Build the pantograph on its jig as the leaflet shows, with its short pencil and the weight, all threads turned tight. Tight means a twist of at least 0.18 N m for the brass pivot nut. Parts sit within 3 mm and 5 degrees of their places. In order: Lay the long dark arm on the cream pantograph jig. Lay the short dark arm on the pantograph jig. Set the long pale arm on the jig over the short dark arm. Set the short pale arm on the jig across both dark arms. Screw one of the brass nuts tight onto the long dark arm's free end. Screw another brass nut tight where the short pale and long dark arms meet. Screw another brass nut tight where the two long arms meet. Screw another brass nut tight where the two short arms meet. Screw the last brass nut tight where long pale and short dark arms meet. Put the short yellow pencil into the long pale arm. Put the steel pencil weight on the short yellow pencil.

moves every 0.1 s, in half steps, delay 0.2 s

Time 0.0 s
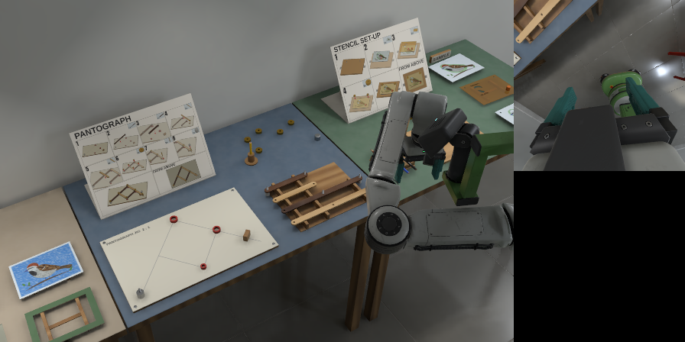C543 R601782540500600500599500511094e568759474

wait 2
R502498501
R503498505501502498500
R506496508503506497500
R506494511505508497500
R507490514507508495500e502514513
R510490516508510494500
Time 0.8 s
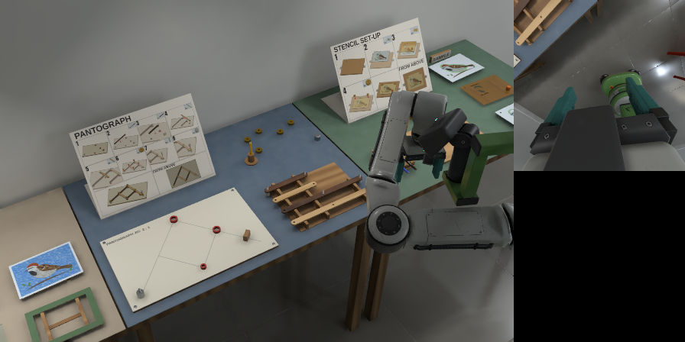C543 R602781542501600501600499508094e568759475

R513488519509512492500
R513486522512514492500e504516517
R514484526512516492500e503522518
R517482526514518491500e504524522
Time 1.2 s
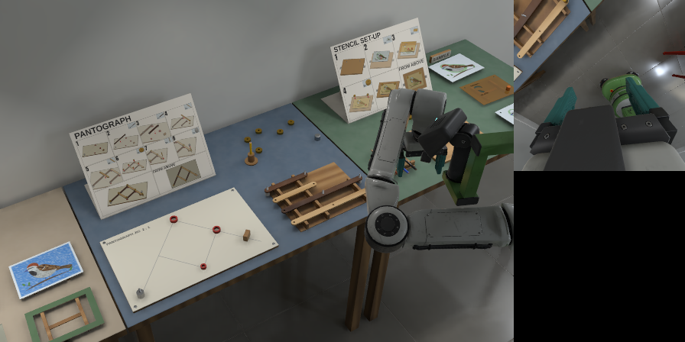C543 R604779545506600507600494500094e569763478

R519480527516520490500e506526524
R519478530518522489500e506528521
R519476530519522487500e509528526
R520474531522522487500e510532528
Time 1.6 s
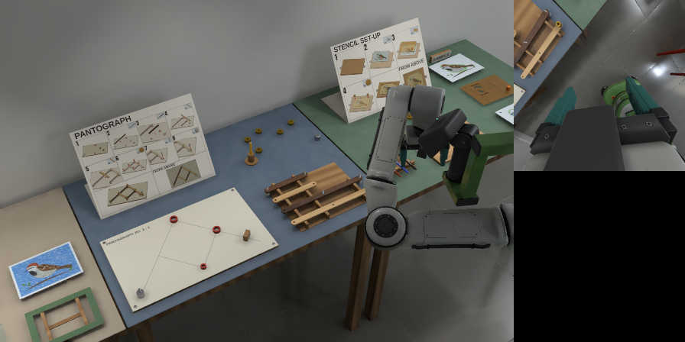C543 R608775551515598516598488485094e570768483

R520472531522524487500e512534529
R520470531525526487500e515534532
R519468530526528486500e516538533
R517468529529528485500e518542531
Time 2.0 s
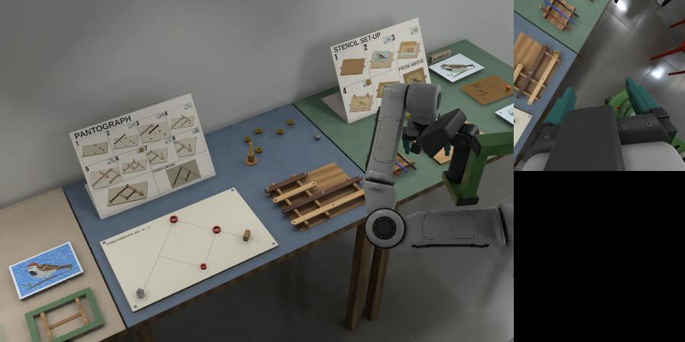C543 R612769558528592527592482466094e572774489

R517466529530526484500e521542534
R515466529533526484500e525544535
R512466526533526484500e526546531
R510468525536526484500e530548532
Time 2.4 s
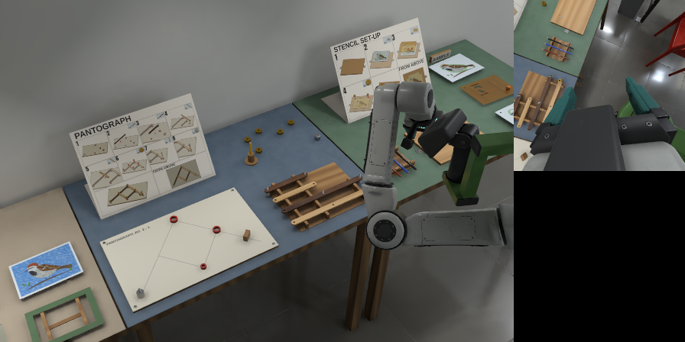C543 R616763564544581539581482445094e577783496

R506470524539526483500e535550533
R501474523540524482500e538552533
R497476519540522482500e540552530
R493480517543518482500e544554528
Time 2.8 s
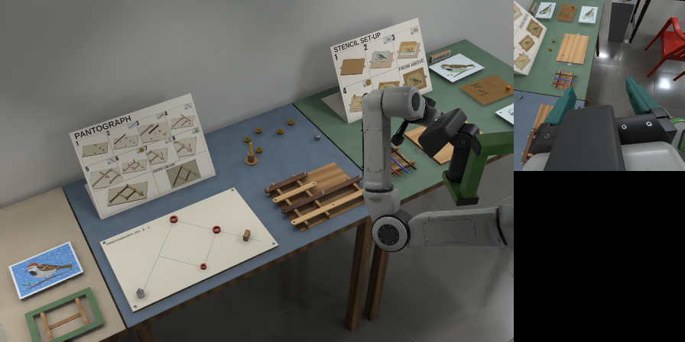C543 R617756569561563548567491426094e584793503

R488486516544516483500e548554527
R482494514544514480500e552556522
R478500513544510480500e555556519
R474506512543504482500e556554515
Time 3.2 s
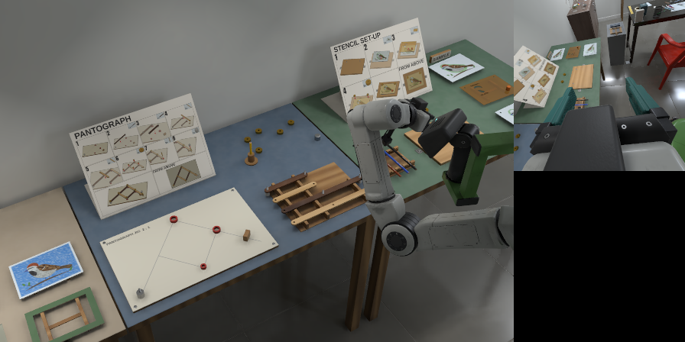C543 R615752573575538554556507418094e593804509

R470502503533496481500e549542514
R471482491514488481500e532522515
R473458476499480480500e515504519
R474446466491476476500e506492521
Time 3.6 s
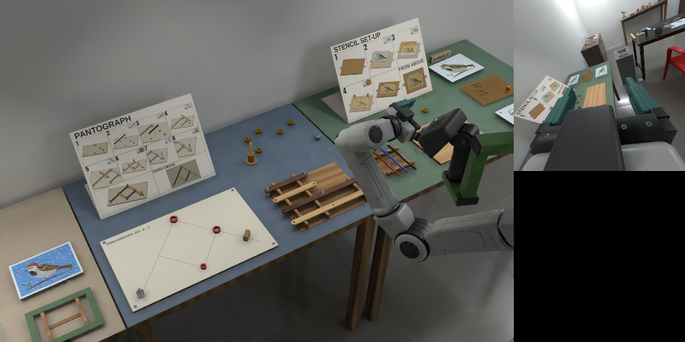C543 R609753574579511560558521421094e603813512

R472444462488476471500e506490521
R472448459488476468500e506488521
R472450456489476467500e504490522
R472454454491476462500e506490524
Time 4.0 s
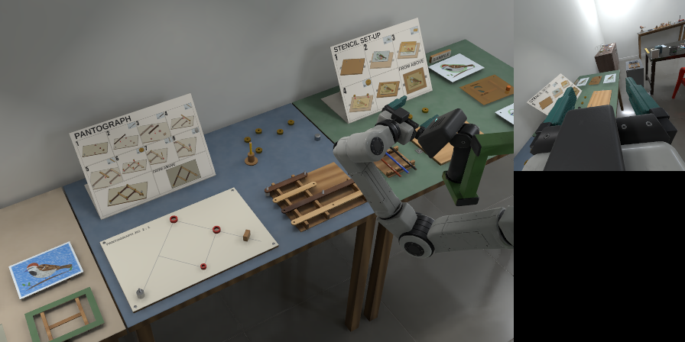C543 R603742567569502573572504431094e604811516

R470458452492476458500e509490524
R470464449491478455500e511490523
R470470449493480451500e511492523
R468474448495480448500e514494523
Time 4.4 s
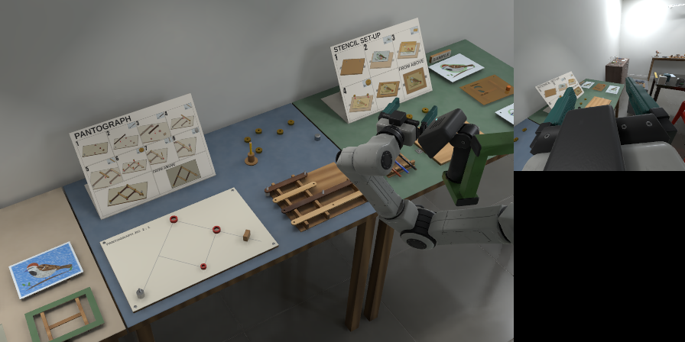C543 R597733557553490584581478446094e606809521

R468480445498480442500e516494525
R468486445500482439500e519494524
R468494445500484436500e519494524
R468500445503488433500e520494526
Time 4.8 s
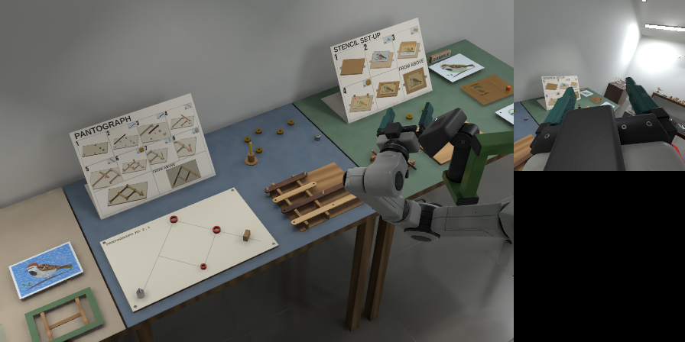C543 R590728546533475591572445458094e609808526

R469508444505490430500e522494527
R471514445510490429500e524496527
R471520445512492426500e526496525
R473530446515494423500e529498525
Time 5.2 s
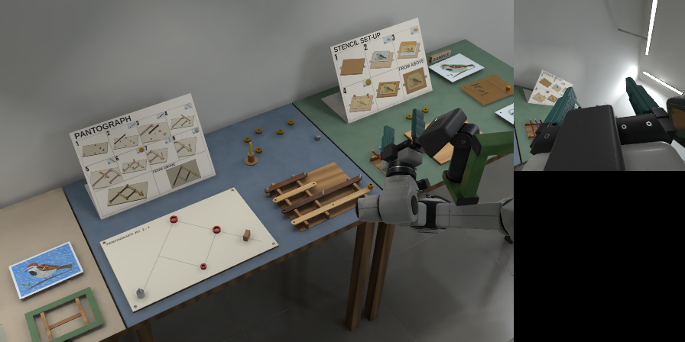C543 R584728536512463592546420462094e612807530

R476536449518496420500e530496526
R479544452520496417500e533496526
R482550454523498416500e533496526
R487556457529498416500e537496522
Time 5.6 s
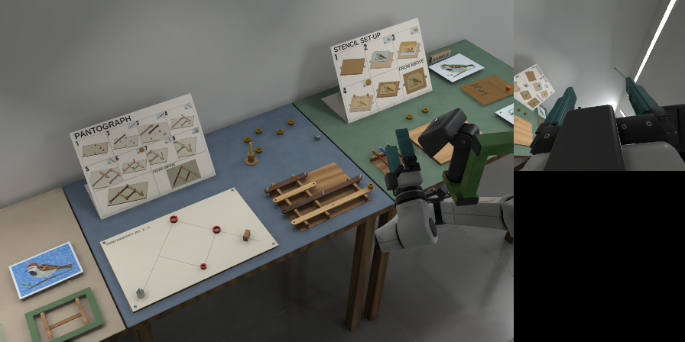C543 R578736523480454587492413452094e620806536

R490562460530500414500e537500525
R495568463533500414500e538496523
R490574469537498410500e541488529
R466576484538494408500e537466540
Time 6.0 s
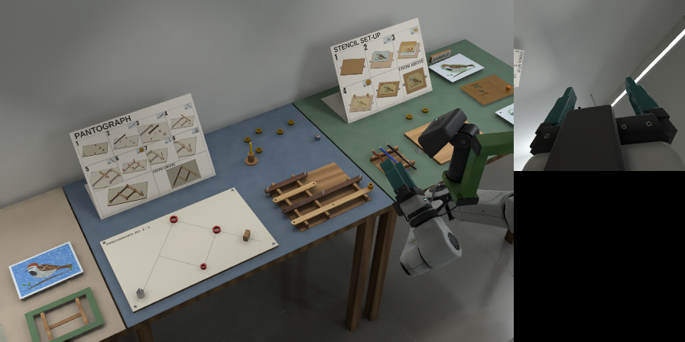C543 R575748514451459577446445437094e628805542

R442572505533494414500e523444550
R433568521528496423500e515430550
R441570534525498429500e514424547
R453574544521502431500e516420546
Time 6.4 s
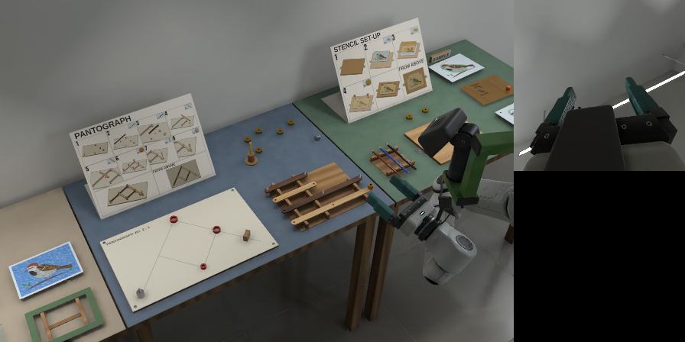C543 R567764512429479567431504427094e633795551

R468578554520506429500e515422537
R484580561520508429500e518420534
R500582569520510429500e521414534
R517578581515512431500e527418527
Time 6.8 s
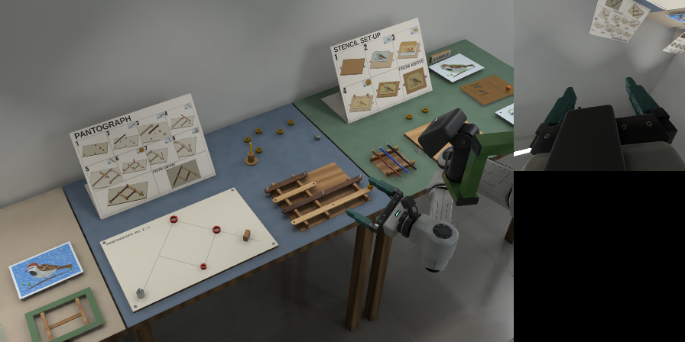C543 R558780522426506567443549434094e637778559

R537572597501524445500e538424526
R554560609474540478500e557448520
R558542604458552514500e565474514
R558530591455556535500e569492510
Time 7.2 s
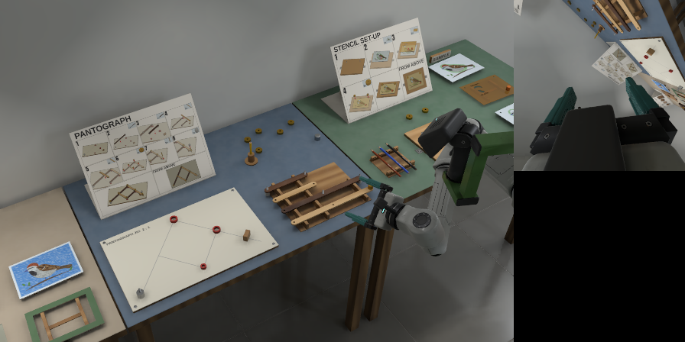C543 R563796541444531577462573443094e645763565

R559524581459558544500e568498507
R563522577460560545500e567500503
R565522571463560548500e567498500
R569520566466562547500e566500497
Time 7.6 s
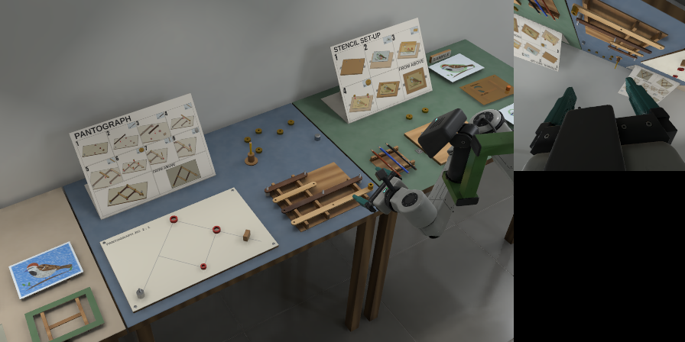C543 R575803560467545583424540448094e660762566

R571520562470562546500e568500496
R572520558475564547500e566498494
R574518552477566547500e563500492
R575518548479566545500e563500489
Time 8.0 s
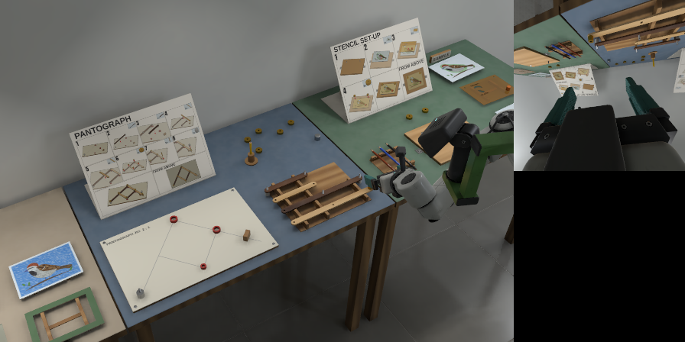C543 R590807574487557581401500484094e674762565

R575518542482566545500e564498487
R576516538483566544500e561496485
R576514532486566543500e561500482
R575512526487568542500e557500481
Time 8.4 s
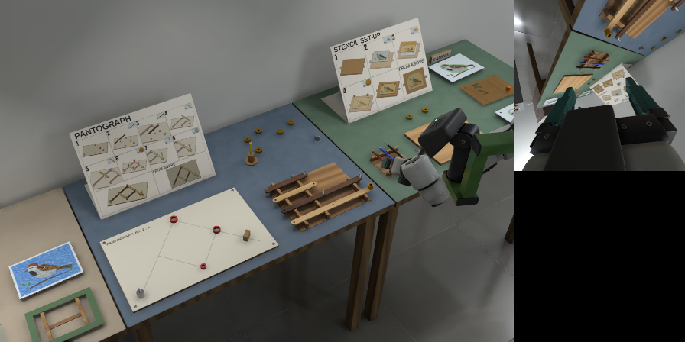C543 R606812584504567574411469533094e687762563

R574514522488568540500e555500479
R572512521490568539500e554498478
R571512517492568536500e555498477
R570510511494566534500e548498476
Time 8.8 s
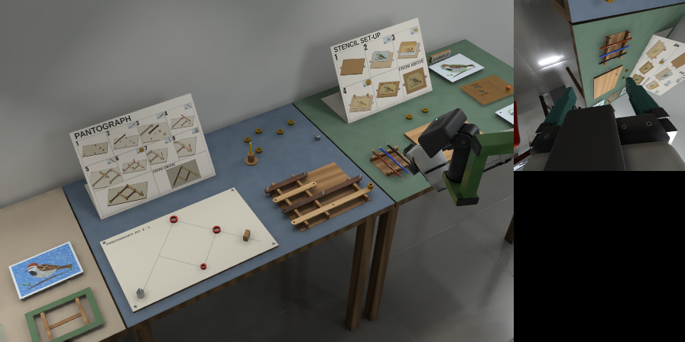C543 R622815589515577562450452572094e699762558

R567510508497566534500e549498474
R566508507495566533500e548498473
R563508505496566531500e546500472
R561506500496564529500e545502470
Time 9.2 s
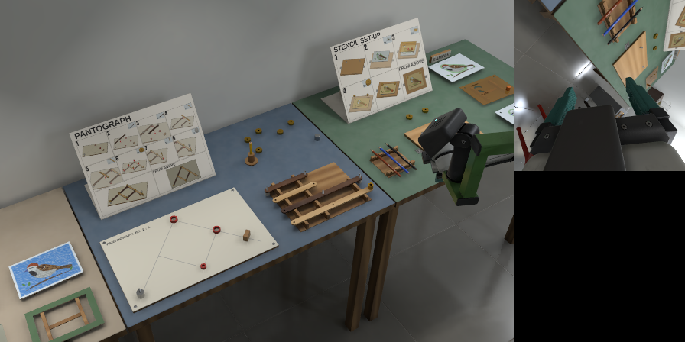C543 R636817592522584550503449586094e710762553

R558506498497562527500e542500470
R555504495497562524500e538498472
R552502495497562524500e535498472
R549502493499560523500e538498469
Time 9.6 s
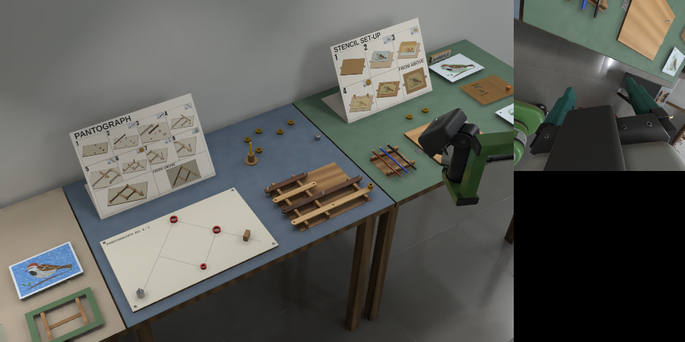C543 R649818592524590537551456574094e718762546

R548502491498556520500e534498471
R545500491498554520500e531498471
R542500492497554519500e532500470
R540500490498554517500e528500471
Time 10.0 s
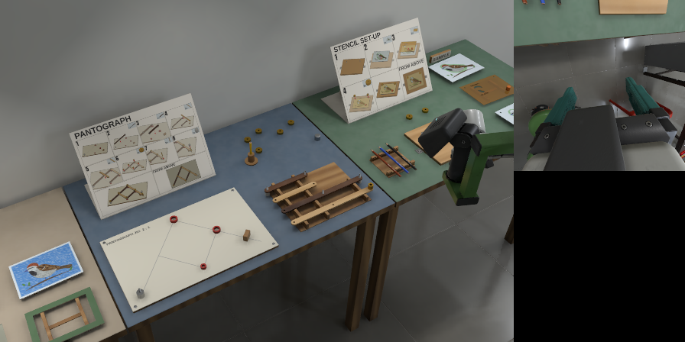C543 R659819591522594525584468545094e726762540

R536498489497552516500e528498471
R533498489497548516500e522498474
R533498489498546514500e525498471
R531498490498544511500e524500473
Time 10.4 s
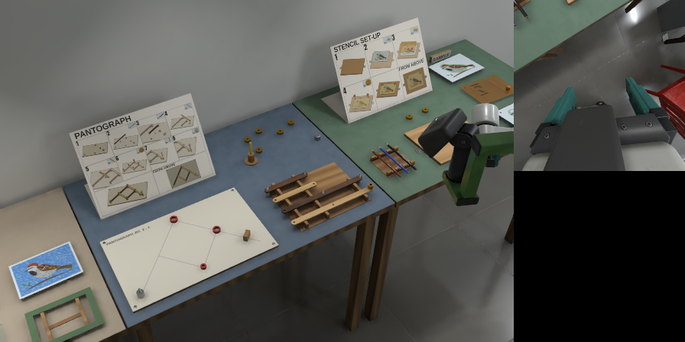C543 R667819589518597516598481509094e731761534

R528496490498542511500e518500476
R525496490498540511500e520498475
R525496490496538510500e518496476
R522496490496536510500e517498478
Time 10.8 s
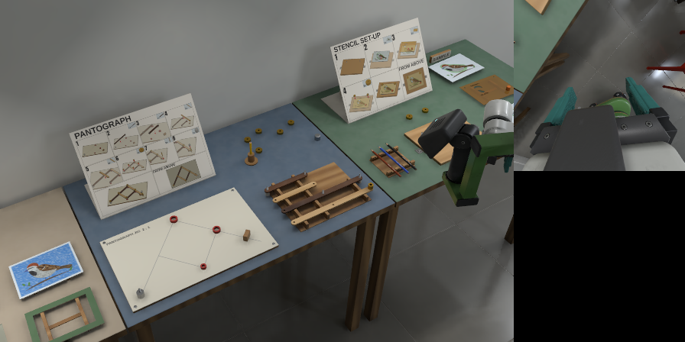C543 R673819587513599510598489482094e735762530

R521496492498532509500
R519496490496530507500
R516496490496528507500e510502482
R515496492498526506500e510498482
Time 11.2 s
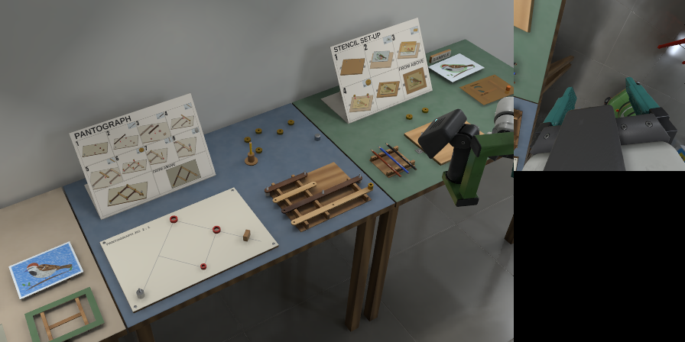C543 R678818585507600505589496454094e739762524

R514498493498524506500e510494485
R511498494498522506500
R511496494499518504500
R510494495499516504500
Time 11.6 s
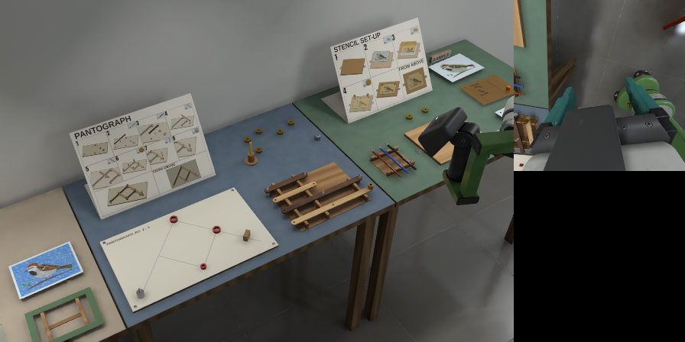C543 R681817583503600502579498439094e741761521

R507498495497514503500
R505498497499512502500
R505498497499508502500
R504498498499506502500
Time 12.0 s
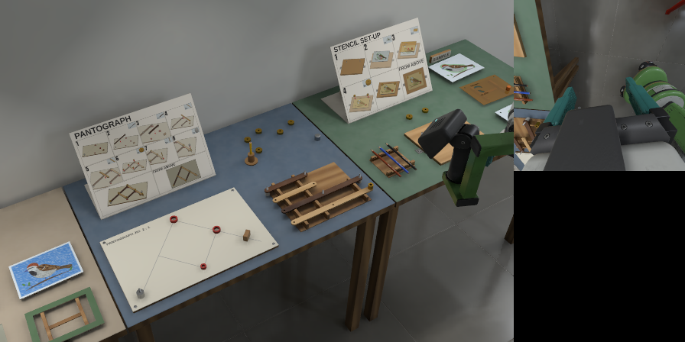C543 R683817582501600500571499430094e742762519

hold
hold
hold
B502504503
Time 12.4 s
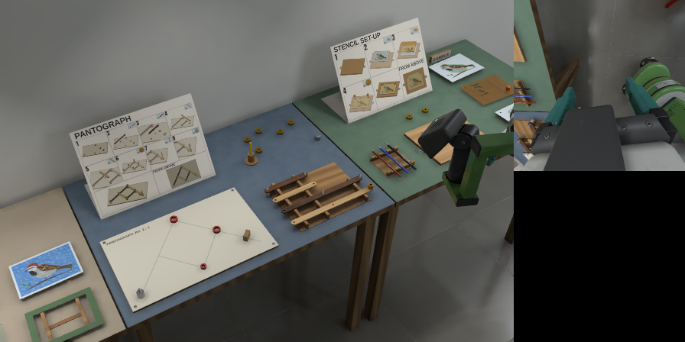C543 R684816582500600500569500427094e742762519

B506512510
B511522518
B515532526
B518540532
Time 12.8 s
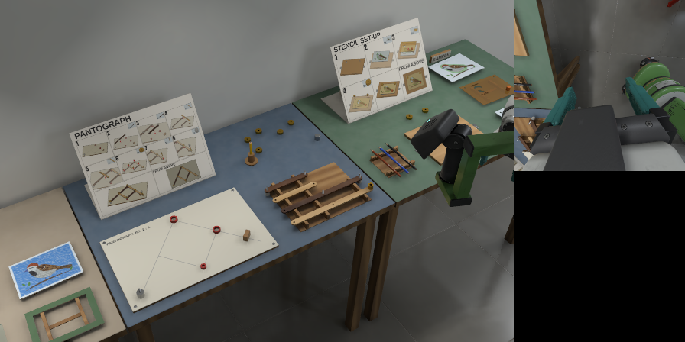C543 R672816584500600500571500430094e732762523

B521547538
B524553543
B526557546
B526559548
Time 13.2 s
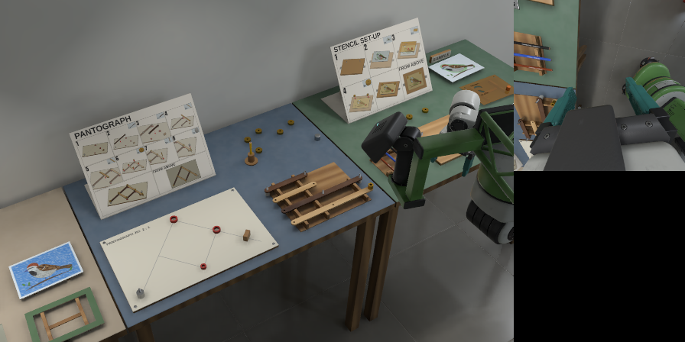C543 R629816590500600500579500438094e696762536

B526560548
B526558547
B525554544
B522548539
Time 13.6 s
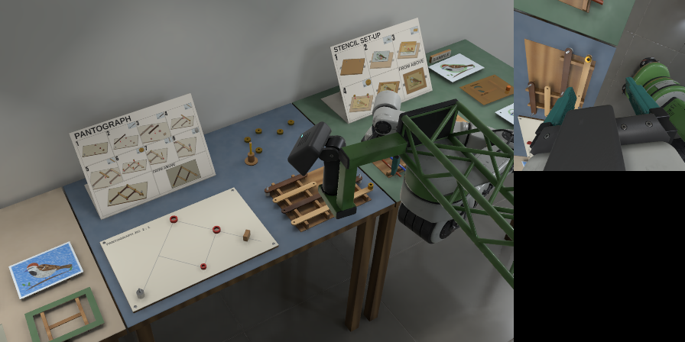C543 R573817589500600500587499450094e647762546

B519541534
B515533527
B511524519
B507514511
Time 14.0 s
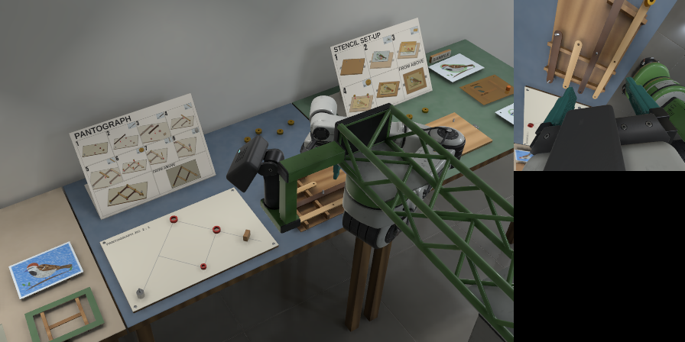C543 R534817584501600500591499459094e612762549

hold
hold
hold
hold
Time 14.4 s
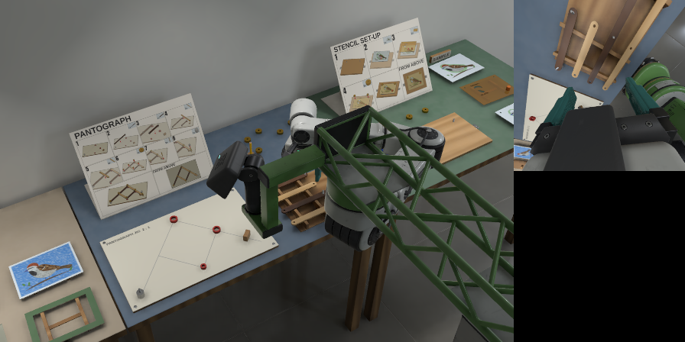C543 R527816583500600500592500461094e606762549

hold
B500500500
R500492500e500492500
R500478500e500480500
R500470500e500470500
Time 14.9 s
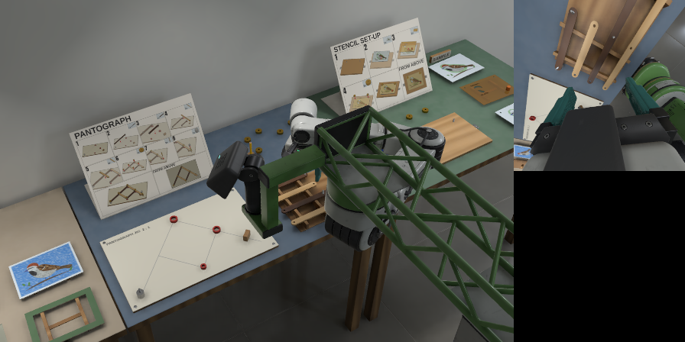C543 R526816583500600500592500461094e605762549

R500476500e500476500
hold
hold
hold
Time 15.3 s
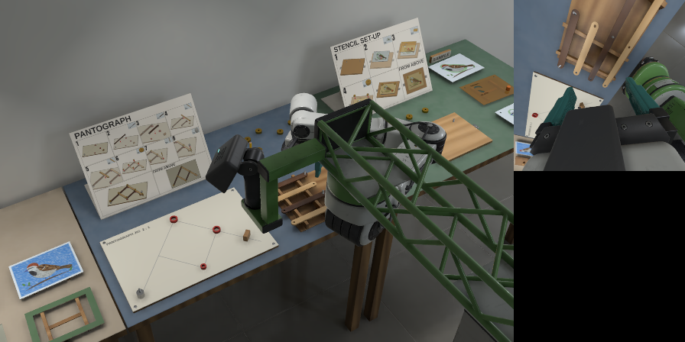C543 R527811583500600500592500461094e605757549

hold
hold
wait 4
R500512500500506500460
R502526501500512500460
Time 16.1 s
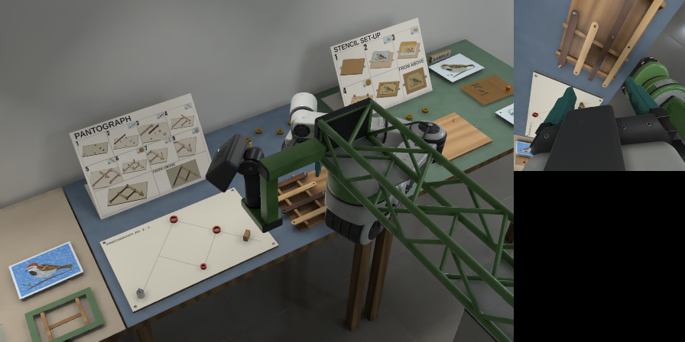C543 R527811583500600500592500461094e605757549

R504534501500522500460
R504536501500528500500
R503538503500532500460
R503542503500536500460
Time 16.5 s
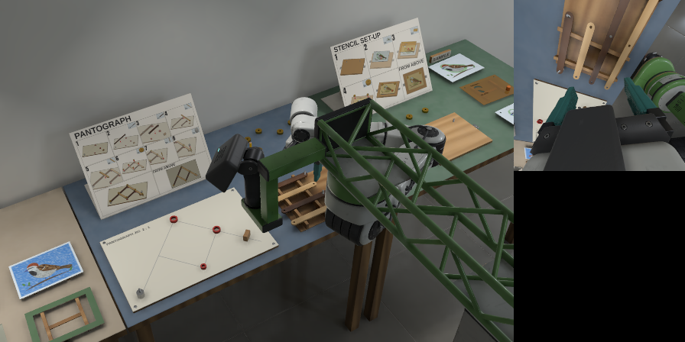C543 R527818583500600499586499448080e605762548

R505542504501536498465
R504542501502536501500e499526492
R504542501502536501500
R503542503500536500500
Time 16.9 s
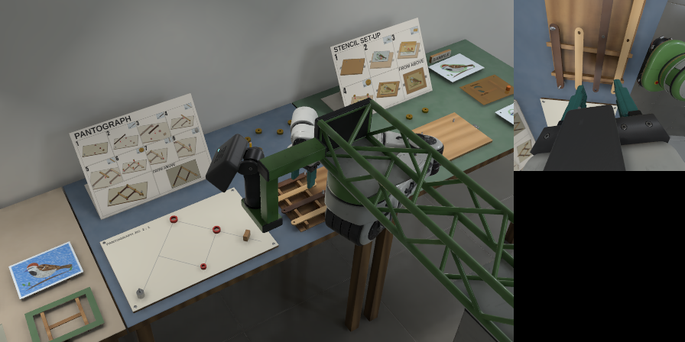C543 R528827584500600500570499428044e605768547

R503544503500532500500
R505544504500526500500
R506540502
R503534503501504498500
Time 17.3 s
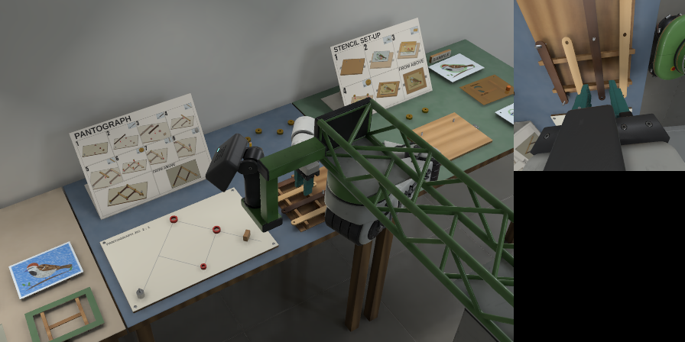C543 R529836585500600499551499414036e605775544

R502520501
hold
R500498500
hold
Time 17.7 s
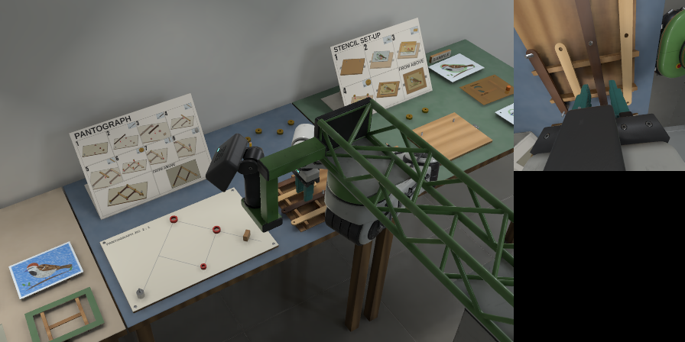C543 R529841585501600500549500413036e604778544

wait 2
R500516500e501504498
R500532500e498512496
R500540500e497518495
R498538499e495520493
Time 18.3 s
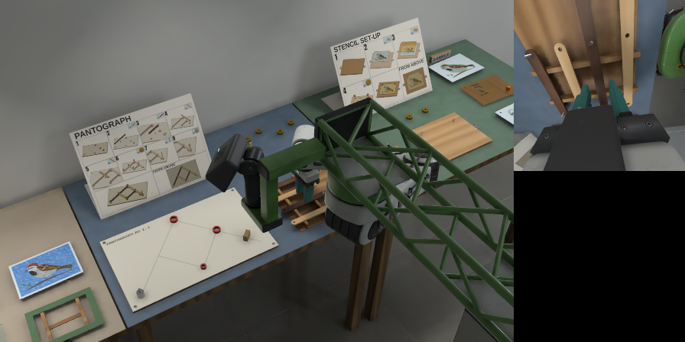C543 R529844585501600500549500413036e604779544

R498534499e497518495
R500526500e498512496
R500514500
hold
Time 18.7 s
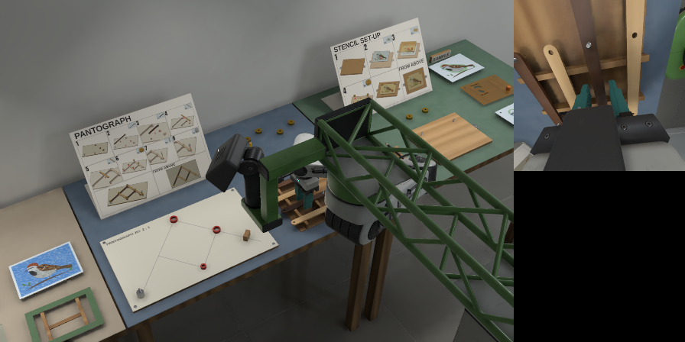C543 R529851585501600500549500413036e603782543

hold
R500500500502500501464
hold
hold
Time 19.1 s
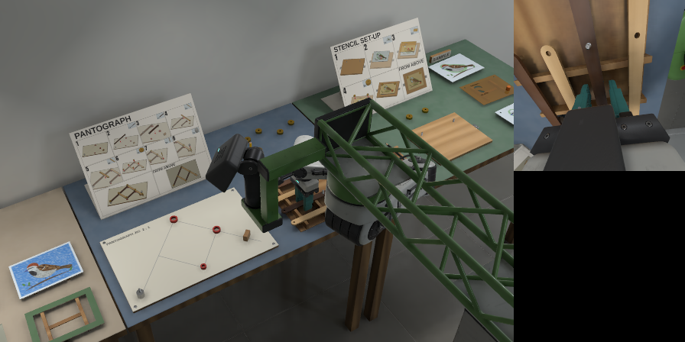C543 R529852585500600500549500413036e603783542

hold
hold
hold
hold
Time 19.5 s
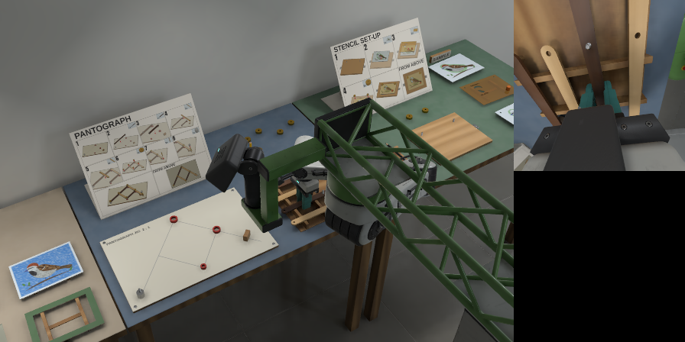C543 R529852585500600501549500413019e603783542

hold
R500482500
R500464500
R497446497
R488436492e501468514
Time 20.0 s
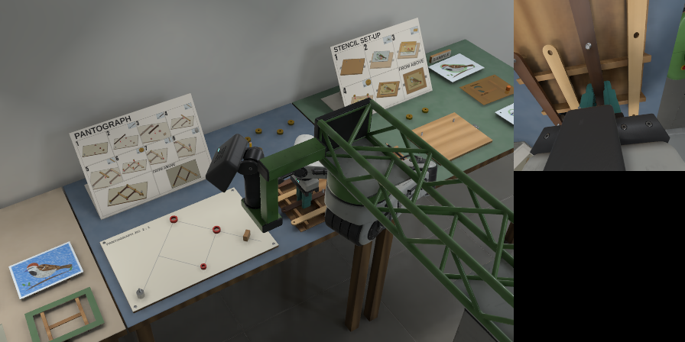C543 R529849585500600501549500413019e604782543

R463440475498498499500e486470525
R435454462498492499500e467484532
R416476450500486500500e451498534
R410492445500480500500e443506535
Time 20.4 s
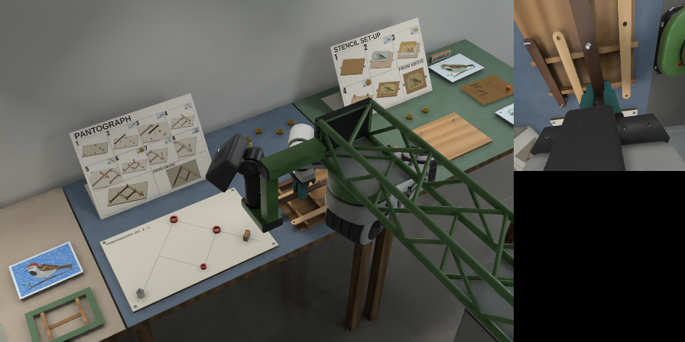C543 R522837581500600500551500414019e601777547

R409500443499478502500e436510534
R409500443499478502500e428510533
R410500445500478500500e424508532
R410500445500478500500e417506531
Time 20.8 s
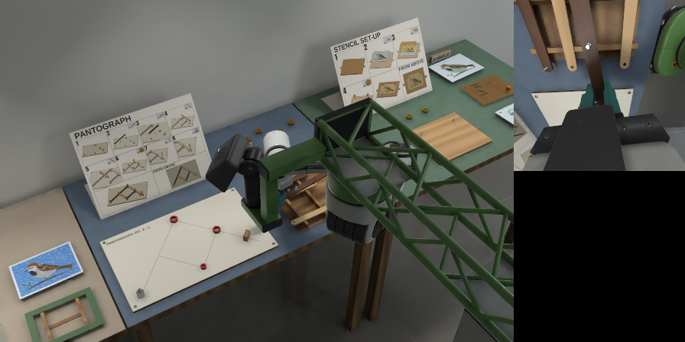C543 R503836569500600500564500423019e587778554

R409500443500476500500e414506528
R407498445500476500500e409504524
R407498445500478500500e406504519
R409498446500478503500e406502513
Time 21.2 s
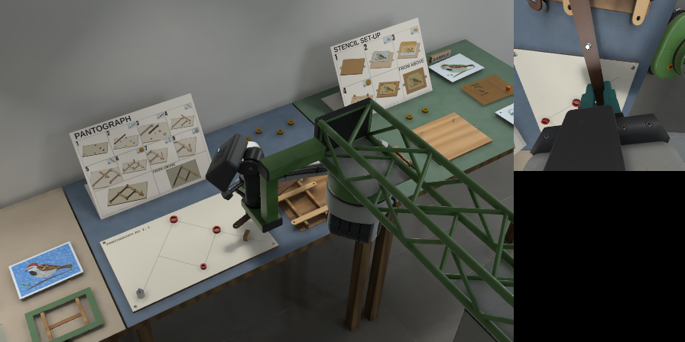C543 R486836559500600500574500433019e574779559

R409500443500478503500e404502509
R410500445500476500500e401500503
R409500443500476500500e398498498
R409498443500478500500e400496492
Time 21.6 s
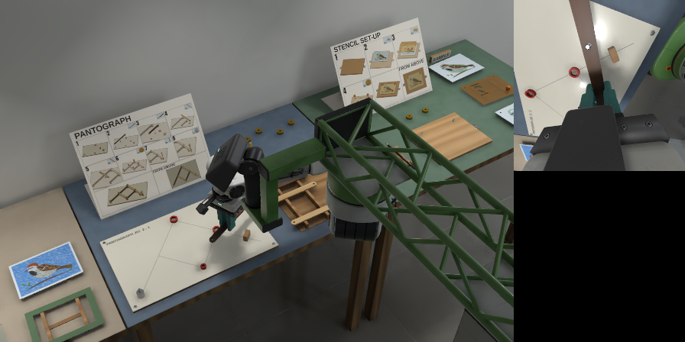C543 R464836546500600500586500448019e548779562

R410498445502478501500e400494487
R409498446502478501500e401492482
R409498446500478503500e404492476
R409498443499478502500e403490471
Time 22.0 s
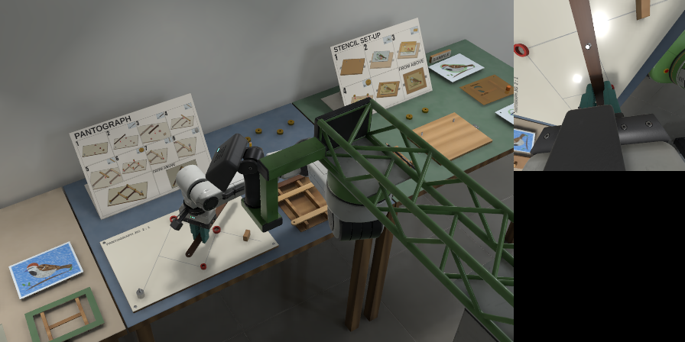C543 R445836534500600500593500463019e527778560

R410500445500480500500e404490464
R412506446502484501500e405492456
R422520453502490501500e423504454
R438536461e442512457
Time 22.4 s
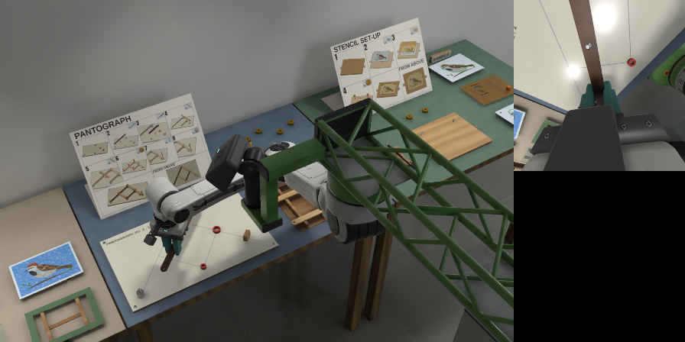C543 R428836524500600500597500475019e511776555

R460540476e464516468
R477534487e480512480
R491520495
hold
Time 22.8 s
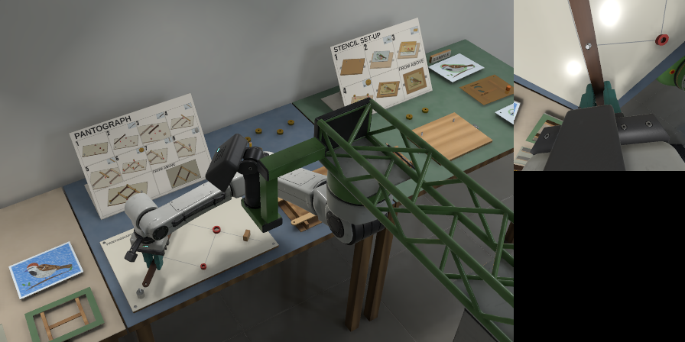C543 R416843517500600500598500478019e497778546

hold
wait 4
R497500500
R493500502
R490500502
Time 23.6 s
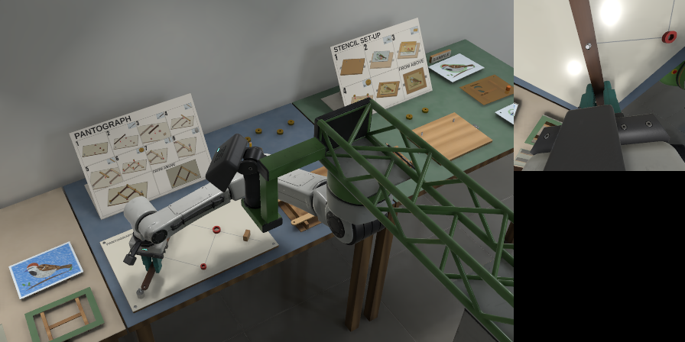C543 R416845516500600500598500478019e496779544

R490500502
R490502502
R490502502
R490502502
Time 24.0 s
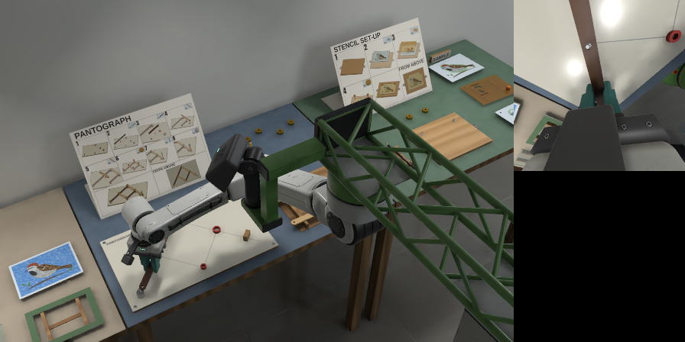C543 R414845517500600500598500478019e495779543

R490502502
R492504501
R494506500
R497508500
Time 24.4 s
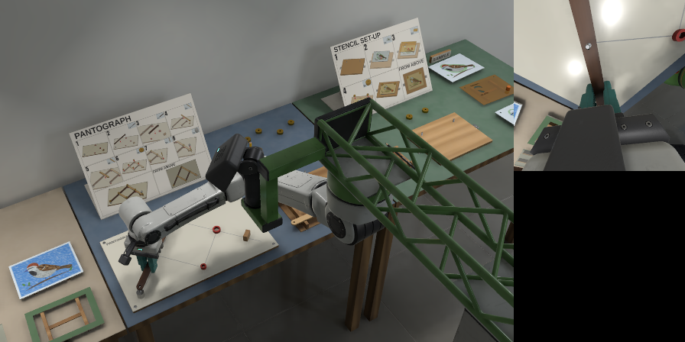C543 R412846517500600500598500478019e494779542

R499510502
R502510501
R502510501
R500510500
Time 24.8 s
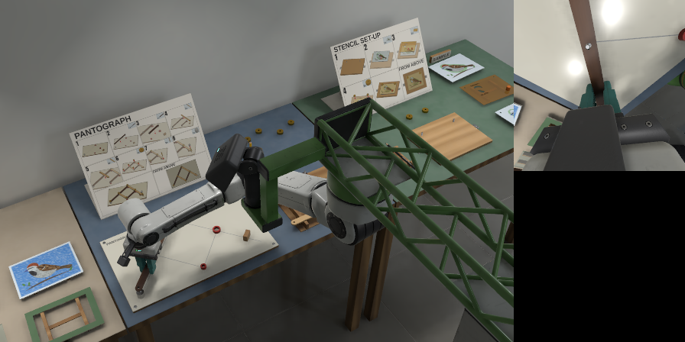C543 R411848517500600500598500478019e493780541

R500510500
R500510500
R500510500
R501508498
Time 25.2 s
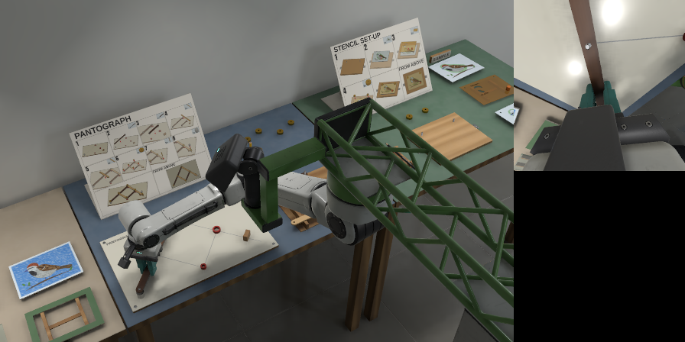C543 R411850517500600501598500478019e493781541

hold
R500500500
hold
hold
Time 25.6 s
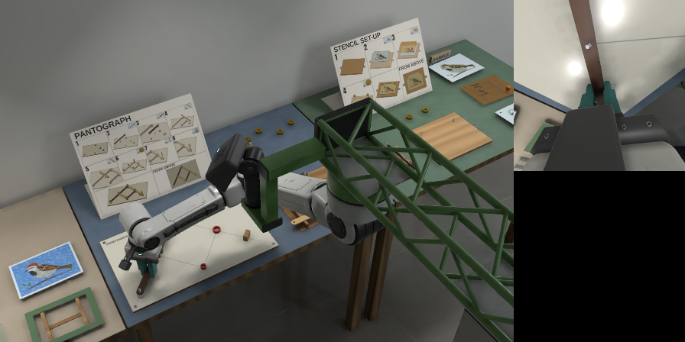C543 R411852517500600501598500478019e493782540

R500500500500500500517
hold
hold
hold
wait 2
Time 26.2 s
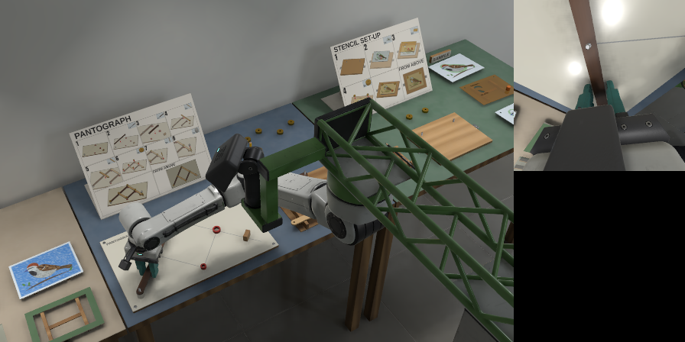C543 R411852517500600501598500478032e493782540

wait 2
R500478500
R502456501e501474514
R511436509
R524428521
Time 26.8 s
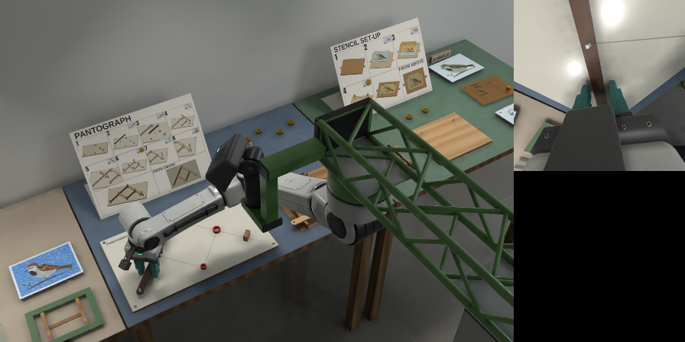C543 R411849517500600501598500478036e493779542

R548444539498506499500
R568468559498510499500e570492551
R580490570498516499500e585500551
R581496569500520500500e588504545
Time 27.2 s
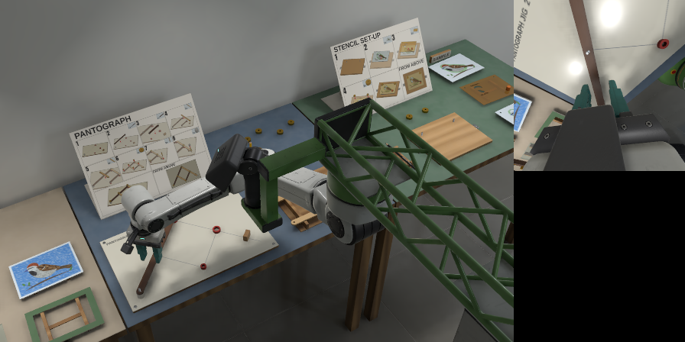C543 R418837523500600500597500476036e502775550

R581500569500522500500e589508538
R581500571500520500500e589508533
R581500571498520499500e588506527
R581500569498522499500e588504521
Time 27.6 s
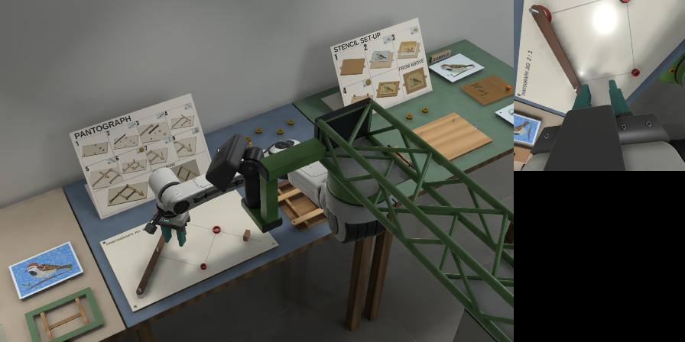C543 R435836538499600500593501462036e521777559

R581500569500522500500e585504516
R581500571501522498500e586502512
R581500571501522498500e583500509
R580500570498522499500e581500505
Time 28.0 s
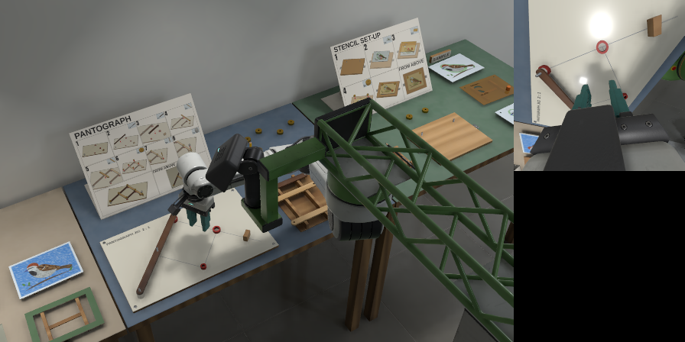C543 R452836553499600500586501449036e540778562

R581500569498520499500e579500501
R580498570500520500500e578498496
R581498571500522500500e573494495
R581500571500522500500
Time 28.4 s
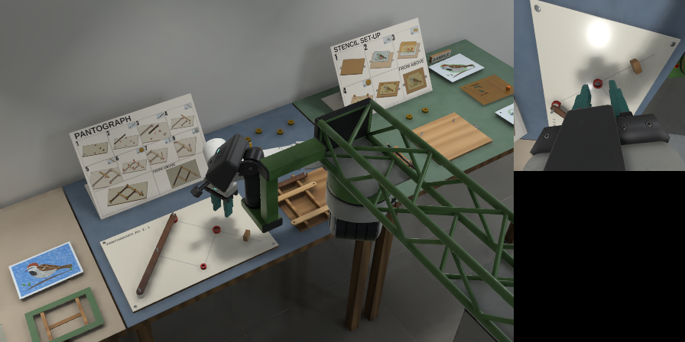C543 R469836568500600500577500436036e557778563

R582500570501522498500
R581498569501520498500e557494489
R580498570500520500500e555490489
R580500570500522500500e550492488
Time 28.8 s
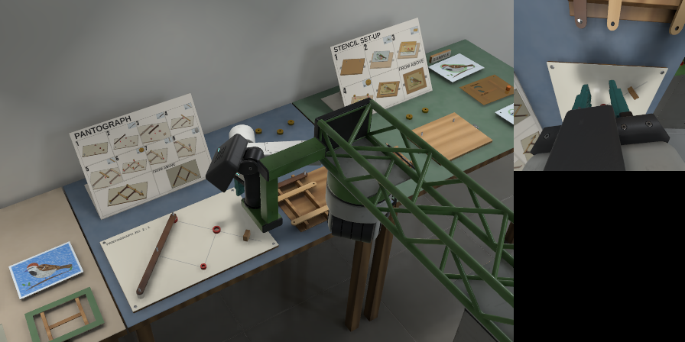C543 R486836583500600500565500424036e571777561

R581500571500522500500e545494489
R578502569500518500500e539492489
R573510562500512500500
R563516553500506500500
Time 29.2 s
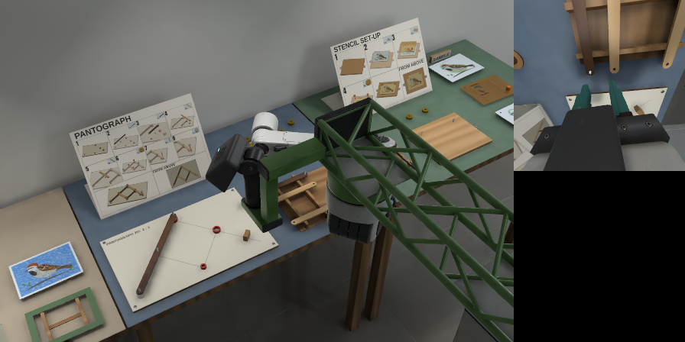C543 R503836598499600500553500415036e581775558

R545520540
R529520525
R514514512501500498500
hold
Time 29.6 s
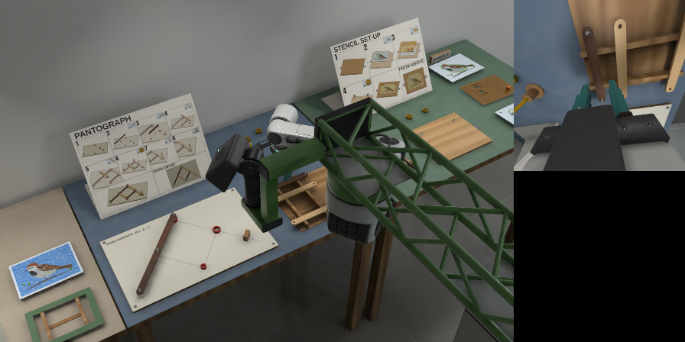C543 R514840608499600499550500413036e584776557

hold
hold
hold
R500514500
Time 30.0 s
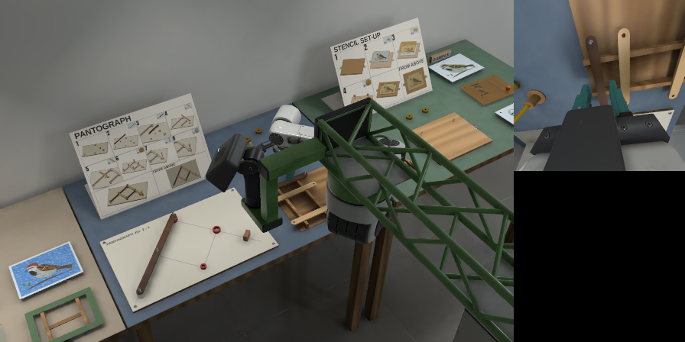C543 R516841609500600500550500413036e584777556

R500532500e497510497
R500542500500502500500
R500540500
R500534500
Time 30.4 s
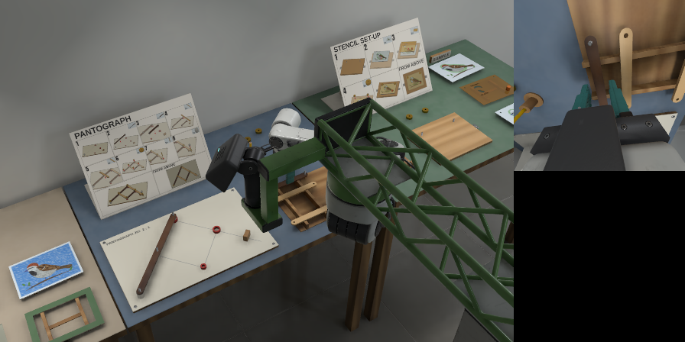C543 R516846609500600500549500413036e583779556

R500526500
R500514500
hold
hold
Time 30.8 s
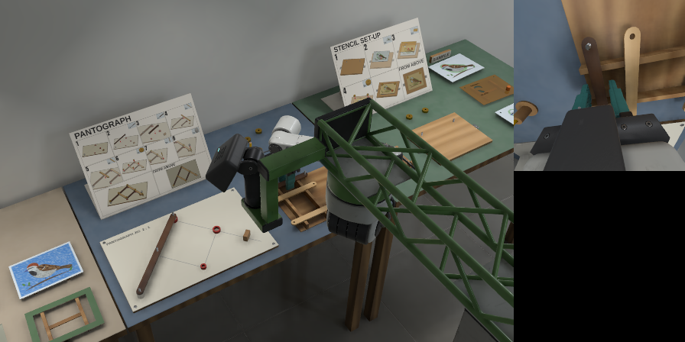C543 R516852609500600500549500413036e582782555

R501498498500500500464
hold
hold
hold
hold
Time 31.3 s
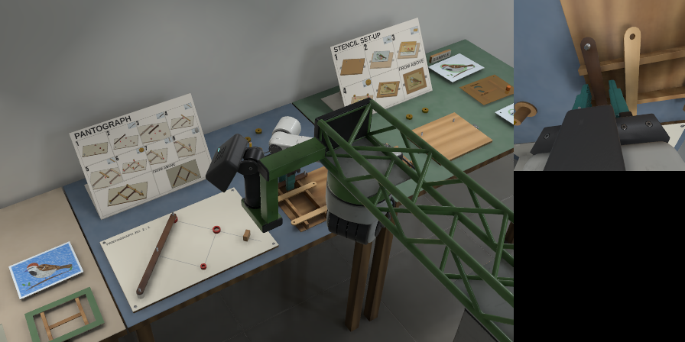C543 R516852609500600500549500413031e582782555

hold
hold
hold
R500482500
R498462499
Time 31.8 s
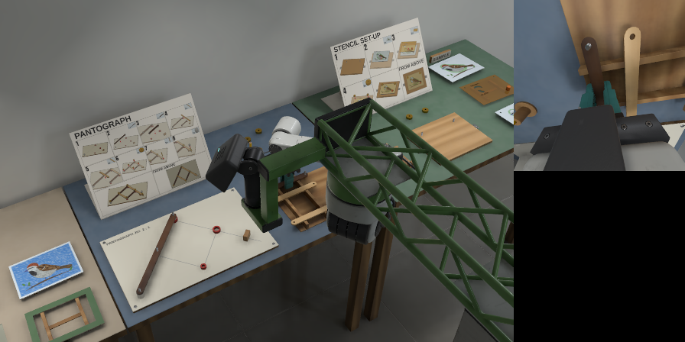C543 R516852609500600500549500413019e582782555

R494440495500498500500e508468509
R489430488500496500500e508460512
R477440477500484500500
R471462469500470500500
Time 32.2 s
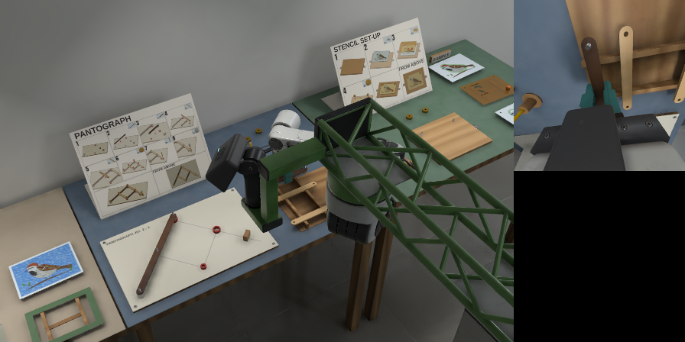C543 R514841608500600500550500413019e584776557

R470480471500460500500
R476490476498460499500
R479498479498460499500
R479500479500460500500e495490506
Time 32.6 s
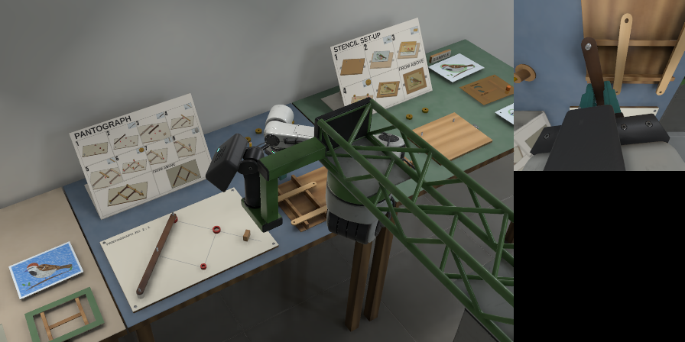C543 R509836602500600500570500429019e583773558

R480500480499460502500
R482500481499462502500
R482498481500462500500
R480498480500460500500
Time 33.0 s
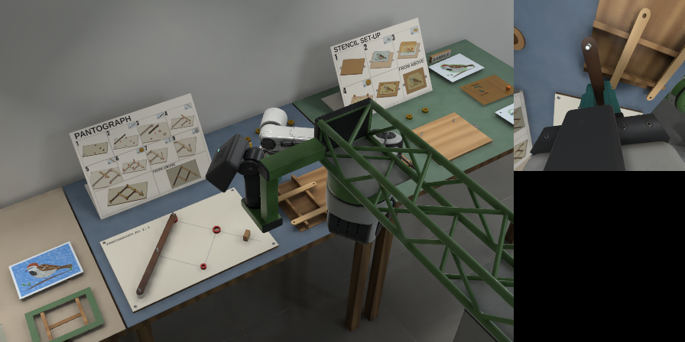C543 R505836598500600499588500452019e581772559

R480500480500460500500
R480500480500460500500e492488506
R482498481500460500500
R482498481500462500500
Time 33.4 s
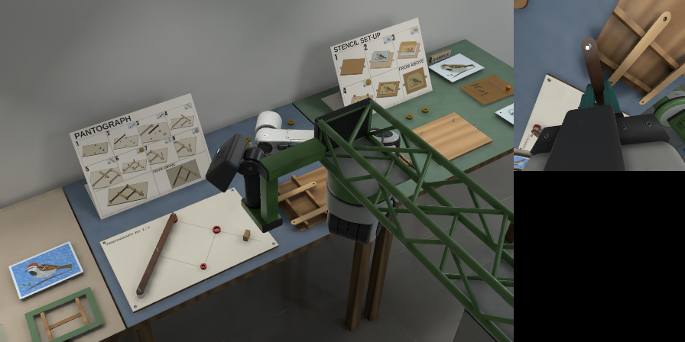C543 R500836594500600500598500479019e579771560

R480500480500462500500
R480500480500460500500
R482498481500460500500
R482498481500460500500e489488506
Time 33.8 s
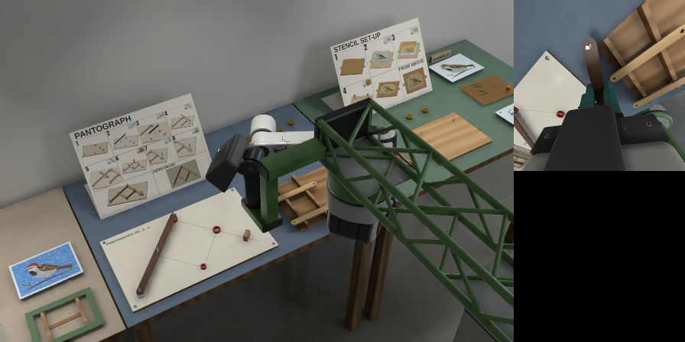C543 R496836590500600500600500508019e577769561

R480500480500462500500e489486506
R480500480500462500500
R480500480500460500500
R482498481500460500500
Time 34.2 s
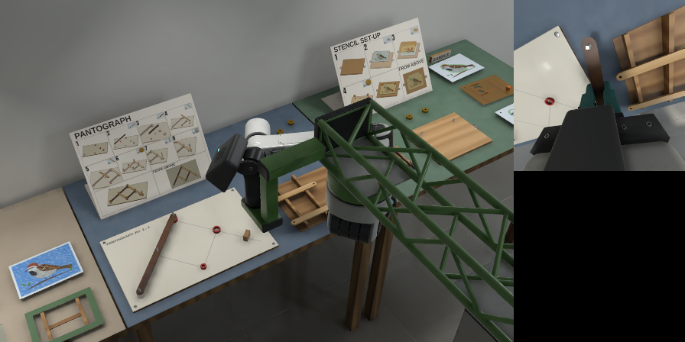C543 R492836586500600500593500536019e575767562

R482498481500460500500
R480498480500460500500
R480500480500462500500
R482500481500462500500e483488507
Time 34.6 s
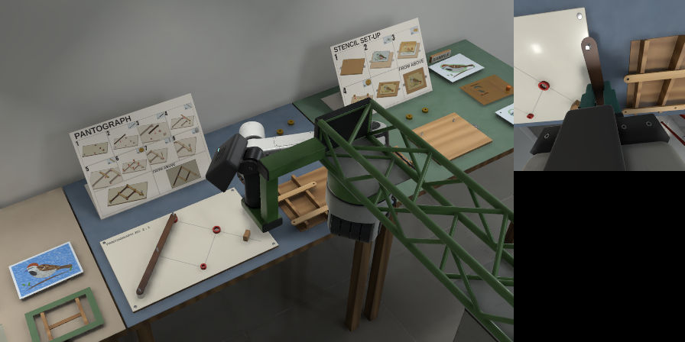C543 R488836582500600500579500562019e572767563

R482500481500460500500
R480498480500460500500
R480498480499462502500
R480498480500462500500
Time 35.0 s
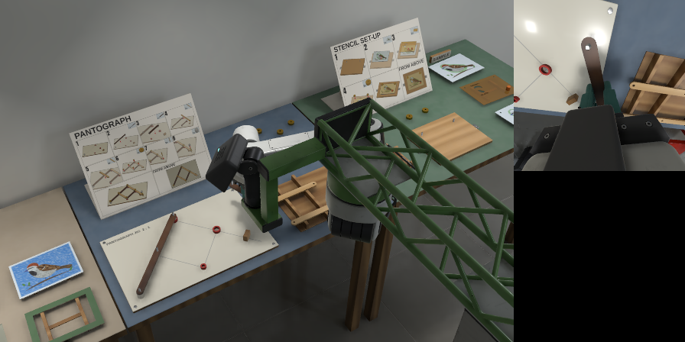C543 R485836578500600500561500579019e569765564

R482500481500460500500
R482500481500460500500
R482500481500460500500e482488505
R480498480500460500500e479486506
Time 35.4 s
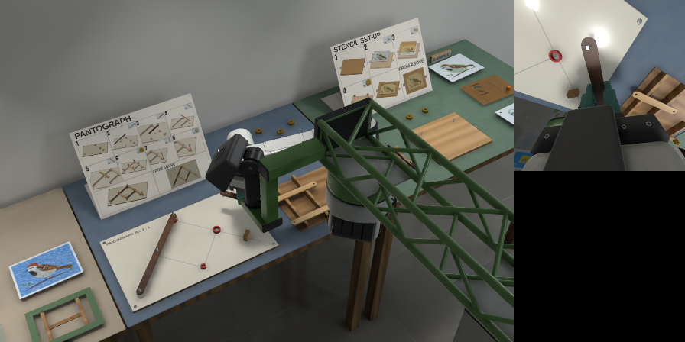C543 R480836574500600500532500595019e565764565

R480498480500462500500e480492504
R480498480500462500500e480492504
R480500480500460500500
R482500481500460500500
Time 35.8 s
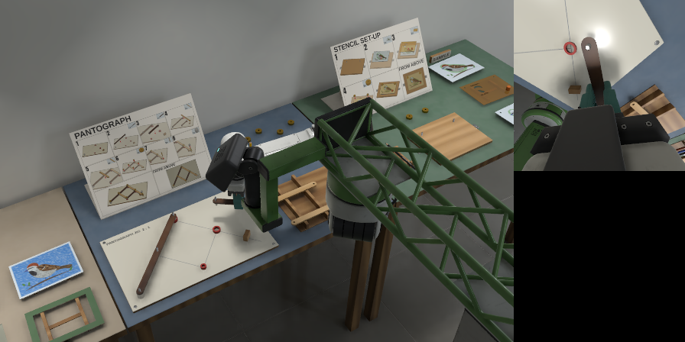C543 R476836570500600500504500600019e561762566

R482500481500460500500
R482498481500460500500
R482498481500462500500
R480500480500462500500
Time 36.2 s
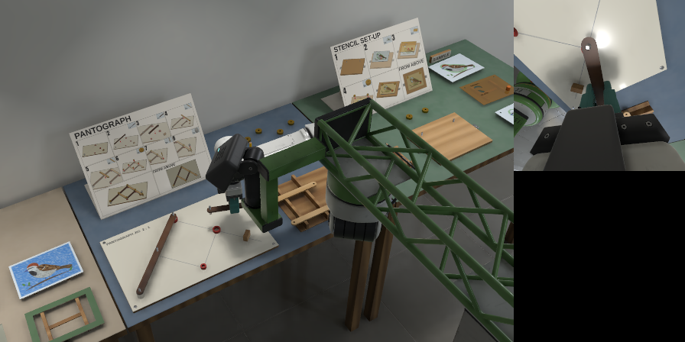C543 R472836566500600500475500597019e557761567

R480500480500460500500e476488503
R480498480500460500500
R480498480500460500500
R482500481500462500500
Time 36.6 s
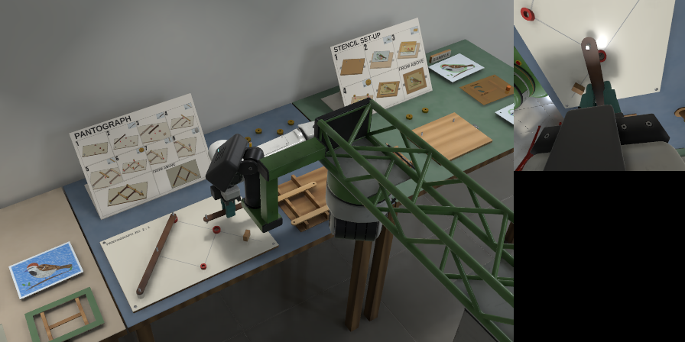C543 R468836561500600500448500585019e552759567

R482500481500462500500
R482498481500460500500
R480498480500460500500
R480500480500460500500
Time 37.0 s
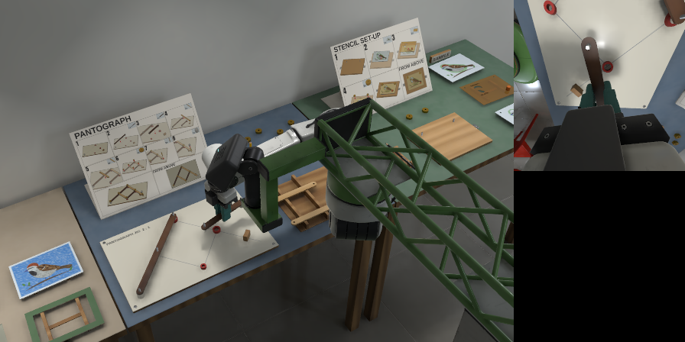C543 R464836558500600500426500567019e547758568

R480500480500462500500e476490500
R480500480500462500500e476486500
R477500475500460500500
R473504471500462500500
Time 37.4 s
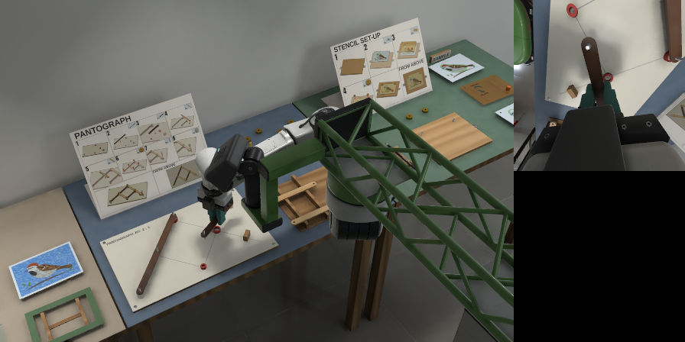C543 R460836553500600500410500543019e542757567

R464518463500472500500
R458532457500482500500
R465538464
R479534479
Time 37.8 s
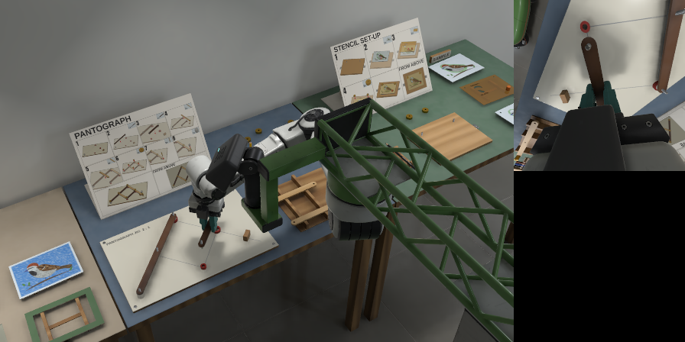C543 R453840546501600500403500523019e533759566

R491520489499500502500
hold
hold
hold
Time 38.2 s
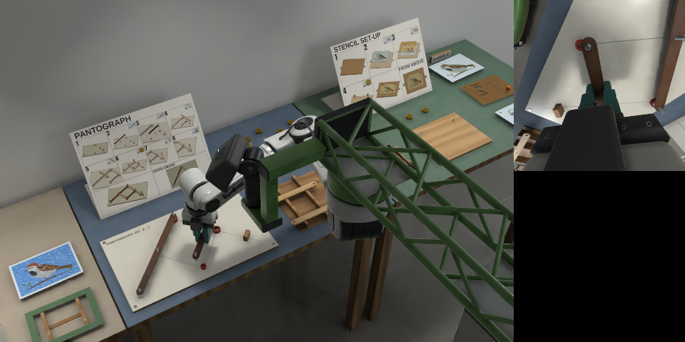C543 R450845543500600500402500522019e530763565

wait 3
R503500500
R506504500
R508506499
R510506498
R508506497500498500500
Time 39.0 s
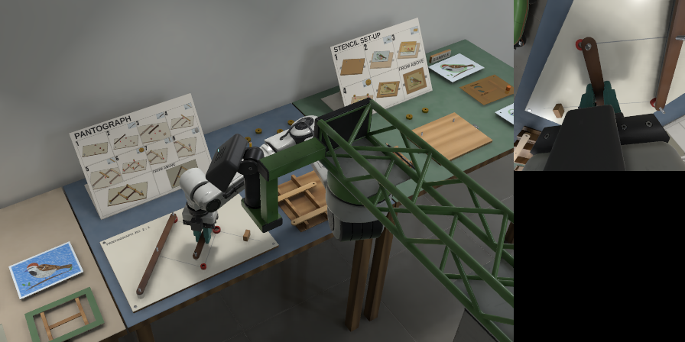C543 R450845543500600500402500522019e531763565

R508506497
R508506497
R510506498
R510508498
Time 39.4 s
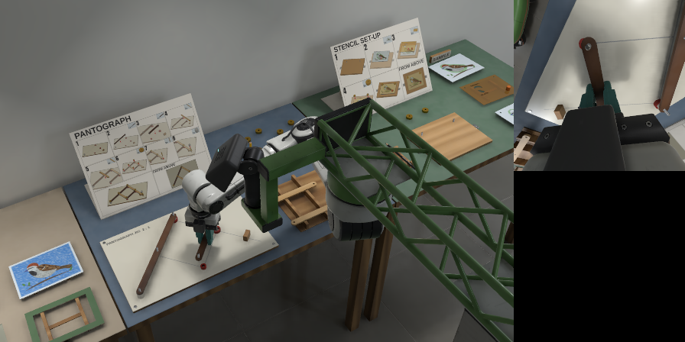C543 R452846542500600500402500521019e532764565

R508508499
R507508498
R504508498e500498500
R501510498
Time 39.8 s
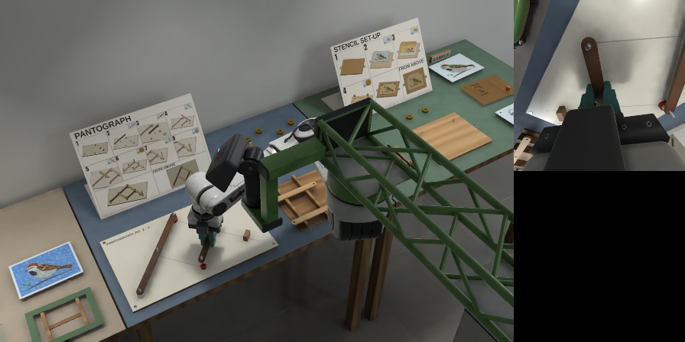C543 R454848542500600500402500521019e534765565

R500510500
R500510500
R500510500
R500508500
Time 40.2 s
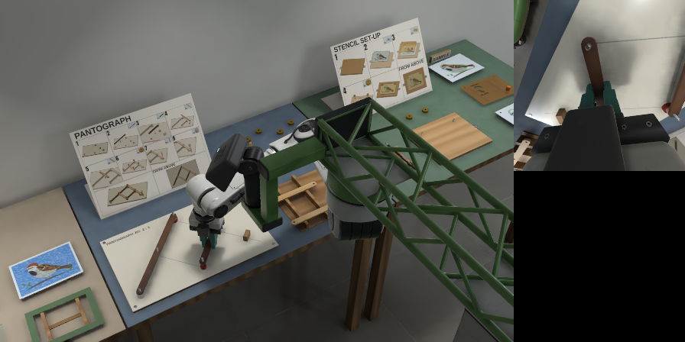C543 R454850542500600500402500521019e533766565

hold
hold
R500502500500500500517
hold
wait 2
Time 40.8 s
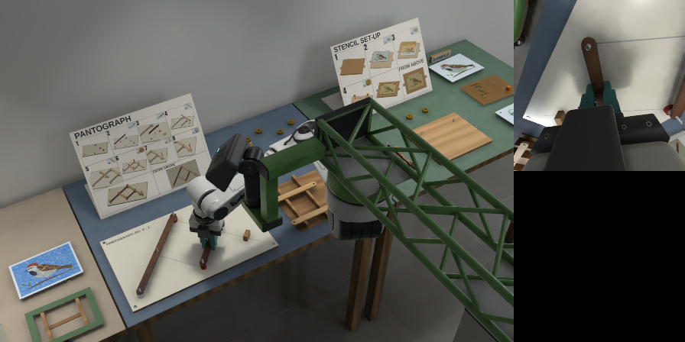C543 R454852542500600500402500521019e533766565

hold
hold
hold
hold
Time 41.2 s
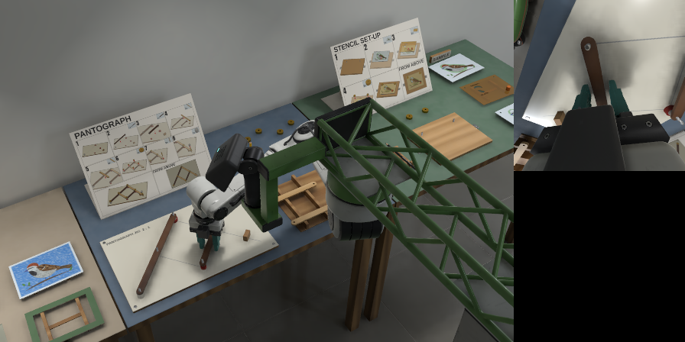C543 R454852542500600500402500521036e533767565

R500478500
R503454500
R516432506500502500500
R536426513500504500500e541448514
R564444524500514500500
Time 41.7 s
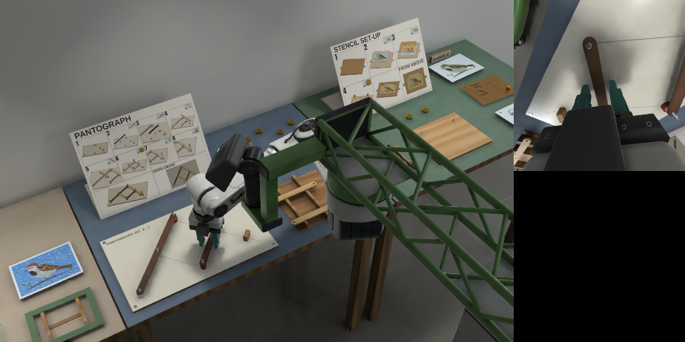C543 R455846542500600500402500521036e535762566

R589472533500526500500
R603490537500532500500
R606496537500534500500e612492494
R606500537498536499500e610492487
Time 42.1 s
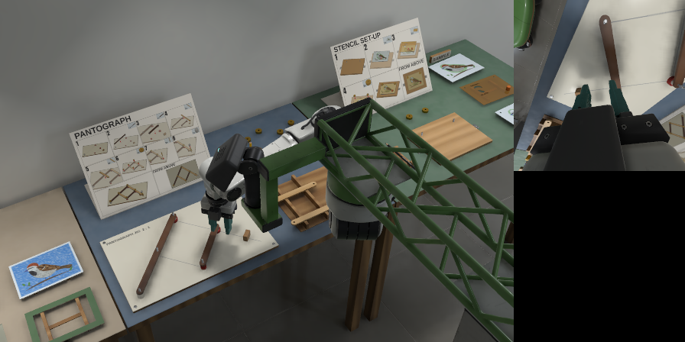C543 R467836547500600500405500531036e548757568

R606502537498536499500e611492480
R604500539500536500500e609490473
R604500539500536500500
R604500539500536500500
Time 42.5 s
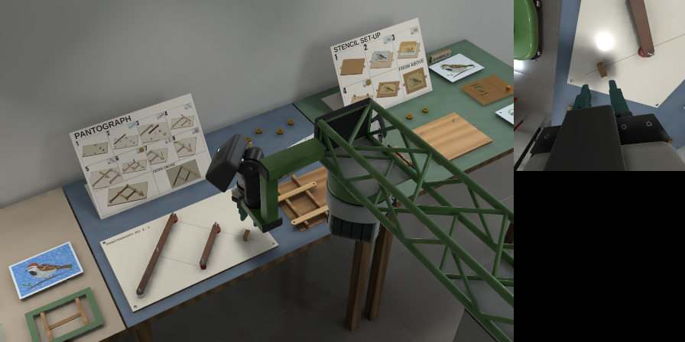C543 R492836556500600500418500557036e578755564

R606500537498536499500
R604500539498536499500
R604502539501534498500e583488448
R597508535501528498500e569488452
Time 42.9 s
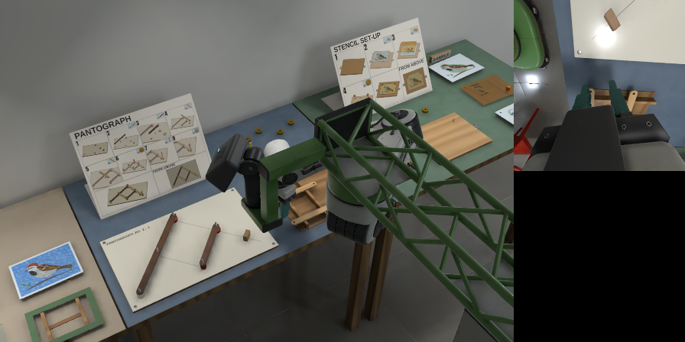C543 R514836564500600500436500577036e599753554

R586516530500520500500e558494455
R562522523
R539520513
R517512507
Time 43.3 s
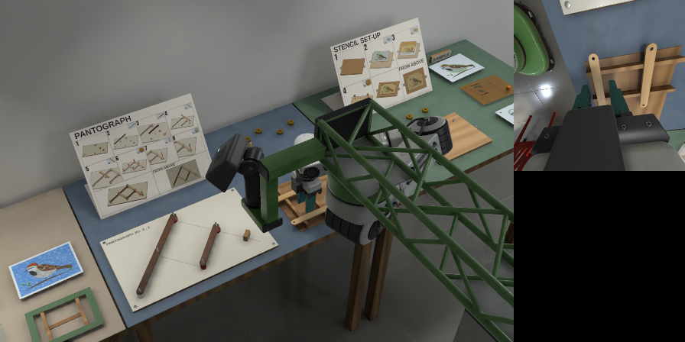C543 R533839571500600500451500587036e611752545

R506504502
R500500500
hold
hold
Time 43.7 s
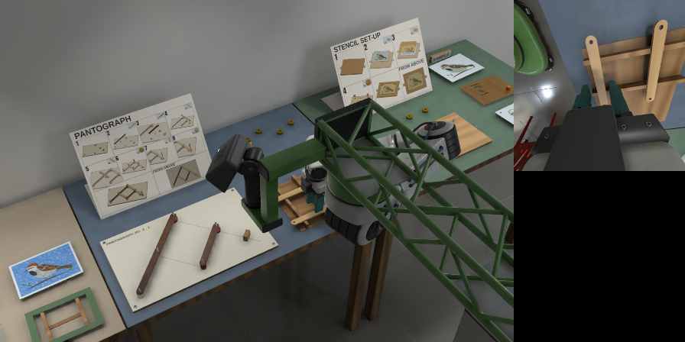C543 R537841572500600500451500587036e613753544

R498516499
R498532499
R498542499
R500540500
R500534500
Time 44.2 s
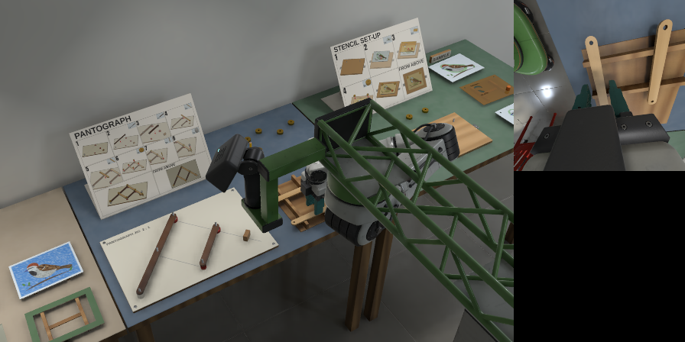C543 R536845572500600500451500587036e612757544

R500526500
R501514498
hold
R500500500
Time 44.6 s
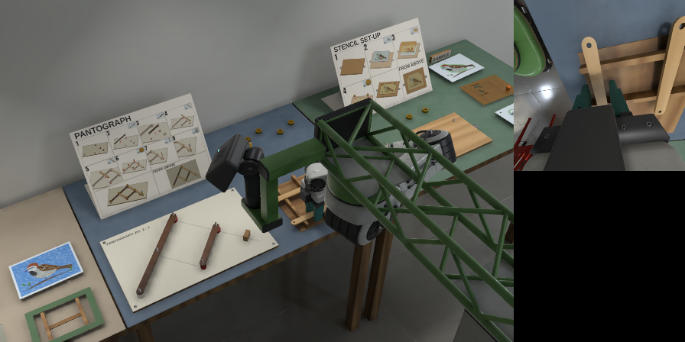C543 R536852572500600500451500587036e611761544

R500500500500500500464
hold
hold
hold
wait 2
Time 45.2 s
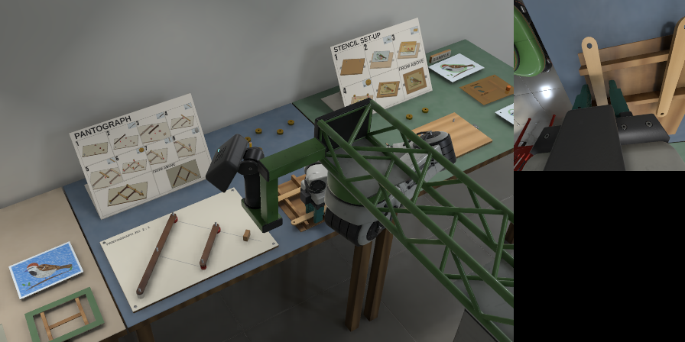C543 R536852572500600500451500587034e611761544

hold
hold
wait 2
R500482500
R499462502
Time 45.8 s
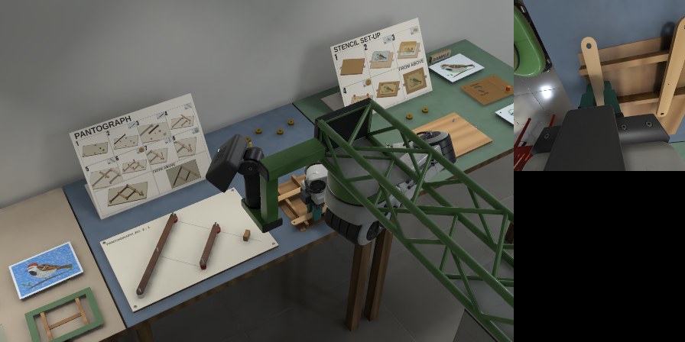C543 R536852572500600500451500587019e611761544

R494440500
R482430500500502500500e491452513
R448440499500510500500
R415460500498520499500
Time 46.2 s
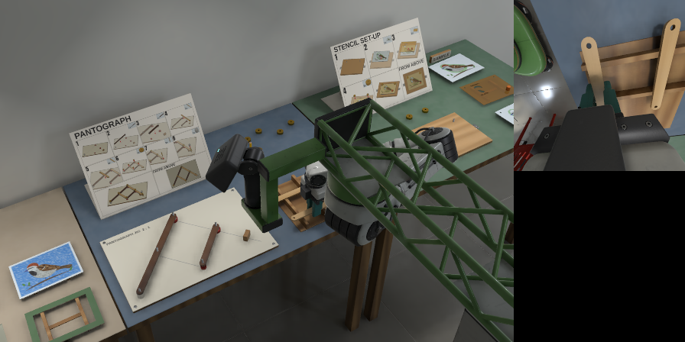C543 R536845572500600500451500587019e612756544

R394482497498526499500
R389494499500532500500
R388500497500534500500e404522551
R387498499500534500500
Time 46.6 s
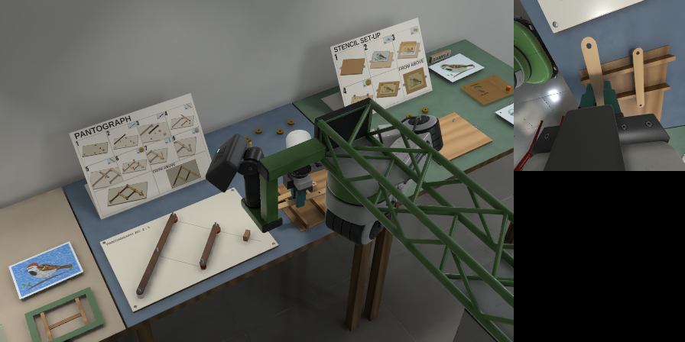C543 R518836572500600500465500594019e596756555

R387498499502534501500
R389498499502534501500
R389500499500534500500
R388500497500534500500e392516520
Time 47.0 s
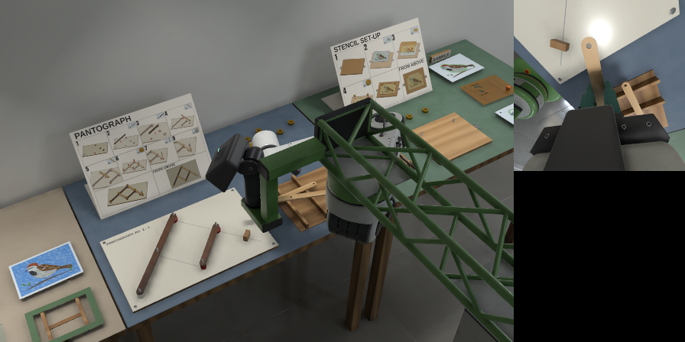C543 R494836572500600500490500599019e575760564

R388500497502534501500e392510514
R389498499502534501500e393510507
R389498499500532500500e391512500
R391502497500528500500e392512493
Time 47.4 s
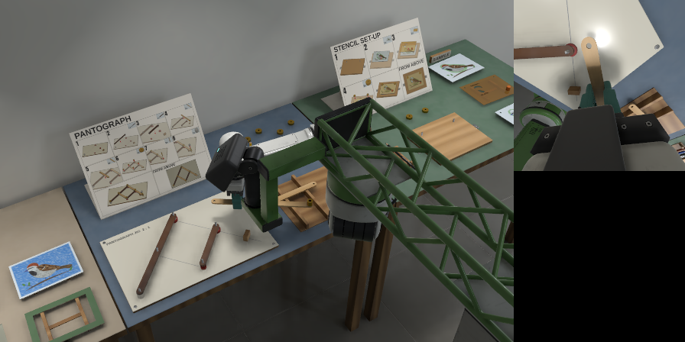C543 R470836571500600500515500599019e552763567

R402516499502520501500e401512488
R418528500
R445534499502502501500
R467530501
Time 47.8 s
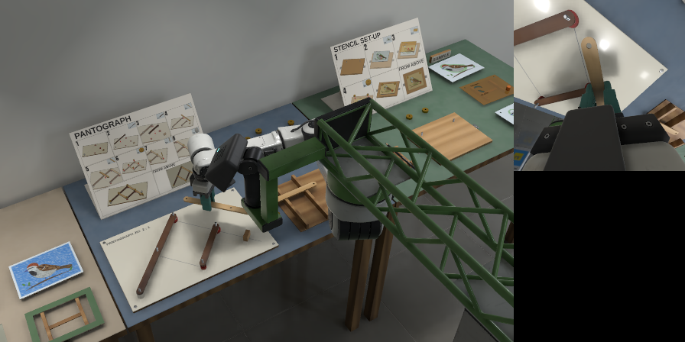C543 R449838571500600500532500595019e531766564

R487518502
hold
hold
hold
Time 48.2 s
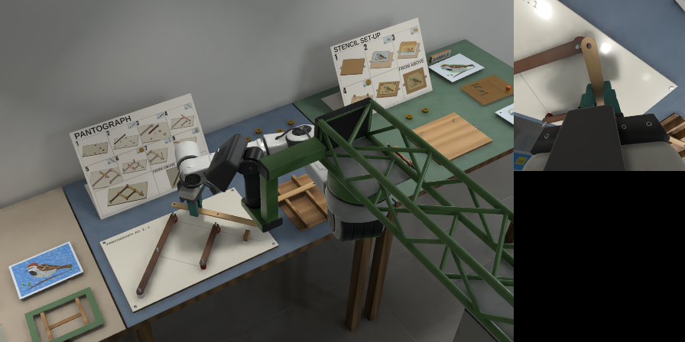C543 R442844571500600500533500595019e527769563

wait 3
R500500497
R498500493
R495502490
R495502490
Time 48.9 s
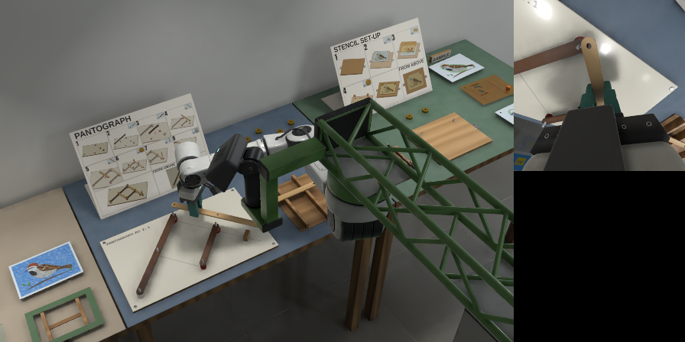C543 R442844570500600500532500595019e527769563

R498502490
R498502490
R496502489
R496502489
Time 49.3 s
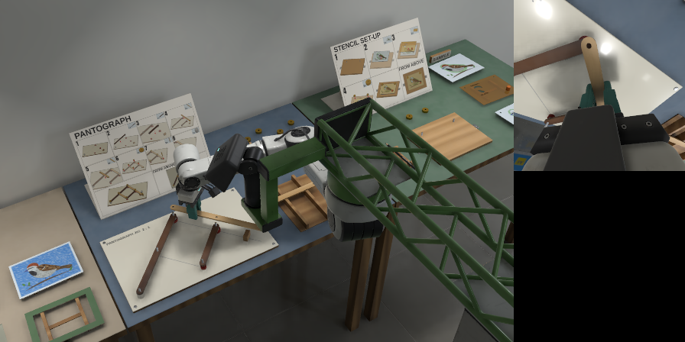C543 R441844568500600500532500595019e526770562

R498504490501500498500
R498508493
R498510496
R500510500
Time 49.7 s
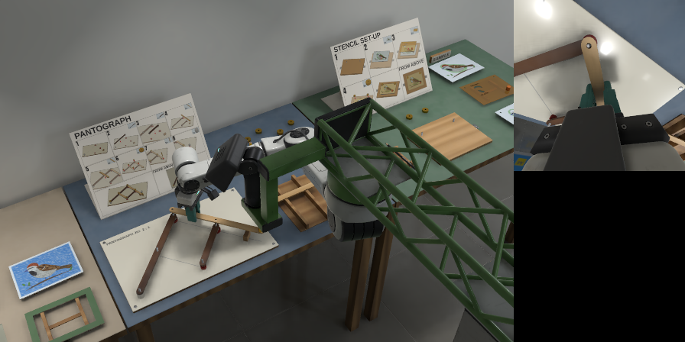C543 R441845567500600501532499595019e525770562

R500510500
R500510500
R500510500
R500510500
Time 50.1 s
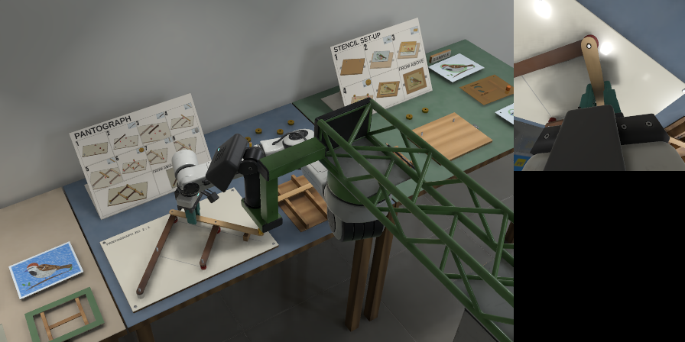C543 R441848566500600501532499595019e525772561

R500510500
R501510498
R501508498
hold
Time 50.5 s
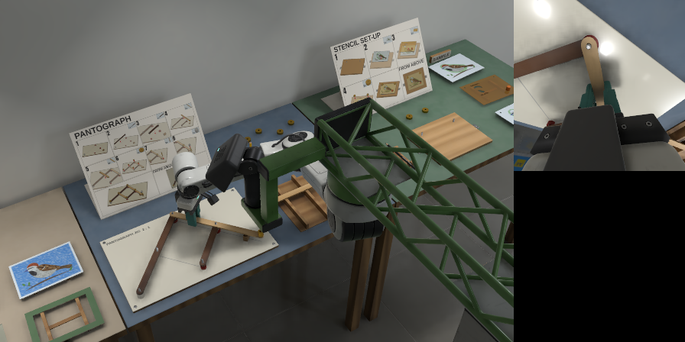C543 R441850566500600501532499595019e524773561

hold
R500500500
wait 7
R500500500500500500517
hold
hold
hold
hold
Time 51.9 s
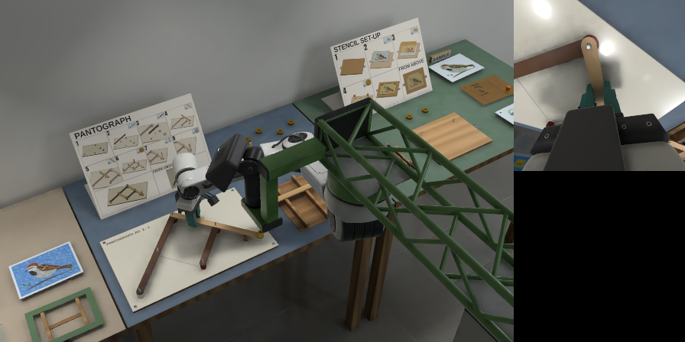C543 R441851566500600501532499595020e524773561

hold
hold
hold
R501478498
R504458501
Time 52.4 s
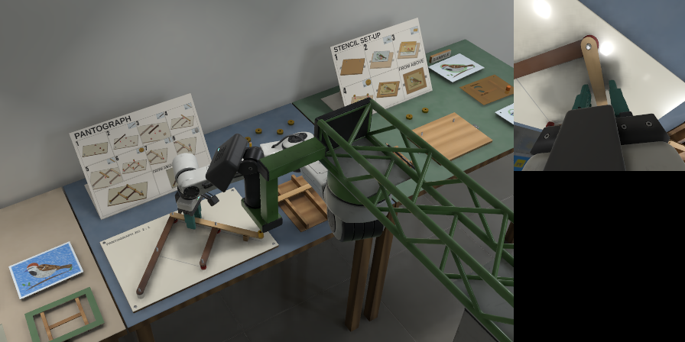C543 R440851566500600501532499595036e524773561

R517436507500498500500
R538432515498494499500
R568450525500484500500e568466523
R593478534500474500500e589478520
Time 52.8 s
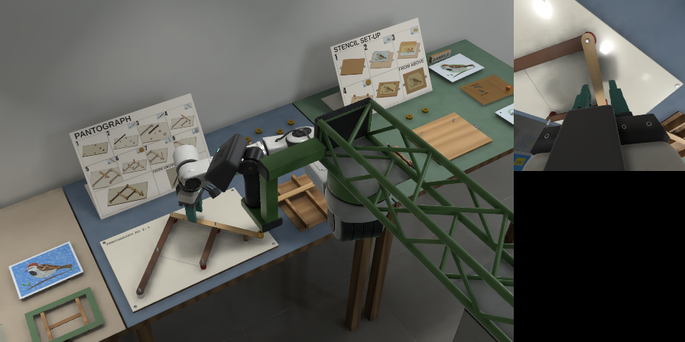C543 R444839568500600501531499595036e529768563

R604494539498468499500e600486513
R604500539498464499500e597486508
R603500537500464500500e597486502
R604500539500464500500e596486497
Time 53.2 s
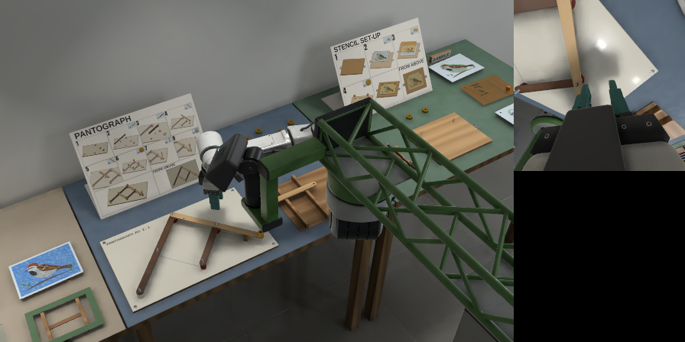C543 R462836574500600500513500599036e544765566

R604498539498464499500e593486491
R604498539498464499500e588484487
R604500539498466499500e584484483
R604500539500466500500e582484479
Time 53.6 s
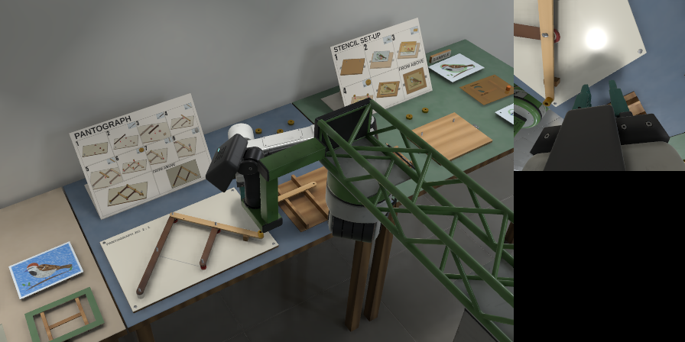C543 R487836584500600500483500598036e569761565

R604500539500464500500e579480477
R603502537500464500500
R593508537500472500500
R580516530498482499500
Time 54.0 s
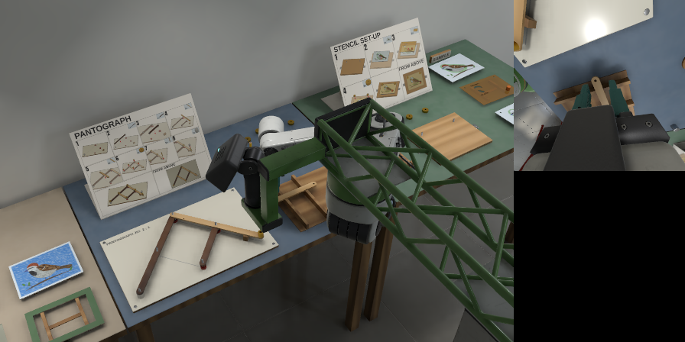C543 R509837592500600500458500591036e586757560

R558520522
R539520513
R519512506
hold
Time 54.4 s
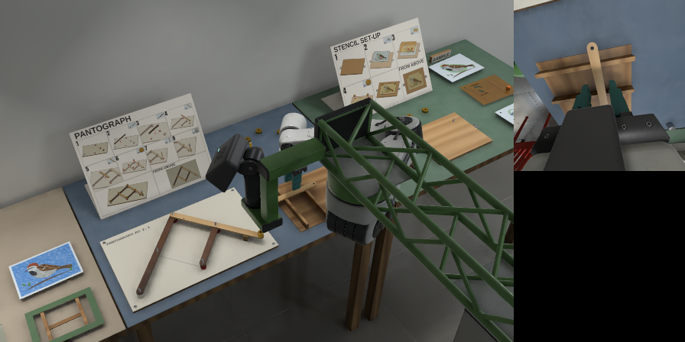C543 R521840597500600499451501587036e593758557

R502500501
hold
hold
hold
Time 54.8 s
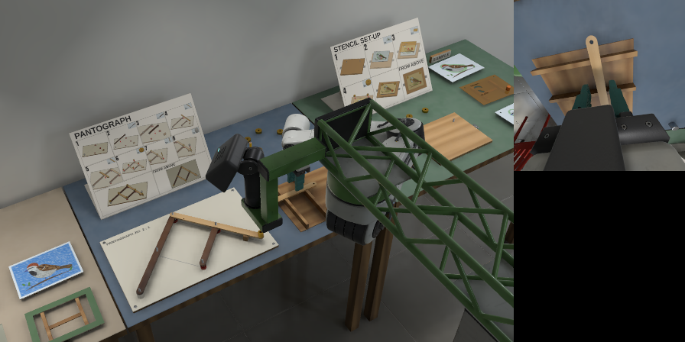C543 R523841597500600499451501587036e594759556

R500514500e496502502
R498532499503500500500
R498542499
R500540500
R500534500
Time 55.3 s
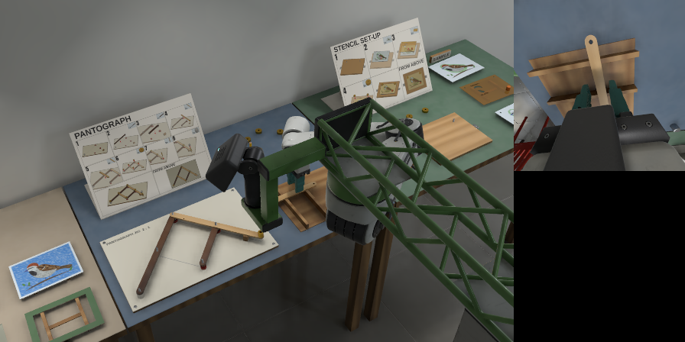C543 R523846597500600500451500587036e593762556

R500526500
R498514499
hold
hold
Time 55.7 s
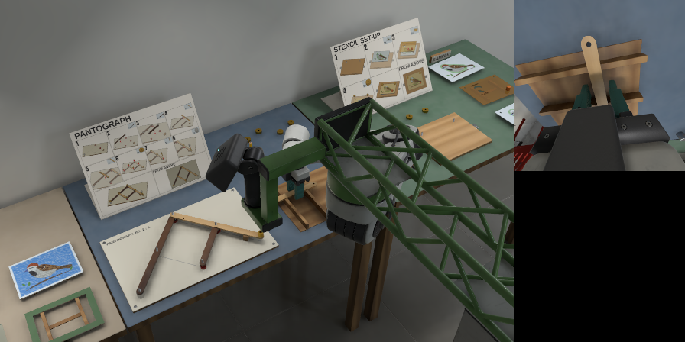C543 R523852597500600500451500587036e593766556

R500498500500500500464
hold
hold
R500500500
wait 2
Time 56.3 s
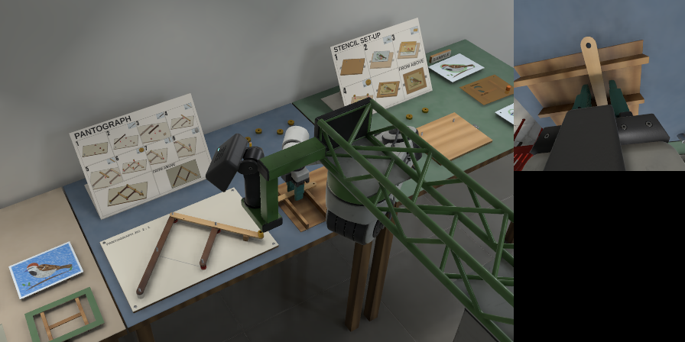C543 R522852597500600500451500587036e592765556

hold
hold
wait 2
R500484500
R500466500
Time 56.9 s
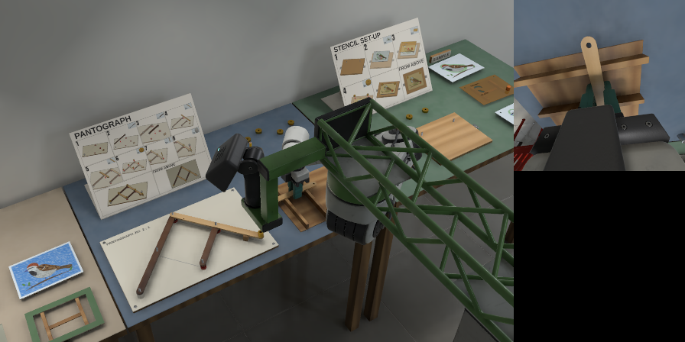C543 R522852597500600500451500587019e592765556

R497446497e507464504
R489436491e507458504
R466440475500504500500e491466511
R441454458500510500500
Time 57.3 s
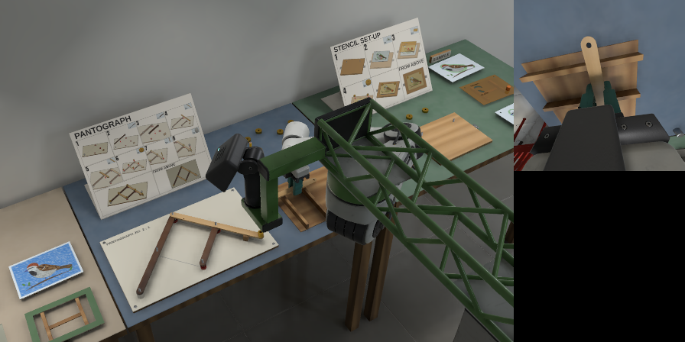C543 R522844597500600501451499587019e594759556

R423474445498518499500
R417490440500524500500
R414500437499528502500e443514522
R414500437499528502500
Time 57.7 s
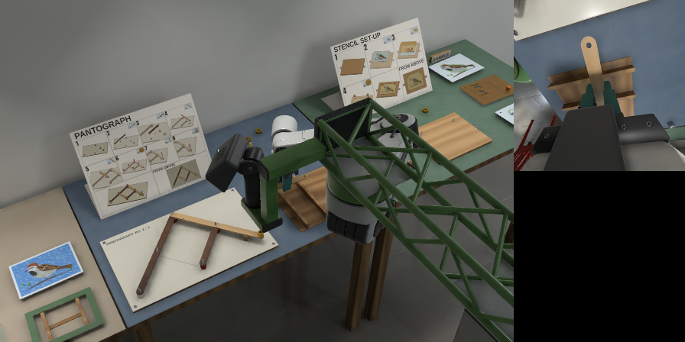C543 R509836588501600501460500592019e587758560

R415498439500528500500
R414500440500528500500
R413500439500528500500
R413500439500528500500e420520512
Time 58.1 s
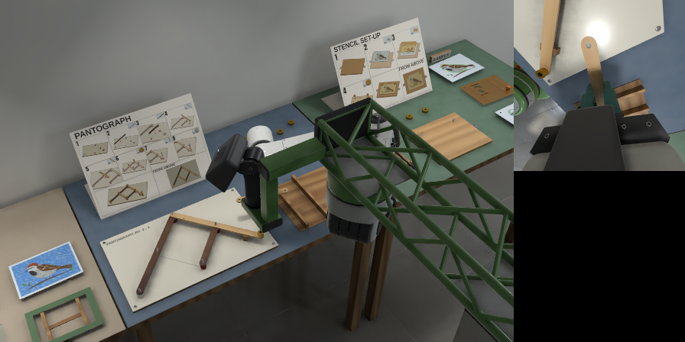C543 R491836575501600501479500598019e573762564

R415500439500528500500e417514510
R415500439500528500500e415516505
R415498439500528500500e414518501
R415498439500528500500e410520496
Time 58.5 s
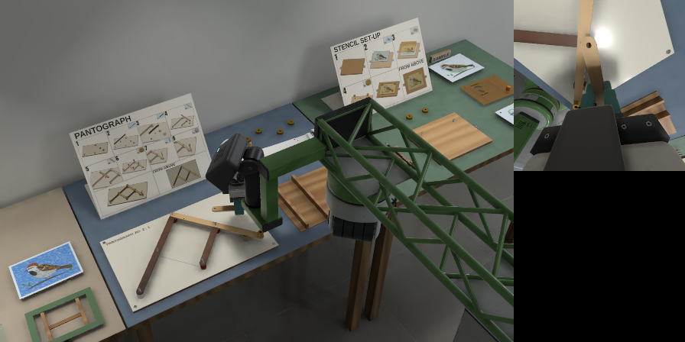C543 R473836562501600501500499600019e555766566

R415500439500526503500e412516491
R414500437500526503500e408514486
R414500437500524500500e407512482
R416504442500520500500e406512476
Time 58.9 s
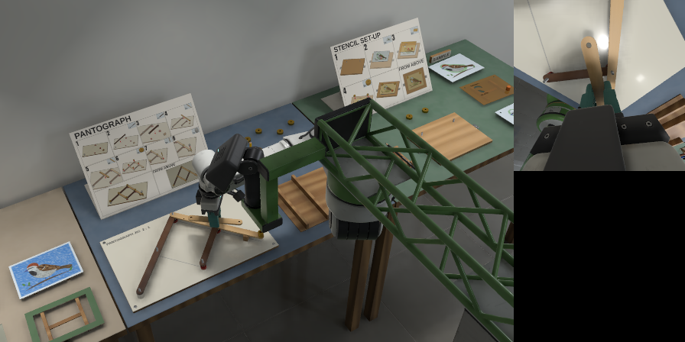C543 R455836549501600500520499598019e536769564

R427518449500514500500e422518474
R442530457e437520474
R461534471
R476528485
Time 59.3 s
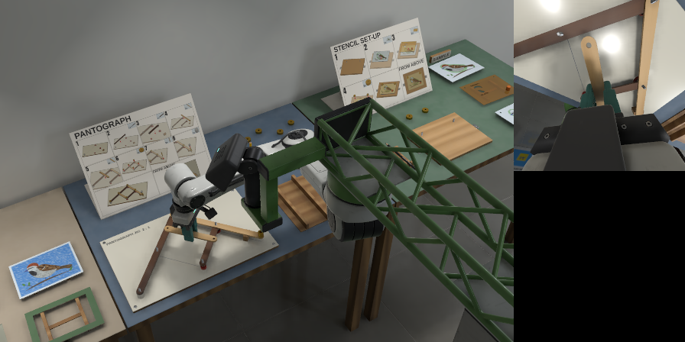C543 R439839537501600500532499595019e519773559

R490518494
R497506497
hold
hold
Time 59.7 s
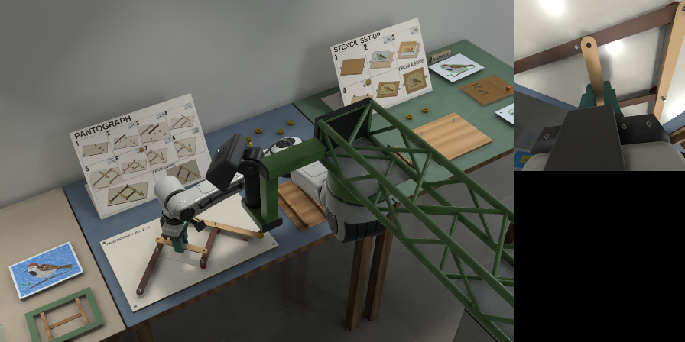C543 R434844534501600500532500595019e516775557

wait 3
R500500497
R498500493
R498502490
R496502489
R498502487
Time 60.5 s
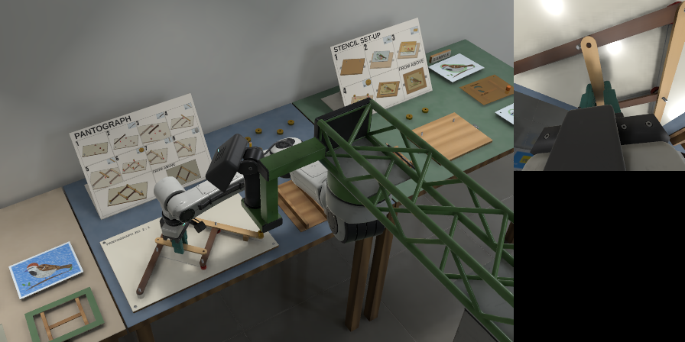C543 R434844533501600500532499595019e515775557

R498500487
R498502490
R498502490
R499504492
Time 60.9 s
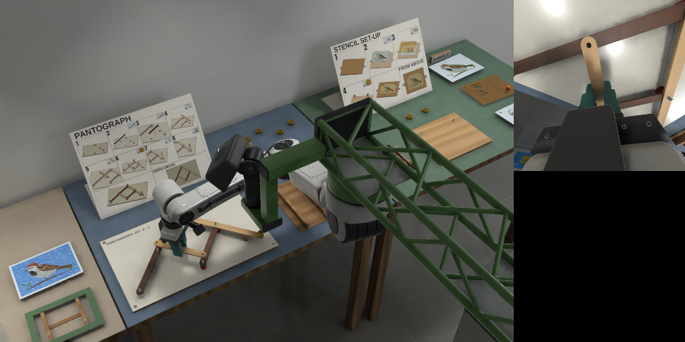C543 R433845531501600500532499595019e514776556

R500506494
R498510496
R498510499
R500510500
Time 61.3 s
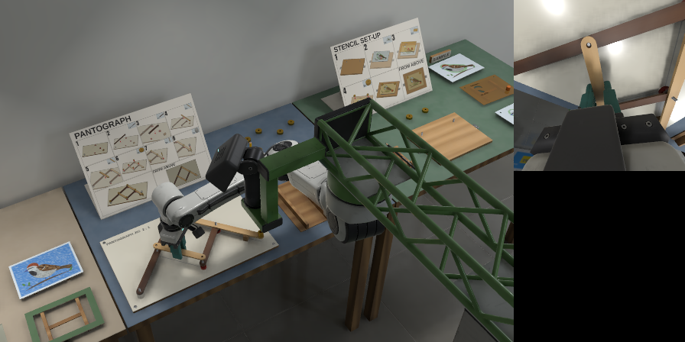C543 R433846530501600500532499595019e514777555

R500510500
R500510500
R500510500
R500510500
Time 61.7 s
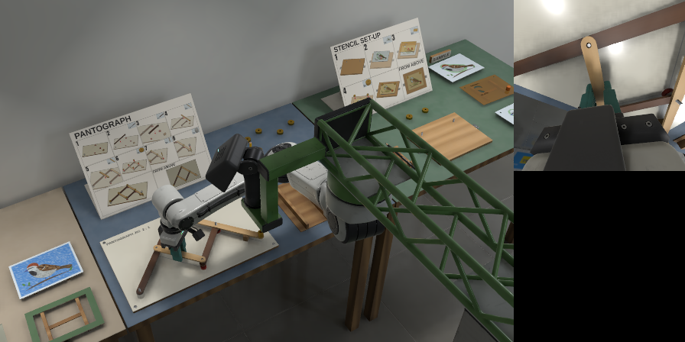C543 R433848530501600500532499595019e514778555

R500510500
R501508498
hold
hold
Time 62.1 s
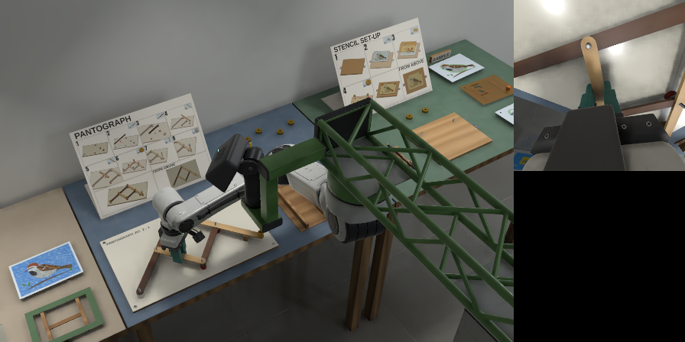C543 R433850530501600500532499595019e514780554

hold
R500500500500498500517
hold
hold
hold
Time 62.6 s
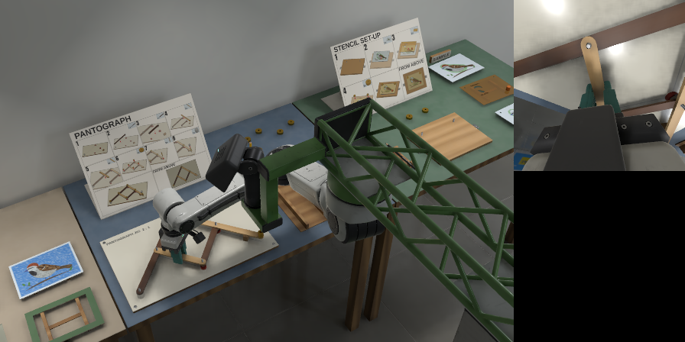C543 R433851530501600500531500595019e514780554

hold
hold
hold
hold
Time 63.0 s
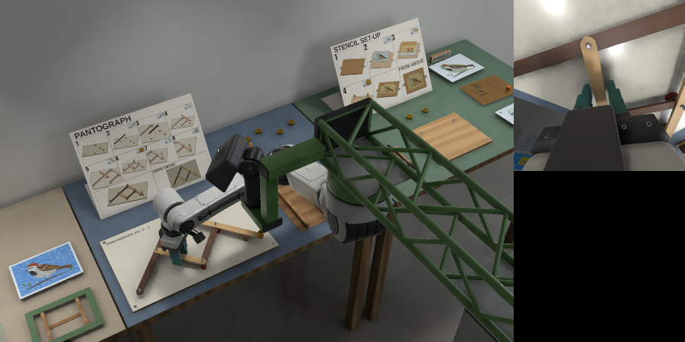C543 R433851530501600500531500595036e514780554

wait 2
R500484500e500486506
R500466500e501478508
R500448500e501472511
R500440500e505470512
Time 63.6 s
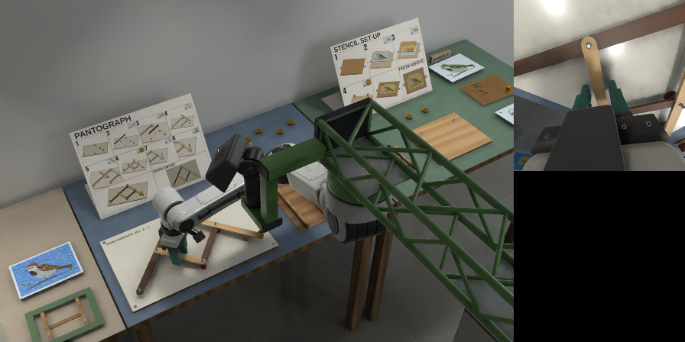C543 R433847530501600500531500595036e514777555

R500448500e502474510
R500462500e505482507
R501480498500500500500e502490504
R500492500
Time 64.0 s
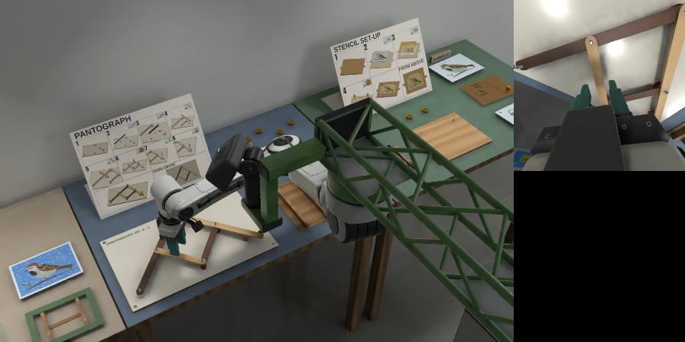C543 R433837530500600500531500595036e514772557

hold
hold
hold
B501499500
B505497500
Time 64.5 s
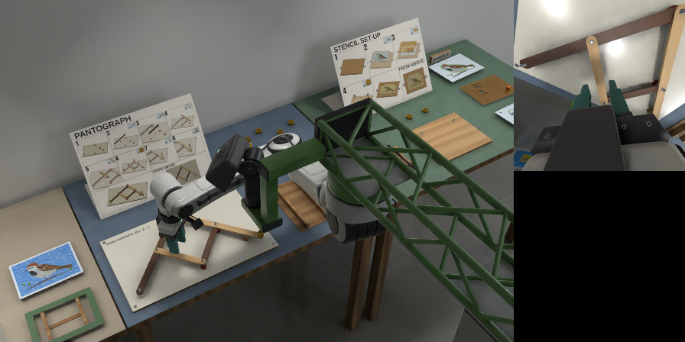C543 R433836530500600500531499595036e514772557

B510494500
B514490500
B518486500
B523484500
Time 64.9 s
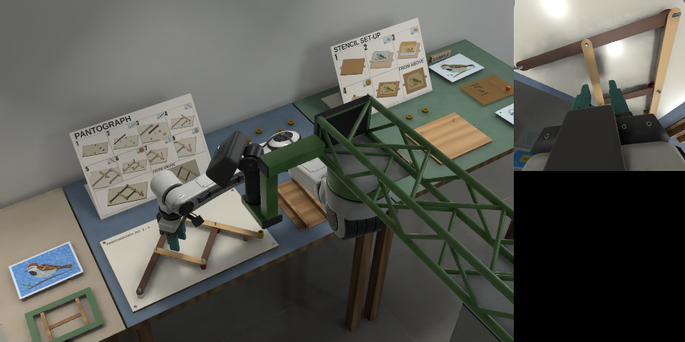C543 R433836534500600500531499595036e514772562

B527481500
B531479500
B533477501
B535475501
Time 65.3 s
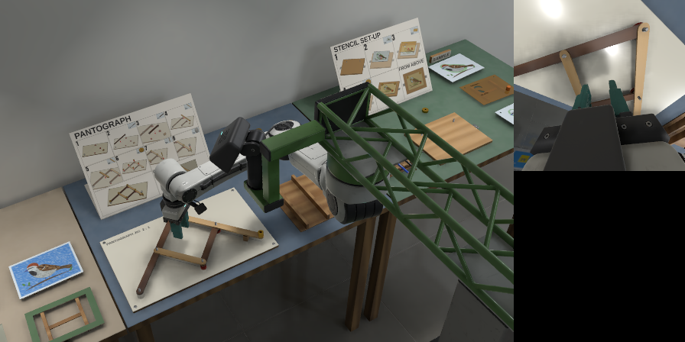C543 R435836549500600500531499595036e515772576

B537474500
B538474500
B538474500
B536474500
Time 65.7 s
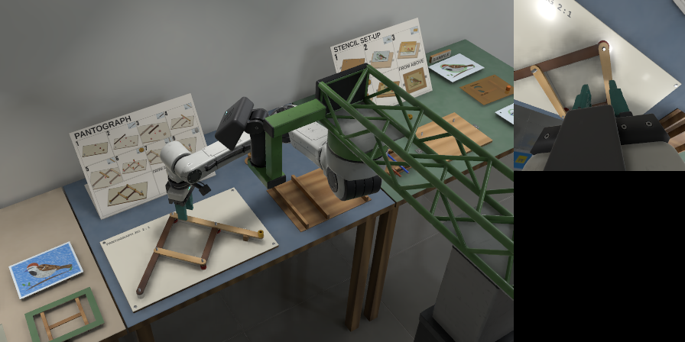C543 R436836568500600500531499595036e517772596

B535475500
B533477500
B531479500
B527481500
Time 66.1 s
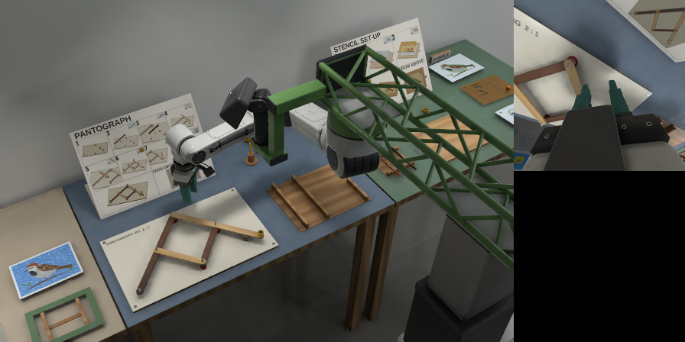C543 R438836587500600500531500595036e519772615

B523483500
B519486500
B514490500
B510494500
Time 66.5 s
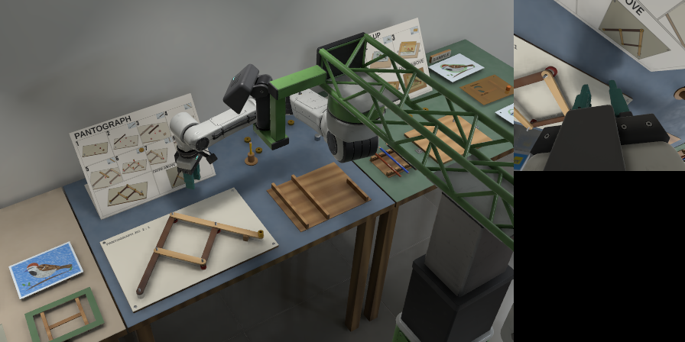C543 R439836600500600500531500595036e520772627

hold
hold
hold
hold
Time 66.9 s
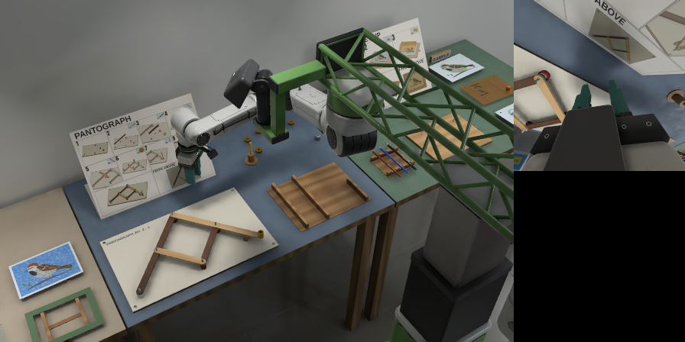C543 R439836602500600500531500595036e520772630

hold
hold
R505482504500500500504
R512464511500496500500
R529464528500486500500
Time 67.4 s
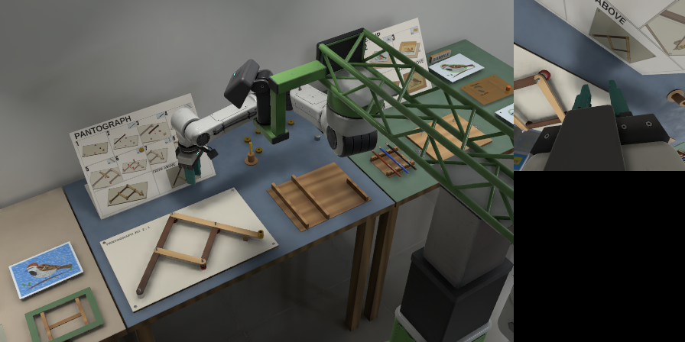C543 R439836602500600500531500595036e520772630

R544478541500474500500
R548490548500466500500
R547498544500462500500e552484519
R545500542500462500500e551480518
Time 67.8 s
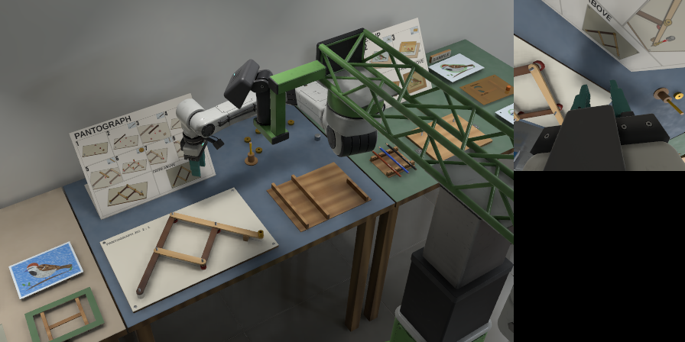C543 R446830609500600501518499598040e529768635

R544500544500462500500
R544500544500462500500
R544498541500462500500
R542498543500462500500
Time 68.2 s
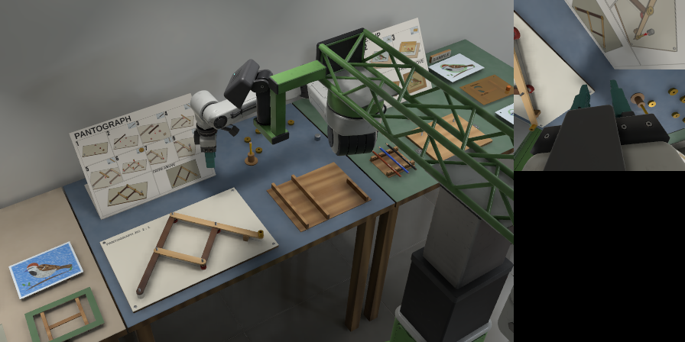C543 R455830618500600500490499600040e540765638

R544500544501462498500
R544500544501462498500
R545498542498462499500
R544498544498462499500e544482504
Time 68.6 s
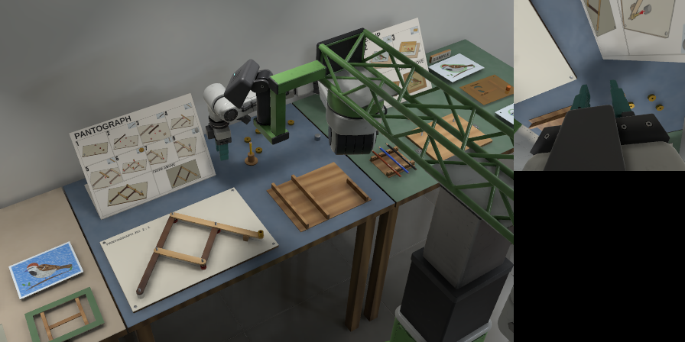C543 R464830627500600501463499593040e550763640

R544500544500462500500e543482503
R544500544500462500500e544484501
R544500544500462500500e543486500
R541498544500462500500
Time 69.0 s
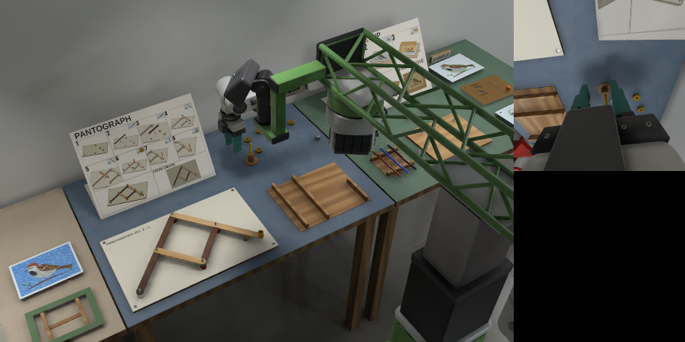C543 R474830637500600500439500579040e560760640

R541500544500462500500
R541504544500462500500
R540510546500462500500
R535522542500462500500
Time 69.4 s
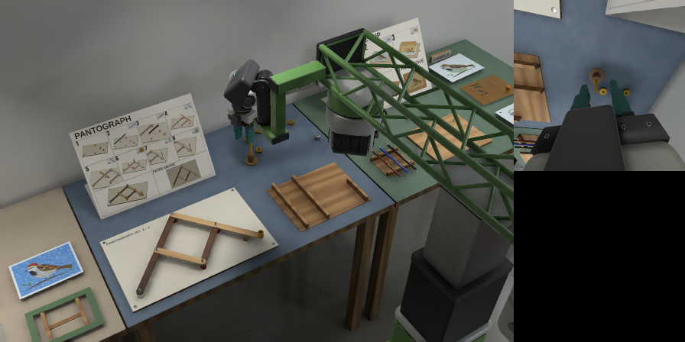C543 R481830645500600500422500562040e566758640

R532536536500464500500
R526552528501470498500e512518495
R520562523502476501500e507522495
R514556515502486501500
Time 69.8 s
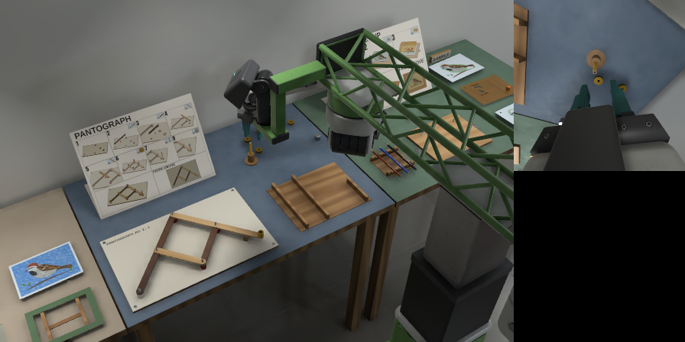C543 R490836654500600499407500536040e572760639

R511542509
R505522504
hold
hold
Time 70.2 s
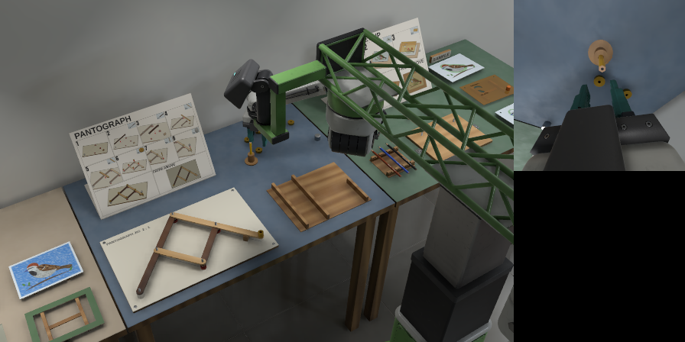C543 R492847657500600500404500528040e573764638

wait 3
R500498500
hold
R500498500
hold
hold
R500512500
R499524502
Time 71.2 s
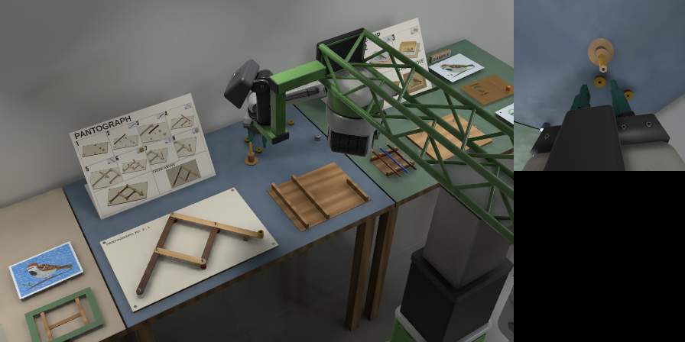C543 R492847657500600500404500528040e573764638

R498530499
R500528500
R500524500
R500518500
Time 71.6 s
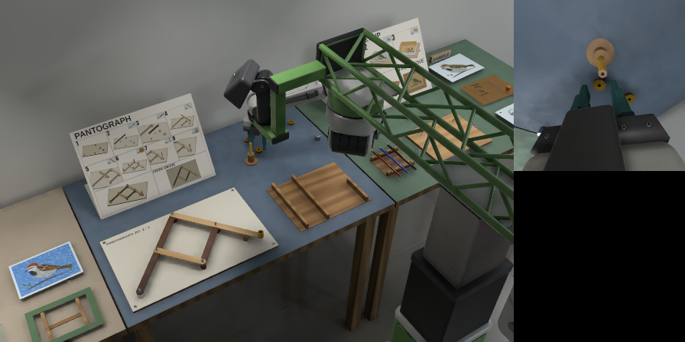C543 R492851657500600500404500528040e572767638

R500510500
hold
hold
R500498500500500500460
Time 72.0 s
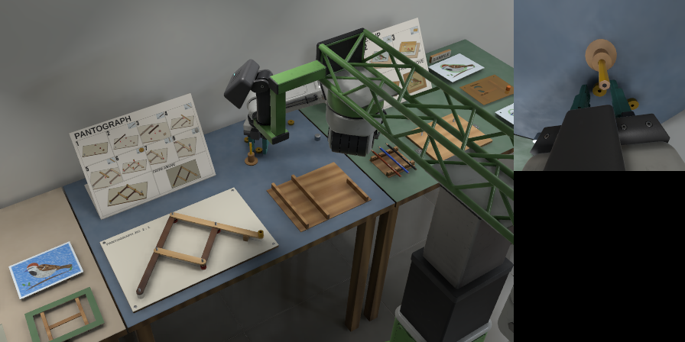C543 R492855658500600500404500528040e571769637

hold
hold
hold
hold
hold
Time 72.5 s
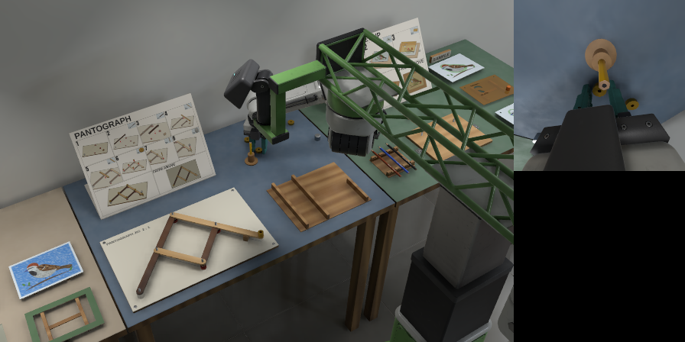C543 R492855658500600500404500528025e571769637

hold
hold
R500480497
R500456497
R500428500e509456508
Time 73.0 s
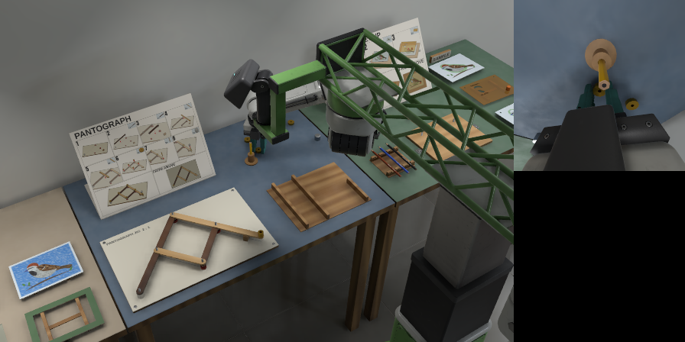C543 R492854657500600500404500528024e572769637

R496412499e508442509
R475406489498498499500
R452416476498496499500
R428446461498488499500
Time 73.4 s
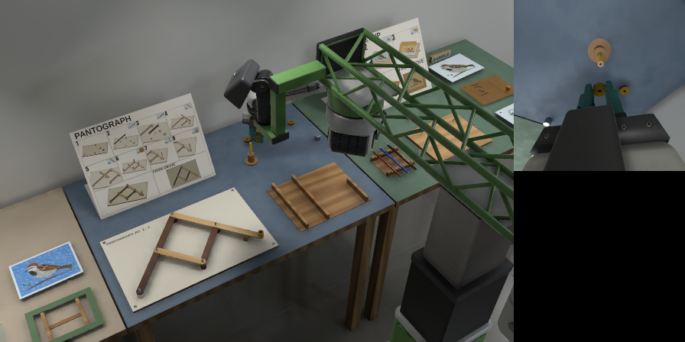C543 R490837657500600500404500528024e572758639

R414478446500480500500e425488509
R416496429500472500500
R427498414500468500500
R439498403500464500500
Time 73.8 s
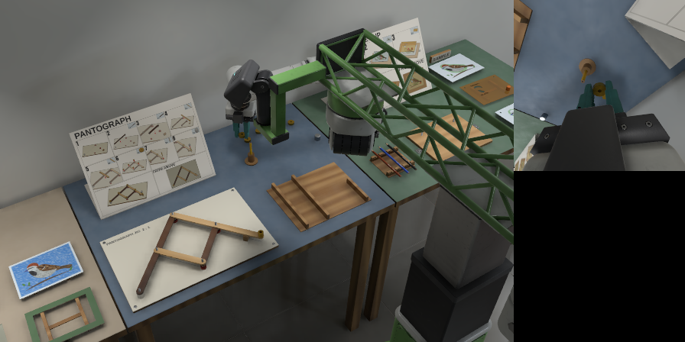C543 R474830646500600500401500514024e558755641

R447500400500464500500e442500497
R454500398499464502500e443498495
R458500396499464502500
R459500395500464500500
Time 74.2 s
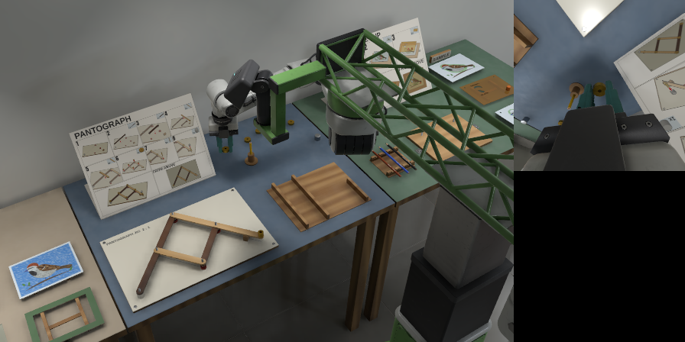C543 R463830628500600500400500492024e548756640

R456498395500464500500
R456498395500464500500
R459500395500464500500e422502477
R459500395500464500500e420500472
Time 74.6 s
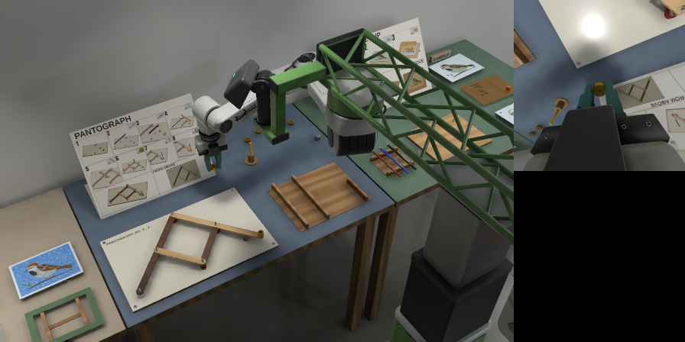C543 R453830603500600500407500463024e531757637

R456498395499464502500e416498466
R456498395499464502500
R459498395500464500500
R459500395500464500500
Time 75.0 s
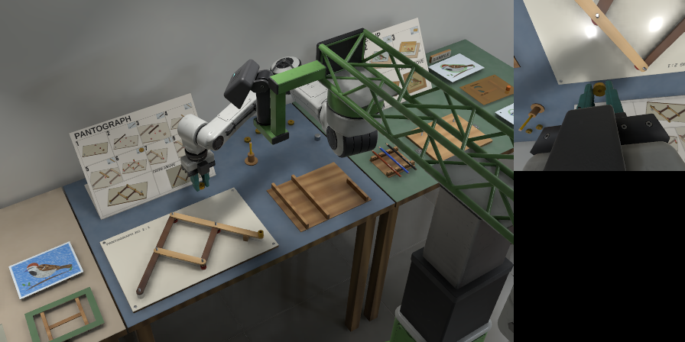C543 R444830581500600500420500440024e513757630

R458500394500464500500
R456500395499464502500
R458498396499462502500e422500431
R458498396500464500500e424496425
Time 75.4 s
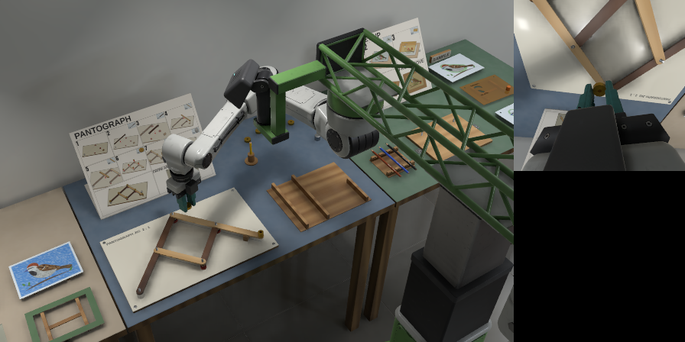C543 R435830558500600500439500421024e496759618

R458498396500464500500e427498420
R459500395499464502500e434500418
R458498396499464502500e439498415
R456498395500464500500
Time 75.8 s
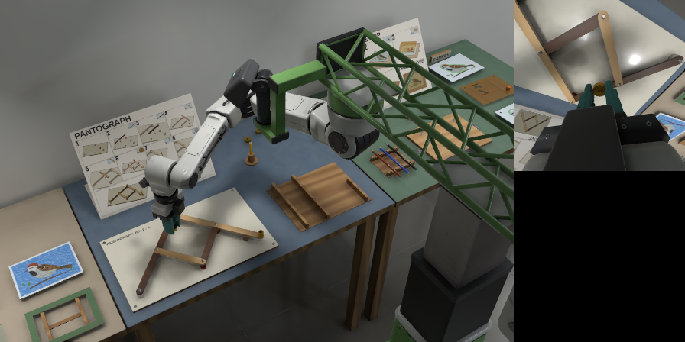C543 R427830537500600500462500407024e481758602

R456498395500466500500
R459500395499472502500
R461508399499478502500e464504402
R466530414500486503500e471516405
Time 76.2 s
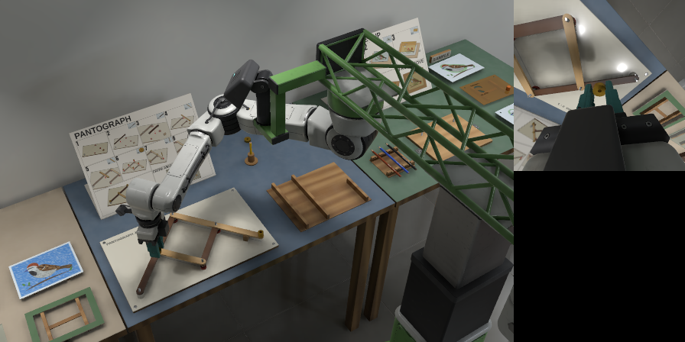C543 R417830514501600500486500401024e470759581

R473550434e484526422
R483554459
R492542479
R495524493
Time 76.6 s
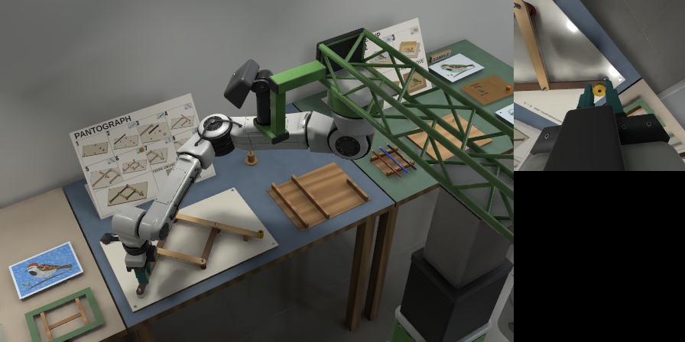C543 R412838500500600501492501400024e466763564

hold
R500500500
hold
hold
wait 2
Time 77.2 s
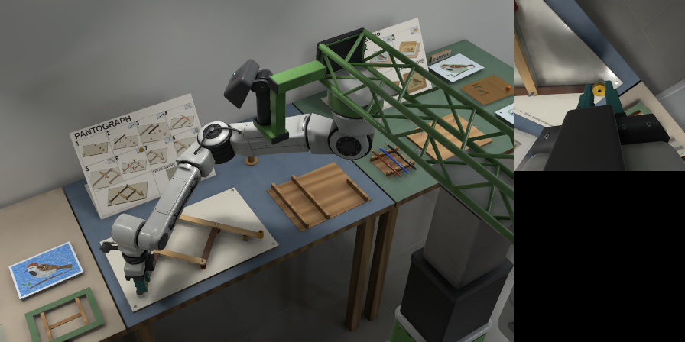C543 R411842499500600500492500400024e466765563

R499500502
R494500500
R490502499
R489502501
R489502501
R489502501
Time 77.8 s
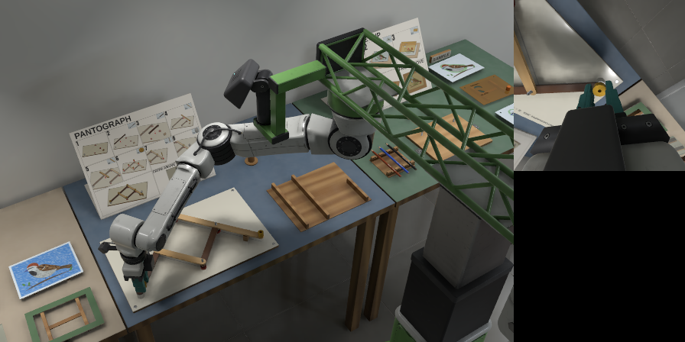C543 R409842499500600500492500400024e466765562

R492504501
R492504501
R494506500
R497510500
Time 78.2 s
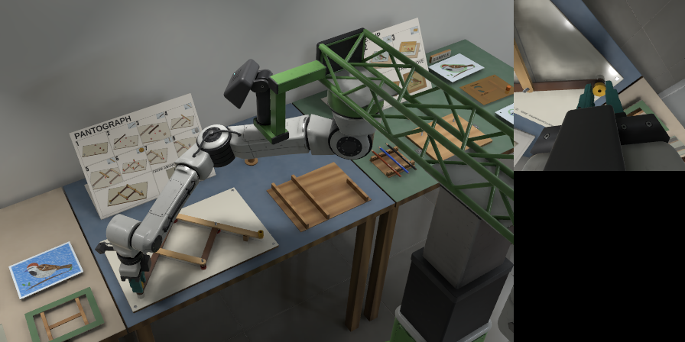C543 R407843499500600500492500400024e466766560

R499512502
R500510500
R500508500
hold
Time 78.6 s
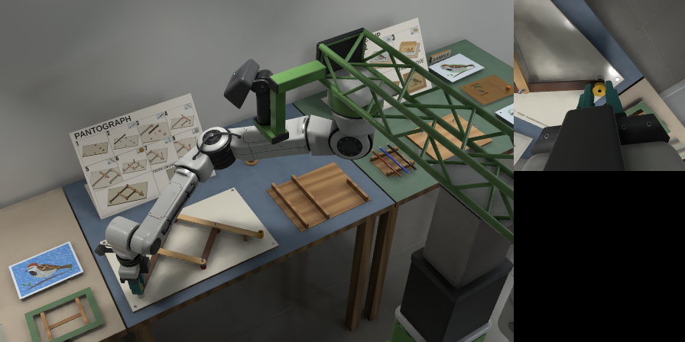C543 R407845499500600500492500400024e466767559

hold
R499500502500544500500e498498499
R500500500500588500500
R500500500500606500500
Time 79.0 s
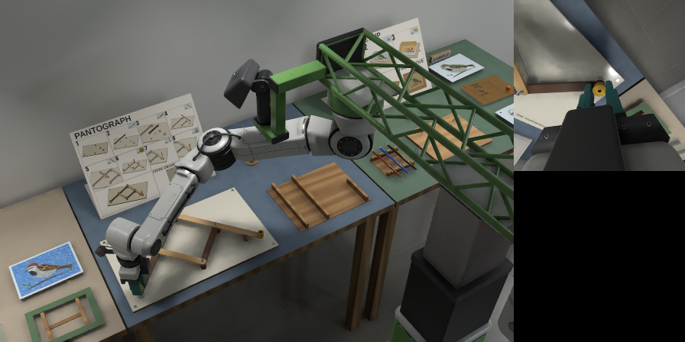C543 R407846499500600500481500402024e466767559

R500500500500608500500e501510498
R500500500500608500500
R500500500500608500500e501508498
R500500500500608500500
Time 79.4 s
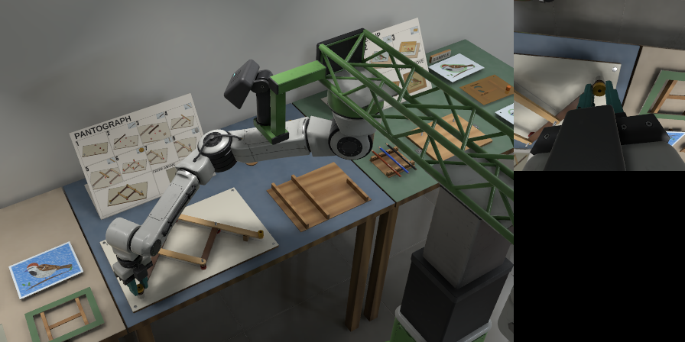C543 R407846499500600500417500444024e466769559

R500500500500610500500
R500500500500610500500e504514498
R500500500500608500500
R500500500499608502500e503510503
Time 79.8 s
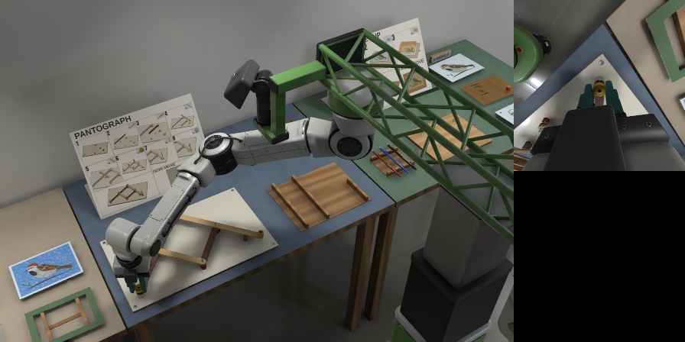C543 R407846499500600500402500519024e467772559

R500500500499608502500
R500500500500608500500
R500500500500608500500e504512498
R500500500500610500500
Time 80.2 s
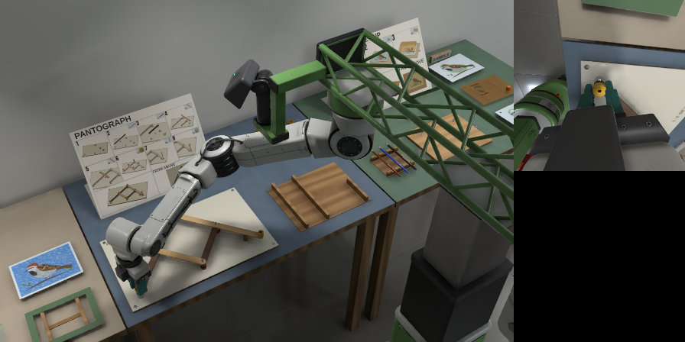C543 R407846499500600500436500577024e468774559

R500500500500610500500
R500500500500608500500e505516497
R500500500499608502500
R500500500499608502500
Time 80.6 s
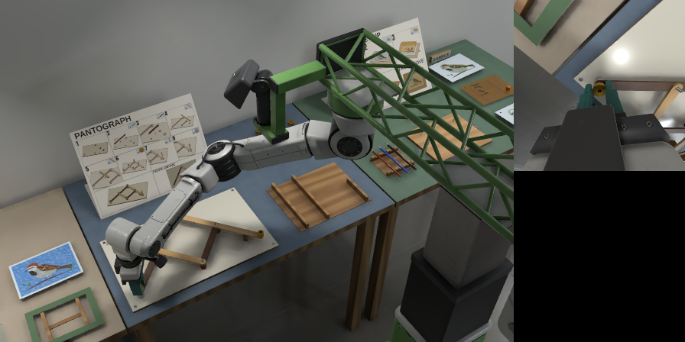C543 R407846499500600500520500598024e469778558

R500500500500608500500e505518491
R500500500500608500500
R500500500500608500500e505514494
R500500500500608500500
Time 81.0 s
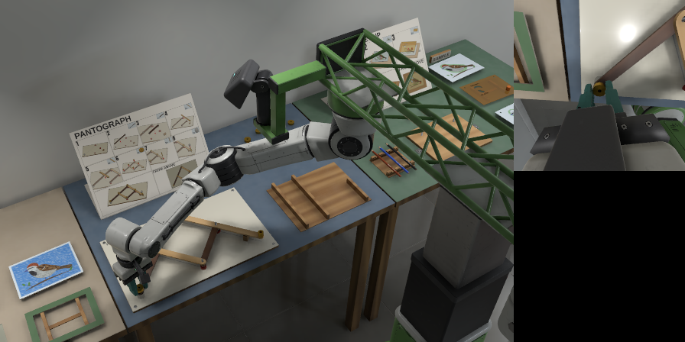C543 R407846499500600500577500563024e470781557

R500500500500602500500
R500500500500566500500
hold
hold
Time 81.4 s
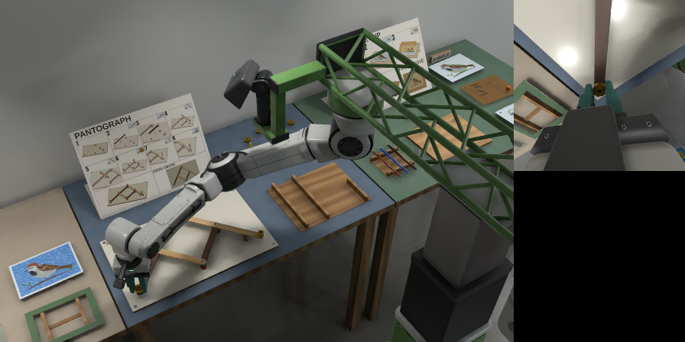C543 R407846499500600500600500492024e472786555

hold
R500500500500500500510
hold
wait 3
R500500500
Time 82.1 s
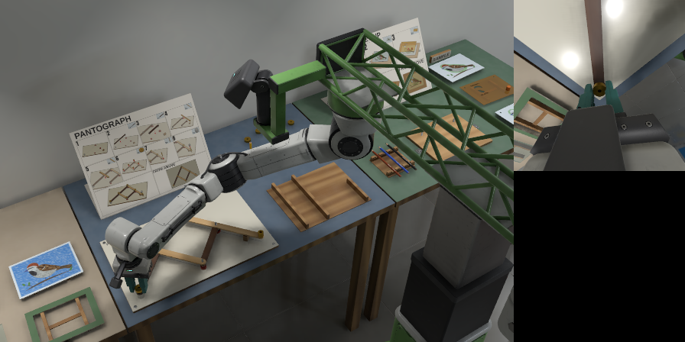C543 R407846499500600500600500490032e472786555

R500500500500478500500
R500500500500436500500e493484508
R500498500500404500500
R500498500500392500500
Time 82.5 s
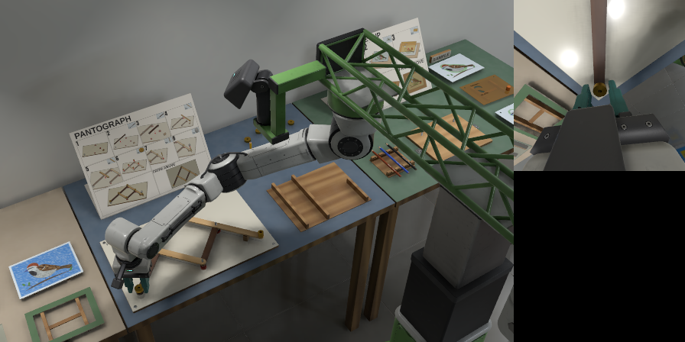C543 R407846499500600500600500502034e472786555

R501500498500392500500e494478510
R500500500500392500500
R500498500500392500500
R500500500500392500500e495482506
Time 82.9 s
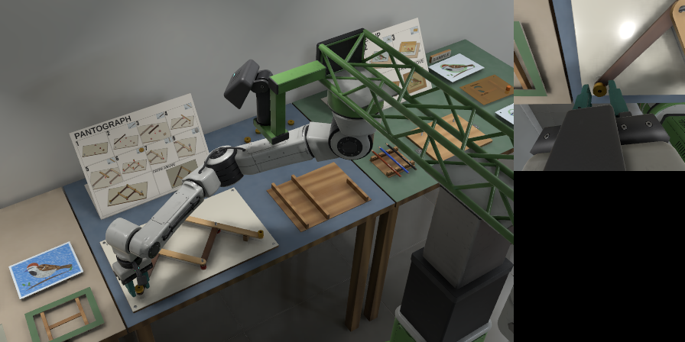C543 R407846499500600500563500578034e470780557

R500500500500392500500
R500498500500392500500
R500500500498392499500e493484502
R500500500500392500500
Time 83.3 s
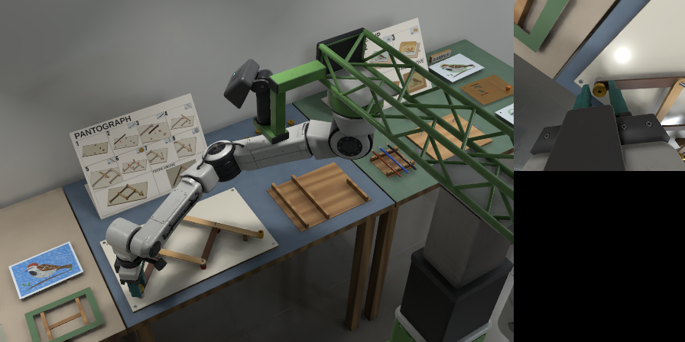C543 R407846499499600500489500599034e469777558

R502498501500392500500e492482501
R501498498500392500500
R500500500500392500500
R500500500500392500500e494486498
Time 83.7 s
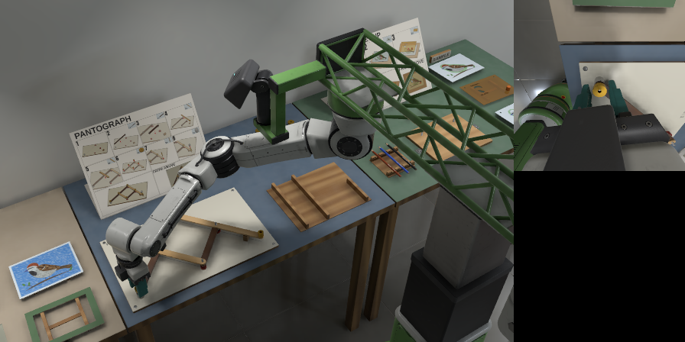C543 R407846499500600500429500570034e468775559

R500498500500392500500
R500498500500392500500e494484498
R502500501500392500500
R500500500500392500500e497484500
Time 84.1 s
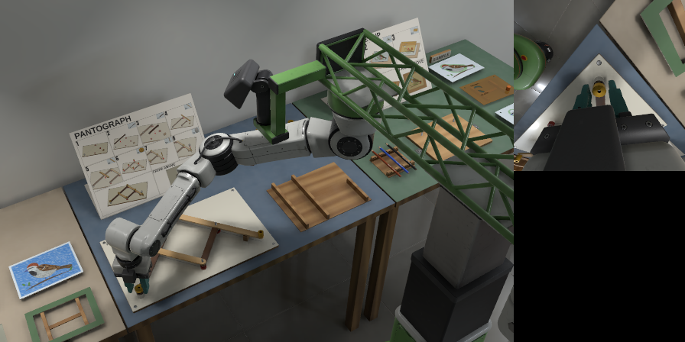C543 R407846499500600500401500489034e467771559

R500500500500392500500
R500498500500392500500
R500498500500392500500e497490497
R500500500500392500500
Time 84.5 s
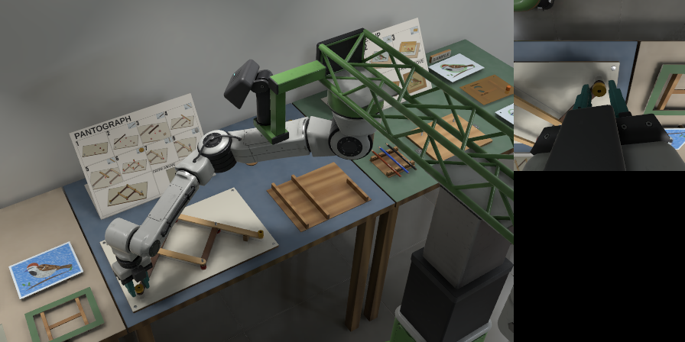C543 R407846499501600500437500422034e466769558

R500500500500392500500e497488497
R503500500500392500500
R500498500499416502500
R500500500500458500500
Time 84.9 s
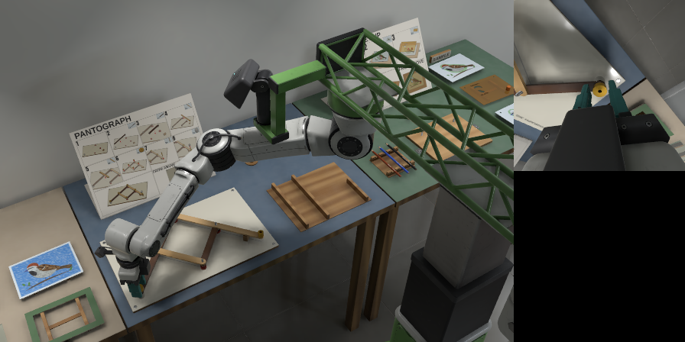C543 R407846499500600500511500401034e466767558

hold
hold
R500498500500500500466
hold
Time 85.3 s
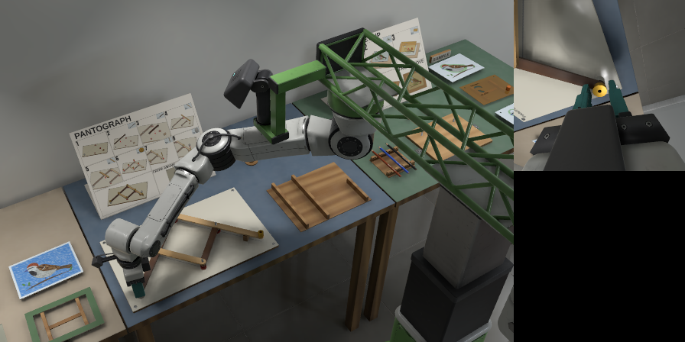C543 R407847499500600501529500404034e466767558

hold
hold
hold
hold
R502500501500524500500
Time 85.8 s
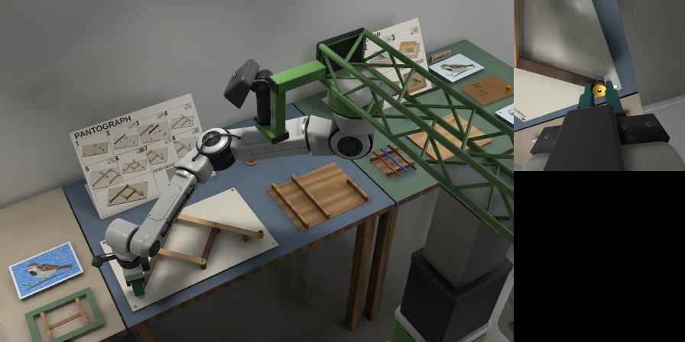C543 R407846499500600500529500404024e466767558

R502500501500566500500e500500503
R500500500500596500500
R500500500500606500500
R500500500502608501500e505506504
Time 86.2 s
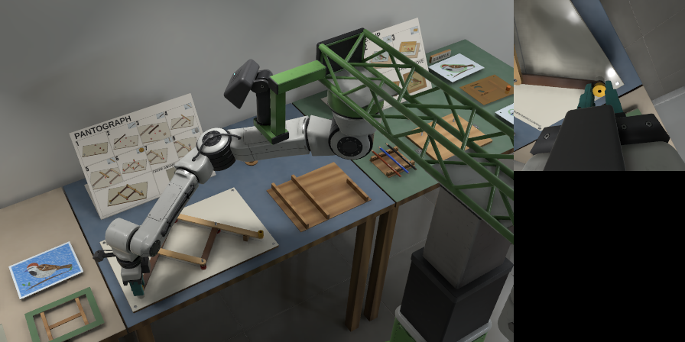C543 R407846499501600500490500401023e466767558

R500500500502610501500
R500500500500610500500
R500500500500608500500e503510500
R500500500500608500500
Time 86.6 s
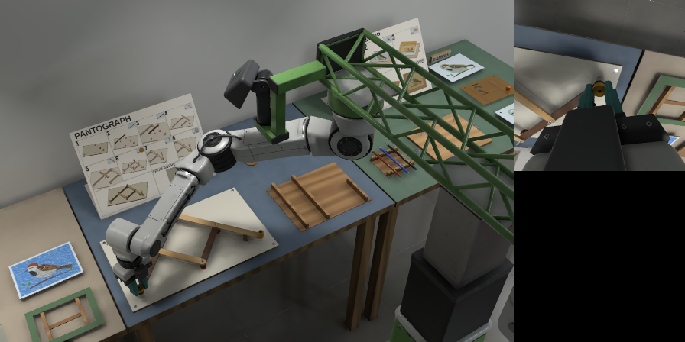C543 R407847499500600500428500430023e466769559

R500500500500608500500e501510498
R500500500500608500500
R500500500500608500500e503510500
R500500500500608500500
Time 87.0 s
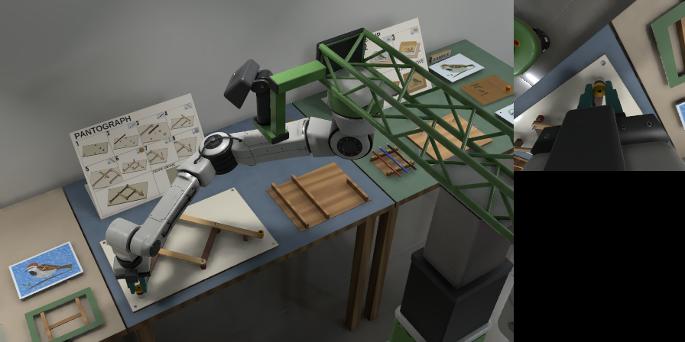C543 R407847499500600500400500501023e467771559

R500500500500608500500
R500500500500610500500e503510500
R500500500500610500500
R500500500500608500500
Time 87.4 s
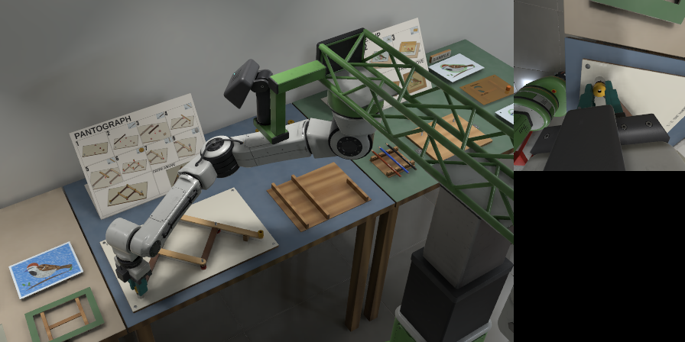C543 R407847499500600500438500578023e468775559

R500500500500608500500
R500500500500608500500e505514497
R500500500500608500500
R500500500500608500500
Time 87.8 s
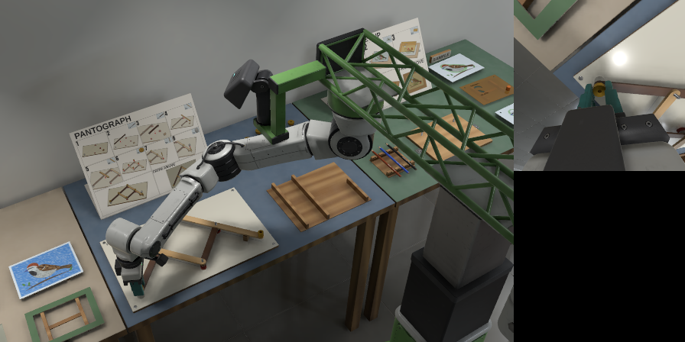C543 R407847499500600500511500599023e469778558

R499500502500608500500e505518497
R499500502500608500500
R499500502502610501500
R500500500502610501500e508518491
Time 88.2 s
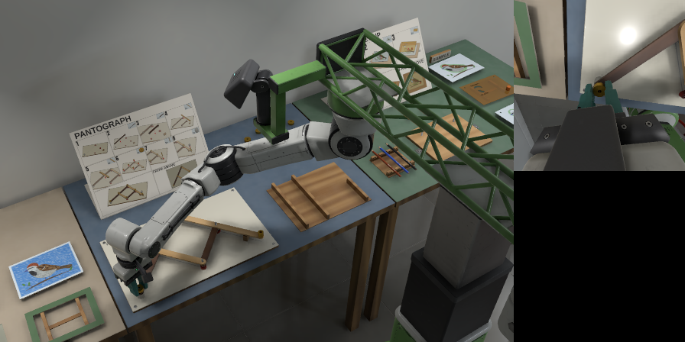C543 R407847499500600500578500562023e470782557

R500500500500608500500
R500500500500584500500
R499500502500544500500
hold
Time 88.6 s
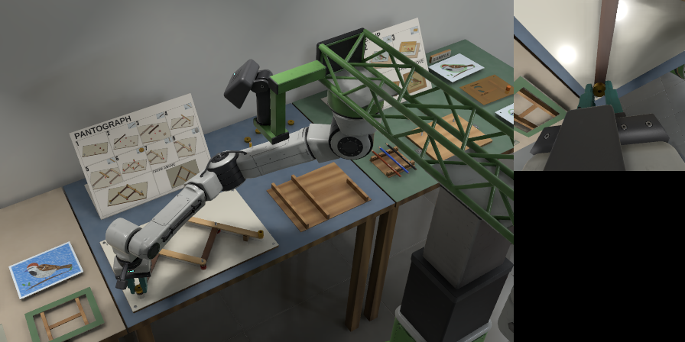C543 R407847499500600500600500500023e471785556

hold
R499500502502498501511
hold
hold
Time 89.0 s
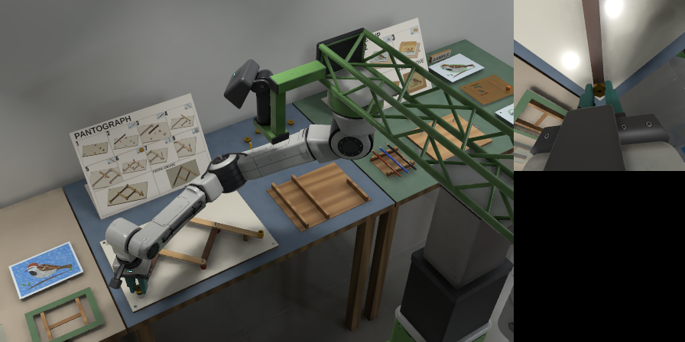C543 R407847499500600500599500488023e472786555

R499500502500500500500
hold
R501500498
R501500498500492500500e497494503
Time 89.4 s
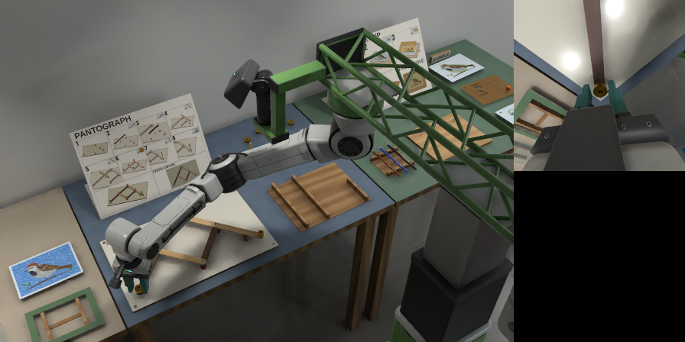C543 R407847499500600500599500488034e472786555

R501500498500456500500e493486508
R500498500500416500500
R500498500500396500500
R500500500500392500500e492478509
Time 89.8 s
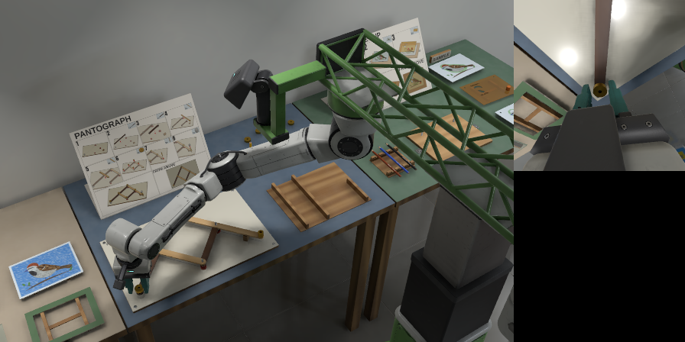C543 R407847499500600500598500519034e471784556

R500500500500392500500
R500498500500392500500
R501498498500392500500e493480505
R500498500500392500500
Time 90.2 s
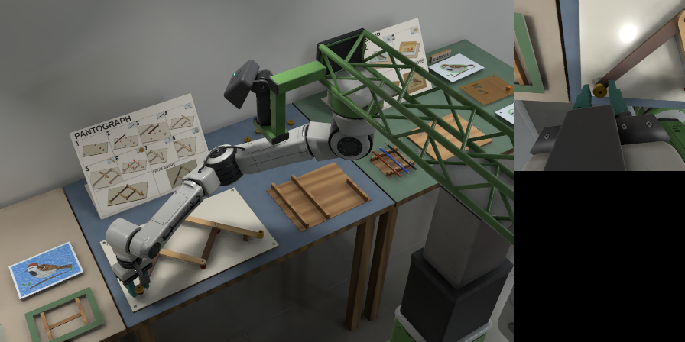C543 R407847499500600500556500583034e470780557

R502500501500392500500
R502500501500392500500e493484505
R500500500500392500500
R500498500501392498500
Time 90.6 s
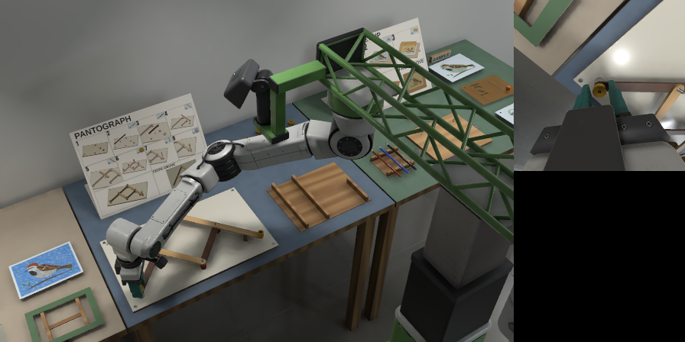C543 R407847499499600500481500598034e469777559

R500500500501392498500e494482498
R500500500500392500500
R500498500500392500500
R501498498500392500500e496484502
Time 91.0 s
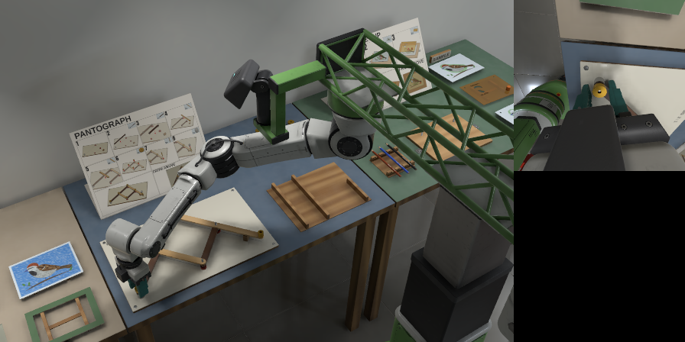C543 R407847499500600500417500556034e467773559

R501498498500392500500
R499498502500392500500
R500500500500392500500e497484500
R500500500500392500500
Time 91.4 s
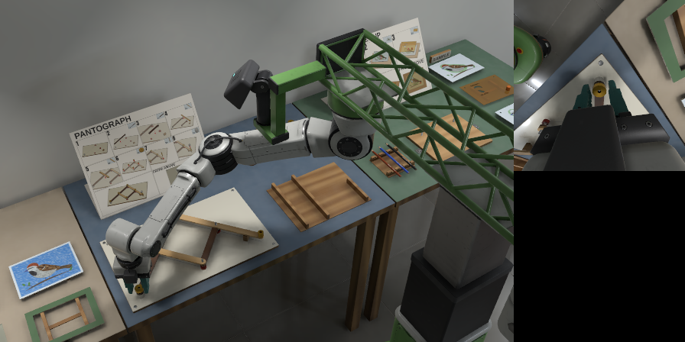C543 R407847499500600500402500481034e467771559

R502498501500392500500
R500500500500392500500
R500500500500392500500e497488497
R500500500500392500500
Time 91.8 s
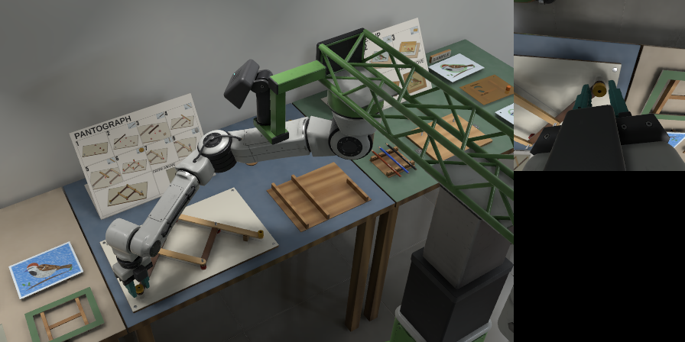C543 R407847499500600500444500417034e466769559

R500498500500392500500
R501498498500392500500e499490502
R500498500500392500500
R500498500500400500500
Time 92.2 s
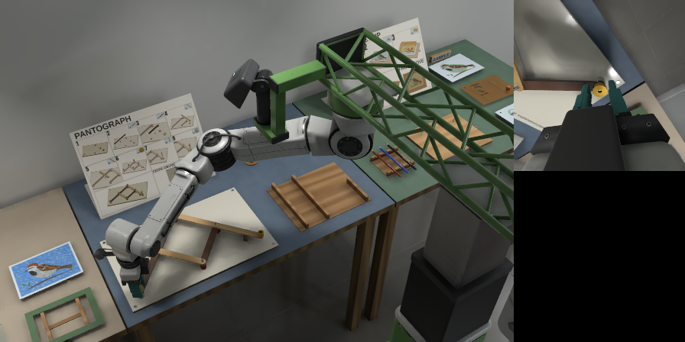C543 R407847499500600500519500402034e466767558

R500500500500436500500e498494499
hold
R500500500500496500500
R502500501500500500466
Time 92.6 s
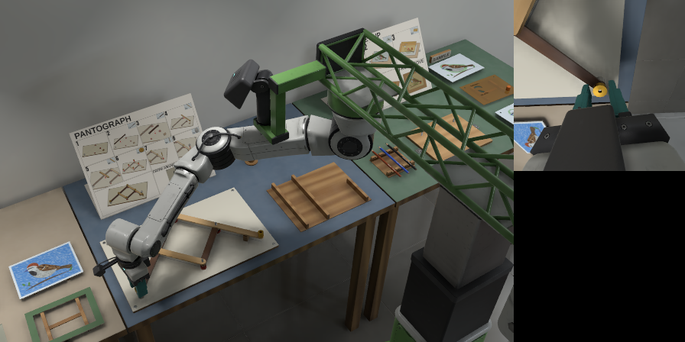C543 R407847499500600500562500422034e465765558

hold
hold
hold
hold
hold
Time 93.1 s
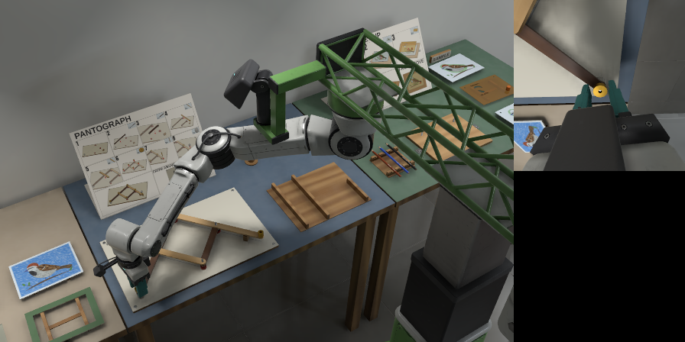C543 R407847499500600500563500422033e465766558

hold
hold
R500500500500508500500
R500500500500544500500
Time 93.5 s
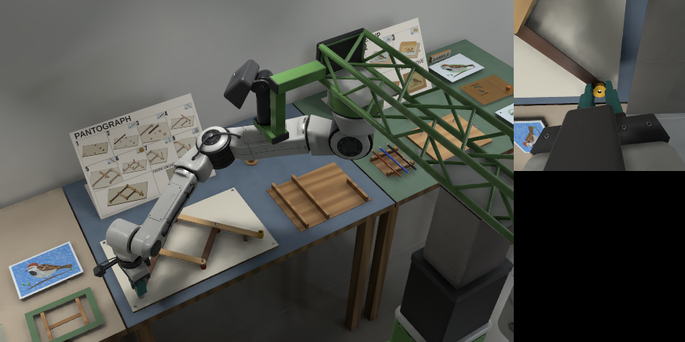C543 R407847499500600500562500422023e465766558

R500500500500582500500e502504501
R500500500500604500500
R500500500500608500500
R500500500500608500500e501508498
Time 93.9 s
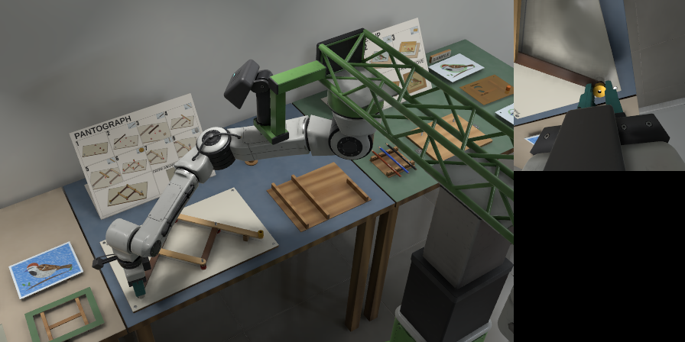C543 R407847499500600500518500402023e466767558

R500500500500608500500
R500500500500608500500e502506501
R500500500500608500500
R500500500500608500500
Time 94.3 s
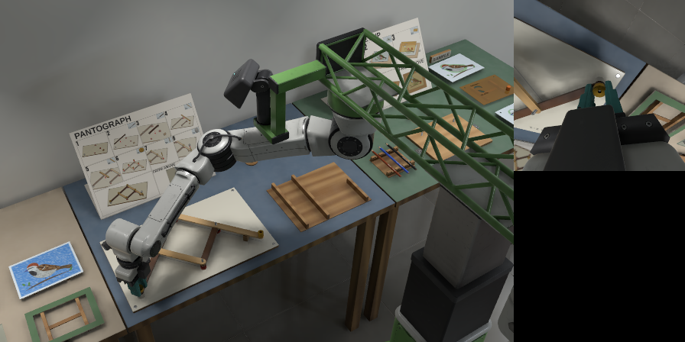C543 R407847499500600500443500418023e466769558

R500500500500608500500e503508500
R500500500500608500500
R500500500500608500500
R500500500500608500500e503510500
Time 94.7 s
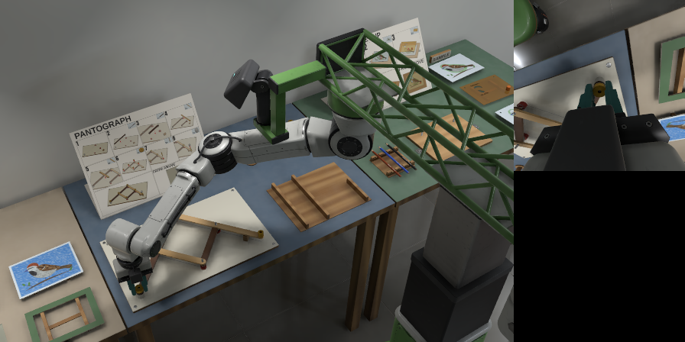C543 R407847499500600500402500482023e467771559

R500500500500608500500
R500500500500608500500
R500500500500608500500e503514500
R500500500500608500500
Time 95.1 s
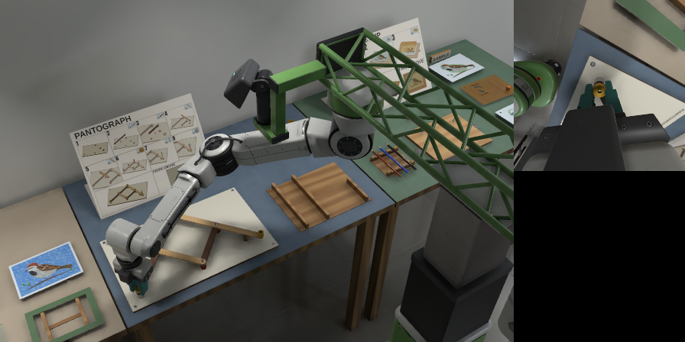C543 R407847499500600500413500549023e467772559

R500500500500608500500
R500500500500608500500e504510498
R500500500500608500500
R500500500500608500500
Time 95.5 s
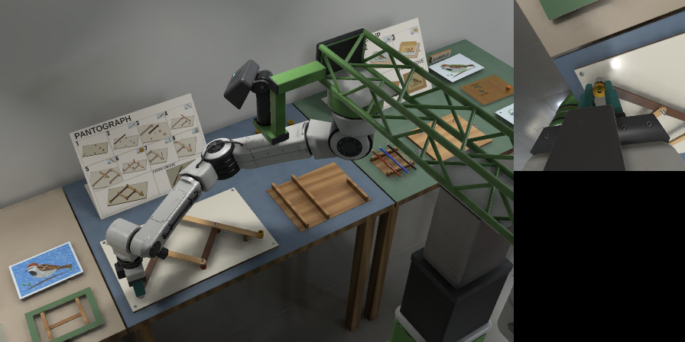C543 R407847499500600500473500596023e468776558

R500500500500608500500
R500500500500608500500e505516494
R500500500500608500500
R500500500500608500500
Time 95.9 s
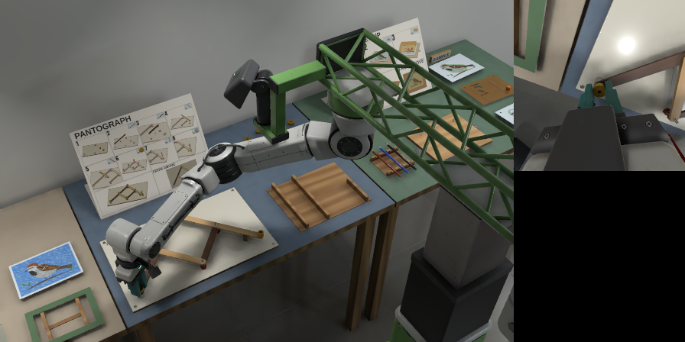C543 R407847499500600500557500582023e470780557

R500500500500608500500e505518494
R500500500500608500500
R500500500500602500500
R500500500500566500500
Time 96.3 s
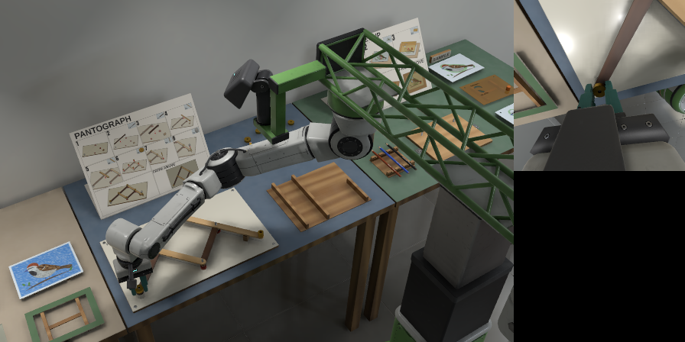C543 R407847499500600500598500518023e471784556

hold
hold
hold
R500500500500500500511
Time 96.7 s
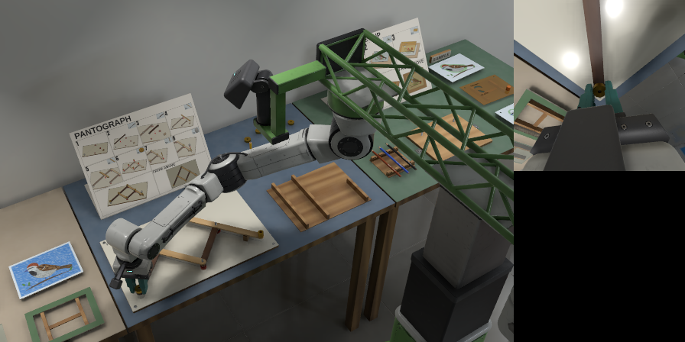C543 R407847499500600500599500489023e472786555

Re497492503
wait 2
R500500500
hold
R500500500500476500500
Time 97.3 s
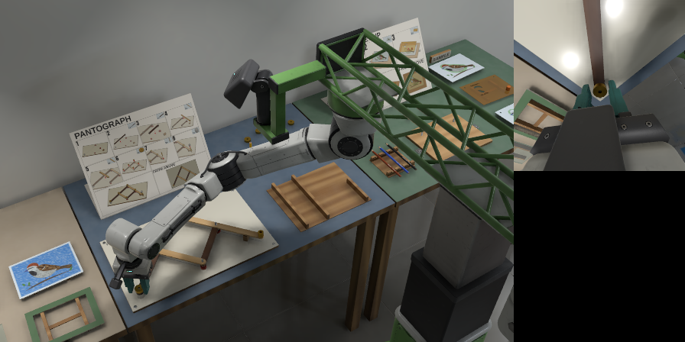C543 R407847499500600500599500489034e472785556

R500498500500434500500
R500498500500404500500
R501498498500394500500e492478509
R500500500500392500500
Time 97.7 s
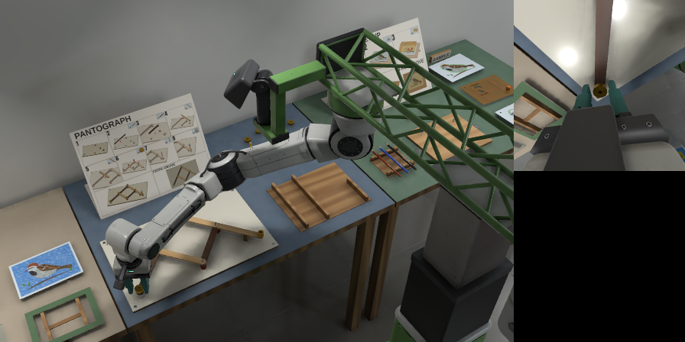C543 R407847499500600500598500519034e471784556

R500498500500392500500
R500500500500392500500e493480508
R500498500500392500500
R502498501500392500500
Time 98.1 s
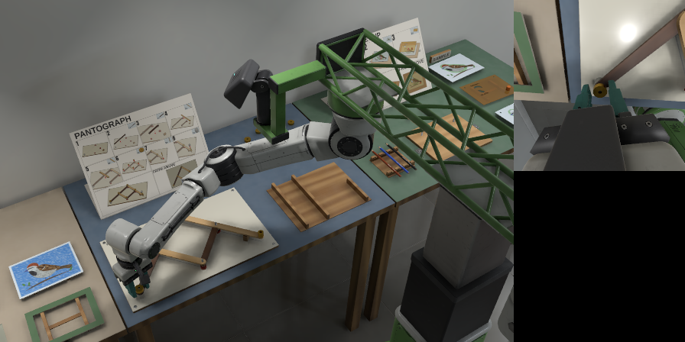C543 R407847499500600500556500583034e469780558

R501498498500392500500e495482503
R500500500500392500500
R500498500500392500500
R500500500500392500500e495480503
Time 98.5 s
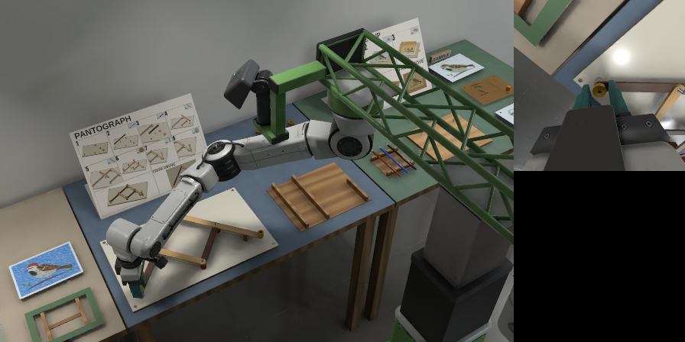C543 R407847499500600500481500598034e468776558

R500500500500392500500
R500498500500392500500
R502498501500392500500
R502498501500392500500e494484500
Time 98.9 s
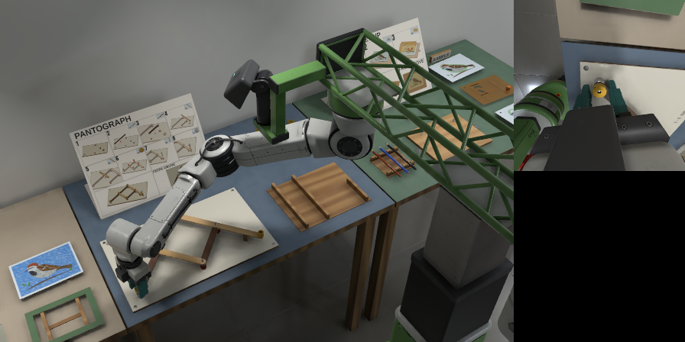C543 R407847499500600500417500556034e467773559

R500500500500392500500
R498498499500392500500
R500500500500392500500e497488497
R502498501502392501500
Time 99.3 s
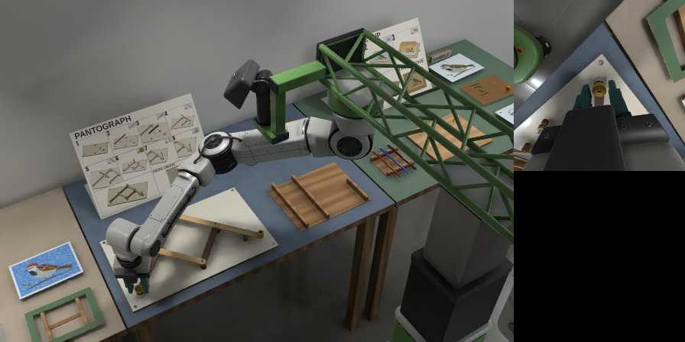C543 R407847499500600500402500481034e467771559

R502498501502392501500
R500498500500392500500e497488500
R500500500500394500500
R500500500500392500500
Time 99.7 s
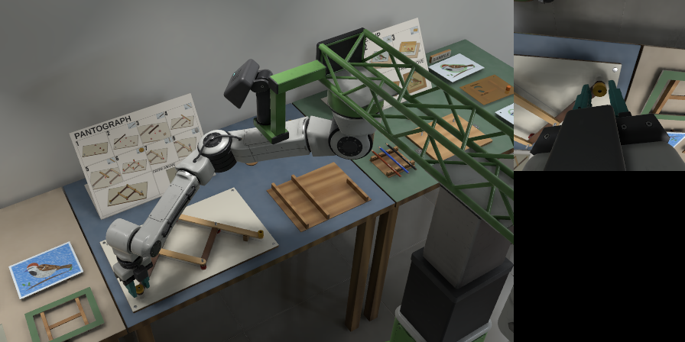C543 R407847499500600500437500423034e466769559

R500498500500392500500e495490496
R500498500500392500500
R500498500500392500500
R501500498500416500500e498494499
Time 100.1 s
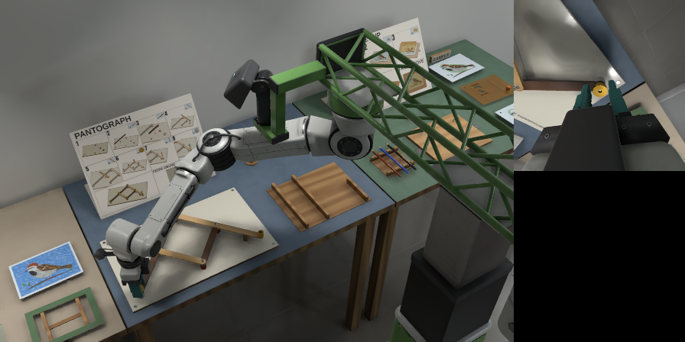C543 R407847499500600500509500400034e466767558

R501500498500458500500
R500498500500488500500
hold
R500500500500500500466
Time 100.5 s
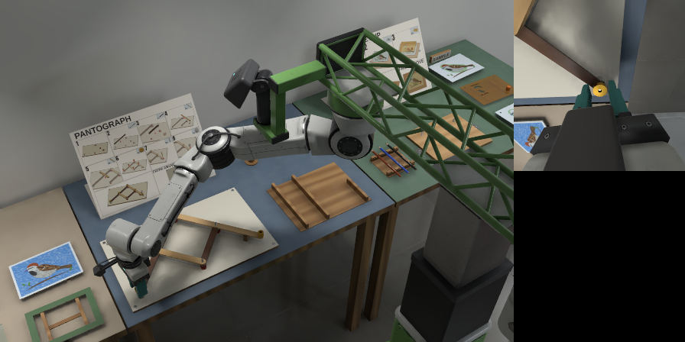C543 R407847499500600500562500422034e465765558

hold
hold
hold
hold
hold
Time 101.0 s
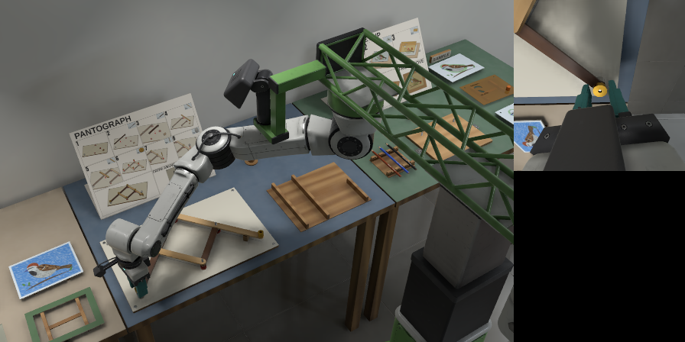C543 R407847499500600500563500422027e465765558

hold
hold
R500498500500524500500
R500498500500566500500
R500498500500596500500e500504500
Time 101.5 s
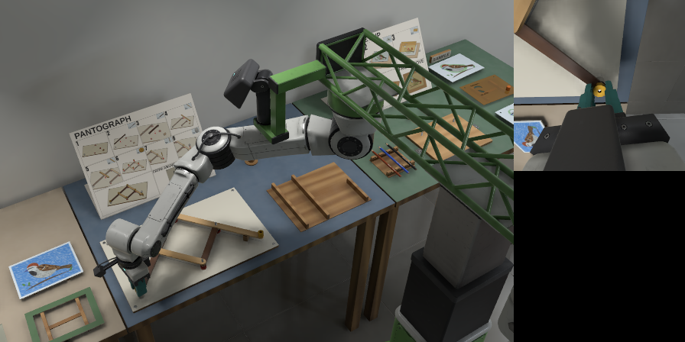C543 R407847499500600500562500421023e465766558

R500498500500606500500
R500498500500608500500e500504500
R500498500500608500500
R500498500500608500500
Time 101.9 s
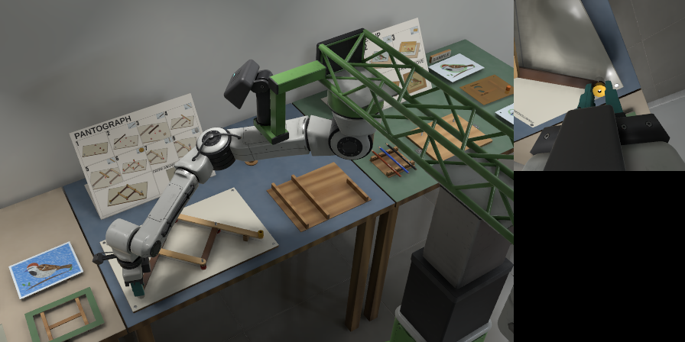C543 R407847499500600500498500400023e466767558

R500498500500608500500e501508498
R500498500500608500500
R500498500500608500500e503506503
R500498500500608500500
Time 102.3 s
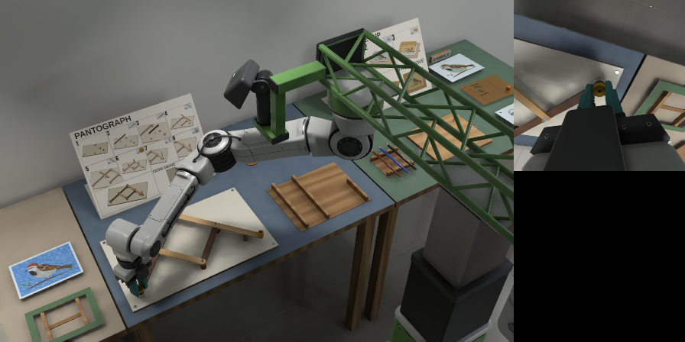C543 R407847499500600500435500424023e466769558

R500498500500608500500e501510498
R500498500500608500500
R500498500500608500500e501510498
R500500500500608500500
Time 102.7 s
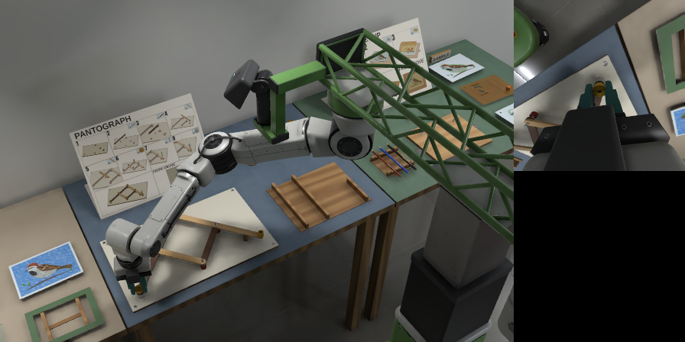C543 R407847499500600500400500501023e467772559

R500500500500608500500e503510500
R500500500500610500500
R498500499500608500500
R498500499500608500500e504512498
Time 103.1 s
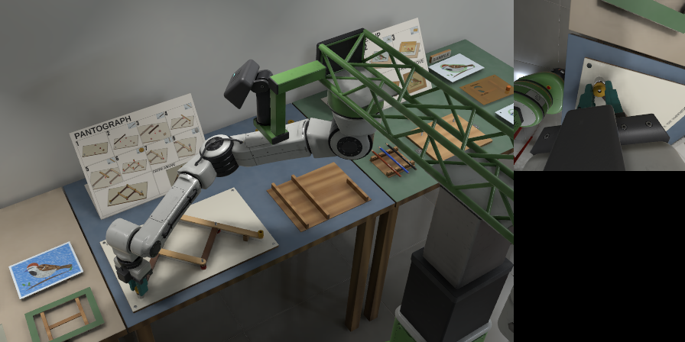C543 R407847499500600500430500572023e468774559

R498500499500608500500
R499500502500608500500
R499500502500608500500e505516497
R499500502500608500500
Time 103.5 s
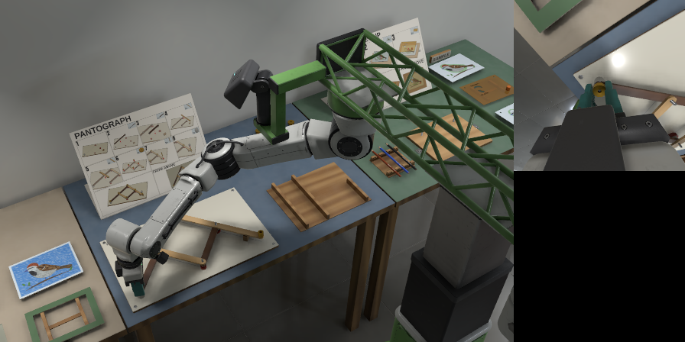C543 R407847499500600500501500600023e469778558

R499500502502608501500
R499500502502608501500e505516494
R499500502500608500500
R499500502500608500500
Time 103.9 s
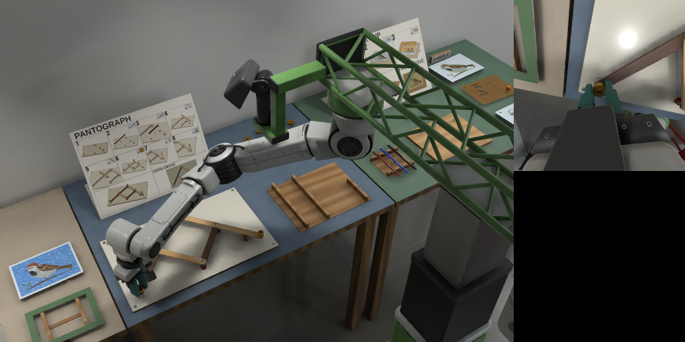C543 R407847499500600500572500570023e470781557

R499500502502608501500e507518492
R499500502502586501500
R499500502500544500500
hold
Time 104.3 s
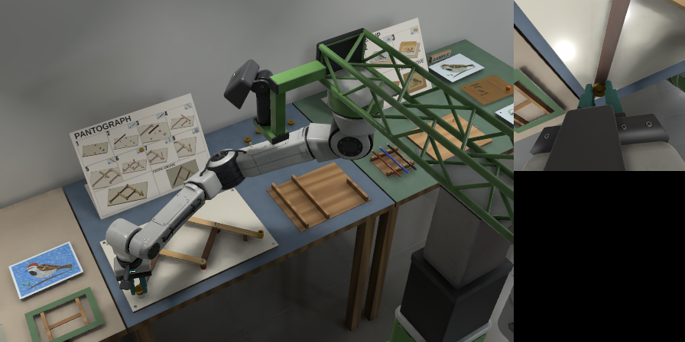C543 R407847499500600500600500500023e471785556

hold
R500500500500500500500
hold
hold
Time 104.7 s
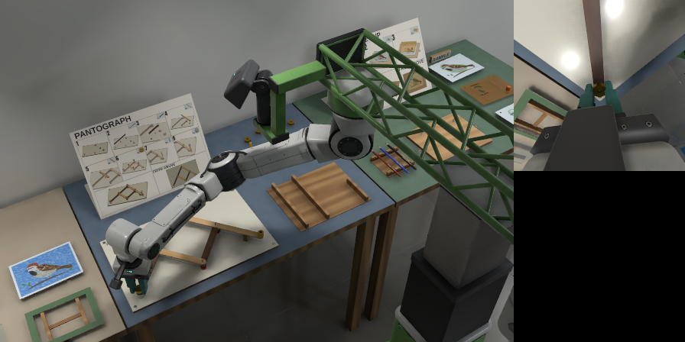C543 R407847499500600500599500489023e472785556

hold
R500500500500500500500
hold
hold
hold
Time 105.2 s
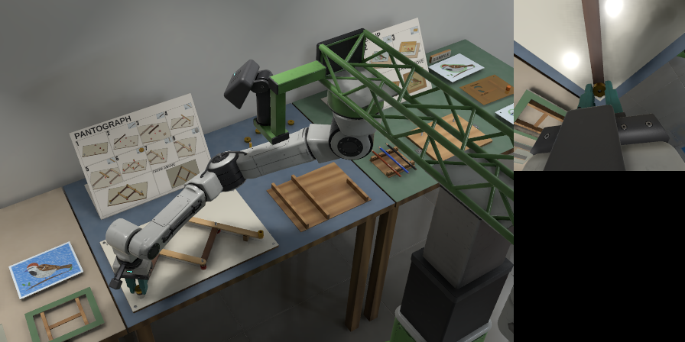C543 R407847499500600500599500488023e472785556

R500500500500498500511
hold
hold
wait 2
R500500500500470500500
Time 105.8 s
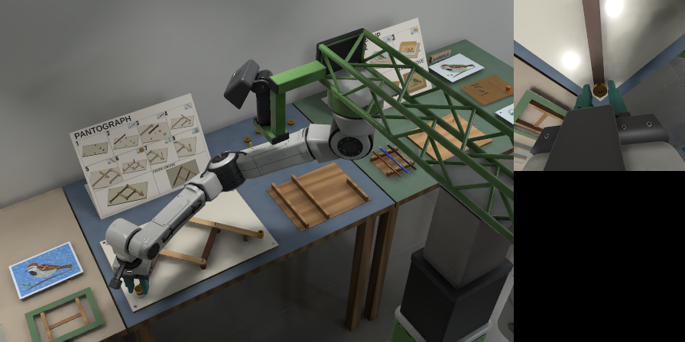C543 R407847499500600500599500488034e472785556

R502500501500428500500
R502498501500402500500e492480509
R500498500500394500500
R500498500500392500500
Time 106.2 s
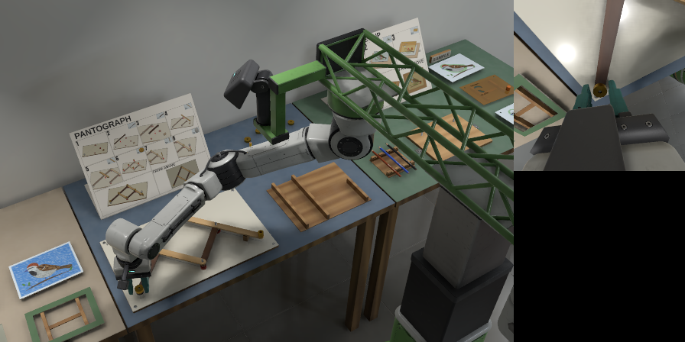C543 R407847499500600500595500531034e471783557

R500500500500392500500e493480508
R500498500500392500500
R500498500500392500500
R500500500500392500500e493482505
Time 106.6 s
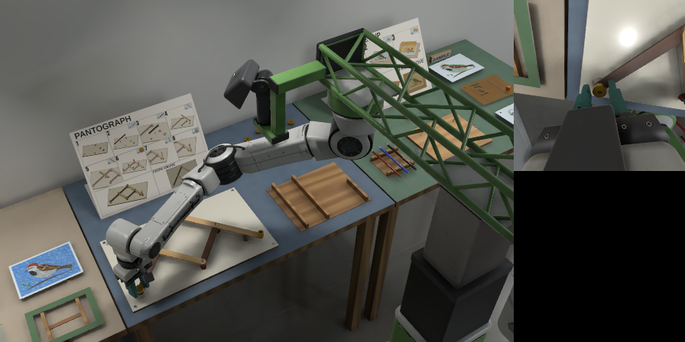C543 R407847499500600500546500589034e469779558

R500500500500392500500
R500498500500392500500
R502498501500392500500e495482503
R500498500500392500500
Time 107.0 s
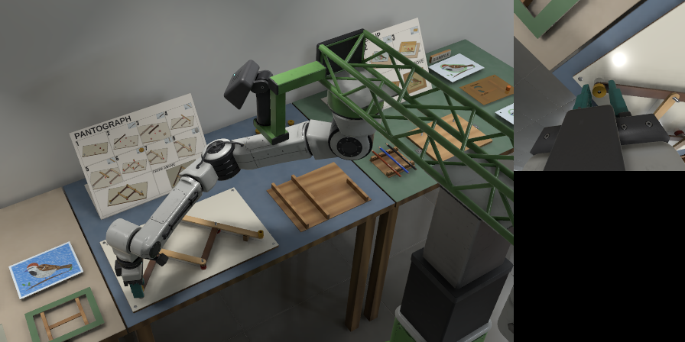C543 R407847499500600500469500595034e468776559

R500500500500392500500
R501500498500392500500e494482500
R500500500500392500500
R500498500500392500500
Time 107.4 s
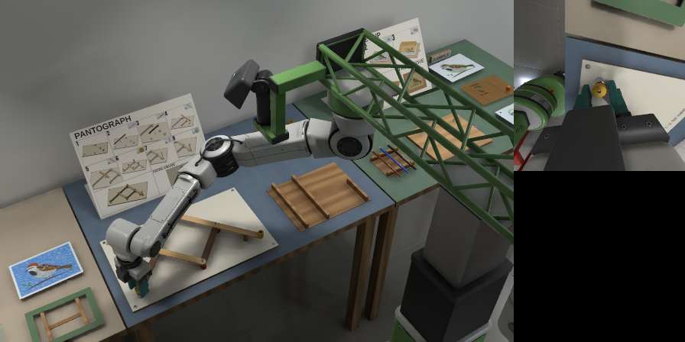C543 R407847499500600500411500546034e467773559

R500498500500392500500
R500498500500392500500e497484500
R500500500500392500500
R502500501500392500500
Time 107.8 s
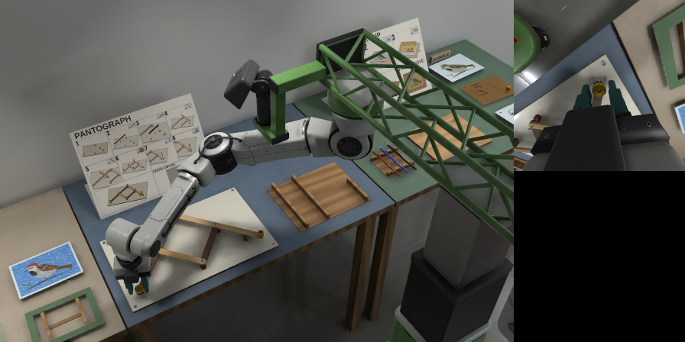C543 R407847499500600500405500469034e466770559

R500500500500392500500e497490497
R500498500500392500500
R500498500500392500500
R503500500500392500500e497490500
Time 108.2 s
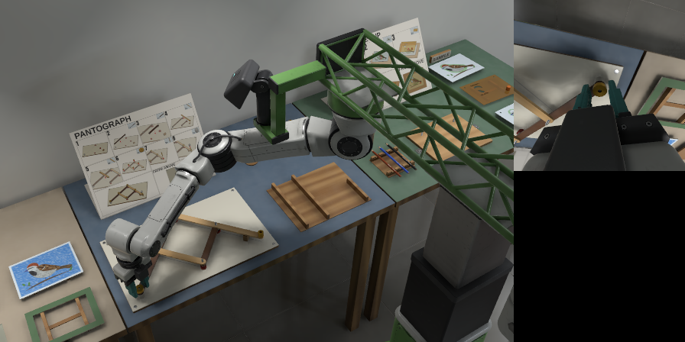C543 R407847499500600500446500416034e466769558

R500500500500392500500
R500498500500392500500
R500498500500392500500e497490497
R501500498500420500500
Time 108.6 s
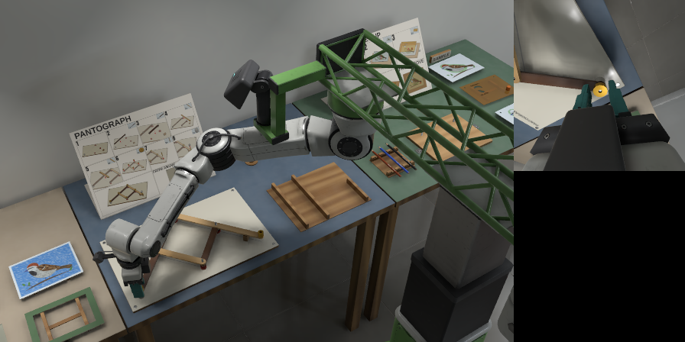C543 R407847499501600501521500402034e466767558

R501500498499462502500
hold
R499498502500500500466
hold
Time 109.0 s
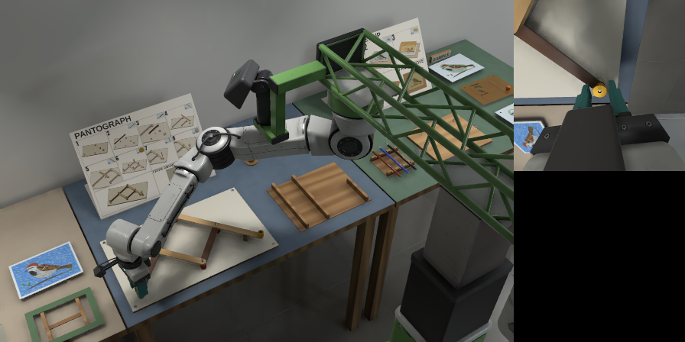C543 R407847499500600500563500422034e465766558

hold
hold
hold
hold
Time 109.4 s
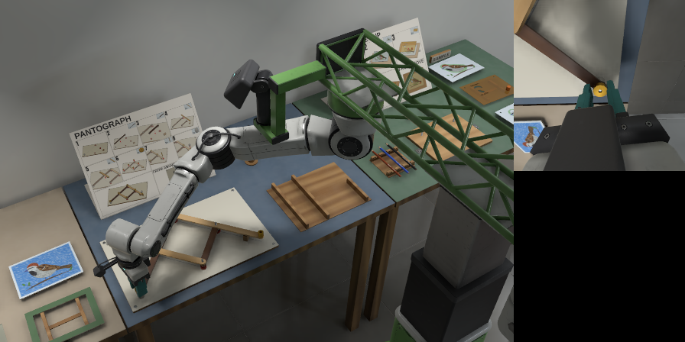C543 R407847499500600500563500422023e465766558

hold
R499500502500526500500
R499500502500566500500
R499500502500594500500e502504501
R499500502500604500500
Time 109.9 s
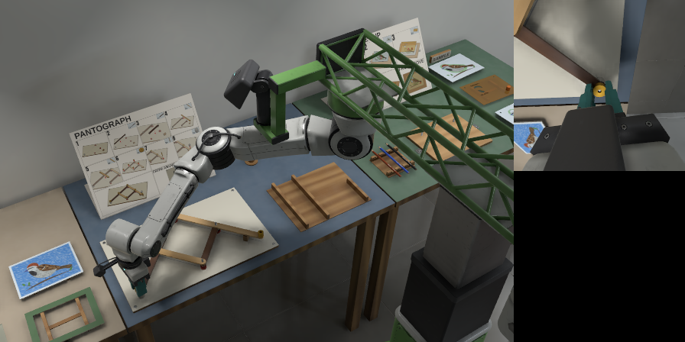C543 R407847499500600500552500415023e466767558

R499500502500606500500e502504501
R499500502500606500500
R499500502500606500500
R499500502500606500500e502508501
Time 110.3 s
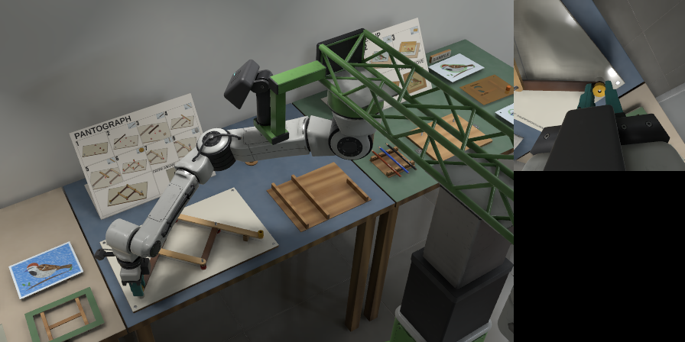C543 R407847499500600500490500400023e466767558

R499500502500606500500
R499500502500604500500
R499500502500604500500e501510498
R499500502500606500500
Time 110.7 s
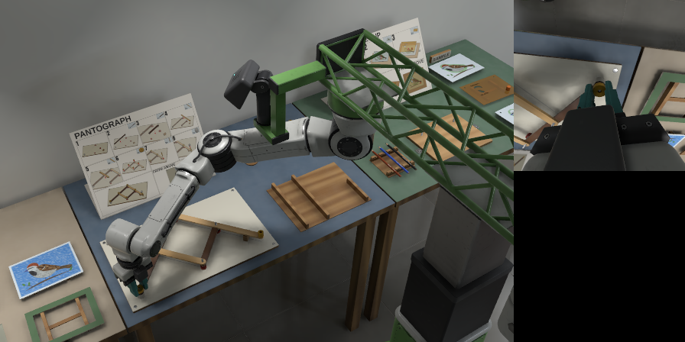C543 R407847499500600500424500434023e466769558

R499500502500606500500e501510498
R499500502500606500500
R499500502500606500500e501510498
R499500502500606500500
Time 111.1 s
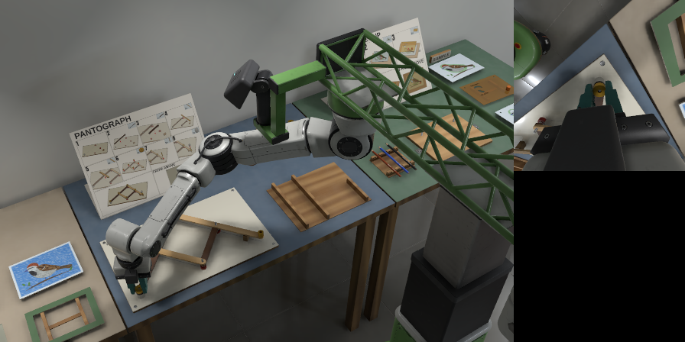C543 R407847499500600500401500513023e467772559

R499500502500604500500
R499500502500604500500e503514497
R499500502500606500500
R499500502500606500500e503510497
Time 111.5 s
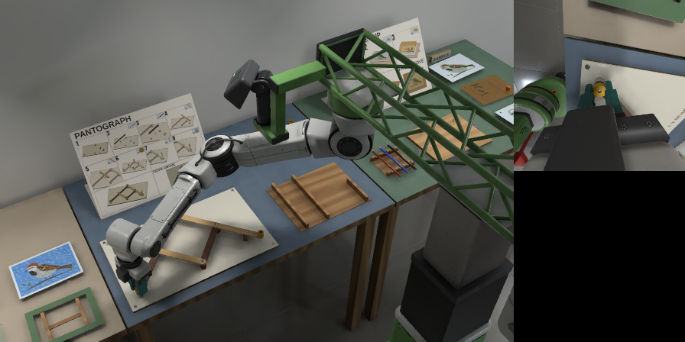C543 R407847499500600500437500578023e468775559

R499500502500604500500
R499500502500604500500
R499500502500590500500e503514497
R499500502500568500500
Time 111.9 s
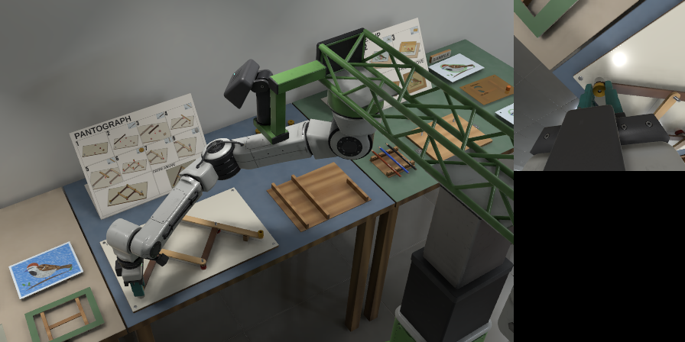C543 R407847499500600500498500600023e469777558

R499500502500552500500
R499500502500548500500
R499500502500546500500
R499500502500546500500e501504498
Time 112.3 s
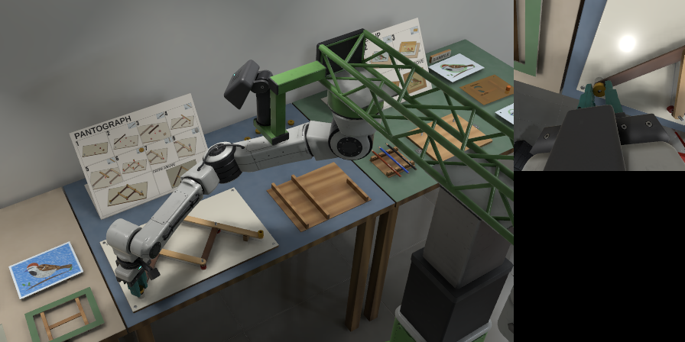C543 R407847499500600500549500587023e469780558

R499500502500546500500
R499500502500546500500
R499500502500536500500
hold
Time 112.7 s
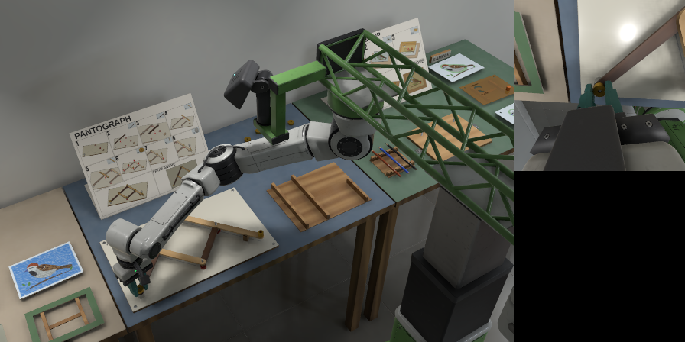C543 R407847499500600500577500564023e470781557

hold
R499500502502502501517
hold
hold
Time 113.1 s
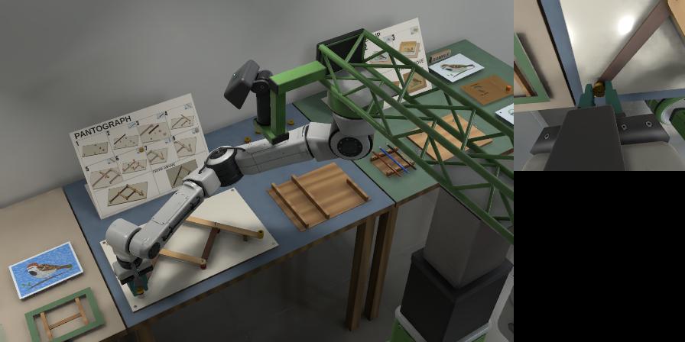C543 R407847499500600500583500555023e470782557

R499500502500502500500
R501500498
hold
hold
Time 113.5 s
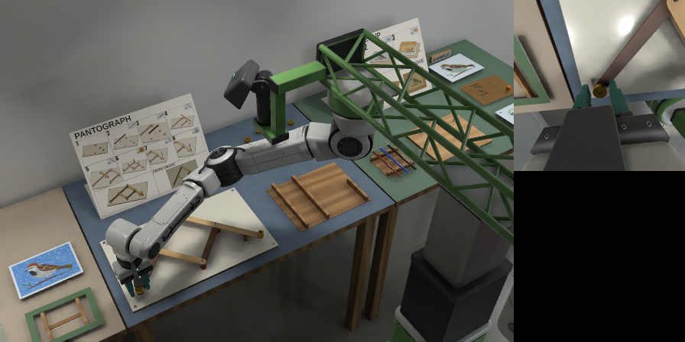C543 R407847499500600500584500554040e470782557

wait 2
R500496500
R500480500
R502460504
R512452526500498500500e500482543
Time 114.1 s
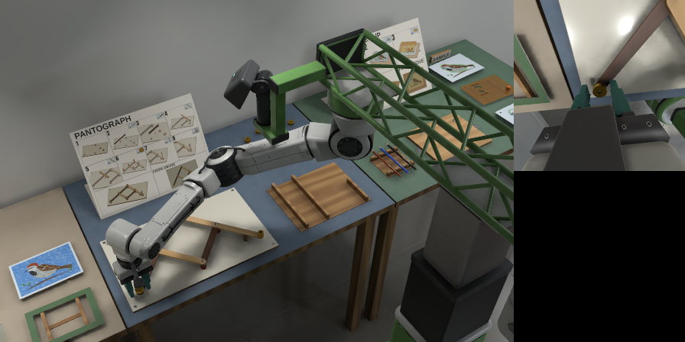C543 R407846499500600500584500554040e470782557

R523458555500494500500e509488572
R535476579500486500500e522500594
R541490592500478500500
R543500599501470498500
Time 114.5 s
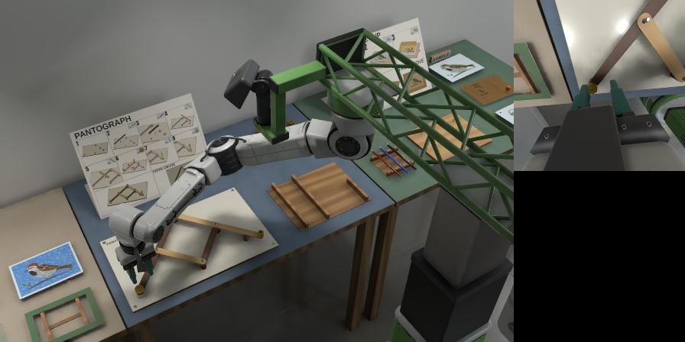C543 R411838509499600500581501558040e472779570

R545500601501464498500
R545502601498462499500e548504593
R543500602498462499500e553498592
R543500602501462498500e556498584
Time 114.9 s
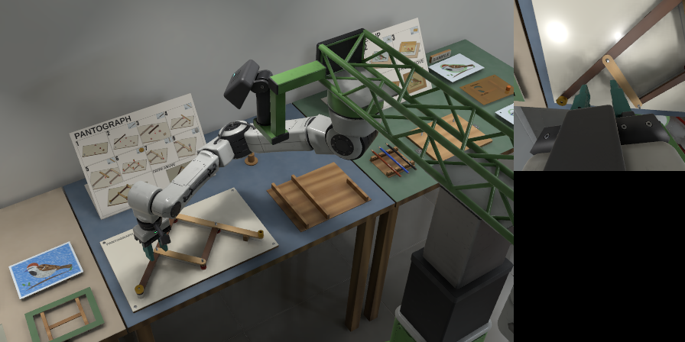C543 R419838527499600500567500574040e478782586

R543500599501462498500e559494578
R543500599501462498500e561490575
R543500599500464500500e564488572
R543500599500464500500
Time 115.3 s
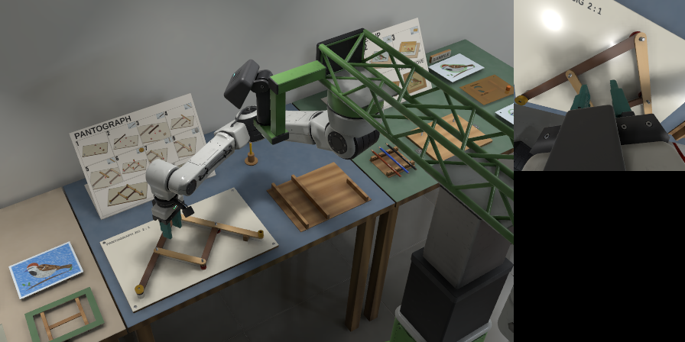C543 R429838551499600500541500591040e494781608

R545498601501462498500
R543498599501462498500
R543500599500464497500e573478553
R543500599500464500500e574476549
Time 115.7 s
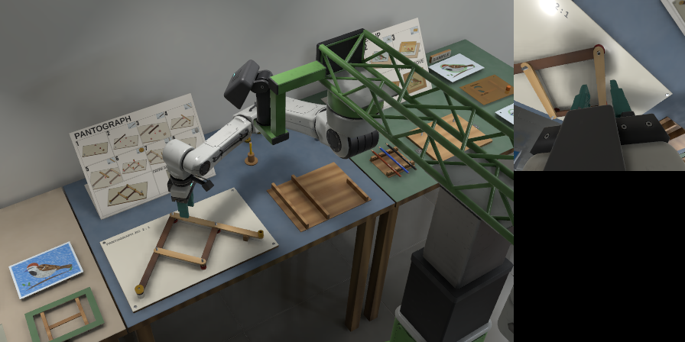C543 R438838572499600500515500599040e509778622

R543498599500462500500e575476545
R543498599501462498500e570478538
R545500601501462498500e572476534
R543500599500462500500e570476530
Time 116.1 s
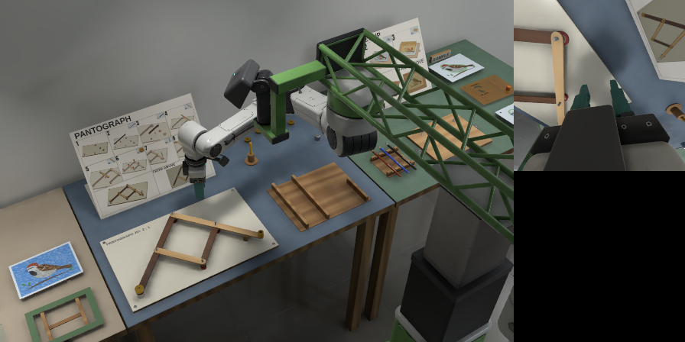C543 R447838593500600500488500599040e524773632

R543498599500464500500e568474525
R543500599500464500500
R543498602500462500500
R543500599500462500500
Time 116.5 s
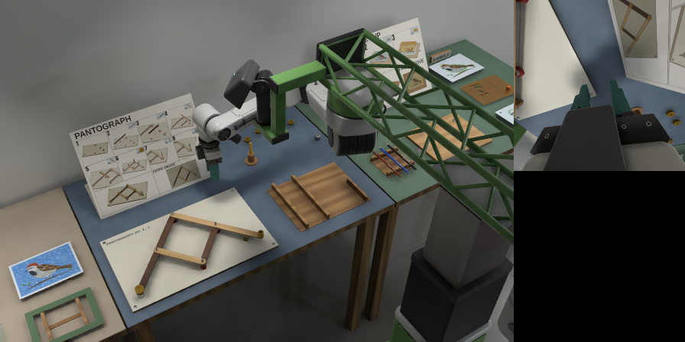C543 R456838614500600500462500593040e539768637

R543498599501462498500
R543498599501462498500e543476509
R543500599500462500500e542474507
R545500601502462501500
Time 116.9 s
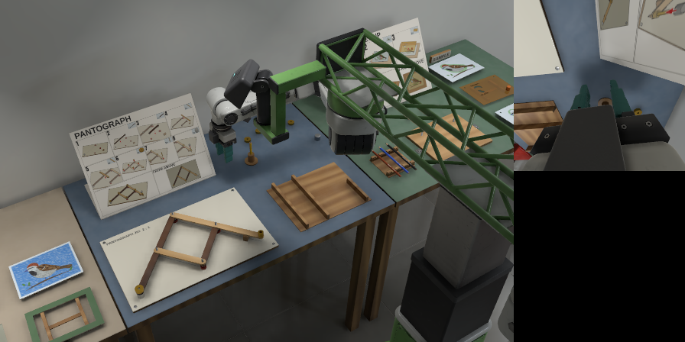C543 R466838635500600499438501579040e550764639

R544500598500464500500
R543500599500468500500
R542506598500474500500
R537524586503482500500e508502499
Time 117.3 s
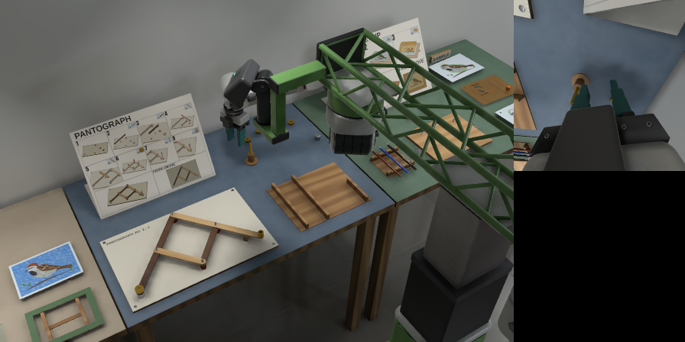C543 R475838656500600499420501560040e557761640

R530540569503490500500
R520540547
R513534528500498500500
R505520510
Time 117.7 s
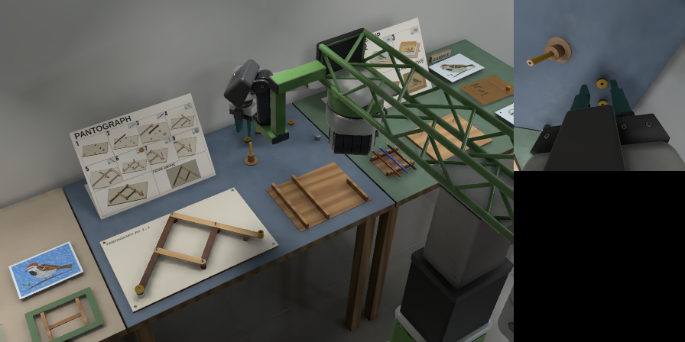C543 R481845672500600500415500553040e558764640

hold
R500498500
hold
hold
hold
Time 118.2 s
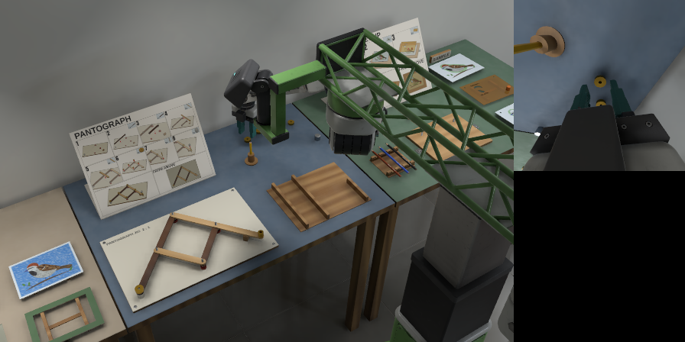C543 R482847673500600500415500552040e557765639

R500512500500502500500
R499524502
R497530500500502500500
R498528499
R500524500
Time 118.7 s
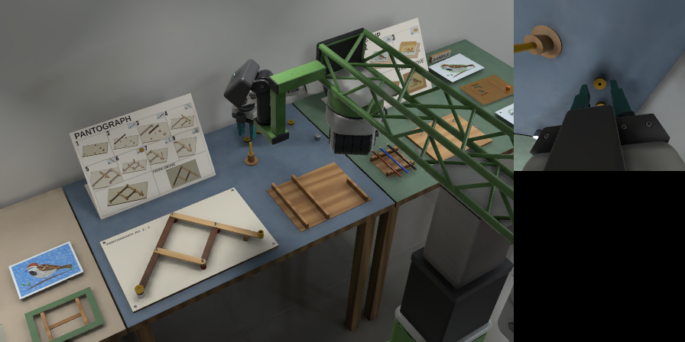C543 R482851673500600500415501553040e556768639

R500518500
R500510497
R501504498
hold
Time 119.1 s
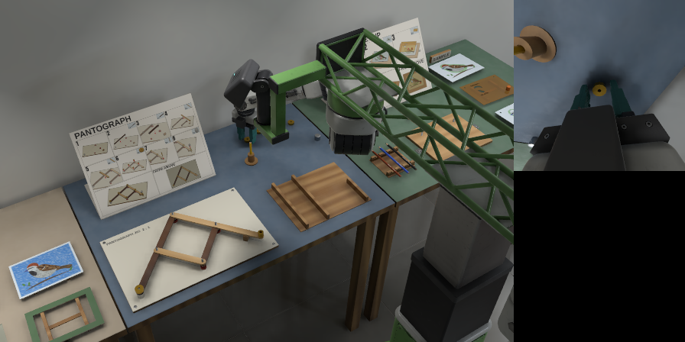C543 R481855673500600500416500554040e556770638

R502498501500502500460
R500498500
hold
hold
hold
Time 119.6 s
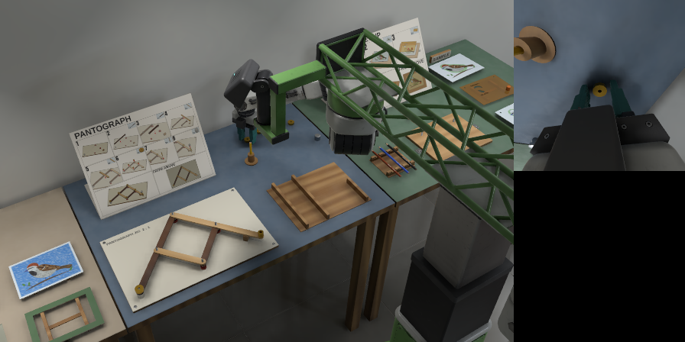C543 R482855673500600500416500554038e556770638

hold
hold
hold
R500482500e505484504
R500460500e508472507
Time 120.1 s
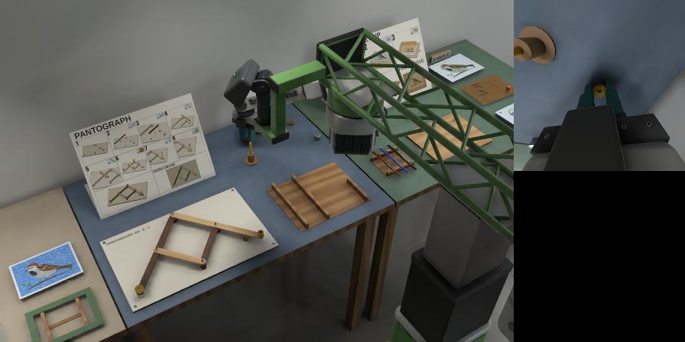C543 R482855673500600500416500554024e556770638

R497436492e515460508
R490424478500498500500
R477434450500492500500
R467454426500484500500
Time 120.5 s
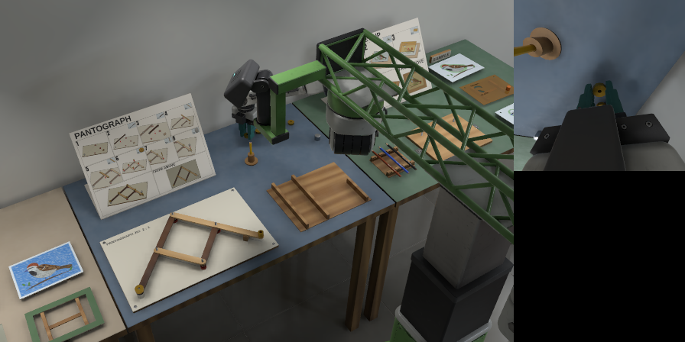C543 R481846672500600500416500554024e558763640

R463476414500474500500
R462490416498466499500e480490501
R464500420498462499500e473494500
R465500421500462500500e473496500
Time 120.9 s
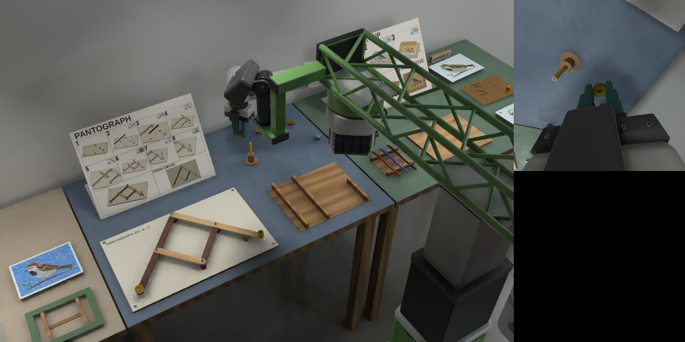C543 R474838657500600501409500542024e556760640

R467500423499462502500e472500499
R465500421499462502500e469498499
R465498424500462500500e464498498
R465498424500462500500
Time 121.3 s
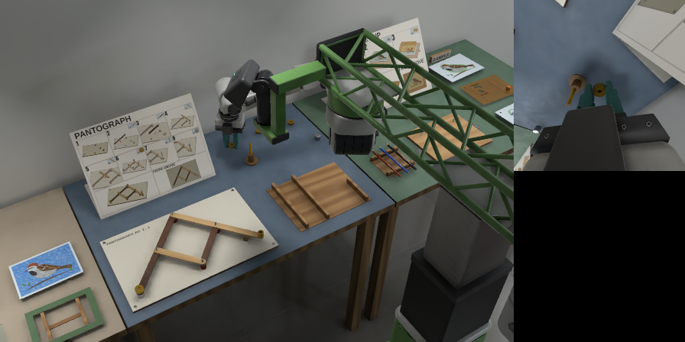C543 R468838643500600500402500518024e552760640

R465498424500462500500
R467500423500462500500
R467500423498462499500
R465500424498462499500
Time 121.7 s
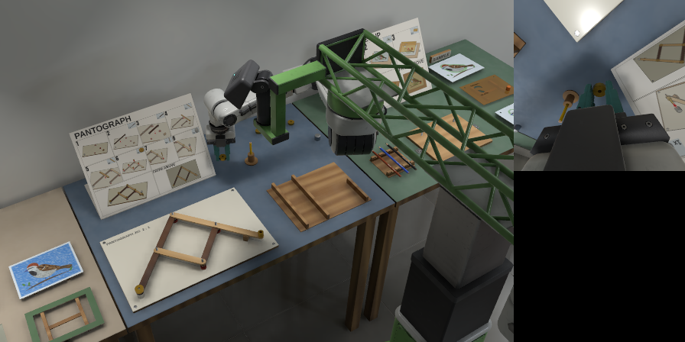C543 R460838624500600501401500487024e541760639

R465498424499462502500e447496488
R467498423499462502500
R467498423500462500500
R467500423500462500500
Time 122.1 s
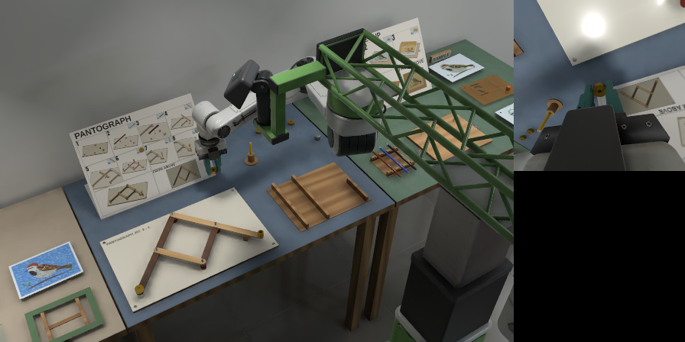C543 R453838608500600500408500460024e530760637

R465500424500462500500
R465500424500462500500
R465500424500462500500e437496471
R467498423499462502500e437494469
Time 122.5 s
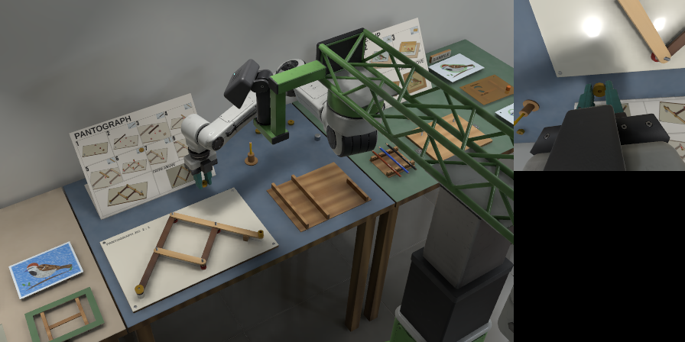C543 R445838592500600500423500436024e517761632

R467498423499462502500
R465498424500462500500
R465498424500462500500
R467498423500462500500
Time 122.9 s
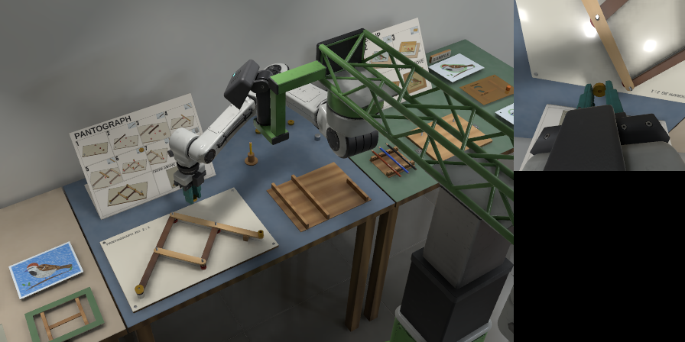C543 R439838578500600500441500419024e508760627

R467500423499462502500
R465500421499462502500e443496450
R464500417502464501500
R460498412502468501500
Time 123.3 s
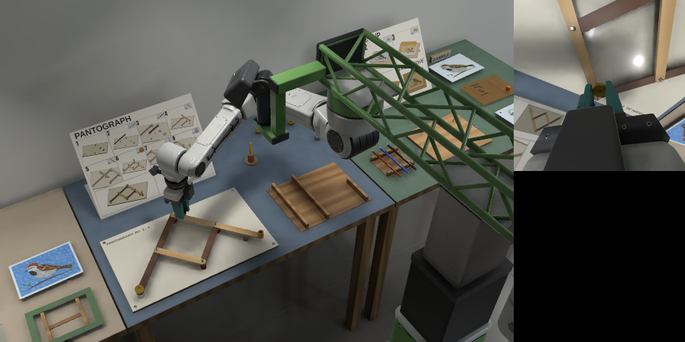C543 R432838562500600500466500406024e495761617

R462504413499478502500
R467510423499488502500
R474514442
R483514461
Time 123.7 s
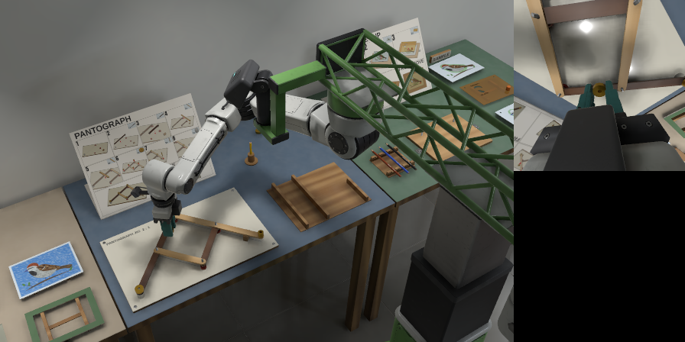C543 R424838544500600500487500401024e483761604

R492508482
R497502495500500500500
hold
hold
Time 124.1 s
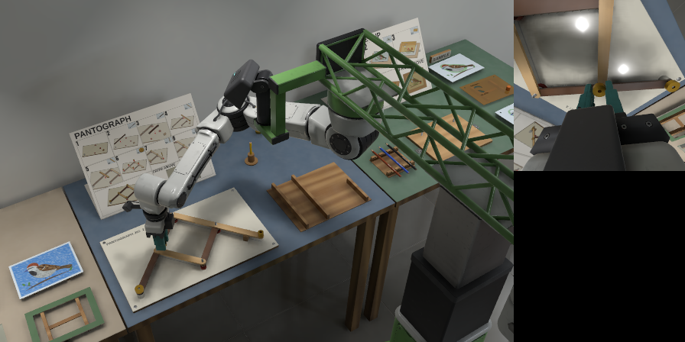C543 R420841535500600500489500401024e478763596

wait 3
R498500499
R494500500
R492502501
R490502502e492496491
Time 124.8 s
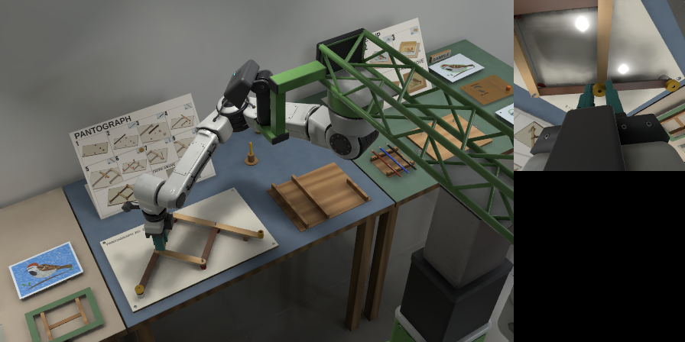C543 R419841535500600500490500401024e478763596

R489502501e494494492
R489500501
R490500502
R492500501
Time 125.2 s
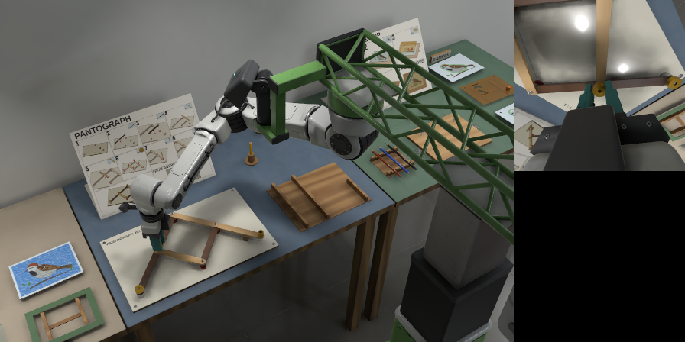C543 R417842535500600500489500401024e477763594

R492502501
R493506502
R496508502
R498510499
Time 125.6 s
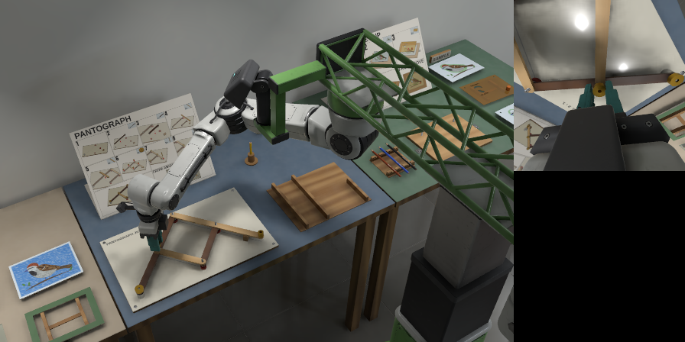C543 R415842536500600500489500401024e476763593

R501510498
R500510500
R500506500
R500502500
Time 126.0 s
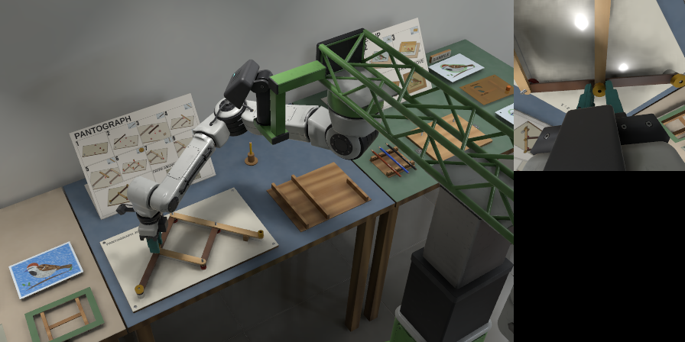C543 R415845536500600500489500401024e476765593

hold
hold
R500500500500544500500
R500500500500588500500e501510498
R500500500500608500500
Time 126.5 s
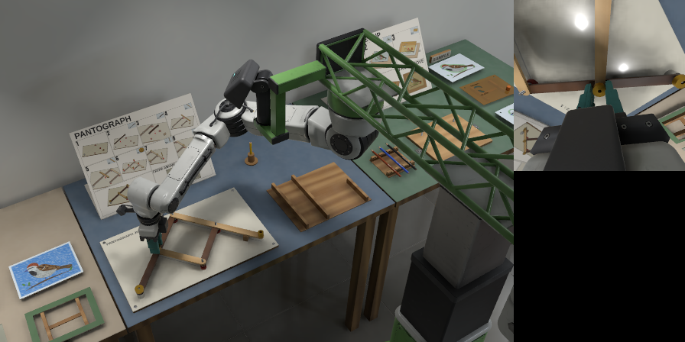C543 R415845536500600500478500402024e476766593

R500500500500608500500
R500500500500608500500e504520498
R500500500500608500500
R500500500500610500500e504518498
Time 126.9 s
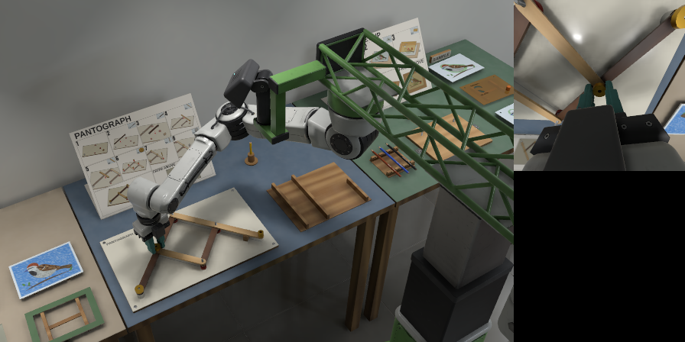C543 R415845536500600500416500446024e477769593

R500500500500610500500
R500500500500610500500e504518498
R500500500500608500500
R500500500500608500500
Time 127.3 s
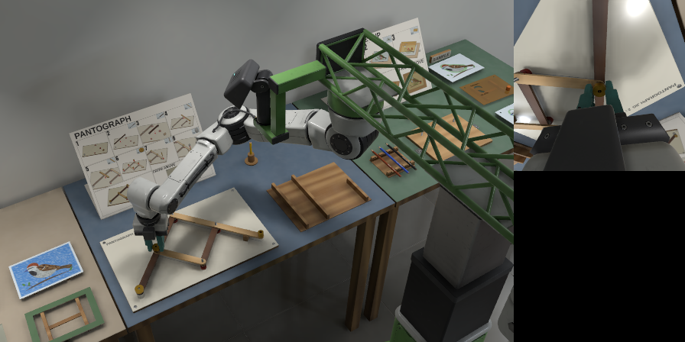C543 R415845536500600500403500522024e478773592

R500500500500610500500e508524497
R500500500500610500500
R500500500500608500500e507522495
R500500500500608500500
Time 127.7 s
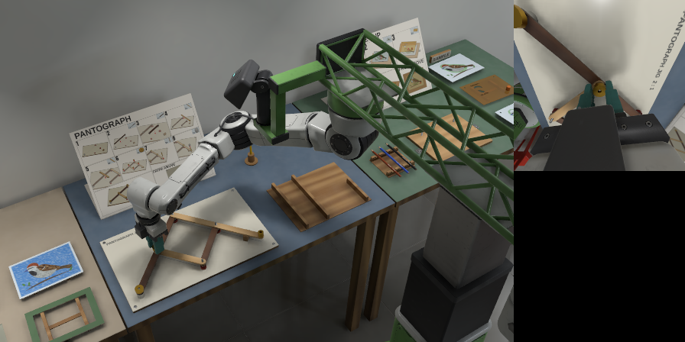C543 R415845536500600500439500579024e480777592

R500500500500610500500
R500500500500610500500e509528492
R500500500500608500500
R500500500500608500500
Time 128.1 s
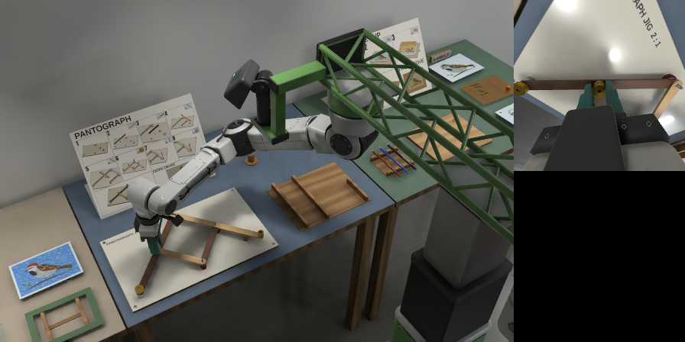C543 R415845536500600500524500597024e482784590

R501500498500610500500e511528488
R501500498502610501500
R501500498500608500500
R500500500500608500500e510530482
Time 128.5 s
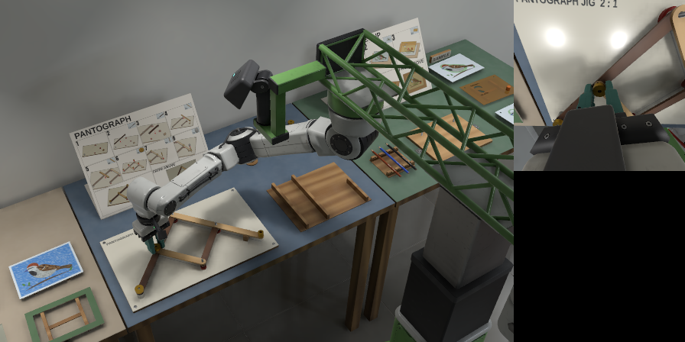C543 R415845536500600500586500551024e484791587

R500500500500602500500
R500500500500566500500
hold
hold
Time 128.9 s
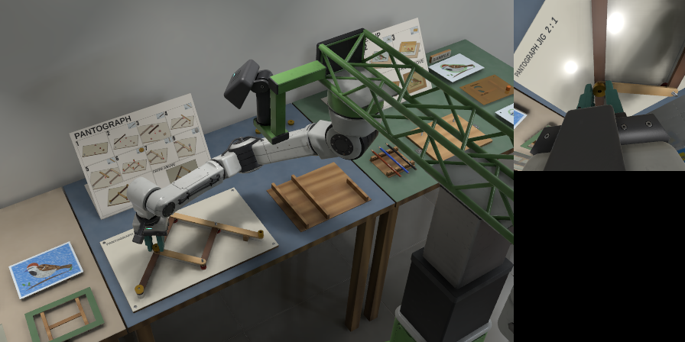C543 R415845536500600500599500487024e485796583

hold
R500500500500500500510
hold
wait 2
R501500498
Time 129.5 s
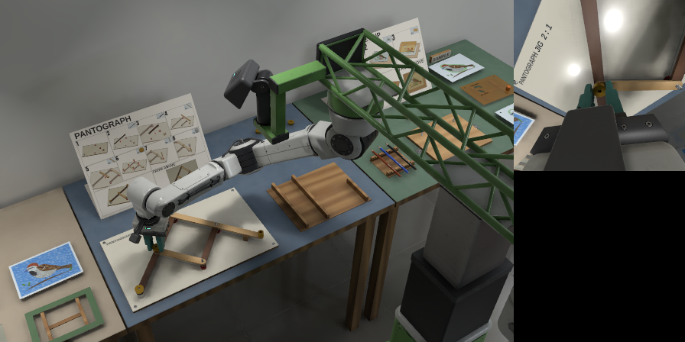C543 R415845536500600500599500486030e485796583

hold
R501500498500476500500e498490509
R500498500500436500500
R499498502500404500500e490470520
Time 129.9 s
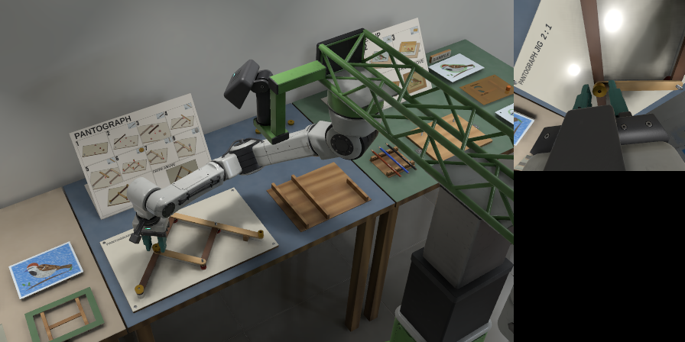C543 R415845536500600500600500492034e485796584

R500500500500394500500
R502498501500392500500e491468519
R500498500500392500500
R500498500498392499500
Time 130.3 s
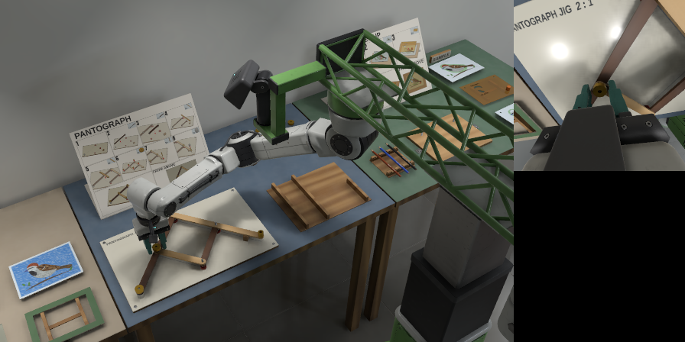C543 R415845536500600501580500560034e483790587

R501500498498392499500e491470513
R500500500500392500500
R500500500500392500500e491468511
R500498500500392500500
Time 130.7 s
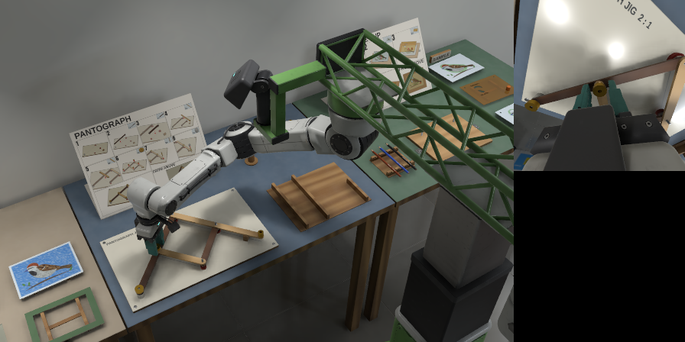C543 R415845536500600500514500599034e481784590

R500498500500392500500
R501500498500392500500e492474506
R500498500500392500500
R500498500500392500500
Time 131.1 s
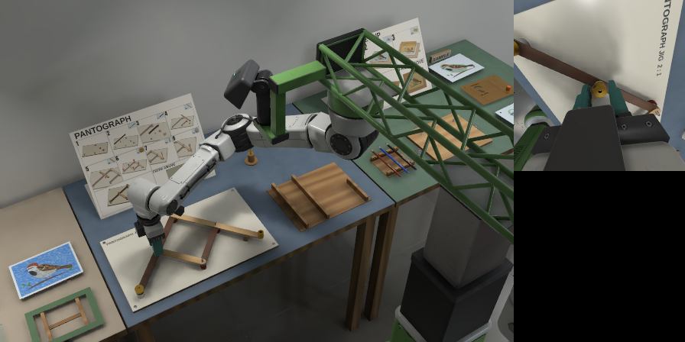C543 R415845536500600500439500580034e480778591

R500500500500392500500e492472503
R500498500500392500500
R500498500500392500500
R501500498500392500500
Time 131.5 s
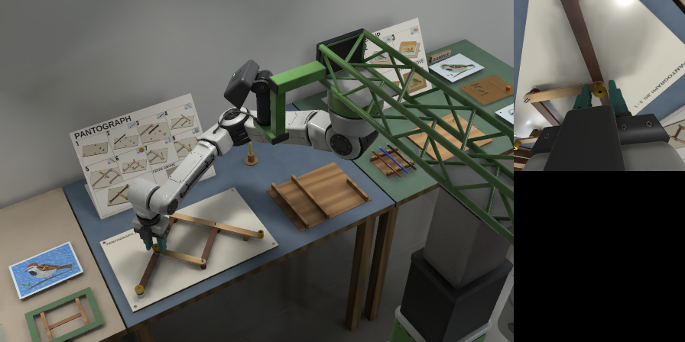C543 R415845536500600500401500513034e478772592

R500500500500392500500e494478500
R500498500500392500500
R500498500500394500500
R501500498500392500500e496478502
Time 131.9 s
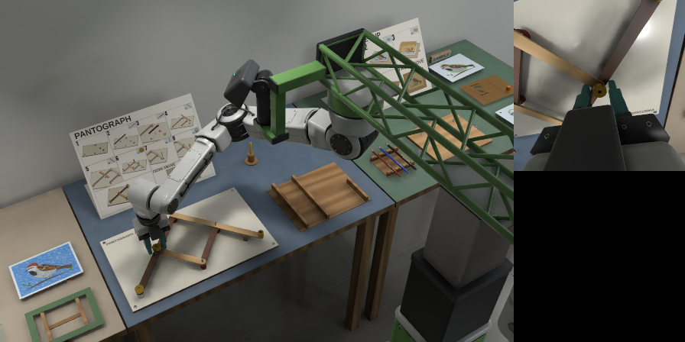C543 R415845536500600500420500439034e477768592

R500498500500392500500
R500498500500392500500
R502500501500392500500e496486499
R502500501500416500500
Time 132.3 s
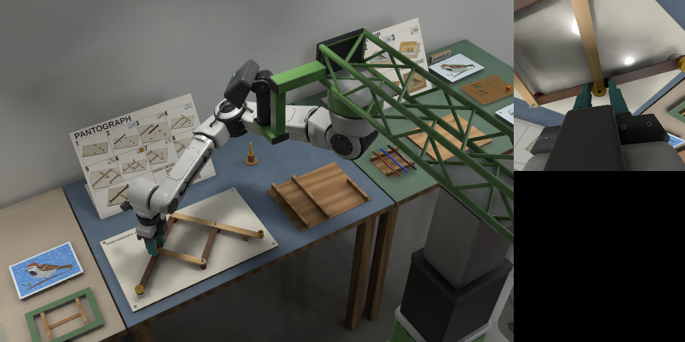C543 R415845536500600500486500401034e476765592

R500498500500458500500
R500500500500488500500
hold
R500500500500500500466
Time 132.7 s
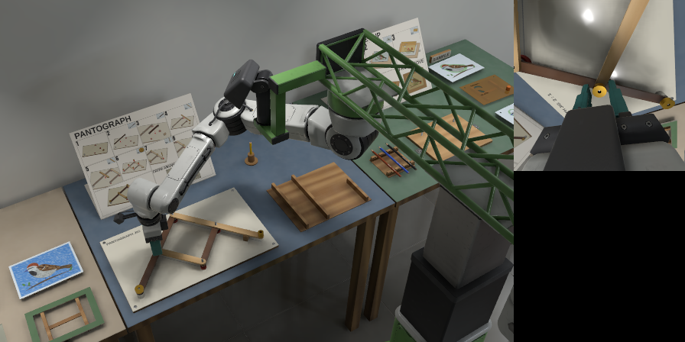C543 R415845536500600500525500403034e476763592

hold
R500498500
hold
hold
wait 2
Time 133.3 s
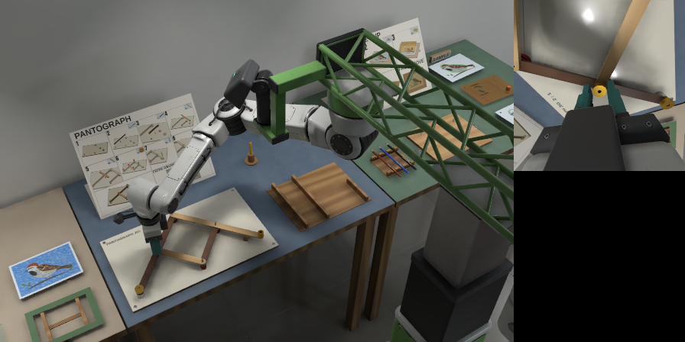C543 R415845536500600500525500403024e476763592

hold
R500500500500524500500
R500500500500568500500e503506503
R500500500500598500500
R500500500500608500500
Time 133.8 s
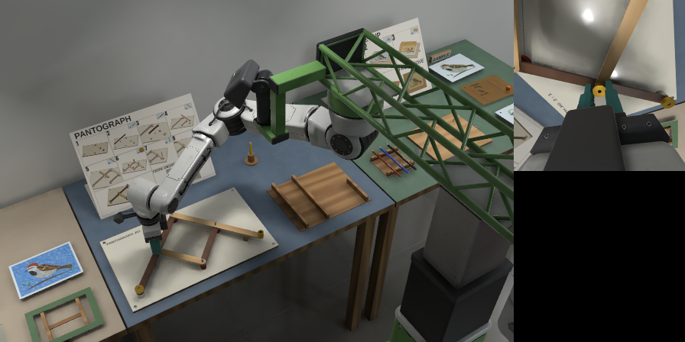C543 R415845536500600500512500401024e476764592

R500500500500610500500e506514502
R500500500500610500500
R500500500500610500500
R501500498500610500500e506518500
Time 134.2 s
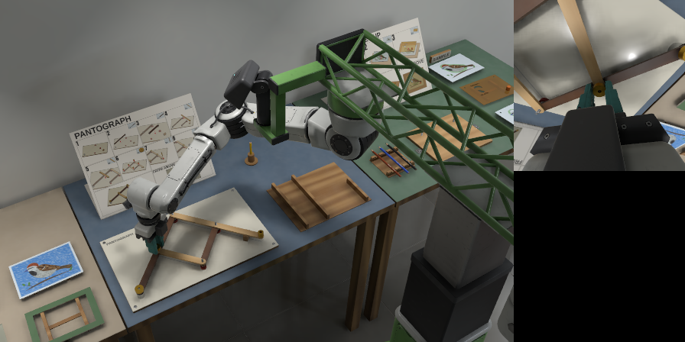C543 R415845536500600500439500421023e477768593

R501500498500610500500
R501500498500610500500
R501500498500610500500e504518498
R501500498500610500500
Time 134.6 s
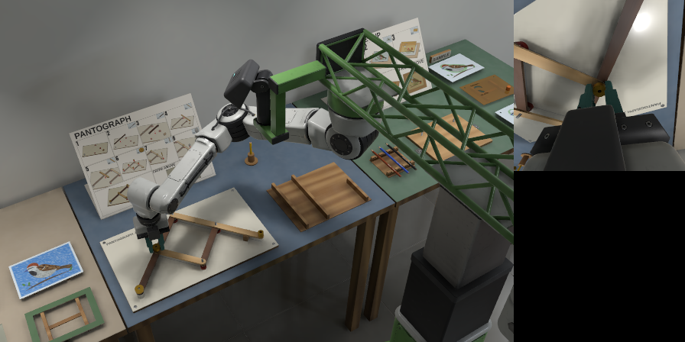C543 R415845536500600500401500489023e478772592

R500500500500610500500
R500500500500610500500e507524495
R500500500500610500500
R500500500500610500500
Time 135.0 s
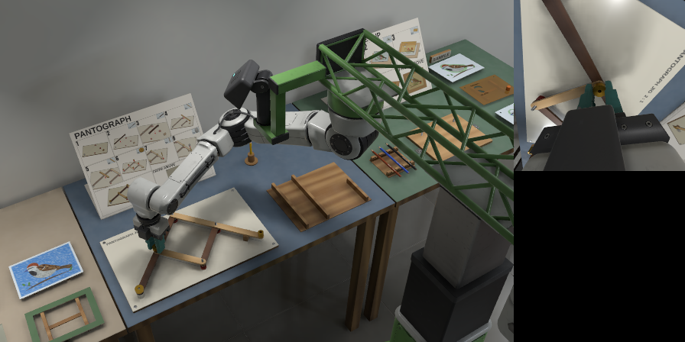C543 R415845536500600500423500563023e479777592

R500500500500610500500e508526494
R500500500500610500500
R500500500500610500500e507524492
R500500500500610500500
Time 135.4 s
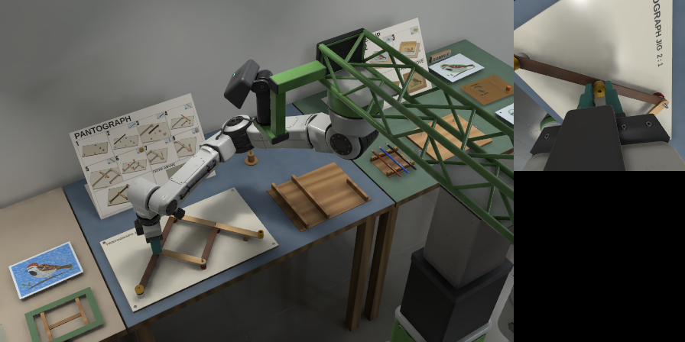C543 R415845536500600500491500600023e481782590

R500500500500610500500
R500500500500610500500e509530487
R500500500500610500500
R500500500500610500500e510528485
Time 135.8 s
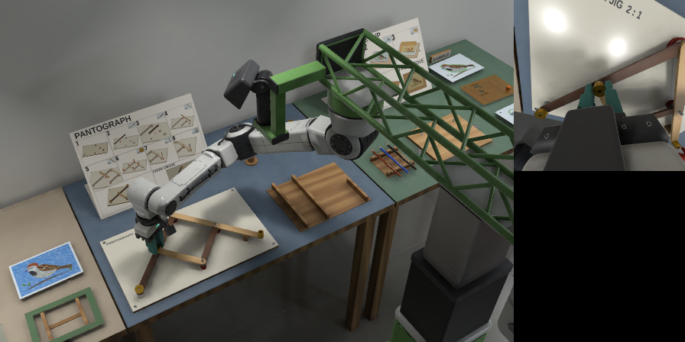C543 R415845536500600500565500576023e483789588

R500500500500610500500
R500500500500610500500e510530482
R500500500500586500500
R500500500500544500500
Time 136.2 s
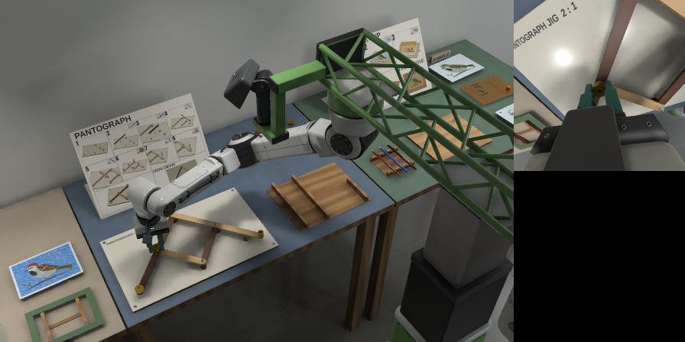C543 R415845536500600500599500516023e485793585

hold
hold
R500500500500500500511
hold
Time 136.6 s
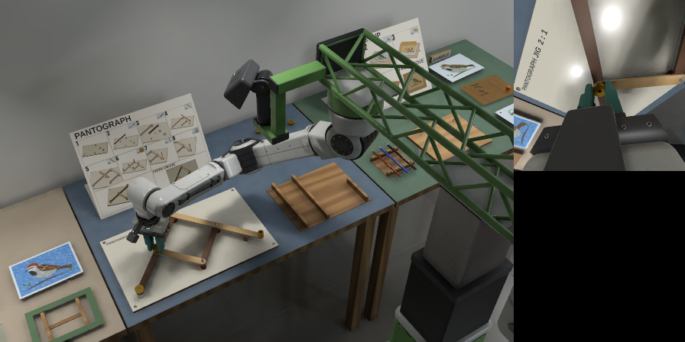C543 R415845536500600500597500477023e486797583

hold
hold
hold
hold
R501500498500492500500
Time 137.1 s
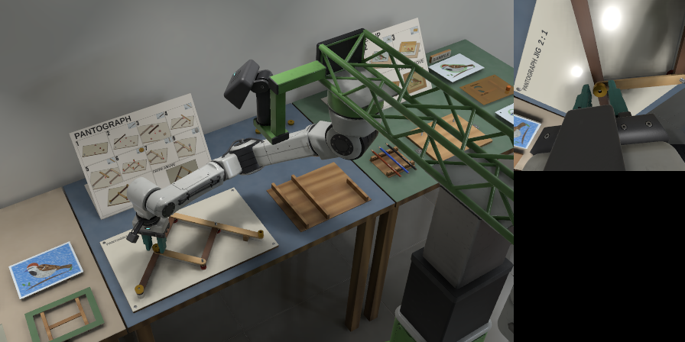C543 R415846536500600500597500476034e486797583

R501500498500456500500
R500498500500416500500e491472519
R499498502502396501500
R502498501500394500500
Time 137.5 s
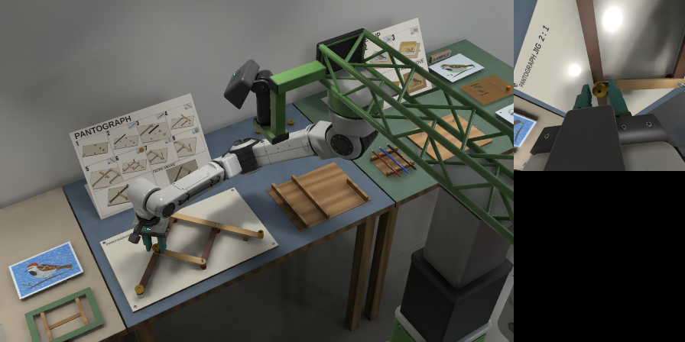C543 R415846535500600500600500498034e485794585

R503500500498394499500e491470516
R499498502500392500500
R500500500500392500500e490468515
R501500498500392500500
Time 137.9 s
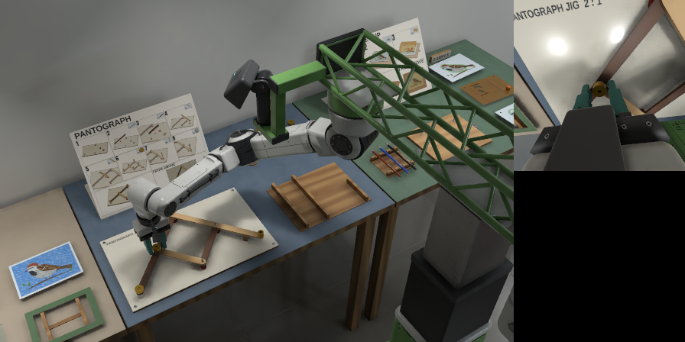C543 R415846536500600500573500568034e483788588

R500498500500392500500
R500498500500392500500e491466511
R500500500500392500500
R499498502500392500500
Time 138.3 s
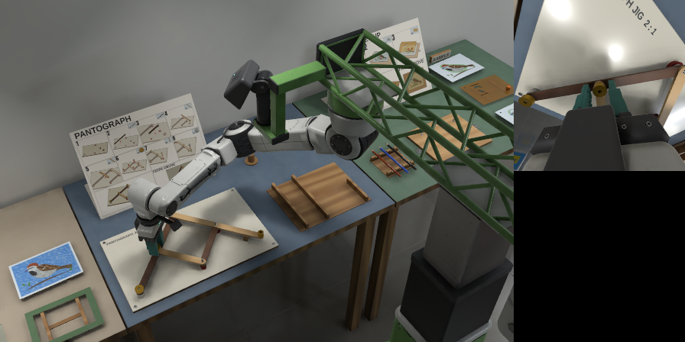C543 R415846536500600500513500599034e481784590

R500500500500392500500
R500498500500392500500e490472505
R501498498500392500500
R500498500500392500500
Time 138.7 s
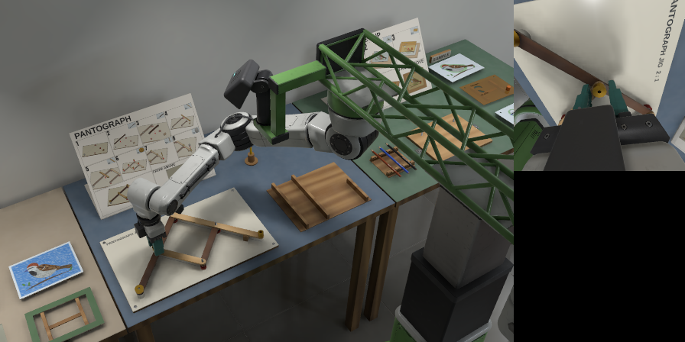C543 R415846536500600500432500573034e479776592

R500500500500392500500e493476502
R500500500500392500500
R500498500500392500500
R501498498500392500500e493478499
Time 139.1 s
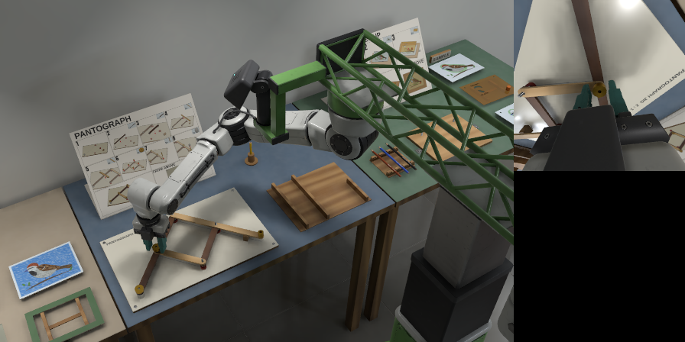C543 R415846536500600500401500513034e478773592

R500498500500392500500
R500500500500392500500
R502500501500392500500e494480500
R501498498500392500500
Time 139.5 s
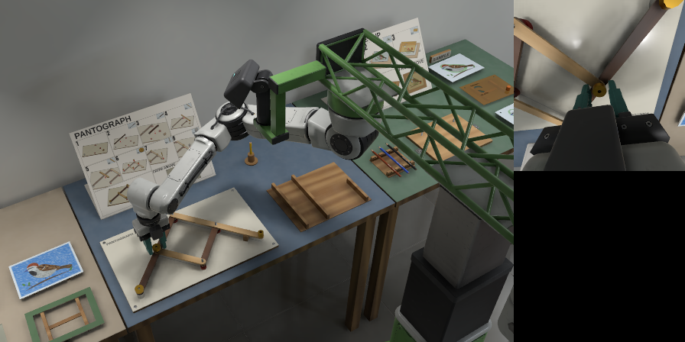C543 R415845536500600500421500439034e477768592

R500498500500392500500
R500500500500392500500e497482500
R500500500500392500500
R500498500500400500500
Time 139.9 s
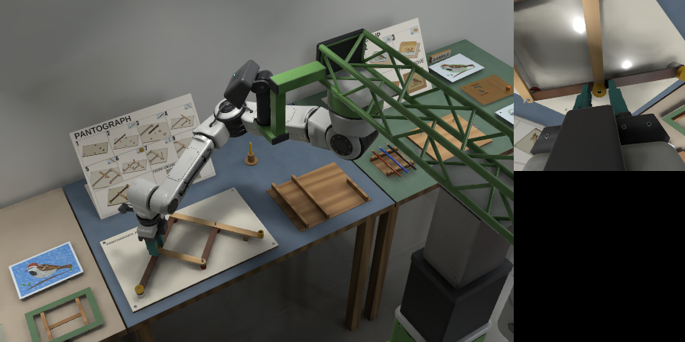C543 R415846536500600500487500401034e476765592

R500500500500436500500
hold
R500500500500496500500
R500498500500500500466
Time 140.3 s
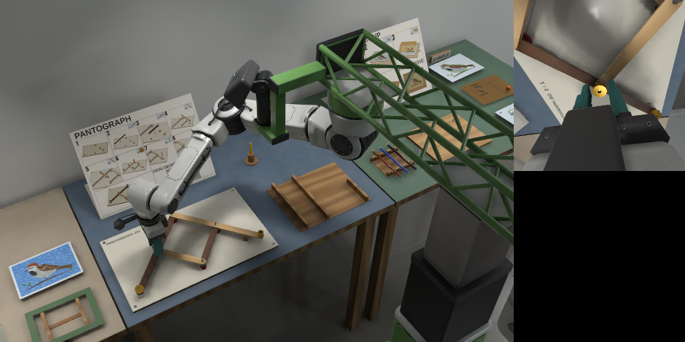C543 R415846536500600500552500415034e475763592

hold
hold
hold
hold
hold
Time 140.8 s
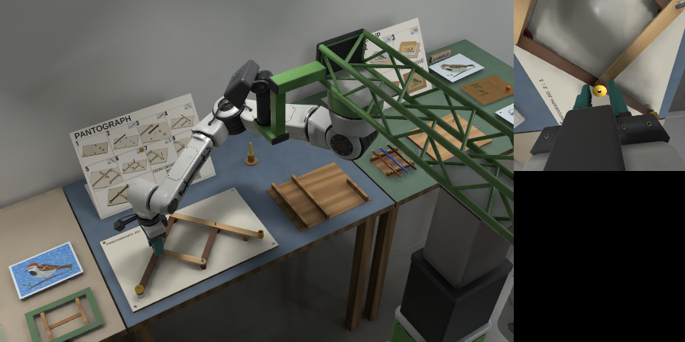C543 R415846536500600500552500415028e475763592

R502500501500508500500
R502500501500544500500e502500501
R502500501500582500500
R500500500500604500500e504512501
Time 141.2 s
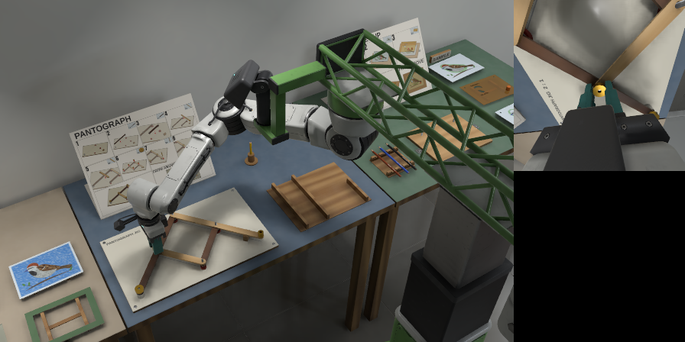C543 R415846536500600500547500412023e475763592

R501500498500608500500
R501500498500608500500e504516501
R501500498500608500500
R501500498500608500500e503516500
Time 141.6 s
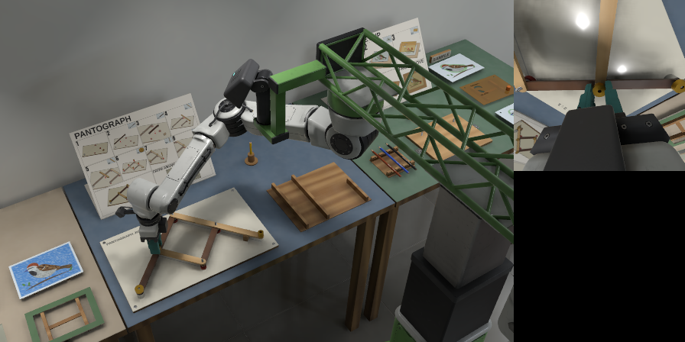C543 R415846536500600500486500401023e476765592

R501500498500608500500
R501500498500608500500e504516501
R501500498500608500500
R501500498500608500500e504518498
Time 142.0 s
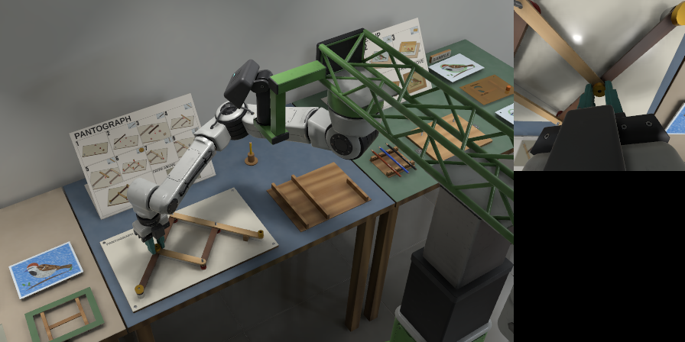C543 R415846536500600500414500448023e477769592

R501500498500608500500
R501500498500608500500
R501500498500608500500e505520497
R500500500500608500500
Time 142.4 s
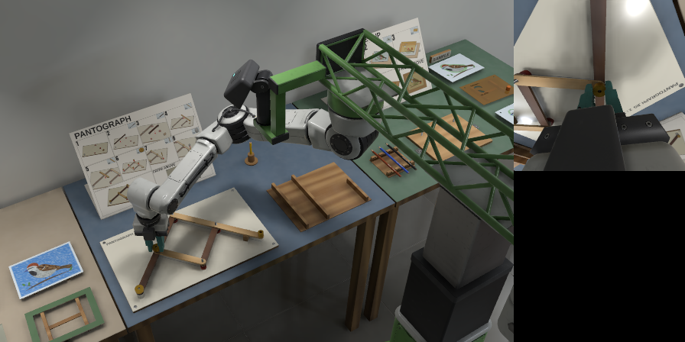C543 R415846536500600500403500524023e479774592

R500500500500608500500
R500500500500608500500e507524495
R500500500500608500500
R500500500500608500500
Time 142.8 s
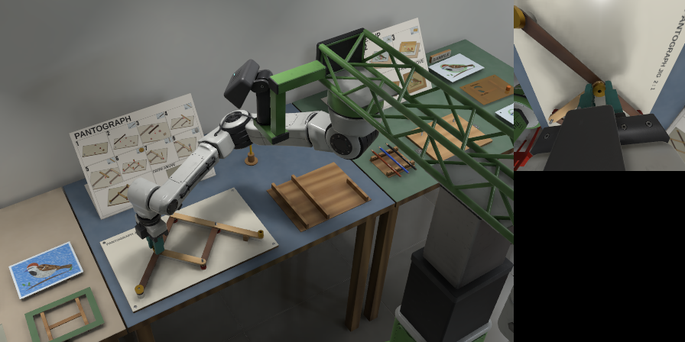C543 R415846536500600500440500580023e480778592

R500500500500608500500e507526492
R500500500500608500500
R500500500500608500500
R500500500500608500500e508528488
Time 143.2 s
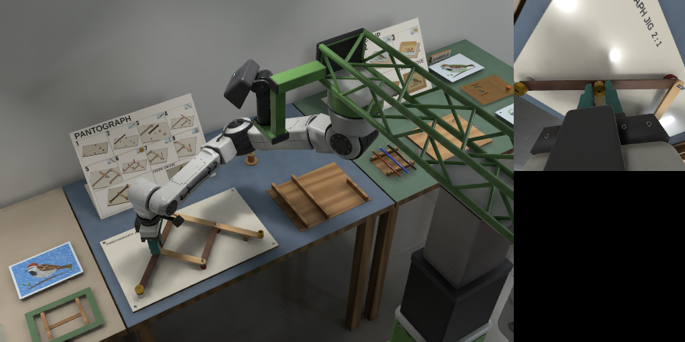C543 R415846536500600500524500597023e482784590

R500500500500608500500
R500500500500608500500e508528485
R500500500500608500500
R500500500500608500500e510528482
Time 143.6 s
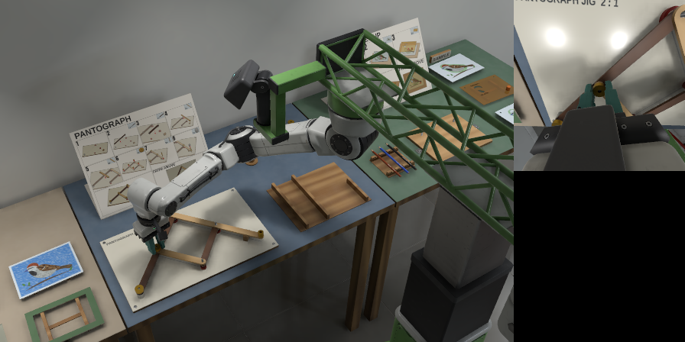C543 R415846536500600500585500552023e484791587

R500500500500602500500
R500500500500566500500
hold
hold
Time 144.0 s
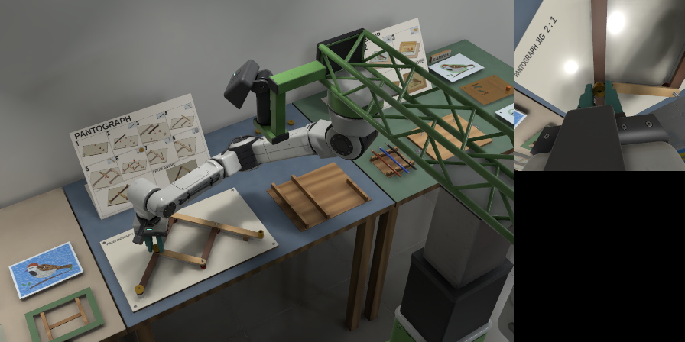C543 R415846536500600500598500481023e486796583

hold
R500500500500500500511
hold
hold
hold
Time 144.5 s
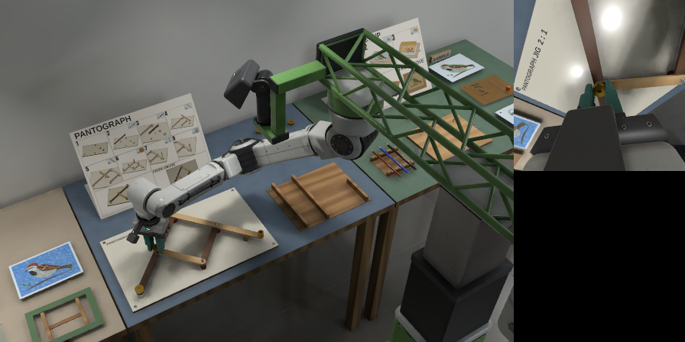C543 R415846536500600500597500477023e486796583

hold
hold
R500500500500476500500
R500500500500434500500e494478516
R500498500500404500500
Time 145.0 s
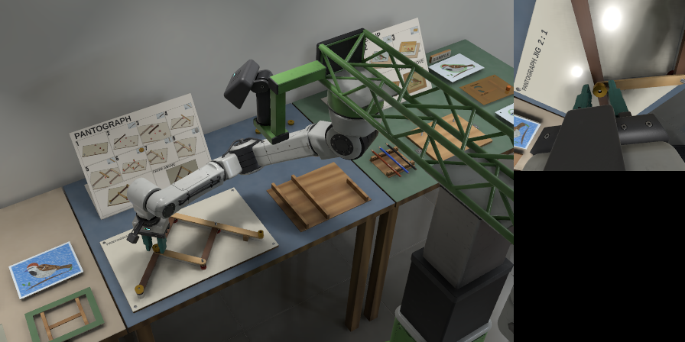C543 R415846536500600500598500478034e485796584

R502498501500394500500e490468520
R502500501500392500500
R500498500500392500500e490466518
R501498498500392500500
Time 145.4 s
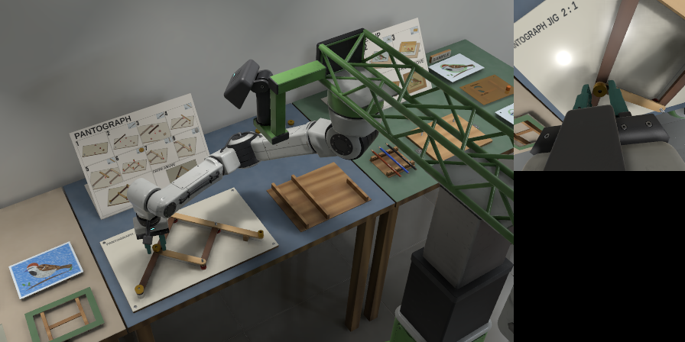C543 R415846536500600500593500536034e484791587

R500498500500392500500
R500500500498392499500e491470511
R500500500498392499500
R500498500500392500500
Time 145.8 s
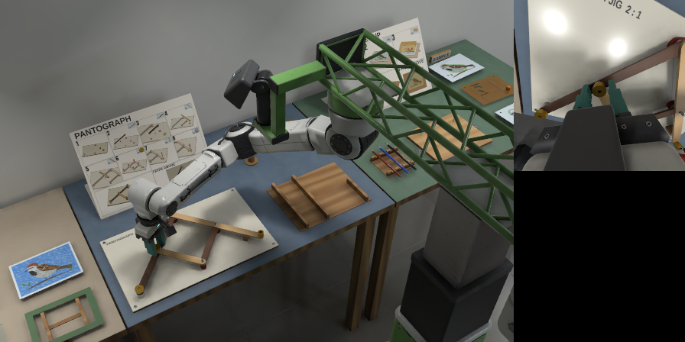C543 R415846536500600500532500595034e481783590

R500498500500392500500e492472506
R501498498500392500500
R500498500500394500500e490470505
R500500500500392500500
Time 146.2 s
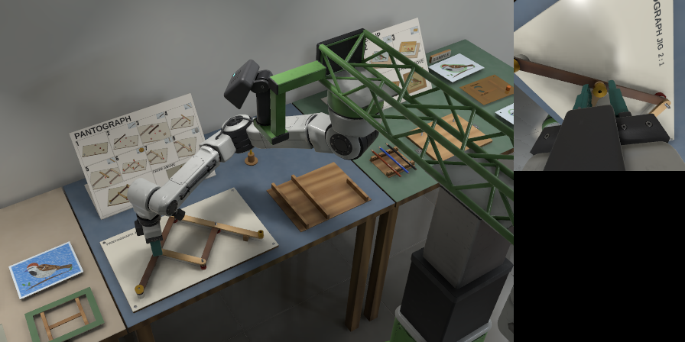C543 R415846536500600500464500593034e480779591

R500498500500392500500
R500498500500392500500e493476502
R500498500500392500500
R500498500500392500500e493474502
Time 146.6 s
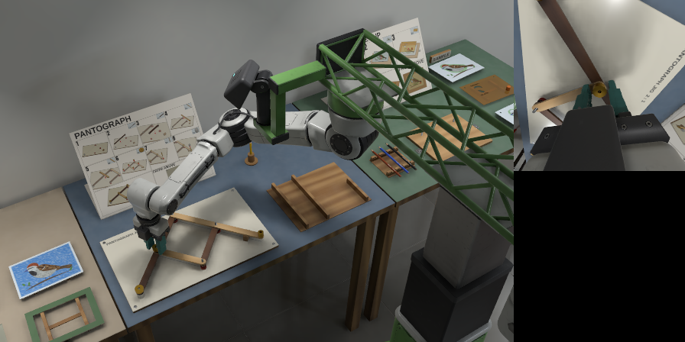C543 R415846536500600500405500532034e478773592

R501500498500392500500
R501498498500392500500
R500498500500392500500e497484500
R500498500500392500500
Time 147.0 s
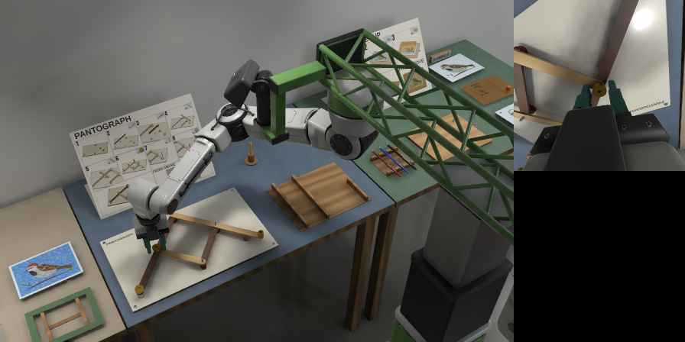C543 R415846536500600500407500464034e477769592

R500500500500392500500e496476502
R500500500500392500500
R500498500500392500500
R500498500500392500500e499484502
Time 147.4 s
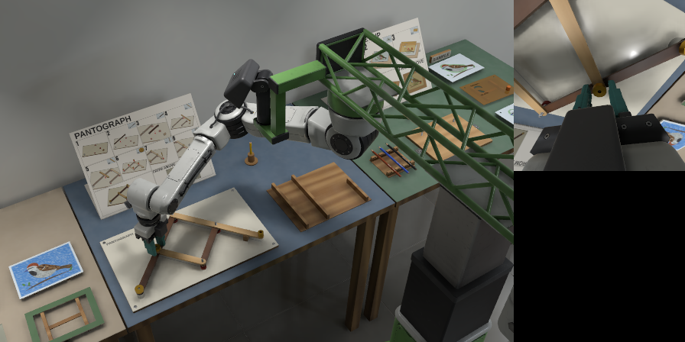C543 R415846536500600500459500409034e476766592

R502500501500392500500
R500498500500416500500
R500500500498458499500
hold
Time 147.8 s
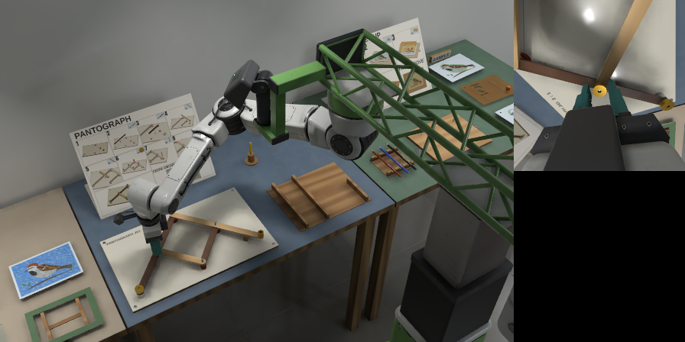C543 R415846536500600501536501407034e475762592

R500500500500500500500
R500498500500500500466
hold
hold
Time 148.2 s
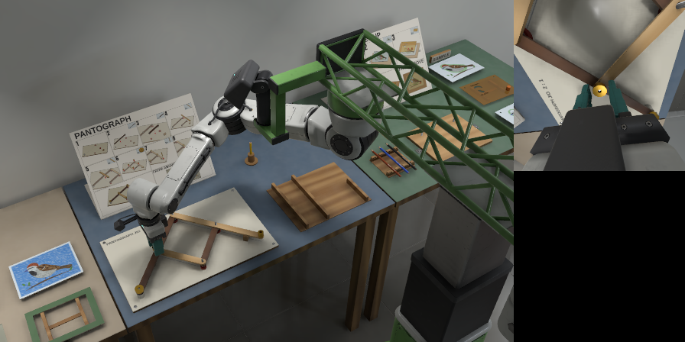C543 R415846536500600500553500415034e475762592

hold
hold
hold
R500500500502524501500e500496500
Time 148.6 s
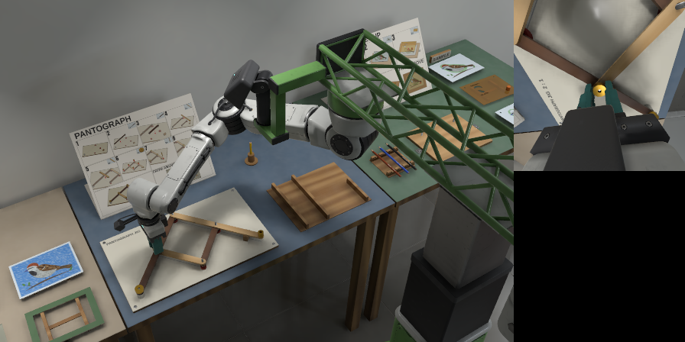C543 R415846536500600500553500415023e475762592

R500500500502566501500
R500500500500596500500
R500500500500606500500e503514500
R500500500500608500500
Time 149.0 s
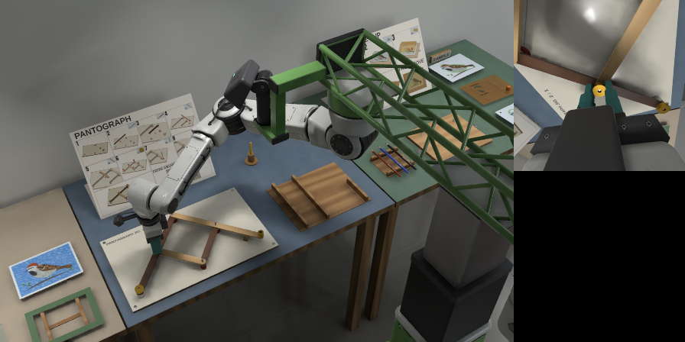C543 R415846536500600500525500403023e475763592

R500500500500608500500e503514500
R500500500500608500500
R501500498500608500500e503514500
R501500498500608500500
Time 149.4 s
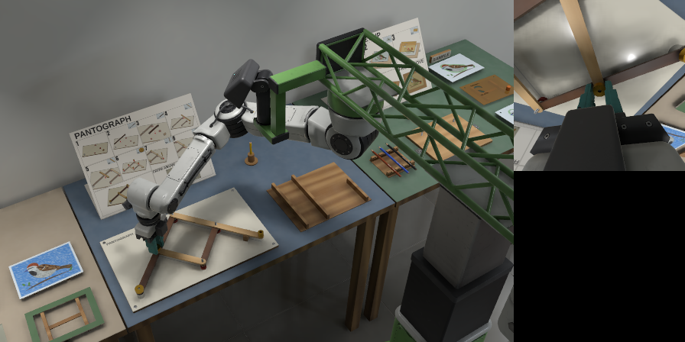C543 R415846536500600500449500414023e476766592

R501500498500608500500
R501500498500608500500e504520498
R500500500500608500500
R500500500500608500500e504516498
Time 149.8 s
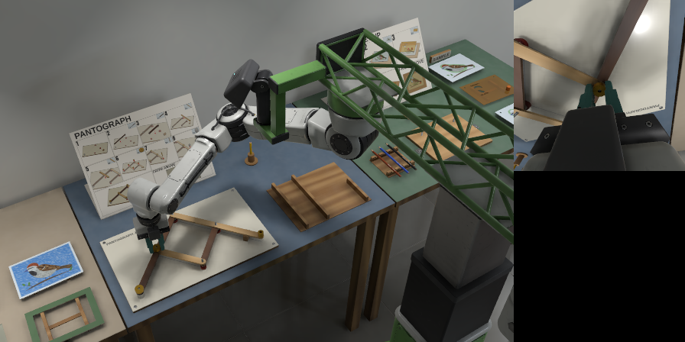C543 R415846536500600500401500485023e478771593

R500500500500608500500
R500500500500608500500
R500500500500608500500e505522497
R500500500500608500500
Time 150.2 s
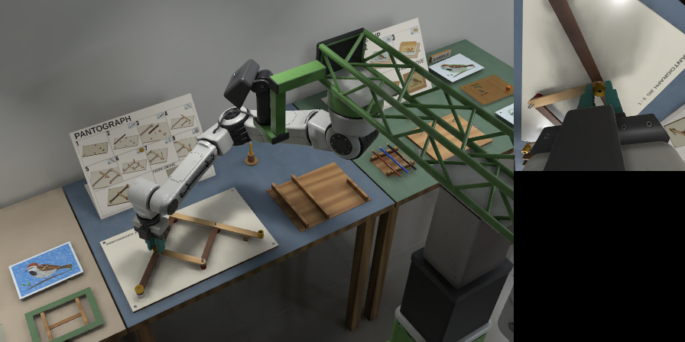C543 R415846536500600500414500551023e479774592

R500500500500608500500
R500500500500608500500e507524492
R500500500500608500500
R500500500500608500500e507526492
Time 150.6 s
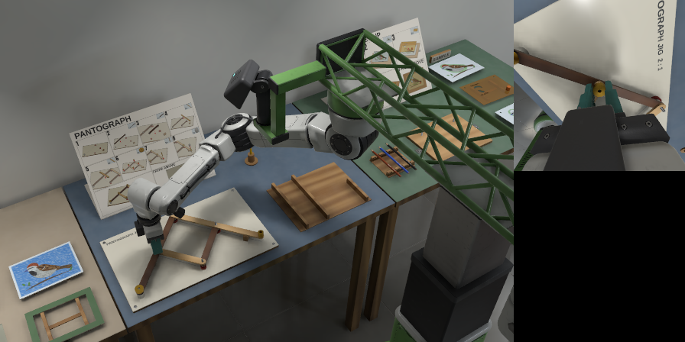C543 R415846536500600500484500599023e480780591

R500500500500608500500
R500500500500608500500e509528489
R500500500500608500500
R500500500500608500500e509528487
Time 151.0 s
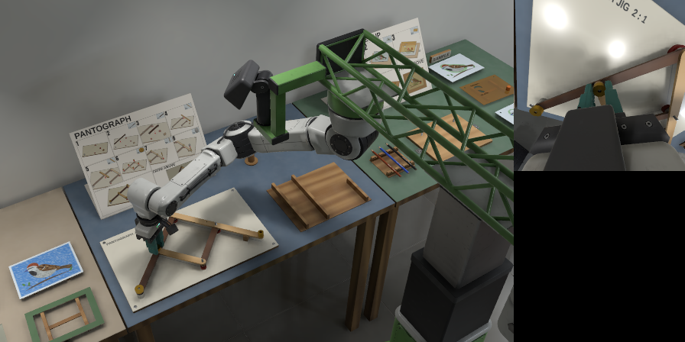C543 R415846536500600500559500581023e482786589

R500500500500608500500
R500500500500608500500e510528485
R500500500500608500500
R500500500500584500500
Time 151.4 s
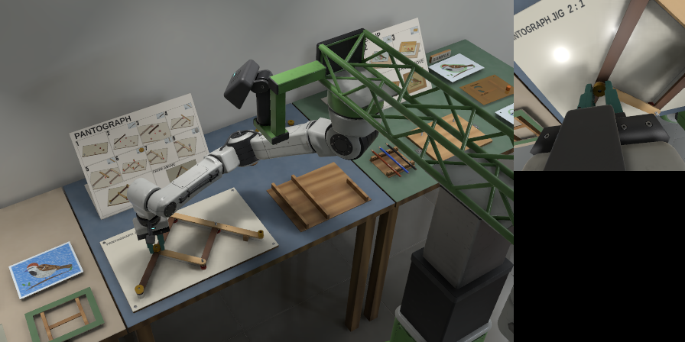C543 R415846536500600500597500525023e484791587

R500500500500544500500
hold
hold
hold
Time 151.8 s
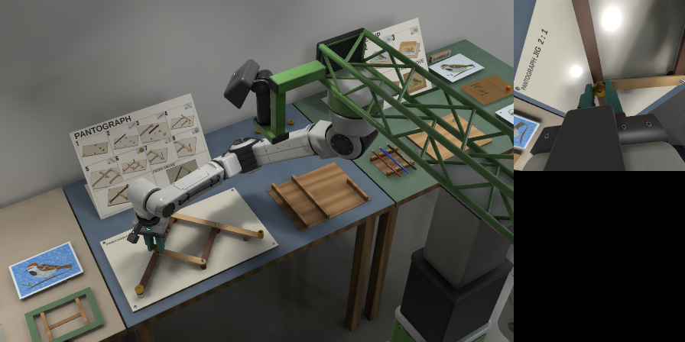C543 R415846536500600500597500477023e485796584

R500500500500498500511
hold
hold
hold
hold
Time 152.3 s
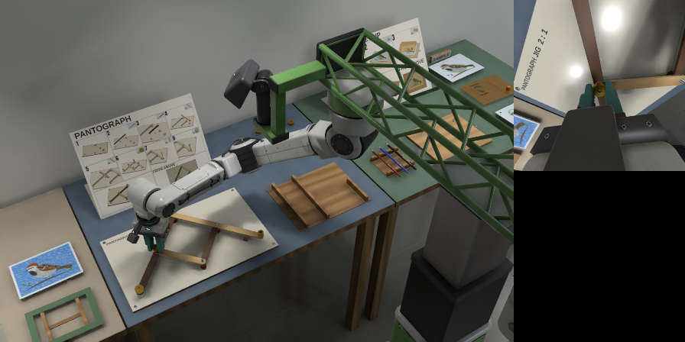C543 R415846536500600500597500478030e485796584

hold
R501500498500478500500e496488510
R500500500500436500500
R500498500500404500500
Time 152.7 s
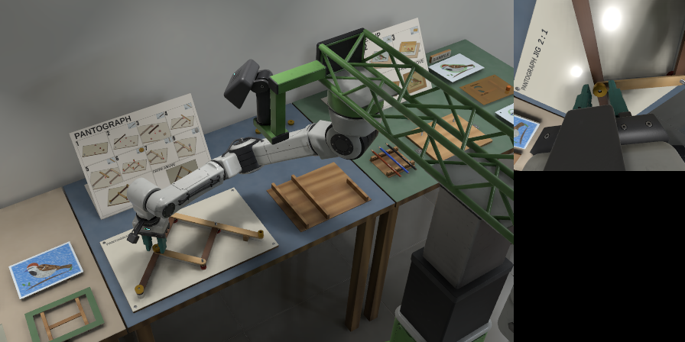C543 R415846536500600500599500483034e485795584

R500498500500394500500e491470519
R500500500500392500500
R502500501500392500500e491468516
R501500498500392500500
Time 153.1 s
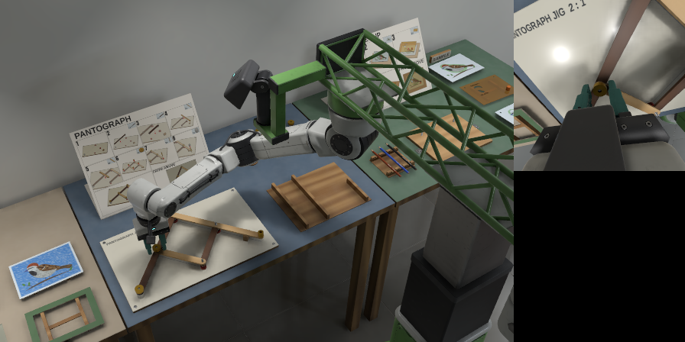C543 R415846536500600500589500545034e484791587

R500498500498392499500e491468513
R500498500498392499500
R500498503500392500500e491470511
R501500498500392500500
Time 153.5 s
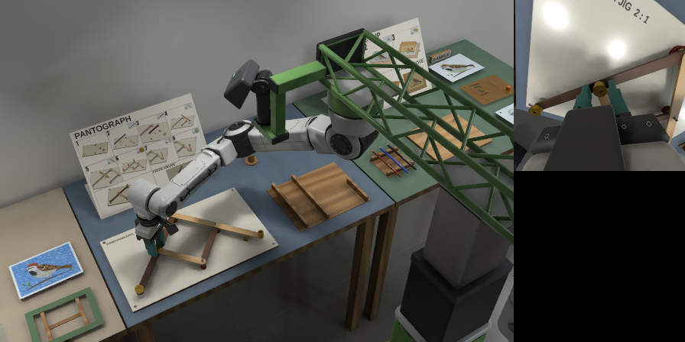C543 R415846536500600500522500598034e481783590

R500498500500392500500
R500498500500392500500e492470506
R500500500500392500500
R500500500500392500500
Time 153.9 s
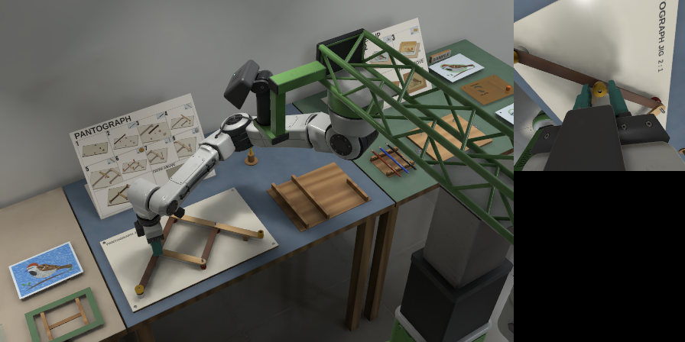C543 R415846536500600500446500584034e479777592

R501500498500392500500e493478502
R500498500500392500500
R500498500500392500500
R500500500500392500500e494480500
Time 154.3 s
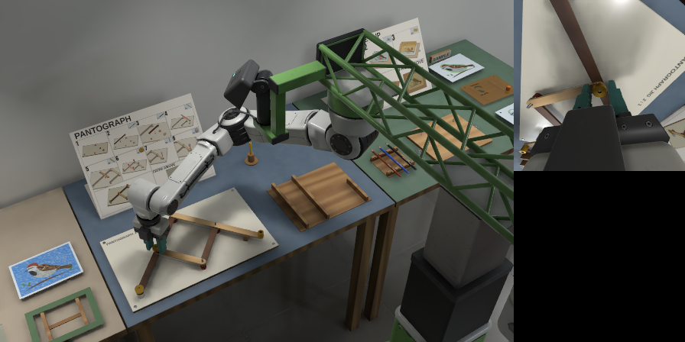C543 R415846536500600500405500531034e478774592

R500498500500392500500
R500498500500392500500e493478499
R500500500500392500500
R501500498500392500500e496478502
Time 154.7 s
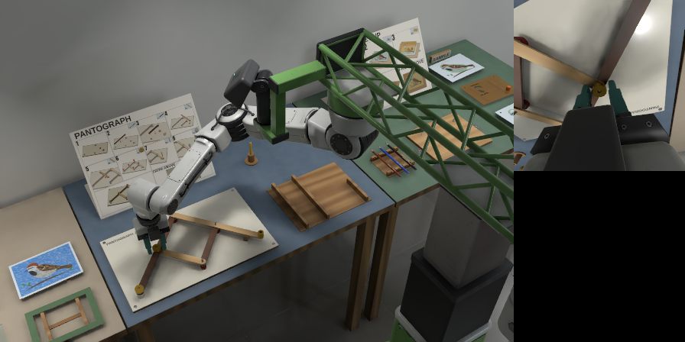C543 R415846536500600500416500446034e477768592

R501498498500392500500
R500498500500392500500
R500500500500392500500e497482500
R502500501500392500500
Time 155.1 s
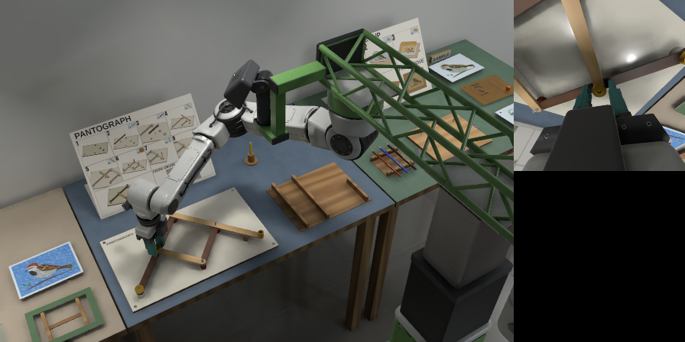C543 R415846536500600500478500402034e476765592

R500498500500392500500
R500498500500416500500
R500498500500458500500
Re497494497
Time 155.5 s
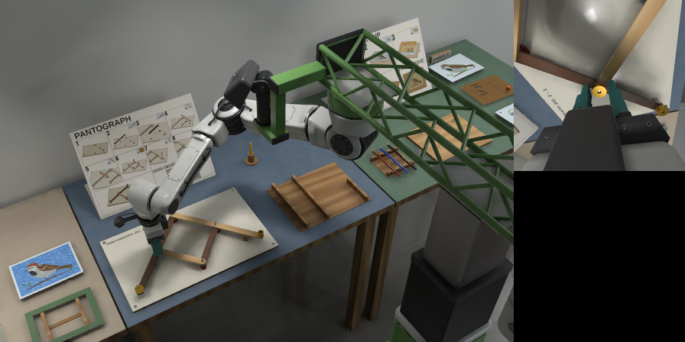C543 R415846536500600500549500413034e475762592

hold
R500498500500500500466
R500500500
hold
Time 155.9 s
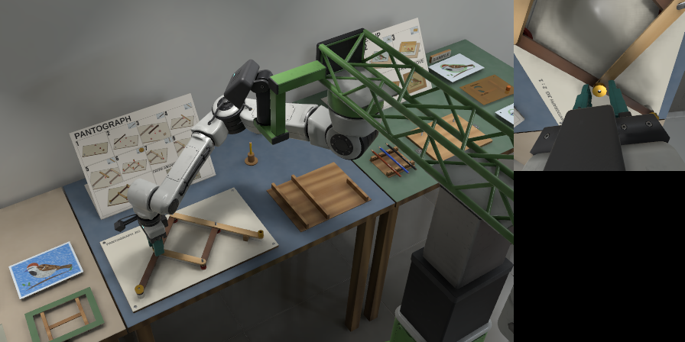C543 R415846536500600500553500415034e475762592

hold
hold
hold
hold
hold
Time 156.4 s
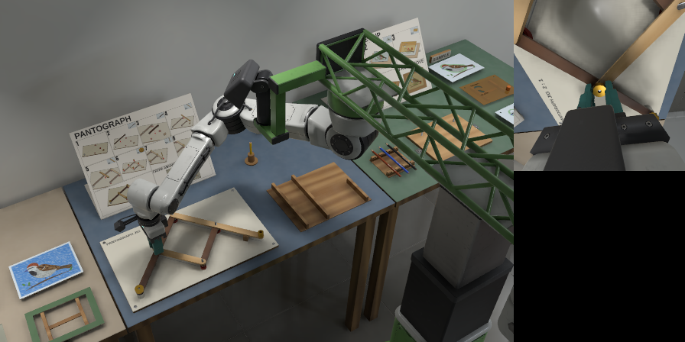C543 R415846536500600500553500415023e475762592

R500500500500524500500
R500500500500568500500
R500500500500600500500e505508504
R500500500500610500500
R500500500500612500500
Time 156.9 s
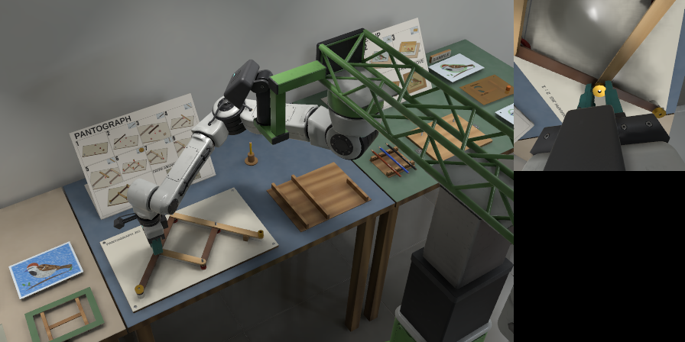C543 R415846536500600500524500403023e475763592

R500500500500612500500e506516502
R500500500500612500500
R501500498500612500500e504514501
R501500498500612500500
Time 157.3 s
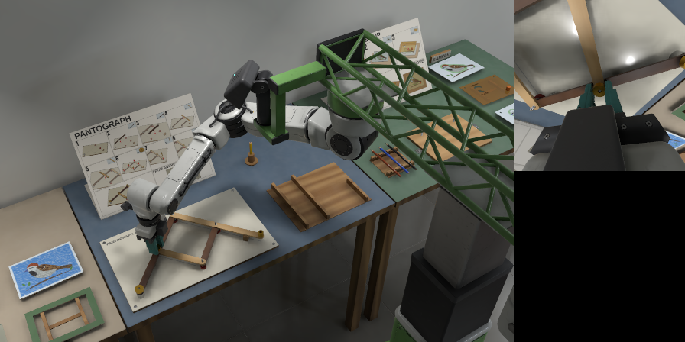C543 R415846536500600500447500416023e476767592

R501500498500612500500
R500500500500612500500e506518500
R500500500500612500500
R500500500500612500500
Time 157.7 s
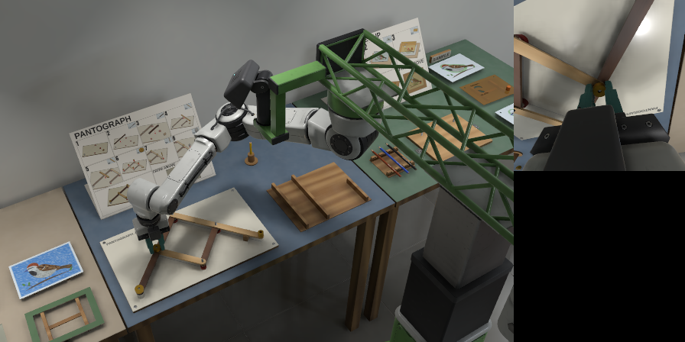C543 R415846536500600500402500481023e478771592

R500500500500612500500e505524497
R500500500500612500500
R500500500500612500500e505520497
R500500500500612500500
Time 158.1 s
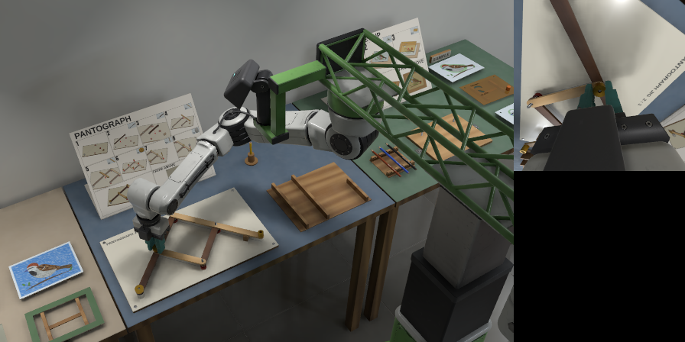C543 R415846536500600500419500558023e479776592

R500500500500612500500
R500500500500612500500e505522494
R500500500500610500500
R500500500500596500500
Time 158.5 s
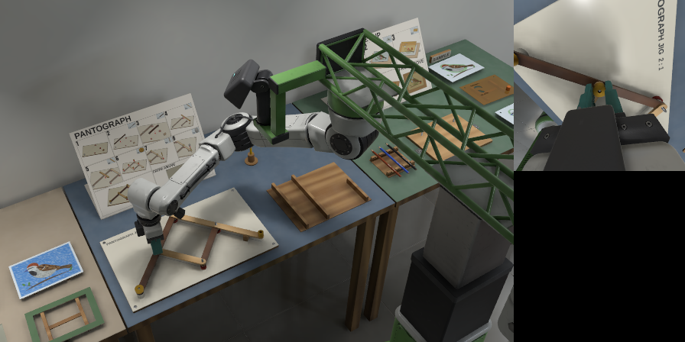C543 R415846536500600500486500599023e481781591

R500500500500572500500
R500500500500554500500
R500500500500546500500e501508496
R500500500500544500500
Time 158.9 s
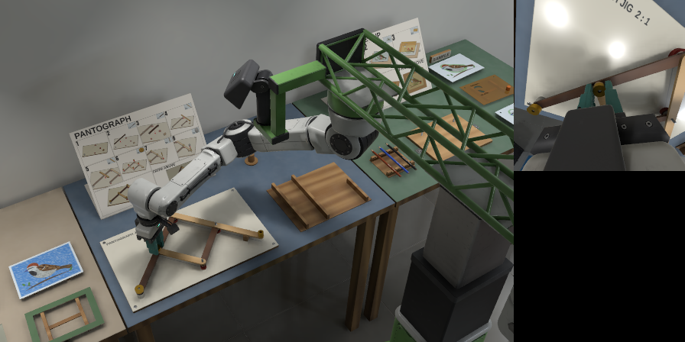C543 R415846536500600500547500588023e482785590

R500500500500544500500
R500500500500546500500
R500500500500546500500
R500500500500536500500
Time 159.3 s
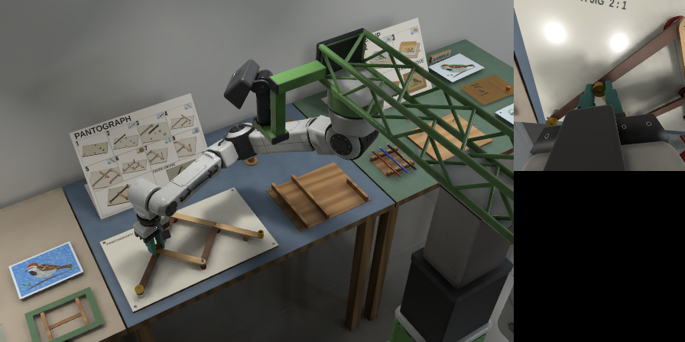C543 R415846536500600500573500569023e483788589

R500500500500518500500
R500500500500506500500
hold
hold
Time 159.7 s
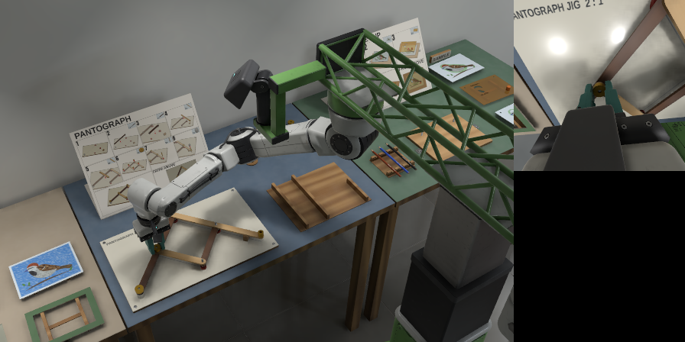C543 R415846536500600500585500553023e483789588

R500500500500502500517
hold
hold
hold
hold
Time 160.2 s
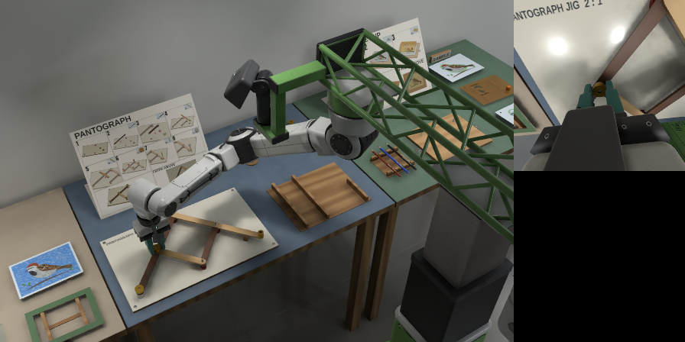C543 R415846536500600500585500553030e483789588

hold
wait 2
R500478500e495484506
R503458505e495478514
R516454530e511484533
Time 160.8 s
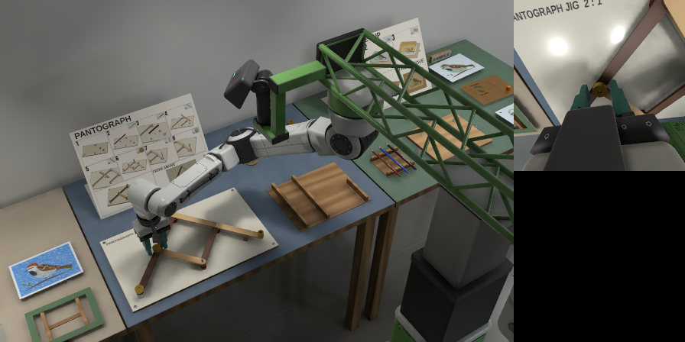C543 R415845536500600500585500552040e483788588

R532466557e532496555
R544480584e548504569
R550494595e561510573
R552500599e568510571
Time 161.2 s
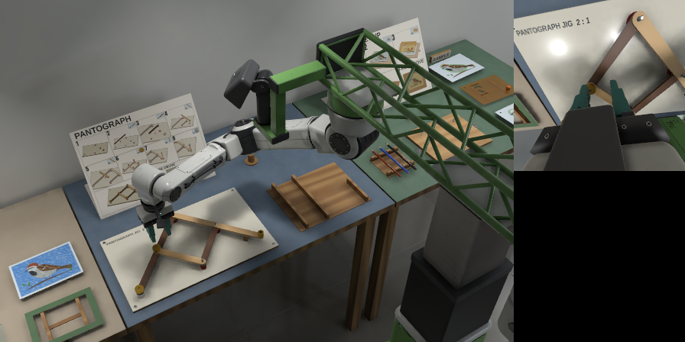C543 R419838544499600500585500552040e486786595

R552500599
R552500599
R552500599
R552500599e574500552
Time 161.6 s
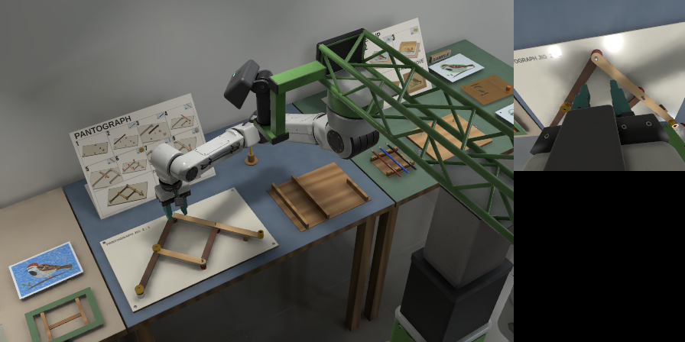C543 R431837567499600500585501553040e504789613

R552500599e575494550
R550498600e575492545
R552500599501498498500e576494538
R550500592501486498500e572490534
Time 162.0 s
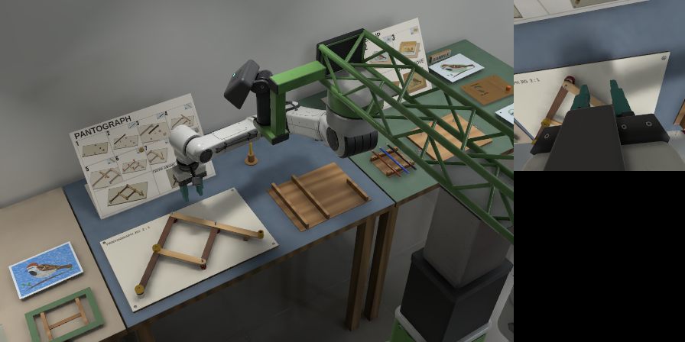C543 R442837588499600500585501552040e520789623

R545500585500474500500e563484531
R537500573500466500500
R532498563500462500500
R529498558500460500500
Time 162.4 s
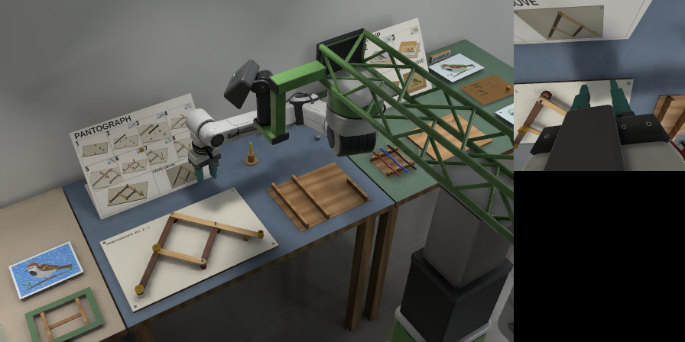C543 R451838606499600500576500566040e534786630

R529500558501460498500
R531500556501462498500
R529500555500462500500
R529498558500460500500e535474515
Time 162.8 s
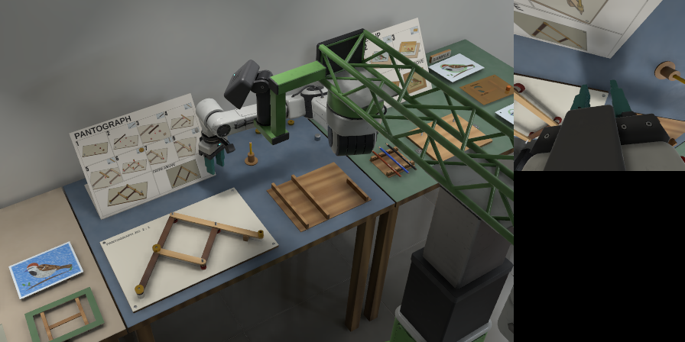C543 R457838617500600500556500583040e541783632

R529498555500460500500e533472513
R531498556500462500500
R531500556500462500500
R529500558501460498500
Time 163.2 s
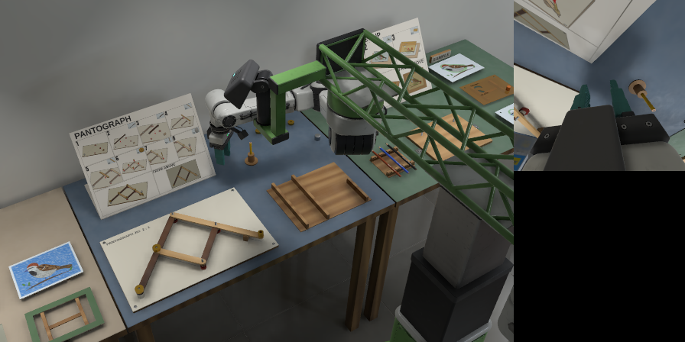C543 R464838630500600500528500596040e550778636

R528498556501460498500
R531498556500462500500
R531498556500462500500
R531500556500460500500e524480506
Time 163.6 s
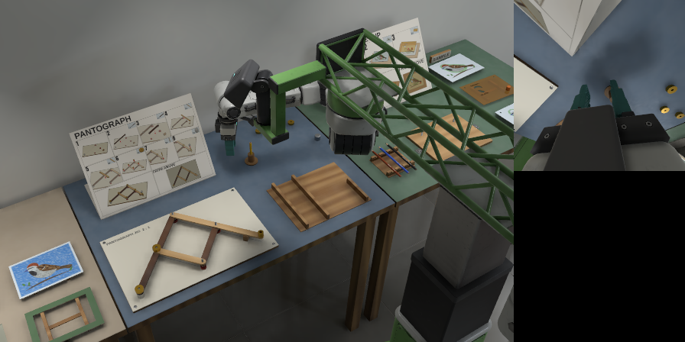C543 R470838642500600500499500600040e556774637

R528500556500460500500e519476506
R529498558500462500500
R529498555500462500500
R531500556500460500500
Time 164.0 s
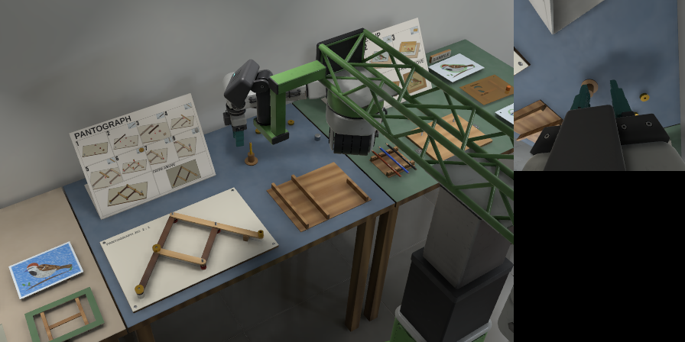C543 R475838653500600500474500597040e559771638

R529500558502460501500
R529500558502462501500
R531498556501462498500
R531500556500460500500
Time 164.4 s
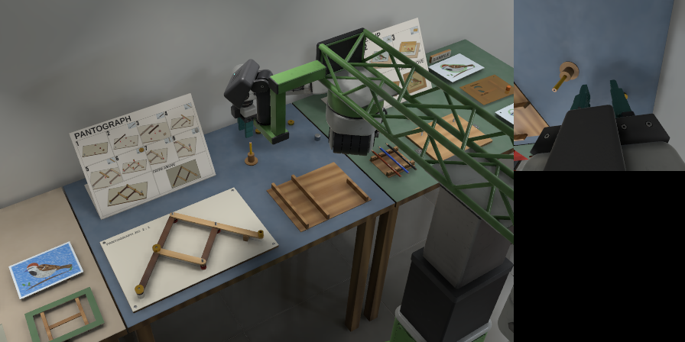C543 R482838666500600500445500584040e563768639

R529506558500462500500e503488503
R532524560500468500500e500496500
R531538559501476498500
R523542544500486500500
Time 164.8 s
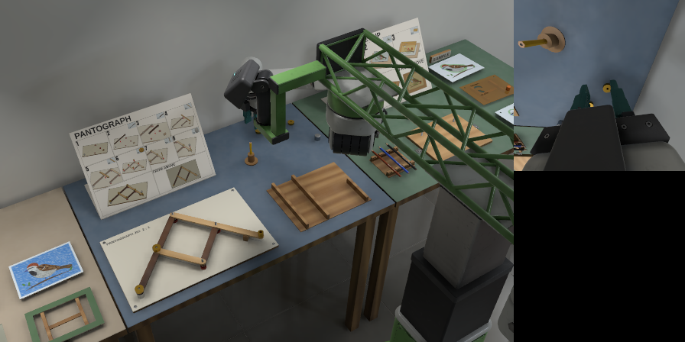C543 R489840679500600500425500566040e563766639

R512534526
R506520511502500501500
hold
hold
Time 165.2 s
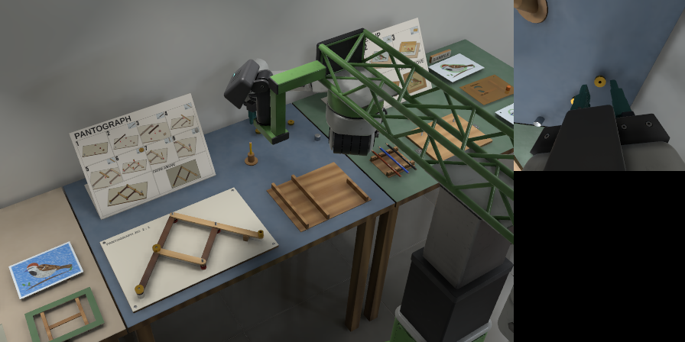C543 R492847685500600499421501561040e561769638

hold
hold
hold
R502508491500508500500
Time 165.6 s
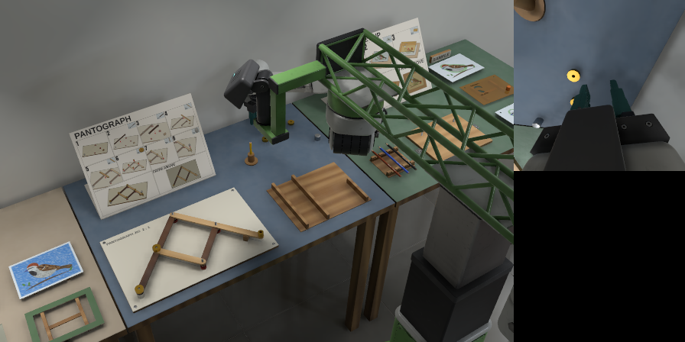C543 R492847685500600500421500562040e562769638

R507518483500516500500
R506528484500518500500
R504530493500514500500
R501528498500508500500
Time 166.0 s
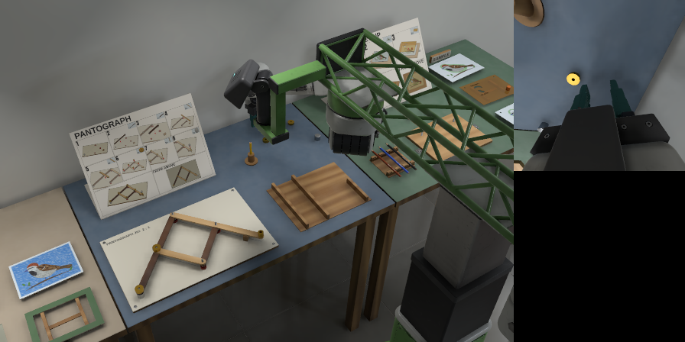C543 R493850683500600500427500568040e564772637

R501520498
R500512497
hold
hold
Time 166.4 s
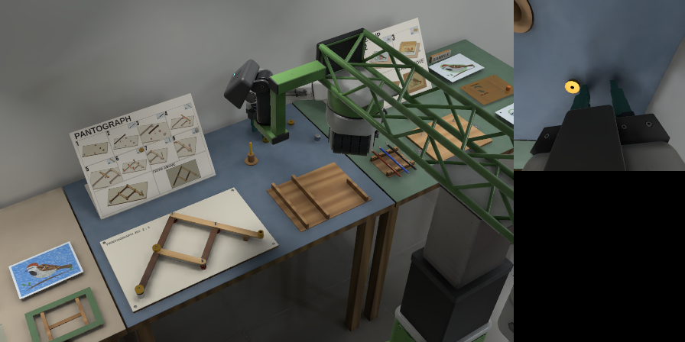C543 R493855683500600500430500571040e563775637

R500498500500500500460
hold
hold
hold
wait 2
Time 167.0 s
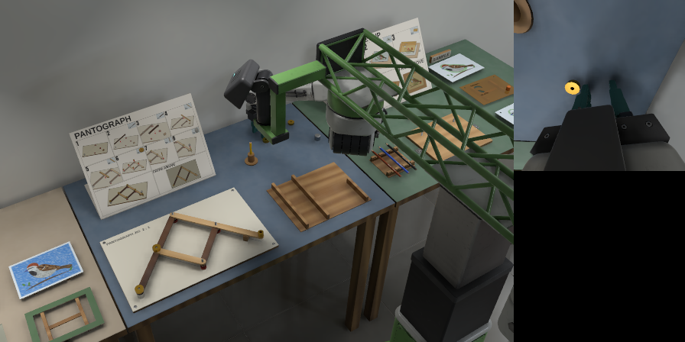C543 R493855683500600500429500571027e563775637

hold
hold
hold
hold
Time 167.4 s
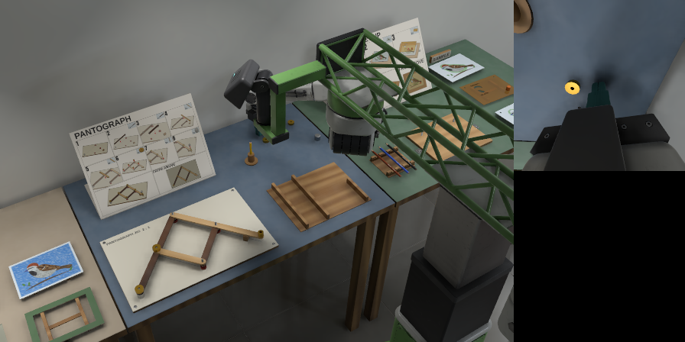C543 R493855683500600500429500571000e563775637

R500484500500500500540
R501468498e508478507
R506460490e517472507
R513464477
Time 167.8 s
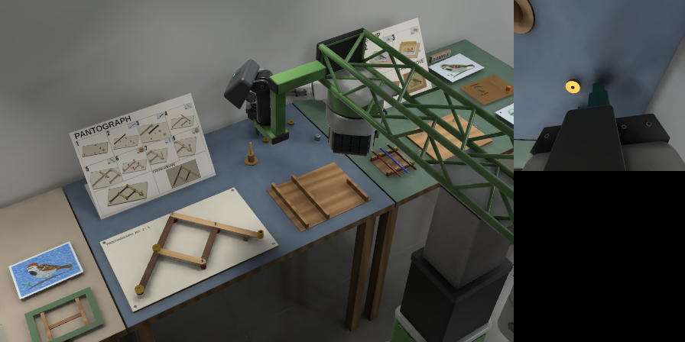C543 R493852683500600500429500571000e564773637

R518478465
R521490458
R519498461
R514500469
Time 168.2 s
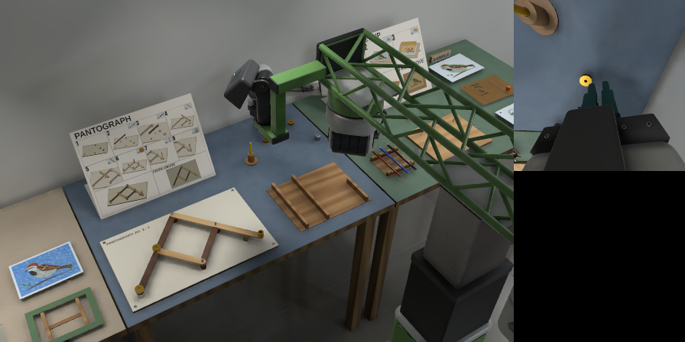C543 R497847676500600500429500571022e571770637

R509500484
hold
R501500498
hold
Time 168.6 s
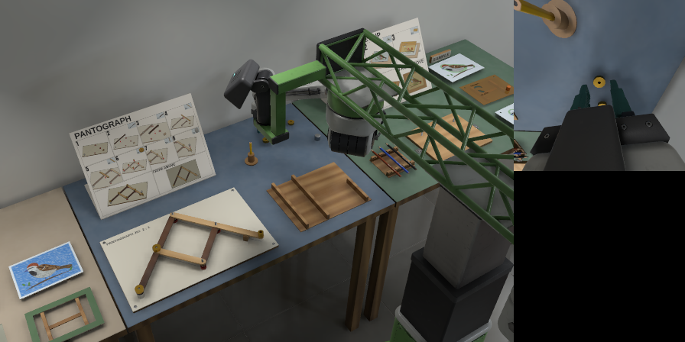C543 R499847672500600500429500571040e575771636

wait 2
R500512500501496498500
R500524500501492498500
R500530500500490500500
R500526500500490500500
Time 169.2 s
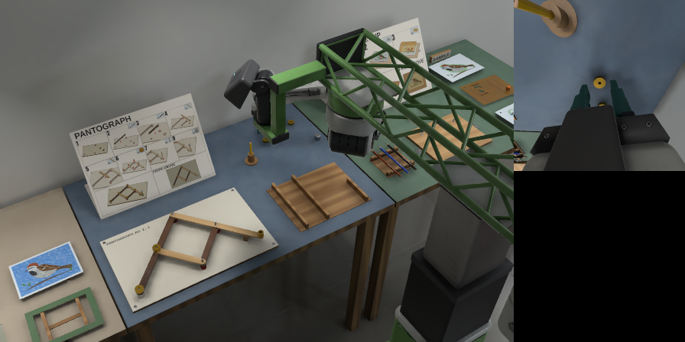C543 R499850672501600500428500569040e574772636

R500522500
R500518500
R500510500
hold
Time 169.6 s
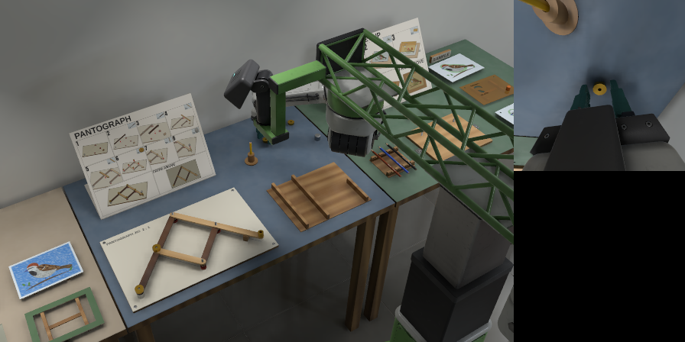C543 R499855672501600500425500566040e573775635

hold
R500500500500500500460
hold
hold
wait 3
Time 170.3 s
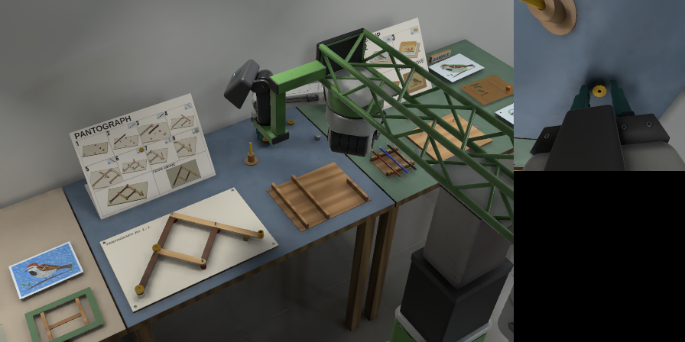C543 R499855672501600500425500566039e573775635

hold
hold
hold
hold
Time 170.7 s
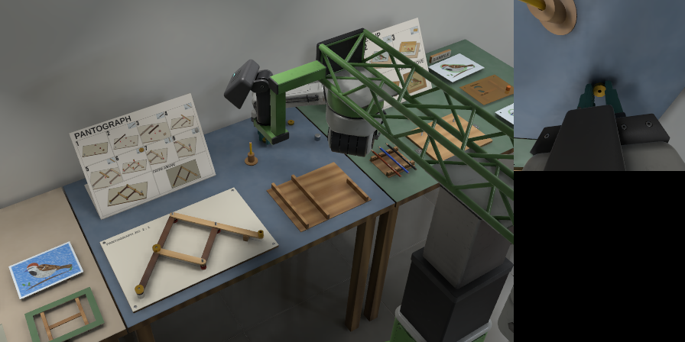C543 R499855672501600500425500566023e573775635

R501480498e505484504
R500458497e510470506
R499434489
R498422475500498500500
R498432445500488500500
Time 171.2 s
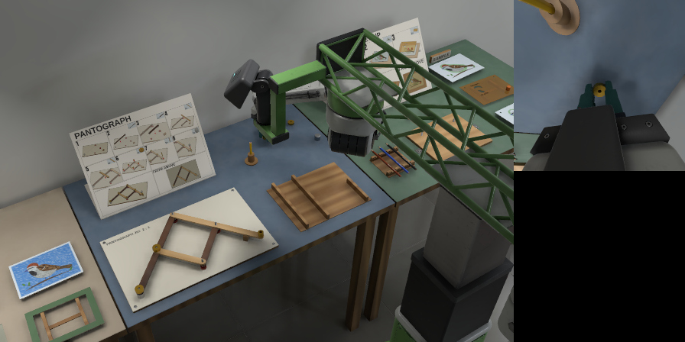C543 R499848671500600501425500566023e575770636

R498456418500478500500
R497480412497470500500e521486497
R498494418497464500500
R496500422498462499500
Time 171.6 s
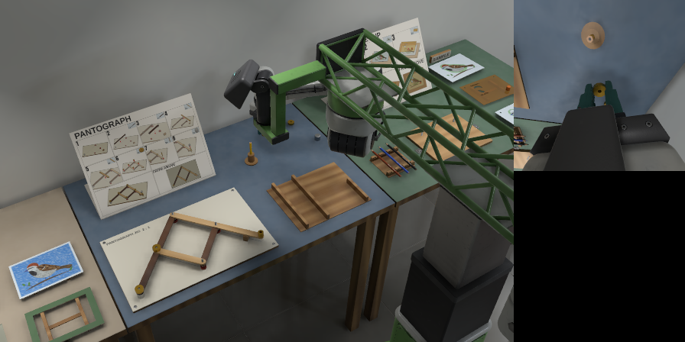C543 R498837657500600501416499555023e581765636

R492500424500462500500
R488500426500460500500
R483500426500460500500
R476498428498462499500
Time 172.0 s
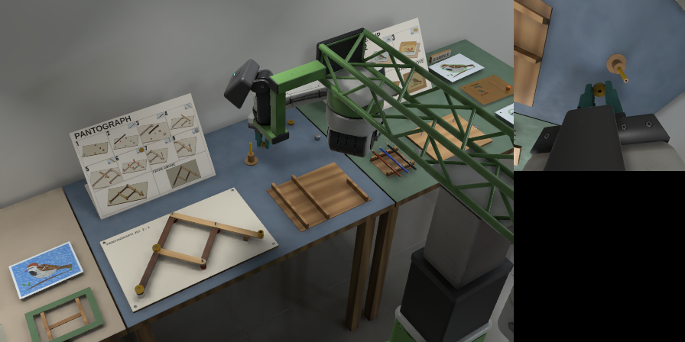C543 R497838641500600501404500529023e581765636

R470500431498462499500
R463500433499462502500e458494511
R459500435499462502500e448498510
R454498441500462500500e443498511
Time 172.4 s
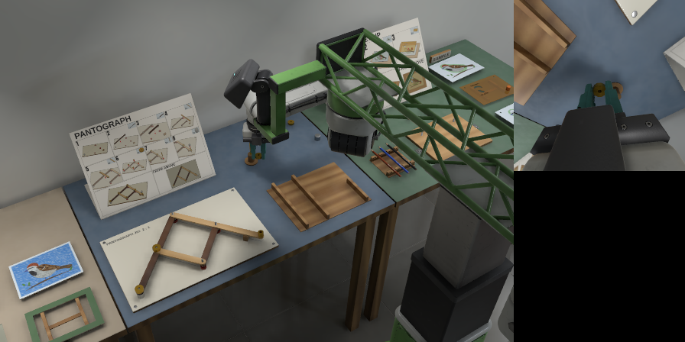C543 R492838628500600501400500504023e577765637

R450500445500460500500
R447500448500460500500
R443500450500462500500
R442498451499462502500
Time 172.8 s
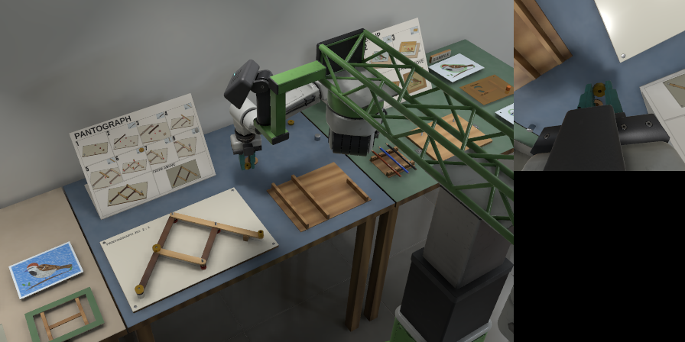C543 R480838614500600501404500472023e561765639

R442498451499462502500
R443498453500462500500
R442498451500462500500
R442498451500462500500
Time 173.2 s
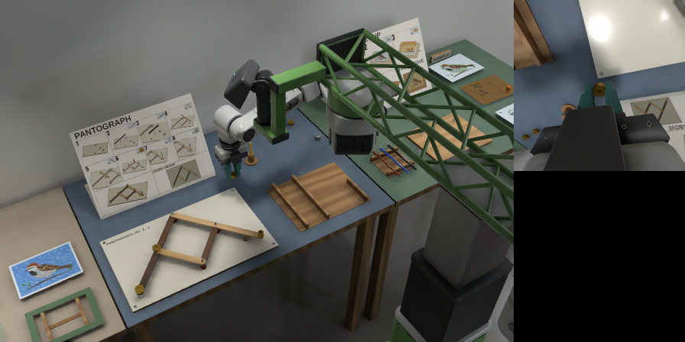C543 R468838604500600500415500447023e545765639

R442500451500462500500e427492486
R442500454500462500500e425490482
R442498454499462502500e428490479
R442498451499462502500e429496475
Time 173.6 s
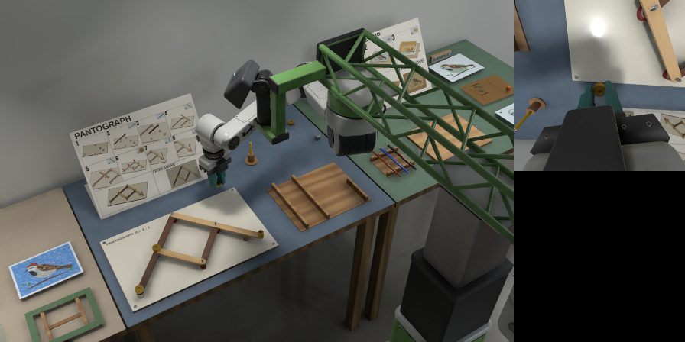C543 R456838594500600500433500425023e529764636

R442498451502462501500
R437500447502462501500
R433500446499464502500
R431504442499472502500
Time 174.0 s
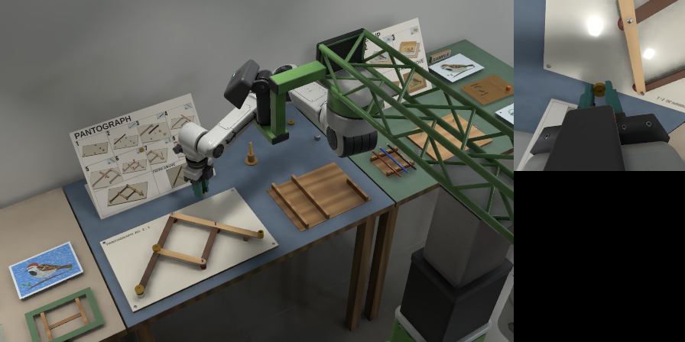C543 R445838585500600500454500411023e518763631

R434508445500484500500
R448512457e443504458
R466514472
R484510488
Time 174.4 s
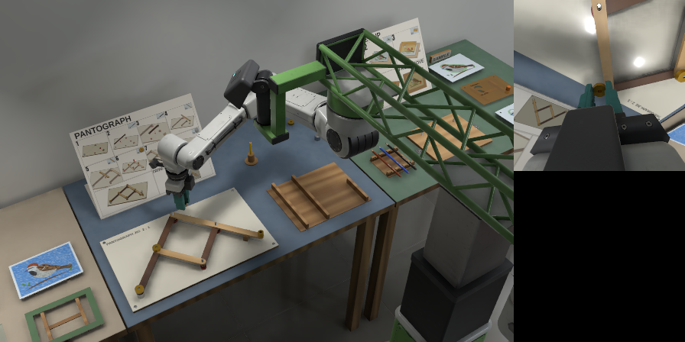C543 R429839572500600500470500405023e499764620

hold
R500498500
hold
hold
hold
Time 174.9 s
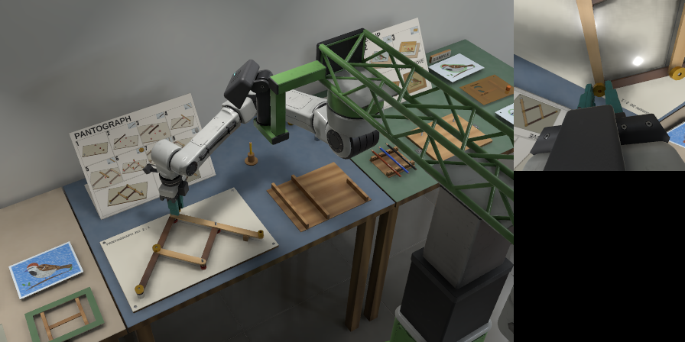C543 R427841571500600500469500405023e497765618

hold
R499500502
R495500503
R490502502
R490502502
R490500502
R490500502
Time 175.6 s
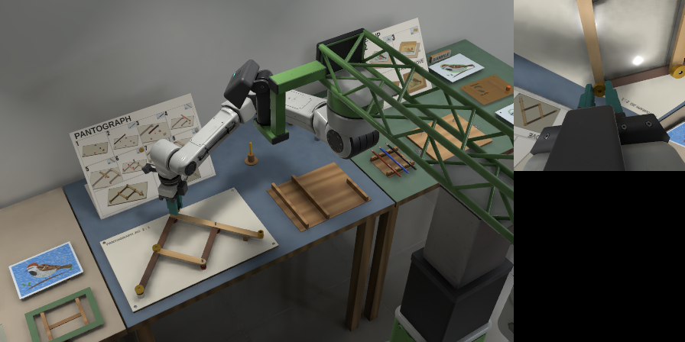C543 R426841571500600500469500405023e497765617

R490502502
R492502503
R492502503
R495506503
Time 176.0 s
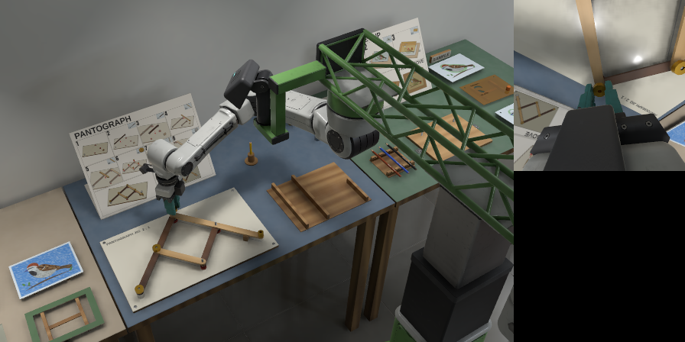C543 R424842572500600500469500405023e496765616

R497508500
R500510500
R500510500
R500510500
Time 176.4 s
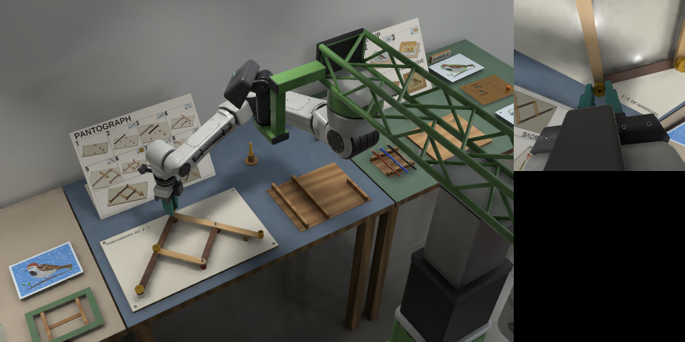C543 R423843572500600500469500405023e495766616

R500506500
hold
hold
R500498500502544501500
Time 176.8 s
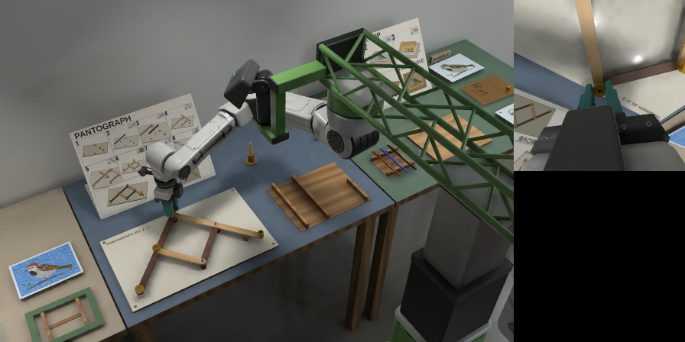C543 R423845572500600500469500405023e495767615

R500498500502588501500e506516500
R500498500500608500500
R500498500500608500500e505522497
R500498500500608500500
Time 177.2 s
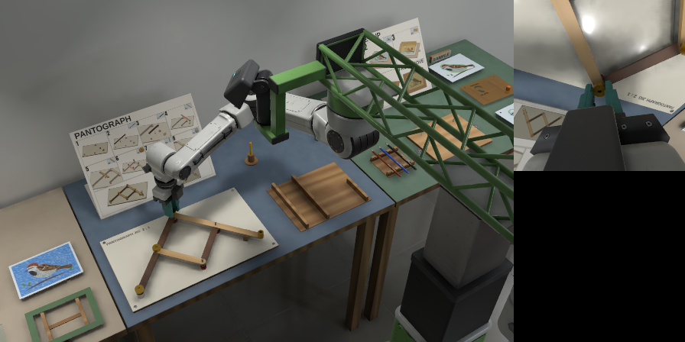C543 R423845572500600500442500419023e496769615

R500500500500608500500e505520497
R500500500500610500500
R500498500500610500500
R500498500500610500500e507528492
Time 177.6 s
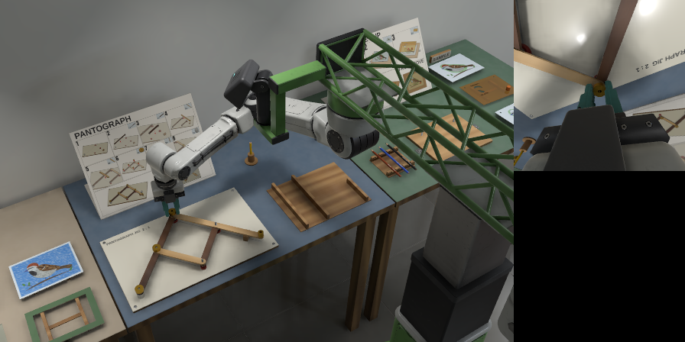C543 R423845572500600500400500493023e497775614

R500500500500608500500
R500500500500608500500e505526491
R500500500500610500500
R500500500500610500500
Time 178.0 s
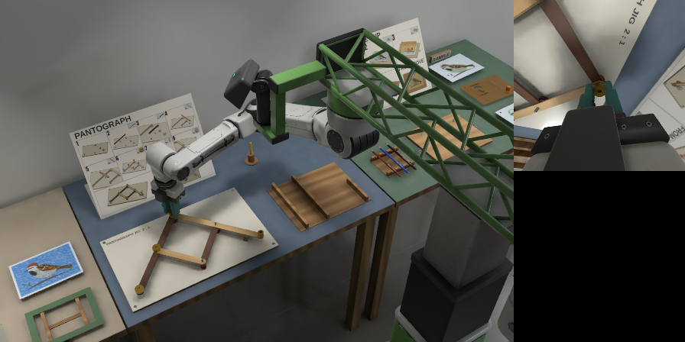C543 R423845572500600500425500566023e499782613

R500500500500608500500e506532487
R500500500500608500500
R500500500500610500500e506532484
R500500500500610500500
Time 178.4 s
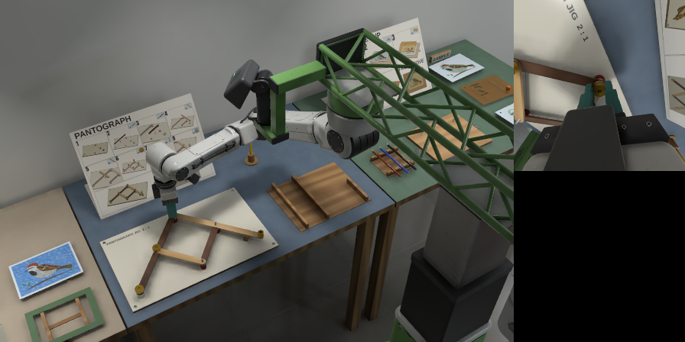C543 R423845572500600500495500600023e500789610

R501500498500610500500e506532481
R501500498500608500500
R501500498500608500500
R501500498500608500500e504534474
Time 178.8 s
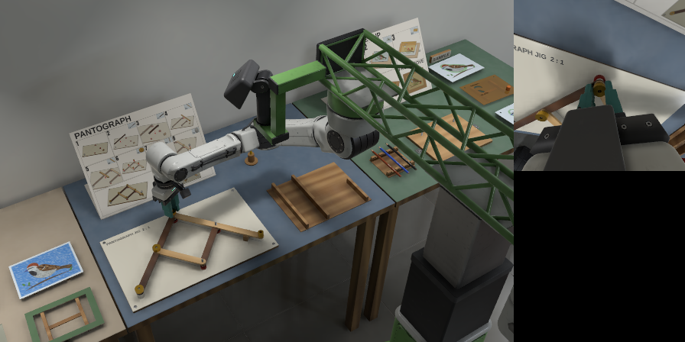C543 R423845572500600500568500573023e501796606

R501500498500610500500e502518486
R500500500500610500500e502510491
R500500500500602500500
R500500500500564500500
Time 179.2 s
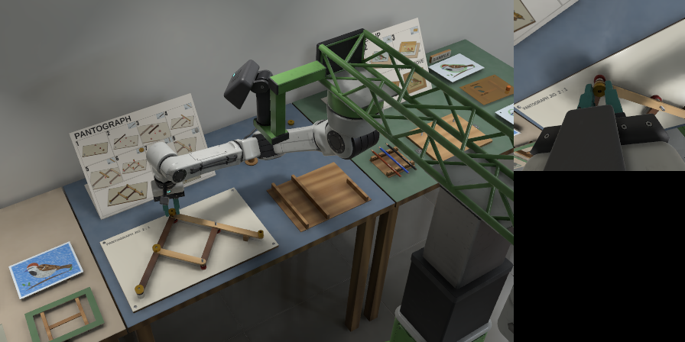C543 R423845572500600500600500503023e502800602

R500500500500524500500
R500500500500504500500
hold
hold
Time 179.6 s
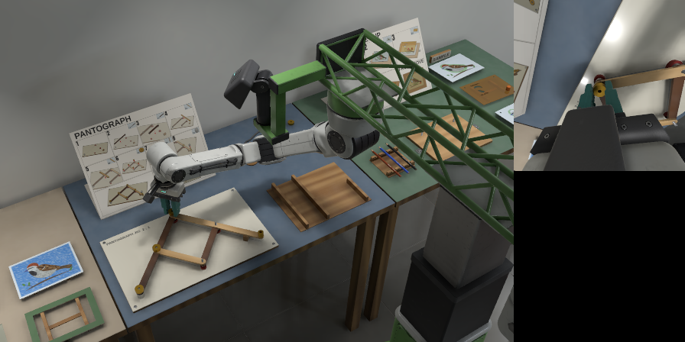C543 R423845572500600500594500466023e503803600

R500500500500500500511
hold
hold
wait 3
R501498498500476500500e498488511
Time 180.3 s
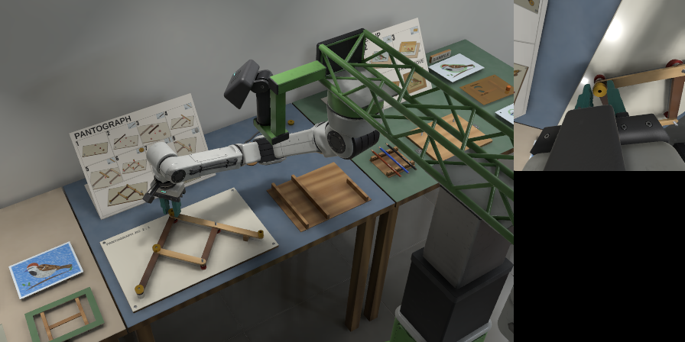C543 R423845572500600500594500465034e502803600

R501498498500436500500
R500498500500404500500e495466527
R500500500500394500500
R500500500500392500500
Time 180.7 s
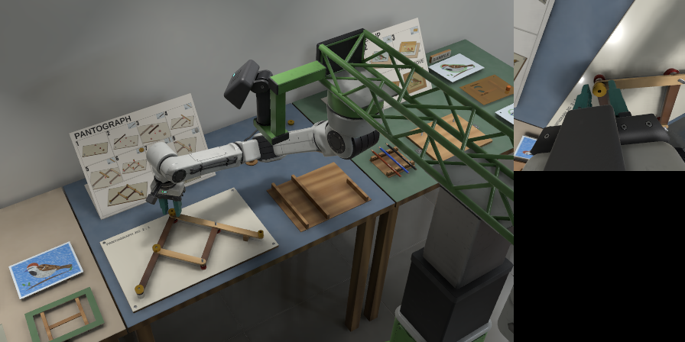C543 R423845572500600500599500485034e502801602

R501500498500392500500e494464524
R500498500500392500500
R500498500500392500500
R500498500498392499500e493464517
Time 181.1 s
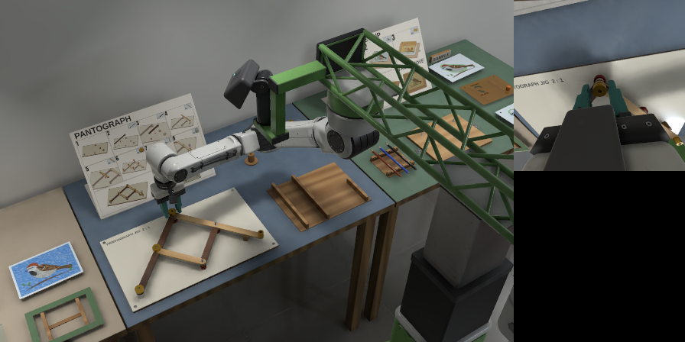C543 R423845572500600500574500567034e501791608

R500498500498392499500
R502498501500392500500
R500500500500392500500e494470513
R499498502500392500500
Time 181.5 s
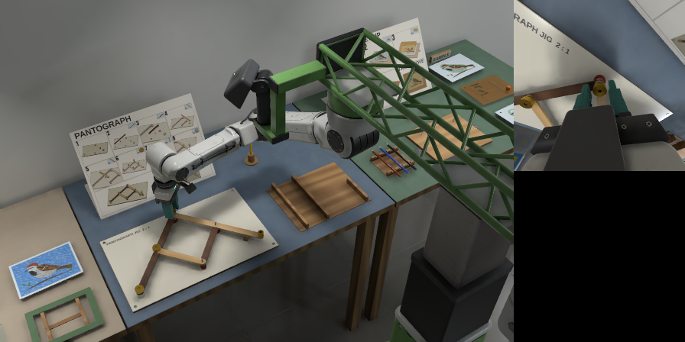C543 R423845572500600500505500600034e499785611

R500500500500392500500e491466511
R501500498500392500500
R500498500500394500500
R500498500500392500500e492470506
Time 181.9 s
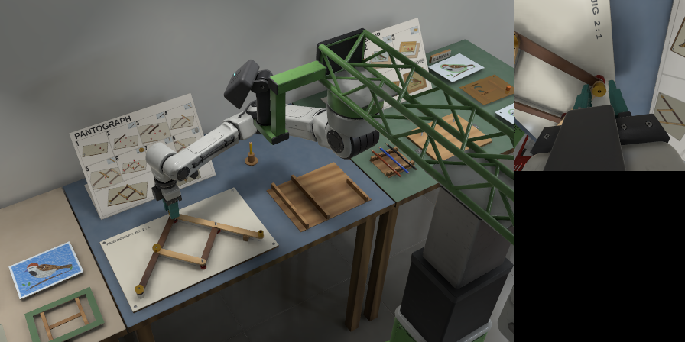C543 R423845572500600500433500574034e498778614

R500498500500392500500
R500498500500392500500
R501500498500392500500e493474505
R500498500500392500500
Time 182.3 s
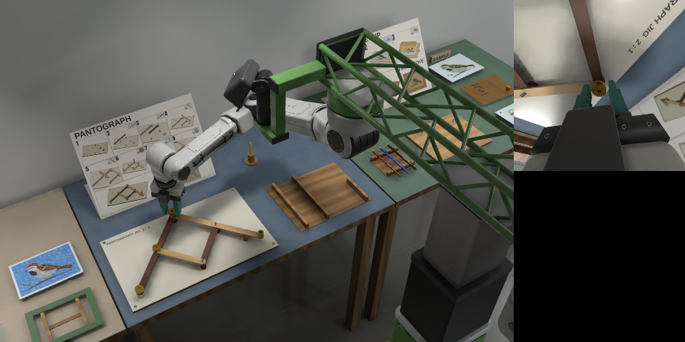C543 R423845572500600501401500515034e497774615

R500500500500392500500
R500500500500392500500e493476502
R501500498500392500500
R500498500500416500500
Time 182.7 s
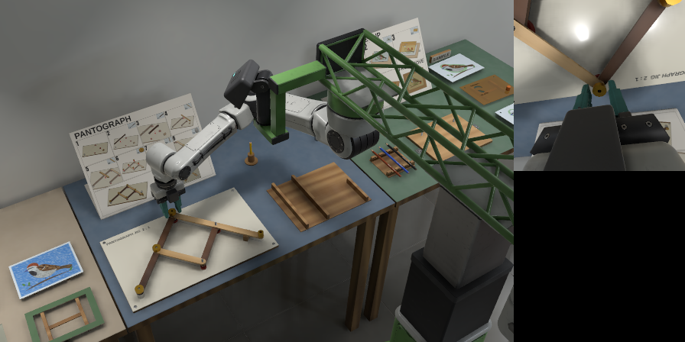C543 R423845572500600500419500441034e495769615

R500498500500458500500
R500498500500488500500
hold
R500500500500500500466
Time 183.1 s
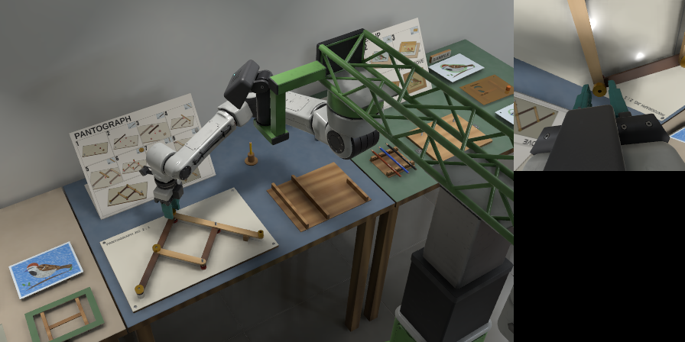C543 R423845572500600500465500406034e494765615

hold
hold
hold
hold
hold
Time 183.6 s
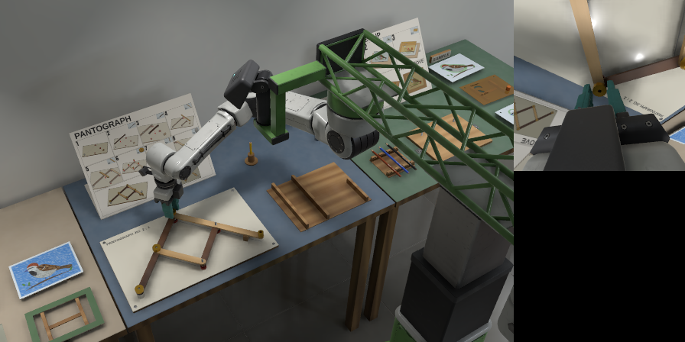C543 R423845572500600500465500406023e494766615

R501498498500526500500
R501498498500568500500e503508500
R501500498500598500500
R501500498500610500500
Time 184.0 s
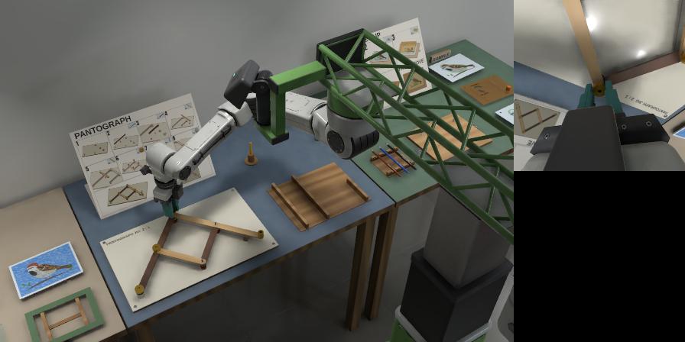C543 R423845572500600501446500416023e495767615

R501500498500612500500e507522498
R501500498500612500500
R500500500500612500500
R500500500500612500500e508526497
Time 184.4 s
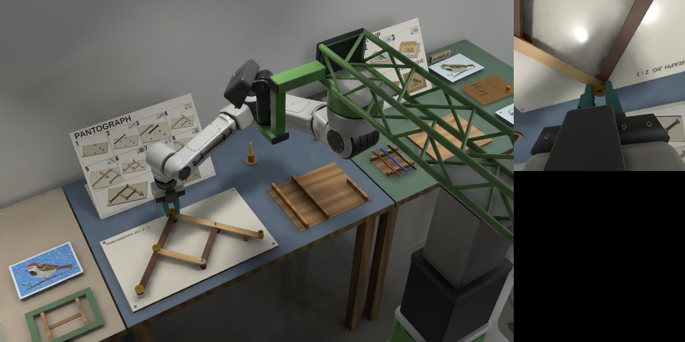C543 R423845572500600501402500481023e496771615

R500500500500612500500
R500500500500610500500e507524495
R500500500500610500500
R498500499500612500500
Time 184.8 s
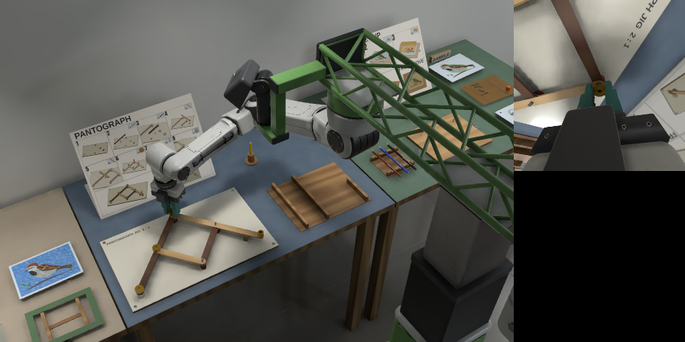C543 R423845572501600500413500549023e497776614

R498500499502612501500e508530491
R498500499502612501500
R500500500500612500500e508530488
R500500500500612500500
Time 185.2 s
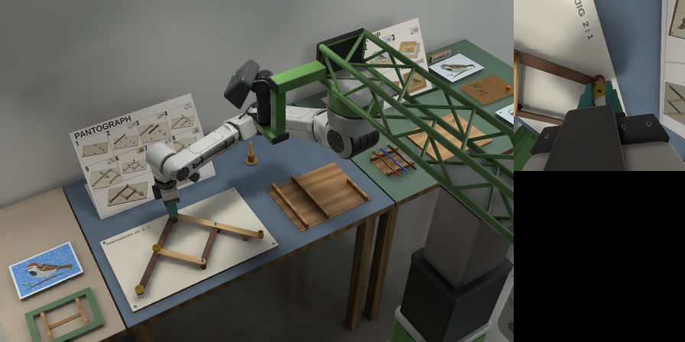C543 R423845572501600500485500599023e499784612

R500500500502612501500
R498500499502612501500e506534484
R498500499500610500500
R500500500500610500500e506532481
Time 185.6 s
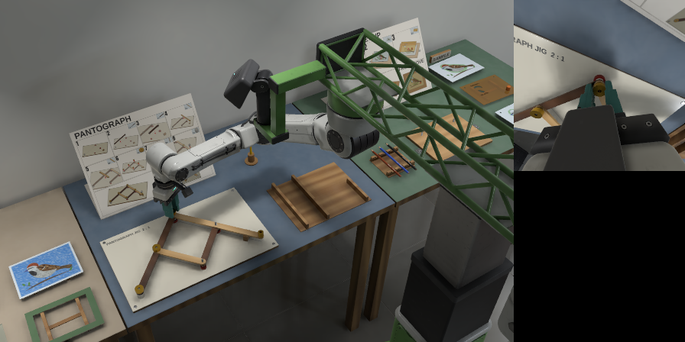C543 R423845572500600500562500579023e501791609

R500500500500612500500
R500500500500612500500
R500500500500612500500e504532474
R500500500500612500500
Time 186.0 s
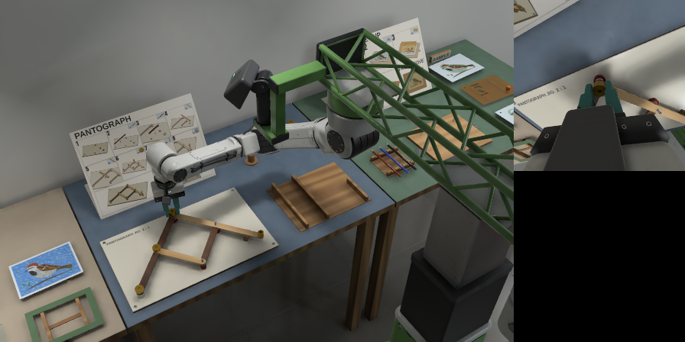C543 R423845572500600500600500510023e502798604

R500500500500586500500
R500500500500544500500
hold
hold
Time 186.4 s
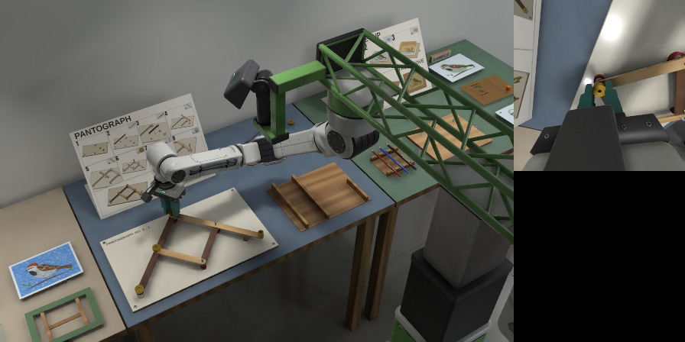C543 R423845572500600500588500452023e503803599

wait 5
R501500498500500500511
hold
hold
hold
hold
R500500500
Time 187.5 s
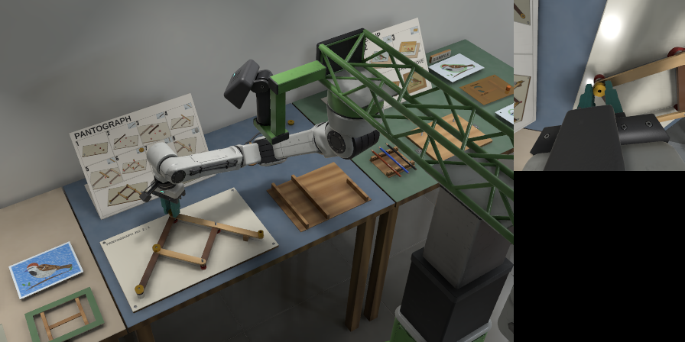C543 R423845572500600500588500452024e503804599

hold
hold
R500498500500476500500e498488511
R500498500500434500500
R502498501500404500500
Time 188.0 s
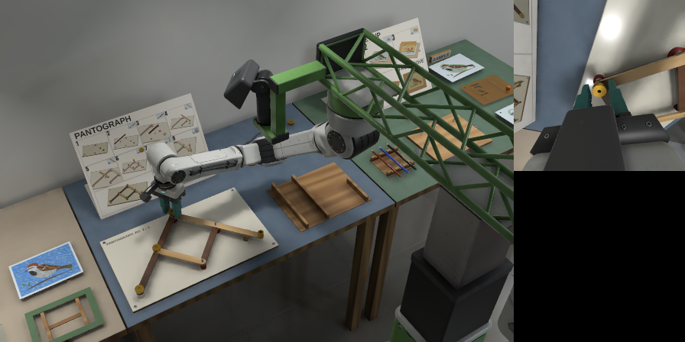C543 R423846572500600499588500453034e503803600

R501500498500394500500e495466527
R500500500500392500500
R500498500500392500500e493462526
R500498500500392500500
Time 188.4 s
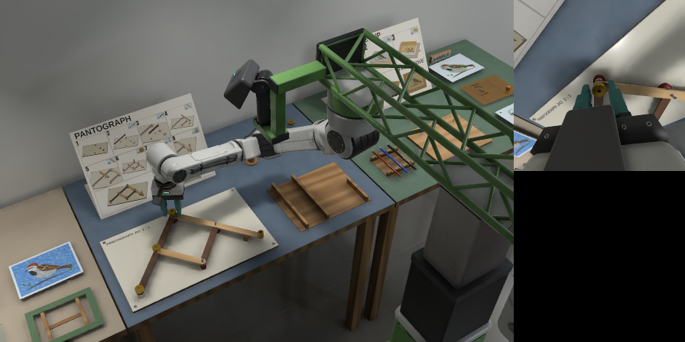C543 R423846572500600500598500519034e502796605

R500498500500392500500e494464522
R500498500500392500500
R500498500500392500500
R500500500498394499500e494466516
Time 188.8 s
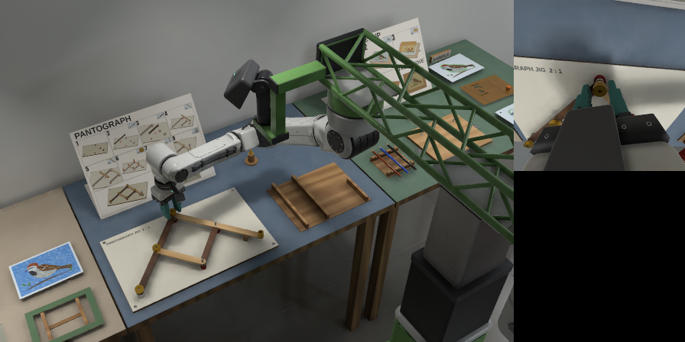C543 R423846572500600500556500583034e500789609

R500500500500394500500
R502498501500392500500
R501498498500392500500e492466512
R500498500500392500500
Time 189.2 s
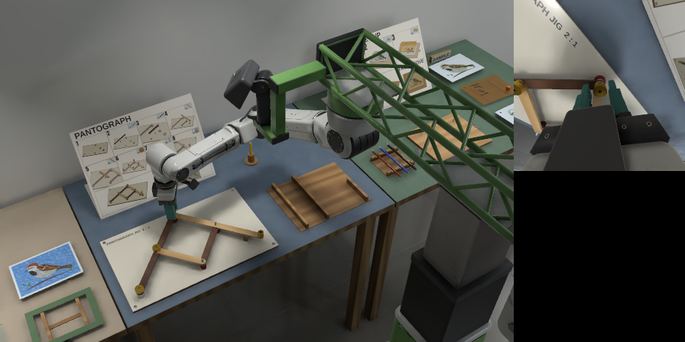C543 R423846572500600500481500598034e499783612

R500498500500392500500
R500498500500392500500e492470506
R500498500500392500500
R500500500500392500500
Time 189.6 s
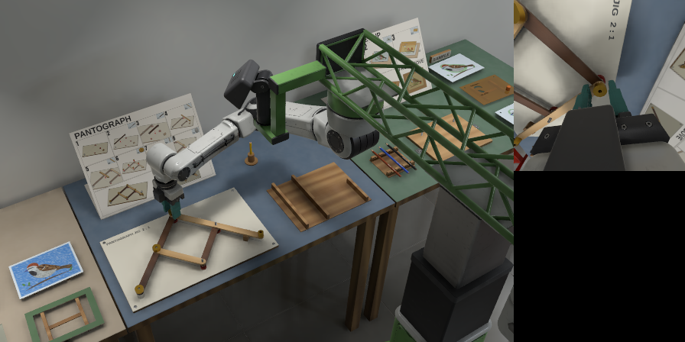C543 R423845572500600500417500556034e497776614

R501500498500392500500e492474503
R500498500500392500500
R500498500500392500500
R500500500500392500500e493476502
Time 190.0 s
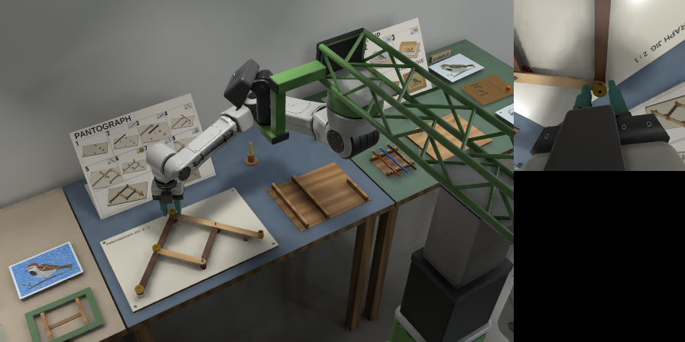C543 R423845572500600500402500481034e496770615

R500498500500392500500
R500498500500392500500
R501498498500392500500e496480502
R501500498500392500500
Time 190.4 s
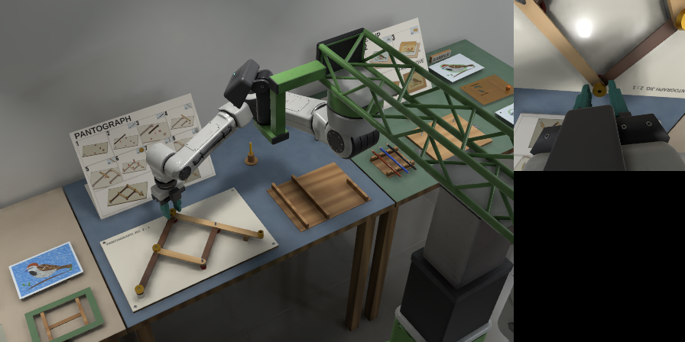C543 R423845572500600500444500417034e495766615

R500498500500392500500e494478500
R500500500500416500500
R500498500500458500500
R500498500500488500500
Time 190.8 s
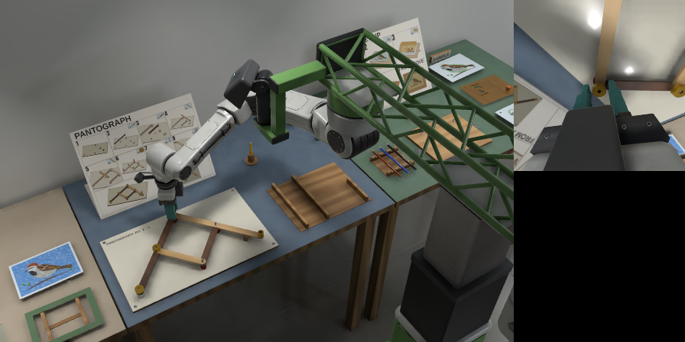C543 R423845572500600500518500402034e493762615

R500498500
R500500500500500500466
hold
hold
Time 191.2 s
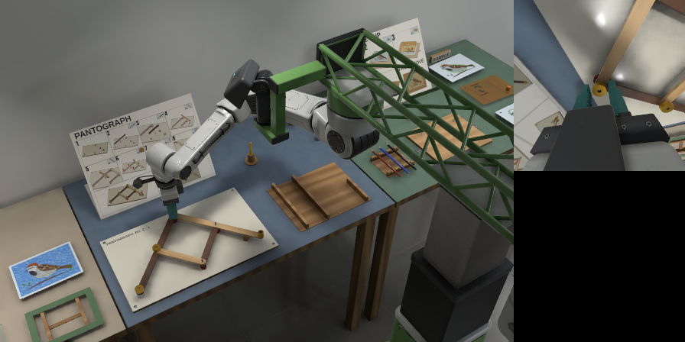C543 R423845572500600500528500404034e493762615

hold
hold
hold
hold
hold
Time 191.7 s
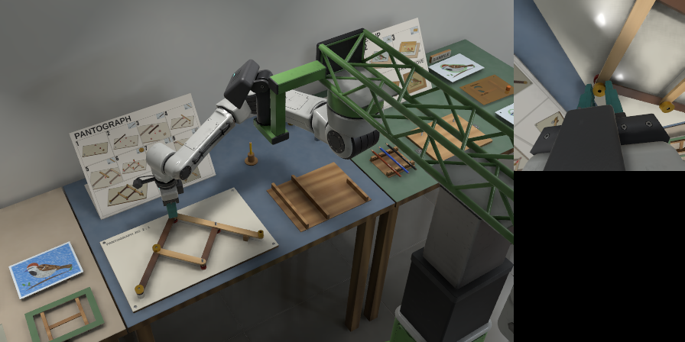C543 R423845572500600500528500404023e493762615

R501498498500524500500
R501498498500566500500e504510501
R501498498500596500500
R501500498500606500500e503512500
R501500498500608500500
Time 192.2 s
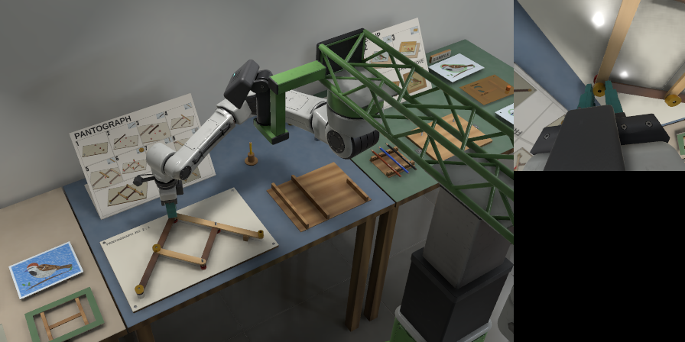C543 R423845572500600500508500400023e494763615

R501500498500610500500
R501500498500610500500
R501500498500608500500e504518498
R501500498500608500500
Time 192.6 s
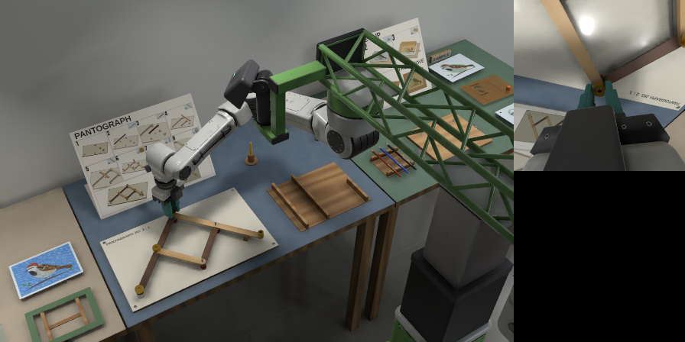C543 R423845572500600500428500431023e495768615

R501500498500608500500
R501500498500608500500
R501500498500608500500e507526495
R501500498500608500500
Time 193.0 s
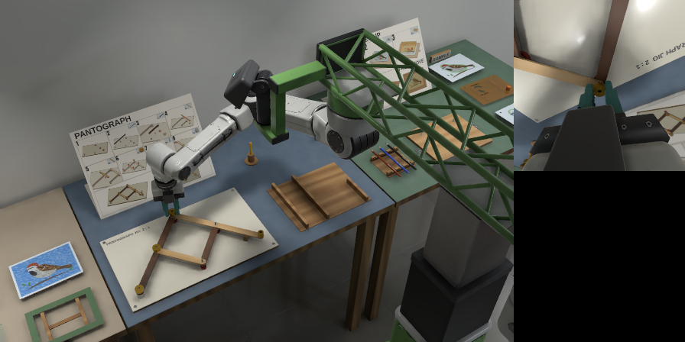C543 R423845572500600500400500492023e496772615

R501500498500608500500e505524494
R501500498500608500500
R501500498500608500500
R501500498500610500500e506532490
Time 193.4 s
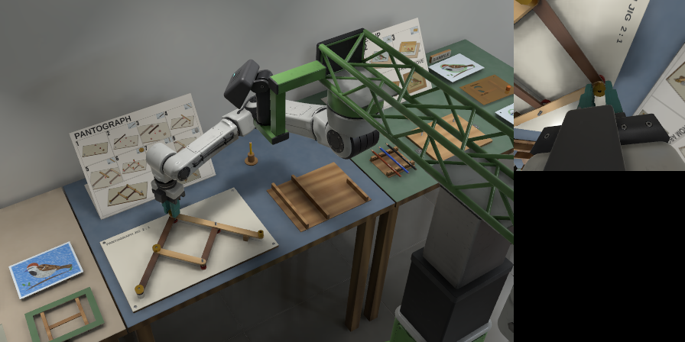C543 R423845572500600500430500572023e498778614

R501500498500610500500
R501500498500608500500e505530488
R501500498500608500500
R501500498500608500500
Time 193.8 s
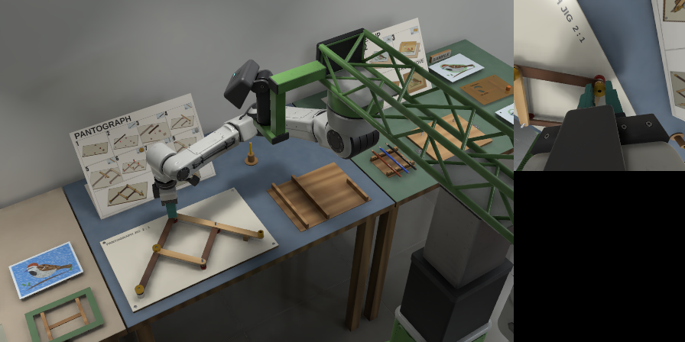C543 R423845572500600500502500600023e499785611

R501500498500608500500e505532483
R501500498500608500500
R501500498500608500500
R500500500500608500500e504534477
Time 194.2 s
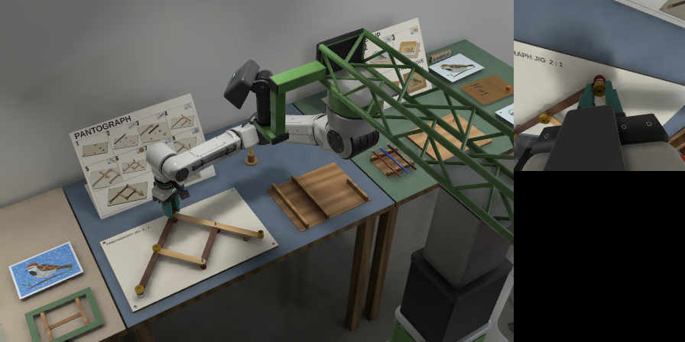C543 R423845572500600500565500576023e501790609

R501500498500608500500
R501500498500608500500e504532474
R501500498500608500500
R501500498500586500500
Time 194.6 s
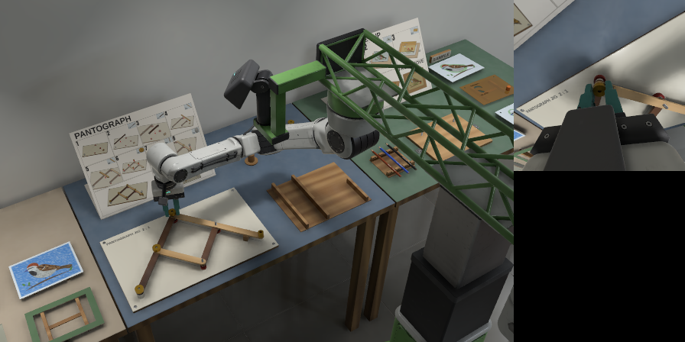C543 R423845572500600500600500498023e502799603

R501500498500544500500
hold
hold
R500500500500500500511
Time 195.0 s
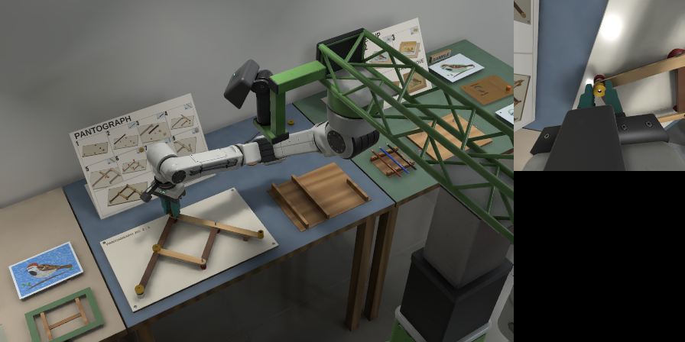C543 R423845572500600500587500451023e503803599

hold
hold
hold
hold
hold
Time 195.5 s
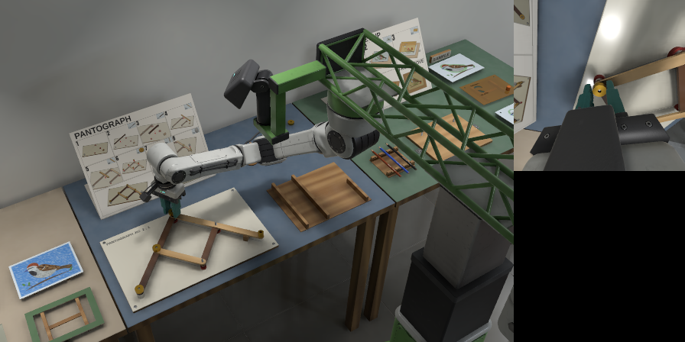C543 R423846572500600500587500451034e503803599

R500498500500492500500
R500498500500456500500e497482516
R500500500500416500500
R500500500500396500500e495464530
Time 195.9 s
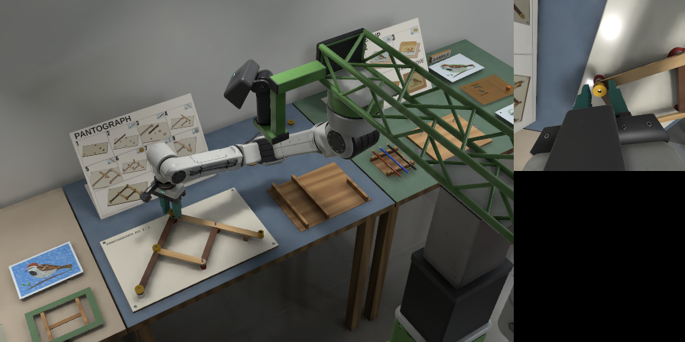C543 R423846572500600500590500456034e502802601

R501498498500392500500
R502498501500392500500
R501500498498392499500e493464523
R500500500498392499500
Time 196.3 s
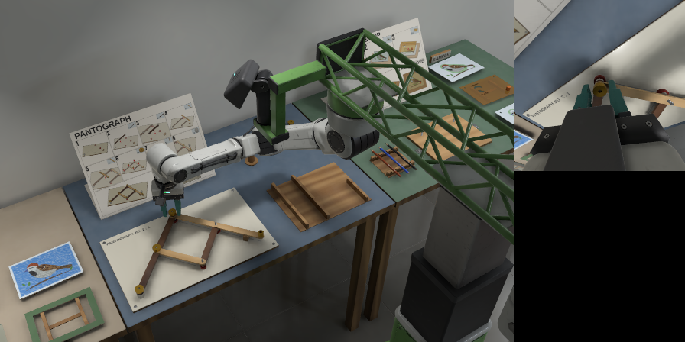C543 R423846572500600500596500529034e502795606

R500498500500392500500
R500498500500392500500e493464517
R500498500500392500500
R500498500500394500500
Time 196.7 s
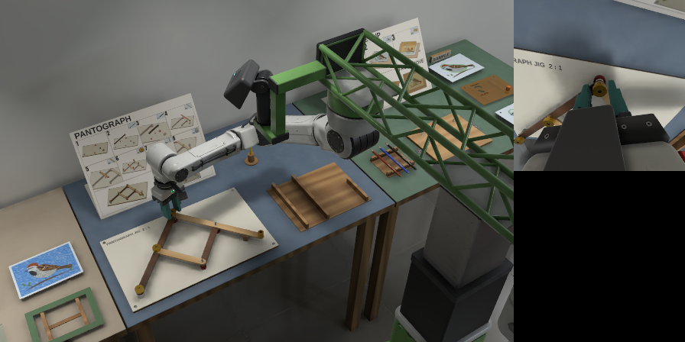C543 R423846572500600500547500588034e500788610

R501500498500392500500e492468512
R500498500500392500500
R500498500500392500500
R500500500500392500500e492468509
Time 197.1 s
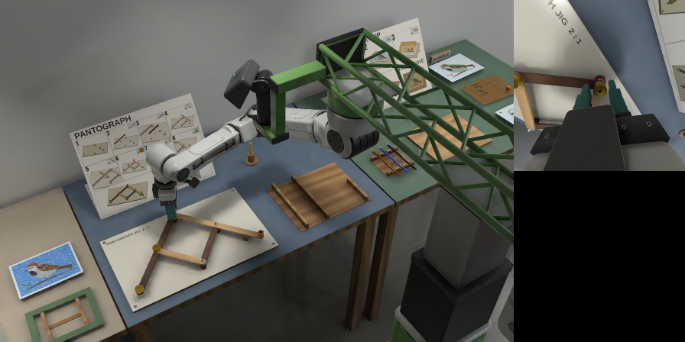C543 R423846572500600500481500598034e499783612

R500500500500392500500
R500498500500392500500
R501498498500392500500e495474506
R500498500500392500500
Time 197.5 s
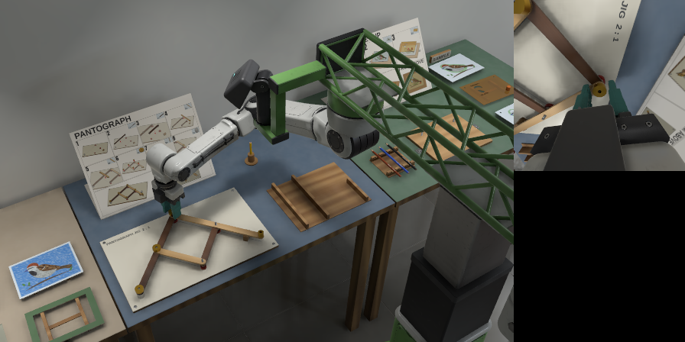C543 R423846572500600500417500556034e497776614

R500500500500392500500e492472503
R500500500500392500500
R500498500500392500500
R500498500500392500500e493476502
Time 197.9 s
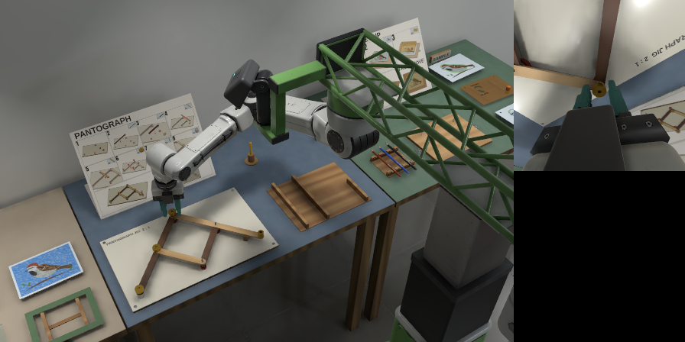C543 R423846572500600500404500471034e495769615

R500498500500392500500
R500498500500392500500
R501500498500392500500e494480500
R501500498500392500500
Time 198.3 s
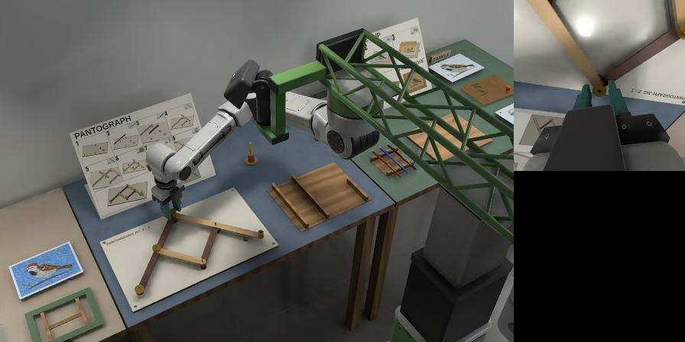C543 R423845572500600500444500417034e494766615

R500500500500400500500
R500498500500436500500
R500498500
R500500500500496500500
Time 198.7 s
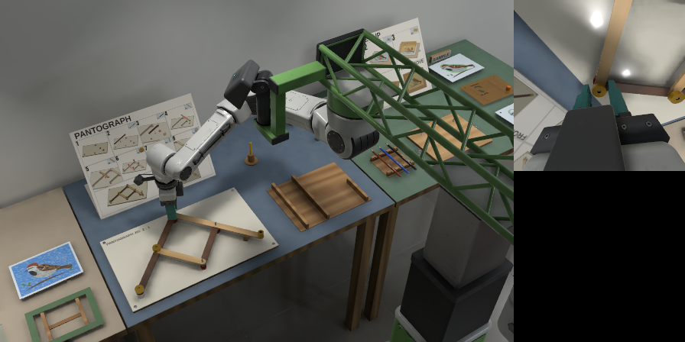C543 R423846572500600500517500401034e493763615

R500500500500500500466
hold
hold
hold
hold
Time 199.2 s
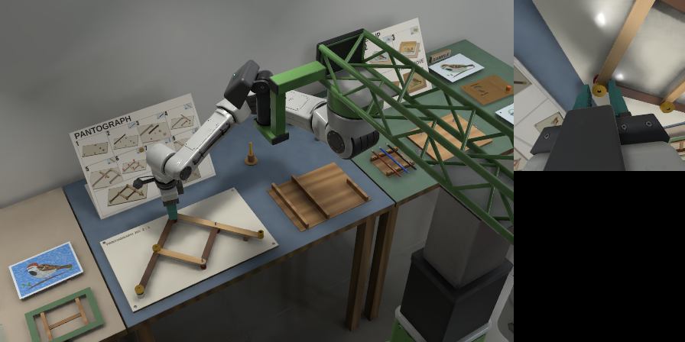C543 R423846572500600500528500404034e493762615

hold
hold
hold
R501498498500508500500e502494501
R501498498500544500500
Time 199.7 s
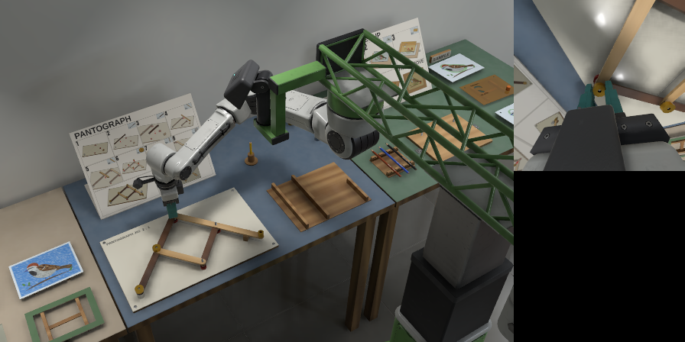C543 R423846572500600500528500404023e493762615

R501500498500582500500e503510500
R501500498500604500500
R501500498500608500500
R501500498500608500500e507518501
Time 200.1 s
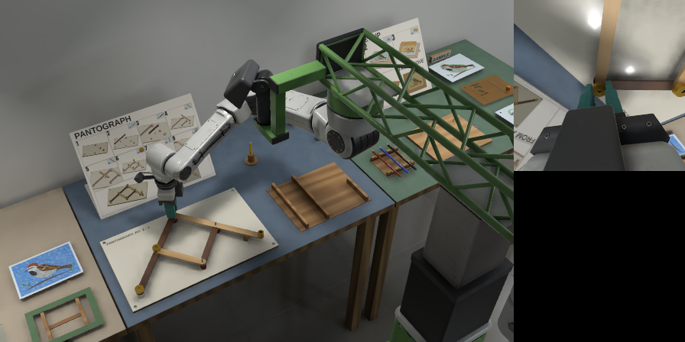C543 R423846572500600500489500401023e494763615

R501500498500610500500
R501500498500610500500
R501500498500610500500e507524498
R501500498500608500500
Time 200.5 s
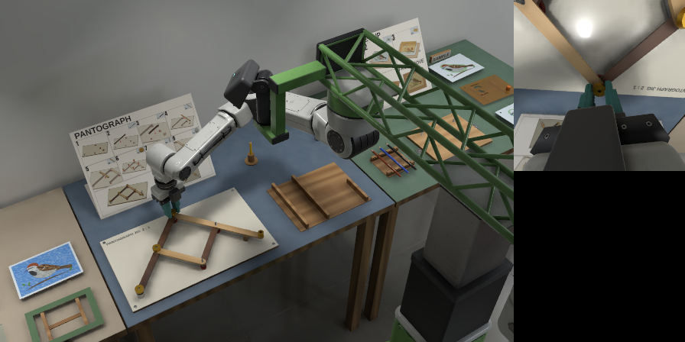C543 R423846572500600500416500446023e495769615

R501500498500608500500e507522498
R500500497500610500500
R500500497500610500500e507524495
R500500497500610500500
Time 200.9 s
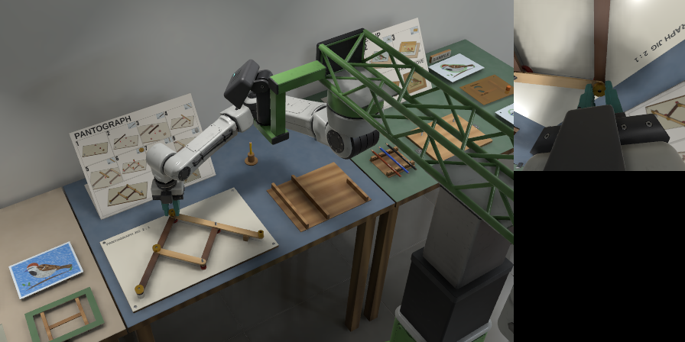C543 R423846572500600500402500521023e496773615

R500500497500608500500
R498500499502608501500e507528492
R498500499502610501500
R498500499500610500500e507526492
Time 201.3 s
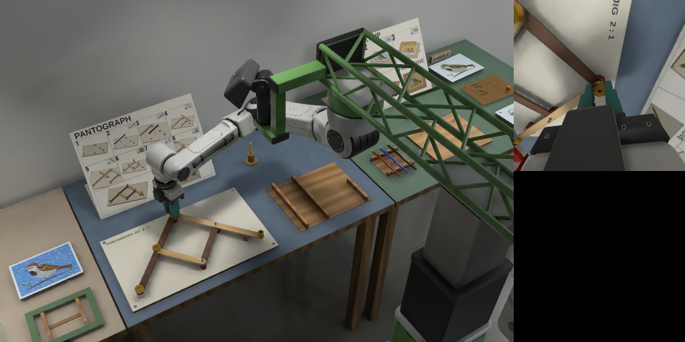C543 R423846572501600500445500583023e498779613

R498500499499610502500
R498500499502608501500
R498500499502608501500e508534485
R498500499502610501500
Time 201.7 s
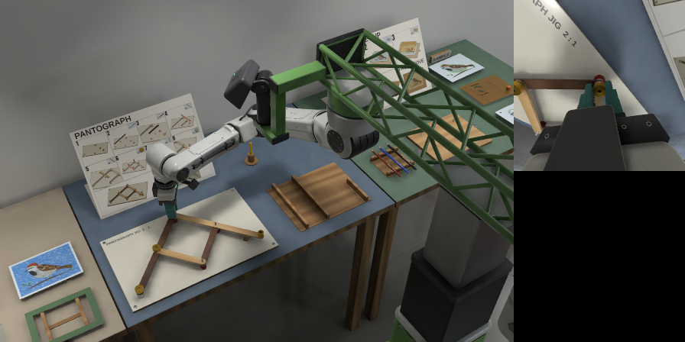C543 R423846572501600500520500598023e499785611

R498500499500610500500e509534484
R498500499499610502500
R498500499502608501500e507534480
R500500500502608501500
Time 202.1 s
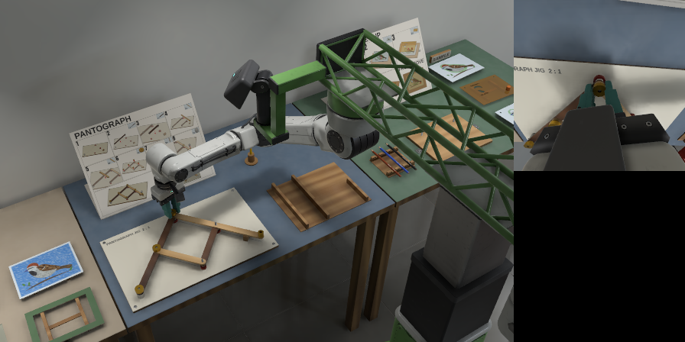C543 R423846572501600500584500555023e501793608

R500500500502610501500e507534477
R500500500500610500500
R500500500500602500500
R500500500500564500500e503518484
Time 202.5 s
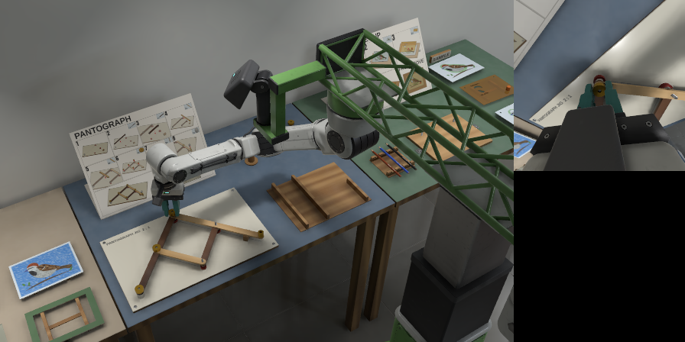C543 R423846572501600500598499479023e502800602

R500500500500524500500
hold
hold
R500500500500500500511
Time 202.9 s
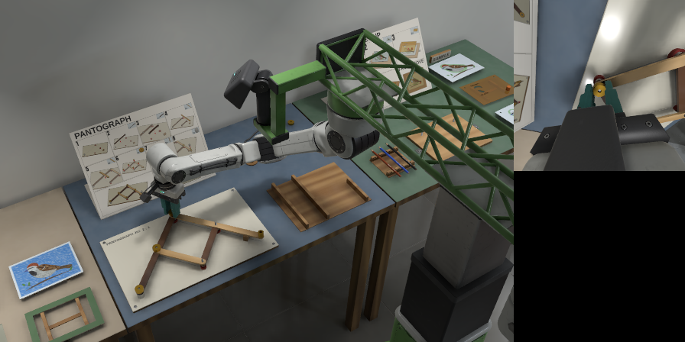C543 R423846572500600500588499453023e502802600

hold
hold
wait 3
R501498498500494500500
R501498498500456500500
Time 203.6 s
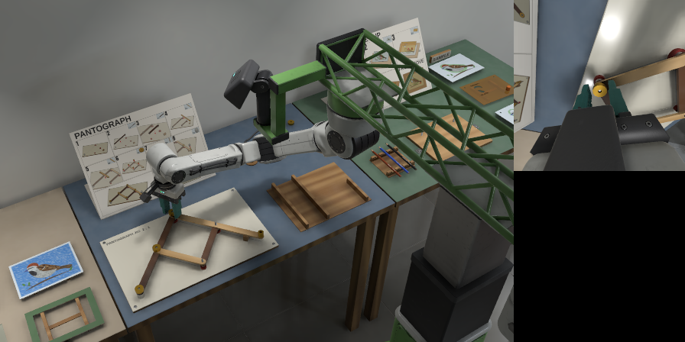C543 R423846572500600500588499453034e502802600

R500498500500416500500e497472524
R499500502500396500500
R500500500500394500500
R501498498500392500500e496464526
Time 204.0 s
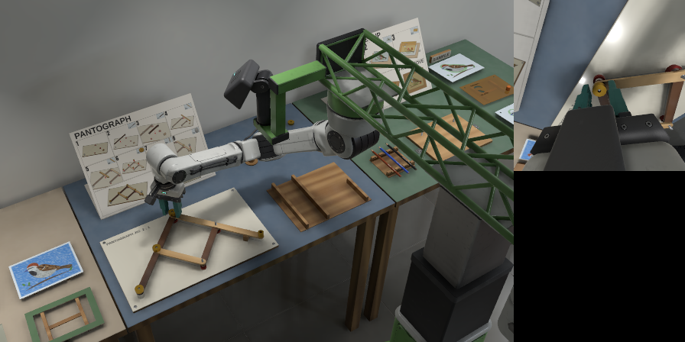C543 R423846572501600500598499481034e502799603

R500498500500392500500
R500498500500392500500
R500500500498392499500e494466519
R502498501498392499500
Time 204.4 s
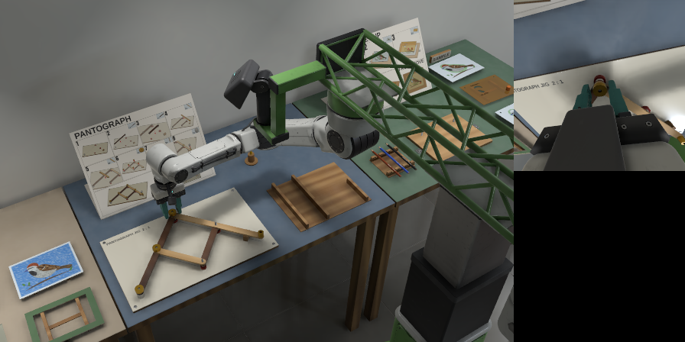C543 R423846572500600501577499564034e500791608

R502498501500392500500e493464517
R500498500500392500500
R500498500500392500500
R500498500498392499500e494468510
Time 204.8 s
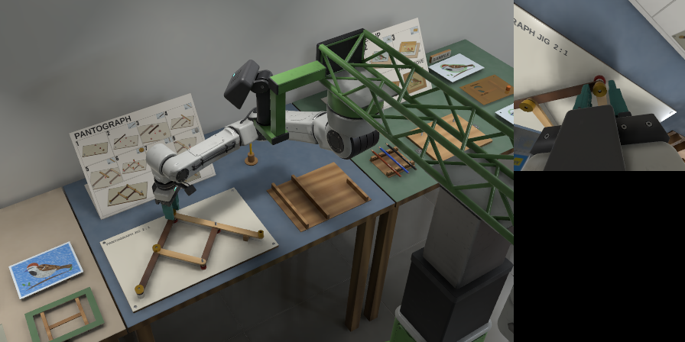C543 R423846572500600501509499600034e499783612

R500498500500392500500
R500498500500394500500e492466509
R501500498500392500500
R500498500500392500500
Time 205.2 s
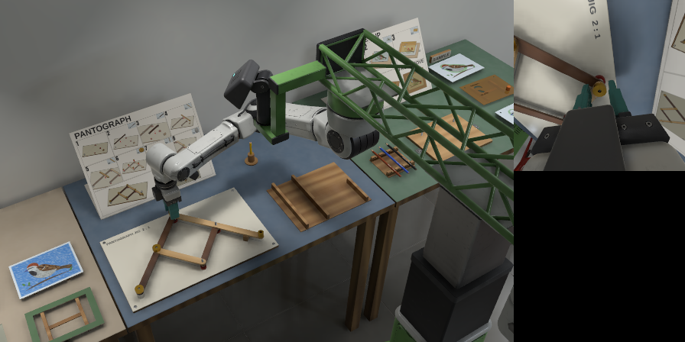C543 R423846572500600500436500577034e497777614

R500500500500392500500e493472505
R500500500500392500500
R500498500500392500500
R501498498500392500500e495478503
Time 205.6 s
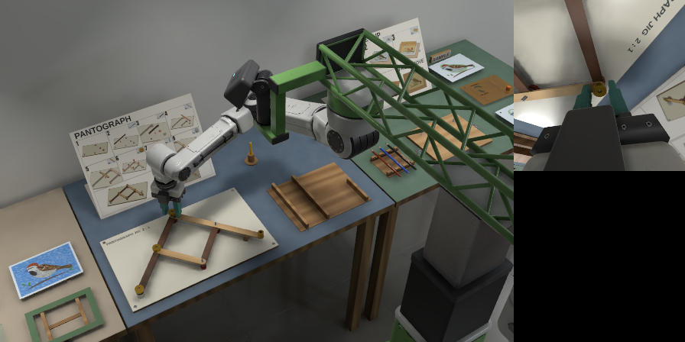C543 R423846572500600501400500509034e496771615

R500498500500392500500
R500498500500392500500e493474502
R500498500500392500500
R500498500500392500500
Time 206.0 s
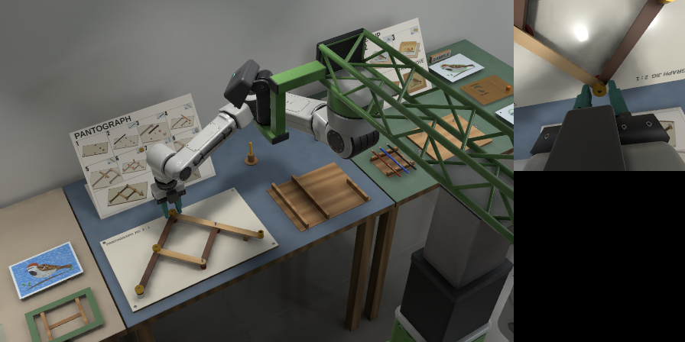C543 R423846572500600500417500444034e495768615

R500500500500392500500e493480499
R500500500500392500500
R501498498500400500500
R500498500500436500500
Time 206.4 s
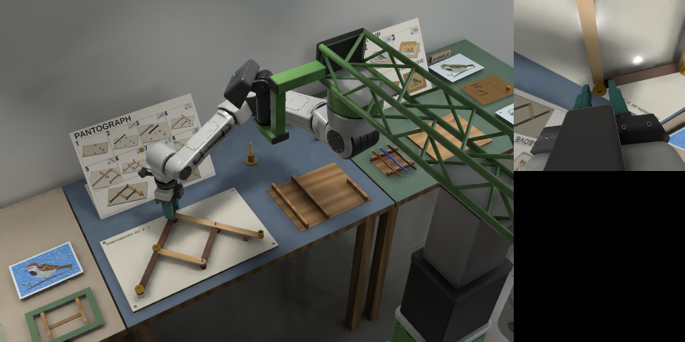C543 R423846572500600500491500400034e494763615

hold
R500500500500496500500
R501500498500500500466
hold
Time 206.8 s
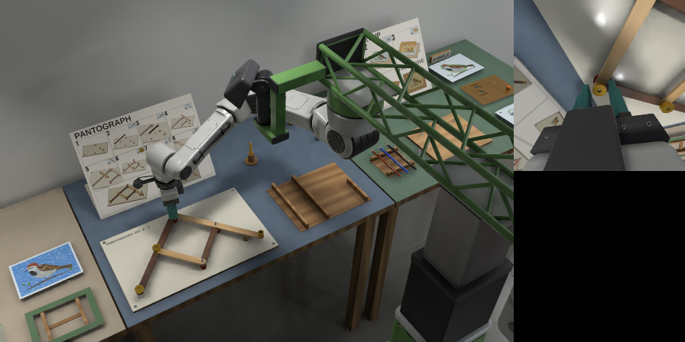C543 R423846572500600500529500404034e493762615

hold
hold
hold
hold
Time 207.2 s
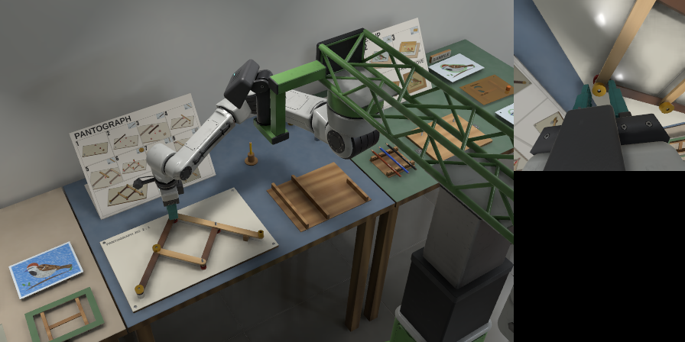C543 R423846572500600500529500404026e493762615

R500498500500508500500
R500498500500544500500e500500500
R500500500500584500500
R501500498500606500500e503512500
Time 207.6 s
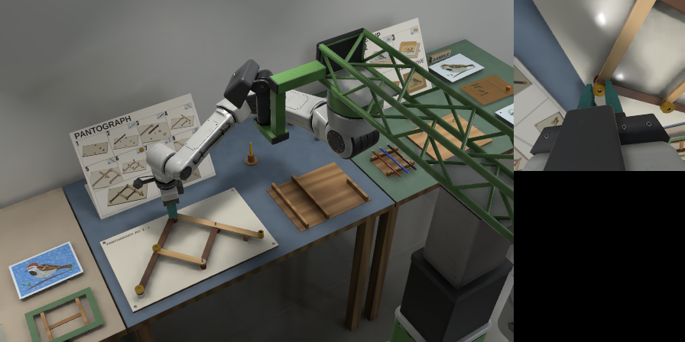C543 R423846572500600500523500403023e493762615

R501500498500610500500
R501500498500610500500
R501500498500610500500e506520500
R501500498500610500500
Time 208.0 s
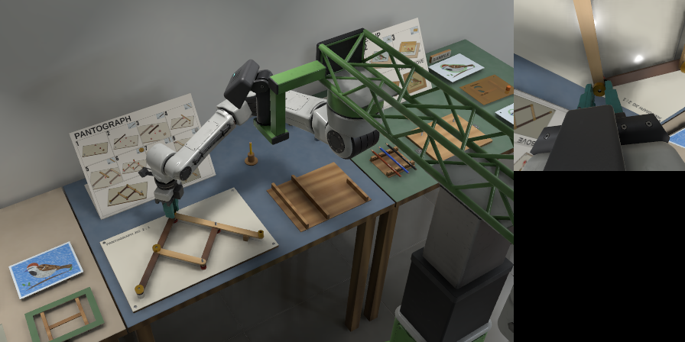C543 R423846572500600501460500409023e494764615

R501500498500610500500
R501500498500610500500e507524498
R501500498500610500500
R501500498500610500500
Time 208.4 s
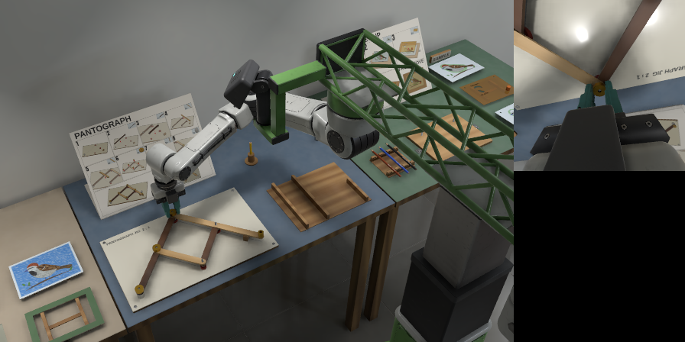C543 R423846572500600500403500475023e496770615

R498500499500610500500e507524495
R498500499500610500500
R498500499502610501500
R500500500502610501500e508528494
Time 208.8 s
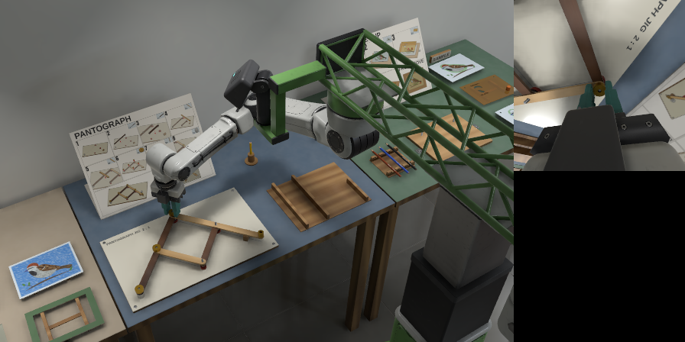C543 R423846572501600500414500552023e497776614

R500500500500610500500
R498500499500610500500
R498500499502610501500e508530491
R498500499502610501500
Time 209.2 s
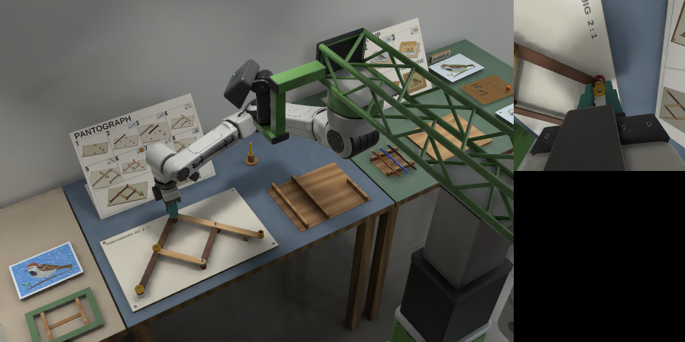C543 R423846572501600500477500597023e499782612

R498500499500610500500
R498500499502610501500e509534484
R500500500502606501500
R500500500500584500500e506524487
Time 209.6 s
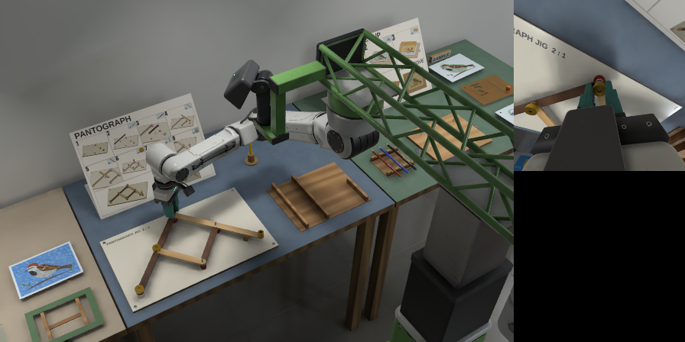C543 R423846572501600500554500584023e500789609

R500500500500562500500
R498500499500548500500
R498500499500546500500
R500500500500546500500e502512494
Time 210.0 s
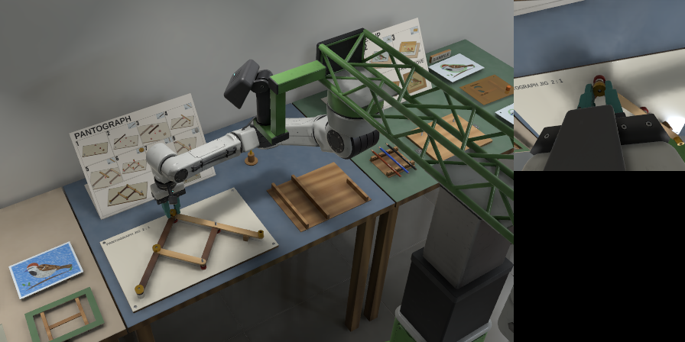C543 R423846572501600500589500546023e501793607

R500500500500546500500
R500500500500544500500
R500500500500542500500
R500500500500528500500
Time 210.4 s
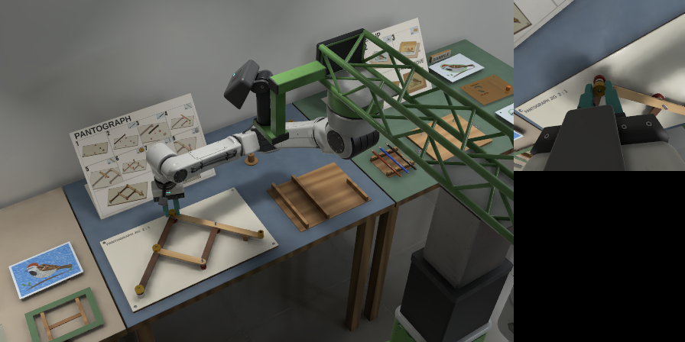C543 R423846572500600500599500511023e502797605

hold
hold
R500500500502502501517
hold
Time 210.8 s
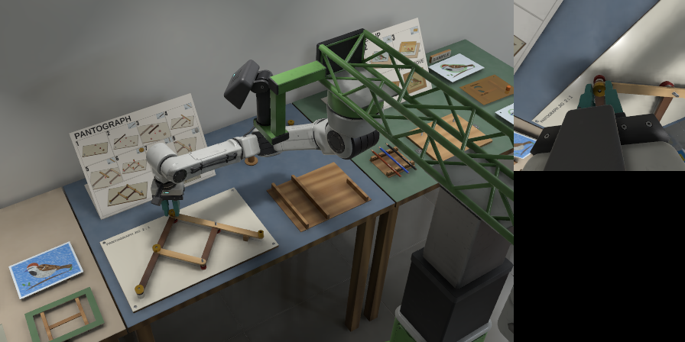C543 R423846572500600500600500496023e502798604

R500500500500502500500
hold
hold
hold
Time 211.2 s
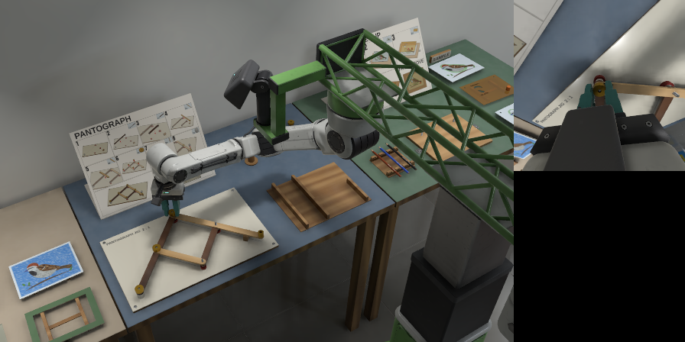C543 R423846572500600500600500495032e502798604

hold
hold
R501478498
R506458502e497478516
R527454521e517460547
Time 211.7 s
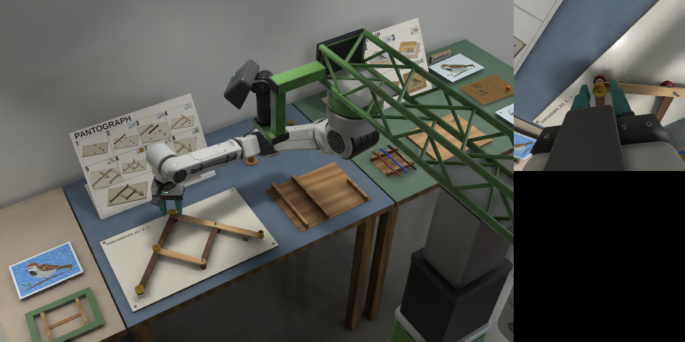C543 R423846572500600500600500495040e502798604

R552466543e543452572
R576480559e571466576
R588492567e587472574
R591500569e596482563
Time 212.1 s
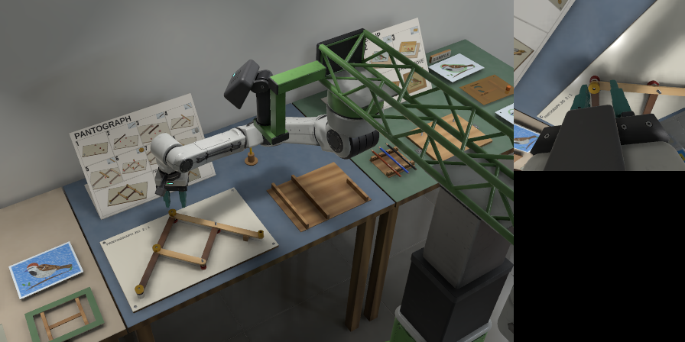C543 R430837578500600500600500495040e510790616

R591502572e600494550
R590500571e603502537
R592500571e605502532
R591500569e606500524
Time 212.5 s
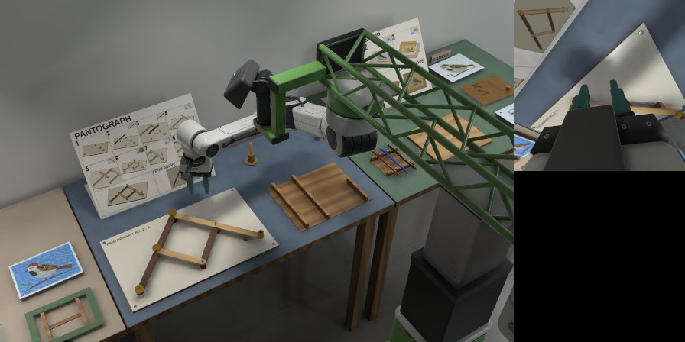C543 R449837593500600500600500495040e530788628

R588502570500498500500e603496519
R579500564500486500500
R569500558501474498500
R552500543500466497500
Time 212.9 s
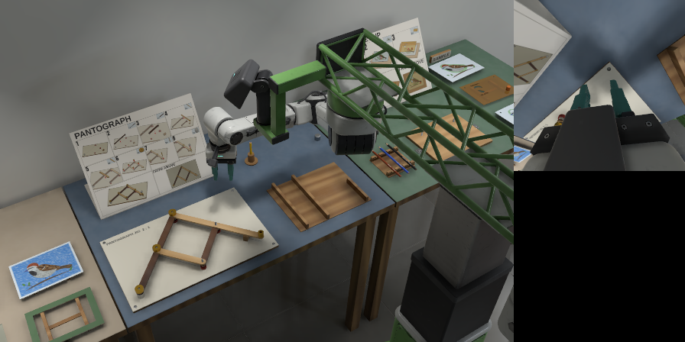C543 R468837607499600500600501497040e553787632

R538500536498462499500
R530500532500460500500
R530500532501460498500e535472509
R528498532500462500500e532470509
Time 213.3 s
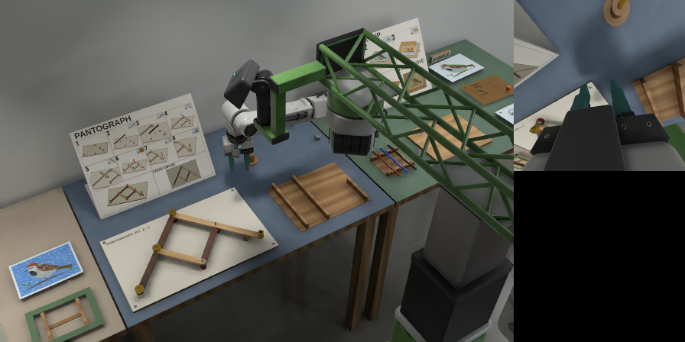C543 R477838616500600499598500518040e561785633

R528498532500462500500
R526500534500460500500
R525500535500460500500
R525500535500460500500
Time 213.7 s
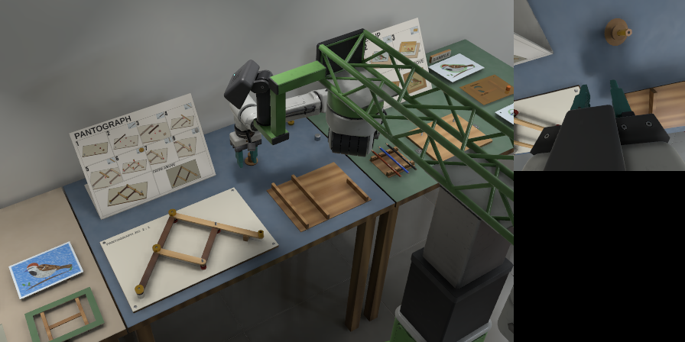C543 R484838623500600500587500549040e570778635

R523498534500460500500
R522498535500460500500
R521500537500460500500e521492497
R521500537500462500500
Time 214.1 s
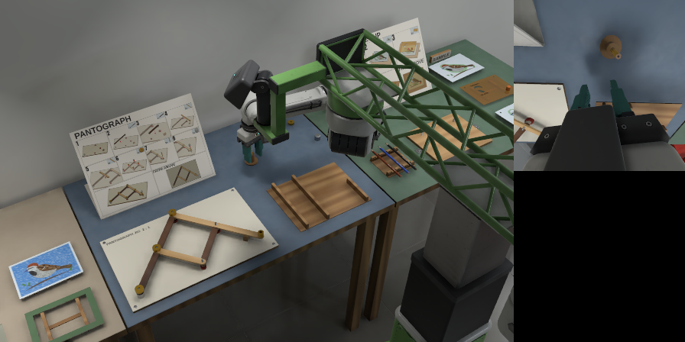C543 R489837631500600500569500572040e575774635

R521500537500462500500
R519498538500460500500
R518498540501460498500
R517498539500460500500
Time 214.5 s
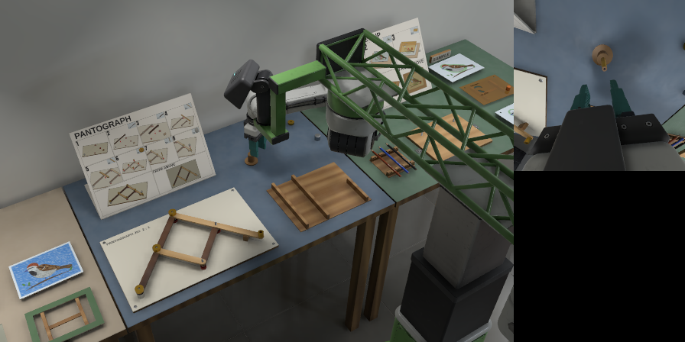C543 R493838639500600499546501589040e579772635

R518500537500460500500
R517500539502460501500
R517500539502460501500e509478502
R518498540500462500500
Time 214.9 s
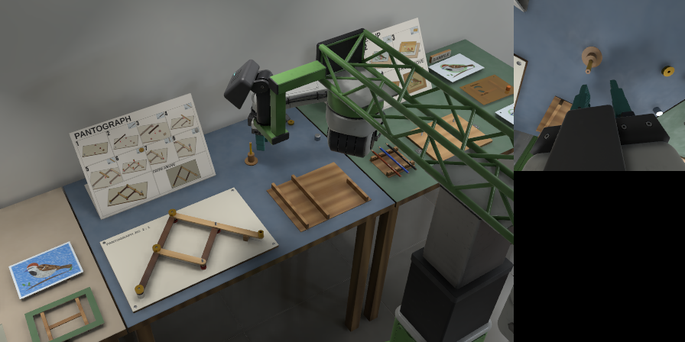C543 R496838646500600499522501598040e581769635

R517498539500462500500
R517500539500460500500
R517498539500460500500
R517498539500460500500
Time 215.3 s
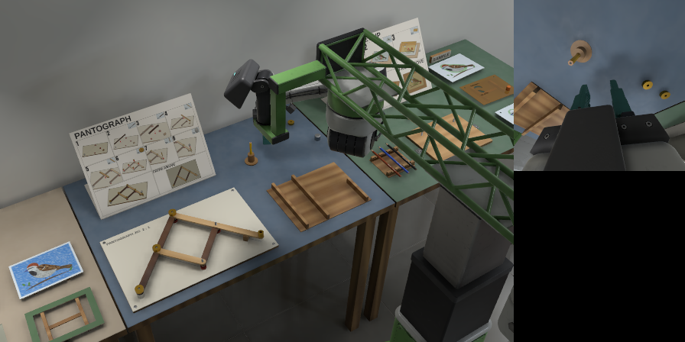C543 R500838655500600500490500599040e583764635

R517498539502460501500
R518500540500460500500e504486501
R518500540500460500500e500482503
R517500539501460498500
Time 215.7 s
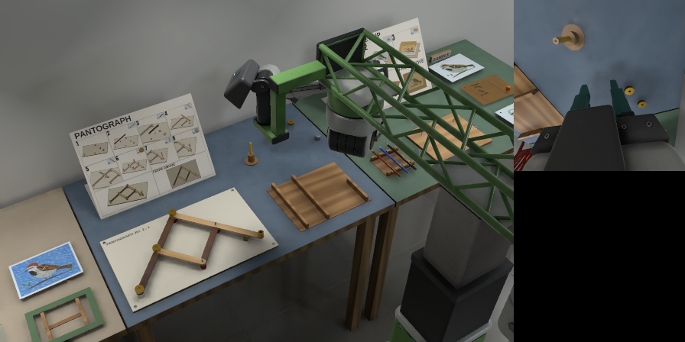C543 R504838663500600500461500592040e584762636

R517500539501462498500
R517504539500462500500
R518510540502460501500
R520524544502464501500
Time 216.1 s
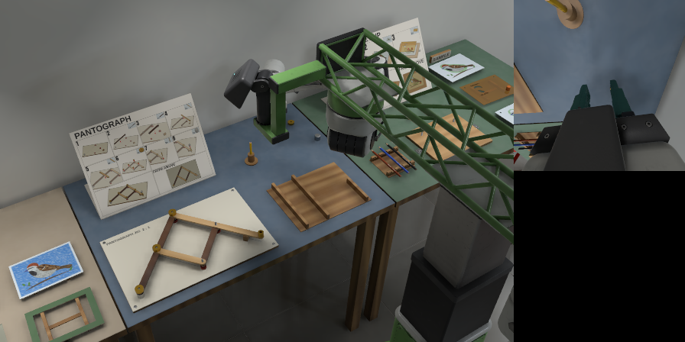C543 R508838672501600500437501577040e583760636

R520536547500472500500
R517538539500484500500
R510532525
R505520512
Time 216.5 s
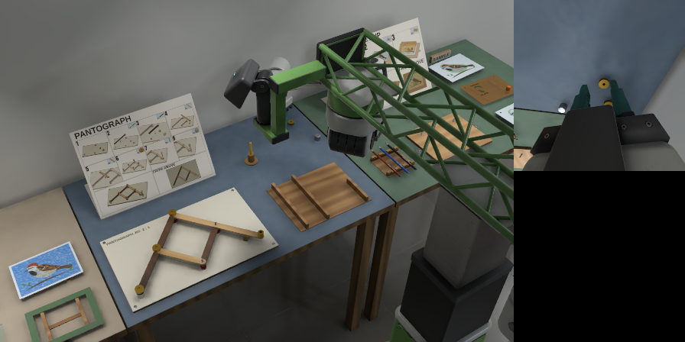C543 R511844681500600499420500561040e581763636

R502508504
hold
hold
hold
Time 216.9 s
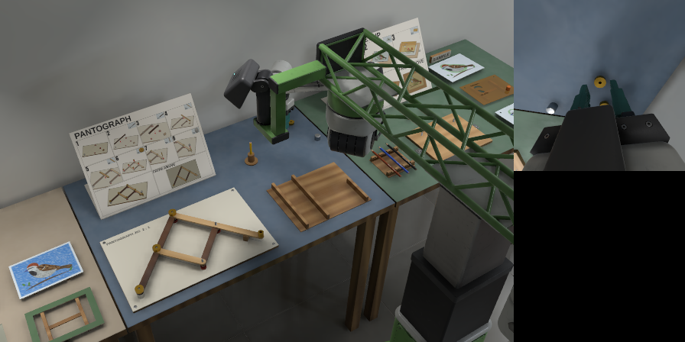C543 R513847683500600500420500560040e580765636

R500510500500504500500e496500502
R500524500500510500500
R500530500500510500500
R500528500500508500500
R500522500500506500500
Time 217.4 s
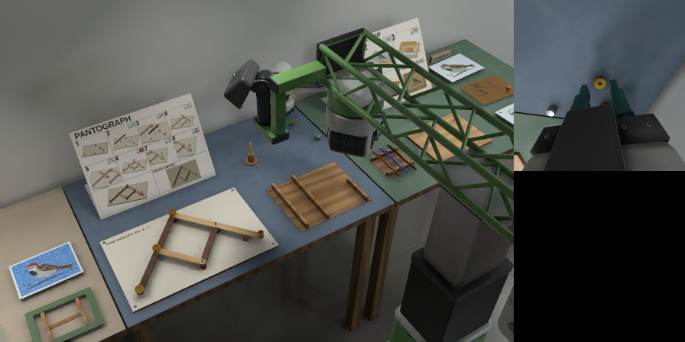C543 R513850684500600500422500562040e580765636

R500518500
R500510500
hold
hold
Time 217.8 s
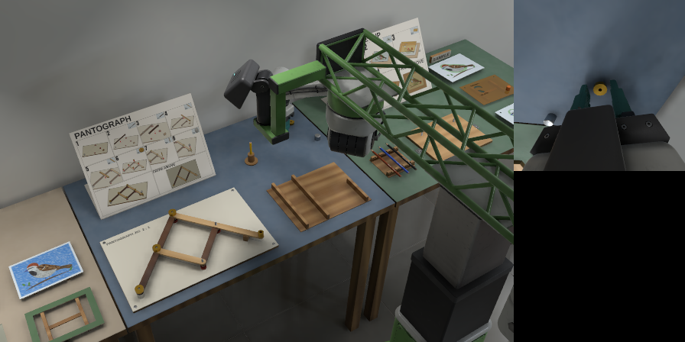C543 R513855684500600500425500566040e578769636

R500498500500500500460
hold
hold
R500500500
hold
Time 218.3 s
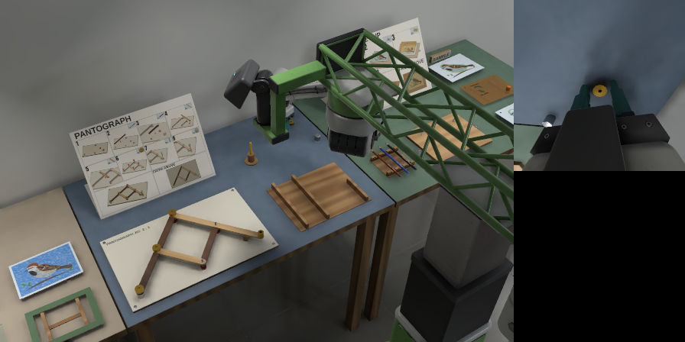C543 R512855684500600500425500566036e578769636

hold
hold
hold
R500482500
R500460497
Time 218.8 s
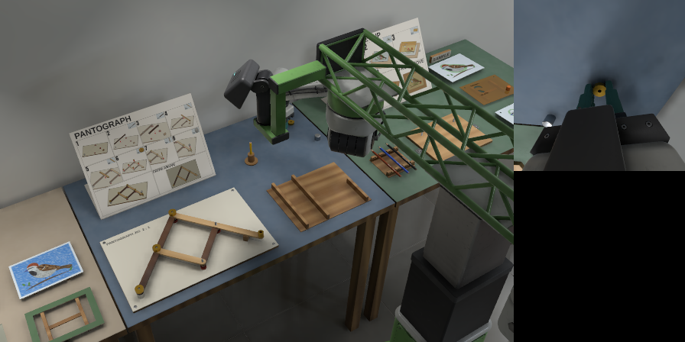C543 R512855684500600500425500566024e578769636

R498434490e517456505
R491422476500498500500
R481434449500490500500
R472456422498482499500
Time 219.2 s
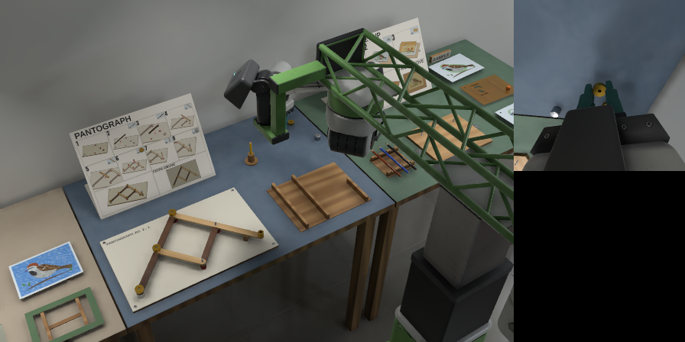C543 R512843681500600500424500565024e582762636

R468478413498472499500
R469492417500466500500
R474500424500462500500e499494502
R474500429499462502500e495490503
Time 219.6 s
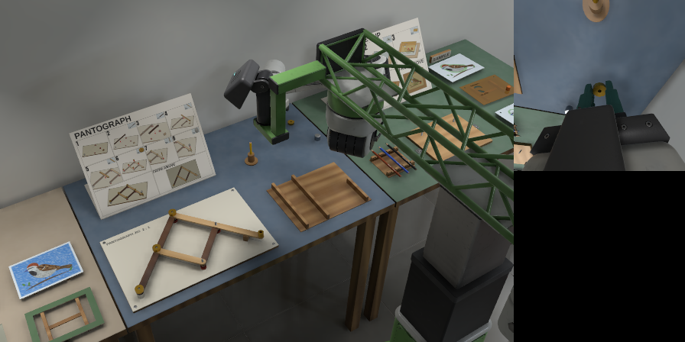C543 R506837667500600501415500553024e584759636

R474498432497462500500e492494503
R476498431498462499500e489498504
R474500429500462500500e486502504
R474500429500462500500e482498505
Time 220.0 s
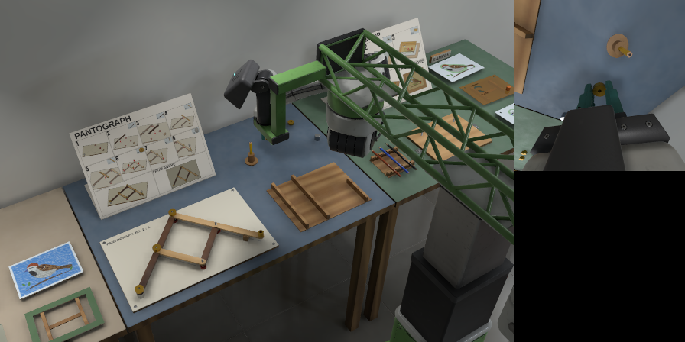C543 R500837650500600500403500525024e583758637

R476500431500462500500
R474500432500460500500
R474500432500460500500
R476500431498462499500
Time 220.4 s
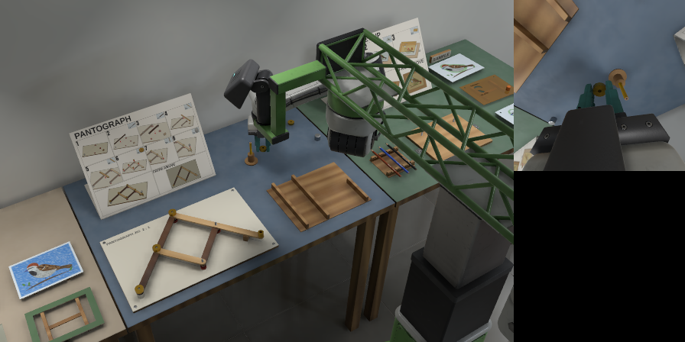C543 R495838636500600501400500496024e578757638

R476498431499462502500
R474498432499462502500
R476500431500462500500
R476500431500462500500
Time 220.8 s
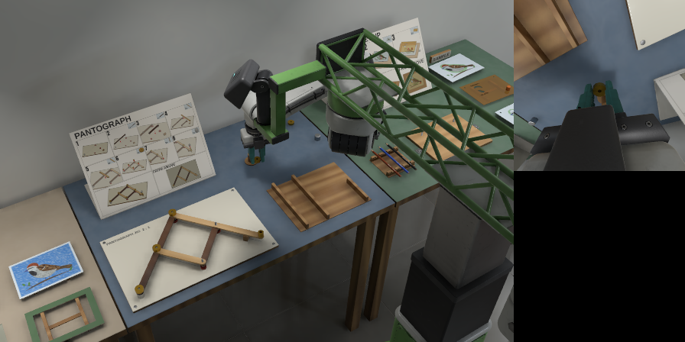C543 R490838623500600500404500472024e573758639

R476500431500462500500
R474498432500462500500
R474498432500462500500e439496502
R476500431498462499500
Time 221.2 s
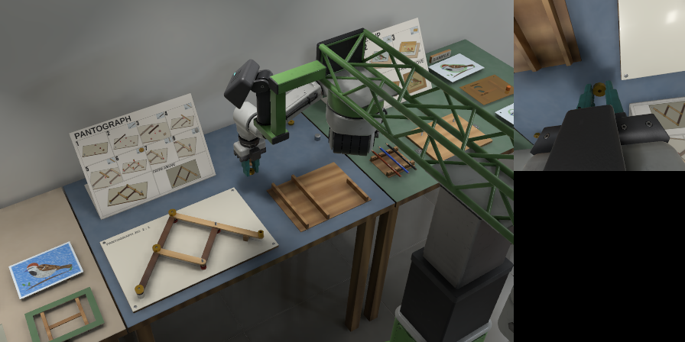C543 R484838607500600501418500443024e561759640

R476500431497462500500
R476500431499462502500
R476498431500462500500
R476498431500462500500
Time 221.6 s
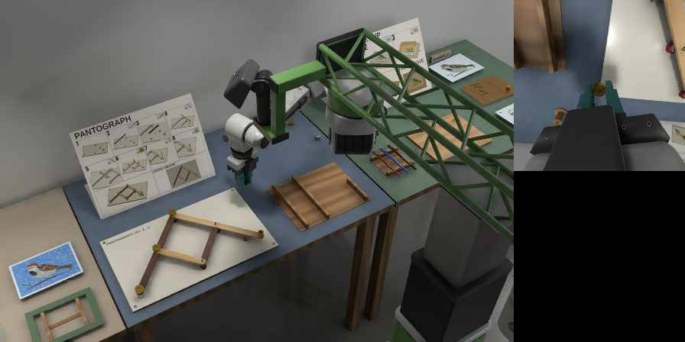C543 R479838592500600500436500423024e548759640

R474498432500462500500
R474500432500462500500
R473500431500462500500
R476498431499462502500
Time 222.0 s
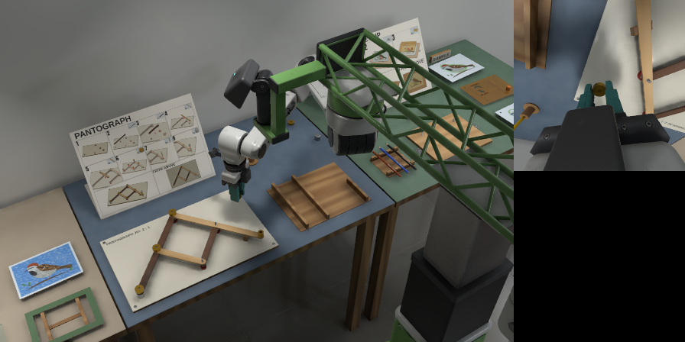C543 R475838580500600500457500410024e537760638

R476498431499462502500
R474498432500462500500
R474500432500462500500
R476500431500462500500
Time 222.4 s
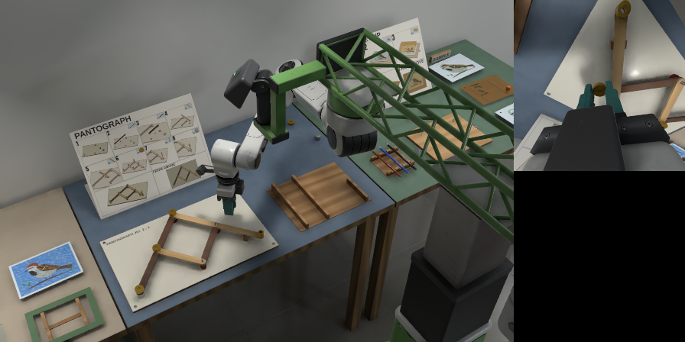C543 R469838565500600500484500401024e521761633

R476500431499462502500
R474498429499462502500
R471498421500462500500
R469500411500466500500e418496433
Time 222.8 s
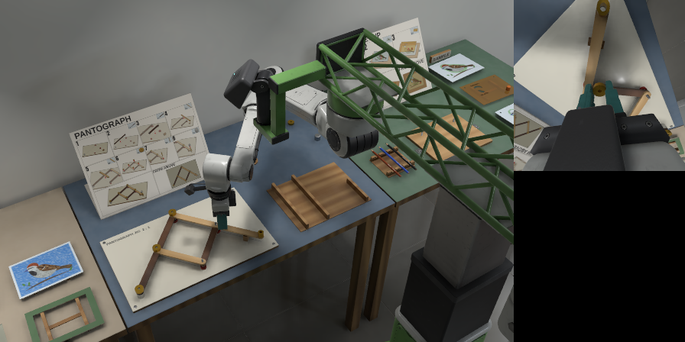C543 R464838551500600500512500401024e506761625

R469504411500476500500
R471508418500488500500
R478512438
R486514458
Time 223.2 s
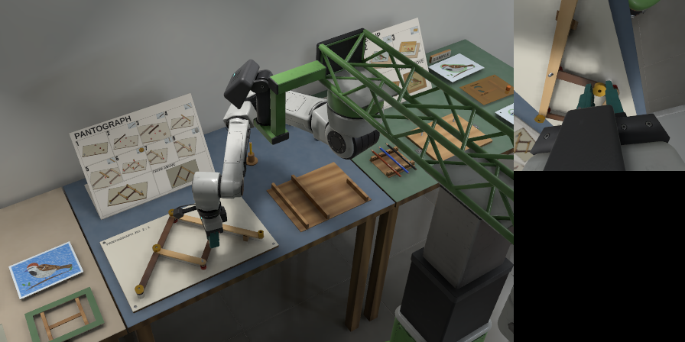C543 R457839531500600500533500406024e487762609

R493510481499500502500
hold
hold
R500498500
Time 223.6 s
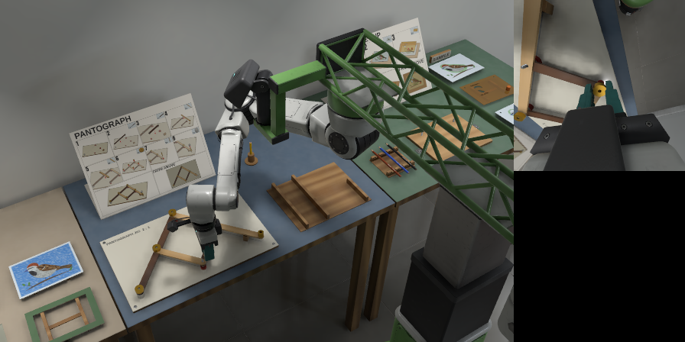C543 R455841525500600500534500406024e484764604

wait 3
R498500499
R494500498
R491502498
R491502498
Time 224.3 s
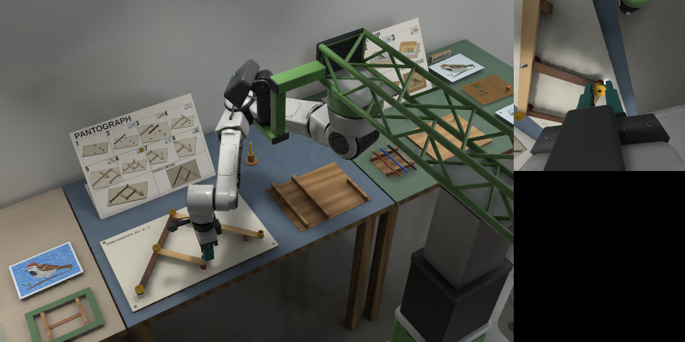C543 R454841525500600500533500406024e483764604

R490502496
R490500496
R490500496
R490502496
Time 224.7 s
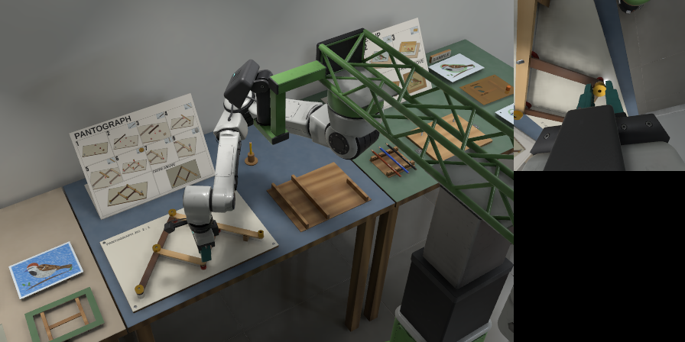C543 R452841524500600500533500406024e483764603

R493504496
R494504498
R496506499
R497510500
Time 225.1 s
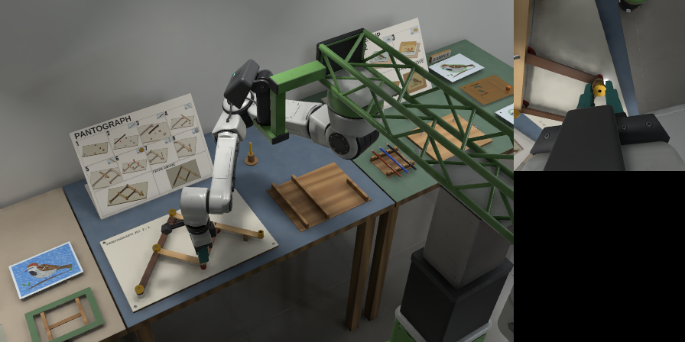C543 R451842524500600500533500406024e482765602

R500510500
R502510501
R500508500
hold
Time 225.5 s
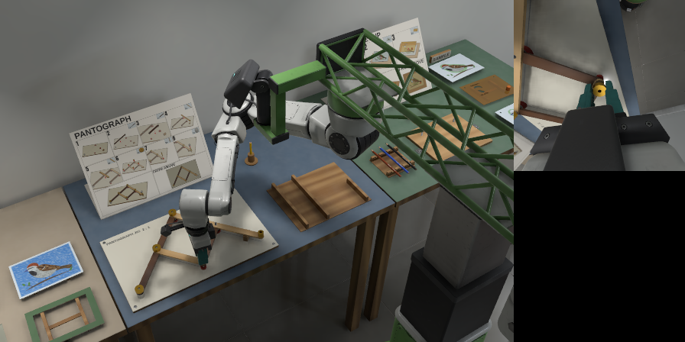C543 R450844524500600500533500406024e482766601

hold
R500500500500544500500
R500500500500588500500e508528499
R500500500500608500500
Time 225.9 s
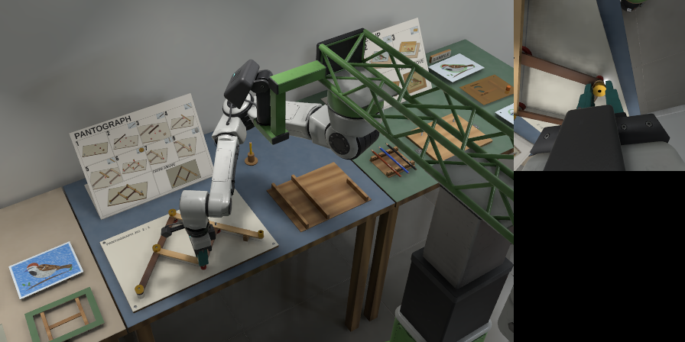C543 R450845524500600500523500403024e483768601

R501500498500610500500
R501500498500610500500
R500500497500608500500e515542498
R498500499500608500500
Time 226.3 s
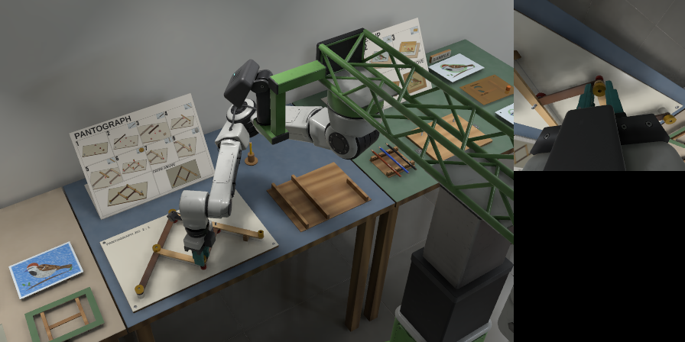C543 R450845524500600501447500415024e486776601

R500500500499610502500
R500500500499610502500e521544497
R500500500500610500500
R498500499500610500500
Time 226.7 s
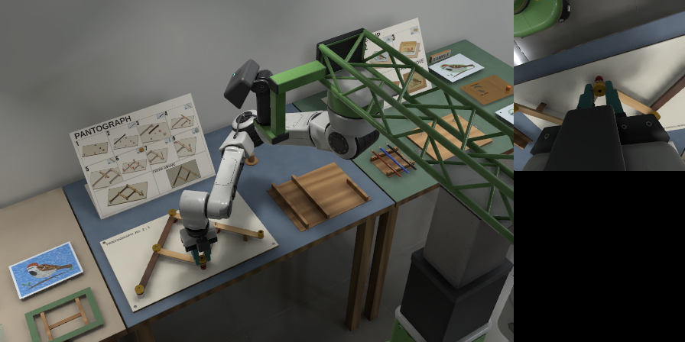C543 R450845524500600500402500479024e489786600

R498500499500610500500
R498500499499608502500e514528491
R500500500499608502500e505510497
R500500500500610500500e499498502
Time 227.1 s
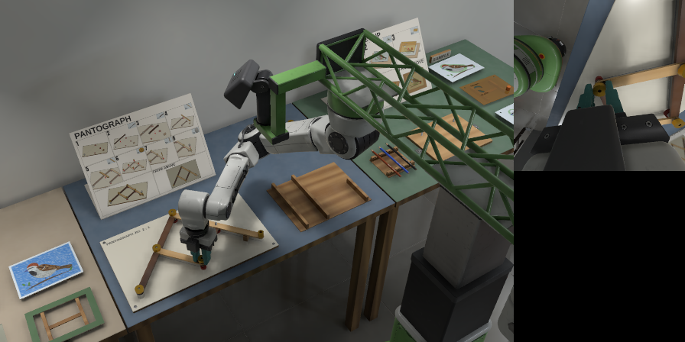C543 R450845524501600500411500546024e492793598

R500500500500610500500e500502500
R500500500500610500500e500498500
R500500500500610500500e499496502
R500500500500610500500e501502498
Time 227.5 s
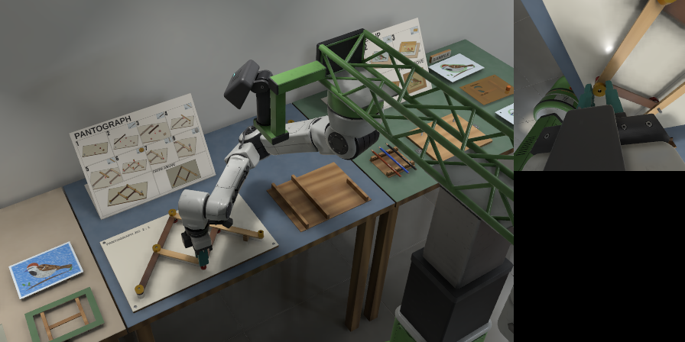C543 R450845524500600500481500598024e493794598

R501500498502608501500e497498500
R501500498502608501500e498500499
R498500499500610500500e498498499
R498500499500610500500e507516492
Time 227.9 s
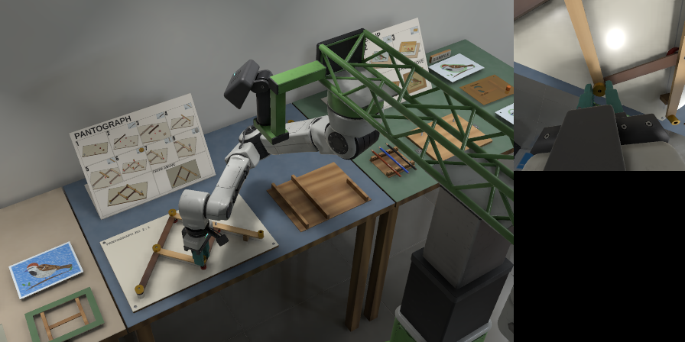C543 R450845524500600500556500583024e493794598

R500500500500602500500
R501500498499566502500
hold
R498500499500504500500
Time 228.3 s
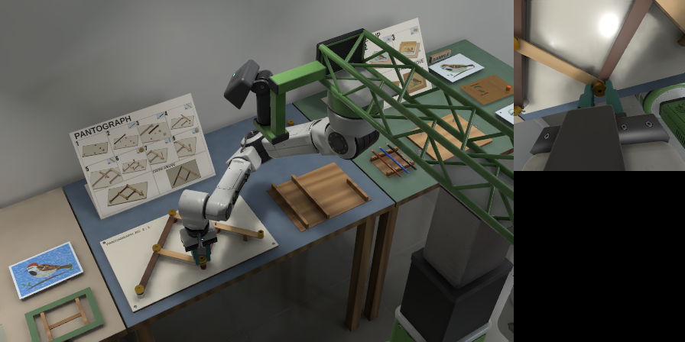C543 R450845524500600500596500530024e495799596

hold
hold
R500500500
hold
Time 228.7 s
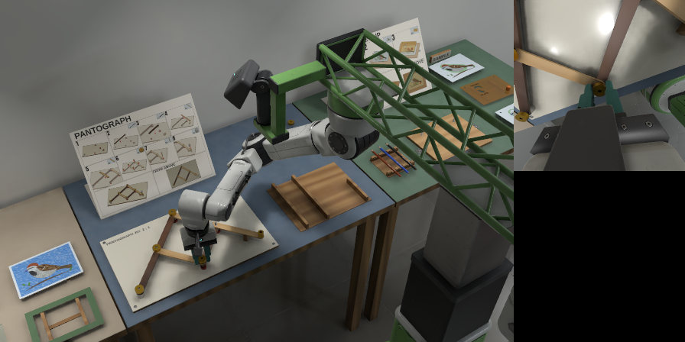C543 R450845524500600500596500528024e495799595

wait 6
R500500500500500500510
hold
hold
hold
hold
hold
R500498500500490500500
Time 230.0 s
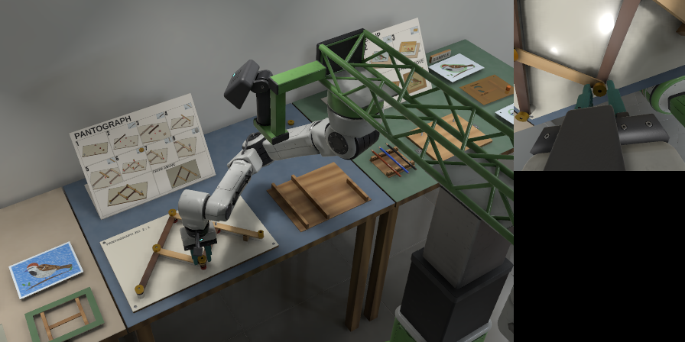C543 R450845524500600500596500528034e495800595

R501500498500452500500
R501500498500414500500e481460518
R500500500500396500500
R500498500500394500500e478450518
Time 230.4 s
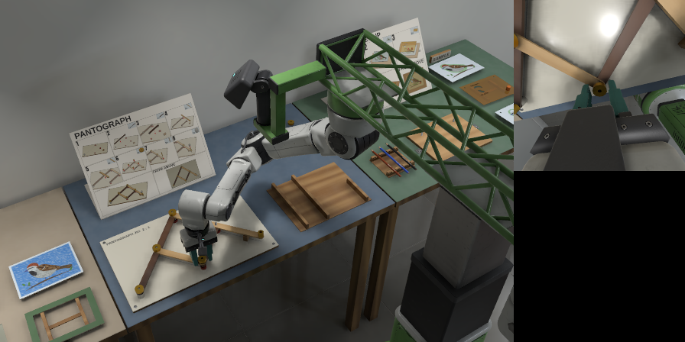C543 R450845523500600500582500557034e494796597

R500498500500392500500
R500498500500392500500e481450515
R500500500500392500500
R500498500500392500500
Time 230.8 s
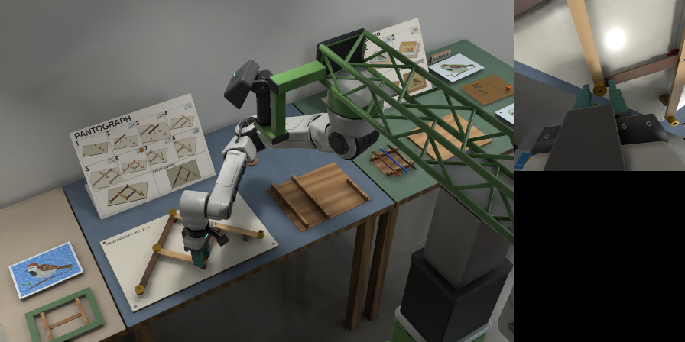C543 R450845524500600500528500596034e490788600

R500498500498392499500e482454505
R500500500500392500500
R500500500500392500500
R502500501500392500500e484458500
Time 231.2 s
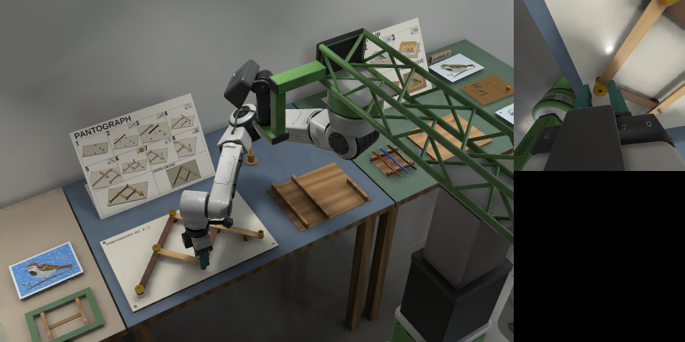C543 R450845523500600500443500582034e485776601

R500498500500392500500
R500498500500392500500
R500498500500392500500e486460495
R500500500500392500500
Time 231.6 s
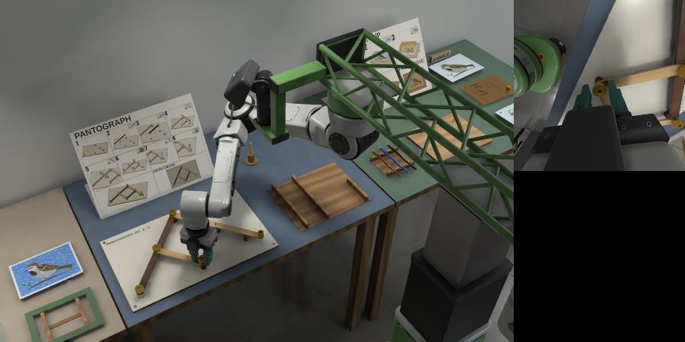C543 R450845523500600500402500518034e482768601

R500498500500392500500
R500500500500392500500e487462491
R500498500500392500500
R500498500500392500500
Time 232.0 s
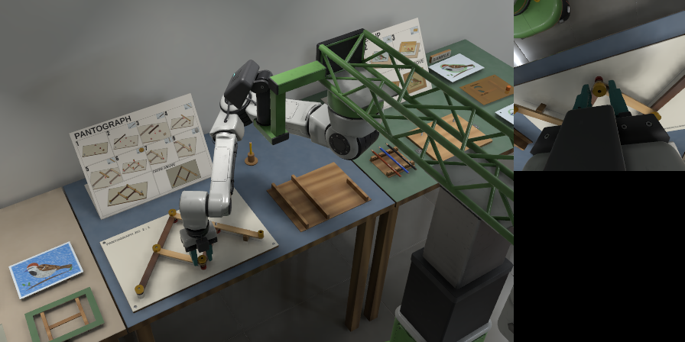C543 R450845524500600500418500443034e480760600

R500498500500392500500e491468492
R501500498500402500500
R500500500500440500500
hold
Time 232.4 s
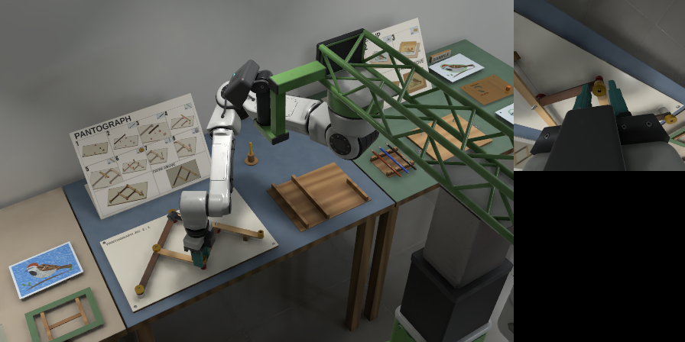C543 R450845523500600500480500402034e478753598

hold
R500498500500500500466
hold
hold
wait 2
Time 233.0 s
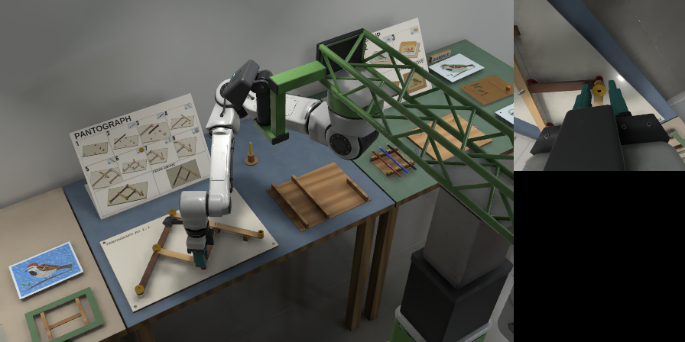C543 R450845523500600500489500401034e477753598

hold
hold
hold
R501500498500512500500e500500500
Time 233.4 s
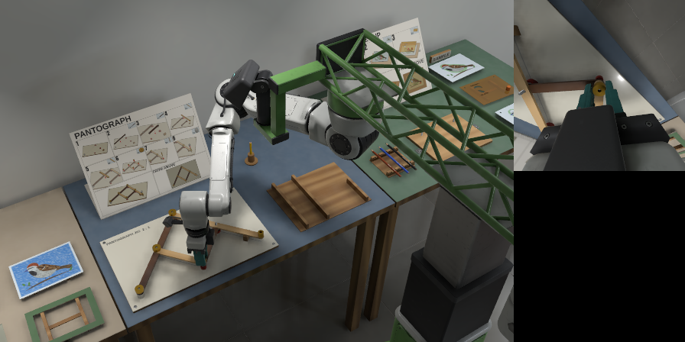C543 R450845524500600500489500401024e477753598

R501500498500550500500
R501500498500588500500e508522509
R500500500500606500500
R501500498500610500500
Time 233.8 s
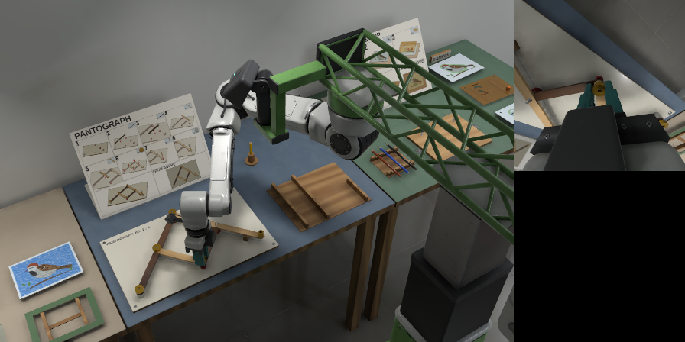C543 R450845524500600500457500410024e478755599

R501500498500610500500e510536506
R501500498500610500500
R501500498500610500500e510534504
R500500497500610500500
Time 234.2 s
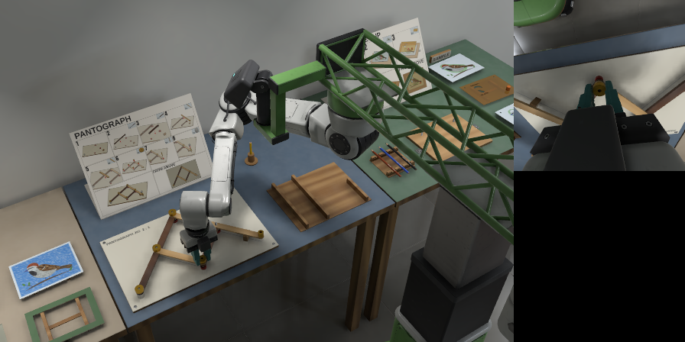C543 R450845524500600501409500458024e480761600

R498500499500610500500e513538503
R498500499499612502500
R498500499499612502500e516540503
R498500499499610502500
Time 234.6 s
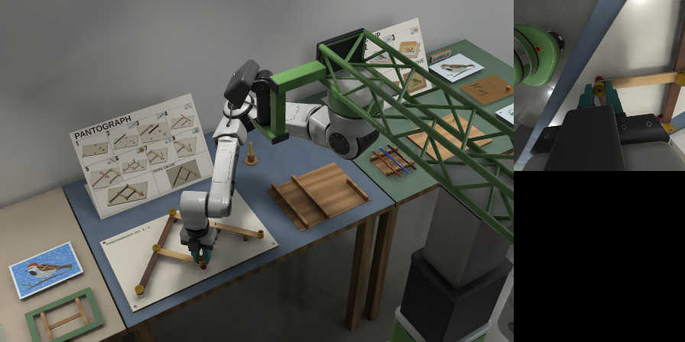C543 R450845524500600501411500546024e483771601

R498500499499610502500e517544499
R498500499499610502500
R498500499500610500500e517544496
R498500499500612500500
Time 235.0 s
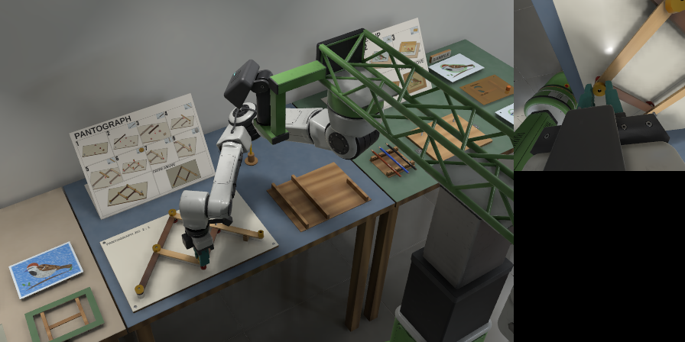C543 R450845524500600500471500596024e487780601

R498500499500612500500e519546490
R498500499499610502500
R498500499500610503500e522546487
R498500499502610501500
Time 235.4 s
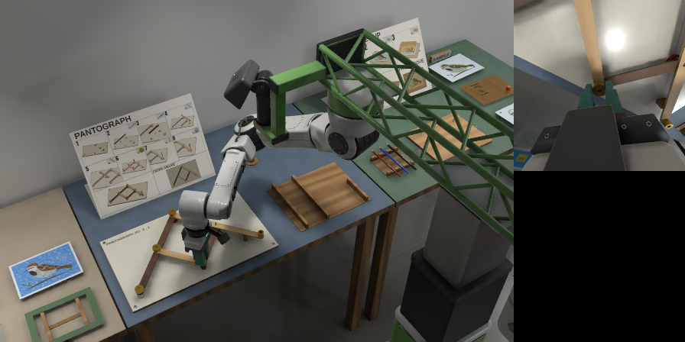C543 R450845524500600500549500587024e491790599

R498502499500610500500e522548482
R500502500499600502500
R500500500499562502500
hold
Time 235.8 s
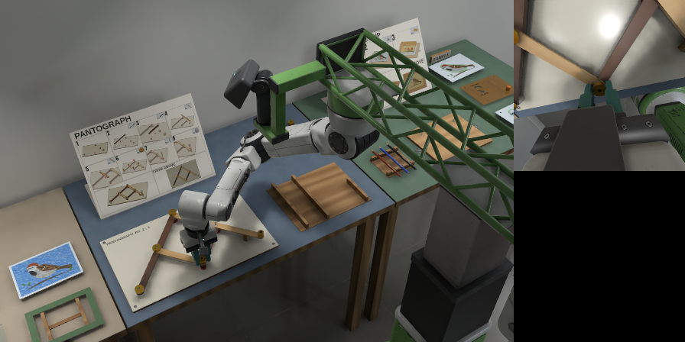C543 R450845523500600500596500528024e495799595

R500500500500504500500
hold
R500500500500500500510
hold
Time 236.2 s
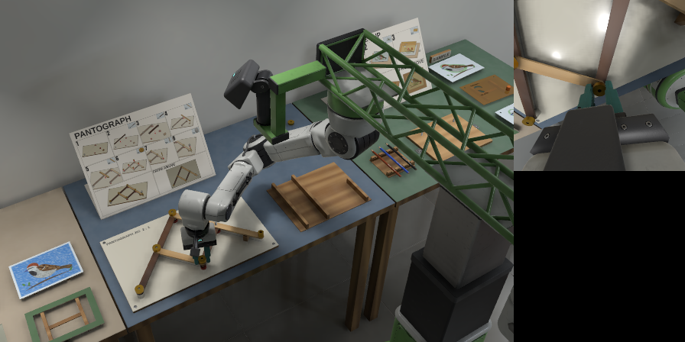C543 R450845523500600500598500518024e496801595

hold
hold
hold
R500500500
hold
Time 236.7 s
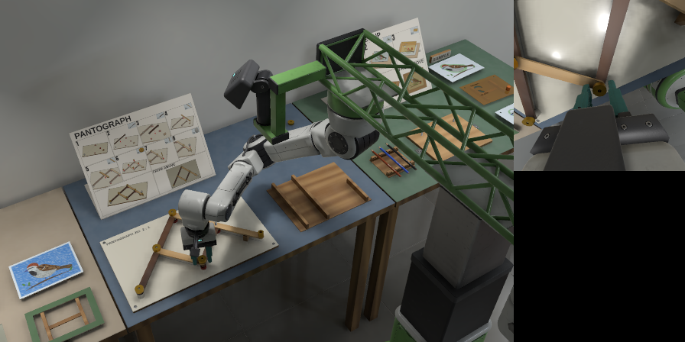C543 R450845523500600500598500518034e496801595

R500500500500472500500
R500500500500430500500e483464517
R500498500500402500500
R500498500500394500500e477450520
R501500498500392500500
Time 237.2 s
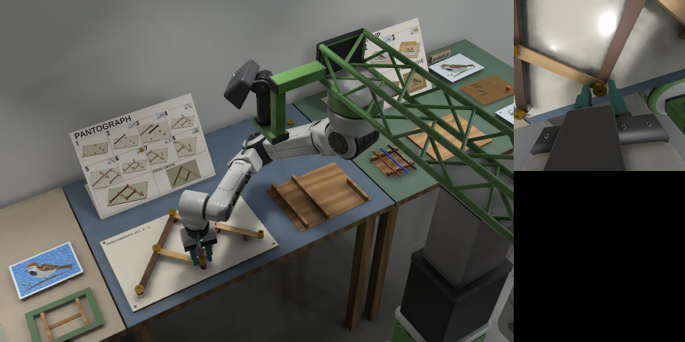C543 R450845524500600500592500540034e495798596

R500500500500392500500e478450516
R500500500498392499500
R500498500500392500500e481452510
R501498498500392500500
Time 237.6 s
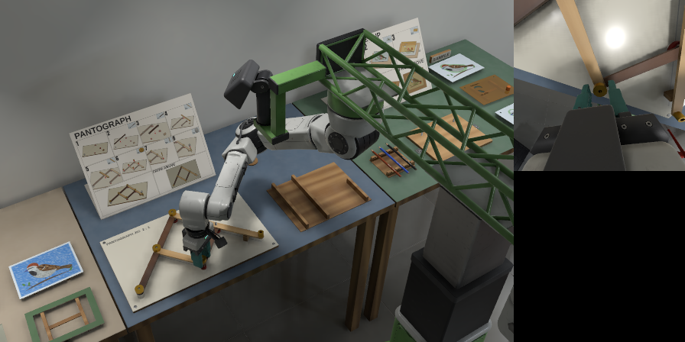C543 R450845524500600500527500596034e489785600

R500498500500392500500e482454505
R500500500500392500500
R500498500500392500500e483456501
R502500501500392500500
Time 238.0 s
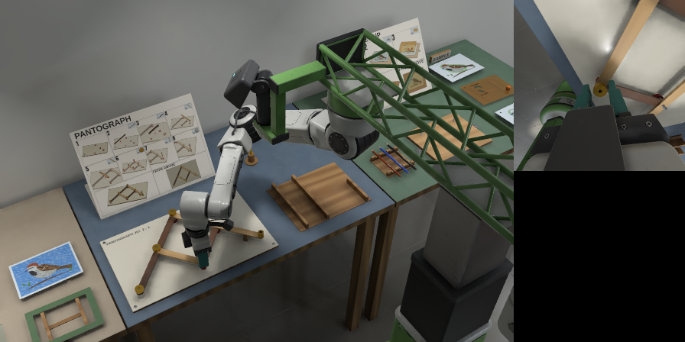C543 R450845524500600500451500587034e485776601

R500498500500392500500e484458497
R500500500501392498500
R500498500500392500500e486458495
R500500500500392500500
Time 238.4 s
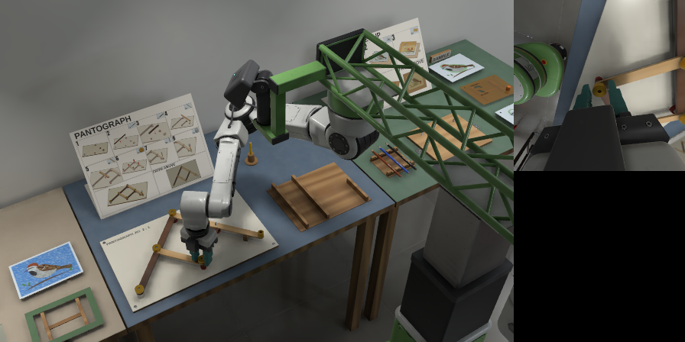C543 R450845523500600500404500527034e482767601

R500498500500392500500
R500500500500392500500e488464492
R500498500500394500500
R500498500500394500500
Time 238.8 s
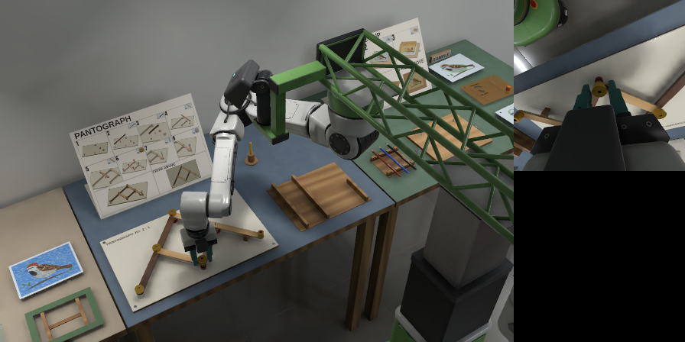C543 R450845524500600500413500451034e480759600

R501498498500392500500e491468492
R503500500500392500500
R500500500500392500500e491466489
R500500500500392500500
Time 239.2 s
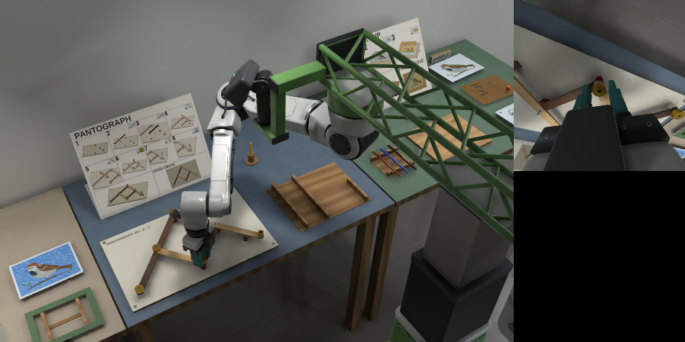C543 R450845523500600500472500404034e477753598

R500498500500392500500
R502500501500420500500e494474492
R500498500500462500500
R500498500500490500500
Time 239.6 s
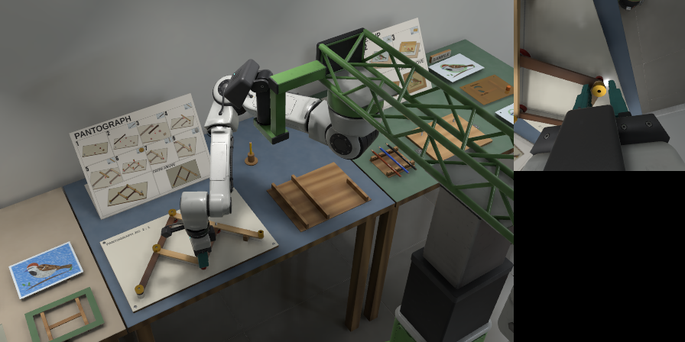C543 R450845524500600500547500412034e476747596

R500498500500498500466
R500500500
hold
hold
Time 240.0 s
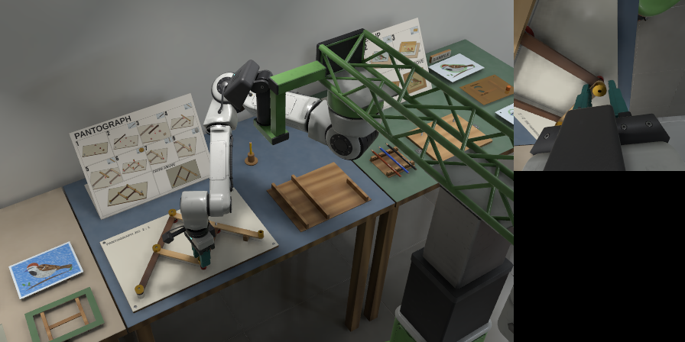C543 R450845524500600500555500417034e476746595

hold
hold
hold
R500500500500528500500
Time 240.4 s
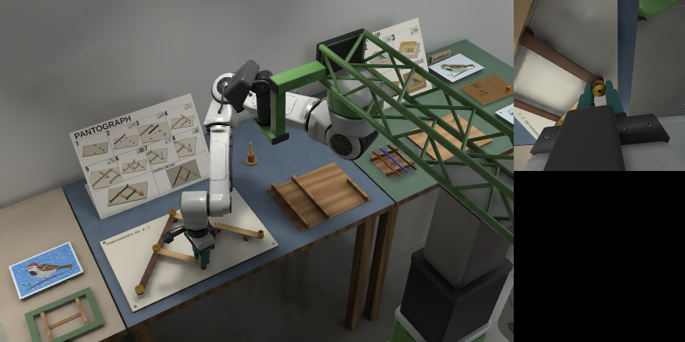C543 R450845524500600500555500417024e476746595

R500500500500570500500
R500500500500598500500e508526512
R500500500500608500500
R500500500500608500500
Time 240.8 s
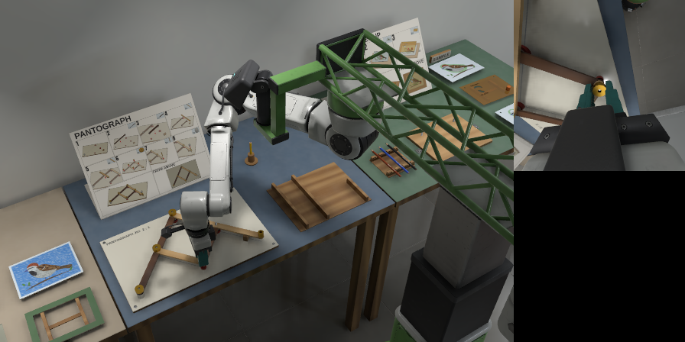C543 R450845524500600500526500403024e476748596

R501500498500608500500e509532511
R501500498500608500500
R501500498500608500500e509530508
R500500500500608500500
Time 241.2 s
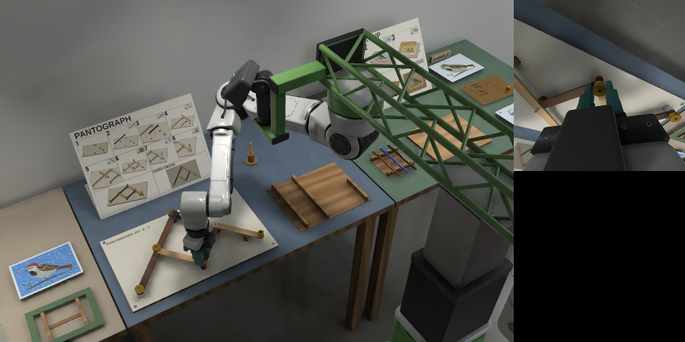C543 R450845524500600501441500419024e479757599

R500500500500608500500
R500500500500608500500e513536509
R500500500500608500500
R500500497500610500500e513536506
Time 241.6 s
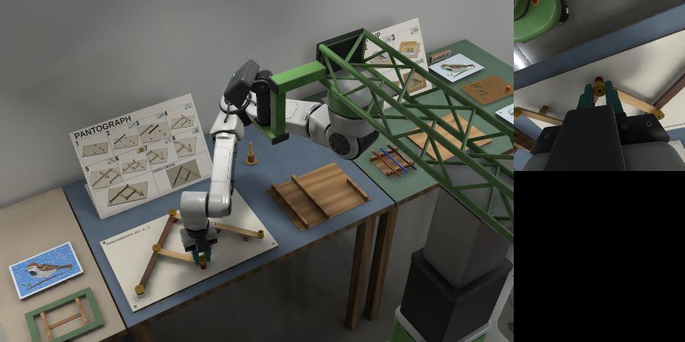C543 R450845524500600500401500484024e481764601

R500500497499610502500
R498500499499608502500e514538502
R498500499500608500500
R498500499500608500500
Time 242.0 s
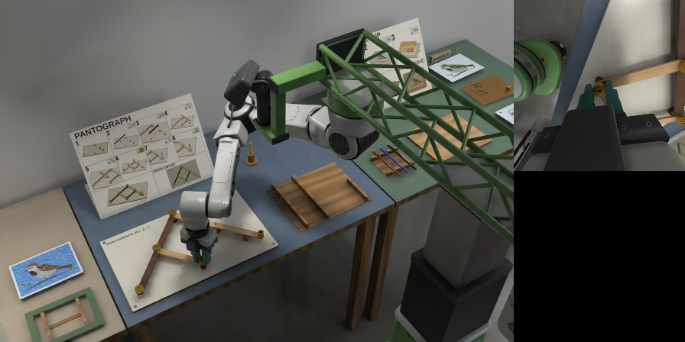C543 R450845524500600500414500551024e483770601

R498500499499608502500e517542499
R498500499499608502500
R498500499500608500500
R498500499500608500500e518544492
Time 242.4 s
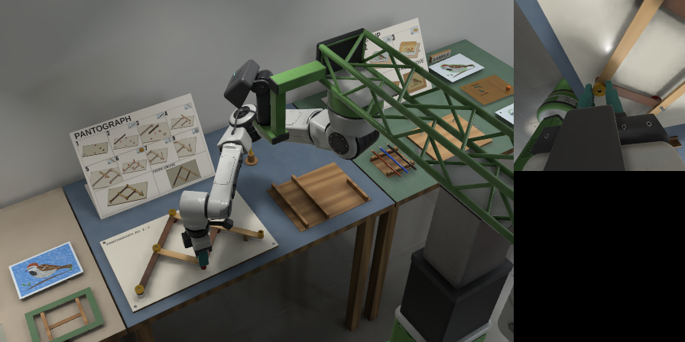C543 R450845524500600500475500597024e486779601

R498500499502608501500
R498500499502608501500e519546487
R500500500500608503500
R500500500499608502500e523548483
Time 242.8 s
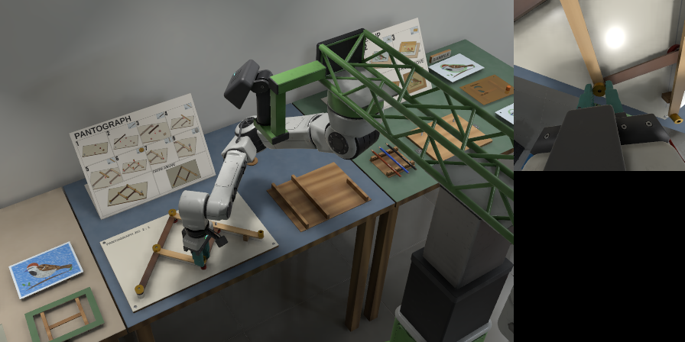C543 R450845524500600500559500581024e491791599

R500500500500608500500
R498500499500582500500
R500500500500540500500
hold
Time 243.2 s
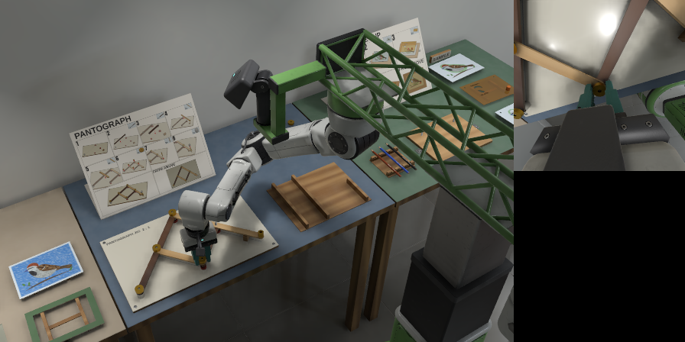C543 R450845524500600500598500522024e496800595

R500500500
hold
R500500500499500502510
hold
hold
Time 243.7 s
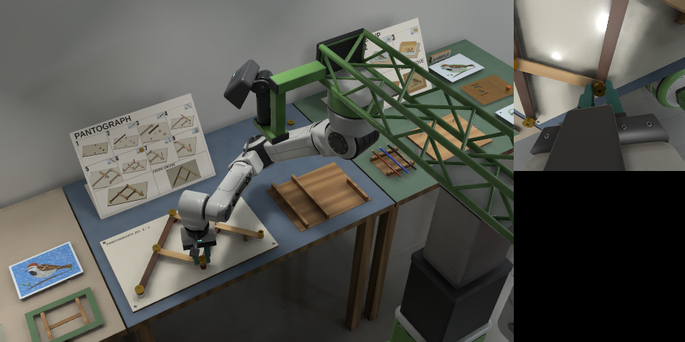C543 R450845524500600500598500517024e496801594

hold
hold
hold
R501500498500490500500e493488505
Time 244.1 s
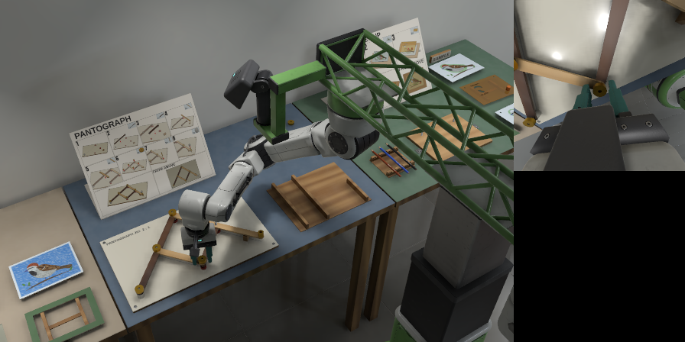C543 R450846524500600500598500517034e497801595

R500500500500452500500e484470512
R500498500500414500500
R500498500500396500500e476452519
R501500498500392500500
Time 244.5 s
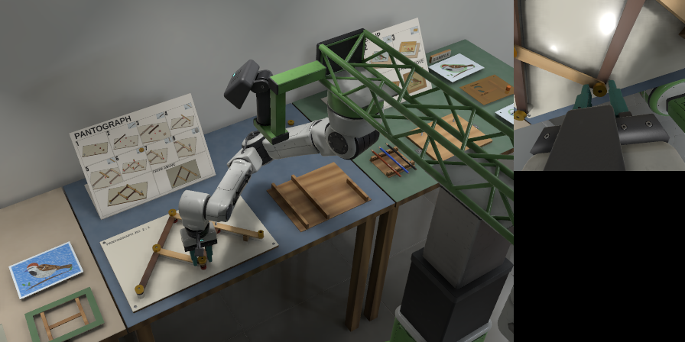C543 R450846524500600500592500539034e495799596

R500500500500392500500e477448514
R500498500500392500500
R500498500500392500500
R501500498500392500500e481454507
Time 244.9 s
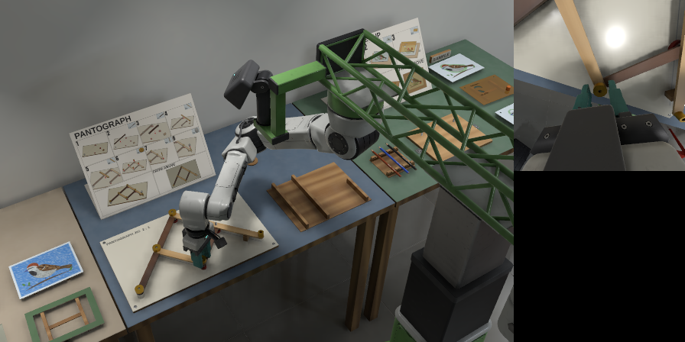C543 R450846524500600500528500596034e489786600

R500498500500392500500
R502498501500392500500
R500498500500392500500e483456501
R500500500501392498500
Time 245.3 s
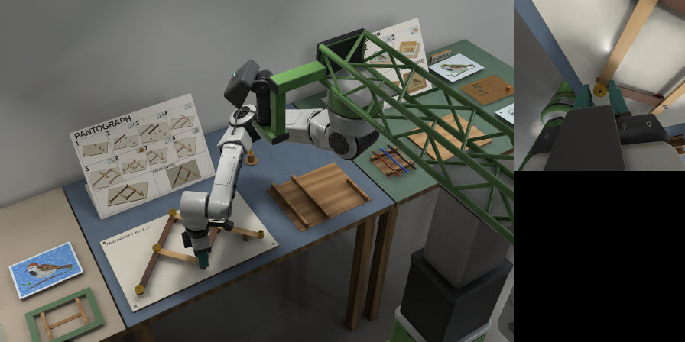C543 R450845523500600500461500592034e486779601

R500498500500392500500
R502500501500392500500e486460498
R500498500500392500500
R500498500500392500500
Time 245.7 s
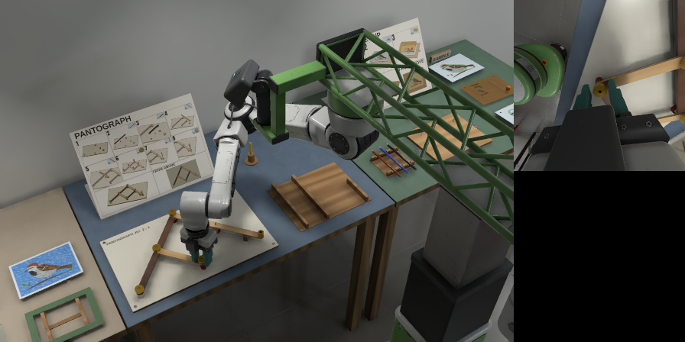C543 R450846524500600500404500528034e483768601

R500498500500392500500e487460494
R500500500500392500500
R500498500500392500500
R502500501500392500500e488464489
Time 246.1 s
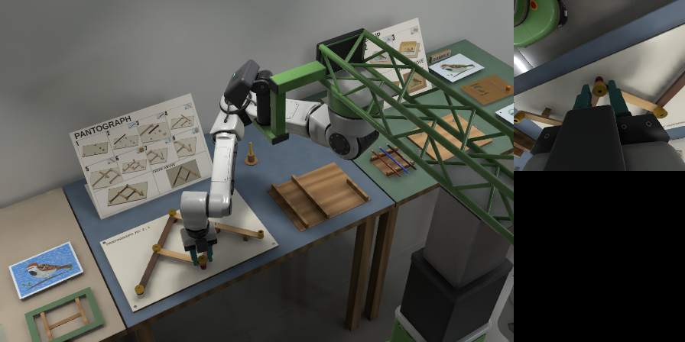C543 R450845523500600500412500452034e480760600

R501498498500392500500
R500498500500392500500
R500498500500392500500e491466489
R500500500500392500500
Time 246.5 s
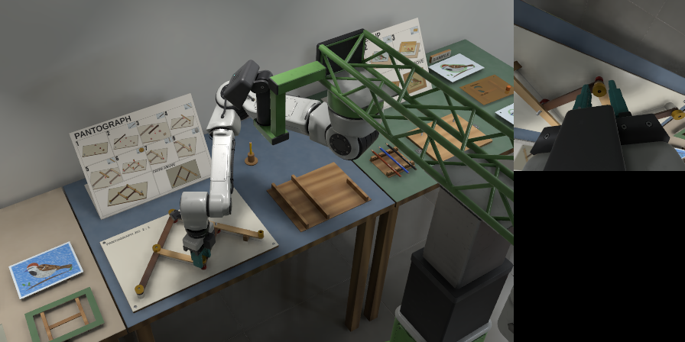C543 R450845524500600500472500404034e478753598

R500498500500392500500
R500500500500404500500e492472491
R500498500500440500500
hold
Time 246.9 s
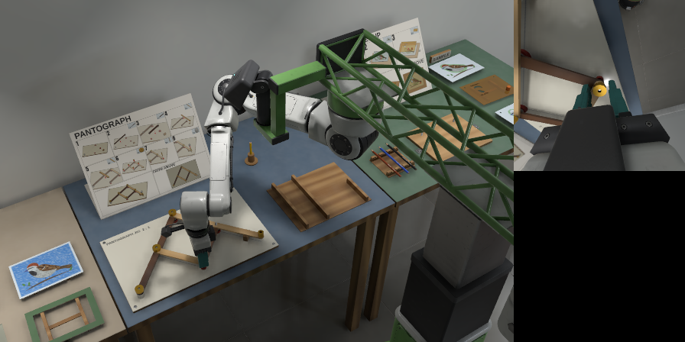C543 R450845524500600500546500411034e476747595

hold
R501500498500500500466
hold
hold
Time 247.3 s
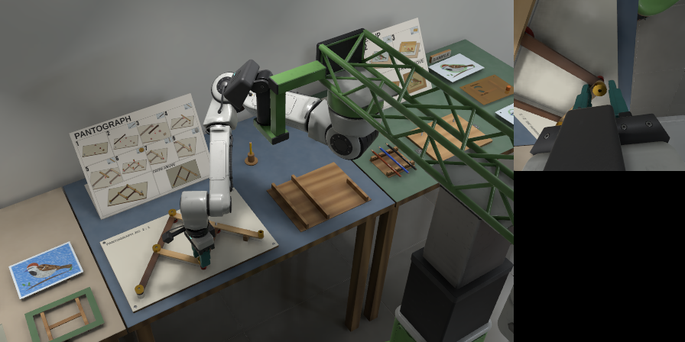C543 R450845524500600500554500416034e476746595

hold
hold
hold
R500500500500510500500
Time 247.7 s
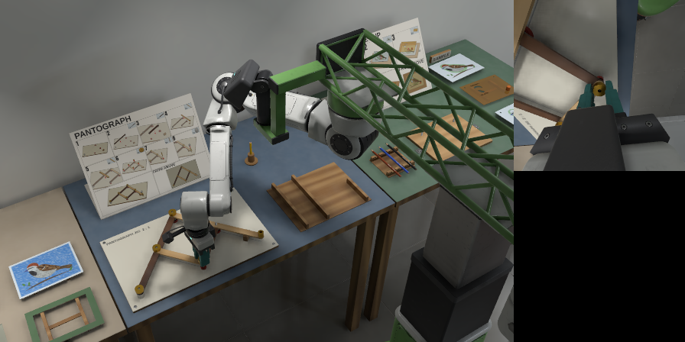C543 R450845523500600500554500416024e475746595

R500500500500548500500
R500500500500586500500
R500500500500606500500e508526512
R500500500500608500500
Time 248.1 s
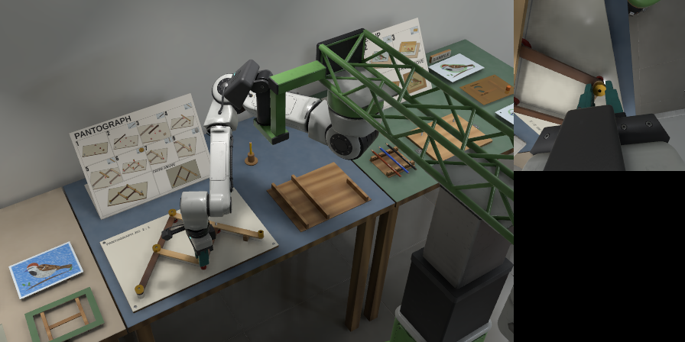C543 R450845524500600500525500403023e476749596

R500500500500608500500
R500500500500608500500e511532512
R500500500500608500500
R500500500500608500500e509528508
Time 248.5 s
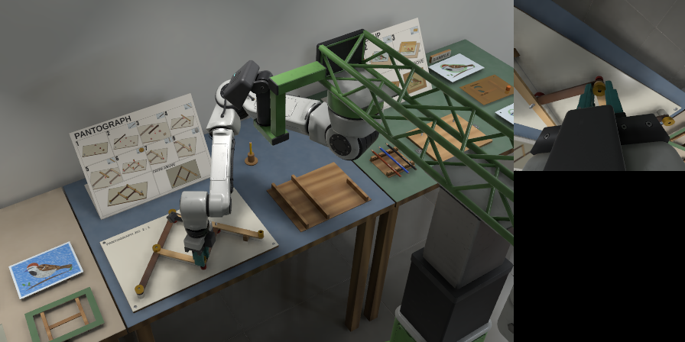C543 R450845524500600500449500414023e478755599

R501500498500608500500
R501500498500608500500
R500500500500608500500e513540506
R500500500500608500500
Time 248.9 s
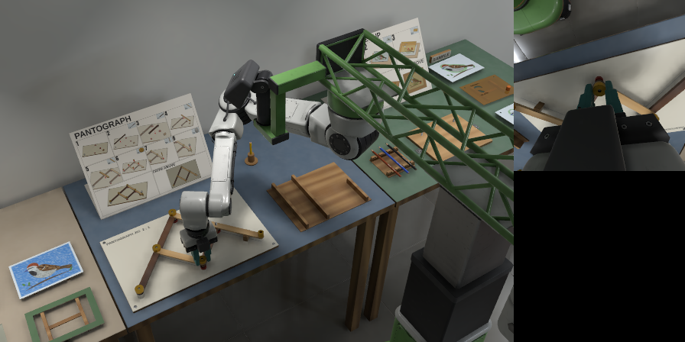C543 R450845524500600500406500466023e480760600

R498500499500608500500e511536502
R498500499500608500500
R498500499499608502500e514538502
R500500500499608502500
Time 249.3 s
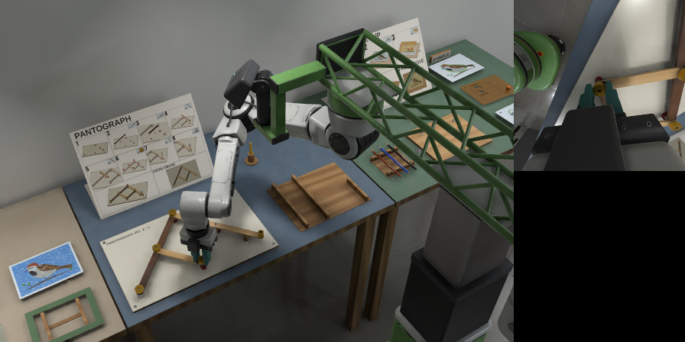C543 R450845524501600500409500542023e483769601

R500500500500608500500e517544499
R498500499500608500500
R498500499500608500500e515542495
R498500499500608500500
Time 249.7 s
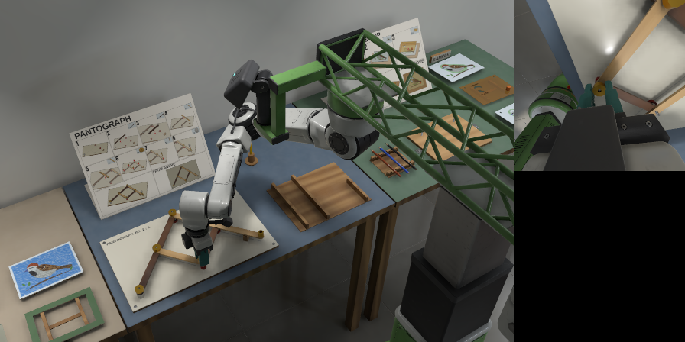C543 R450845524500600500475500597023e487780601

R500500500500608500500e518544492
R500500500500608503500
R500500500500608503500e522546487
R498500499500608500500
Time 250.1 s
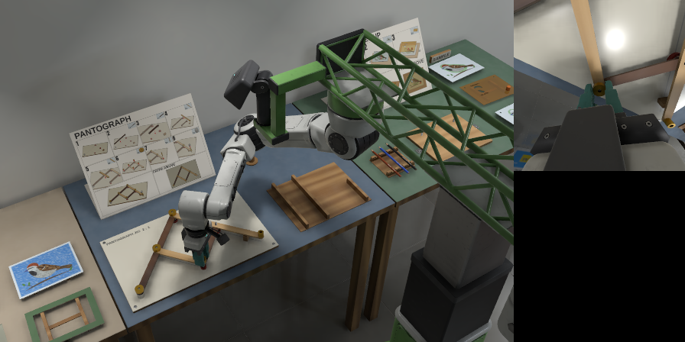C543 R450845524500600500551500586023e491789599

R498500499500608500500e522548482
R500500500499598502500
R500500500499560502500
R500500500500522500500
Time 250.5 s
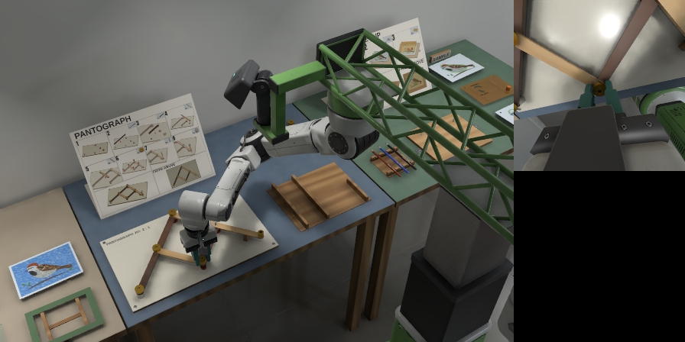C543 R450845524500600500596500527023e495799596

hold
hold
R500500500500500500511
hold
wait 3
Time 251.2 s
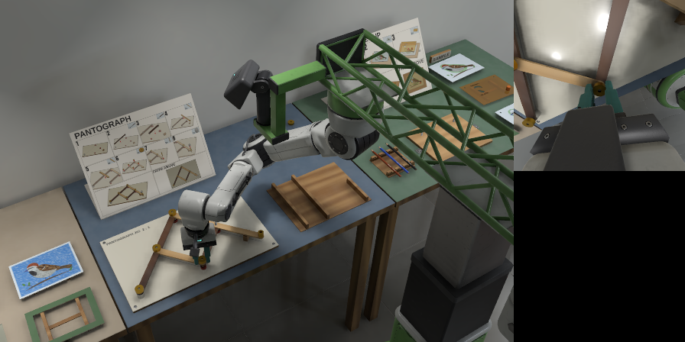C543 R450845524500600500598500518023e496801595

hold
R501500498500490500500e496490505
R501500498500452500500e488472514
R500500500500414500500
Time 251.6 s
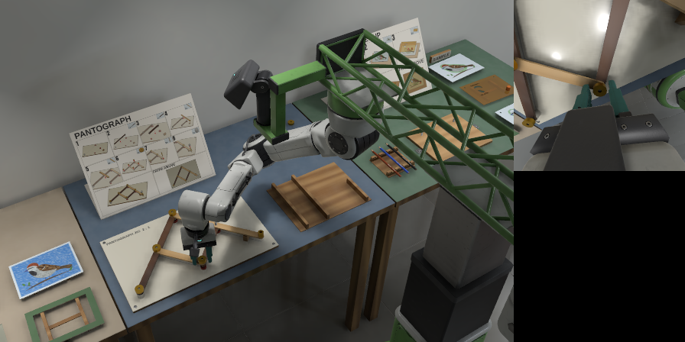C543 R450846524500600500598500518034e496800595

R500498500500396500500e477452520
R500498500500392500500
R500498500500392500500e478450516
R500500500500392500500
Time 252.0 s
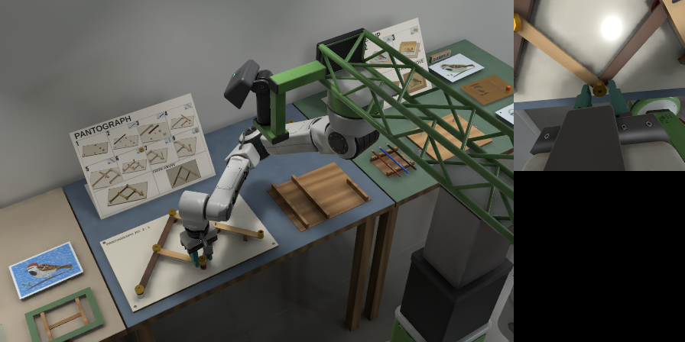C543 R450846524500600500570500571034e491791599

R500500500500392500500e481452510
R500500500498392499500
R500498500498392499500e482454505
R500500500500392500500
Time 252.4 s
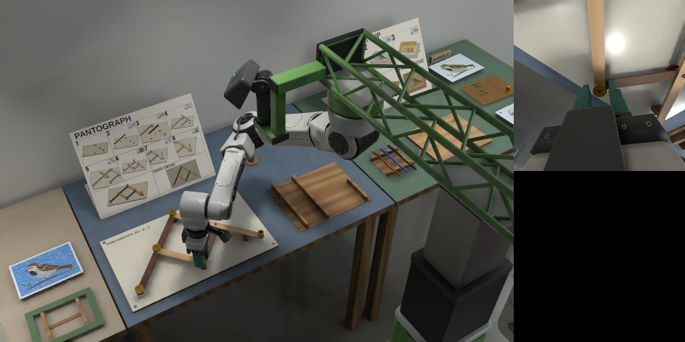C543 R450846524500600500499500600034e487781601

R500498500500392500500e483454504
R502498501500394500500
R500498500500394500500
R501500498500392500500e484456497
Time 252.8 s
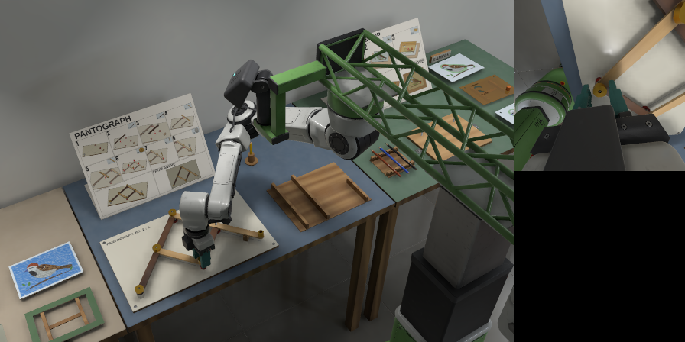C543 R450846524500600500429500570034e484772601

R500500500500392500500
R500498500500392500500
R500498500500392500500e488462495
R500498500500392500500
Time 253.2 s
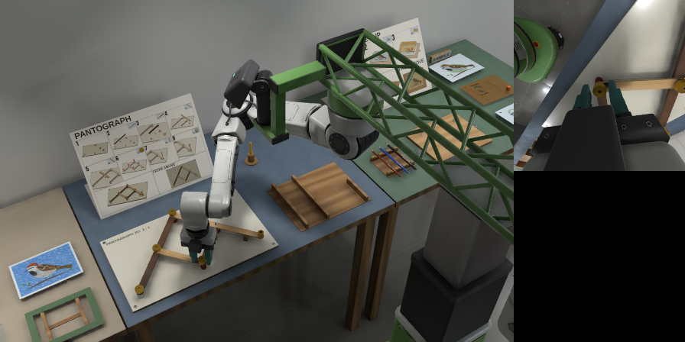C543 R450846524500600500400500499034e481764600

R500500500500392500500
R500500500500392500500e488464489
R500498500500392500500
R500498500500392500500
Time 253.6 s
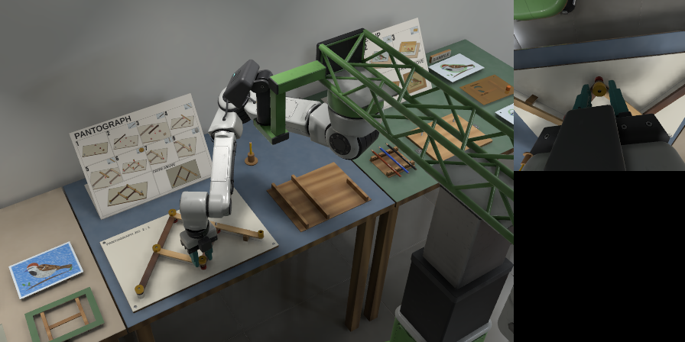C543 R450846523500600500430500429034e478756599

R500500500500392500500e492472491
R500500500500392500500
R501498498500392500500e489466488
R502500501500392500500
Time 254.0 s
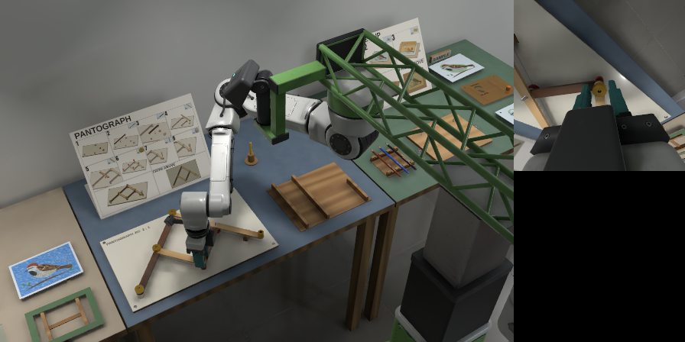C543 R450846524500600500501500400034e476750596

R500498500500392500500
R500498500500402500500e493474486
R501500498500440500500
hold
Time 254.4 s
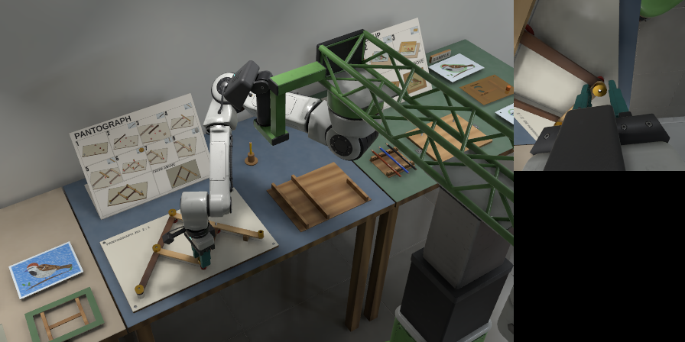C543 R450846524500600500564501423034e475745595

hold
R500498500500500500466
hold
hold
R500500500
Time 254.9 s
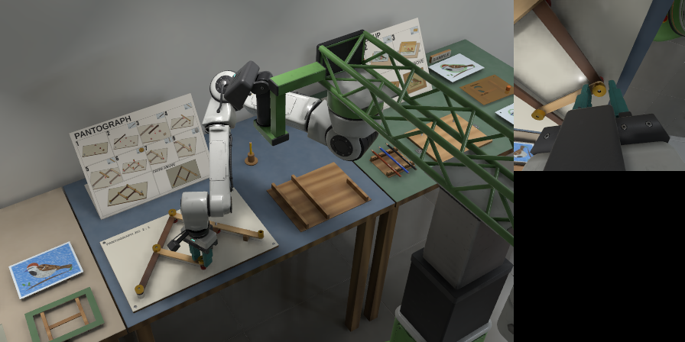C543 R450846523500600500582501443034e475743593

hold
hold
R500500500500510500500
R500500500500548500500
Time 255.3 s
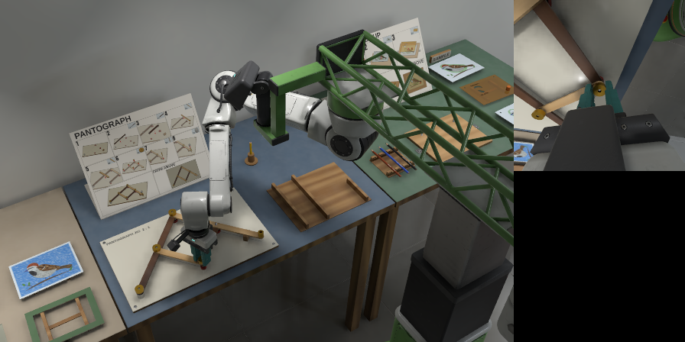C543 R450846523500600500582500443023e475743593

R500500500500586500500e505522512
R500500500500604500500
R500500500500608500500e506526511
R500500500500608500500
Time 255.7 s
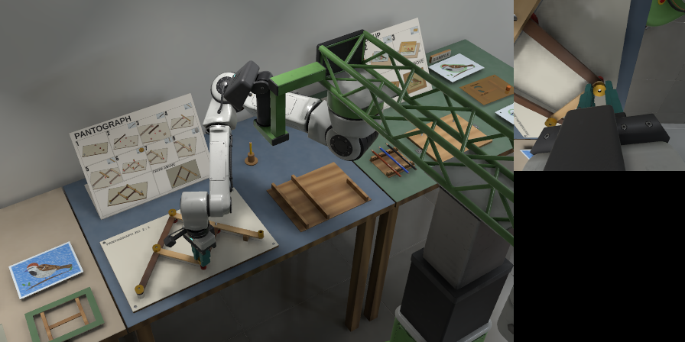C543 R450846524500600500552500414023e476747595

R500500500500608500500
R500500500500608500500e508528509
R501500498500608500500
R500500500500608500500
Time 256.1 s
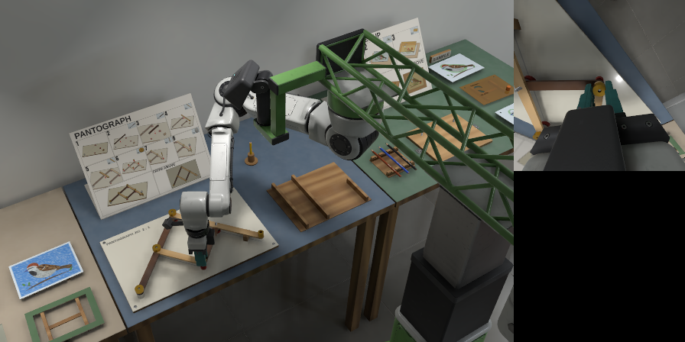C543 R450846524500600500476500403023e478753598

R501500498500608500500e511534509
R501500498500608500500
R501500498500608500500e510532506
R500500500500608500500
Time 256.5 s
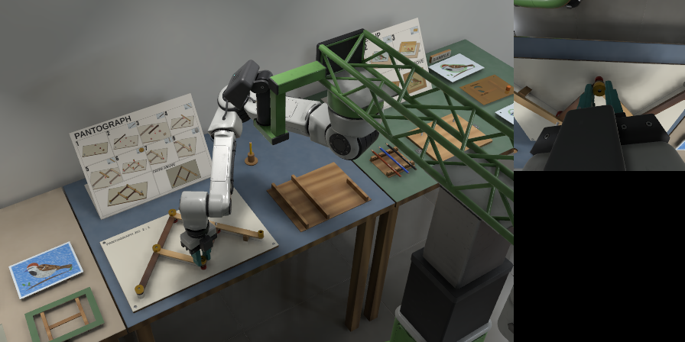C543 R450846524500600500420500440023e479759600

R500500500500608500500
R500500500500608500500e513538503
R500500500500608500500
R498500499500608500500e514540502
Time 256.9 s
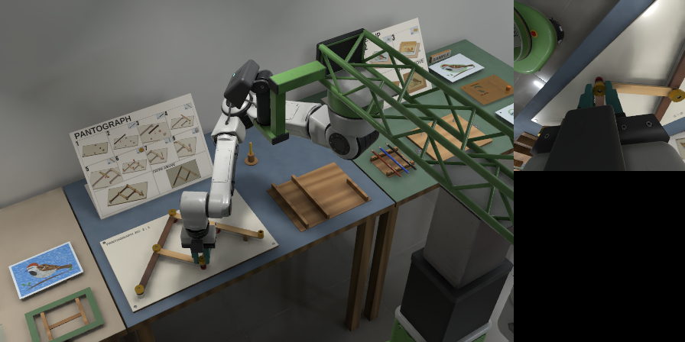C543 R450846524500600500403500524023e483768601

R500500500500608500500
R500500500500608500500e516540500
R500500500500608500500
R500502500500608500500e517542496
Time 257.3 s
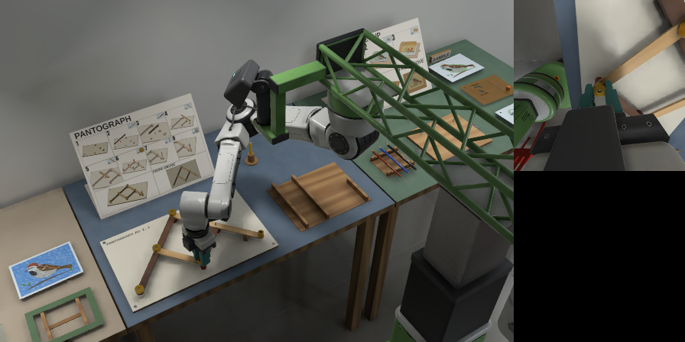C543 R450846524500600500448500585023e486777601

R500502500500608500500
R498502499500608500500e518544492
R498502499500608500500
R500502500500608503500
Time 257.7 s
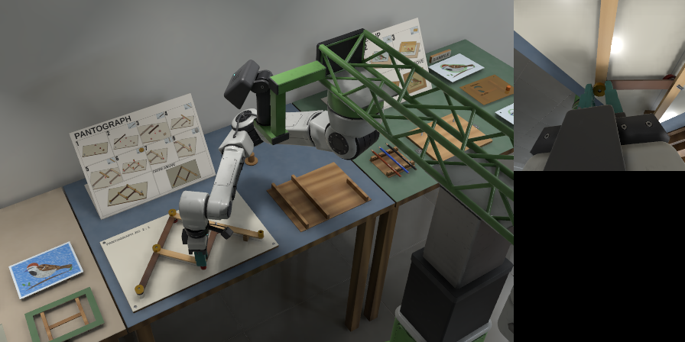C543 R450846524501600500524500597023e489786600

R500502500500608503500e523548486
R500502500500608500500
R498502499500600500500e520544480
R498502499500562500500
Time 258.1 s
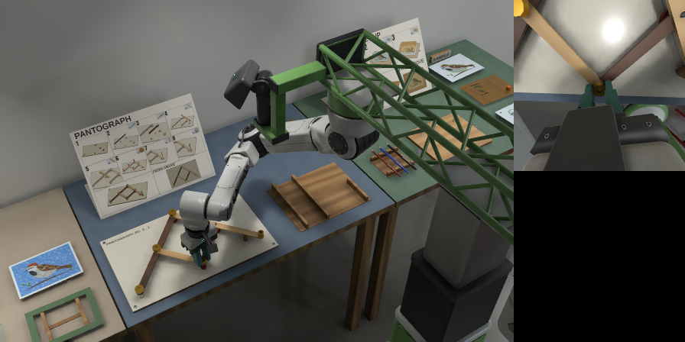C543 R450846524500600500585500552023e494796597

hold
hold
R500500500500500500500
hold
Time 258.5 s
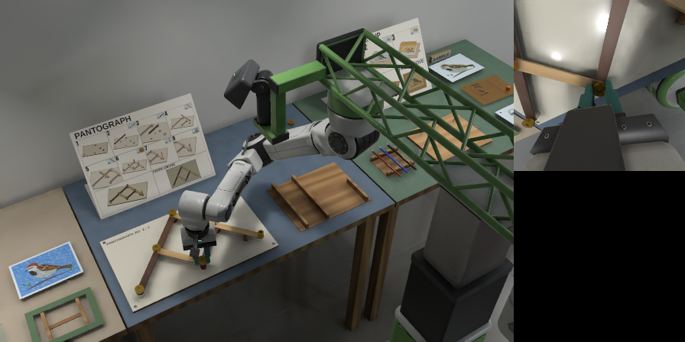C543 R450846524500600500599500517023e496800595

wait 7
R500500500500500500511
hold
hold
hold
hold
hold
R500500500500486500500
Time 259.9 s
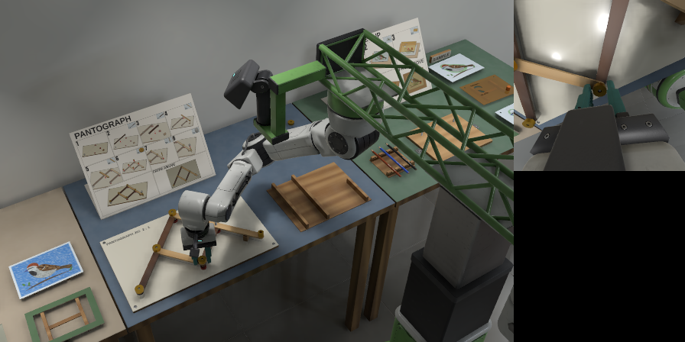C543 R450846524500600500599500517034e496800595

R501500498500448500500
R501500498500410500500e481460518
R500498500499394502500
R500500500500392500500e478450518
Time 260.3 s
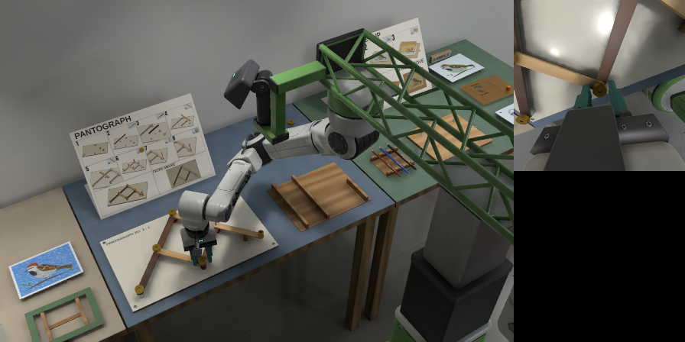C543 R450846524500600500595500533034e495798596

R500500500500392500500
R500498500500392500500e478448513
R500498500500392500500
R500500500500392500500
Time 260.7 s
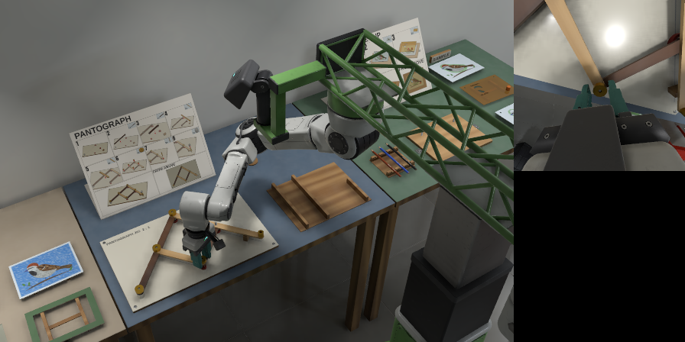C543 R450846523500600500544500590034e490788600

R500500500498392499500e480454504
R500498500500394500500
R500498500500394500500
R500498500500406500500e486462498
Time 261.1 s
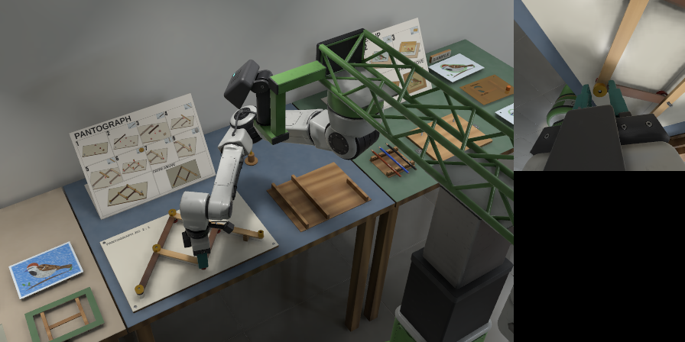C543 R450846524500600500459500591034e485776601

R500500500500444500500
R500500500500480500500
hold
R500498500500500500466
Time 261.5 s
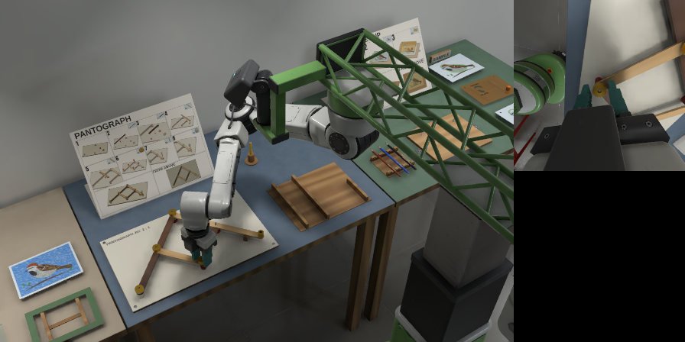C543 R450846524500600500418500557034e484771601

hold
hold
hold
hold
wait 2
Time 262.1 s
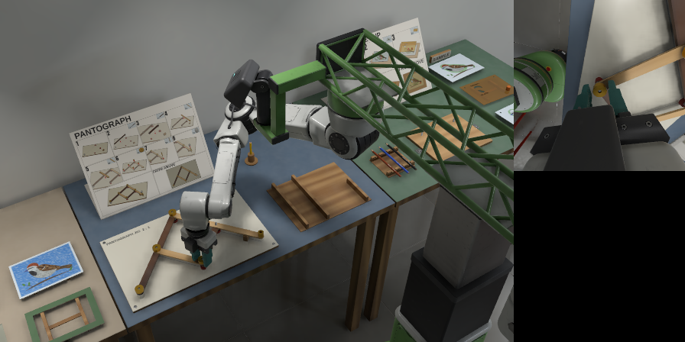C543 R450846524500600500418500557024e484771601

hold
R500500500500504500500
R500500500500512500500
R500500500500524500500
R500500500500536500500
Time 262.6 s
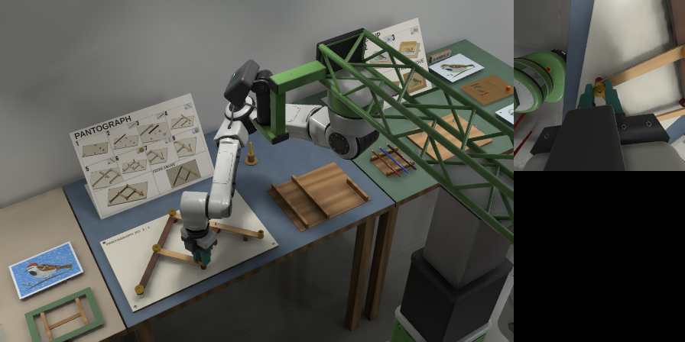C543 R450846524500600500418500558023e484771601

R500500500500542500500
R500500500500544500500e504514498
R500500500500546500500
R501500498500546500500
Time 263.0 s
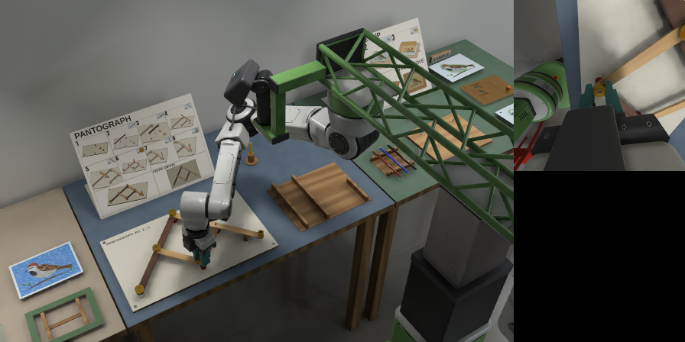C543 R450846524500600500433500575023e485774601

R501500498500542500500
R501500498500532500500
R500500500500522500500
R500500500500518500500
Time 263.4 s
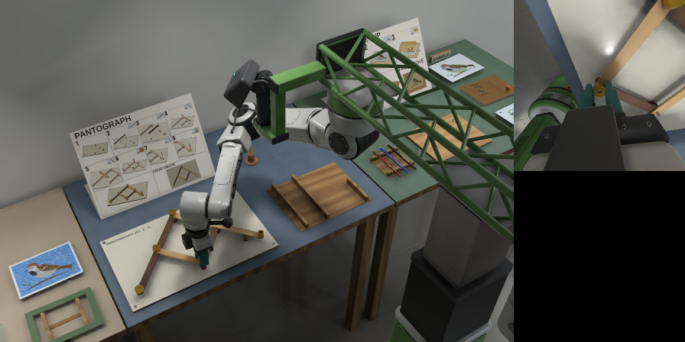C543 R450846524500600500462500593023e486778601

R501500498500518500500e500500500
R500500500500500500500e500500500
hold
hold
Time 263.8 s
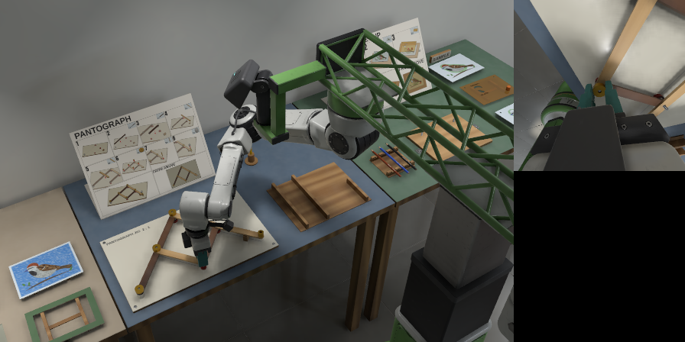C543 R450846524500600500472500596023e486779601

hold
hold
R500500500500512500500
R500500500500524500500
R500500500500522500500
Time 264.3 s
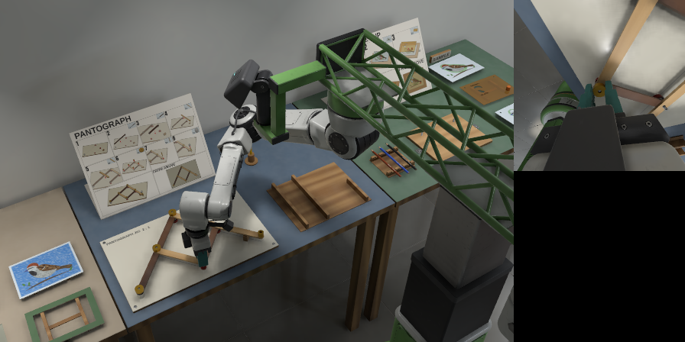C543 R450846524500600500472500596023e487779601

hold
hold
R500500500500504500517
hold
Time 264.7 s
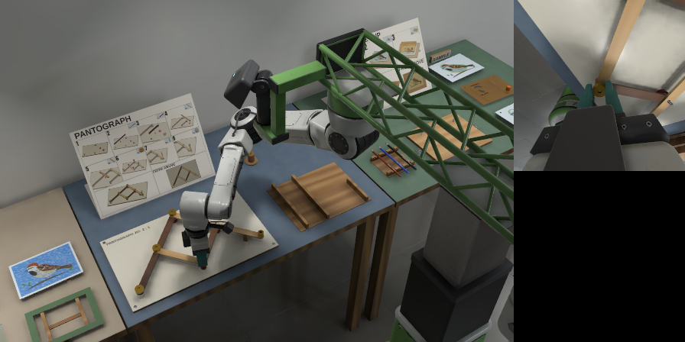C543 R450846524500600500480500598023e487781601

hold
hold
hold
hold
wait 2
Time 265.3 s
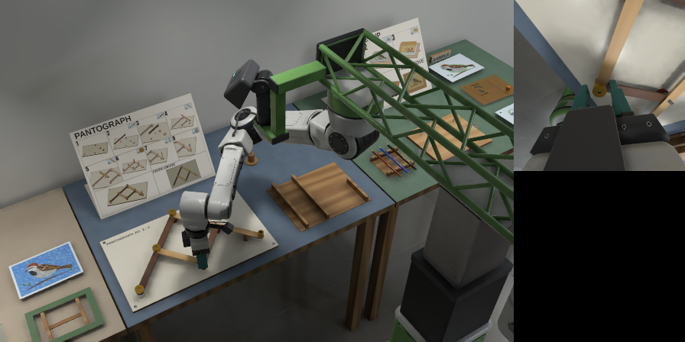C543 R450846524500600500481500598040e487781601

R501478498
R505460504
R512456529500498500500
R524464558500494500500e533472553
R535478581500488500500e553472570
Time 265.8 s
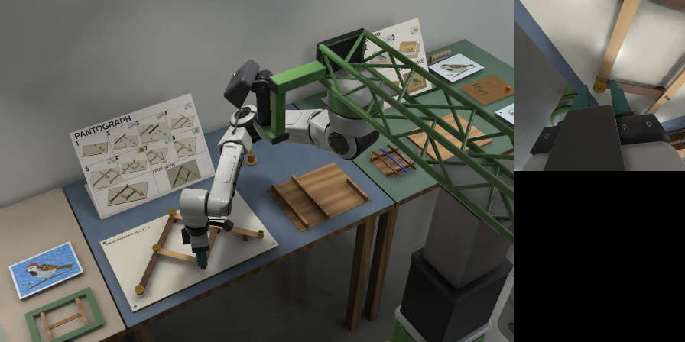C543 R451841524500600500481500598040e488778604

R541492592500482500500e569476576
R542500598500478500500
R542500601501474498500
R542500601501472498500
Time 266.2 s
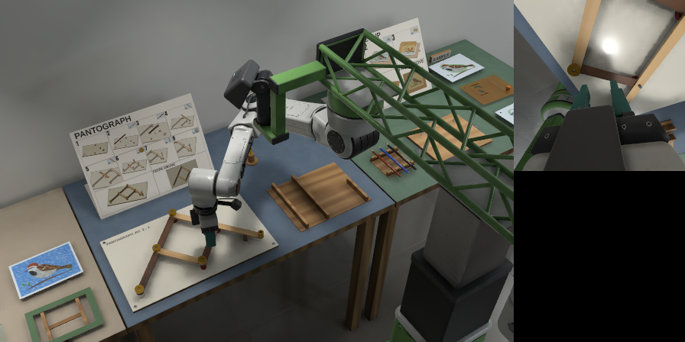C543 R458837542499600500472500596040e502773619

R542500601500472500500
R543500599500472500500e596464555
R543498599501472498500e594458548
R543498599501472498500e598460541
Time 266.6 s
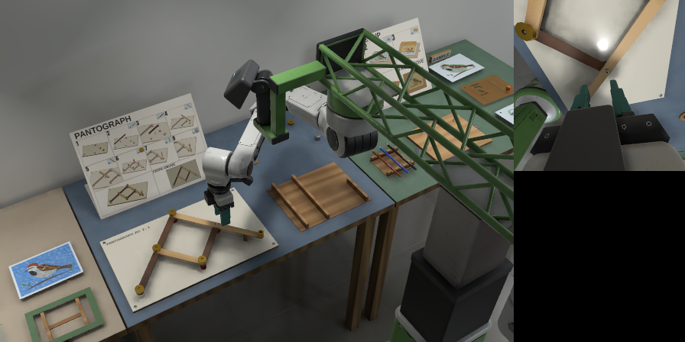C543 R467837563499600500453500588040e522767632

R543500599500472500500e597460532
R542500601500472500500
R542500601501472498500
R542498601501472498500
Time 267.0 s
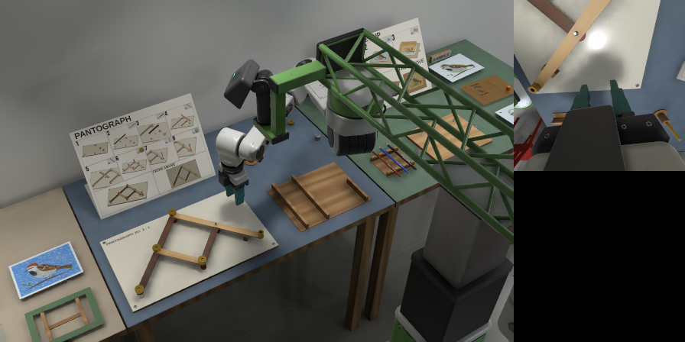C543 R476837584499600500436500577040e542758639

R543498599500472500500
R543500599500472500500e578456502
R542500601500472500500
R540500599500472500500
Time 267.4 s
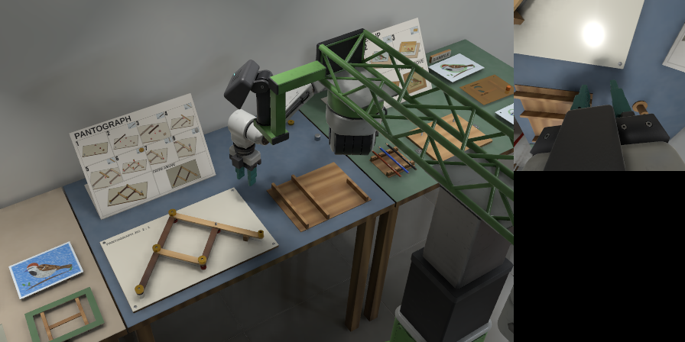C543 R485837605500600500422500562040e560750641

R543498599500472500500
R543498599500472500500
R542498601500472500500
R540500599503472500500e536474492
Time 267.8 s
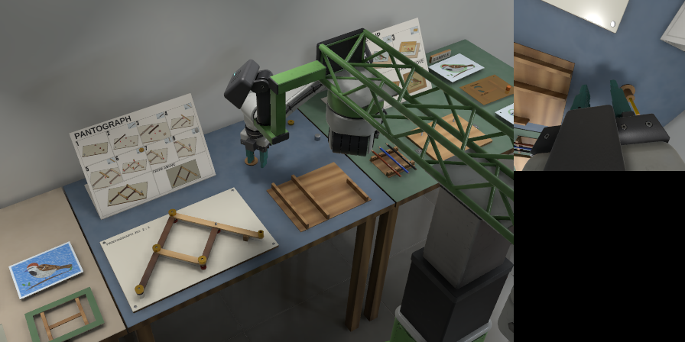C543 R494837626500600499411500545040e573744640

R543500599503472500500
R543500599500472500500
R542498601500472500500
R542498601500470500500
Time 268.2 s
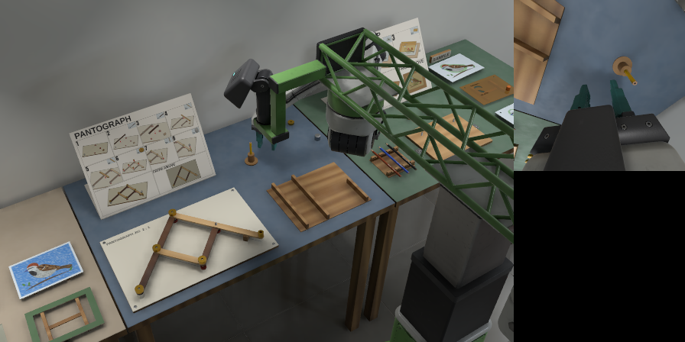C543 R503837647500600500403500526040e580740638

R543498599501470498500
R542500598503472500500e504502498
R540500599502472501500e496508502
R542502601500476500500e492518503
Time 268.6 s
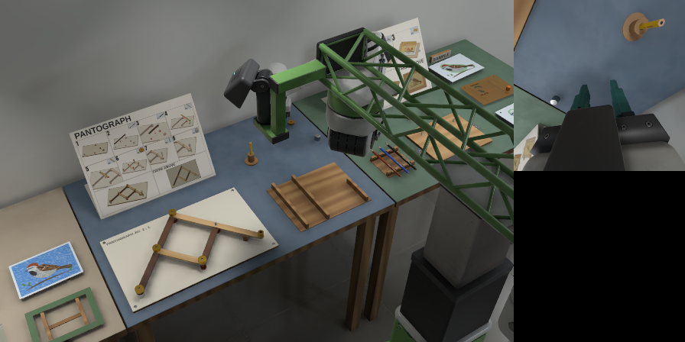C543 R511837669501600500400501505040e582741637

R540508597500480500500e489528504
R535526581501488498500e481536507
R528540565501494498500
R520542544
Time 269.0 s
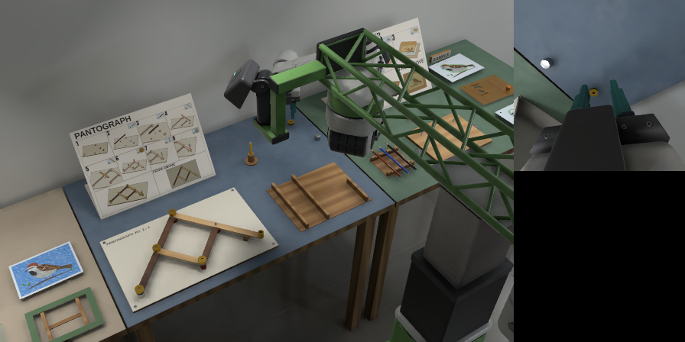C543 R519838687500600499400500490040e580744638

R510534525502498501500
R504520511
hold
hold
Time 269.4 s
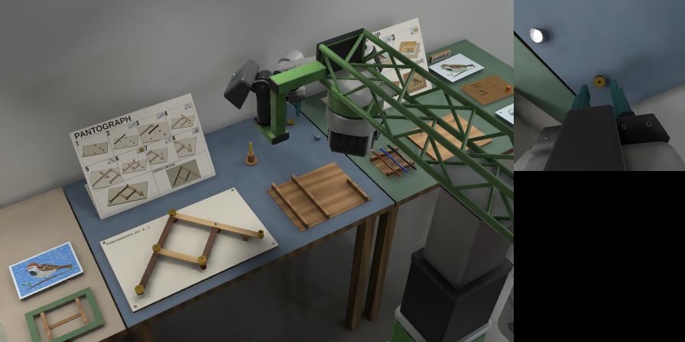C543 R523847697500600499401500487040e576753639

hold
hold
R501512498501498498500
R500524500500496500500
R498530499500494500500e487514502
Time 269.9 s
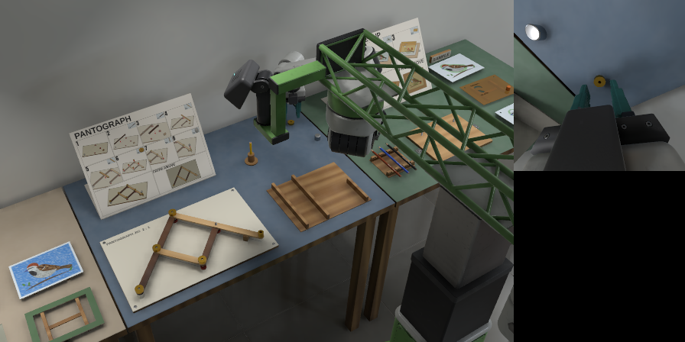C543 R523847698500600500401500487040e576753639

R498526499
R498522499
R502520501500498500500
R500510500
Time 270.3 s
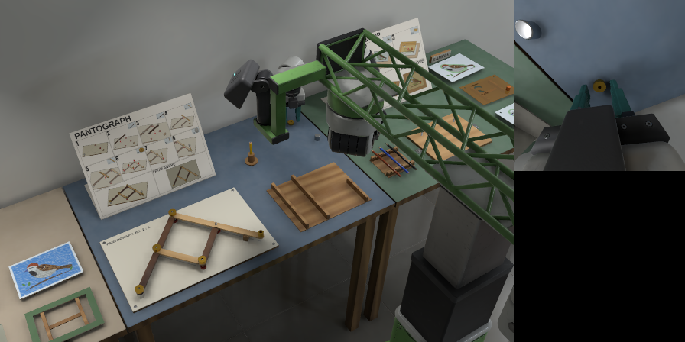C543 R523853697500600500401500484040e574757639

R500502500500500500500
hold
R500500500
R500500500500500500460
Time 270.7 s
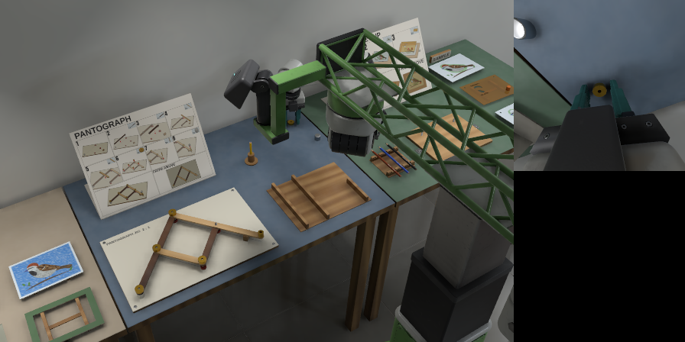C543 R523855698500600500401500483040e573758639

hold
hold
hold
hold
hold
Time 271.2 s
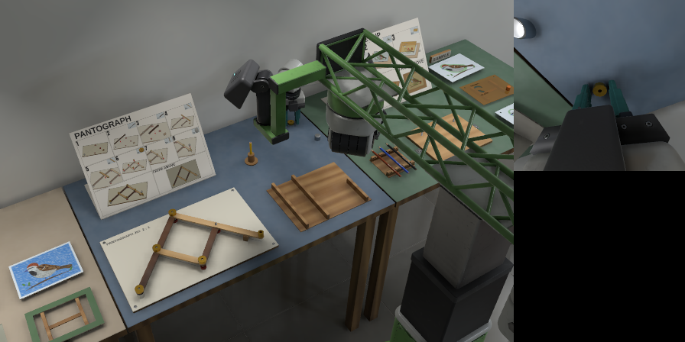C543 R523855698500600500401500483027e573758639

hold
hold
R501480498
R500460497
R497438492
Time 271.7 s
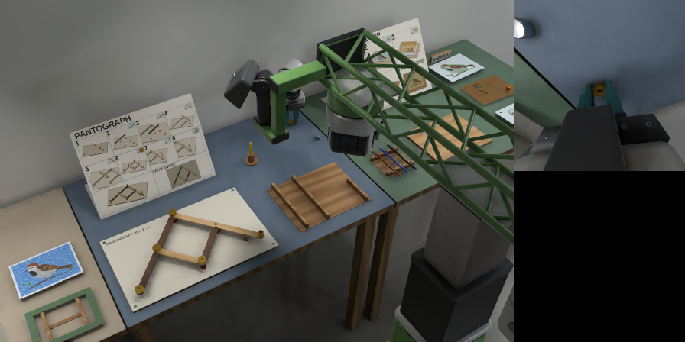C543 R523855698500600500401500483024e573758639

R492428479
R479432452500494500500
R467452426500488500500
R460476409500478500500e515452495
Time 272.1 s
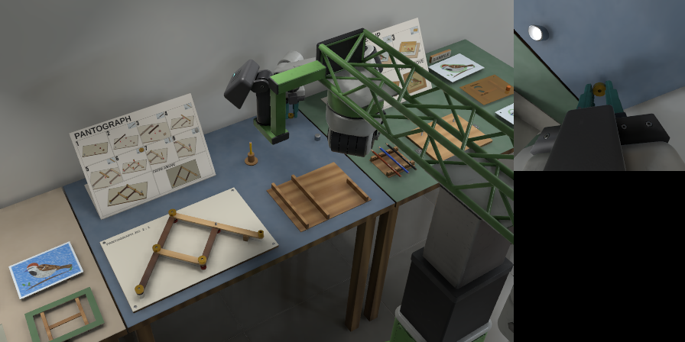C543 R522842695500600501401500483024e579748638

R457490404497470500500e501462498
R455498399497466500500e497480500
R455500399499466502500e497490500
R457500401500464500500e490490502
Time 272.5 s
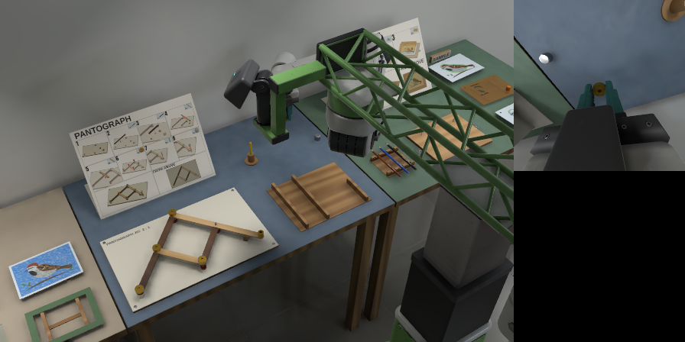C543 R514837676500600500406501466024e581741638

R457500401500464500500e483496504
R457500401498464499500e476496506
R457500401497464500500e473496506
R457500401499464502500
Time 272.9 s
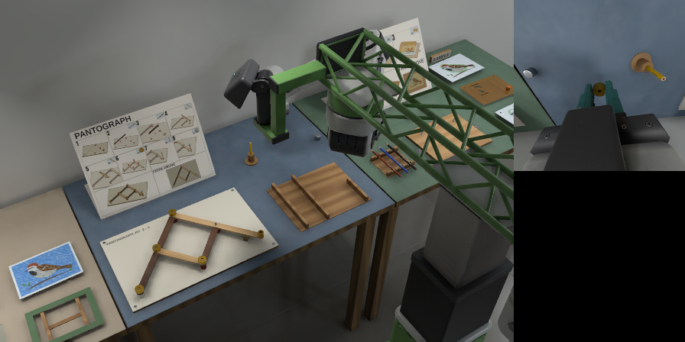C543 R504837655500600501418501443024e578739638

R457500401500464500500
R457498401500464500500
R457500401500464500500
R457500401499464502500
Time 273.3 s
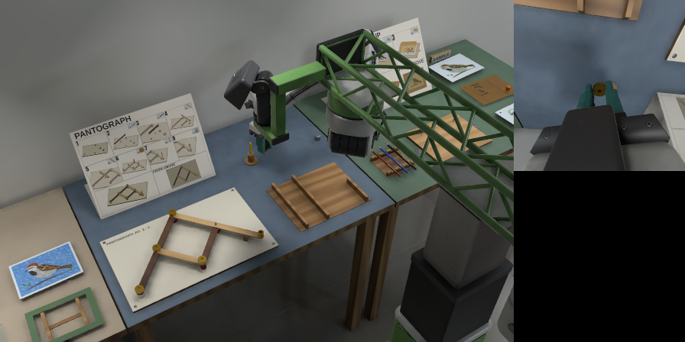C543 R495837634500600501436501423024e570740640

R457500401497464500500e431506506
R457498401498464499500
R457498401500464500500
R457500401500464500500
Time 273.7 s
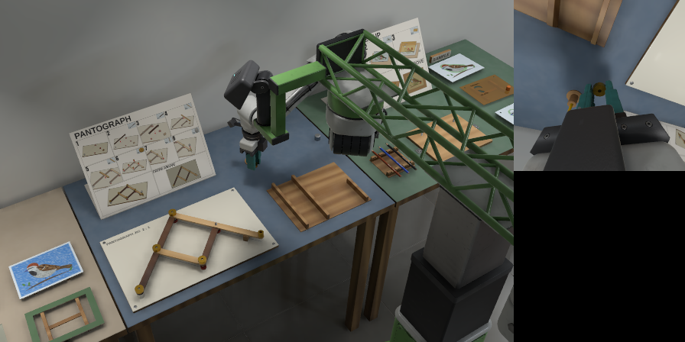C543 R486837613500600500458500409024e556741641

R456500402500464500500
R456500402499464502500
R458498402499466502500
R457498401500470500500
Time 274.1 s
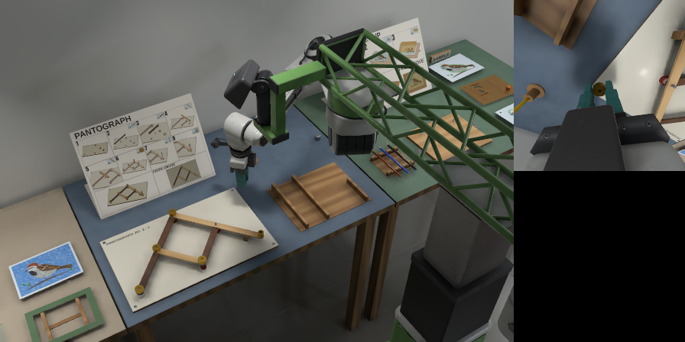C543 R477837592500600500483500401024e538745639

R457500401500474500500e393512464
R460504412500482500500
R467510423500490500500
R475514441
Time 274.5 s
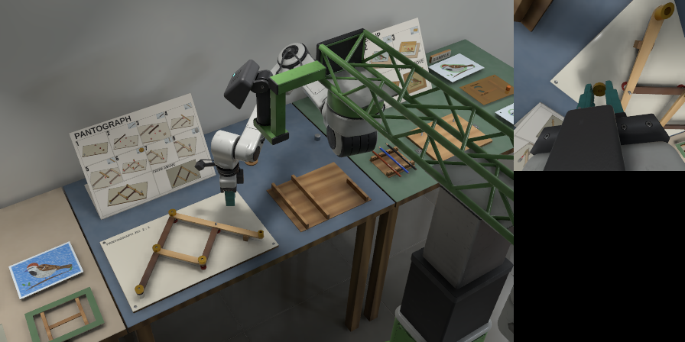C543 R469837574500600500503500400024e521748635

R483514461
R492508482
hold
hold
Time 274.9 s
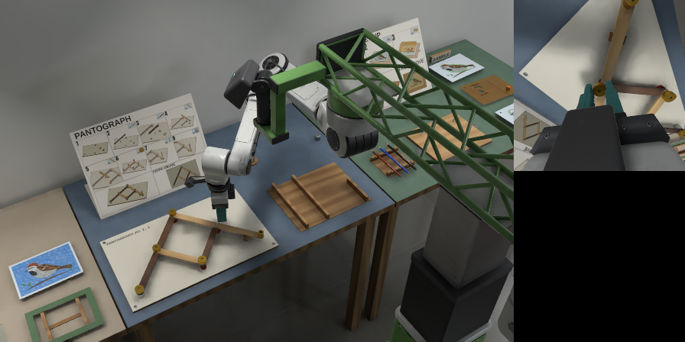C543 R463840561500600500507500400024e508753628

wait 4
R498500499
R494500498
R490500499
R490502499
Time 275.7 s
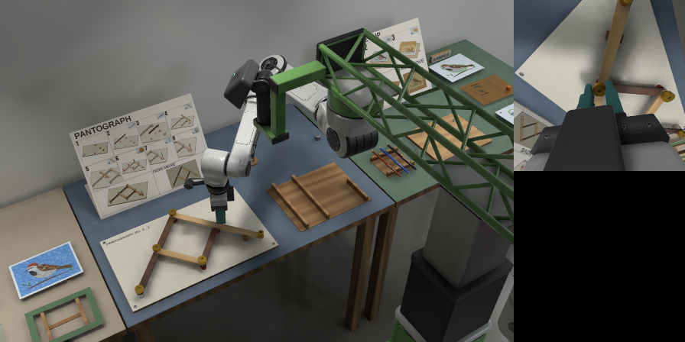C543 R463840560500600500507500400024e508753627

R490502499
R490502499
R490502499
R492502501
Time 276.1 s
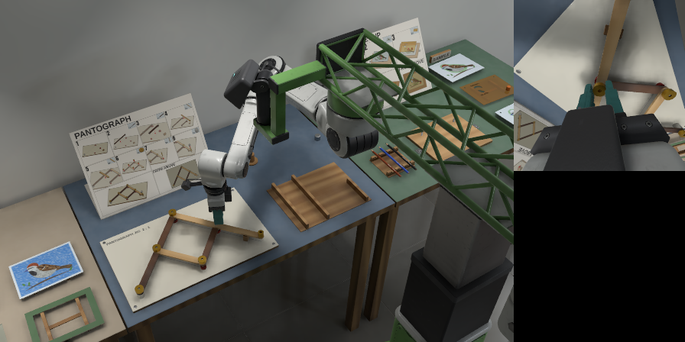C543 R461841560500600500507500400024e506753627

R493502499
R496504499
R496508499
R498510499
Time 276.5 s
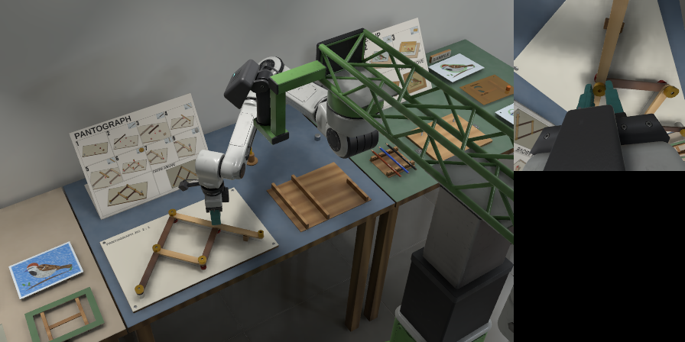C543 R459842560500600500507500400024e505754626

R500510500
R500510500
R500508500
hold
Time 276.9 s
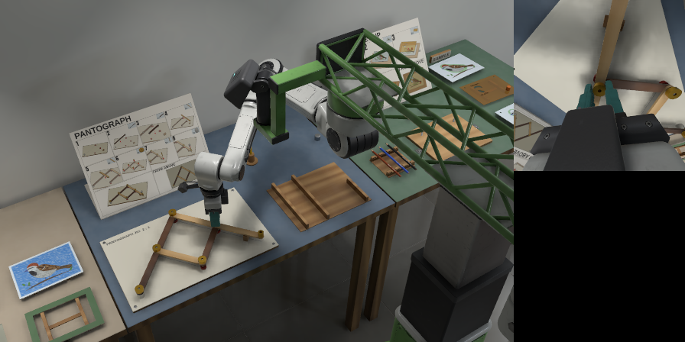C543 R459844560500600500507500400024e505755626

hold
hold
hold
R500498500500544500500
R500498500500588500500
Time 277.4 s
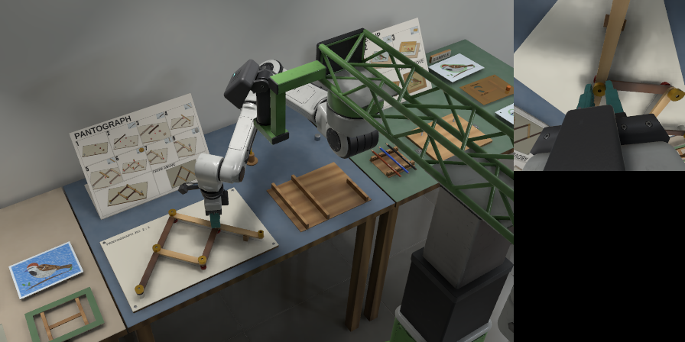C543 R459845560500600500507500400024e505756626

R500498500499606502500e517538505
R500498500499608502500
R500498500500608500500
R498498499500608500500
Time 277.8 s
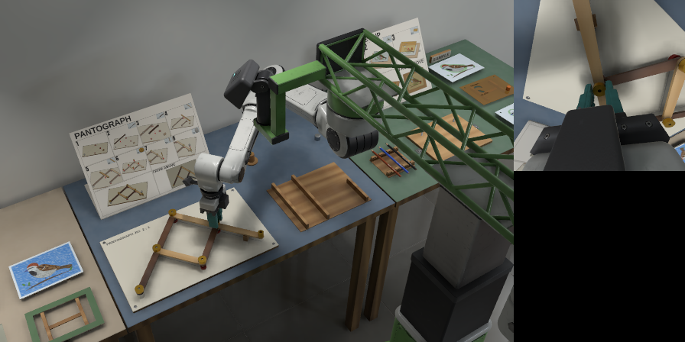C543 R459845560500600500450500414024e509763627

R498500499500608500500
R500500500500608500500e517542496
R500500500500608500500
R500500500500608500500
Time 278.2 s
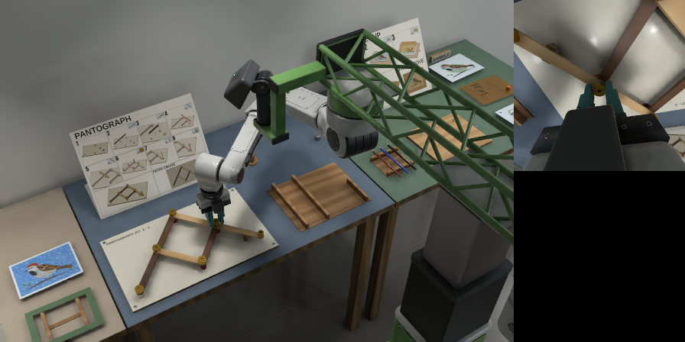C543 R459845560500600500403500475024e512773626

R500500500500608500500
R500500500500608500500
R500500500500608500500e516546485
R500500500500608500500
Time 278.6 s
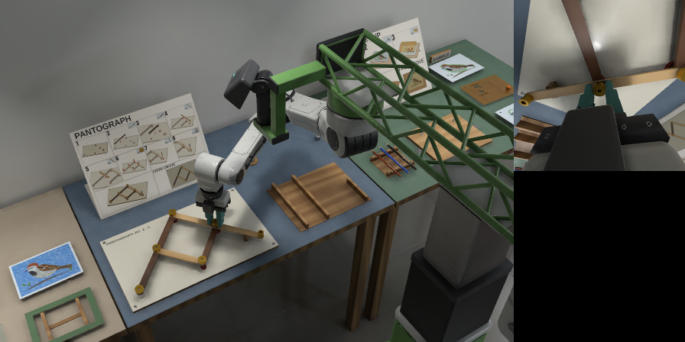C543 R459845560500600500414500550024e516784624

R500500500500608500500
R500500500500608500500e512532486
R500500500500608500500e504516493
R500500500500608500500e500500500
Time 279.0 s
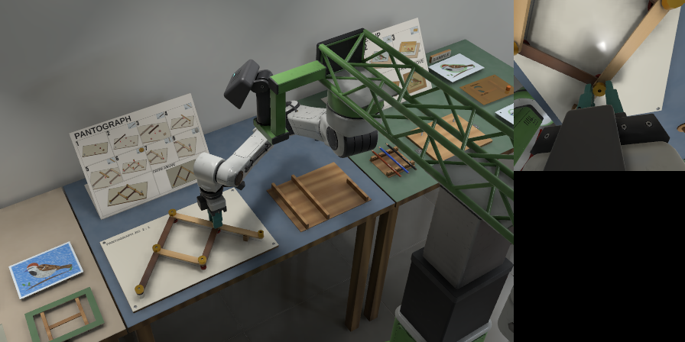C543 R459845560500600500474500597024e519793620

R500500500502608501500e500502500
R500500500502608501500e500498500
R500500500500608500500e499498502
R500500500500608500500e501502498
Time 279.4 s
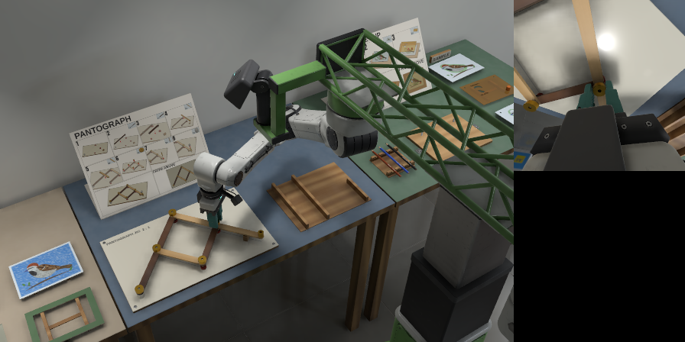C543 R459845560500600500542500591024e520793620

R500500500500608500500e500500500
R500500500500602500500e503508497
R500500500500566500500
hold
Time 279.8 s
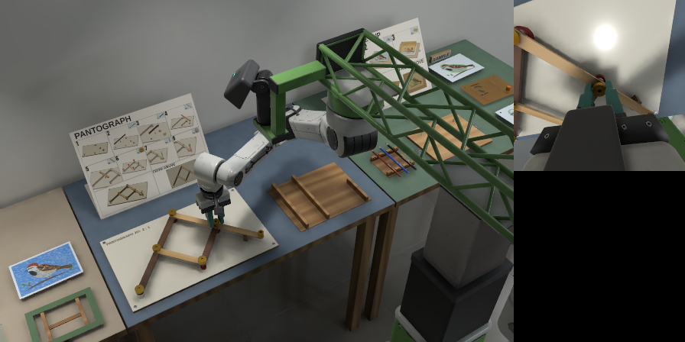C543 R459845560500600500597500526024e520794620

hold
hold
R500500500500500500510
hold
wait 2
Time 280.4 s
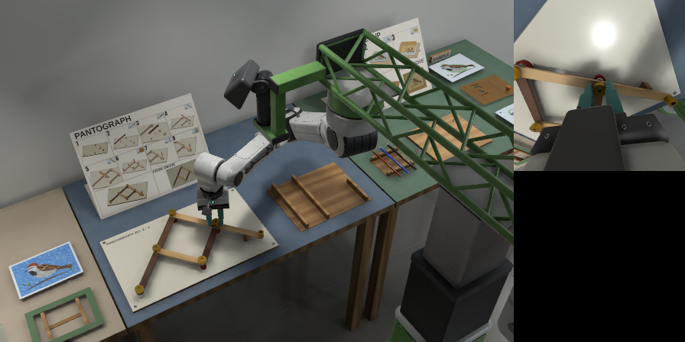C543 R459845560500600500600500507024e520795619

hold
hold
R501498498500476500500
R501498498500436500500e487464515
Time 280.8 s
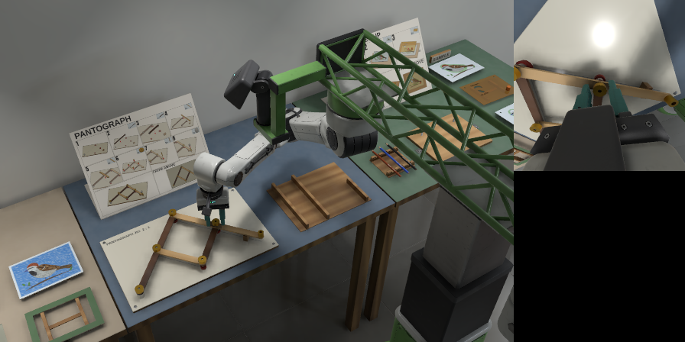C543 R458845560500600500600500507034e520795619

R500500500500404500500
R500500500500394500500e481446521
R500500500500392500500
R500498500500392500500e481446515
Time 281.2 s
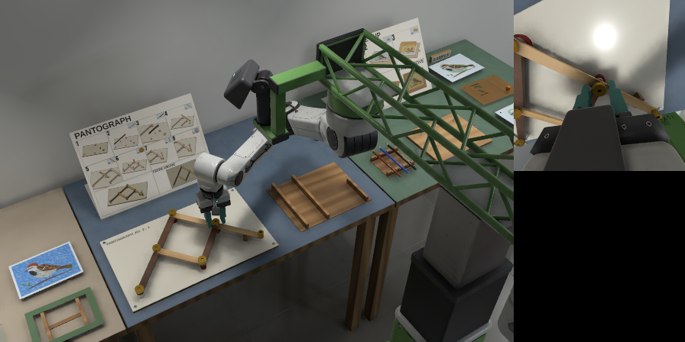C543 R459845560500600500585500553034e517787623

R500498500500392500500
R501498498498392499500
R500500497498392499500e481448510
R500500500500392500500
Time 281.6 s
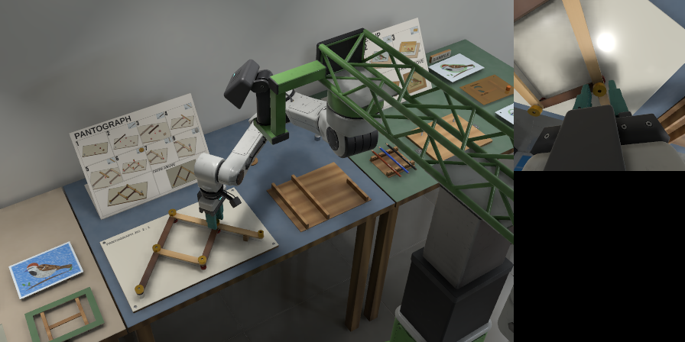C543 R459845560500600500522500598034e513776625

R499498502500392500500
R500498500500392500500e482452503
R500498500500392500500
R502500501500392500500
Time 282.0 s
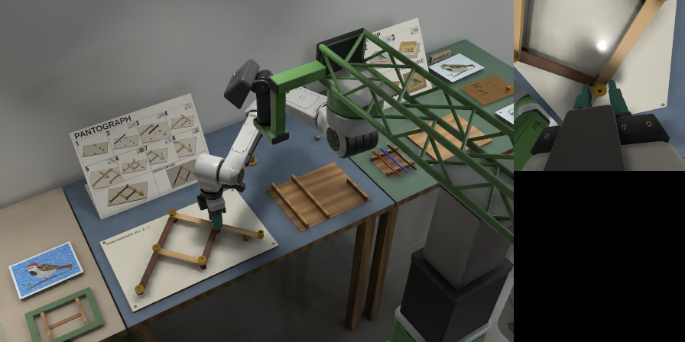C543 R458845560500600500446500584034e509766626

R500498500500392500500e483460495
R501498498500392500500
R500498500500392500500e483454495
R500500500498392499500
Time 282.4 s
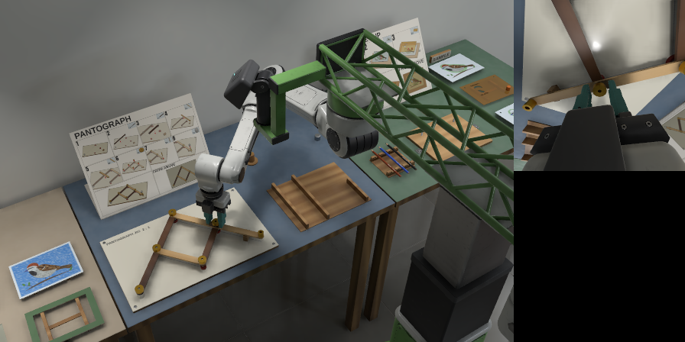C543 R458845560500600500402500522034e506757626

R498498499498392499500
R500498500500394500500e481456488
R500500500500394500500
R500500500500392500500
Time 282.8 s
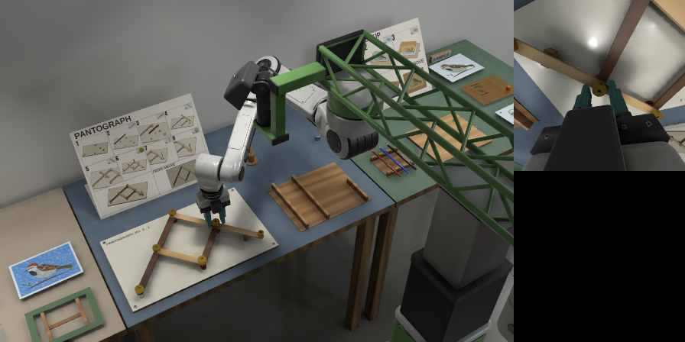C543 R458845560500600500416500446034e502748624

R500500500500414500500
R500498500500456500500
hold
hold
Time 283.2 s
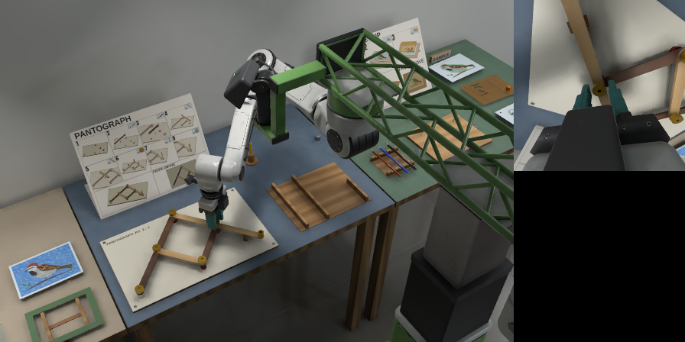C543 R458845560500600500467500406034e499743622

R500500500500502500466
hold
hold
hold
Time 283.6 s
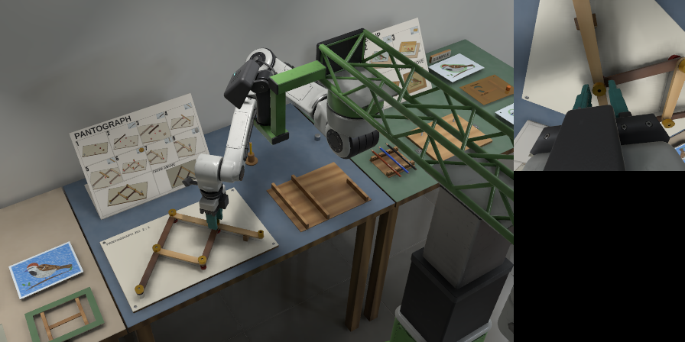C543 R458845560500600500468500405034e499743622

hold
hold
R501498498
hold
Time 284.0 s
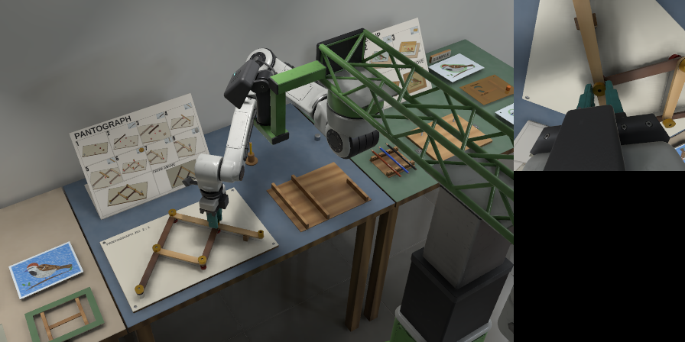C543 R458845560500600500468500405024e500743622

R501498498499524502500e505500504
R501498498499566502500
R501500498500598500500
R501500498500610500500
R501500498500612500500e516540509
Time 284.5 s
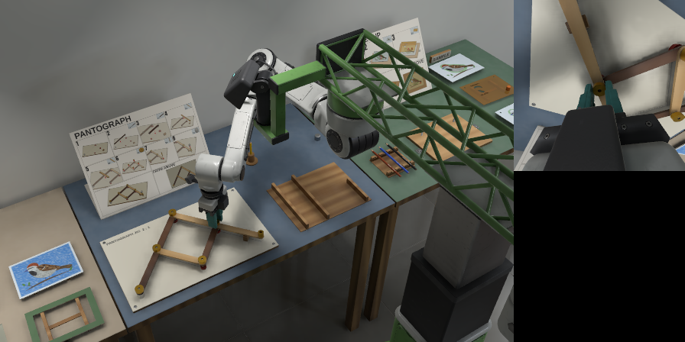C543 R458845560500600500441500420024e501747623

R501500498500612500500
R500500497500612500500e516538509
R500500497497612500500
R500500497499612502500
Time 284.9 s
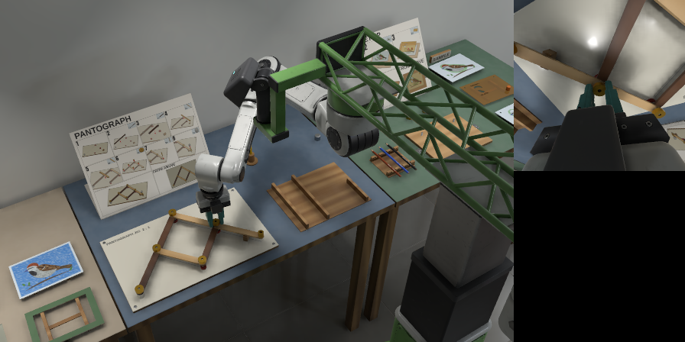C543 R459845560500600501401500487024e505755625

R500500497500612500500e519546503
R498500499500612500500
R498500499499612502500e518544500
R498500499499612502500
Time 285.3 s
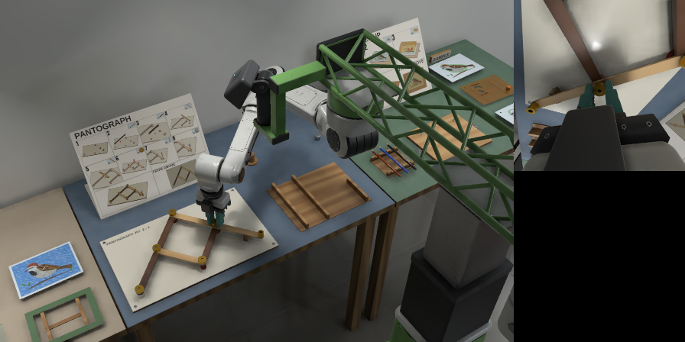C543 R459845560500600501417500555023e508762626

R500500500500610500500
R500500500500610500500e518548495
R500500500500612500500
R500500500500612500500e519548490
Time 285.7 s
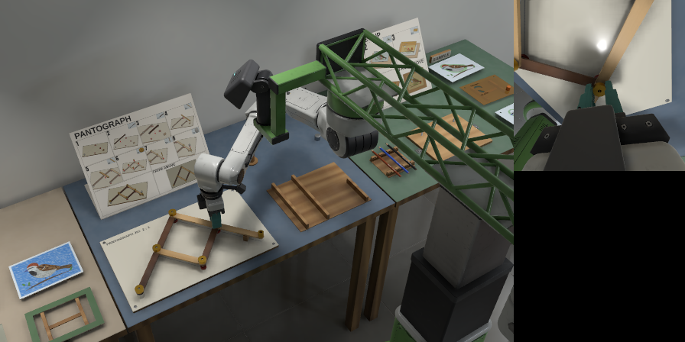C543 R458845560500600500492500600023e513775626

R501500498500612500500
R501500498500612500500e519552485
R501500498500610500500
R500500500500610500500e520554480
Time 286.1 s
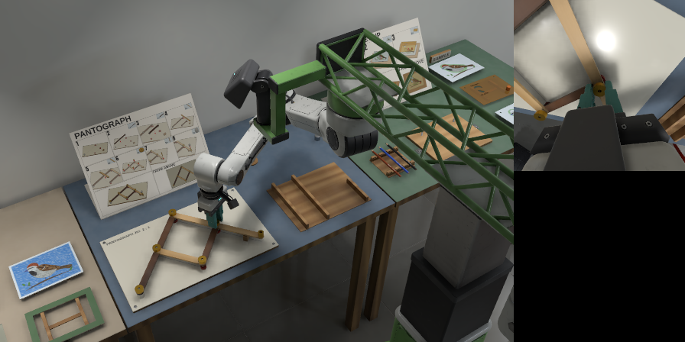C543 R458845560500600500559499581023e516783624

R500500500500612500500
R500500500500588500500e514542481
R498500499500544500500
hold
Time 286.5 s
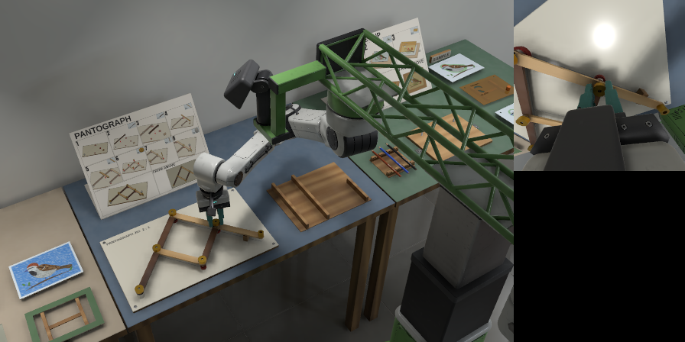C543 R459845560501600500600499505023e521796619

hold
R500500500499500502511
hold
hold
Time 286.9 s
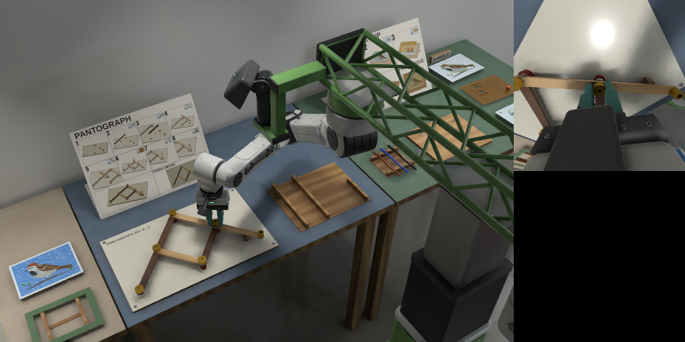C543 R459845560501600500600499494023e521797618

hold
hold
hold
R501500498500492500500
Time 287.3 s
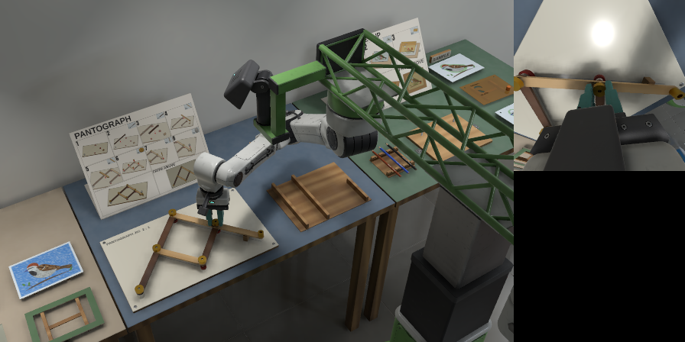C543 R458845560500600500600500494032e521797618

R501500498500456500500
R500498500500416500500e483454520
R500498500500396500500
R500498500500392500500e479444521
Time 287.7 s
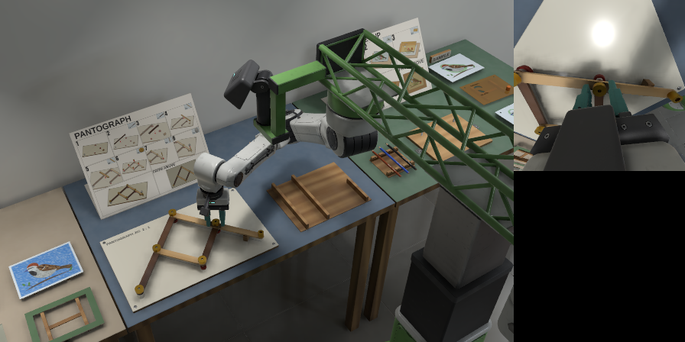C543 R459845560500600500599500515034e519793620

R501500498500392500500
R500498500500392500500e480444517
R500500500500392500500
R500500500500392500500
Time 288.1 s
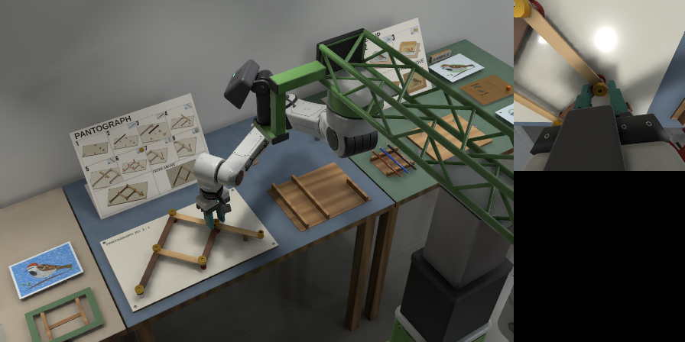C543 R459845560500600500560500580034e515781624

R501498498500394500500e482452508
R500498500500394500500
R500498500498392499500
R500500500498392499500e482452503
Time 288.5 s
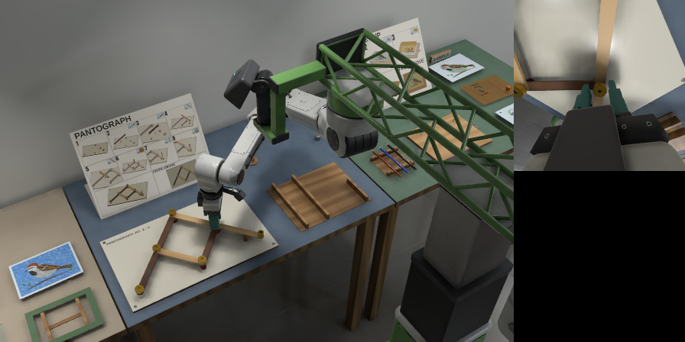C543 R459845560500600500496500600034e512774626

R500498500500392500500
R500500500500392500500
R500500500500392500500e480454496
R500500500500392500500
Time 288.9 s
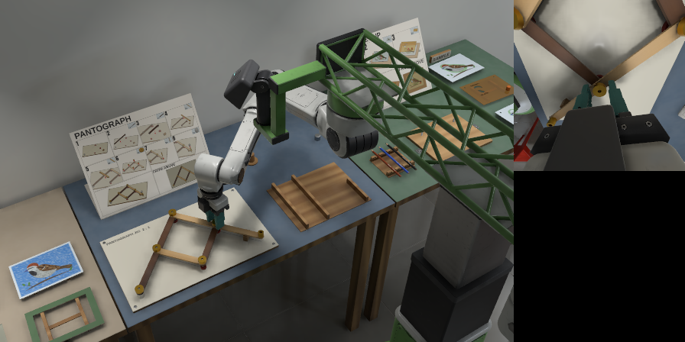C543 R458845560500600500420500560034e508762626

R500498500500392500500
R501498498500392500500e483458493
R500498500500392500500
R500498500500392500500
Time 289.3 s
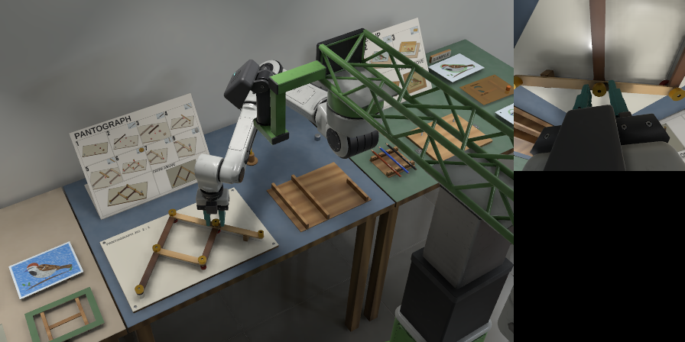C543 R458845560500600500401500486034e504753625

R500500500500392500500e484462491
R500500500500392500500
R500498500500392500500
R501498498498392499500e485460487
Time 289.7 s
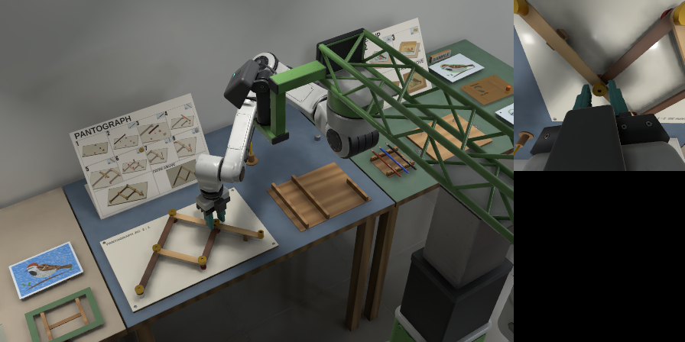C543 R458845560500600501440500420034e500745623

R503498500498392499500
R500500500500392500500e483462483
R499500502500392500500
R498498499500400500500
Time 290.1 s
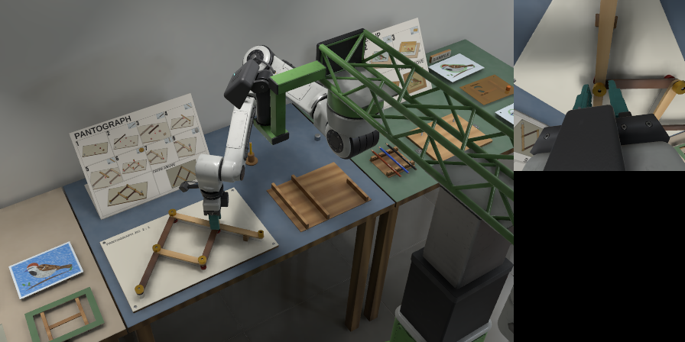C543 R459845560500600500514500401034e497737619

R500498500500436500500
hold
hold
R500500500500500500466
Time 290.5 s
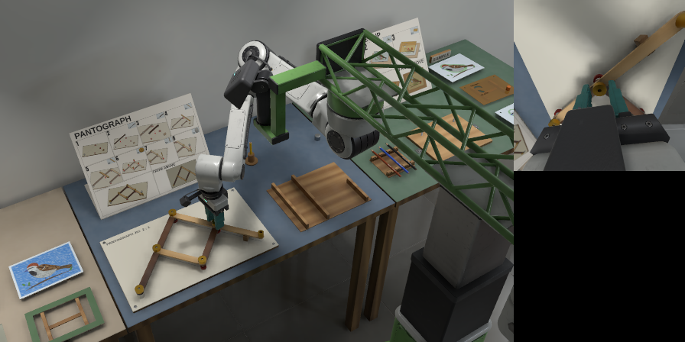C543 R458845560500600500566500425034e495733617

hold
hold
hold
hold
hold
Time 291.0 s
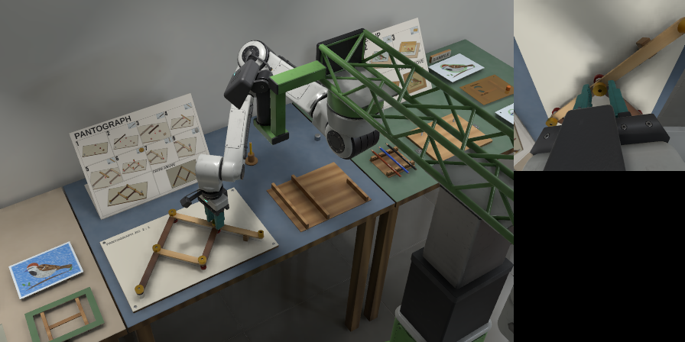C543 R458845560500600500566500425024e495733617

R500500500500508500500e498496499
R500500500500544500500e506510508
R500500500500584500500
R500500500500604500500e517532520
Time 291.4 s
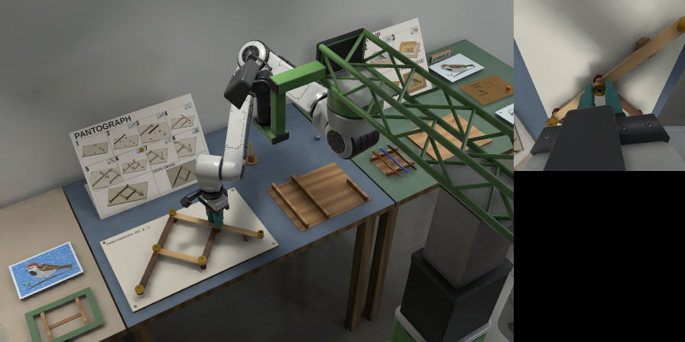C543 R458845560500600500562500422023e495734617

R500500500500608500500
R500500500500608500500
R501500498500608500500e515536513
R501500498500608500500
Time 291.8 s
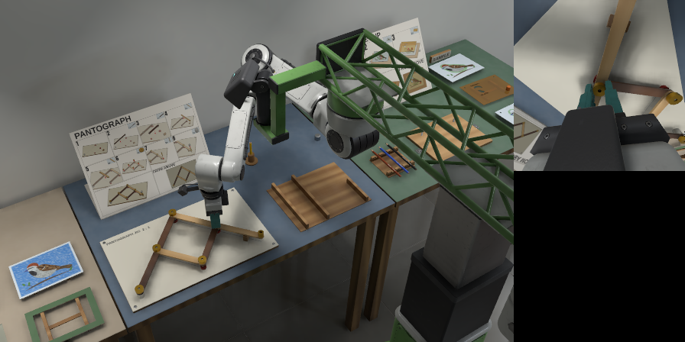C543 R458845560500600500493500400023e499741621

R501500498500608500500
R501500498500608500500e515538510
R501500498500608500500
R501500498500608500500
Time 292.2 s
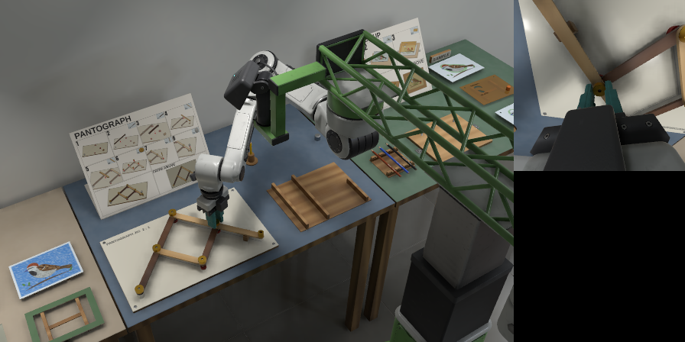C543 R458845560500600500431500427023e501747624

R501500498500608500500e514542505
R501500498500608500500
R500500497500608500500e516538506
R498500499500608500500
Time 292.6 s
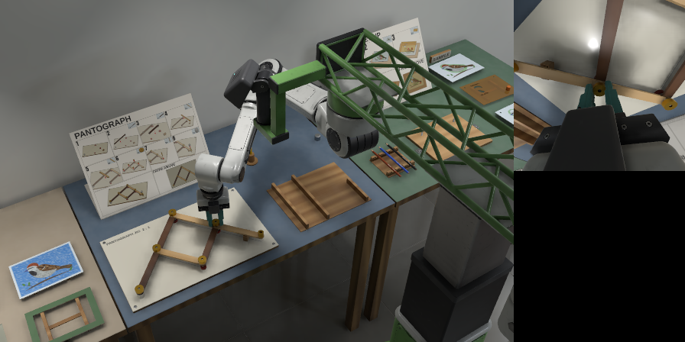C543 R459845560500600500400500507023e506758626

R498500499500608500500
R498500499500608500500e517546499
R498500499500608500500
R498500499500608500500e517544496
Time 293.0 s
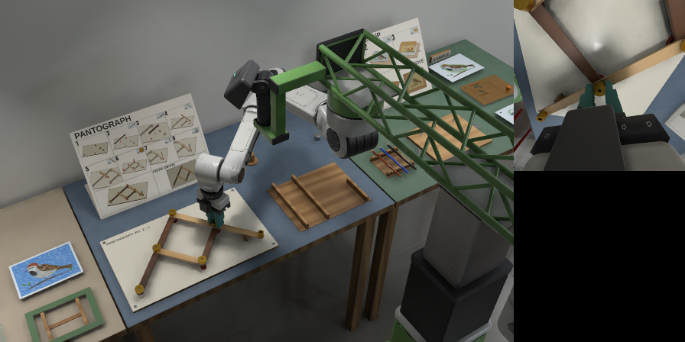C543 R459845560500600500435500576023e510767626

R498500499500608500500
R498500499500608500500
R498500499500608500500e516548490
R498500499500608500500
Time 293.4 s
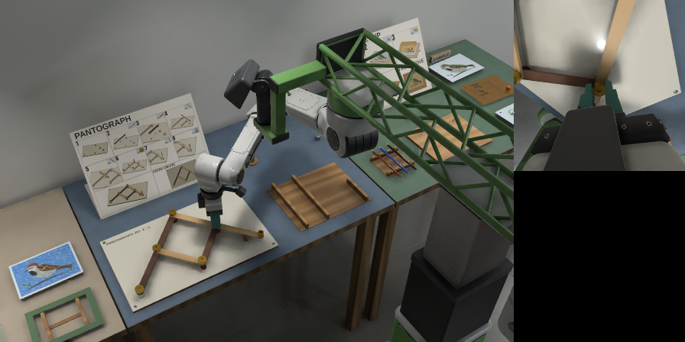C543 R459845560500600500507500600023e514777625

R498500499500608500500e518548486
R500500500500608500500
R500500500500608500500e517550480
R500500500500608500500
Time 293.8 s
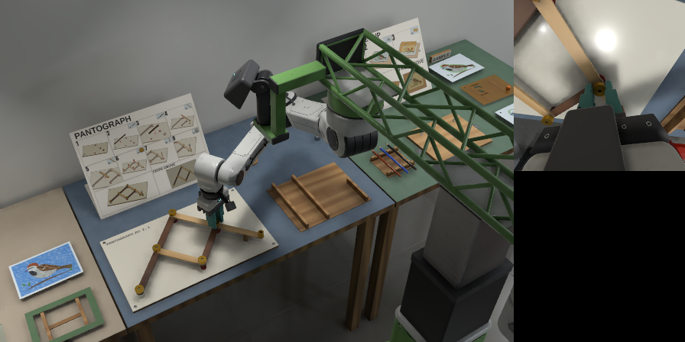C543 R459845560500600500569500572023e517785623

R500500500500602500500
R500500500500566500500e509530484
hold
hold
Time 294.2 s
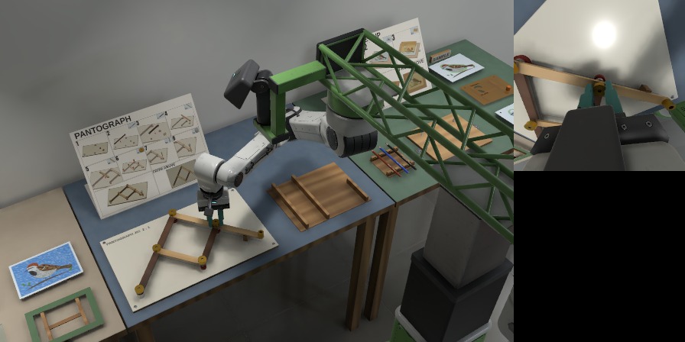C543 R459845560500600500600500498023e521797618

R500500500
hold
R500500500500500500511
hold
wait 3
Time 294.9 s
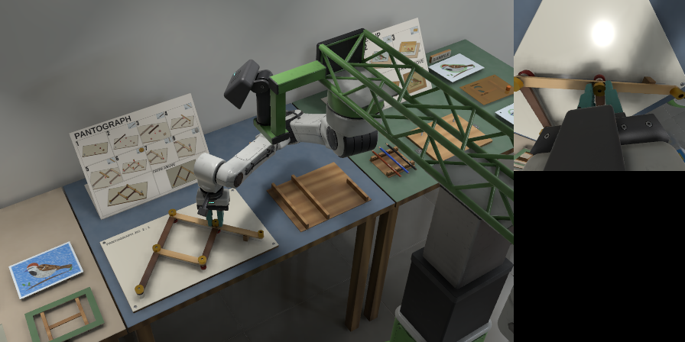C543 R459845560500600500600500493025e521797618

hold
R500500500500476500500
R500500500500434500500
R500498500500404500500e480450523
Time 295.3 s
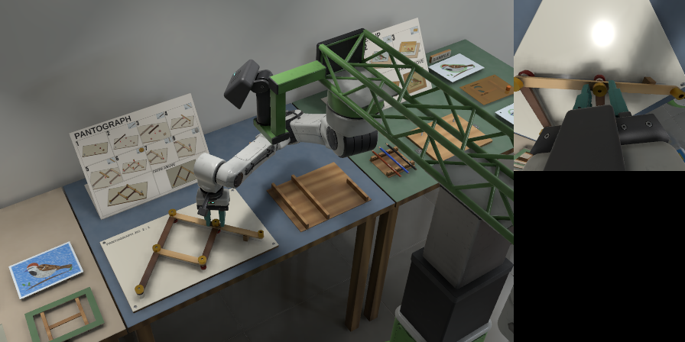C543 R458845560500600500600500499034e521796619

R500498500500394500500
R501500498500392500500e480444520
R501500498500392500500
R500498500500392500500
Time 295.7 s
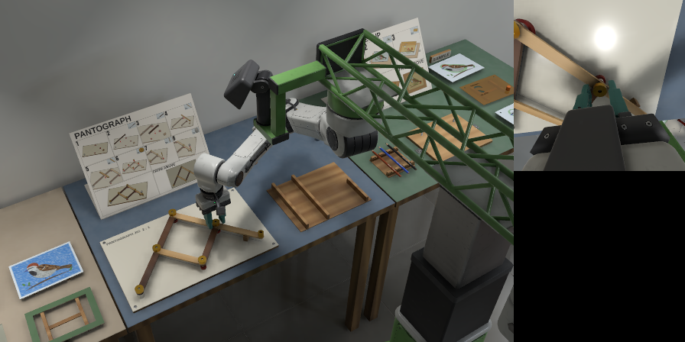C543 R458846560500600500575500566034e517786623

R500498500500392500500e481450513
R500498500500392500500
R500500500500392500500e481450507
R500500500498392499500
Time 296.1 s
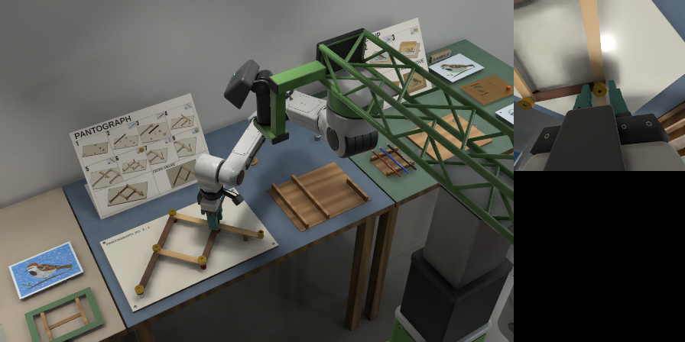C543 R458845560500600500516500599034e514778625

R500498500498392499500e480448504
R500498500500392500500
R501498498500394500500
R501500498500394500500e481456497
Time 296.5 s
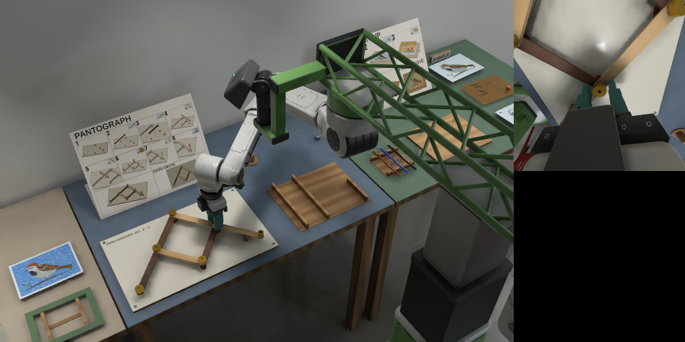C543 R458845560500600500433500575034e509765626

R500500500500392500500
R500498500500392500500
R500498500500392500500e481460491
R500498500500392500500
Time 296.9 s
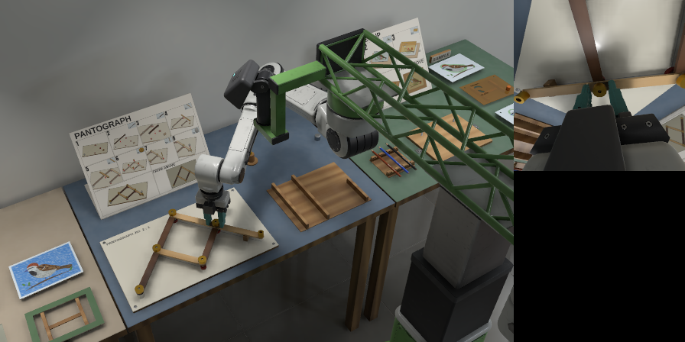C543 R458846560500600500400500506034e505756626

R500500500500392500500e480456490
R500500500500392500500
R500498500500392500500
R500496500500392500500e485460490
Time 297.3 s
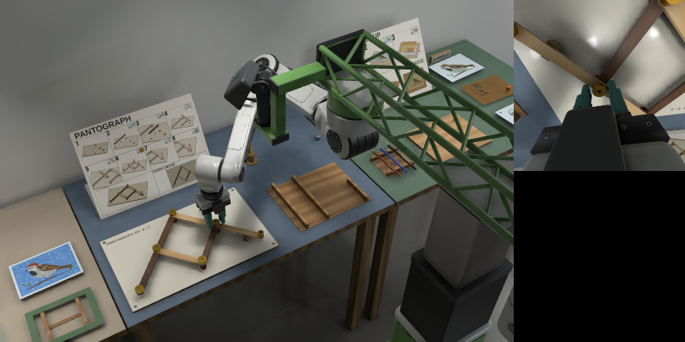C543 R458846560500600500419500441034e502750624

R500500500500392500500
R500500500500392500500
R501502498498392499500e483464483
R500498500498392499500
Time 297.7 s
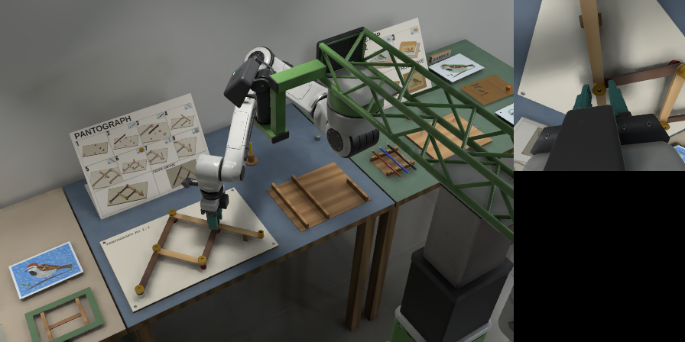C543 R458846560500600500494500400034e498740621

R500498500500392500500e483462480
R502498501500416500500
R500498500500458500500
hold
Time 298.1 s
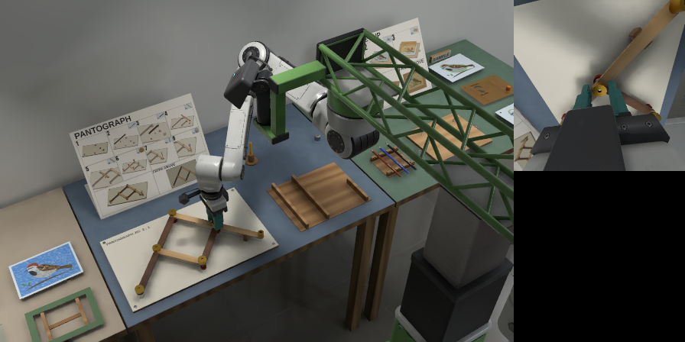C543 R458845560500600500557500418034e495734617

hold
R501500498500500500466
hold
hold
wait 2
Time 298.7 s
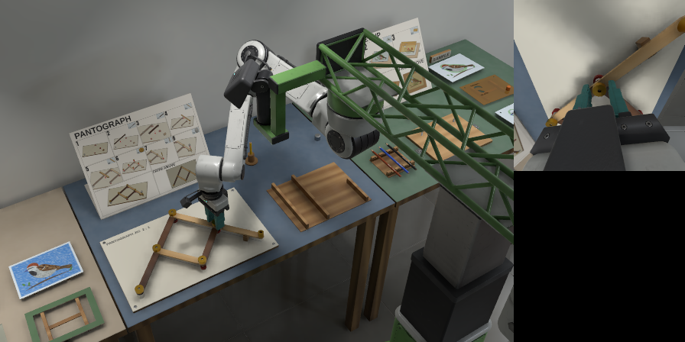C543 R458845560500600500566500425032e494732616

hold
hold
hold
R500500500500524500500
R500500500500566500500
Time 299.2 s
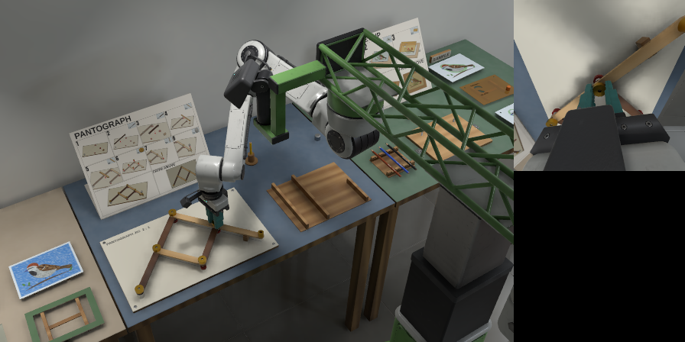C543 R458845560500600500566500425023e494732616

R500500500500596500500e515526519
R500500500500606500500
R500500500500608500500
R500500500500608500500e518536519
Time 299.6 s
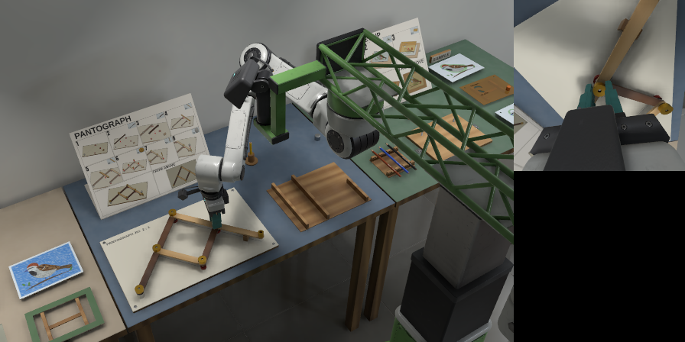C543 R458845560500600500512500401023e497738620

R501500498500608500500
R501500498500608500500
R501500498500608500500e514536512
R501500498500608500500
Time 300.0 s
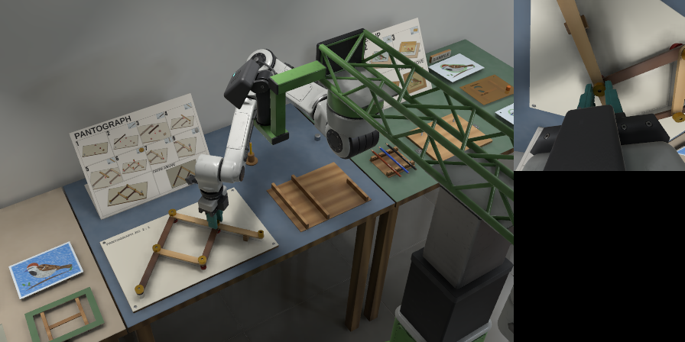C543 R458846560500600500438500421023e501746623

R501500498500608500500
R501500498500608500500
R501500498500608500500e516538506
R500500497500608500500
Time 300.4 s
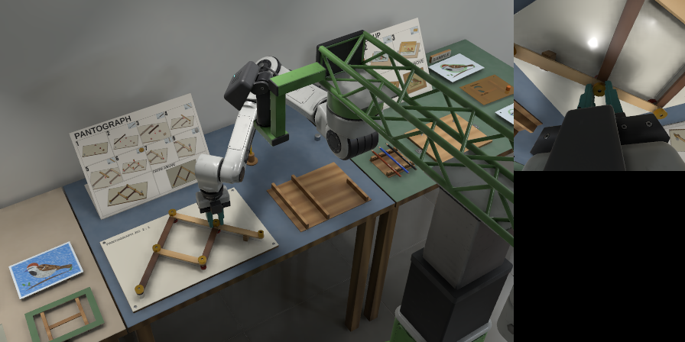C543 R459846560500600500401500488023e505755625

R498500499500608500500
R498500499500608500500e517546502
R498500499500608500500
R498500499500608500500e517544499
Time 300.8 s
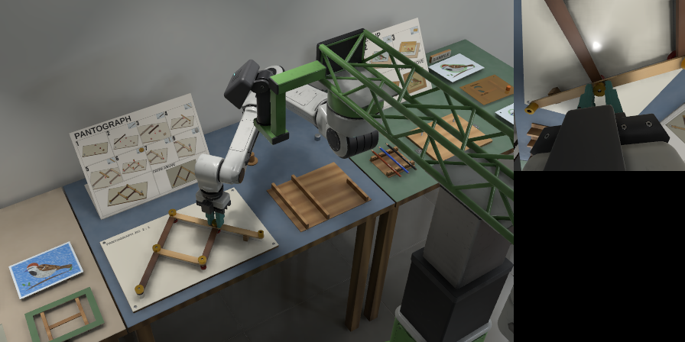C543 R459846560500600500421500562023e508763626

R498500499500608500500
R498500499500608500500e517544496
R498500499500608500500
R498500499500608500500
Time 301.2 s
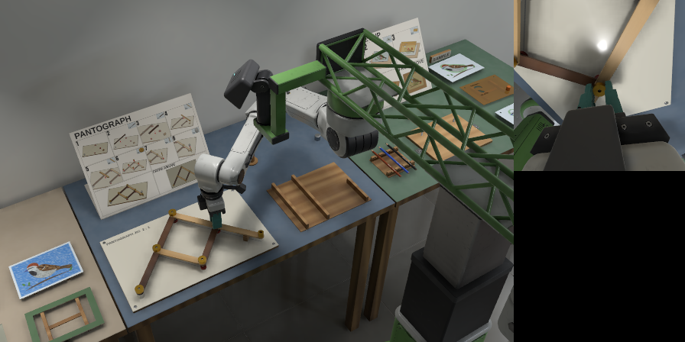C543 R459846560500600500488500599023e512773626

R498500499500608500500e518550489
R498500499500608500500
R498500499500608500500e516548485
R500500500500608500500
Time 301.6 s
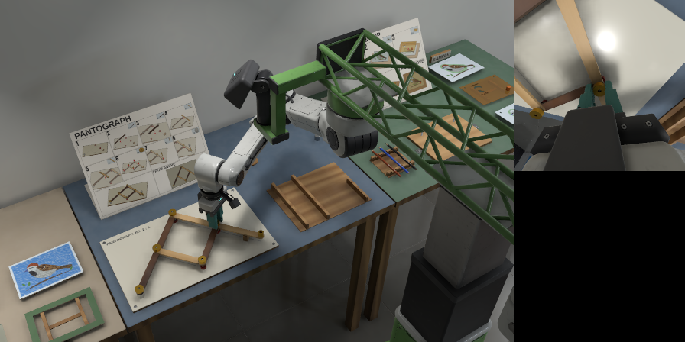C543 R459846560500600500562500579023e516784624

R500500500500608500500e519552479
R500500500500608500500
R500500500500586500500e513540479
R500500500500544500500
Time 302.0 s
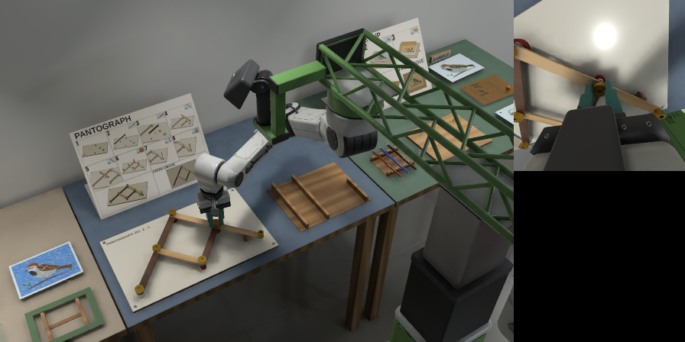C543 R459846560500600500598500522023e519792621

hold
hold
R500500500500500500511
hold
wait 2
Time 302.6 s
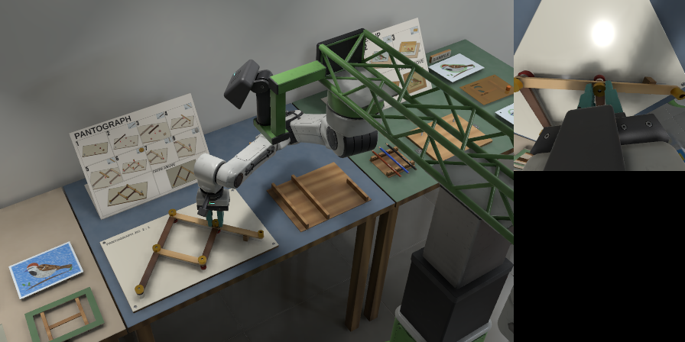C543 R459846560500600500600500492023e521797618

hold
hold
R500500500500492500500
R500500500500456500500
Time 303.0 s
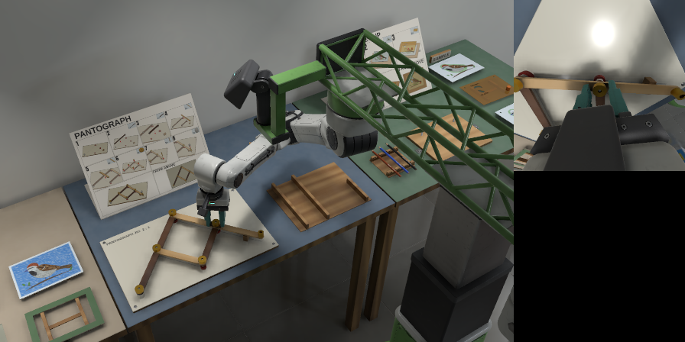C543 R458846560500600500600500492034e521797618

R500500500500416500500e484456521
R500498500500396500500
R500498500500392500500
R500498497500392500500e478446518
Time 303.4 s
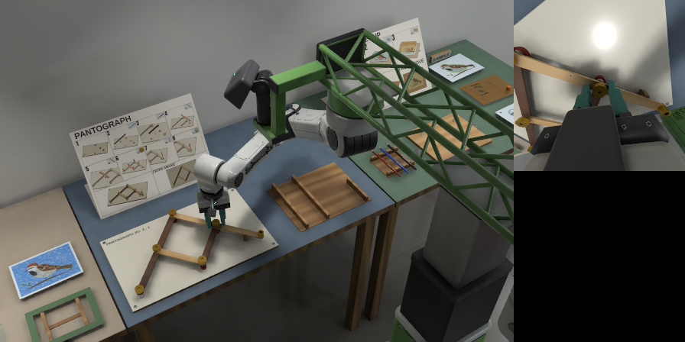C543 R458846560500600500591500541034e519790622

R501500498500392500500
R500498500500392500500
R500498500498392499500e481450510
R500498500498392499500
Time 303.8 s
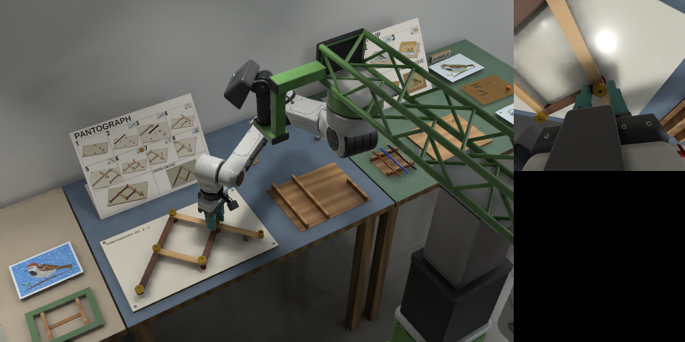C543 R459846560500600500544500590034e515782624

R500500500500392500500e481448507
R500500500500394500500
R500500500500392500500e480452501
R502498501500392500500
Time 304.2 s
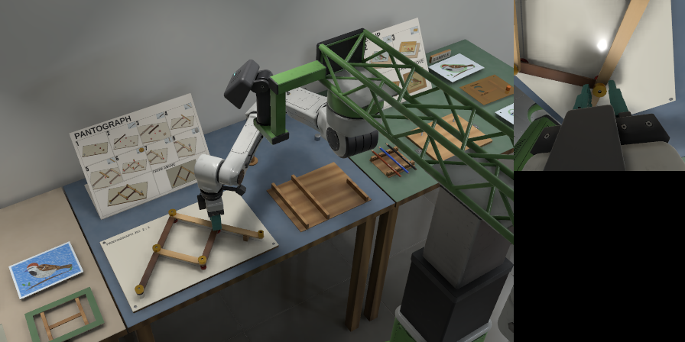C543 R458846560500600500459500591034e510769626

R500498500500392500500e482452500
R501500498500392500500
R500500500500392500500
R500498500500392500500e483454495
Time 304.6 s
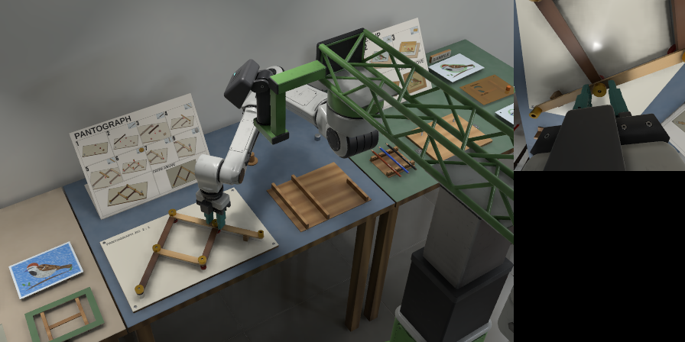C543 R458846560500600500406500535034e506759626

R500498500500392500500
R501498498500392500500
R500498500500392500500e481458488
R500500500500392500500
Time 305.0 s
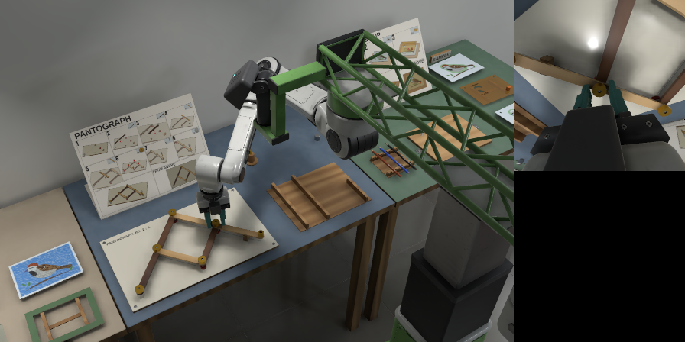C543 R458846560500600500409500458034e503751624

R500500500500394500500
R501500498500394500500e482464484
R500498500500392500500
R500498500500392500500
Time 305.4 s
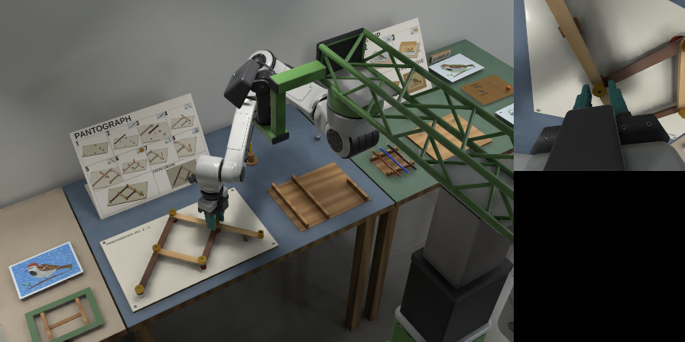C543 R458846560500600500465500407034e499743621

R500498500498392499500e485460484
R500498500500392500500
R500500500500398500500
R502500501500436500500
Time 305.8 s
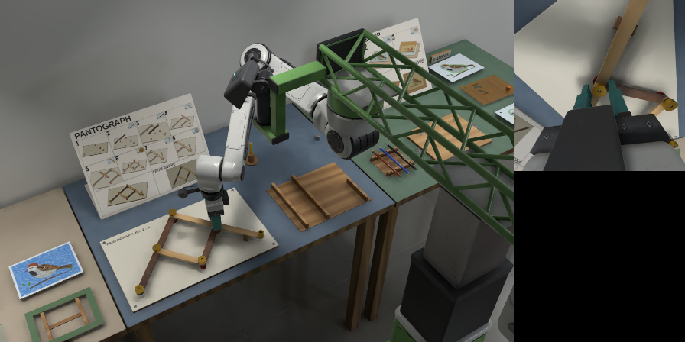C543 R458846560500600500541500409034e495735618

R500498500500476500500
hold
R500500500500500500466
R500500500
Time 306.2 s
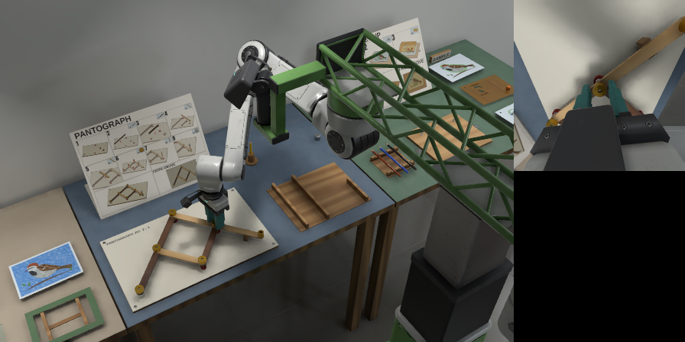C543 R458846560500600500566500425034e494733617

hold
hold
hold
hold
R500500500500508500500
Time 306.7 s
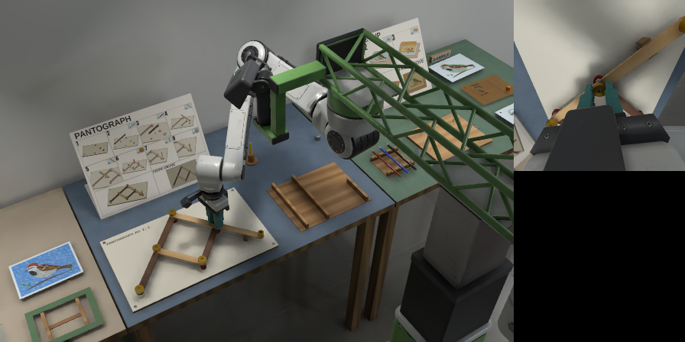C543 R458846560500600500566500425023e494733617

R500500500500544500500e505506507
R500500500500586500500
R500500500500606500500
R500500500500610500500e517538517
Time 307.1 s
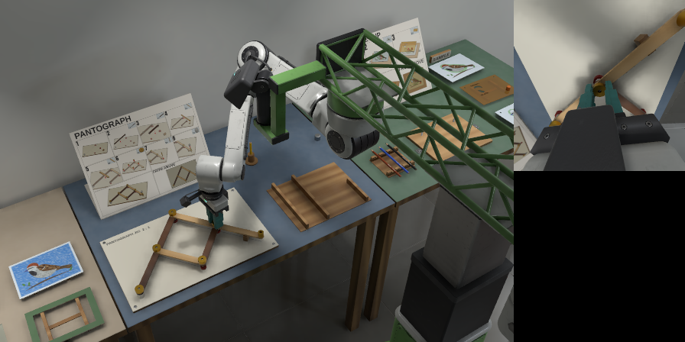C543 R458846560500600500548500412023e495735618

R500500500500610500500
R500500500500610500500
R500500500500612500500e517538515
R500500500500612500500
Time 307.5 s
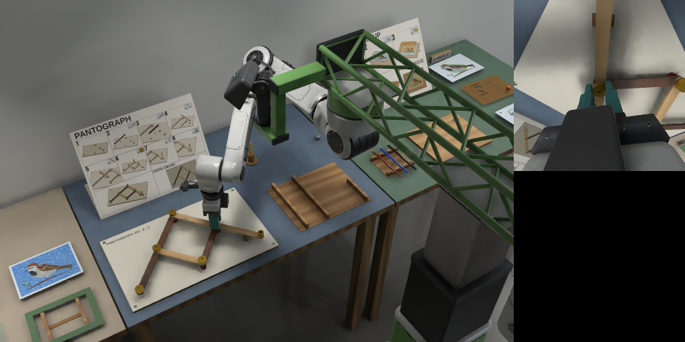C543 R458846560500600500471500404023e499743622

R500500500500610500500e516534512
R500500500500610500500
R500500500500612500500
R500500500500612500500e519544509
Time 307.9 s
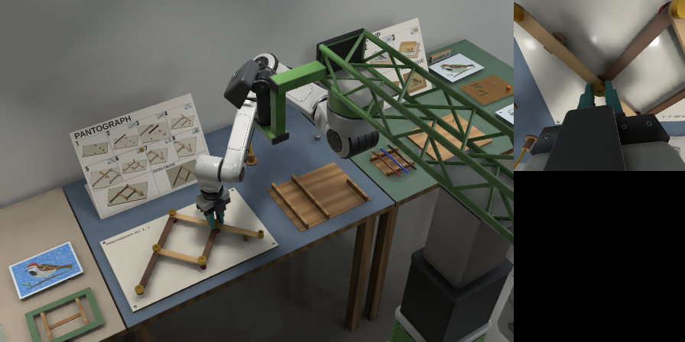C543 R458846560500600500411500455023e503751624

R500500500500610500500
R500500500500610500500
R500500500500610500500e517544502
R500500500500610500500
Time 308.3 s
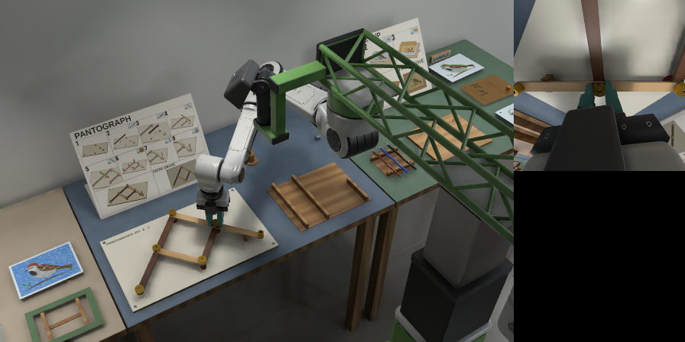C543 R459846560500600500406500533023e507761626

R498500499500610500500e517544499
R500500500500612500500
R500500500500612500500e518550495
R500500500500610500500
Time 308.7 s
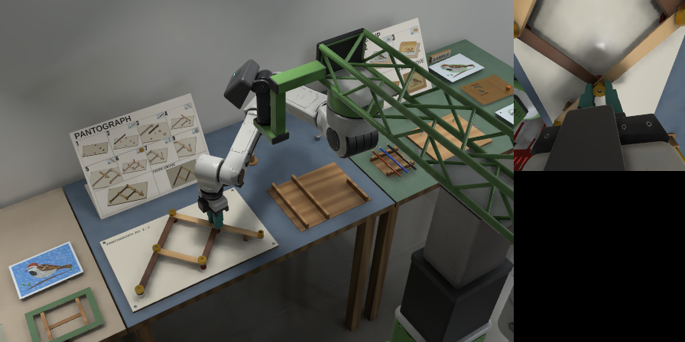C543 R459846560500600500458500591023e511770626

R500500500500610500500e516548490
R500500500500612500500
R500500500500612500500e518550486
R500500500500606500500
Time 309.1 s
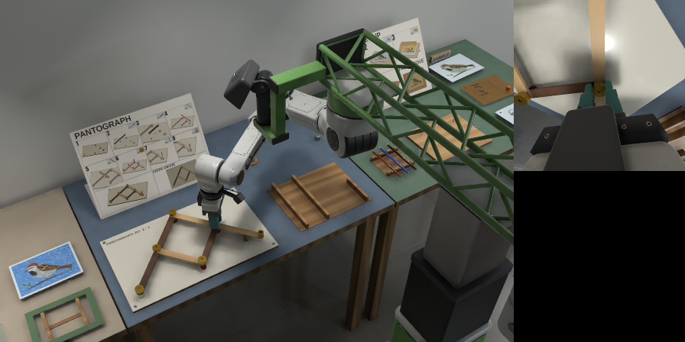C543 R459846560500600500537500593023e515781625

R500500500500584500500
R500500500500560500500e508526488
R500500500500548500500
R500500500500546500500
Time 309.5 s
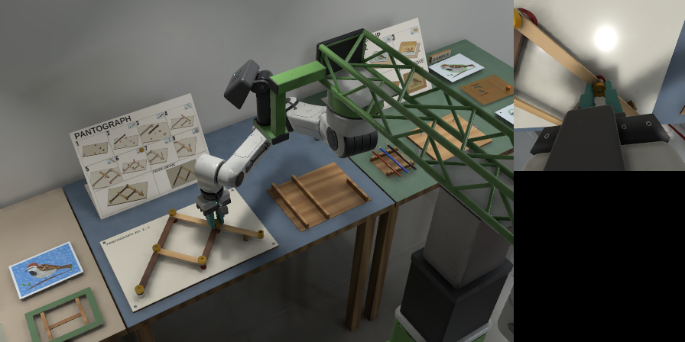C543 R459846560500600500585500553023e518789622

R500500500500546500500
R500500500500544500500
R500500500500534500500e504512493
R500500500500522500500
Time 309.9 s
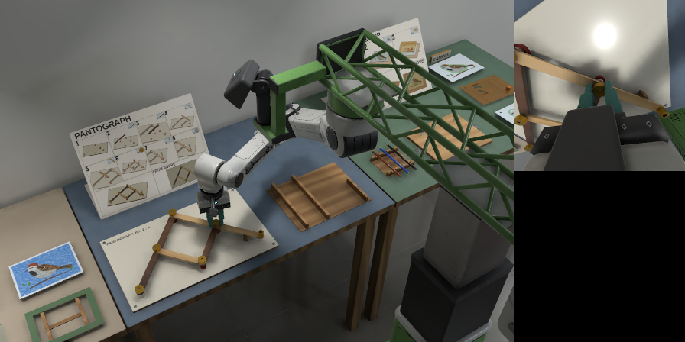C543 R459846560500600500598500519023e520795620

R500500500500518500500
R500500500500518500500
R500500500500518500500
R500500500500516500500
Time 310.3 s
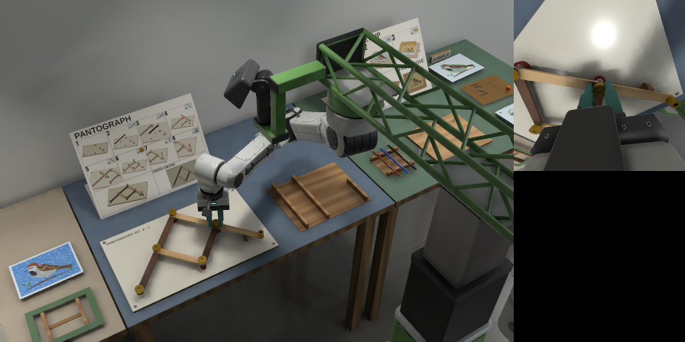C543 R459846560500600500600500503023e521796619

hold
R500500500500498500500
hold
hold
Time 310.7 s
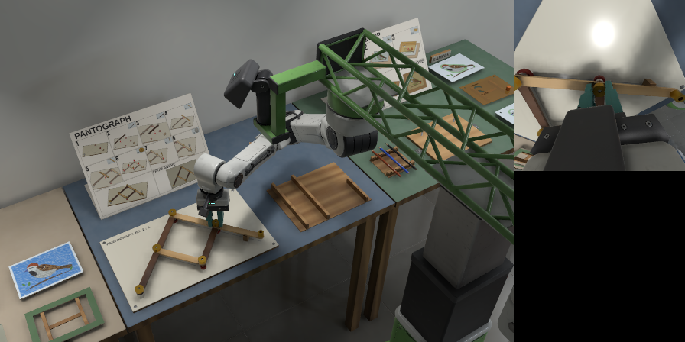C543 R459846560500600500600500496023e521797618

hold
hold
R500500500500512500500
R500500500500524500500
R500500500500522500500
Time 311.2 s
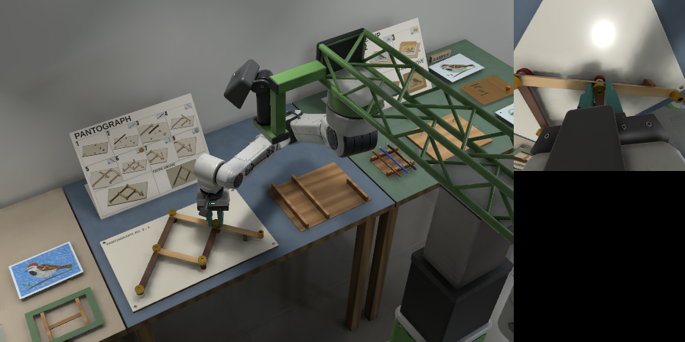C543 R459846560500600500600500496023e521797618

R500500500500512500500
hold
hold
R500500500500504500517
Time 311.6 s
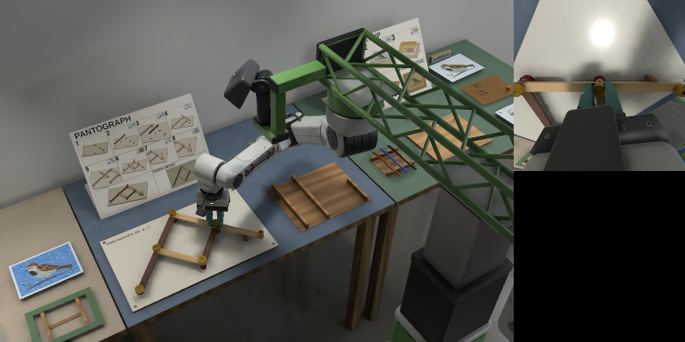C543 R459846560500600500599500486023e522799617

hold
hold
hold
hold
hold
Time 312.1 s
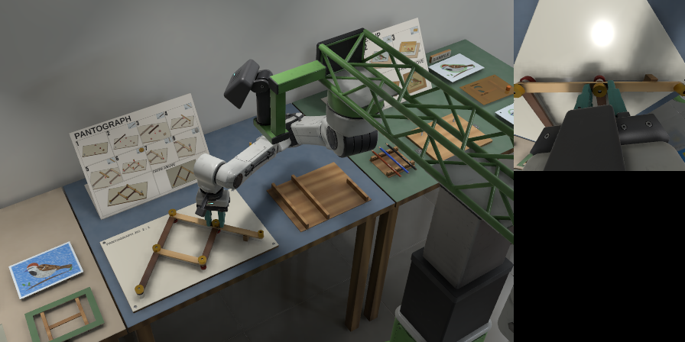C543 R459846560500600500599500485039e522799617

hold
hold
R500478500
R500458500e488482508
R500452500e485474511
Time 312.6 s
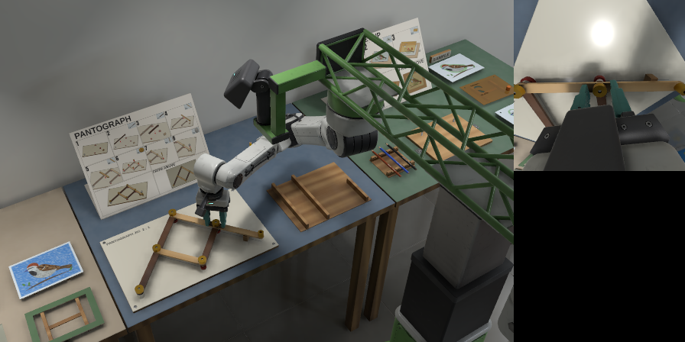C543 R458845560500600500599500484040e522799617

R501458498e484466515
R501474498e489474512
hold
hold
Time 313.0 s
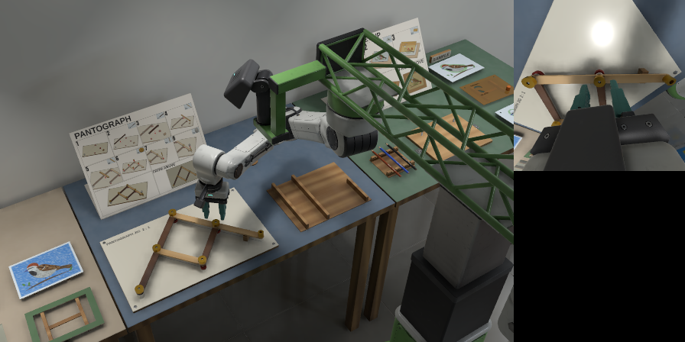C543 R459836560500600500599500484040e519793620

R500500500
hold
B498498500
B492492500
B484483500
B477475500
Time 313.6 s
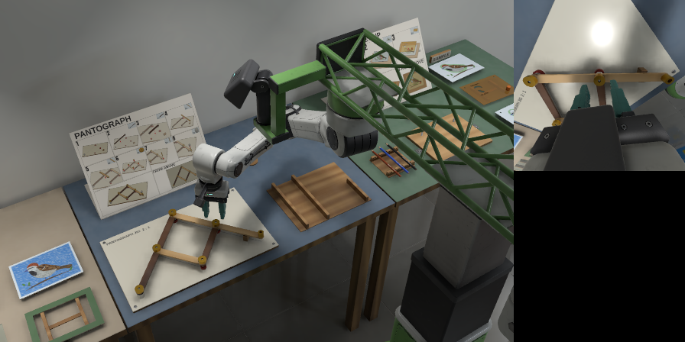C543 R459836560500600500599500484040e521793619

B472470500
B468466500
B467465499
B469467499
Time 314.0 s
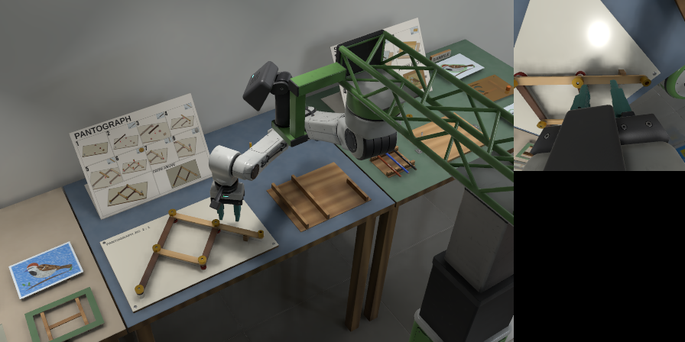C543 R475836556500600500599500484040e538793615

B473471500
B478477500
B485485500
B494493500
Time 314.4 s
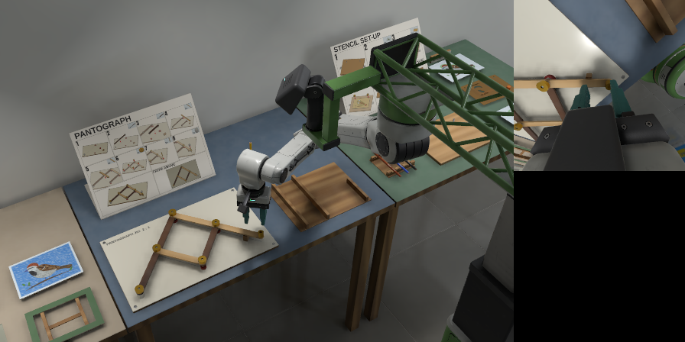C543 R493836552500600500599500484040e555793611

hold
hold
hold
hold
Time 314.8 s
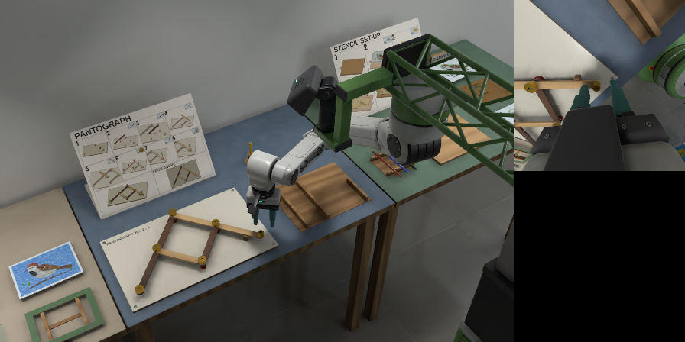C543 R497836552500600500599500484040e557793611

R500496500500500500486
R499480504
R498462514e493460520
R494458543e505434539
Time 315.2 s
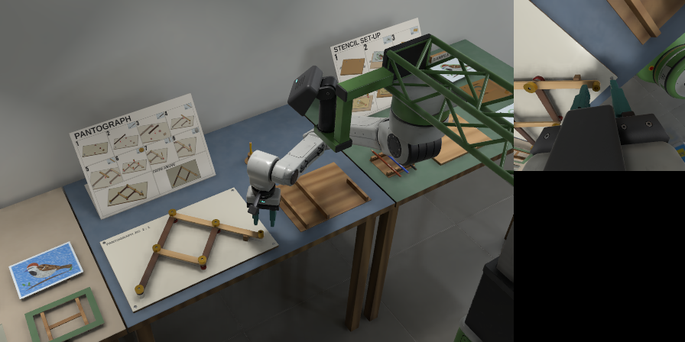C543 R497836551500600500599500484040e557793611

R492464573
R489478594
R487492606
R487498611e548478527
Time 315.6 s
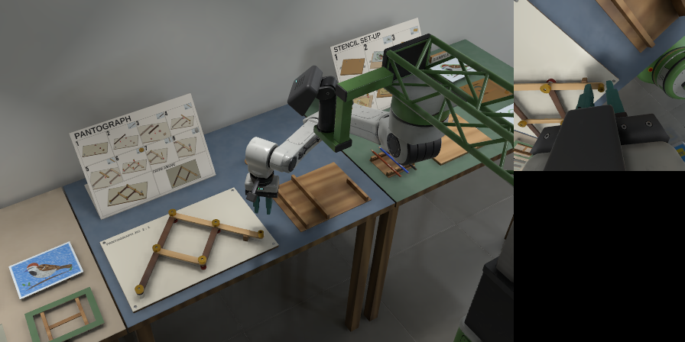C543 R496828562500600500599500484026e561782619

R487500611e543476524
R487498611e535476520
R486498610
R486498610
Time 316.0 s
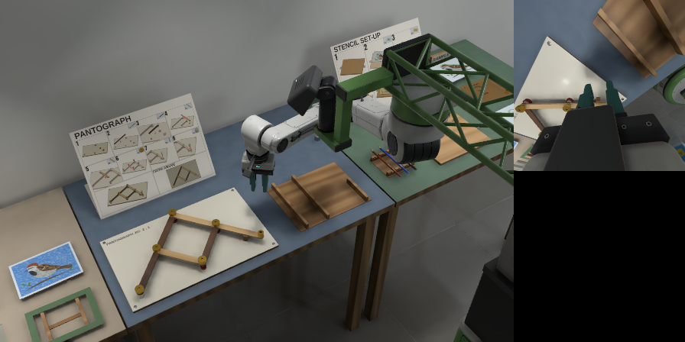C543 R493828583500600500599500484026e569779623

R486500610
R486500610e511478509
R487500611e503476508
R487498611e498478506
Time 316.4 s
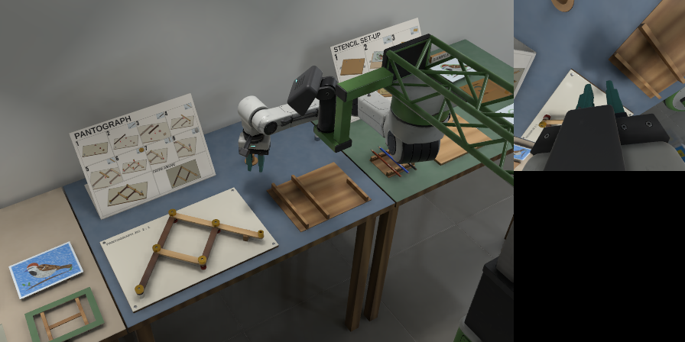C543 R490828609500600499599500484026e574774626

R487500609e489480504
R487504600
R489510589
R493516566
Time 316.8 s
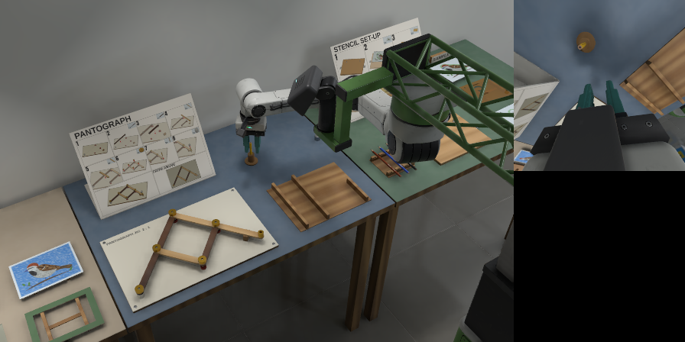C543 R487828632500600499599500484026e572770626

R494516543
R496510520
hold
hold
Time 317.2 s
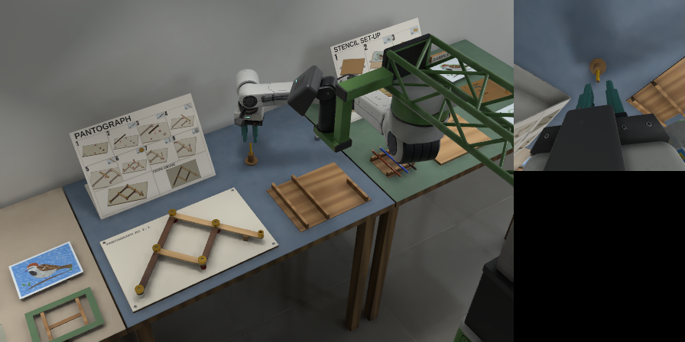C543 R485831645500600499599500484026e569770626

hold
hold
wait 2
R501498498
hold
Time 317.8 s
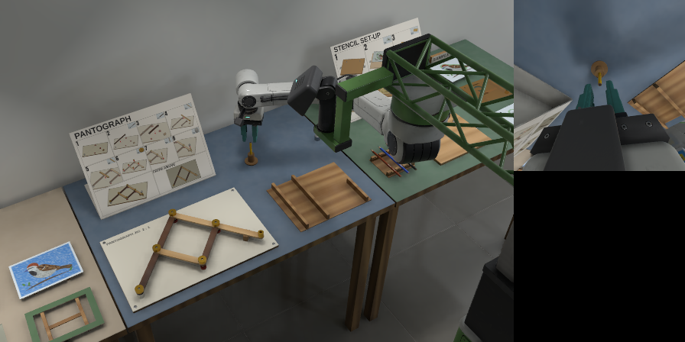C543 R485831645500600500599500484026e569770626

hold
hold
R500506500500510500500
R500512500500520500500
R500514500500528500500e501504498
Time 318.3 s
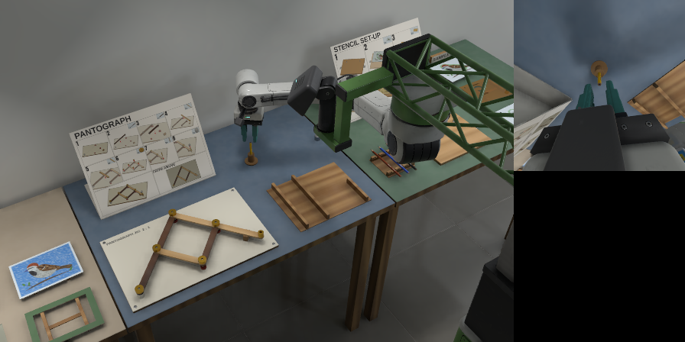C543 R485831645500600500599500484026e569770626

R503512500500532500500e501506498
R503514500500532500500e500512497
R500516500500532500500e501512496
R500516500500528500500e498512496
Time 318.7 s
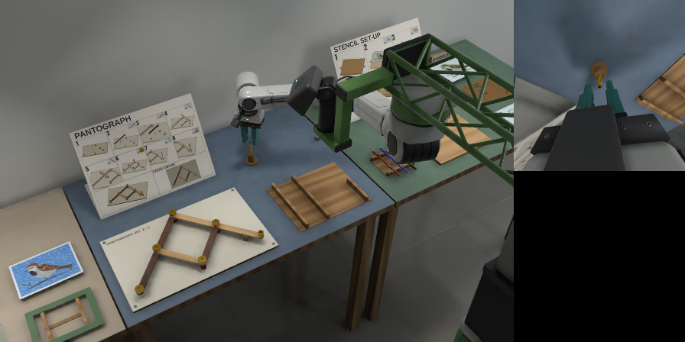C543 R485834645500600500593500464026e569772625

R501514498500524500500
R501516498
R500518500
R500512500
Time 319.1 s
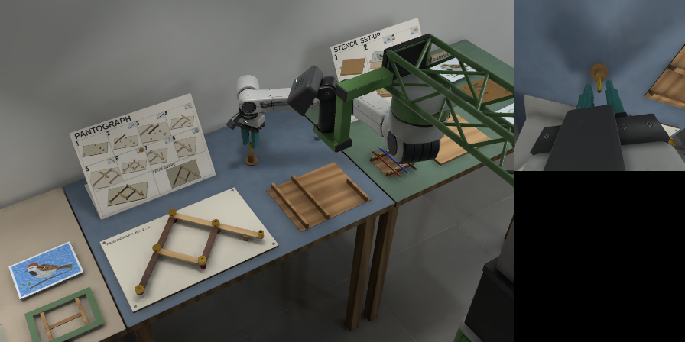C543 R485837645500600500585500447026e569775624

R500504500
hold
R500500500500502500474
hold
hold
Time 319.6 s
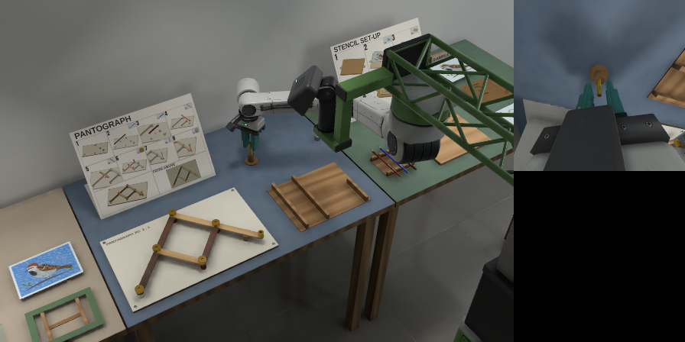C543 R485839645500600500584500446026e569776624

hold
hold
hold
hold
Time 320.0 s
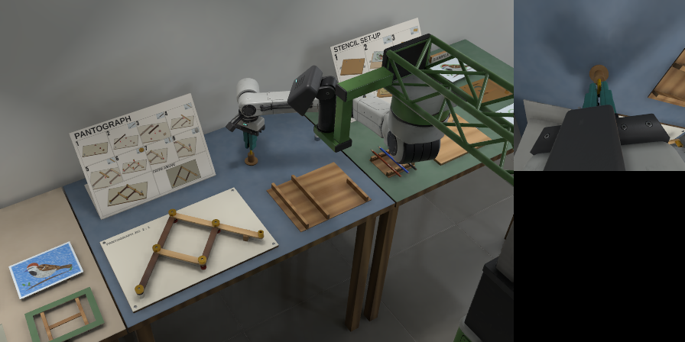C543 R485840645500600500584500446006e569776624

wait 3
R500482500
R500464500
R502454501
R501452496500498500500
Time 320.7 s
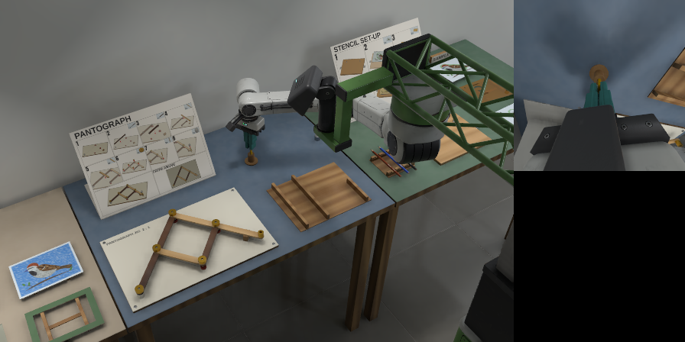C543 R485839645500600500584500446006e569776624

R502442480500496500500e506472511
R502440462500490500500e511470512
R503460442500478500500e512484508
R504484429500468500500e510498504
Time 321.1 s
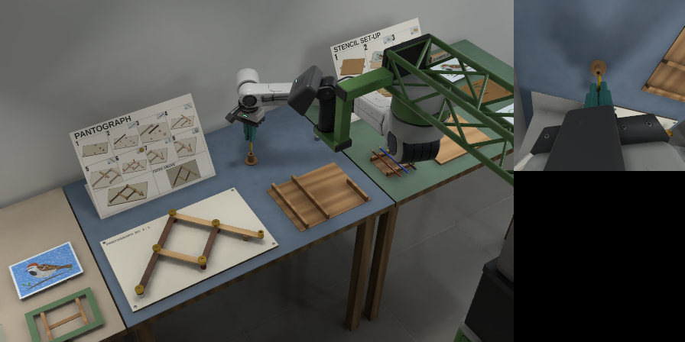C543 R486826642500600500585500447006e571769626

R504498423498464499500
R505500425498462499500
R504500426498462499500
R504500429500462500500
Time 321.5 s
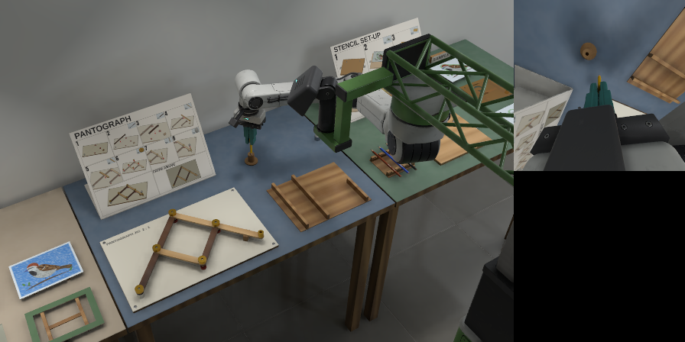C543 R486823628500600500595500468006e572770627

R504500429500462500500e496498499
R504498429500462500500
R502498428498462499500
R502500428498462499500
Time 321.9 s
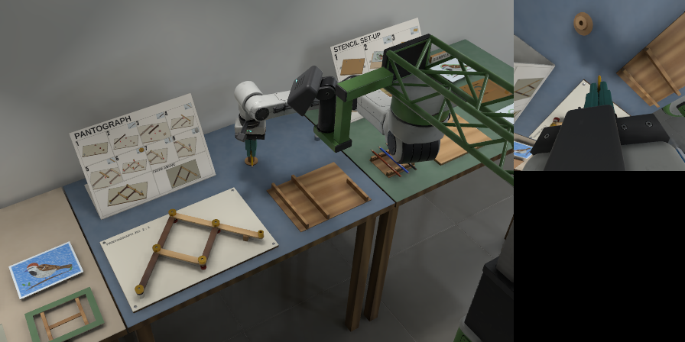C543 R487823613500600501600500496006e572770626

R504500429500462500500
R504500429500462500500e484498497
R504500429500462500500e480496496
R504498429500462500500e478498494
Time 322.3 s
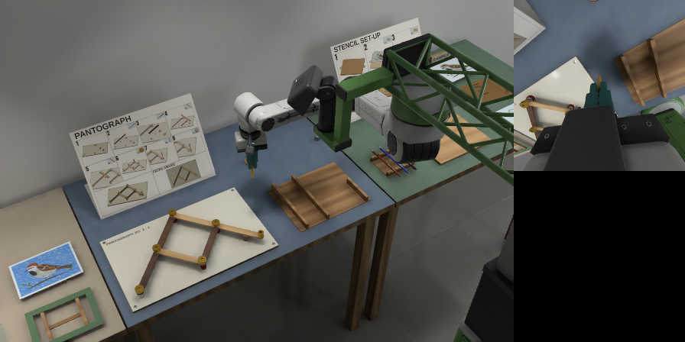C543 R488823600500600500598500520006e570771625

R504498429498462499500e475500492
R504500429498462499500e471498491
R504500429500462500500
R505500427500462500500
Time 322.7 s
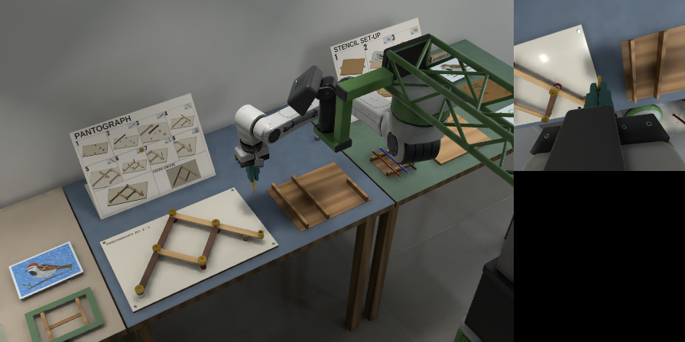C543 R489823583500600500587500550006e563770624

R504498426500462500500
R504500423500464500500
R503502420498472499500e458502479
R503506420498482499500e455502476
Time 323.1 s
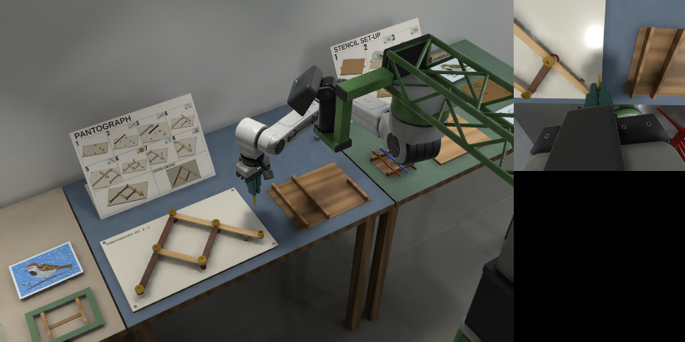C543 R490823567500600501570500572006e555771620

R504508435
R503510454499498502500
R501506477
hold
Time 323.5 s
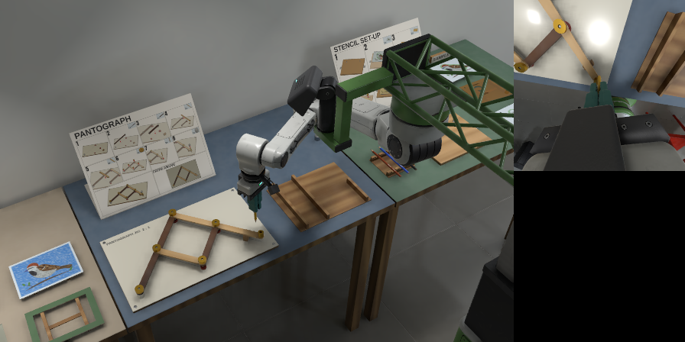C543 R490824553500600500561500579006e548772616

hold
hold
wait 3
R503500497
R507500495
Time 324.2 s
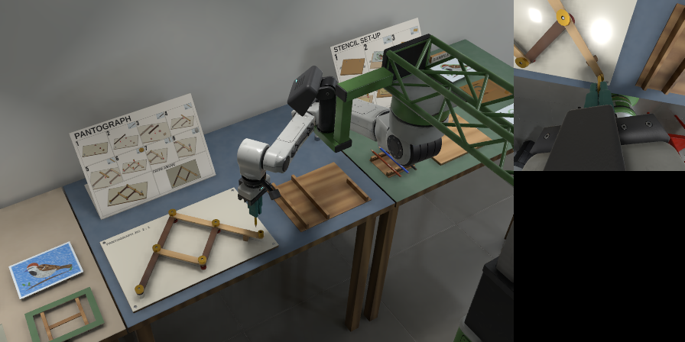C543 R490825551500600500561500579006e547773615

R508502494
R508504494
R508504494
R509502492
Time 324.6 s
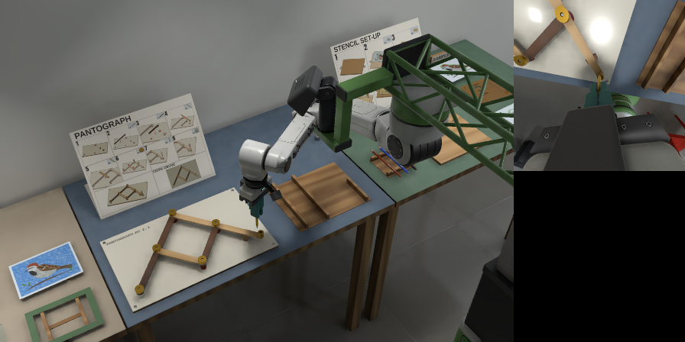C543 R492825550500600500561500579006e548773615

R509502492
R508504494
R505508497
R504510498
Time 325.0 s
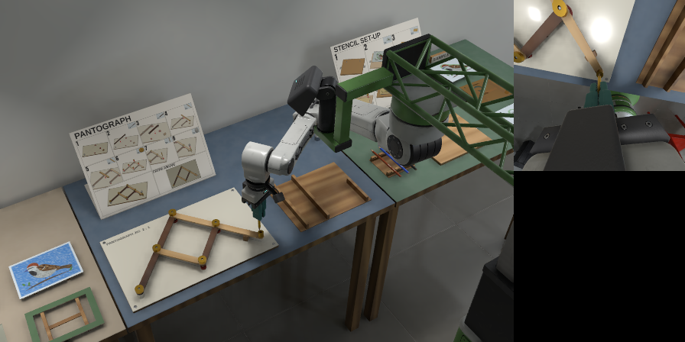C543 R493826548500600500561500579006e548774615

R501510498
R500510500
R500510500
R500510500
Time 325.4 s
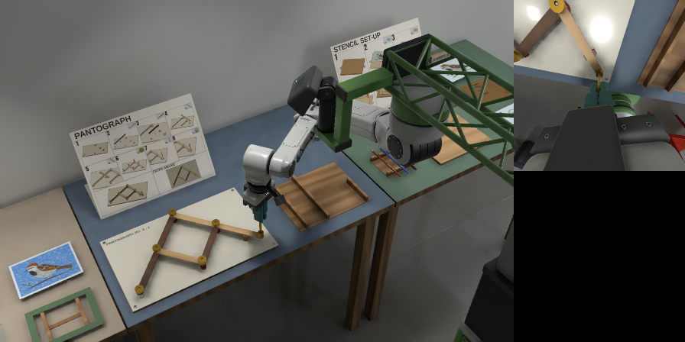C543 R494828548500600500561500579006e548775615

R500510500
R500512500
R500512500
R500510500
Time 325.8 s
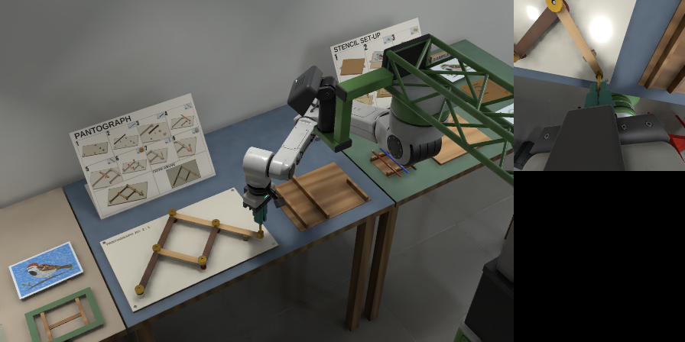C543 R494831548500600500561500579006e549777614

R500510500
R500510500
R500510500
R500510500
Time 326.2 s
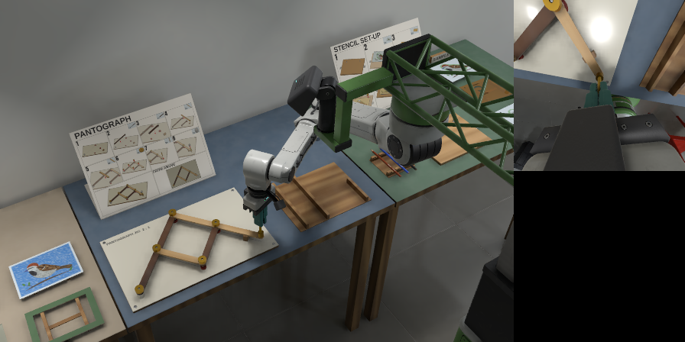C543 R494833548500600500561500579006e549778614

R500512500
R500512500
R500510500e498498499
R500510500
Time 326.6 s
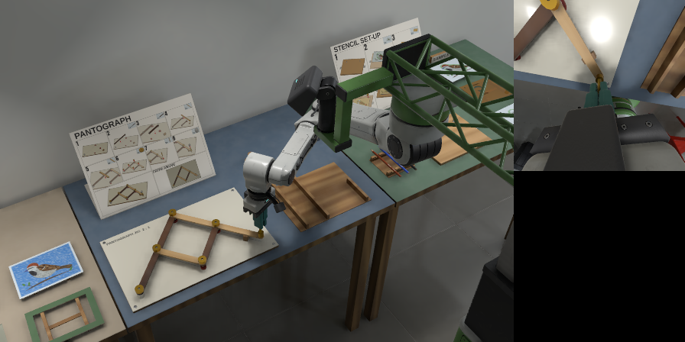C543 R494836548500600500561500579006e550780614

R500510500
R500512500
R500508500
hold
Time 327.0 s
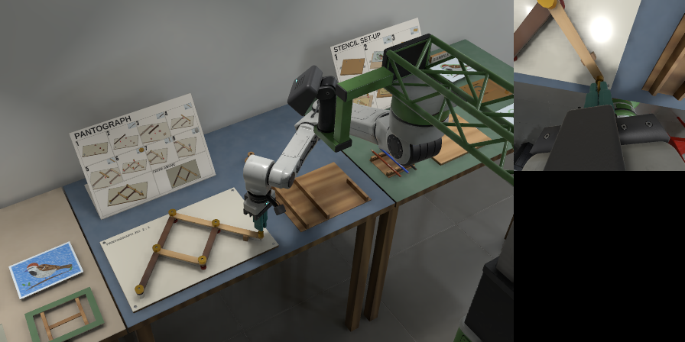C543 R494838548500600500561500579006e550780614

R500500500
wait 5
R503500500500500500520
hold
hold
hold
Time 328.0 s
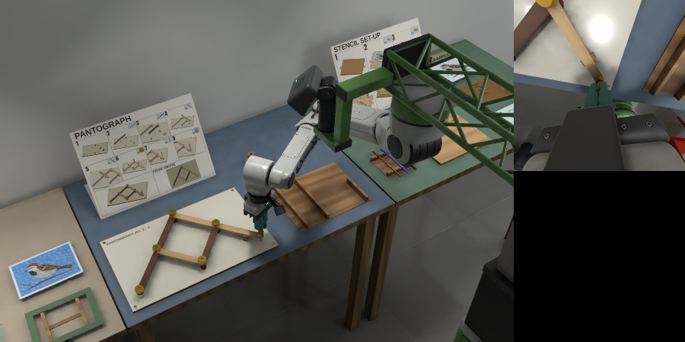C543 R494838548500600500561500579007e550780614

hold
hold
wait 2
R500480500
R502456501503500500514
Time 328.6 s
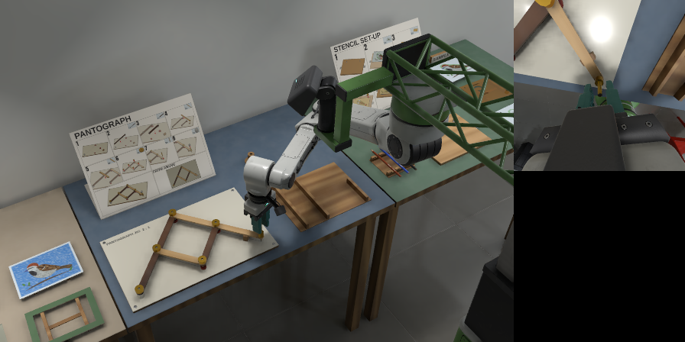C543 R494838548500600500561500579026e550780614

R505434510
R510426525500498500500
R523444555498494499500e544460538
R535472584500490500500
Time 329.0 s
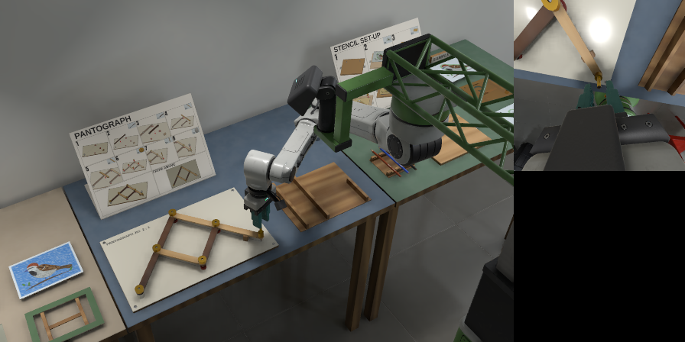C543 R495828549500600501561500579026e550775616

R542490598500488500500
R543498599500484500500
R542500598501482498500
R543500599501482498500e594478527
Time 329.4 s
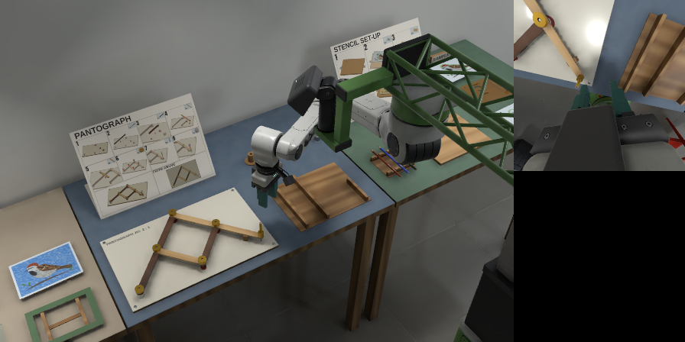C543 R502822567499600500555500584040e568770625

R543498599500482500500e592476520
R542500601500482500500e592480514
R542500601500482500500
R543500599501482498500
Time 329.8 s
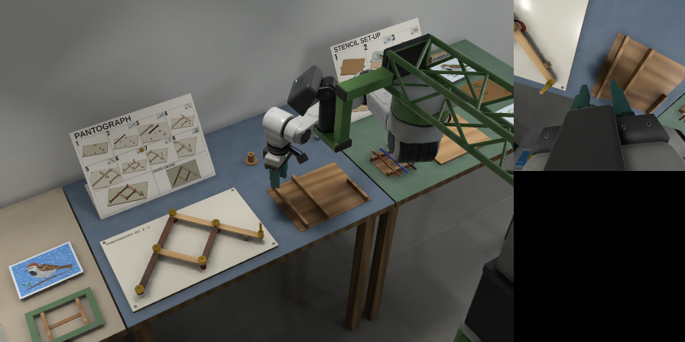C543 R511822588500600500543500590040e589766630

R543498599501482498500
R542498598500480500500
R542500601500480500500e565480496
R542500601502482501500e558476495
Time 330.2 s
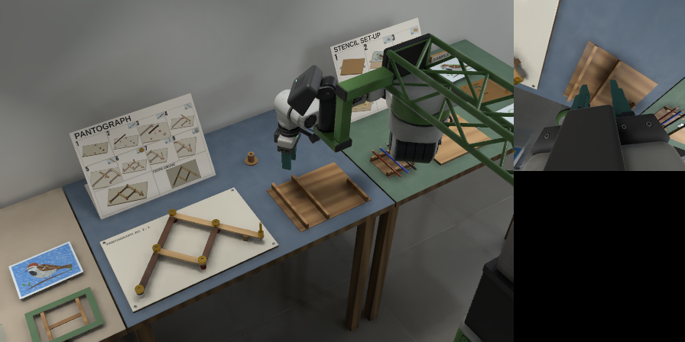C543 R519823606500600500532500595040e601764630

R543500599502482501500e552484492
R543498599501482498500e543486493
R542498598501482498500e535486494
R542498598500482500500e529488494
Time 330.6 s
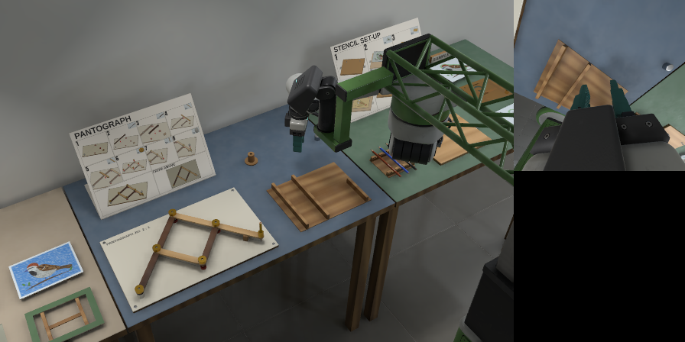C543 R529823630499600500517500599040e616759629

R543500599500482500500e522486496
R540500599502480501500
R540504599503480500500
R540516594501482498500
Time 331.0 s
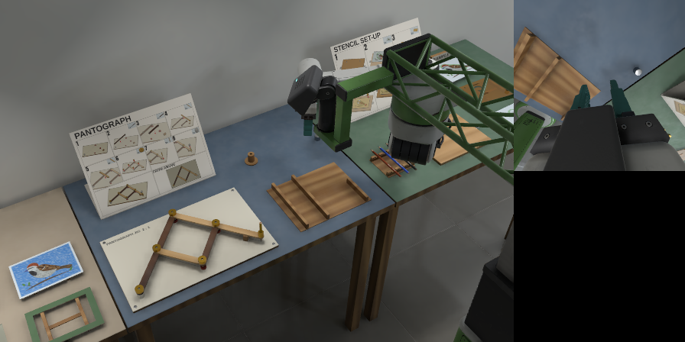C543 R537823651500600500504500600040e621757628

R532546576500484500500
R523574555502486501500
R515586534503490500500e486540498
R508584521501494498500e484536497
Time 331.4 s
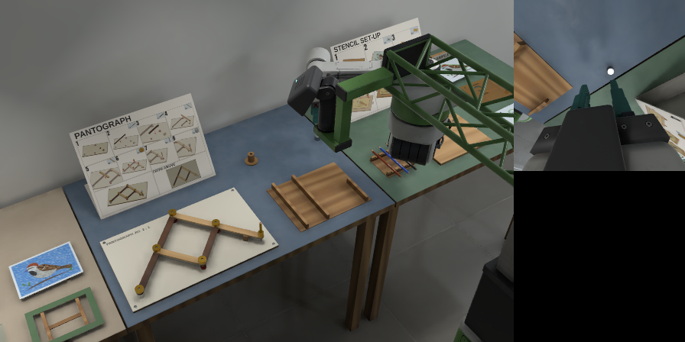C543 R545829669499600500491500600040e620761627

R504566511
R503544505
R502522501
R500508500502500501500
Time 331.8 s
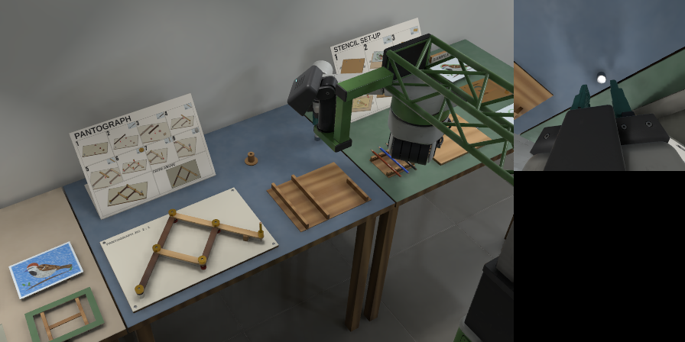C543 R547845673500600500487500599040e617768627

R500500500
hold
hold
hold
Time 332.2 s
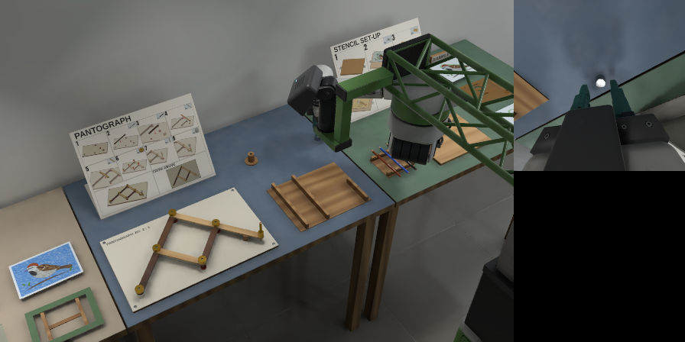C543 R547846674500600501487499599040e617768627

hold
hold
R497500500
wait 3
R502512501
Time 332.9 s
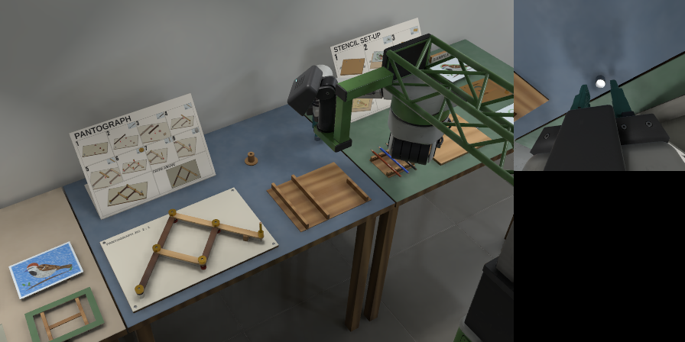C543 R547846674500600501487499599040e617769627

R500524503
R500530503498500499500
R499528502
R500524500
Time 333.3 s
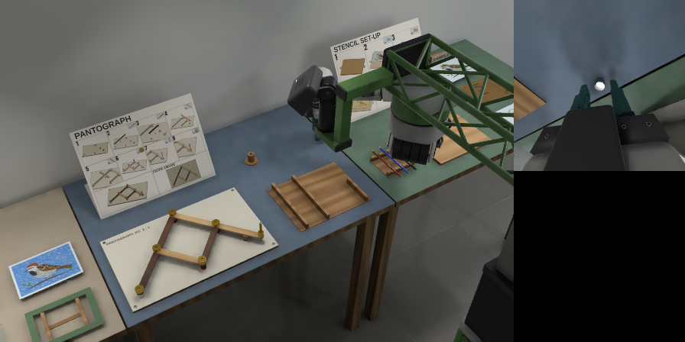C543 R547850674500600500487500599040e616770626

R498518499
R500510500
hold
hold
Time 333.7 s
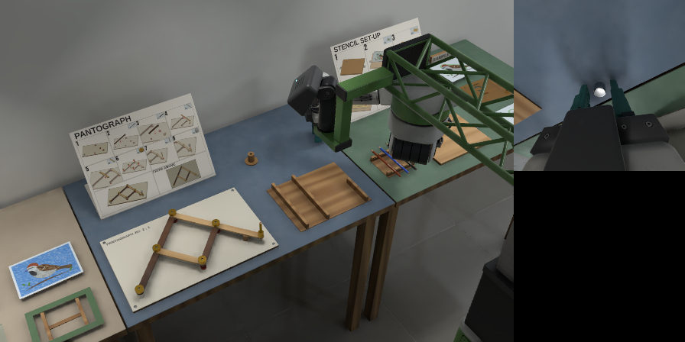C543 R547855674500600500487500599040e614773626

R500498500500500500460
hold
hold
hold
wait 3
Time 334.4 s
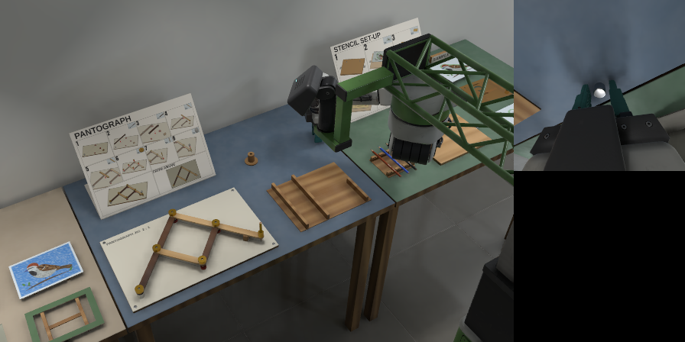C543 R547855674500600500487500599027e614773626

hold
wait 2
R500482500
R500460500e509474505
R502434501e515458508
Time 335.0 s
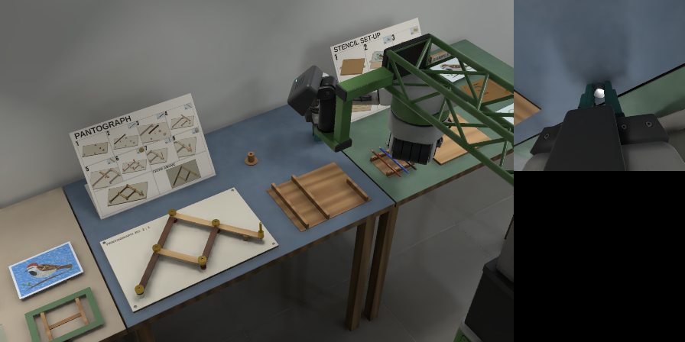C543 R547855674500600500487500599021e615773626

R500418497e513452509
R494406489500500500500e516450506
R486404477e514450505
R470428452e507462504
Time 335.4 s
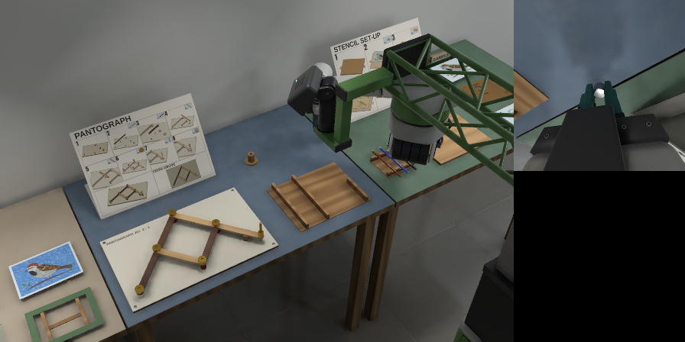C543 R546840674500600500487500599021e618763628

R454456428e496478505
R443480413
R440492410
R442500409
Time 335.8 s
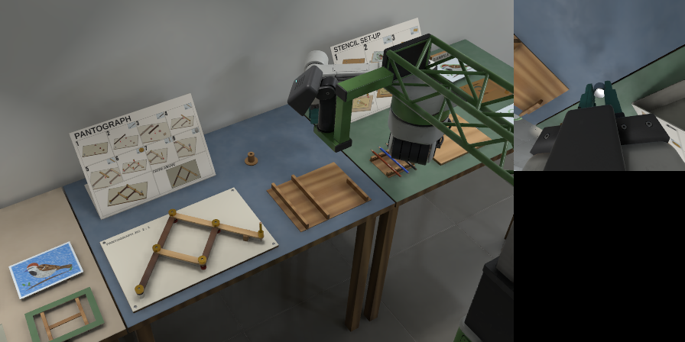C543 R541828665500600501487499599021e618758628

R442500409e465506506
R442500409e459506507
R443500407e454504507
R444500406
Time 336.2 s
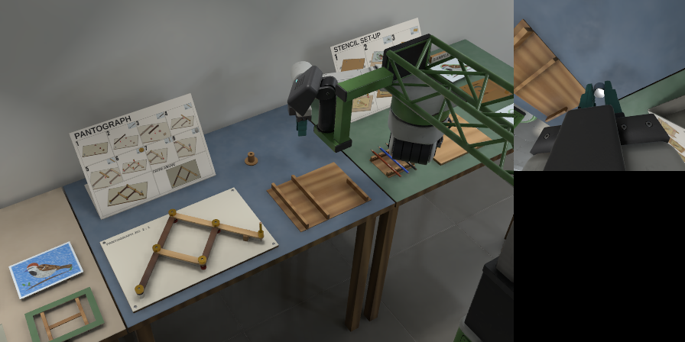C543 R527827643500600501487499599021e610760630

R446498407
R449498404
R453498402
R457500401e439508500
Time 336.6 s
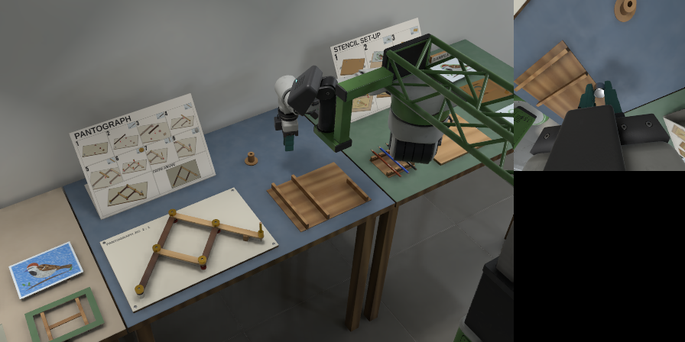C543 R517827626500600500487500599021e602761631

R460500401
R462500398
R465500397
R468498397
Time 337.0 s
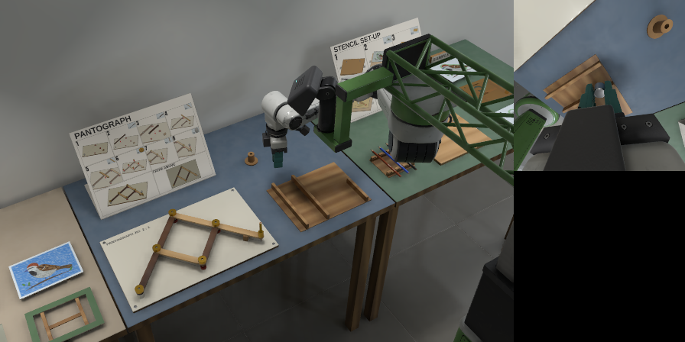C543 R507827606500600501487499599021e589764631

R468498397e422510482
R468500397e418506478
R469500396
R469500396
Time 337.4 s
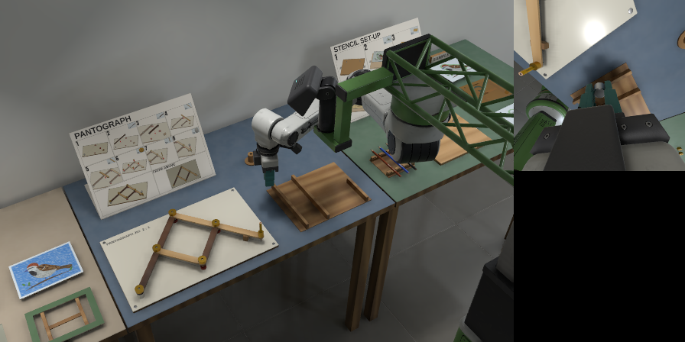C543 R499827581500600500487500599021e569767627

R468498397
R471502405
R475506419
R482508439
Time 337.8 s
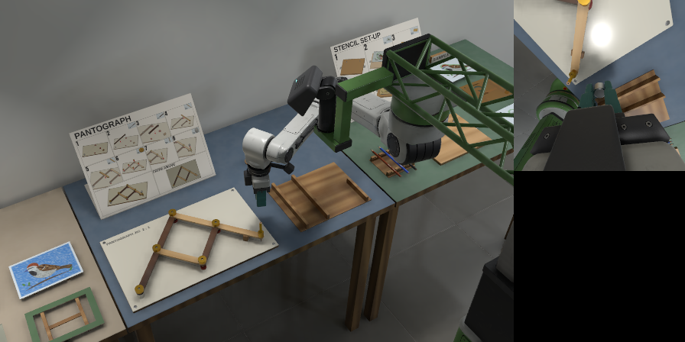C543 R493827559500600500487500599021e552770619

R487508457
R494506479
R498502493
hold
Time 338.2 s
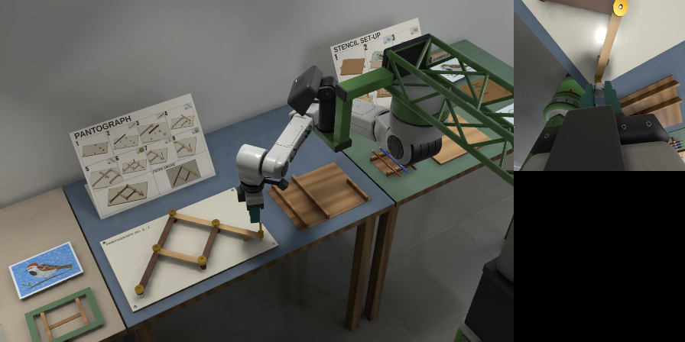C543 R489829548500600500487500599021e544772613

hold
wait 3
R507500501508500497500
R513500501518500495500e474476490
R516500500522500493500e465468485
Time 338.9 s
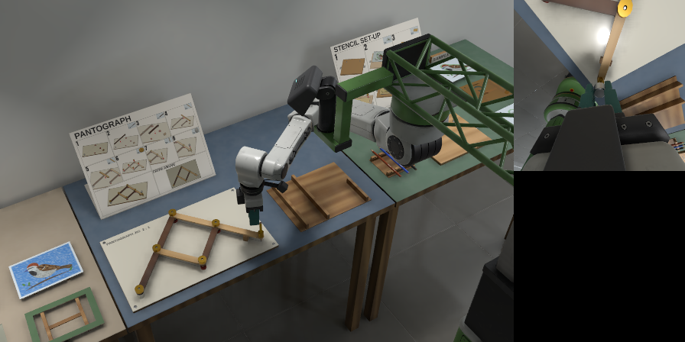C543 R489829548500600501487499599021e543772613

R516500500522500493500e464462484
R514504502518500495500e469464486
R510506501511500496500e478472489
R506506500e491482498
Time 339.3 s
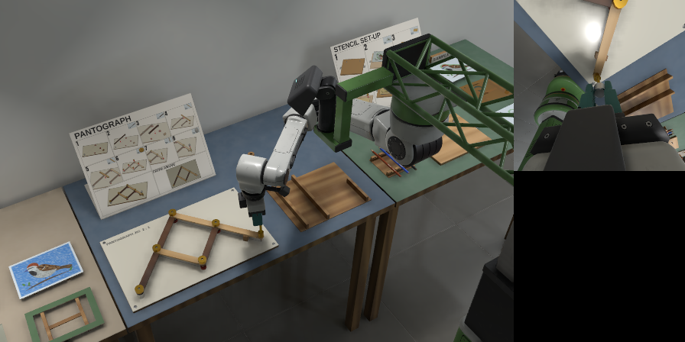C543 R492829548504599514487487598021e538767610

Re497496497
hold
hold
hold
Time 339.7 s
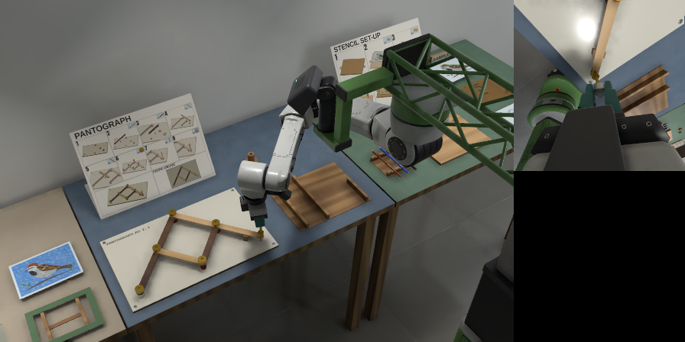C543 R493830548506598519487482597021e535763609

hold
R500502500
hold
R501502498
R501502498
R500502500
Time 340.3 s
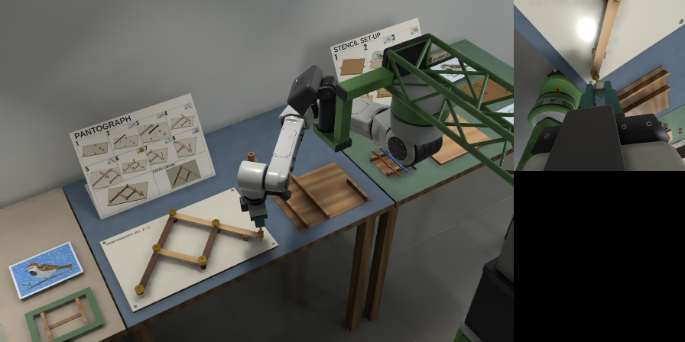C543 R493831548506598519487482597021e535763609

hold
R502500501
R502500501499500502500
R500500503495500503500
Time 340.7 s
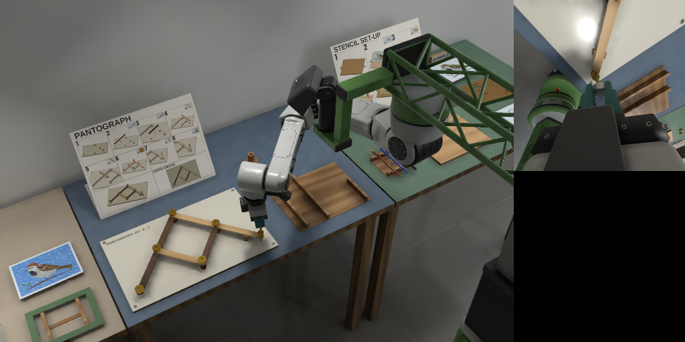C543 R493831548506598519487482597021e535763609

R502502501490500502500
R502502501487500502500
R500502500486500504500
R500502500485500505500
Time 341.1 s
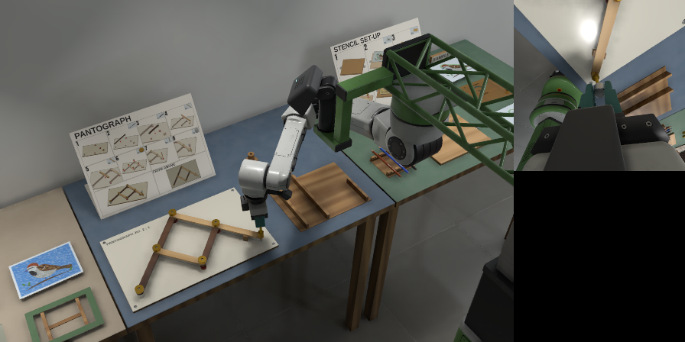C543 R494832548505599514487487598021e539765612

R500504500486500507500
R500504500488500505500
R502506501490500502500
R501508498
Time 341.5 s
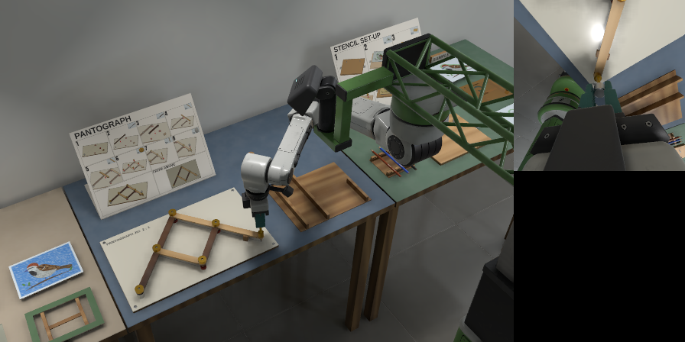C543 R493832548501600504487496599021e545768615

R501510498497500500500
R501508498
hold
R500500500
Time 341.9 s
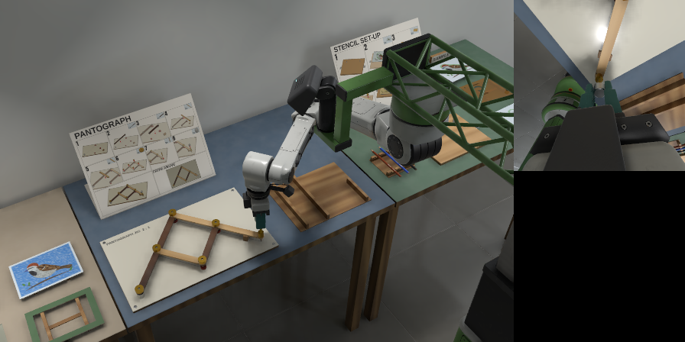C543 R494834548500600500487500599021e547770616

hold
hold
R500500500500500500519
hold
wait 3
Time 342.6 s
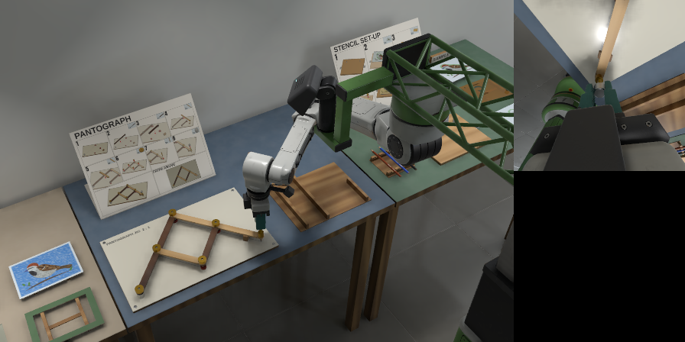C543 R494835548500600500487500599021e547770616

hold
hold
hold
hold
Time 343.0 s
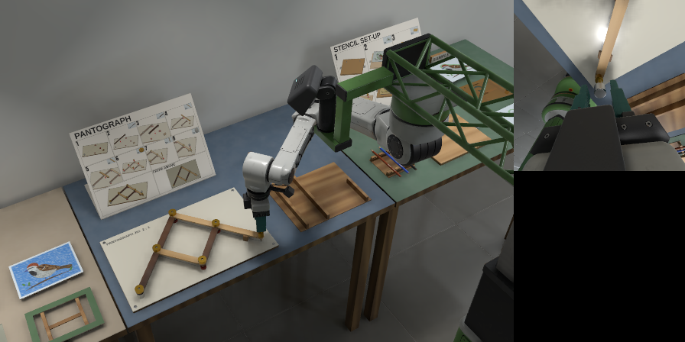C543 R494835548500600500487500599040e547770616

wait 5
R500480500
R501456498e495470506
R506432500e495454509
R514418499e498446511
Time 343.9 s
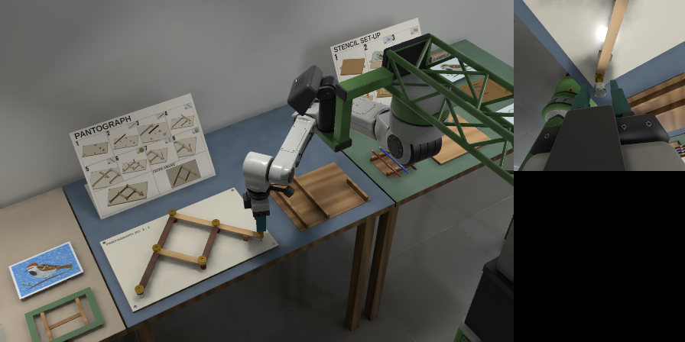C543 R494832548500600500487500599040e546768616

R528416498e507452514
R541426496
R542446497
R534468498501500498500
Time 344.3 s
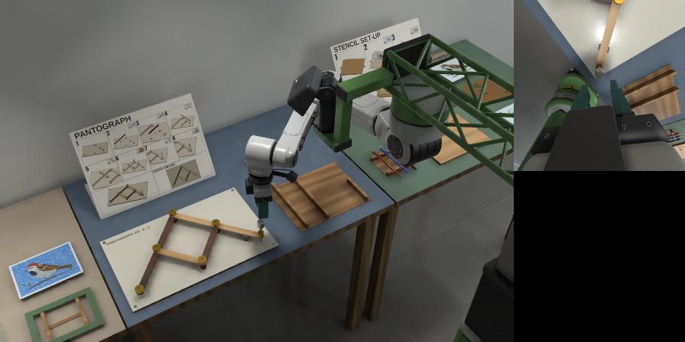C543 R498816548500600500487500599040e548758619

R518486497
hold
R501500498500500500500
hold
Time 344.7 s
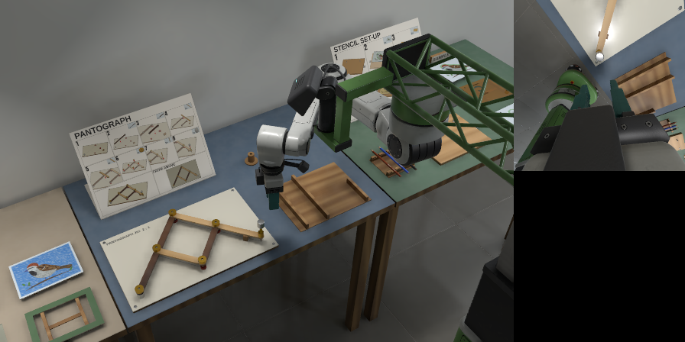C543 R504810547500600501487499599040e549755620

hold
hold
R500498500
hold
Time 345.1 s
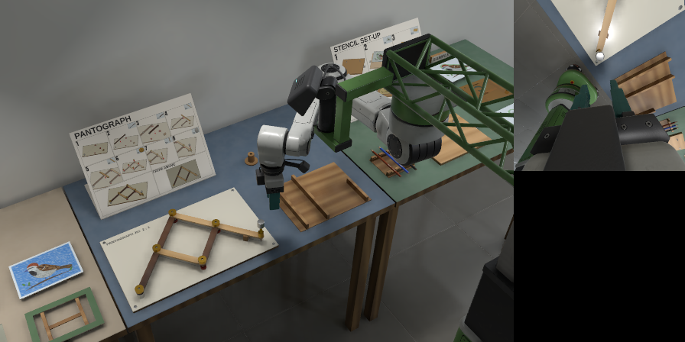C543 R504810547500600501487499599040e549755620

hold
hold
hold
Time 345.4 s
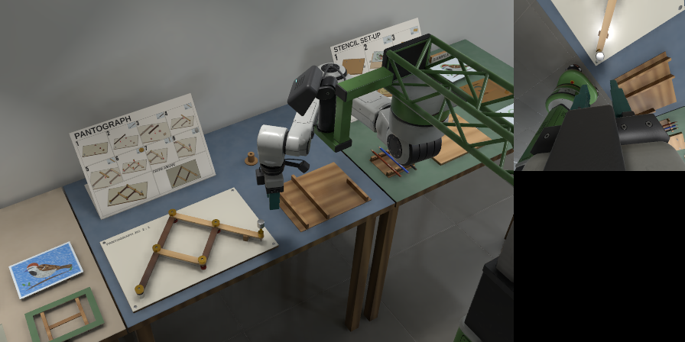C543 R504810547500600501487499599040e549755620

R500500500
done
